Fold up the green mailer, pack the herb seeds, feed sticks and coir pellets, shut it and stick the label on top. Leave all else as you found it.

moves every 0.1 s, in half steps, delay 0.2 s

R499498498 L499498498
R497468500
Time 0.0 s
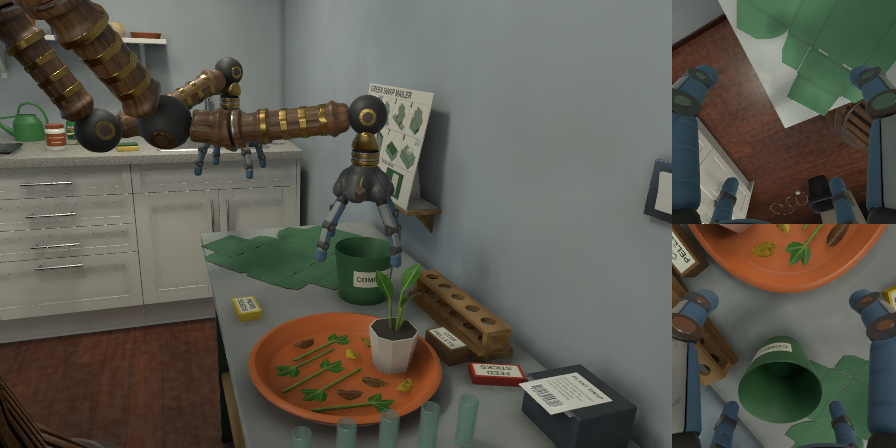C518 R514600517500600500440500580195t500390679i609500679m500609679r391500679e410536517 L422585642500600500560500420195t500610679i610500679m500390679r390500679e351550573

R497424503500498500500
R492412518500490500500e508476525
R481430543500476500500e498478525
R474456562500468500500e491486521
R473478566498464501500e489494512
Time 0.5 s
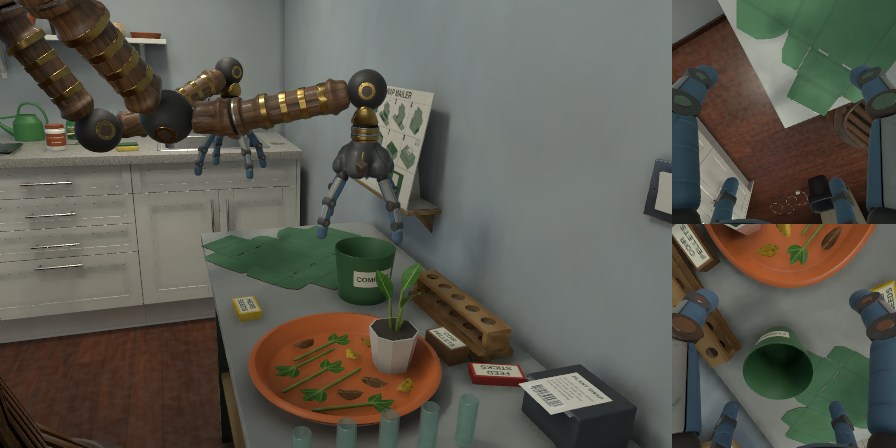C518 R513584521500600500433500574195t500390679i609500679m500609679r391500679e409533521 L422585642500600500560500420195t500610679i610500679m500390679r390500679e351550574

R473492566498462501500e489496509
R474496568501464502500e489496509
R474496568503464500500e491494511
R471494567502462499500e491494511
R473494566500464500500e494492511
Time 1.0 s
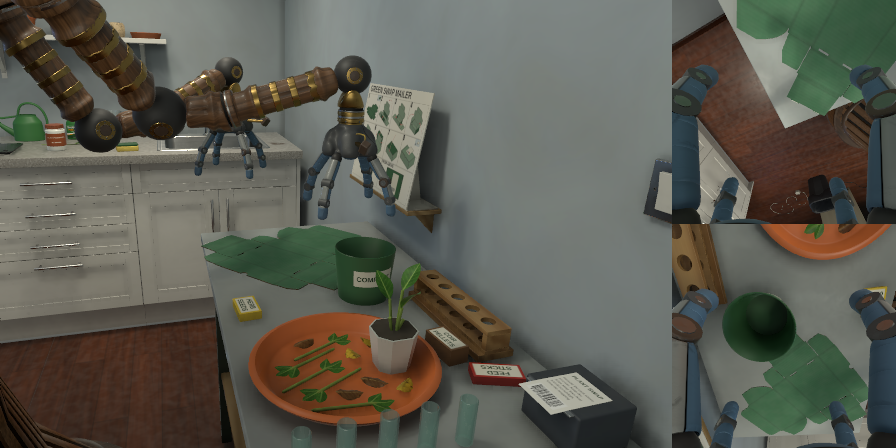C518 R506581539500600500413500549195t500390679i609500679m500609679r391500679e405532523 L422585642500600500560500420195t500610679i610500679m500390679r390500679e351550574

R473496566501464502500e496490511
R474494568503464500500e498490513
R473494566502464499500e498490513
R473494566500464500500e499486514
R473494566501462502500e502484514
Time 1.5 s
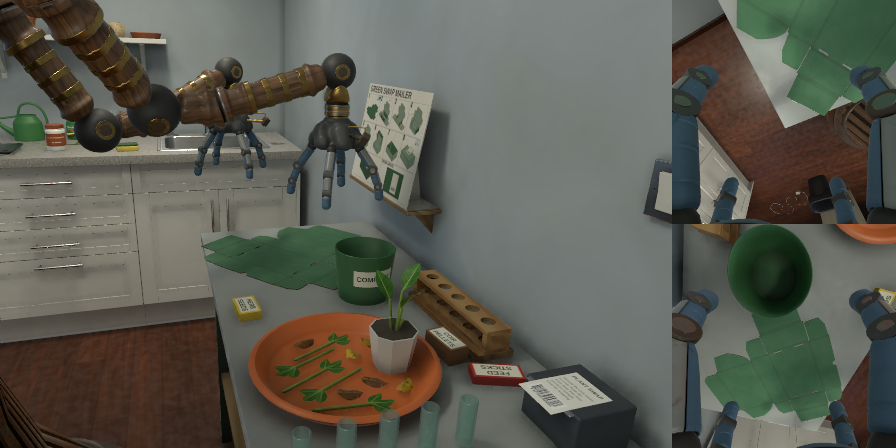C518 R498580560500600500401500512195t500390679i609500679m500609679r391500679e401531526 L422585642500600500560500420195t500610679i610500679m500390679r390500679e351550574

R473494566503462500500e503484516
R474494568502464499500e503482516
R474494568502464499500e506480516
R473494566501464502500
R473492566501464502500e524488503
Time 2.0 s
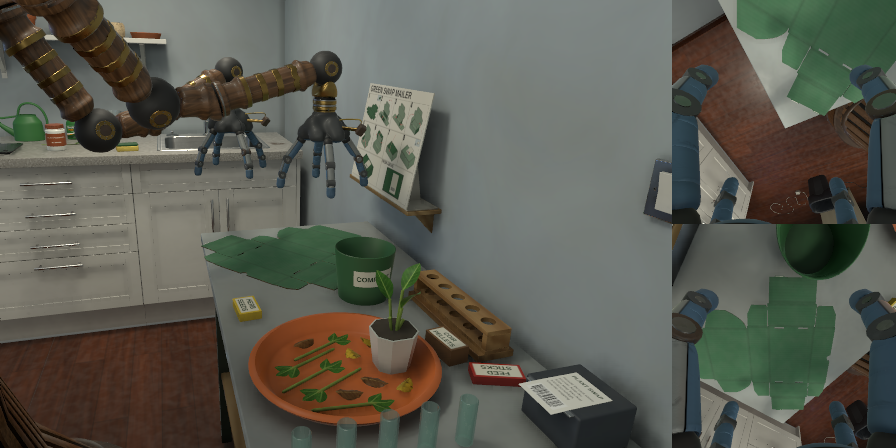C518 R492579578500600499402500479195t500390679i609500679m500609679r391500679e400528530 L422585642500600500560500420195t500610679i610500679m500390679r390500679e351550573

R476492566503464500500e541500486
R481498543503474500500e538502483
R491498514e521500490
R499498498503498500500
hold
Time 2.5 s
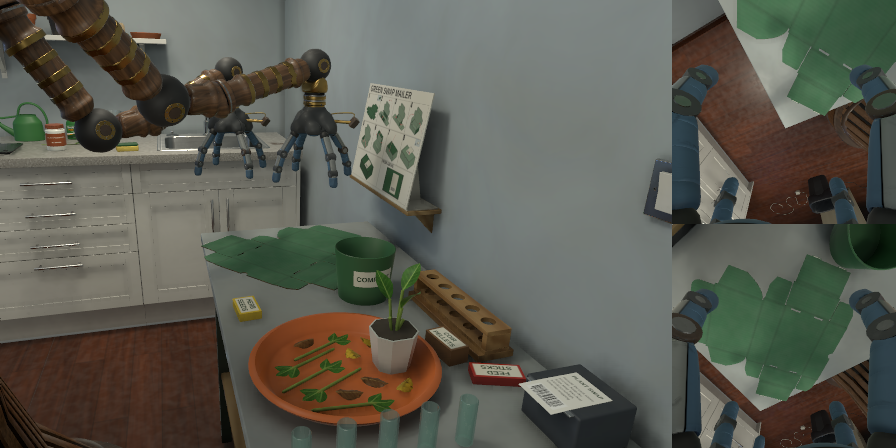C518 R486578594500600499413500451195t500390679i609500679m500609679r391500679e406526529 L422585642500600500560500420195t500610679i610500679m500390679r390500679e351550573

hold
hold
hold
R498498494
hold
hold
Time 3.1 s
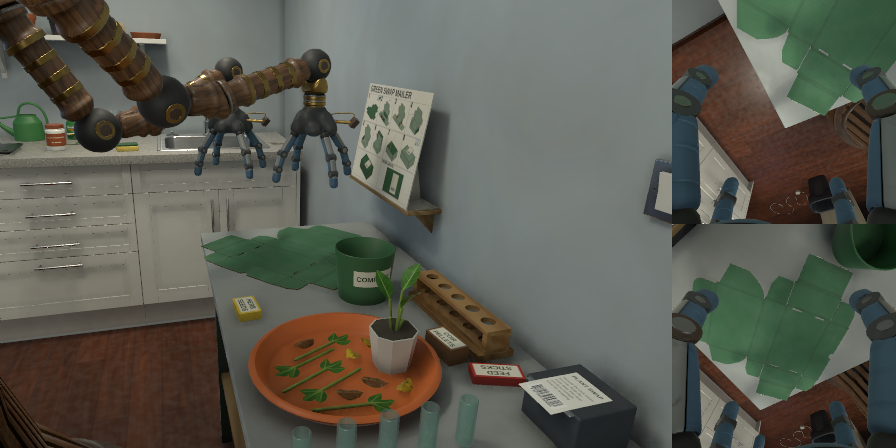C518 R486578594500600500413500451195t500390679i609500679m500609679r391500679e406527528 L422585642500600500560500420195t500610679i610500679m500390679r390500679e351550573

hold
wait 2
L502494499502504499500
L504492502500506497500
L505490503502506496500
L508486503502508496500e500496516
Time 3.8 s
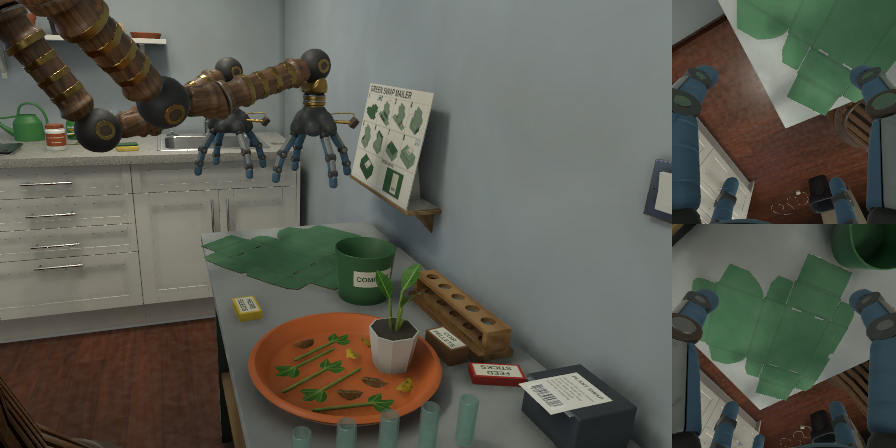C518 R486578594500600500413500451195t500390679i609500679m500609679r391500679e406527528 L422585642500600500559500419195t500610679i610500679m500390679r390500679e351550574

L510484505500512494500e499496520
L509484508502514493500e500494518
L511480506503514492500e499494517
L512478505502516490500e499494520
L514478507502518490500e498494523
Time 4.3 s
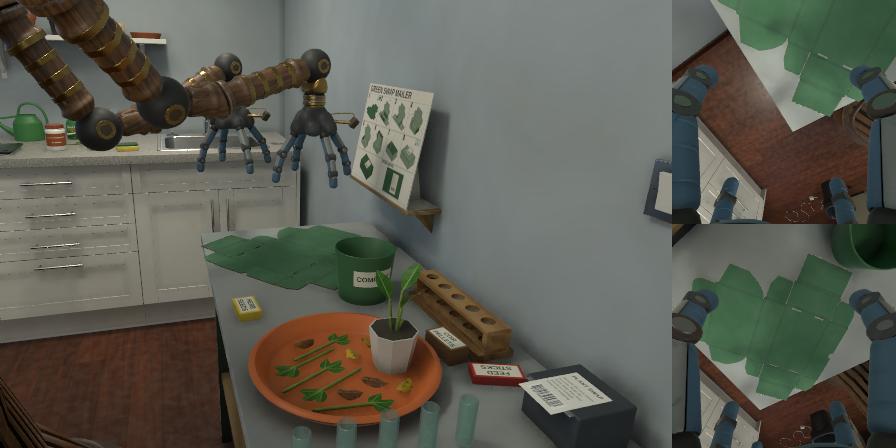C518 R486578594500600500413500451195t500390679i609500679m500609679r391500679e406527528 L426582645506600501550498413195t500610679i610500679m500390679r390500679e350549577

L514476507503520492500e498492525
L514474507503524492500e497492527
L515474508504524489500e495492528
L514472507504526489500e492494528
L512472505505528490500e491494529
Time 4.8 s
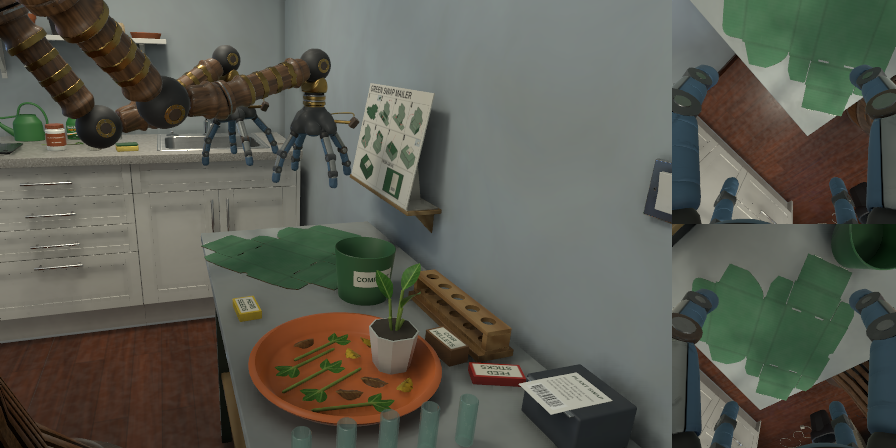C518 R486578594500600500413500451195t500390679i609500679m500609679r391500679e406527528 L430575647514599502531497405195t500610679i610500679m500390679r390500679e348548583

L511472504506528489500e488494529
L513472502506530489500e487492530
L511474501506532489500e485492532
L509474498505532490500e484492533
L506476495505534490500e481492533
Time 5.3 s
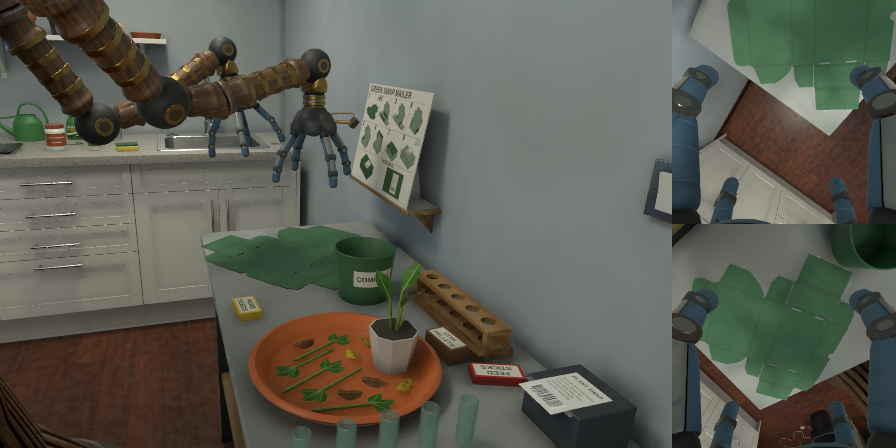C518 R486578594500600500413500451195t500390679i609500679m500609679r391500679e406527528 L434569649523597502506500400195t500610679i610500679m500390679r390500679e345547589

L505476493506534489500e478492533
L502480493506536489500e477494531
L499482490505536490500e475492532
L497484484505536490500e472492532
L494486481506538492500e471492531
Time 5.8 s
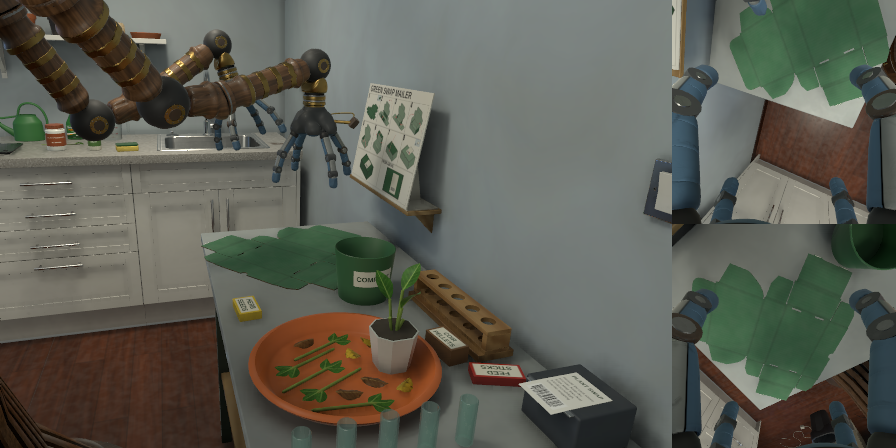C518 R486578594500600500413500451195t500390679i609500679m500609679r391500679e406527528 L436562648533594498470509405195t500610679i610500679m500390679r390500679e336546598

L493490480506538492500e471492531
L490490479503538492500e468492530
L489488475503538492500e468490533
L489486472506538492500e466486535
L489482472508536493500e468482539
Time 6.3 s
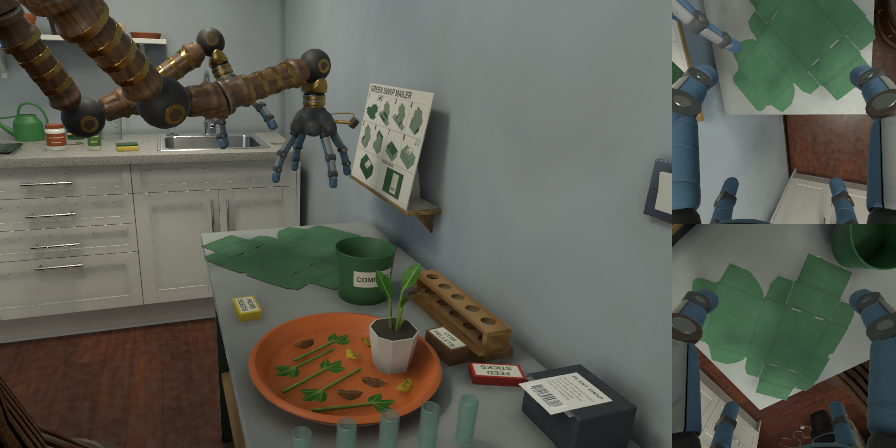C518 R486578594500600500413500451195t500390679i609500679m500609679r391500679e406527528 L434559643538592490439517423195t500610679i610500679m500390679r390500679e327545606

L489474470509534495500e468476546
L491470468512532495500e470468550
L491468468514530498500e472462556
L488468468514526501500e475454559
L485472471514524504500e476450558
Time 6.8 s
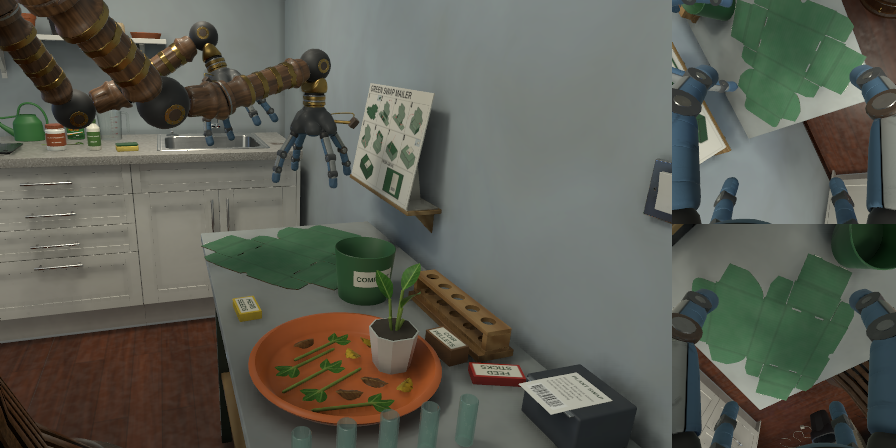C518 R486578594500600500413500451195t500390679i609500679m500609679r391500679e406527528 L432554635539591487419528449195t500610679i610500679m500390679r390500679e317539617

L481480472514520507500e478448557
L477488470512518508500e478450554
L472494471512516508500e477450547
L466500474511514509500e476450542
L461506476508514512500e475452541
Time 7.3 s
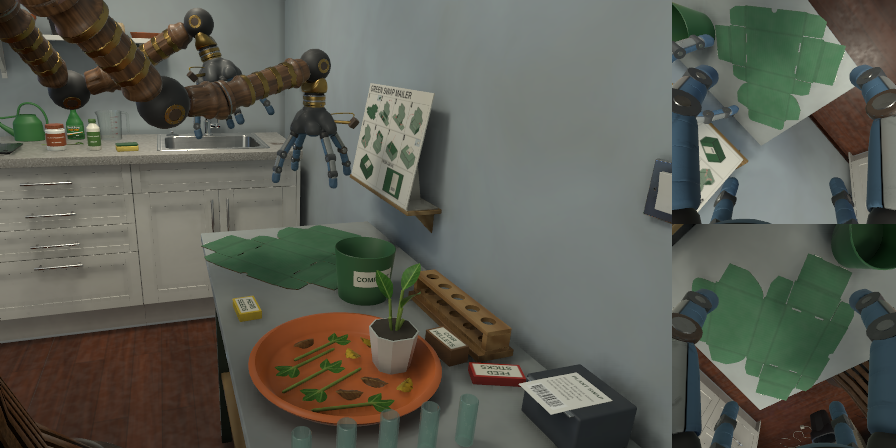C518 R486578594500600500413500451195t500390679i609500679m500609679r391500679e406527528 L426549628532594493409529471195t500610679i610500679m500390679r390500679e308526632

R499498496 L456512477506514513500e475454538
L455514478506512513500e475456532
L450518480505510512500e474458528
L449520481503510513500e475458527
L449520484503510513500e479460524
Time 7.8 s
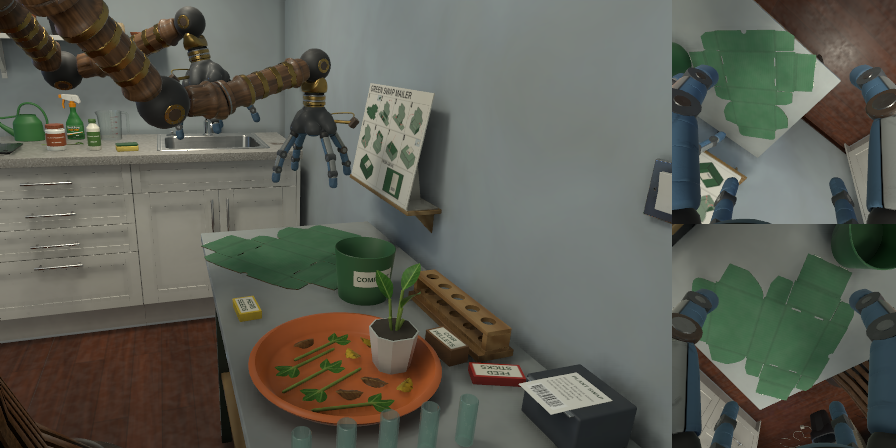C518 R486578594500600500413500451195t500390679i609500679m500609679r391500679e406527528 L414552622522598497403521485195t500610679i610500679m500390679r390500679e300514641

L448518487503508513500e480464520
L450518485501506513500e480468517
L453518488501506513500e483470514
L455516488502506511500e485472513
L458514489501504510500e486474512
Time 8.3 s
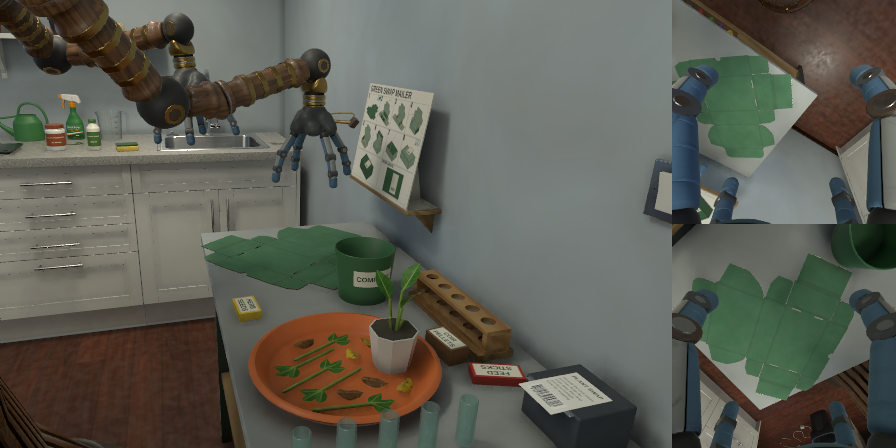C518 R486578594500600500413500451195t500390679i609500679m500609679r391500679e406527528 L400559619510599499401510493195t500610679i610500679m500390679r390500679e292504646

L464512492501502510500e488478511
L469508492501502507500e492482507
L475506493500502506500e494486505
L482504495500502506500e497490505
L488502495e500494503
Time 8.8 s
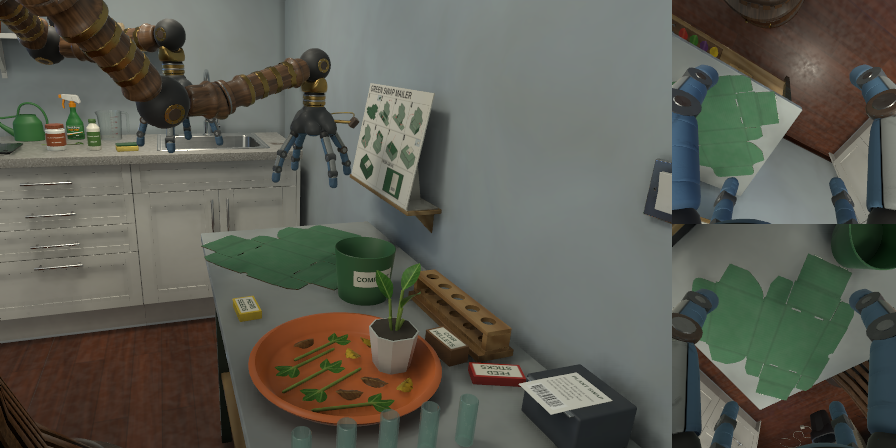C518 R486578594500600500413500451195t500390679i609500679m500609679r391500679e406527528 L390562618503600500400503496195t500610679i610500679m500390679r390500679e289499648

L493500495
hold
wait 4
L499496496
hold
L499498496
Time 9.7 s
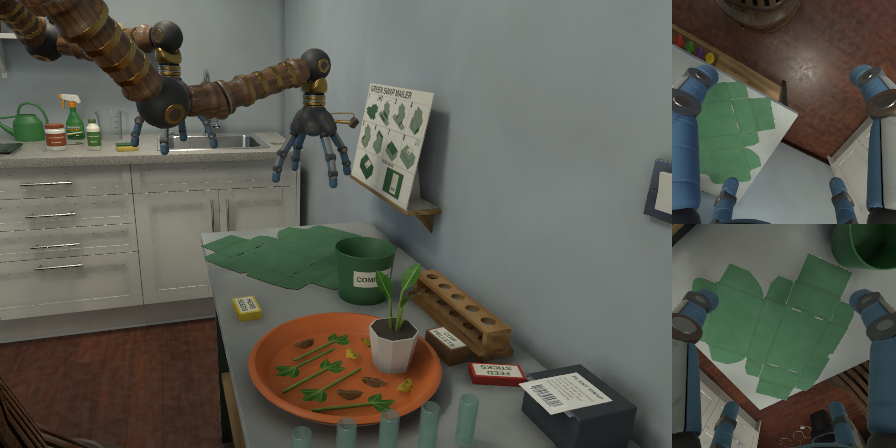C518 R486578594500600500413500451195t500390679i609500679m500609679r391500679e406527528 L387563617500600500400500497195t500610679i610500679m500390679r390500679e288498649

hold
hold
B500501499
B499506497
B498513493
B498520488
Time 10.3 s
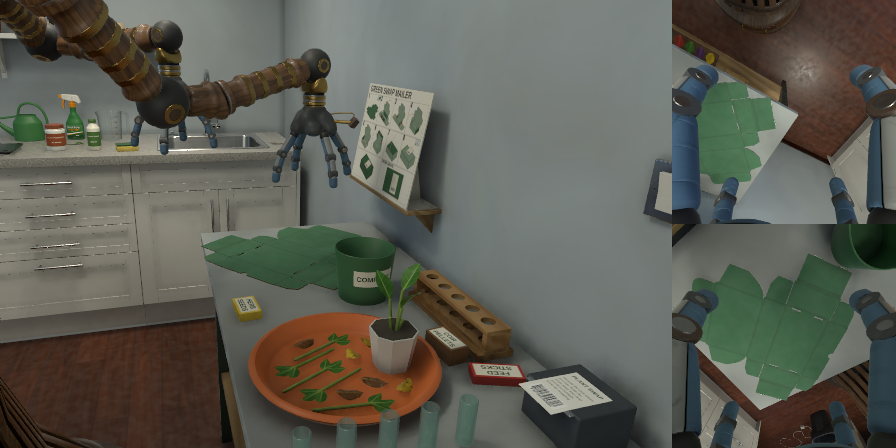C518 R486578593500600500413500451195t500390679i609500679m500609679r391500679e406527528 L387563617500600500400500497195t500610679i610500679m500390679r390500679e287498649

B497528484
B496535481
B496540478
B496544475
B495548472
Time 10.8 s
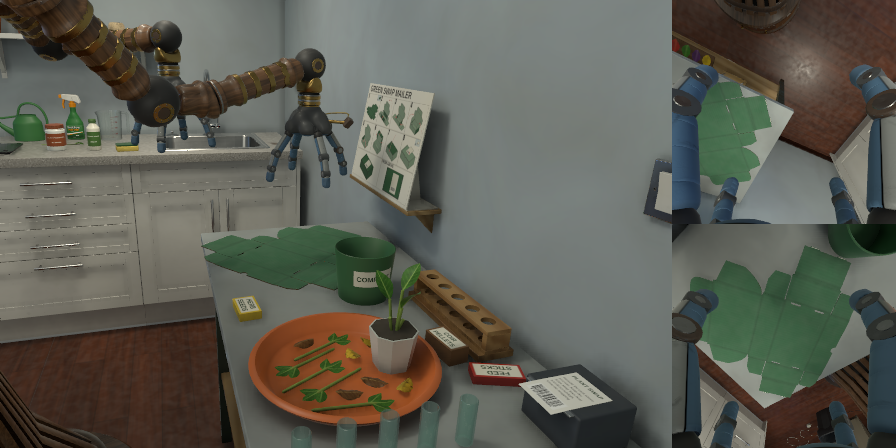C518 R481578595500600500410500457195t500390679i609500679m500609679r391500679e397527535 L384563625500600500400500504195t500610679i610500679m500390679r390500679e287498663

B495552471
B495554470
B495555469
B495555468
B495554469
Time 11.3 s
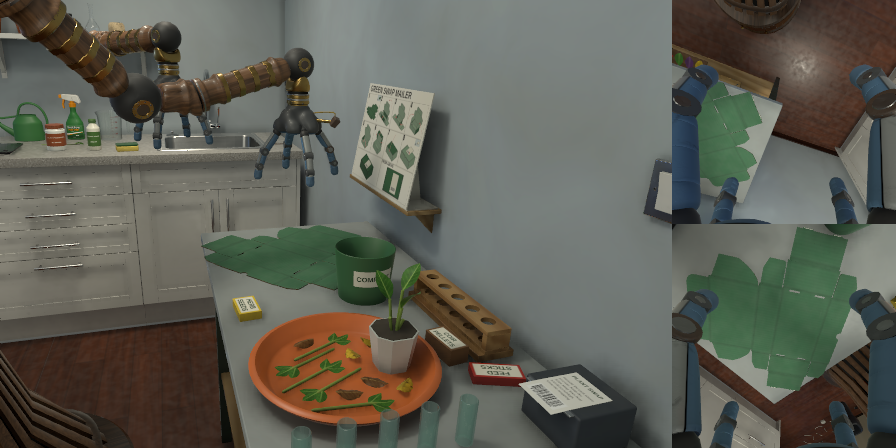C518 R473578598500600500405500468195t500390679i609500679m500609679r391500679e383527548 L380563639500600500401500515195t500610679i610500679m500390679r390500679e288498688

L500498494 B495552471
B495549472
B495545474
B495540477
B496535481
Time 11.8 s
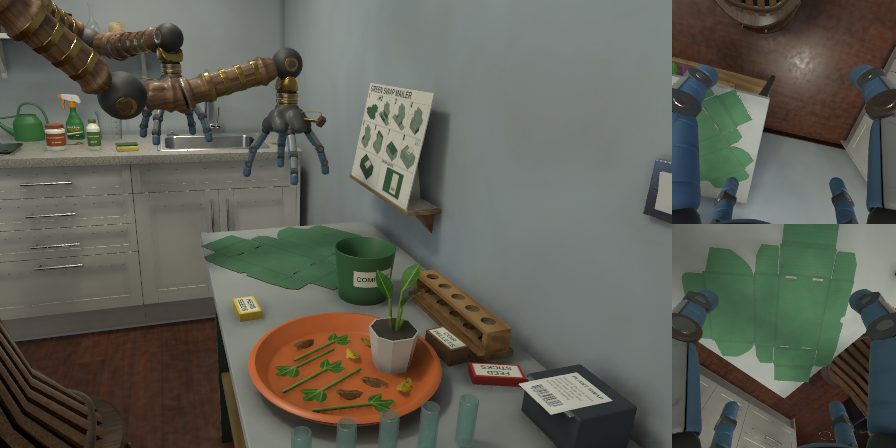C518 R466578602500600500402500478195t500390679i609500679m500609679r391500679e371527562 L378563653500600500403500526195t500610679i610500679m500390679r390500679e293498712

B497528484
B498521488
B498514492
B499507496
hold
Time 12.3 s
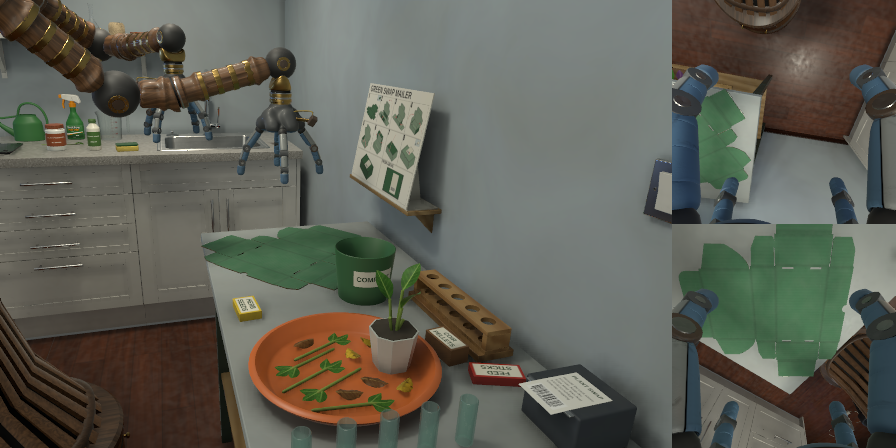C518 R463578604500600500401500484195t500390679i609500679m500609679r391500679e366527570 L378563660500600500405500531195t500610679i610500679m500390679r390500679e296498724

hold
hold
hold
hold
R497500500 L497500500
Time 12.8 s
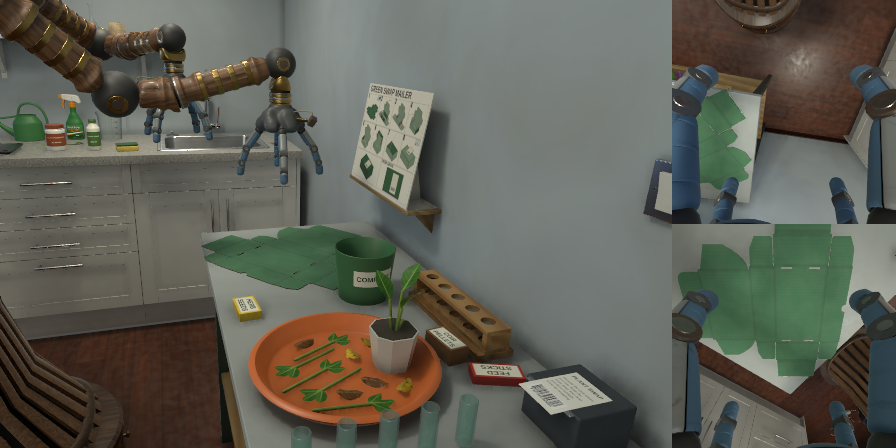C518 R463578603500600500401500484195t500390679i609500679m500609679r391500679e365527570 L378563660500600500405500532195t500610679i610500679m500390679r390500679e296498724

R499508496e506504500 L499508496e504510499
R498522494e506518500 L499522496e504524499
R499536496e506530500 L499536496e504538499
R500546497e507536499 L499546496e502544499
R499548498e507538499 L499548498e502546499
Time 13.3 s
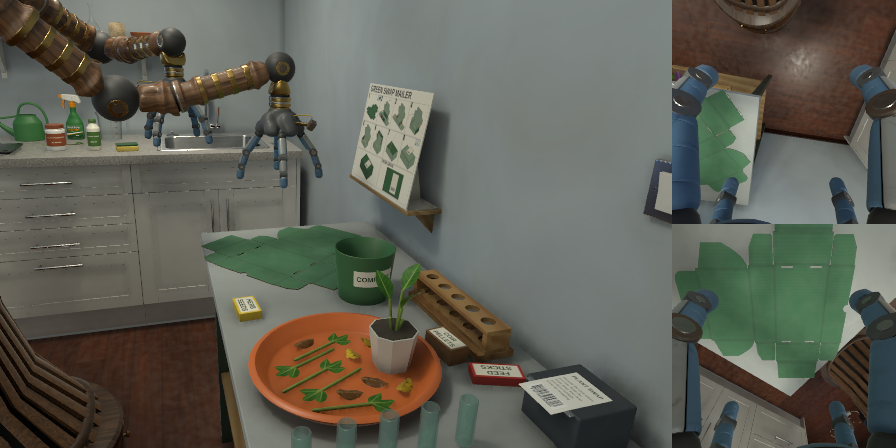C518 R463583604500600500401500484195t500390679i609500679m500609679r391500679e365532570 L378568660500600500405500531195t500610679i610500679m500390679r390500679e296503724

R497544497e506538500 L499544498e502544499
R497538497e506536500 L497538497e502542499
R497536497e506534500 L497536497e504540499
R497538497e506534500 L497538497e504540499
R497536497e507534502 L499536496e504540499
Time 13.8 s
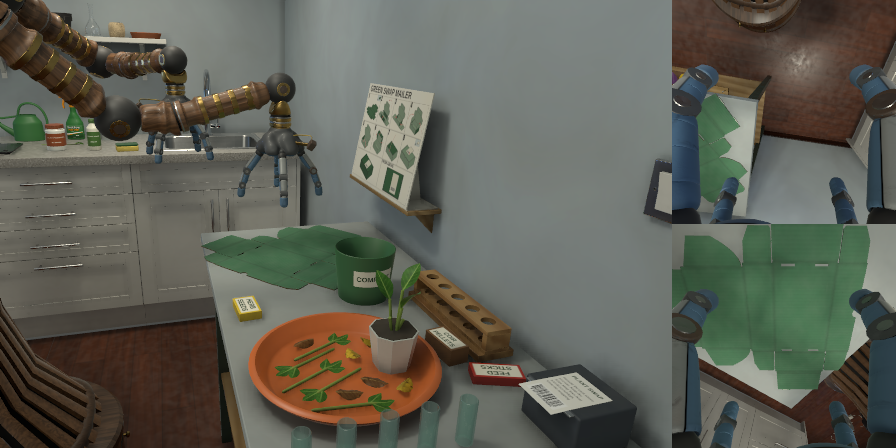C518 R463595604500600500401500484195t500390679i609500679m500609679r391500679e365541570 L378580660500600500405500531195t500610679i610500679m500390679r390500679e296513724

R499536496e507534502 L499536496e504540499
R500536497e507534502 L497538497e503540500
R499534498e505534503 L499534498e503540500
R497522497e507528505 L499522498e504532502
R497508497e507512502 L497508497
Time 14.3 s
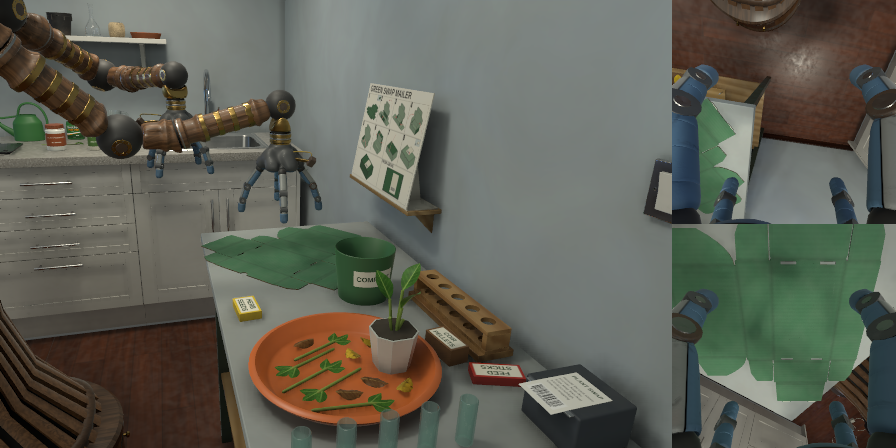C518 R463607604500600500401500484195t500390679i609500679m500609679r391500679e365555570 L378592660500600500405500531195t500610679i610500679m500390679r390500679e296526724

hold
hold
hold
hold
hold
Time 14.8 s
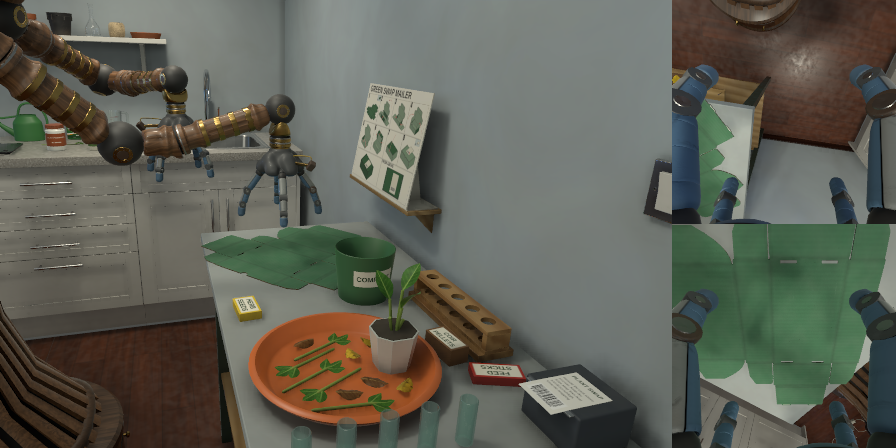C518 R463608604500600500401500484195t500390679i609500679m500609679r391500679e366557570 L378593660500600500405500531195t500610679i610500679m500390679r390500679e296528724

Lt500482507i491499504m500509504r509500504
Lt500443513i469498511m500531511r531498511
Lt500408504i444496512m499556512r556497512
Lt500391477i435496506m499565507r565497507
Lt500419469i455497501m499545502r545498502
Lt500458476m500523499
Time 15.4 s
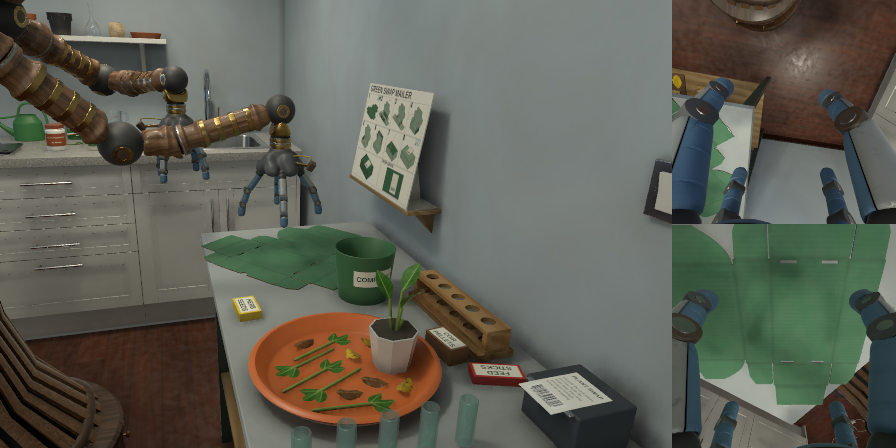C518 R463608604500600500401500484195t500390679i609500679m500609679r391500679e366557570 L378593660500600500405500531085t500534690i571497691m500429691r429498691e296528724

Lm500509498r509500498
Lt500501500i495500497m500507496r507500496
Lt500513509i491502485m500510484r510502484
Lt500515511i492504462m501507462r505503461
Lt500516511i502504451m501497451r500503450
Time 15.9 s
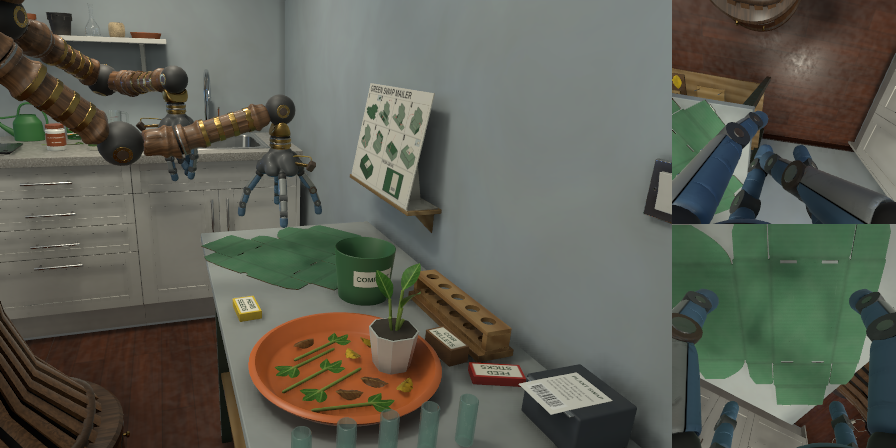C518 R463608604500600500401500484195t500390679i609500679m500609679r391500679e366557570 L378593660500600500405500531000t500475663i534495688m499467688r468497688e296528724

Lt500514509i506503462m501496457r491502465
Li509501484m500497479
Lt500507503i506501497m500495496r494500497
Lt500507503i504500496m500498496r496500496
Lt500505503r497500496
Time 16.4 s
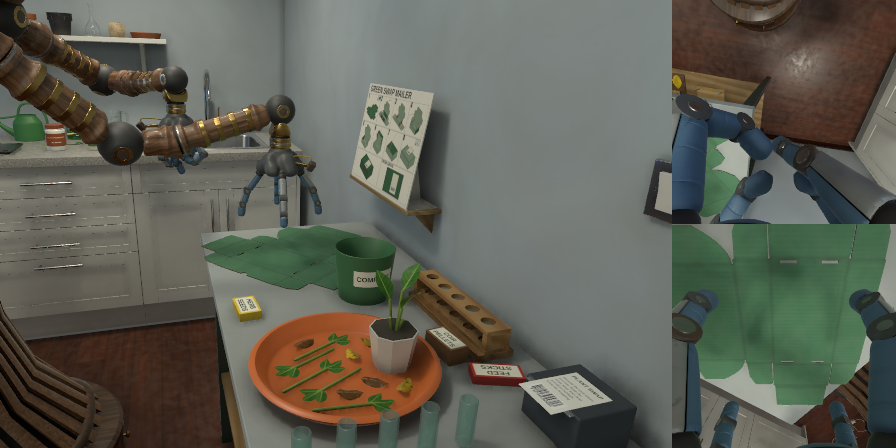C518 R463608604500600500401500484195t500390679i609500679m500609679r391500679e366557570 L378593660500600500405500531006t500493675i530500636m500468636r470500637e296528724

R499498498 Lr498500496
R501496502502500499500
R505492506 Lr500500499
R506486510503498497500e514492498
R509482513503498495500e516494494
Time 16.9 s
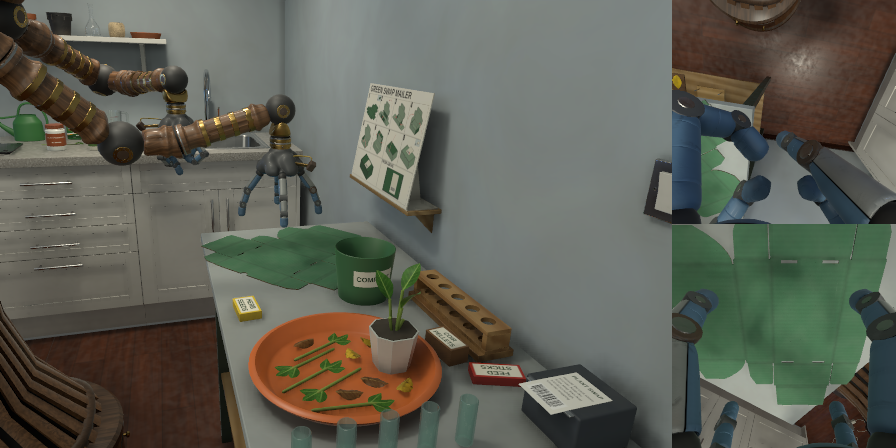C518 R463607604500600501401500484195t500390679i609500679m500609679r391500679e366556570 L378593660500600500405500531014t500500679i534500632m500466632r465500632e296528724

R513480518503498495500e518492493
R516478521505498493500e522486494
R515476524506496495500e520486493
R517472528508496493500e525486492
R516472531506496492500e526486490
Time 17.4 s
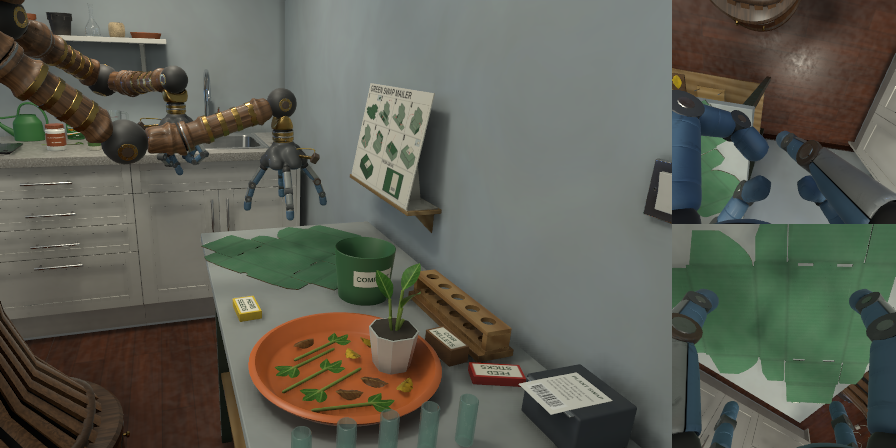C518 R467602610505600503402506482195t500390679i609500679m500609679r391500679e370555568 L378593660500600500405500531014t500500679i534500632m500466632r466500632e296528724

R516470531506496492500e528484489
R515470532508496493500e529484488
R513472531508496493500e529484485
R512476529506496495500e531482484
R509480529506496495500e532482482
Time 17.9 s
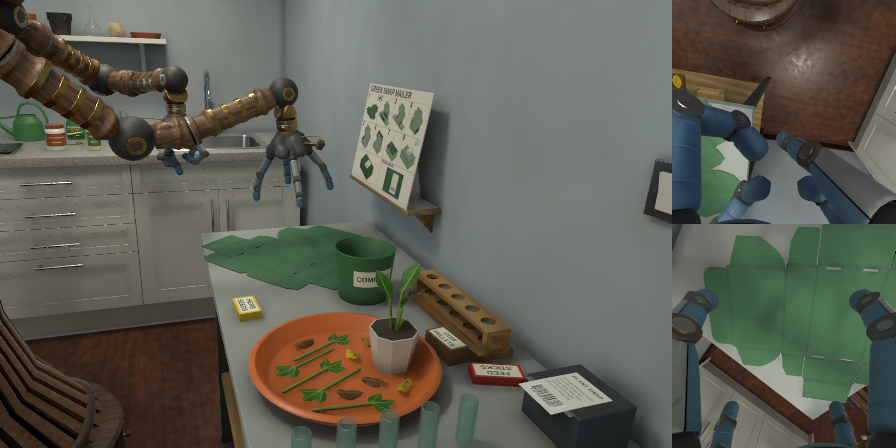C518 R472595620511599509403513478195t500390679i609500679m500609679r391500679e376552565 L378593660500600500405500531014t500500679i534500632m500466632r466500632e296528724

R508484527506494495500e531484481
R505488524e530482479
R503494519504496499500e531482478
R501500513e530484477
R499506508503498500500e529484475
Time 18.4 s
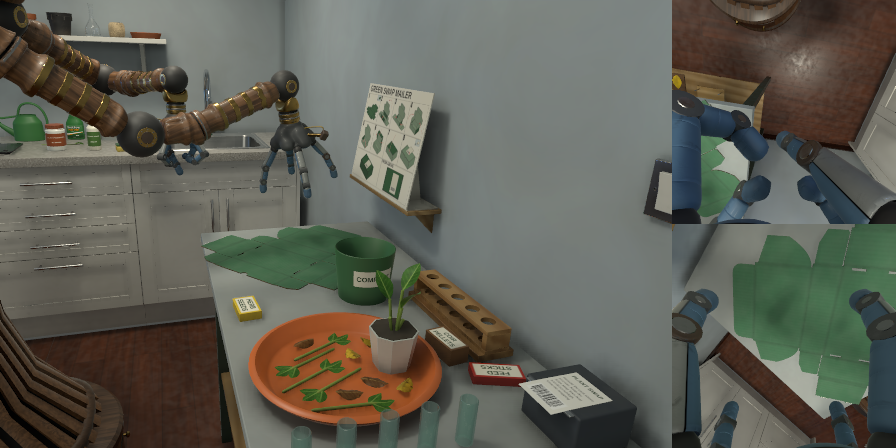C518 R475591629515598512405517475195t500390679i609500679m500609679r391500679e384548559 L378593660500600500405500531014t500500679i534500632m500466632r466500632e296528724

R498510504e529486472
R497516497500498503500e529482472
R496524490498500504500e527484474
R495526486498500504500e525484473
R494530481500502506500e523486475
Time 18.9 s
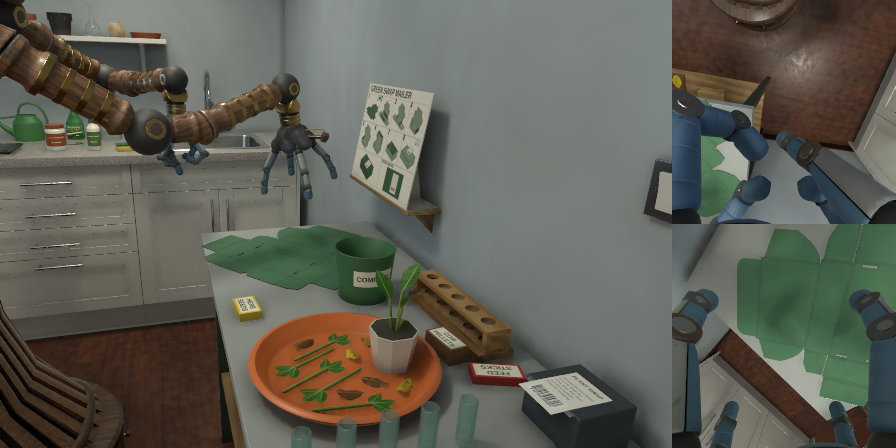C518 R475595630514598512405517473195t500390679i609500679m500609679r391500679e391546551 L378593660500600500405500531014t500500679i534500632m500466632r466500632e296528724

R495532476498504507500e523484475
R493536471495504507500e521484476
R494536468495504507500e519486476
R494536466497504505500e517488477
R495534464497504505500e516488478
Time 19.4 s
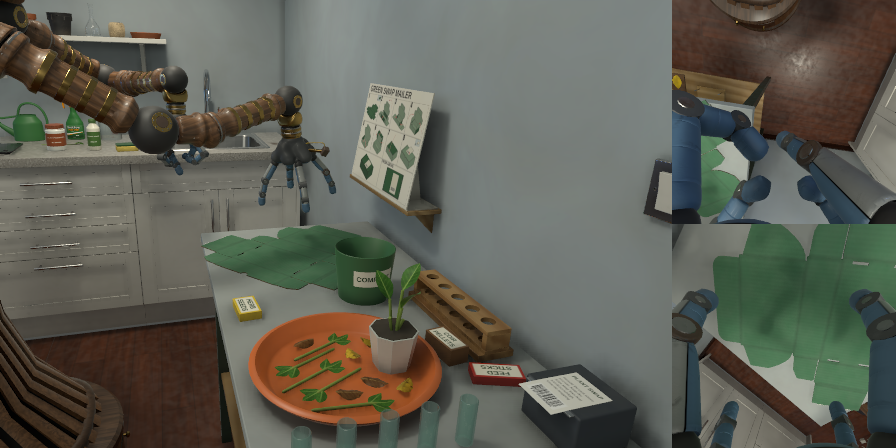C518 R474605625509599508404511476195t500390679i609500679m500609679r391500679e396544542 L378593660500600500405500531014t500500679i534500632m500466632r466500632e296528724

R494534463495506507500e514488483
R494532463495506507500e512490487
R495530464497504505500e511490488
R495524467497504505500e509488489
R496520469497506505500e508488491
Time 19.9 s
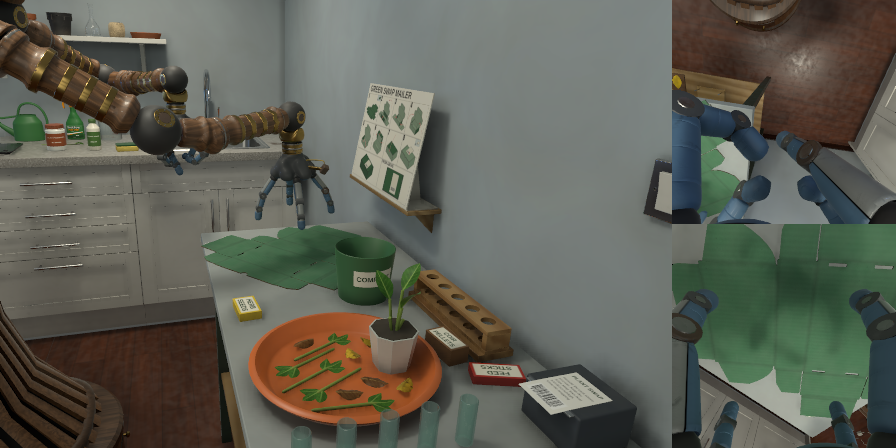C518 R473614616504600503402505480195t500390679i609500679m500609679r391500679e398543536 L378593660500600500405500531014t500500679i534500632m500466632r466500632e296528724

R496518474e507494496
R497514479497502503500e504492499
R495508486497502503500e503490503
R498502491
R498500494
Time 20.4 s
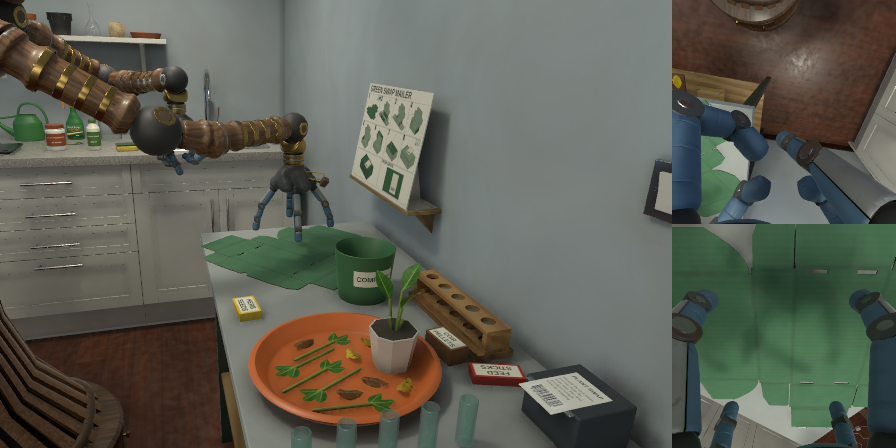C518 R472620609501600500401501483195t500390679i609500679m500609679r391500679e400542532 L378593660500600500405500531014t500500679i534500632m500466632r466500632e296528724

hold
hold
R497536497
R497570497502502499500
R495570497
R497548497502500499500
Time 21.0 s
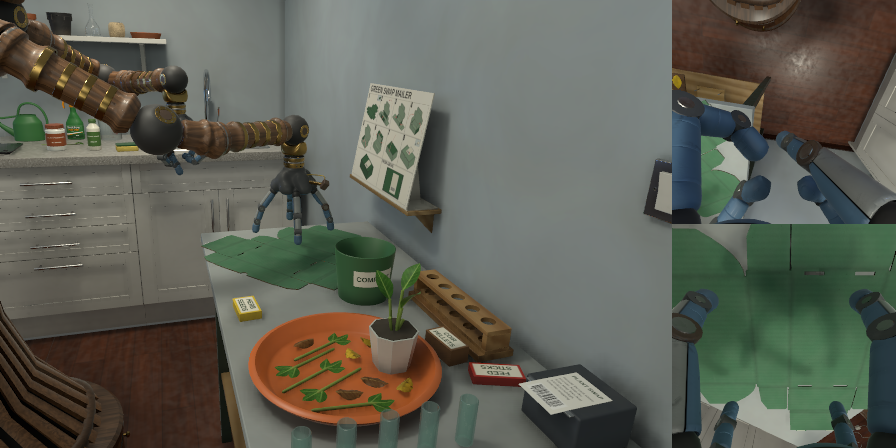C518 R472627608500600500401500484195t500390679i609500679m500609679r391500679e399543534 L378593660500600500405500531014t500500679i534500632m500466632r466500632e296528724

R497538497
R497532497
R497518497
hold
R496514495
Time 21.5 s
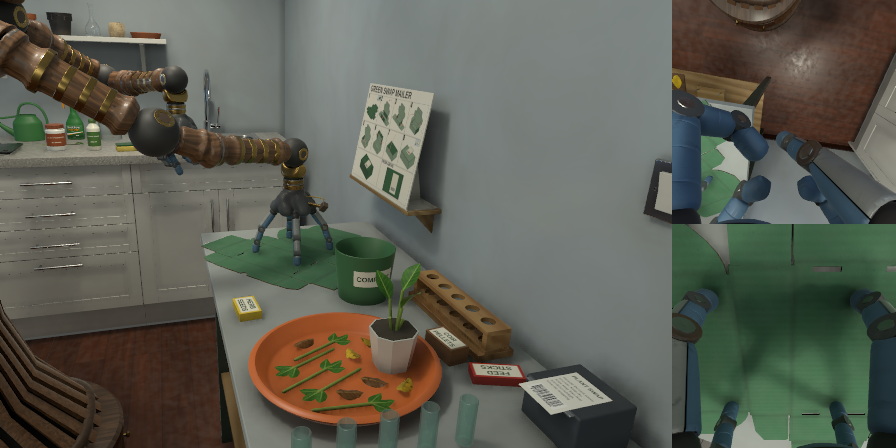C518 R472637608500600500401500484195t500390679i610501679m500610679r390501679e397544538 L377593660500600500405500531014t500500679i534500632m500466632r466500632e296528724

hold
R493514495500502500500r500499500 L500502494499500498500
R476514497500510500500 L490520477497500487500
R455514497500520500500m499499501 L480540456493500477500
R441514499500526500500i498501501 L474548446492500473500
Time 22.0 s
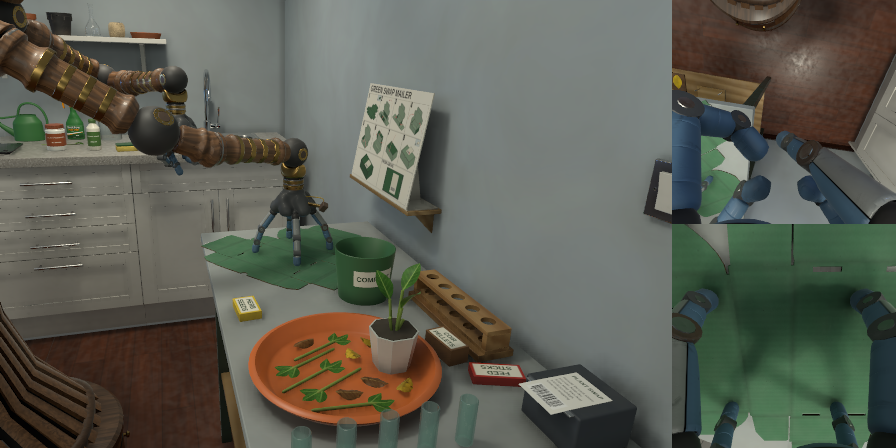C518 R472637608500600500401500486195t500390679i610499679m501610679r390501679e397545537 L378594659502600499405502531014t500500679i534500632m500466632r466500632e293530724

R436514500500528500500t500502501m497499501 L473548444491500471500
R436514500502528499500t500503501i497502501 L475550444491500471500
R438514499500528500500 L477550443491500471500
R441514499500530500500t500504502i496503502r501502501 L477552440490500474500
R439514500500530500500i496503502m497498500e470536481 L477556440492500478500
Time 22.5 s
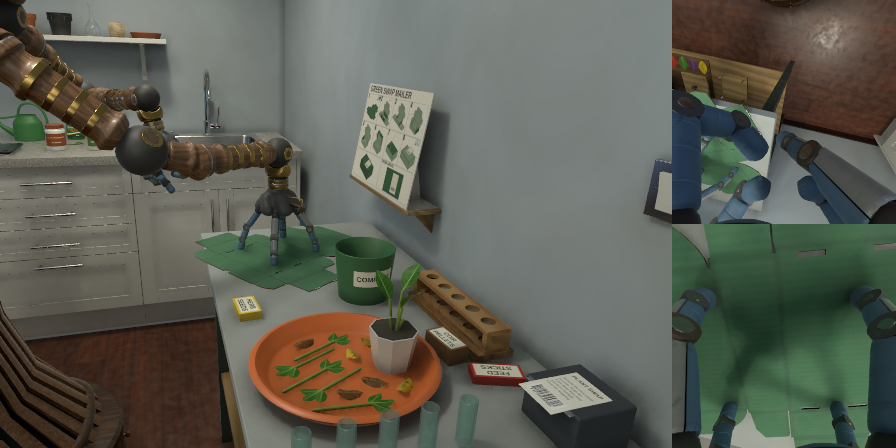C518 R458637608500600500400500509195t500388678i612498678m501610679r389499678e390557528 L372608644528596491409529530014t500500679i534500632m500466632r466500632e271546717

R438514499500528500500i496503502e470534481 L480558441494500481500
R438514501500528500500t500505502i496504502 L483558438497500487500
R438514501500528500500t500505501r503502501 L484560439498500494500
R439514500500528500500i496503501m499498501r504502501 L486560441497500497500
R442514500502526499500i496503501m500498501 L487560440499500498500
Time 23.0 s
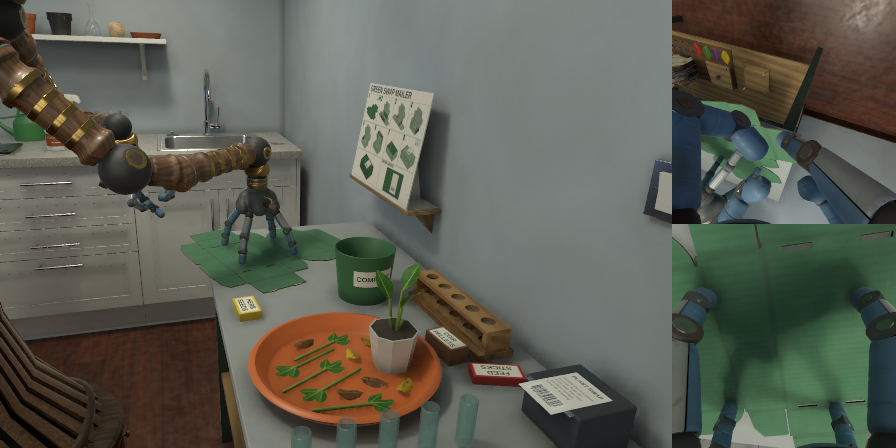C518 R445637609500600500405500532195t500389679i611499679m499610678r388499678e384564524 L368622629544589486416546528014t500500679i534500632m500466632r466500632e260556708

R448514501500524500500r504501501 L488556444
R466514498500514500500m501498501r504501501 L493532464
L497508487
R490516498500502500500m502499501
Rm503499501
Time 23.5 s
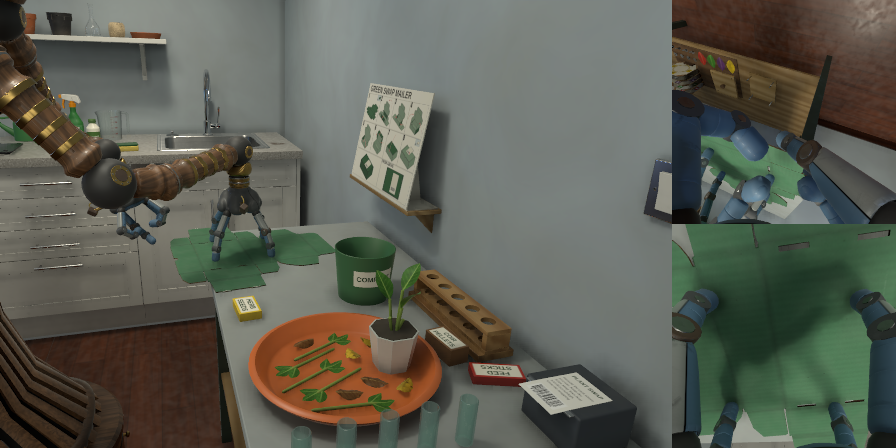C518 R433637609500600500414500551195t500391679i609500679m498609679r390501678e377571522 L365637615545588486416547528014t500500679i534500632m500466632r466500632e261566699

R489516499r503500501
R480516504502506499500
R471516509500512500500m503500500
R468516512500514500500r502500501
R469516513502514499500t500504502
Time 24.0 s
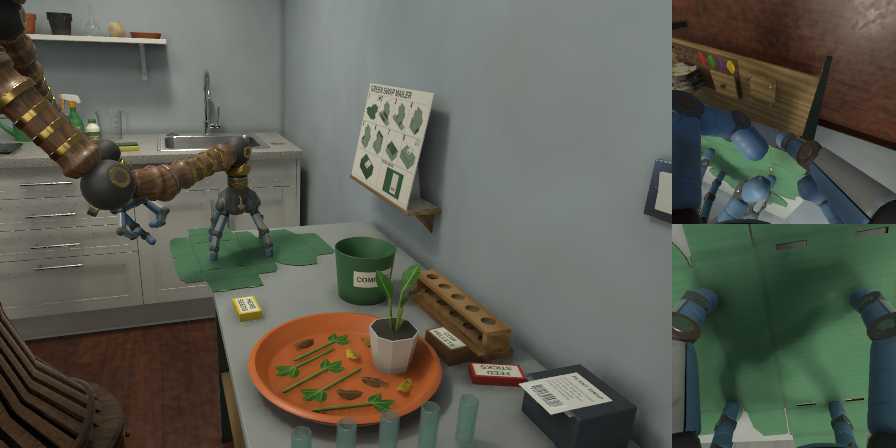C518 R431637610500600500416500555195t500390678i610500679m500609679r391501679e375571522 L365637615545588485416547528014t500500679i534500632m500466632r466500632e261566699

R478516508499510498500r502499501
Rm500501500r501499501
R492516499t500504502
Rm499502500
R492512499m498502500r500499501 L502502499
R497486500500500500500t500505501 L512514495
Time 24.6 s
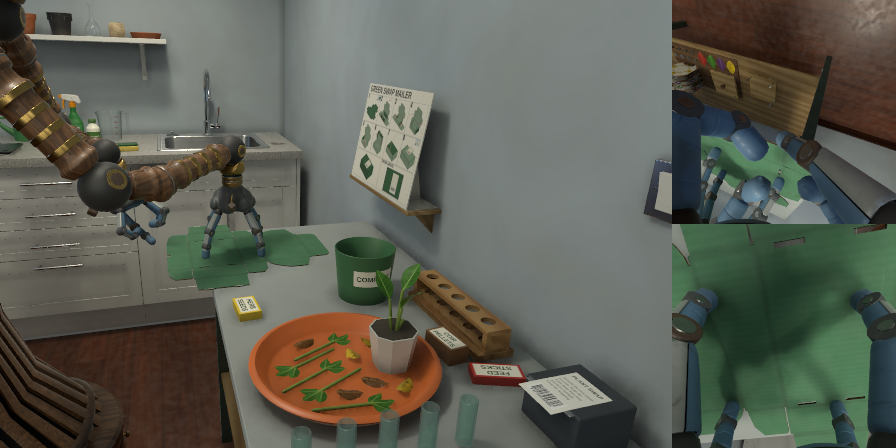C518 R428637612500600500420500560195t500390679i610501679m502609679r392500679e374573523 L365637615545588485416547528014t500500679i534500632m500466632r466500632e261566699

R508462501m498502499r500499500 L520524493
R549462505499496498500t500501500i500499500m499500499r500500499 L525528492
R586480507500490500500t500497499i502498499r499500499 L525528492
R604492507500486500500t500496499 L525528492
R603496506502486499500t500497499i502499499m501500500 L526522496
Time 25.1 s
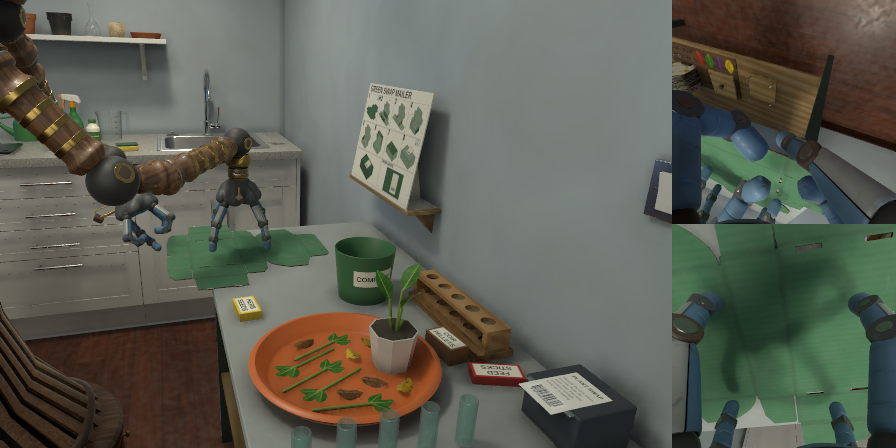C518 R438632614500600500417500556195t500393680i608501680m499610679r391499679e381566526 L371643614544588485416547528014t500500679i534500632m500466632r466500632e265569696

R589504508502488499500 L526510499
R569516506502492499500 L523502502
R538528501 L520498504
R511536498502498496500 L518490505
R499524496 L511460501e507500499
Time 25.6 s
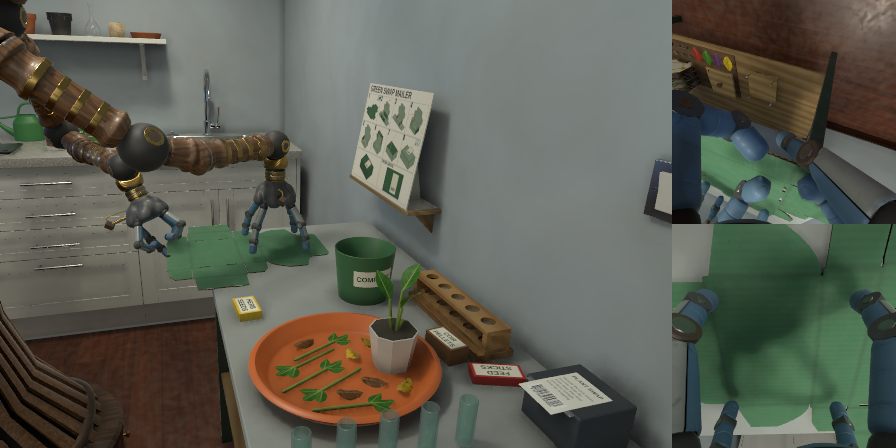C518 R459635616499600500412499548195t500390679i610500679m500610679r391499679e391552538 L378646614544588485416547528014t500500679i534500632m500466632r466500632e270571694

R496510495 L504428499e507496505
Rr500501500 L507416499e514494509
L514416504e521496509
R496510495i500499501m500499501 L521418506e528496505
L529420506500502500500e535496504
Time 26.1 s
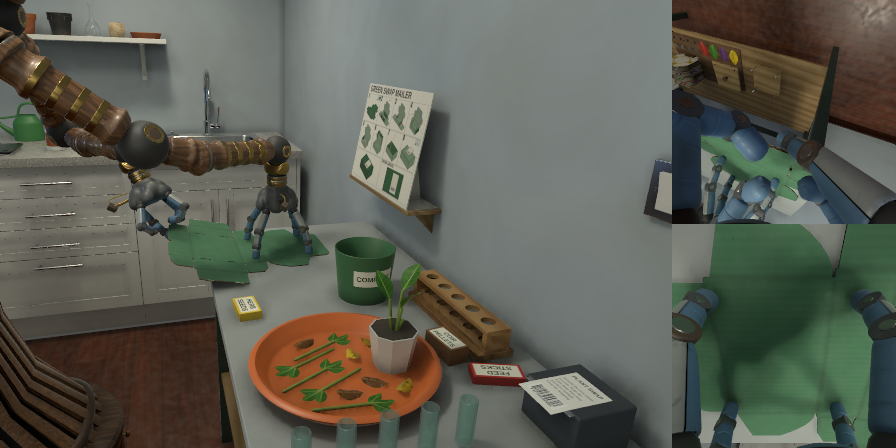C518 R460637616500600500412500548195t500390679i610501678m500611678r390500679e391552538 L381628615545588485416547528015t500501680i534500632m500466632r466500632e272570695

L536422508500506500500t500499499e544494504
L542428511500510500500
L552432513502510499500t500498498
Rm500498501 L556438515502510499500t500497498
L561444516500510500500
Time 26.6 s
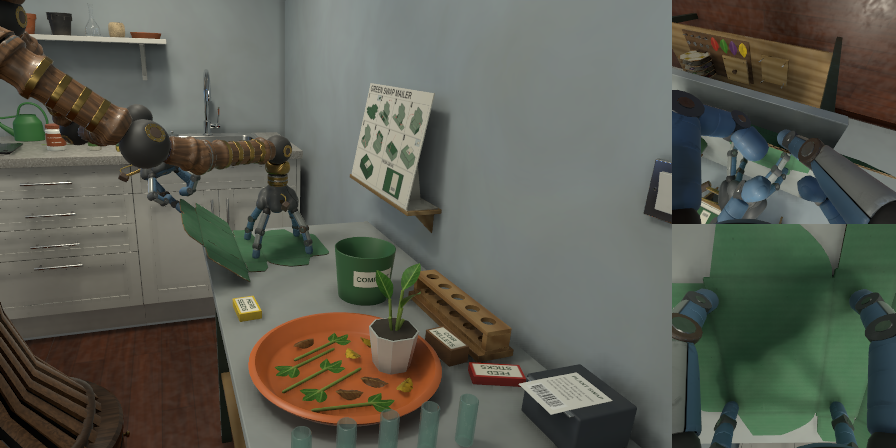C518 R460637616500600499412500548195t500390679i610500679m500610679r390500679e391551539 L392608619543588483418547533016t500502680i534500632m500466632r466500632e285567697

L567450519500510500500
L571458520500512497500t500497498
Ri500498499m499498500 L574466521500512497500t500496498
L576474524500510497500e560462514
L578480522499510498500t500496498e559462510
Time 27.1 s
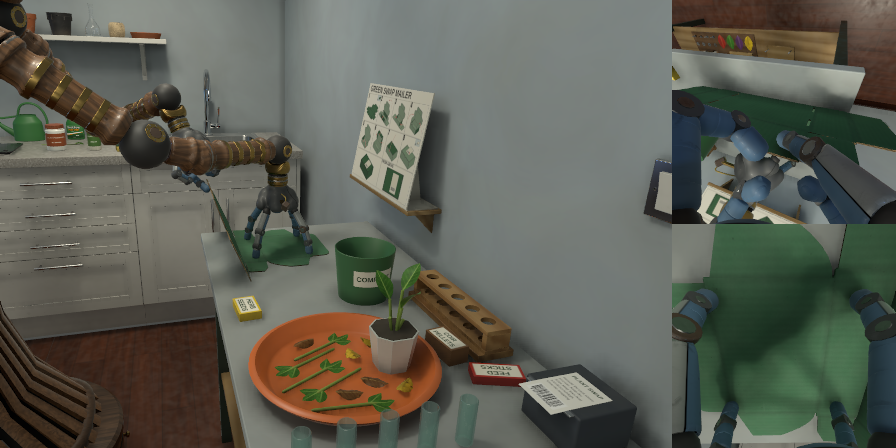C518 R460637616500600500412500548195t500390679i610500679m500610679r390500679e391552539 L411595624541589478422546542015t500500678i534500632m500466632r466500632e302559701

L581488523499510498500t500498499e556466504
Rm499497501 L575496522500510497500e551470501
L545498512
L513498502
Ri500498501 Lt500500501
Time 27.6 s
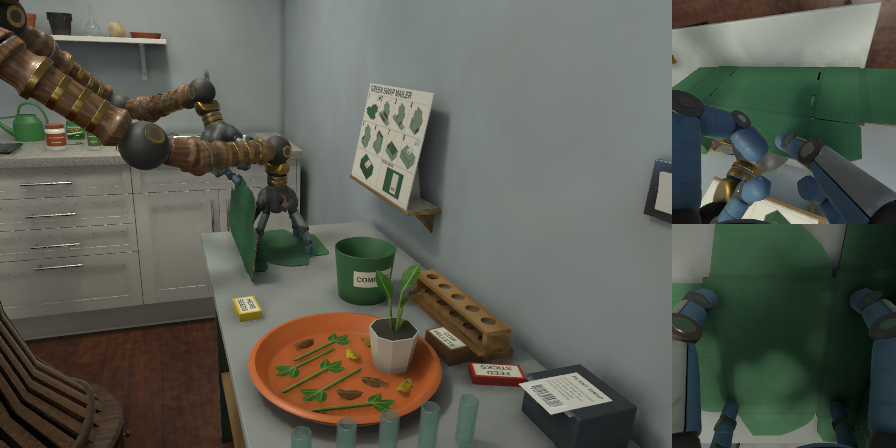C518 R460637616500600500412500548195t500390679i610500678m500610678r390500679e391552538 L430593630539588474426547548013t500498678i534500632m500466632r466500632e316550703

L490500495
L457502484500494500500
Rm499497502 L421504473500490500500t500501500
L404512469502488499500e437538494
Ri499499501 L403524468501486502500t500503501e435538490
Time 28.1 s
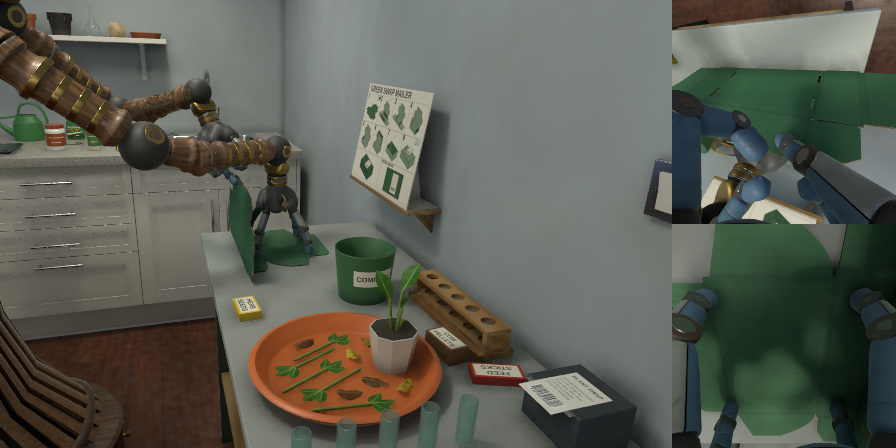C518 R460637616500600500412500548195t500390679i610500679m500610678r390500679e391552538 L421593627541588476425547545013t500498678i534500632m500466632r466500632e309555702

Ri499499500 L409536468500486503500t500501500e433542484
Rm500497501 L413544470501486502500t500501500e430540481
L417554472501488502500
L423560472500488503500
L424560474500488503500t500499500
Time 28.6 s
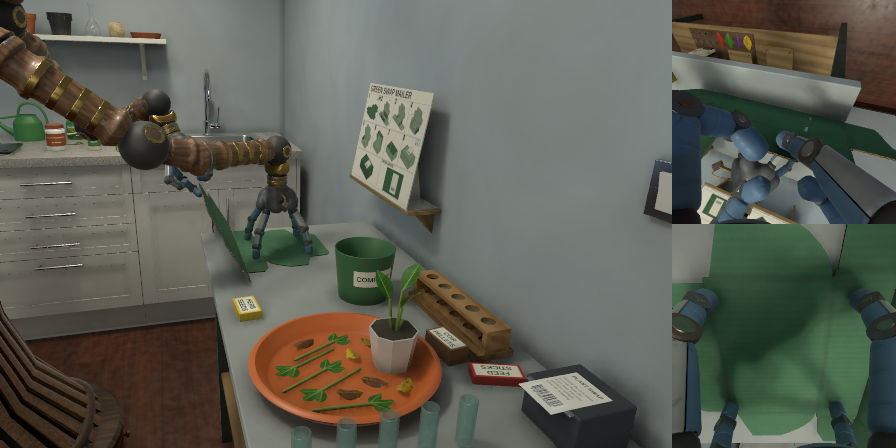C518 R460637616500600500412500548195t500390679i610500679m500610679r390500679e391552538 L399602621544588481420548536015t500500679i534500632m500466632r466500632e292564699

R496508495r500501500 L421558470501490502500
R496502495 L428558460501492502500
R496492495 L440558446
R498486494 L454556432
R499480496t500503500i497500500m500497500r503500500 L463556424
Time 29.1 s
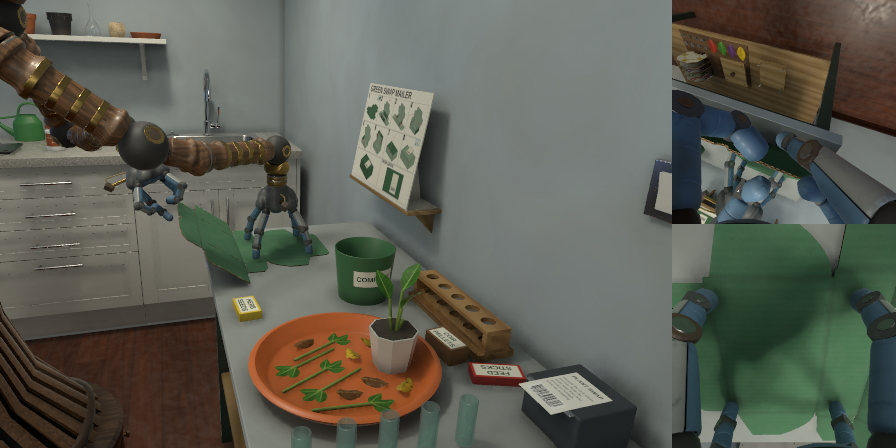C518 R459637616500600500412500548195t500390679i610499679m500609679r390500679e391552538 L378619612545588485417548528014t500500679i534500632m500466632r466500632e274570695

R496474495t500509500i491501500m500493499r509499500 L466556421
R495472494t500512500i488501500m500491499r512499500 L468552427
R495474494t500510500i489501500m500491499r511499500 L479530455
R495474494t500507500i489500500m500490500r511500500 L493508485
R496472493t500505500i489500500m500489500r511500500
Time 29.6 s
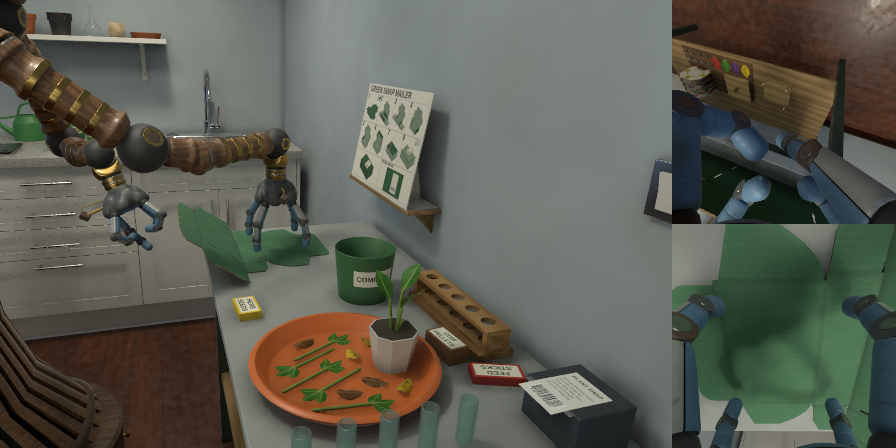C518 R459630615501600500412501548175t500403679i597500679m500597679r403500679e391553534 L369634592545588486416547528014t500500679i534500632m500466632r466500632e274577685

R496474493t500505500i489500500m500489500r511500500
R496484495t500506500i489500500m500489500r511500500
Rt500508500i489500500m500489500r511500500 L499500498500498500500
Rt500508500i489500500m500489500r511500500
Rt500509500i489500500m500489500r511500500
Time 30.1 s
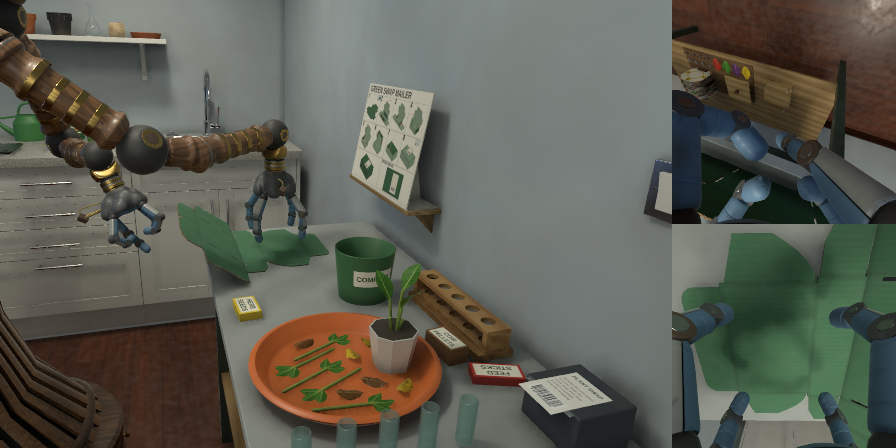C518 R458626614501600500412501548148t500413679i580500679m500581679r420500679e392553533 L369634592545588486416547528014t500500679i534500632m500466632r466500632e274577685

Rt500509500i488500500m500488500r512500500
Rt500509500i488500500m500488500r512500500
Rt500509500i488500500m500488500r512500500
Rt500509500i488500500m500488500r512500500
R497498497t500511500i488500500m500488500r512500500
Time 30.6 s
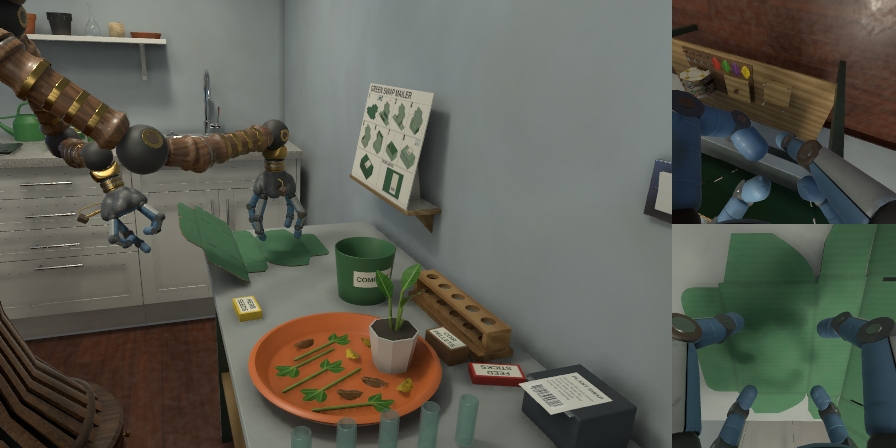C518 R458626614501600500412500548116t500427679i562500679m500563679r437500679e392553533 L369634592545588486416547528014t500500679i534500632m500466632r466500632e274577685

R495490494t500512500i487500500m500487500r513500500
R494480490t500512500i487500500m500487500r513500500
R491476487500500503500t500513500i487500500m500487500r513500500e508494488
R488478484t500513500i487500500m500487500r513500500
R487480482t500513500i487500500m500487500r513500500
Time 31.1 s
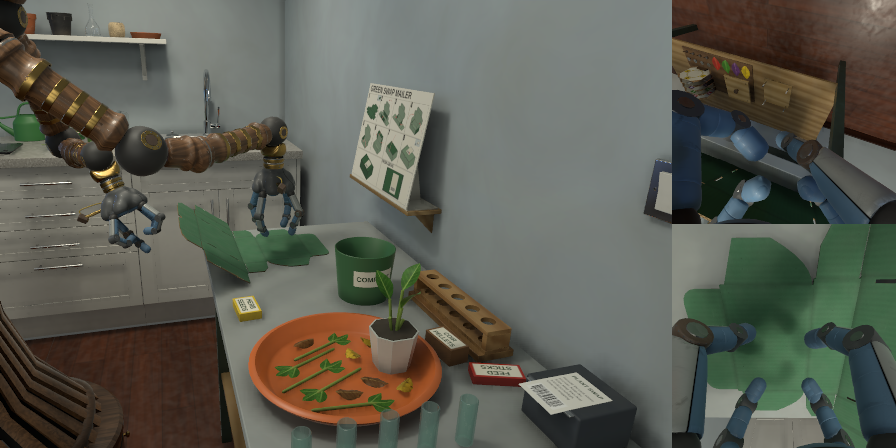C518 R457622612500600500412500548079t500446679i543500679m500544679r456500679e392554530 L369634592545588486416547528014t500500679i534500632m500466632r466500632e274577685

R486484481t500513499i487500499m500487499r513500499
R484486482498500501500t500513499i493500499m500493499r507500499
R483488480t500513500i495500500m500495500r505500500
R484488479500500503500t500506500i499500500m500499500r501500500
R483488480t500504498i489500496m500488496r512500496
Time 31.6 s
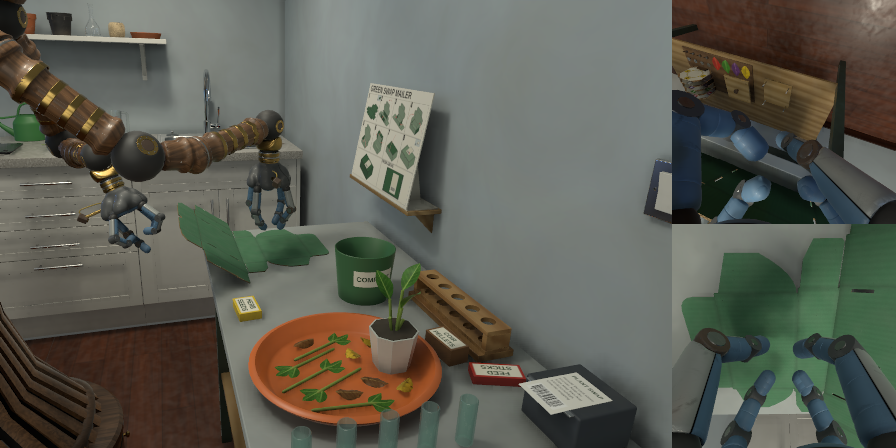C518 R454618608499600500412500548042t500467679i528500679m500529679r471500679e391556525 L369634592545588486416547528014t500500679i534500632m500466632r466500632e274578685

R484488479500500503500t500502500i499500500m500498500r501500500
R482490479498500504500t500504499i495500498m500495498r505500498
R482490479t500512495i486500492m500486492r514500492
R484488479t500502501i503500501m500503501r497500501
R484488479500500503500t500501499i498500499m500498499r502500499
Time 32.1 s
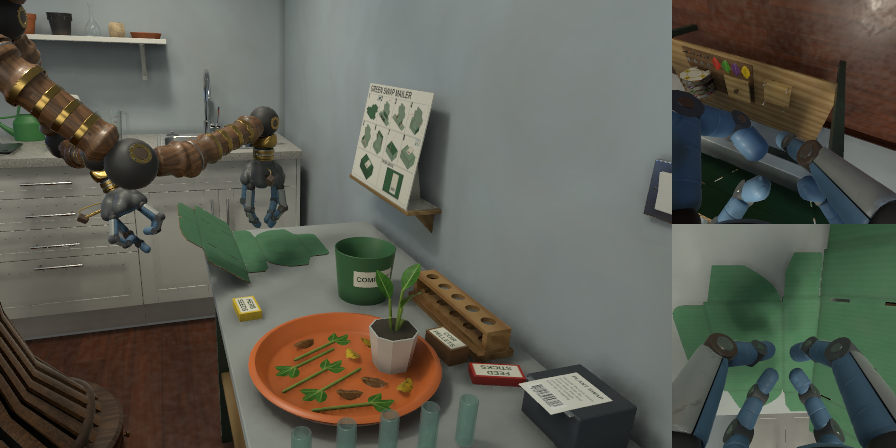C518 R449615602497600499412498548024t500475676i519500675m500519675r481500675e389560520 L369634592545588486416547528014t500500679i534500632m500466632r466500632e274578685

R483490480t500495503i511500505m500511505r489500505
R483490480497500503500
R484492482r494500503
R484494482500500503500
R483496483
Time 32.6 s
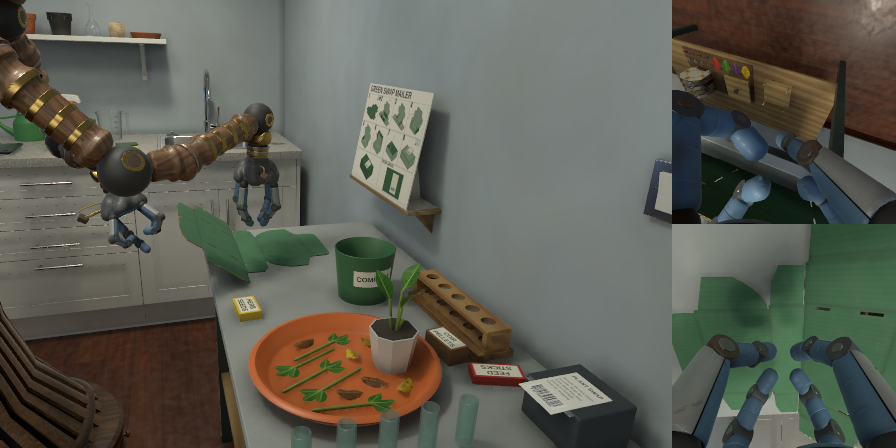C518 R445613597496600498412497548033t500473678i526500678m500526678r474500678e387562516 L369634592545588486416547528014t500500679i534500632m500466632r466500632e274578685

R483500486
R483504486
R484504488498500501500
R486506491
R486508493
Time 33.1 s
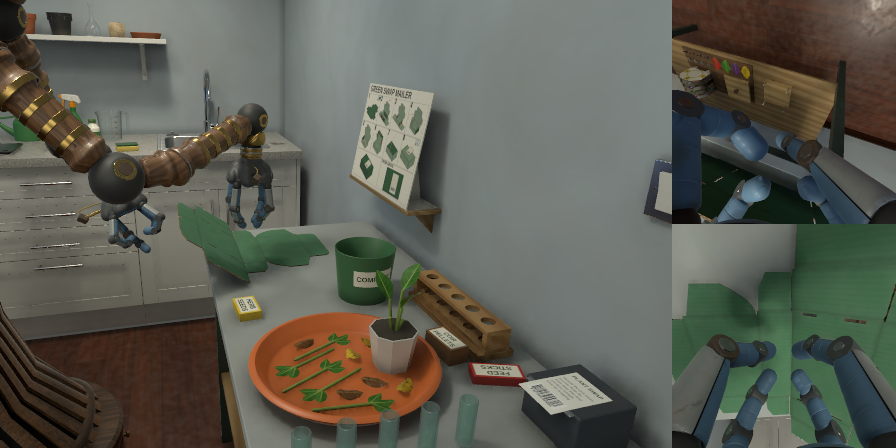C518 R441613593494600498412496548034t500473679i527500679m500527679r473500679e384566513 L369634592545588486416547528014t500500679i534500632m500466632r466500632e274578685

R486508493
R486508493
R489508494
R490510495
R490510495
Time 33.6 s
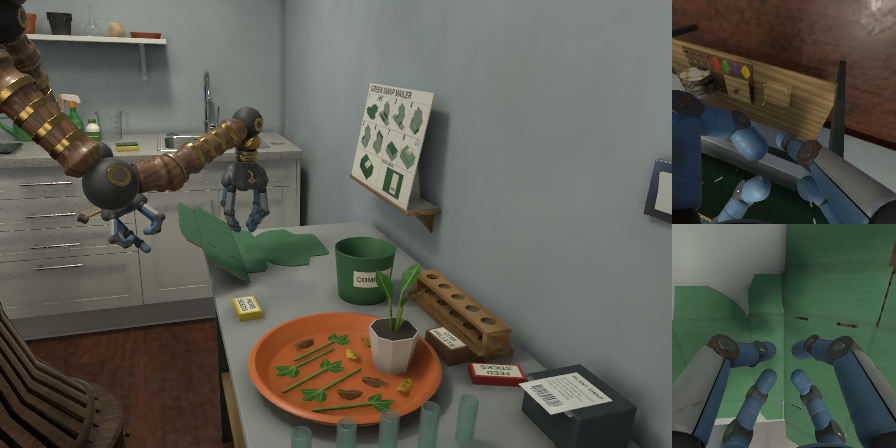C518 R437616592494600498412496548034t500473679i527500679m500527679r473500679e381568511 L369634592545588486416547528014t500500679i534500632m500466632r466500632e274578685

R490510495
R489508496
R489508496
R489510496
R489510496
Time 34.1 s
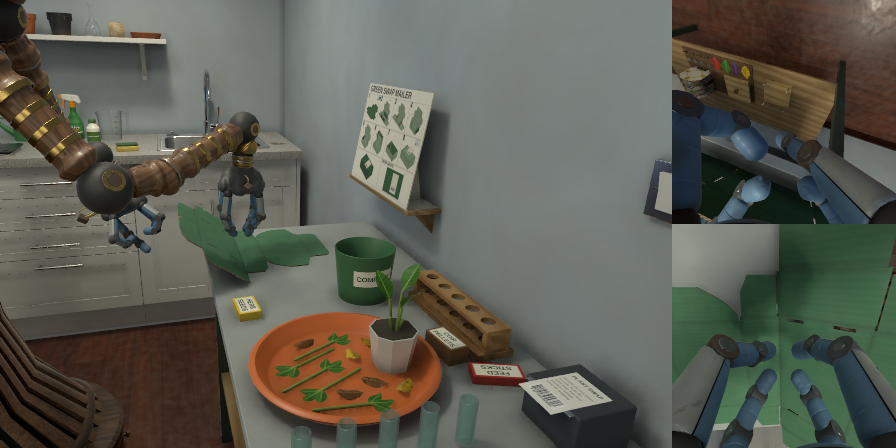C518 R435619591494600498412496548034t500473679i527500679m500527679r473500679e378570510 L369634592545588486416547528014t500500679i534500632m500466632r466500632e274578685

R490510495
R492510497
R492510497
R490508495
R490510495
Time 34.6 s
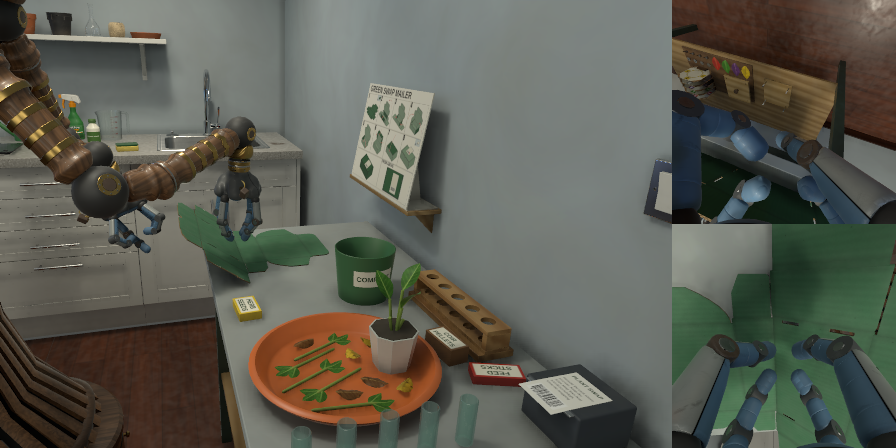C518 R433622591494600498412496548034t500473679i527500679m500527679r473500679e376572510 L369634592545588486416547528014t500500679i534500632m500466632r466500632e274578685

R488518495
R485526495
R486530496
R488530495
R488530495
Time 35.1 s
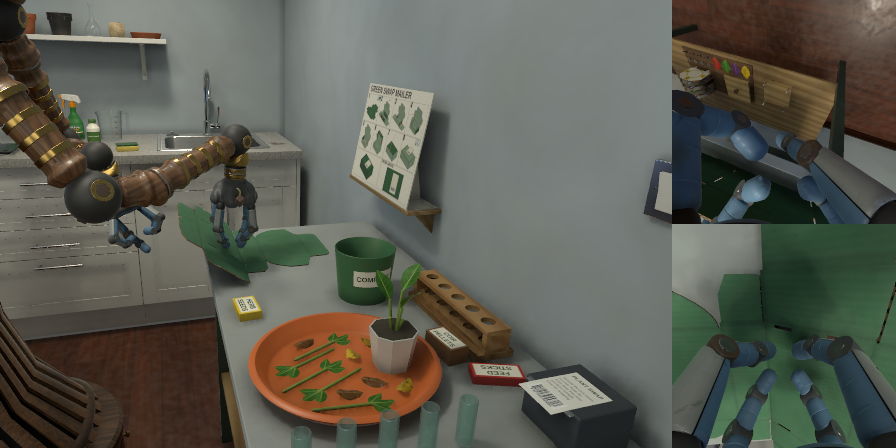C518 R430628590494600498412496548034t500473679i527500678m500527679r473500679e372575509 L369634592545588486416547528014t500500679i534500632m500466632r466500632e274578685

R489526496
R493524498
R495522497 L502502496
R495522497 L527526479e511520467
R496520498 L551550461e523534441
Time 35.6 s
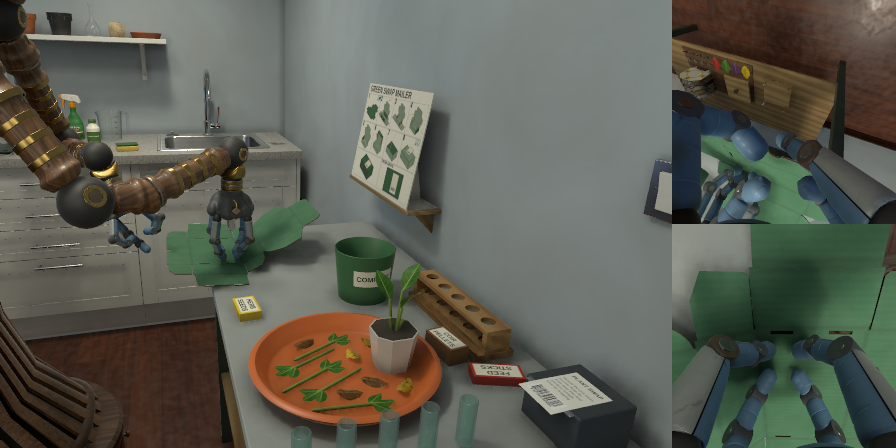C518 R428636589494600498412495548034t500473679i527500679m500527679r473500679e368577508 L369634592545588486416547528014t500500679i534500632m500466632r466500632e274578684

R495520497 L539540469e519526455
Rt500499501 L515514487
Rt500498502 L503500500
Rt500499501i497500499m500497499r501499500
Rt500502499i492500497m500492497r506499498
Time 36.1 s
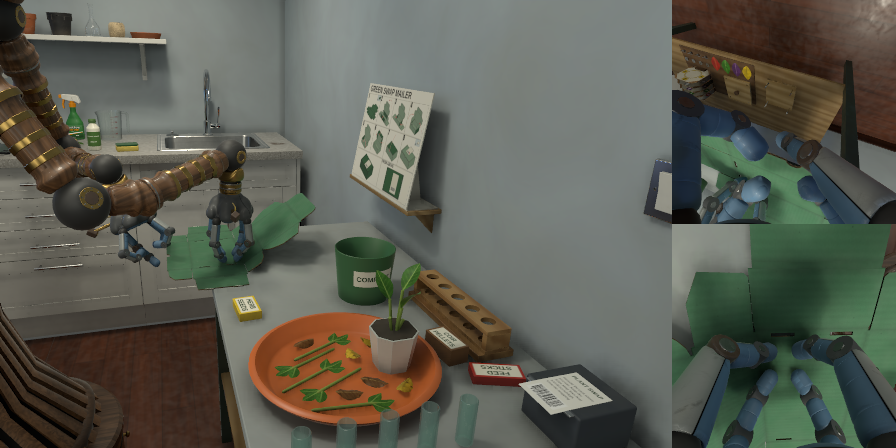C518 R428637589496600499412497548032t500475677i527500679m500527679r474501678e367578508 L377642587544588486416547528014t500500679i534500632m500466632r466500632e278583676

Rt500505498i489500495m500488495r510498496
R492518499m500492496
Ri496500498r504499498 L502498499
Rt500498502i501500501m500501501r500500501 L500498500
Rt500496503i504500502m500504502r497500502
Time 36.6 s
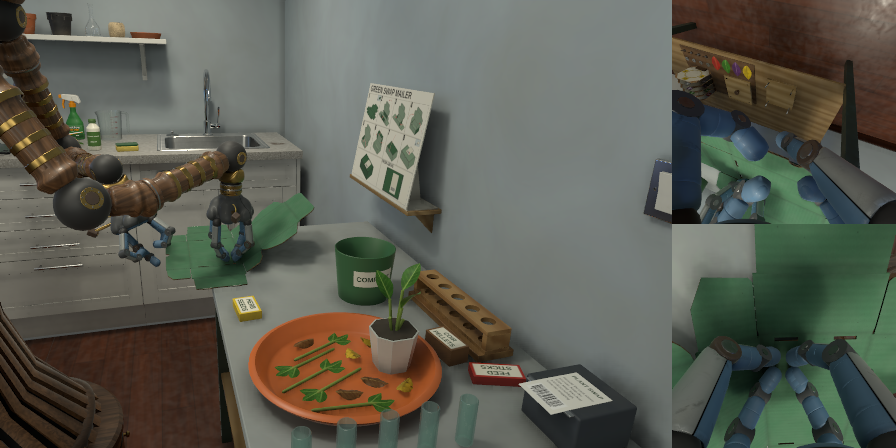C518 R428638588496600498412497548015t500482674i516500674m500516674r483500674e368578508 L377642587545588486416547528014t500500679i534500632m500466632r466500632e278583676

Rt500490506i510500505m500510505r490500505
Rt500489506i509500504r487501505
Rt500488506i507500503m500508503r486501505 L508506501
R494514500t500487507i507501503m501508503r487501506 L528520505500502500500
Rt500487507r488501506 L540522510
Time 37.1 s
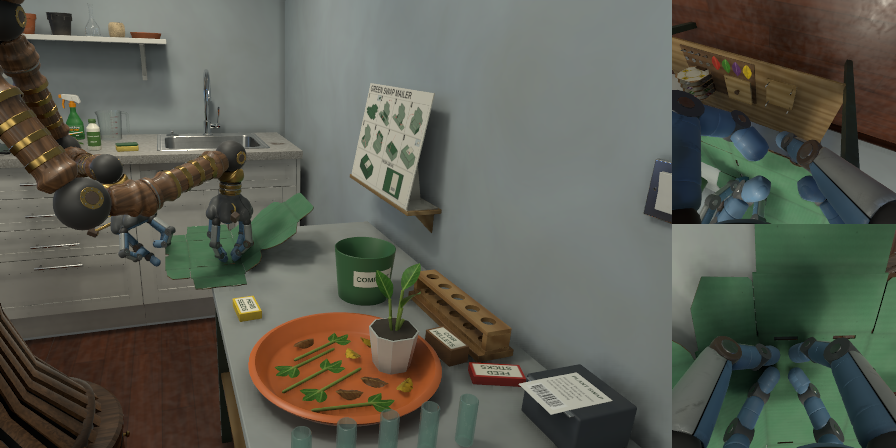C518 R428637589496600498412497548023t500479676i523499677m500522677r479499676e368578508 L377642587545588486416547528014t500500679i534500632m500466632r466500632e278583676

Rt500486506i506501502m501506502r488501505 L539508511
Rt500485506m500505502r487502505 L528484508
Rt500484507 L510460502500502497500e500502497
Rt500484507r486502506 L504444502503502492500
Rt500483507i504501502r486503506 L511440504508504488500
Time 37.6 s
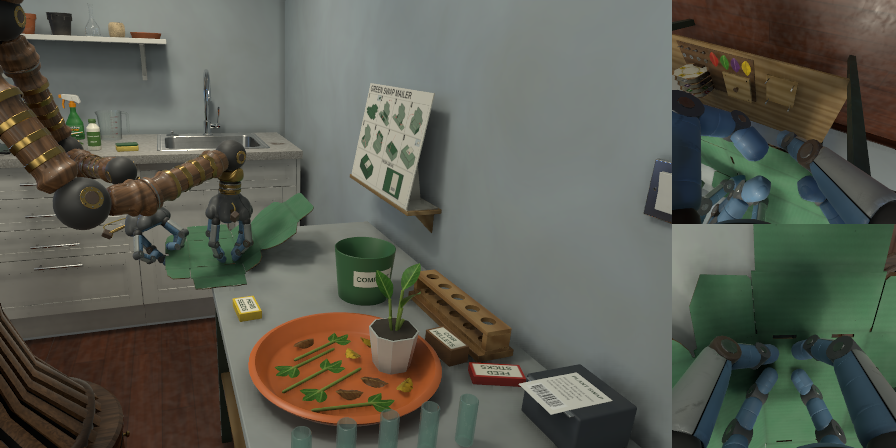C518 R428637589495600498412497548029t500478677i527500678m500527678r476499677e368578508 L385643589544588485416547529016t500502680i534500632m500466632r466500632e281584673

Rt500484506 L521444506510508484500t500497498
Rt500485506m500505503 L533452508513508481500
Rt500486505 L545464512515506481500t500494497
Rm501505503 L554478514515506481500e516504488
Ri504500503 L557496514514506483500t500491495
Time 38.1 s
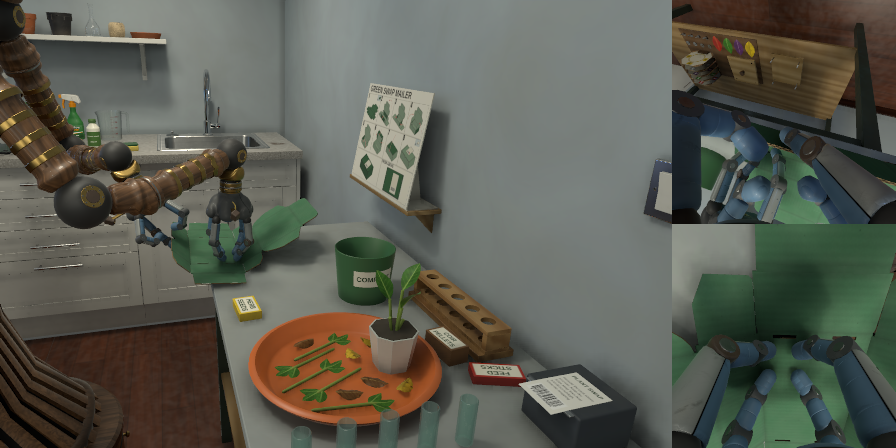C518 R428636589495600498412496548034t500473679i527500678m499527678r472500679e368578508 L392628591556582491426555539021t500506682i534500632m500466632r466500632e284583674

L556514512512504487500t500490494
Rr491503504 L545520512508502491500t500489494
Ri500500499m500498499 L524512506t500493496
Rt500488504i499500499r492504504 L507504502
Rm500497498 L500502500502500499500
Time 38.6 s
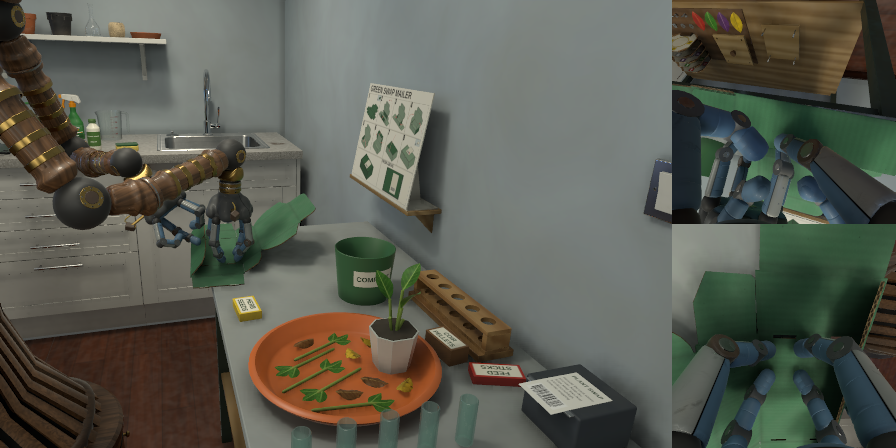C518 R428636589496600499412497548038t500473679i529501681m500530681r471499679e368578508 L404630594564577495433558546009t500494675i534500632m500466632r466500632e288583672

Rt500489504i498499499r493504504 Lt500501501
Lt500503502
Rt500490504m500499500 Lt500504503
Rr493505504 Lt500505503
Rt500491504r494505504
L486496496497498503500t500504502
Rt500492504 L457486490492496509500t500506503
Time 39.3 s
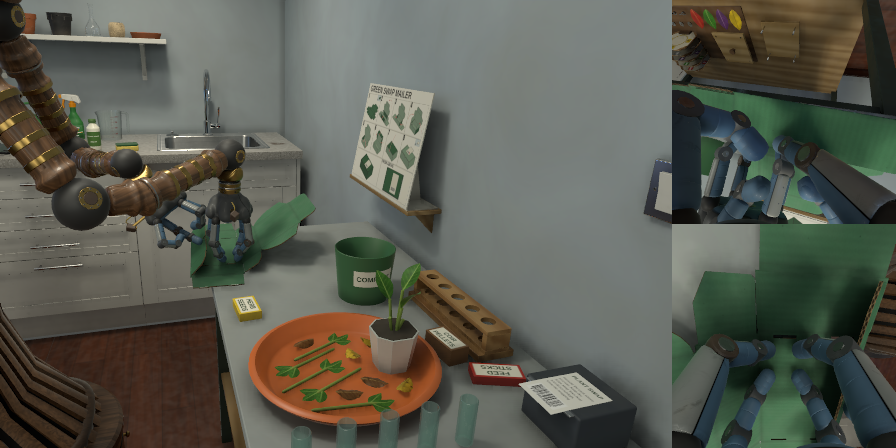C518 R428636589496600499412497548035t500472679i528500679m500527679r472499679e367578508 L404629594564576496434559547008t500494676i534500632m500466632r466500632e288583672

Rr494505503 L436486487486496517500t500507504
Rt500492503 L432502495482496521500t500507503
Rt500493503r495505503 L439516519483500526500t500504502e472482538
L451518553484508527500t500499500e472466562
L463514580488514523500t500497499e476450582
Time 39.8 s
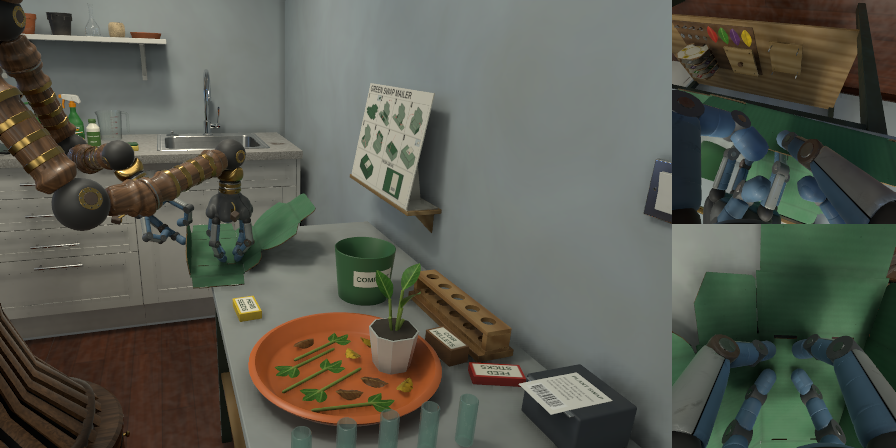C518 R428636589496600499412497548034t500473679i527500679m500527679r472500679e367578508 L391628593555583488425555538017t500503680i534500632m500466632r466500632e282581679

Rt500493503 L471508592495514515500e474442586
Rr496505503 L475504596498514510500e473438582
Rt500494503 L478502596501514507500
L485506590502518506500
L492512576502526506500
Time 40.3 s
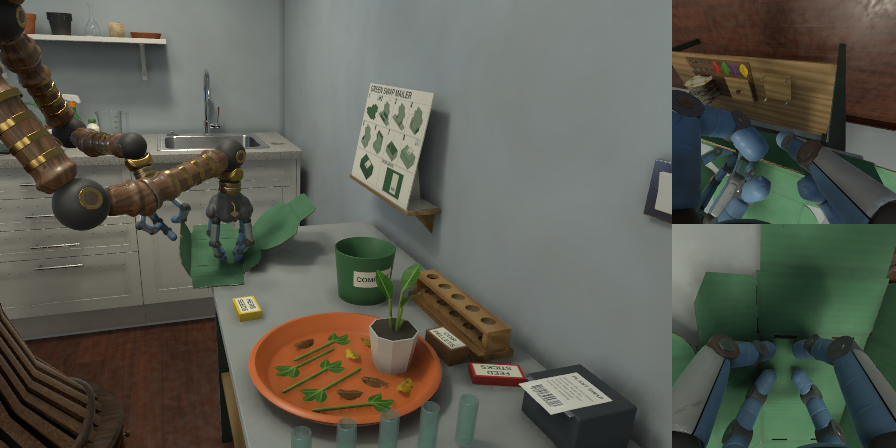C518 R428636589496600499412497548034t500473679i527500679m500527679r472500679e367578508 L382631616540589478423546544015t500500679i534500632m500466632r466500632e274565701

Rr496505502 L499516562502532506500
Rt500494502 L506516553503534503500
Rr497505502 L518508542501532504500
Rt500494502 L537494534501526507500
L551482522498524510500
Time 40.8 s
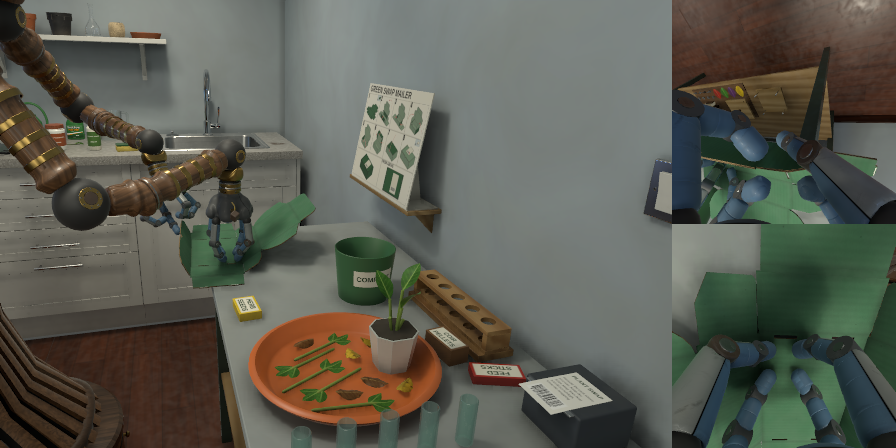C518 R428636589496600499413497548034t500473679i527500679m500527679r472500679e367578508 L381635635529591471436541565015t500500679i534500632m500466632r466500632e281546716

Rt500495503 L553480506496528511500
L553482494495532512500
L551486482494534511500t500499499
Rt500495502r497504502 L545488469494532511500
L537492454494532508500
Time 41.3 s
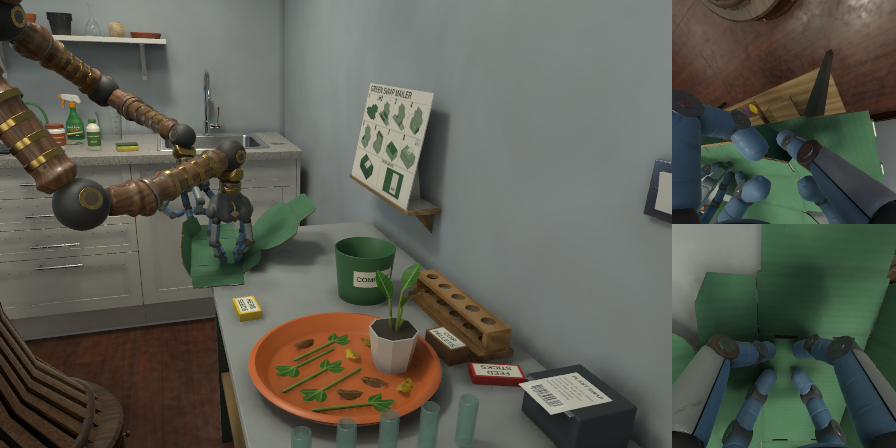C518 R428636589496600499412497548034t500473679i527500679m500527679r472501679e367578508 L394631637510592462452538579016t500501680i534500632m500466632r466500632e306535718

Rr498504502 L527498442494530505500t500498499
L510506435495526504500
L492512436497522500500t500498499e540510470
L473516441496518498500e520512480
Rr498503503 L469514458497514500500
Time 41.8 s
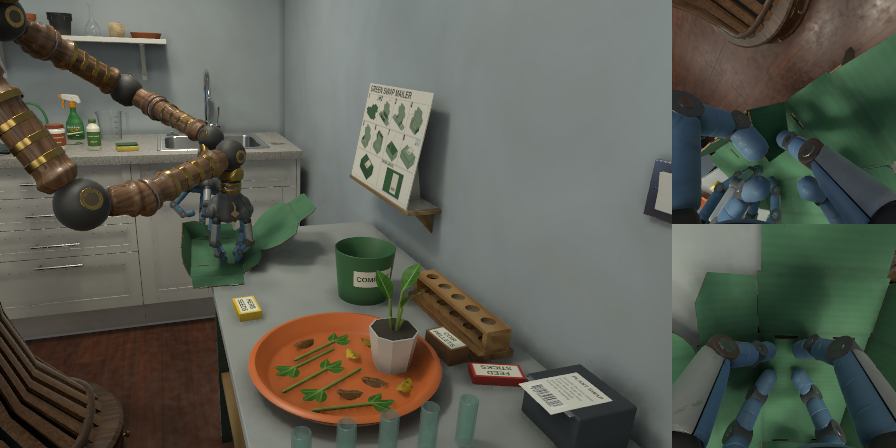C518 R428636589496600499412497548034t500473678i527500679m500527679r472501679e367578508 L400631623493590456474540588015t500500679i534500632m500466632r466500632e324536709

L482508479499506498500
Rt500496503r498503502
Rr498503502
L507494515501494502500
L526482551504482502500
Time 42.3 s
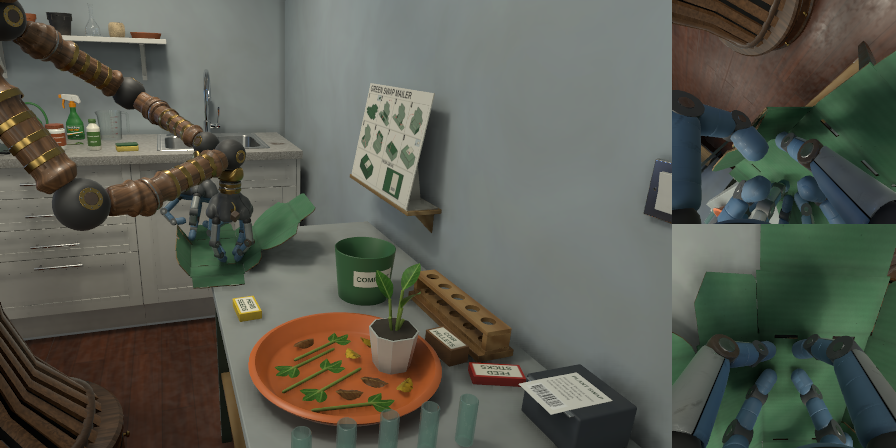C518 R428636589496600499412497548034t500473679i527500679m500527679r473500679e367578508 L396633616490589456482542589013t500499678i534500632m500466632r466500632e324538708

Rt500495502 L527478577504472499500
L502488578506466495500t500501501e442486540
Rr498501502 L492498570506470489500e434492537
L514504568504484478500e442500524
L542508564503498470500
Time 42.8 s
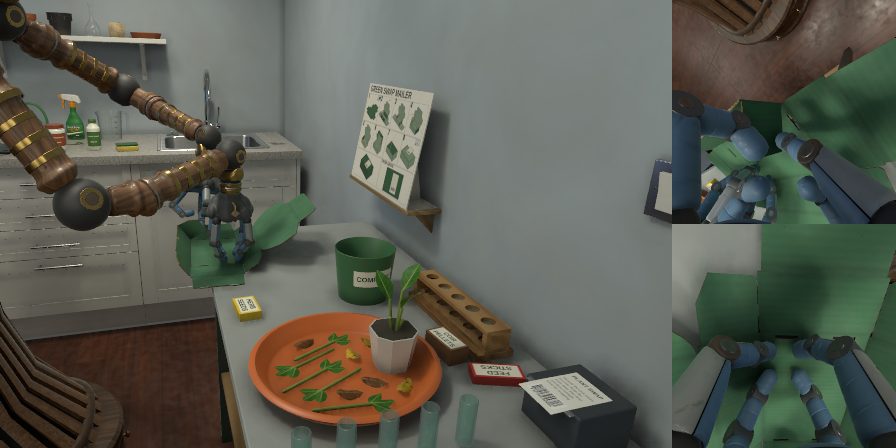C518 R428636589497600499412497548034t500473679i527500679m500527679r473501679e367578508 L399630633502591459463539584014t500500679i534500632m500466632r466500632e312534716

L563508560501508467500
Rr498502501 L571508555501514467500
L573510556502514466500e492518494
Rt500496502 L576514548501512467500e504522486
Rt500496502 L583524537502508475500e527528474
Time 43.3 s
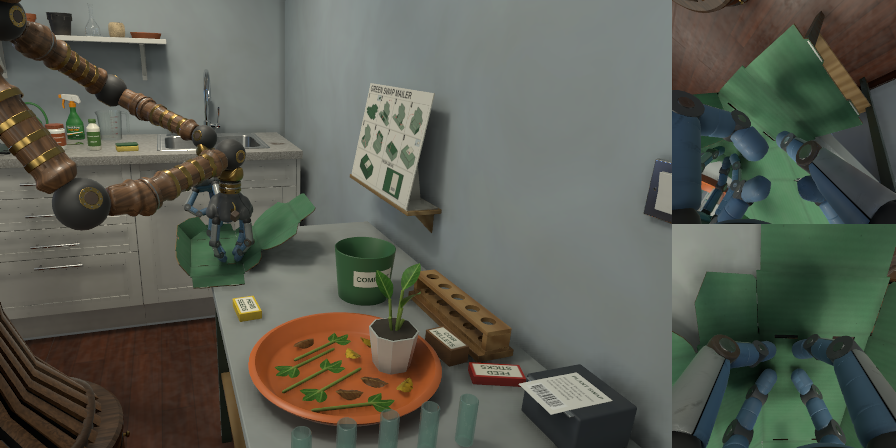C518 R428636589497600499412497548034t500473679i527500679m500527679r473500679e367578508 L414632650525587459478547586014t500500679i534500632m500466632r466500632e305538717

L572524509501506483500e541524467
L540508473
L507486454
Rr498500502 L481466453504498499500
L469454458506498500500t500501500
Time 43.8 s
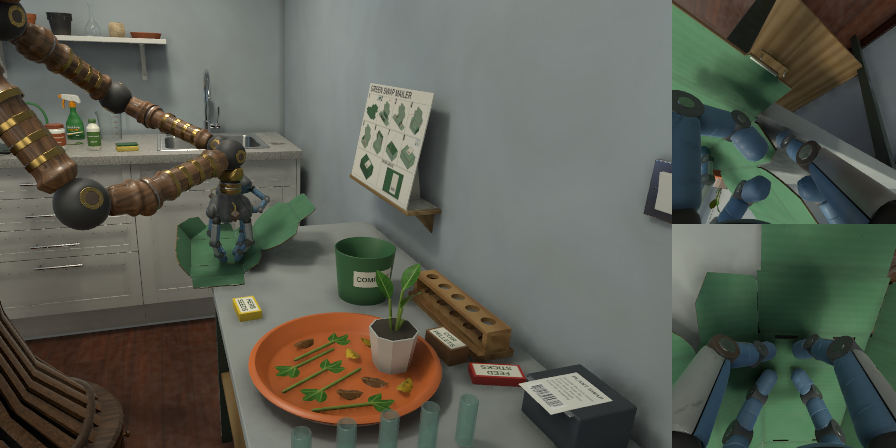C518 R428636589496600499412497548033t500474678i527500679m500527679r473501679e367578508 L431636653536582456492549586014t500500679i534500632m500466632r466500632e311542711

Rr499500502 L471456451507498502500
L480468441508498503500
L491482431508498503500t500498499
L499498429508498503500e541506480
Rt500497502 L507516432506498500500t500497498e544514472
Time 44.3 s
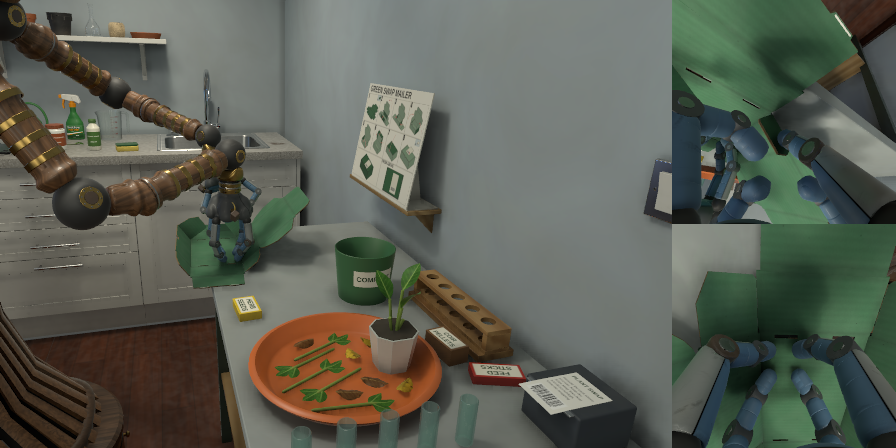C518 R428636589497600499412498548034t500473679i527500679m500527679r473500679e367578508 L425626640536585463489544589017t500502680i534500632m500466632r466500632e312538714

L518530442503498500500e542522463
L526542454t500498499
L522540467
Rr499500501 L512520487
Lt500502501
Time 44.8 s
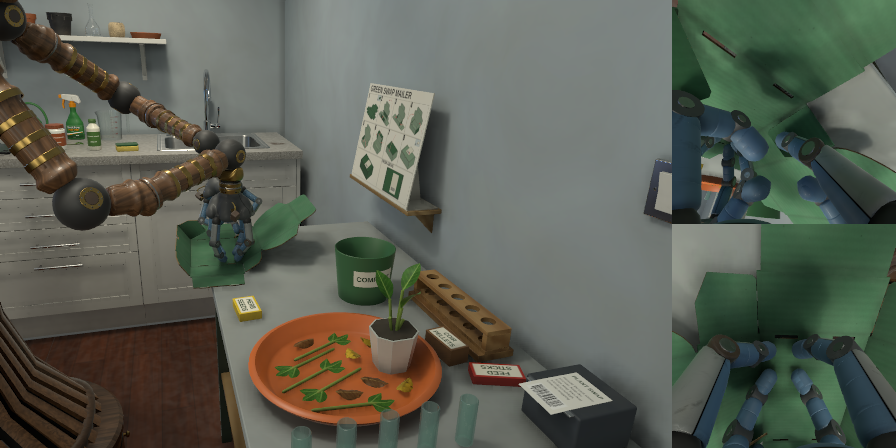C518 R428636589497600499412497548034t500473679i527500679m500527679r473501679e367578508 L429633624536587466487540591013t500498678i534500632m500466632r466500632e322543705

hold
L499500498t500503502
Rr499499501
Lt500504502
hold
Lt500505503
L491488511
L476460537t500505503
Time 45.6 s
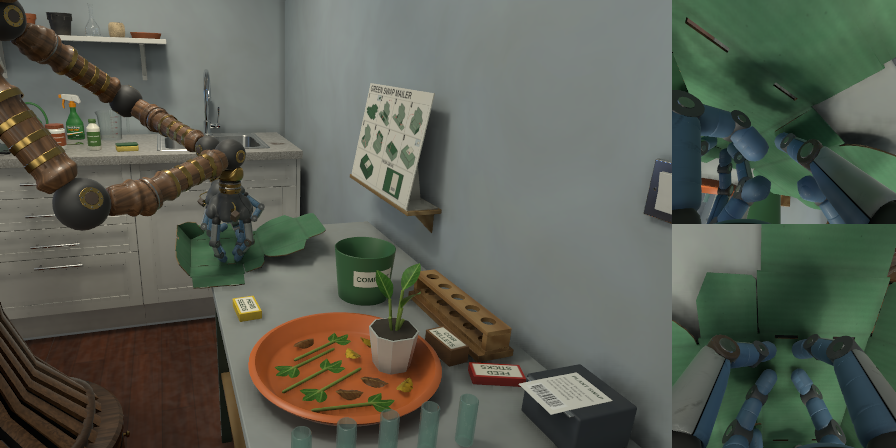C518 R428636589497600499412498548034t500473679i527500679m500527679r473501679e367578508 L430635624536587466487540591012t500498677i534500632m500466632r466500632e322544704

L469448564497502500500t500504502
L476468585492502499500t500500499
Rr499498501 L480490584489494499500t500498498e444484536
L465498560489480502500t500497498
L450498533490470506500
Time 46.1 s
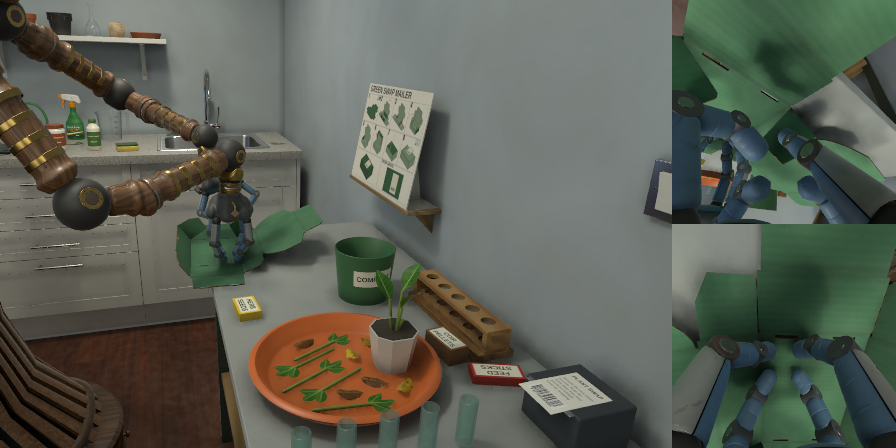C518 R428636589497600499412498548034t500473679i527500679m500527679r473501679e367578508 L424627639537585463487544589017t500502680i534500632m500466632r466500632e309538715

L445496519491466508500
L444496515492466509500
L444498512492466509500
L444496512491468508500
L445496513492468507500
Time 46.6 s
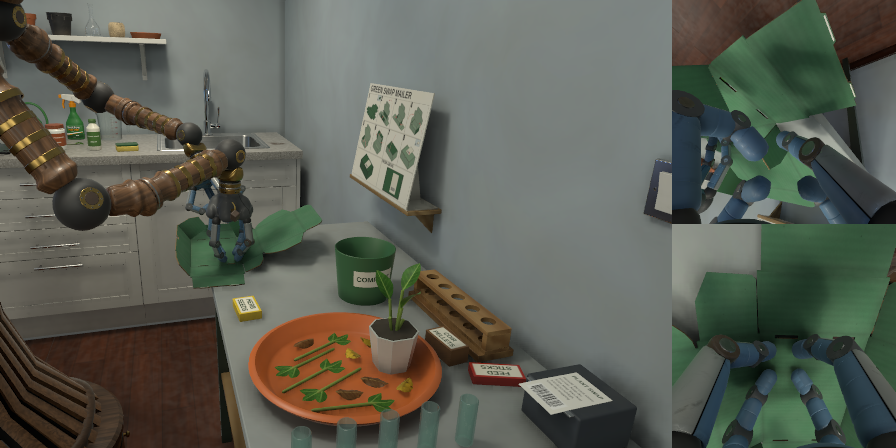C518 R428636589497600499412498548034t500473679i527500679m500527679r473500679e367578508 L412626648542584466463550578015t500500679i534500632m500466632r466500632e291543717

L445496513494466508500
Rr500498502 L445496513492466509500
L445498513492468509500
Rr500497501 L445498513494468508500
L444504512492468507500
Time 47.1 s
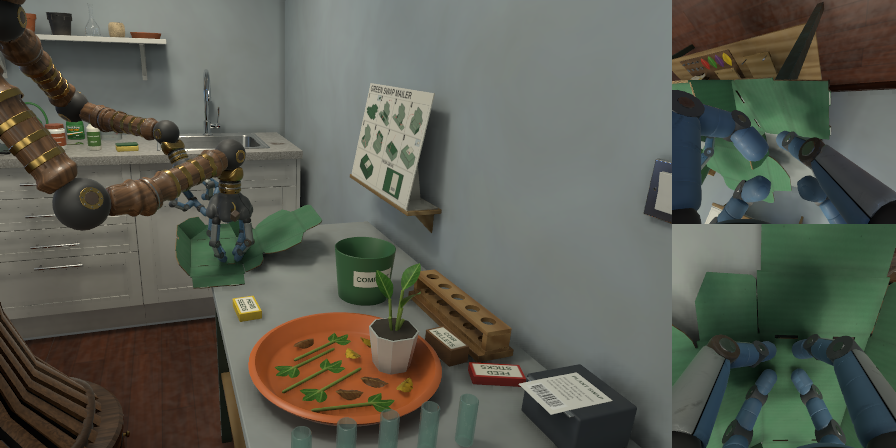C518 R428636589497600499412498548034t500473679i527500679m500527679r473500679e367578508 L395625653546585475434552555015t500500678i534500632m500466632r466500632e266553712

L440520510492470507500
L443546505495478507500
Rt500498501 L455574497498490504500e475494498
Rr500498501 L480582496e506490510
R493522495498500507500 L516570500e530510498
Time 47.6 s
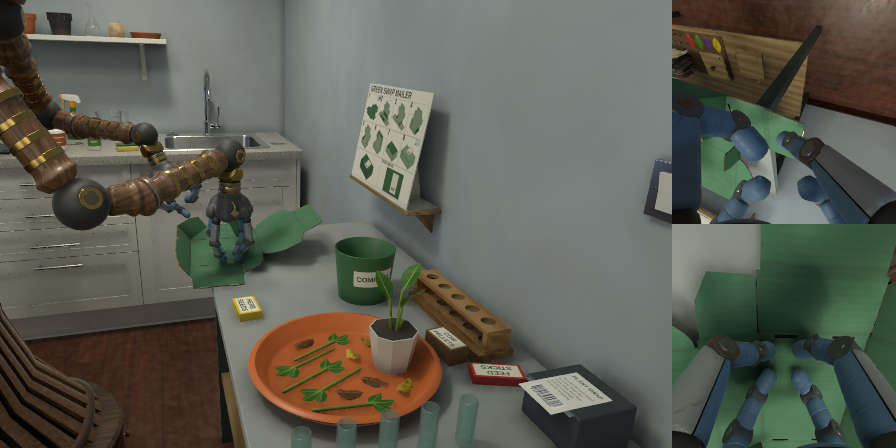C518 R428636589497600499412498548034t500473679i527500679m500527679r473500679e367578508 L379632656547586481420551532015t500500678i534500632m500466632r466500632e250557705

L541546499e546522492
L549518502e550516496
L541488501500504500500e545496512
L521452500500514500500e534466536
L510434499500526500500e527454543
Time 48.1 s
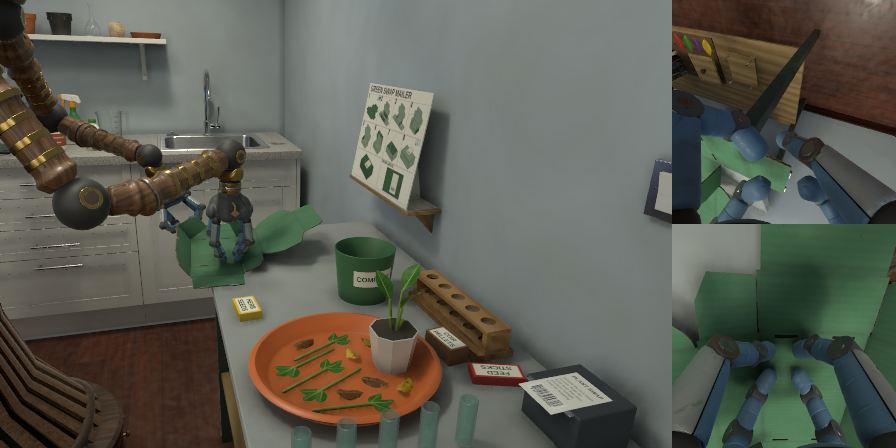C518 R428636589496600499412497548034t500473679i527500679m500527679r473500679e368578508 L385646656546587481420550533015t500500679i534500632m500466632r466500632e258560705

L513434497500532500500e534452542
Rt500499501r500498500 L519440491500534500500
L524444485500534500500t500499500
L527444476500532500500
R492520497r499498501 L524442466500528500500t500498499
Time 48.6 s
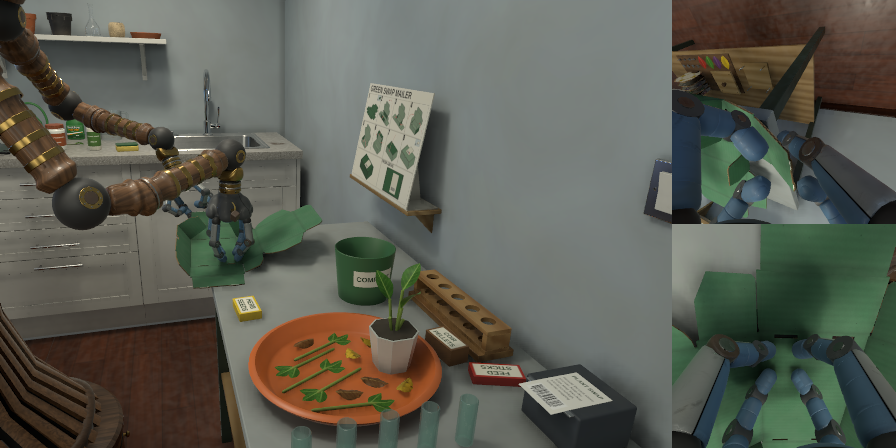C518 R428636589496600499412497548034t500473679i527500679m500527679r473500679e368578508 L390629655540587470431550553016t500501679i534500632m500466632r466500632e271545718

Rt500498502 L517446453499524498500t500497498
L517452443499520498500
L517460437500520500500t500497499
L516470433500520500500
Rr497499502 L512480444500516500500
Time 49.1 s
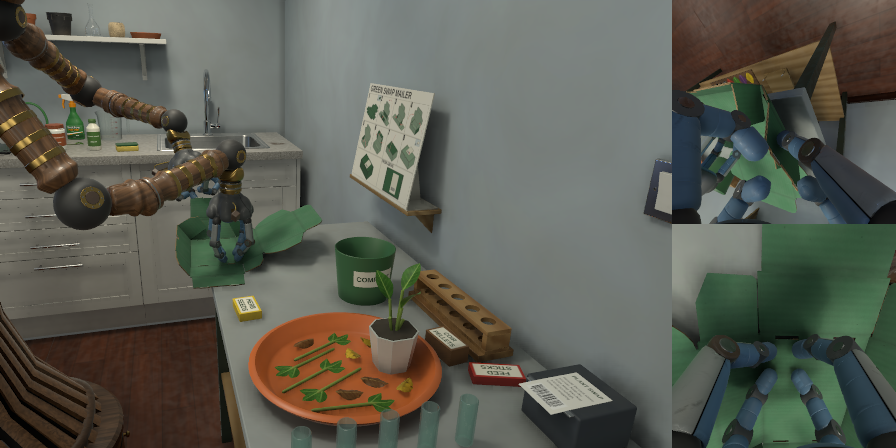C518 R428636589496600498412498548033t500474678i527500679m500527679r474500678e368578508 L396616645533586462445550566015t500501679i534500632m500466632r466500632e283538721

Rt500497503 L506490471t500499499
Lt500497498
Rt500496503 Lt500499499
Rr496498502 L495508515499496498500
L485522550500484500500e456502507
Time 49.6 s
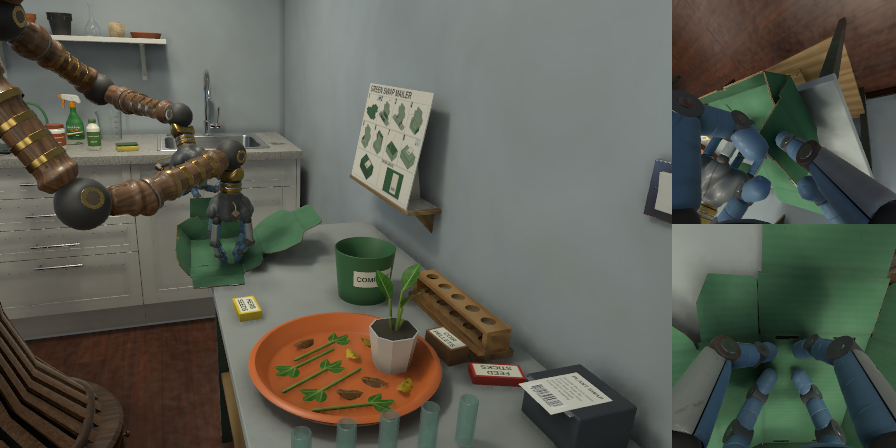C518 R428636589497600498412498548032t500475679i527500679m500527679r474500679e368578508 L398612634528587459452550572013t500499678i534500632m500466632r466500632e293536721

Rt500495502 L479536577500476500500
L476546582500474500500t500501500
Rr495498502 L475538580500476500500
Rr495499502 L472512580503486500500t500501501
Rt500496502 L475486569505500503500
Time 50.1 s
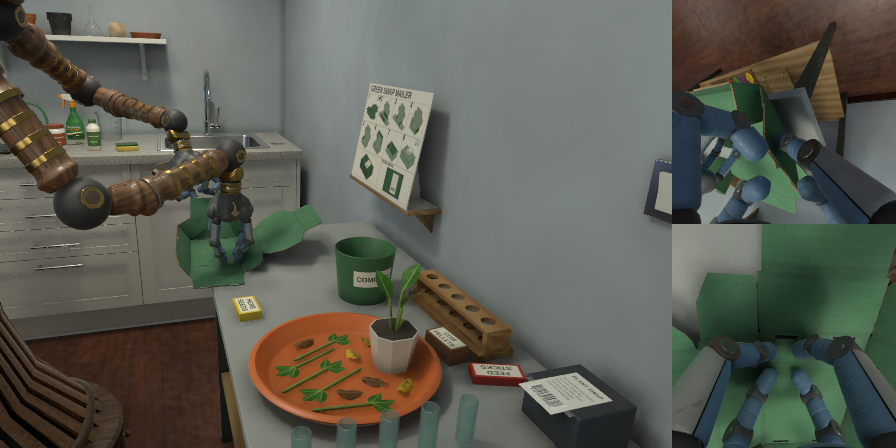C518 R428636589497600498412498548033t500474679i527500679m500527679r474499679e368578508 L394620651535586464440550563013t500499678i534500632m500466632r466500632e276539721

Rr495500502 L486470542510516505500
Rr494500502 L497464518511528506500
L502462506511532506500
Rr494500502 L503462500510534505500e552442521
L503462500510534505500
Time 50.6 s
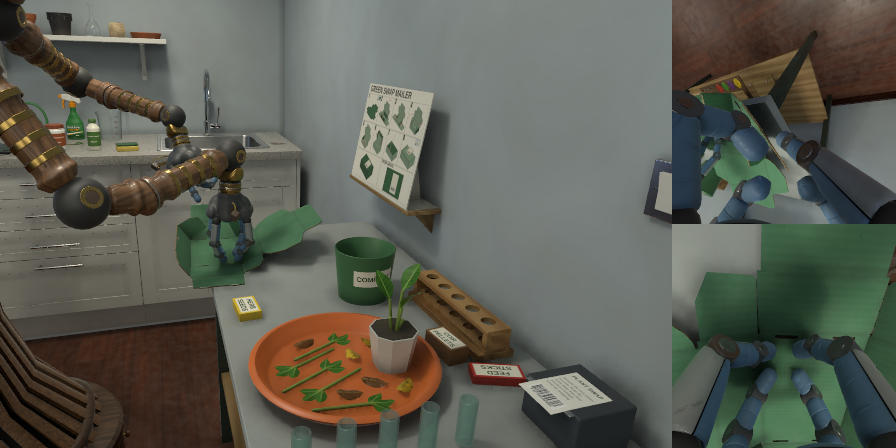C518 R428636589496600498412498548033t500474678i527500679m500527679r474499678e368578508 L390615665529590466446544572014t500500679i534500632m500466632r466500632e277526728

L503462500510532505500
Rt500495503r494500503 L503464500510532505500
Rr493500503 L503464500510532505500
L503464500511532506500
L503466500511532506500
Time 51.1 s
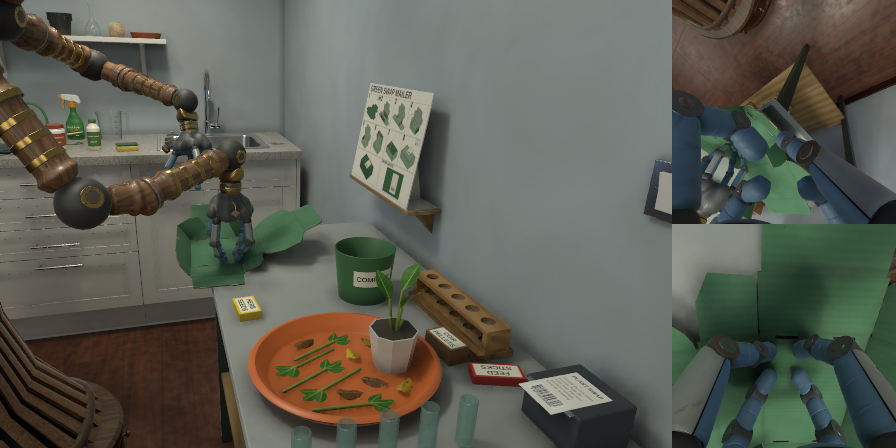C518 R428637589496600498412498548033t500474678i527500679m500527679r474500678e368578508 L390605666514594468470535589014t500500679i534500632m500466632r466500632e290512731

L503464500510532505500
L500472500507526505500e538466498
Rr493501504 L500486500e523480499
Rr492501504 L500496497
Rt500494504 L500498497500500500500
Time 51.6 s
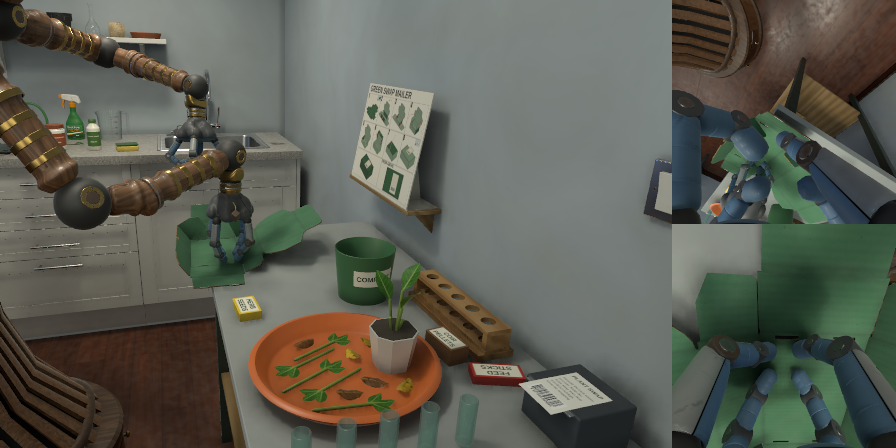C518 R428637589496600498412498548033t500474678i527500679m500527679r474500678e368578508 L390597666502597474494526596014t500500679i534500632m500466632r466500632e299503731

hold
Rt500494503 Lt500504502i501500504m500499504r499500504
Lt500522508i510500523m500490523r490500523
Lt500562512i537500543m500463543r464500543
Lt500586503i564500540m500436540r436500540
Rr492501504 Lt500582491i562500521m500438521r438500521
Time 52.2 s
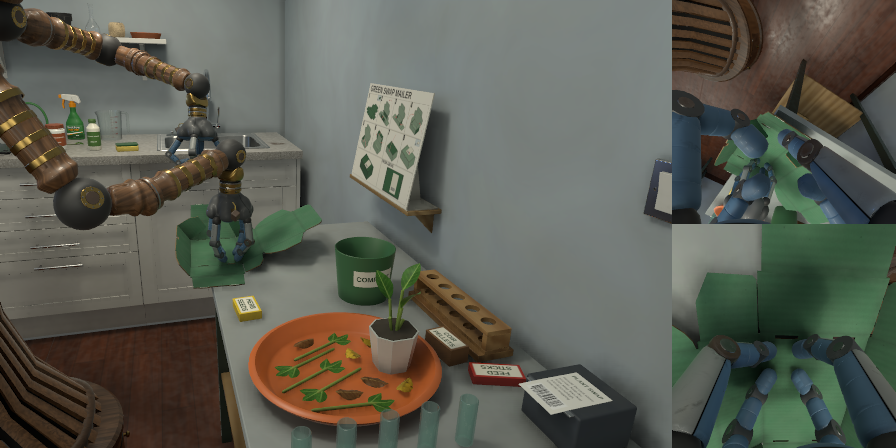C518 R428636589496600498412498548033t500474679i527500679m500527679r474499679e368578508 L390596666502596474495526596035t500515685i540500648m500460648r460500648e299503731

Rr492502504 Lt500549488
Li515500498m500484498r484500498
Rr491502504 Lt500507497i505500499m500495499
hold
hold
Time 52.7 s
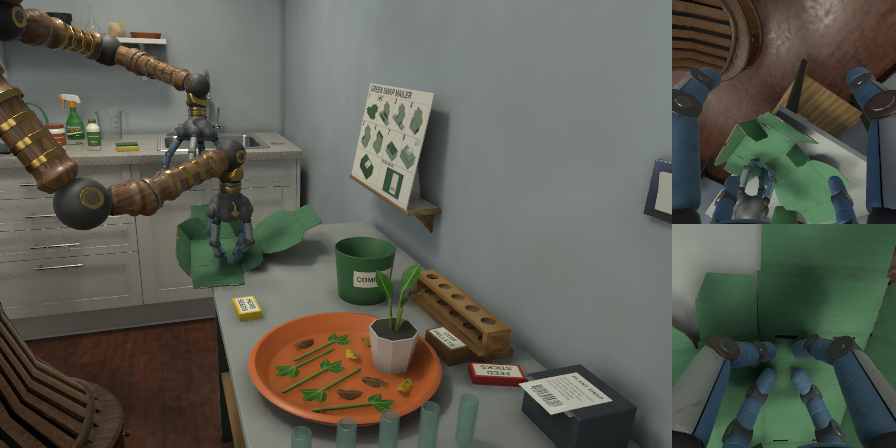C518 R428636589496600499412498548033t500474679i527500679m500527679r474499679e368578508 L390596666502596474495526596195t500608680i608500679m500391679r391500679e299503731

hold
R490490495 L504500486502506499500t500492500i495500500m500505500r506500500
R491458492 L510498472505514496500t500487500i489500500m500511500r511500500
R497426484t500501500r498501500 L512496468506516498500t500488500i489500500m500512500r512500500
R493406474500502503500t500504498r505499497 L512494468506516498500t500492500i489500500m500511500r512500500
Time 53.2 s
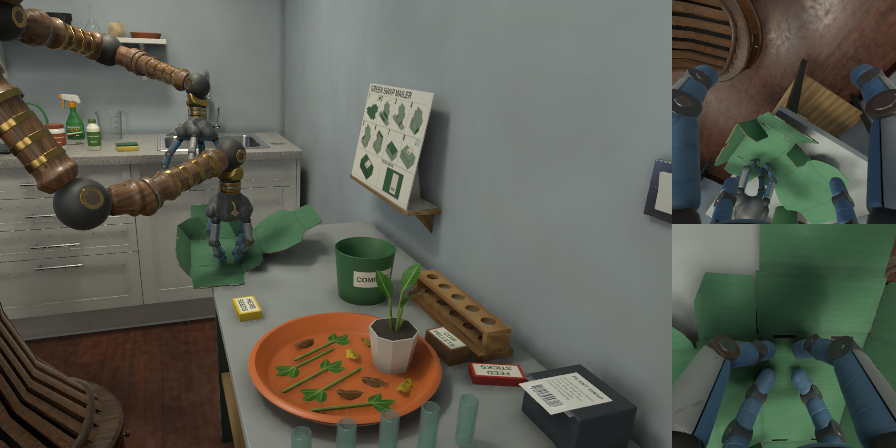C518 R427634589495600498412496548038t500469681i527500679m500527679r467501682e368578508 L391597665502597474498526597192t500606679i607500679m500394679r394500679e302503731

R491410460503512503500t500504498r507499497e513490478 L511496470505516496500t500495500i489500500m500511500r512500500
R492424451507522505500e514486458 L511496470505514496500t500495500i489500500m500511500r512500500
R492446448508528506500t500501499e509488447 L511498470505514496500t500494500i489500500m500511500r512500500
R494468447508532506500e496496450 L511498470505516496500t500493500i489500500m500512500r512500500
R495480449510534505500e483506459 L512498471505516496500t500492500i489500500m500512500r512500500
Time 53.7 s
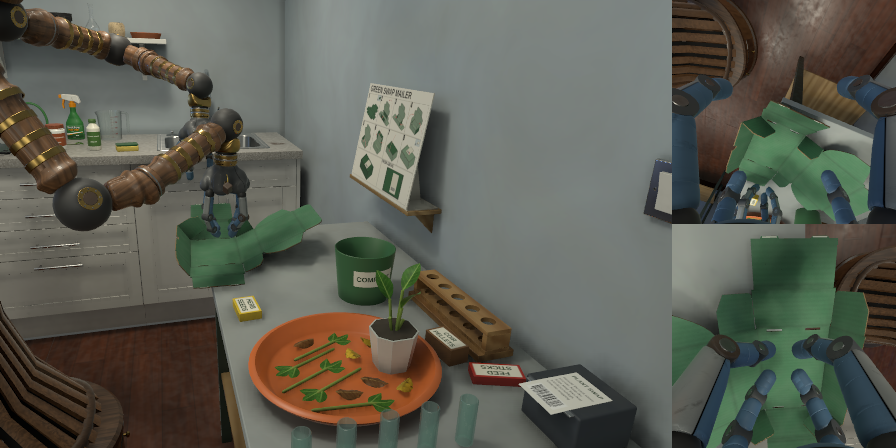C518 R426612580493600503419493558034t500473679i527500679m500527679r472500679e370576498 L395596657501598479513521597160t500592679i588500679m500413679r414500679e311501728

R495486451510534505500e475510466 L512496471505514496500t500492500i489500500m500512500r512500500
R493490453510534505500e471514472 L512498471504514499500t500491500i489500500m500512500r512500500
R493490453510534505500e469514477 L511498470504516499500t500491500i489500500m500512500r512500500
R493488453510534505500e467514478 L512498468505516496500t500491500i488500500m500512500r512500500
R495488454508534503500e466512482 L512496471505514496500t500491500i488500500m500512500r512500500
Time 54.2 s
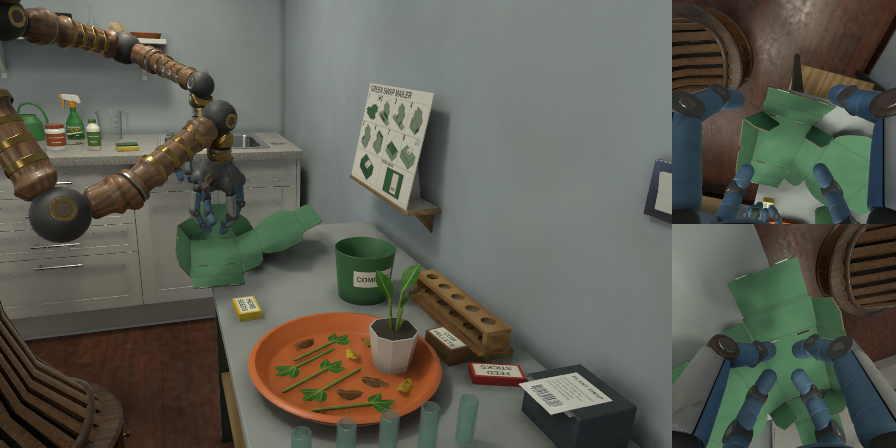C518 R425608568492599513439485578034t500473679i527500679m500527679r473500679e363579490 L398596650501598482527517595132t500581679i573500679m500429679r431500679e318500725

R495490454507532505500e464514486 L511496470505514496500t500489500i488500500m500512500r512500500
R494490457507530505500e468512488 L512498471505516496500t500488500i487500500m500512500r512500500
R495494473505518503500e482506492 L512498471505516496500t500488500i487500500m500512500r512500500
R498498491501506502500e499500496 L512496471505516496500t500487500i487500500m500512500r512500500
L512498471503514497500t500487500i487500500m500513500r512500500
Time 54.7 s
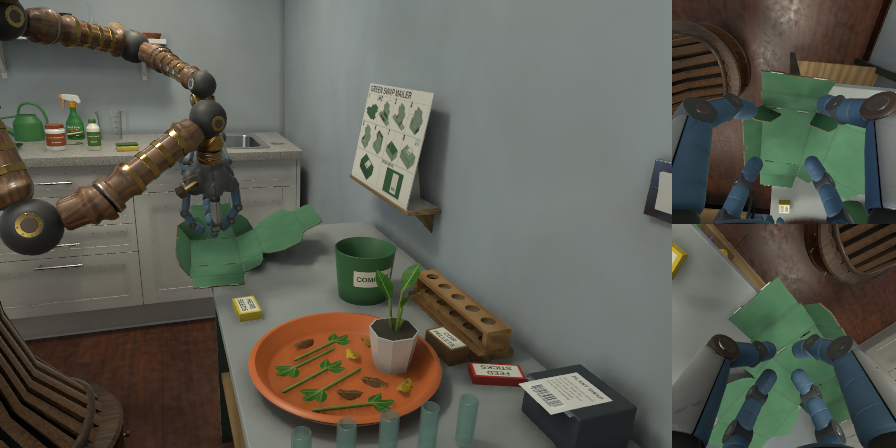C518 R423604556495597525469475592034t500473679i527500679m500527679r473500679e350584485 L402595641501599487543511590093t500562679i553500679m500449679r450500679e329499720

L510498472503514497500t500487500i486500500m500513500r513500500
Lt500487500i486500500m500513500r513500500
Lt500487499i486500499m500513499r513500499
L497498500t500487499i487500499m500512499r508500499
Lt500487500i493500500m500506500r506500500
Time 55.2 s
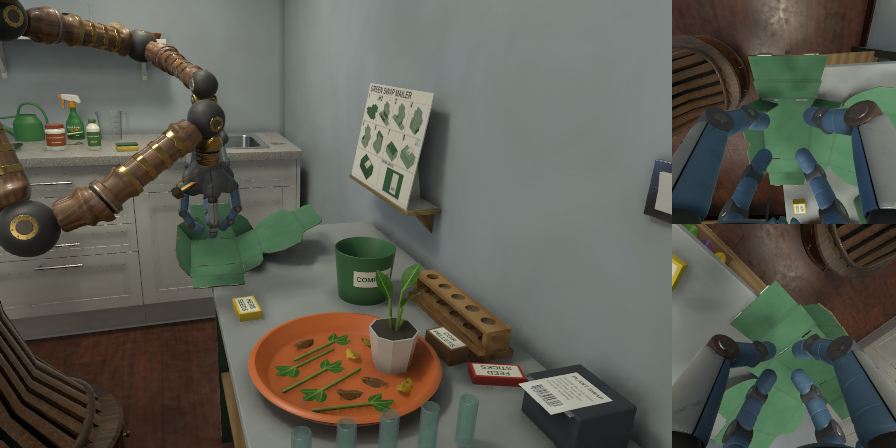C518 R424605555494597525470475592034t500473679i527500679m500527679r473500679e351584485 L405595636502599489553508585053t500541679i533500680m500468679r469500679e334498717

Lt500489500i495500500m500505500r504500500
R499500498 Lt500498499i494500498m500505498r505500498
Lt500491495i482500491m500519491r518500491
Rt500502500i499501500 Lt500498500i499500499m500501500r501500500
Rt500512500i500502503m500501503r501501502 Lt500492497i491500495m500509496r509500496
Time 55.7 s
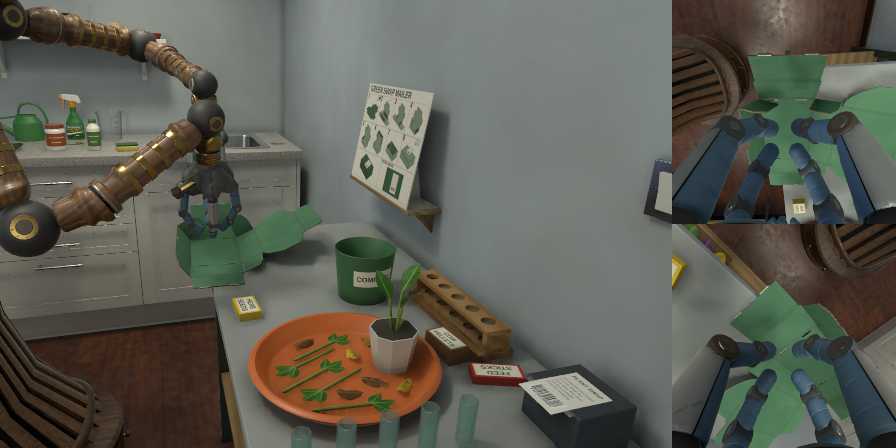C518 R423605555494597525470475592034t500473679i527500679m500527679r473500679e351584485 L405595636502599489552508585027t500526678i520500678m500480678r479500678e334498717

Rt500533494i504503507m499502507r498502507 Lt500487493i484500489m500516489r516500490
Rt500547484i505504509m499504509r490503510 Lt500481488i475500482m500526481r526500482
Rt500539483i505504507m499501506r498502506 Lt500486492i480499486m500521485r520499486
Ri503502504 Lt500489494i482499488
Rt500508494i497501500 Lm500519487r517499487
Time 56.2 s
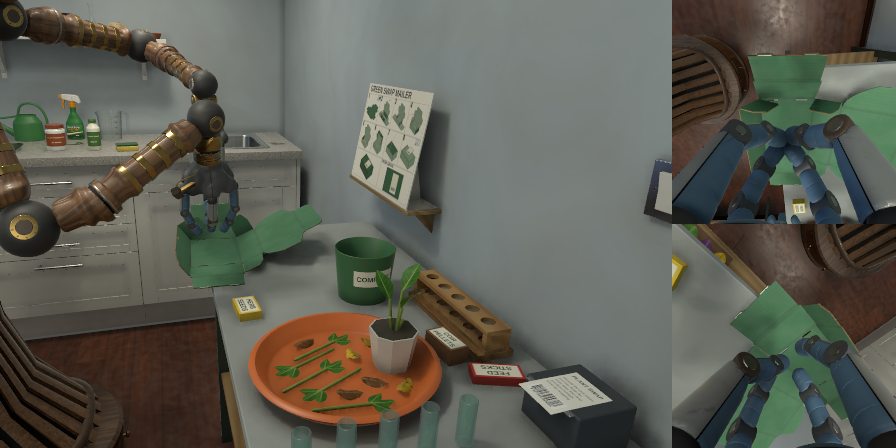C518 R423605555494597525470475592000t500513670i533504688m499532688r465503688e351584485 L405595636502599489552508585003t500514672i508501671m500490672r491502672e334498717

Rt500503498m500499500 Li483500487m499518486
Rt500498502i486499491m500494494r504500494 Lt500489493r517500487
Rt500487509i489497475m501494476r505498476 Lt500490493i484501487
Rt500477514i502496455m501496454r499497455 Lm500517487r517500487
Rt500477514i514496455m501504453r490498454 Li485501488r516501487
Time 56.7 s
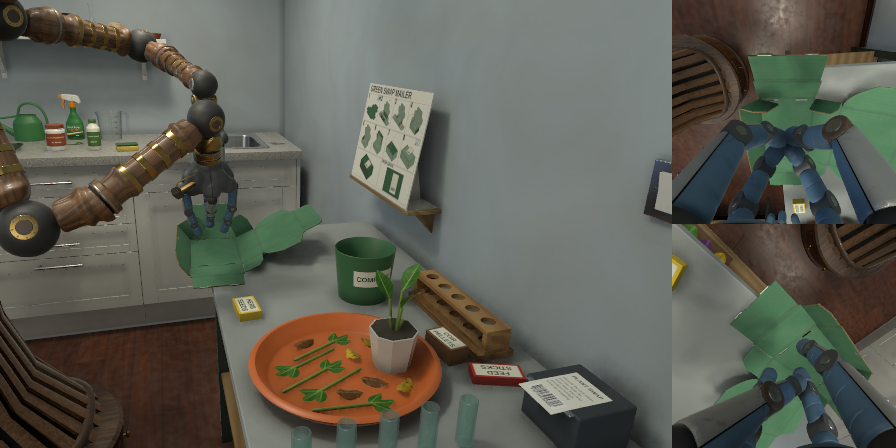C518 R423605555494597525470475592000t500524664i523504684m499529686r474503685e351584485 L405595636502599489552508585003t500514673i508502671m499491672r491502672e334498717

Rt500478513i516498470m501501461r490499473 Lt500490493i485501488m500516487
Rt500493503m500507487r492500491 Lt500491493m501515487
Rt500498501m500505496r495500496 Li486502488r515502488
Rt500500501i502500499m500502497r497500496
R504502502503500500500 L504504483t500495496i491502493m500509493r509502493
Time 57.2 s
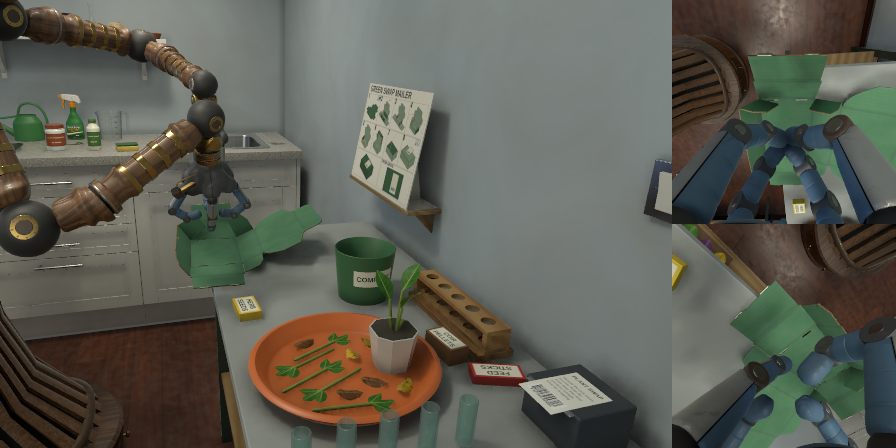C518 R423605555494597525470475592013t500500678i533500633m500533635r468500636e351584485 L405595636502599489552508585003t500514672i508502670m500491671r491502671e334498717

R521512506507502499500e514490483 L519518449t500501500i499502499m500501499r501502499e546514465
R536520508511504498500e520484474 L531532423t500506503i507502504m500493504r493502504e565524446
R542522509511504498500e517488486 L531540423t500510505i513502507m500487507r487501507e561534445
R540522510511504498500e513494497 L521544439502498499500t500507504e544536453
R537520512513504497500 L510544462t500497499i496500498m500504498r504499498e526534466
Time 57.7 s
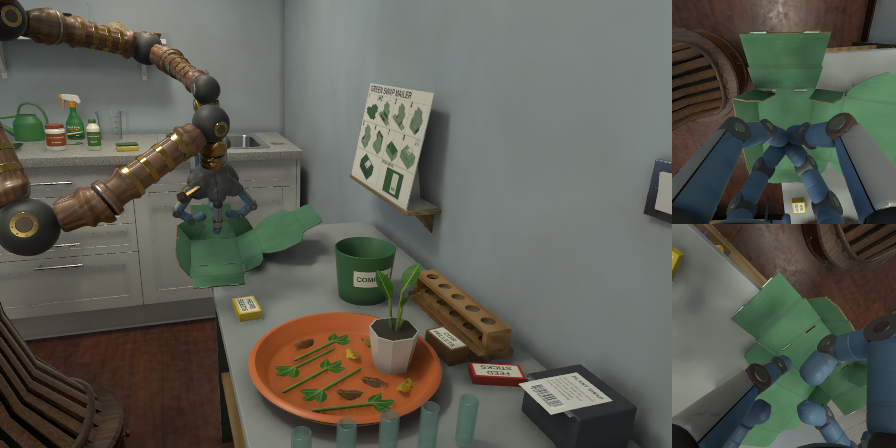C518 R429608557495595530471470591014t500500679i534500632m500534632r466500632e354582482 L410600624502599489552508585012t500519674i512504672m500487672r487504673e346503707

R537518512513504497500 L501544480t500483491i478499486m500523486r523499486e514532477
R539518514513504497500 L501542492t500477486i469498478m500532477r532498477e508530482
R542520514513504497500 L499542493t500485491i479498485m500521485r521499485e504528486
R540522513513504497500 L500540494t500493496i489499494m500510494r511499493e504526486
R537524512513504497500 L499540496t500499500i498499499m500502499r503499499e501528489
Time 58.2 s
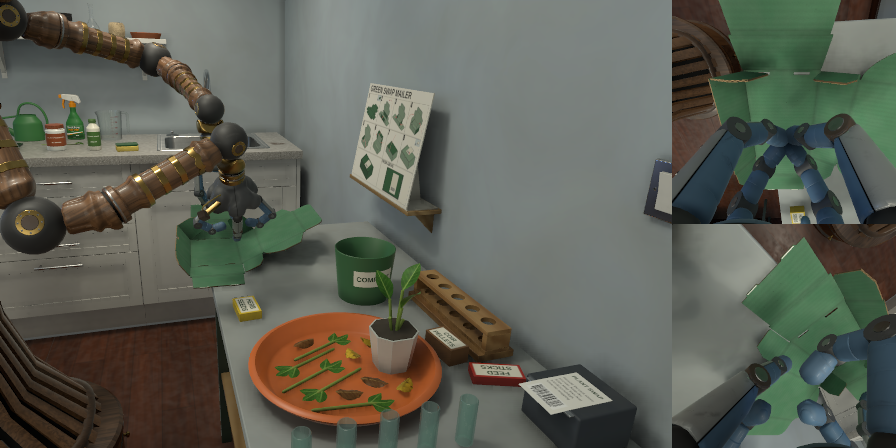C518 R439613561497592540473461588014t500500679i534500632m500534632r466500632e356581482 L413612616502599490552507585003t500515672i509504670m500492670r492503670e350510701

R535526512511504498500 L499540498t500505502i505498503m500494503r495498503e502526487
R530530511509504498500 L499540498t500509504i512498506m500488506r488499506e501524489
R526534509507504496500e503504519 L496540498e501524489
R519540507 L497538500t500497499i497499498m500504498r503499498
R509544508503502497500 L497536500t500484492i478500487m500522487r522499487
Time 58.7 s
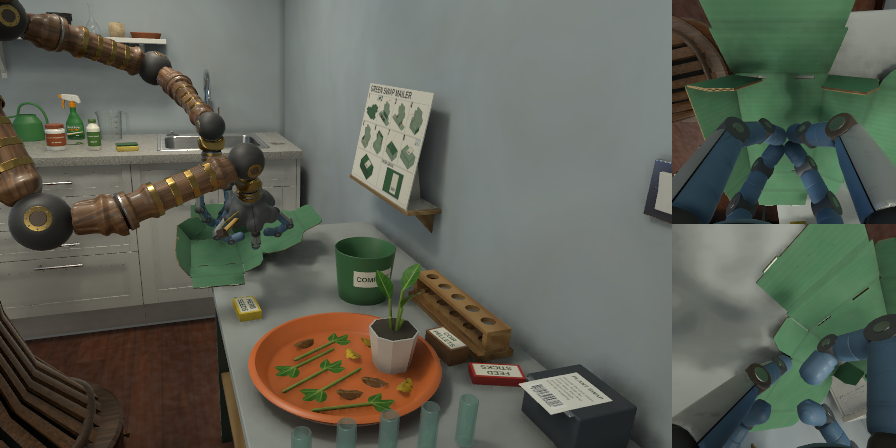C518 R451622565500587550476452584014t500500679i534500632m500534632r466500632e359580484 L413625615502599490552508585019t500522676i516502675m500483675r484502675e350518698

R507546505 L497536500t500478486i469499478m500531478r531499478
R504548505 L498532501t500485490i478499484m500522484r522499484
R504538505 L497530500t500491494i485499490m500515489r515499489
R500518503 L497528500t500497498i493500496m500507495r507500495
R499502498 L497522500t500503501i501500501m500499500r499500500
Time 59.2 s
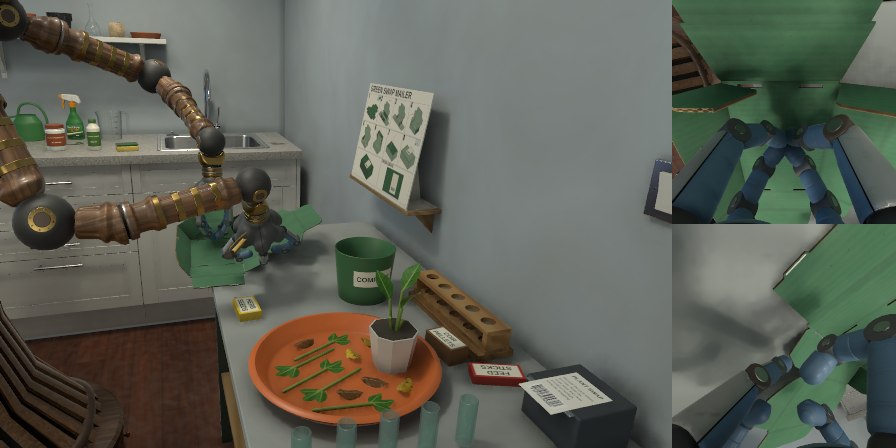C518 R454634567501586552476450583014t500500679i534500632m500534632r466500632e358581487 L413635615502599490552508585003t500514672i508502670m500491671r492502671e349524695

L497512500t500508504i509500505m500491505r491500505
L497508500t500504502i502500501m500499501r498501501
Lt500494497i488501492m500514491r512501492
Lt500487492i476500482m500526480r525500481
Lt500488493i478500484m500523483r523500483
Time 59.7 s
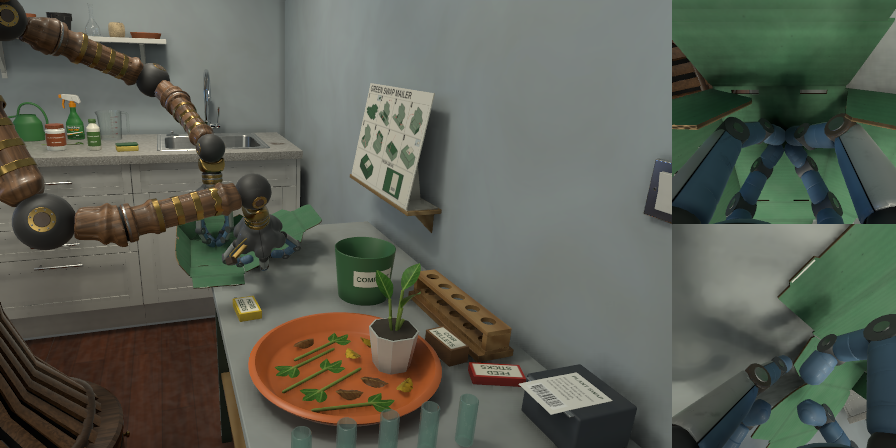C518 R454636567502586552476450583014t500500679i534500632m500534632r466500632e358581487 L413638615503599490552507585008t500515672i512501672m500486673r487502673e349525695

Lt500489494m500521485r521499485
R498496501 Li480499486
Lt500489494r521499485
Li479499485m500522485
R497498500 Li479499485r522499485
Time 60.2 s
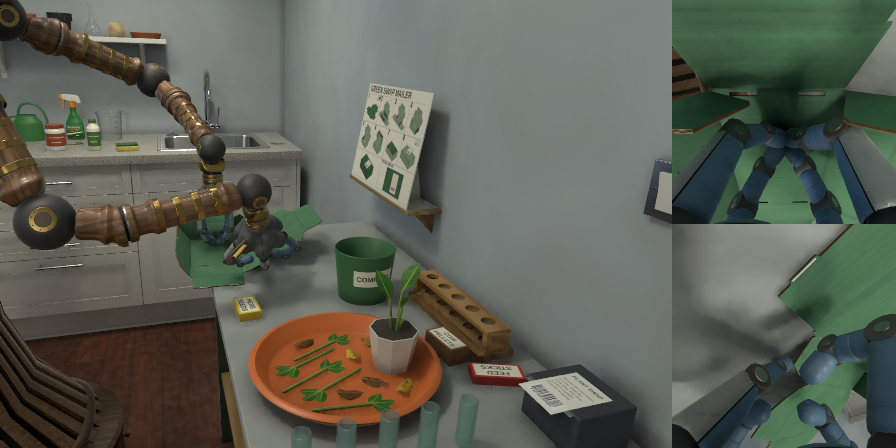C518 R455636567502586552476450583014t500500679i534500632m500534632r466500632e359581487 L413638616503599490552507585002t500512670i509501671m500491671r491502671e349525695

Lt500492497i484499490m500517489r517499489
Lt500498500i492499495m500509494r509498494
R500504503 Lt500501501i496498497m499505497r505498497
R502508506500500503500 Lt500494496i485498489m499516488r516498489
R496504522 Lt500494496i486499490m499515489r515498489
R485496537 Lt500495497i487499491m499514490r514499490
R468476533499500498500 Li487499490m500515489r514499489
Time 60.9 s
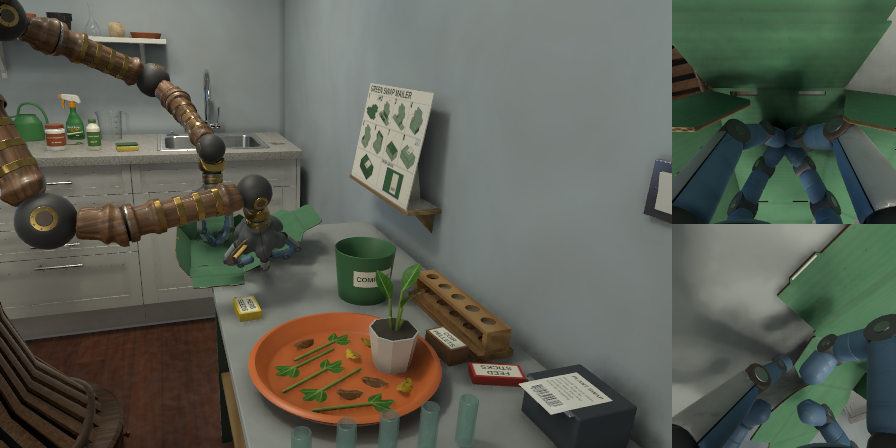C518 R455637568501586551477450583014t500500679i534500632m500534632r466500632e360580488 L413638616503600490552507585003t500512671i509501671m499490672r490501672e349525695

R459458514496500498500 Lt500494496i485499489m500516488r516499488
R454452514494500500500 Lt500493495i484500488m500517487r517500487
R453458525493500498500 Li485500488r516500487
R456470541490500498500 Lt500499499i492500494m499509493r509500493
R458486555489500499500e510496515 Lt500504503i501500500m499501499r500500499
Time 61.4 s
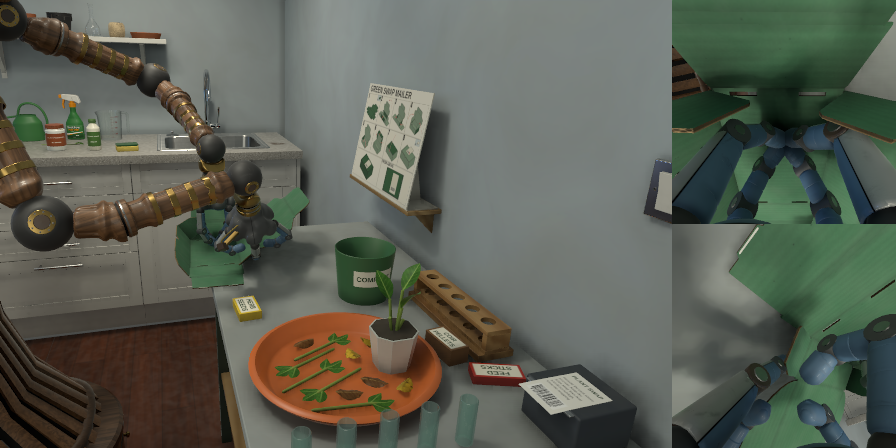C518 R446628575502587549477453585015t500499679i534500632m500534632r466500632e354584491 L413638616503599490552507585002t500513670i509501671m500490671r491502671e349525695

R468506560e516494515 Lt500510505i508500504m499492504r492500504
R476522558497498500500 Lt500505503i501500500m499500500r500500499
R488536553497500500500 Lt500495497i486500491m500515490r515500490
R498544544t500501499 Lt500488494i478500485m500524483r524500483
R501532526 Lr522499485
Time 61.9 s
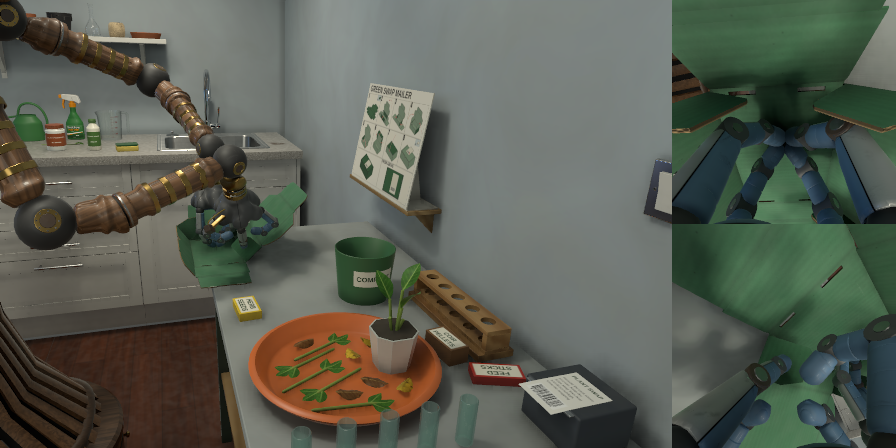C518 R438629590503590543476459588015t500500679i534500632m500534632r466500632e356584496 L413638615503599490552507585007t500515670i511501671m499487672r488502672e349525694

R499512508 Lt500489495m501521486
Li480500487
R497498497 Li480500486
R500474473 Lt500489494m501522484r521499485
R503446442503498500500t500498501 Lm501522484
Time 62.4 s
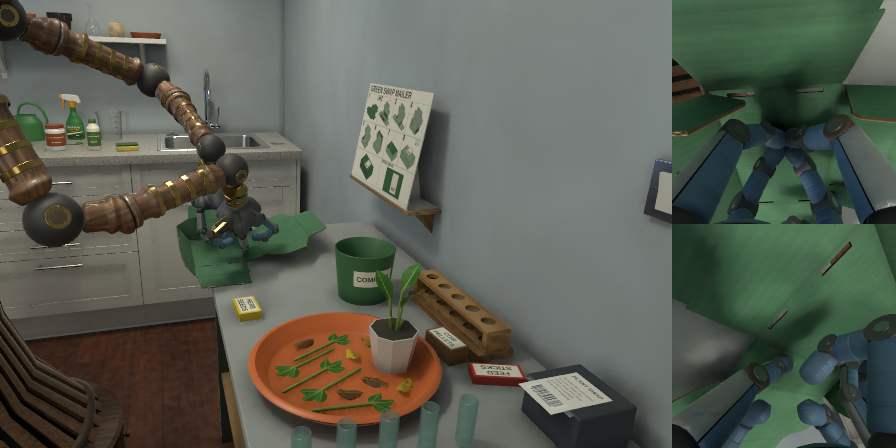C518 R438635595503591542477460589012t500502677i534500632m500534632r466500632e357583498 L413638616503599490552507585002t500512670i508501671m499490671r491502671e349525694

R517454419507500502500t500498501 Lt500493497i485500490m500517489r516498490
R530480407510500505500 Lt500499500i492500495m500509494r509498495
R506498407505506509500 Lt500504503i500501500m500501499r501499500
R466506413499516514500e448518487 Lt500501500i495501496m501507495r506499496
R434508422495520515500 Lt500494496i485501489m501517488r516499488
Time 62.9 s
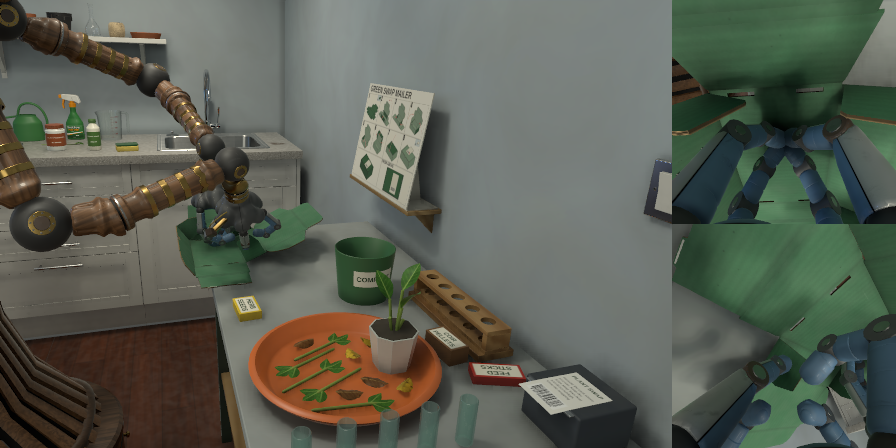C518 R442627576502588547478455587015t500500679i534500632m500534632r466500632e351585491 L413638616503599490552507585003t500512671i509500672m499489672r490501672e349525695

R421506428492522515500 Lt500492495i483501488m501519487r517499487
R423508448492522509500 Lt500490494i481500486m501521485r520499485
R434508464494520505500 Lt500489494i480500485m501522484r521499485
R439504473494518502500 Li480500485
R439506476494518502500 Lt500489494i479500485r521499485
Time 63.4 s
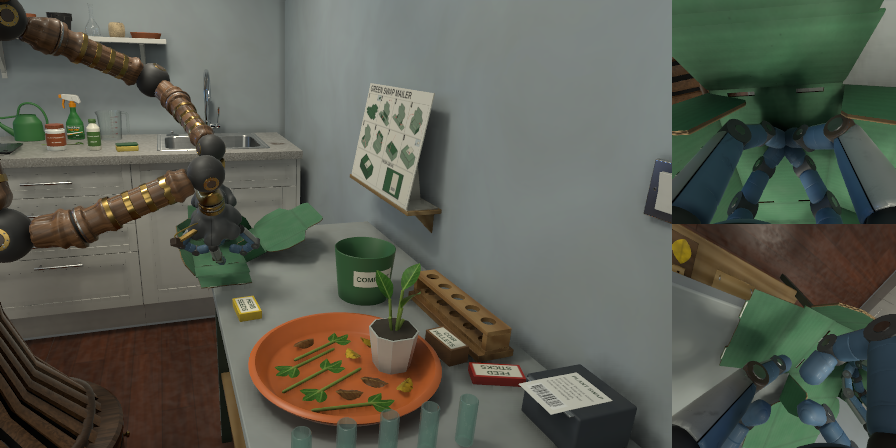C518 R426629558501590544498456590015t500499679i534500632m500534632r466500632e329593499 L413638615503599490552507585003t500513670i508501671m499490671r491501671e349525694

R436508479494518502500e419500589 Lt500489494m501522484
R433510481496518501500e419494571 Lt500491495i482500487m501520486r519498487
R429516485496518501500e416490562 Lt500496499i489501493m501513492r512498493
R421522497497518503500 Lt500502502i497501498m500505497r504499498
R424524516497516503500 Lt500501501i495501497m500507496r505499496
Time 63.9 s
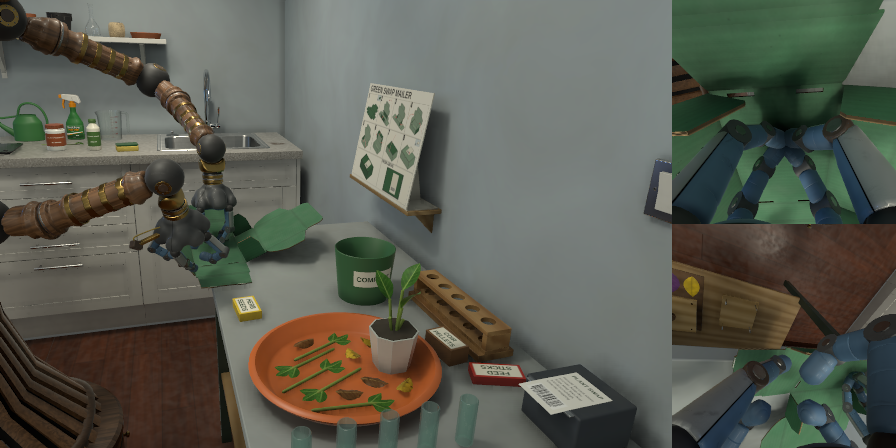C518 R408631551508591541516458589015t500499679i534500632m500534632r466500632e299593528 L413638616503599490552507585002t500512671i508501671m499490672r491501672e349525694

R461522547498510501500 Lt500494496i485500489m501517488r516499488
R503514564498502501500 Lt500494496i486500489m501516488r515500489
R535494544497490505500e559518462 Li487500490m501515489r514500490
R551474516498480507500e599526440 Li486501489m501516488r515500489
R545470506499476508500e605522429 Lt500496497i488501491m500513490r512500491
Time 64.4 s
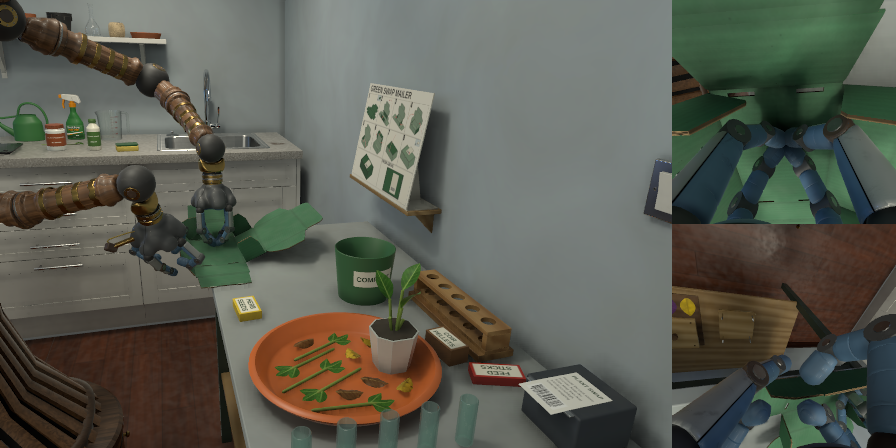C518 R398637560511591539525459588015t500499679i534500632m500534632r466500632e287590536 L413638616503599490552507585003t500512671i509501671m499490672r491501671e349525694

R533474511501476510500t500501500e599516416 Lt500495497i487501490m500515489r514499490
R524478516502478509500 Lt500492495i483501487m500518486r517499487
R516484518502480509500 Lt500495497i487500490m501515489r514499490
R510488521504480507500e590492390 Lt500493495i484500488m501517486r516499487
R510488521504480507500t500504498e592482399 Lt500498498i491500493m501510492r509500493
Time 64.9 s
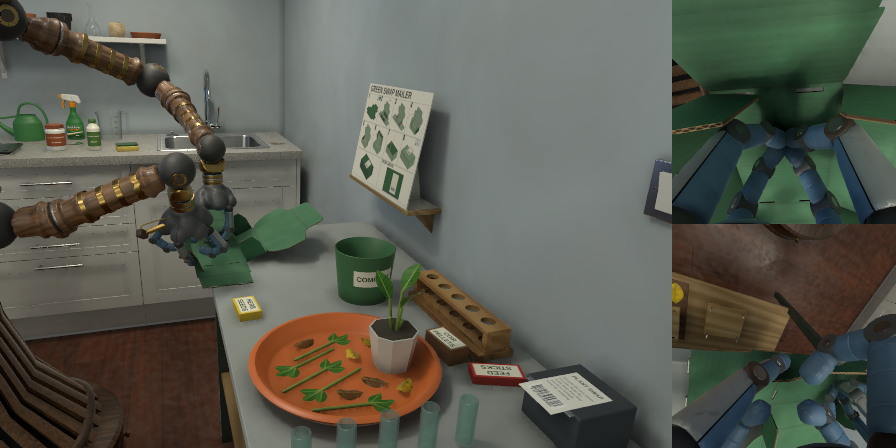C518 R409630565494592538509463592017t500498680i534500632m500534632r466500632e318595510 L413638615503599490552507585003t500513670i509501670m499490671r491501671e349525694

R507488529504478507500e598474417 Lt500504502i499501499m501502498r501500499
R502488548505474509500t500504498 Lt500509505i507501504m501494503r493500504
R495496558505472509500t500504498 Lr494500503
R482504561505474503500t500504497 Lt500499499i492501494m501509493r508500494
R467516553506480500500 Lt500489494i479500485m500524483r523500483
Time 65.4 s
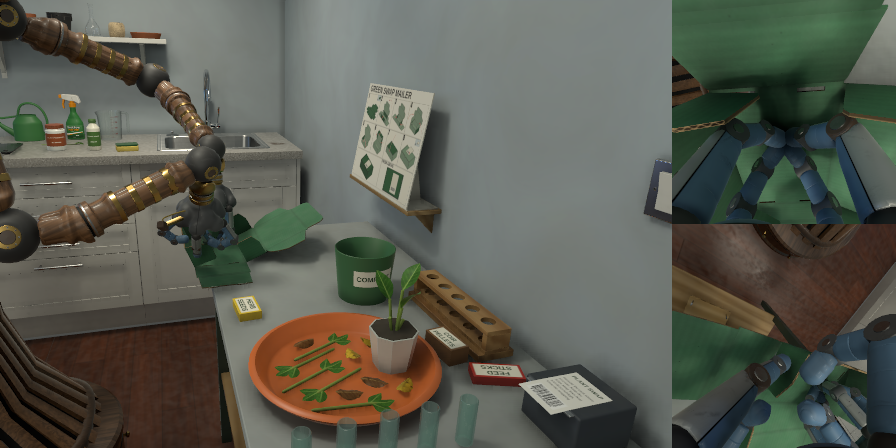C518 R410628574479591535491462592015t500499679i534500632m500534632r466500632e344588492 L413638615503599490552507585009t500515670i511501671m500486672r488501672e349525694

R453526538506482500500t500502499 Lt500488494
R459522523506488500500 Lm500520487r519499487
R480510507503496500500 Li481499487m500520487r519499487
Rt500498501 Lt500490496r520499487
Rt500497502 Lt500489495i480499487m500521486
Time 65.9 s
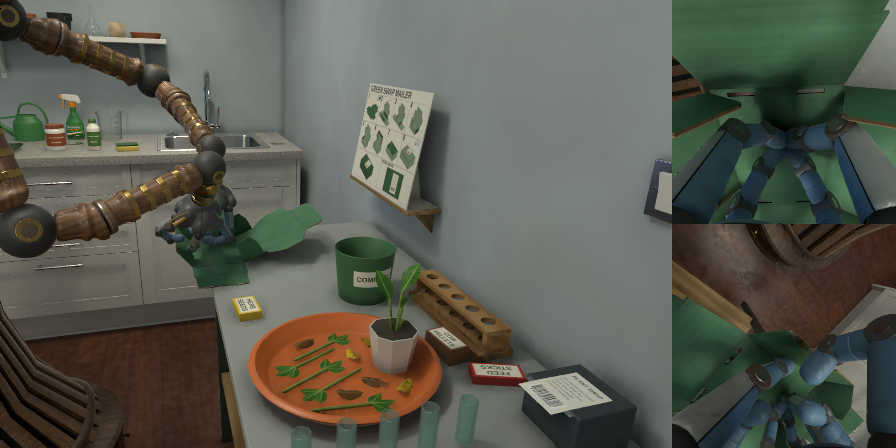C518 R401632585471589535476458588010t500504677i534500632m500534632r466500632e343589495 L413639615503599490552507585002t500512669i509501670m500490670r491501670e349526694

Rt500496502 Li480499486m500522485
Rt500495503 Lt500492496i483499488m499519487r518500487
Lt500498499i490499494m499512493r510499493
Rt500494503 Lt500503502i498499499m499504498r502500498
Lt500509505i506499503m499496502r494500503
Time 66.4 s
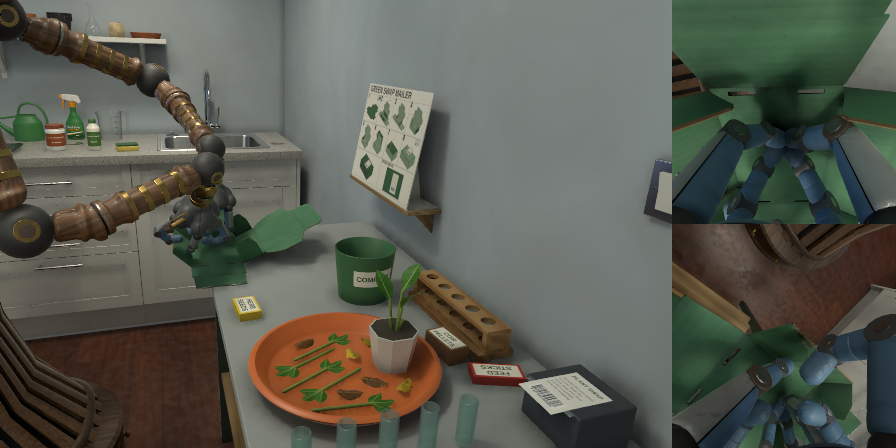C518 R401633585471589535476458588012t500503678i534500632m500534632r466500632e343589495 L413638615503599490552507585003t500512671i509501671m500489672r491500671e349525694

Rt500494503 Lt500500501i493499496m499509495r507500496
Lt500491495i481500487m500522485r520500486
Lt500488494i478500484m500525483r523500483
Lt500490495i480500486m500522485r521499485
Re512494492 Lt500491495i482500487m500520486r519499486
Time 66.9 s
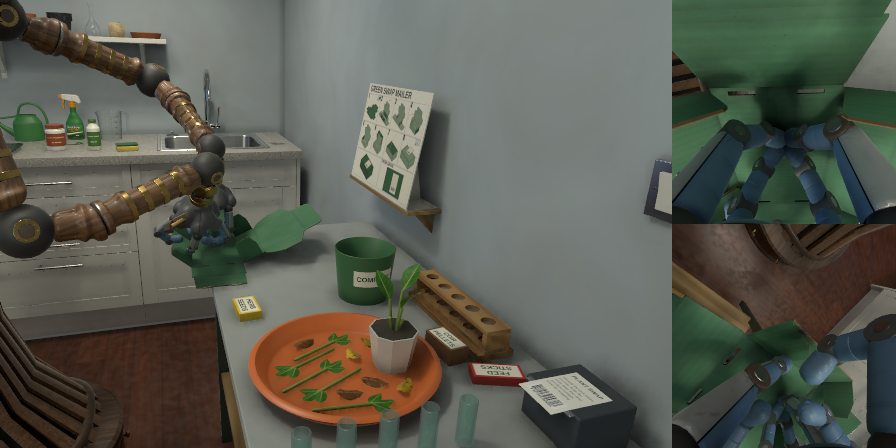C518 R402633585471589535476458588014t500500679i534500632m500534632r466500632e343589495 L413638616503599490552507585002t500512670i508500671m499490672r491501671e349525694

Re521488479 Lt500493496i483500488m500519487r518500488
Rt500496502e529484469 Lt500513508i511500507m500490506r489500507
Re534482465 Lt500506504i500500501m501502500r501499501
Re536480466 Lt500498500i490500494m501513493r512499493
Re538476464 Lt500494497i486500490m501517489r516500489
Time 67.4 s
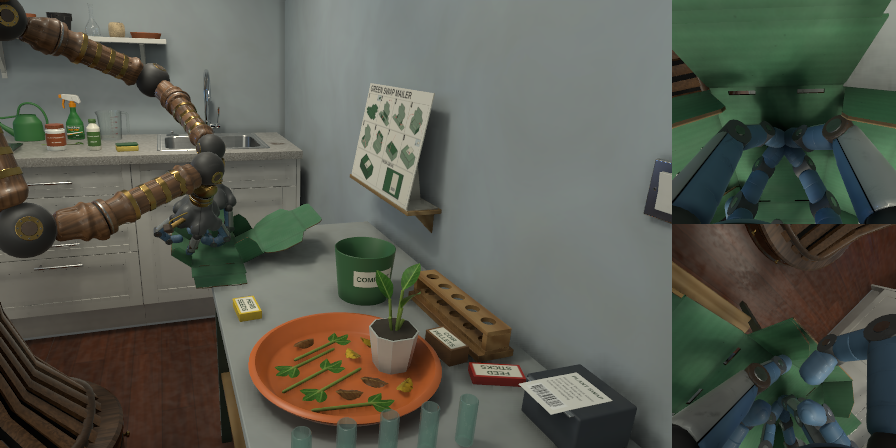C518 R401633585471589534476459588015t500500679i534500632m500534632r466500632e346587491 L413638615503599490552507585006t500513672i510500673m499487674r488500674e349525694

Re541474465 Lt500496499i489500493m500513492r511500492
Re542472466 Lt500499501i493500496m500509495r508499495
R497500500e542470466 Lt500500501i495500497m500507496r506499496
Re542468469 Lt500501502i496500498m500506497r505500497
Re542466472 Lt500502502i498500499m500504498r503500498
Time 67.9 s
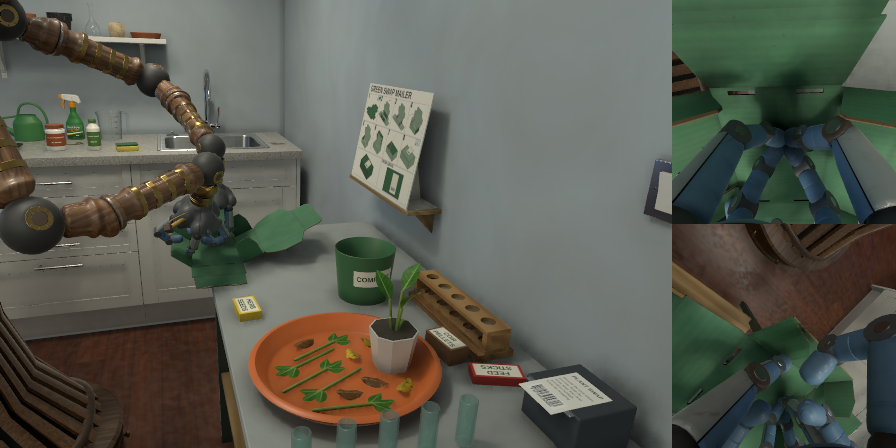C518 R401633585471589534476459588015t500499679i534500632m500534632r466500632e358579479 L413638616503599490552507585004t500512672i510500673m500489674r490500673e349525695

Rt500498501e543464473 Lt500503503i499500500m500503499r501500499
Re544462475 Lt500504503i501500500m500501499r500499500
Re544462478 Lt500505503i502500501m501500500r499500500
Re544460480 Lt500506504i503500502m500499501r498500501
Re544458483
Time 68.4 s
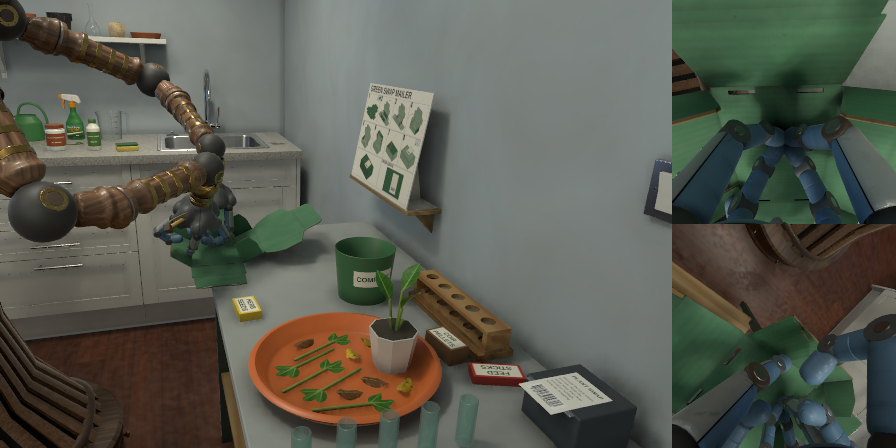C518 R401633585471589534476459588015t500499679i534500632m500534632r466500632e369569471 L413638615503599490552507585005t500512672i511500673m500487674r488500674e349525695

Re543456486 Li502500501r500500501
Rt500499501e545456487
Re543456489 Li502500501
Re542454493 Li502500502r499500501
Rt500498501e541452496 Lt500506504i503500502m500498501r498500501
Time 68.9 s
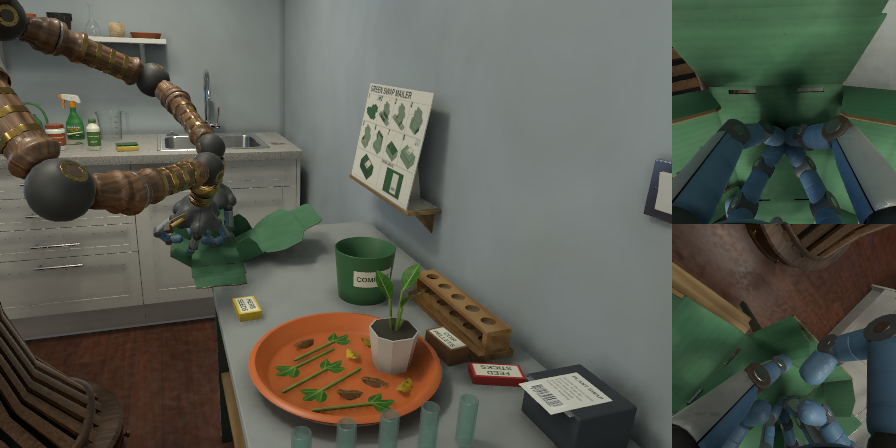C518 R401633585471589534476459588015t500500679i534500632m500534632r466500632e378559466 L413638615503599490552507585006t500513673i511500673m500487675r487500675e349525695

R520486480500506500500t500497501e528458483 Lt500507504i504500502m500497501r497500501
R548466455497516500500e509466465 Li505500503
R547466438496526495500t500499500
R523484429496532493500t500502499 Lt500506504i503500502m500499501r499500501
R494500439499532487500 Lt500505503i501500501m500502500r501500500
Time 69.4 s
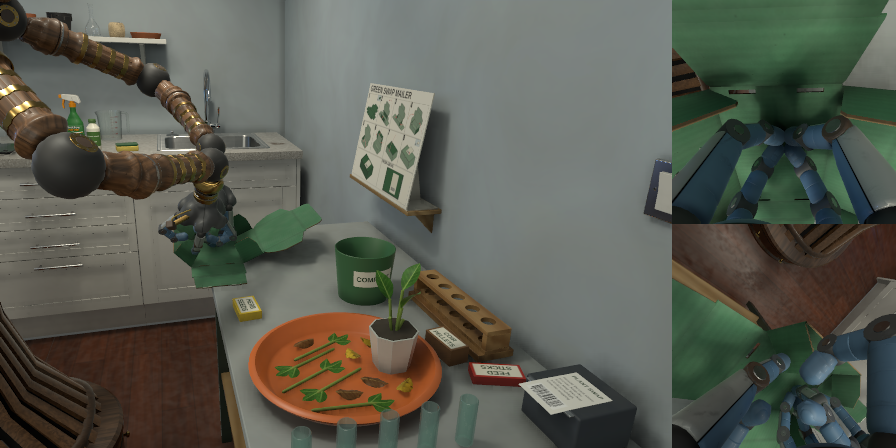C518 R409628577477591536486461591017t500497680i534500632m500534632r466500632e385546457 L413638615503599490552507585007t500513673i512500674m500486675r487500675e349525695

R469506458503528479500t500502499 Lt500504503m500502499r502500499
R449508481506522473500
R438506496506518471500 Lt500505503m500501500r501500500
R436510518506516468500 Li502500501r499500500
R440514541506514468500 Lm501500500
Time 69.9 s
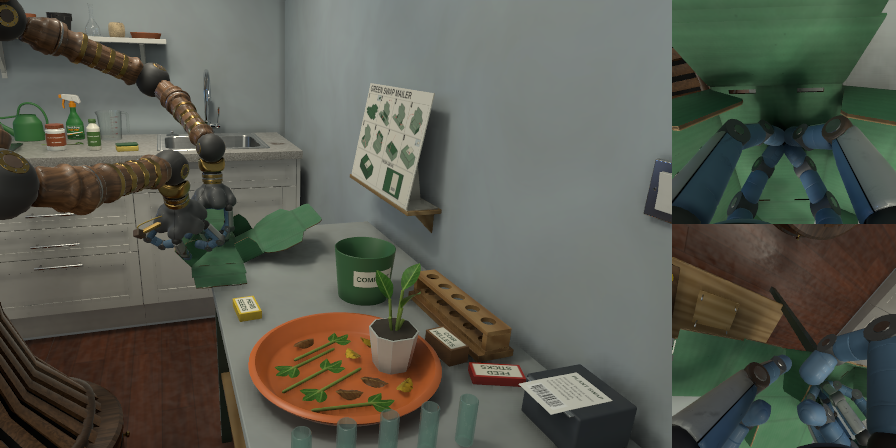C518 R401629567505591542501458591015t500500679i534500632m500534632r466500632e363553440 L413638615503599490552507585006t500513673i511500674m500487675r487500675e349525695

R447520564502512469500 Li502500502
R454526585499512469500 Li502500501
R463520591500510473500e453580586 Lt500504503i500500501m500502499r502500499
R468512589500508479500e461568587 Lt500503503i499500500r503500499
R482498574498506486500e479550577 Lm500503499
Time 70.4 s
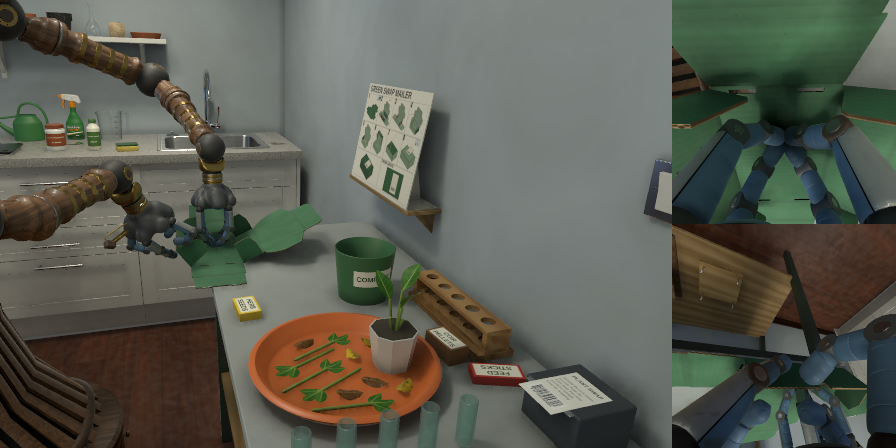C518 R389634585535583543499455589015t500499679i534500632m500534632r466500632e345573453 L413638615503599490552507585006t500513673i512500673m500487675r486500675e349525694

R496486556499502493500e506528561 Lm500502499
R511478540e518514542 Lt500505503i501500501m500501500r501500500
R524476527 Lt500506504i503500502m500499501r498500501
R531476518 Lt500507504i505501502m500497501r497500501
R532478512 Lt500508505i506500503m500496502r496500502
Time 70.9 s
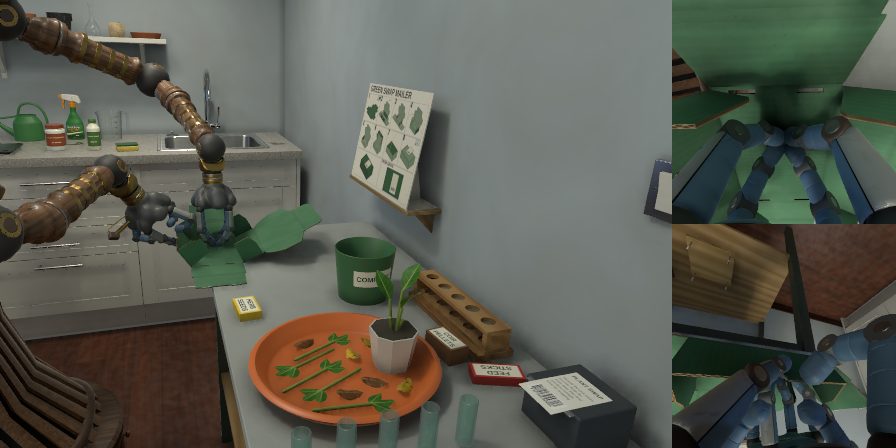C518 R390630600541581541498455589015t500499679i534500632m500534632r466500632e345581468 L413638615503599490552507585006t500513673i511500674m500487675r487500675e349525694

R524484509 Lr496500502
R510492502t500502499 Lt500507504i504500502m500498501r498500501
R493506477
R475520444t500504498
R473526423503506503500 Lt500506503i502500501m501500500r500499500
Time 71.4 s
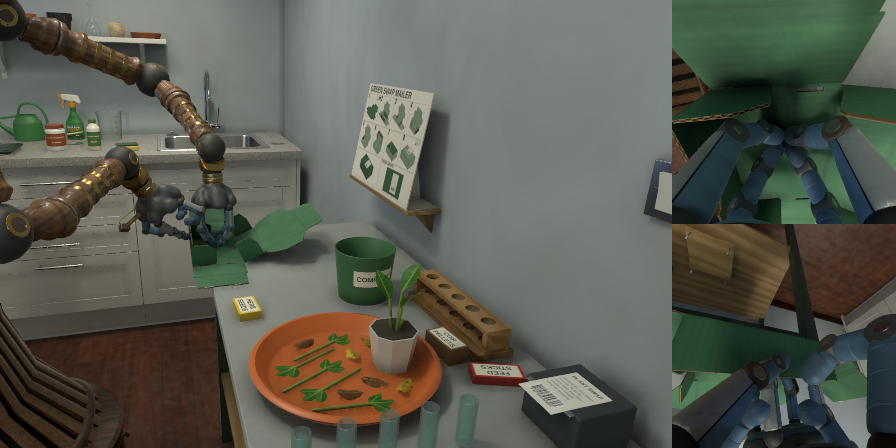C518 R394627600541581541498455589015t500500679i534500632m500534632r466500632e346581468 L413638615503599490552507585008t500513673i513500674m499486675r485500675e349525694

R485522412506514510500t500500501e474468422 Lt500504503i500500501m501502499r502500499
R497518418507522515500e465474432 Li498500500m500503498r504500498
R504514428509526519500t500499500e465480448 Lt500502502i496500499m500505498r506500498
R504512435508526522500e470482457 Li498500499r504500498
R507510435509526519500e482476455 Lt500504502i500501500m500502499r501500499
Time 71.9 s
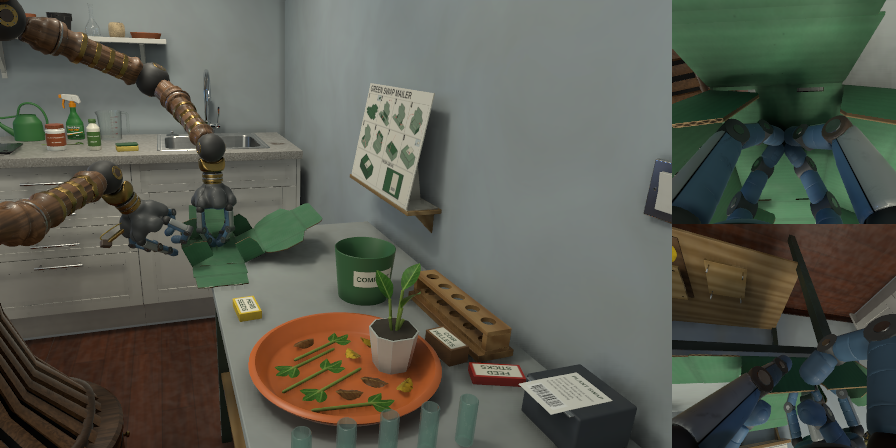C518 R390633580540582541513451586014t500500679i534500632m500534632r466500632e341574451 L413638615503599490552507585006t500513673i512500674m500487674r487500674e349525695

R506510437509526519500e479474457 Lt500505503i502501501m500499500r499500500
R506510437510528521500 Lt500506504i503500502m500498501r498500501
R510512433509528519500 Lt500505503i501500501m501500500r500499500
R518518429507524518500 Lt500503503i499500500m501503499r503500499
R537526430506516513500
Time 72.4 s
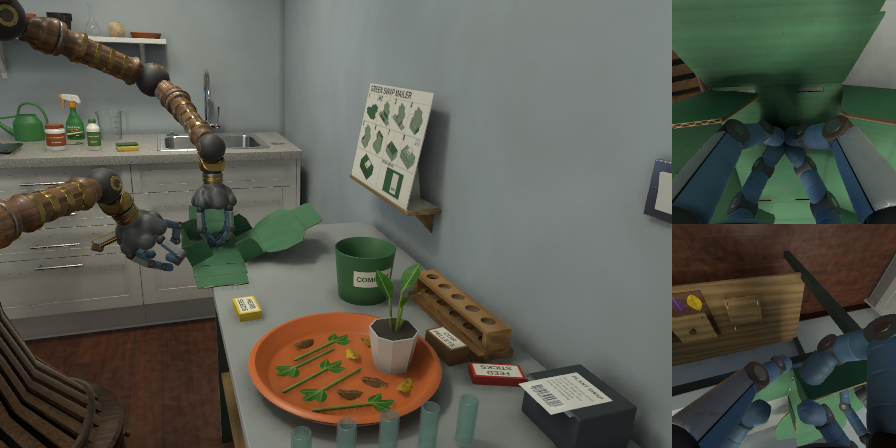C518 R393637560534586538547449572015t500500678i534500632m500534632r466500632e330566436 L413638615503599490552507585007t500513673i512500673m499487675r487500675e349525694

R558534436502508506500e507476475 Lm500502499r502500499
R567532452e523484490 Lt500505503i501500501m500501500r500499500
R566524472e535490501 Lt500506504i503500502m500498501r498500501
R559514494e539498511 Lt500507504i504500502m500497501r497500501
R549504510e538506520 Li505500503m500496502r496500502
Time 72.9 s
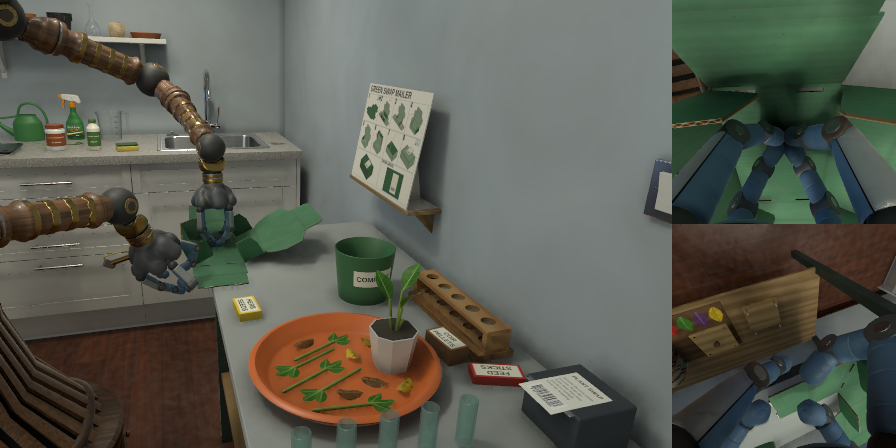C518 R408645545532587538556450567015t500500679i534500632m500534632r466500632e333560431 L413638615503600491552507585006t500513673i511500674m500487675r487500675e349525694

R530476513500492500500e541490504 Lt500507504
R511444506500480500500 Lt500506504i504500502m501499501r499500501
R507432505499472498500 Li503500501m501500500
R511436512502468499500
R513442521502466499500
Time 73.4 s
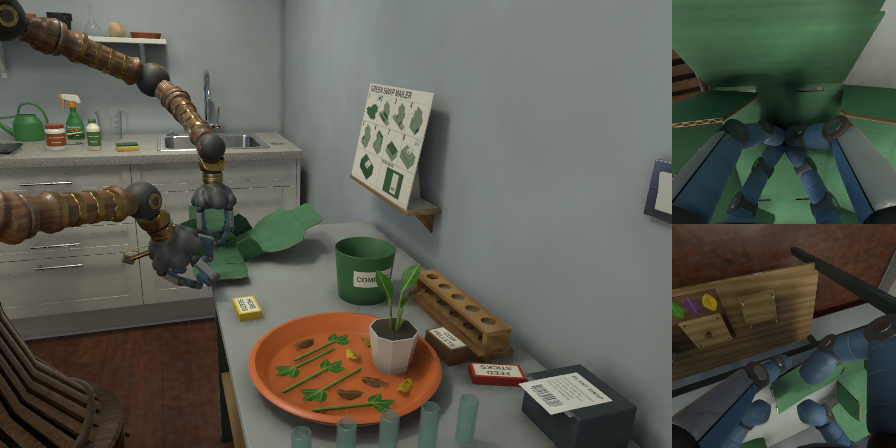C518 R416638546528587541549451572015t500499679i534500632m500534632r466500632e343556431 L413638615503599490552507585007t500513673i512500674m499486675r486500675e349525694

R514444528500466500500
R507444536500470500500t500502500 Lt500505503i501500501r500499500
R501442544501474502500
R492446552501478502500 Lm500501500r501500500
R486454557500480500500t500506497 Lt500504503i500500501
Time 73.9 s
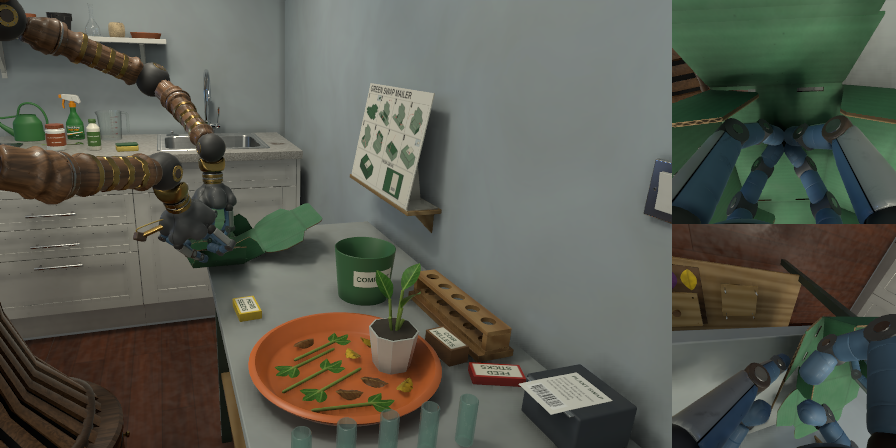C518 R418620555513587548523450584016t500498680i534500632m500534632r466500632e367536429 L413638615503600490552507585007t500513673i513500674m500486675r486500675e349525695

R483464563500480500500t500507496
R481472567502480499500t500507496
R485484550502486499500t500498500 Lt500505503i501500501
R494492521500494500500t500494502 Lt500506504i503500502m500499501r499500501
R497498503t500498500 Lm500498501r498500501
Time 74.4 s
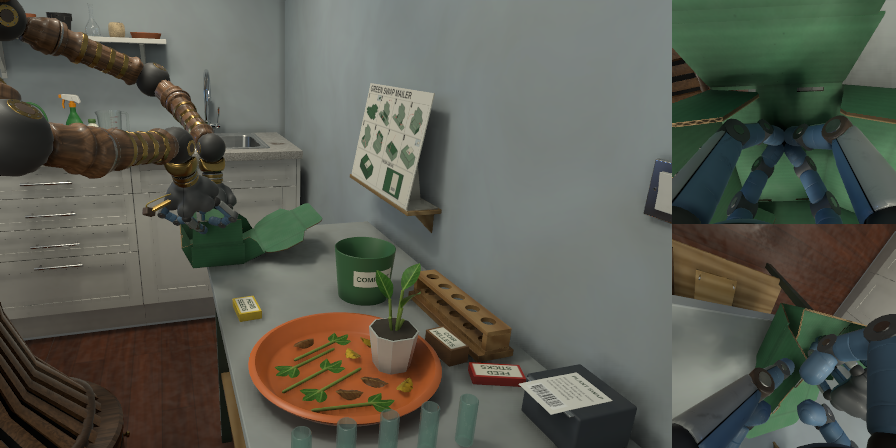C518 R414612571505587549508450586010t500504677i534500632m500534632r466500632e380532438 L413638615503599490552507585007t500513673i512500674m500486675r487500675e349525695

R497500497t500498501 Lt500507504i504500502m500497501r497500501
R505512472500508500500t500500499 Li505500503m500496502r496500502
R516528436500520500500t500500501 Lt500508504
R519540415500528500500t500501500e433516450 Lt500507504i504500502m500498501r498500501
R517546413500528500500e431516454 Lt500506504i503500502m500499501r499500501
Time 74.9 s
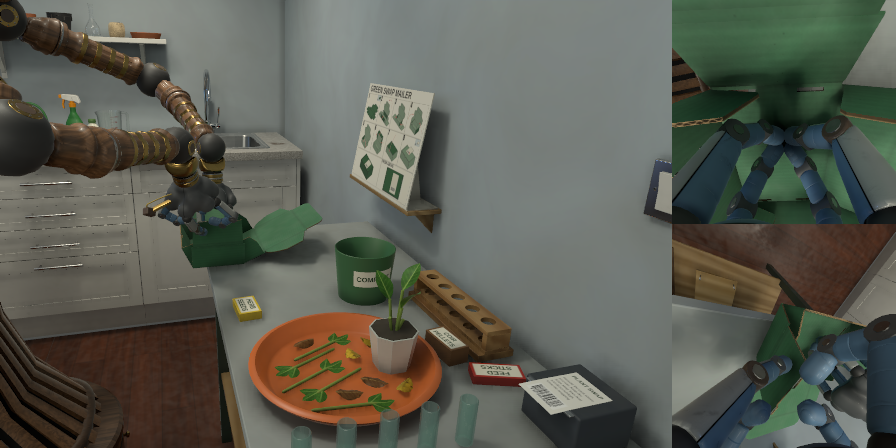C518 R416614564508587549514451586014t500500678i534500632m500534632r466500632e375533434 L413638615503599490552507585008t500514673i512500674m500486675r486500675e349525695

R517530416499518498500t500499500e445498458 Lt500505503i502500501m500501500r500499500
R514502416e462470456 Lt500504503i501500501r501500500
R512484434495490497500t500499501e495444464
R511474461493476495500e528432483 Lt500505503i502500501
R511472482493468495500e546432497 Lm500499500r499500500
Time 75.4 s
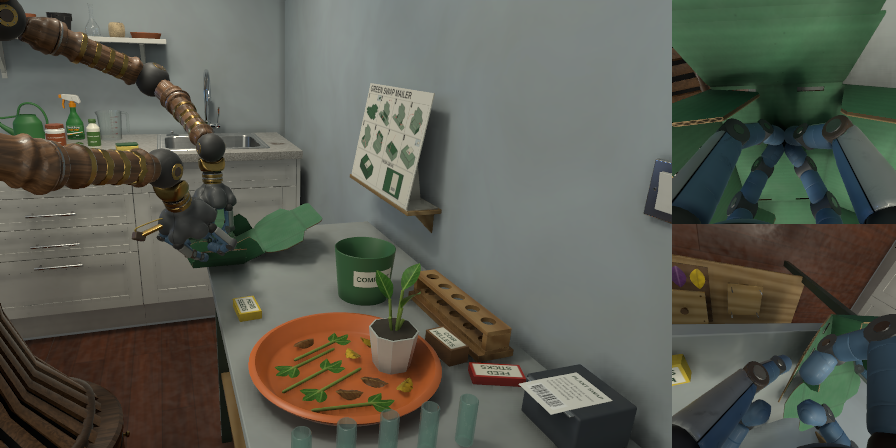C518 R421620542515587547524451584015t500500679i534500632m500534632r466500632e362532423 L413638615503599490552507585008t500514673i512500674m500486675r486500675e349525695

R509472492495466497500 Lt500506504i503500502
R508472493495466497500
R508472493493466495500 Lt500504503i501500501m500501500r501500500
R508472493493464495500 Li500500501m500502499r502500499
R506472495495466497500
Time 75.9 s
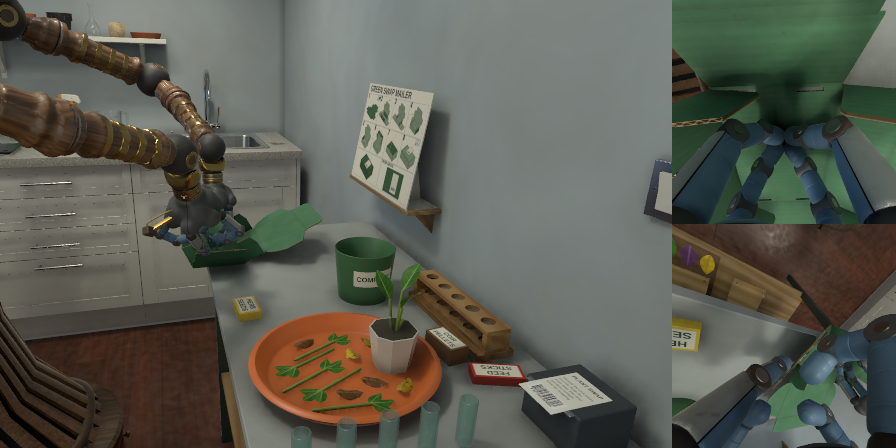C518 R423612537504590544492456589015t500500679i534500632m500534632r466500632e372512421 L413638615503599490552507585008t500514673i512500674m500486675r486500675e349525695

R506474495495466497500 Li501500501m500501500r501500500
R508474493495466497500e531466518 Lt500505503i502500501m500500501r499500500
R508472493493466495500 Li503500502m500499501r499500501
R506474495493466495500 Lt500506504m500498501r498500501
R503482497496476498500 Li504500502
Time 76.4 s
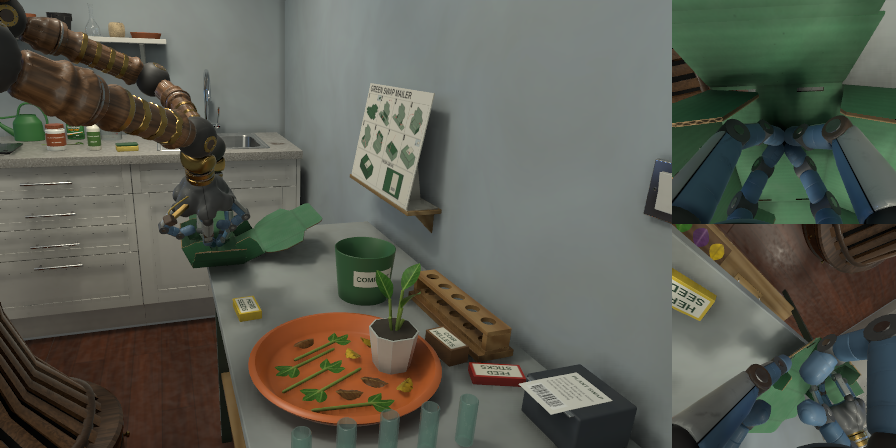C518 R426605535493592539461462584015t500500679i534500632m500534632r466500632e380502425 L413638615503600490552507585007t500514673i512500674m500487675r486500675e349525695

Lr498500501
Lt500507504m500497501
Lr497500501
Lm500498501r498500501
Lt500506504i502500502m500500501r499500501
R498500501 Lt500504503i500500501m500502500r502500500
Lm500502499r502500499
R498500501 Lt500505503i502500501m501500500r500499500
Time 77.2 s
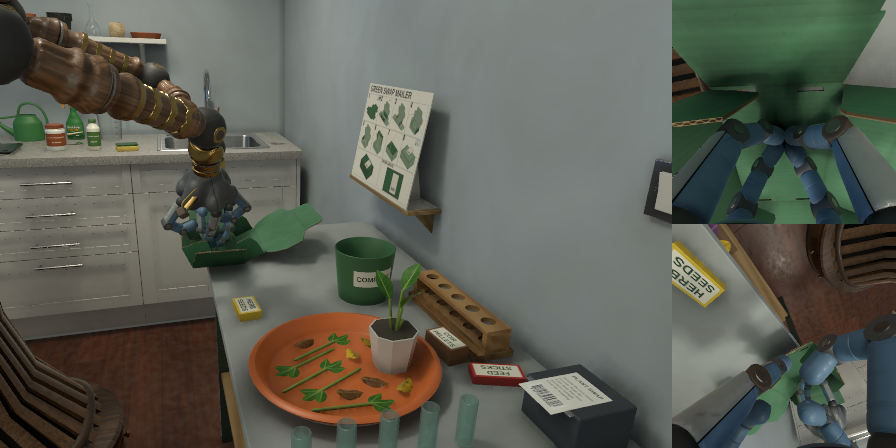C518 R426603534490593536452463580015t500500679i534500632m500534632r466500632e382500426 L413638615503599490552507585008t500514674i512500674m500486675r486500675e349525695

Lt500506504i504500502m500498501r498500501
Lt500507504i505500503m500497502r497500502
Lr496500502
Rt500498501i500500502m500501502r500500502 Lm500496502
Rt500486506i507500518m500507518r493500518
Rt500445512i530500540m500530540r470500540
Rt500409504i560500543m500560543r440500543
Rt500419495i565500525m500565525r435500525
Rt500446487m500544506
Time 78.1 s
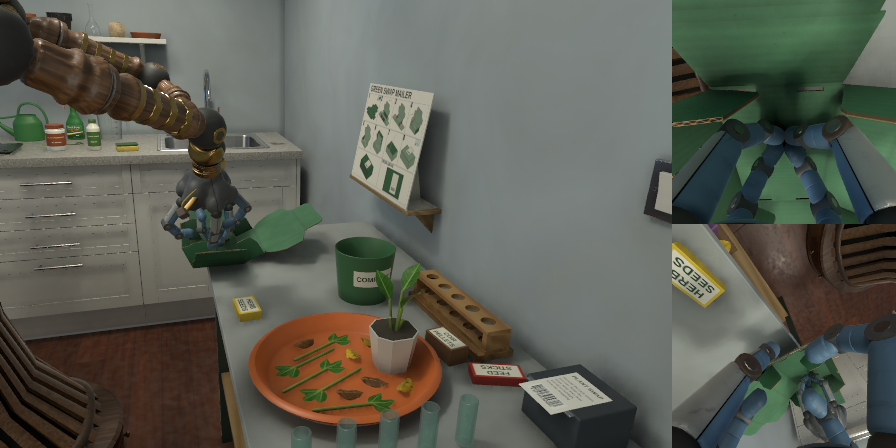C518 R426603534490593536452463580070t500463690i552500665m500552664r448500664e382500426 L413638615503599490552507585008t500514673i512500674m500486675r486500675e349525695

hold
Ri506500499m500506499r494500499
hold
hold
hold
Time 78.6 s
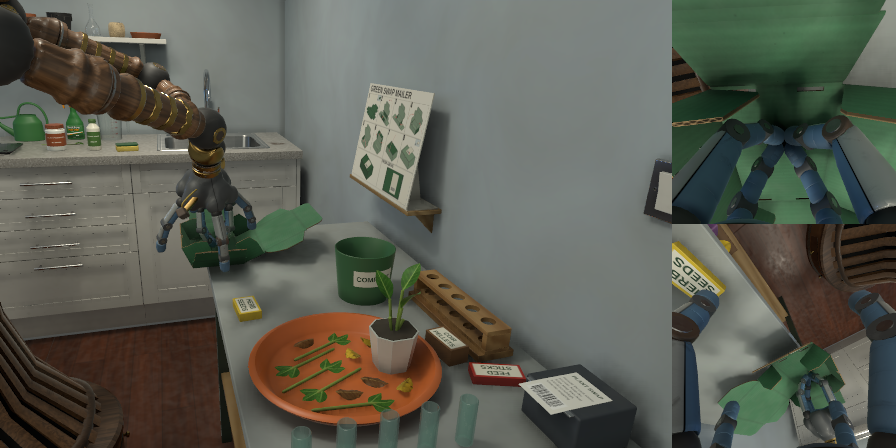C518 R426603534490593536452463580195t500391679i609500679m500609679r391500679e382500426 L413638615503599490552507585008t500514673i512500674m500486675r486500675e349525695

R504496510497496500500t500508500i496500500m500496500r504500500
R509494519495494504500t500514500i491500500m500490500r510500500
R510494523495492504500t500512500i489500500m500488500r511500500
R510496523495492504500t500508500i490500500m500489500r511500500 Li504500502m500498501r498500501
R508494522495492504500t500505500i490500499m500489499r511500499
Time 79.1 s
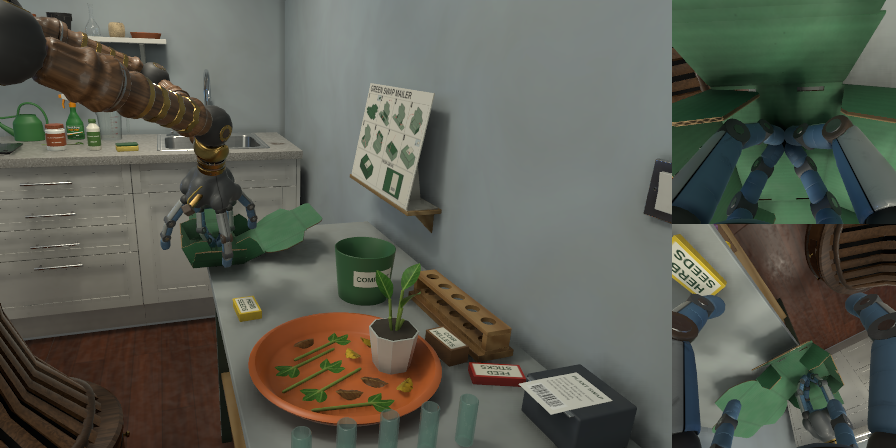C518 R428602537487593534449464578177t500403679i600500679m500600679r400500679e386499430 L413638615503599490552507585009t500514673i512500674m500486676r486500676e349525695

R508492522495492504500t500504500i490500500m500489500r511500500e533492535
R510494521495492504500t500505500i489500500m500488500r511500500 Lt500506504m500499501r499500501
R508494522495494504500t500506500i489500500m500487500r512500500 Li503500501r499500500
R508494522495494504500t500507500i489500500m500488500r512500500 Lm500499500
R508494522497492505500t500508500i489500500m500488500r512500500
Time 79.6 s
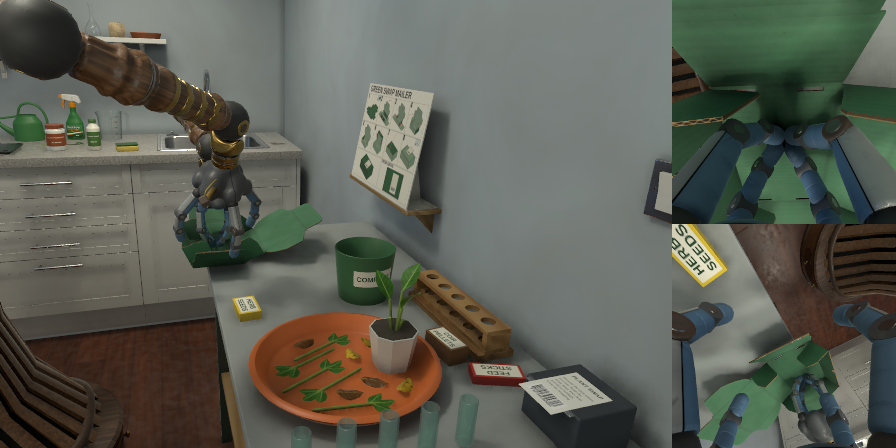C518 R431601543481594529445465576150t500412679i584500679m500582679r417500679e394498439 L413638615503599490552507585008t500514674i513500674m500486675r486500676e349525695

R508494522497492505500t500508500i489500500m500488500r512500500 Lt500505503i501500501m501500500r501500500
R508494522495492504500t500509500i489500500m500488500r512500500 Lt500504503i499500501m500502499r503500499
R510494523495492504500t500509500i488500500m500488500r512500500 Lt500503502i498500500m500504498r504500498
R510494523495492504500t500509500i488500500m500488500r512500500
R508494522495492504500t500511500i488500500m500488500r512500500 Lt500504503i500500501m500501500r501500500
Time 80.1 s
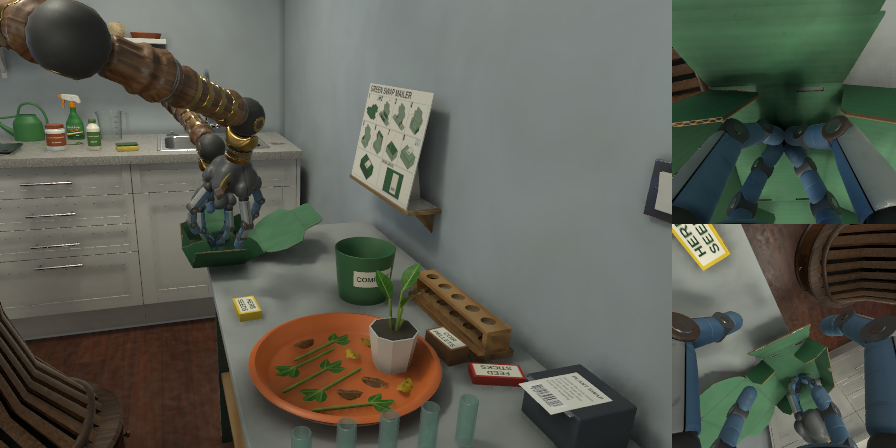C518 R434600548474594524441465573118t500425679i567500679m500563679r436500679e401498448 L413638615503600490552507585007t500513673i512500674m500486675r487500675e349525695

R508494522495492504500t500512500i488500500m500488500r512500500e524494540 Lt500505503i502500501r499500500
R508496522495492504500t500512500i487500500m500488500r512500500 Lm500500501
R508496522495494504500t500512500i487500500m500488500r512500500 Lt500506504i503500502m500499501r499500501
R507498523495494504500t500512500i487500500m500488500r513500500 Lr499500501
R507498523495492504500t500512500i487500500m500488500r513500500 Lt500505503i502500501m500499500
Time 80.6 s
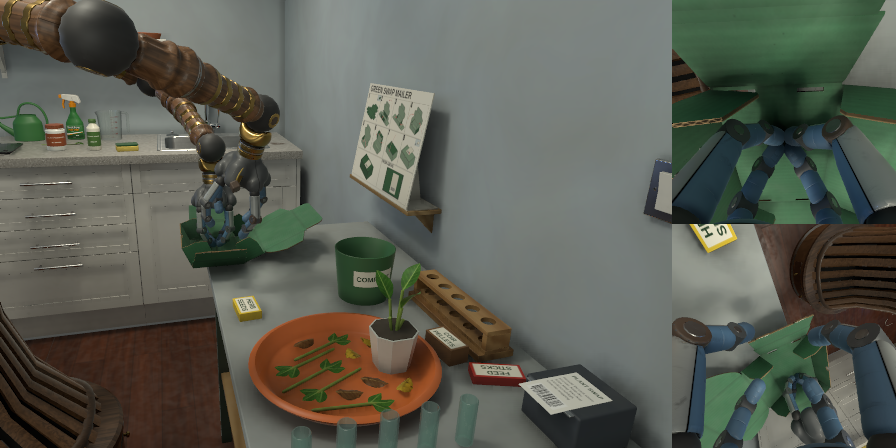C518 R436599553469593518438466570086t500442679i550500679m500547679r452500679e406497456 L413638615503600490552507585006t500513673i512500674m500487675r486500675e349525695

R507498523495492504500t500512500i487500500m500488500r513500500
R507500523495492504500t500512500i494500500m500494500r506500500 Lt500506504i503500502m500498501
R507502523495492504500t500512500i493500500m500495500r505500500
R507502523495492504500t500503500i497500499m500497499r503500499 Lt500505503i501500501m500501500r501500500
R507502523497492503500t500506497i486500495m500487495r513500495
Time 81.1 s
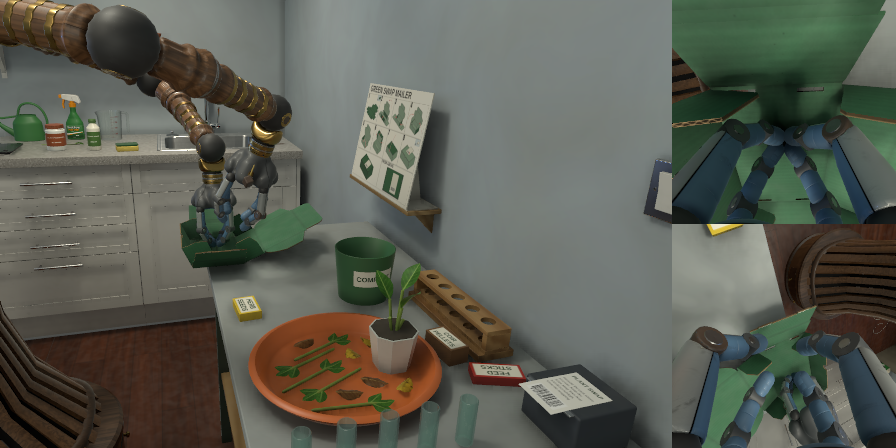C518 R438599559463592512434466567051t500461679i534500680m500532679r468500679e411498467 L413638615503599490552507585007t500513673i512500674m500486675r486500675e349525695

R504504523497492503500t500503500i498500500m500499500r501500500e515504548 Li502500501m501500500r500499500
R504506523495494504500t500504501i501500501e516506555 Lr499500500
R505506524495494504500t500502501e515510556
R505508524495492504500t500505498i493500497m500494497r506500497
R504510526495492504500t500502500i501500500m500501500r499500500 Lt500504503i500500501m500501500r502500500
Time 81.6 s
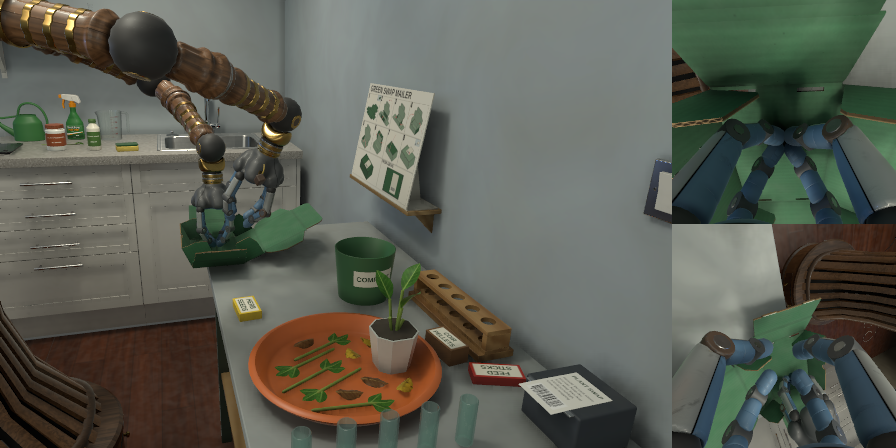C518 R440600565459591505431465563040t500468679i528500679m500528678r472500679e414499478 L413638615503599490552507585007t500514673i512500674m500486675r486500675e349525695

R504512526495492504500 Lt500503503i499500500m500503499r503500499
R503512524495492504500t500499501 Lt500503502
R503512524497492503500 Lm500502499
R503514524497494503500 Lt500505503i502500501m501500500r499500500
R503516524495494504500 Li503500502m500498501r498500501
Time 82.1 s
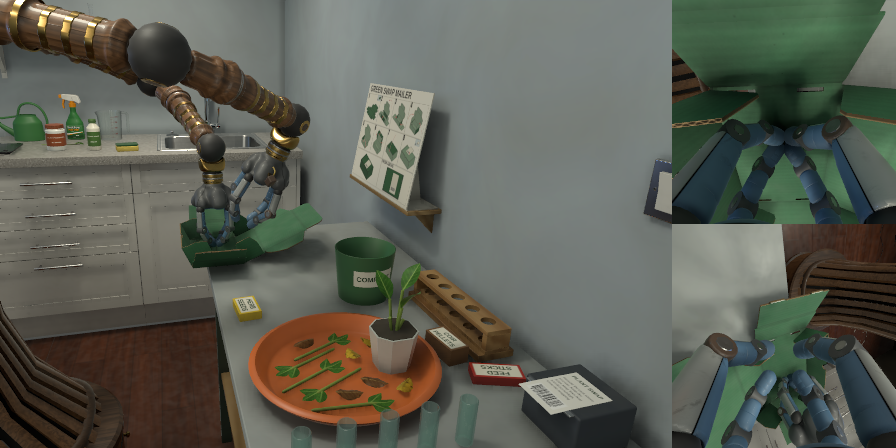C518 R442604573454589498427464559039t500471679i529500679m500529678r471500679e417504495 L413638615503599490552507585006t500513673i512500674m500487675r487500675e349525695

R501516523495492504500 Lt500506504
R501514526496492501500 Lt500505504
R501514526496492501500 Lm500499500r499500500
R503516524497494503500e498514568
R501516523495494504500 Lt500506504m501499501r499500501
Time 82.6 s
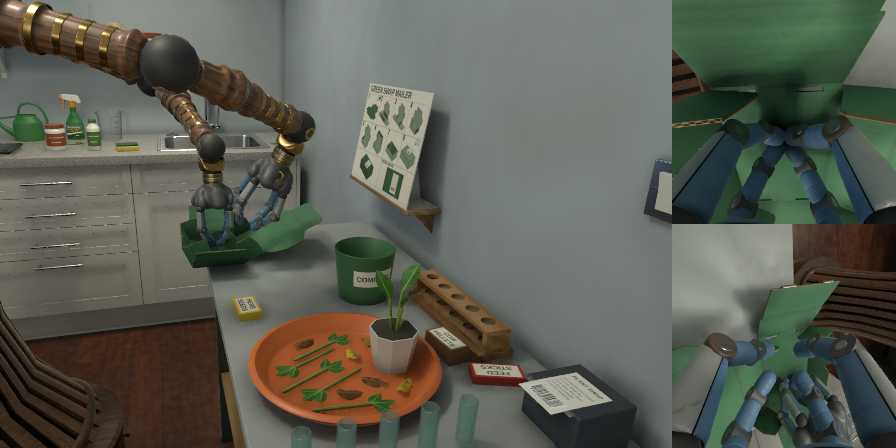C518 R443608579452587491425464555039t500470679i529500679m500529679r471500679e417508509 L413638615503599490552507585007t500513673i512500674m499486675r486500675e349525695

R503514521495492504500 Li504500502m501498501r498500501
R501512523497492503500 Lt500507504
R501506513
R498502504 Li505500503m500497502r497500502
Li504501502m500498501r498500501
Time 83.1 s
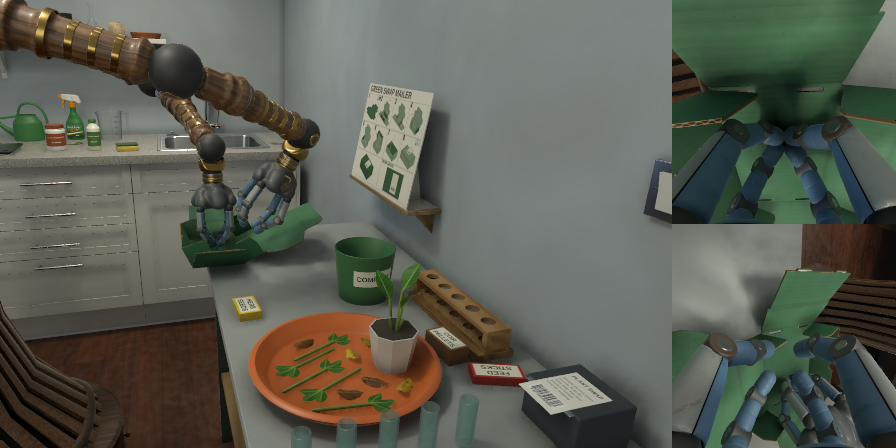C518 R444612585449585486423463552039t500470679i529500679m500529679r471500679e415511523 L413638615503599490552507585007t500513673i512499674m500486675r486500675e349525695

Lt500506504i503500502m500499501r499500501
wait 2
R499498498 Li503500502
Lt500506504
R497498497 Lt500507504i504500502m500498501r498500501
Li504500503
Li505500503m500497501r497500501
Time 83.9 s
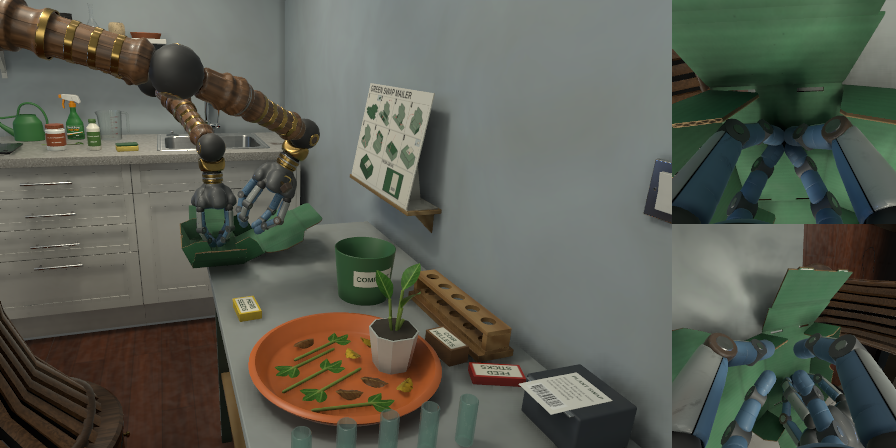C518 R444612585449585486423463552039t500470679i529500679m500529679r471500679e415511523 L413638615503599490552507585008t500513673i512500674m500486675r486500675e349525695

hold
R499510498
R497530500 Lt500506504i503500502m500500501r500500501
R497542500 Lt500505503i502500501m500501500r501500500
R500544500500500500500 Lm500502500r502500500
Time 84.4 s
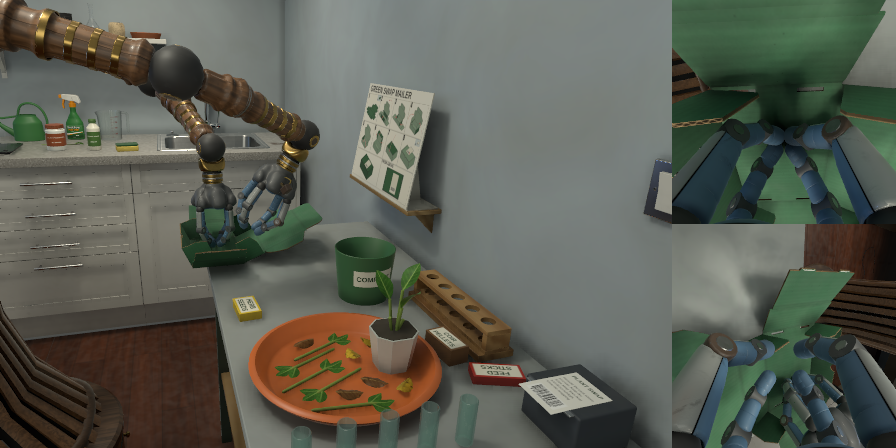C518 R444615585449585486423463552039t500470679i529500679m500529679r471500679e415513524 L413638615503599490552507585009t500514673i512500674m500485675r485500676e349525695

R498546501 Lm500501500r501499500
R497546500 Lt500506503i503500502m501500500r500499500
R497534497
R497514497 Lt500506504m500498501r499499501
Lt500505503i502500501m501500500r501499500
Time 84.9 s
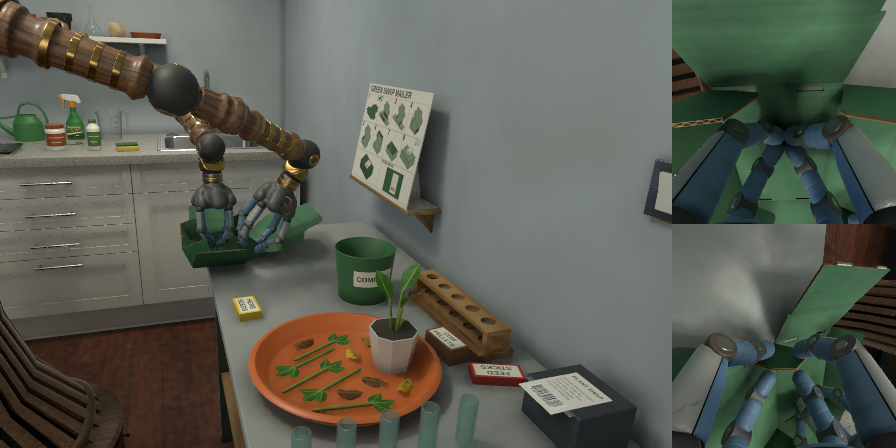C518 R444627585449585486423462552039t500470679i529500679m500529679r471500679e410522531 L413638615503599490552507585008t500514673i512500674m500486675r486501675e349525695

Lt500504503i500500501m500502499r502499499
Rt500505500i495500500m500496500r505500500
Li501500501
Rt500505500i495500500m500495500r505500500 Lt500505503m501500500r500501500
Rt500505500i495500500m500495500r505500500 Li502500501r499500500
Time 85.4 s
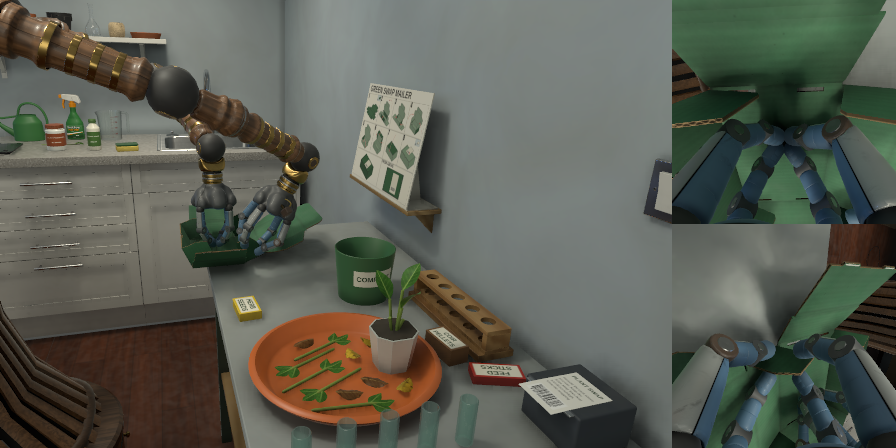C518 R444627585449585486423463552033t500474679i526500679m500527679r474500679e410522531 L413638615503599490552507585007t500513673i512500674m500486675r487500675e349525695

Rt500505500i495500500m500495500r505500500 Lt500506504i503500502m500499501r499500501
Rt500505500i495500500m500495500r505500500
Rt500505500i495500500m500495500r506500500 Lt500505503i502500501
Rt500505500i495500500m500495500r506500500 Lm500499500
Rt500505500i494500500m500495500r506500500 Lt500506504i503500502m500498501r499500501
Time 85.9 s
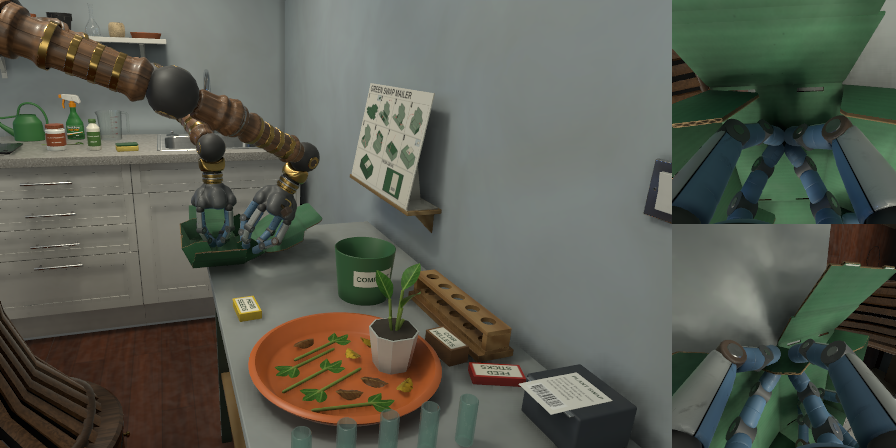C518 R444627585449585486423463552018t500482679i520500679m500520679r481500679e410522531 L413638615503599490552507585007t500513673i512500674m500486675r486500675e349525695

Rt500505500i494500500m500495500r506500500 Lr498500501
Rt500505500i494500500m500494500r506500500
Rt500500499m500494499r501499499
Rt500507495i489500493m500489493r512499493 Li504500502
Rt500515490i479500485m500479486r522499485 Lt500507504
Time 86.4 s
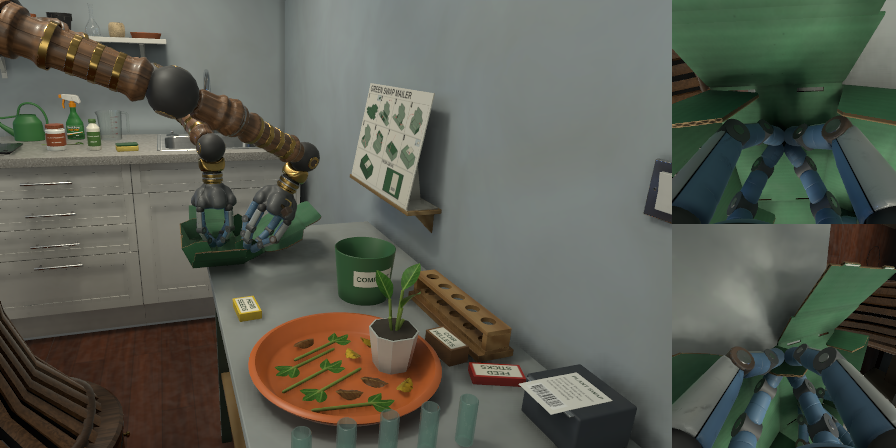C518 R444627585449585486423463552008t500487680i514500680m500515680r487501681e410522531 L413638615503599490552507585008t500513673i512500674m500486675r486500675e349525695

Rt500521487i472501479m501473480r530499479 Lm500498501r497500501
Ri473501481
L494494500t500509504i507500503m500495502r495500502
Rt500518489 L494464500t500518505i517500504m500485503r485500503e505476509
R496496498502500496500r528498481e504490499 L494438502t500519503i525500504m500475503r476500503
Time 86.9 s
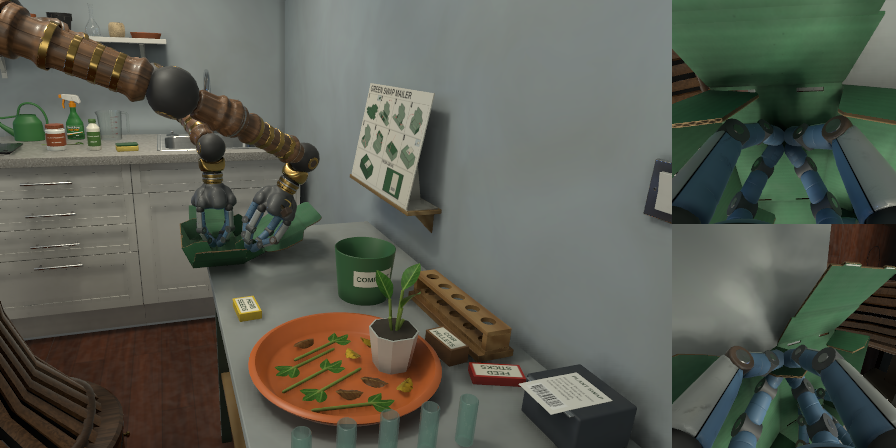C518 R444628585449585486423463552003t500489678i511499678m500512678r489501678e410522531 L413637615503599490552507585009t500514674i513500674m500485675r485500676e349525695

R489494496502500487500 L491432502t500521502i525500502m500475502r476500502
R485494495504500480500 L487436503
R482494495507500478500 L484436509498500501500
R481494493509500474500i474502482r528497480 L474432528496500498500
R479494494511500470500 L463432548492500497500e445462561
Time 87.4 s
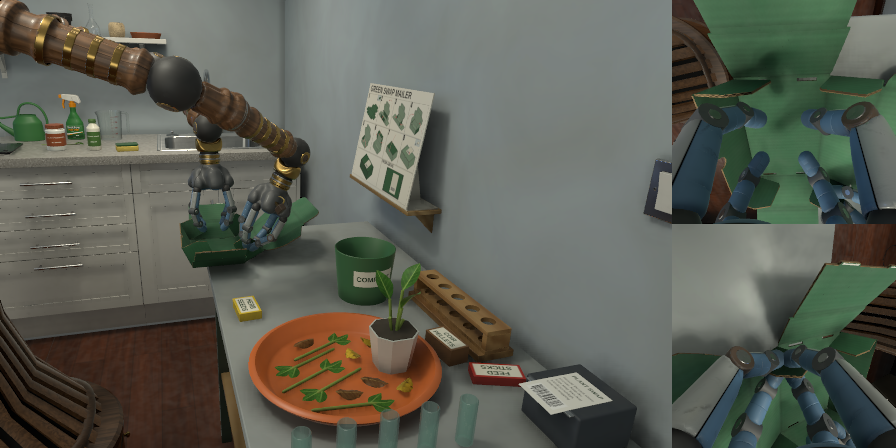C518 R443627585459590487419470551003t500489678i511499678m500512678r489501678e414517521 L411622616503599490552507585066t500543679i543500678m500457679r458500679e349516700

R476496494511500467500 L451446569489500496500r499500500
R473496494509500465500e505464442 L443464584486498496500
R473500494509500465500e504464456 L441472591483498496500
R476502494511500467500e503470463 L441476591482500495500
R478504493511500467500 L443488590483500493500
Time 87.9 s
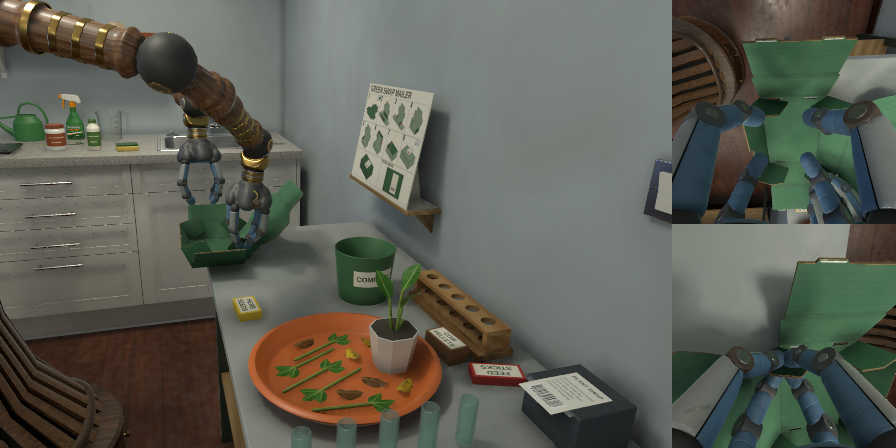C518 R438627583492600497413495549003t500489678i511499678m500511678r489501678e417504499 L398606636508597479551514585069t500544679i545500679m500455679r456500679e322507722

R476506491511500467500 L443504590485498495500
R476508491511500467500 L443524584485498495500e382512526
R476510491509500465500i475503482r528496480 L443540581486498493500
R478512493509500465500 L446548579488498495500
R479514491509500465500 L450548570488500495500
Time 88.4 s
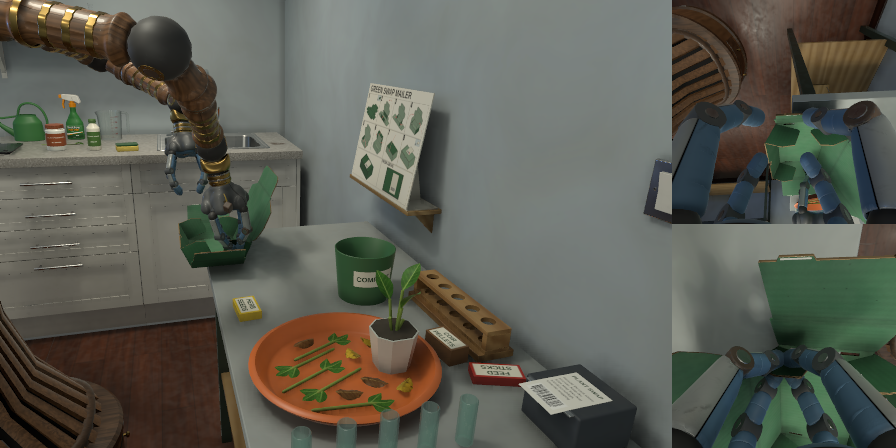C518 R432628582525597507415518549003t500489678i511499678m499511678r489501678e417501491 L382610660515592464552524582069t500544679i545500679m500455679r456500679e285509732

R481516493511500464500 L469530543493500498500
R483516493511500467500t499518488i475503483m502475483
R491514492506500479500
R498512494
L499498498
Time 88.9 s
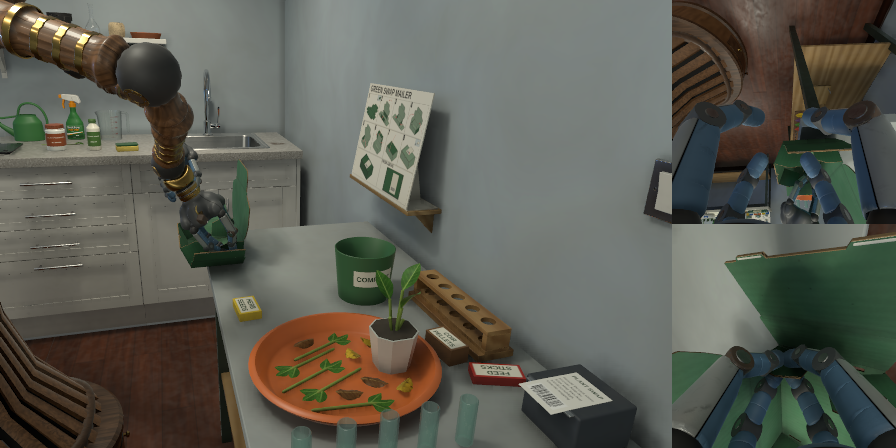C518 R428630582551585516423537552003t500489678i511499678m499511678r489501678e413513486 L375616670517590459552528581069t500544679i545500679m500455679r456500679e273514732

R503508497
Ri475504483r528495481
hold
hold
hold
L495540494497500500500
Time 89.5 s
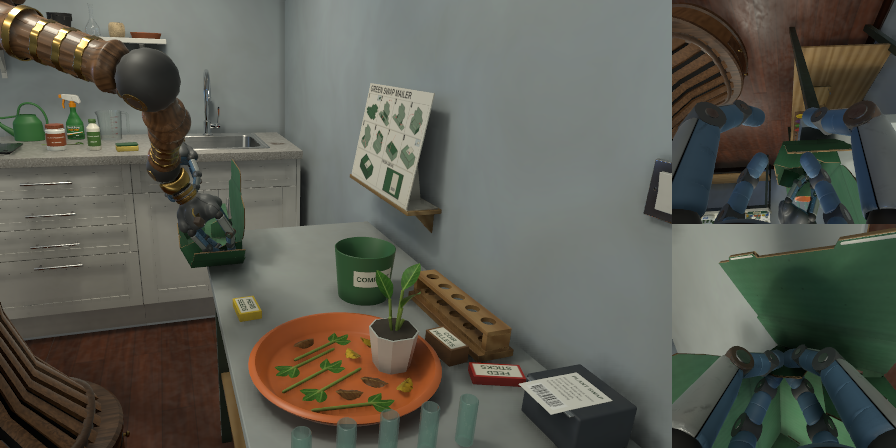C518 R428631582551584516423537552003t500489678i511499678m499511678r489501678e413514486 L375616670516590459552527581069t500544679i545500679m500455679r456500679e273514732

L489578488495498497500e496554483
L490576474495498494500
L497550463495498491500
L507510454493500482500
Rt499518488m503475483r528494480 L511476448490502474500
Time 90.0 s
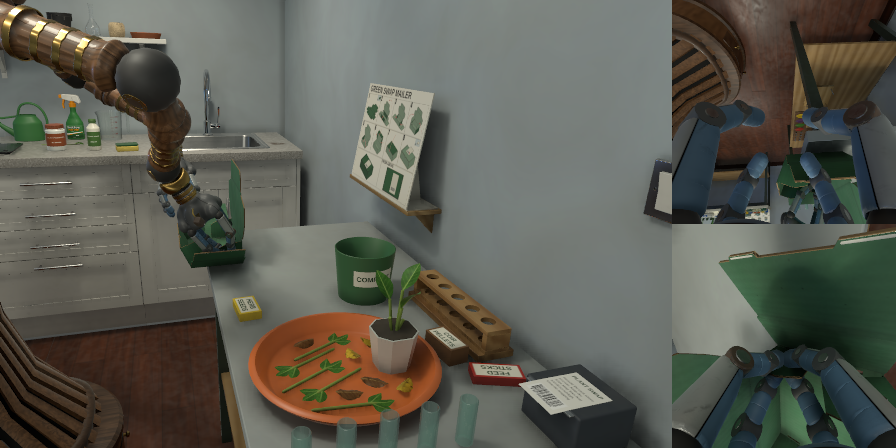C518 R428631582551584516423537552003t500489678i511499678m499511678r489501678e413514486 L374630666519588456552529580069t500544679i545500679m500455679r456500679e272523729

L514466446488504471500
L517470443487504469500
L517476440487506469500
L518480439488506471500e475544474
L519486436492504470500e481544472
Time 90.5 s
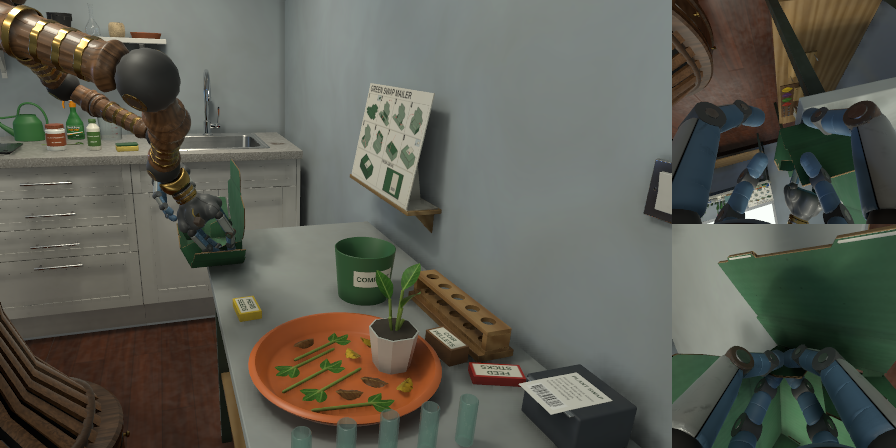C518 R428631582551584516423537552003t500489678i511499678m500511678r489501678e413514486 L379624650540573445562522575069t500544679i545500679m500455679r456500679e259536722

L517492435496504471500e484546469
L516498433503502473500r500499500e488550465
L514504437507500475500
Rt499518488i476505483r528493480 L508502461505500485500
Rt499518488 L501500486
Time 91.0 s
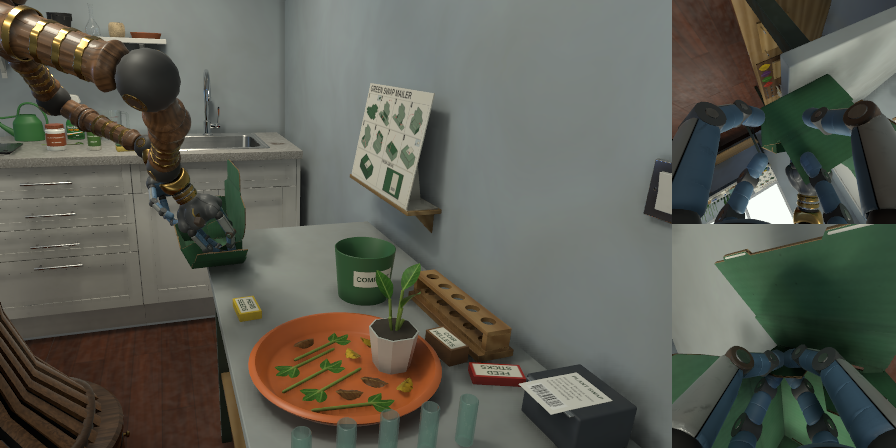C518 R428631582551584516423537551003t500489678i511499678m500511678r489501678e413514486 L385622633556560443569506572069t500544679i545500679m500455679r456500679e255549713

Rt499518488
Rt499518488 L500500497500500500500r498500501
Rt499518488 Lr497500501
Rt499518488 L498500494502498499500r497500501
Rt499518488 L489508475503490495500
Rt499518488r528492480 L482516458506484492500r497500501e441566427
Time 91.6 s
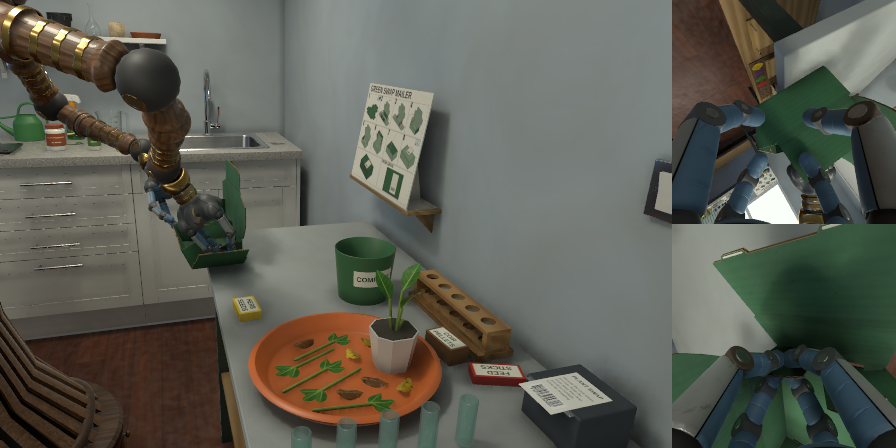C518 R428631582551584516423537551003t500489678i511499678m500511678r489501678e413514486 L385622631557559443569504573069t500544679i545500679m500455679r457500678e254550712

Rt499518488 L490514464506486495500r497499501e460554439
R500506497t498519488m504476483 L501514480506492500500m502499501e495528473
Rt498519488r528493480 L527514498r498498501e536504508
Rt498519488i476505484 L550514509m503496503e565496523
Rt498519488 L546522505504496507500m506493504r498499501e554516501
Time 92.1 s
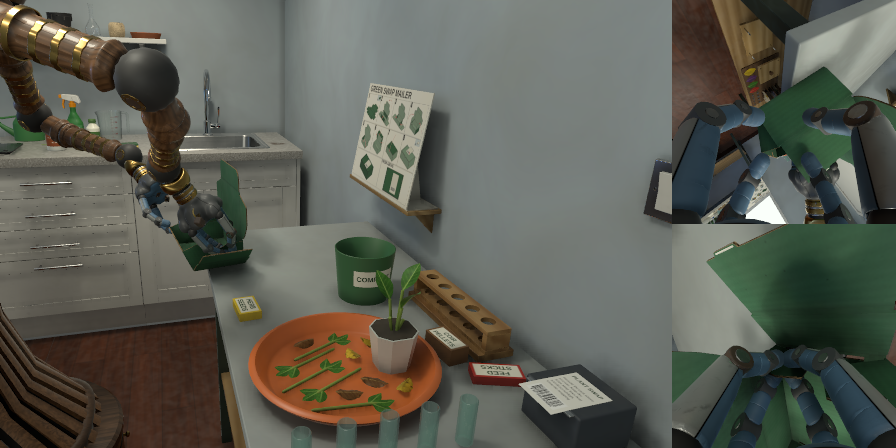C518 R429630581552584516423538552003t500488678i511499678m499511678r489500678e413514486 L383624626565558451562499579065t500544679i545500679m498459677r455501679e245559702

Rt498519488i477505484 L526528490507492515500m506490505
Rt498520487i478505485m507476483r529495480 L515532484513488521500m507489507
Rt498520487m508476483 L514534483517486525500m509487508
Rt500520488i475500482m503475482r529502480 L515534481520486523500m510485509r501500500
L520536480521486518500m511481511r503501500
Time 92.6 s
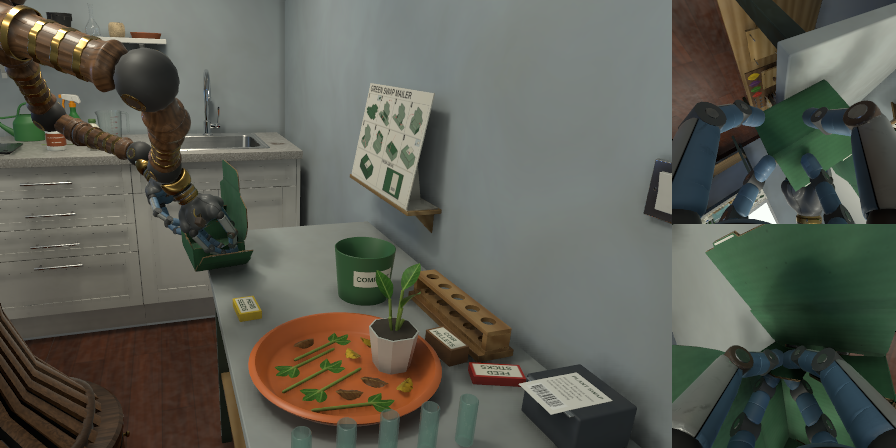C518 R430630581553583515424539553004t500487678i509500677m496511678r488498679e413514486 L389626627559566454559505581060t500544679i545500679m492464673r453499679e256562702

L520538480522486516500m512478512
L523538480522486516500m513474514
L521538484518488511500m514471514r502502501
Lm513469514
L520542493511494504500m512467514
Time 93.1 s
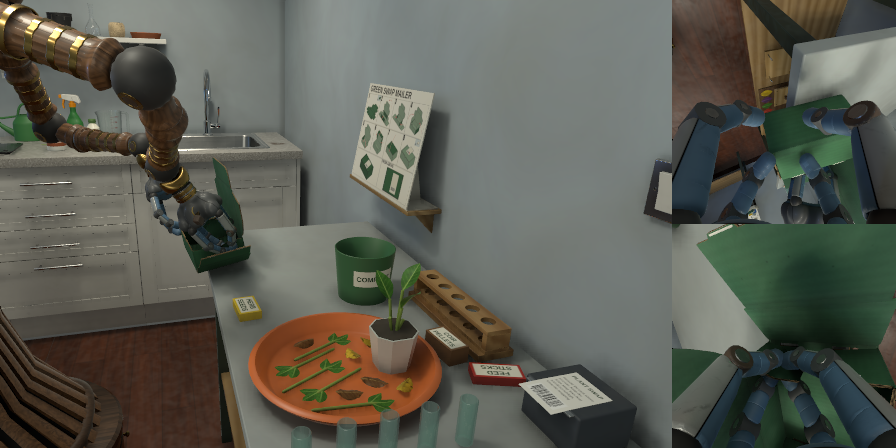C518 R429629581553583515425539553003t500487678i508499676m494510677r488498679e413514486 L389627624551579465552504585055t500544679i545500679m499469671r457499678e261569696

Lm511465513r498502501
Lm511464513
L519542494m510462513r496503502
L516534494m510461513e511524470
L510522494m509460513r495504503e506522473
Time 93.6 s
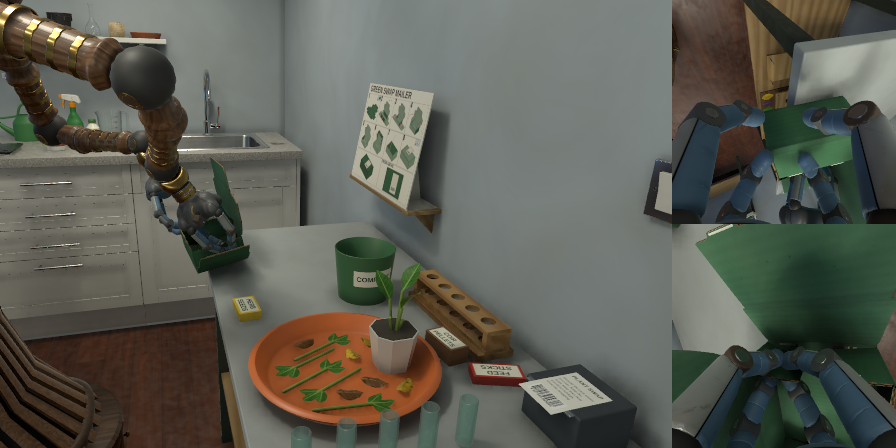C518 R429629581554583515425539553003t500487678i508499676m494510677r488497679e413514486 L389626624550579466552504585056t500544679i545500679m501469672r459498678e262569696

L505512493m509459512r495504502e504516480
L502504493m508459511e502512485
R497518503498498504500 L505508490505498493500m505462509
R496514501 L511510488500500484500m501476503r499499500
L506502492496504480500m499499500
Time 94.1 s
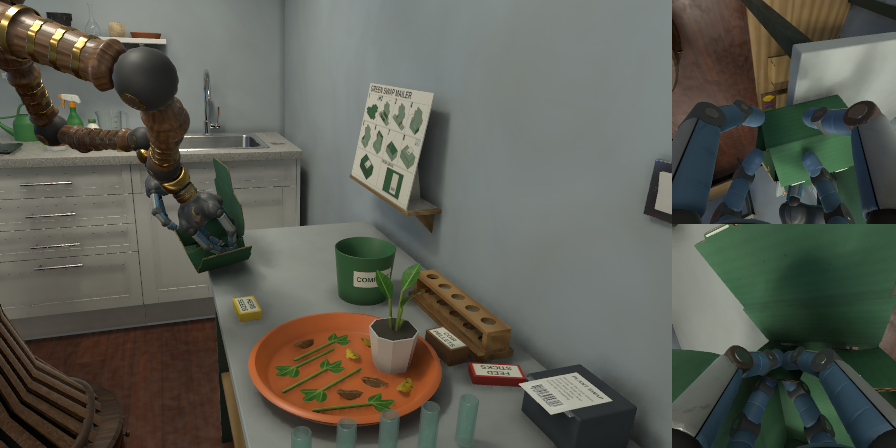C518 R429630581553584515424538553002t500488678i508499676m494510677r488498679e413514486 L388625625549581467551504586076t500544679i545500679m511449681r454503680e262569695

L505502493493506480500m497508499r499498501
L505502496491506481500m495514498r499498500
L507502496491506481500m495516497r499498500
L509504495491508481500m492516497r500498500
L507504496490508482500m495514497e500484516
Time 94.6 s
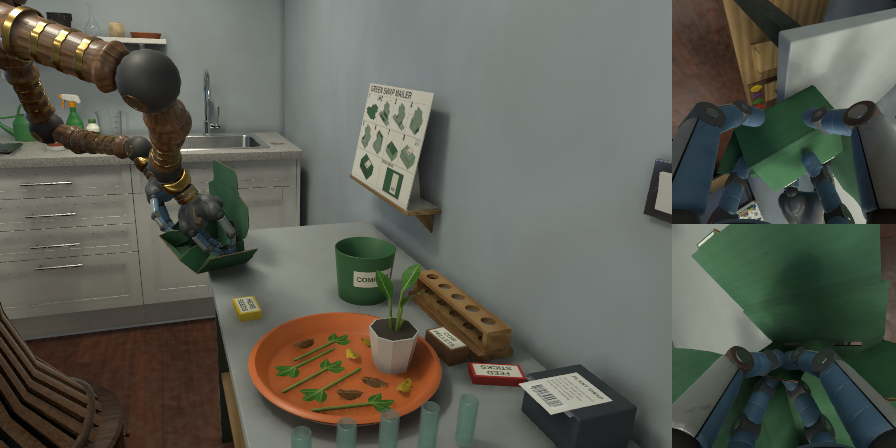C518 R429631581551584515423537552002t500488678i508500676m495510677r488499679e413514487 L392625623561568460556499583085t500544679i545500679m508439682r455501679e255566697

L504502499494504490500m495513497r500498500e501490510
Lm495510497r500497500
Lm495508498
L499500498500500500500m495506498r501497500
hold
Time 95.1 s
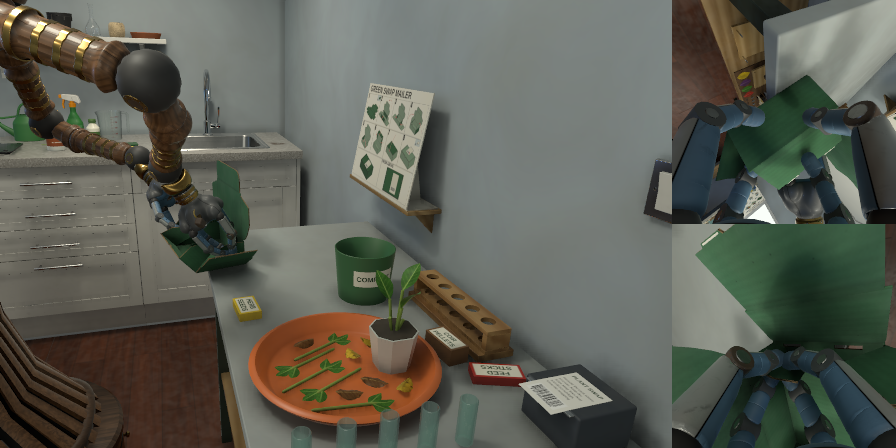C518 R429631581551585515423537552002t500488678i508500676m494510677r488499679e413514487 L393626622566559453559498581068t500544679i545500679m501456679r454501679e255564700

Rr530500479 Lm496503499
Lm497502499r503498499
Rt500520486i474500480m506474481r532500477 Lm497501500
R500500497t500524483i469500475m506469476r537500471 L503500500500502500500
R505500496t500525483m505468475 L510500502500504500500m498500500r503498499
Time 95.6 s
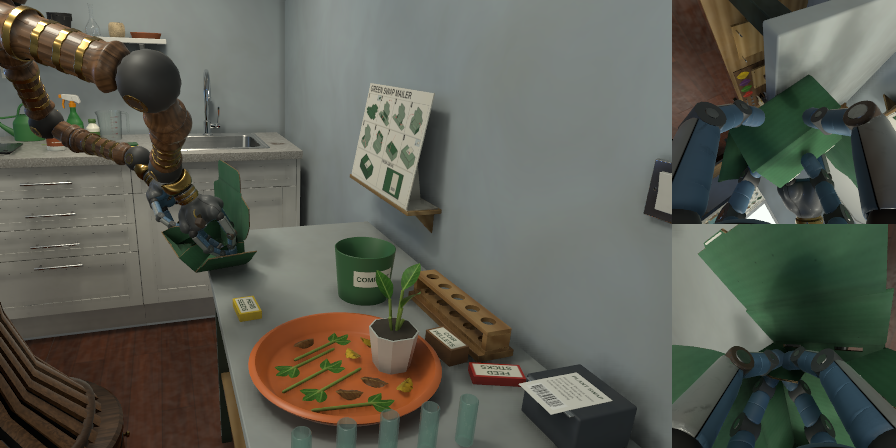C518 R429631581551585515423537552002t500488678i508500676m495510677r488499679e413514487 L393626622566559453559498581066t500544679i545500679m499459678r454500679e255564700

R509500495 L519500507500508500500m498500500r503498499
R512500492i469500475 L526500512500510500500
R516500491 L533500514501512502500m498500500r503499499
R518498490502498499500 L537498515501514502500m498500500e594440556
R518498490 L537498515500514500500m498500500r503500500e598430555
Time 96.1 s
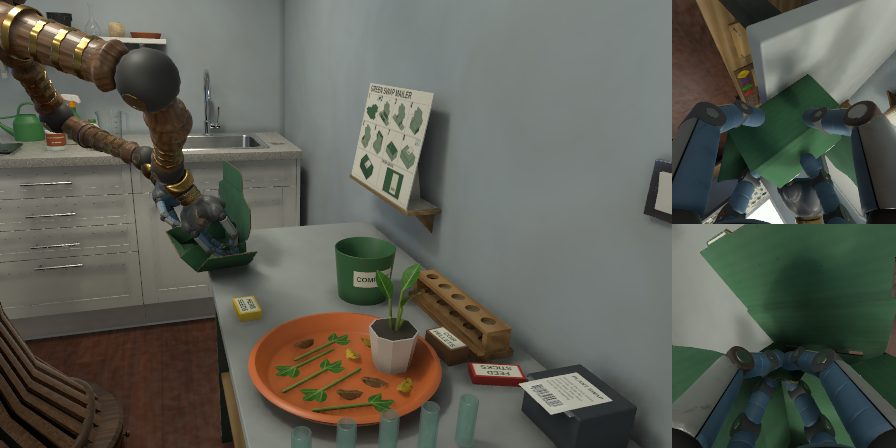C518 R431632580551585515423537552002t500489678i508500676m494510676r488499679e413513486 L398626624563559449564498577067t500544679i545500679m499457679r455499679e268556709

R516498488 L536498514500514500500m499500500e598426545
R512498492t500524483r538500470 L525498510500510500500r503500500e581436533
R508500493 L515498505500506500500m499500500
R502504496 L507498502
R500510497499498498500
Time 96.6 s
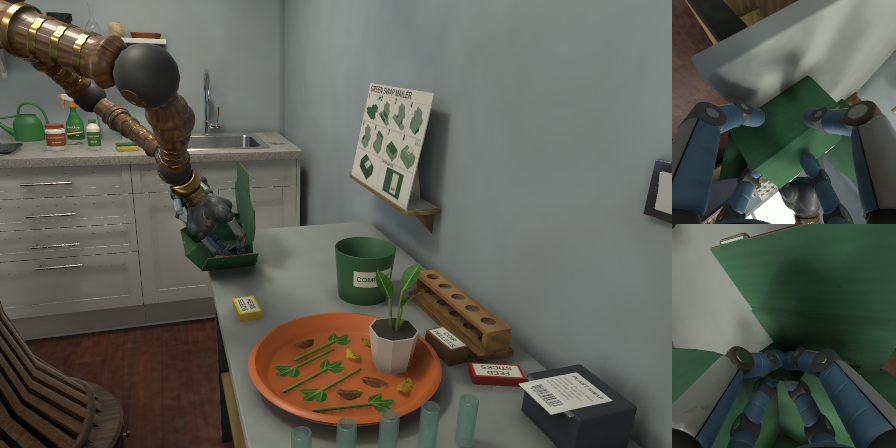C518 R435632579551585515422537551002t500489678i508500676m495510676r488499679e413512484 L407626628557559442572498569068t500544679i545500679m499456679r456499679e287541719

R499512498
Lr503500499
Lm499500499
hold
L499500498
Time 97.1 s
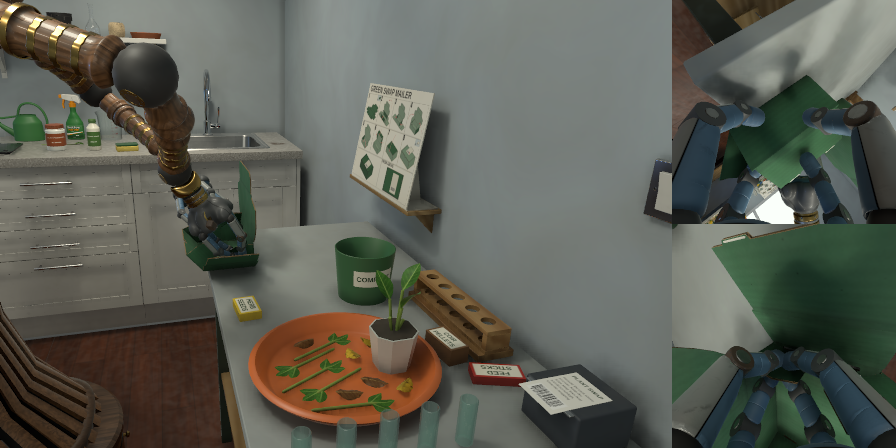C518 R436632578551585515422538550001t500489678i508500676m494510676r488498679e413512484 L408625628556558442573498568069t500544679i545500679m500456679r456500679e290538720

Lr502500500
hold
L497502497m500501500r501500500
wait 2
L499500498
hold
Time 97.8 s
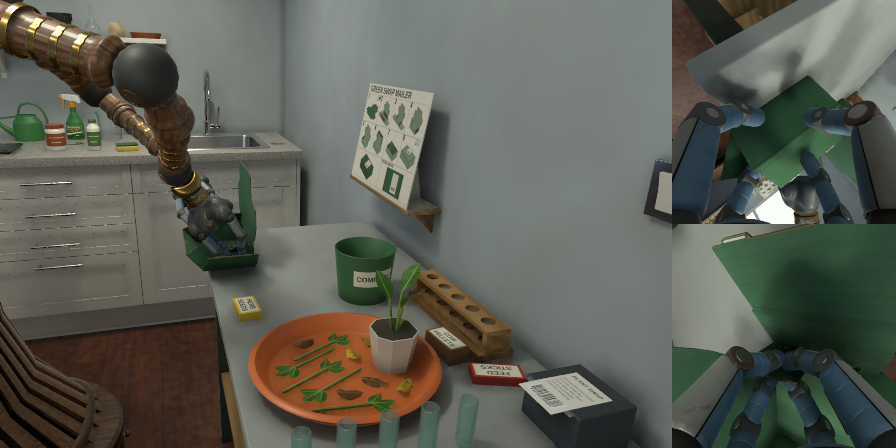C518 R436632578551585515422538550001t500489678i508500676m494510676r488498679e413512484 L408626628556558442573498568069t500544679i545500679m499456679r456500679e290538720

Lm501501500
hold
L492498497501498502500
L476496494500490503500
L465490496498486504500r502499499
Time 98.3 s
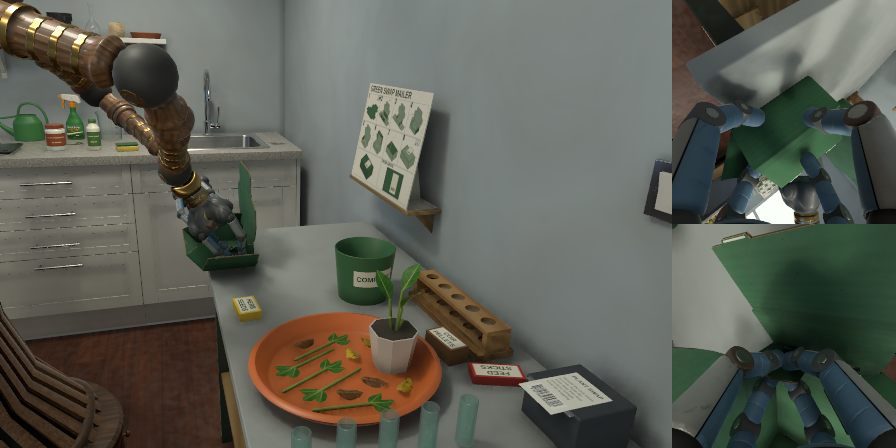C518 R436632578551585515422538550001t500489678i508500676m494510676r488498679e413512484 L407626628556559442573498568068t500544679i545500679m500456679r456500679e290538721

Rm506468475r538502471 L461484504495492510500
L461482513492498512500m500499500r499500500
L460484521491502514500
L466488522492504512500
L482494513495502507500
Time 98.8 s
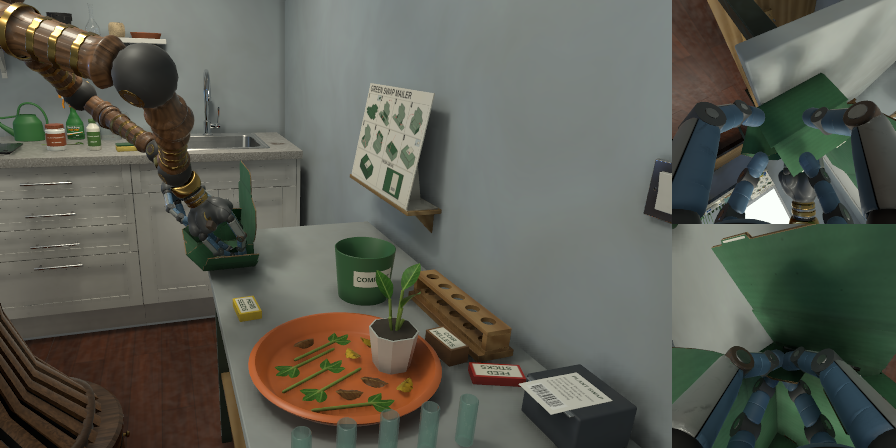C518 R436632578551585515422538550001t500489678i508500676m494510676r488499679e413512484 L396622631555561442568508573068t500544679i545500679m500456679r457500678e278537722

hold
hold
hold
hold
L500498497
L502498496
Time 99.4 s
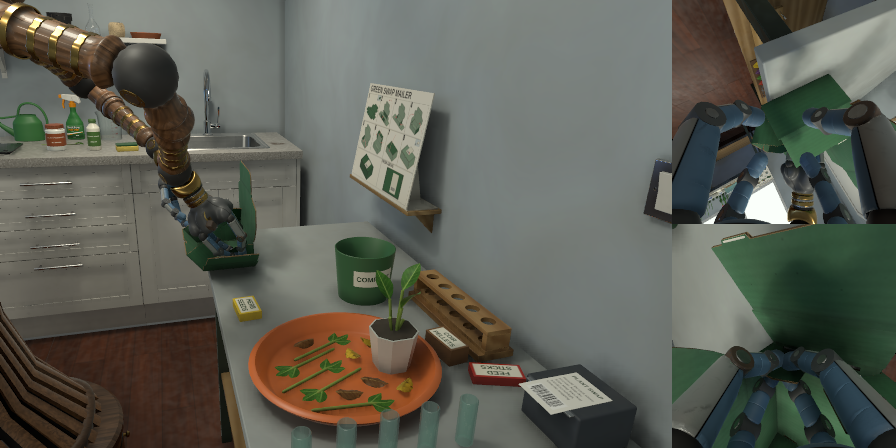C518 R436632578551585515422538551001t500489678i508500676m494510676r488499679e413512484 L394622633552561441568512572068t500544679i545500679m500456679r456500679e279531725

hold
hold
hold
L489500488505500493500e475526487
L482500476509498486500e440560470
L481502472513496481500e420582453
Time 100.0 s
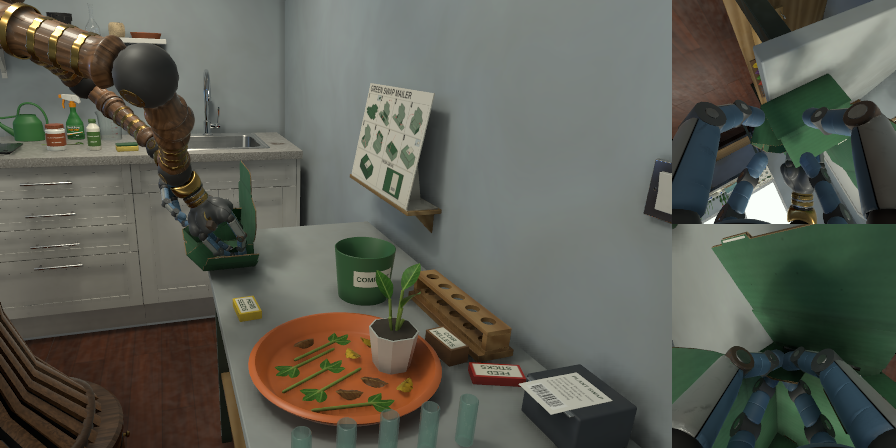C518 R436632578551585515422538551001t500489678i508500676m494510676r488499679e413512484 L394621632553561441568511572068t500544679i545500679m500456679r456500679e280531725

L485508471514494477500e412594436
R499510498500500500500 L489514470514494477500e416596422
L496524474514494477500e430586420
L503528482513494481500
L518514493
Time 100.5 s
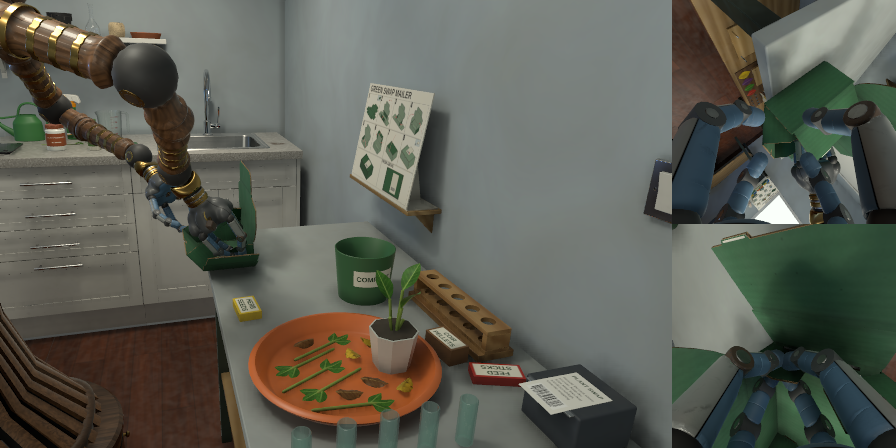C518 R436632578551584515423538551001t500489678i508500676m494510676r488499679e413512484 L391624625567556450565489575068t500544679i545500679m500456679r456500679e258553711

L531498502
L536494508497502505500
L536494508495502510500e561482527
L535496504493502514500e560486520
L530500501493502514500r498502501e557484519
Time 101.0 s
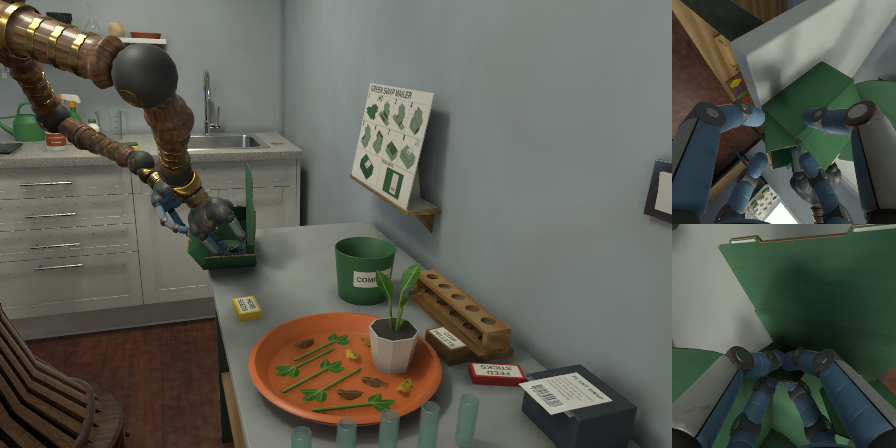C518 R436632578551584515423538551001t500489678i507500676m494510676r488498679e413512484 L398626625569555453564484575068t500544679i545500679m500456679r457499678e259560705

L516500500495500507500e537488512
L504500499e514498504
Le506502498
Le506502498
Lr498503500e506502498
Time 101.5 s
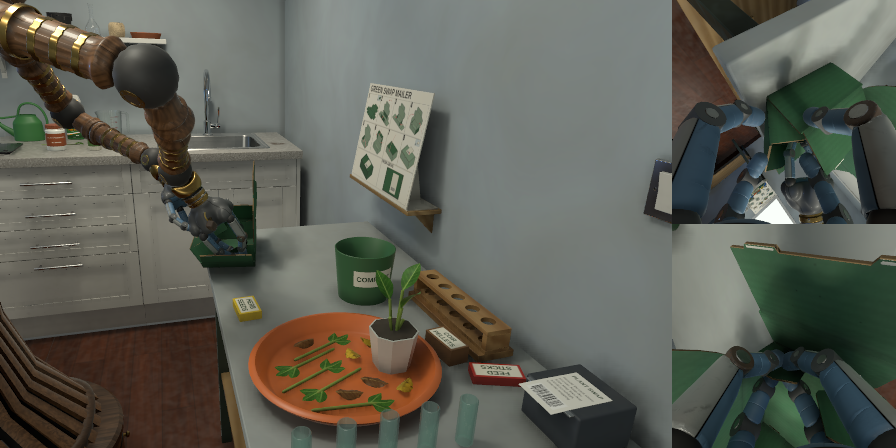C518 R436632578552584515423538551001t500489678i507500676m494510676r488498679e413512484 L403626626565557450566492575070t500545679i545500679m500456679r456499679e269556709

Lt500498499
L497498497500504503500e514492507
L496496501500512503500e542458535
R496512498 L495494507500520503500e575418562
L496488514501522504500t500497499e585400564
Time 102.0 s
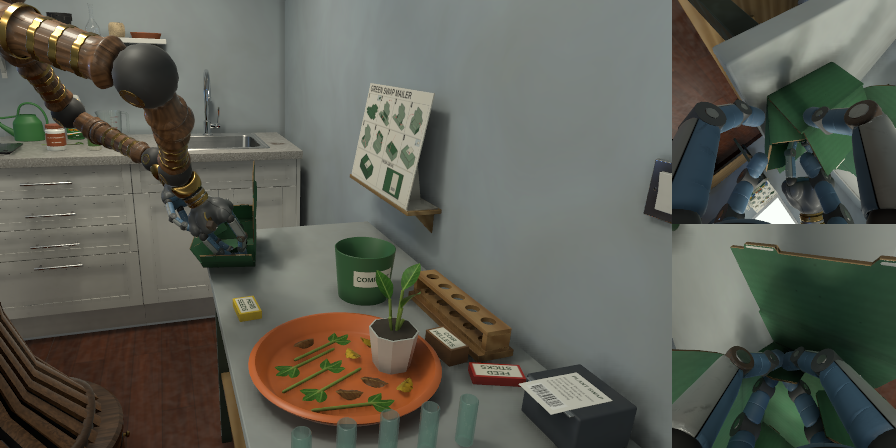C518 R436632578552584515423538551001t500489678i507500676m494510676r488498679e413512484 L402626626563557448567492574070t500545679i545500679m500456679r456500679e270556709

R496514498 L495474525504516507500r500499500e562410550
L492464533508506512500t500500501r501498500e530432535
R496516498 L496464538514496517500t500501501e509462519
L507474539519488518500t500506500i504500500m500495500r496499500e504490505
L516494534522486516500t500511500i510500500m500490500r490500500e510512494
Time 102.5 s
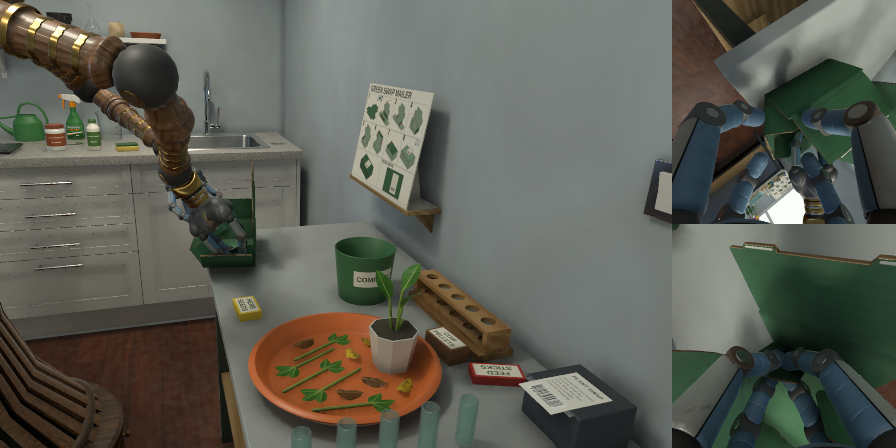C518 R436632578552584515423538551001t500489678i507500676m494510676r488498679e413512484 L401620634551566445576495565068t500544679i545500679m500456679r455500679e283533724

L521510527523486512500t500503500i503500500m500497500r497500500
L521514521525486510500t500505500i505500500m500495500r495500500
L516514515522486507500t500508500i508500500m500491500r492500500
L509508508t500514500i514500500m500486500r486500500
Lt500516500i517500500m500483500r483500500
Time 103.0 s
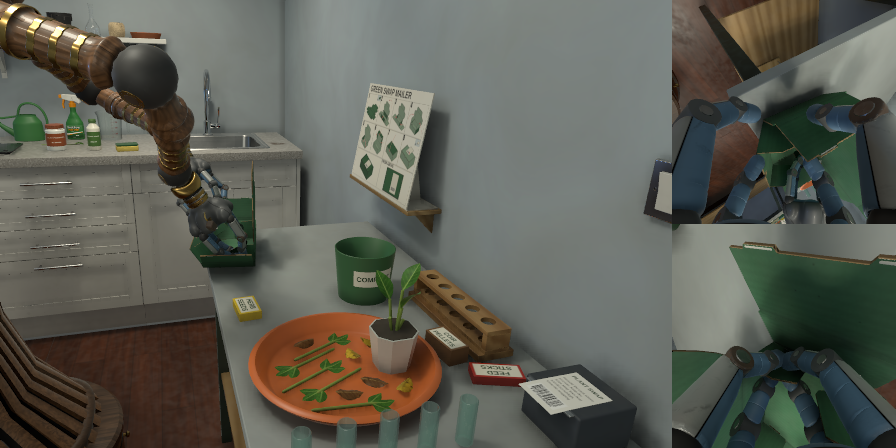C518 R436632578552584515423538551001t500489678i507500676m494510676r488498679e413512484 L405621642549581467568489573088t500554679i553500679m500447679r447500679e287538721

Lt500513500i514500500m500486500r486500500
hold
hold
L496474522t500499500i499500500m500501500r501500500
L492454549497500500500t500498500
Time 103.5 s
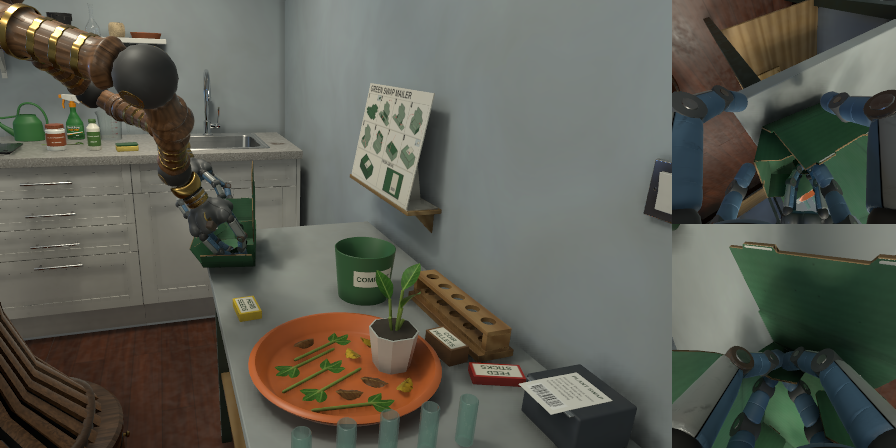C518 R436632578552584515423538551001t500489678i507500676m494510676r488498679e413512484 L406622643549581468567488574123t500572679i571500679m500429679r429500679e287539720

L491470569494502500500
L489502573
L494536548e490492504
L499556511e502526487
L502542477e511536482
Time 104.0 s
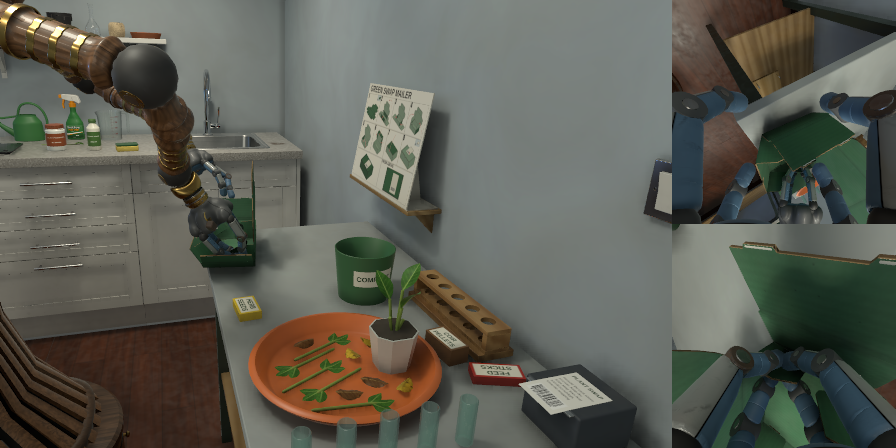C518 R436632578552584515423538551001t500489678i507500676m494510676r488498679e413512484 L404619658549580466567490573120t500570679i570500679m500430679r430500679e282528726

L505514454
L505494445
L505488445
L506492447
L505500445
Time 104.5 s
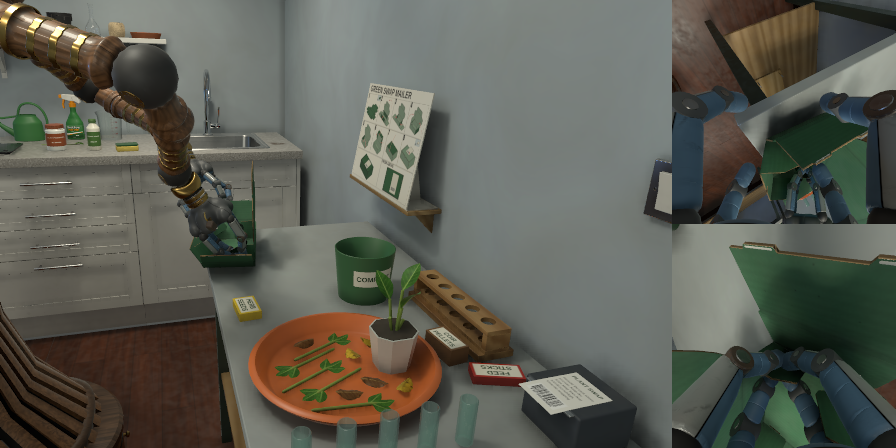C518 R436632578552584515423538551001t500489678i507500676m494510676r488498679e413512484 L405624648549580466567490573120t500570679i570500679m500430679r430500679e285536722

L503514449
L504522456t500497500i497500500m500503500r503500500
L506516473497502497500t500496500i494500500m500505500r506500500
L505506490495504497500t500489499i484500498m500516498r516500498
L503500495493504495500t500496500i497500500m500504500r503500500
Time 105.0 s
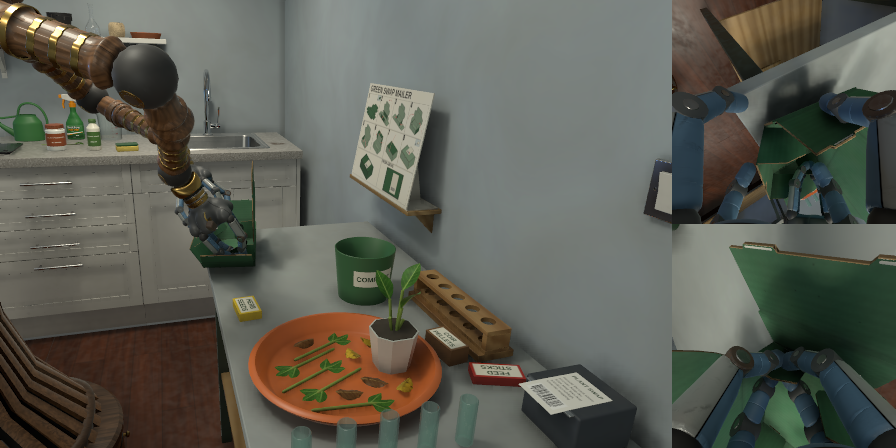C518 R436632578552584515423538551001t500489678i507500676m494510676r488498679e413512484 L407627636549580465568490573115t500568679i567500679m500432679r433500679e289544717

L505498493493504495500t500492498i489500498m500511498r511500498
L506500495493504495500t500485496i479500495m500521495r521500495
L507500496493504495500t500479494i470500491m499530491r530500491
L505500496493504495500t500487497i482500495m499520495r519500495
L503498495493504495500t500499500i498500500m500503500r502500500e504496502
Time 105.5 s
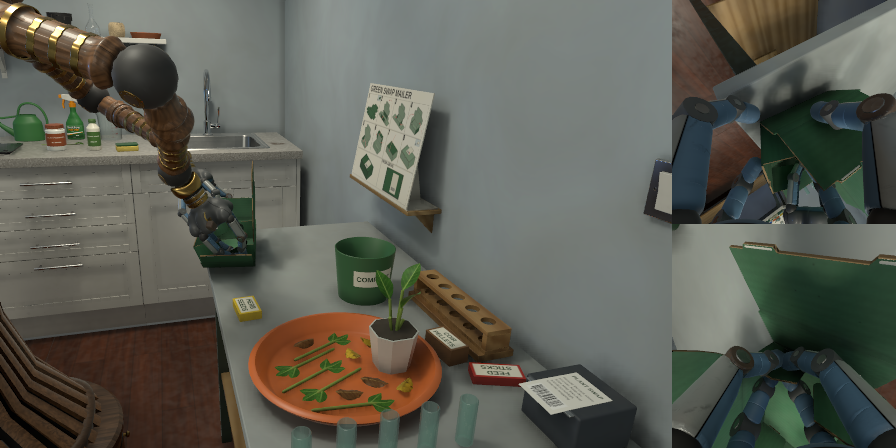C518 R436632578552584515423538551001t500489678i507500676m494510676r488498679e413512484 L408627635551575458570492571072t500548675i541500673m501456674r459500674e289542718

L505498493493504495500t500506502i509500503m500492503r491500503
L506498495495504494500t500503502i507500503m500493503r493500503
L506500495495506494500t500502501i504500502m500495502r495500502
L505500493493506495500t500506504i508500505m499493504r492500505
L506498495493504495500t500502502i501500502m499502501r500500502
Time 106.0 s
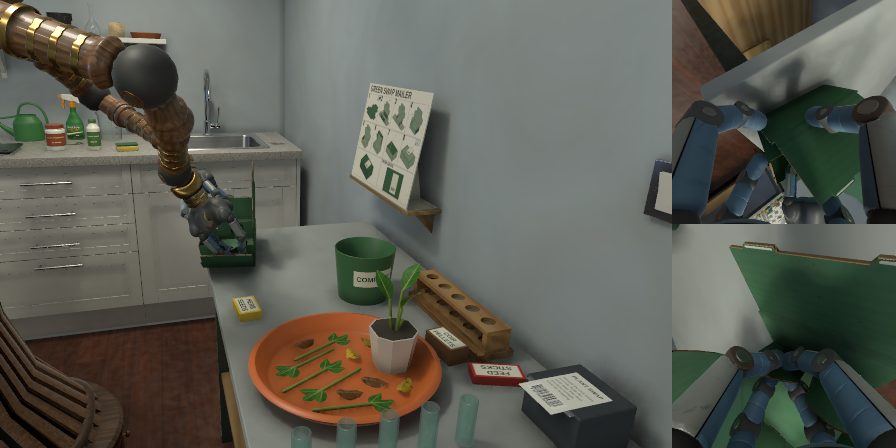C518 R436632578552584515423538551001t500489678i507500676m494510676r488498679e413512484 L410627634553570452573492568072t500548676i542500675m501456675r459500675e291540719

L503498495493504495500
L503498495493504495500t500496499i495500499m499507499r505500499
L506496495493504495500t500496499r504500499
L505498493495506494500t500496500i497500500e522482504
L505498493496504495500t500497500i497500500m499504499r503500500e513494499
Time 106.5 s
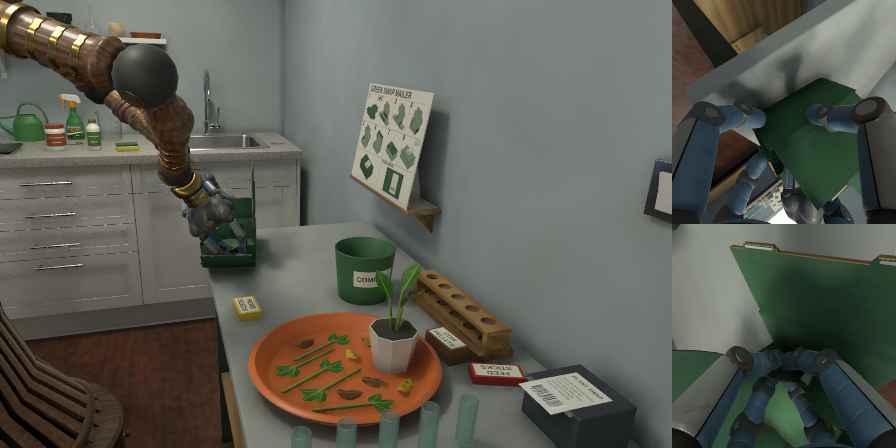C518 R436632578552584515423538551001t500488678i507500676m494510676r488498679e413512484 L411626633553564445575493565072t500549677i542500677m501457677r459500677e295534721

L503498495496502498500t500497500i497500500m498505499e509500498
L500498497t500497500i497500500m498505499r503500500
Lm498505499
Lt500497500i498500500m499505499r503500500
Lt500497499i497500500m499505499
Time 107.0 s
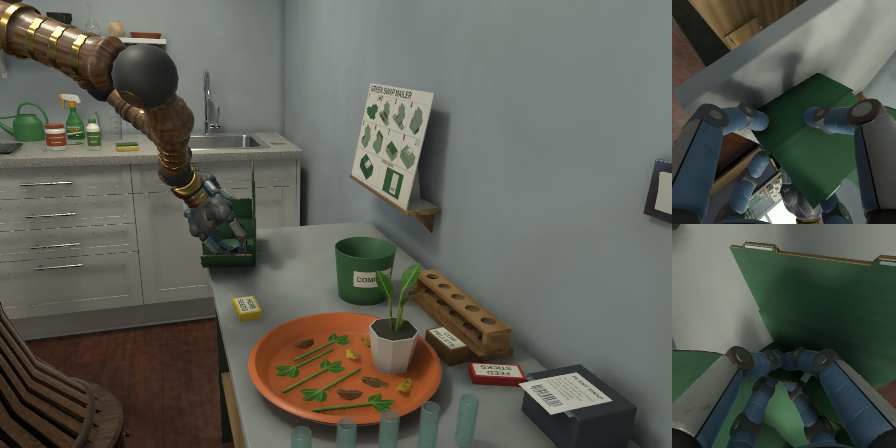C518 R436632578552584515423538551001t500489678i507500676m494510676r488498679e413512484 L412626632553562442577493564066t500546678i538500677m501459677r462500677e297533722

Lt500497499m499506499r503500500
Lt500497499i498500500
Lt500497500i498500500
Lm499505499
Lt500497500m499505499r501500500
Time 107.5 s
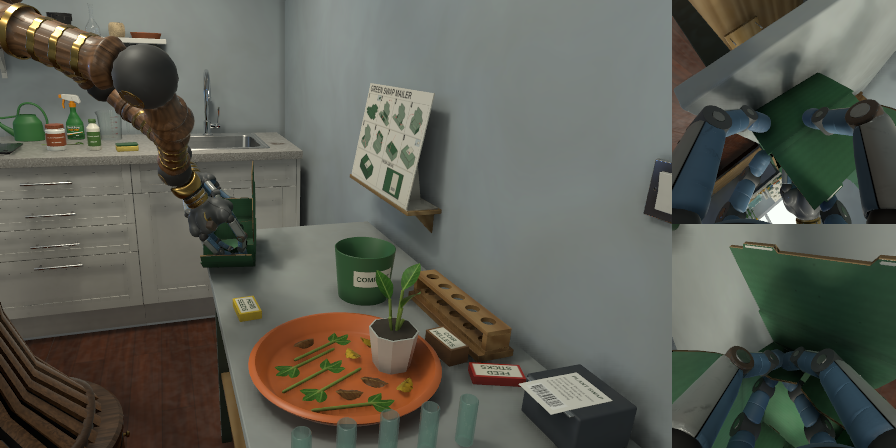C518 R436632578552584515423538551001t500489678i507500676m494510676r488498679e413512484 L412626632553562442577493564062t500543678i535500677m501462677r466500677e297533722

hold
L500500500503498500500t500498500m500503499
L495500507508496506500t500500499m500501500
L491496514512492511500t500501500m501500500r499500500
L488488516514490509500t500502500i502500500m500498500r498500500
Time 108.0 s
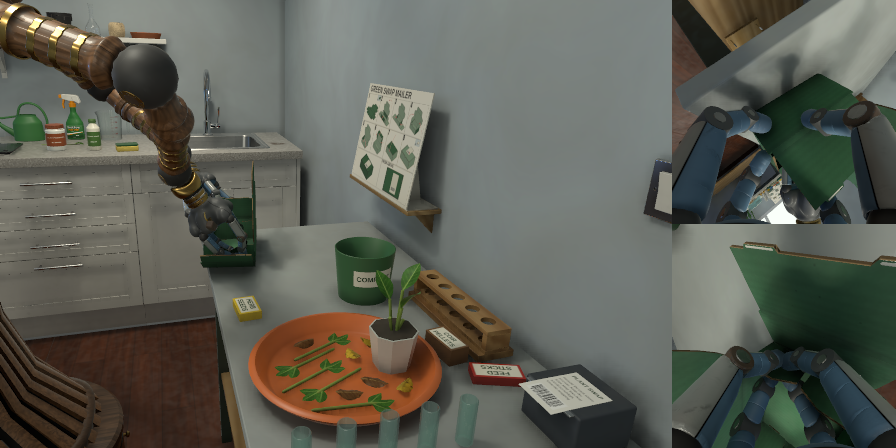C518 R436632578552584515423538551001t500489678i507500676m494510676r488498679e413512484 L411626633553564445576493565060t500542678i534500677m500462678r466500677e296533722

L487472522514490509500t500503500i503500500m500498499r497500500
L491444532509494508500t500503500i504500500m500497499r497500500
L493430538504498505500t500508500i511500501m500491500r489500501
L494438542t500513501i518500502m499485501r482500502
L495456549t500514501i520500502m499483502r480500502
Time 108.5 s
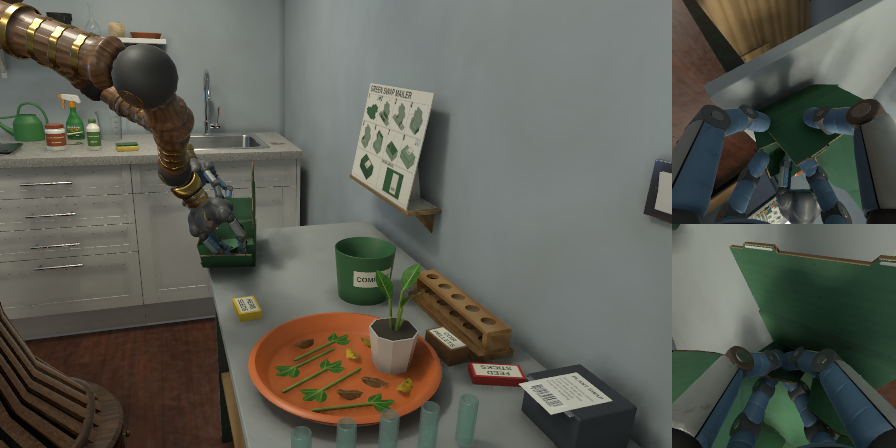C518 R436632578552584515423538551001t500489678i507500676m494510676r488498679e413512484 L408616641551573455572492569070t500547678i539500677m501457677r461500677e289529725

L494478563t500508501r486500501
L493502568r492500500
L493528556i503500500
L495548536i502500500r498500500
L498562515
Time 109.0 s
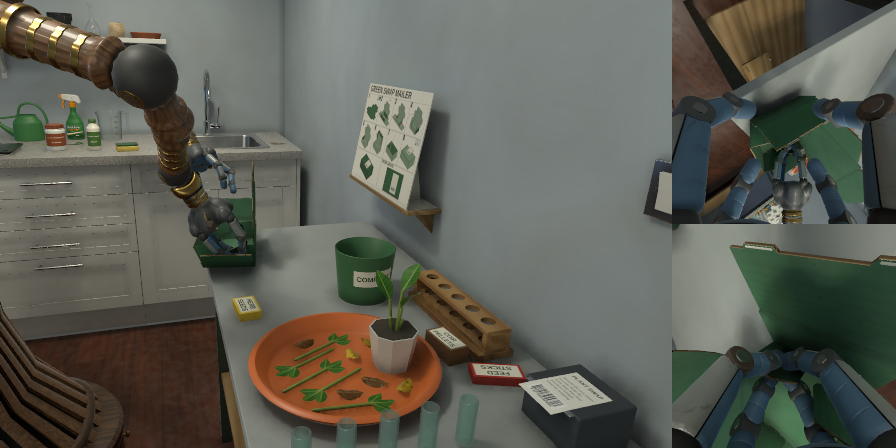C518 R436632578552584515423538551001t500488678i507500676m494510676r488498679e413512484 L407613658551573455572493569099t500560679i558500679m500441679r441500679e286516730

L500560503
L500534497
L499506498
R496516498
hold
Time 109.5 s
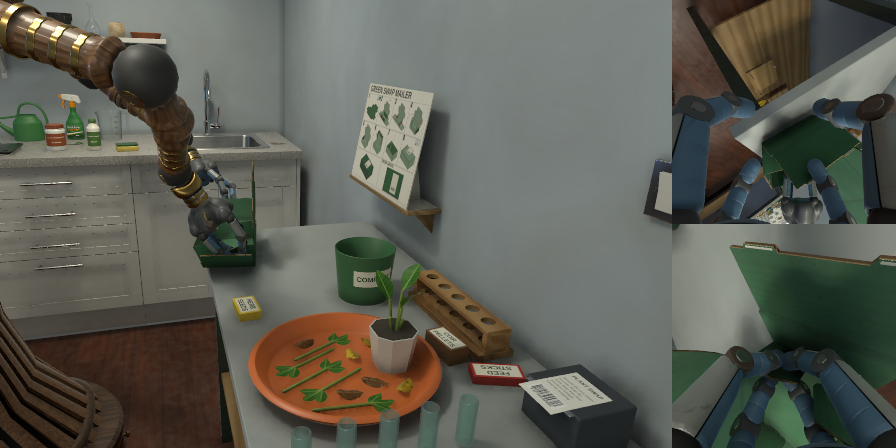C518 R436632578552584515423538551001t500489678i507500676m494510676r488498679e413512484 L407624660551573454572493569099t500560679i560500679m500441679r440500679e286523728

L499500487503498503500t500504500i504500500m500496500r496500500
L498502464505498509500
L497500444505498509500m500496500
L501494441502496506500
L504492438
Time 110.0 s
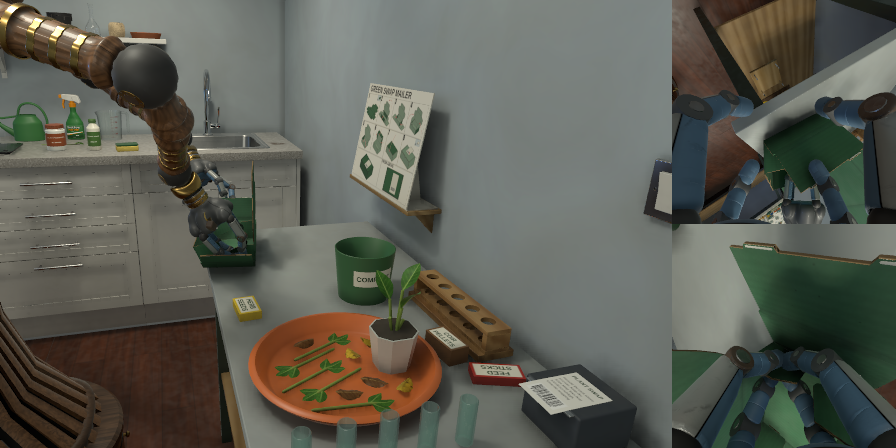C518 R436632578552584515423538551001t500488678i507500676m494510676r488498679e413512484 L406624655549576456572494570106t500563679i563500679m500438679r438500679e289522728

L506494439501500502500
L505504442r499499501
L505516445
L505522454499502498500t500499500i499500500m500502500r501499500
L503514473497502497500t500492498i490500498m500511498r510499498
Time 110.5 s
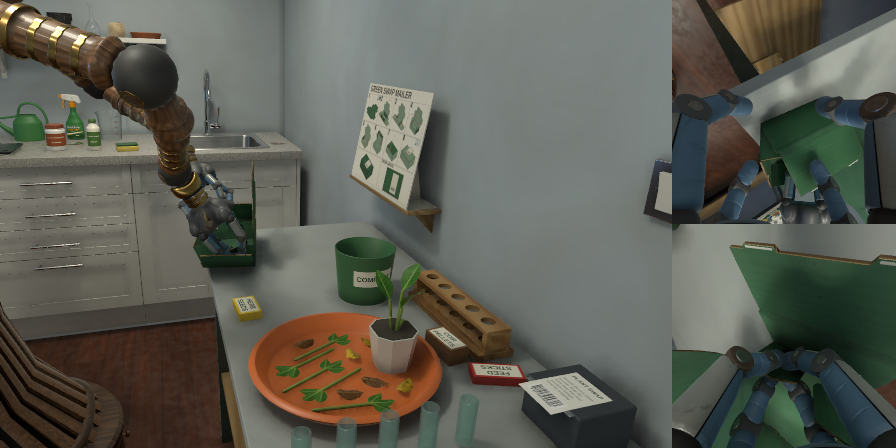C518 R436632578552584515423538551001t500488678i507500676m494510676r488498679e413512484 L407624640548577458571495571108t500564679i563500679m500436679r437500679e292531723

L504506489496502495500t500485497i479500496m500521495r520499496
L505504493495504494500t500477494i468500491m500532490r532498491
L505504496496506495500t500482495i474500492m500527491r530498491
L505504496496504495500t500507503i512500504m500489504r493498503
L505504496496504495500t500512505i519500507m499480508r484497507
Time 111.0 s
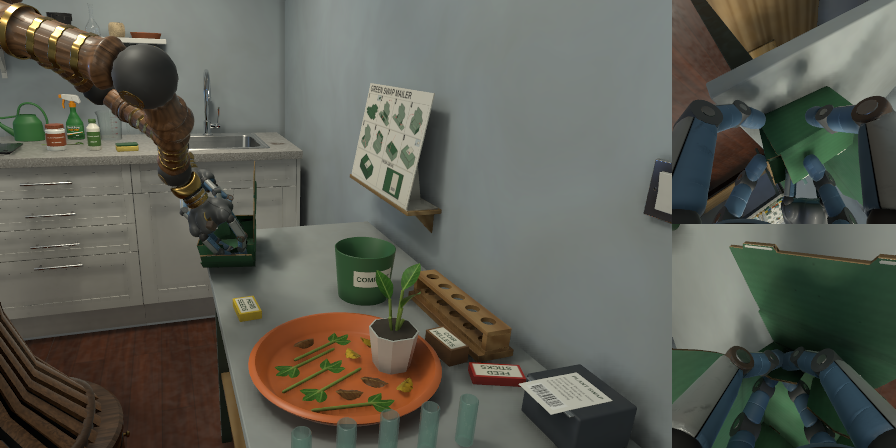C518 R436632578552584515423538551001t500488678i507500676m494510676r488498679e413512484 L409626634550572453572495569057t500541673i533500671m500464672r461502673e294535721

L505504496496504495500i518500506m499476508r479497508
L506502495498504494500t500501501i501500502m500497502r494498504
L505502493498504494500t500493499i487500498m500515497r512499498
L505500493496504495500t500485496i476500493m500528491r526499492
L505500493496504495500t500478492i469500487m500536486r536499486
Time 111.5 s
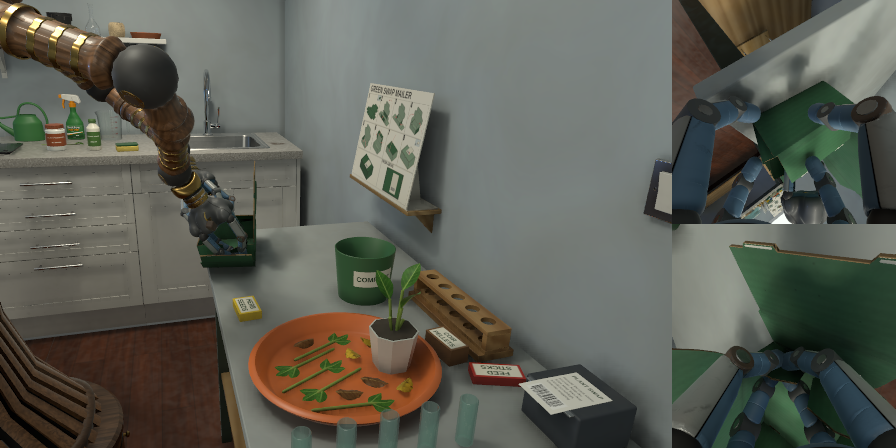C518 R436632578552584515423538551001t500488678i507500676m494510676r488498679e413512484 L411626633552567448574494567083t500550678i547500678m500448679r448501679e296533722

L506500498496504495500t500486494i480500491m500525489r527498489e527478503
L504502499496506495500t500498499i497500499m499508497r510498496e523482502
L507502499498504494500t500513507i524499511m498483508r482497509
Li528499512m498479509r478497510
Li519500507m498479508r477497509
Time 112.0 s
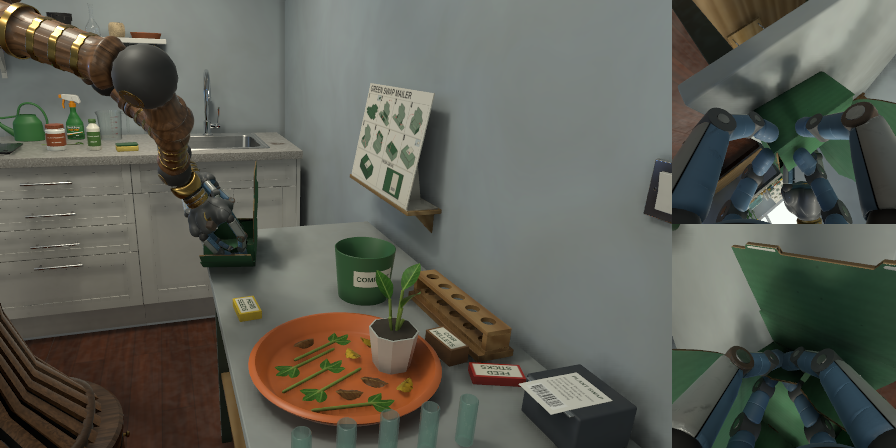C518 R436632578552584515423538551001t500488678i507500676m494510676r488498679e413512484 L412626632553562442577493563048t500536674i529500673m501468673r470501672e301528723

Li504500501m499487504r489499504
Li498500499r501500499
Li497500499m499499500r506501498
Lm499502499r507501497
Lm499505498r504501499
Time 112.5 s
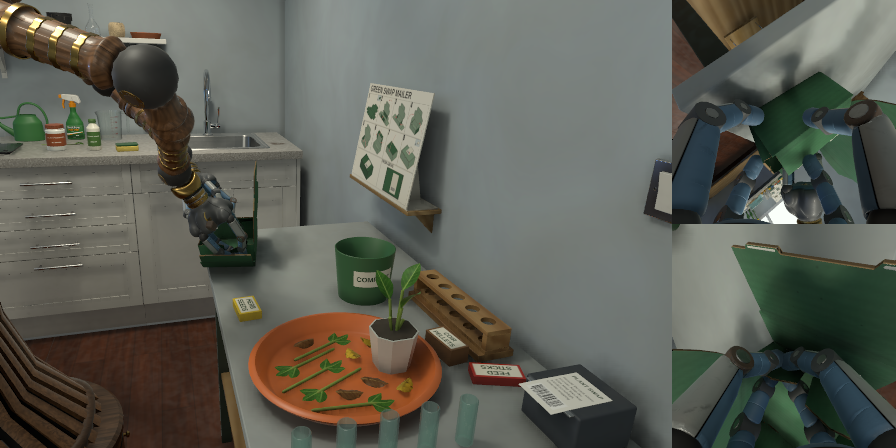C518 R436632578552584515423538551001t500488678i507500676m494509676r488498679e413512484 L412626632553562442577493563079t500544679i546500679m500446682r451499681e301529722

L499498498m500506498
Lm500507498
Lm500508498
Lm500508498
L500500500m500508498
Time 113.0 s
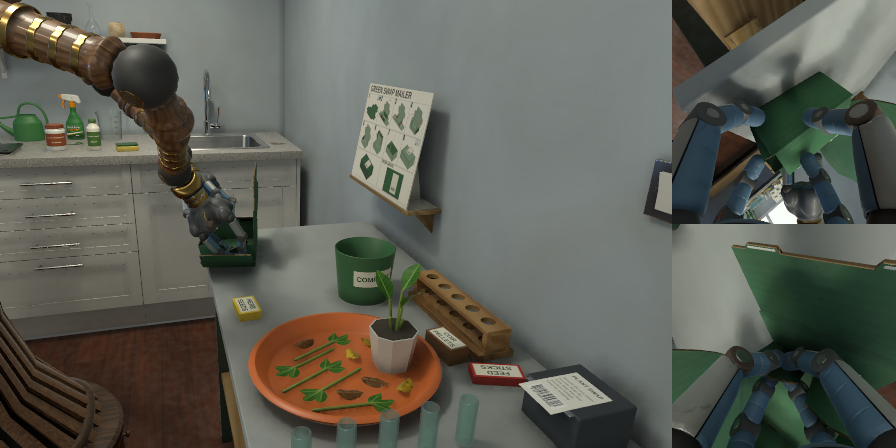C518 R436632578552584515423538551001t500488678i507500676m494509676r488498679e413512484 L412626632553562442577493564074t500544679i545500679m500451680r456500679e301528723

hold
Lm500506498
hold
L502498499
L504498499500502500500e502508496
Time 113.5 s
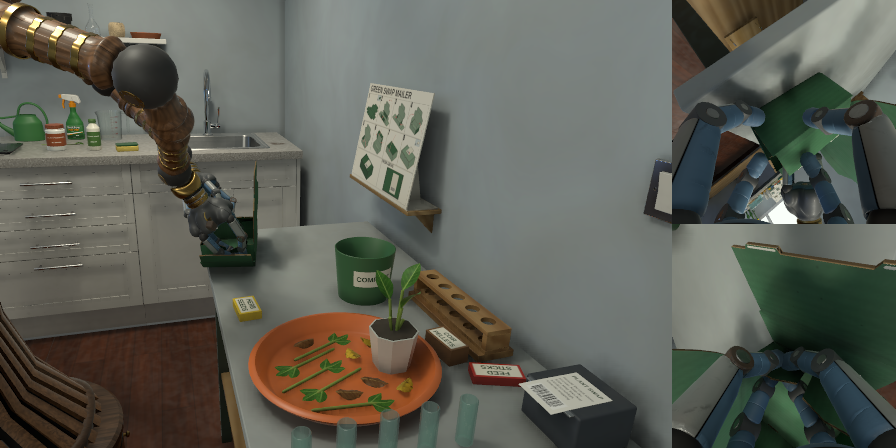C518 R436632578552584515423538551001t500488678i507500676m494509676r488498679e413512484 L412626632553562442577493564069t500544679i545500679m500456678r456500679e301528723

L507498499m499503500e496518493
L507498499500502500500e492524491
L507502499500502503500
L505510496501500510500
L503514495502498514500
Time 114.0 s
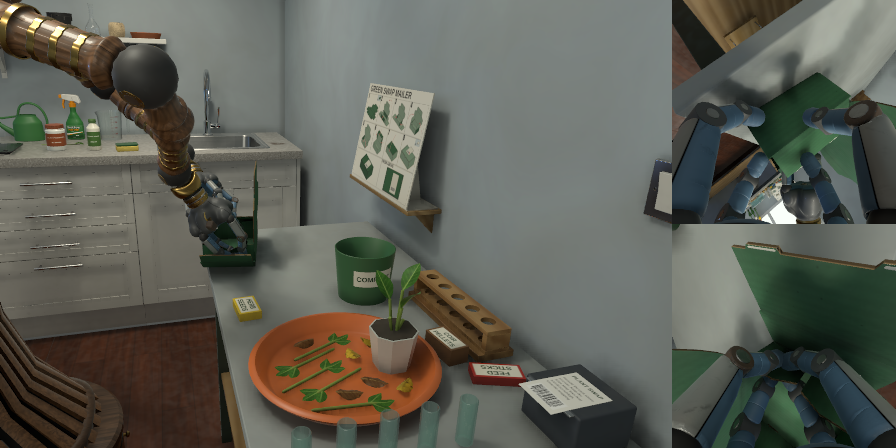C518 R436632578552584515423538551001t500488678i507500676m494509676r488498679e413512484 L413626632552562441578494562068t500544679i545500679m500457679r455500679e299532721

Lm500502499
Lm500501500
hold
Lr502500500
L498504494504498505500m501500500e517492498
L496508490511494512500e526490496
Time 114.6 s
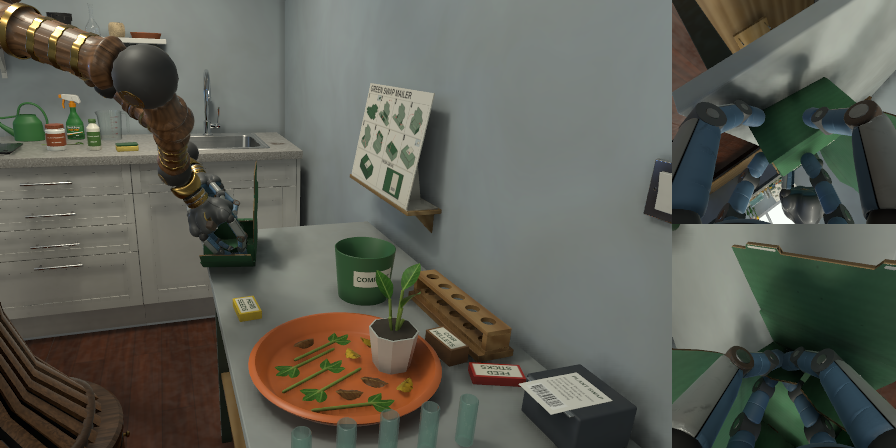C518 R436632578552584515423538551001t500488678i507500676m494509676r488498679e413512484 L414628632548565442578498563067t500544679i545500679m499457679r455500679e303530721

L496510490512494514500e520502493
L499506493508496509500r503499499
Lm499500500r503499499
hold
hold
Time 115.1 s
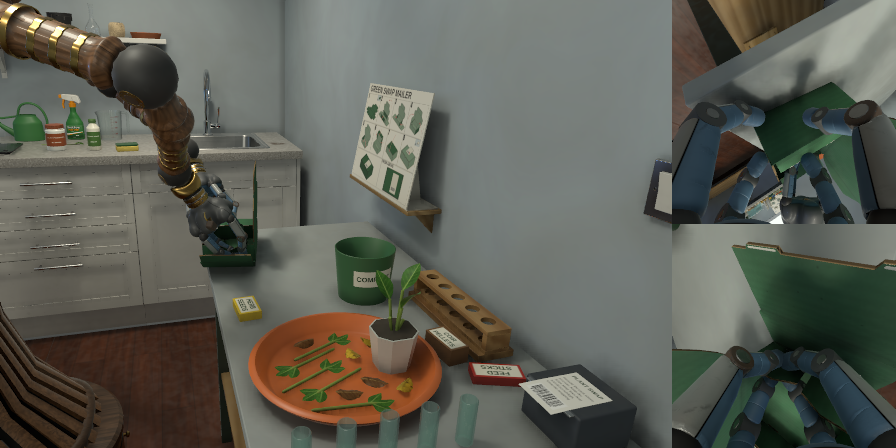C518 R436632578552584515423538551001t500488678i507500676m494509676r487498679e413512484 L413629631545572447576500565068t500544679i545500679m501457679r455501679e305529721

L499506490511496509500m499500500r504499499
L500510484521490518500
L500514484524488521500m499500500
L502512485523488520500m499500500r504498500
L501506492517492514500
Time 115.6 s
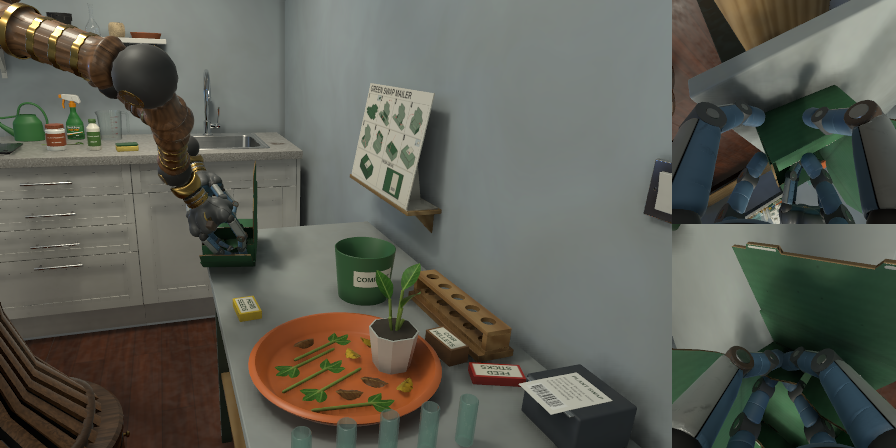C518 R436632578552584515423538551001t500488678i507500676m494509676r487498679e413512484 L413630630541580456573501569069t500544679i544500679m500456679r455501678e309532718

L502504496
Lr503500500
hold
L499504498t500498500i498500500m499500500r501501500
L500506497504498507500t500496499i493500498m500508498r507501498
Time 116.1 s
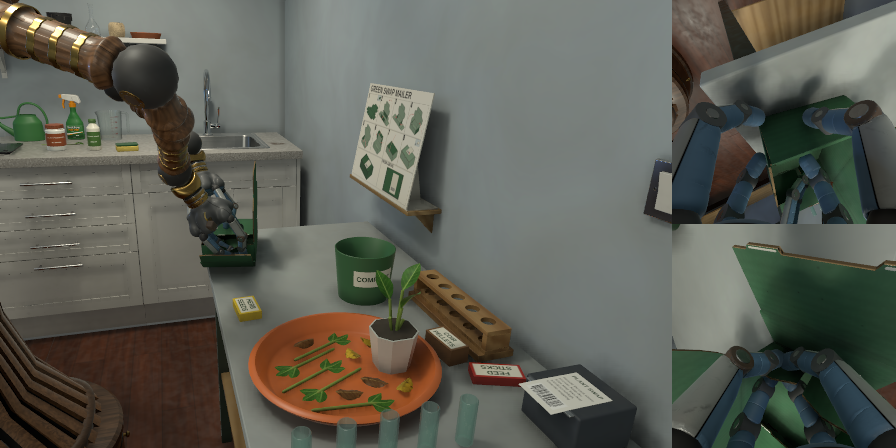C518 R436632578552584515423538551001t500488678i507500676m494509676r487498679e413512484 L413631629537586465570500572070t500544679i544500679m500455679r456499679e313532716

L500508494507496515500t500495499i492500498r508501498
L499504493516496521500t500497499m500508498
L499500496522494526500m499506498
L500500497522494526500
L499500498520496523500
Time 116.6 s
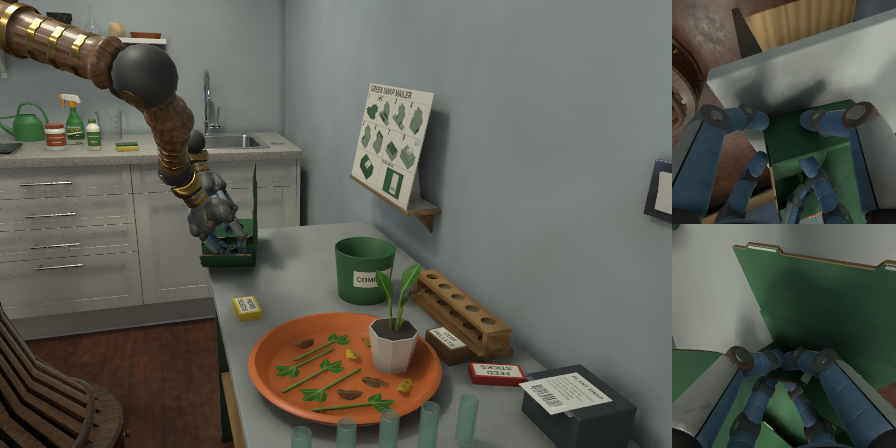C518 R436632578552584515423538551001t500488678i507500676m494509676r487498679e413512484 L412632628529591470568502573061t500540678i537500677m501459678r459500678e320529714

L497498503514498519500m499503499
L496498501507498518500t500499499i499500499m499504499r505501498
L496500501505498512500t500500499i500500499m499502500r504501499
L496500501505500506500
L497500503t500501501m500501500r504501499
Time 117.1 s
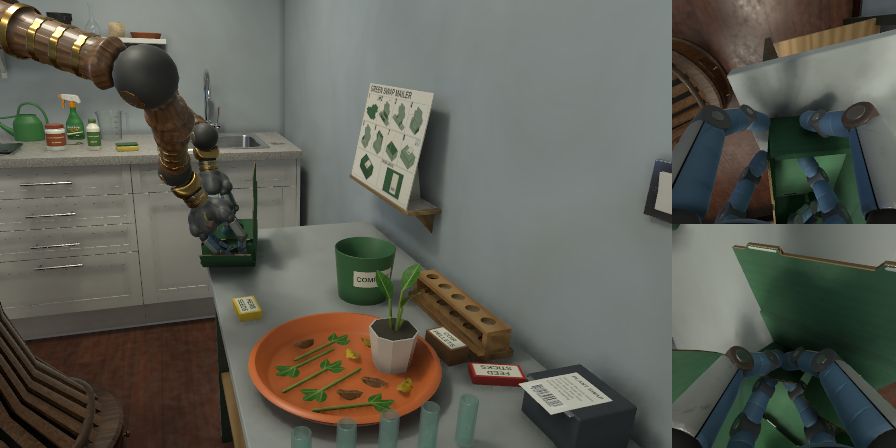C518 R436632578552584515423538551001t500488678i507500676m494509676r487498679e413512484 L412631629511598484565505576058t500539677i536500677m500462677r460499678e335523708

Lm500501499
hold
Li500500501
hold
hold
hold
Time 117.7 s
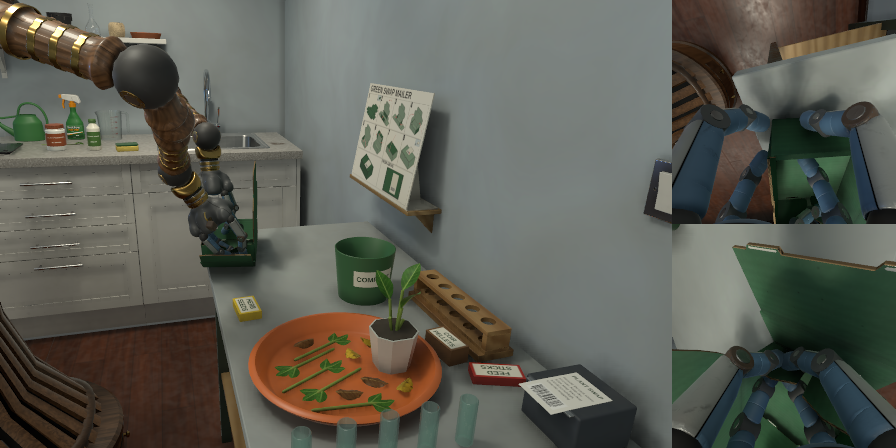C518 R436632578552584515423538551001t500488678i507500676m494509676r487498679e413512484 L411631629509599487565505576057t500540678i536500677m500463676r460499678e337523707

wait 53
R496512498
R496504498
R494500500t500513492i483500489m503483489r521501487
R494500500t500499500i499500500m500499500r500499500 Lt500499499i500500499m500501500r504501498
Ri501500500m500501500r499500500 Lt500498499i498500499m500502499r505501498
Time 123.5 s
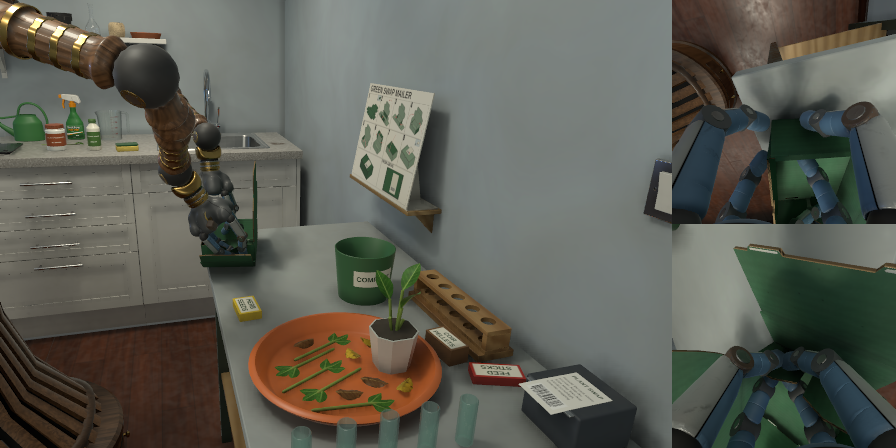C518 R436632578551585515422538551002t500488678i508500676m494510676r487498679e413512484 L411632629508599486565505576057t500540678i536500677m500463676r461499678e337523707

Rt500499499i501500499m500501499r499500499 Lt500498499i497500499m499503499r506501498
Rt500499499i501500499m501501499r500500499 Lt500498499i497500499m499504499r506501498
Rt500498499i502500499m501502499r499500499 Lt500497499i496500498m499505498r507501497
Rt500494500i509500501m503508501r493501499 Lt500497499i496500498m499505498r507501497
Rt500494501i512501502m504508502r492502499 Lt500497499i496500498m499505498
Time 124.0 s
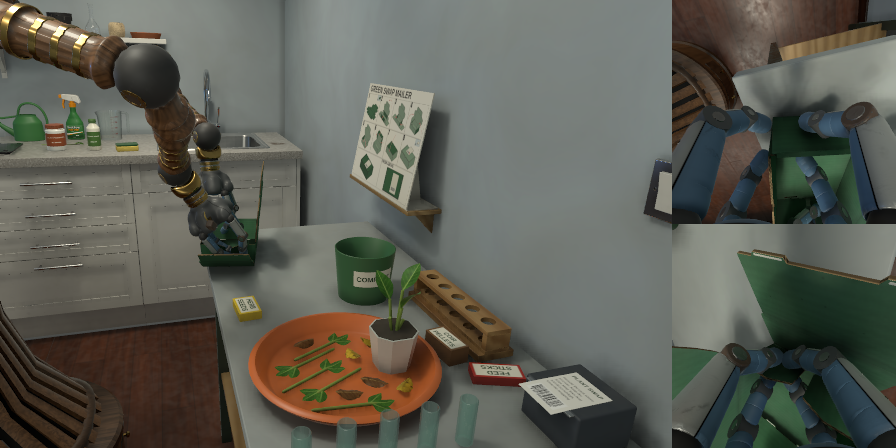C518 R436632578551585515422538551009t500484678i511499676m494513676r483498680e413512484 L411631629509599487565505576051t500537676i533500675m501466675r465500676e337522707

Rm504507502r494502499 Lt500494498i494500498m499507498r509501497
Rt500498500i506500502m503504501r498501500 Lt500493498i494500498m499508497r510501497
R493484498t500494500i509500502m502506501r496500501 Lt500492498i494500498m499509497r510501497
R485456495t500489500i514500502m501511501r491500501e506470495 Lt500492498i494500499m499510497
R478436490501500502500t500485500i515500500m501515500r486500500e507454483 Lt500491497i493501498m499510496r508501497
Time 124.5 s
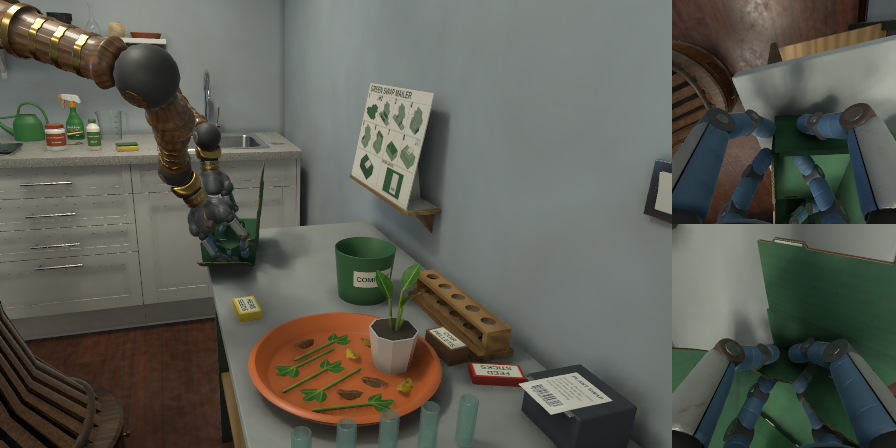C518 R435631578551585515422538551026t500477679i523500678m499522678r476500678e413511483 L411632629508599487565505576043t500533676i526500673m501471674r472499674e337522707

R476430484504502505500t500484500i516500500m501518500r483500500e503450473 Lt500491497i492501498m499510497r509501497
R479434470506504513500t500488500r487500500 Lt500490496i492501497m499510496r511501496
R484440458510506521500i507500500 Lt500490497i493500498m499509497r511501496
R492448448512508526500m500504500 Lt500490496i493500497m499509496r512502495
R495458446513506531500 Lt500490496i492501497m499509497r512503495
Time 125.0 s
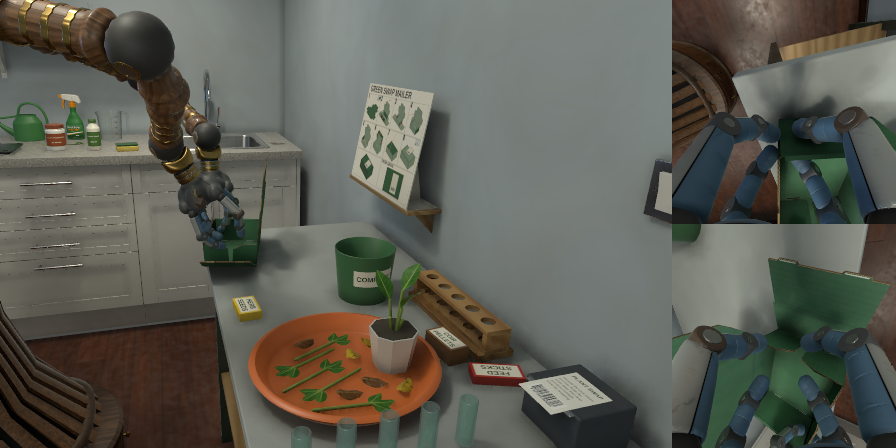C518 R430613572544588518421528554066t500457679i543500679m500543679r457500679e413496471 L411632629509599486565505576026t500526674i518500671m501480672r478499673e337522707

R498464446516506531500 Lt500489495i490502495m499510496r514503493
R500468445515508529500 Lt500488494i489502494r516504492
R501478441515506529500 Lt500488494i489502494m499509496r517504491
R503494431516504531500 Lt500487494m498506497r517507491
R508512424517502528500 Lt500486493i491503495r517508490
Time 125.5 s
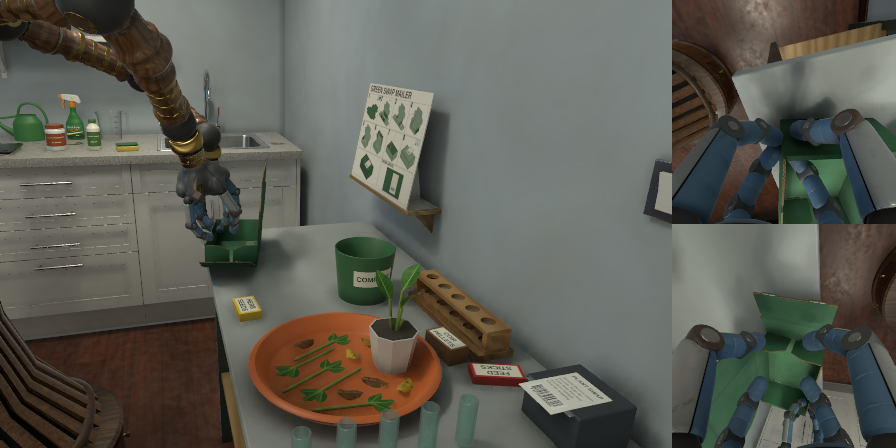C518 R428604558523594527421502561069t500456679i544500679m500545679r456500679e406482454 L411632629509599486565505576018t500524674i514499670m501486671r480496673e337523707

R513528427516500521500 Lt500486492i490503494m498507496r518509489
R516538430512498516500 Lt500485491i489503493r519509488
R516542430510496515500e460566442 Lt500484490i488503492m498508495r520510487e506502495
R513540436510496515500e445604428 Lt500483489r521510486
R506528452509498511500e458580452 Lt500482489i487503491m498509494r522511485
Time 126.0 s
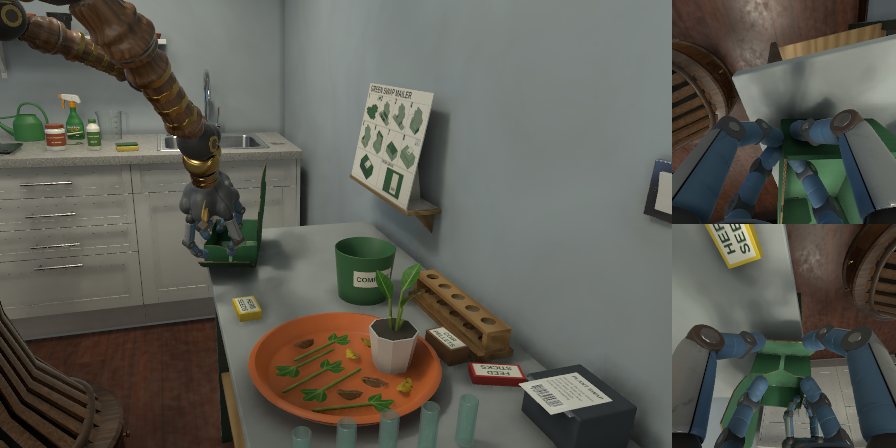C518 R431612537501592540423475559069t500456679i544500679m500545679r456500679e395478439 L411632629509599486565505576017t500523675i513499670m501486671r481496673e337522707

R500512479e485534486 Lt500482488i486503490m498510494r523511484
Re501510502
Lt500481488m497508495r524512484
hold
R494526502500502500500 Lt500484491i485501489m499515489r523504485
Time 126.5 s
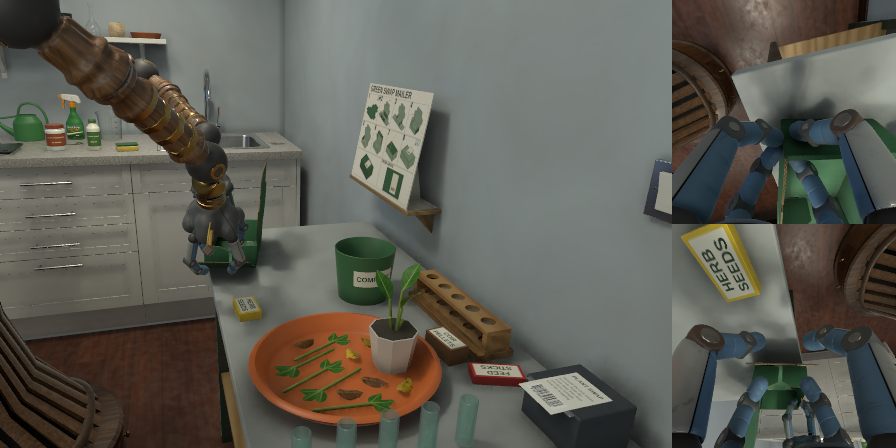C518 R432616531496590544424469557069t500456679i544500679m500545679r456500679e389488432 L411632629509599486565505576016t500523674i513499670m501487670r481496673e337523707

R488572505503506500500
R487578519506506500500
R489552536510506499500e488582505
R491510550513504499500e483566499
R492474555516502500500e485544498
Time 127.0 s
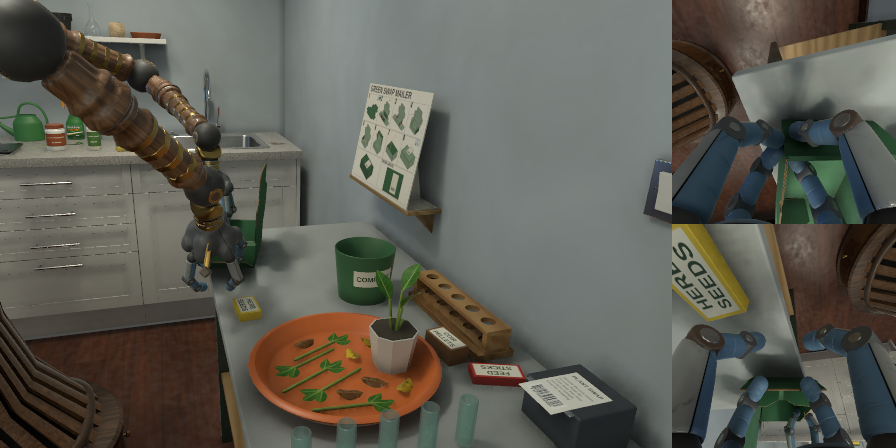C518 R431630535498587548427465559069t500456679i544500679m500545679r457499678e388503432 L411632629508599486565505576014t500522674i512499669m501488669r482495673e337523707

R491462566520500501500r497503501e490534501
R494468572523498502500m498503501r496504501e490546506
R492478576521498500500m498503502r497504501e495552515 Lr522507486
R495476573518500500500m500501501r498503501e499544517
R495478571516500500500e508536525
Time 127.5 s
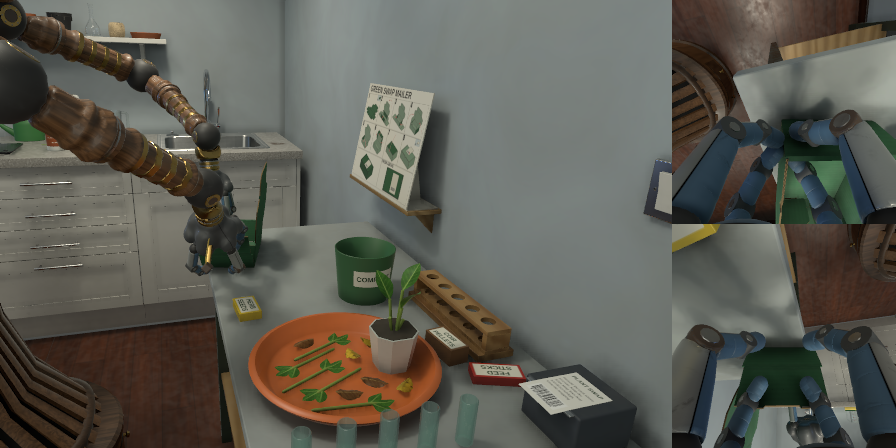C518 R430622550497577563427455552068t500456679i544500679m500544678r456500679e383513430 L411632629509599486565505576014t500522674i512499669m501488669r482495673e337523707

R494484572510500499500r499501500
R495494573499500498500
R495502576486500499500r499500500
R493508565476500500500e604414601
R493514546467500499500e599406613
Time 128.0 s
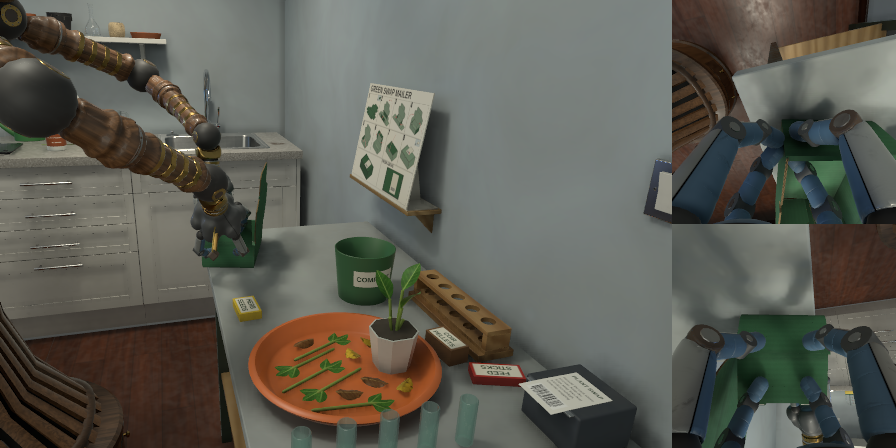C518 R429619572497574567427453550069t500456679i544500679m500544679r456500678e393515443 L411632629509599487565505576014t500522674i512499669m502488669r482495673e337522707

R497518530463500497500e579424615
R496520520460500497500
R498522513460500497500
R498522510460500497500r500499500 Lr521508486
R498516507472500498500r501499500
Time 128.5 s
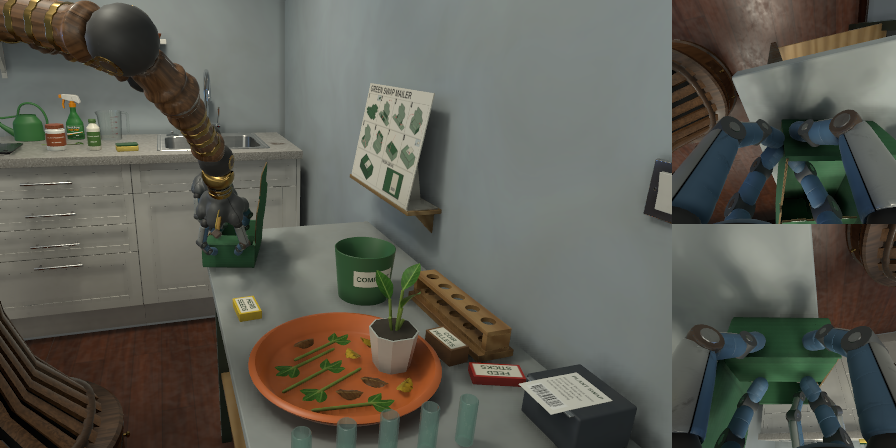C518 R428624580498590543427470561069t500456679i544500679m500544679r455501679e411497466 L411632629509599486565505576014t500522674i512499669m502488669r482495673e337522707

R498506504486500499500
hold
hold
R499502498499500498500r501500500
R498504501487500498500t500504498i495501498m500495498r506500498e505512527
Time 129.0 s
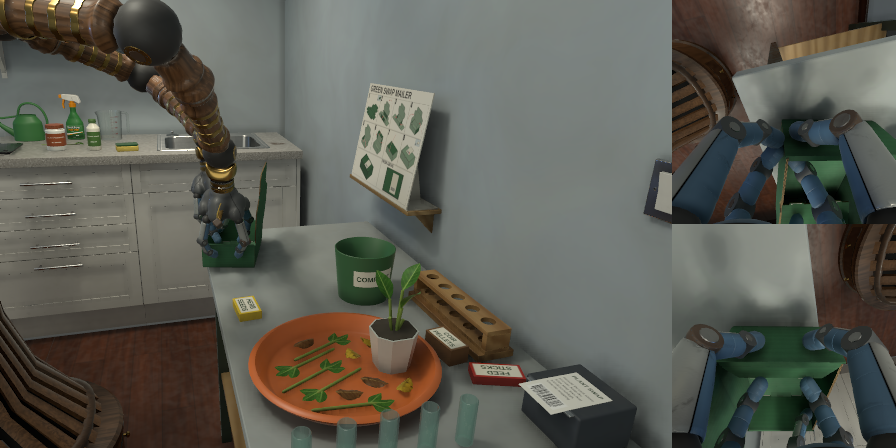C518 R428627580499596527427481566070t500455679i544499679m500544679r455500679e416494481 L411632629509599486565505576014t500522674i512499669m501488669r482495673e337522707

R497506503475500498500t500512496i484501494m500484494r517500494e509518550
R497506505470500499500t500518493i474500490m500474490r525500490
R497504505467502499500t500521492i472501488m501474489r525499489
R495502507467502499500t500515494i480502492m502488496r513498495
R494502508470502499500t500505499i491504497m502503503r499497502 Lt500484490r521509486
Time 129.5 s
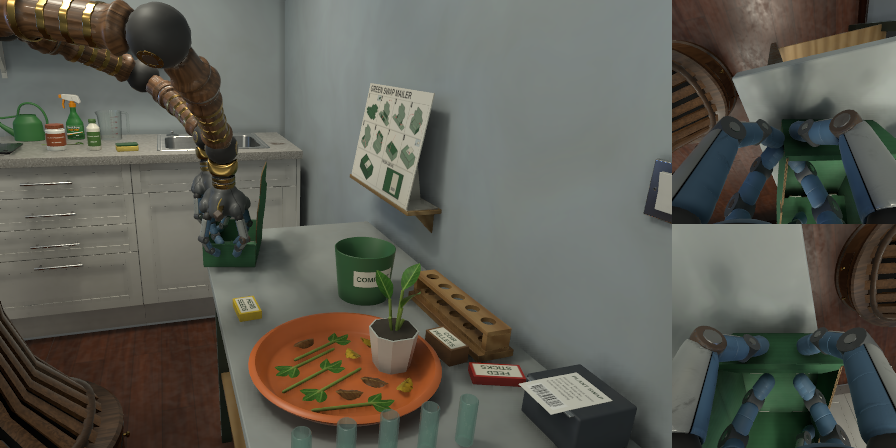C518 R429629580500600506427496569036t500467675i530497674m499523671r476501671e418494494 L411632630509599487564505576014t500523674i512499669m501489669r482495673e337522707

R495508507475500498500t500499501i498504500m502512507r490496506
R497512505479500500500t500499501i500503500m501509505r491497505e499524559
R497514503480500501500t500501499i499502499m499498498r501499499e496530554
R497518500482500500500t500495503i505505503m499503502r496500503e495528552
R497518500483500499500t500502500i493505499m499494499r506500499e493532541
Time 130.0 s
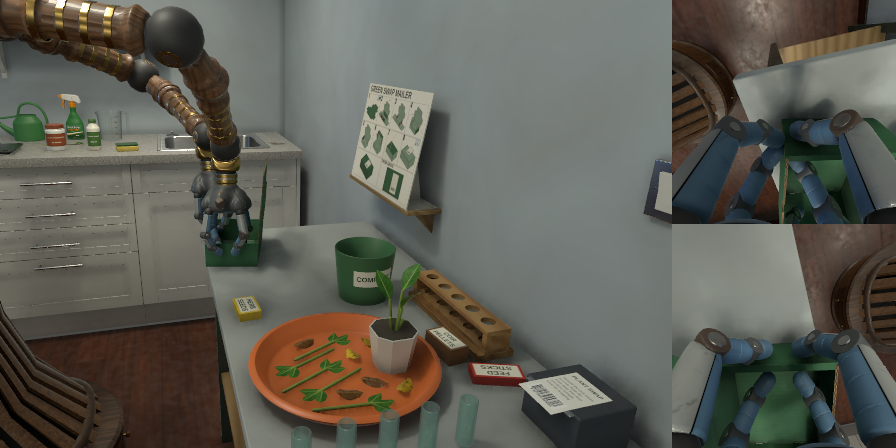C518 R428630581500599485428510568042t500467675i530495675m501529675r471500675e419495509 L411632630509599487564505577014t500523674i512500669m501489669r482496673e337522708

R496516495486500499500t500512496i481504492m500485494r515500494e494532532
R496514493t500522488i467503481m501473484r528499484e495528515
R496514490497500500500t500520490i469503482m502478487r524498486e497522508
R498512491t500515492i476505487m505487493r514495493
Rt500507497i488507494m505499501r500495501
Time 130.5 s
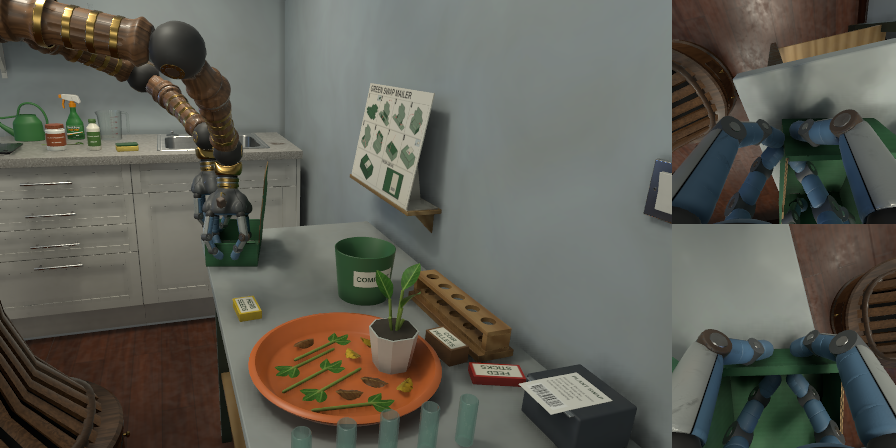C518 R428634580501597474428518567020t500474673i522494672m498514669r486503668e418501517 L411632630509599487564505576014t500523674i512500669m501489669r482496673e337522707

Rt500502500i494507499m503506505r500499502
Rt500499502i499506502m503510507r496499504
Rt500496503i503506503m502512507r494499504
Rt500494503i505505503m500512506r492499504
Rt500497501i502505501m500505502r493500503
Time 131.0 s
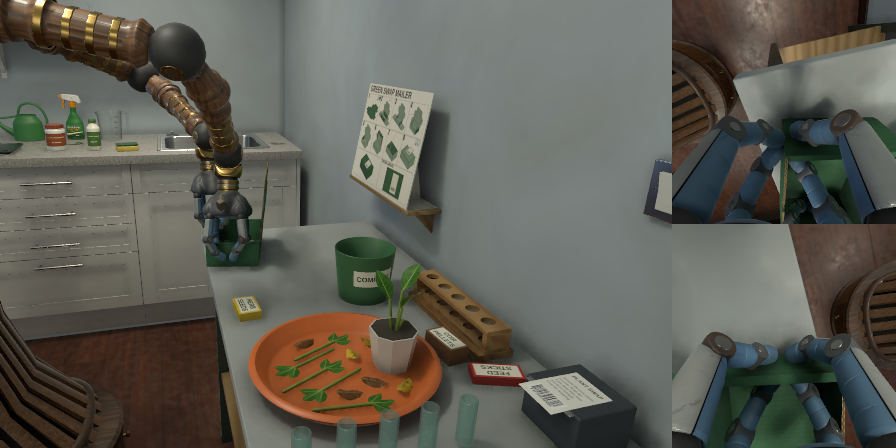C518 R429635579501596474428519567022t500475674i521495673m501517673r485501671e418501517 L411632630509599487564505577014t500523674i512500669m501489669r482496673e337522708

R495498497t500507497i488504494m500489494r507500497
R495498494503500500500t500517491i474503485m500475484r521500488
R498498494506500500500t500519489i472503482m500476484r523500485
R499498496506500500500t500517491i474504483m500485492r518499488
R499498493506500500500i476506485m502488494r516497490
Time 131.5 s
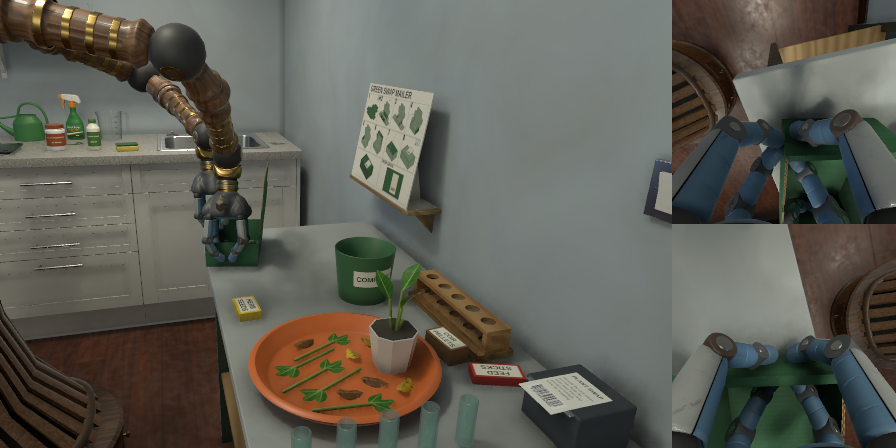C518 R428635579500597476428517567014t500478673i519495673m499512669r488502669e418502515 L411631630509599487564505576014t500523674i512500669m501489669r482496673e337522708

Rt500515492
R499498496r517496489
R499498496500498500500m503487493r518495488 Lr521509487
Rm501482488
hold
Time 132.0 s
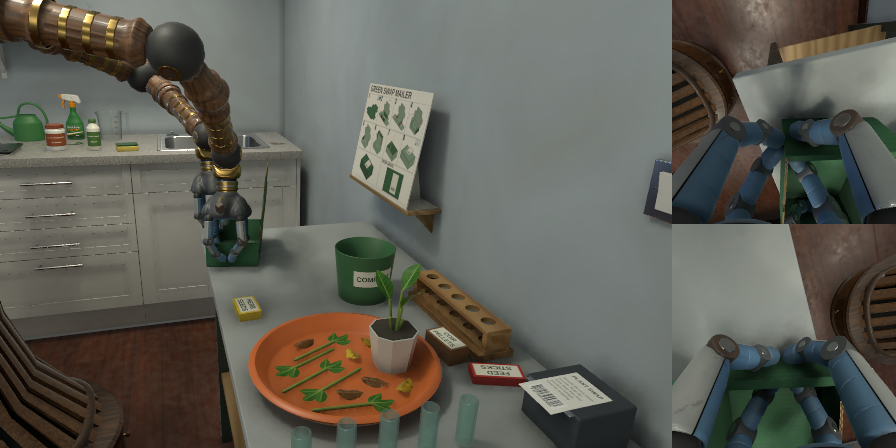C518 R428635579501598479428515568013t500479674i517494673m499512670r488502670e418501512 L411631630509599486564505576014t500523674i512500669m501489669r482496673e337522707

hold
R500504497508500501500
R505510496518498500500i479508485r518494487
R506514495523496502500r517498488
R507518496524496500500e494520447
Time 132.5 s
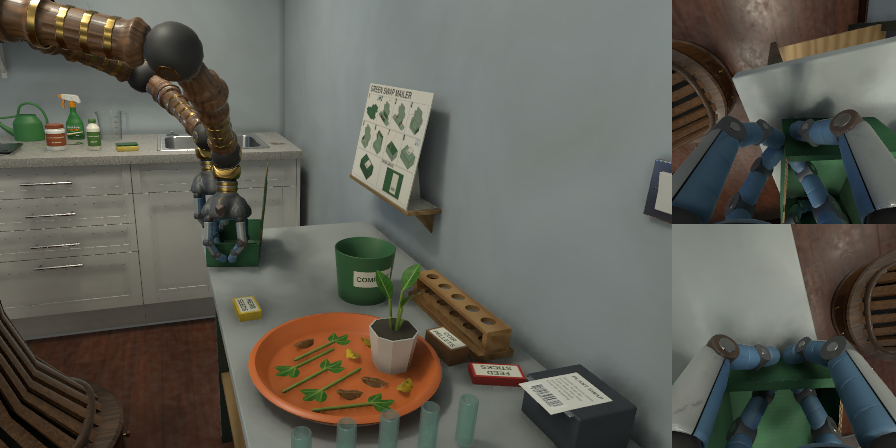C518 R428635579501599486428510568012t500480673i516494672m499512670r488502670e418502506 L411631629509599486564505576014t500523674i512500669m501489669r481496673e337522707

R507524496524496500500t500512493i479505487e491524447
R507526499523496502500e490526455
R506522500514496501500e492522473
R501516502i484507490
R497498503494498500500
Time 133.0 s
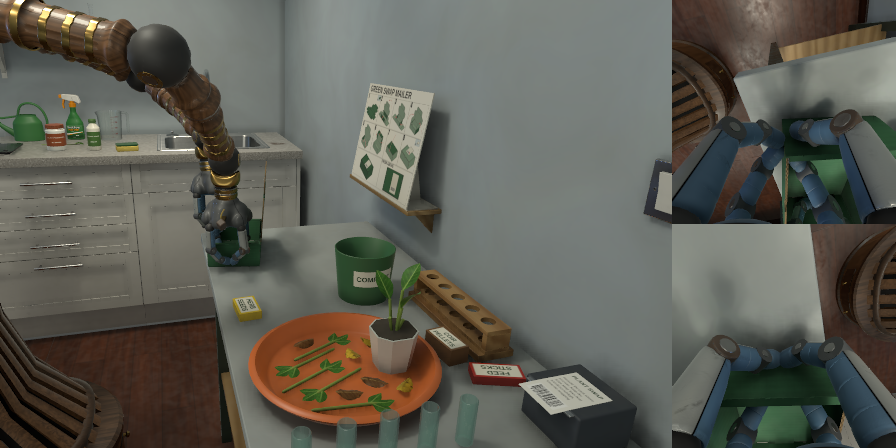C518 R430638578500600506426497567010t500483671i512492669m498512670r488503670e417505492 L411631629509599486564505576014t500523674i511499669m501489669r481497673e337523707

R495488504487498501500
R501488504490496501500 L496500495500498500500
R510490505497492500500 L496500493500492500500
R520494504500484500500 L497500487500486500500
R529498506500480500500 L497500484501482502500
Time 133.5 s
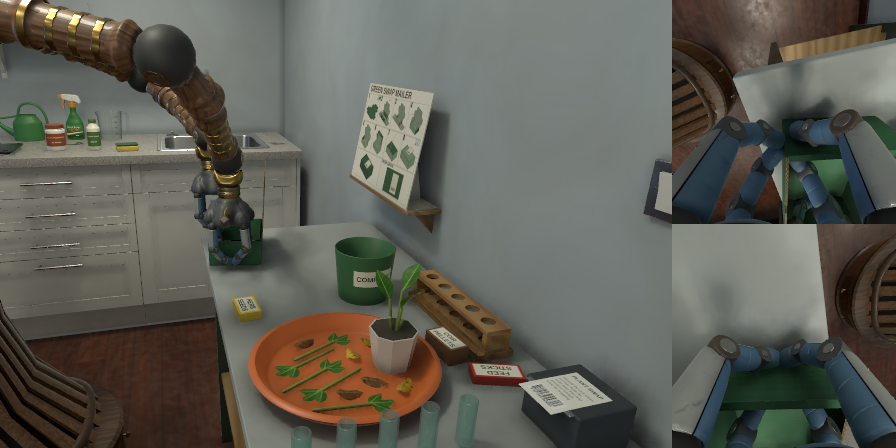C518 R432637579500600499424501565010t500482672i511492670m498512671r488502670e417503497 L411631629509599486562505578014t500523674i511500669m501489669r482497673e336523707

R532498509500478500500 L500500484501482502500
R530498511500478500500e500504518 L500502484500482500500
R524498509501482502500e500500516 L498502486502486499500
R514496507500488500500t500508495i488504492m501487491r513498492e499504511 L498500489502490499500
R504496505500494500500t500503498i496502497m500495497r505499497e499504508
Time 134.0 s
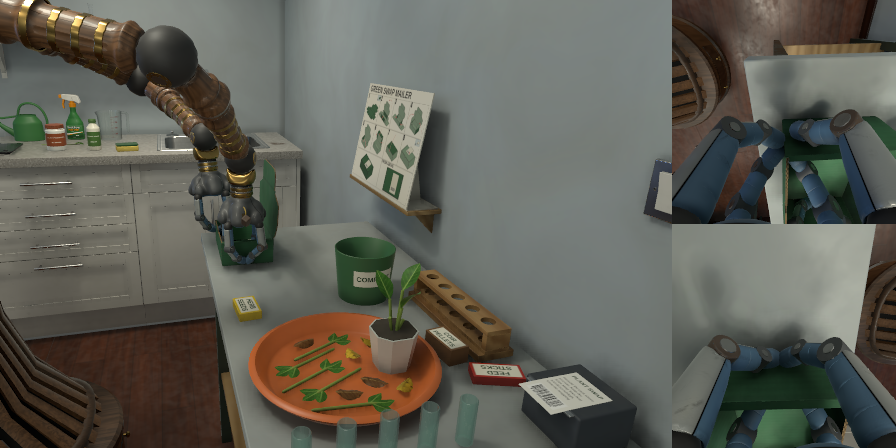C518 R440637580500600499413500550010t500482672i511492670m498512671r488502670e418503500 L411631626511599488547505588014t500523674i511499669m500489669r481497673e336526706

Rt500499500i501500500m500501500r499500500
Rt500499500r499500500
Rt500499500i501501500m500502500r499500500
Rt500499500i502501500m500502500r498500500
Rt500498499i503501500m500503500r497500500
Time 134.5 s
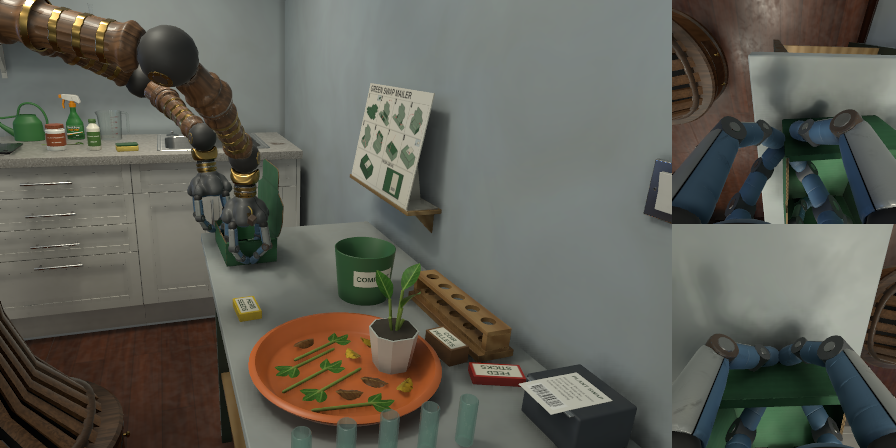C518 R441636581500600499412500548016t500479673i514491671m499514671r485502671e418503501 L411631626512599488545505589014t500523674i511499669m500489669r481497673e336527706

Rt500498499i503502500
Ri502502499
hold
R499492498t500500499 L499500498
R499462498502508499500
R499432498502520499500t500490506i517505508m501517507r484498507
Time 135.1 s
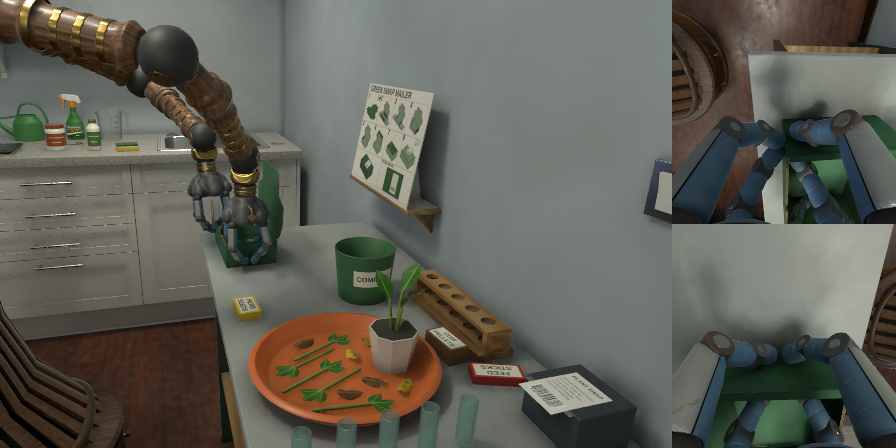C518 R441636581500600499412500547022t500475672i518492671m499517671r483502671e418503501 L411631626512599488545505589014t500523674i511499669m500489669r481497673e336527706

R497424500500528500500i511508507m501510506r490498506e505456488
R496436498498534501500t500496503i501507502m501501502r499498502e503464495
R494458500498536501500t500506497i488503495m501488495r512499495e502482499 L497500500501500502500
R493480498500536500500t500500501i505502502m501507502r493500502e500494497
R492494497500536500500i509500504e500502500
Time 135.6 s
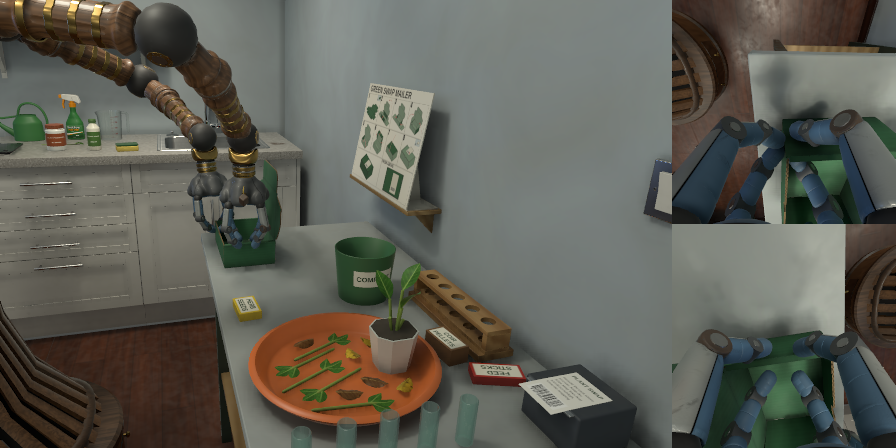C518 R441620581500600500426501567038t500468677i527499676m500525676r475500676e419492496 L411631625511599489546505589014t500523674i511500669m500489669r482497673e336526705

R493494498500536500500t500496503e500506503
R492494497500536500500
R490496498500536500500
R490496498500534500500e500502500
R492496497500532500500e501500504
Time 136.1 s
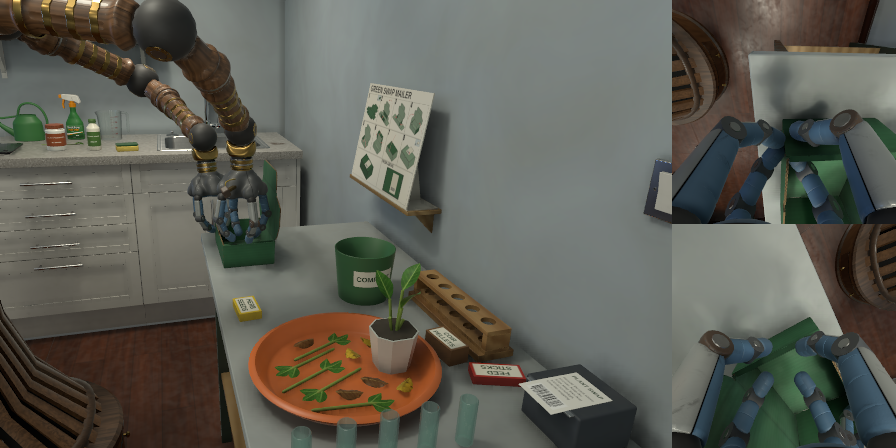C518 R439618580500600499454501589047t500466679i533500679m500533679r467500678e419492495 L411631625511599489546505589014t500523674i511500669m500489669r482497673e336526705

R496496498500520500500
hold
hold
Lt501483489i487500491r520507487
R496500498
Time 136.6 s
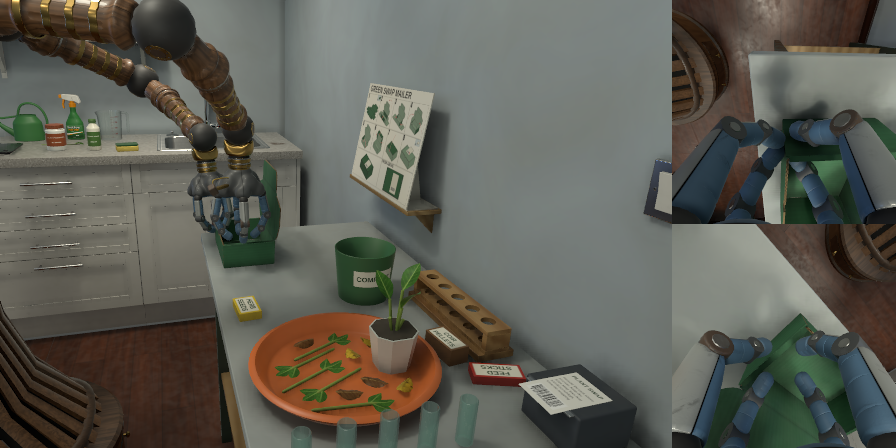C518 R438618580500600499471501596047t500466679i533500679m500533679r467500678e419491494 L411631625511599489545505589014t500523674i511500669m500489669r482497673e336527706

R495504497
R495510494
R496518495
R497524497500502500500
R499528498
R497536497500500500500
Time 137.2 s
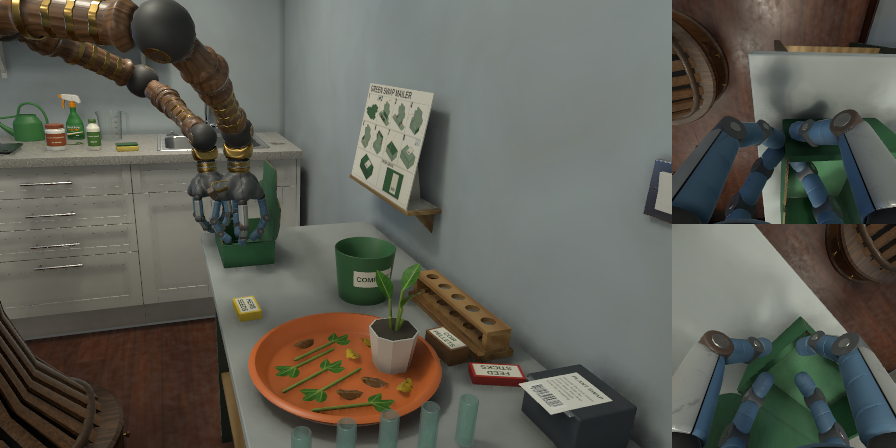C518 R438620580500600499471501596047t500466679i533500679m500533679r467500678e418493494 L411631625511599489545505589014t500523674i511500669m500489669r482497673e336527706

R499536496r499500502
Ri501502502
Rr499501503
Ri500503503
Rr498501504
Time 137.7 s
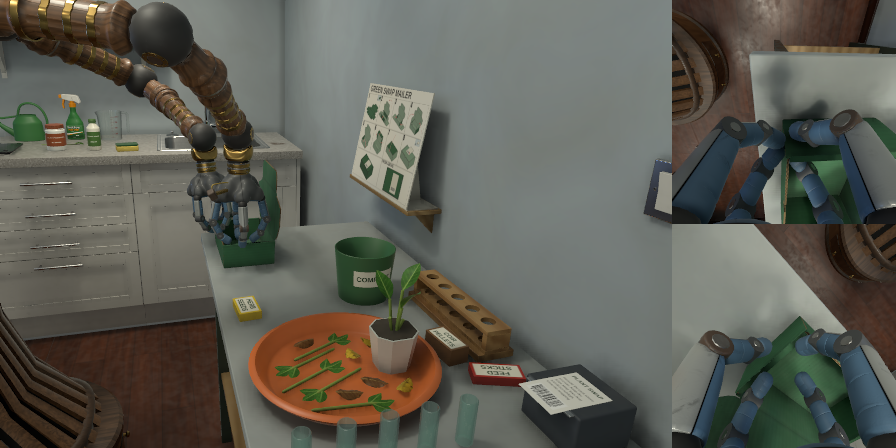C518 R438621580500600499472501596047t500466679i534498677m500533679r467499677e418495495 L411631625511599489545505589014t500522674i511500669m500489669r481497673e337527705

Ri499503504r497501504
Ri499504504
R500524494r496502505e498512501 L502498499
R502516496501498502500e500504503 Lt501488493i491500494m500510494r516504491
R503514497i500504503r495501504e499508498 Lt500496498i497500498m500503498r506502497
R500516497 Lt500501500i501500500m500499500r499500500
Rr492501503 L499498498t500501500m500499500
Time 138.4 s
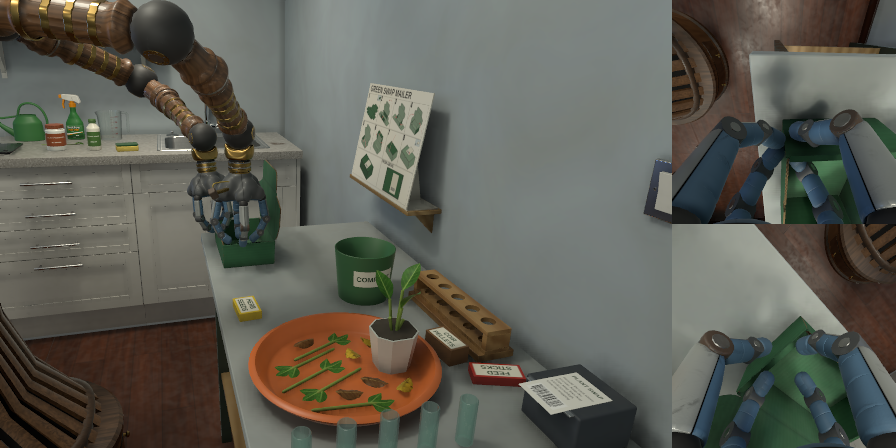C518 R438620580499600499471501596047t500466679i534500680m500533679r469500679e419494496 L411631625511599489545505589014t500522674i511500669m500489669r482497673e337527705

Ri499504501 Lt500502500i502500500m500498500r498500500
Ri499504500r492501502 Lt500502500i502500500m500498500r498500500
Rr491501503 Lt500507500i510500502m500490502r491501501
Rr491501503 Lt500515502i519500506m500481506r482503503
Ri500503500r491501503 Lt500517504i521500508m500479508r479504505
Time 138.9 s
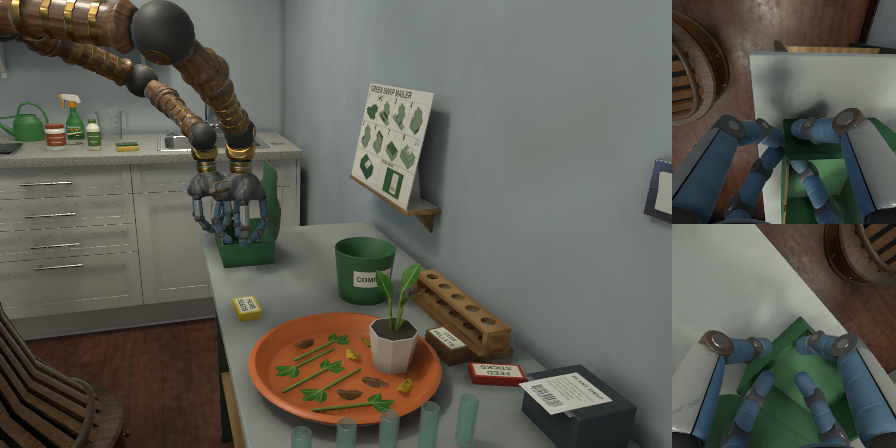C518 R438620580499600499471501596047t500466679i534500680m500533679r469500679e419494496 L411631625511599489546505589021t500527675i514500669m500486669r478496674e337527705

Rr490501503 Lt500508503i516500506m500484506r481505504
L500498500497500500500t500504502i513500504m500487504r484504503
Ri499503500r489500503 L507492499486502502500i509500502m500491502r488503501
L511486498473504502500
L510484502466504500500t500501500i504500500m500497500r497501500e457514521
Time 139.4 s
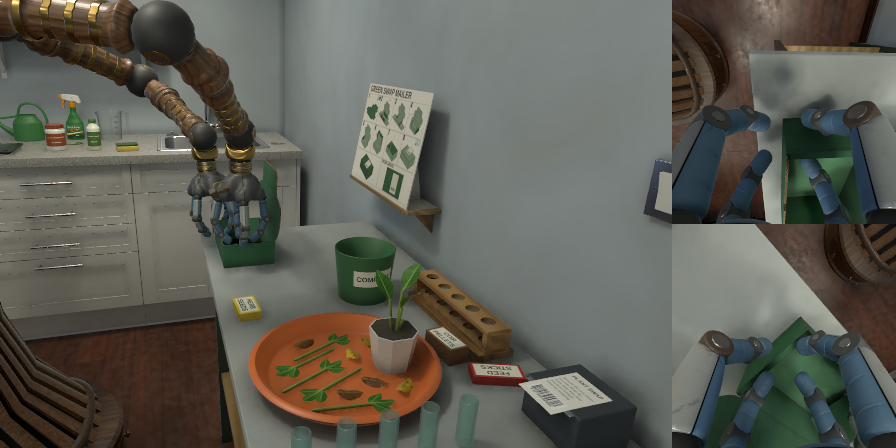C518 R438620580499600499471501596047t500466679i534500679m500533679r468501678e419494495 L411631625511599488546506589060t500542678i537500677m500462678r453500679e336527706

Rr489500504 L504482505465504496500t500501500i502500500m500498500r501501500
L501480507467504492500r504500500
Rr488500505 L501480510465504491500t500496499i496500499m500504499r504499499
L503480513467508492500t500491497i489500497m500512496r511498496
L507482515471512491500t500486495i482500494m500518493r518498494
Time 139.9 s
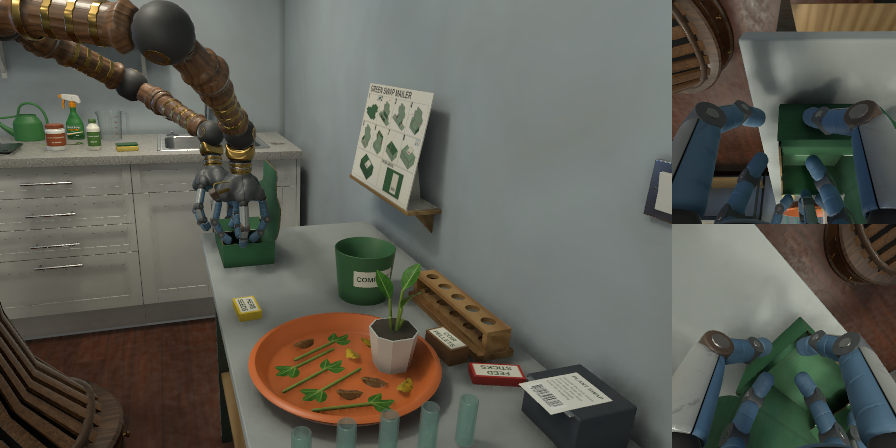C518 R438621580499600499471501596047t500466679i534500679m500533679r468500678e419494495 L413626626512589457550532580069t500545679i544500678m500456679r448502679e320534712

L523486514478512493500t500503501i504500502m500495502r504499501
R500514497502500499500i500502501r487501505 L537490515486508496500t500508503m500489504e520512483
Ri501501501 L545496512497502500500t500511503
R502514496r486501506 L546500507507494502500t500506502i505500501
Ri502501501 L536506498517488504500t500504501
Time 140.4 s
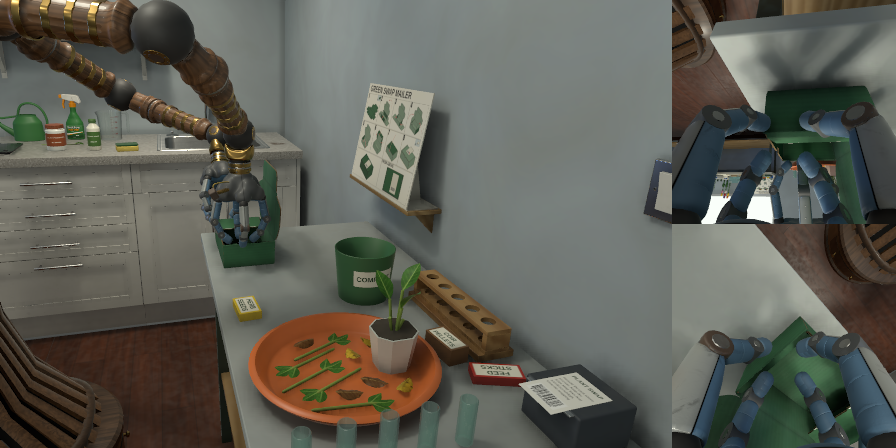C518 R438621580499600499471501596047t500466679i532501678m500533679r468499678e419494495 L419621630512578438559544568065t500543679i541500679m500459678r457500678e318538710

L522512492524484506500t500502500
Ri502500501r485502506 L512514487529488506500t500500499e559452491
Rr484502506 L507514486533496508500t500498499
L504514486535498509500t500497500
Ri502499502r483502506 L502516487532500509500t500497500
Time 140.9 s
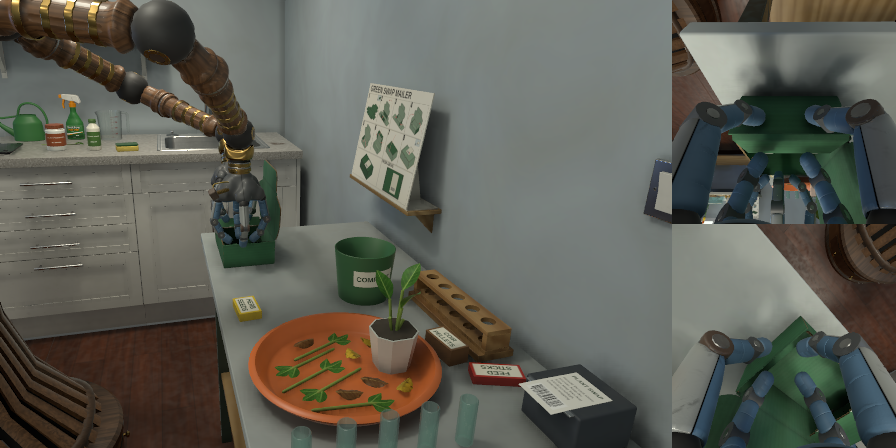C518 R438621580500600499471501596047t500466679i533501678m500533679r468499678e419493495 L426625630513589456549533581072t500548679i545500679m500456679r456500679e332528708

L501510492521500506500
Rr482502506
Ri503498502
Rr482502506
Rr481502506 Lt500499499
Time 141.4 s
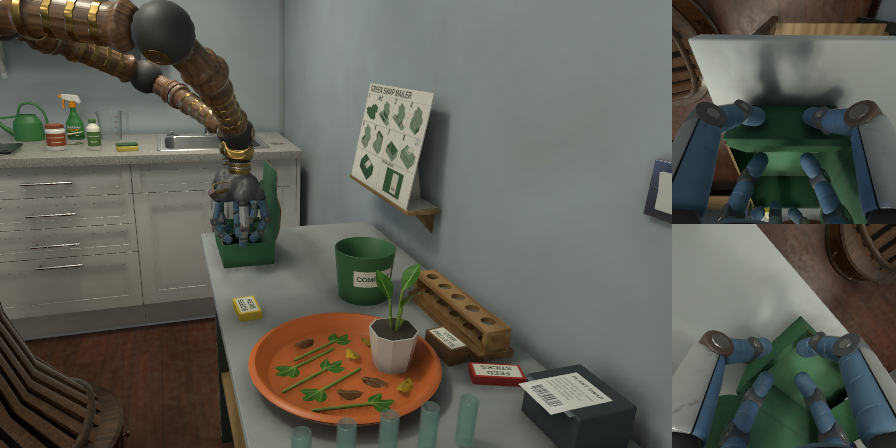C518 R438621580500600499471501596047t500466679i533501678m500533679r468500678e419493495 L427627628508596474548519586069t500545679i545500679m500456679r456500679e341523703

Li499499499
Ri504498502 L500500497503500500500t500499500m500501500r502500500
Ri504497502r480503507 L500502497511500504500t500493498i490500497m500510497r510500497
L502502496522500507500t500485495i479500492m500521492r521500492
L503504495529502509500t500480491i471500487m500528487r528500487e563466456
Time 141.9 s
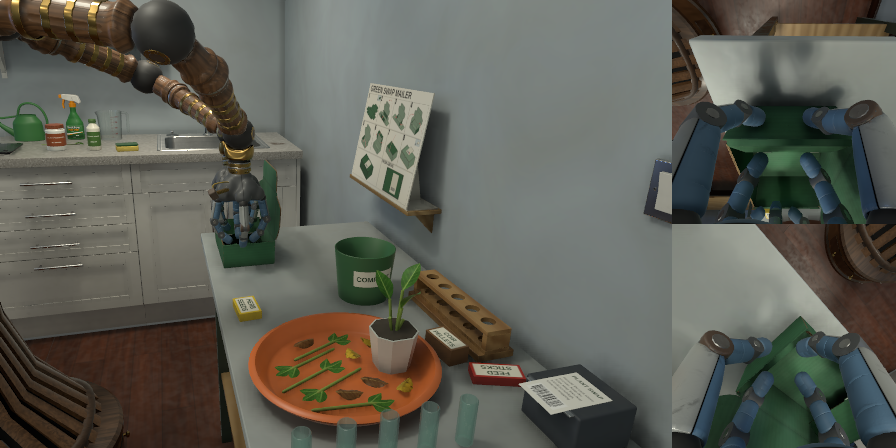C518 R438621580500600499471501596047t500466679i533501679m500533679r467499678e419493495 L427628628508597475548518586068t500544679i544500678m500457679r456500679e343522702

Ri504497502r480503506 L502504493532502509500t500489495i483499493m501515493r514501494
L504502489531500508500t500496500i493498499m501501501r500501502
Ri505498502 L504504489528500508500t500501502i500498502m501494505r493501505
Rr480504506 L502508490525502507500t500501500i500499500m500498501r498500501
L501512492521502506500t500498498i498500498m500504497r505499496
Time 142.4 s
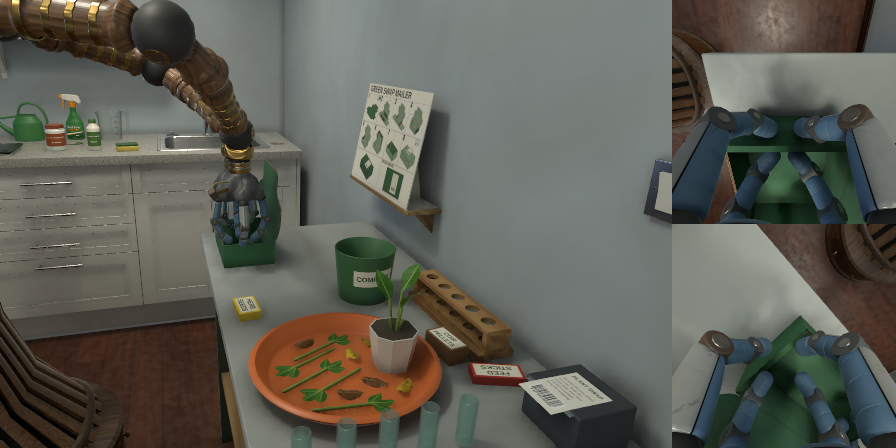C518 R438621580500600499471501596047t500466679i533500679m500533679r467499679e419493495 L427629629500600499547501588031t500530674i527502673m499479670r478500671e355516693

L500516494518500505500r506499496
Rr480504506 L500518494518500505500t500509504i510497505m501486507r487500507
L499516496515500505500t500500501i497496501m501497504r496501504
L499516498514500504500t500488496i482497493m501512496r513501495
Ri506499502r480504506 L498514504t500478489i468498482m501530483r530501483e512502477
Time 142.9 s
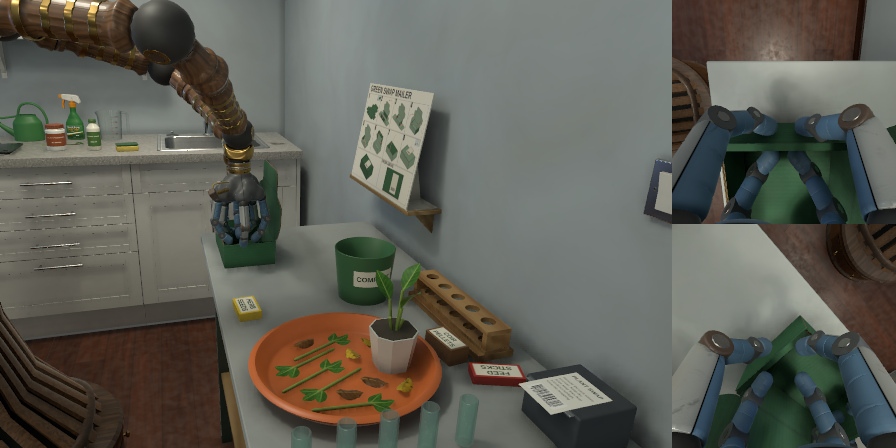C518 R438621580500600499471501596047t500466679i533500679m500533679r466500679e419493495 L427632628494598520548485586044t500536676i532502676m499472674r472499675e366515678

L497512505t500482491m501526484r526501485
Lt500487493i479496487m504515491r515504491
Lt500493498i487496494m502506498r507501498
Rr482505506 Lt500497501i492496498m502502502r502501501
Ri506500503 Lt500500502i496496500m502498504r498502503
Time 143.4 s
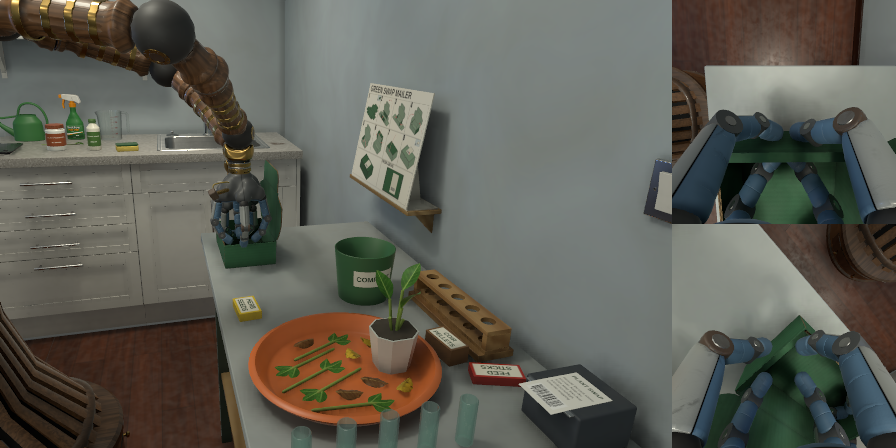C518 R438620580501600499471501596047t500466679i534499679m500533679r465500679e419493495 L427635630493597524548482586016t500523671i519504670m498487667r487498668e367515676

Lt500503502i501496501m502494504r494502504
Rr483505506 Lt500505502i504496502m501492504r491501505
Lm500495502r494501503
L497500500497500500500t500495497i490498495m500507496r508500495
L497500503496500498500t500484491i477498485m501521486r522500485
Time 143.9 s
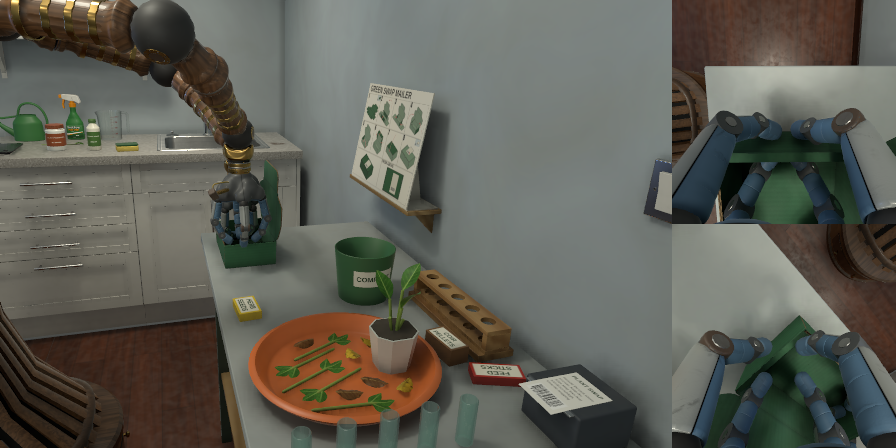C518 R439620580501600499471501596047t500466679i533499679m500533679r465500679e419493495 L427635630493597525548482586024t500526675i521502673m500482672r482500673e367515676

Rr484505505 L497500503496500498500t500484491i476498485m501521486r521500486
L498498504496500498500t500486493i476498485m502518489r518502489
L497498505496500498500i480495488r517503491
Ri506500502 L498500507497500500500r517504490
Rr485504505 Li480494487m504518488r518504488
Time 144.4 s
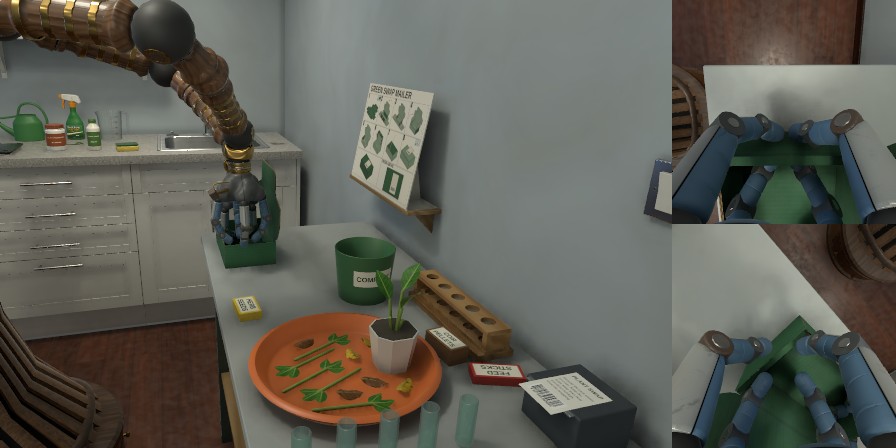C518 R439620580501600499471501596047t500466679i534500679m500533679r465500679e419493495 L427635630494598521548485586014t500520673i516504671m497487670r487498670e365516679

Lm503518488r518505488
hold
Rr486504505 Li480494487r518506488
hold
Li481493487
Rr486503505 L497502505500500500500m502519487r518507488
Rr487503505 L498506507492500497500i481492487
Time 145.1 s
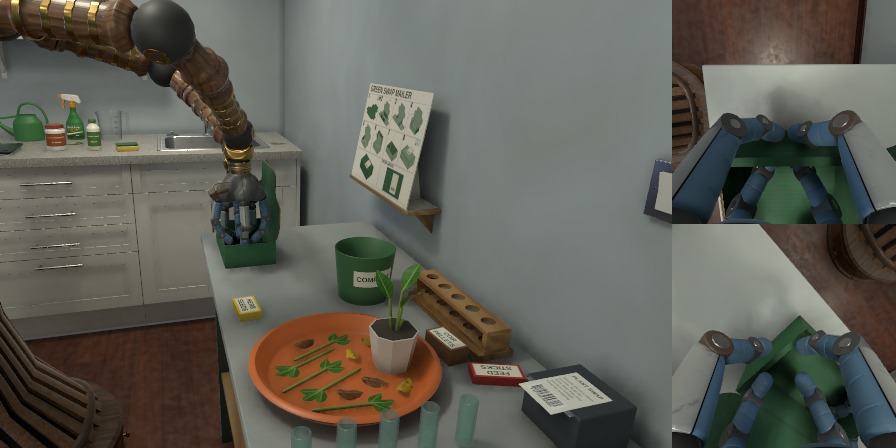C518 R439620580501600500471501596047t500466679i534500679m500533679r465500679e419493495 L427635630494598519548486587013t500520673i516503672m497487670r487497670e364516680

L498510507485498495500
L498516507479498494500r518508488
L500520506479498494500
L500526506479498494500i481497488m502517489r518502489
Rr488504504 L501528504479500494500
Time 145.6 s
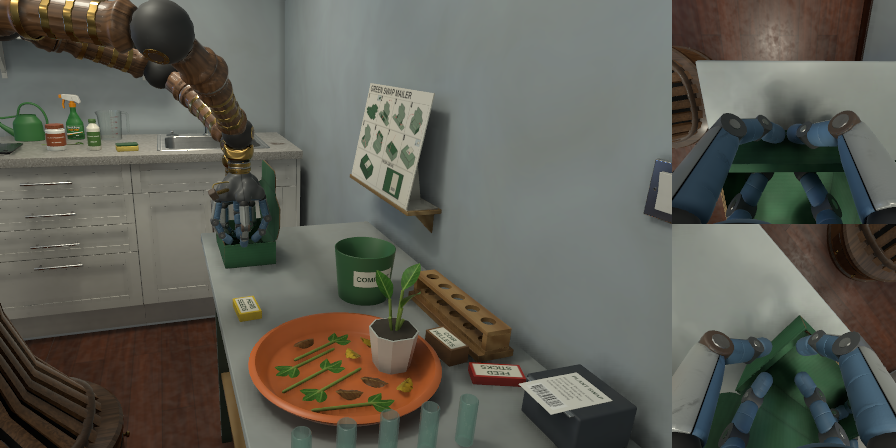C518 R438620580501600500471501596047t500466679i534500679m500533679r465500680e419493495 L427635630499600503547497588011t500518672i515503671m498487670r487498670e357519689

L500526503486500496500r517503489e481522511
Rr489504504 Lt500492496
L500512497505500503500
L500502497514500507500t500494497i488496492m502514491r513503492
Ri505501502r490504504 L500502497t500498499i496498498m501505498r505501498
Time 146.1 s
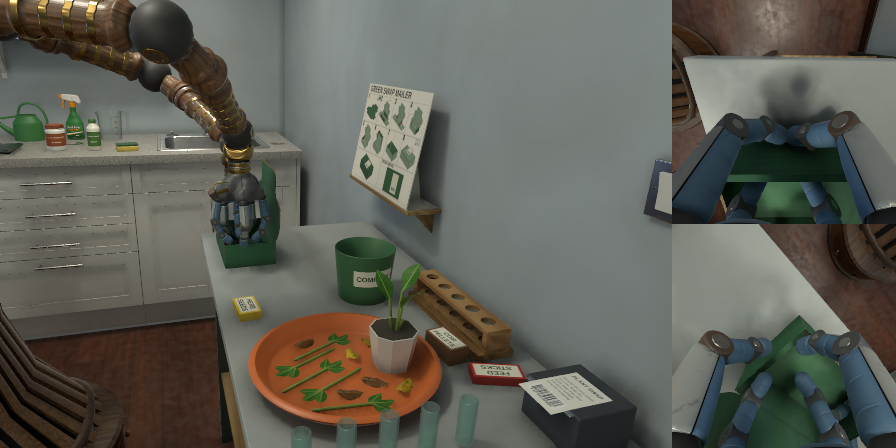C518 R438620580501600499471501596047t500466679i534499679m500533679r465500679e419493495 L427636630502600495546503589010t500517670i512506670m498487670r488497670e353521693

L500502497504502502500t500500499i501500500m500499500r500499500
Lt500501500i501500500m500499500r499500500
Ri504501502 Lt500501499i502500499m500499499r499500499
Rr490504504 Lt500502500i503499500m500499500r498500500
Lt500503500i504499500m500498500r498500500
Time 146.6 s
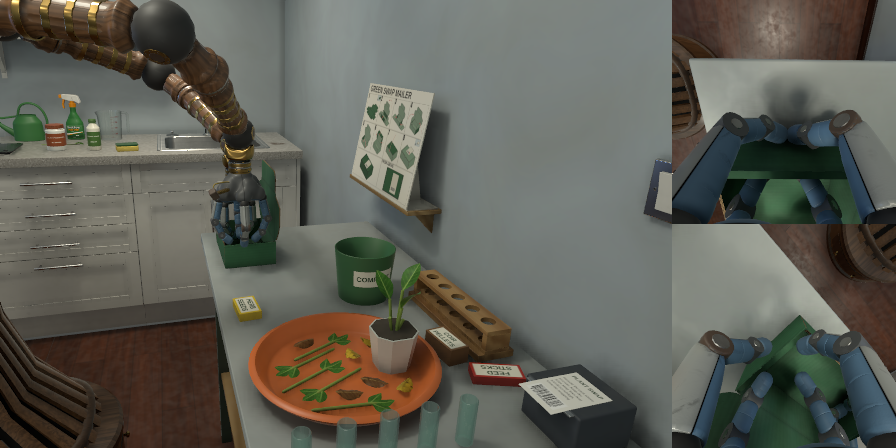C518 R439620580501600499471501596047t500466679i535500679m500533679r465500679e419493495 L427636630500600500546500589015t500519671i514506670m498484671r485496671e355519691

Lr498500500
Ri503501502
hold
Rr491504504 L500494500500498500500
Ri503501502 L500464500500490500500i499500500
R496510498r491504503 L499432498500482500500t500514508i514495508m502488507r487504508
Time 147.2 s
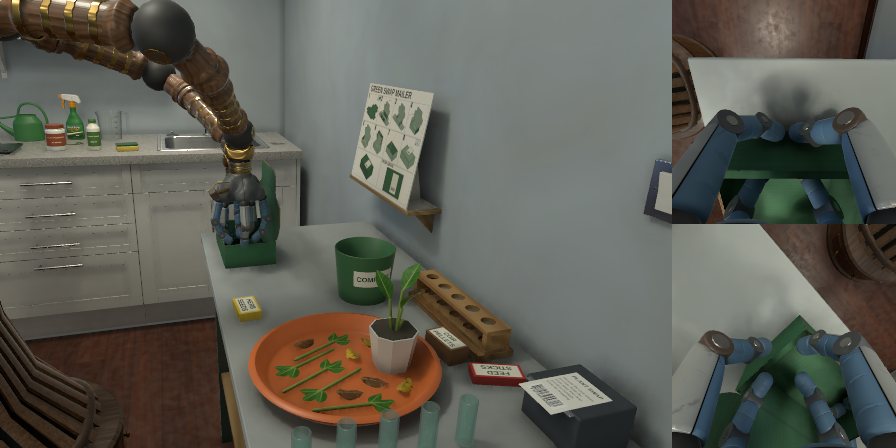C518 R439620580501600499471501596047t500466679i535500679m500533679r465500679e419493495 L427636630500600500546500589020t500522671i518505670m498482671r483496670e356519691

R496478498 L497424500500472500500t500510507i508495506m502493505r492504506e500460518
R495442494r492503503 L497436500500466500500t500508506i514496507m502486506r486503506
R499416477i499500499r503498499e498448467 L493460498500464500500t500502502i508498503
R502412456500500500500i497499498r508497497e495440454 L489480496500464500500i506499502r493500502e500500500
R506422437500504500500r508497497e487446440 L492490497500464500500e497510497
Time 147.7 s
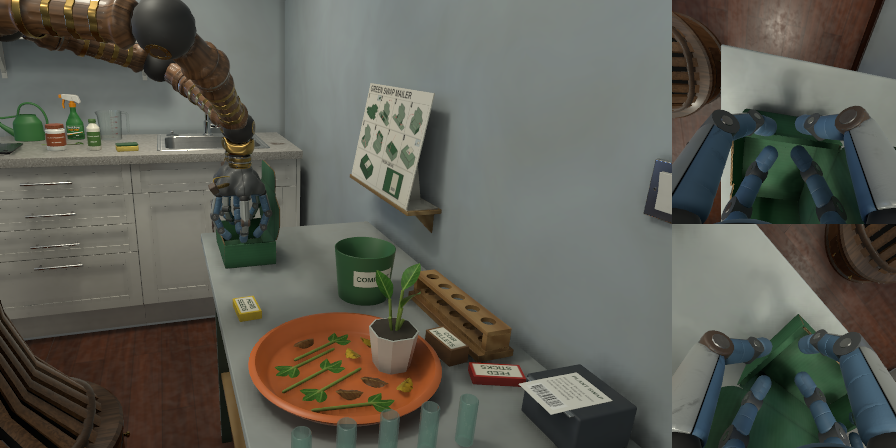C518 R439612579500600499471500596047t500466679i537501681m500533679r458504682e418486490 L427621630501600500524500597042t500533678i530501678m500471677r471500677e354511696

R510438423500510500500t500498500i501499499m500503500r502498498e483458432 L493494495500466500500e497512497
R515470410500520503500t500492500i507500500m500508500r494499499e479478431 L492498497500466500500e499514496
R518496405500530503500t500487500i513500500m500513500r487500500e479494433 L493496498500464500500e499510498
R519510406500534500500t500484500i516500500m500517500r484500500e477502437 L492496497498464501500
R516516409500536500500t500485500i515500500m500516500r485500500e476506439 L492496497500468500500
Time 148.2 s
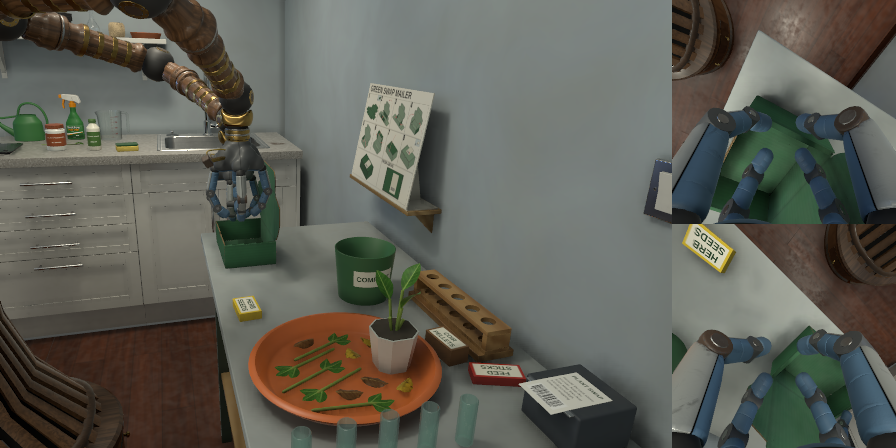C518 R442597559500600500482500598057t500461679i538500679m500538679r462500679e413474470 L425618629501600500489500599048t500534679i534500679m500466679r466500679e353513697

R516516409498536501500e477508446 L494498500500480500500
R518516408498536501500e475508447
R519516409500536500500i502500500e475512450
R517518410499534498500e475514453 L497500500
R516528415499534498500e476522457
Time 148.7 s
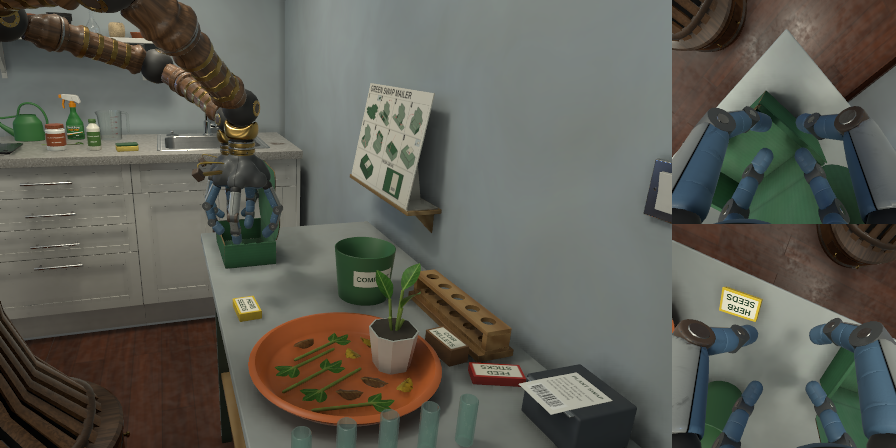C518 R447601533499600500517500599092t500444679i555500679m500556679r445500679e405475453 L424618629500600500470500595048t500534679i534500679m500466679r466500679e352514697

R515542423500530500500e481534466
R509568452500518500500e498552491
R501586483499508498500e509562513
R497558500
R500514503
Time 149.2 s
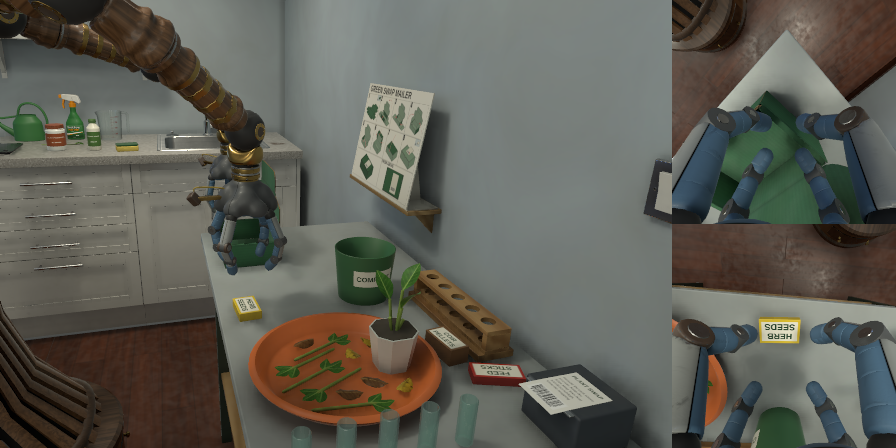C518 R451612514499600501540500591093t500444679i556500679m500556679r444500679e400481445 L424618628500600500470500595048t500534679i534500679m500466679r466500679e352513697

R496498501
hold
hold
hold
L497500503
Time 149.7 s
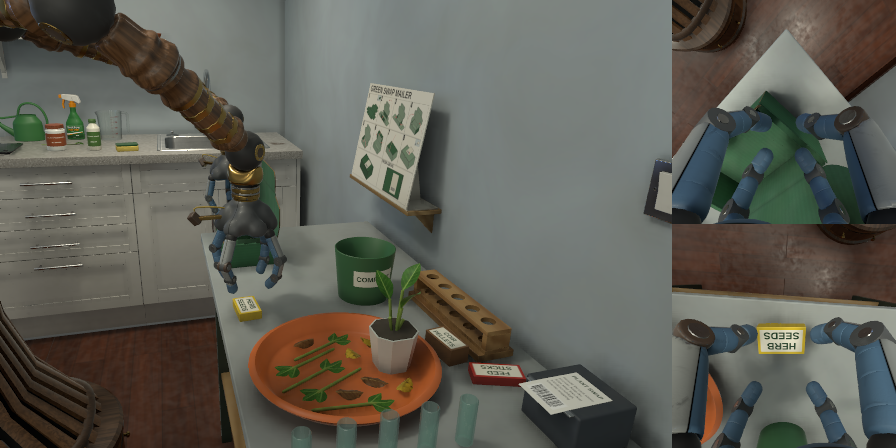C518 R451620514499600500541500591093t500444679i556500679m500556679r444500679e401486447 L424618629500600500470500595048t500534679i534500679m500466679r466500679e352514697

R498498504
hold
hold
hold
L498504501
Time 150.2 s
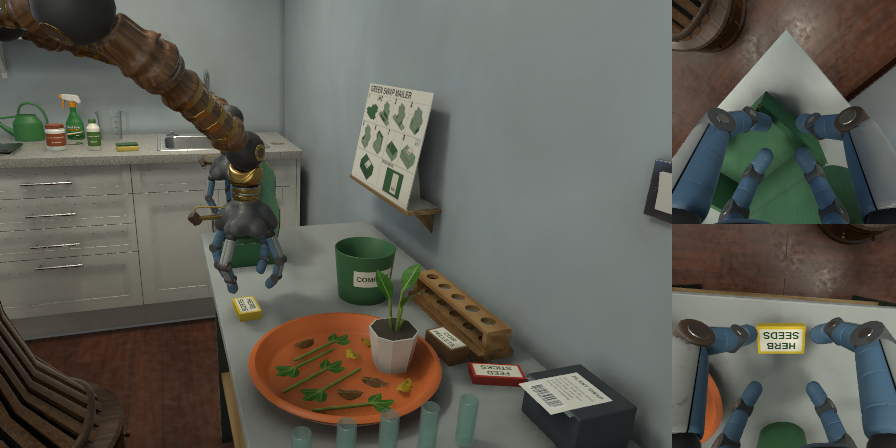C518 R451620514499600500541500591093t500444679i556500679m500556679r444500679e401486447 L424618629500600500470500595048t500534679i534500679m500466679r466500679e352514697

L498512501
L496520501
L496524501
L497530503
L497538503i500500501
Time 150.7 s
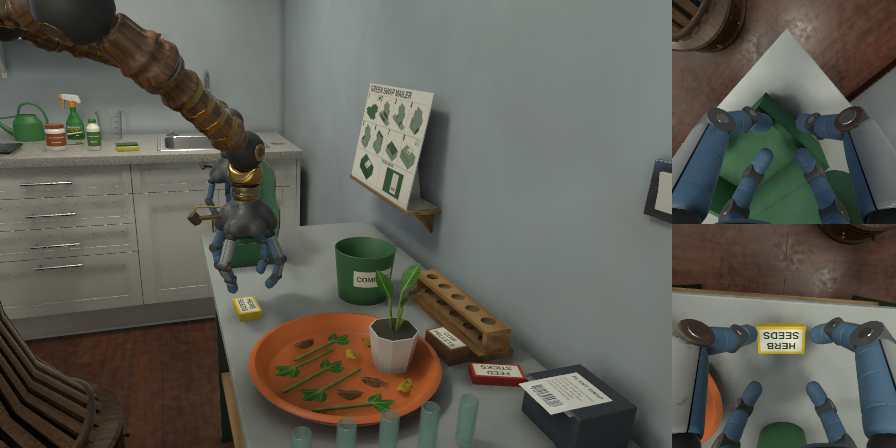C518 R451619514500600500541500591093t500444679i556500679m500556679r444500679e401486447 L424620629500600500470500595048t500534679i534500678m500466679r466500678e352516697

R500500503 L497540503
Lr500499502
Li500499503r500498503
hold
Li499498504
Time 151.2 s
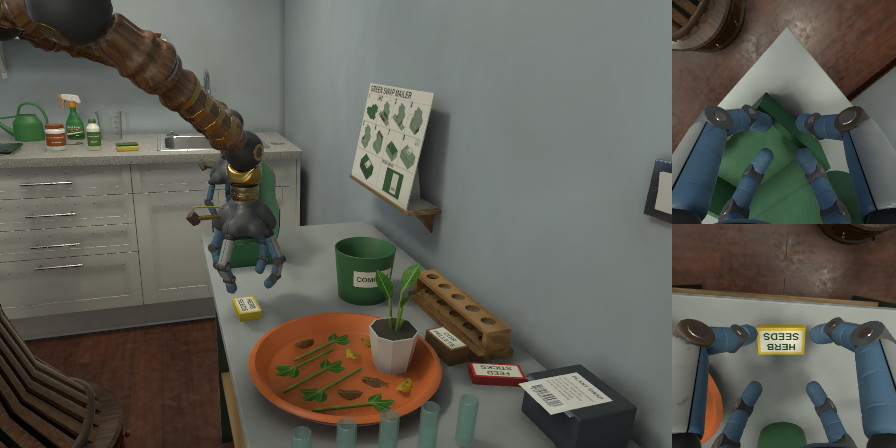C518 R451620514500600500541500591093t500444679i556500679m500556679r444500679e402487447 L424621628500600500470500595048t500534679i535501677m500466679r467501677e352517696

Lr499497504
L494532505
L494502505i499498504r498497504e498494504
L492464507i499498503r498497503e498474513
L488424511r498498502e491456526
L481396514i500500499r500501499
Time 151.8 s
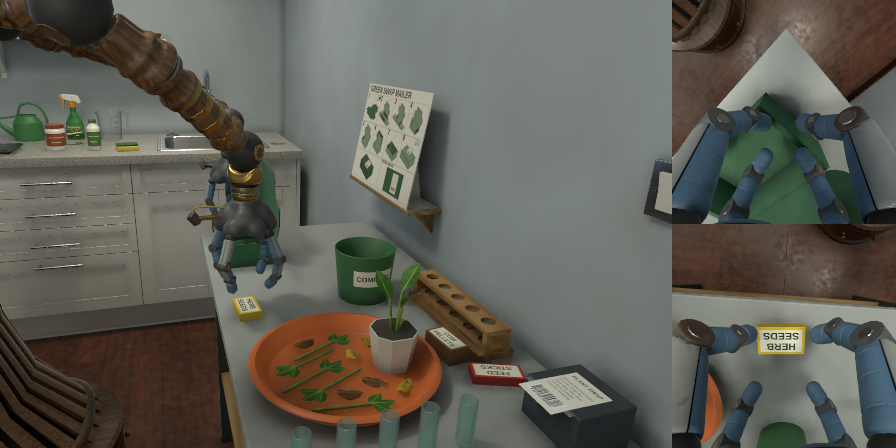C518 R451620514499600500541500591093t500444679i556500679m500556679r444500679e402487447 L424619629500600500470499595048t500534679i534499681m500466679r466499681e352514697

L478392517i500501498r501502498
L479392516t500501500i501501498m500499500r500502498e488442526
L488394511t500506500i507501499m500493500r494501499e498440515
L497394505t500512500i513500500m500488500r488500500e501446507
L500392503t500516500i517500500m500484500r484500500e502442506
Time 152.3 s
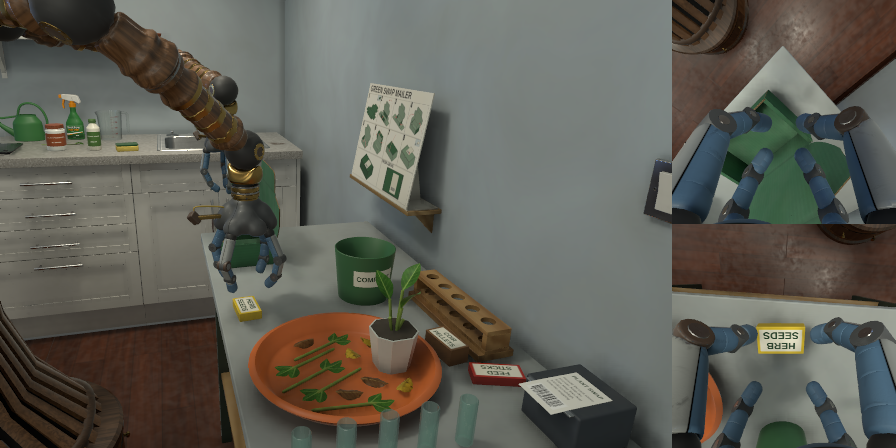C518 R451619514500600500541500591093t500444679i556500679m500556679r444500679e401486447 L420592633501600500470500595049t500535679i534500679m500466679r466500679e348498706

L497396508500504503500t500513500i513500500m500487500r486500500
L487416530501514502500t500507500
L480438560500526500500
L474470576498534501500e452480539
L472492583498536501500i501500500
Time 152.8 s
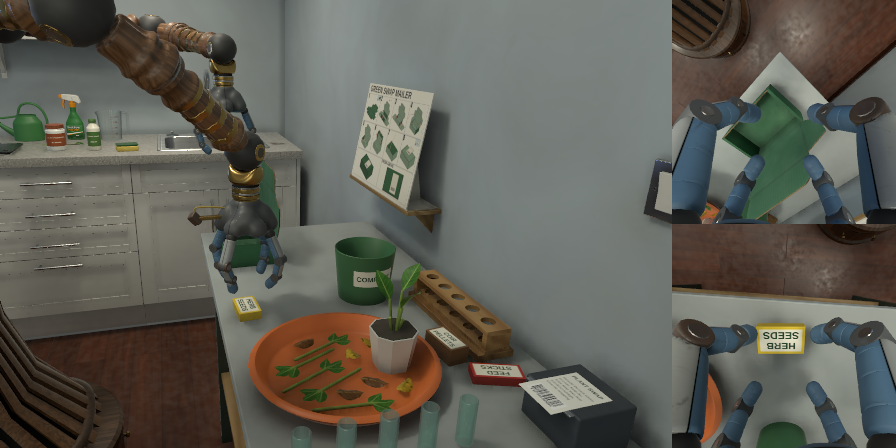C518 R451620514499600500541500591093t500444679i556500679m500556679r444500679e401486446 L419568636501600500475500597084t500552679i551500679m500449679r448500679e345486710

L473498582500536500500
L472500580500536500500
L472498580500536500500e448498532
L472500580501536502500e450494528
L472500580503536500500e452494524
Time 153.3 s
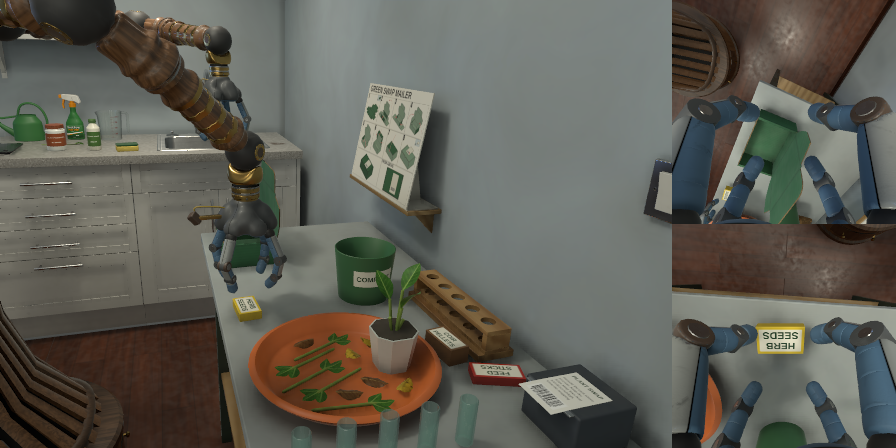C518 R451620514499600500541500591093t500444679i556500679m500556679r444500679e401486447 L412564660500600499512501599085t500553679i553500679m500448679r447500679e325483723

L475500575502534499500e456496520
L484498546500520500500e475500511
L493498517
hold
hold
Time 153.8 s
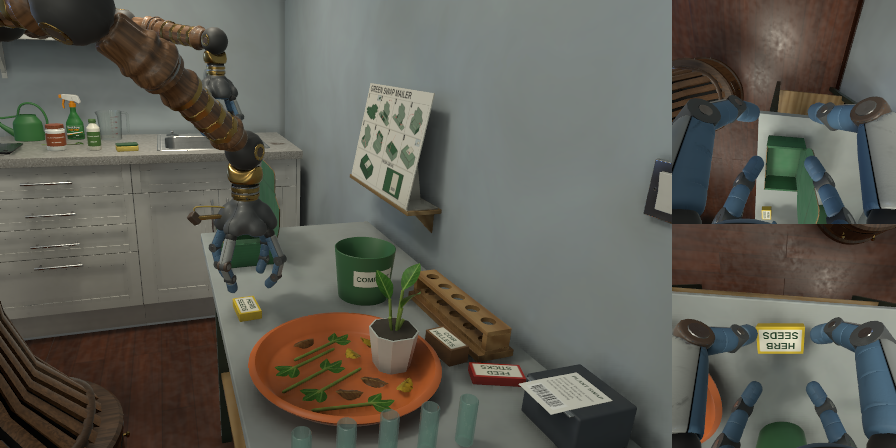C518 R451619514500600500541500591093t500444679i556500679m500556679r444500679e401486447 L406564677500600499538501592085t500553679i553500679m500448679r447500679e315482728

hold
hold
L496498498
hold
L499498498
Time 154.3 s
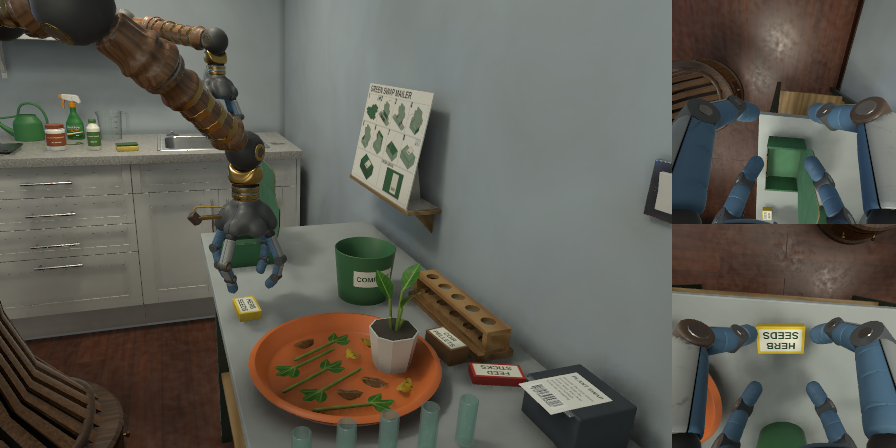C518 R451620514499600500541500591093t500444679i556500679m500556679r444500679e401486447 L406564677500600500538500592085t500553679i553500679m500448679r447500679e315482728

L499498498
hold
R497498500
R497516497
R498548491
R498562491e505550514
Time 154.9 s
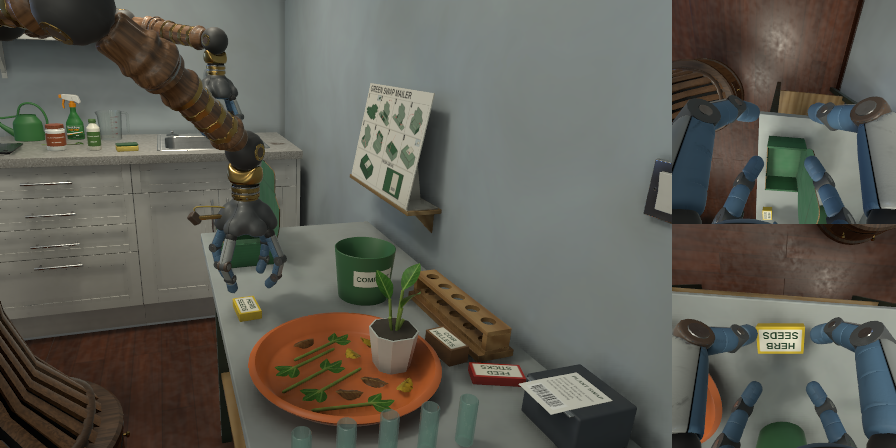C518 R451621514499600500541500591093t500444679i556500679m500556679r444500679e401487447 L406564677500600500538500592085t500553679i553500679m500448679r447500679e315482728

R499554496e501548510
R499544498500500497500e493556501
R496538498e490556498
R499524498
R497510500
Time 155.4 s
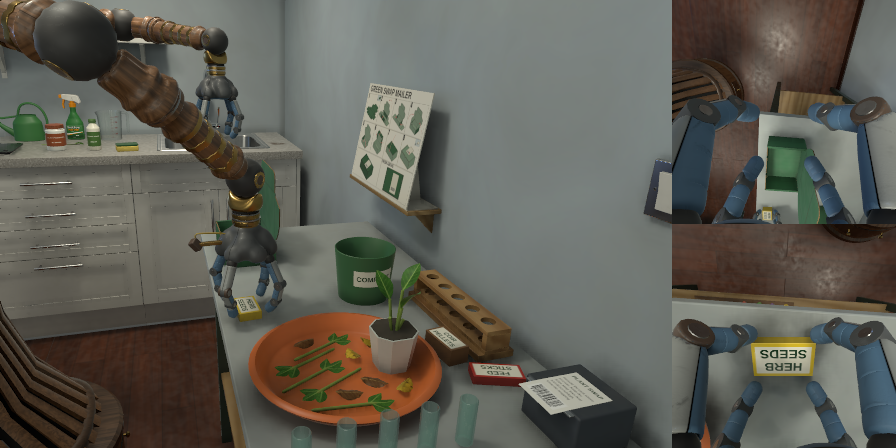C518 R451636513500600500541500591093t500444679i556500679m500556679r444500679e400501447 L406564677500600500538500592085t500553679i553500679m500448679r447500679e315482728

hold
hold
Rt500506500i494500500m500495500r505500500
Rt500512500i488500500m500489500r511500500
Rt500513500i488500500m500488500r512500500
Rt500506500i494500500m500489500r510500500
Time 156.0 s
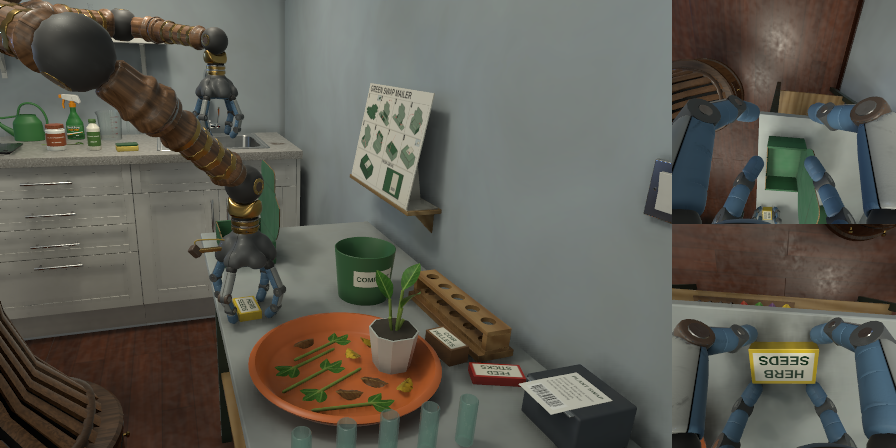C518 R451637513500600500541500591087t500447679i553500679m500554679r447500679e400503447 L406564677500600500538500592085t500553679i553500679m500448679r447500679e315482728

Rt500502499i498500499m500499499r502500499
Rt500504498i493501498m501496498r505499498
Rt500508497i488501496m501492497r509498496
Rt500509497i488502496m501490497r511498496
R497488500
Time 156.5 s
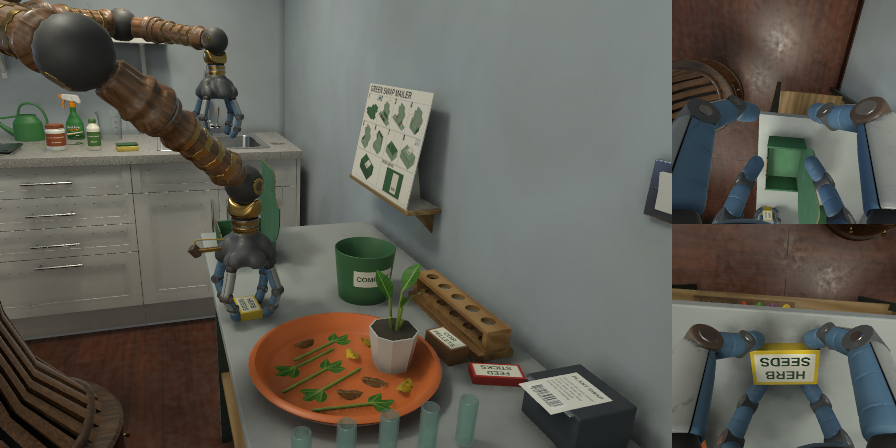C518 R451637513500600500541500591072t500455679i545499679m500546678r454501679e400503447 L406564677500600500538500592085t500553679i553500679m500448679r447500679e315482728

R497468500t500507498i492503497m502490497r511497497
R500446500t500506498r510496497
R499430498m503491497r510495497
R497422500e501452492
R498418501e500448494
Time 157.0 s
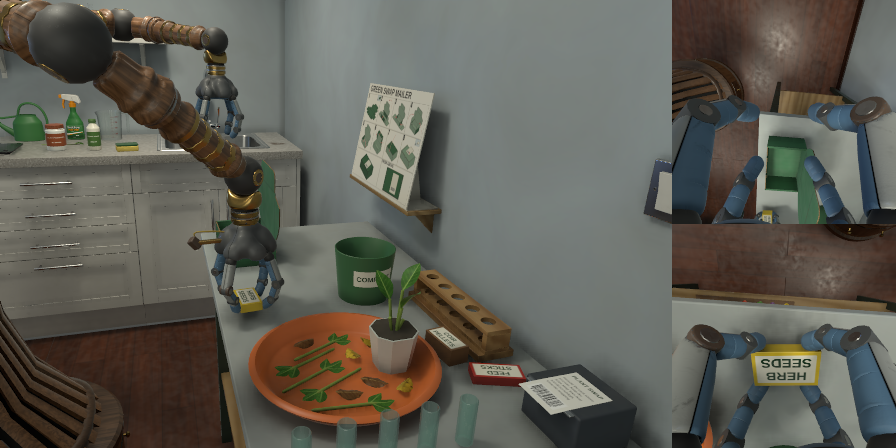C518 R451631513500600500541500591069t500457678i543499678m499545678r455502678e399498446 L406564677500600500538500592085t500553679i553500679m500448679r447500679e315482728

R498416501i492504497r510495497e498448491
R499416498e496450490
R496438498e496464495 Le507504499
R500468500
R497496500i492505498m504491497r510494497
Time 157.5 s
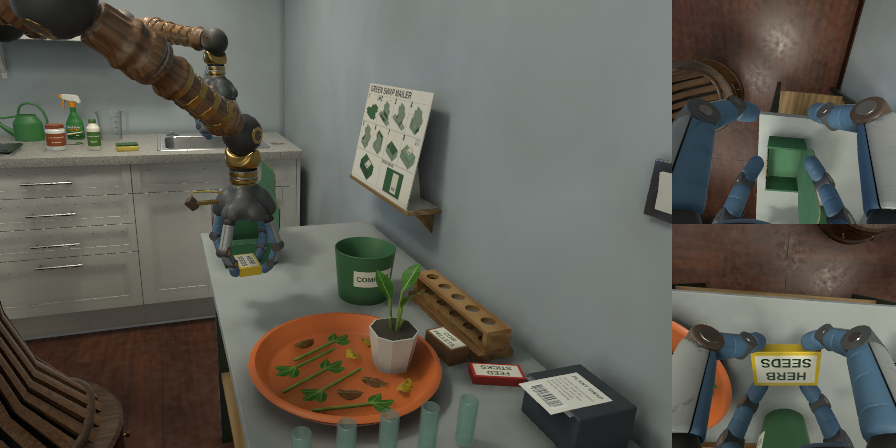C518 R451606513501600500541500591069t500457678i543499678m499545678r455501678e397480441 L406564677500600500538500592085t500553679i553500679m500448679r447500679e315481728

hold
hold
hold
hold
R496498498
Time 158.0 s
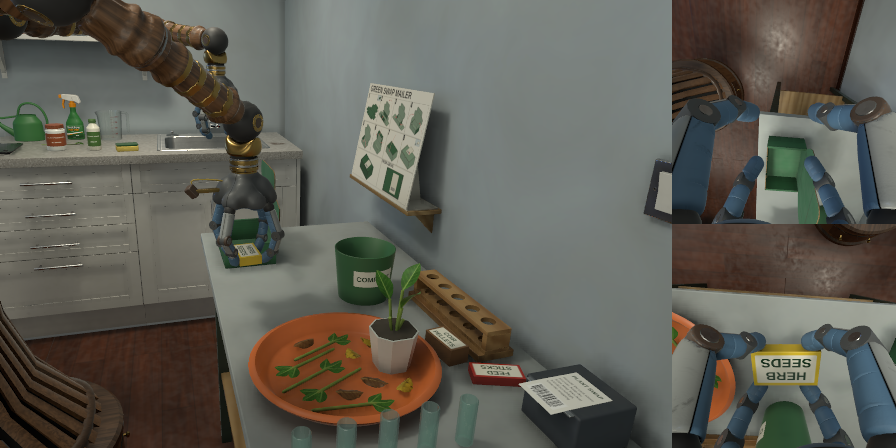C518 R451605513500600500541500591069t500456678i543499678m499545678r455501678e397480441 L406564677500600500538500592085t500553679i553500679m500448679r447500679e315482728

Ri492506497m505491497r510493497 L497498500
hold
hold
R489500536500484500500
R479502574500468500500e534510548
R474502589500462500500e539508557
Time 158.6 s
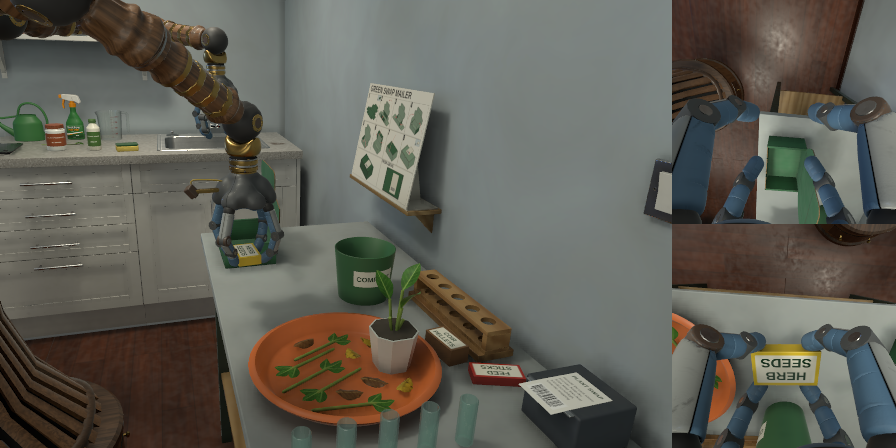C518 R450605515500600500537500593069t500456678i543499678m499545678r455501678e398481442 L406564677500600500538500592085t500553679i553500679m500448679r447500679e315482728

R476500588500462500500i492507498m506492498r510493497e536510556
R476500585500462500500e536512556
R474502583500462500500e534514560
R476500582502464499500m507491497e532510565
R476502582502464499500e530510564
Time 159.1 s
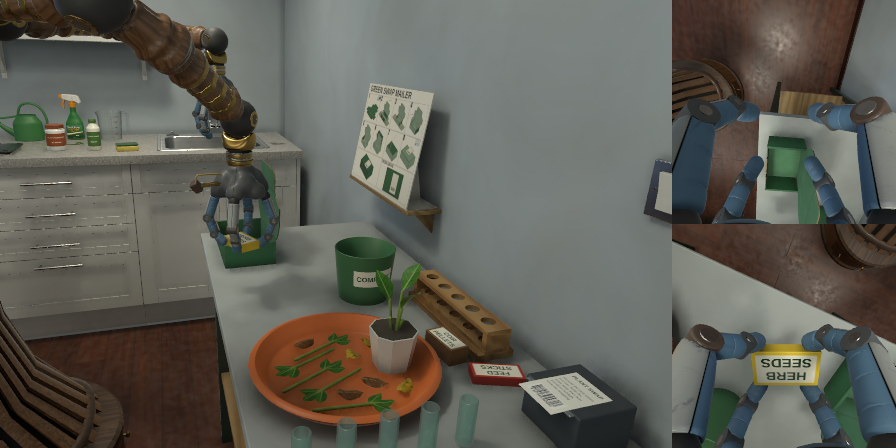C518 R445606537500600500504500600069t500456678i543499678m499545678r455501678e406482454 L406564677500600500538500592085t500553679i553500679m500448679r447500679e315482728

R476502582500462500500
R477500583500462500500
R476500585500464500500e524518570
R476502582502464499500e522512571
R476502582502462499500e519512574
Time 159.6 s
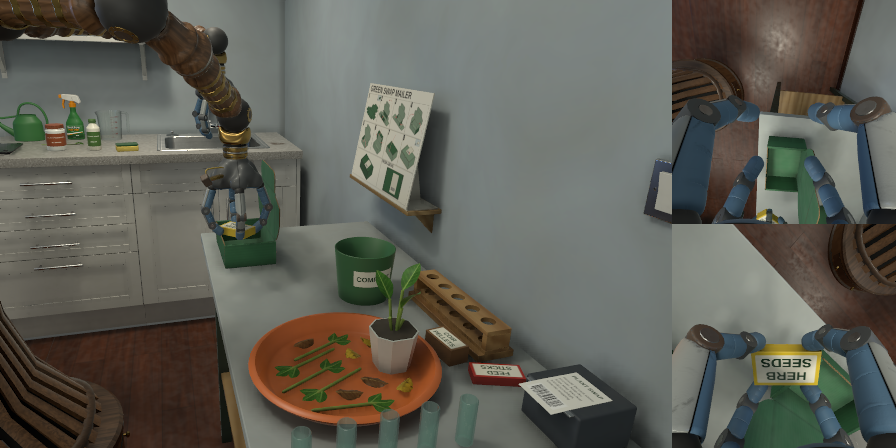C518 R438606563500600499465500594069t500456678i543499678m499545678r455501678e415485475 L406564677500600500538500592085t500553679i553500679m500448679r447500679e315481728

R476502582501462502500e517516578
R477500583500464500500e515512578
R475504580502464499500e511518573
R477498581502462499500e508514576
R477502581500462500500e505518578
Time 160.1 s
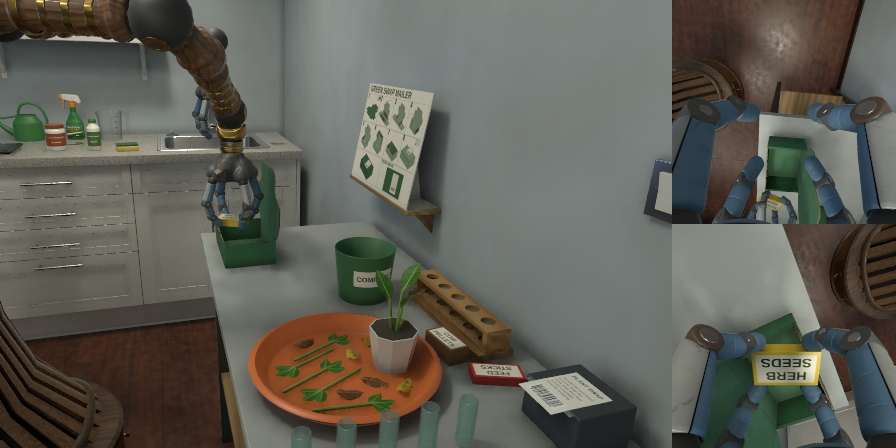C518 R432608587500600500434500575069t500456678i543499678m499545678r455501678e419488495 L406564677500600500538500592085t500553679i553500679m500448679r447500679e315482728

R477506583502464499500e502524581
R485512580502466499500e499522581
R506538564502474499500
R524566546503484500500
R527576522503492500500e487562540
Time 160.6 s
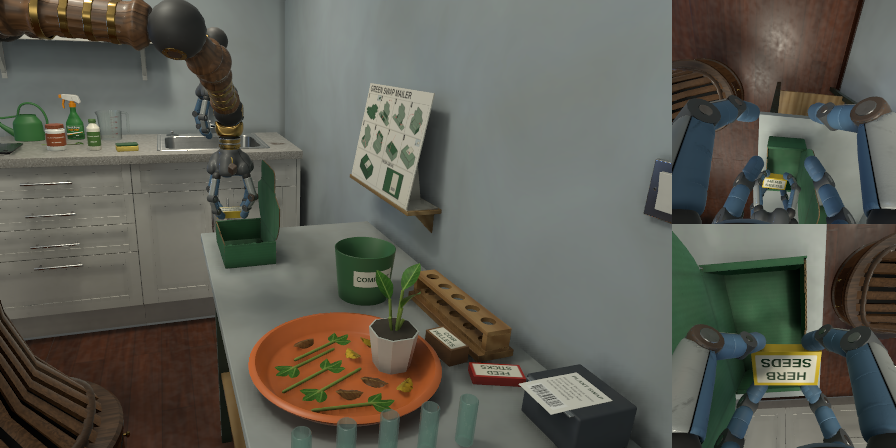C518 R429612609500600499413500550069t500456678i543499678m499545678r455501678e419494516 L406564677500600500538500592085t500553679i553500679m500448679r447500679e315482728

R521572506e488550532
R509564498
R500556497
R500542494
R499532496t499505499i494504498m504493498r507496498
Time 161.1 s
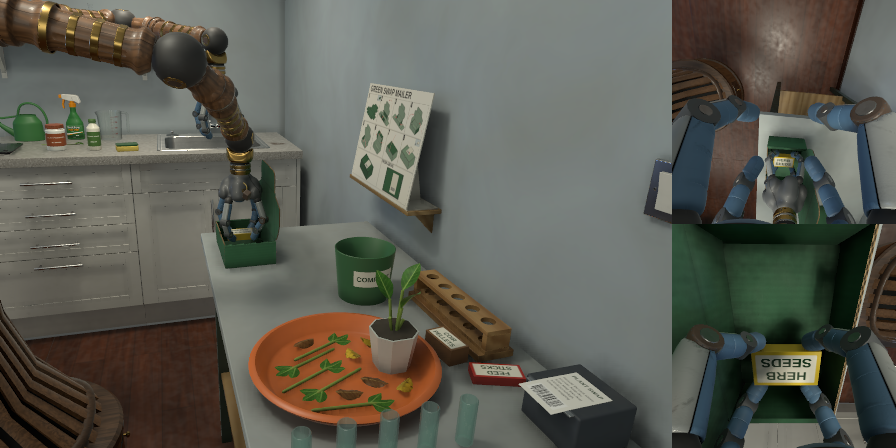C518 R433631613499600500411499546069t500456678i543499678m499545678r455501678e416508524 L406564677500600500538500592085t500553679i553500679m500448679r447500679e315482728

R497518497t500502499i498502499m502498499r502498499
Rt500499500i501500500m500501500r499500500
R500498497499500498500t500499500m500501500
Rt500498500i502501500m501502500r499499500
R499498498500500500500t500498500i503501500m501502500r498499500
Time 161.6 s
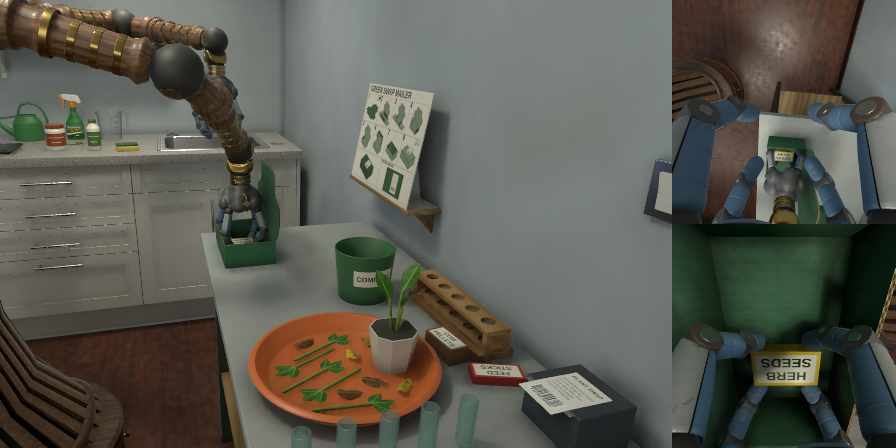C518 R433636612500600500411500547072t500455679i544498678m498546678r453502678e415511525 L406564677500600500538500592085t500553679i553500679m500448679r447500679e315482728

Rt500495500i506501500m501505500r495498500
Rt500494500i507502500m502506500r494498500
Rt500496500i504501500r496499500
Rt500497500i503501500r499500500
R497492497m501502501r501500501
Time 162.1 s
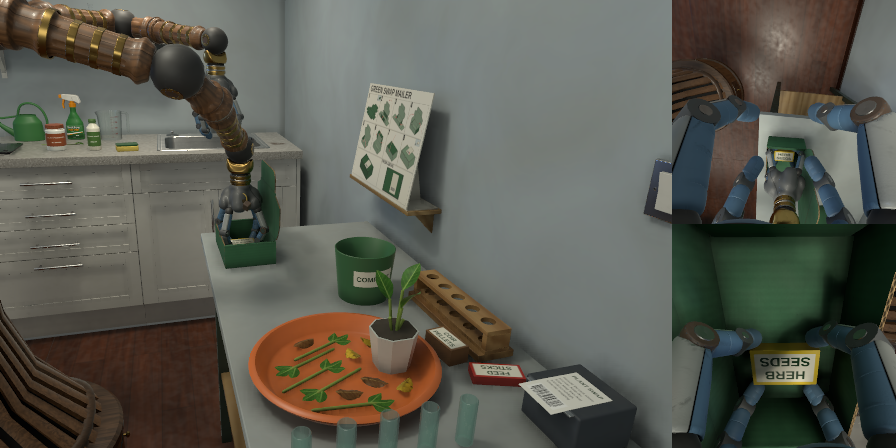C518 R433636613500600500411500547082t500449679i550499678m499551678r448500678e415511525 L406564677500600500538500592085t500553679i553500679m500448679r447500679e315482728

R497464497e505482496
R496434495m500500501e511458488
R486416493t500503499i496501499m500496499r504500499e513446481
R475410490t500507498i491500498m500491497r508500497e513442481
R470404489t500500501i500500501m500499500r499500500e510442475
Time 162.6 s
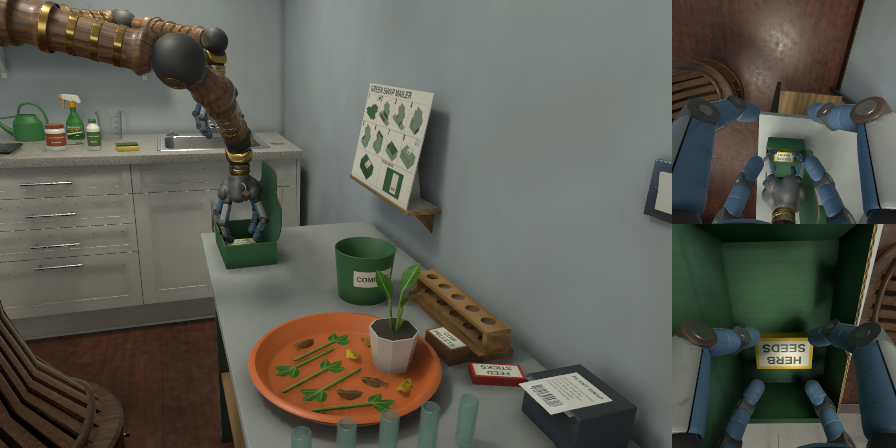C518 R432624612501600500411500547085t500448678i551500678m500553679r449500679e417502521 L406564677500600499538500592085t500553679i553500679m500448679r447500679e315482728

R468402491t500497501i504500501m500503501r496500501e507444475
R476398491i506500501e506440479
R488396495t500498500e504440486
R495396497e501442489
R499394498r499500500e499444493
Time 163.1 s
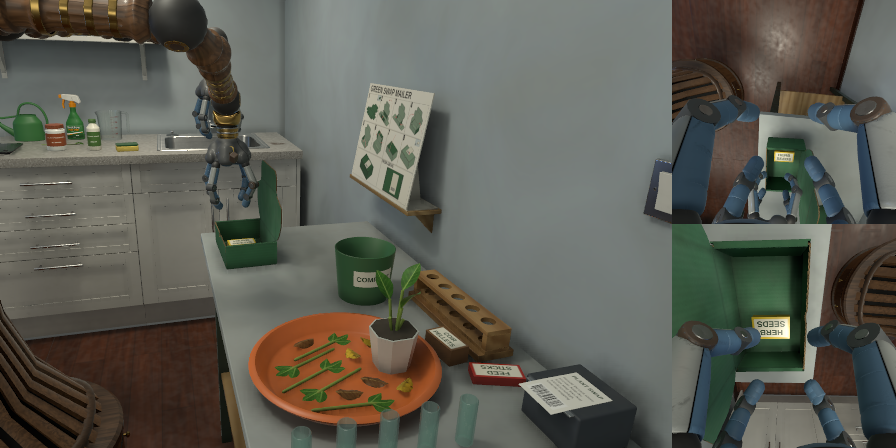C518 R426597610501600500412501547085t500448679i552500679m500552679r448500679e420484514 L406564677500600499538500592085t500553679i553500679m500448679r447500679e315482728

R502394496e498446491
R509398492500502503500e497452487
R534422478498510501500e496464477
R561450460500518500500e498484470
R580474449501522502500e500498466
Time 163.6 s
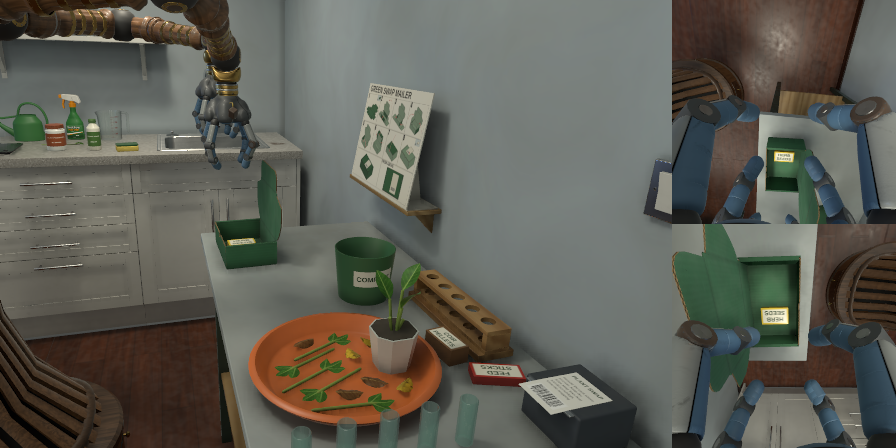C518 R429570608500600500413500550085t500447679i553500679m500552679r448500679e419468509 L406564677500600499538500592085t500553679i553500679m500448679r447500679e315482728

R589492444501524502500e500506473
R589500444500524500500
R587500445499524498500
R587498445499526498500e500512484
R586498444499526498500e501512492
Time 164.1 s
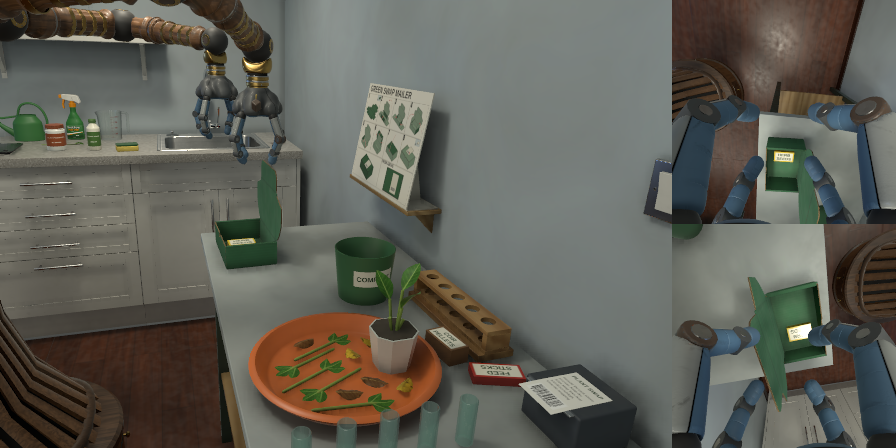C518 R453567594499600500426500568085t500447679i553500679m500552679r448500679e418469499 L406564677500600500538500592085t500553679i553500679m500448679r447500679e315482728

R586498444500524497500e503516497
R582500447502522499500e503518500
R550498467502514499500e504514507
R514498488
hold
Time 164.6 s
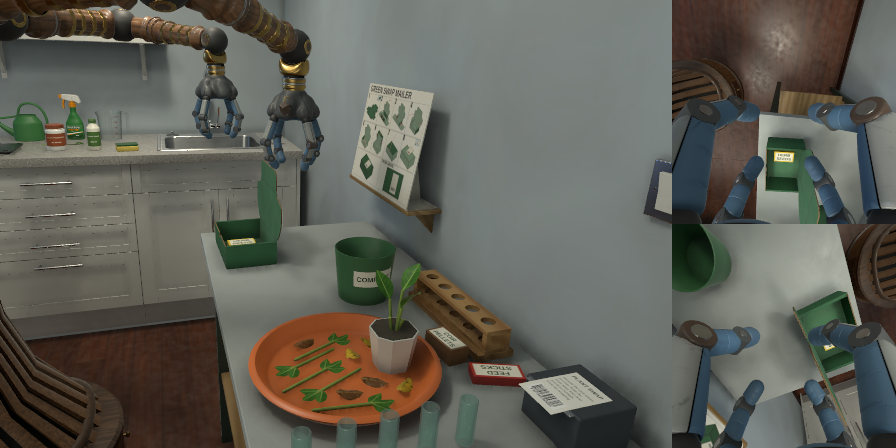C518 R475567581499600500442499581085t500447679i553500679m500552679r448500679e418471496 L406564677500600500538500592085t500553679i553500679m500448679r447500679e315482728

R496496498499500498500
hold
hold
B501497500
B502491501
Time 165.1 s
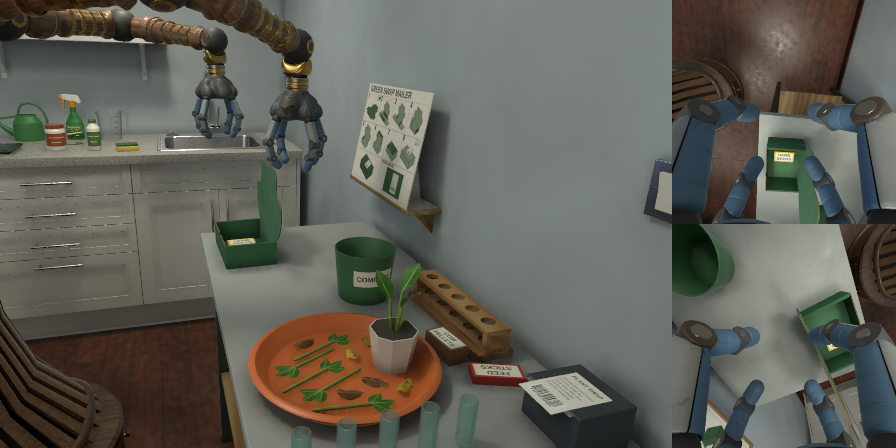C518 R475567581500600500442500582085t500447679i553500679m500552679r448500679e418471496 L406564677500600500538500592085t500553679i553500679m500448679r447500679e315482728

B504485502
B506479502
B507473502
B508467502
B510462503
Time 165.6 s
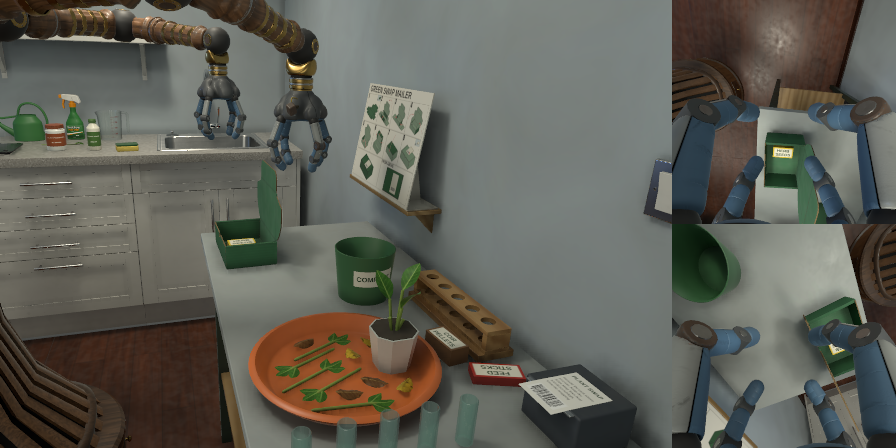C518 R480567574500600500442500581085t500447679i553500679m500552679r448500679e424471488 L410564670500600499538500593085t500553679i553500679m500448679r447500679e319482720

B512458504
B513453504
B513449504
B514445504
B516441505
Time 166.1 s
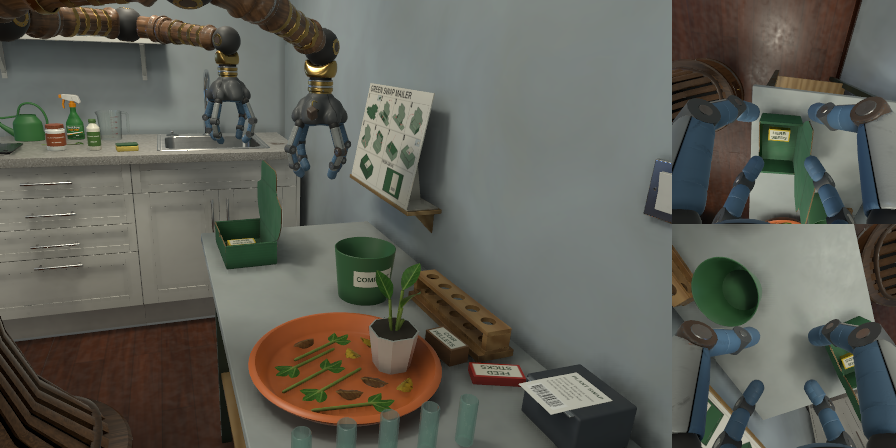C518 R491567558500600500441500581085t500447679i553500679m500552679r448500679e435471474 L421564653500600499536500593085t500553679i553500679m500448679r447500679e328482704

B517438505
B517436505
R499500498 B518434505
B518432506
B518431506
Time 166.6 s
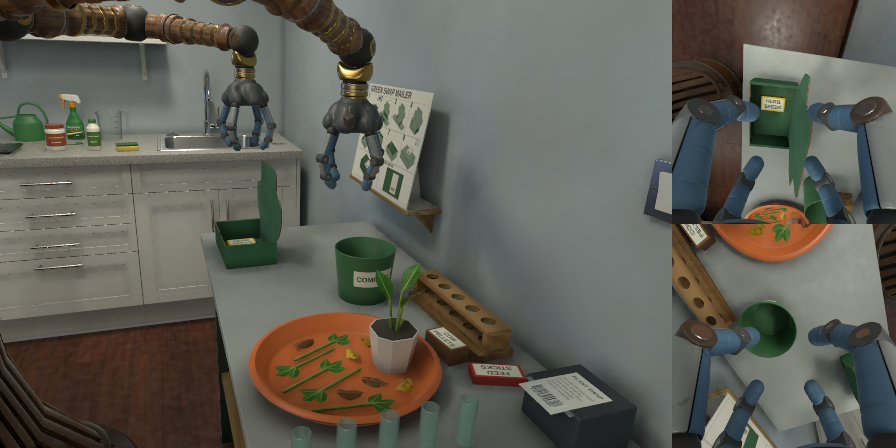C518 R512567529500600500439500579085t500447679i553500679m500552679r448500679e459471442 L440564622500600500534500594085t500553679i553500679m500448679r447500679e347482670

B518431506
B519432506
B519432506
B518433505
B517435505
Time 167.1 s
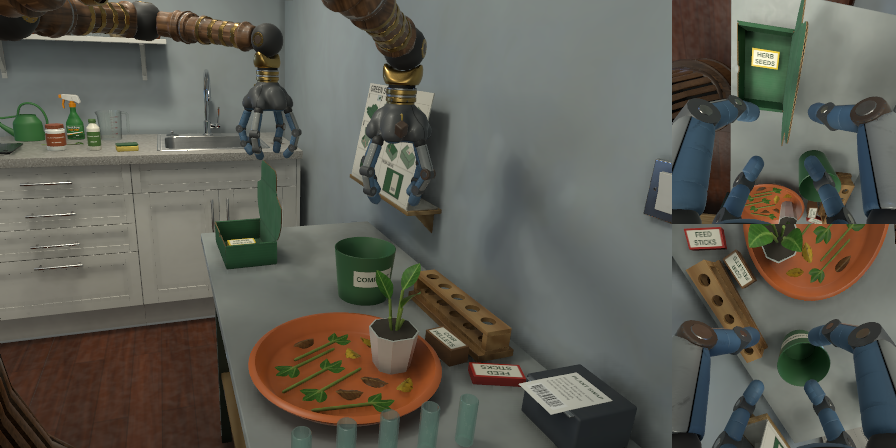C518 R534567501500600500437500578085t500447679i553500679m500552679r448500679e483471413 L459564593500600500532500595085t500553679i553500679m500448679r447500679e365482638

B517437505
B517439505
B515443505
B514447505
B513451504
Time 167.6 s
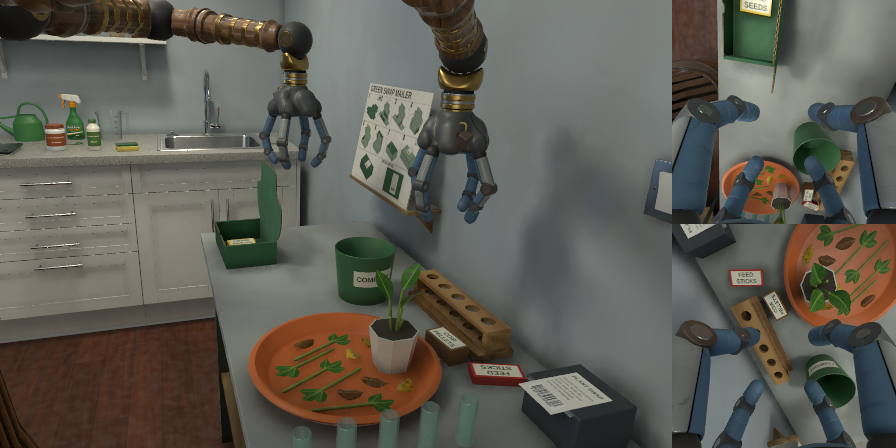C518 R553567478500600500436500577085t500447679i553500679m500552679r448500679e501471391 L476564568500600500530500595085t500553679i553500679m500448679r447500679e380482614

B512455503
B511460503
B509465503
B508470503
B506476502
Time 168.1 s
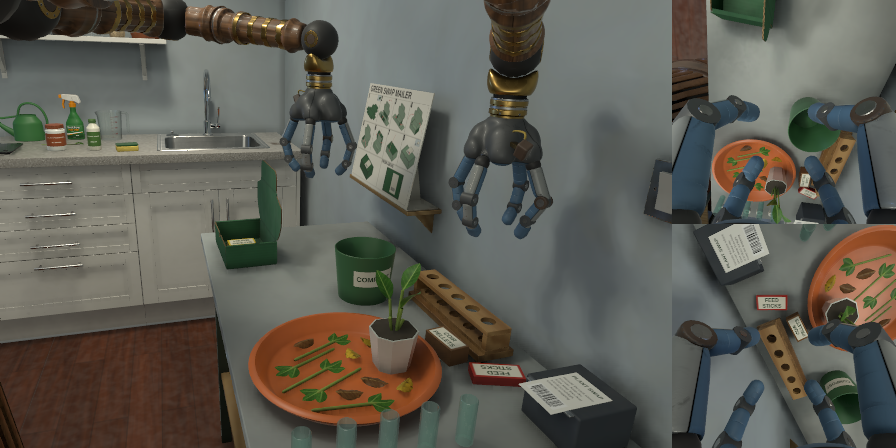C518 R569567458500600500435500576085t500447679i553500679m500552679r448500679e520471368 L491564547500600500529500596085t500553679i553500679m500448679r447500679e395482590

B505482501
B503488501
hold
hold
hold
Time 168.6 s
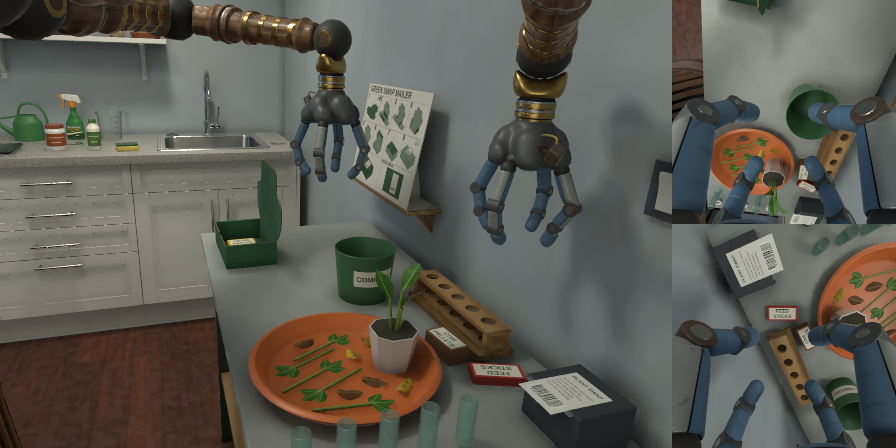C518 R574567452500600500434500575085t500447679i553500679m500552679r448500679e526471362 L496564540500600500528500596085t500553679i553500679m500448679r447500679e400482582

hold
hold
hold
hold
hold
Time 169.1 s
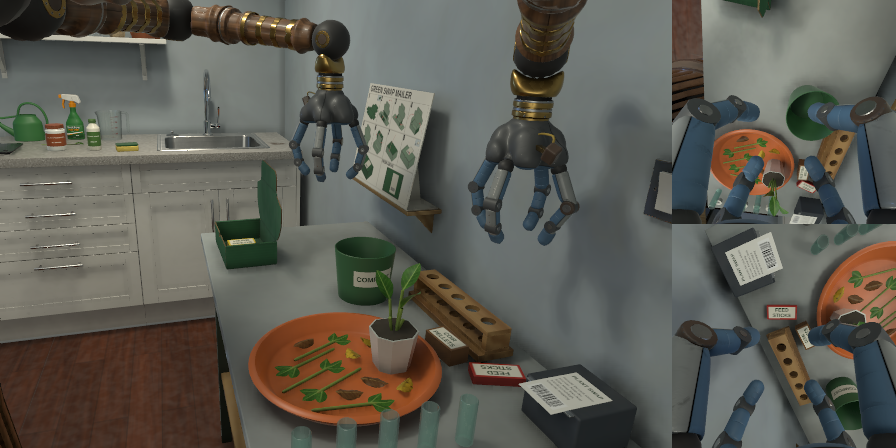C518 R574567453500600500434500575085t500447679i553500679m500552679r448500679e526471362 L495564541500600500528500596085t500553679i553500679m500448679r447500679e399482583

hold
hold
R499538498 L529516475500502500500t500496500i496500500m500503500r504500500
R500580497e504552520 L561532452500504500500t500490500i490500500m500509500r510500500
R503600497e503560521 L575540443500506500500t500487500i487500500m500512500r513500500
R503594497e503560521 L575538443502506499500t500487500i487500500m500512500r513500500
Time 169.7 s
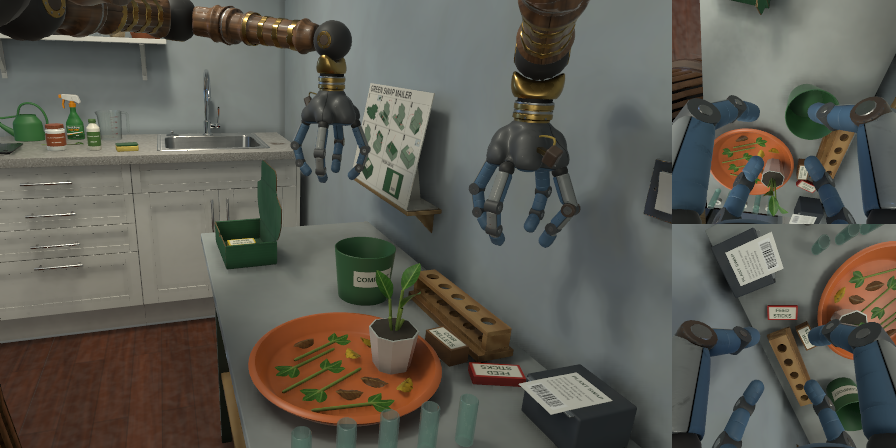C518 R573570453500600500434500575085t500447679i553500679m500552679r448500679e526473362 L498565539500600499529500596084t500552679i552500679m500448679r448500679e403483582

R499592498e500564524 L570538444502506499500t500487500i487500500m500512500r513500500
R496590498e498566525 L566538445t500487500i487500500m500512500r513500500
R497588497e495562525 L566536445500504497500t500487500i487500500m500512500r513500500
R497590500e492564528 L567536447500506497500t500487499i486500499m500513499r514500499
R500590500e489564530 L570536447502506499500t500494499i493500499m500513499r509500499
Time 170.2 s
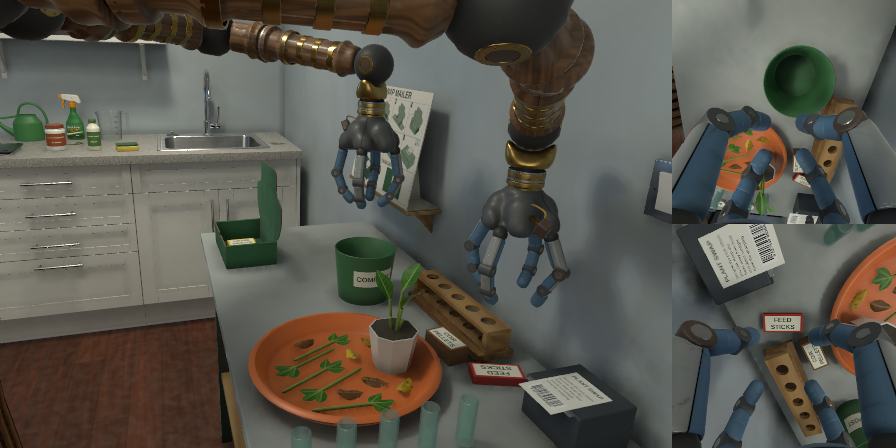C518 R574600452499600500434500575085t500447679i553500679m500552679r448500679e526492368 L520578523499600500534501594042t500529679i531500680m500467679r469500680e430492568

R502586499e488564532 L564534449502504499500t500495500i493500499m500505500r507500499
R499552498 L538522467m500505500r504500500
R496514498500502497500 L511506488t500498499i496500499m500502499r503500499
R496494498 Lt500495497i492500496m500508496r508500496
Lt500499500i499500500m500502500r501500500
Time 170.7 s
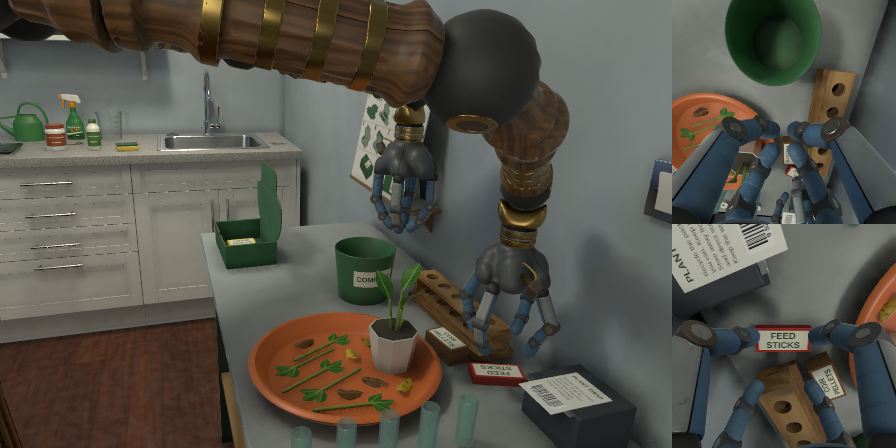C518 R575620453499600500434500575085t500447679i553500679m500552679r448500679e525503372 L536586512499600500538500593018t500518679i519500679m500480679r481500679e443496557

Lt500501501
hold
R500500500 L500500500
R500498500 L500500500
hold
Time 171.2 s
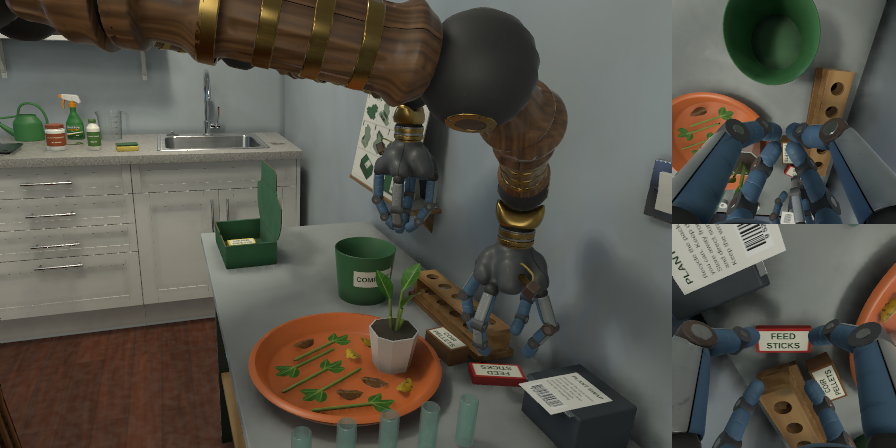C518 R575620453500600500435500576085t500447679i553500679m500552679r448500679e525503372 L536586512500600500538500593015t500517679i517500678m500482679r483500679e443497557

hold
hold
hold
R500526497t500501500i499500500m500498500r502500500
R500550497t500504499i494500499m500493499r507500499
R499554498t500501500i499500500m500499500r502500500
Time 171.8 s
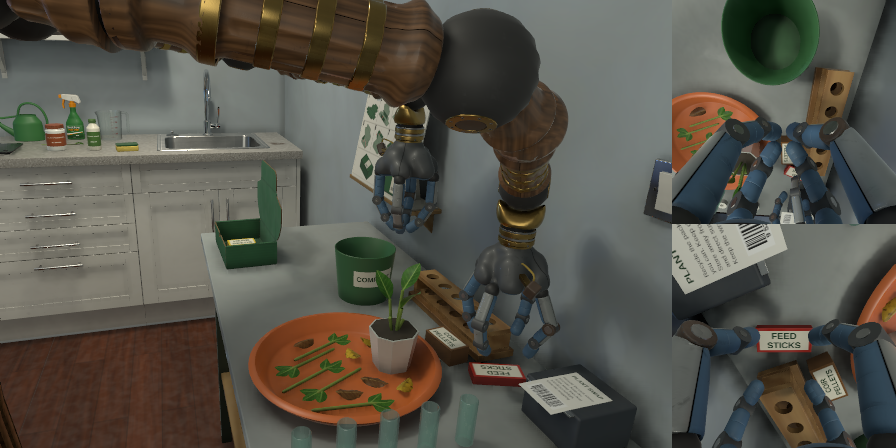C518 R575620453500600500435500576085t500447679i553500679m500552679r448500679e524505373 L536586512500600500538500593015t500517679i517500678m500482679r483500679e443497557

R499542498t500504499i495500499m500495499r505500499e488534526
R496534498t500500501i501500500m500502500r498500500e491526529
R499526498
R497522500i502500501
R496524498m499503501
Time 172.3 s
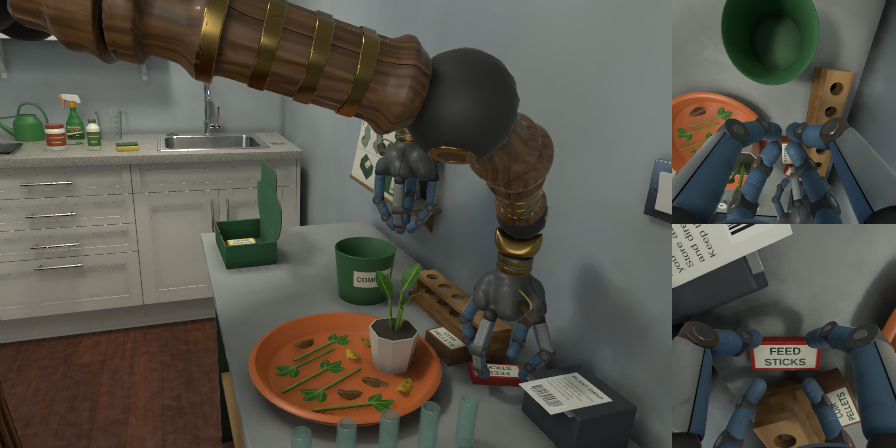C518 R575633452500600500435500576077t500451678i549500678m500548678r452500678e522511377 L536586512500600500538500593015t500517679i517500678m500482679r483500679e443497557

R496524498t500506499i496500500m499496501r505500500
Rt500512499i489500500m499491501r511500500
Rt500511500i488500500r511500500
Rt500504500i495500500m499490500r504500500
Rm501499499r502498499
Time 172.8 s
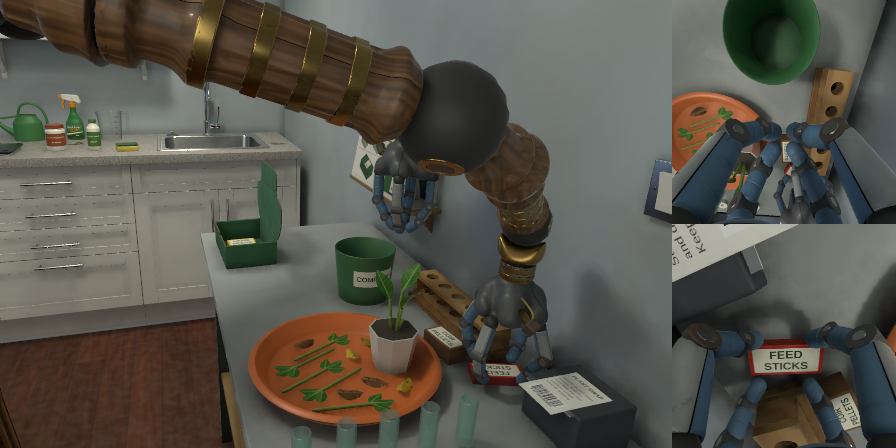C518 R576635453498600503435496576067t500458679i544500679m501544678r456501679e521515377 L536586512500600500538500593015t500517679i517500678m500482679r483500679e443497557

Rt500503499i495502498m502495498r506496498
Rt500507497i490502496m502492496r511496496
R496498498t500508497i489503496m503490497r512497496
R497482500t500508497m503491497r512496496
R499452498 L499498498
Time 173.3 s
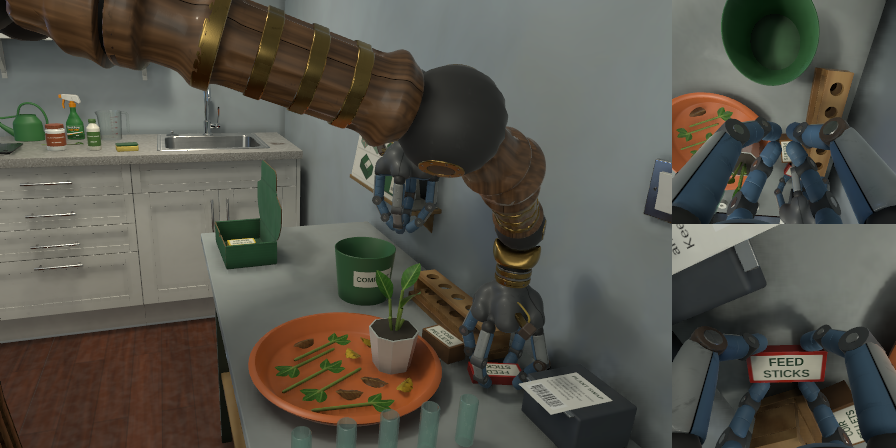C518 R575637453500600500435500576062t500460679i541499678m499541678r458502678e521515378 L536586512500600500537500593015t500517679i517500678m500482679r483500679e443497557

R499422498e512456484
R497402497e517442486
R495394486e515438471
R491398465e512440450
R489416438i491504497m504491497r511494496e509446434
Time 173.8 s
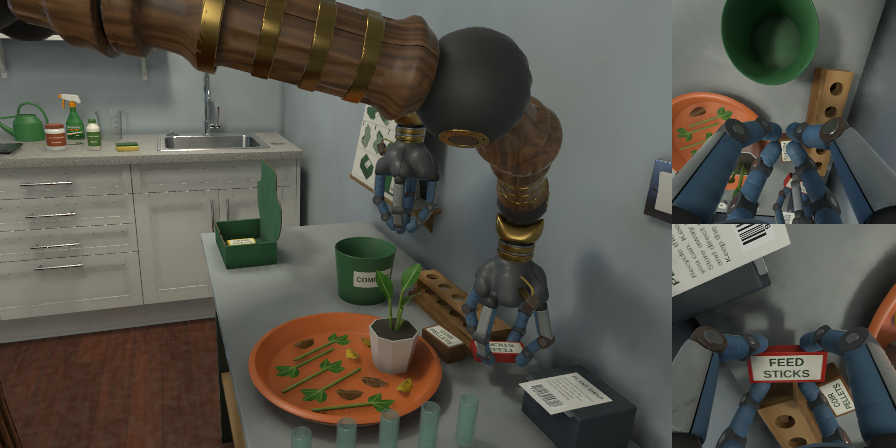C518 R576623452501600500435501576062t500460678i541499678m499541678r458502678e524504373 L536586512500600500538500593015t500517679i517500678m500482679r483500679e443497557

R485436415e503454418
R482448404e496460410
R481452399e491462410
R479452399e486464411
R474454400500502503500e482468415
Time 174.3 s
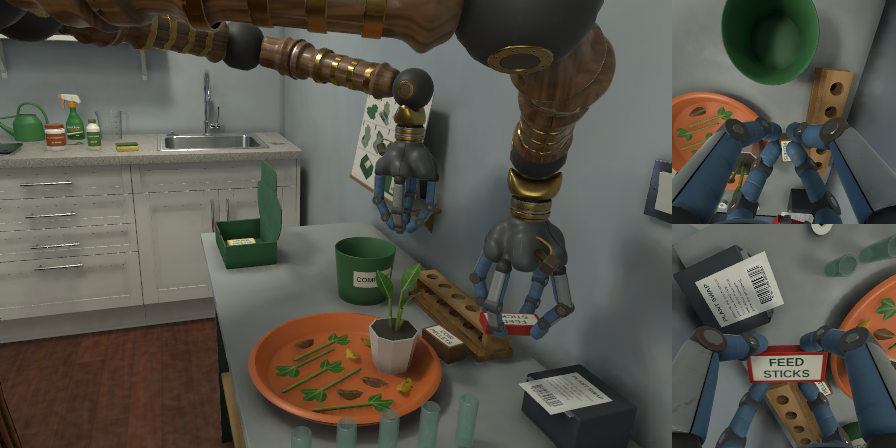C518 R572600432501600500435501576062t500460678i541499678m499541678r458502678e525484345 L536586512500600500538500593015t500517679i517500678m500482679r483500679e443496557

R468456403500504503500e477464419
R461456407500508503500i491505497m505491497r511493496e472464419
R454456408498512501500e466464418
R452458409498514501500e461460422
R450460409500514503500e458460428
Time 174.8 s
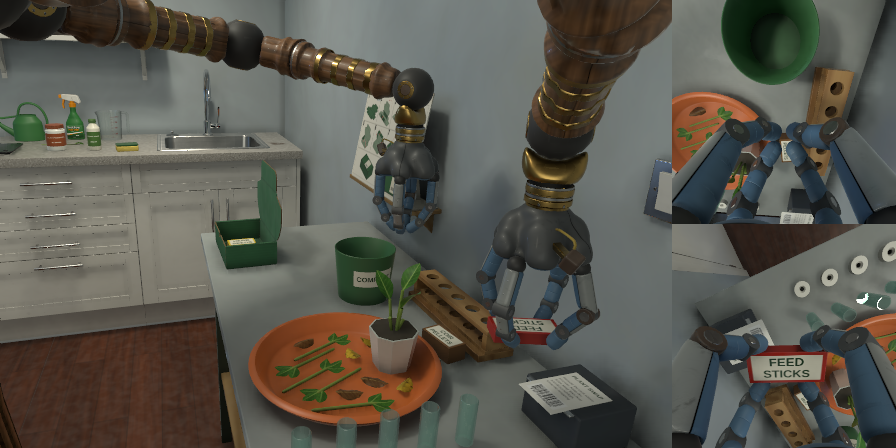C518 R564588405501600500438500579062t500460678i541499678m499541678r458502678e517472319 L536586512500600500538500593015t500517679i517500678m500482679r483500679e443497557

R450458409500512503500e453460427
R461468431498510501500
R481484469i491505497m506491497r511492496
hold
hold
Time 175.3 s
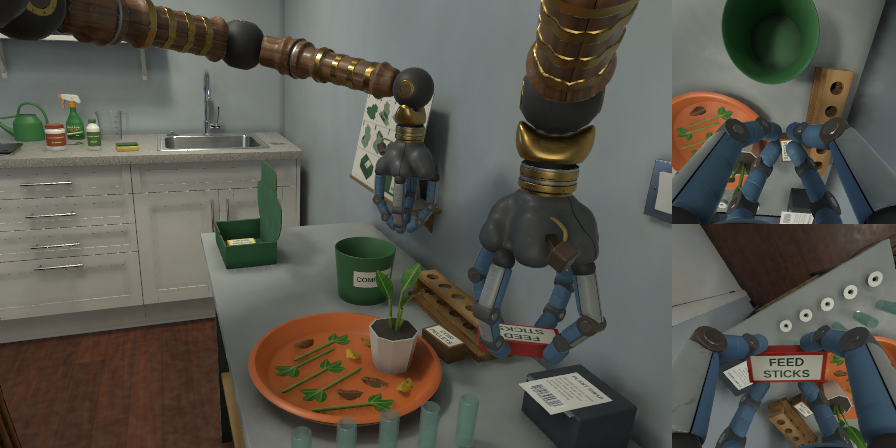C518 R553579384501600500447500585062t500460678i541499678m499541678r458501678e506462302 L536586512500600500538500593015t500517679i517500678m500482679r483500679e443497557

hold
hold
hold
R492496499
Ri491506497m507492497
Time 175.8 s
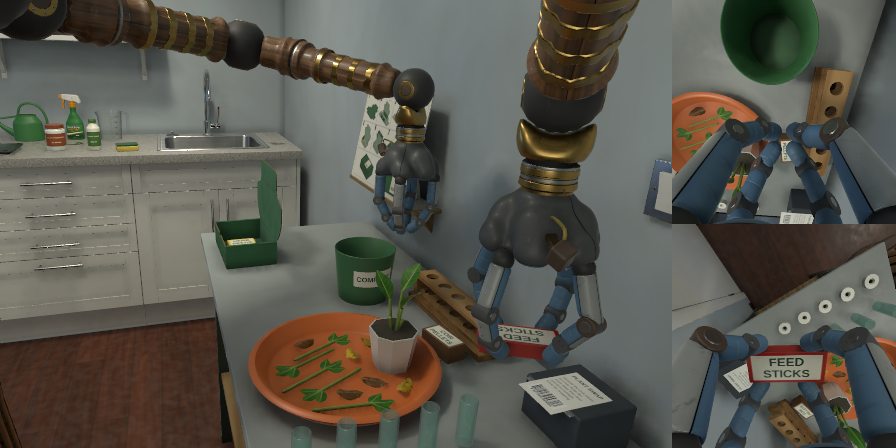C518 R552579384500600500447500585062t500460678i541499678m499541678r458501678e506462302 L536586512500600500538500593015t500517679i517500678m500482679r483500679e443497557

hold
hold
L522522467500500497500
R497496500 L544542435500500494500e555528441
L554552421500500494500e560532429
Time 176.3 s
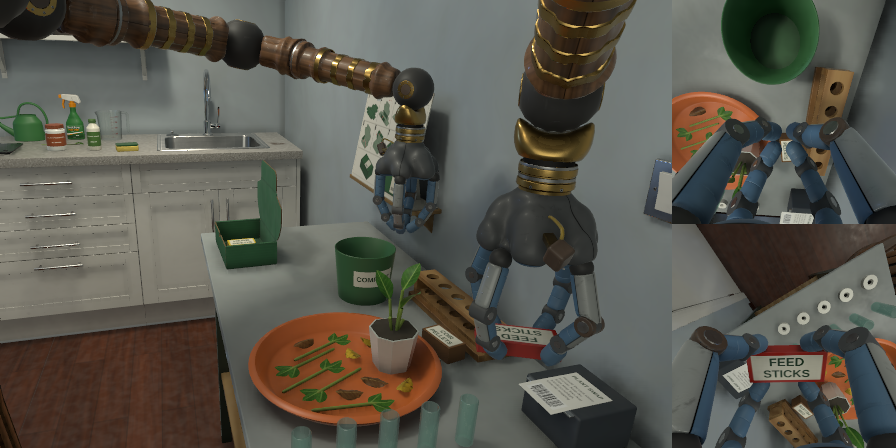C518 R552578384500600500447500585062t500460678i541499678m499541678r458501678e506462301 L537587511500600500537500593015t500518679i517500678m500482679r483500679e445498555

L555550420499500493500e558536426
L552550420499500493500e554536421
L549550420501500492500e551534418
L544548417e547534414
L534548412e543536409
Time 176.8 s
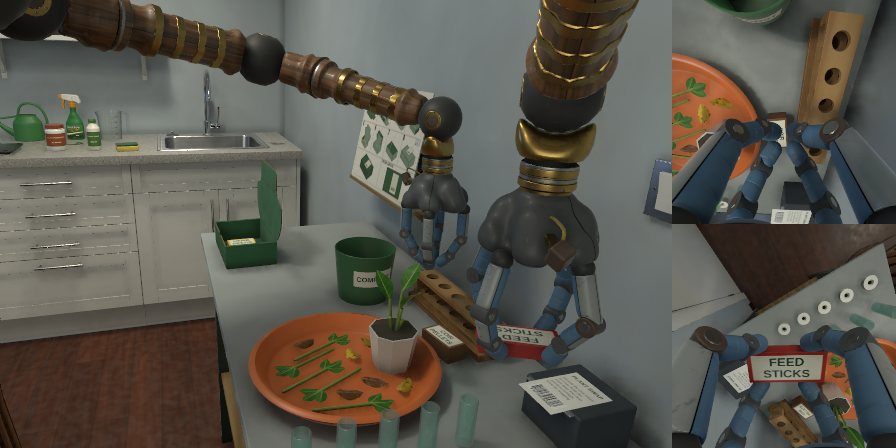C518 R552578383500600500447500585062t500460678i541499678m499541678r458501678e506462301 L552601490504600500537499593015t500518679i517500678m500482679r483500679e460506535

L528546407e538534406
Rt499508497i491507497 L522546404e535532403
L522544404e531528399
L520542411e524530397
L511524445e512522431
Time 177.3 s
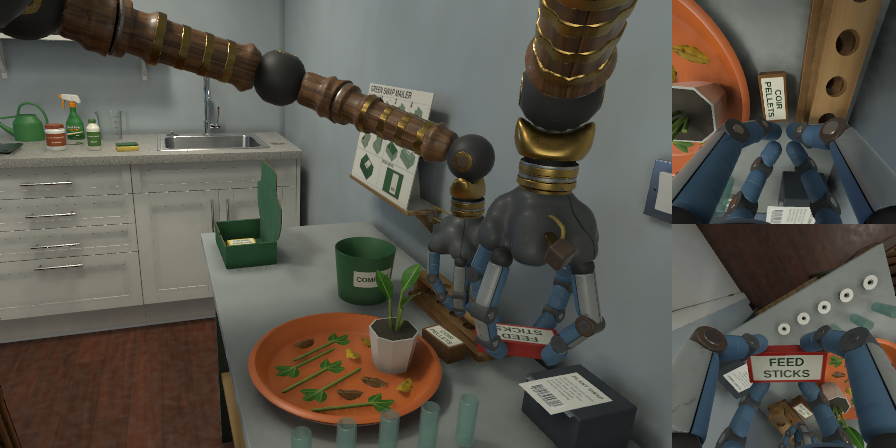C518 R552578383500600500447500585062t500460678i541499678m499541678r458501678e506462301 L562615465506600500537498593015t500518679i517500678m500482679r483500679e470514511

L500506482e503508473
hold
hold
hold
hold
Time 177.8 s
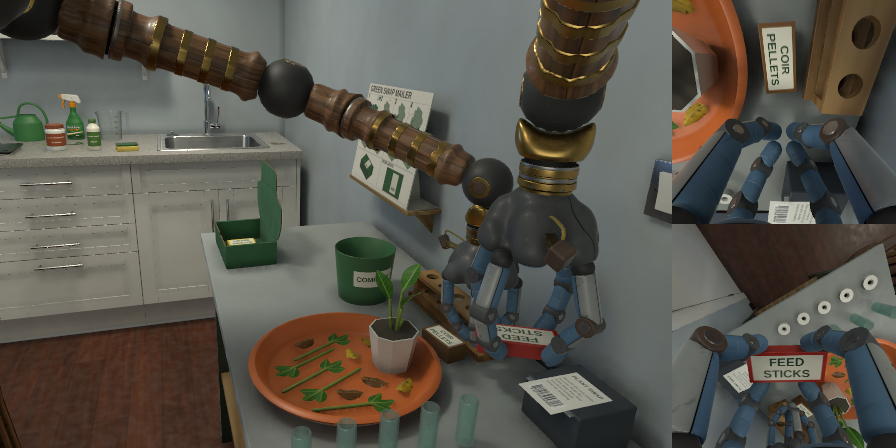C518 R552578383500600500447500585062t500460678i541499678m499541678r458501678e506461302 L564619455506600500537497593015t500518679i517500678m500482679r483500679e472516503

L496498498
hold
hold
hold
L495534512499494498500
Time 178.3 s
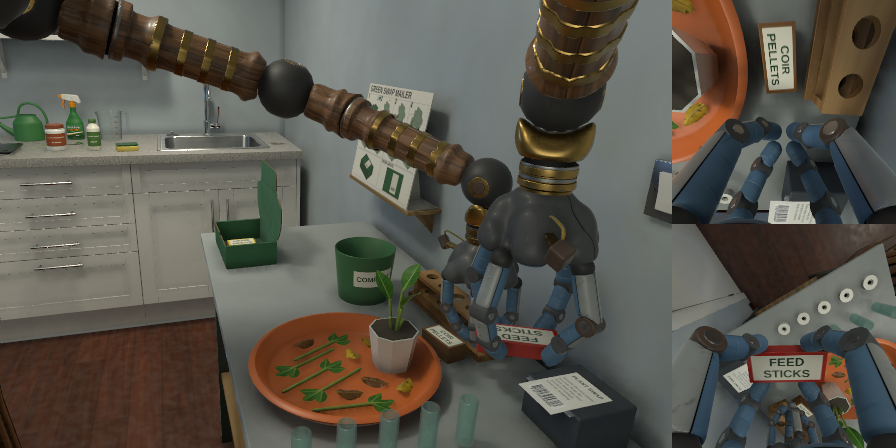C518 R552578383500600500447500585062t500460678i541499678m499541678r458501678e506462302 L564619455506600500537497593015t500518679i517500678m500482679r483500679e472516503

L494566521499488498500
L493568517500490500500
L494550511
L486526517e496512495
L482504531
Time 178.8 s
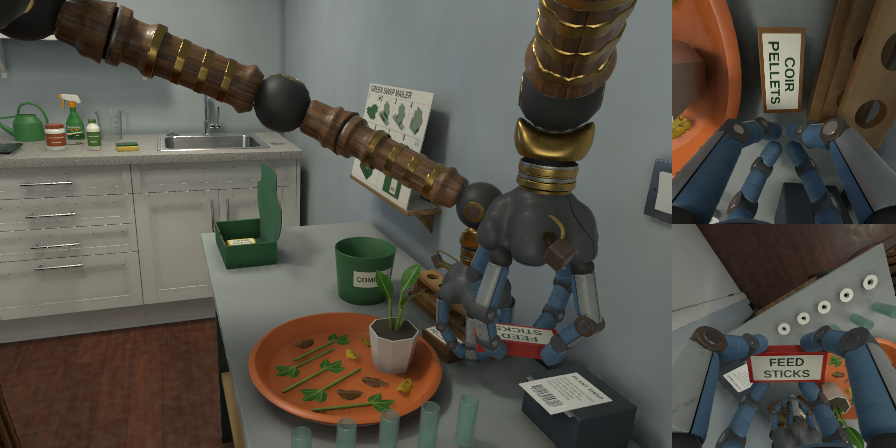C518 R552578383500600500447500585062t500460678i541499678m499541678r458501678e506462302 L564632458506600500532498595015t500518679i517500678m500482679r483500679e470523500

L477496547500500500500
L472498553500500503500
R497498503 L472498556498500504500
L474498555498500504500
L474498555501500504500e489496530
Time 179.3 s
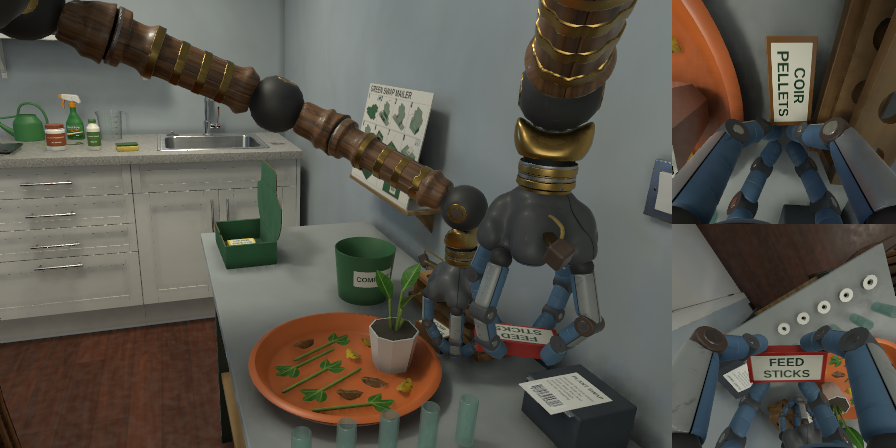C518 R552578384500600500447500585062t500460678i541499678m499541678r458501678e506462302 L558634470505600500531499595015t500517679i517500678m500482679r483500679e466525512

L472498553501500504500
L477496547
L480496538500500503500
L487484522
L494470505t500503500i503500500m500497500r497500500
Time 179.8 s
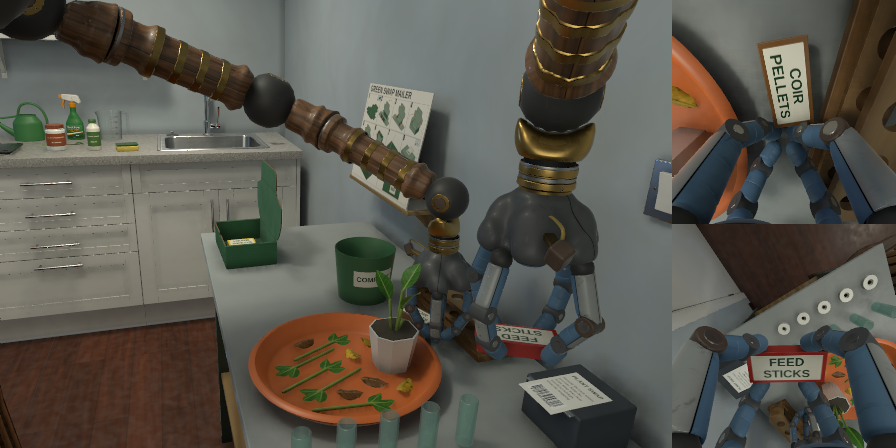C518 R552578383500600500447500585062t500460678i541499678m499541678r458501678e506462301 L552634483502600500532499595015t500517679i517500678m500482679r483500679e461524523

L497462497t500509500i509500500m500491500r491500500
L495460504t500514500i514500500m500486500r486500500e505478506
L487464522t500516500i517500500m500483500r483500500e499478520
L480470538t500517501i518500501m500482501r482500501
L474476546500500503500t500517501i519500501m500481501r481500501
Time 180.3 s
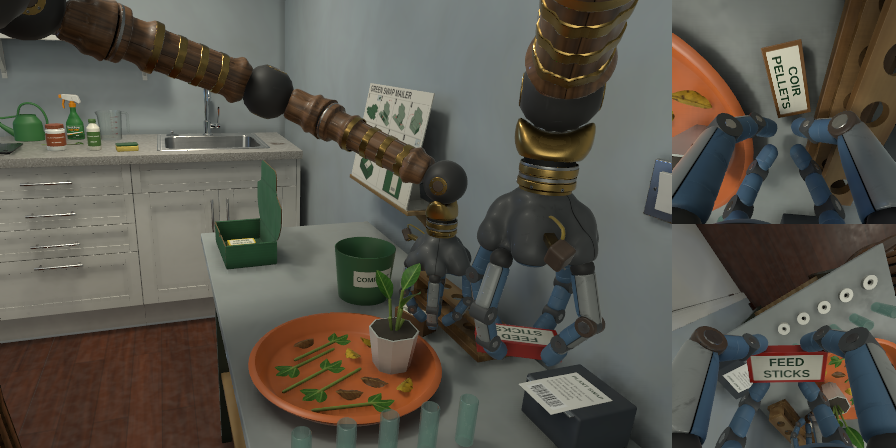C518 R552578383500600500447500585062t500460678i541499678m499541678r458501678e506462301 L551625485502600500532499595037t500529679i527500678m500472678r473500678e461520527

L474478549t500516500i517500500m500483500r483500500
L474480546
L476480542500500503500m500494500
L484486527
Lr499500500e503496497
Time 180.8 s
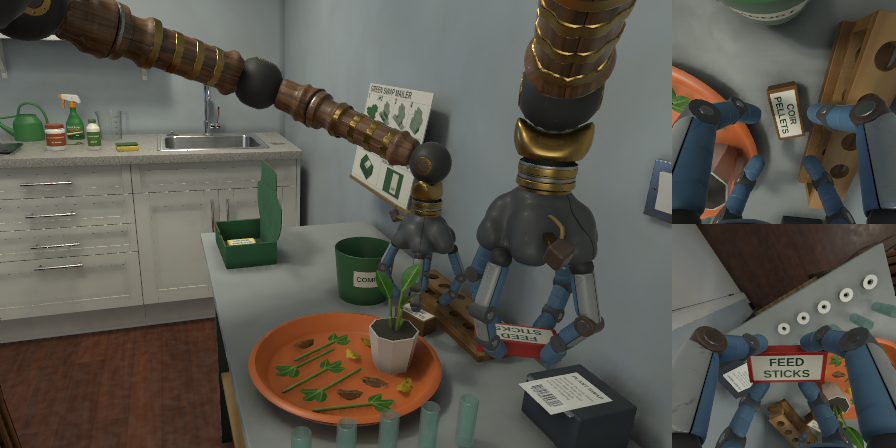C518 R552578384500600500447500585062t500460678i541499678m499541678r458501678e506462301 L544619498501600500531499595085t500553679i552500678m500448679r448500679e453516541

hold
L498498501500500500500
hold
hold
L497498503
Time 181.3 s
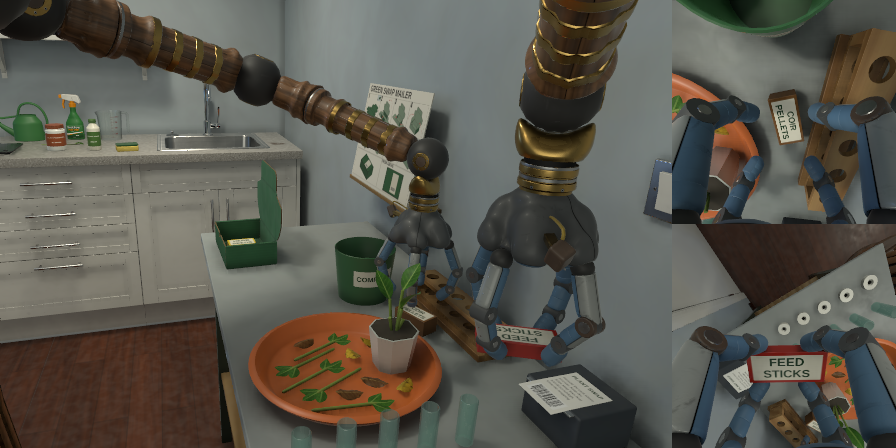C518 R552578383500600500447500585062t500460678i541499678m499541678r458501678e506462301 L544618499500600500532500595086t500553679i552500678m500447679r448500679e453515541

L495498504
L497498503
hold
hold
hold
L494510502500490494500t500499500m500502500r501500500
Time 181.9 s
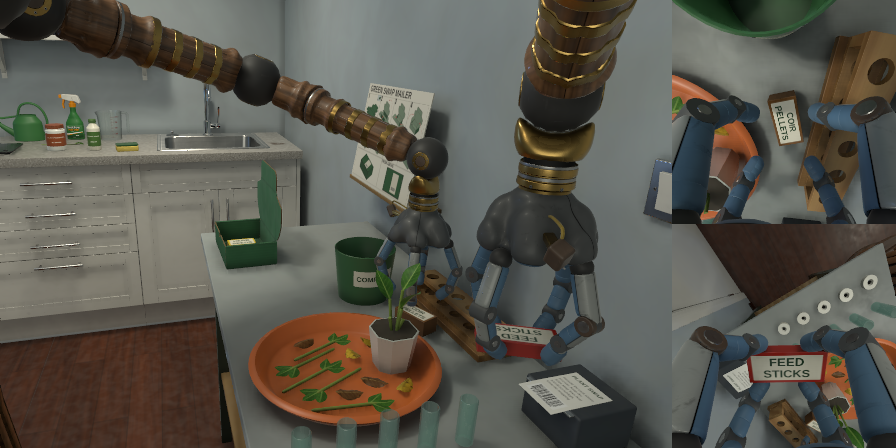C518 R552578383500600500447500585062t500460678i541499678m499541678r458501678e506462301 L544618500500600500531500595086t500553679i552500678m500447679r448500679e453515541

L494524502502478487500t500496499i495500499m500506499r506500499
L495534504502474485500t500498500i499500500m500502500r502500500
L495538504502478485500t500498499i498500500m500503499r502500499e489522502
L497538503502486490500t500500501i500500501m500499501r499500501
L500534503500494494500
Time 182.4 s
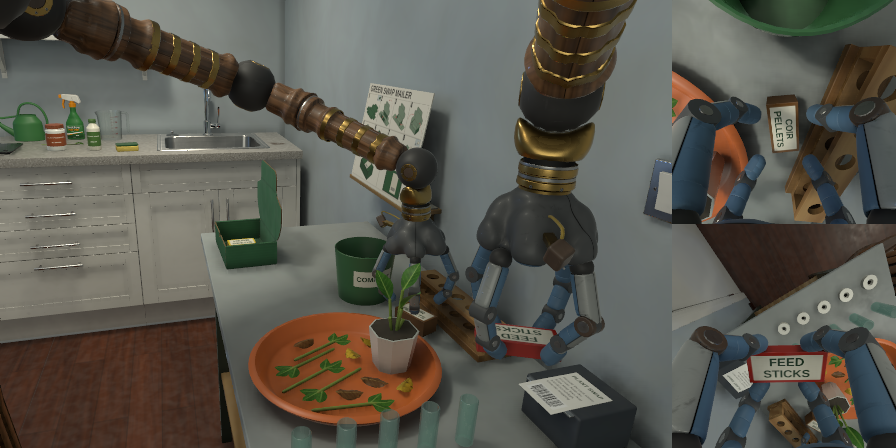C518 R552578383500600500447500585062t500460678i541499678m499541678r458501678e506462301 L543624500508600502516496599080t500550679i550500678m500451679r451500678e450518543

L500532500
L500528503
L500516503m500500499r497501500
L500506503500498500500r497501500
L498500501r497501500
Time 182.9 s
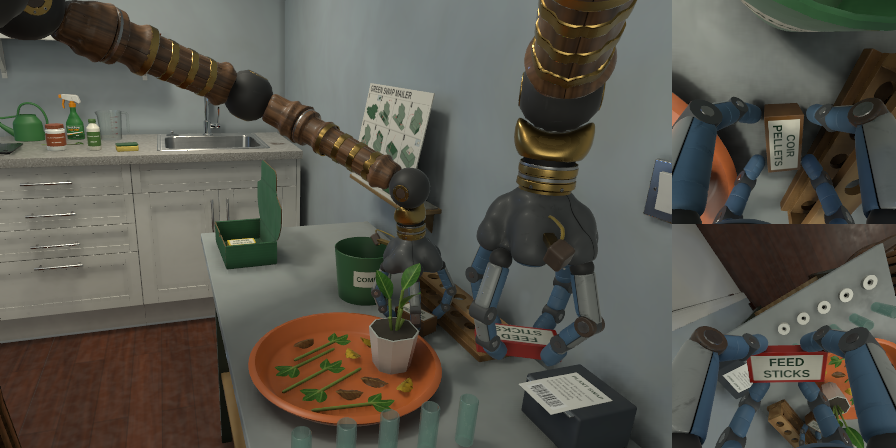C518 R552578383500600500447500585062t500460678i541499678m499541678r458501678e506462301 L544634501512599503512495599080t500550679i550500679m500450679r452499679e449524542

Lt500496499i497500500m500503500r502501500
Lt500490499i492500500m500508500r508501500
Lt500488500i488500500m500511500r511500500
Lt500498499i497500499m500502499r502500499
Lt500498498i494501497m500505498r505500498
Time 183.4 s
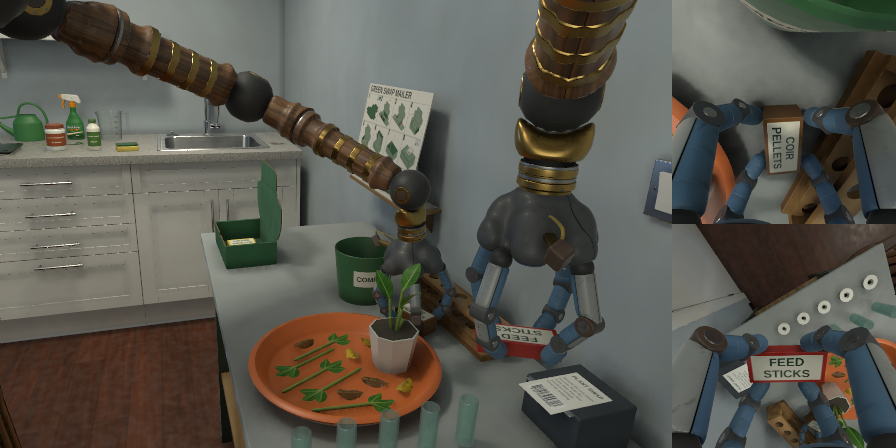C518 R552578383500600500447500585062t500460678i541499678m499541678r458501678e506462301 L544634501512599504511495599066t500542679i544499679m500456679r457500679e449524542

Lt500495497i490501496m499509496r509500496
L497494500t500494498
L494470500t500494498i491502497r508499497
L490444498r507498498e500472516
L487420501i492503497e500456524
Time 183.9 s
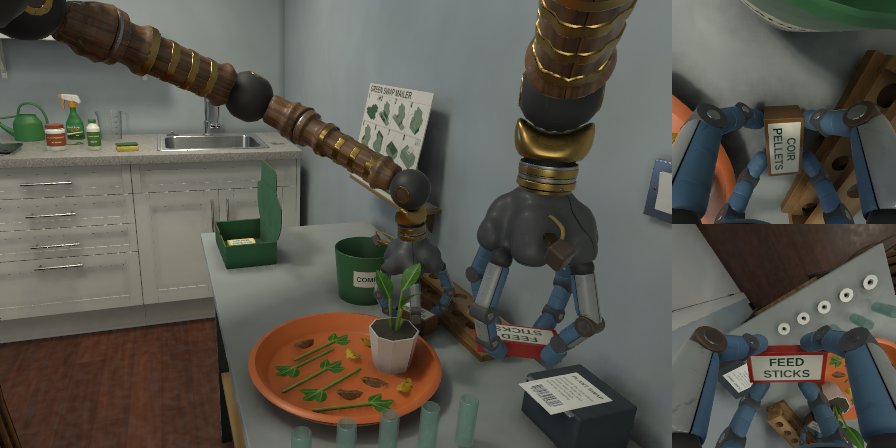C518 R552578383500600500447500585062t500460678i541499678m499541678r458501678e506462301 L544631501512599504511495599062t500541678i541498678m501459677r459502677e448523543

L483404502r507497498e498448528
L475398508i493504497
L468400518
L460406527e473450542
L454410529e470446542
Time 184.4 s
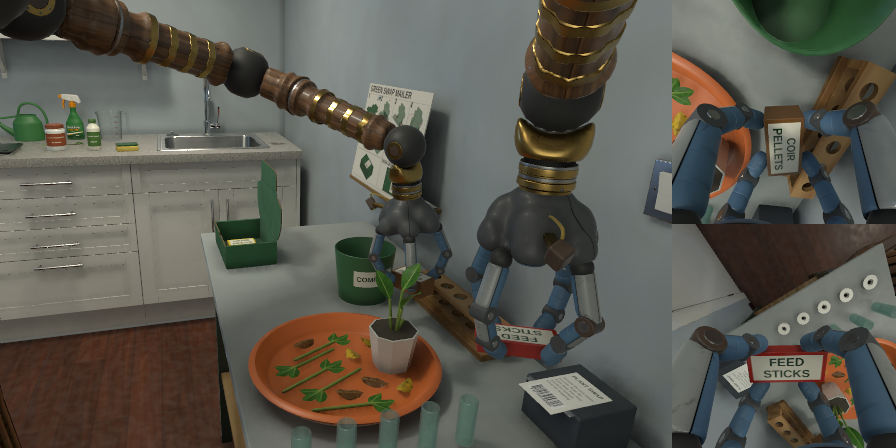C518 R552578383500600500447500585062t500460678i541499678m499541678r458501678e506462301 L539607502513599504511495599062t500541678i541499677m501459677r459501677e444509554

L446414536500502503500
L438422541500504503500i492505498m497507498
L429434546498506501500
L424444550498508501500
L420450554498510501500e424468547
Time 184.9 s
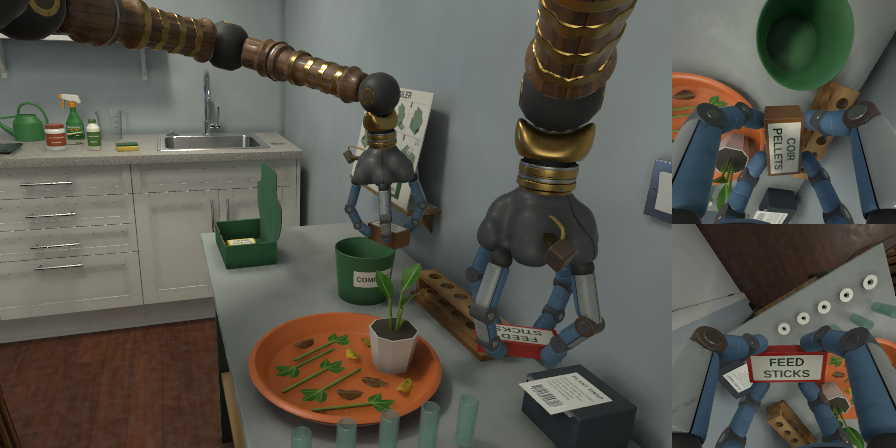C518 R552578383500600500447500585062t500460678i541499678m499541678r458501678e506462301 L523585512513599504514495599062t500541678i541499678m501459677r459501677e429496568

L418452553500510503500e422466544
L418452553500508503500e422466539
L418454553498508501500e418468534
L418454553500510500500i492505497m496506498r506497498
L417454551501510502500
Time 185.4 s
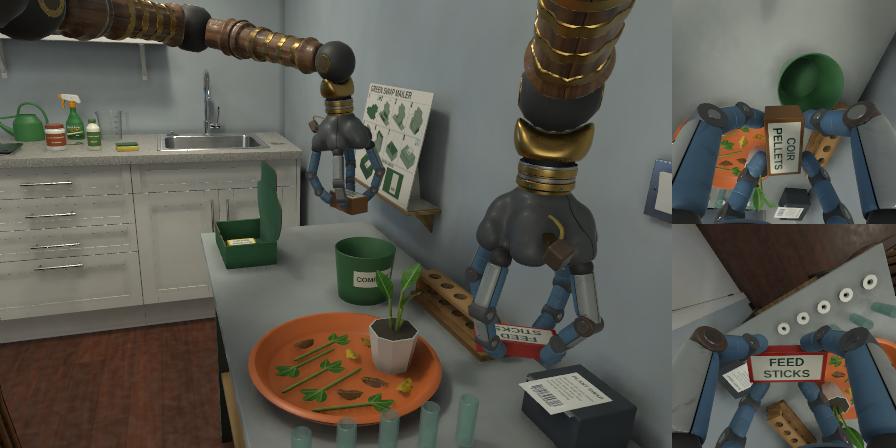C518 R552578384500600500447500585062t500460678i541499678m499541678r458501678e506462301 L502572526513599502522495597062t500541678i541499678m501459677r459501677e405486581

L418452553500508503500
L426456549498508501500e415472515
L453474531
hold
L500500500
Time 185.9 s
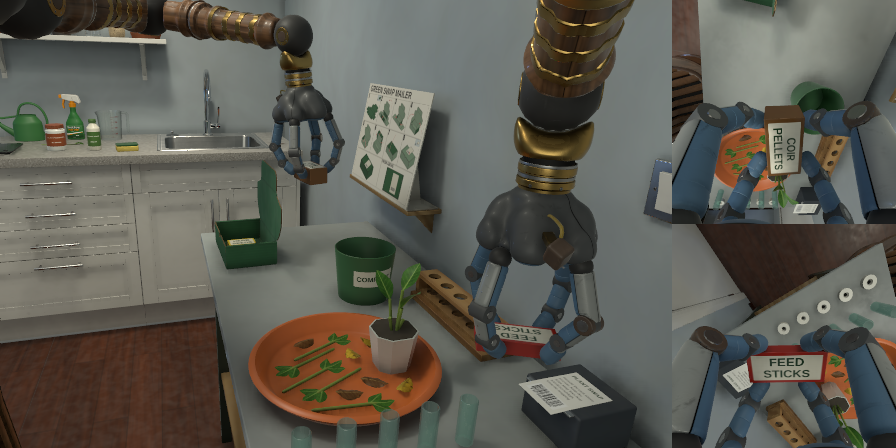C518 R552578384500600499447501585062t500460678i541499678m499541678r458501678e506461302 L482561539513599501529495595062t500541678i541499678m501459677r459501677e381479586

Lt500494498i492506497m495506498
hold
hold
hold
L496498498
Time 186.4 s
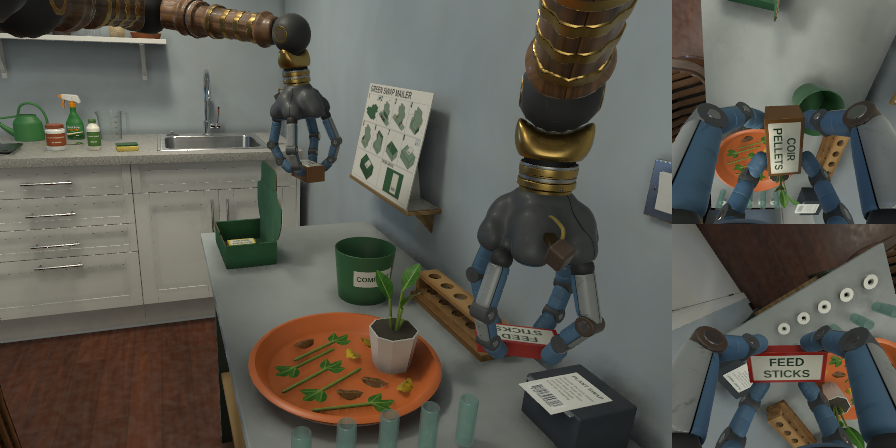C518 R552578384500600499447501585062t500460678i541499678m499541678r458501678e506461302 L483561539512599501529495595062t500541678i541499678m500459677r459501677e382479586

L497498497
hold
hold
hold
B500501500
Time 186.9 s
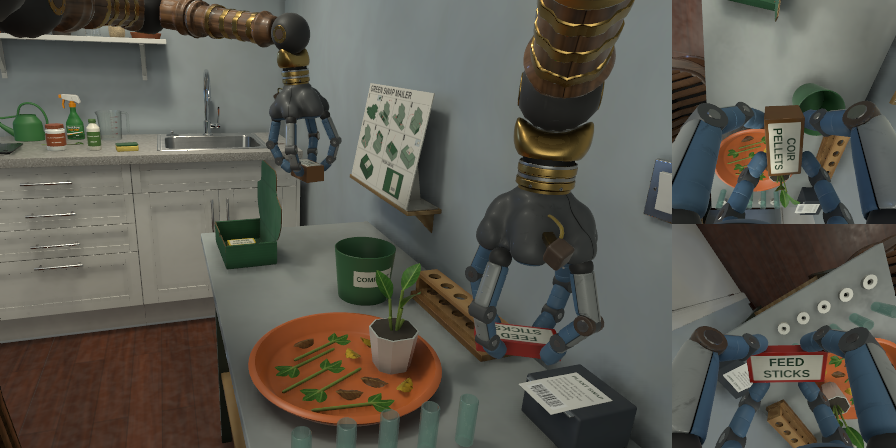C518 R552578384500600499447501585062t500460678i541499678m499541678r458501678e506461302 L482561539512599501529495595062t500541678i541499678m500459677r459501677e382479586

B499505499
B498512499
B497519498
R494494505500500500500 B495524498
B494530498
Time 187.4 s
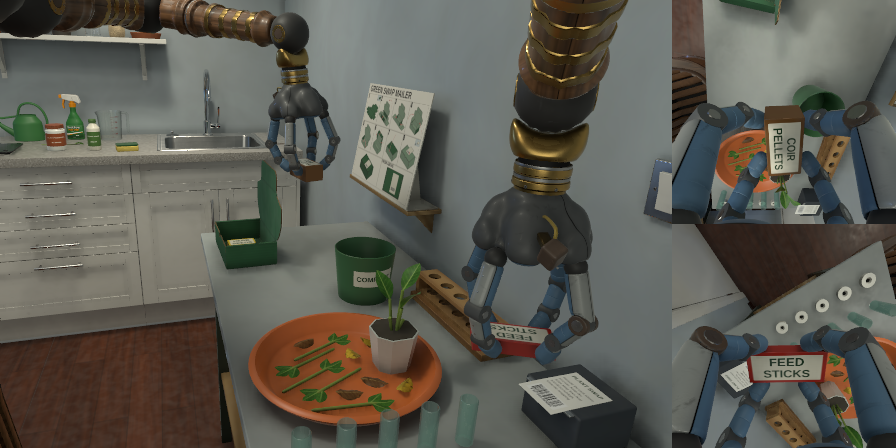C518 R550579385500600500448500585062t500460678i541499678m499541678r458501678e504461303 L481561540512599502530495595062t500541678i541499678m500459677r459501677e381479588

B493536498
B493540497
B492544496
B491549496
B490554496
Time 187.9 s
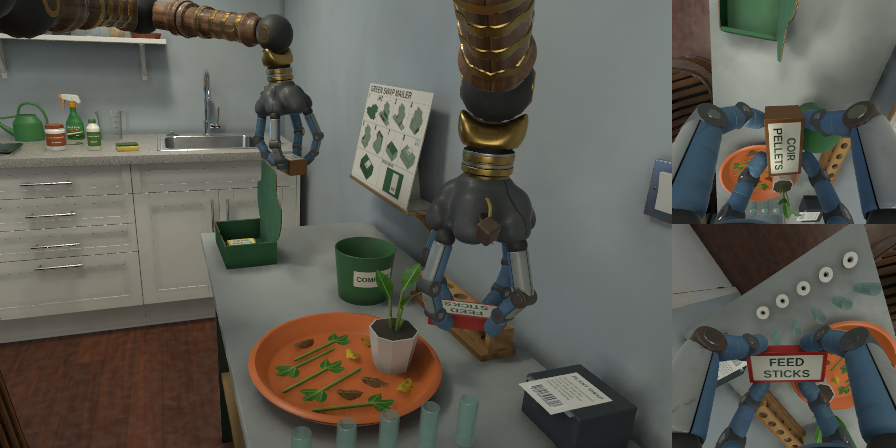C518 R537578402500600500449500586062t500460678i541499678m499541678r458501678e490462321 L470561558512599501531495595062t500541678i541499678m500459677r459501677e370479607

B489557495
B489560495
B489563495
B488566495
R498500501 B487567495
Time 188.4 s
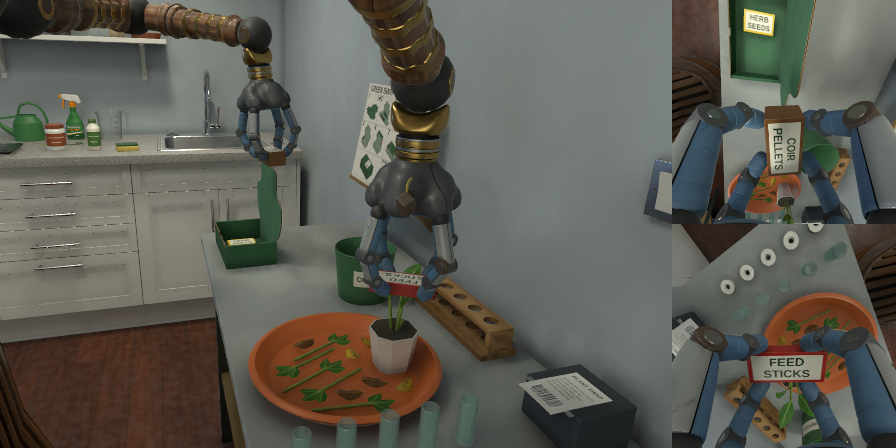C518 R521578424500600500450500587062t500460678i541499678m499541678r458501678e475461341 L457561581512599501532495595062t500541678i541499678m500459677r459501677e359479629

B487567495
B488568494
Li493507497m494506498r506496498 B488568494
B488567495
B488566495
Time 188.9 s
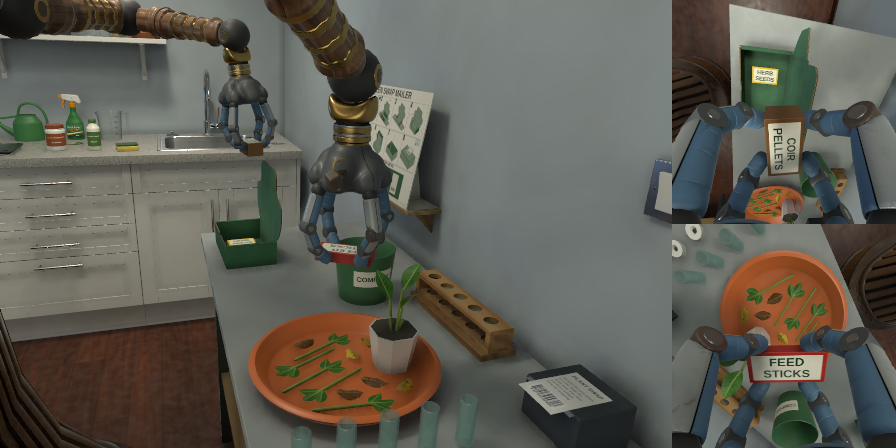C518 R499578456500600500452500588062t500460678i541499678m499541678r458501678e449462377 L438561615513599501535495594062t500541678i541499678m500459677r459501677e340479668

B488565495
B488562495
B489559495
B490556495
B491552496
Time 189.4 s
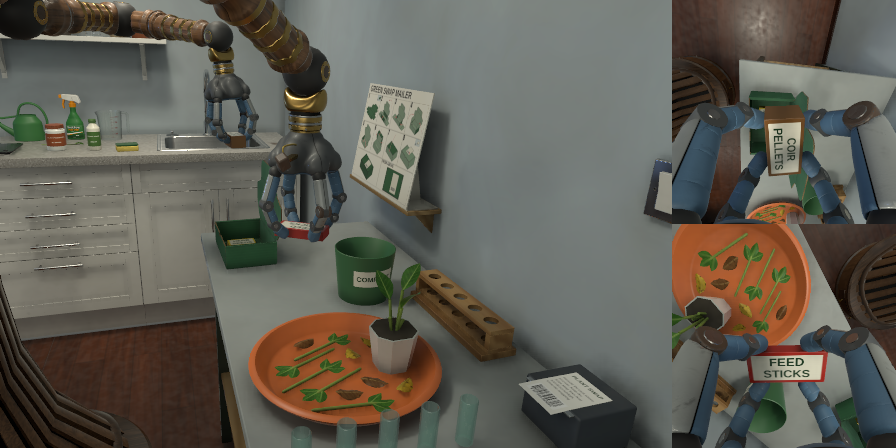C518 R480578485500600500454500589062t500460678i541499678m499541678r458501678e429462406 L423561644513599500536495593062t500541678i541499677m500459677r459501677e326479699

B491548496
B492543497
B493538497
B494533497
B495528498
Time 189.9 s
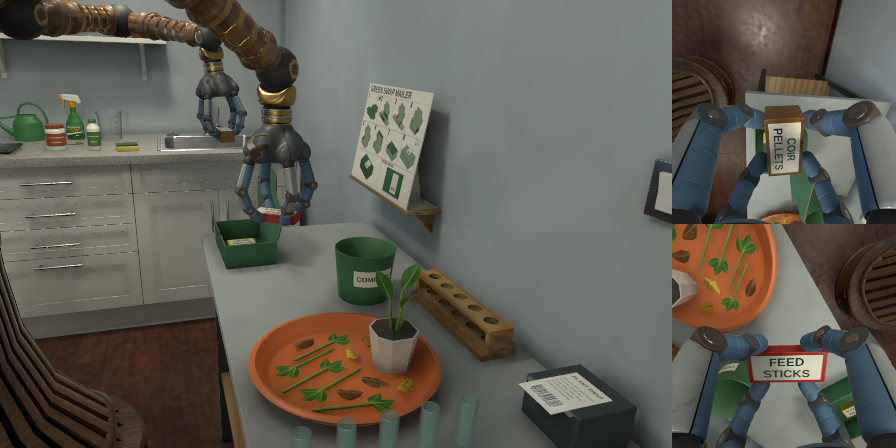C518 R467578505500600500455500589062t500460678i541499678m499541678r458501678e415462427 L412561666513599500538495593062t500541678i541499677m500459677r459501677e316479722

B496522499
B497515499
B498509499
hold
hold
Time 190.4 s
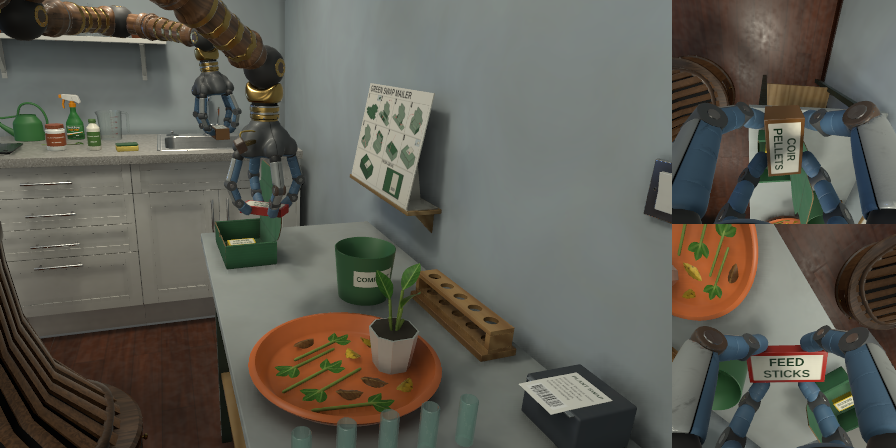C518 R462578514500600499456500590062t500460678i541499678m499541678r458501678e409462436 L407561675513599500538495592062t500541678i541499677m500459677r459501677e312479731

hold
hold
hold
hold
R478510538500490500500
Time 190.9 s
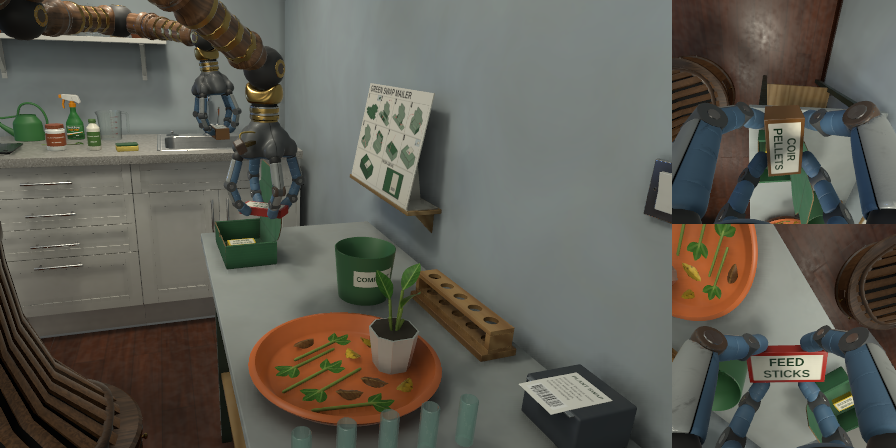C518 R462578513500600500456500590062t500460678i541499678m499541678r458501678e408462436 L408561674512599500538495592062t500541678i541499677m500459677r459501677e312479731

R459524575500478500500e538522544
R454530590500474500500e544522554
R457528591500476500500e544524557
R456528589500476500500e544524563
R453528586500476500500e541528562
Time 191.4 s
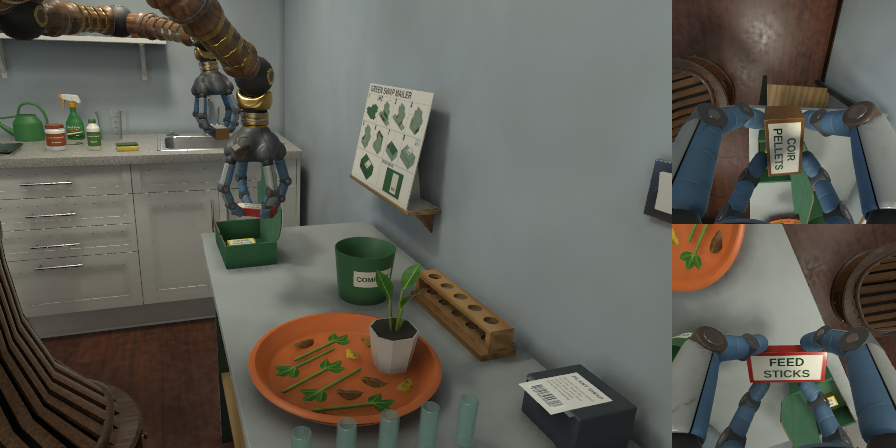C518 R453584532500600500441500580062t500460678i541499678m499541678r458501678e417466446 L408561675512599500538495592062t500541678i541499677m500459677r459501677e312479731

R454528585502476499500e539532566
R457526588502478499500e539532575
R460526591500480500500e538536581
R465526591500484500500e535536586
R467524593503486500500e530534583
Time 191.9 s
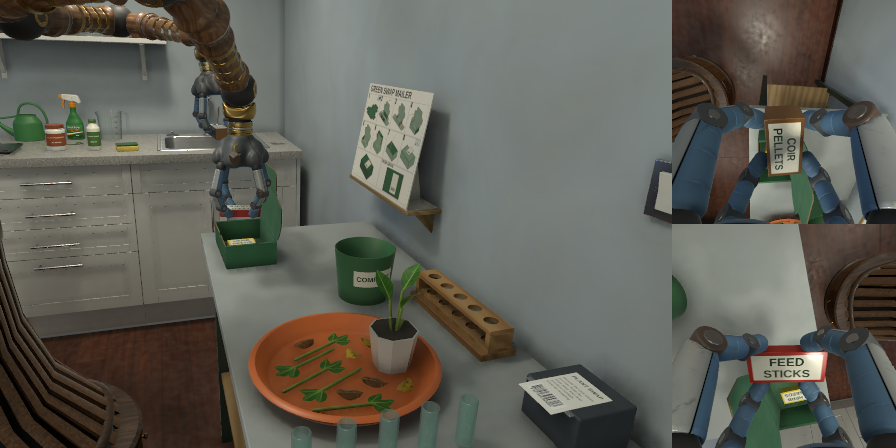C518 R443592554500600499426500567062t500460678i541499678m499541678r458501678e426472461 L407561674512599500538495592062t500541678i541499677m500459677r459501677e312479731

R470524593503486500500e525536584
R470522593502488499500e522536592
R470524593500488500500e519532595
R470524593500488500500 Lt500493497i493507498r506495498
R471522592502488499500
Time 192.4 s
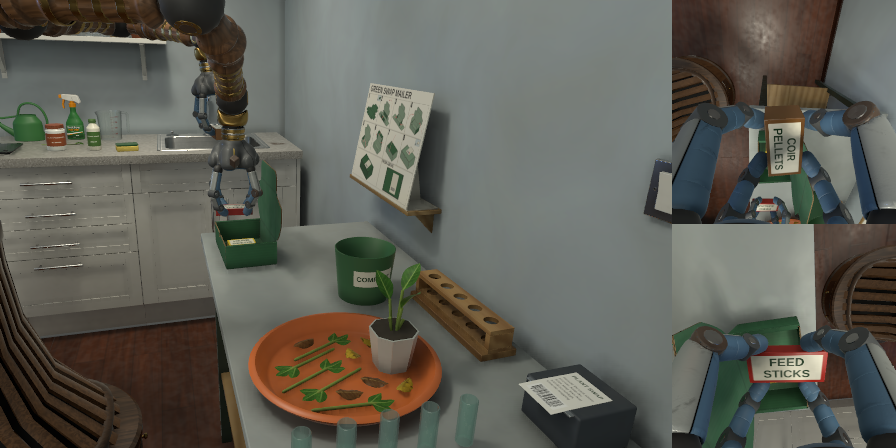C518 R433600584500600499417500555062t500460678i541499678m499541678r458501678e435482491 L407561675512599500538495592062t500541678i541499677m500459677r459501677e312479731

R470524590502486499500e502534591
R476528588502488499500e498530592
R499544572502492499500e493542575
R525562550503494500500e490554556
R529568525
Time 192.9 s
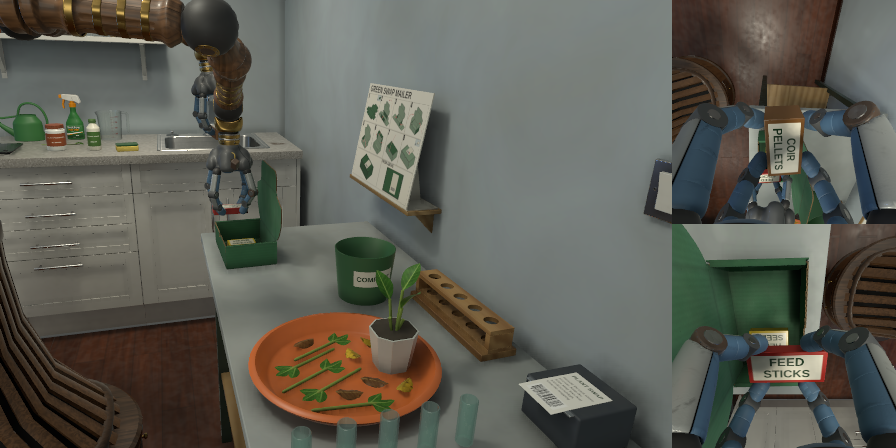C518 R428609608500600499411501546062t500460678i541499678m499541678r458501678e435492516 L407561675512599500538495592062t500541677i541499678m500459677r459501677e312479731

R522566507
R511558498
R502548496
R499538496e493526514
R499530498t499506498i493504498m504493498r508496497e495516512
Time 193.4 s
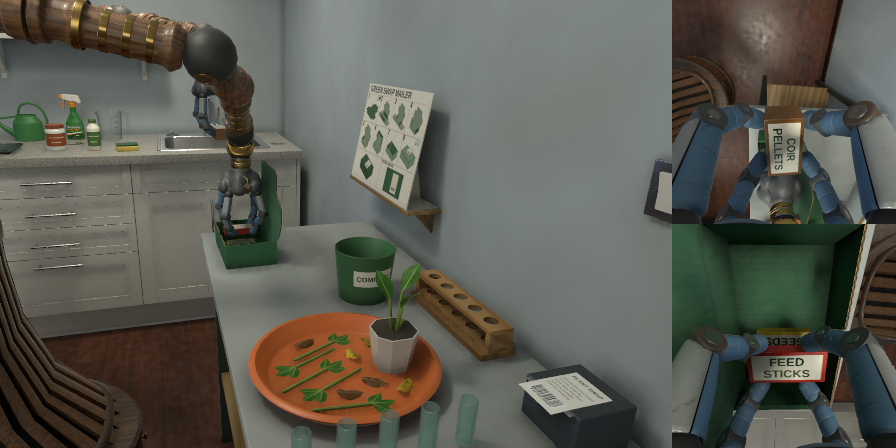C518 R433627612499600500410500545062t500460678i541499678m499541678r458501678e432505521 L407561675512599500538495592062t500541677i541499678m500459677r459501677e312479731

R500516497t500502499i498502499m502498499r503498499e497512508
Rt500499500i501500500m500501500r499500500
Rt500498500i501500500m500501500r499499500
Rt500498500i502501500m501502500r498499500
Rt500498500i503501500m501502500r498499500
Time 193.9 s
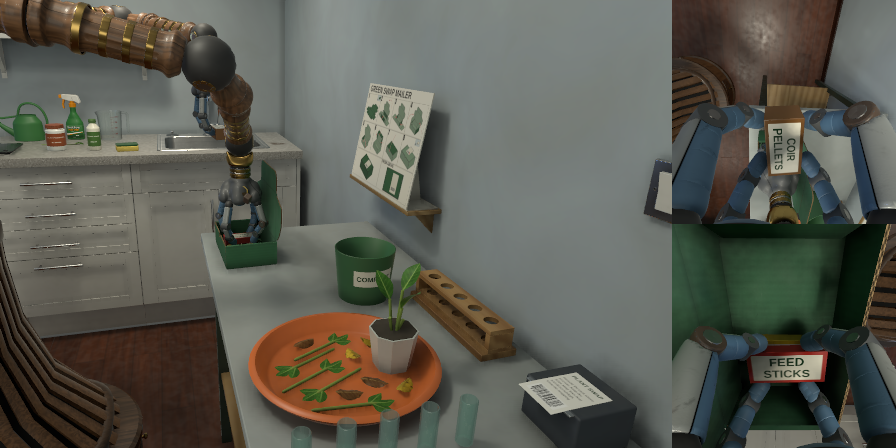C518 R433631612500600500410500545065t500458679i542498678m498543678r457503678e432507523 L407561675513599500538495592062t500541677i541499678m500459677r459501677e312479731

Rt500496500i505501500m501504500r496499500
hold
Rt500497500i502500500
Rr499499500
R499494498t500499500i501501500
R497468497t500499500
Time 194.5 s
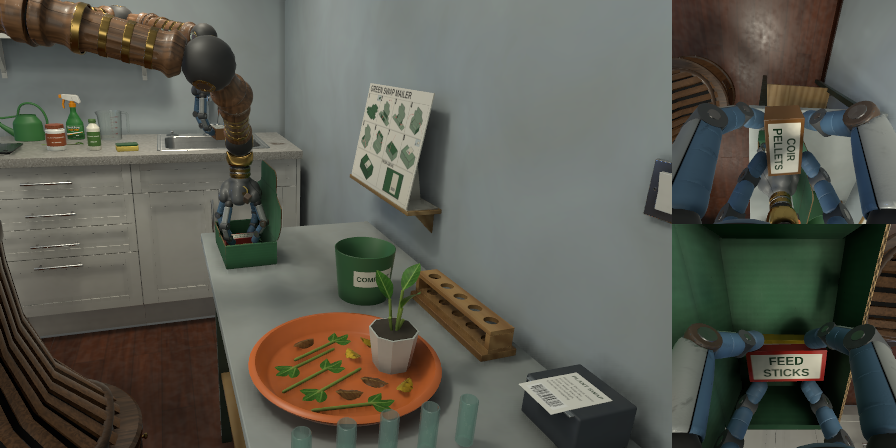C518 R433631612500600500411500545074t500453679i547499679m499547678r452501679e432507523 L407561675513599500538495592062t500541677i541499678m500459677r459501677e312479731

R496438495m501501500
R488422489e511452485
R479418482r500499500e511444480
R474416467
R476420452503500503500t500502500i498500500m500498500r502500500 L499500493500498500500
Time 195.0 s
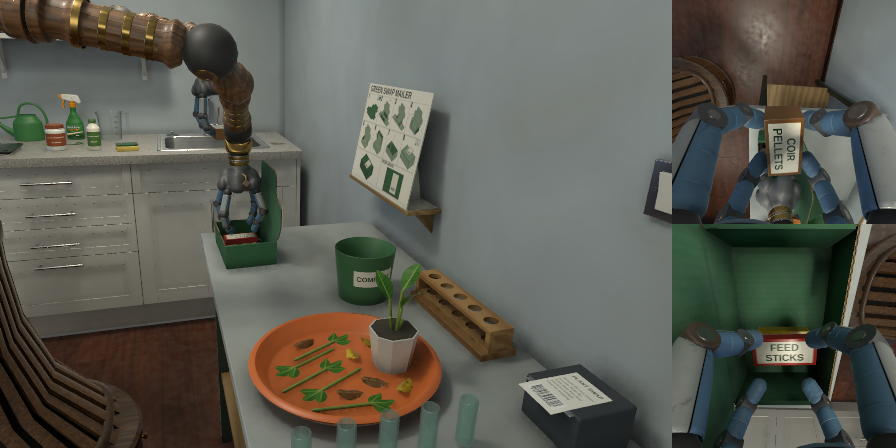C518 R432620612500600500411500545076t500452679i548500679m500548678r452501679e434499519 L407561675512599500538495592062t500541677i541499678m500459677r459501677e312479731

R489432433508500503500t500508500i492500500m500493500r508500500 L502510472500484500500
R506446415511500506500t500512500i488500500m500489500r511500500e499466389 L503522449500472500500
R518456405512500508500t500512500i488500500m500489500r512500500e491470380 L506528439500466500500
R521462405514500507500t500511500i488500500m500489500r512500500e483478377 L505528442500464500500
R520462408514500507500t500505500i495500500m500496500r505500500e475488374 L504530444498466501500
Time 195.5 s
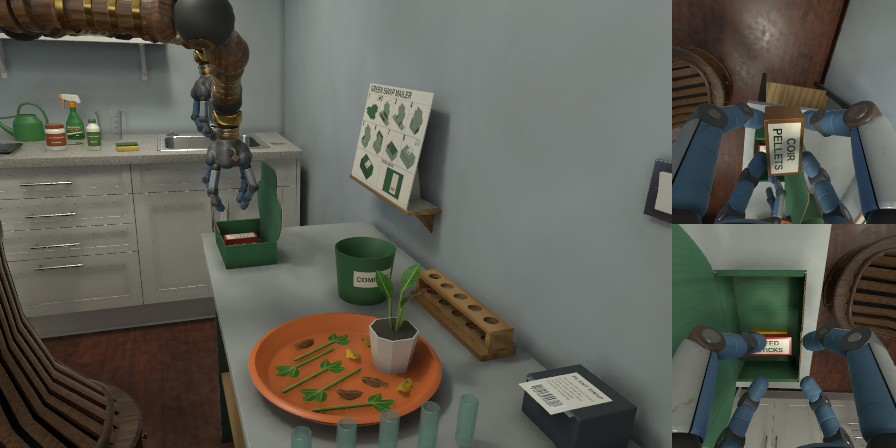C518 R429600597499600506411496544063t500460679i542500679m500542679r459500679e435486498 L408564669512599501527496596062t500541677i541499678m500459677r459501677e316481730

R520460408514500507500t500503500i495500500m500496500r505500500e465490374 L504530444498466501500
R520460408514500507500i498500499r502500499e458484382 L504528444498466501500
R520462408514500507500t500504498i493500497m500494497r507500497e451492386 L503528442498466501500
R525460410515500508500t500500499i499500500m499500500r501500500e445500391 L505528442500466500500
R533462416518500508500t500502499i497500499m500497499r503500499e442508400 L510528441500466500500
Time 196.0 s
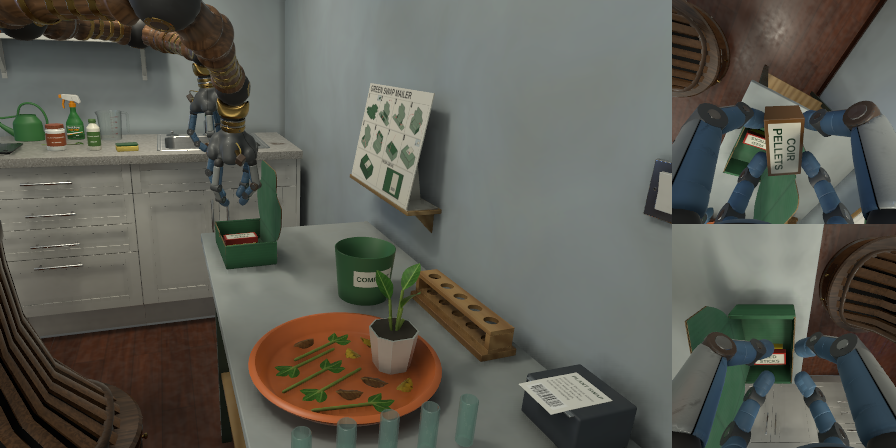C518 R435588570493598521411484543042t500470679i530500678m500532679r470500678e424479456 L410573652510599504490497599062t500541677i541499678m500459677r459501677e333490724

R556468446521502509500t500504499i494500498m500494498r506500498e456530432 L513530439498464501500
R579476479525502510500t500507498i490500496m500490496r510500496e477554467 L513532439498464501500
R595480502526500512500e496570498 L518532439498466501500
R595484515525500510500t500495502i507500503m500505503r493500503e507574518 L523534438498466501500
R595486521526500509500t500493503e513572531 L526534435500466500500
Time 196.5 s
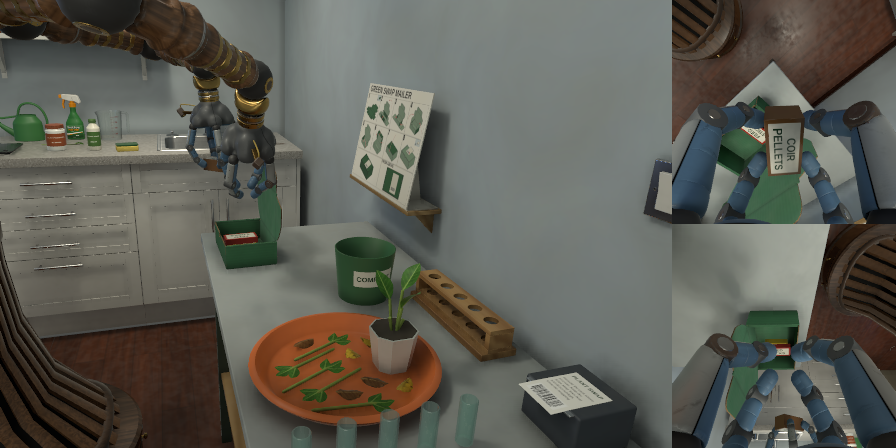C518 R451579555485590540413468539027t500476676i521500675m500523675r479500675e413488439 L413582636507600507457497590062t500541677i541499678m500459677r459501677e349500714

R587486520525502507500e517562538 L526532432499466498500
R550490512514502504500e514534528 L526530432499466498500
L524530434499466498500
L524530434497466500500
L523532435497466500500e544534435
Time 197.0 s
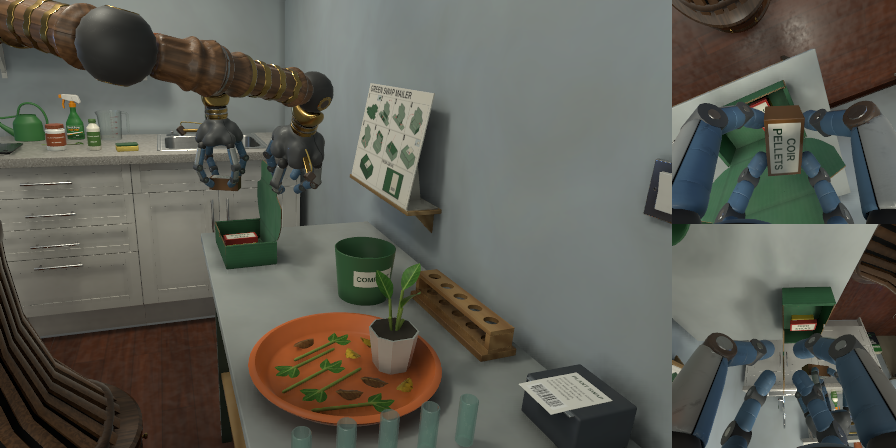C518 R472576559478580556417455532039t500470679i529500679m500529678r471500678e416500445 L421592617504600508430497571062t500541677i541499678m500459677r459501677e365511698

L524534434500464500500
R498500501500500500500 L526530438499468498500
L515518463499482498500
L502504490499494498500
hold
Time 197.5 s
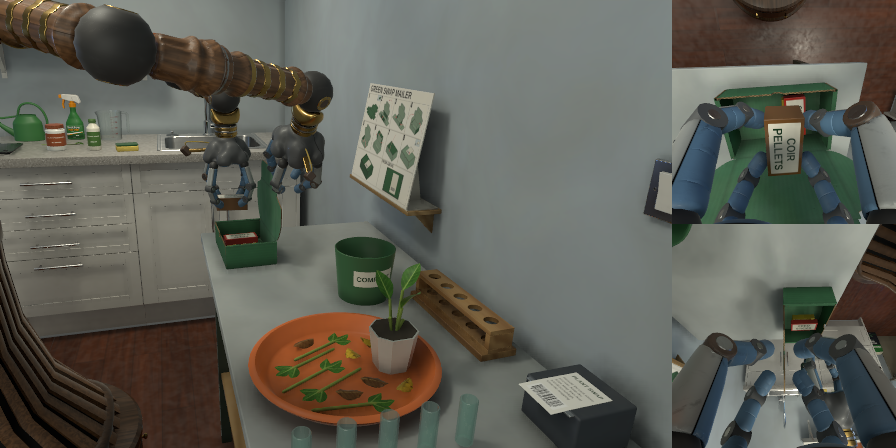C518 R472576559478580556416455532040t500470679i529500679m500529678r471500679e416500445 L428601599500600508411496546062t500541677i541499678m500459677r459501677e375520682

R495496504
hold
hold
R500500500 L500498500
R501500502 L501498502
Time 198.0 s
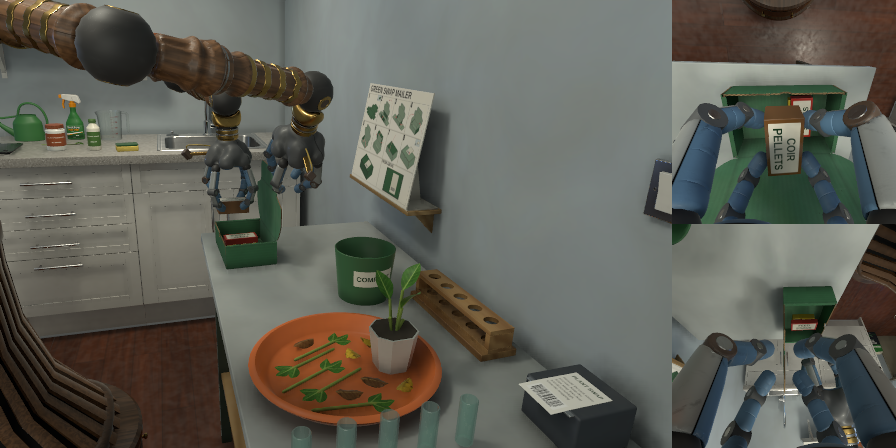C518 R471575560479580556416455532040t500470679i529500679m500529678r471500679e416500445 L429601599501600507411497545062t500541677i541499678m500459677r459501677e374520682

hold
hold
hold
hold
L515536490
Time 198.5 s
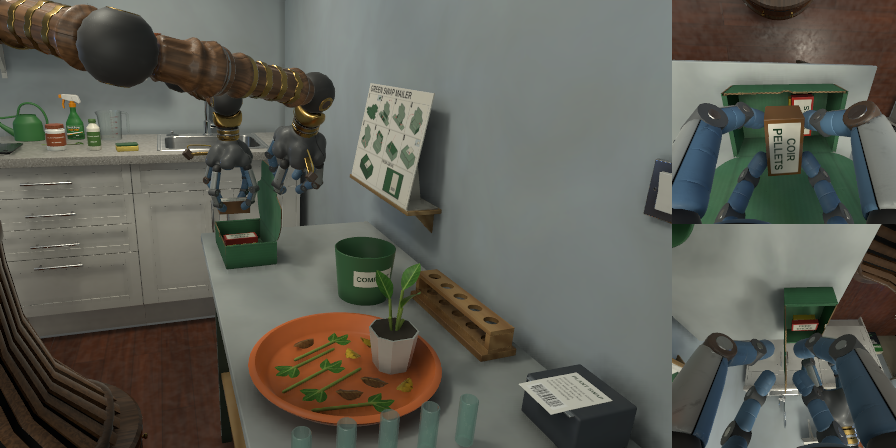C518 R472576560478580556416455532040t500470679i529500679m500529678r471500679e416500445 L429601599501600507411497545062t500541677i541499678m500459677r459501677e374520682

L530572479e517526456
L530580482
L525570489
L514562495
L506554500
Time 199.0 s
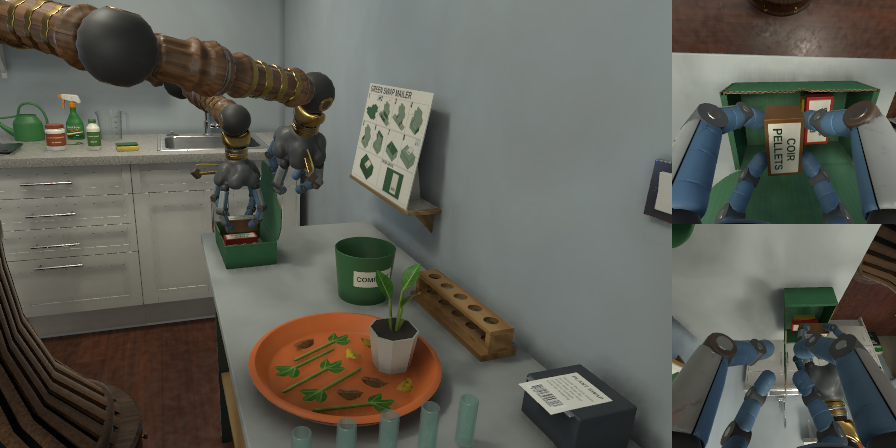C518 R472576559479580556416455532040t500470679i529500679m500529678r471500679e416500445 L435615595500600508411497545062t500541677i541499678m500459677r459501677e377524676

L503548503
L503544503e501516483
L501538502
L498530501t500496499i494504498m496505499r505496499
Lt500499500i498502500m498502500r502499500
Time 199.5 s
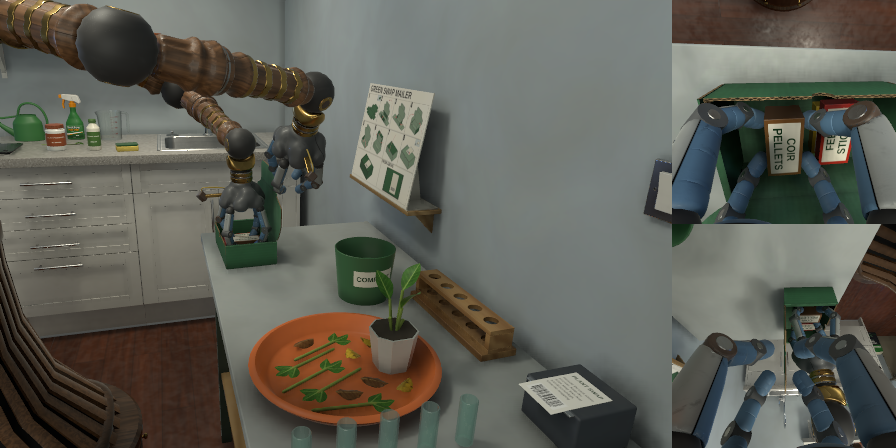C518 R472576560479580556416455532040t500470679i529500679m500529678r471500679e416500445 L438630595500600508411497545062t500541677i541499678m500459677r459501677e376531670

L498502501t500501500i501500500m500499500r499500500
L498498501t500501500i501501500
Lt500502500i502501500m499498500r498499500
Lt500502500i502501500m499497500r497499500
Lt500503500i503501500m499496500r496499500
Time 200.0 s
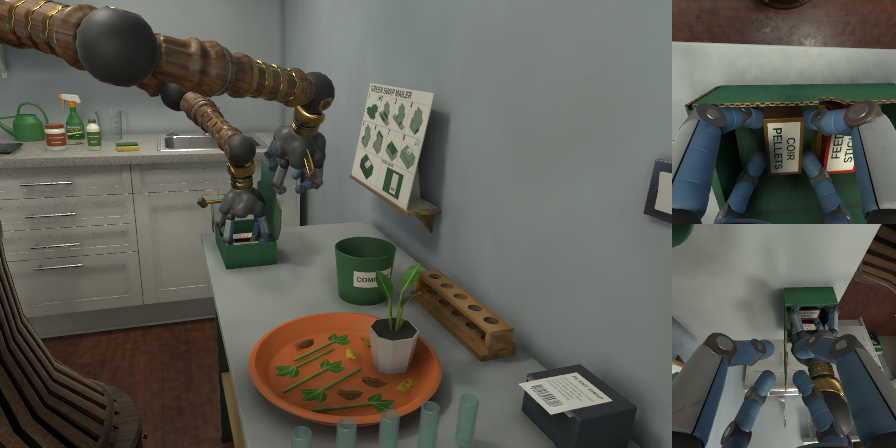C518 R472576560479580556416455532040t500470679i529500679m500529678r471500679e416500445 L438633595501600507411497545066t500543678i543499678m501457678r457501678e376533669

Li503501500
Lm500499500
hold
L496492501
L496466501i502500500
L496438501i501500500
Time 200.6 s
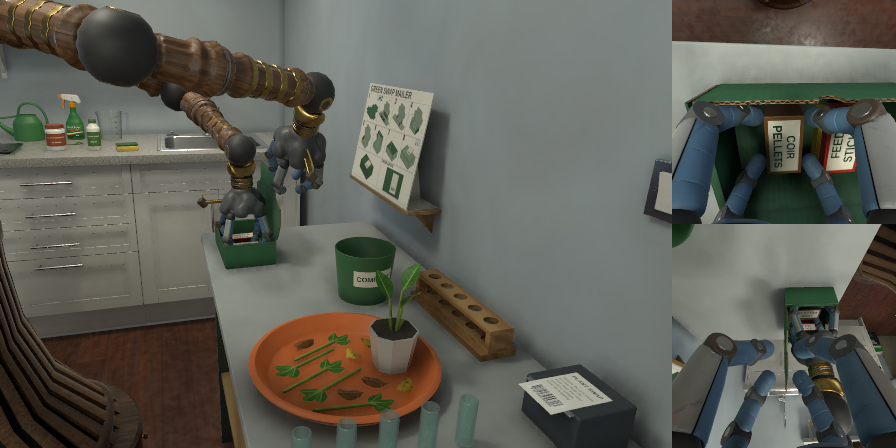C518 R472576560479580556416455532040t500470679i529500679m500529678r471500679e416500445 L438633595501600507411497545072t500546678i546499678m500454678r454501678e376533670

L486420502t500501500i502500500m500499500r499500500e509464519
L476412503t500502501m500498501r498500501e507458526
L466410513499504498500t500503501m500497501e496460538
L459414526497510497500t500499501i498500501m500501501r501499501e482464553
L454430548496518495500t500493500i492500500m500508500r507499500e464468571
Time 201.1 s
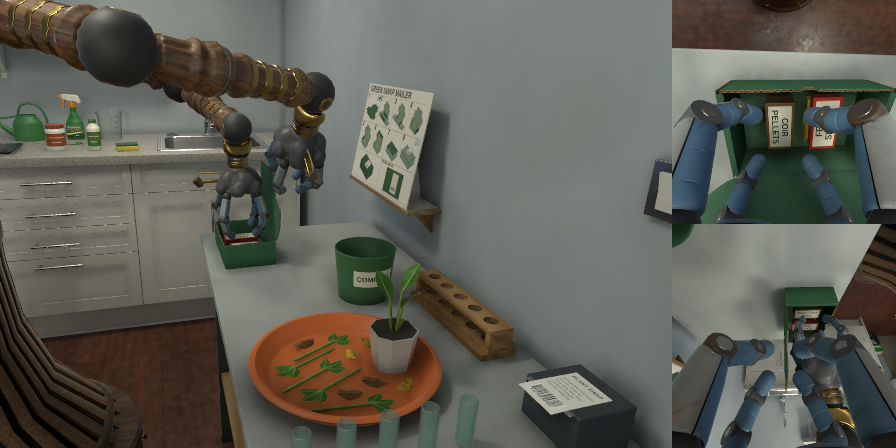C518 R472576560478580556416455532040t500470679i529500679m500529678r471500679e416500445 L434614596502600507411498545075t500547678i549500678m500453678r452501678e376524678

L457448569493528492500t500488500i489500500m500512500r512500500e446470587
L461460580492532491500t500488500i488500500m500512500r512500500e430474593
L462464581491532489500t500489500i488500500m500512500r512500500e422476590
L463464580491532489500t500498499i496500499m500504499r503500499e415474585
L462464578491532489500t500495498i492500497m500509497r508500497e408472580
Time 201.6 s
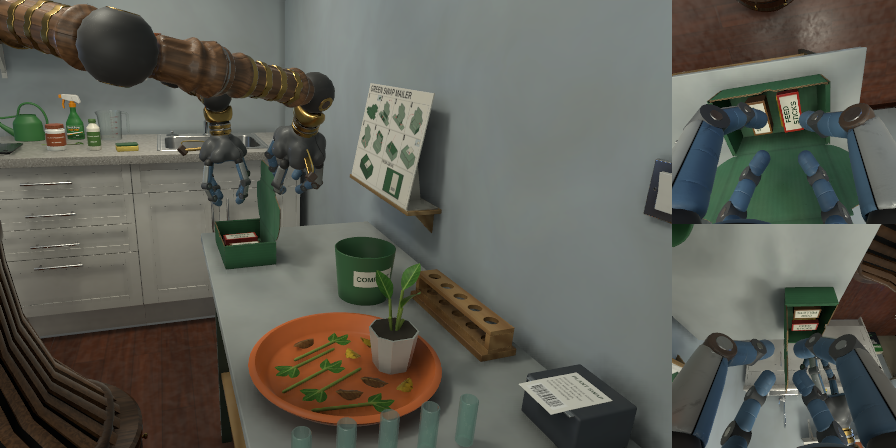C518 R472576560478580556416455532040t500470679i529500679m500529678r471500679e416500446 L425599609509600501422507562055t500537679i539500679m500462679r462500679e364517697

L462464578492532488500t500498500i497500500m500503500r503500500
L462466578494532490500t500498500i497500499m500503499r503500499
L463466580492530491500t500497499i494500498m500506498r506500498
L466466577491530489500t500501501i501500501m500499501r499500501
L477470571492532488500t500499500i498500500m500502500r502500500e407474539
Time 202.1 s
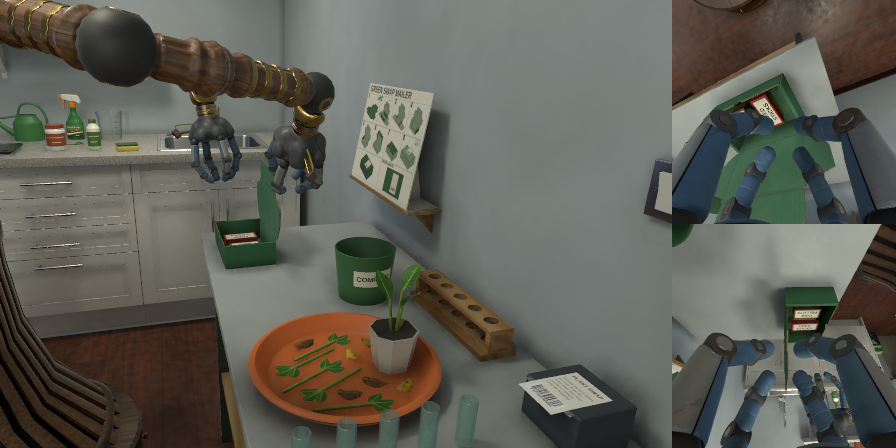C518 R472576560479580556416455532040t500470679i529500679m500529678r471500679e416500445 L414588633520597488449521583039t500530678i529500677m500472678r471500677e330508722

L490474559492532488500t500501501i502500502m500497502r497500502e426476528
L508480546491532489500t500499500i499500500m500502500r501500500
L522484537492532488500t500500501i502500501m500497501r498500501
L531488529492532488500
L537490524492532488500
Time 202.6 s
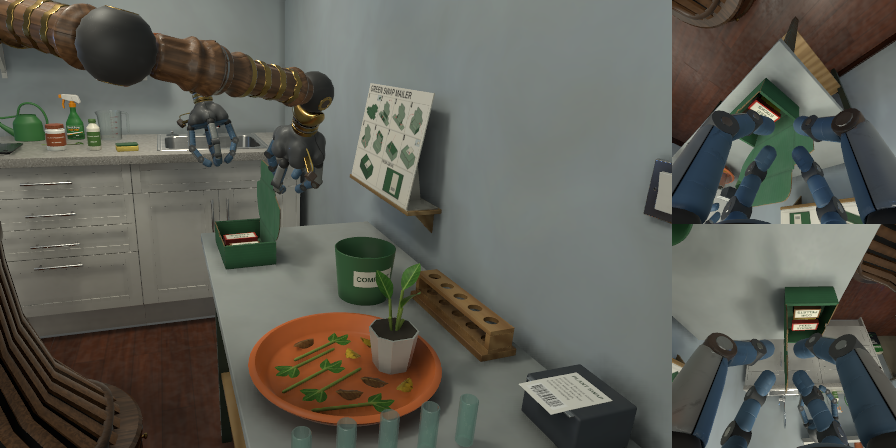C518 R472576560479580556416455532040t500470679i529500679m500529678r471500679e416500446 L412581649525593473479533592037t500529678i529500678m500473678r472500678e310503730

L541492523491532487500m500499500
L541492520491532487500e519518491
L541492520492532488500e522518492
L541492520492532488500e525524489
L541492520491532487500e532526485
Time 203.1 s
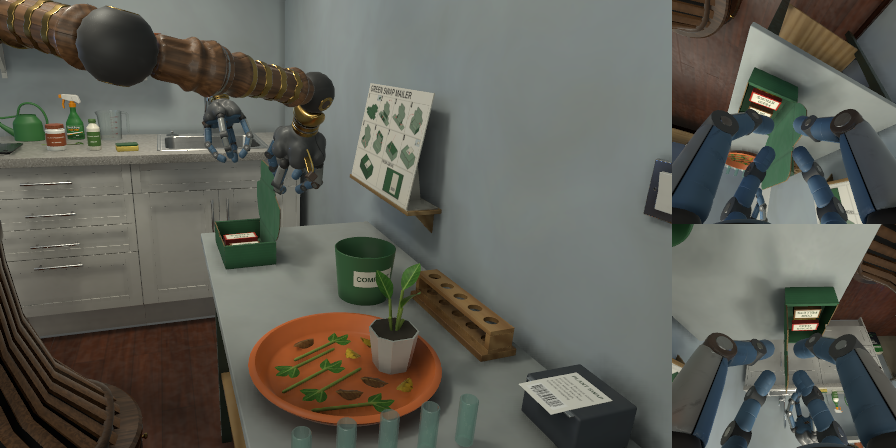C518 R472576560479580556416455532040t500470679i529500679m500529678r471500679e416500446 L423578655524587458512541591039t500529679i530500679m500470679r470500679e312507728

L541492520492532488500
L542492521494530487500
L537494518494528487500
L522494510496518493500
hold
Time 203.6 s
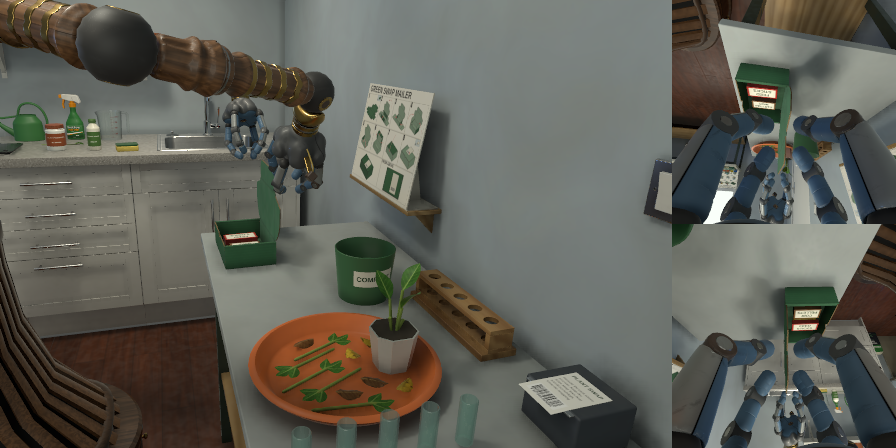C518 R472576560479580556416455532040t500470679i529500679m500529678r471500679e416500446 L434576660519581445541544580039t500529679i530500679m500470679r470500679e319512725

hold
hold
hold
hold
R487528519502500499500 L506528476499500498500e518514490
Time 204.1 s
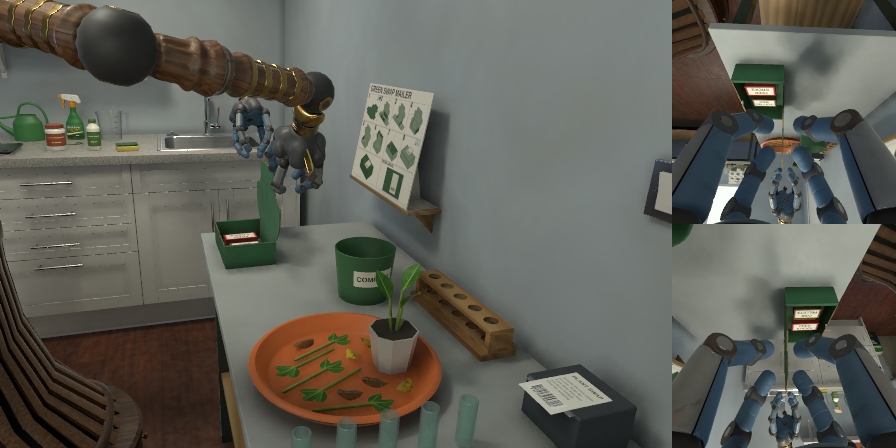C518 R472576560479580556416455532040t500470679i529500679m500529678r471500679e416500445 L437576662517580442548544576039t500529679i530500679m500470679r470500679e322514724

R475556538502502499500 L512558455500502497500e530530479
R471568546500502497500 L515568447e533538474
R476560539500502497500 L513560451e531534475
R481536524 L505536469
hold
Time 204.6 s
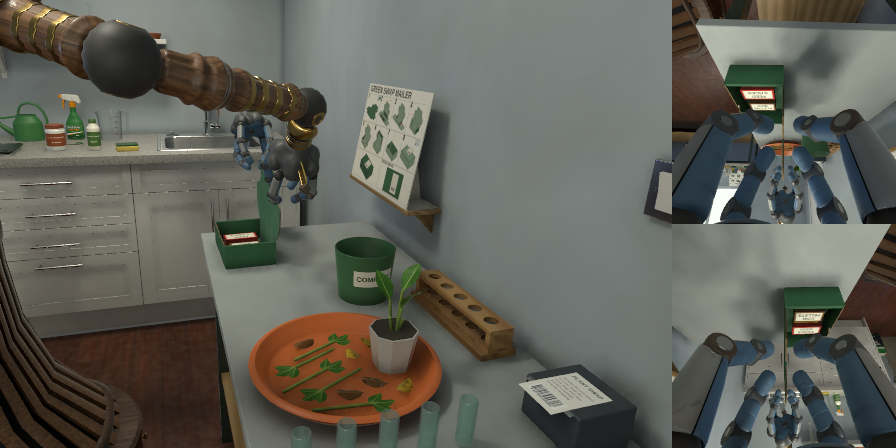C518 R468586567480580556416456532040t500470679i530500679m500530678r471500679e417505449 L440586654517580442549544575039t500529679i530500679m500470679r470500679e326519720

L496496498
hold
L499498498500502500500
hold
R496512511 L502514490
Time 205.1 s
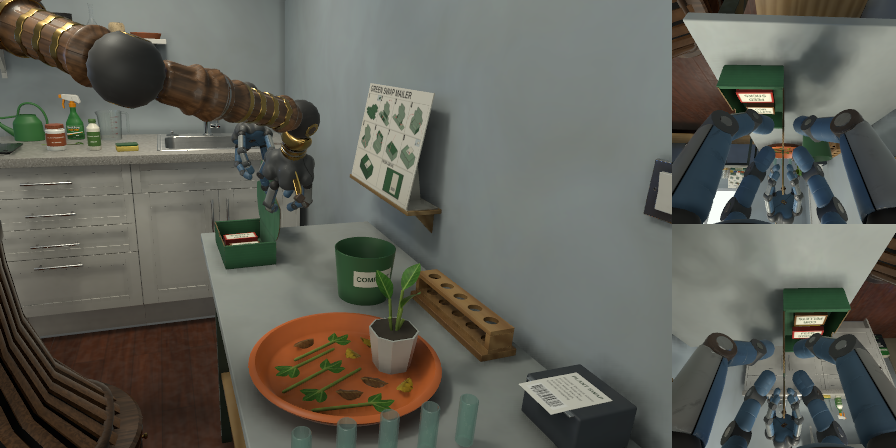C518 R466590570480580557416456532040t500470679i530500679m500530678r471500679e417508450 L441591650518580442549544575039t500529679i530500679m500470679r470500679e328522719

R490536528 L505536472
R486550536e510532536 L507548462500498500500
R488546535e510528536 L508544467
R490530522e507516523 L504530478
Re505510514 L499512490
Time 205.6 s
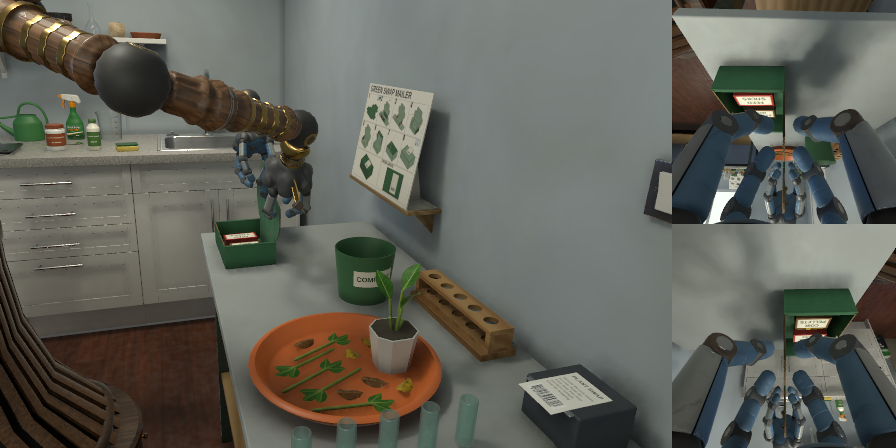C518 R465599576480580557416456532040t500470679i530500679m500530678r471500679e418514456 L442599644517580442549544575039t500529679i530500679m500470679r470500679e332527715

R497498500
hold
Rt500505500i496500500m500496500r504500500 Lt500494500i496500500m500505500r504500500
hold
Rt500505500i495500500m500496500r505500500 Lt500494500i495500500m500505500r505500500
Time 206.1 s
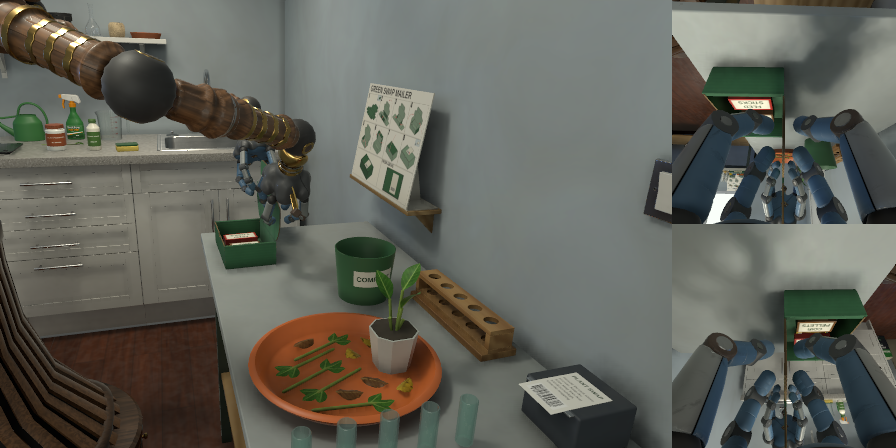C518 R464602578480580557416456532039t500470679i529500679m500529678r471500679e419515457 L443602642517580442549544575039t500529679i530500679m500470679r470500679e332528714

Rt500505500i495500500m500496500r505500500 Lt500494500i495500500m500505500r505500500
Rt500505500i495500500m500496500r505500500 Lt500494500i495500500m500505500r505500500
Rt500505500i495500500m500495500r505500500 Lt500494500i495500500m500505500r505500500
Rt500505500i495500500m500495500r505500500 Lt500494500i495500500m500505500r505500500
Rt500505500i495500500m500495500r505500500 Lt500494500i495500500m500505500r505500500
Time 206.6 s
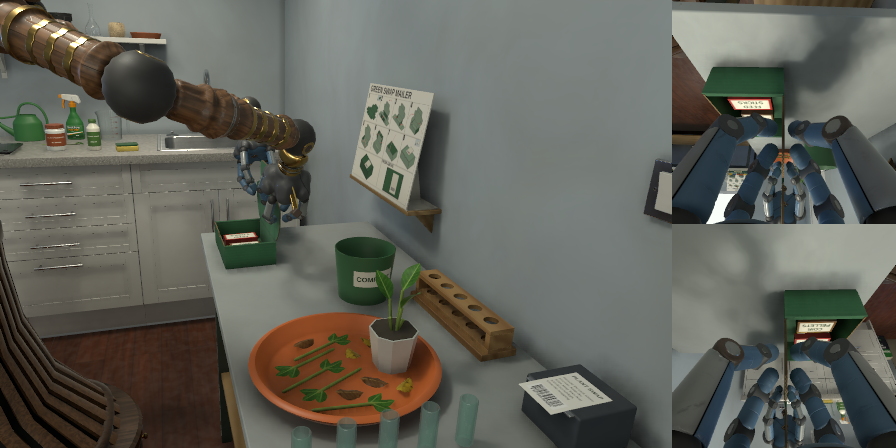C518 R464602578480580557416456532024t500479679i522500679m500523679r478500679e419515457 L443602642517580442549544575021t500519679i523500679m500478679r478500679e332528714

Rt500505500i495500500m500495500r505500500 Lt500494500i495500500m500506500r505500500
Rt500505500i494500500m500495500r505500500 Lt500494500i495500500m500506500r505500500
Rt500506500i494500500m500495500r506500500 Lt500499500i494500500m500501500r506500500
Rt500506500i496500500m500494500r506500500 Lt500500499i499501500m500500499r506500500
Rt500500499i499500499m500499499r506500499 Li500501499r506500500
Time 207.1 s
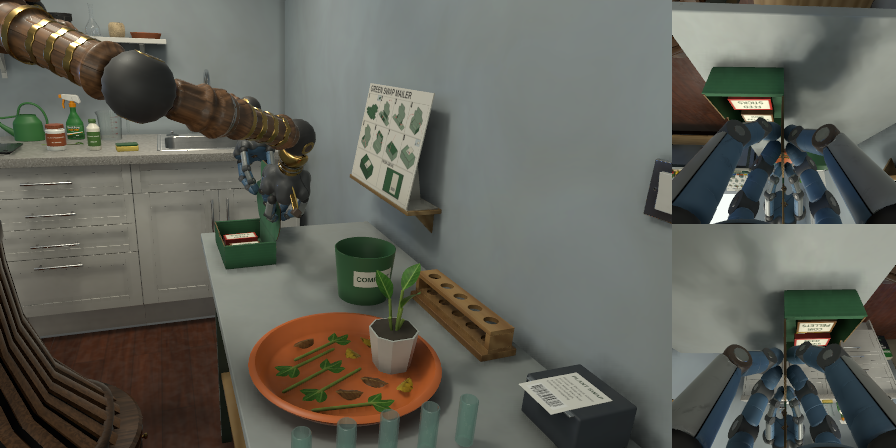C518 R464602578480580557416456532011t500486679i516500680m500517679r484500679e419515457 L443602642517580442549544575008t500511680i517499679m500484680r484500679e332528714

Rt500505497i493499496m500494497r505500497 Lr507500499
Rt500511494i484499491m499486492r513500492 Lt500492496i489501495m499509496r509500494
Rt500516491i477499487m499479488r520500487 Lt500487493i480501490m499517491r517500489
Rt500517490i476499485m499478486r522500485 Lt500482489i475501485m499523486r523500483
Lt500484490i478501486m499521487
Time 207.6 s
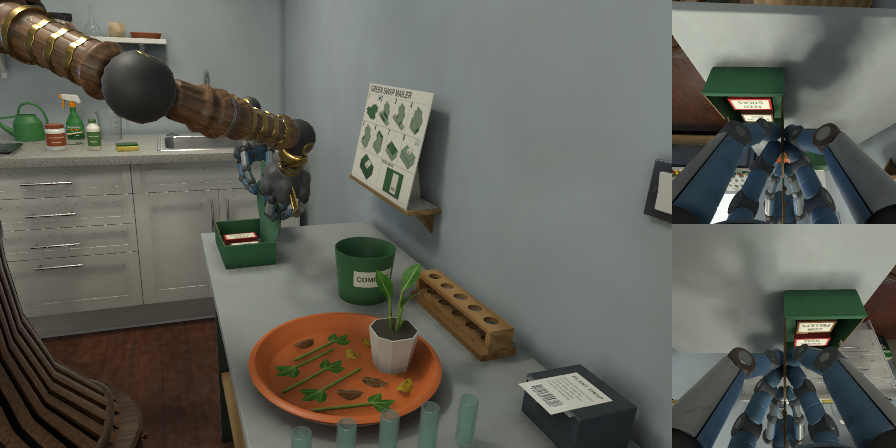C518 R464602578480580557416456532004t500489679i513501679m501513679r488500679e419515457 L443602642517580442549544575006t500511679i514499679m501486679r489500680e332528714

R494498500500508500500i478498486 L496498498500492500500i479502487
R489498499502522499500i478497486m498479487 L490498495502478499500r521501486e479500510
R485498498500532497500 L485498492502468499500m498520488e468498515
R480496499500536497500 L482498489499464498500e466500513
R482498500502536499500 L485498489499464498500
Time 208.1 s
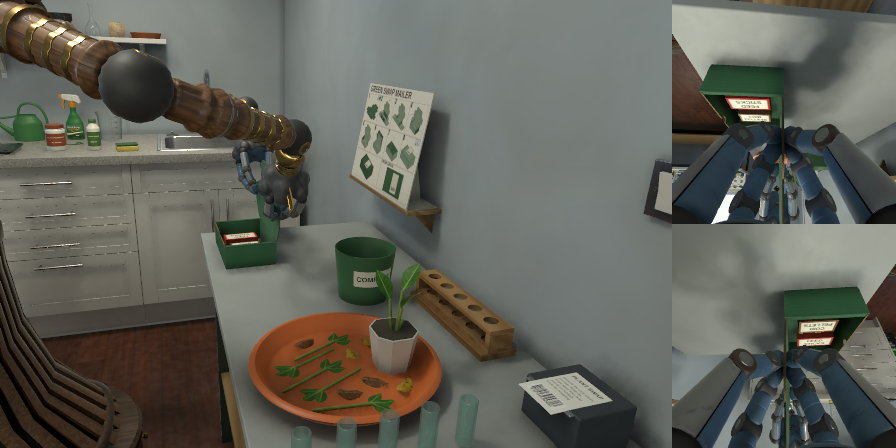C518 R463602578487580559420457542003t500490679i512501679m501513678r489500678e417512452 L442602642524580445541543581003t500510679i512499678m501487678r489500679e327527717

R483498502502536499500e502466487 L488498489500464497500
R483500504500536500500 L489500488502464499500
R480500504501536502500e496496493 L488500486499464498500t500484490i479502487m496519488
R478498506503536500500e477542483 L487500485497464500500
R480498507503536500500m496480487e466574482 L487498485497464500500
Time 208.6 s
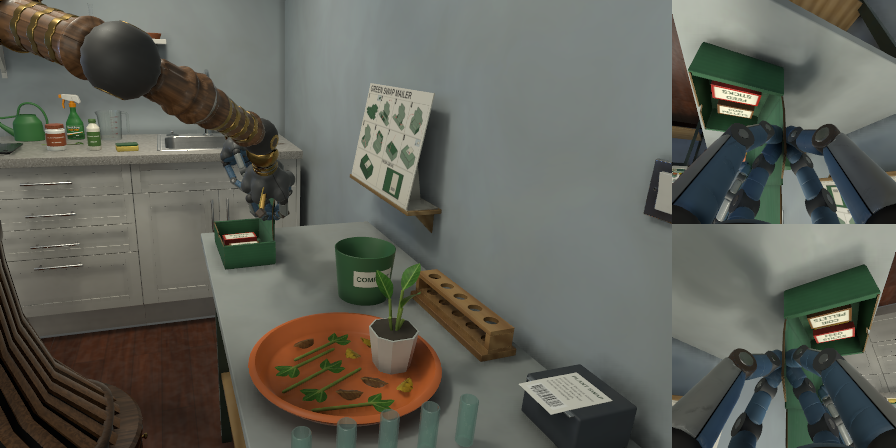C518 R460602577509580559438458567003t500490679i512501679m502512678r489500678e416504446 L439602640542580457511542590003t500511679i512499678m502488678r490500679e318529719

R482500507503536500500 L488498484497464500500
R484500509504536502500 L490500482496464498500
R484500509505536503500 L493502482494466500500
R485500510505534503500 L494500484494466500500
R485500510505534503500 L494500484492464499500i480503487m496518488
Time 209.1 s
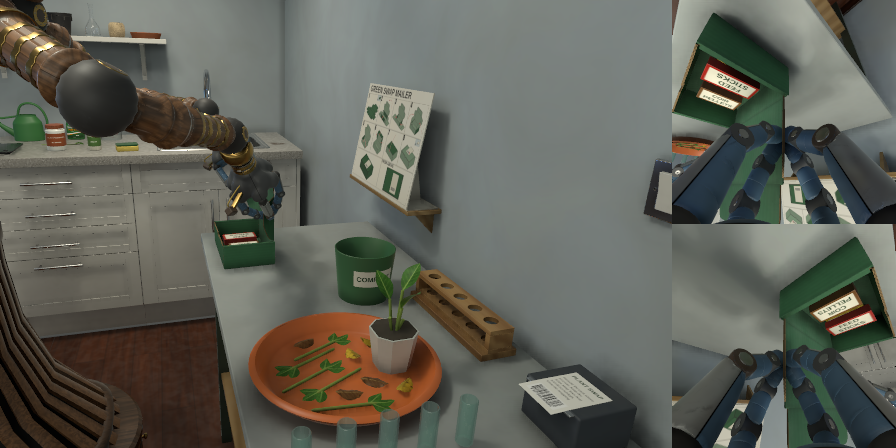C518 R456602578526579555462456581003t500490679i512501679m501512678r489500678e407520443 L437602638554579470484544588003t500511679i512499678m501488678r489500679e311540715

R486500512508536503500 L494500481492464499500
R485502513508536503500i478496486r521499486 L496502483492466499500
R486502512508536503500 L496502483492466499500
R488500513508536503500 L497500481490464498500
R488500513508534503500 L498500483492464497500t499483490i480504487m495519488
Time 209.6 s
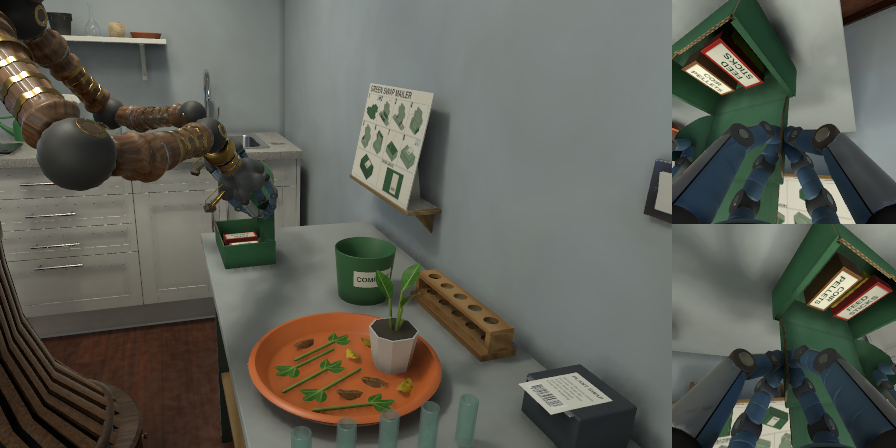C518 R453602580542577548495449586003t500490679i512501679m501512678r489500678e395545447 L436602634562577485454551573003t500510679i512499678m501487678r489500679e306560701

R489500515511534504500 L498502483492466497500
R491502514511534504500 L500502482490466498500
R489502515508534503500e474556549 L500502482490466498500
R490502516508534503500t501516490i478495486m495480487r521500486e475552554 L500502482490466498500
R491502514507528502500e477540544 L500500484492474497500
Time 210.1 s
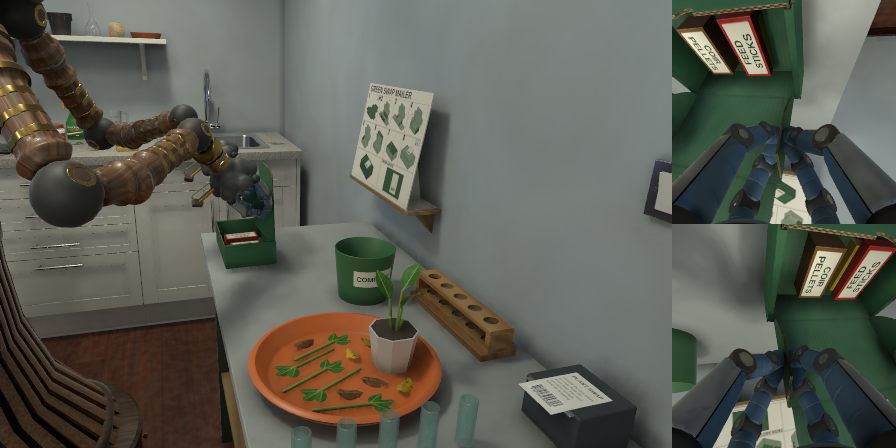C518 R452602583553575539524443578003t500490679i512501679m501513678r489500678e386562457 L436602631566575500434557549003t500510679i512498678m501487678r489500679e305574684

R492500509e488520523 L498500489496488498500t499483490i480505488
R494500505503502500500t500508496i488497494m497489494r511500494e497508508 Lt500491495i489503494m497510494r512500493
Rt500500501i499500500m500499500r501500500 Lt500500499i499500500m500501500r501500500
Rt500499500i501500500m500501500r499500500 Lt500501500i501500500m500499500r499500500
Rt500499499i501500499m500501499r498500499 L499500496t500501500i501500499m500499500r498500500
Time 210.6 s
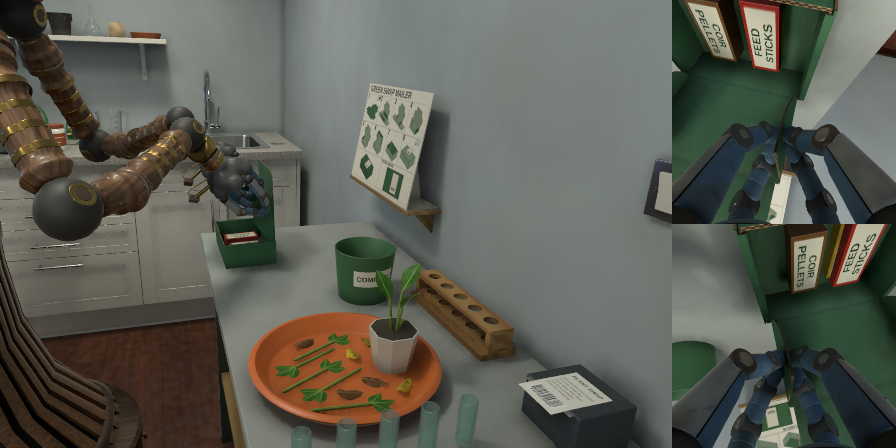C518 R451602584558575532537440571004t500489679i513501680m502513679r489500679e383567463 L436602630566575508428560536004t500510679i513498679m502486678r489500679e305578677

Rt500498499i501499499m499501499r498500499 Lt500501499i501500498m500498499r498499499
Rt500498499i502499499m499502499r498500499 Lt500502499i502500499m500498499r498499499
Rt500491499i508499499m499509500r491500500 Lt500509499i509501500m499491500r491499499
Rt500488499i509499499m499510500r489501500 Lt500511499i509502500r489499499
Rt500489499i506499500m499506500 Lt500511500i505501501m499495501r489499500
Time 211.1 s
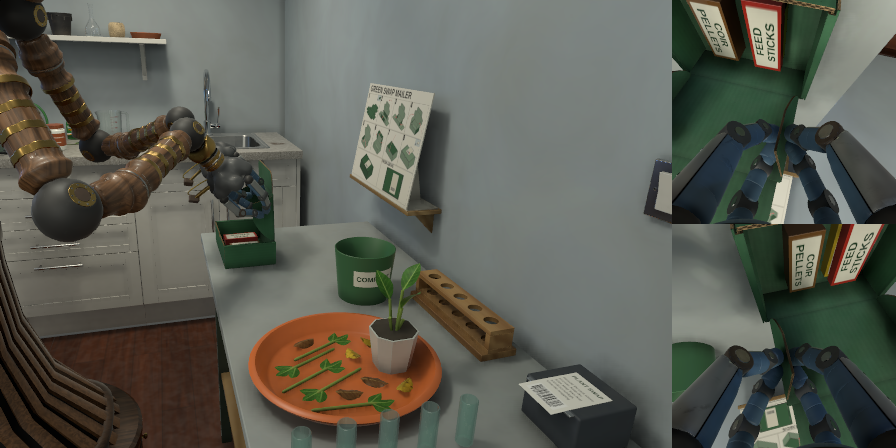C518 R451602584558574533537440571011t500485679i516501679m501516678r485499678e382567462 L437602629566575507429560536011t500515679i516498678m502484678r485501679e305578677

Rt500493500m499501501r497500501 Li502501501r496500501
R496494495497494500500t500492500i505500501m499505501r495500501 L493494501503506500500t500509500i505500501m499495501r495500501
R491484487493482498500t500491499i507500500m499508500r494500500 L484484506507518502500t500509500i507500500m499493500r495500501
R486474478490472498500t500493499m500506500r495500500 L476476513508528503500t500507499r496500500
R485472473490470498500t500497500 L473472515510530505500
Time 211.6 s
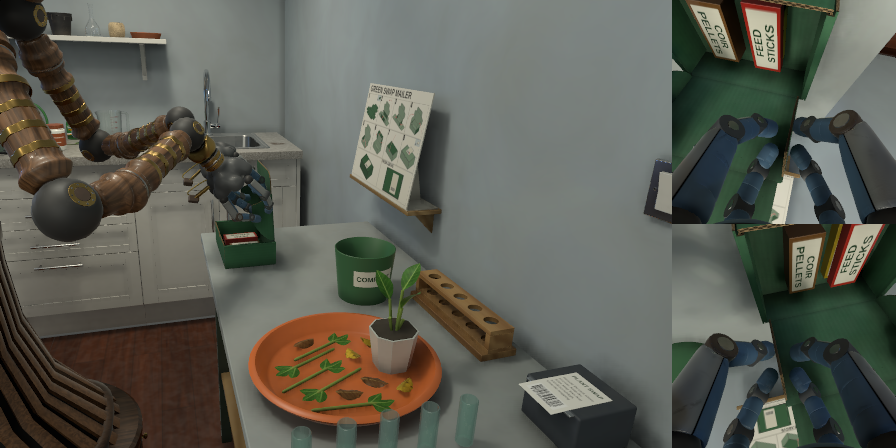C518 R451601584557575534534441573037t500469678i525500679m500525679r474500679e384564460 L436601629566575506430559540036t500531678i525500679m500475679r474500679e305576681

R485468471489470496500t500500501 L471468515511530504500t500500499
R487466469489470496500t500504501 L470464518510530502500t500496501e493446568
R487462466490470495500t500505501 L469462519510530502500t500495501
R487460466490470495500t500505500 L469462519510530502500t500495501
R488470474493478498500t500503500 L475470514507522502500
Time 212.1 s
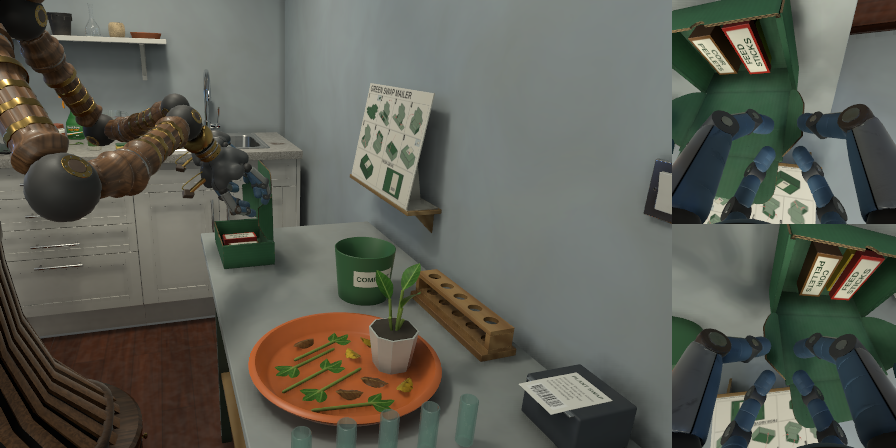C518 R447593577549577542509448585044t500466679i530500679m500530679r471500679e390548445 L428593633564576495443552564044t500534678i530500679m500470679r471500679e301563699

R492486488497490500500 L487484506504510502500
R499496496
L500500500
hold
hold
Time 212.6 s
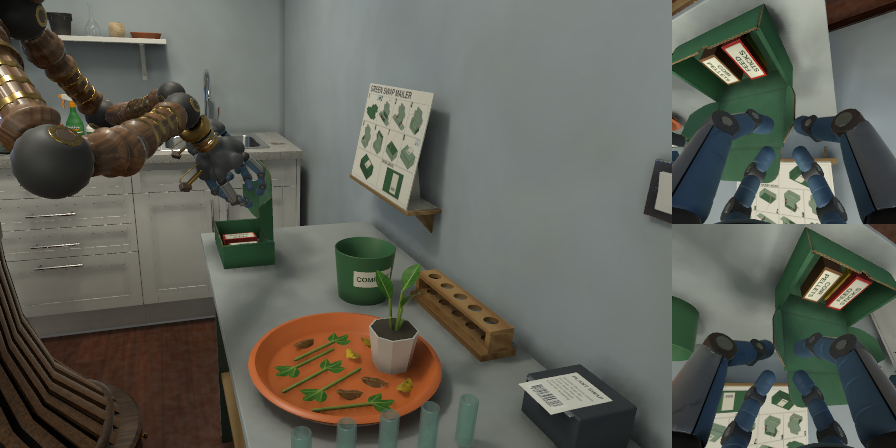C518 R445588572545578544497452587040t500470679i530500679m500530679r471500679e391541439 L424588635563577490452548573040t500530679i530500679m500470679r471500679e300557705

R497498500
L496498498
hold
hold
hold
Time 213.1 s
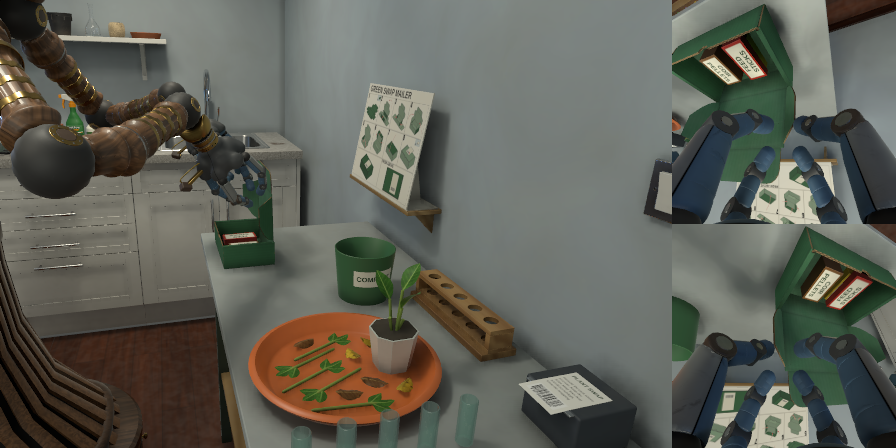C518 R445588572545578544497452587040t500470679i530500679m500530679r471500679e391541439 L424588635562577490451548573040t500530679i530500679m500470679r471500679e300557705

R497478500490486501500t500502499i498500499m500497499r502500499 L495486518495504512500t500506500i505500500m500495500r494500500
R496458498483472502500t500505498i493500497m500493497r507500497 L489472536491506526500t500511500i511500500m500489500r488500500
R494450500479468503500t500501499i498500499m500498499r502500499 L490466543489508530500t500515500i516500500m500484500r484500500
R493450501479468503500t500503499i494500498m500494498r506500498e566398512 L491466542489508530500t500517500i518500500m500482500r482500500
R495452504480468504500t500498502i503500502m500504502r496500502e561400518 L489464542489508530500t500515500i516500500m500484500r484500500
R495454507480468504500m500504502r496500502 L487464540489508530500
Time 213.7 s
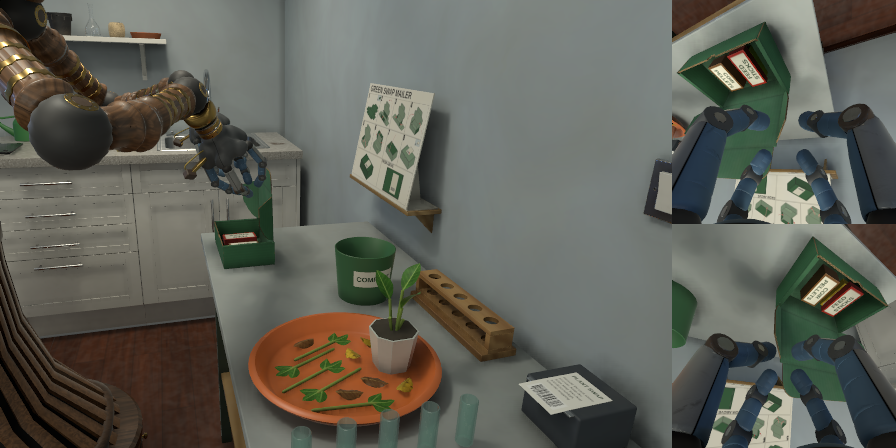C518 R444580572535584542480463591033t500473677i526500677m500525677r475500677e405522440 L422583642547587483446544572066t500543679i542500679m500458679r458500679e306545713

R498460515479468503500t500498501 L489464539489508530500
R501466526479468503500 L489466539489506530500
R504474539480468504500 L490468540489506530500m500499500
R507478547481468503500 L490468540489508530500
R509484556480468501500 L489468539489508530500
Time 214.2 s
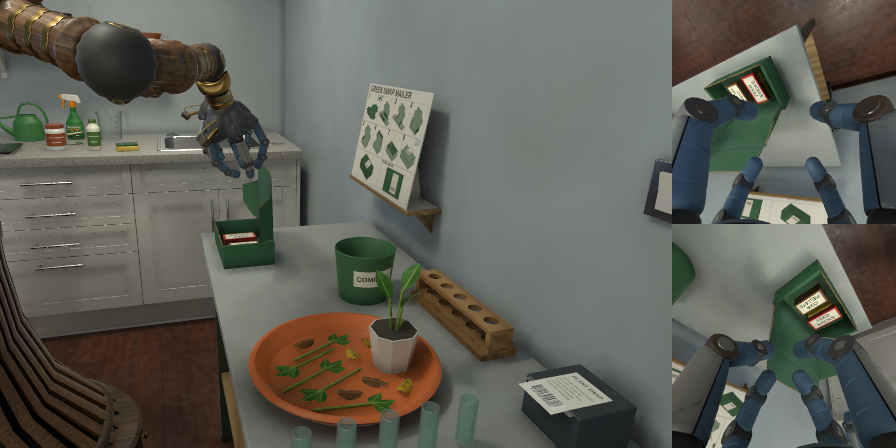C518 R444569576521592532454480586037t500472679i528500679m500528679r472500679e420500452 L418574653519594471440534572091t500555679i555500679m500445679r445500679e315531719

R510486560479468503500 L489468536492508528500
R510488563479470503500e544456605 L493480522496504517500
R510488563480470501500 Le514486501
R509486562480468501500
R509490562480468501500 L497496497500500500500
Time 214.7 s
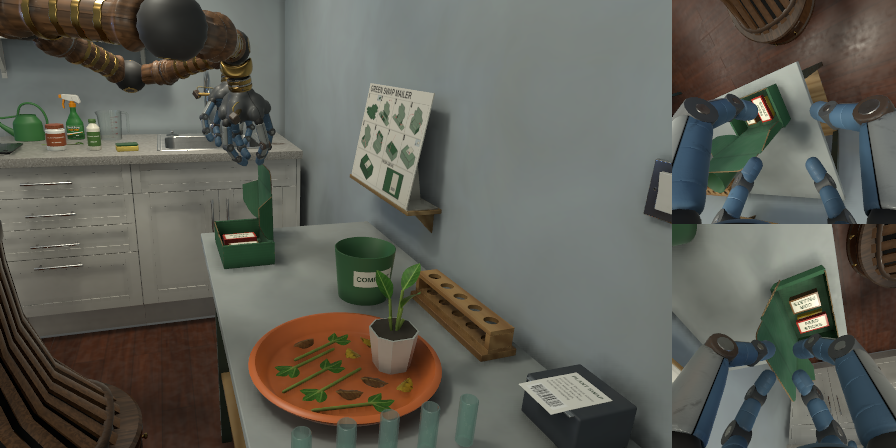C518 R447566592510598518430494571037t500472679i528500679m500529679r471500679e432488479 L416568662496593464437526573091t500555679i555500679m500445679r444500679e321524720

R509506559483470502500
R510522555483474502500
R508540533489484499500
R503552513496492498500
R503556500e499530517
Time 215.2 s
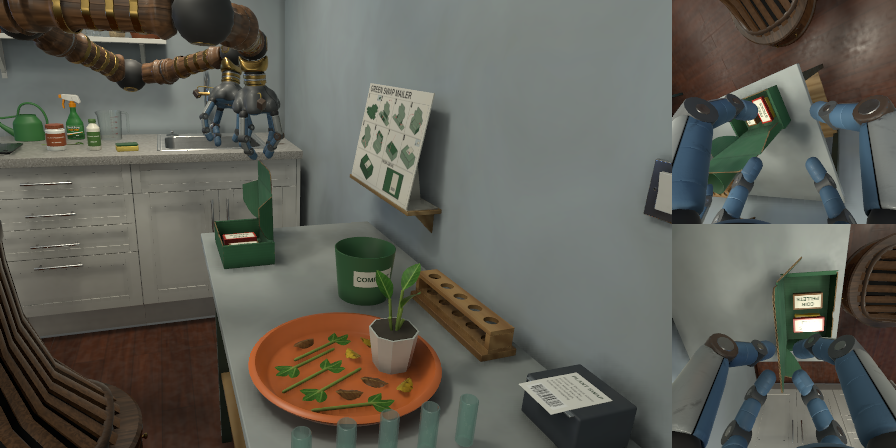C518 R449568609505600502413503548037t500472679i528500679m500529679r471500679e436487504 L416567662496593464437526573091t500555679i555500679m500445679r444500679e322523721

R502554496e498528510
R499532496 L497498497
hold
hold
Rt500502500i498500500m500497500r502500500
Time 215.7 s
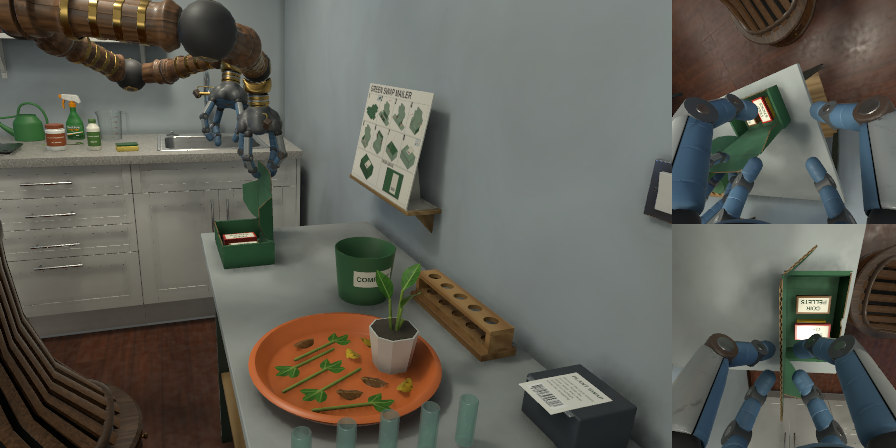C518 R450581610505600501412504547037t500472679i528500679m500529679r471500679e435492506 L416567662496593464437526573091t500555679i555500679m500445679r444500679e321523721

Rt500505500i495500500m500495500r505500500
Rm500495500
Rt500505500i495500500m500495500r505500500
Rt500505500i495500500m500495500r505500500
Rt500505500i495500500m500495500r505500500
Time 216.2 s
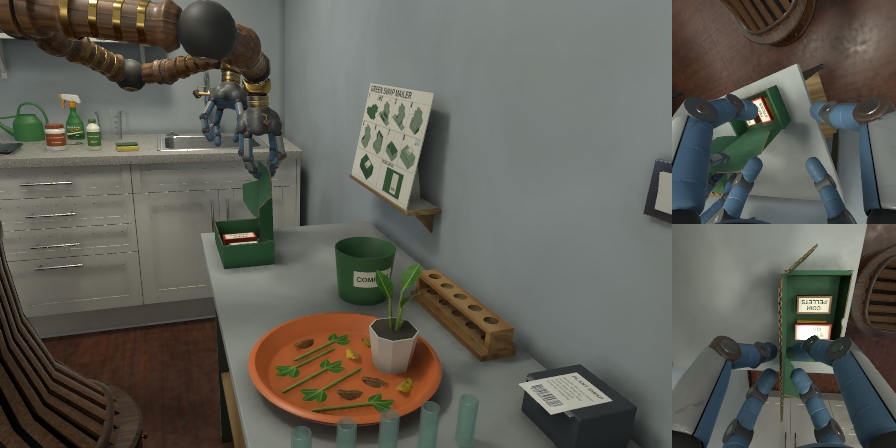C518 R450581610505600502412504547028t500476679i524500679m500524679r476500679e435492506 L416567662496593464437526573091t500555679i555500679m500445679r444500679e321523721

Rt500505500i495500500m500494500r505500500
Rt500505500i495500500m500494500r505500500
Rt500505500i495500500m500494500r505500500
Rt500505500i494500500m500494500r506500500
Rt500505500i494500500m500494500r506500500
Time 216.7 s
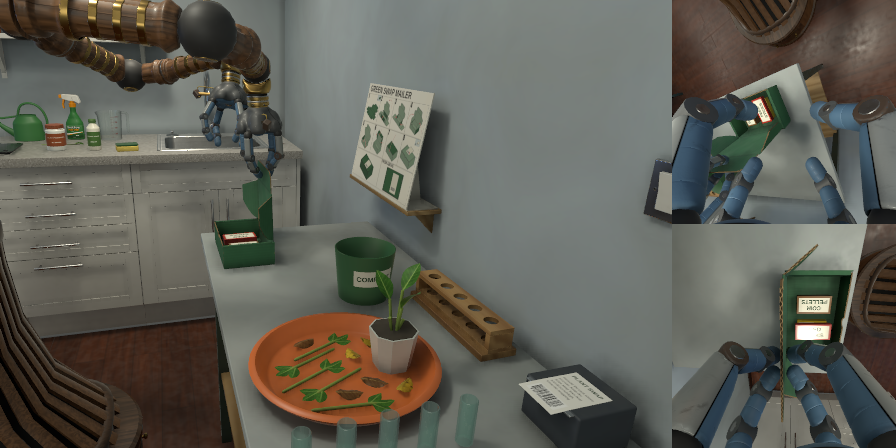C518 R450581610505600502412504547013t500484679i517500679m500516679r482500679e435492506 L416567662496593464437526573091t500555679i555500679m500445679r444500679e321523721

Rt500500499i494500499m500498499r506500499
Rt500503498i495500497m499494496r505500497
Rt500508496i490499494m499489493r509501494
Rt500512494i486499491m499484491r514501491
Ri485499491m499484491r514501491
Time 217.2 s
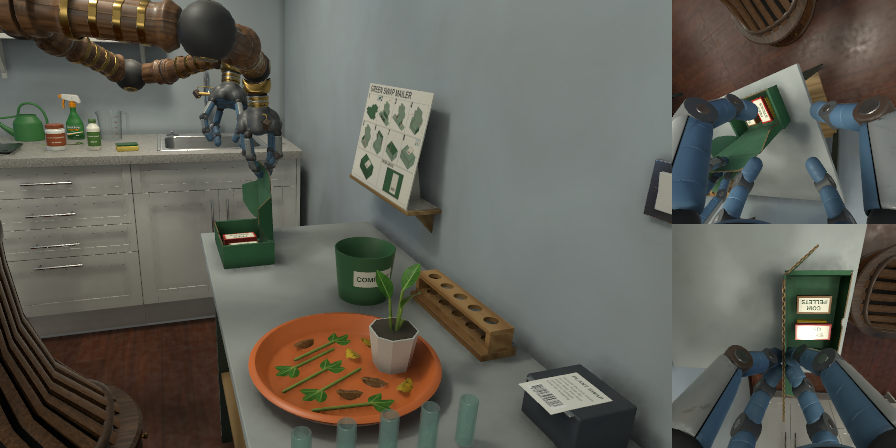C518 R450581610505600502412504547007t500486679i513500680m501513679r487499680e435492506 L416567662496593464437526573091t500555679i555500679m500445679r444500679e321523721

R497498497500500497500
R493498495504500486500
R486500493509500474500
R482502492511500467500
R479502491512500465500e499494487
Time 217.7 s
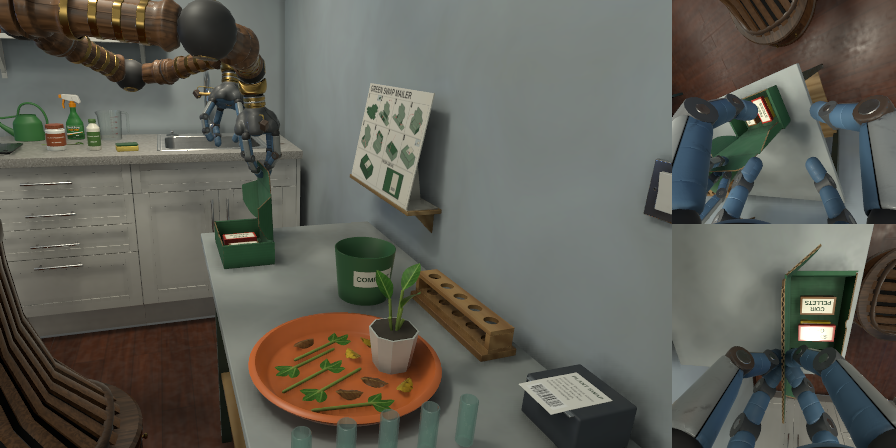C518 R449581609516599504413512547004t500488679i512501679m501512679r488499678e435491503 L416567662496593464437526573091t500555679i555500679m500445679r444500679e321523721

R482504492511500467500e501492492
R483506493509500465500
R483508493509500465500
R483508493511500467500i486498491r513503492
R485512492511500467500
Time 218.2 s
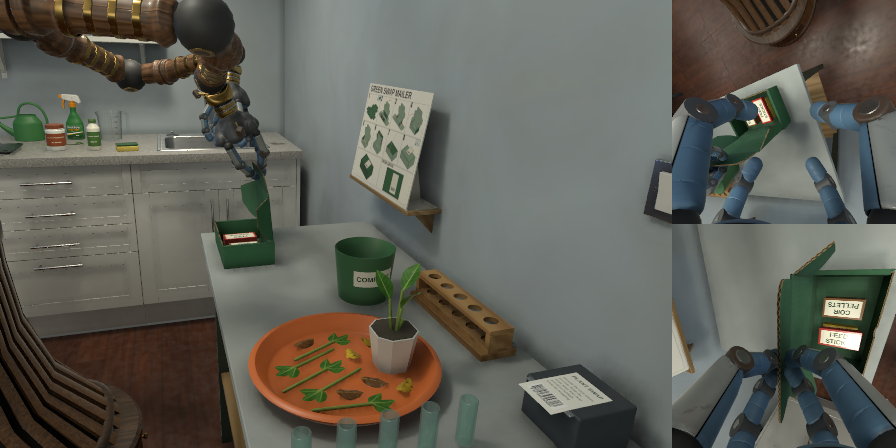C518 R446582608547587514420535549005t500487679i512501679m501512679r488499678e435490501 L415567662496593464437526573091t500555679i555500679m500445679r444500679e321523721

R485514492511500464500
R486516493511502464500
R488518495511502464500t500511493i486497492m498486492r513504492
R489520494509500465500
R489522494509500465500e493540535
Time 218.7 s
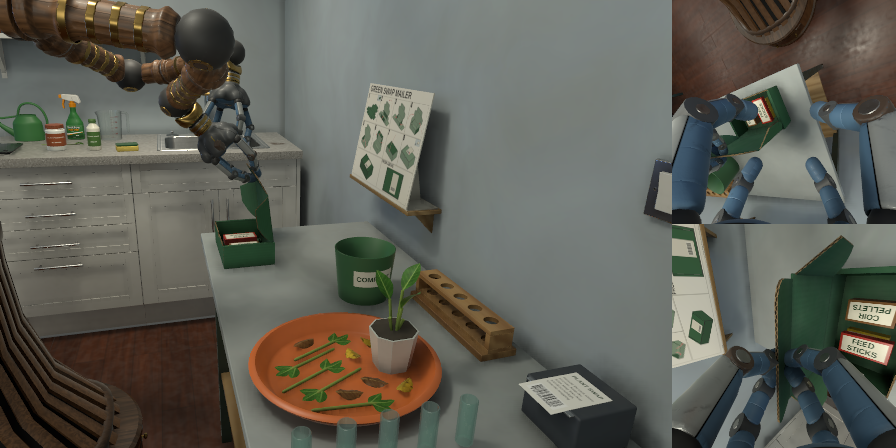C518 R443583607570569521433551553005t500487679i512500678m501511679r488498678e435496504 L415567662496593464437526573091t500555679i555500679m500445679r444500679e322523721

R492526494511502464500e491544542
R493528495511502464500
R493530495509500465500
R496530495509500465500
R500530497509500465500e478564530
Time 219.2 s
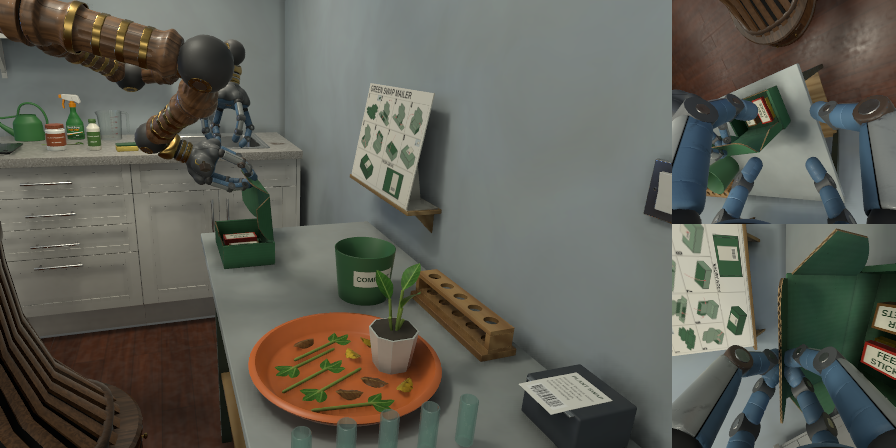C518 R441587607589537528454566560004t500487679i512500678m501511678r488498678e432509516 L415567662496593464437526573091t500555679i555500679m500445679r444500679e322523721

R502530496511502467500e472580514
R503532497511502467500e468584506
R504532499509500465500i487497492m497487492r512505493e464582505
R507532499509500465500e463578503
R510534499508502467500e460576503
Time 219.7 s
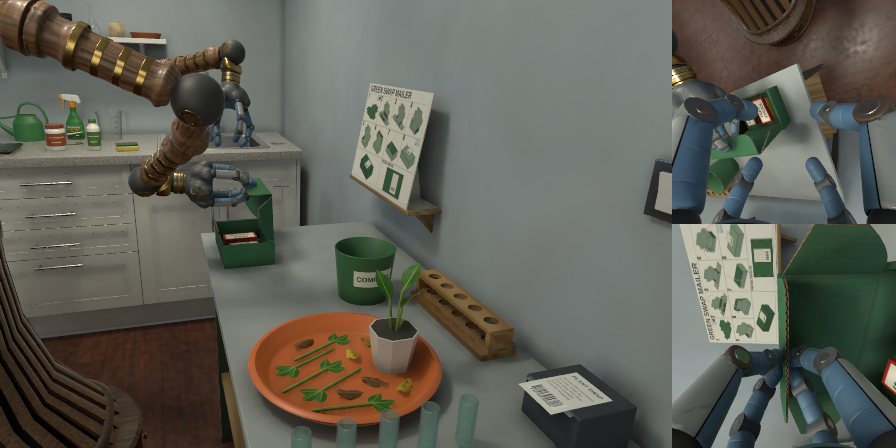C518 R441593607595503530477570568004t500487678i512500678m501511679r488499678e425529520 L416567662496593464437526573091t500555679i555500679m500445679r444500679e322523720

R515536502508502467500e456574504
R517534501508500469500e456568504
R510526499504500483500e473542502
R502516496t500509495i489497494m497490494r510504495e490516498
R493506492497500508500t500503498i496499498m499496498r503502498e500504484
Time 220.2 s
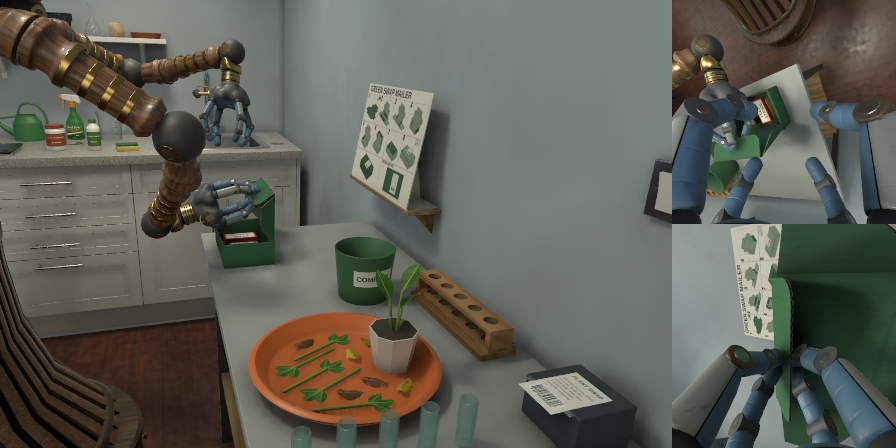C518 R444598608592473529497568574005t500486679i513500679m502511679r487497678e416544521 L415567662496593464437526573091t500555679i555500679m500445679r444500679e322523720

R488500492493500514500t500499500i500500499m500501500r499500500e503500470
R486494491495502515500i501500500e504502468
R488488492495502515500t500499500i502500500m500502500r498501500e504502465
R491482492495500518500t500499499m500502499r498501499e503502455
R492478491493500519500t500495499i505500500m500507500r494501500e498504446
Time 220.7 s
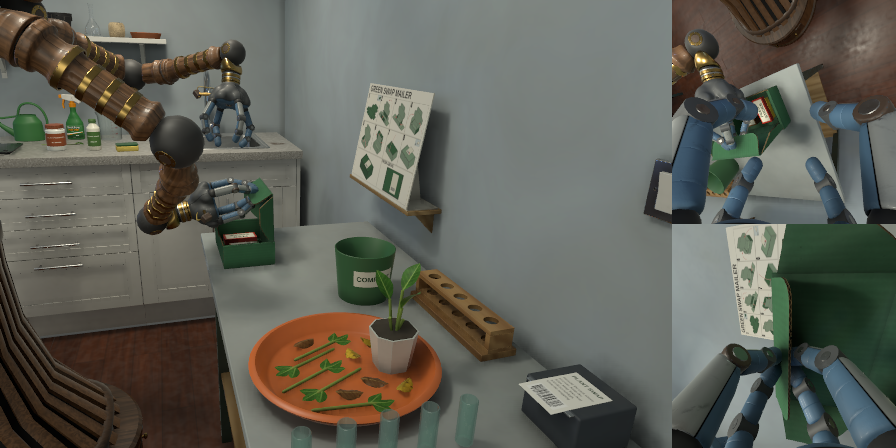C518 R442596607594482529491569571010t500483680i515500679m502513679r486497678e416546515 L416567662496593464437526573091t500555679i555500679m500445679r444500679e322523721

R492478491491502521500t500489499i511500500m499513500r488502501e494508444
R489480494493502522500t500496500i503500500m499504501r497502501e488514444
R468482488494500521500t500494499i505500500m499506500r494502500e476530442
R445482479495498518500t500493500i508500500m499508500r490502500e460546439
R435482477495500515500t500488500i514500500m499514500r482502499e447556443
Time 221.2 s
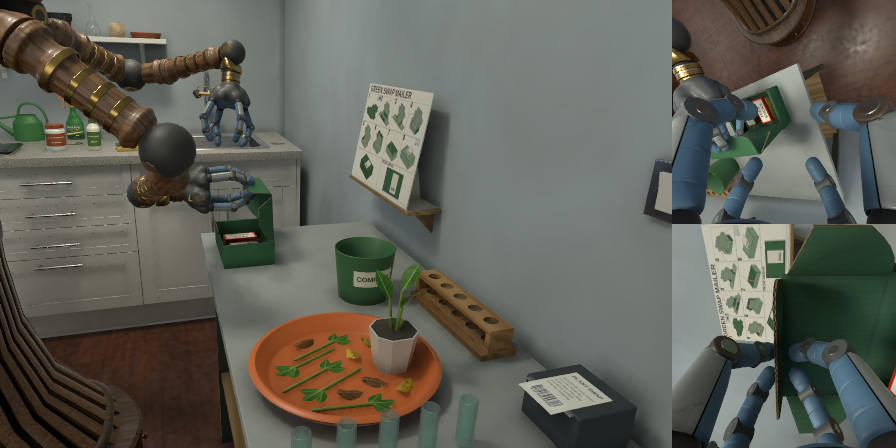C518 R437592606596503529477571567027t500475679i522500679m501522679r477498679e413550499 L416567662496593464437526573091t500555679i555500679m500445679r444500679e322523720

R439484479496500514500t500486500i518500500m500517500r480502499e442554452
R461490486t500484500i519500500m500519500r482500500e462534472
Rt500483500i519500500m500519500r484500501
Rt500485500i517500500m500517500r486500501
R502502499500500500500
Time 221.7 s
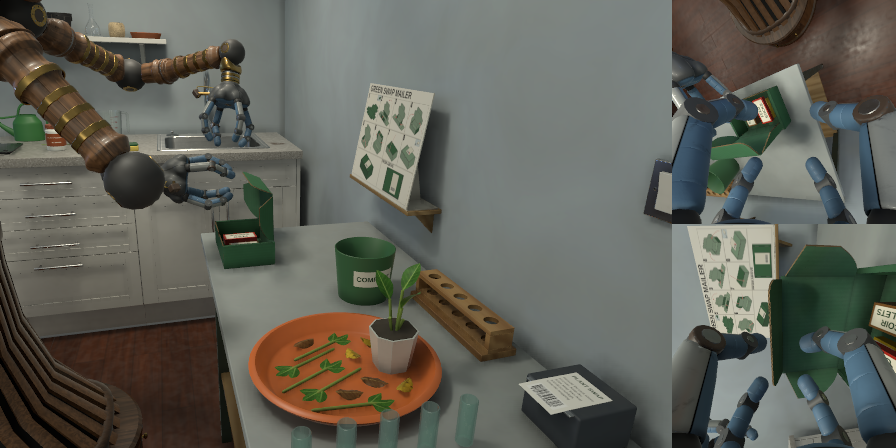C518 R425588602595514529470570565068t500455679i543500679m500543679r454500678e402560489 L415567662496593464437526573091t500555679i555500679m500445679r444500679e322523720

Rr495500500
hold
hold
R498498494
L499498496
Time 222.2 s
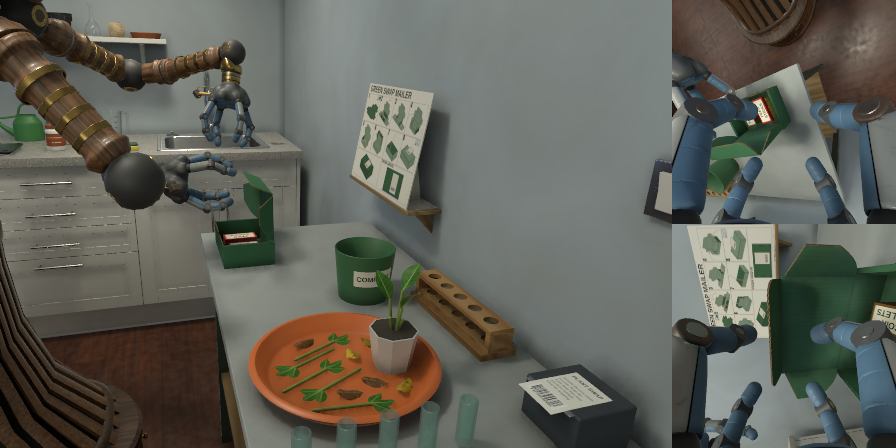C518 R425589602595514529470570565093t500443678i557500679m500556679r443500679e402560489 L416567662496593464437526573091t500555679i555500679m500445679r444500679e322523721

hold
hold
hold
R502492485505500514500 L526506472495504512500t500501500i501500500m500499500r499500500
R509486471511500530500 L553514448493508525500
R515486466512502535500 L567520437491508529500t500501500
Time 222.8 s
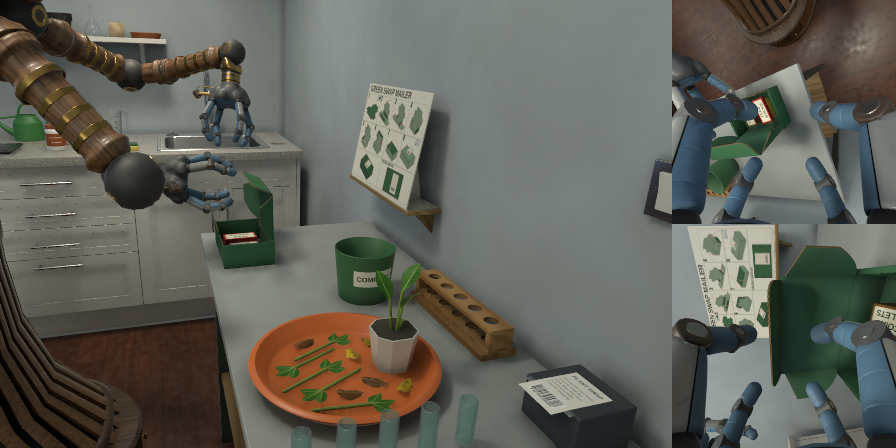C518 R425589602594515529469569565093t500443678i557500679m500556679r443500679e402560487 L416567661495593463437526573091t500556679i555500679m500445679r444500679e326523719

R516486467512502535500 L565520435491506529500e616484439
R511484470510500536500 L561518439491506529500e614480430
R509484471510500536500 L556518443491506526500e616464426
R510486472510500533500 L553520446493506525500e606466418
R512486474509500529500 L550520451493506522500e599482406
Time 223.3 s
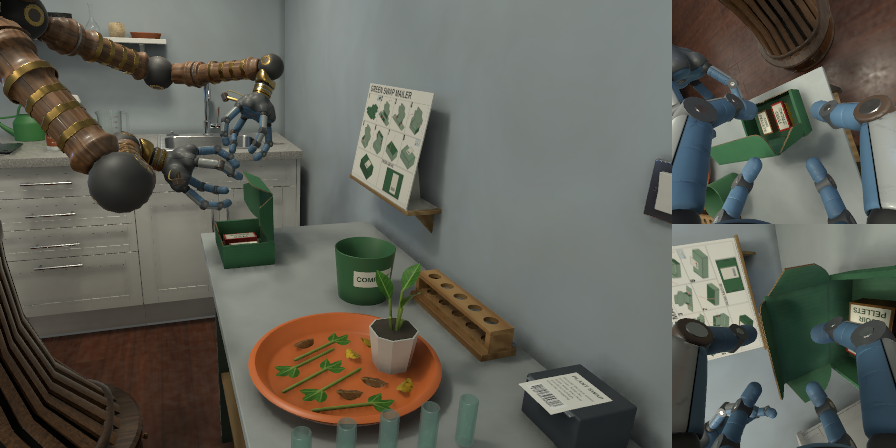C518 R429586594586540531451550571094t500443678i557500679m500556679r443500679e400557474 L432572646469584456437516576093t500557679i556500679m500444679r444500679e353519705

R512486474509502529500 L538538456495504515500e576506410
R513488475509504535500 L524564463498502507500e548522427
R514488480507504536500 L510560478500500503500e528520449
R515486481505506536500 L500528494
R515486484505506536500
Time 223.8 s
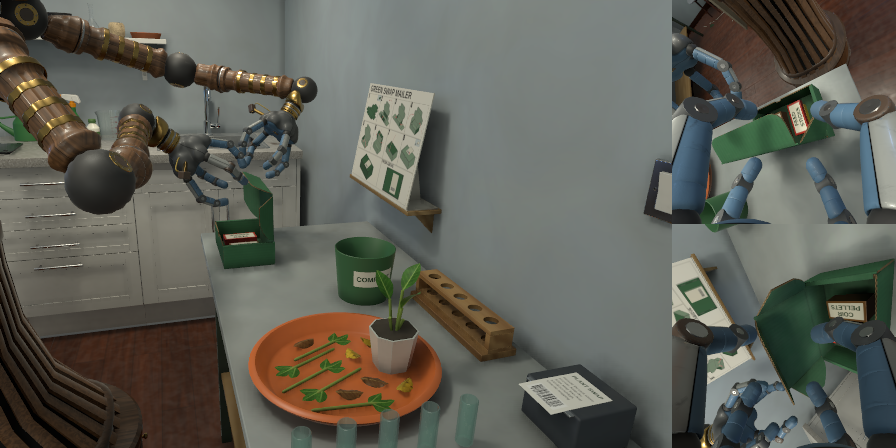C518 R432584586568564534440523576094t500443678i557500679m500556679r443500679e397553460 L444584632451573453438509578093t500557679i556500679m500444679r444500679e376518681

R516488488502508536500 L496498501
R519490489502510536500
R521490490499510535500
R520490493499510535500
R519492494496510535500
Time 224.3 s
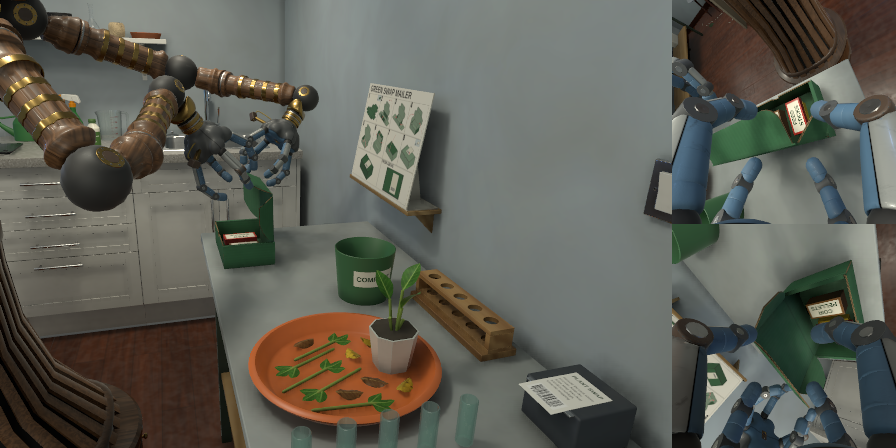C518 R437581582545583532442500582094t500443678i557500679m500556679r443500679e399551460 L444586632451574453438509578093t500557679i556500679m500444679r444500679e376518681

R517492496496512535500
R520492499495512534500
R521492500495512534500
R521492500492512533500
R520494501492512533500e538470538
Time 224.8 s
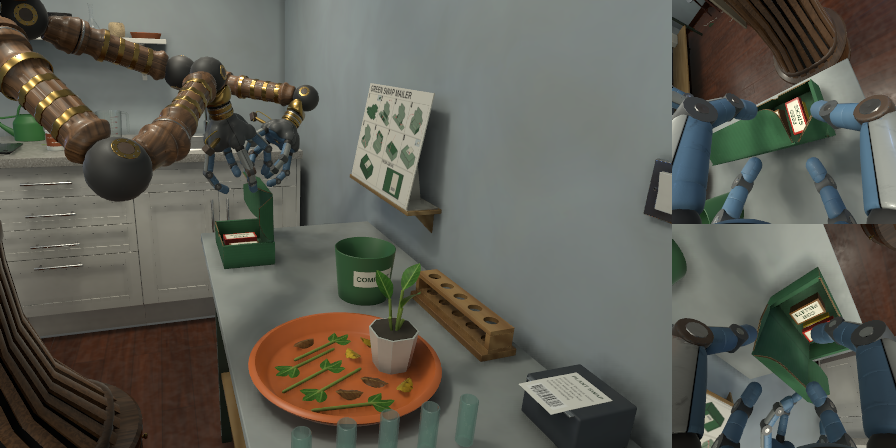C518 R442580581518595526454485588094t500443678i557500679m500556679r443500679e406548469 L444586632451574453438509578093t500557679i556500679m500444679r444500679e376518682

R520494504492512533500e545450527
R521492503491514532500e546442526
R521494503491514532500e546438526
R521496503491512532500e542444533
R524494503491512532500e534454539
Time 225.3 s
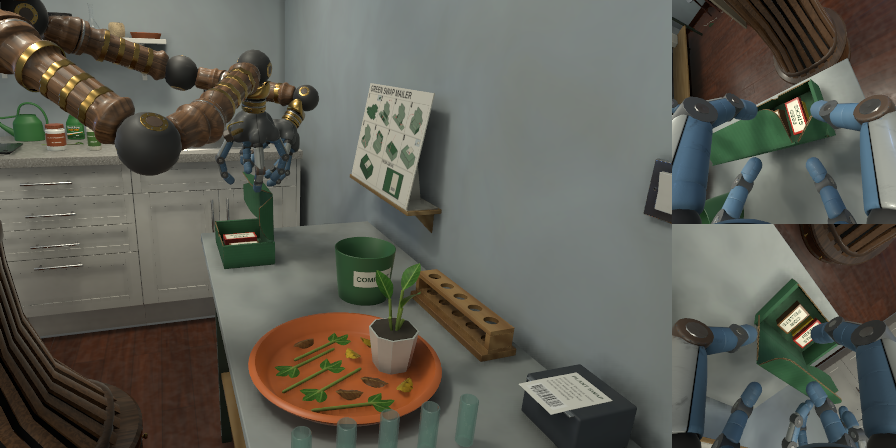C518 R447578581492598518470480593094t500443678i557500679m500556679r443500679e415538475 L444586632451574453438509578093t500557679i556500679m500444679r444500679e376518682

R522494504492512533500e533452541
R520496504492514533500e532452543
R521496503491514532500e531450547
R521496503491512532500e525462556
R521498503491512532500e521468564
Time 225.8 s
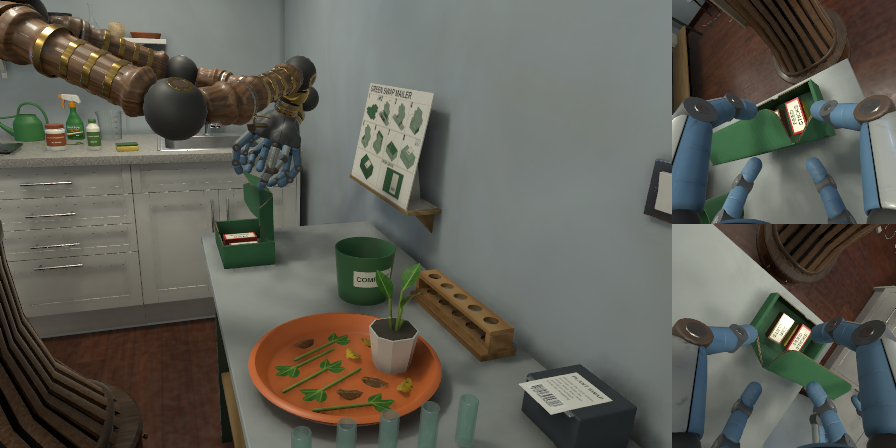C518 R453577582459590512490482598094t500443678i557500679m500556679r443500679e427521486 L444586632451574453438509578093t500557679i556500679m500444679r444500679e375518682

R520506504491512532500e519470571
R516526510491512526500e510488576
R509554516493510519500t500499500i501500500m500501500e500512579 Li501500500
R500562516499502517500 L497510497495502504500t500501500m500499500r499500500
R496554511504496517500 L500528494487506509500
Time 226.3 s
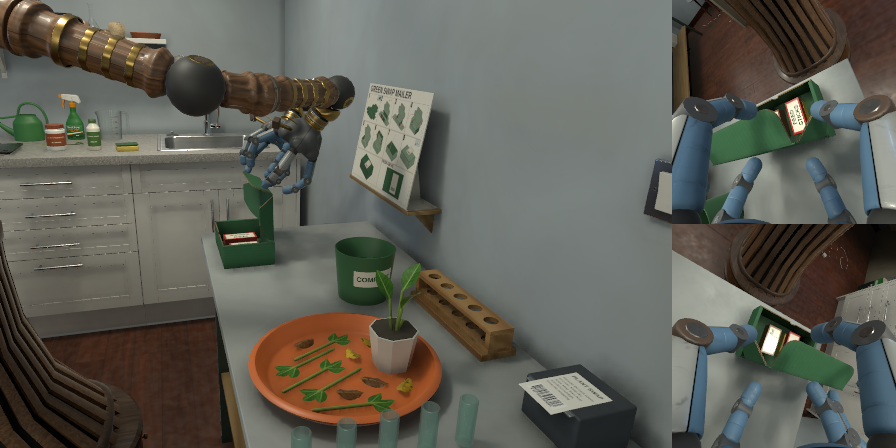C518 R458581584436576511506490599094t500443678i557500679m500556679r443500679e430517504 L444586632451574453438509578093t500557679i556500679m500444679r444500679e375518682

R497542508506494516500 L501536492485508510500
R497534505505492514500 L501534492487506509500m500499500r499500500
R495528504505494512500 L499528493488506508500t500499500i499500500m500501500r501500500
R490520504504498505500t500505500i495500500m500495500r505500500 L493520492493504504500t500495500i495500500m500505500r505500500
R489510499503502497500t500510500 L491510492499498498500
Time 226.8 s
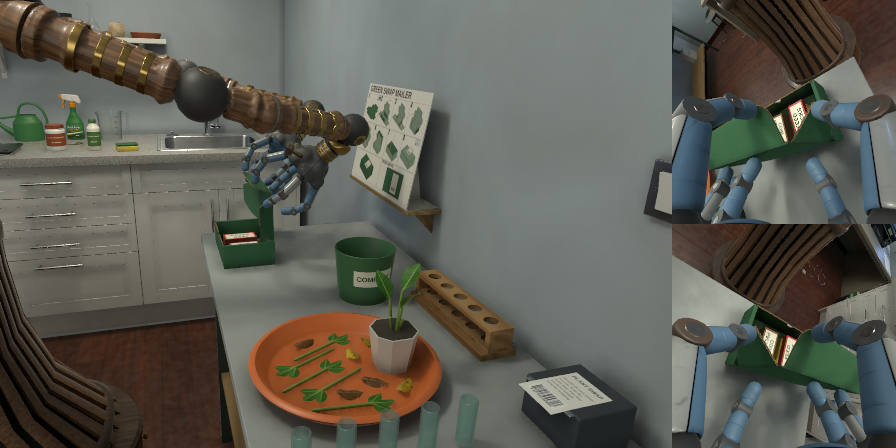C518 R459594587423563511504487599095t500442678i558500679m500557679r443500679e427522526 L445594631443564447441513580095t500557679i557500679m500443679r443500679e384521664

R487504498503504495500t500504500i495500500r505500500 L489504494502494493500t500495500i500501500m500505500r505500500
R489502499502506493500t500504500i500501500m500495500r505500500 L489502494502494490500t500495500i502500500m500505500r505500500
R490502501503506492500t500502500i501500500r505500500 L492502497501494492500t500499500i497500500m500501500r501500500
R491504502505506493500t500501500i497500500m500499500r502500500 L493504495499494493500t500496499i489500498m500507498r507500498
R491506502505506493500t500504499i491500498m500495498r506500498 L493506492499494493500
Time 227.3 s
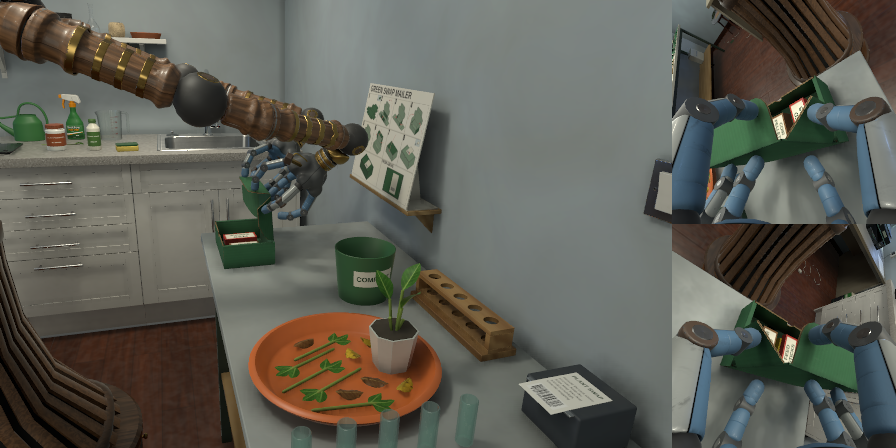C518 R457597588424564515506484599083t500449678i554500679m500552679r449500679e427524519 L444597629446564445440516578082t500551679i556500679m500449679r449500679e380524670

R490504501503506495500t500503499 L493506492501494492500
R489504499503506495500t500505499i492500499m500494499r506500499 L491504492501494492500t500495499i492500498m500504499r504500499
R487504501505506493500 L489504491499494493500i494499499r503500500e489504518
R487504501506504492500t500504500m500497500r503500500 L489506491501494492500t500496499m500503500r503500500e485506519
R486504502508504491500t500504499i495501499m500497499r503500499 L489504491502496487500t500496500i496499500m500503500r503500500
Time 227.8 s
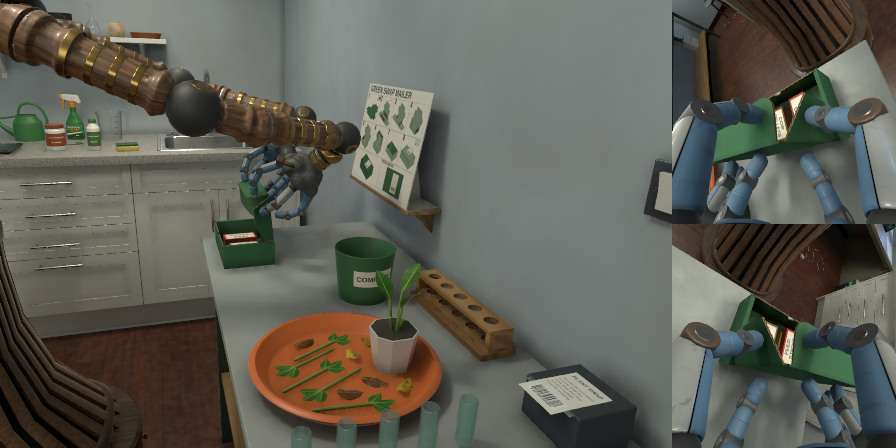C518 R455598589430568521510480597071t500454678i547499678m500545677r457500677e425529506 L443598628454568443437521575071t500546678i547501678m500456677r456500677e372528680

R484502503508506488500t500504499m500497499e494508460 L488502489501496486500m500503500
R484502500507506486500i496501499m500497500r502500500 L486502491501496486500t500496500i496499500r502500500
R482502497508504482500 L484504490503496482500t500496499i495499499m501503500r502500500
R475506495509502476500t500503500r501500500 L475508490506498473500t500496499r503500500
R471508494510500472500t500503500i497501500m500499500r502500500 L471508488508500469500t500496499i495499499m501503500
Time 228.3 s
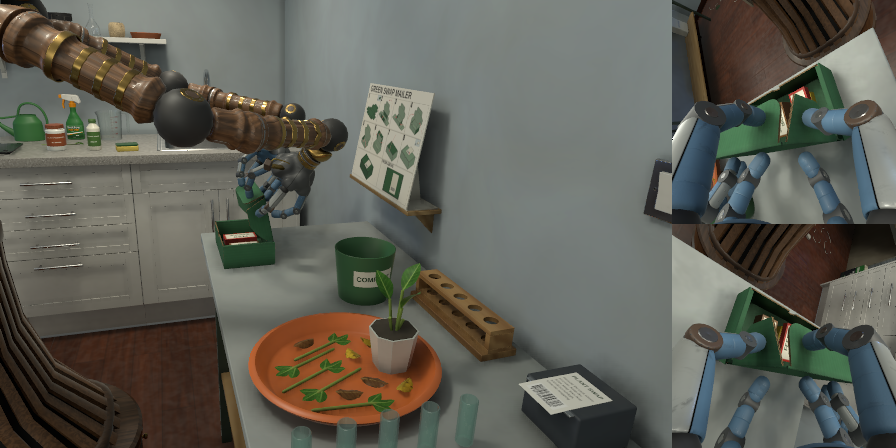C518 R452600589439574528512473596064t500457677i544499677m500541677r460500677e423532492 L441600626465574442437527573063t500543678i544501678m499460676r460500677e362532689

R469508492510500472500t500503500i497501500m500498500 L470510489509500471500e445516540
R471510491509500471500t500504500i496501500r502500500 L470512489508500472500t500496499r501500500e448516535
R472512492509500471500m501497500r502500500 L472512490508500472500e446520529
R472514492510500472500t500504499i495500499m501496499 L472514490509500471500m502504500r501500500e446522523
R475516493510500472500t500504499m501495499r502500500 L474516491509500471500e446522520
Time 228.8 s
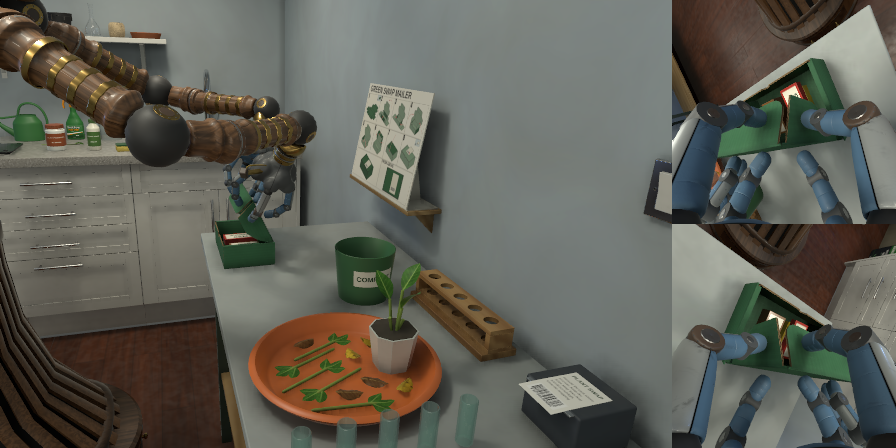C518 R446603587461585535503463593062t500459678i543500678m499540677r462500677e415539474 L434602624487585448445538575061t500541678i542501678m498461677r463500677e345537701

R475518493508500472500t500505499r502500500e468520457 L474518491509500471500
R476518491508500472500e466518458 L476520491509500471500
R478520493509500471500i494501499r502500500e460524460 L478520493509502471500
R479522494509500471500m502495499e458528465 L478522493509500474500
R479522494508500472500 L478522493509500474500
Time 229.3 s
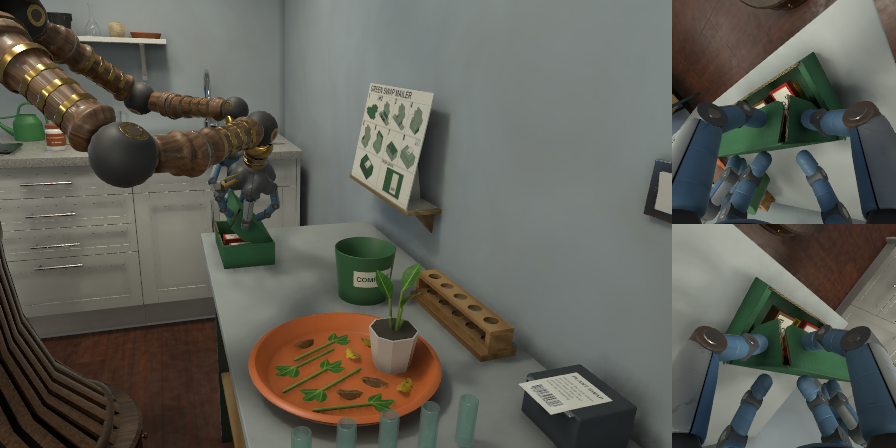C518 R440607586485589543492455589059t500460678i542499678m499539677r465500677e404545460 L429607622513589456457545578060t500541678i542501678m498462677r464500677e328543706

R479522494508500472500t500505498i493501498m502494498r502500499 L481522493509500471500t500495499i496499500m503504499r501500500
R482524495509500471500t500506498i492501498m503493498r503500499 L481524493509500471500
R482526495509500471500t500507498i491502498m503492498r504500499 L482526495510500472500
R483522493500498479500t500507498i491502497m503491497r504500499 L483522496513504481500t499494499i495500499m503506498r503500500
R488518492487494488500t500508497i489502496m503489496r505500498 L484518500517506496500t499493498i494500498m503508497r504500499
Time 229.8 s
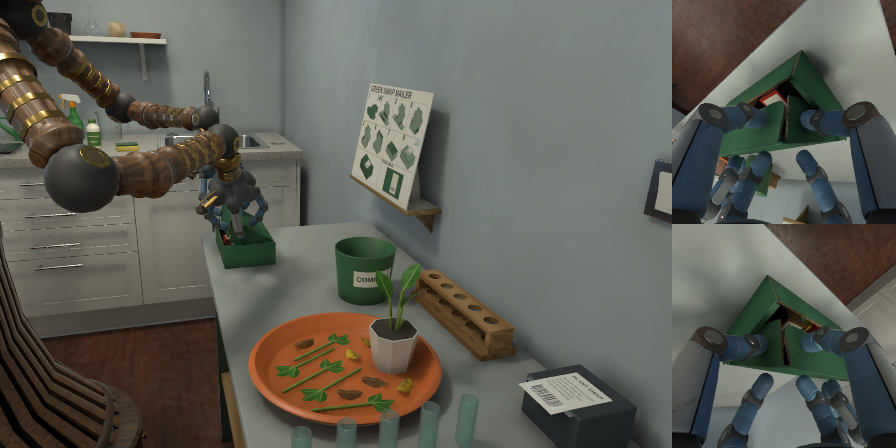C518 R436613584510586551479452585056t500461678i540499678m499537677r468500676e389554450 L424613620537585463470549582058t500540678i540500678m498462678r464500677e312552706

R495514491485494495500t500508497i489501496m505488496r505500498 L491516505517506504500t499493498i492500498m504509497r505500499
Rt500505499i493500498m505493498r501500500 L497508503t499493497i491500497m503510497r506500498
R499502498497500500500t500502500i496499499m505499500r496500502 Lt499493498i490501497m503509497r506500498
Rt500500501i498499500m504502502r494500503 Lt499495499m503507498r503500499
Rt500499500i499499500m503504502r494500502 Lt499497500i493501498m504503500r499500501
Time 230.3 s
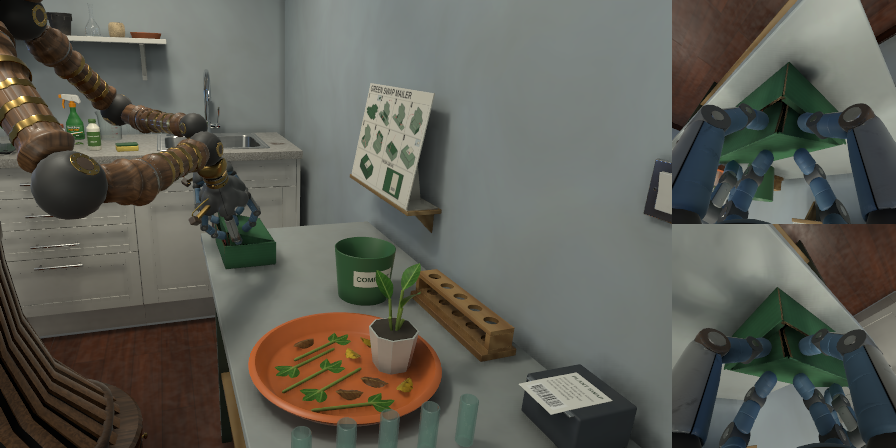C518 R434617583515587546472459587046t500466677i537501678m499531675r473500675e390553451 L422617621539587470475541588049t500536677i538500678m499467676r470500675e313552706

Rt500499500i500499500m503505502r495500502 Lt499499500i496501499m504499501r495500502
Ri498499500m502503502r497500501 L500500500i497501499m504497501r494500502
Rt500500501i499499500m501502502 L501502502t500501500i498501499m503495502r494500502
Rr499500501 Li498501499r495500502
Rm500502501 Lt500502501m501495502
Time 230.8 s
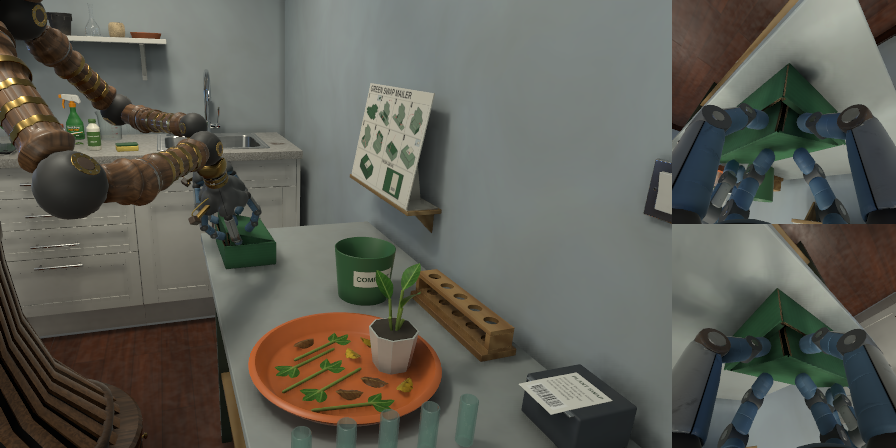C518 R434617583515588546472459587050t500464678i539500679m500535677r466500678e391553451 L422617621539587471475541588047t500535678i539500679m499468676r469500676e313552706

Rt500499500i498500499 Lt500502501i497501499r497500501
Rr499500500
R500500500i499500500 L500502503i498500499m500499500
R503498497495498504500t500500501m501500500 L500500506501500504500t500501500i499500500m500501500r501500500
R505496496492496507500t500499500i501500500m500501500r499500500 L499498511502500511500i501500500m500501500r501500500
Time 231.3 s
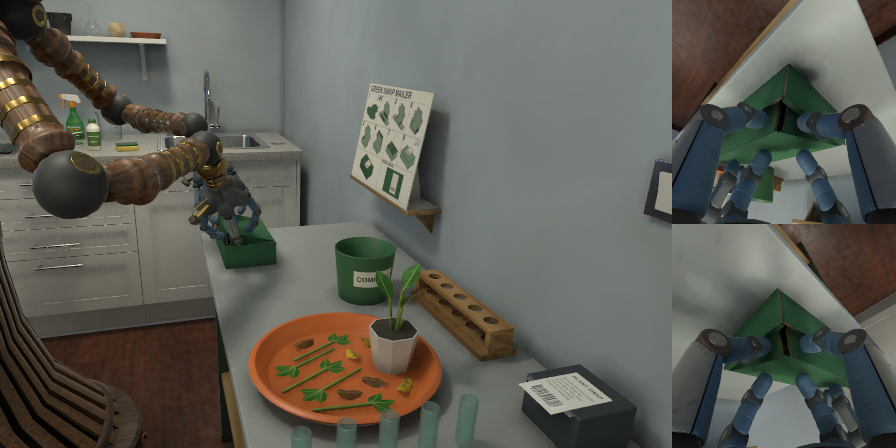C518 R434617583515588546472460587052t500465678i539500679m500536678r464500678e391553451 L422617621538588471475541588052t500535678i541500679m500463678r463500678e313551706

R505498493492498507500t500498500i502499500m500501500r498500500 L499498511502500511500t500502500i501501500m501500500r499500500
R503498492492498507500t500500499i500499500m500499500r500500501 L497500508504500510500t500501500i500501500r499500500
R501498492491498505500t500499500i500499500m500500499r499500500 L495500507505502509500t500501500i500501500
R501498492491498505500t500497501i502500500m500503500r497500500 L495500507504502507500t500502500i502500500m501499499r497500500
R501500492493498504500t500490501i508500500m501510500r491500500 L495500510504502507500t500509500i508500499m501492499r491500500
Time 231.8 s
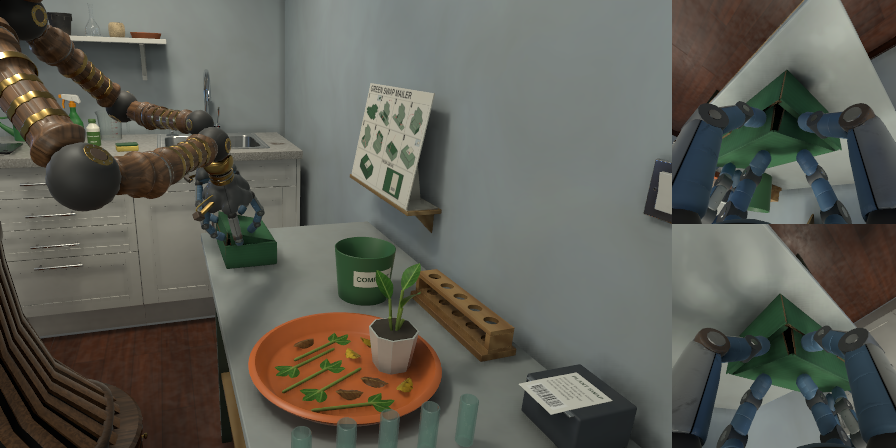C518 R435617581509591540472464589054t500463678i542500679m499537678r463500679e397549454 L422617624530591472472536589057t500537678i543500679m499461679r463500678e319548707

R501500492493498504500t500496500i502500499m501505500r497500500 L495500510505502509500t500504501i502500500m501496500r496500501
R501498492491498505500t500494500i505500499m501509500r494500500 L495500507505502509500t500507501i505500500m501492500r493500501
R501498492491498505500t500498500i502500500m501506501r497500500 L495500507505502509500m501493500r495500500
R502500490493498504500t500492500i508500500m500509500r491500500 L497500508504502507500t500510500i509500500m502488500r490500500
R502500490493498504500t500497500i503500500m500502500r496500500 L495500507504502507500t500503500i502500500m502494501r497500500
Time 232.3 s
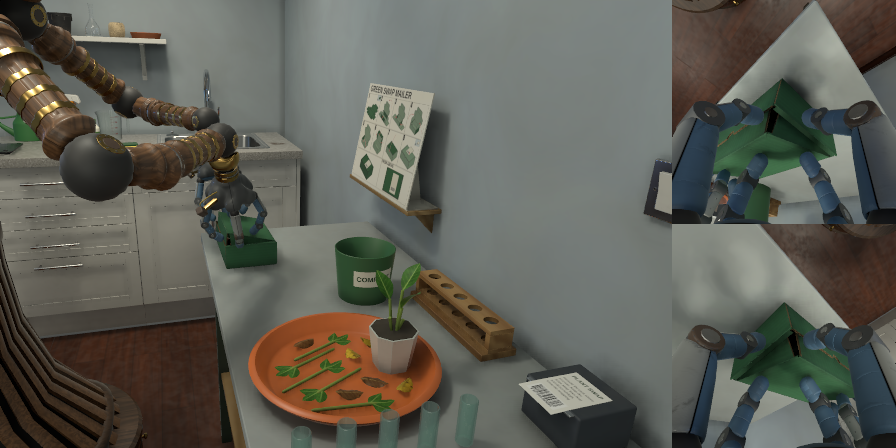C518 R435617579505594534472469591069t500456679i546500679m500545678r457500679e400546456 L421617626524594475471532590070t500544679i547500679m499454678r456500679e323545708

R501498492491498505500t500493500i507500500m500506500r493500500 L495498507505502509500t500506500i506500500m502491501r494500500
R501498492491498505500t500490500i511500500m500511500r490500500 L495498507504502510500t500509500i510500500m502487500r490500500
R501500492487496506500t500489500i511500500m501514500r489500500 L497500508509504513500t500510500i509500500m502487500r489500500
R499502493480496507500i506500500m500507500 L497502505514506517500m501490500
R500502494477496507500m501503500 L497502503516506518500m501494500r497500500
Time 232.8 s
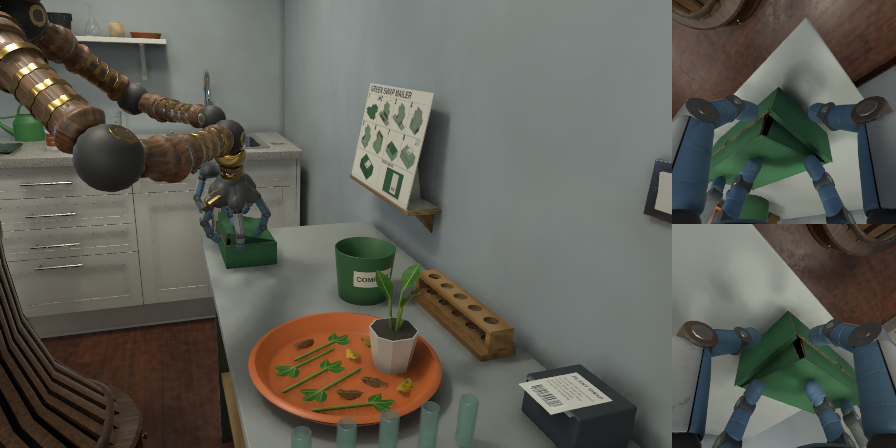C518 R436617576499597525472475593095t500444679i558500679m500558679r444500679e406542459 L420617629514597479470525592099t500557679i558500679m500438679r444500679e330540708

R500500494477496507500m500499500 L497502503514504519500m501498500
R500500494476496505500 L495500504514504519500m501501500
R499500496478496506500m500498500 L495500504516504518500m501503500
R497500497486498505500 L497500503512502511500m501505500
Rm500498500 Lm500506500
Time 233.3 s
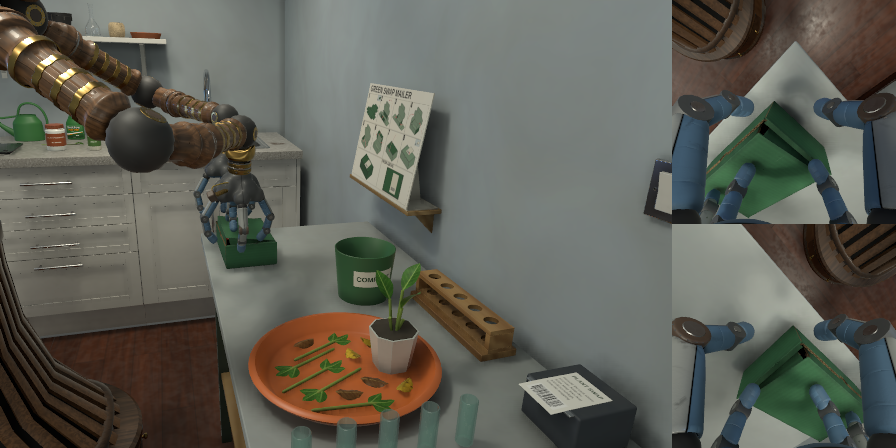C518 R437618574492600504469494595105t500439679i561500679m500563679r439500679e416535471 L419618631496600491471507596111t500561679i562500679m501431678r439500679e344534703

Lm500507501
L497500500500500500500m499507501
Lm499507500
hold
R500500503 Lm499505500
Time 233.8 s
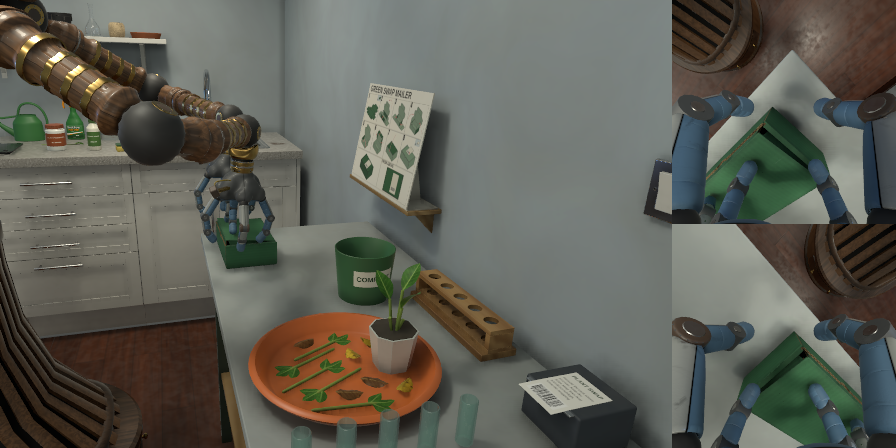C518 R436618573491600500469497595103t500439679i561500679m500561679r439500679e417535473 L419618631493600494472503596105t500561679i562500679m501436679r439500679e346534703

hold
hold
hold
R496506498499500493500e503496503 L494508500506500495500e507494499
R495514497498500486500 L492514499511500491500
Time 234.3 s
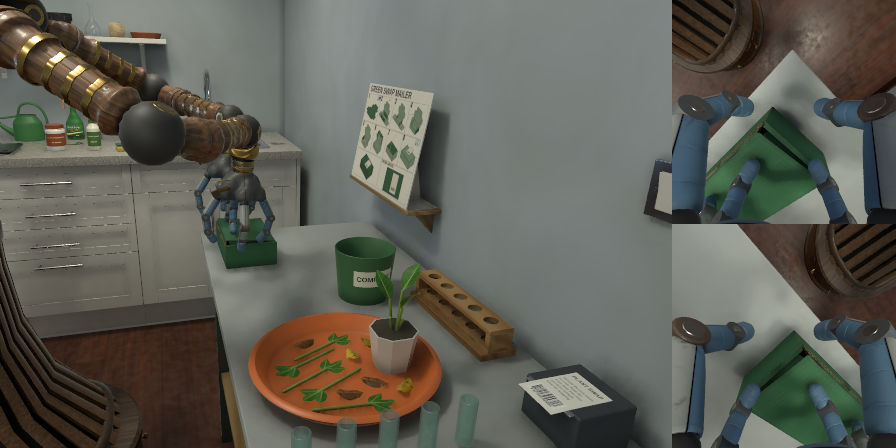C518 R436618574491600500468497595103t500439679i561500679m500561679r439500679e417535474 L419618631493600494472503596101t500561679i562500679m500440679r439500679e346534703

R495516497501500483500 L493516501509500486500m500501500
R493512498504500486500 L494514500507500486500
R494508500503500492500r499499500 L496508498503500492500
R496500498t500503500i497500500m500497500r502499500 L497498500t500497500i497500500m500504500r503500500
R497472497t500509500i492500500m500492500r509500500 L498474501t500492500i491500500m501509500r508500500
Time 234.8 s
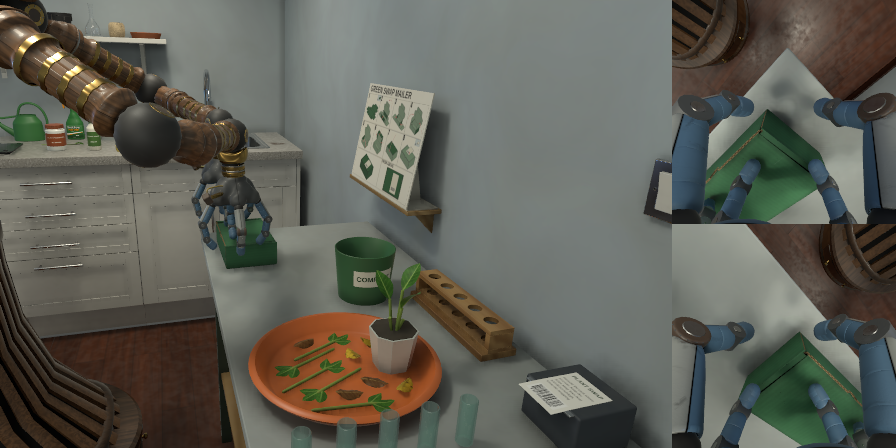C518 R436621573503600501468500595103t500439679i561500679m500561679r439500679e415536471 L418621631503600500472501596101t500561679i562500679m499440679r439500679e344534704

R502440493t500512500i488500500m500488500r512500500 L497442505t500488500i488500500m501512500r512500500
R502420475t500512500i488500500m500488500r512500500 L486420520t500488500i487500500m500512500r512500500
R502412456t500512500i488500500m500488500r511500500e508452461 L475412535t500488500i487500500m500512500r512500500
R501410446t500512500i488500500m500488500r511500500 L471410546t500488500i487500500m500512500r512500500
R504416446t500512500i488500500m500488500r512500500 L471418546t500488500i487500500m500512500r512500500e472450538
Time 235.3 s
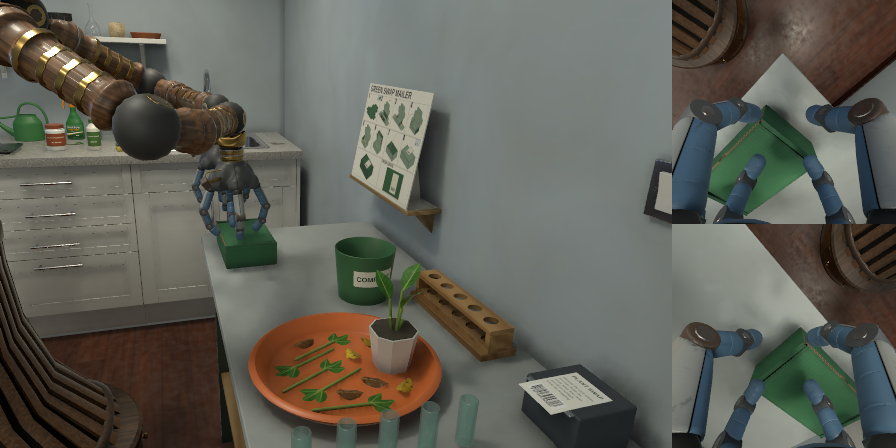C518 R436608569503600501468500595076t500453679i549500679m500549679r451500679e416531467 L416608634503600501472500596074t500547679i549500679m500453679r451500679e342530707

R504450465t500505500i489500500m500489500r511500500 L482450529t500495500i494500500m500506500r511500500
Rt500505500i494500500m500495500r505500500 L495484510t500495500i494500500m500505500r506500500
Rt500501500i499500500m500499500r501500500 Li496500499m500504499r503500499
Rt500506498i494500497m500494498r505500498 L500500500t500493498i488500496m500511496r508500496
R499496493499498498500t500501500i498500500m500498500r502500500 L497498500t500499500i499500500m500501500r501500500
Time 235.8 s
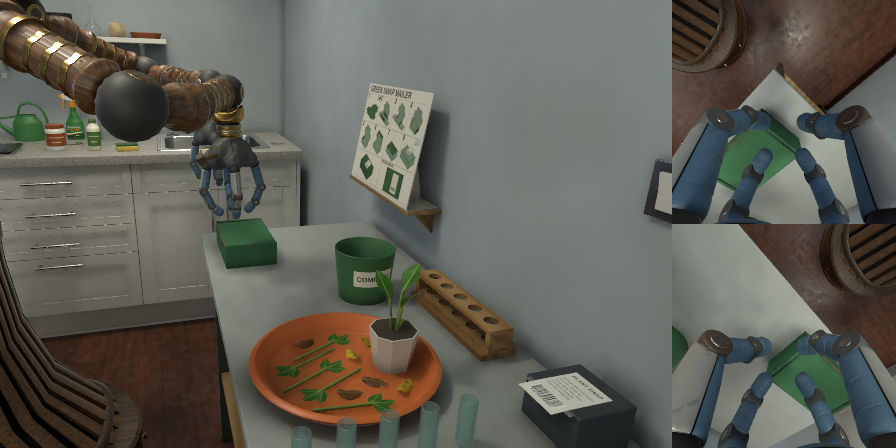C518 R437594560503600501469500595049t500466679i534500679m500535679r465500679e416522457 L412595642503600501472500596047t500533679i534500679m500467679r466500679e336520715

R510490457495486494500t500503499i494500498m500495498r505500498 Lm500498501
R524486418492476488500t500498501i501500501m500501501r500500501
R532484400493472485500
R533484397493470485500e469450428
R532484400490470485500e468446430 Lm500499500
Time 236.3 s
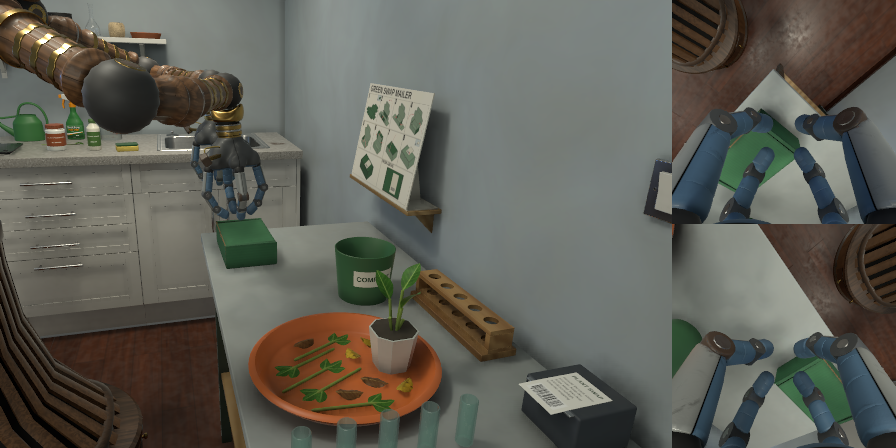C518 R443592546510599498454507589045t500468679i531500678m500532679r468500679e412516446 L412594642503600500472500596044t500532679i532500679m500468679r468500679e336520715

R532482403490472485500e462452435
R532484403490472485500e456454437
R532488400489474488500e453450437
R531490399488476489500e453458446
R532492400487476488500e454462453
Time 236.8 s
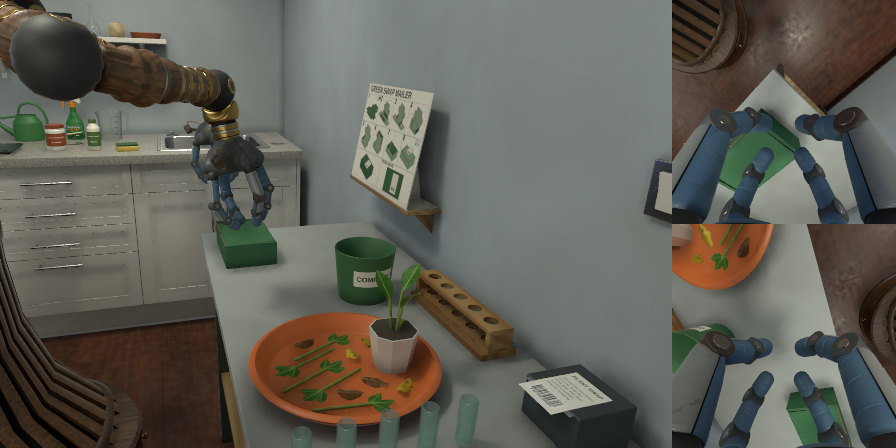C518 R453588518525597493434522572046t500467679i532500679m500532679r467500679e399501426 L412594642503600501472500596045t500532679i533500679m500467679r468500679e336521715

R531496401487476488500e456458459
R531498401485478489500
R534498402486480491500
R532498403486480491500
R531498401485480489500
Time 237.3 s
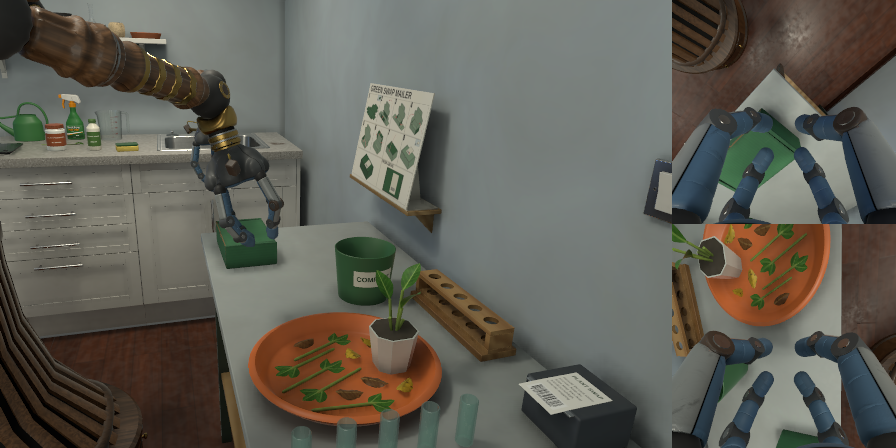C518 R463587489536592488423537551046t500467679i532500679m500532679r467500679e385490413 L412594642503600501472500596045t500532679i533500679m500467679r468500679e336521715

R531498401485478489500
R532498403485478489500
R531498401485480489500
R532498400486480491500
R531498401486480491500
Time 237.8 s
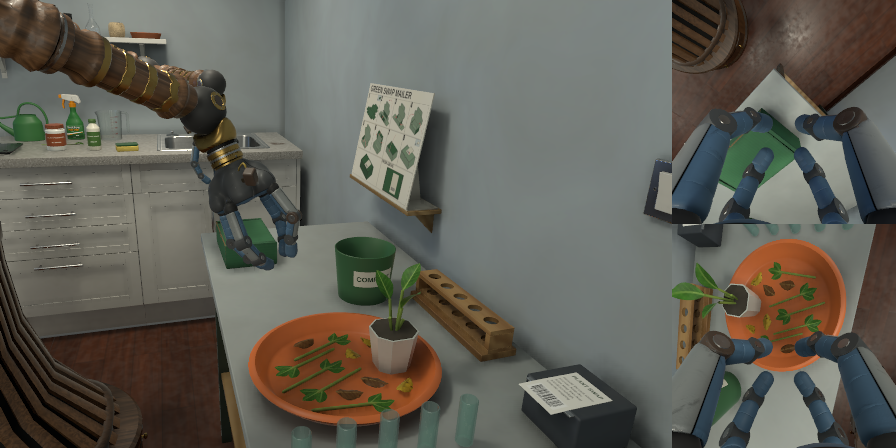C518 R472587464546587484418549531046t500467679i532500679m500532679r467500679e375484407 L412594642503600501472500596045t500532679i533500679m500467679r468500679e336521715

R532496403485478489500
R531498401485478489500
R531498401482478489500
R531498401480478489500
R530498407477478488500
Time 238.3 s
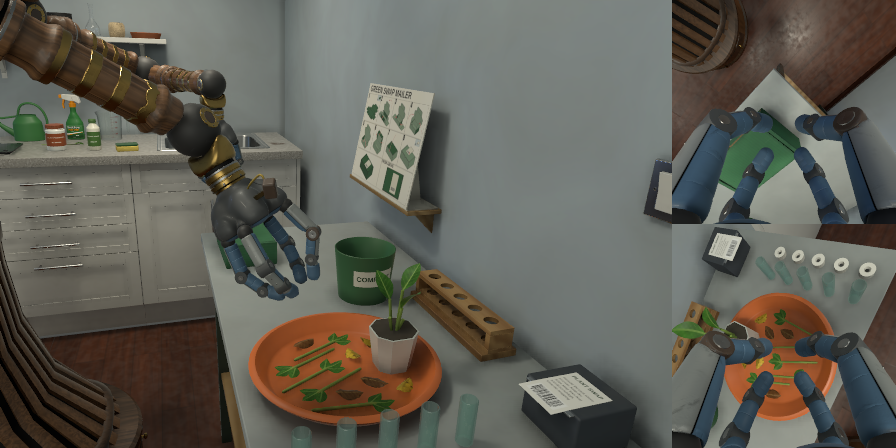C518 R482587436557580483419558506046t500467679i532500679m500532679r467500679e365478402 L412594642503600501472500596045t500532679i533500679m500467679r468500679e336521715

R527498413474478488500
R525498420471478488500
R525498425471478488500
R523500426471480488500
R523500426471480488500
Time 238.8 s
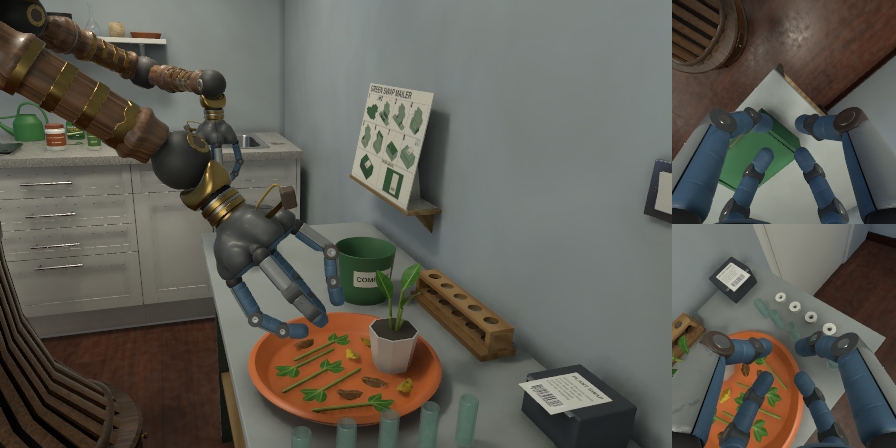C518 R492587408570569479429563470046t500467679i532500679m500532679r467500679e360478400 L412594642503600501472500596045t500532679i533500679m500467679r468500679e336521715

R525498425471480488500
R523498426473480487500
R523498426473480487500
R523498432474482488500e486568502
R513500460483488493500e491548502
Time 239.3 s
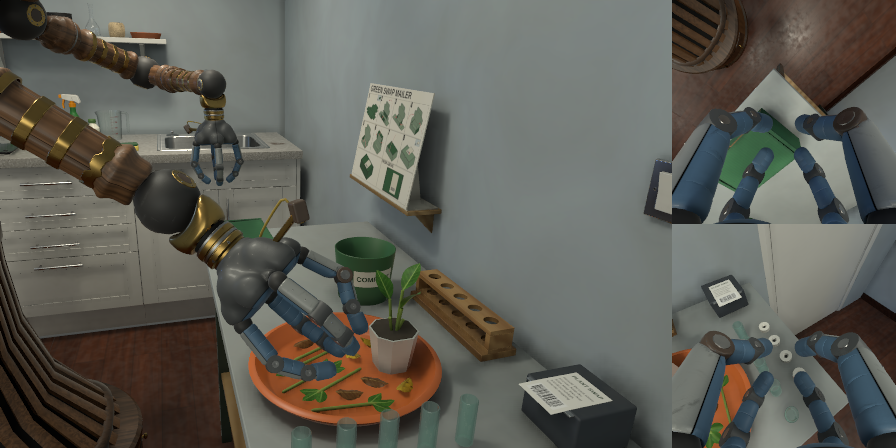C518 R499587389579556477442558443046t500467679i532500679m500532679r467500679e357487399 L412594642503600501472500596045t500532679i533500679m500467679r468500679e336521715

Re498524501
R498496504
R498494504
hold
hold
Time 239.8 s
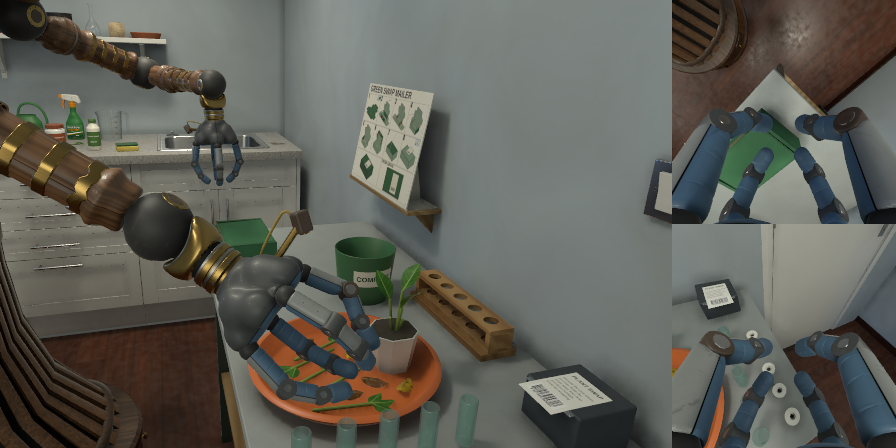C518 R501587381583551478449554433046t500467679i532500679m500532679r467500679e354495399 L412594642503600501472500596045t500532679i533500679m500467679r468500679e336521716

R497496503
hold
hold
hold
B499497503
B497489511
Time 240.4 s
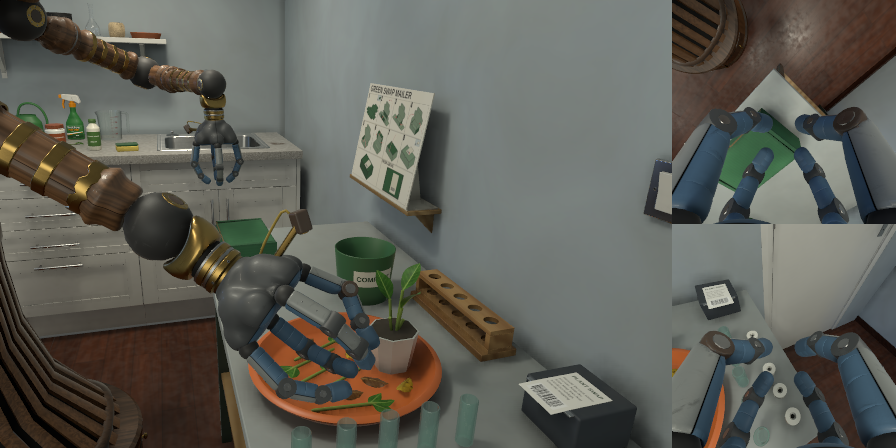C518 R501587382583551477449554434046t500467679i532500679m500532679r467500679e354495399 L412594642503600501472500596045t500532679i533500679m500467679r468500679e336521715

B495478521
B493467532
B491459540
B490453546
B490449549
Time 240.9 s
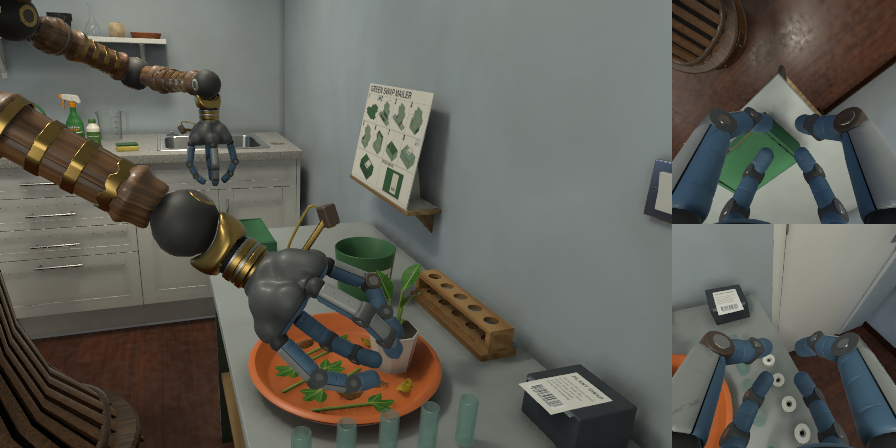C518 R515587388585551484454554430046t500467679i532500679m500532679r467500679e370496392 L406595641503600501464500593045t500532679i533500679m500467679r468500679e322521705

B490448551
B490451549
B491456544
B492464537
B494473528
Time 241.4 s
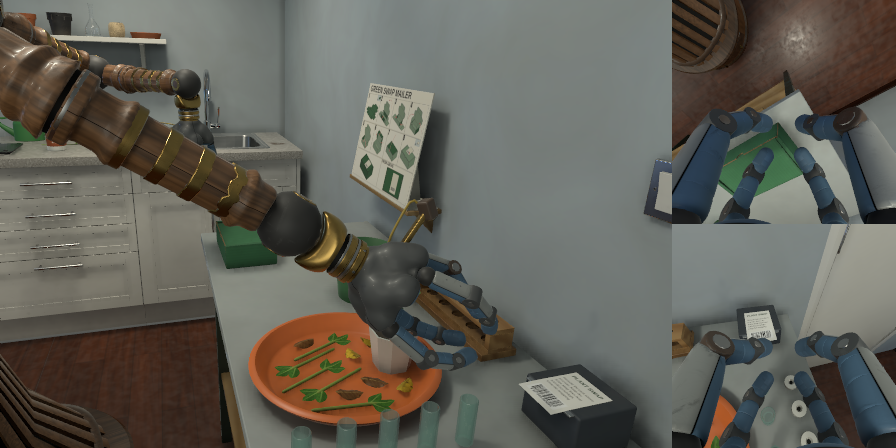C518 R545588403586551499467555423046t500467679i532500679m500532679r467500679e398496384 L394594633502600501449500586045t500532679i533500679m500467679r468500679e302521686

B496483517
B498493507
hold
hold
hold
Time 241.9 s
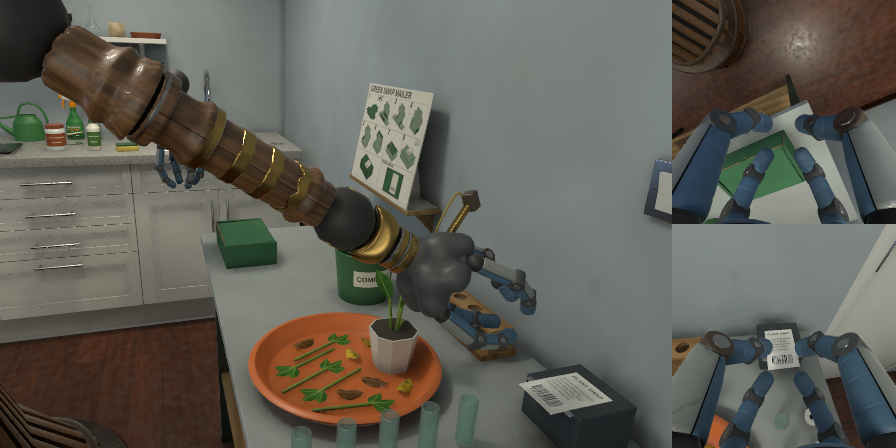C518 R559587414586551506474554420046t500467679i532500679m500532679r467500679e414495382 L388594629502600502441500581045t500532679i533500679m500467679r468500679e291521674

hold
hold
hold
hold
hold
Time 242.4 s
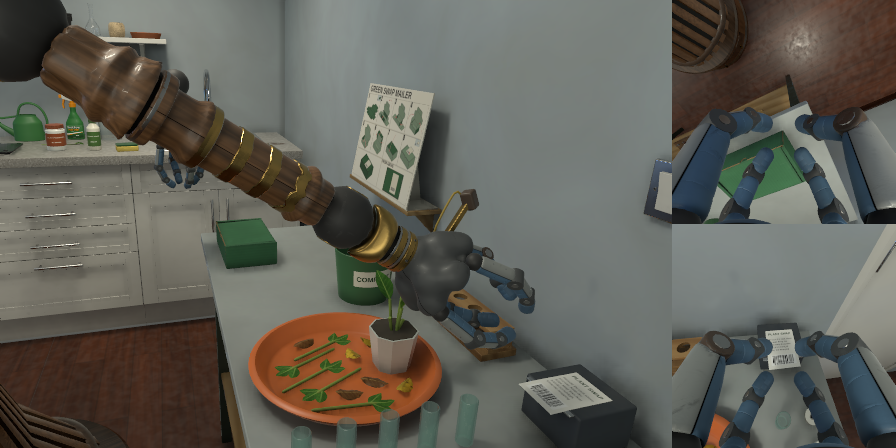C518 R559587414586551507474554420046t500467679i532500679m500532679r467500679e414496382 L388594630502600502441500581045t500532679i533500679m500467679r468500679e292521674

hold
R502528499
R506560498498500501500
R507572499
R509568498497502500500
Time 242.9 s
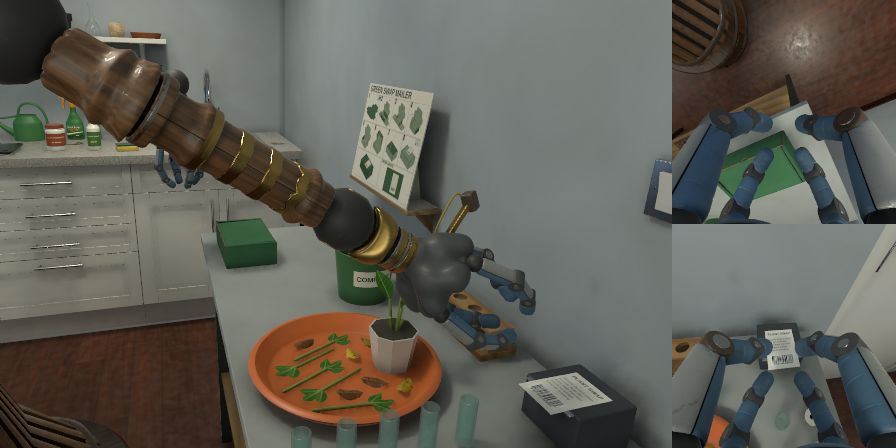C518 R559592414586551507474554420046t500467679i532500679m500532679r467500679e415501384 L387594630502600501441500581045t500532679i533500679m500467679r468500679e292521674

R506568498
R504562499
R500536500498502501500
R497508500
R497496500500500500500
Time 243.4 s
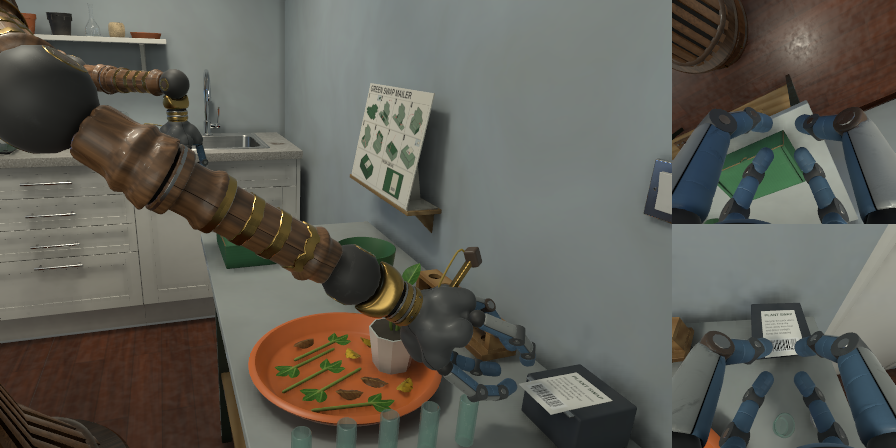C518 R562610414585552505473553420046t500467679i532500679m500532679r467500679e417516389 L388594630502600501441500581045t500532679i533500679m500467679r468500679e292521674

hold
hold
hold
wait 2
R496494501
hold
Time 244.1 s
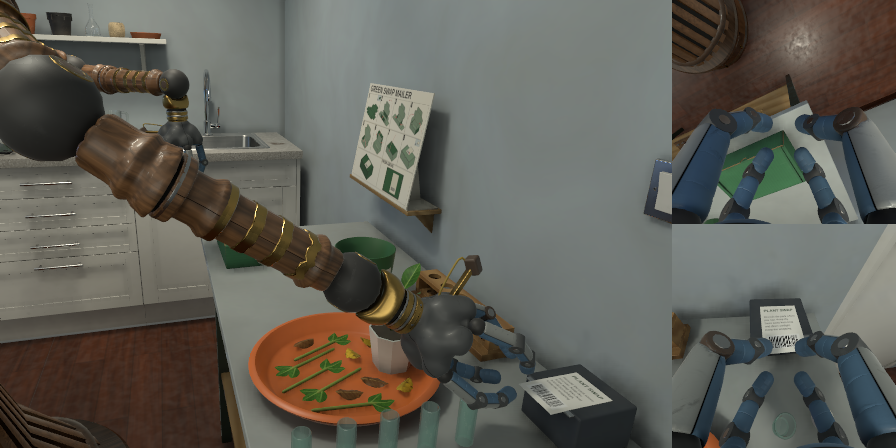C518 R562611414585552505473553420046t500467679i532500679m500532679r467500679e417516390 L388594630502600501441500581045t500532679i533500679m500467679r468500679e292521674

R497496500
hold
hold
R525526502
R552554502
R555552505
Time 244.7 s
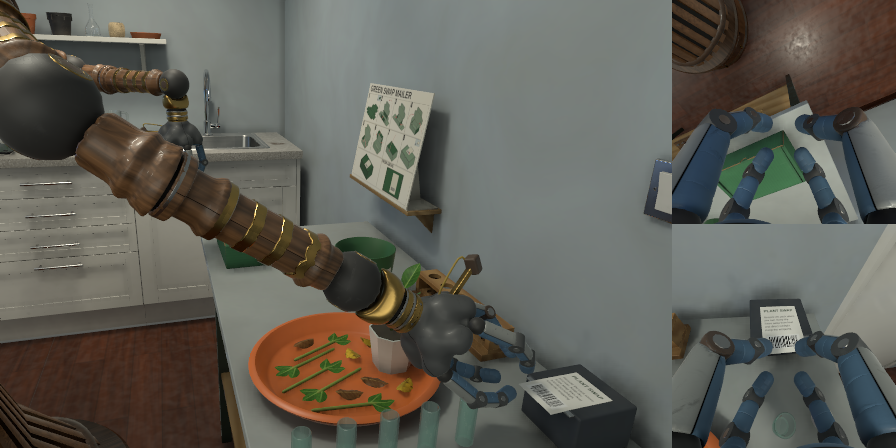C518 R562611414585552505473553420046t500467679i532500679m500532679r467500679e417516390 L388594630502600501441500581045t500532679i533500679m500467679r468500679e292521674

R541532501
R520512499
hold
hold
Rt500503500i498500500m500497500r503500500
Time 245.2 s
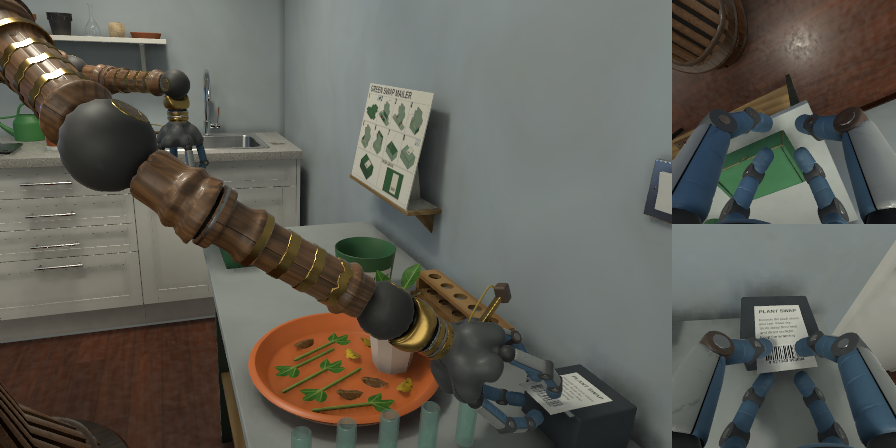C518 R574622414585552505473553419046t500467679i532500679m500532679r467500679e426528404 L388595630502600501441500581045t500532679i533500679m500467679r468500679e292521674

Rt500505500i495500500m500495500r505500500
Rt500505500m500494500r505500500
Rt500505500i495500500m500494500r505500500
Rt500505500i495500500m500494500r505500500
Rt500505500i495500500m500494500r505500500
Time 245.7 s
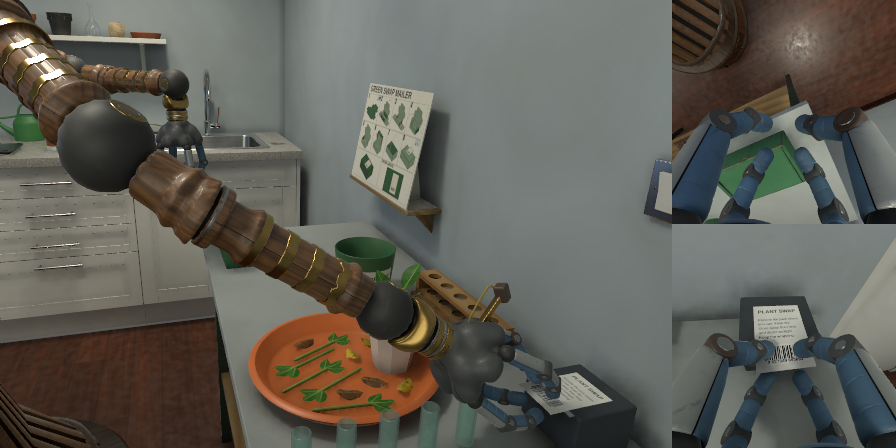C518 R574622414585552505473553419036t500472679i528500679m500528679r472500679e426528404 L388594630502600501441500581045t500532679i533500679m500467679r468500679e292521674

Rt500505500i495500500m500494500r506500500
Rt500505500i495500500m500494500r506500500
Rt500505500i495500500m500494500r506500500
Rt500506500i495500500m500494500r506500500
Rt500506500i494500500m500493500r506500500
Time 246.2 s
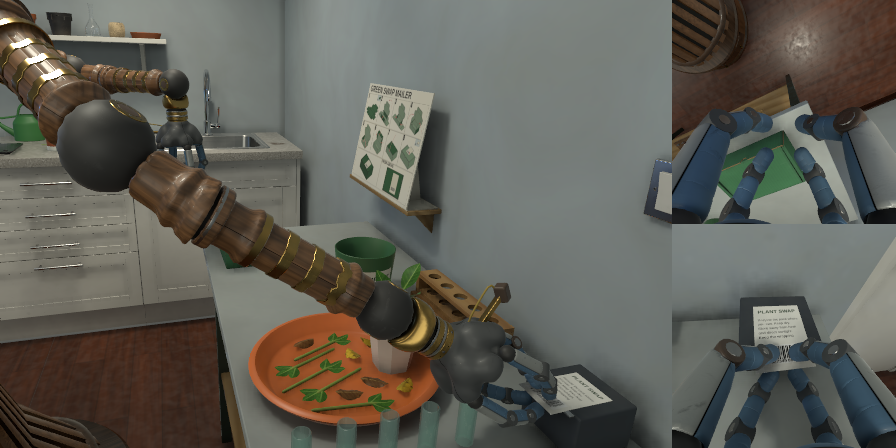C518 R574622414585552505473553420019t500480679i521500679m500519680r480500679e426528404 L388594630502600501441500581045t500532679i533500679m500467679r468500679e292521674

Rt500501499i494500499m500493499r506500499
Rt500500499i494500499m501498498r507500499
Ri494500500r506500499
Ri499501499m501498498r502500499
Rt500506497i492501495m501487495r508500495
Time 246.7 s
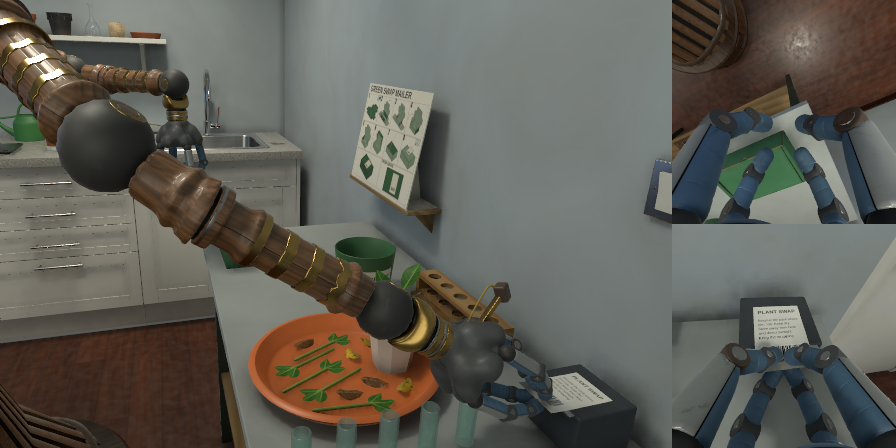C518 R574622414585552505473553420011t500483679i514499679m499513680r487500679e426528404 L388594630502600501441500581045t500532679i533500679m500467679r468500679e292521674

Rt500512494i484502489m501479489r516500489
Rt500516491i478502486m500475485r521500486
R494498502
R483494502r520501487
R467486502
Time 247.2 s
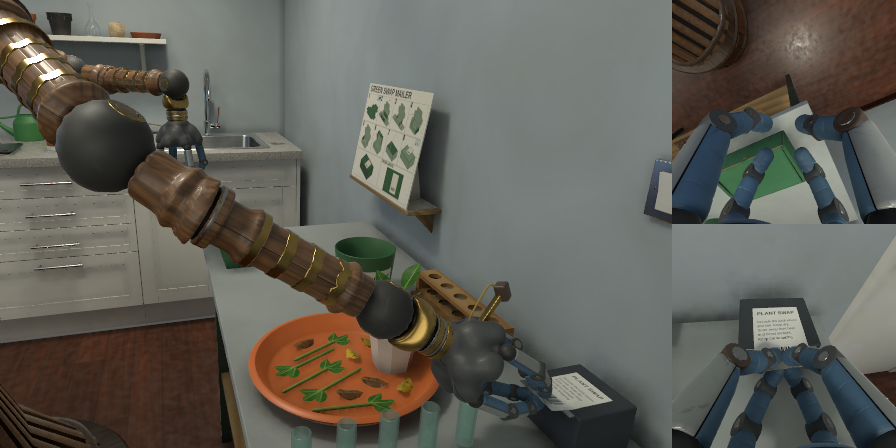C518 R574621414586552505473553420005t500485678i512498678m500510678r490499678e426529404 L388594630502600501441500581045t500532679i533500679m500467679r468500679e292521674

R450476501
R444466496m499480487
R444460496i482502488m500479487e465464451
R445454498
R448442498
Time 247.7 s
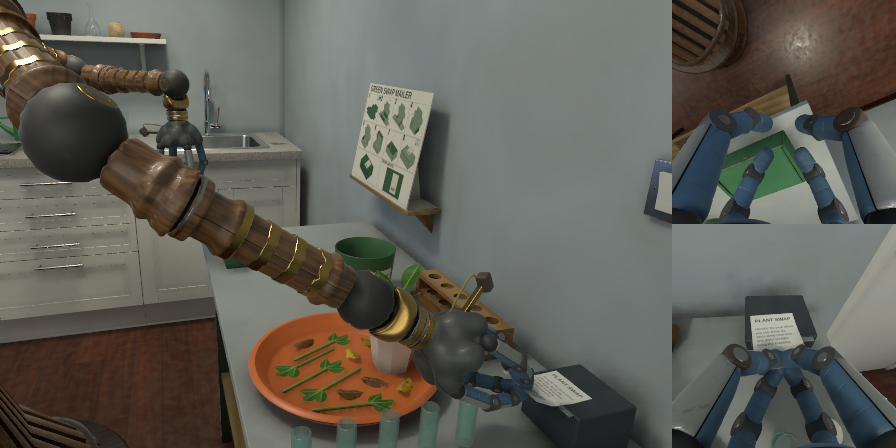C518 R566617414585552505472553420002t500487677i510498677m500509678r491499678e420522394 L388594630502600501441500581045t500532679i533500679m500467679r468500679e292521674

R456428498
R466416498
R475414498
R484444500
R493480501
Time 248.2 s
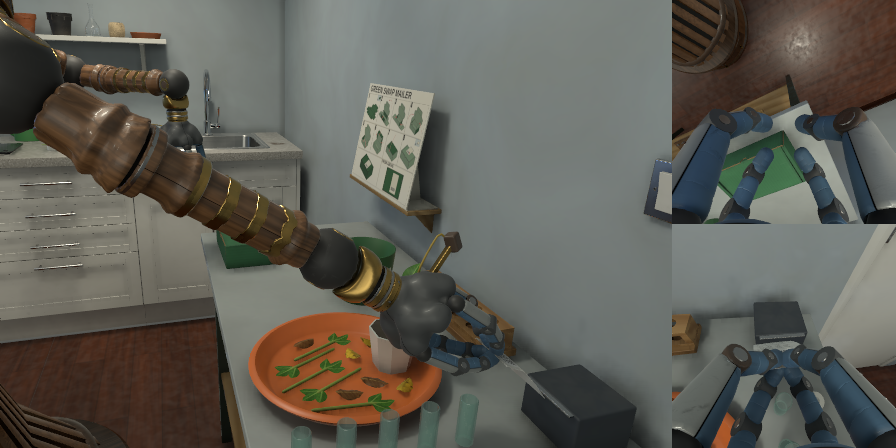C518 R553597413585552504472553420002t500487677i510498677m500509678r491499678e410501380 L388594630502600501441500581045t500532679i533500679m500467679r468500679e292521674

Rt500510494i485502491m500483489r516501490
Rt500508495i488502493m500486491r513501492
R495490504 L503498497500502500500t500498500i497500500m500502500r503500500
R485454519 L530496492500516500500t500498499i495500498m500504499r504500499
R475420535500500497500e492438488 L562496486500530500500t500493497i488500495m500511496r511500496
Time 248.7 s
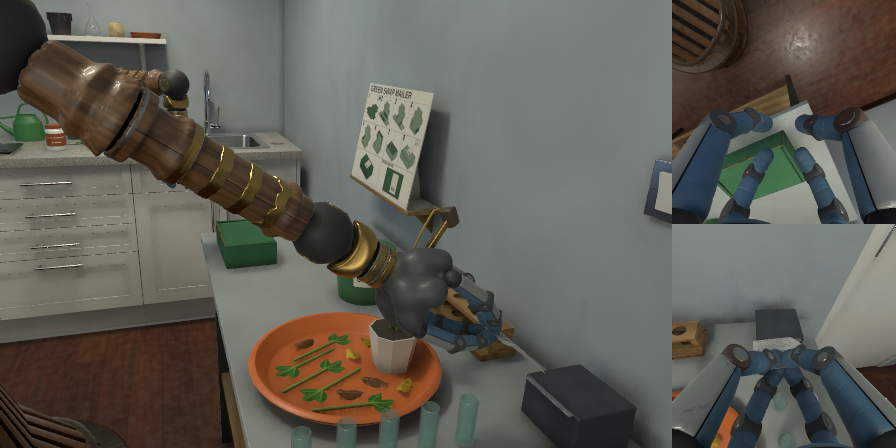C518 R552593413585552505472553420003t500487677i510498677m500509678r491499678e410498379 L388594630502600501442500581045t500532679i533500679m500467679r468500679e293521674

R470410548i487502492m500484490r514501491e495434491 L576498481500534500500t500499499i498500499m500501499r502500499
R463418558t500510494i485502490m500482489r516501489e496436493 L578496480500536500500t500495498i493500497m500506497r507500497
R454436569502498499500t500512493i483502489m500480487r518501488e499452498 L578494480500536500500t500502502i505500503m500496502r495500502
R448458580502498496500i482502488m500479486r519501487 L577496478500536500500t500500501i499500500m500502500r502500500
R445478585 L575496480502536499500t500495498i492500497m500508497r508500497
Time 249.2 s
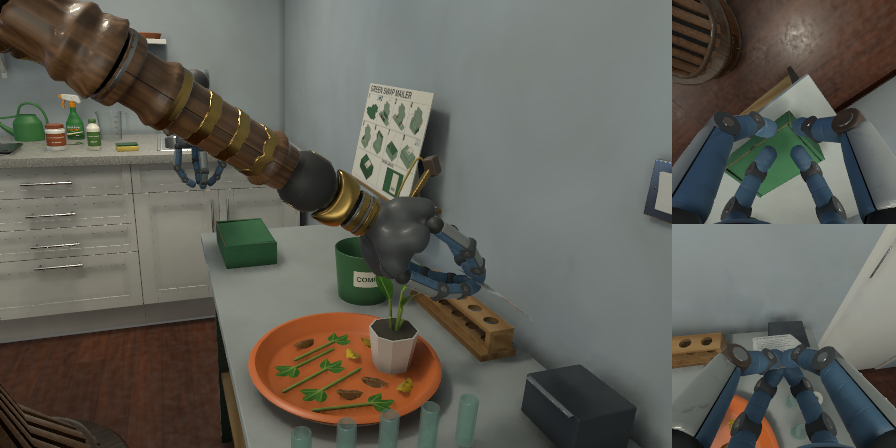C518 R545575423586551505473553420003t500487677i510498677m500509678r491499677e407483377 L404594626501600501464500593034t500528677i525500676m500474676r475500677e310517671

R443494590502500496500 L576496481500534497500t500502501i504500502m500497502r497500502
R441496591502500496500 L578494480499534498500
R441498591502498496500e512536508 L576496481500536500500i508500503r492500503
R441498591e519536513 L576494481502536499500
R440498589502500496500e526538517 L576494481500536497500e571482457
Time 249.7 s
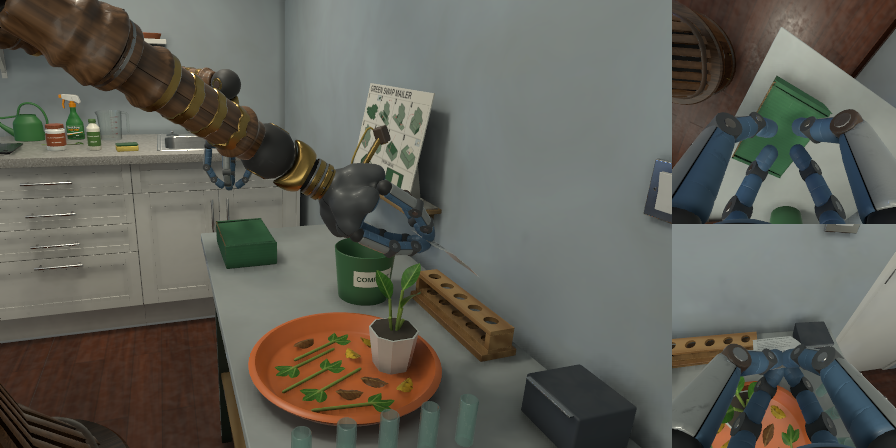C518 R529570449587548506475555420002t500487677i510498677m501509678r491499677e408485377 L429593619500600500502500600037t500529679i528500679m500472678r473500679e336512661

R440496589e528540520 L576494481500536497500
R441500591500498497500 L576496481502534499500
R443500590500498497500 L577494478502534499500
R441498591502500496500 L571494481500532497500
R441498591502500496500t500511494i484502490m499481488r517501489e544556544 L542496490500520497500
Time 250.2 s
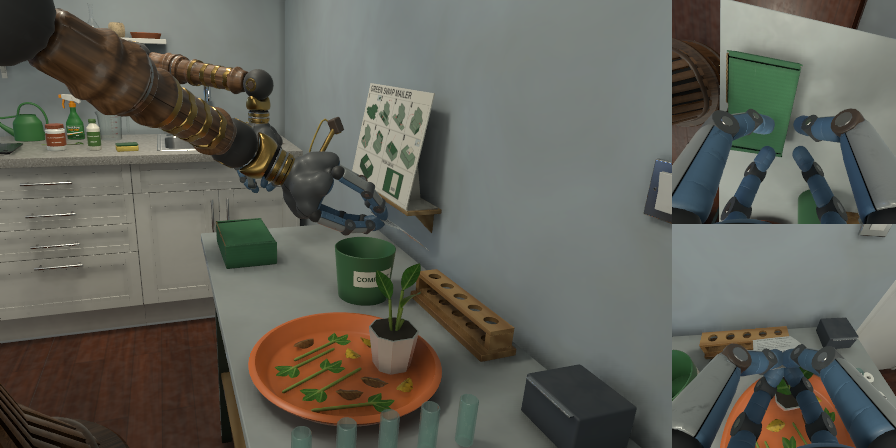C518 R513570474589546507478556420002t500487677i510498677m501509678r491499677e415495382 L451592614499600500536501593040t500530679i530500679m500470679r470500679e355508646

R441498591502498496500t500512492i482502488m499479486r519501487e543558550
R438496591e547554557
R438498591500500497500t500508495i488502493m500486491r513501492e549558566
R443500590500500494500t500509495i486502492m500484490r515501491e550560573 L496500501500500500500
R444500588t500511494i484502490m500481488r517501489e548560580
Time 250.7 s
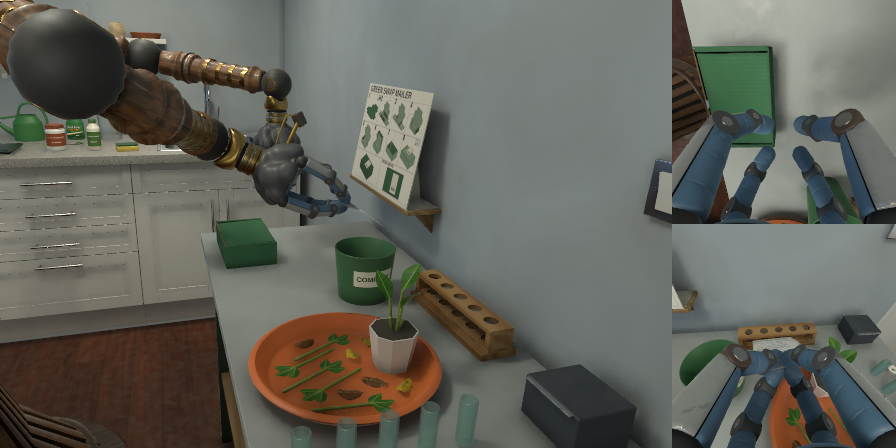C518 R498570499590543509480558421002t500487677i510498677m500509678r491499677e427510396 L459591612500600500547500588040t500530679i530500679m500470679r470500679e359507642

R443500590500500497500t500509495i486502491m500483490r515501491e546560587
R441498591502500496500t500508495i488502492m500486491r513501492e542562594
R440498589e539558599
R440498589500500497500i488502493e534554603
R441498591500500494500t500509495i486502492m499483490r515501491e528554608
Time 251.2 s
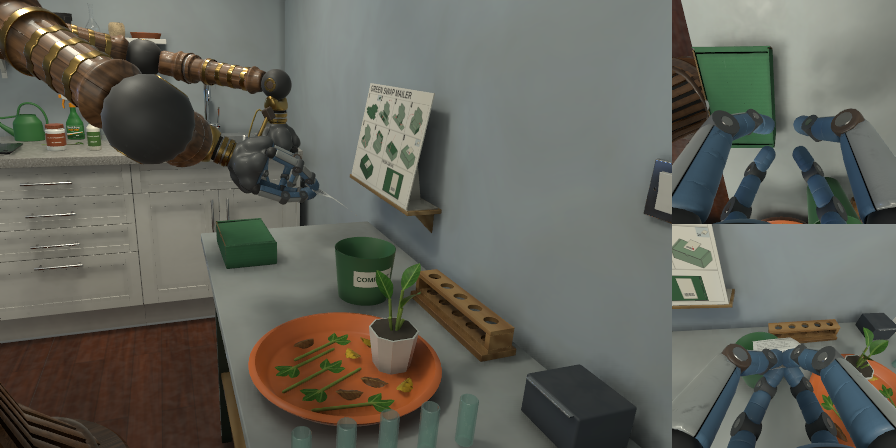C518 R482570524591540509482559422003t500487677i510498677m501509678r491499677e439526420 L460592612500600500547500588040t500530679i530500679m500470679r470500679e360507642

R443498590t500508496i488502493m499485492r513501492e522550613
R442500588502498496500e515546612
R440500587m500485491e508542610
R448500577500500497500e501536602
R454502569500500497500e479554579
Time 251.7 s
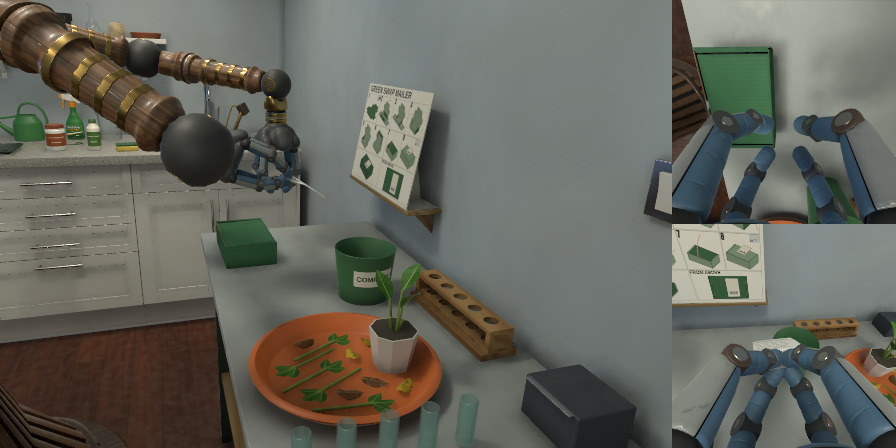C518 R467570549592537510484561422003t500487678i510498677m500509678r490499678e444539451 L459592612500600500547500588040t500530679i530500679m500470679r470500679e360507642

R454506566502498496500e448586562
R450518573502498496500t500509495i486502492m499484490r515501491e435594565
R446532579502498496500t500511493i484502490m499482488r517501489e430586572
R448544580502498496500t500512492i482502488m500480486r519501487e416588565
R451554577502498496500m500479486e398590554
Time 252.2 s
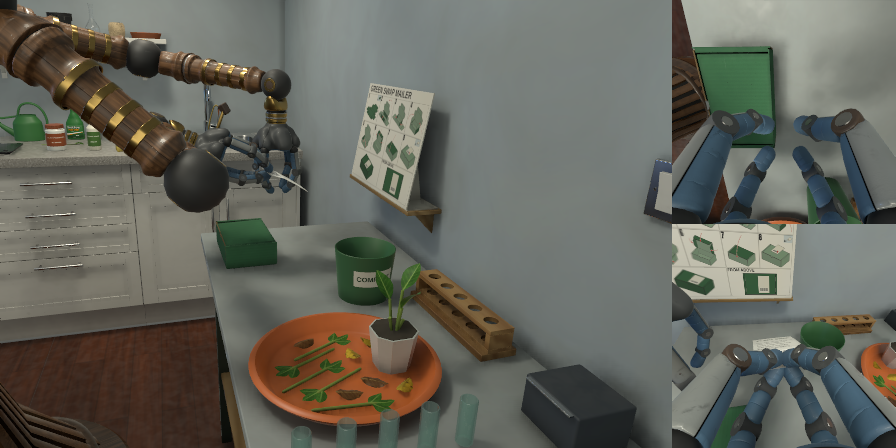C518 R455572567593535510485561422003t500487678i510498677m500509678r490499678e435556467 L459592612500600500547500588040t500530679i530500679m500470679r470500679e360507642

R452560573500498494500e398578547
R453562570e414556548
R453562570503496495500e421544550
R453564570e438528554
R453564570502496496500e458512561
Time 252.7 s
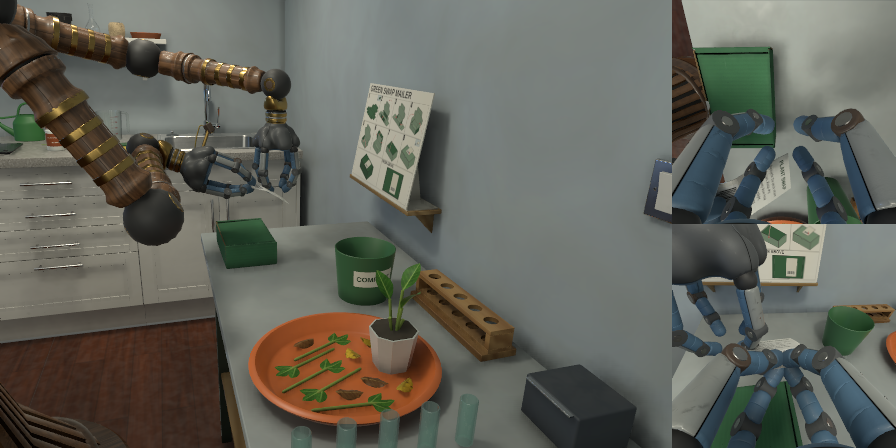C518 R441589590594533510487562422002t500487677i510498677m501509678r491499677e405579487 L459592612500600500547500588040t500530679i530500679m500470679r470500679e360507642

R462554563
R478530535
hold
Rt500511493i483502489m499480487r518501488
Rt500508496i488502493m499486491r513501492 L499498496
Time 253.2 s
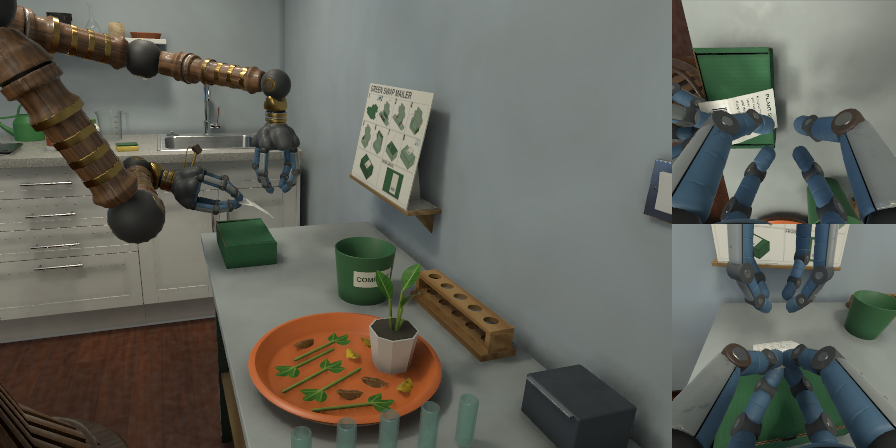C518 R431602605595530511489562423002t500487677i510498677m501509678r491499677e398581498 L459592612500600500547500588040t500530679i530500679m500470679r470500679e360507642

hold
hold
R500500500
hold
hold
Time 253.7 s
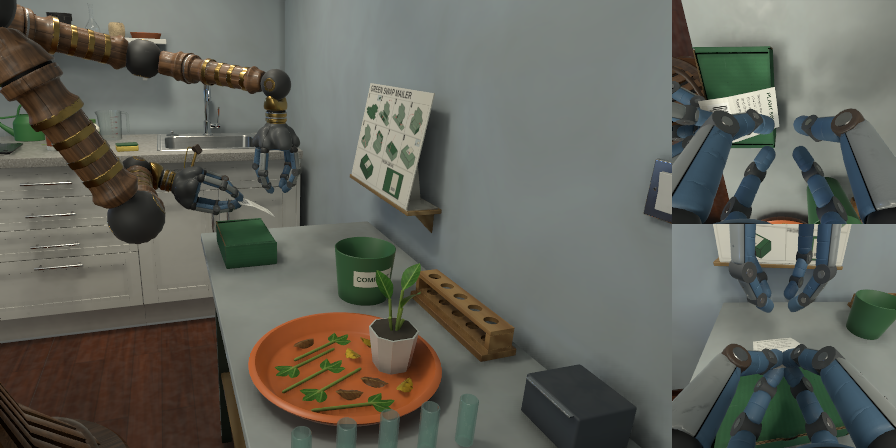C518 R432602605595530512490563423003t500487678i510498677m500509678r490499677e398581498 L459592612500600500547500588040t500530679i530500679m500470679r470500679e360507642

R490518495500506500500e474510510 L490518495
R479538491499512498500t500507496i489502494m500487492r512501493e448520516 L481536493
R475544493499512498500e441520514 L478544493
R478540493499508498500t500506497i491502495m500489494r510501494e450516509 L480542496
R482536492t500505497e469510504 L479542491
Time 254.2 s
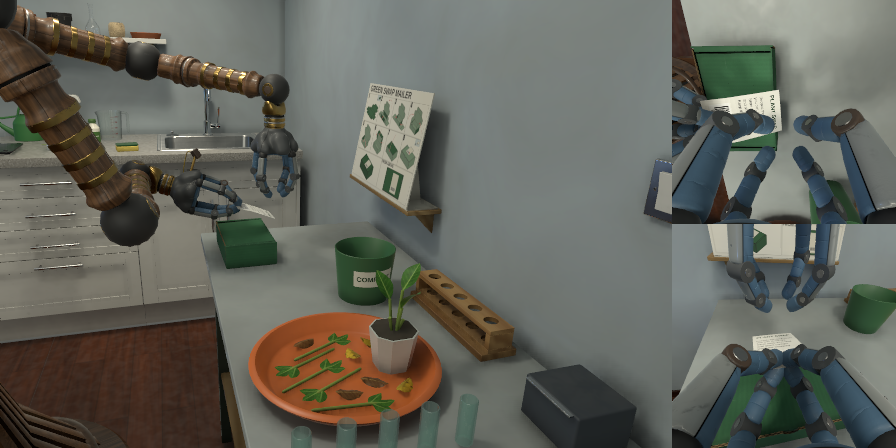C518 R429608604595530506485562423003t500487678i510498677m500510678r490499677e389584500 L457597611500600500547500588040t500530679i530500679m500470679r470500679e358511642

R486528493500502500500i492502495r509501495e486506502 L481544490
R492514497m500489494 L482554492
L482564495e495532491
Rm500490494 L489556496e498524489
Ri492502496 L493542495
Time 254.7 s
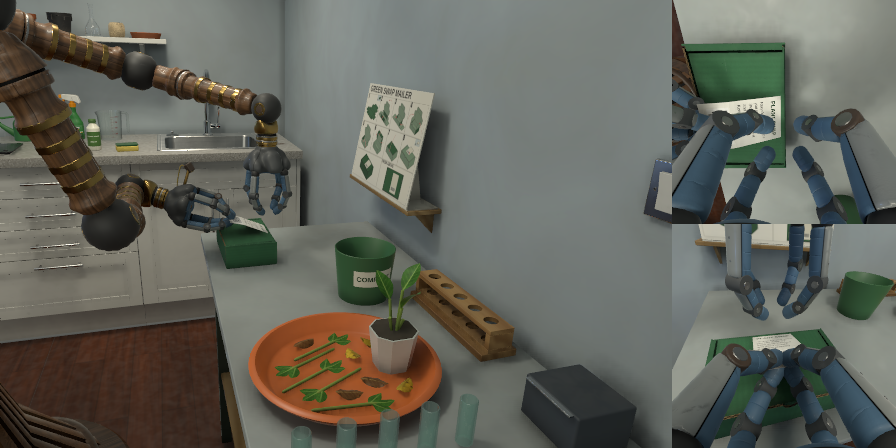C518 R426615603595530503483562423004t500487678i511498677m500510678r490499678e384586500 L452612609500600500547501588040t500530679i530500679m500470679r470500679e355519642

L495532497
L496524498
L499514498
R500500497t500504498i494502497m500492496r507501496
Rt500501500i498501499m500497499r502500499
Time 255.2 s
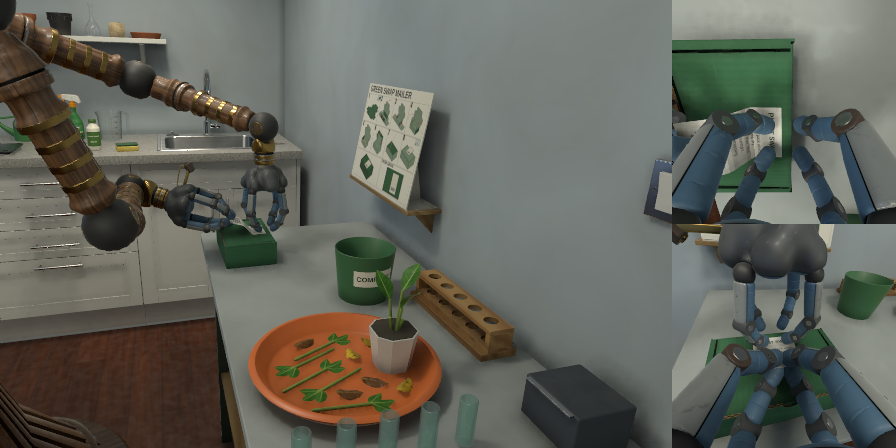C518 R426615603595530503483562423004t500487678i511498677m500510678r490499678e384586500 L451620609500600500547501588039t500530679i529500678m500471678r470500679e355522640

Rt500499500i501500500m500501500r499500500
Rt500499500i501500500r499500500 Li501499501
Rt500498499i502500499m500502499r498500499 Lm501499501
Rt500498499i502500499m500502499r497500499 Li502499502m501498501
Rt500495500i506500500m500507500r492500500
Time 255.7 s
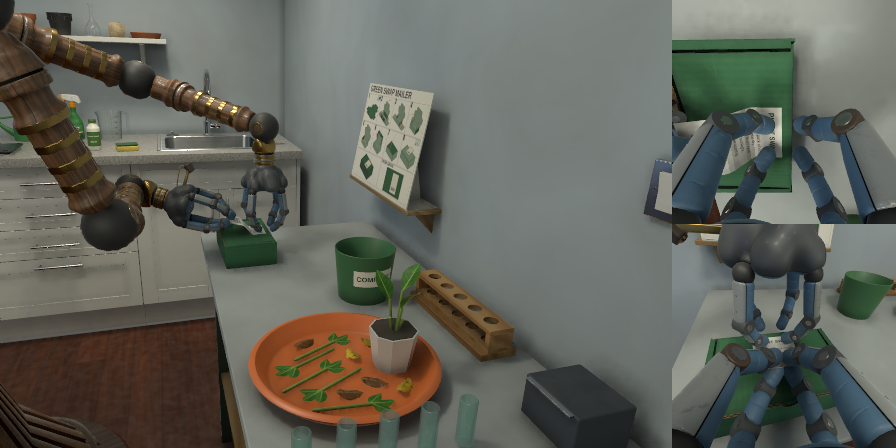C518 R426615603595530503483562423008t500485678i513498678m500512679r489499678e384586500 L451621609499600499547501588039t500530679i529500678m500471678r470500679e356522640

Rt500490501i512501501m500512500r484500501 Lm501498502
Rt500492501i511502502m500511501r482500502
Rm500508501r482498503
Rm500504501r484497504 Li502499502
Rr485496505
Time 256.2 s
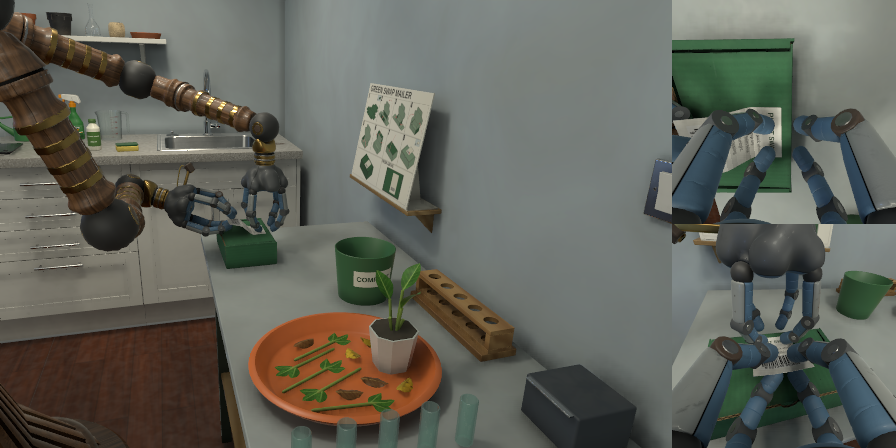C518 R426615602595530503483562423029t500475678i524499678m500524679r480503675e384586500 L451620609499600500547501588039t500530679i530500678m500471678r470500679e356522640

Rr485496505
Rr489500504 Lm500497502
Rr491501504
R497502500r492502504
R490504498r493503503
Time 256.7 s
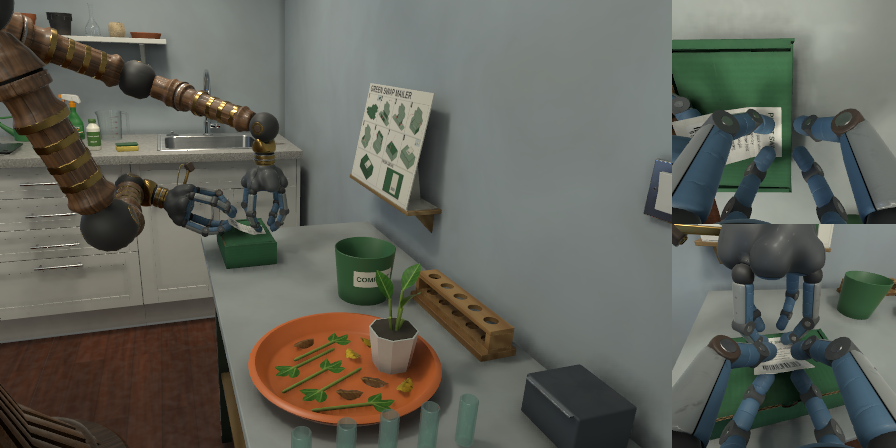C518 R426615603595530503483562424032t500474679i525500679m500526679r471497678e384586500 L451620609499600500547501588039t500530679i529500679m500471679r470500679e356522640

R479504494r495504502e478508496
R471502491r497505501e462514490 Lm500497502
R461498489r498506501e465512491 Li503499502
R445488482r499506501e454514487
R436478479r502502500e450514485
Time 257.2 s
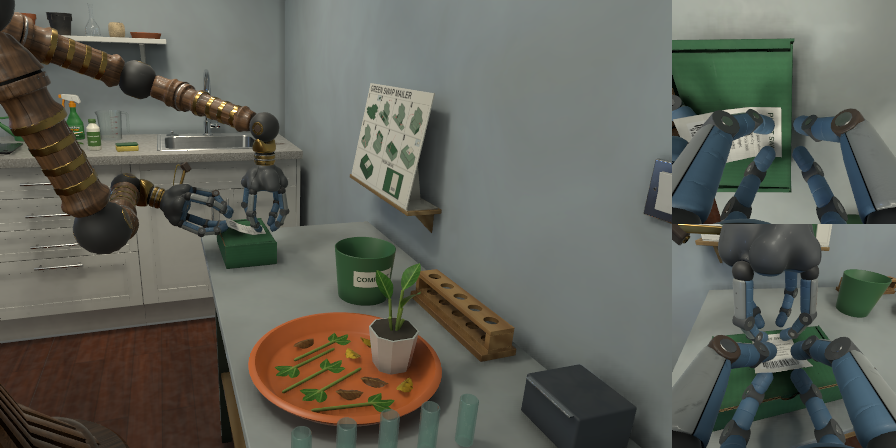C518 R421615601595530503483562424032t500474679i525500679m500526679r469498680e378589498 L451620609499600499547501588040t500530679i529500679m500471679r470500679e356522640

R457484484r506499498 Lm500497502
R485494495r506498498
Lm500496502
hold
hold
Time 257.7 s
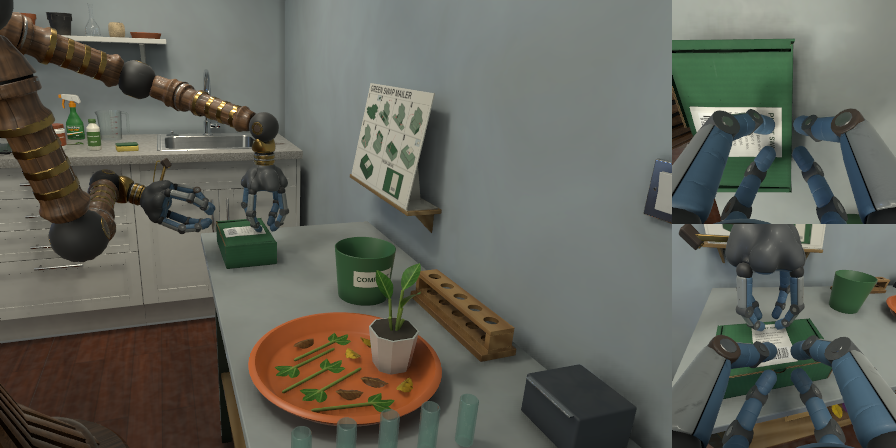C518 R411612598595530503483562423032t500474679i525500679m500526679r473501679e371591496 L451620609499600499547501588039t500530679i529500679m500471679r470500679e356522640

Li504499503
hold
R500500497
hold
Li505500502
Lm501496501
hold
R502494487e483508483 L497506497i505500502
R505484469e445518458 L497492497500494497500
R507476457 L497480497500490497500
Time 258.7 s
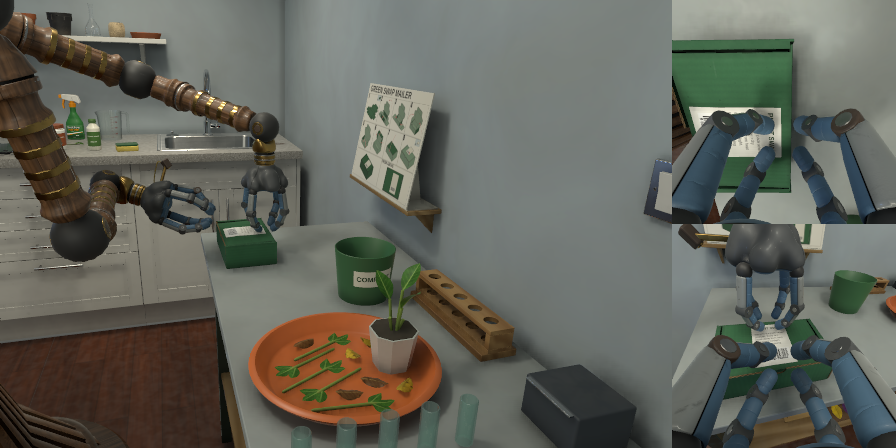C518 R412611597595530503483562423032t500474679i525500679m500526679r474500679e369591494 L451620609499600500547501588040t500530679i529499679m500470679r470500679e356522640

R506472452 L496470495499490498500i502500501m500500501
R507472454 L490474495500486500500i498500499m499503499
R512476455e386500461 L486484496500482500500i497500498
R513480457e417494466 L485488495500480500500
R516480454e437494465 L483490493500478500500i498500499
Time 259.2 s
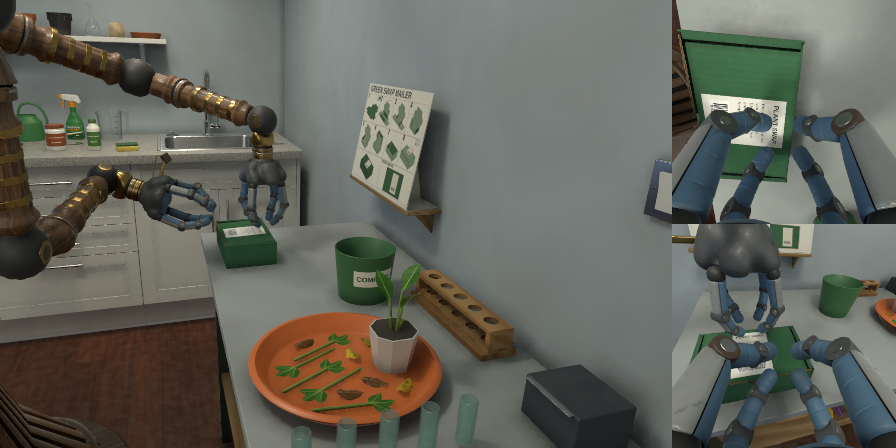C518 R415605586595531503482562423032t500474679i525500679m500526679r474500679e340595480 L449615609500600500535500594041t500530679i532500680m500469679r470500679e353521643

R526474438e430490460 L478492493500472500500
R532470421e437488452 L470494489500466500500
R533466416e464492444 L464496486500464500500
R533466419e481494445 L463500488500464500500e481510514
R535466419e487492448 L465502488498464501500e481510511
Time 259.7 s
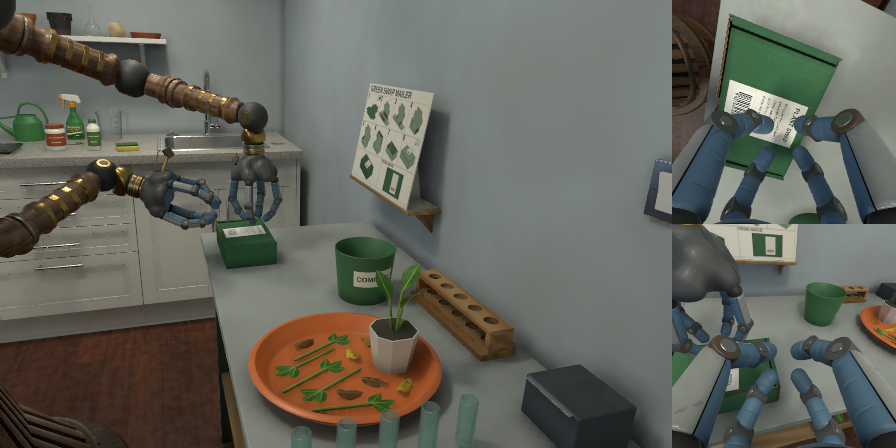C518 R422597568595530504483562423032t500474679i525500679m500526679r474500679e323592467 L442613607501600500507500600041t500530679i530500679m500470679r470500679e348523647

R532470427e484490458 L467506489498464501500
R517482459 L471518491501468502500
R504494486 L478530493501474502500
L485538495498482501500
L493534498500490500500
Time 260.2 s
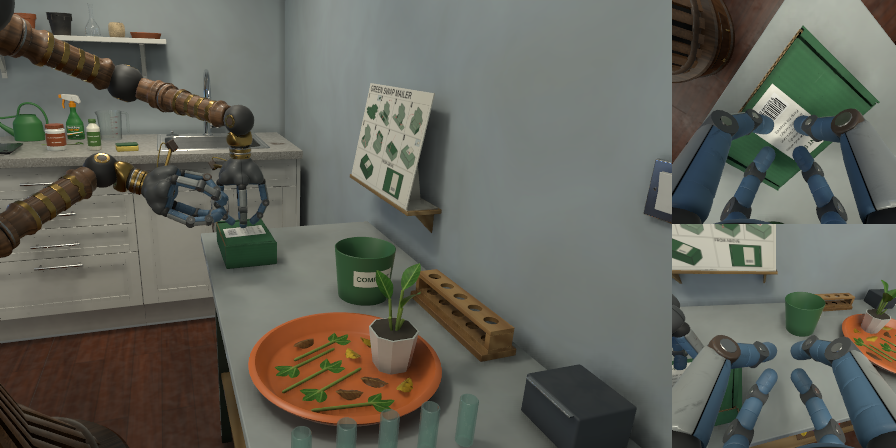C518 R429591554595530504483562423032t500474679i525500679m500526679r474500679e319590458 L434617604500600500476500597041t500530679i530500679m500470679r470500679e343527649

L497520497
L497504497
L497482500r498500501
R500500500 L495456507
L491436529e488466529
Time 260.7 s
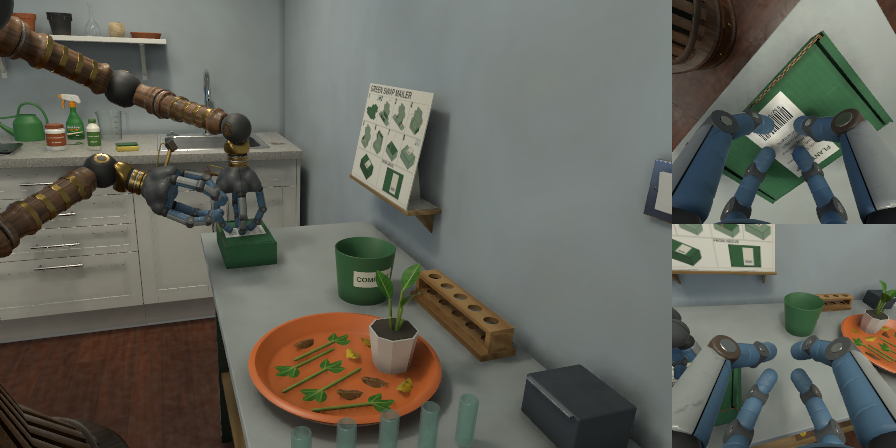C518 R429591554595530503483562423032t500474679i525500679m500526679r474500679e319590458 L433620604500600500471500596040t500530679i530500679m500470679r471500679e341529649

L482434550e479460537
L479436564
L477438568498500501500
L478440572
L478442572
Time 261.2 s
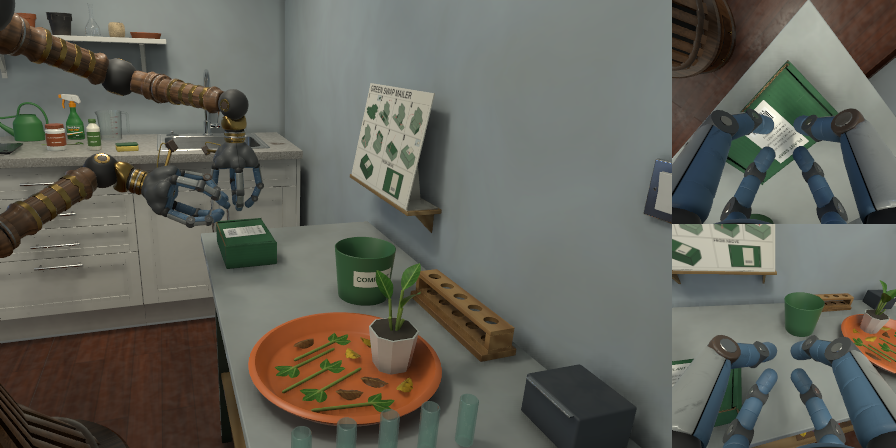C518 R429591554595530503483562423032t500474679i525500679m500526679r474500679e319590458 L430604616501600500471500596040t500530679i530500679m500470679r470500679e336522657

L478442569e467462532
L479448561
L488468535
L497490508
hold
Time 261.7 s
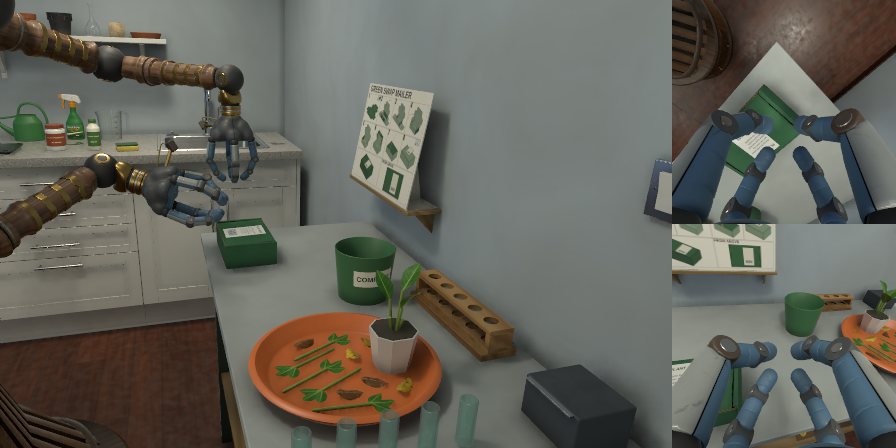C518 R429591554595530503483562423032t500474679i525500679m500526679r474500679e319590458 L424589635501600500471500596040t500530679i530500679m500470679r470500679e325513666

hold
hold
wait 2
L499496496
hold
hold
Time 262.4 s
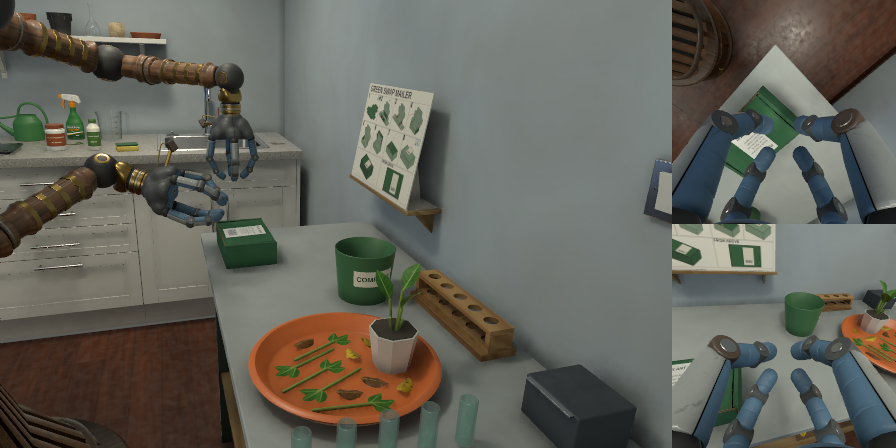C518 R429591554595530503483562423032t500474679i525500679m500526679r474500679e319590458 L424589635500600500471500596040t500530679i530500679m500470679r470500679e325512667

hold
hold
hold
hold
hold
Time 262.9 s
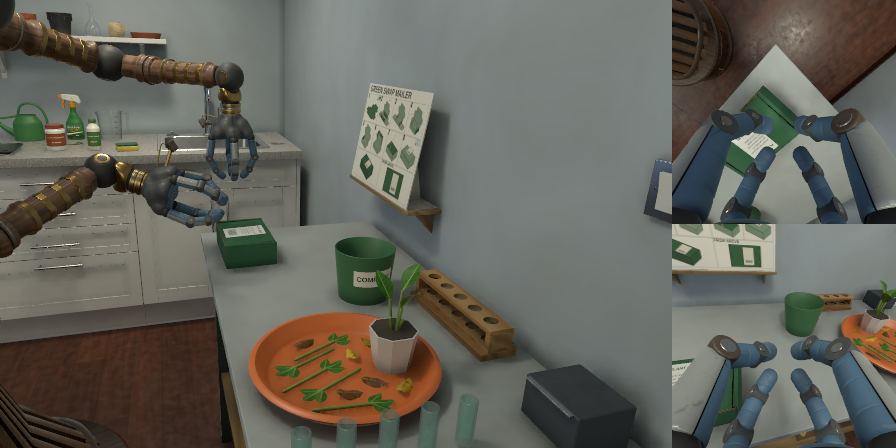C518 R429591554595530503483562423032t500474679i525500679m500526679r474500679e319590458 L424589635500600500471500596040t500530679i530500679m500470679r470500679e325512667

hold
hold
hold
hold
hold
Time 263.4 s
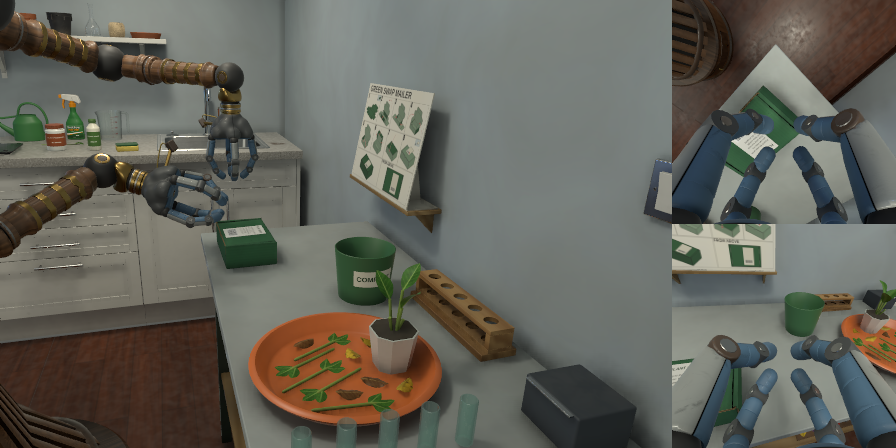C518 R429591554595530503483562423032t500474679i525500679m500526679r474500679e319590458 L424589635500600500471500596040t500530679i530500679m500470679r470500679e325512667

done
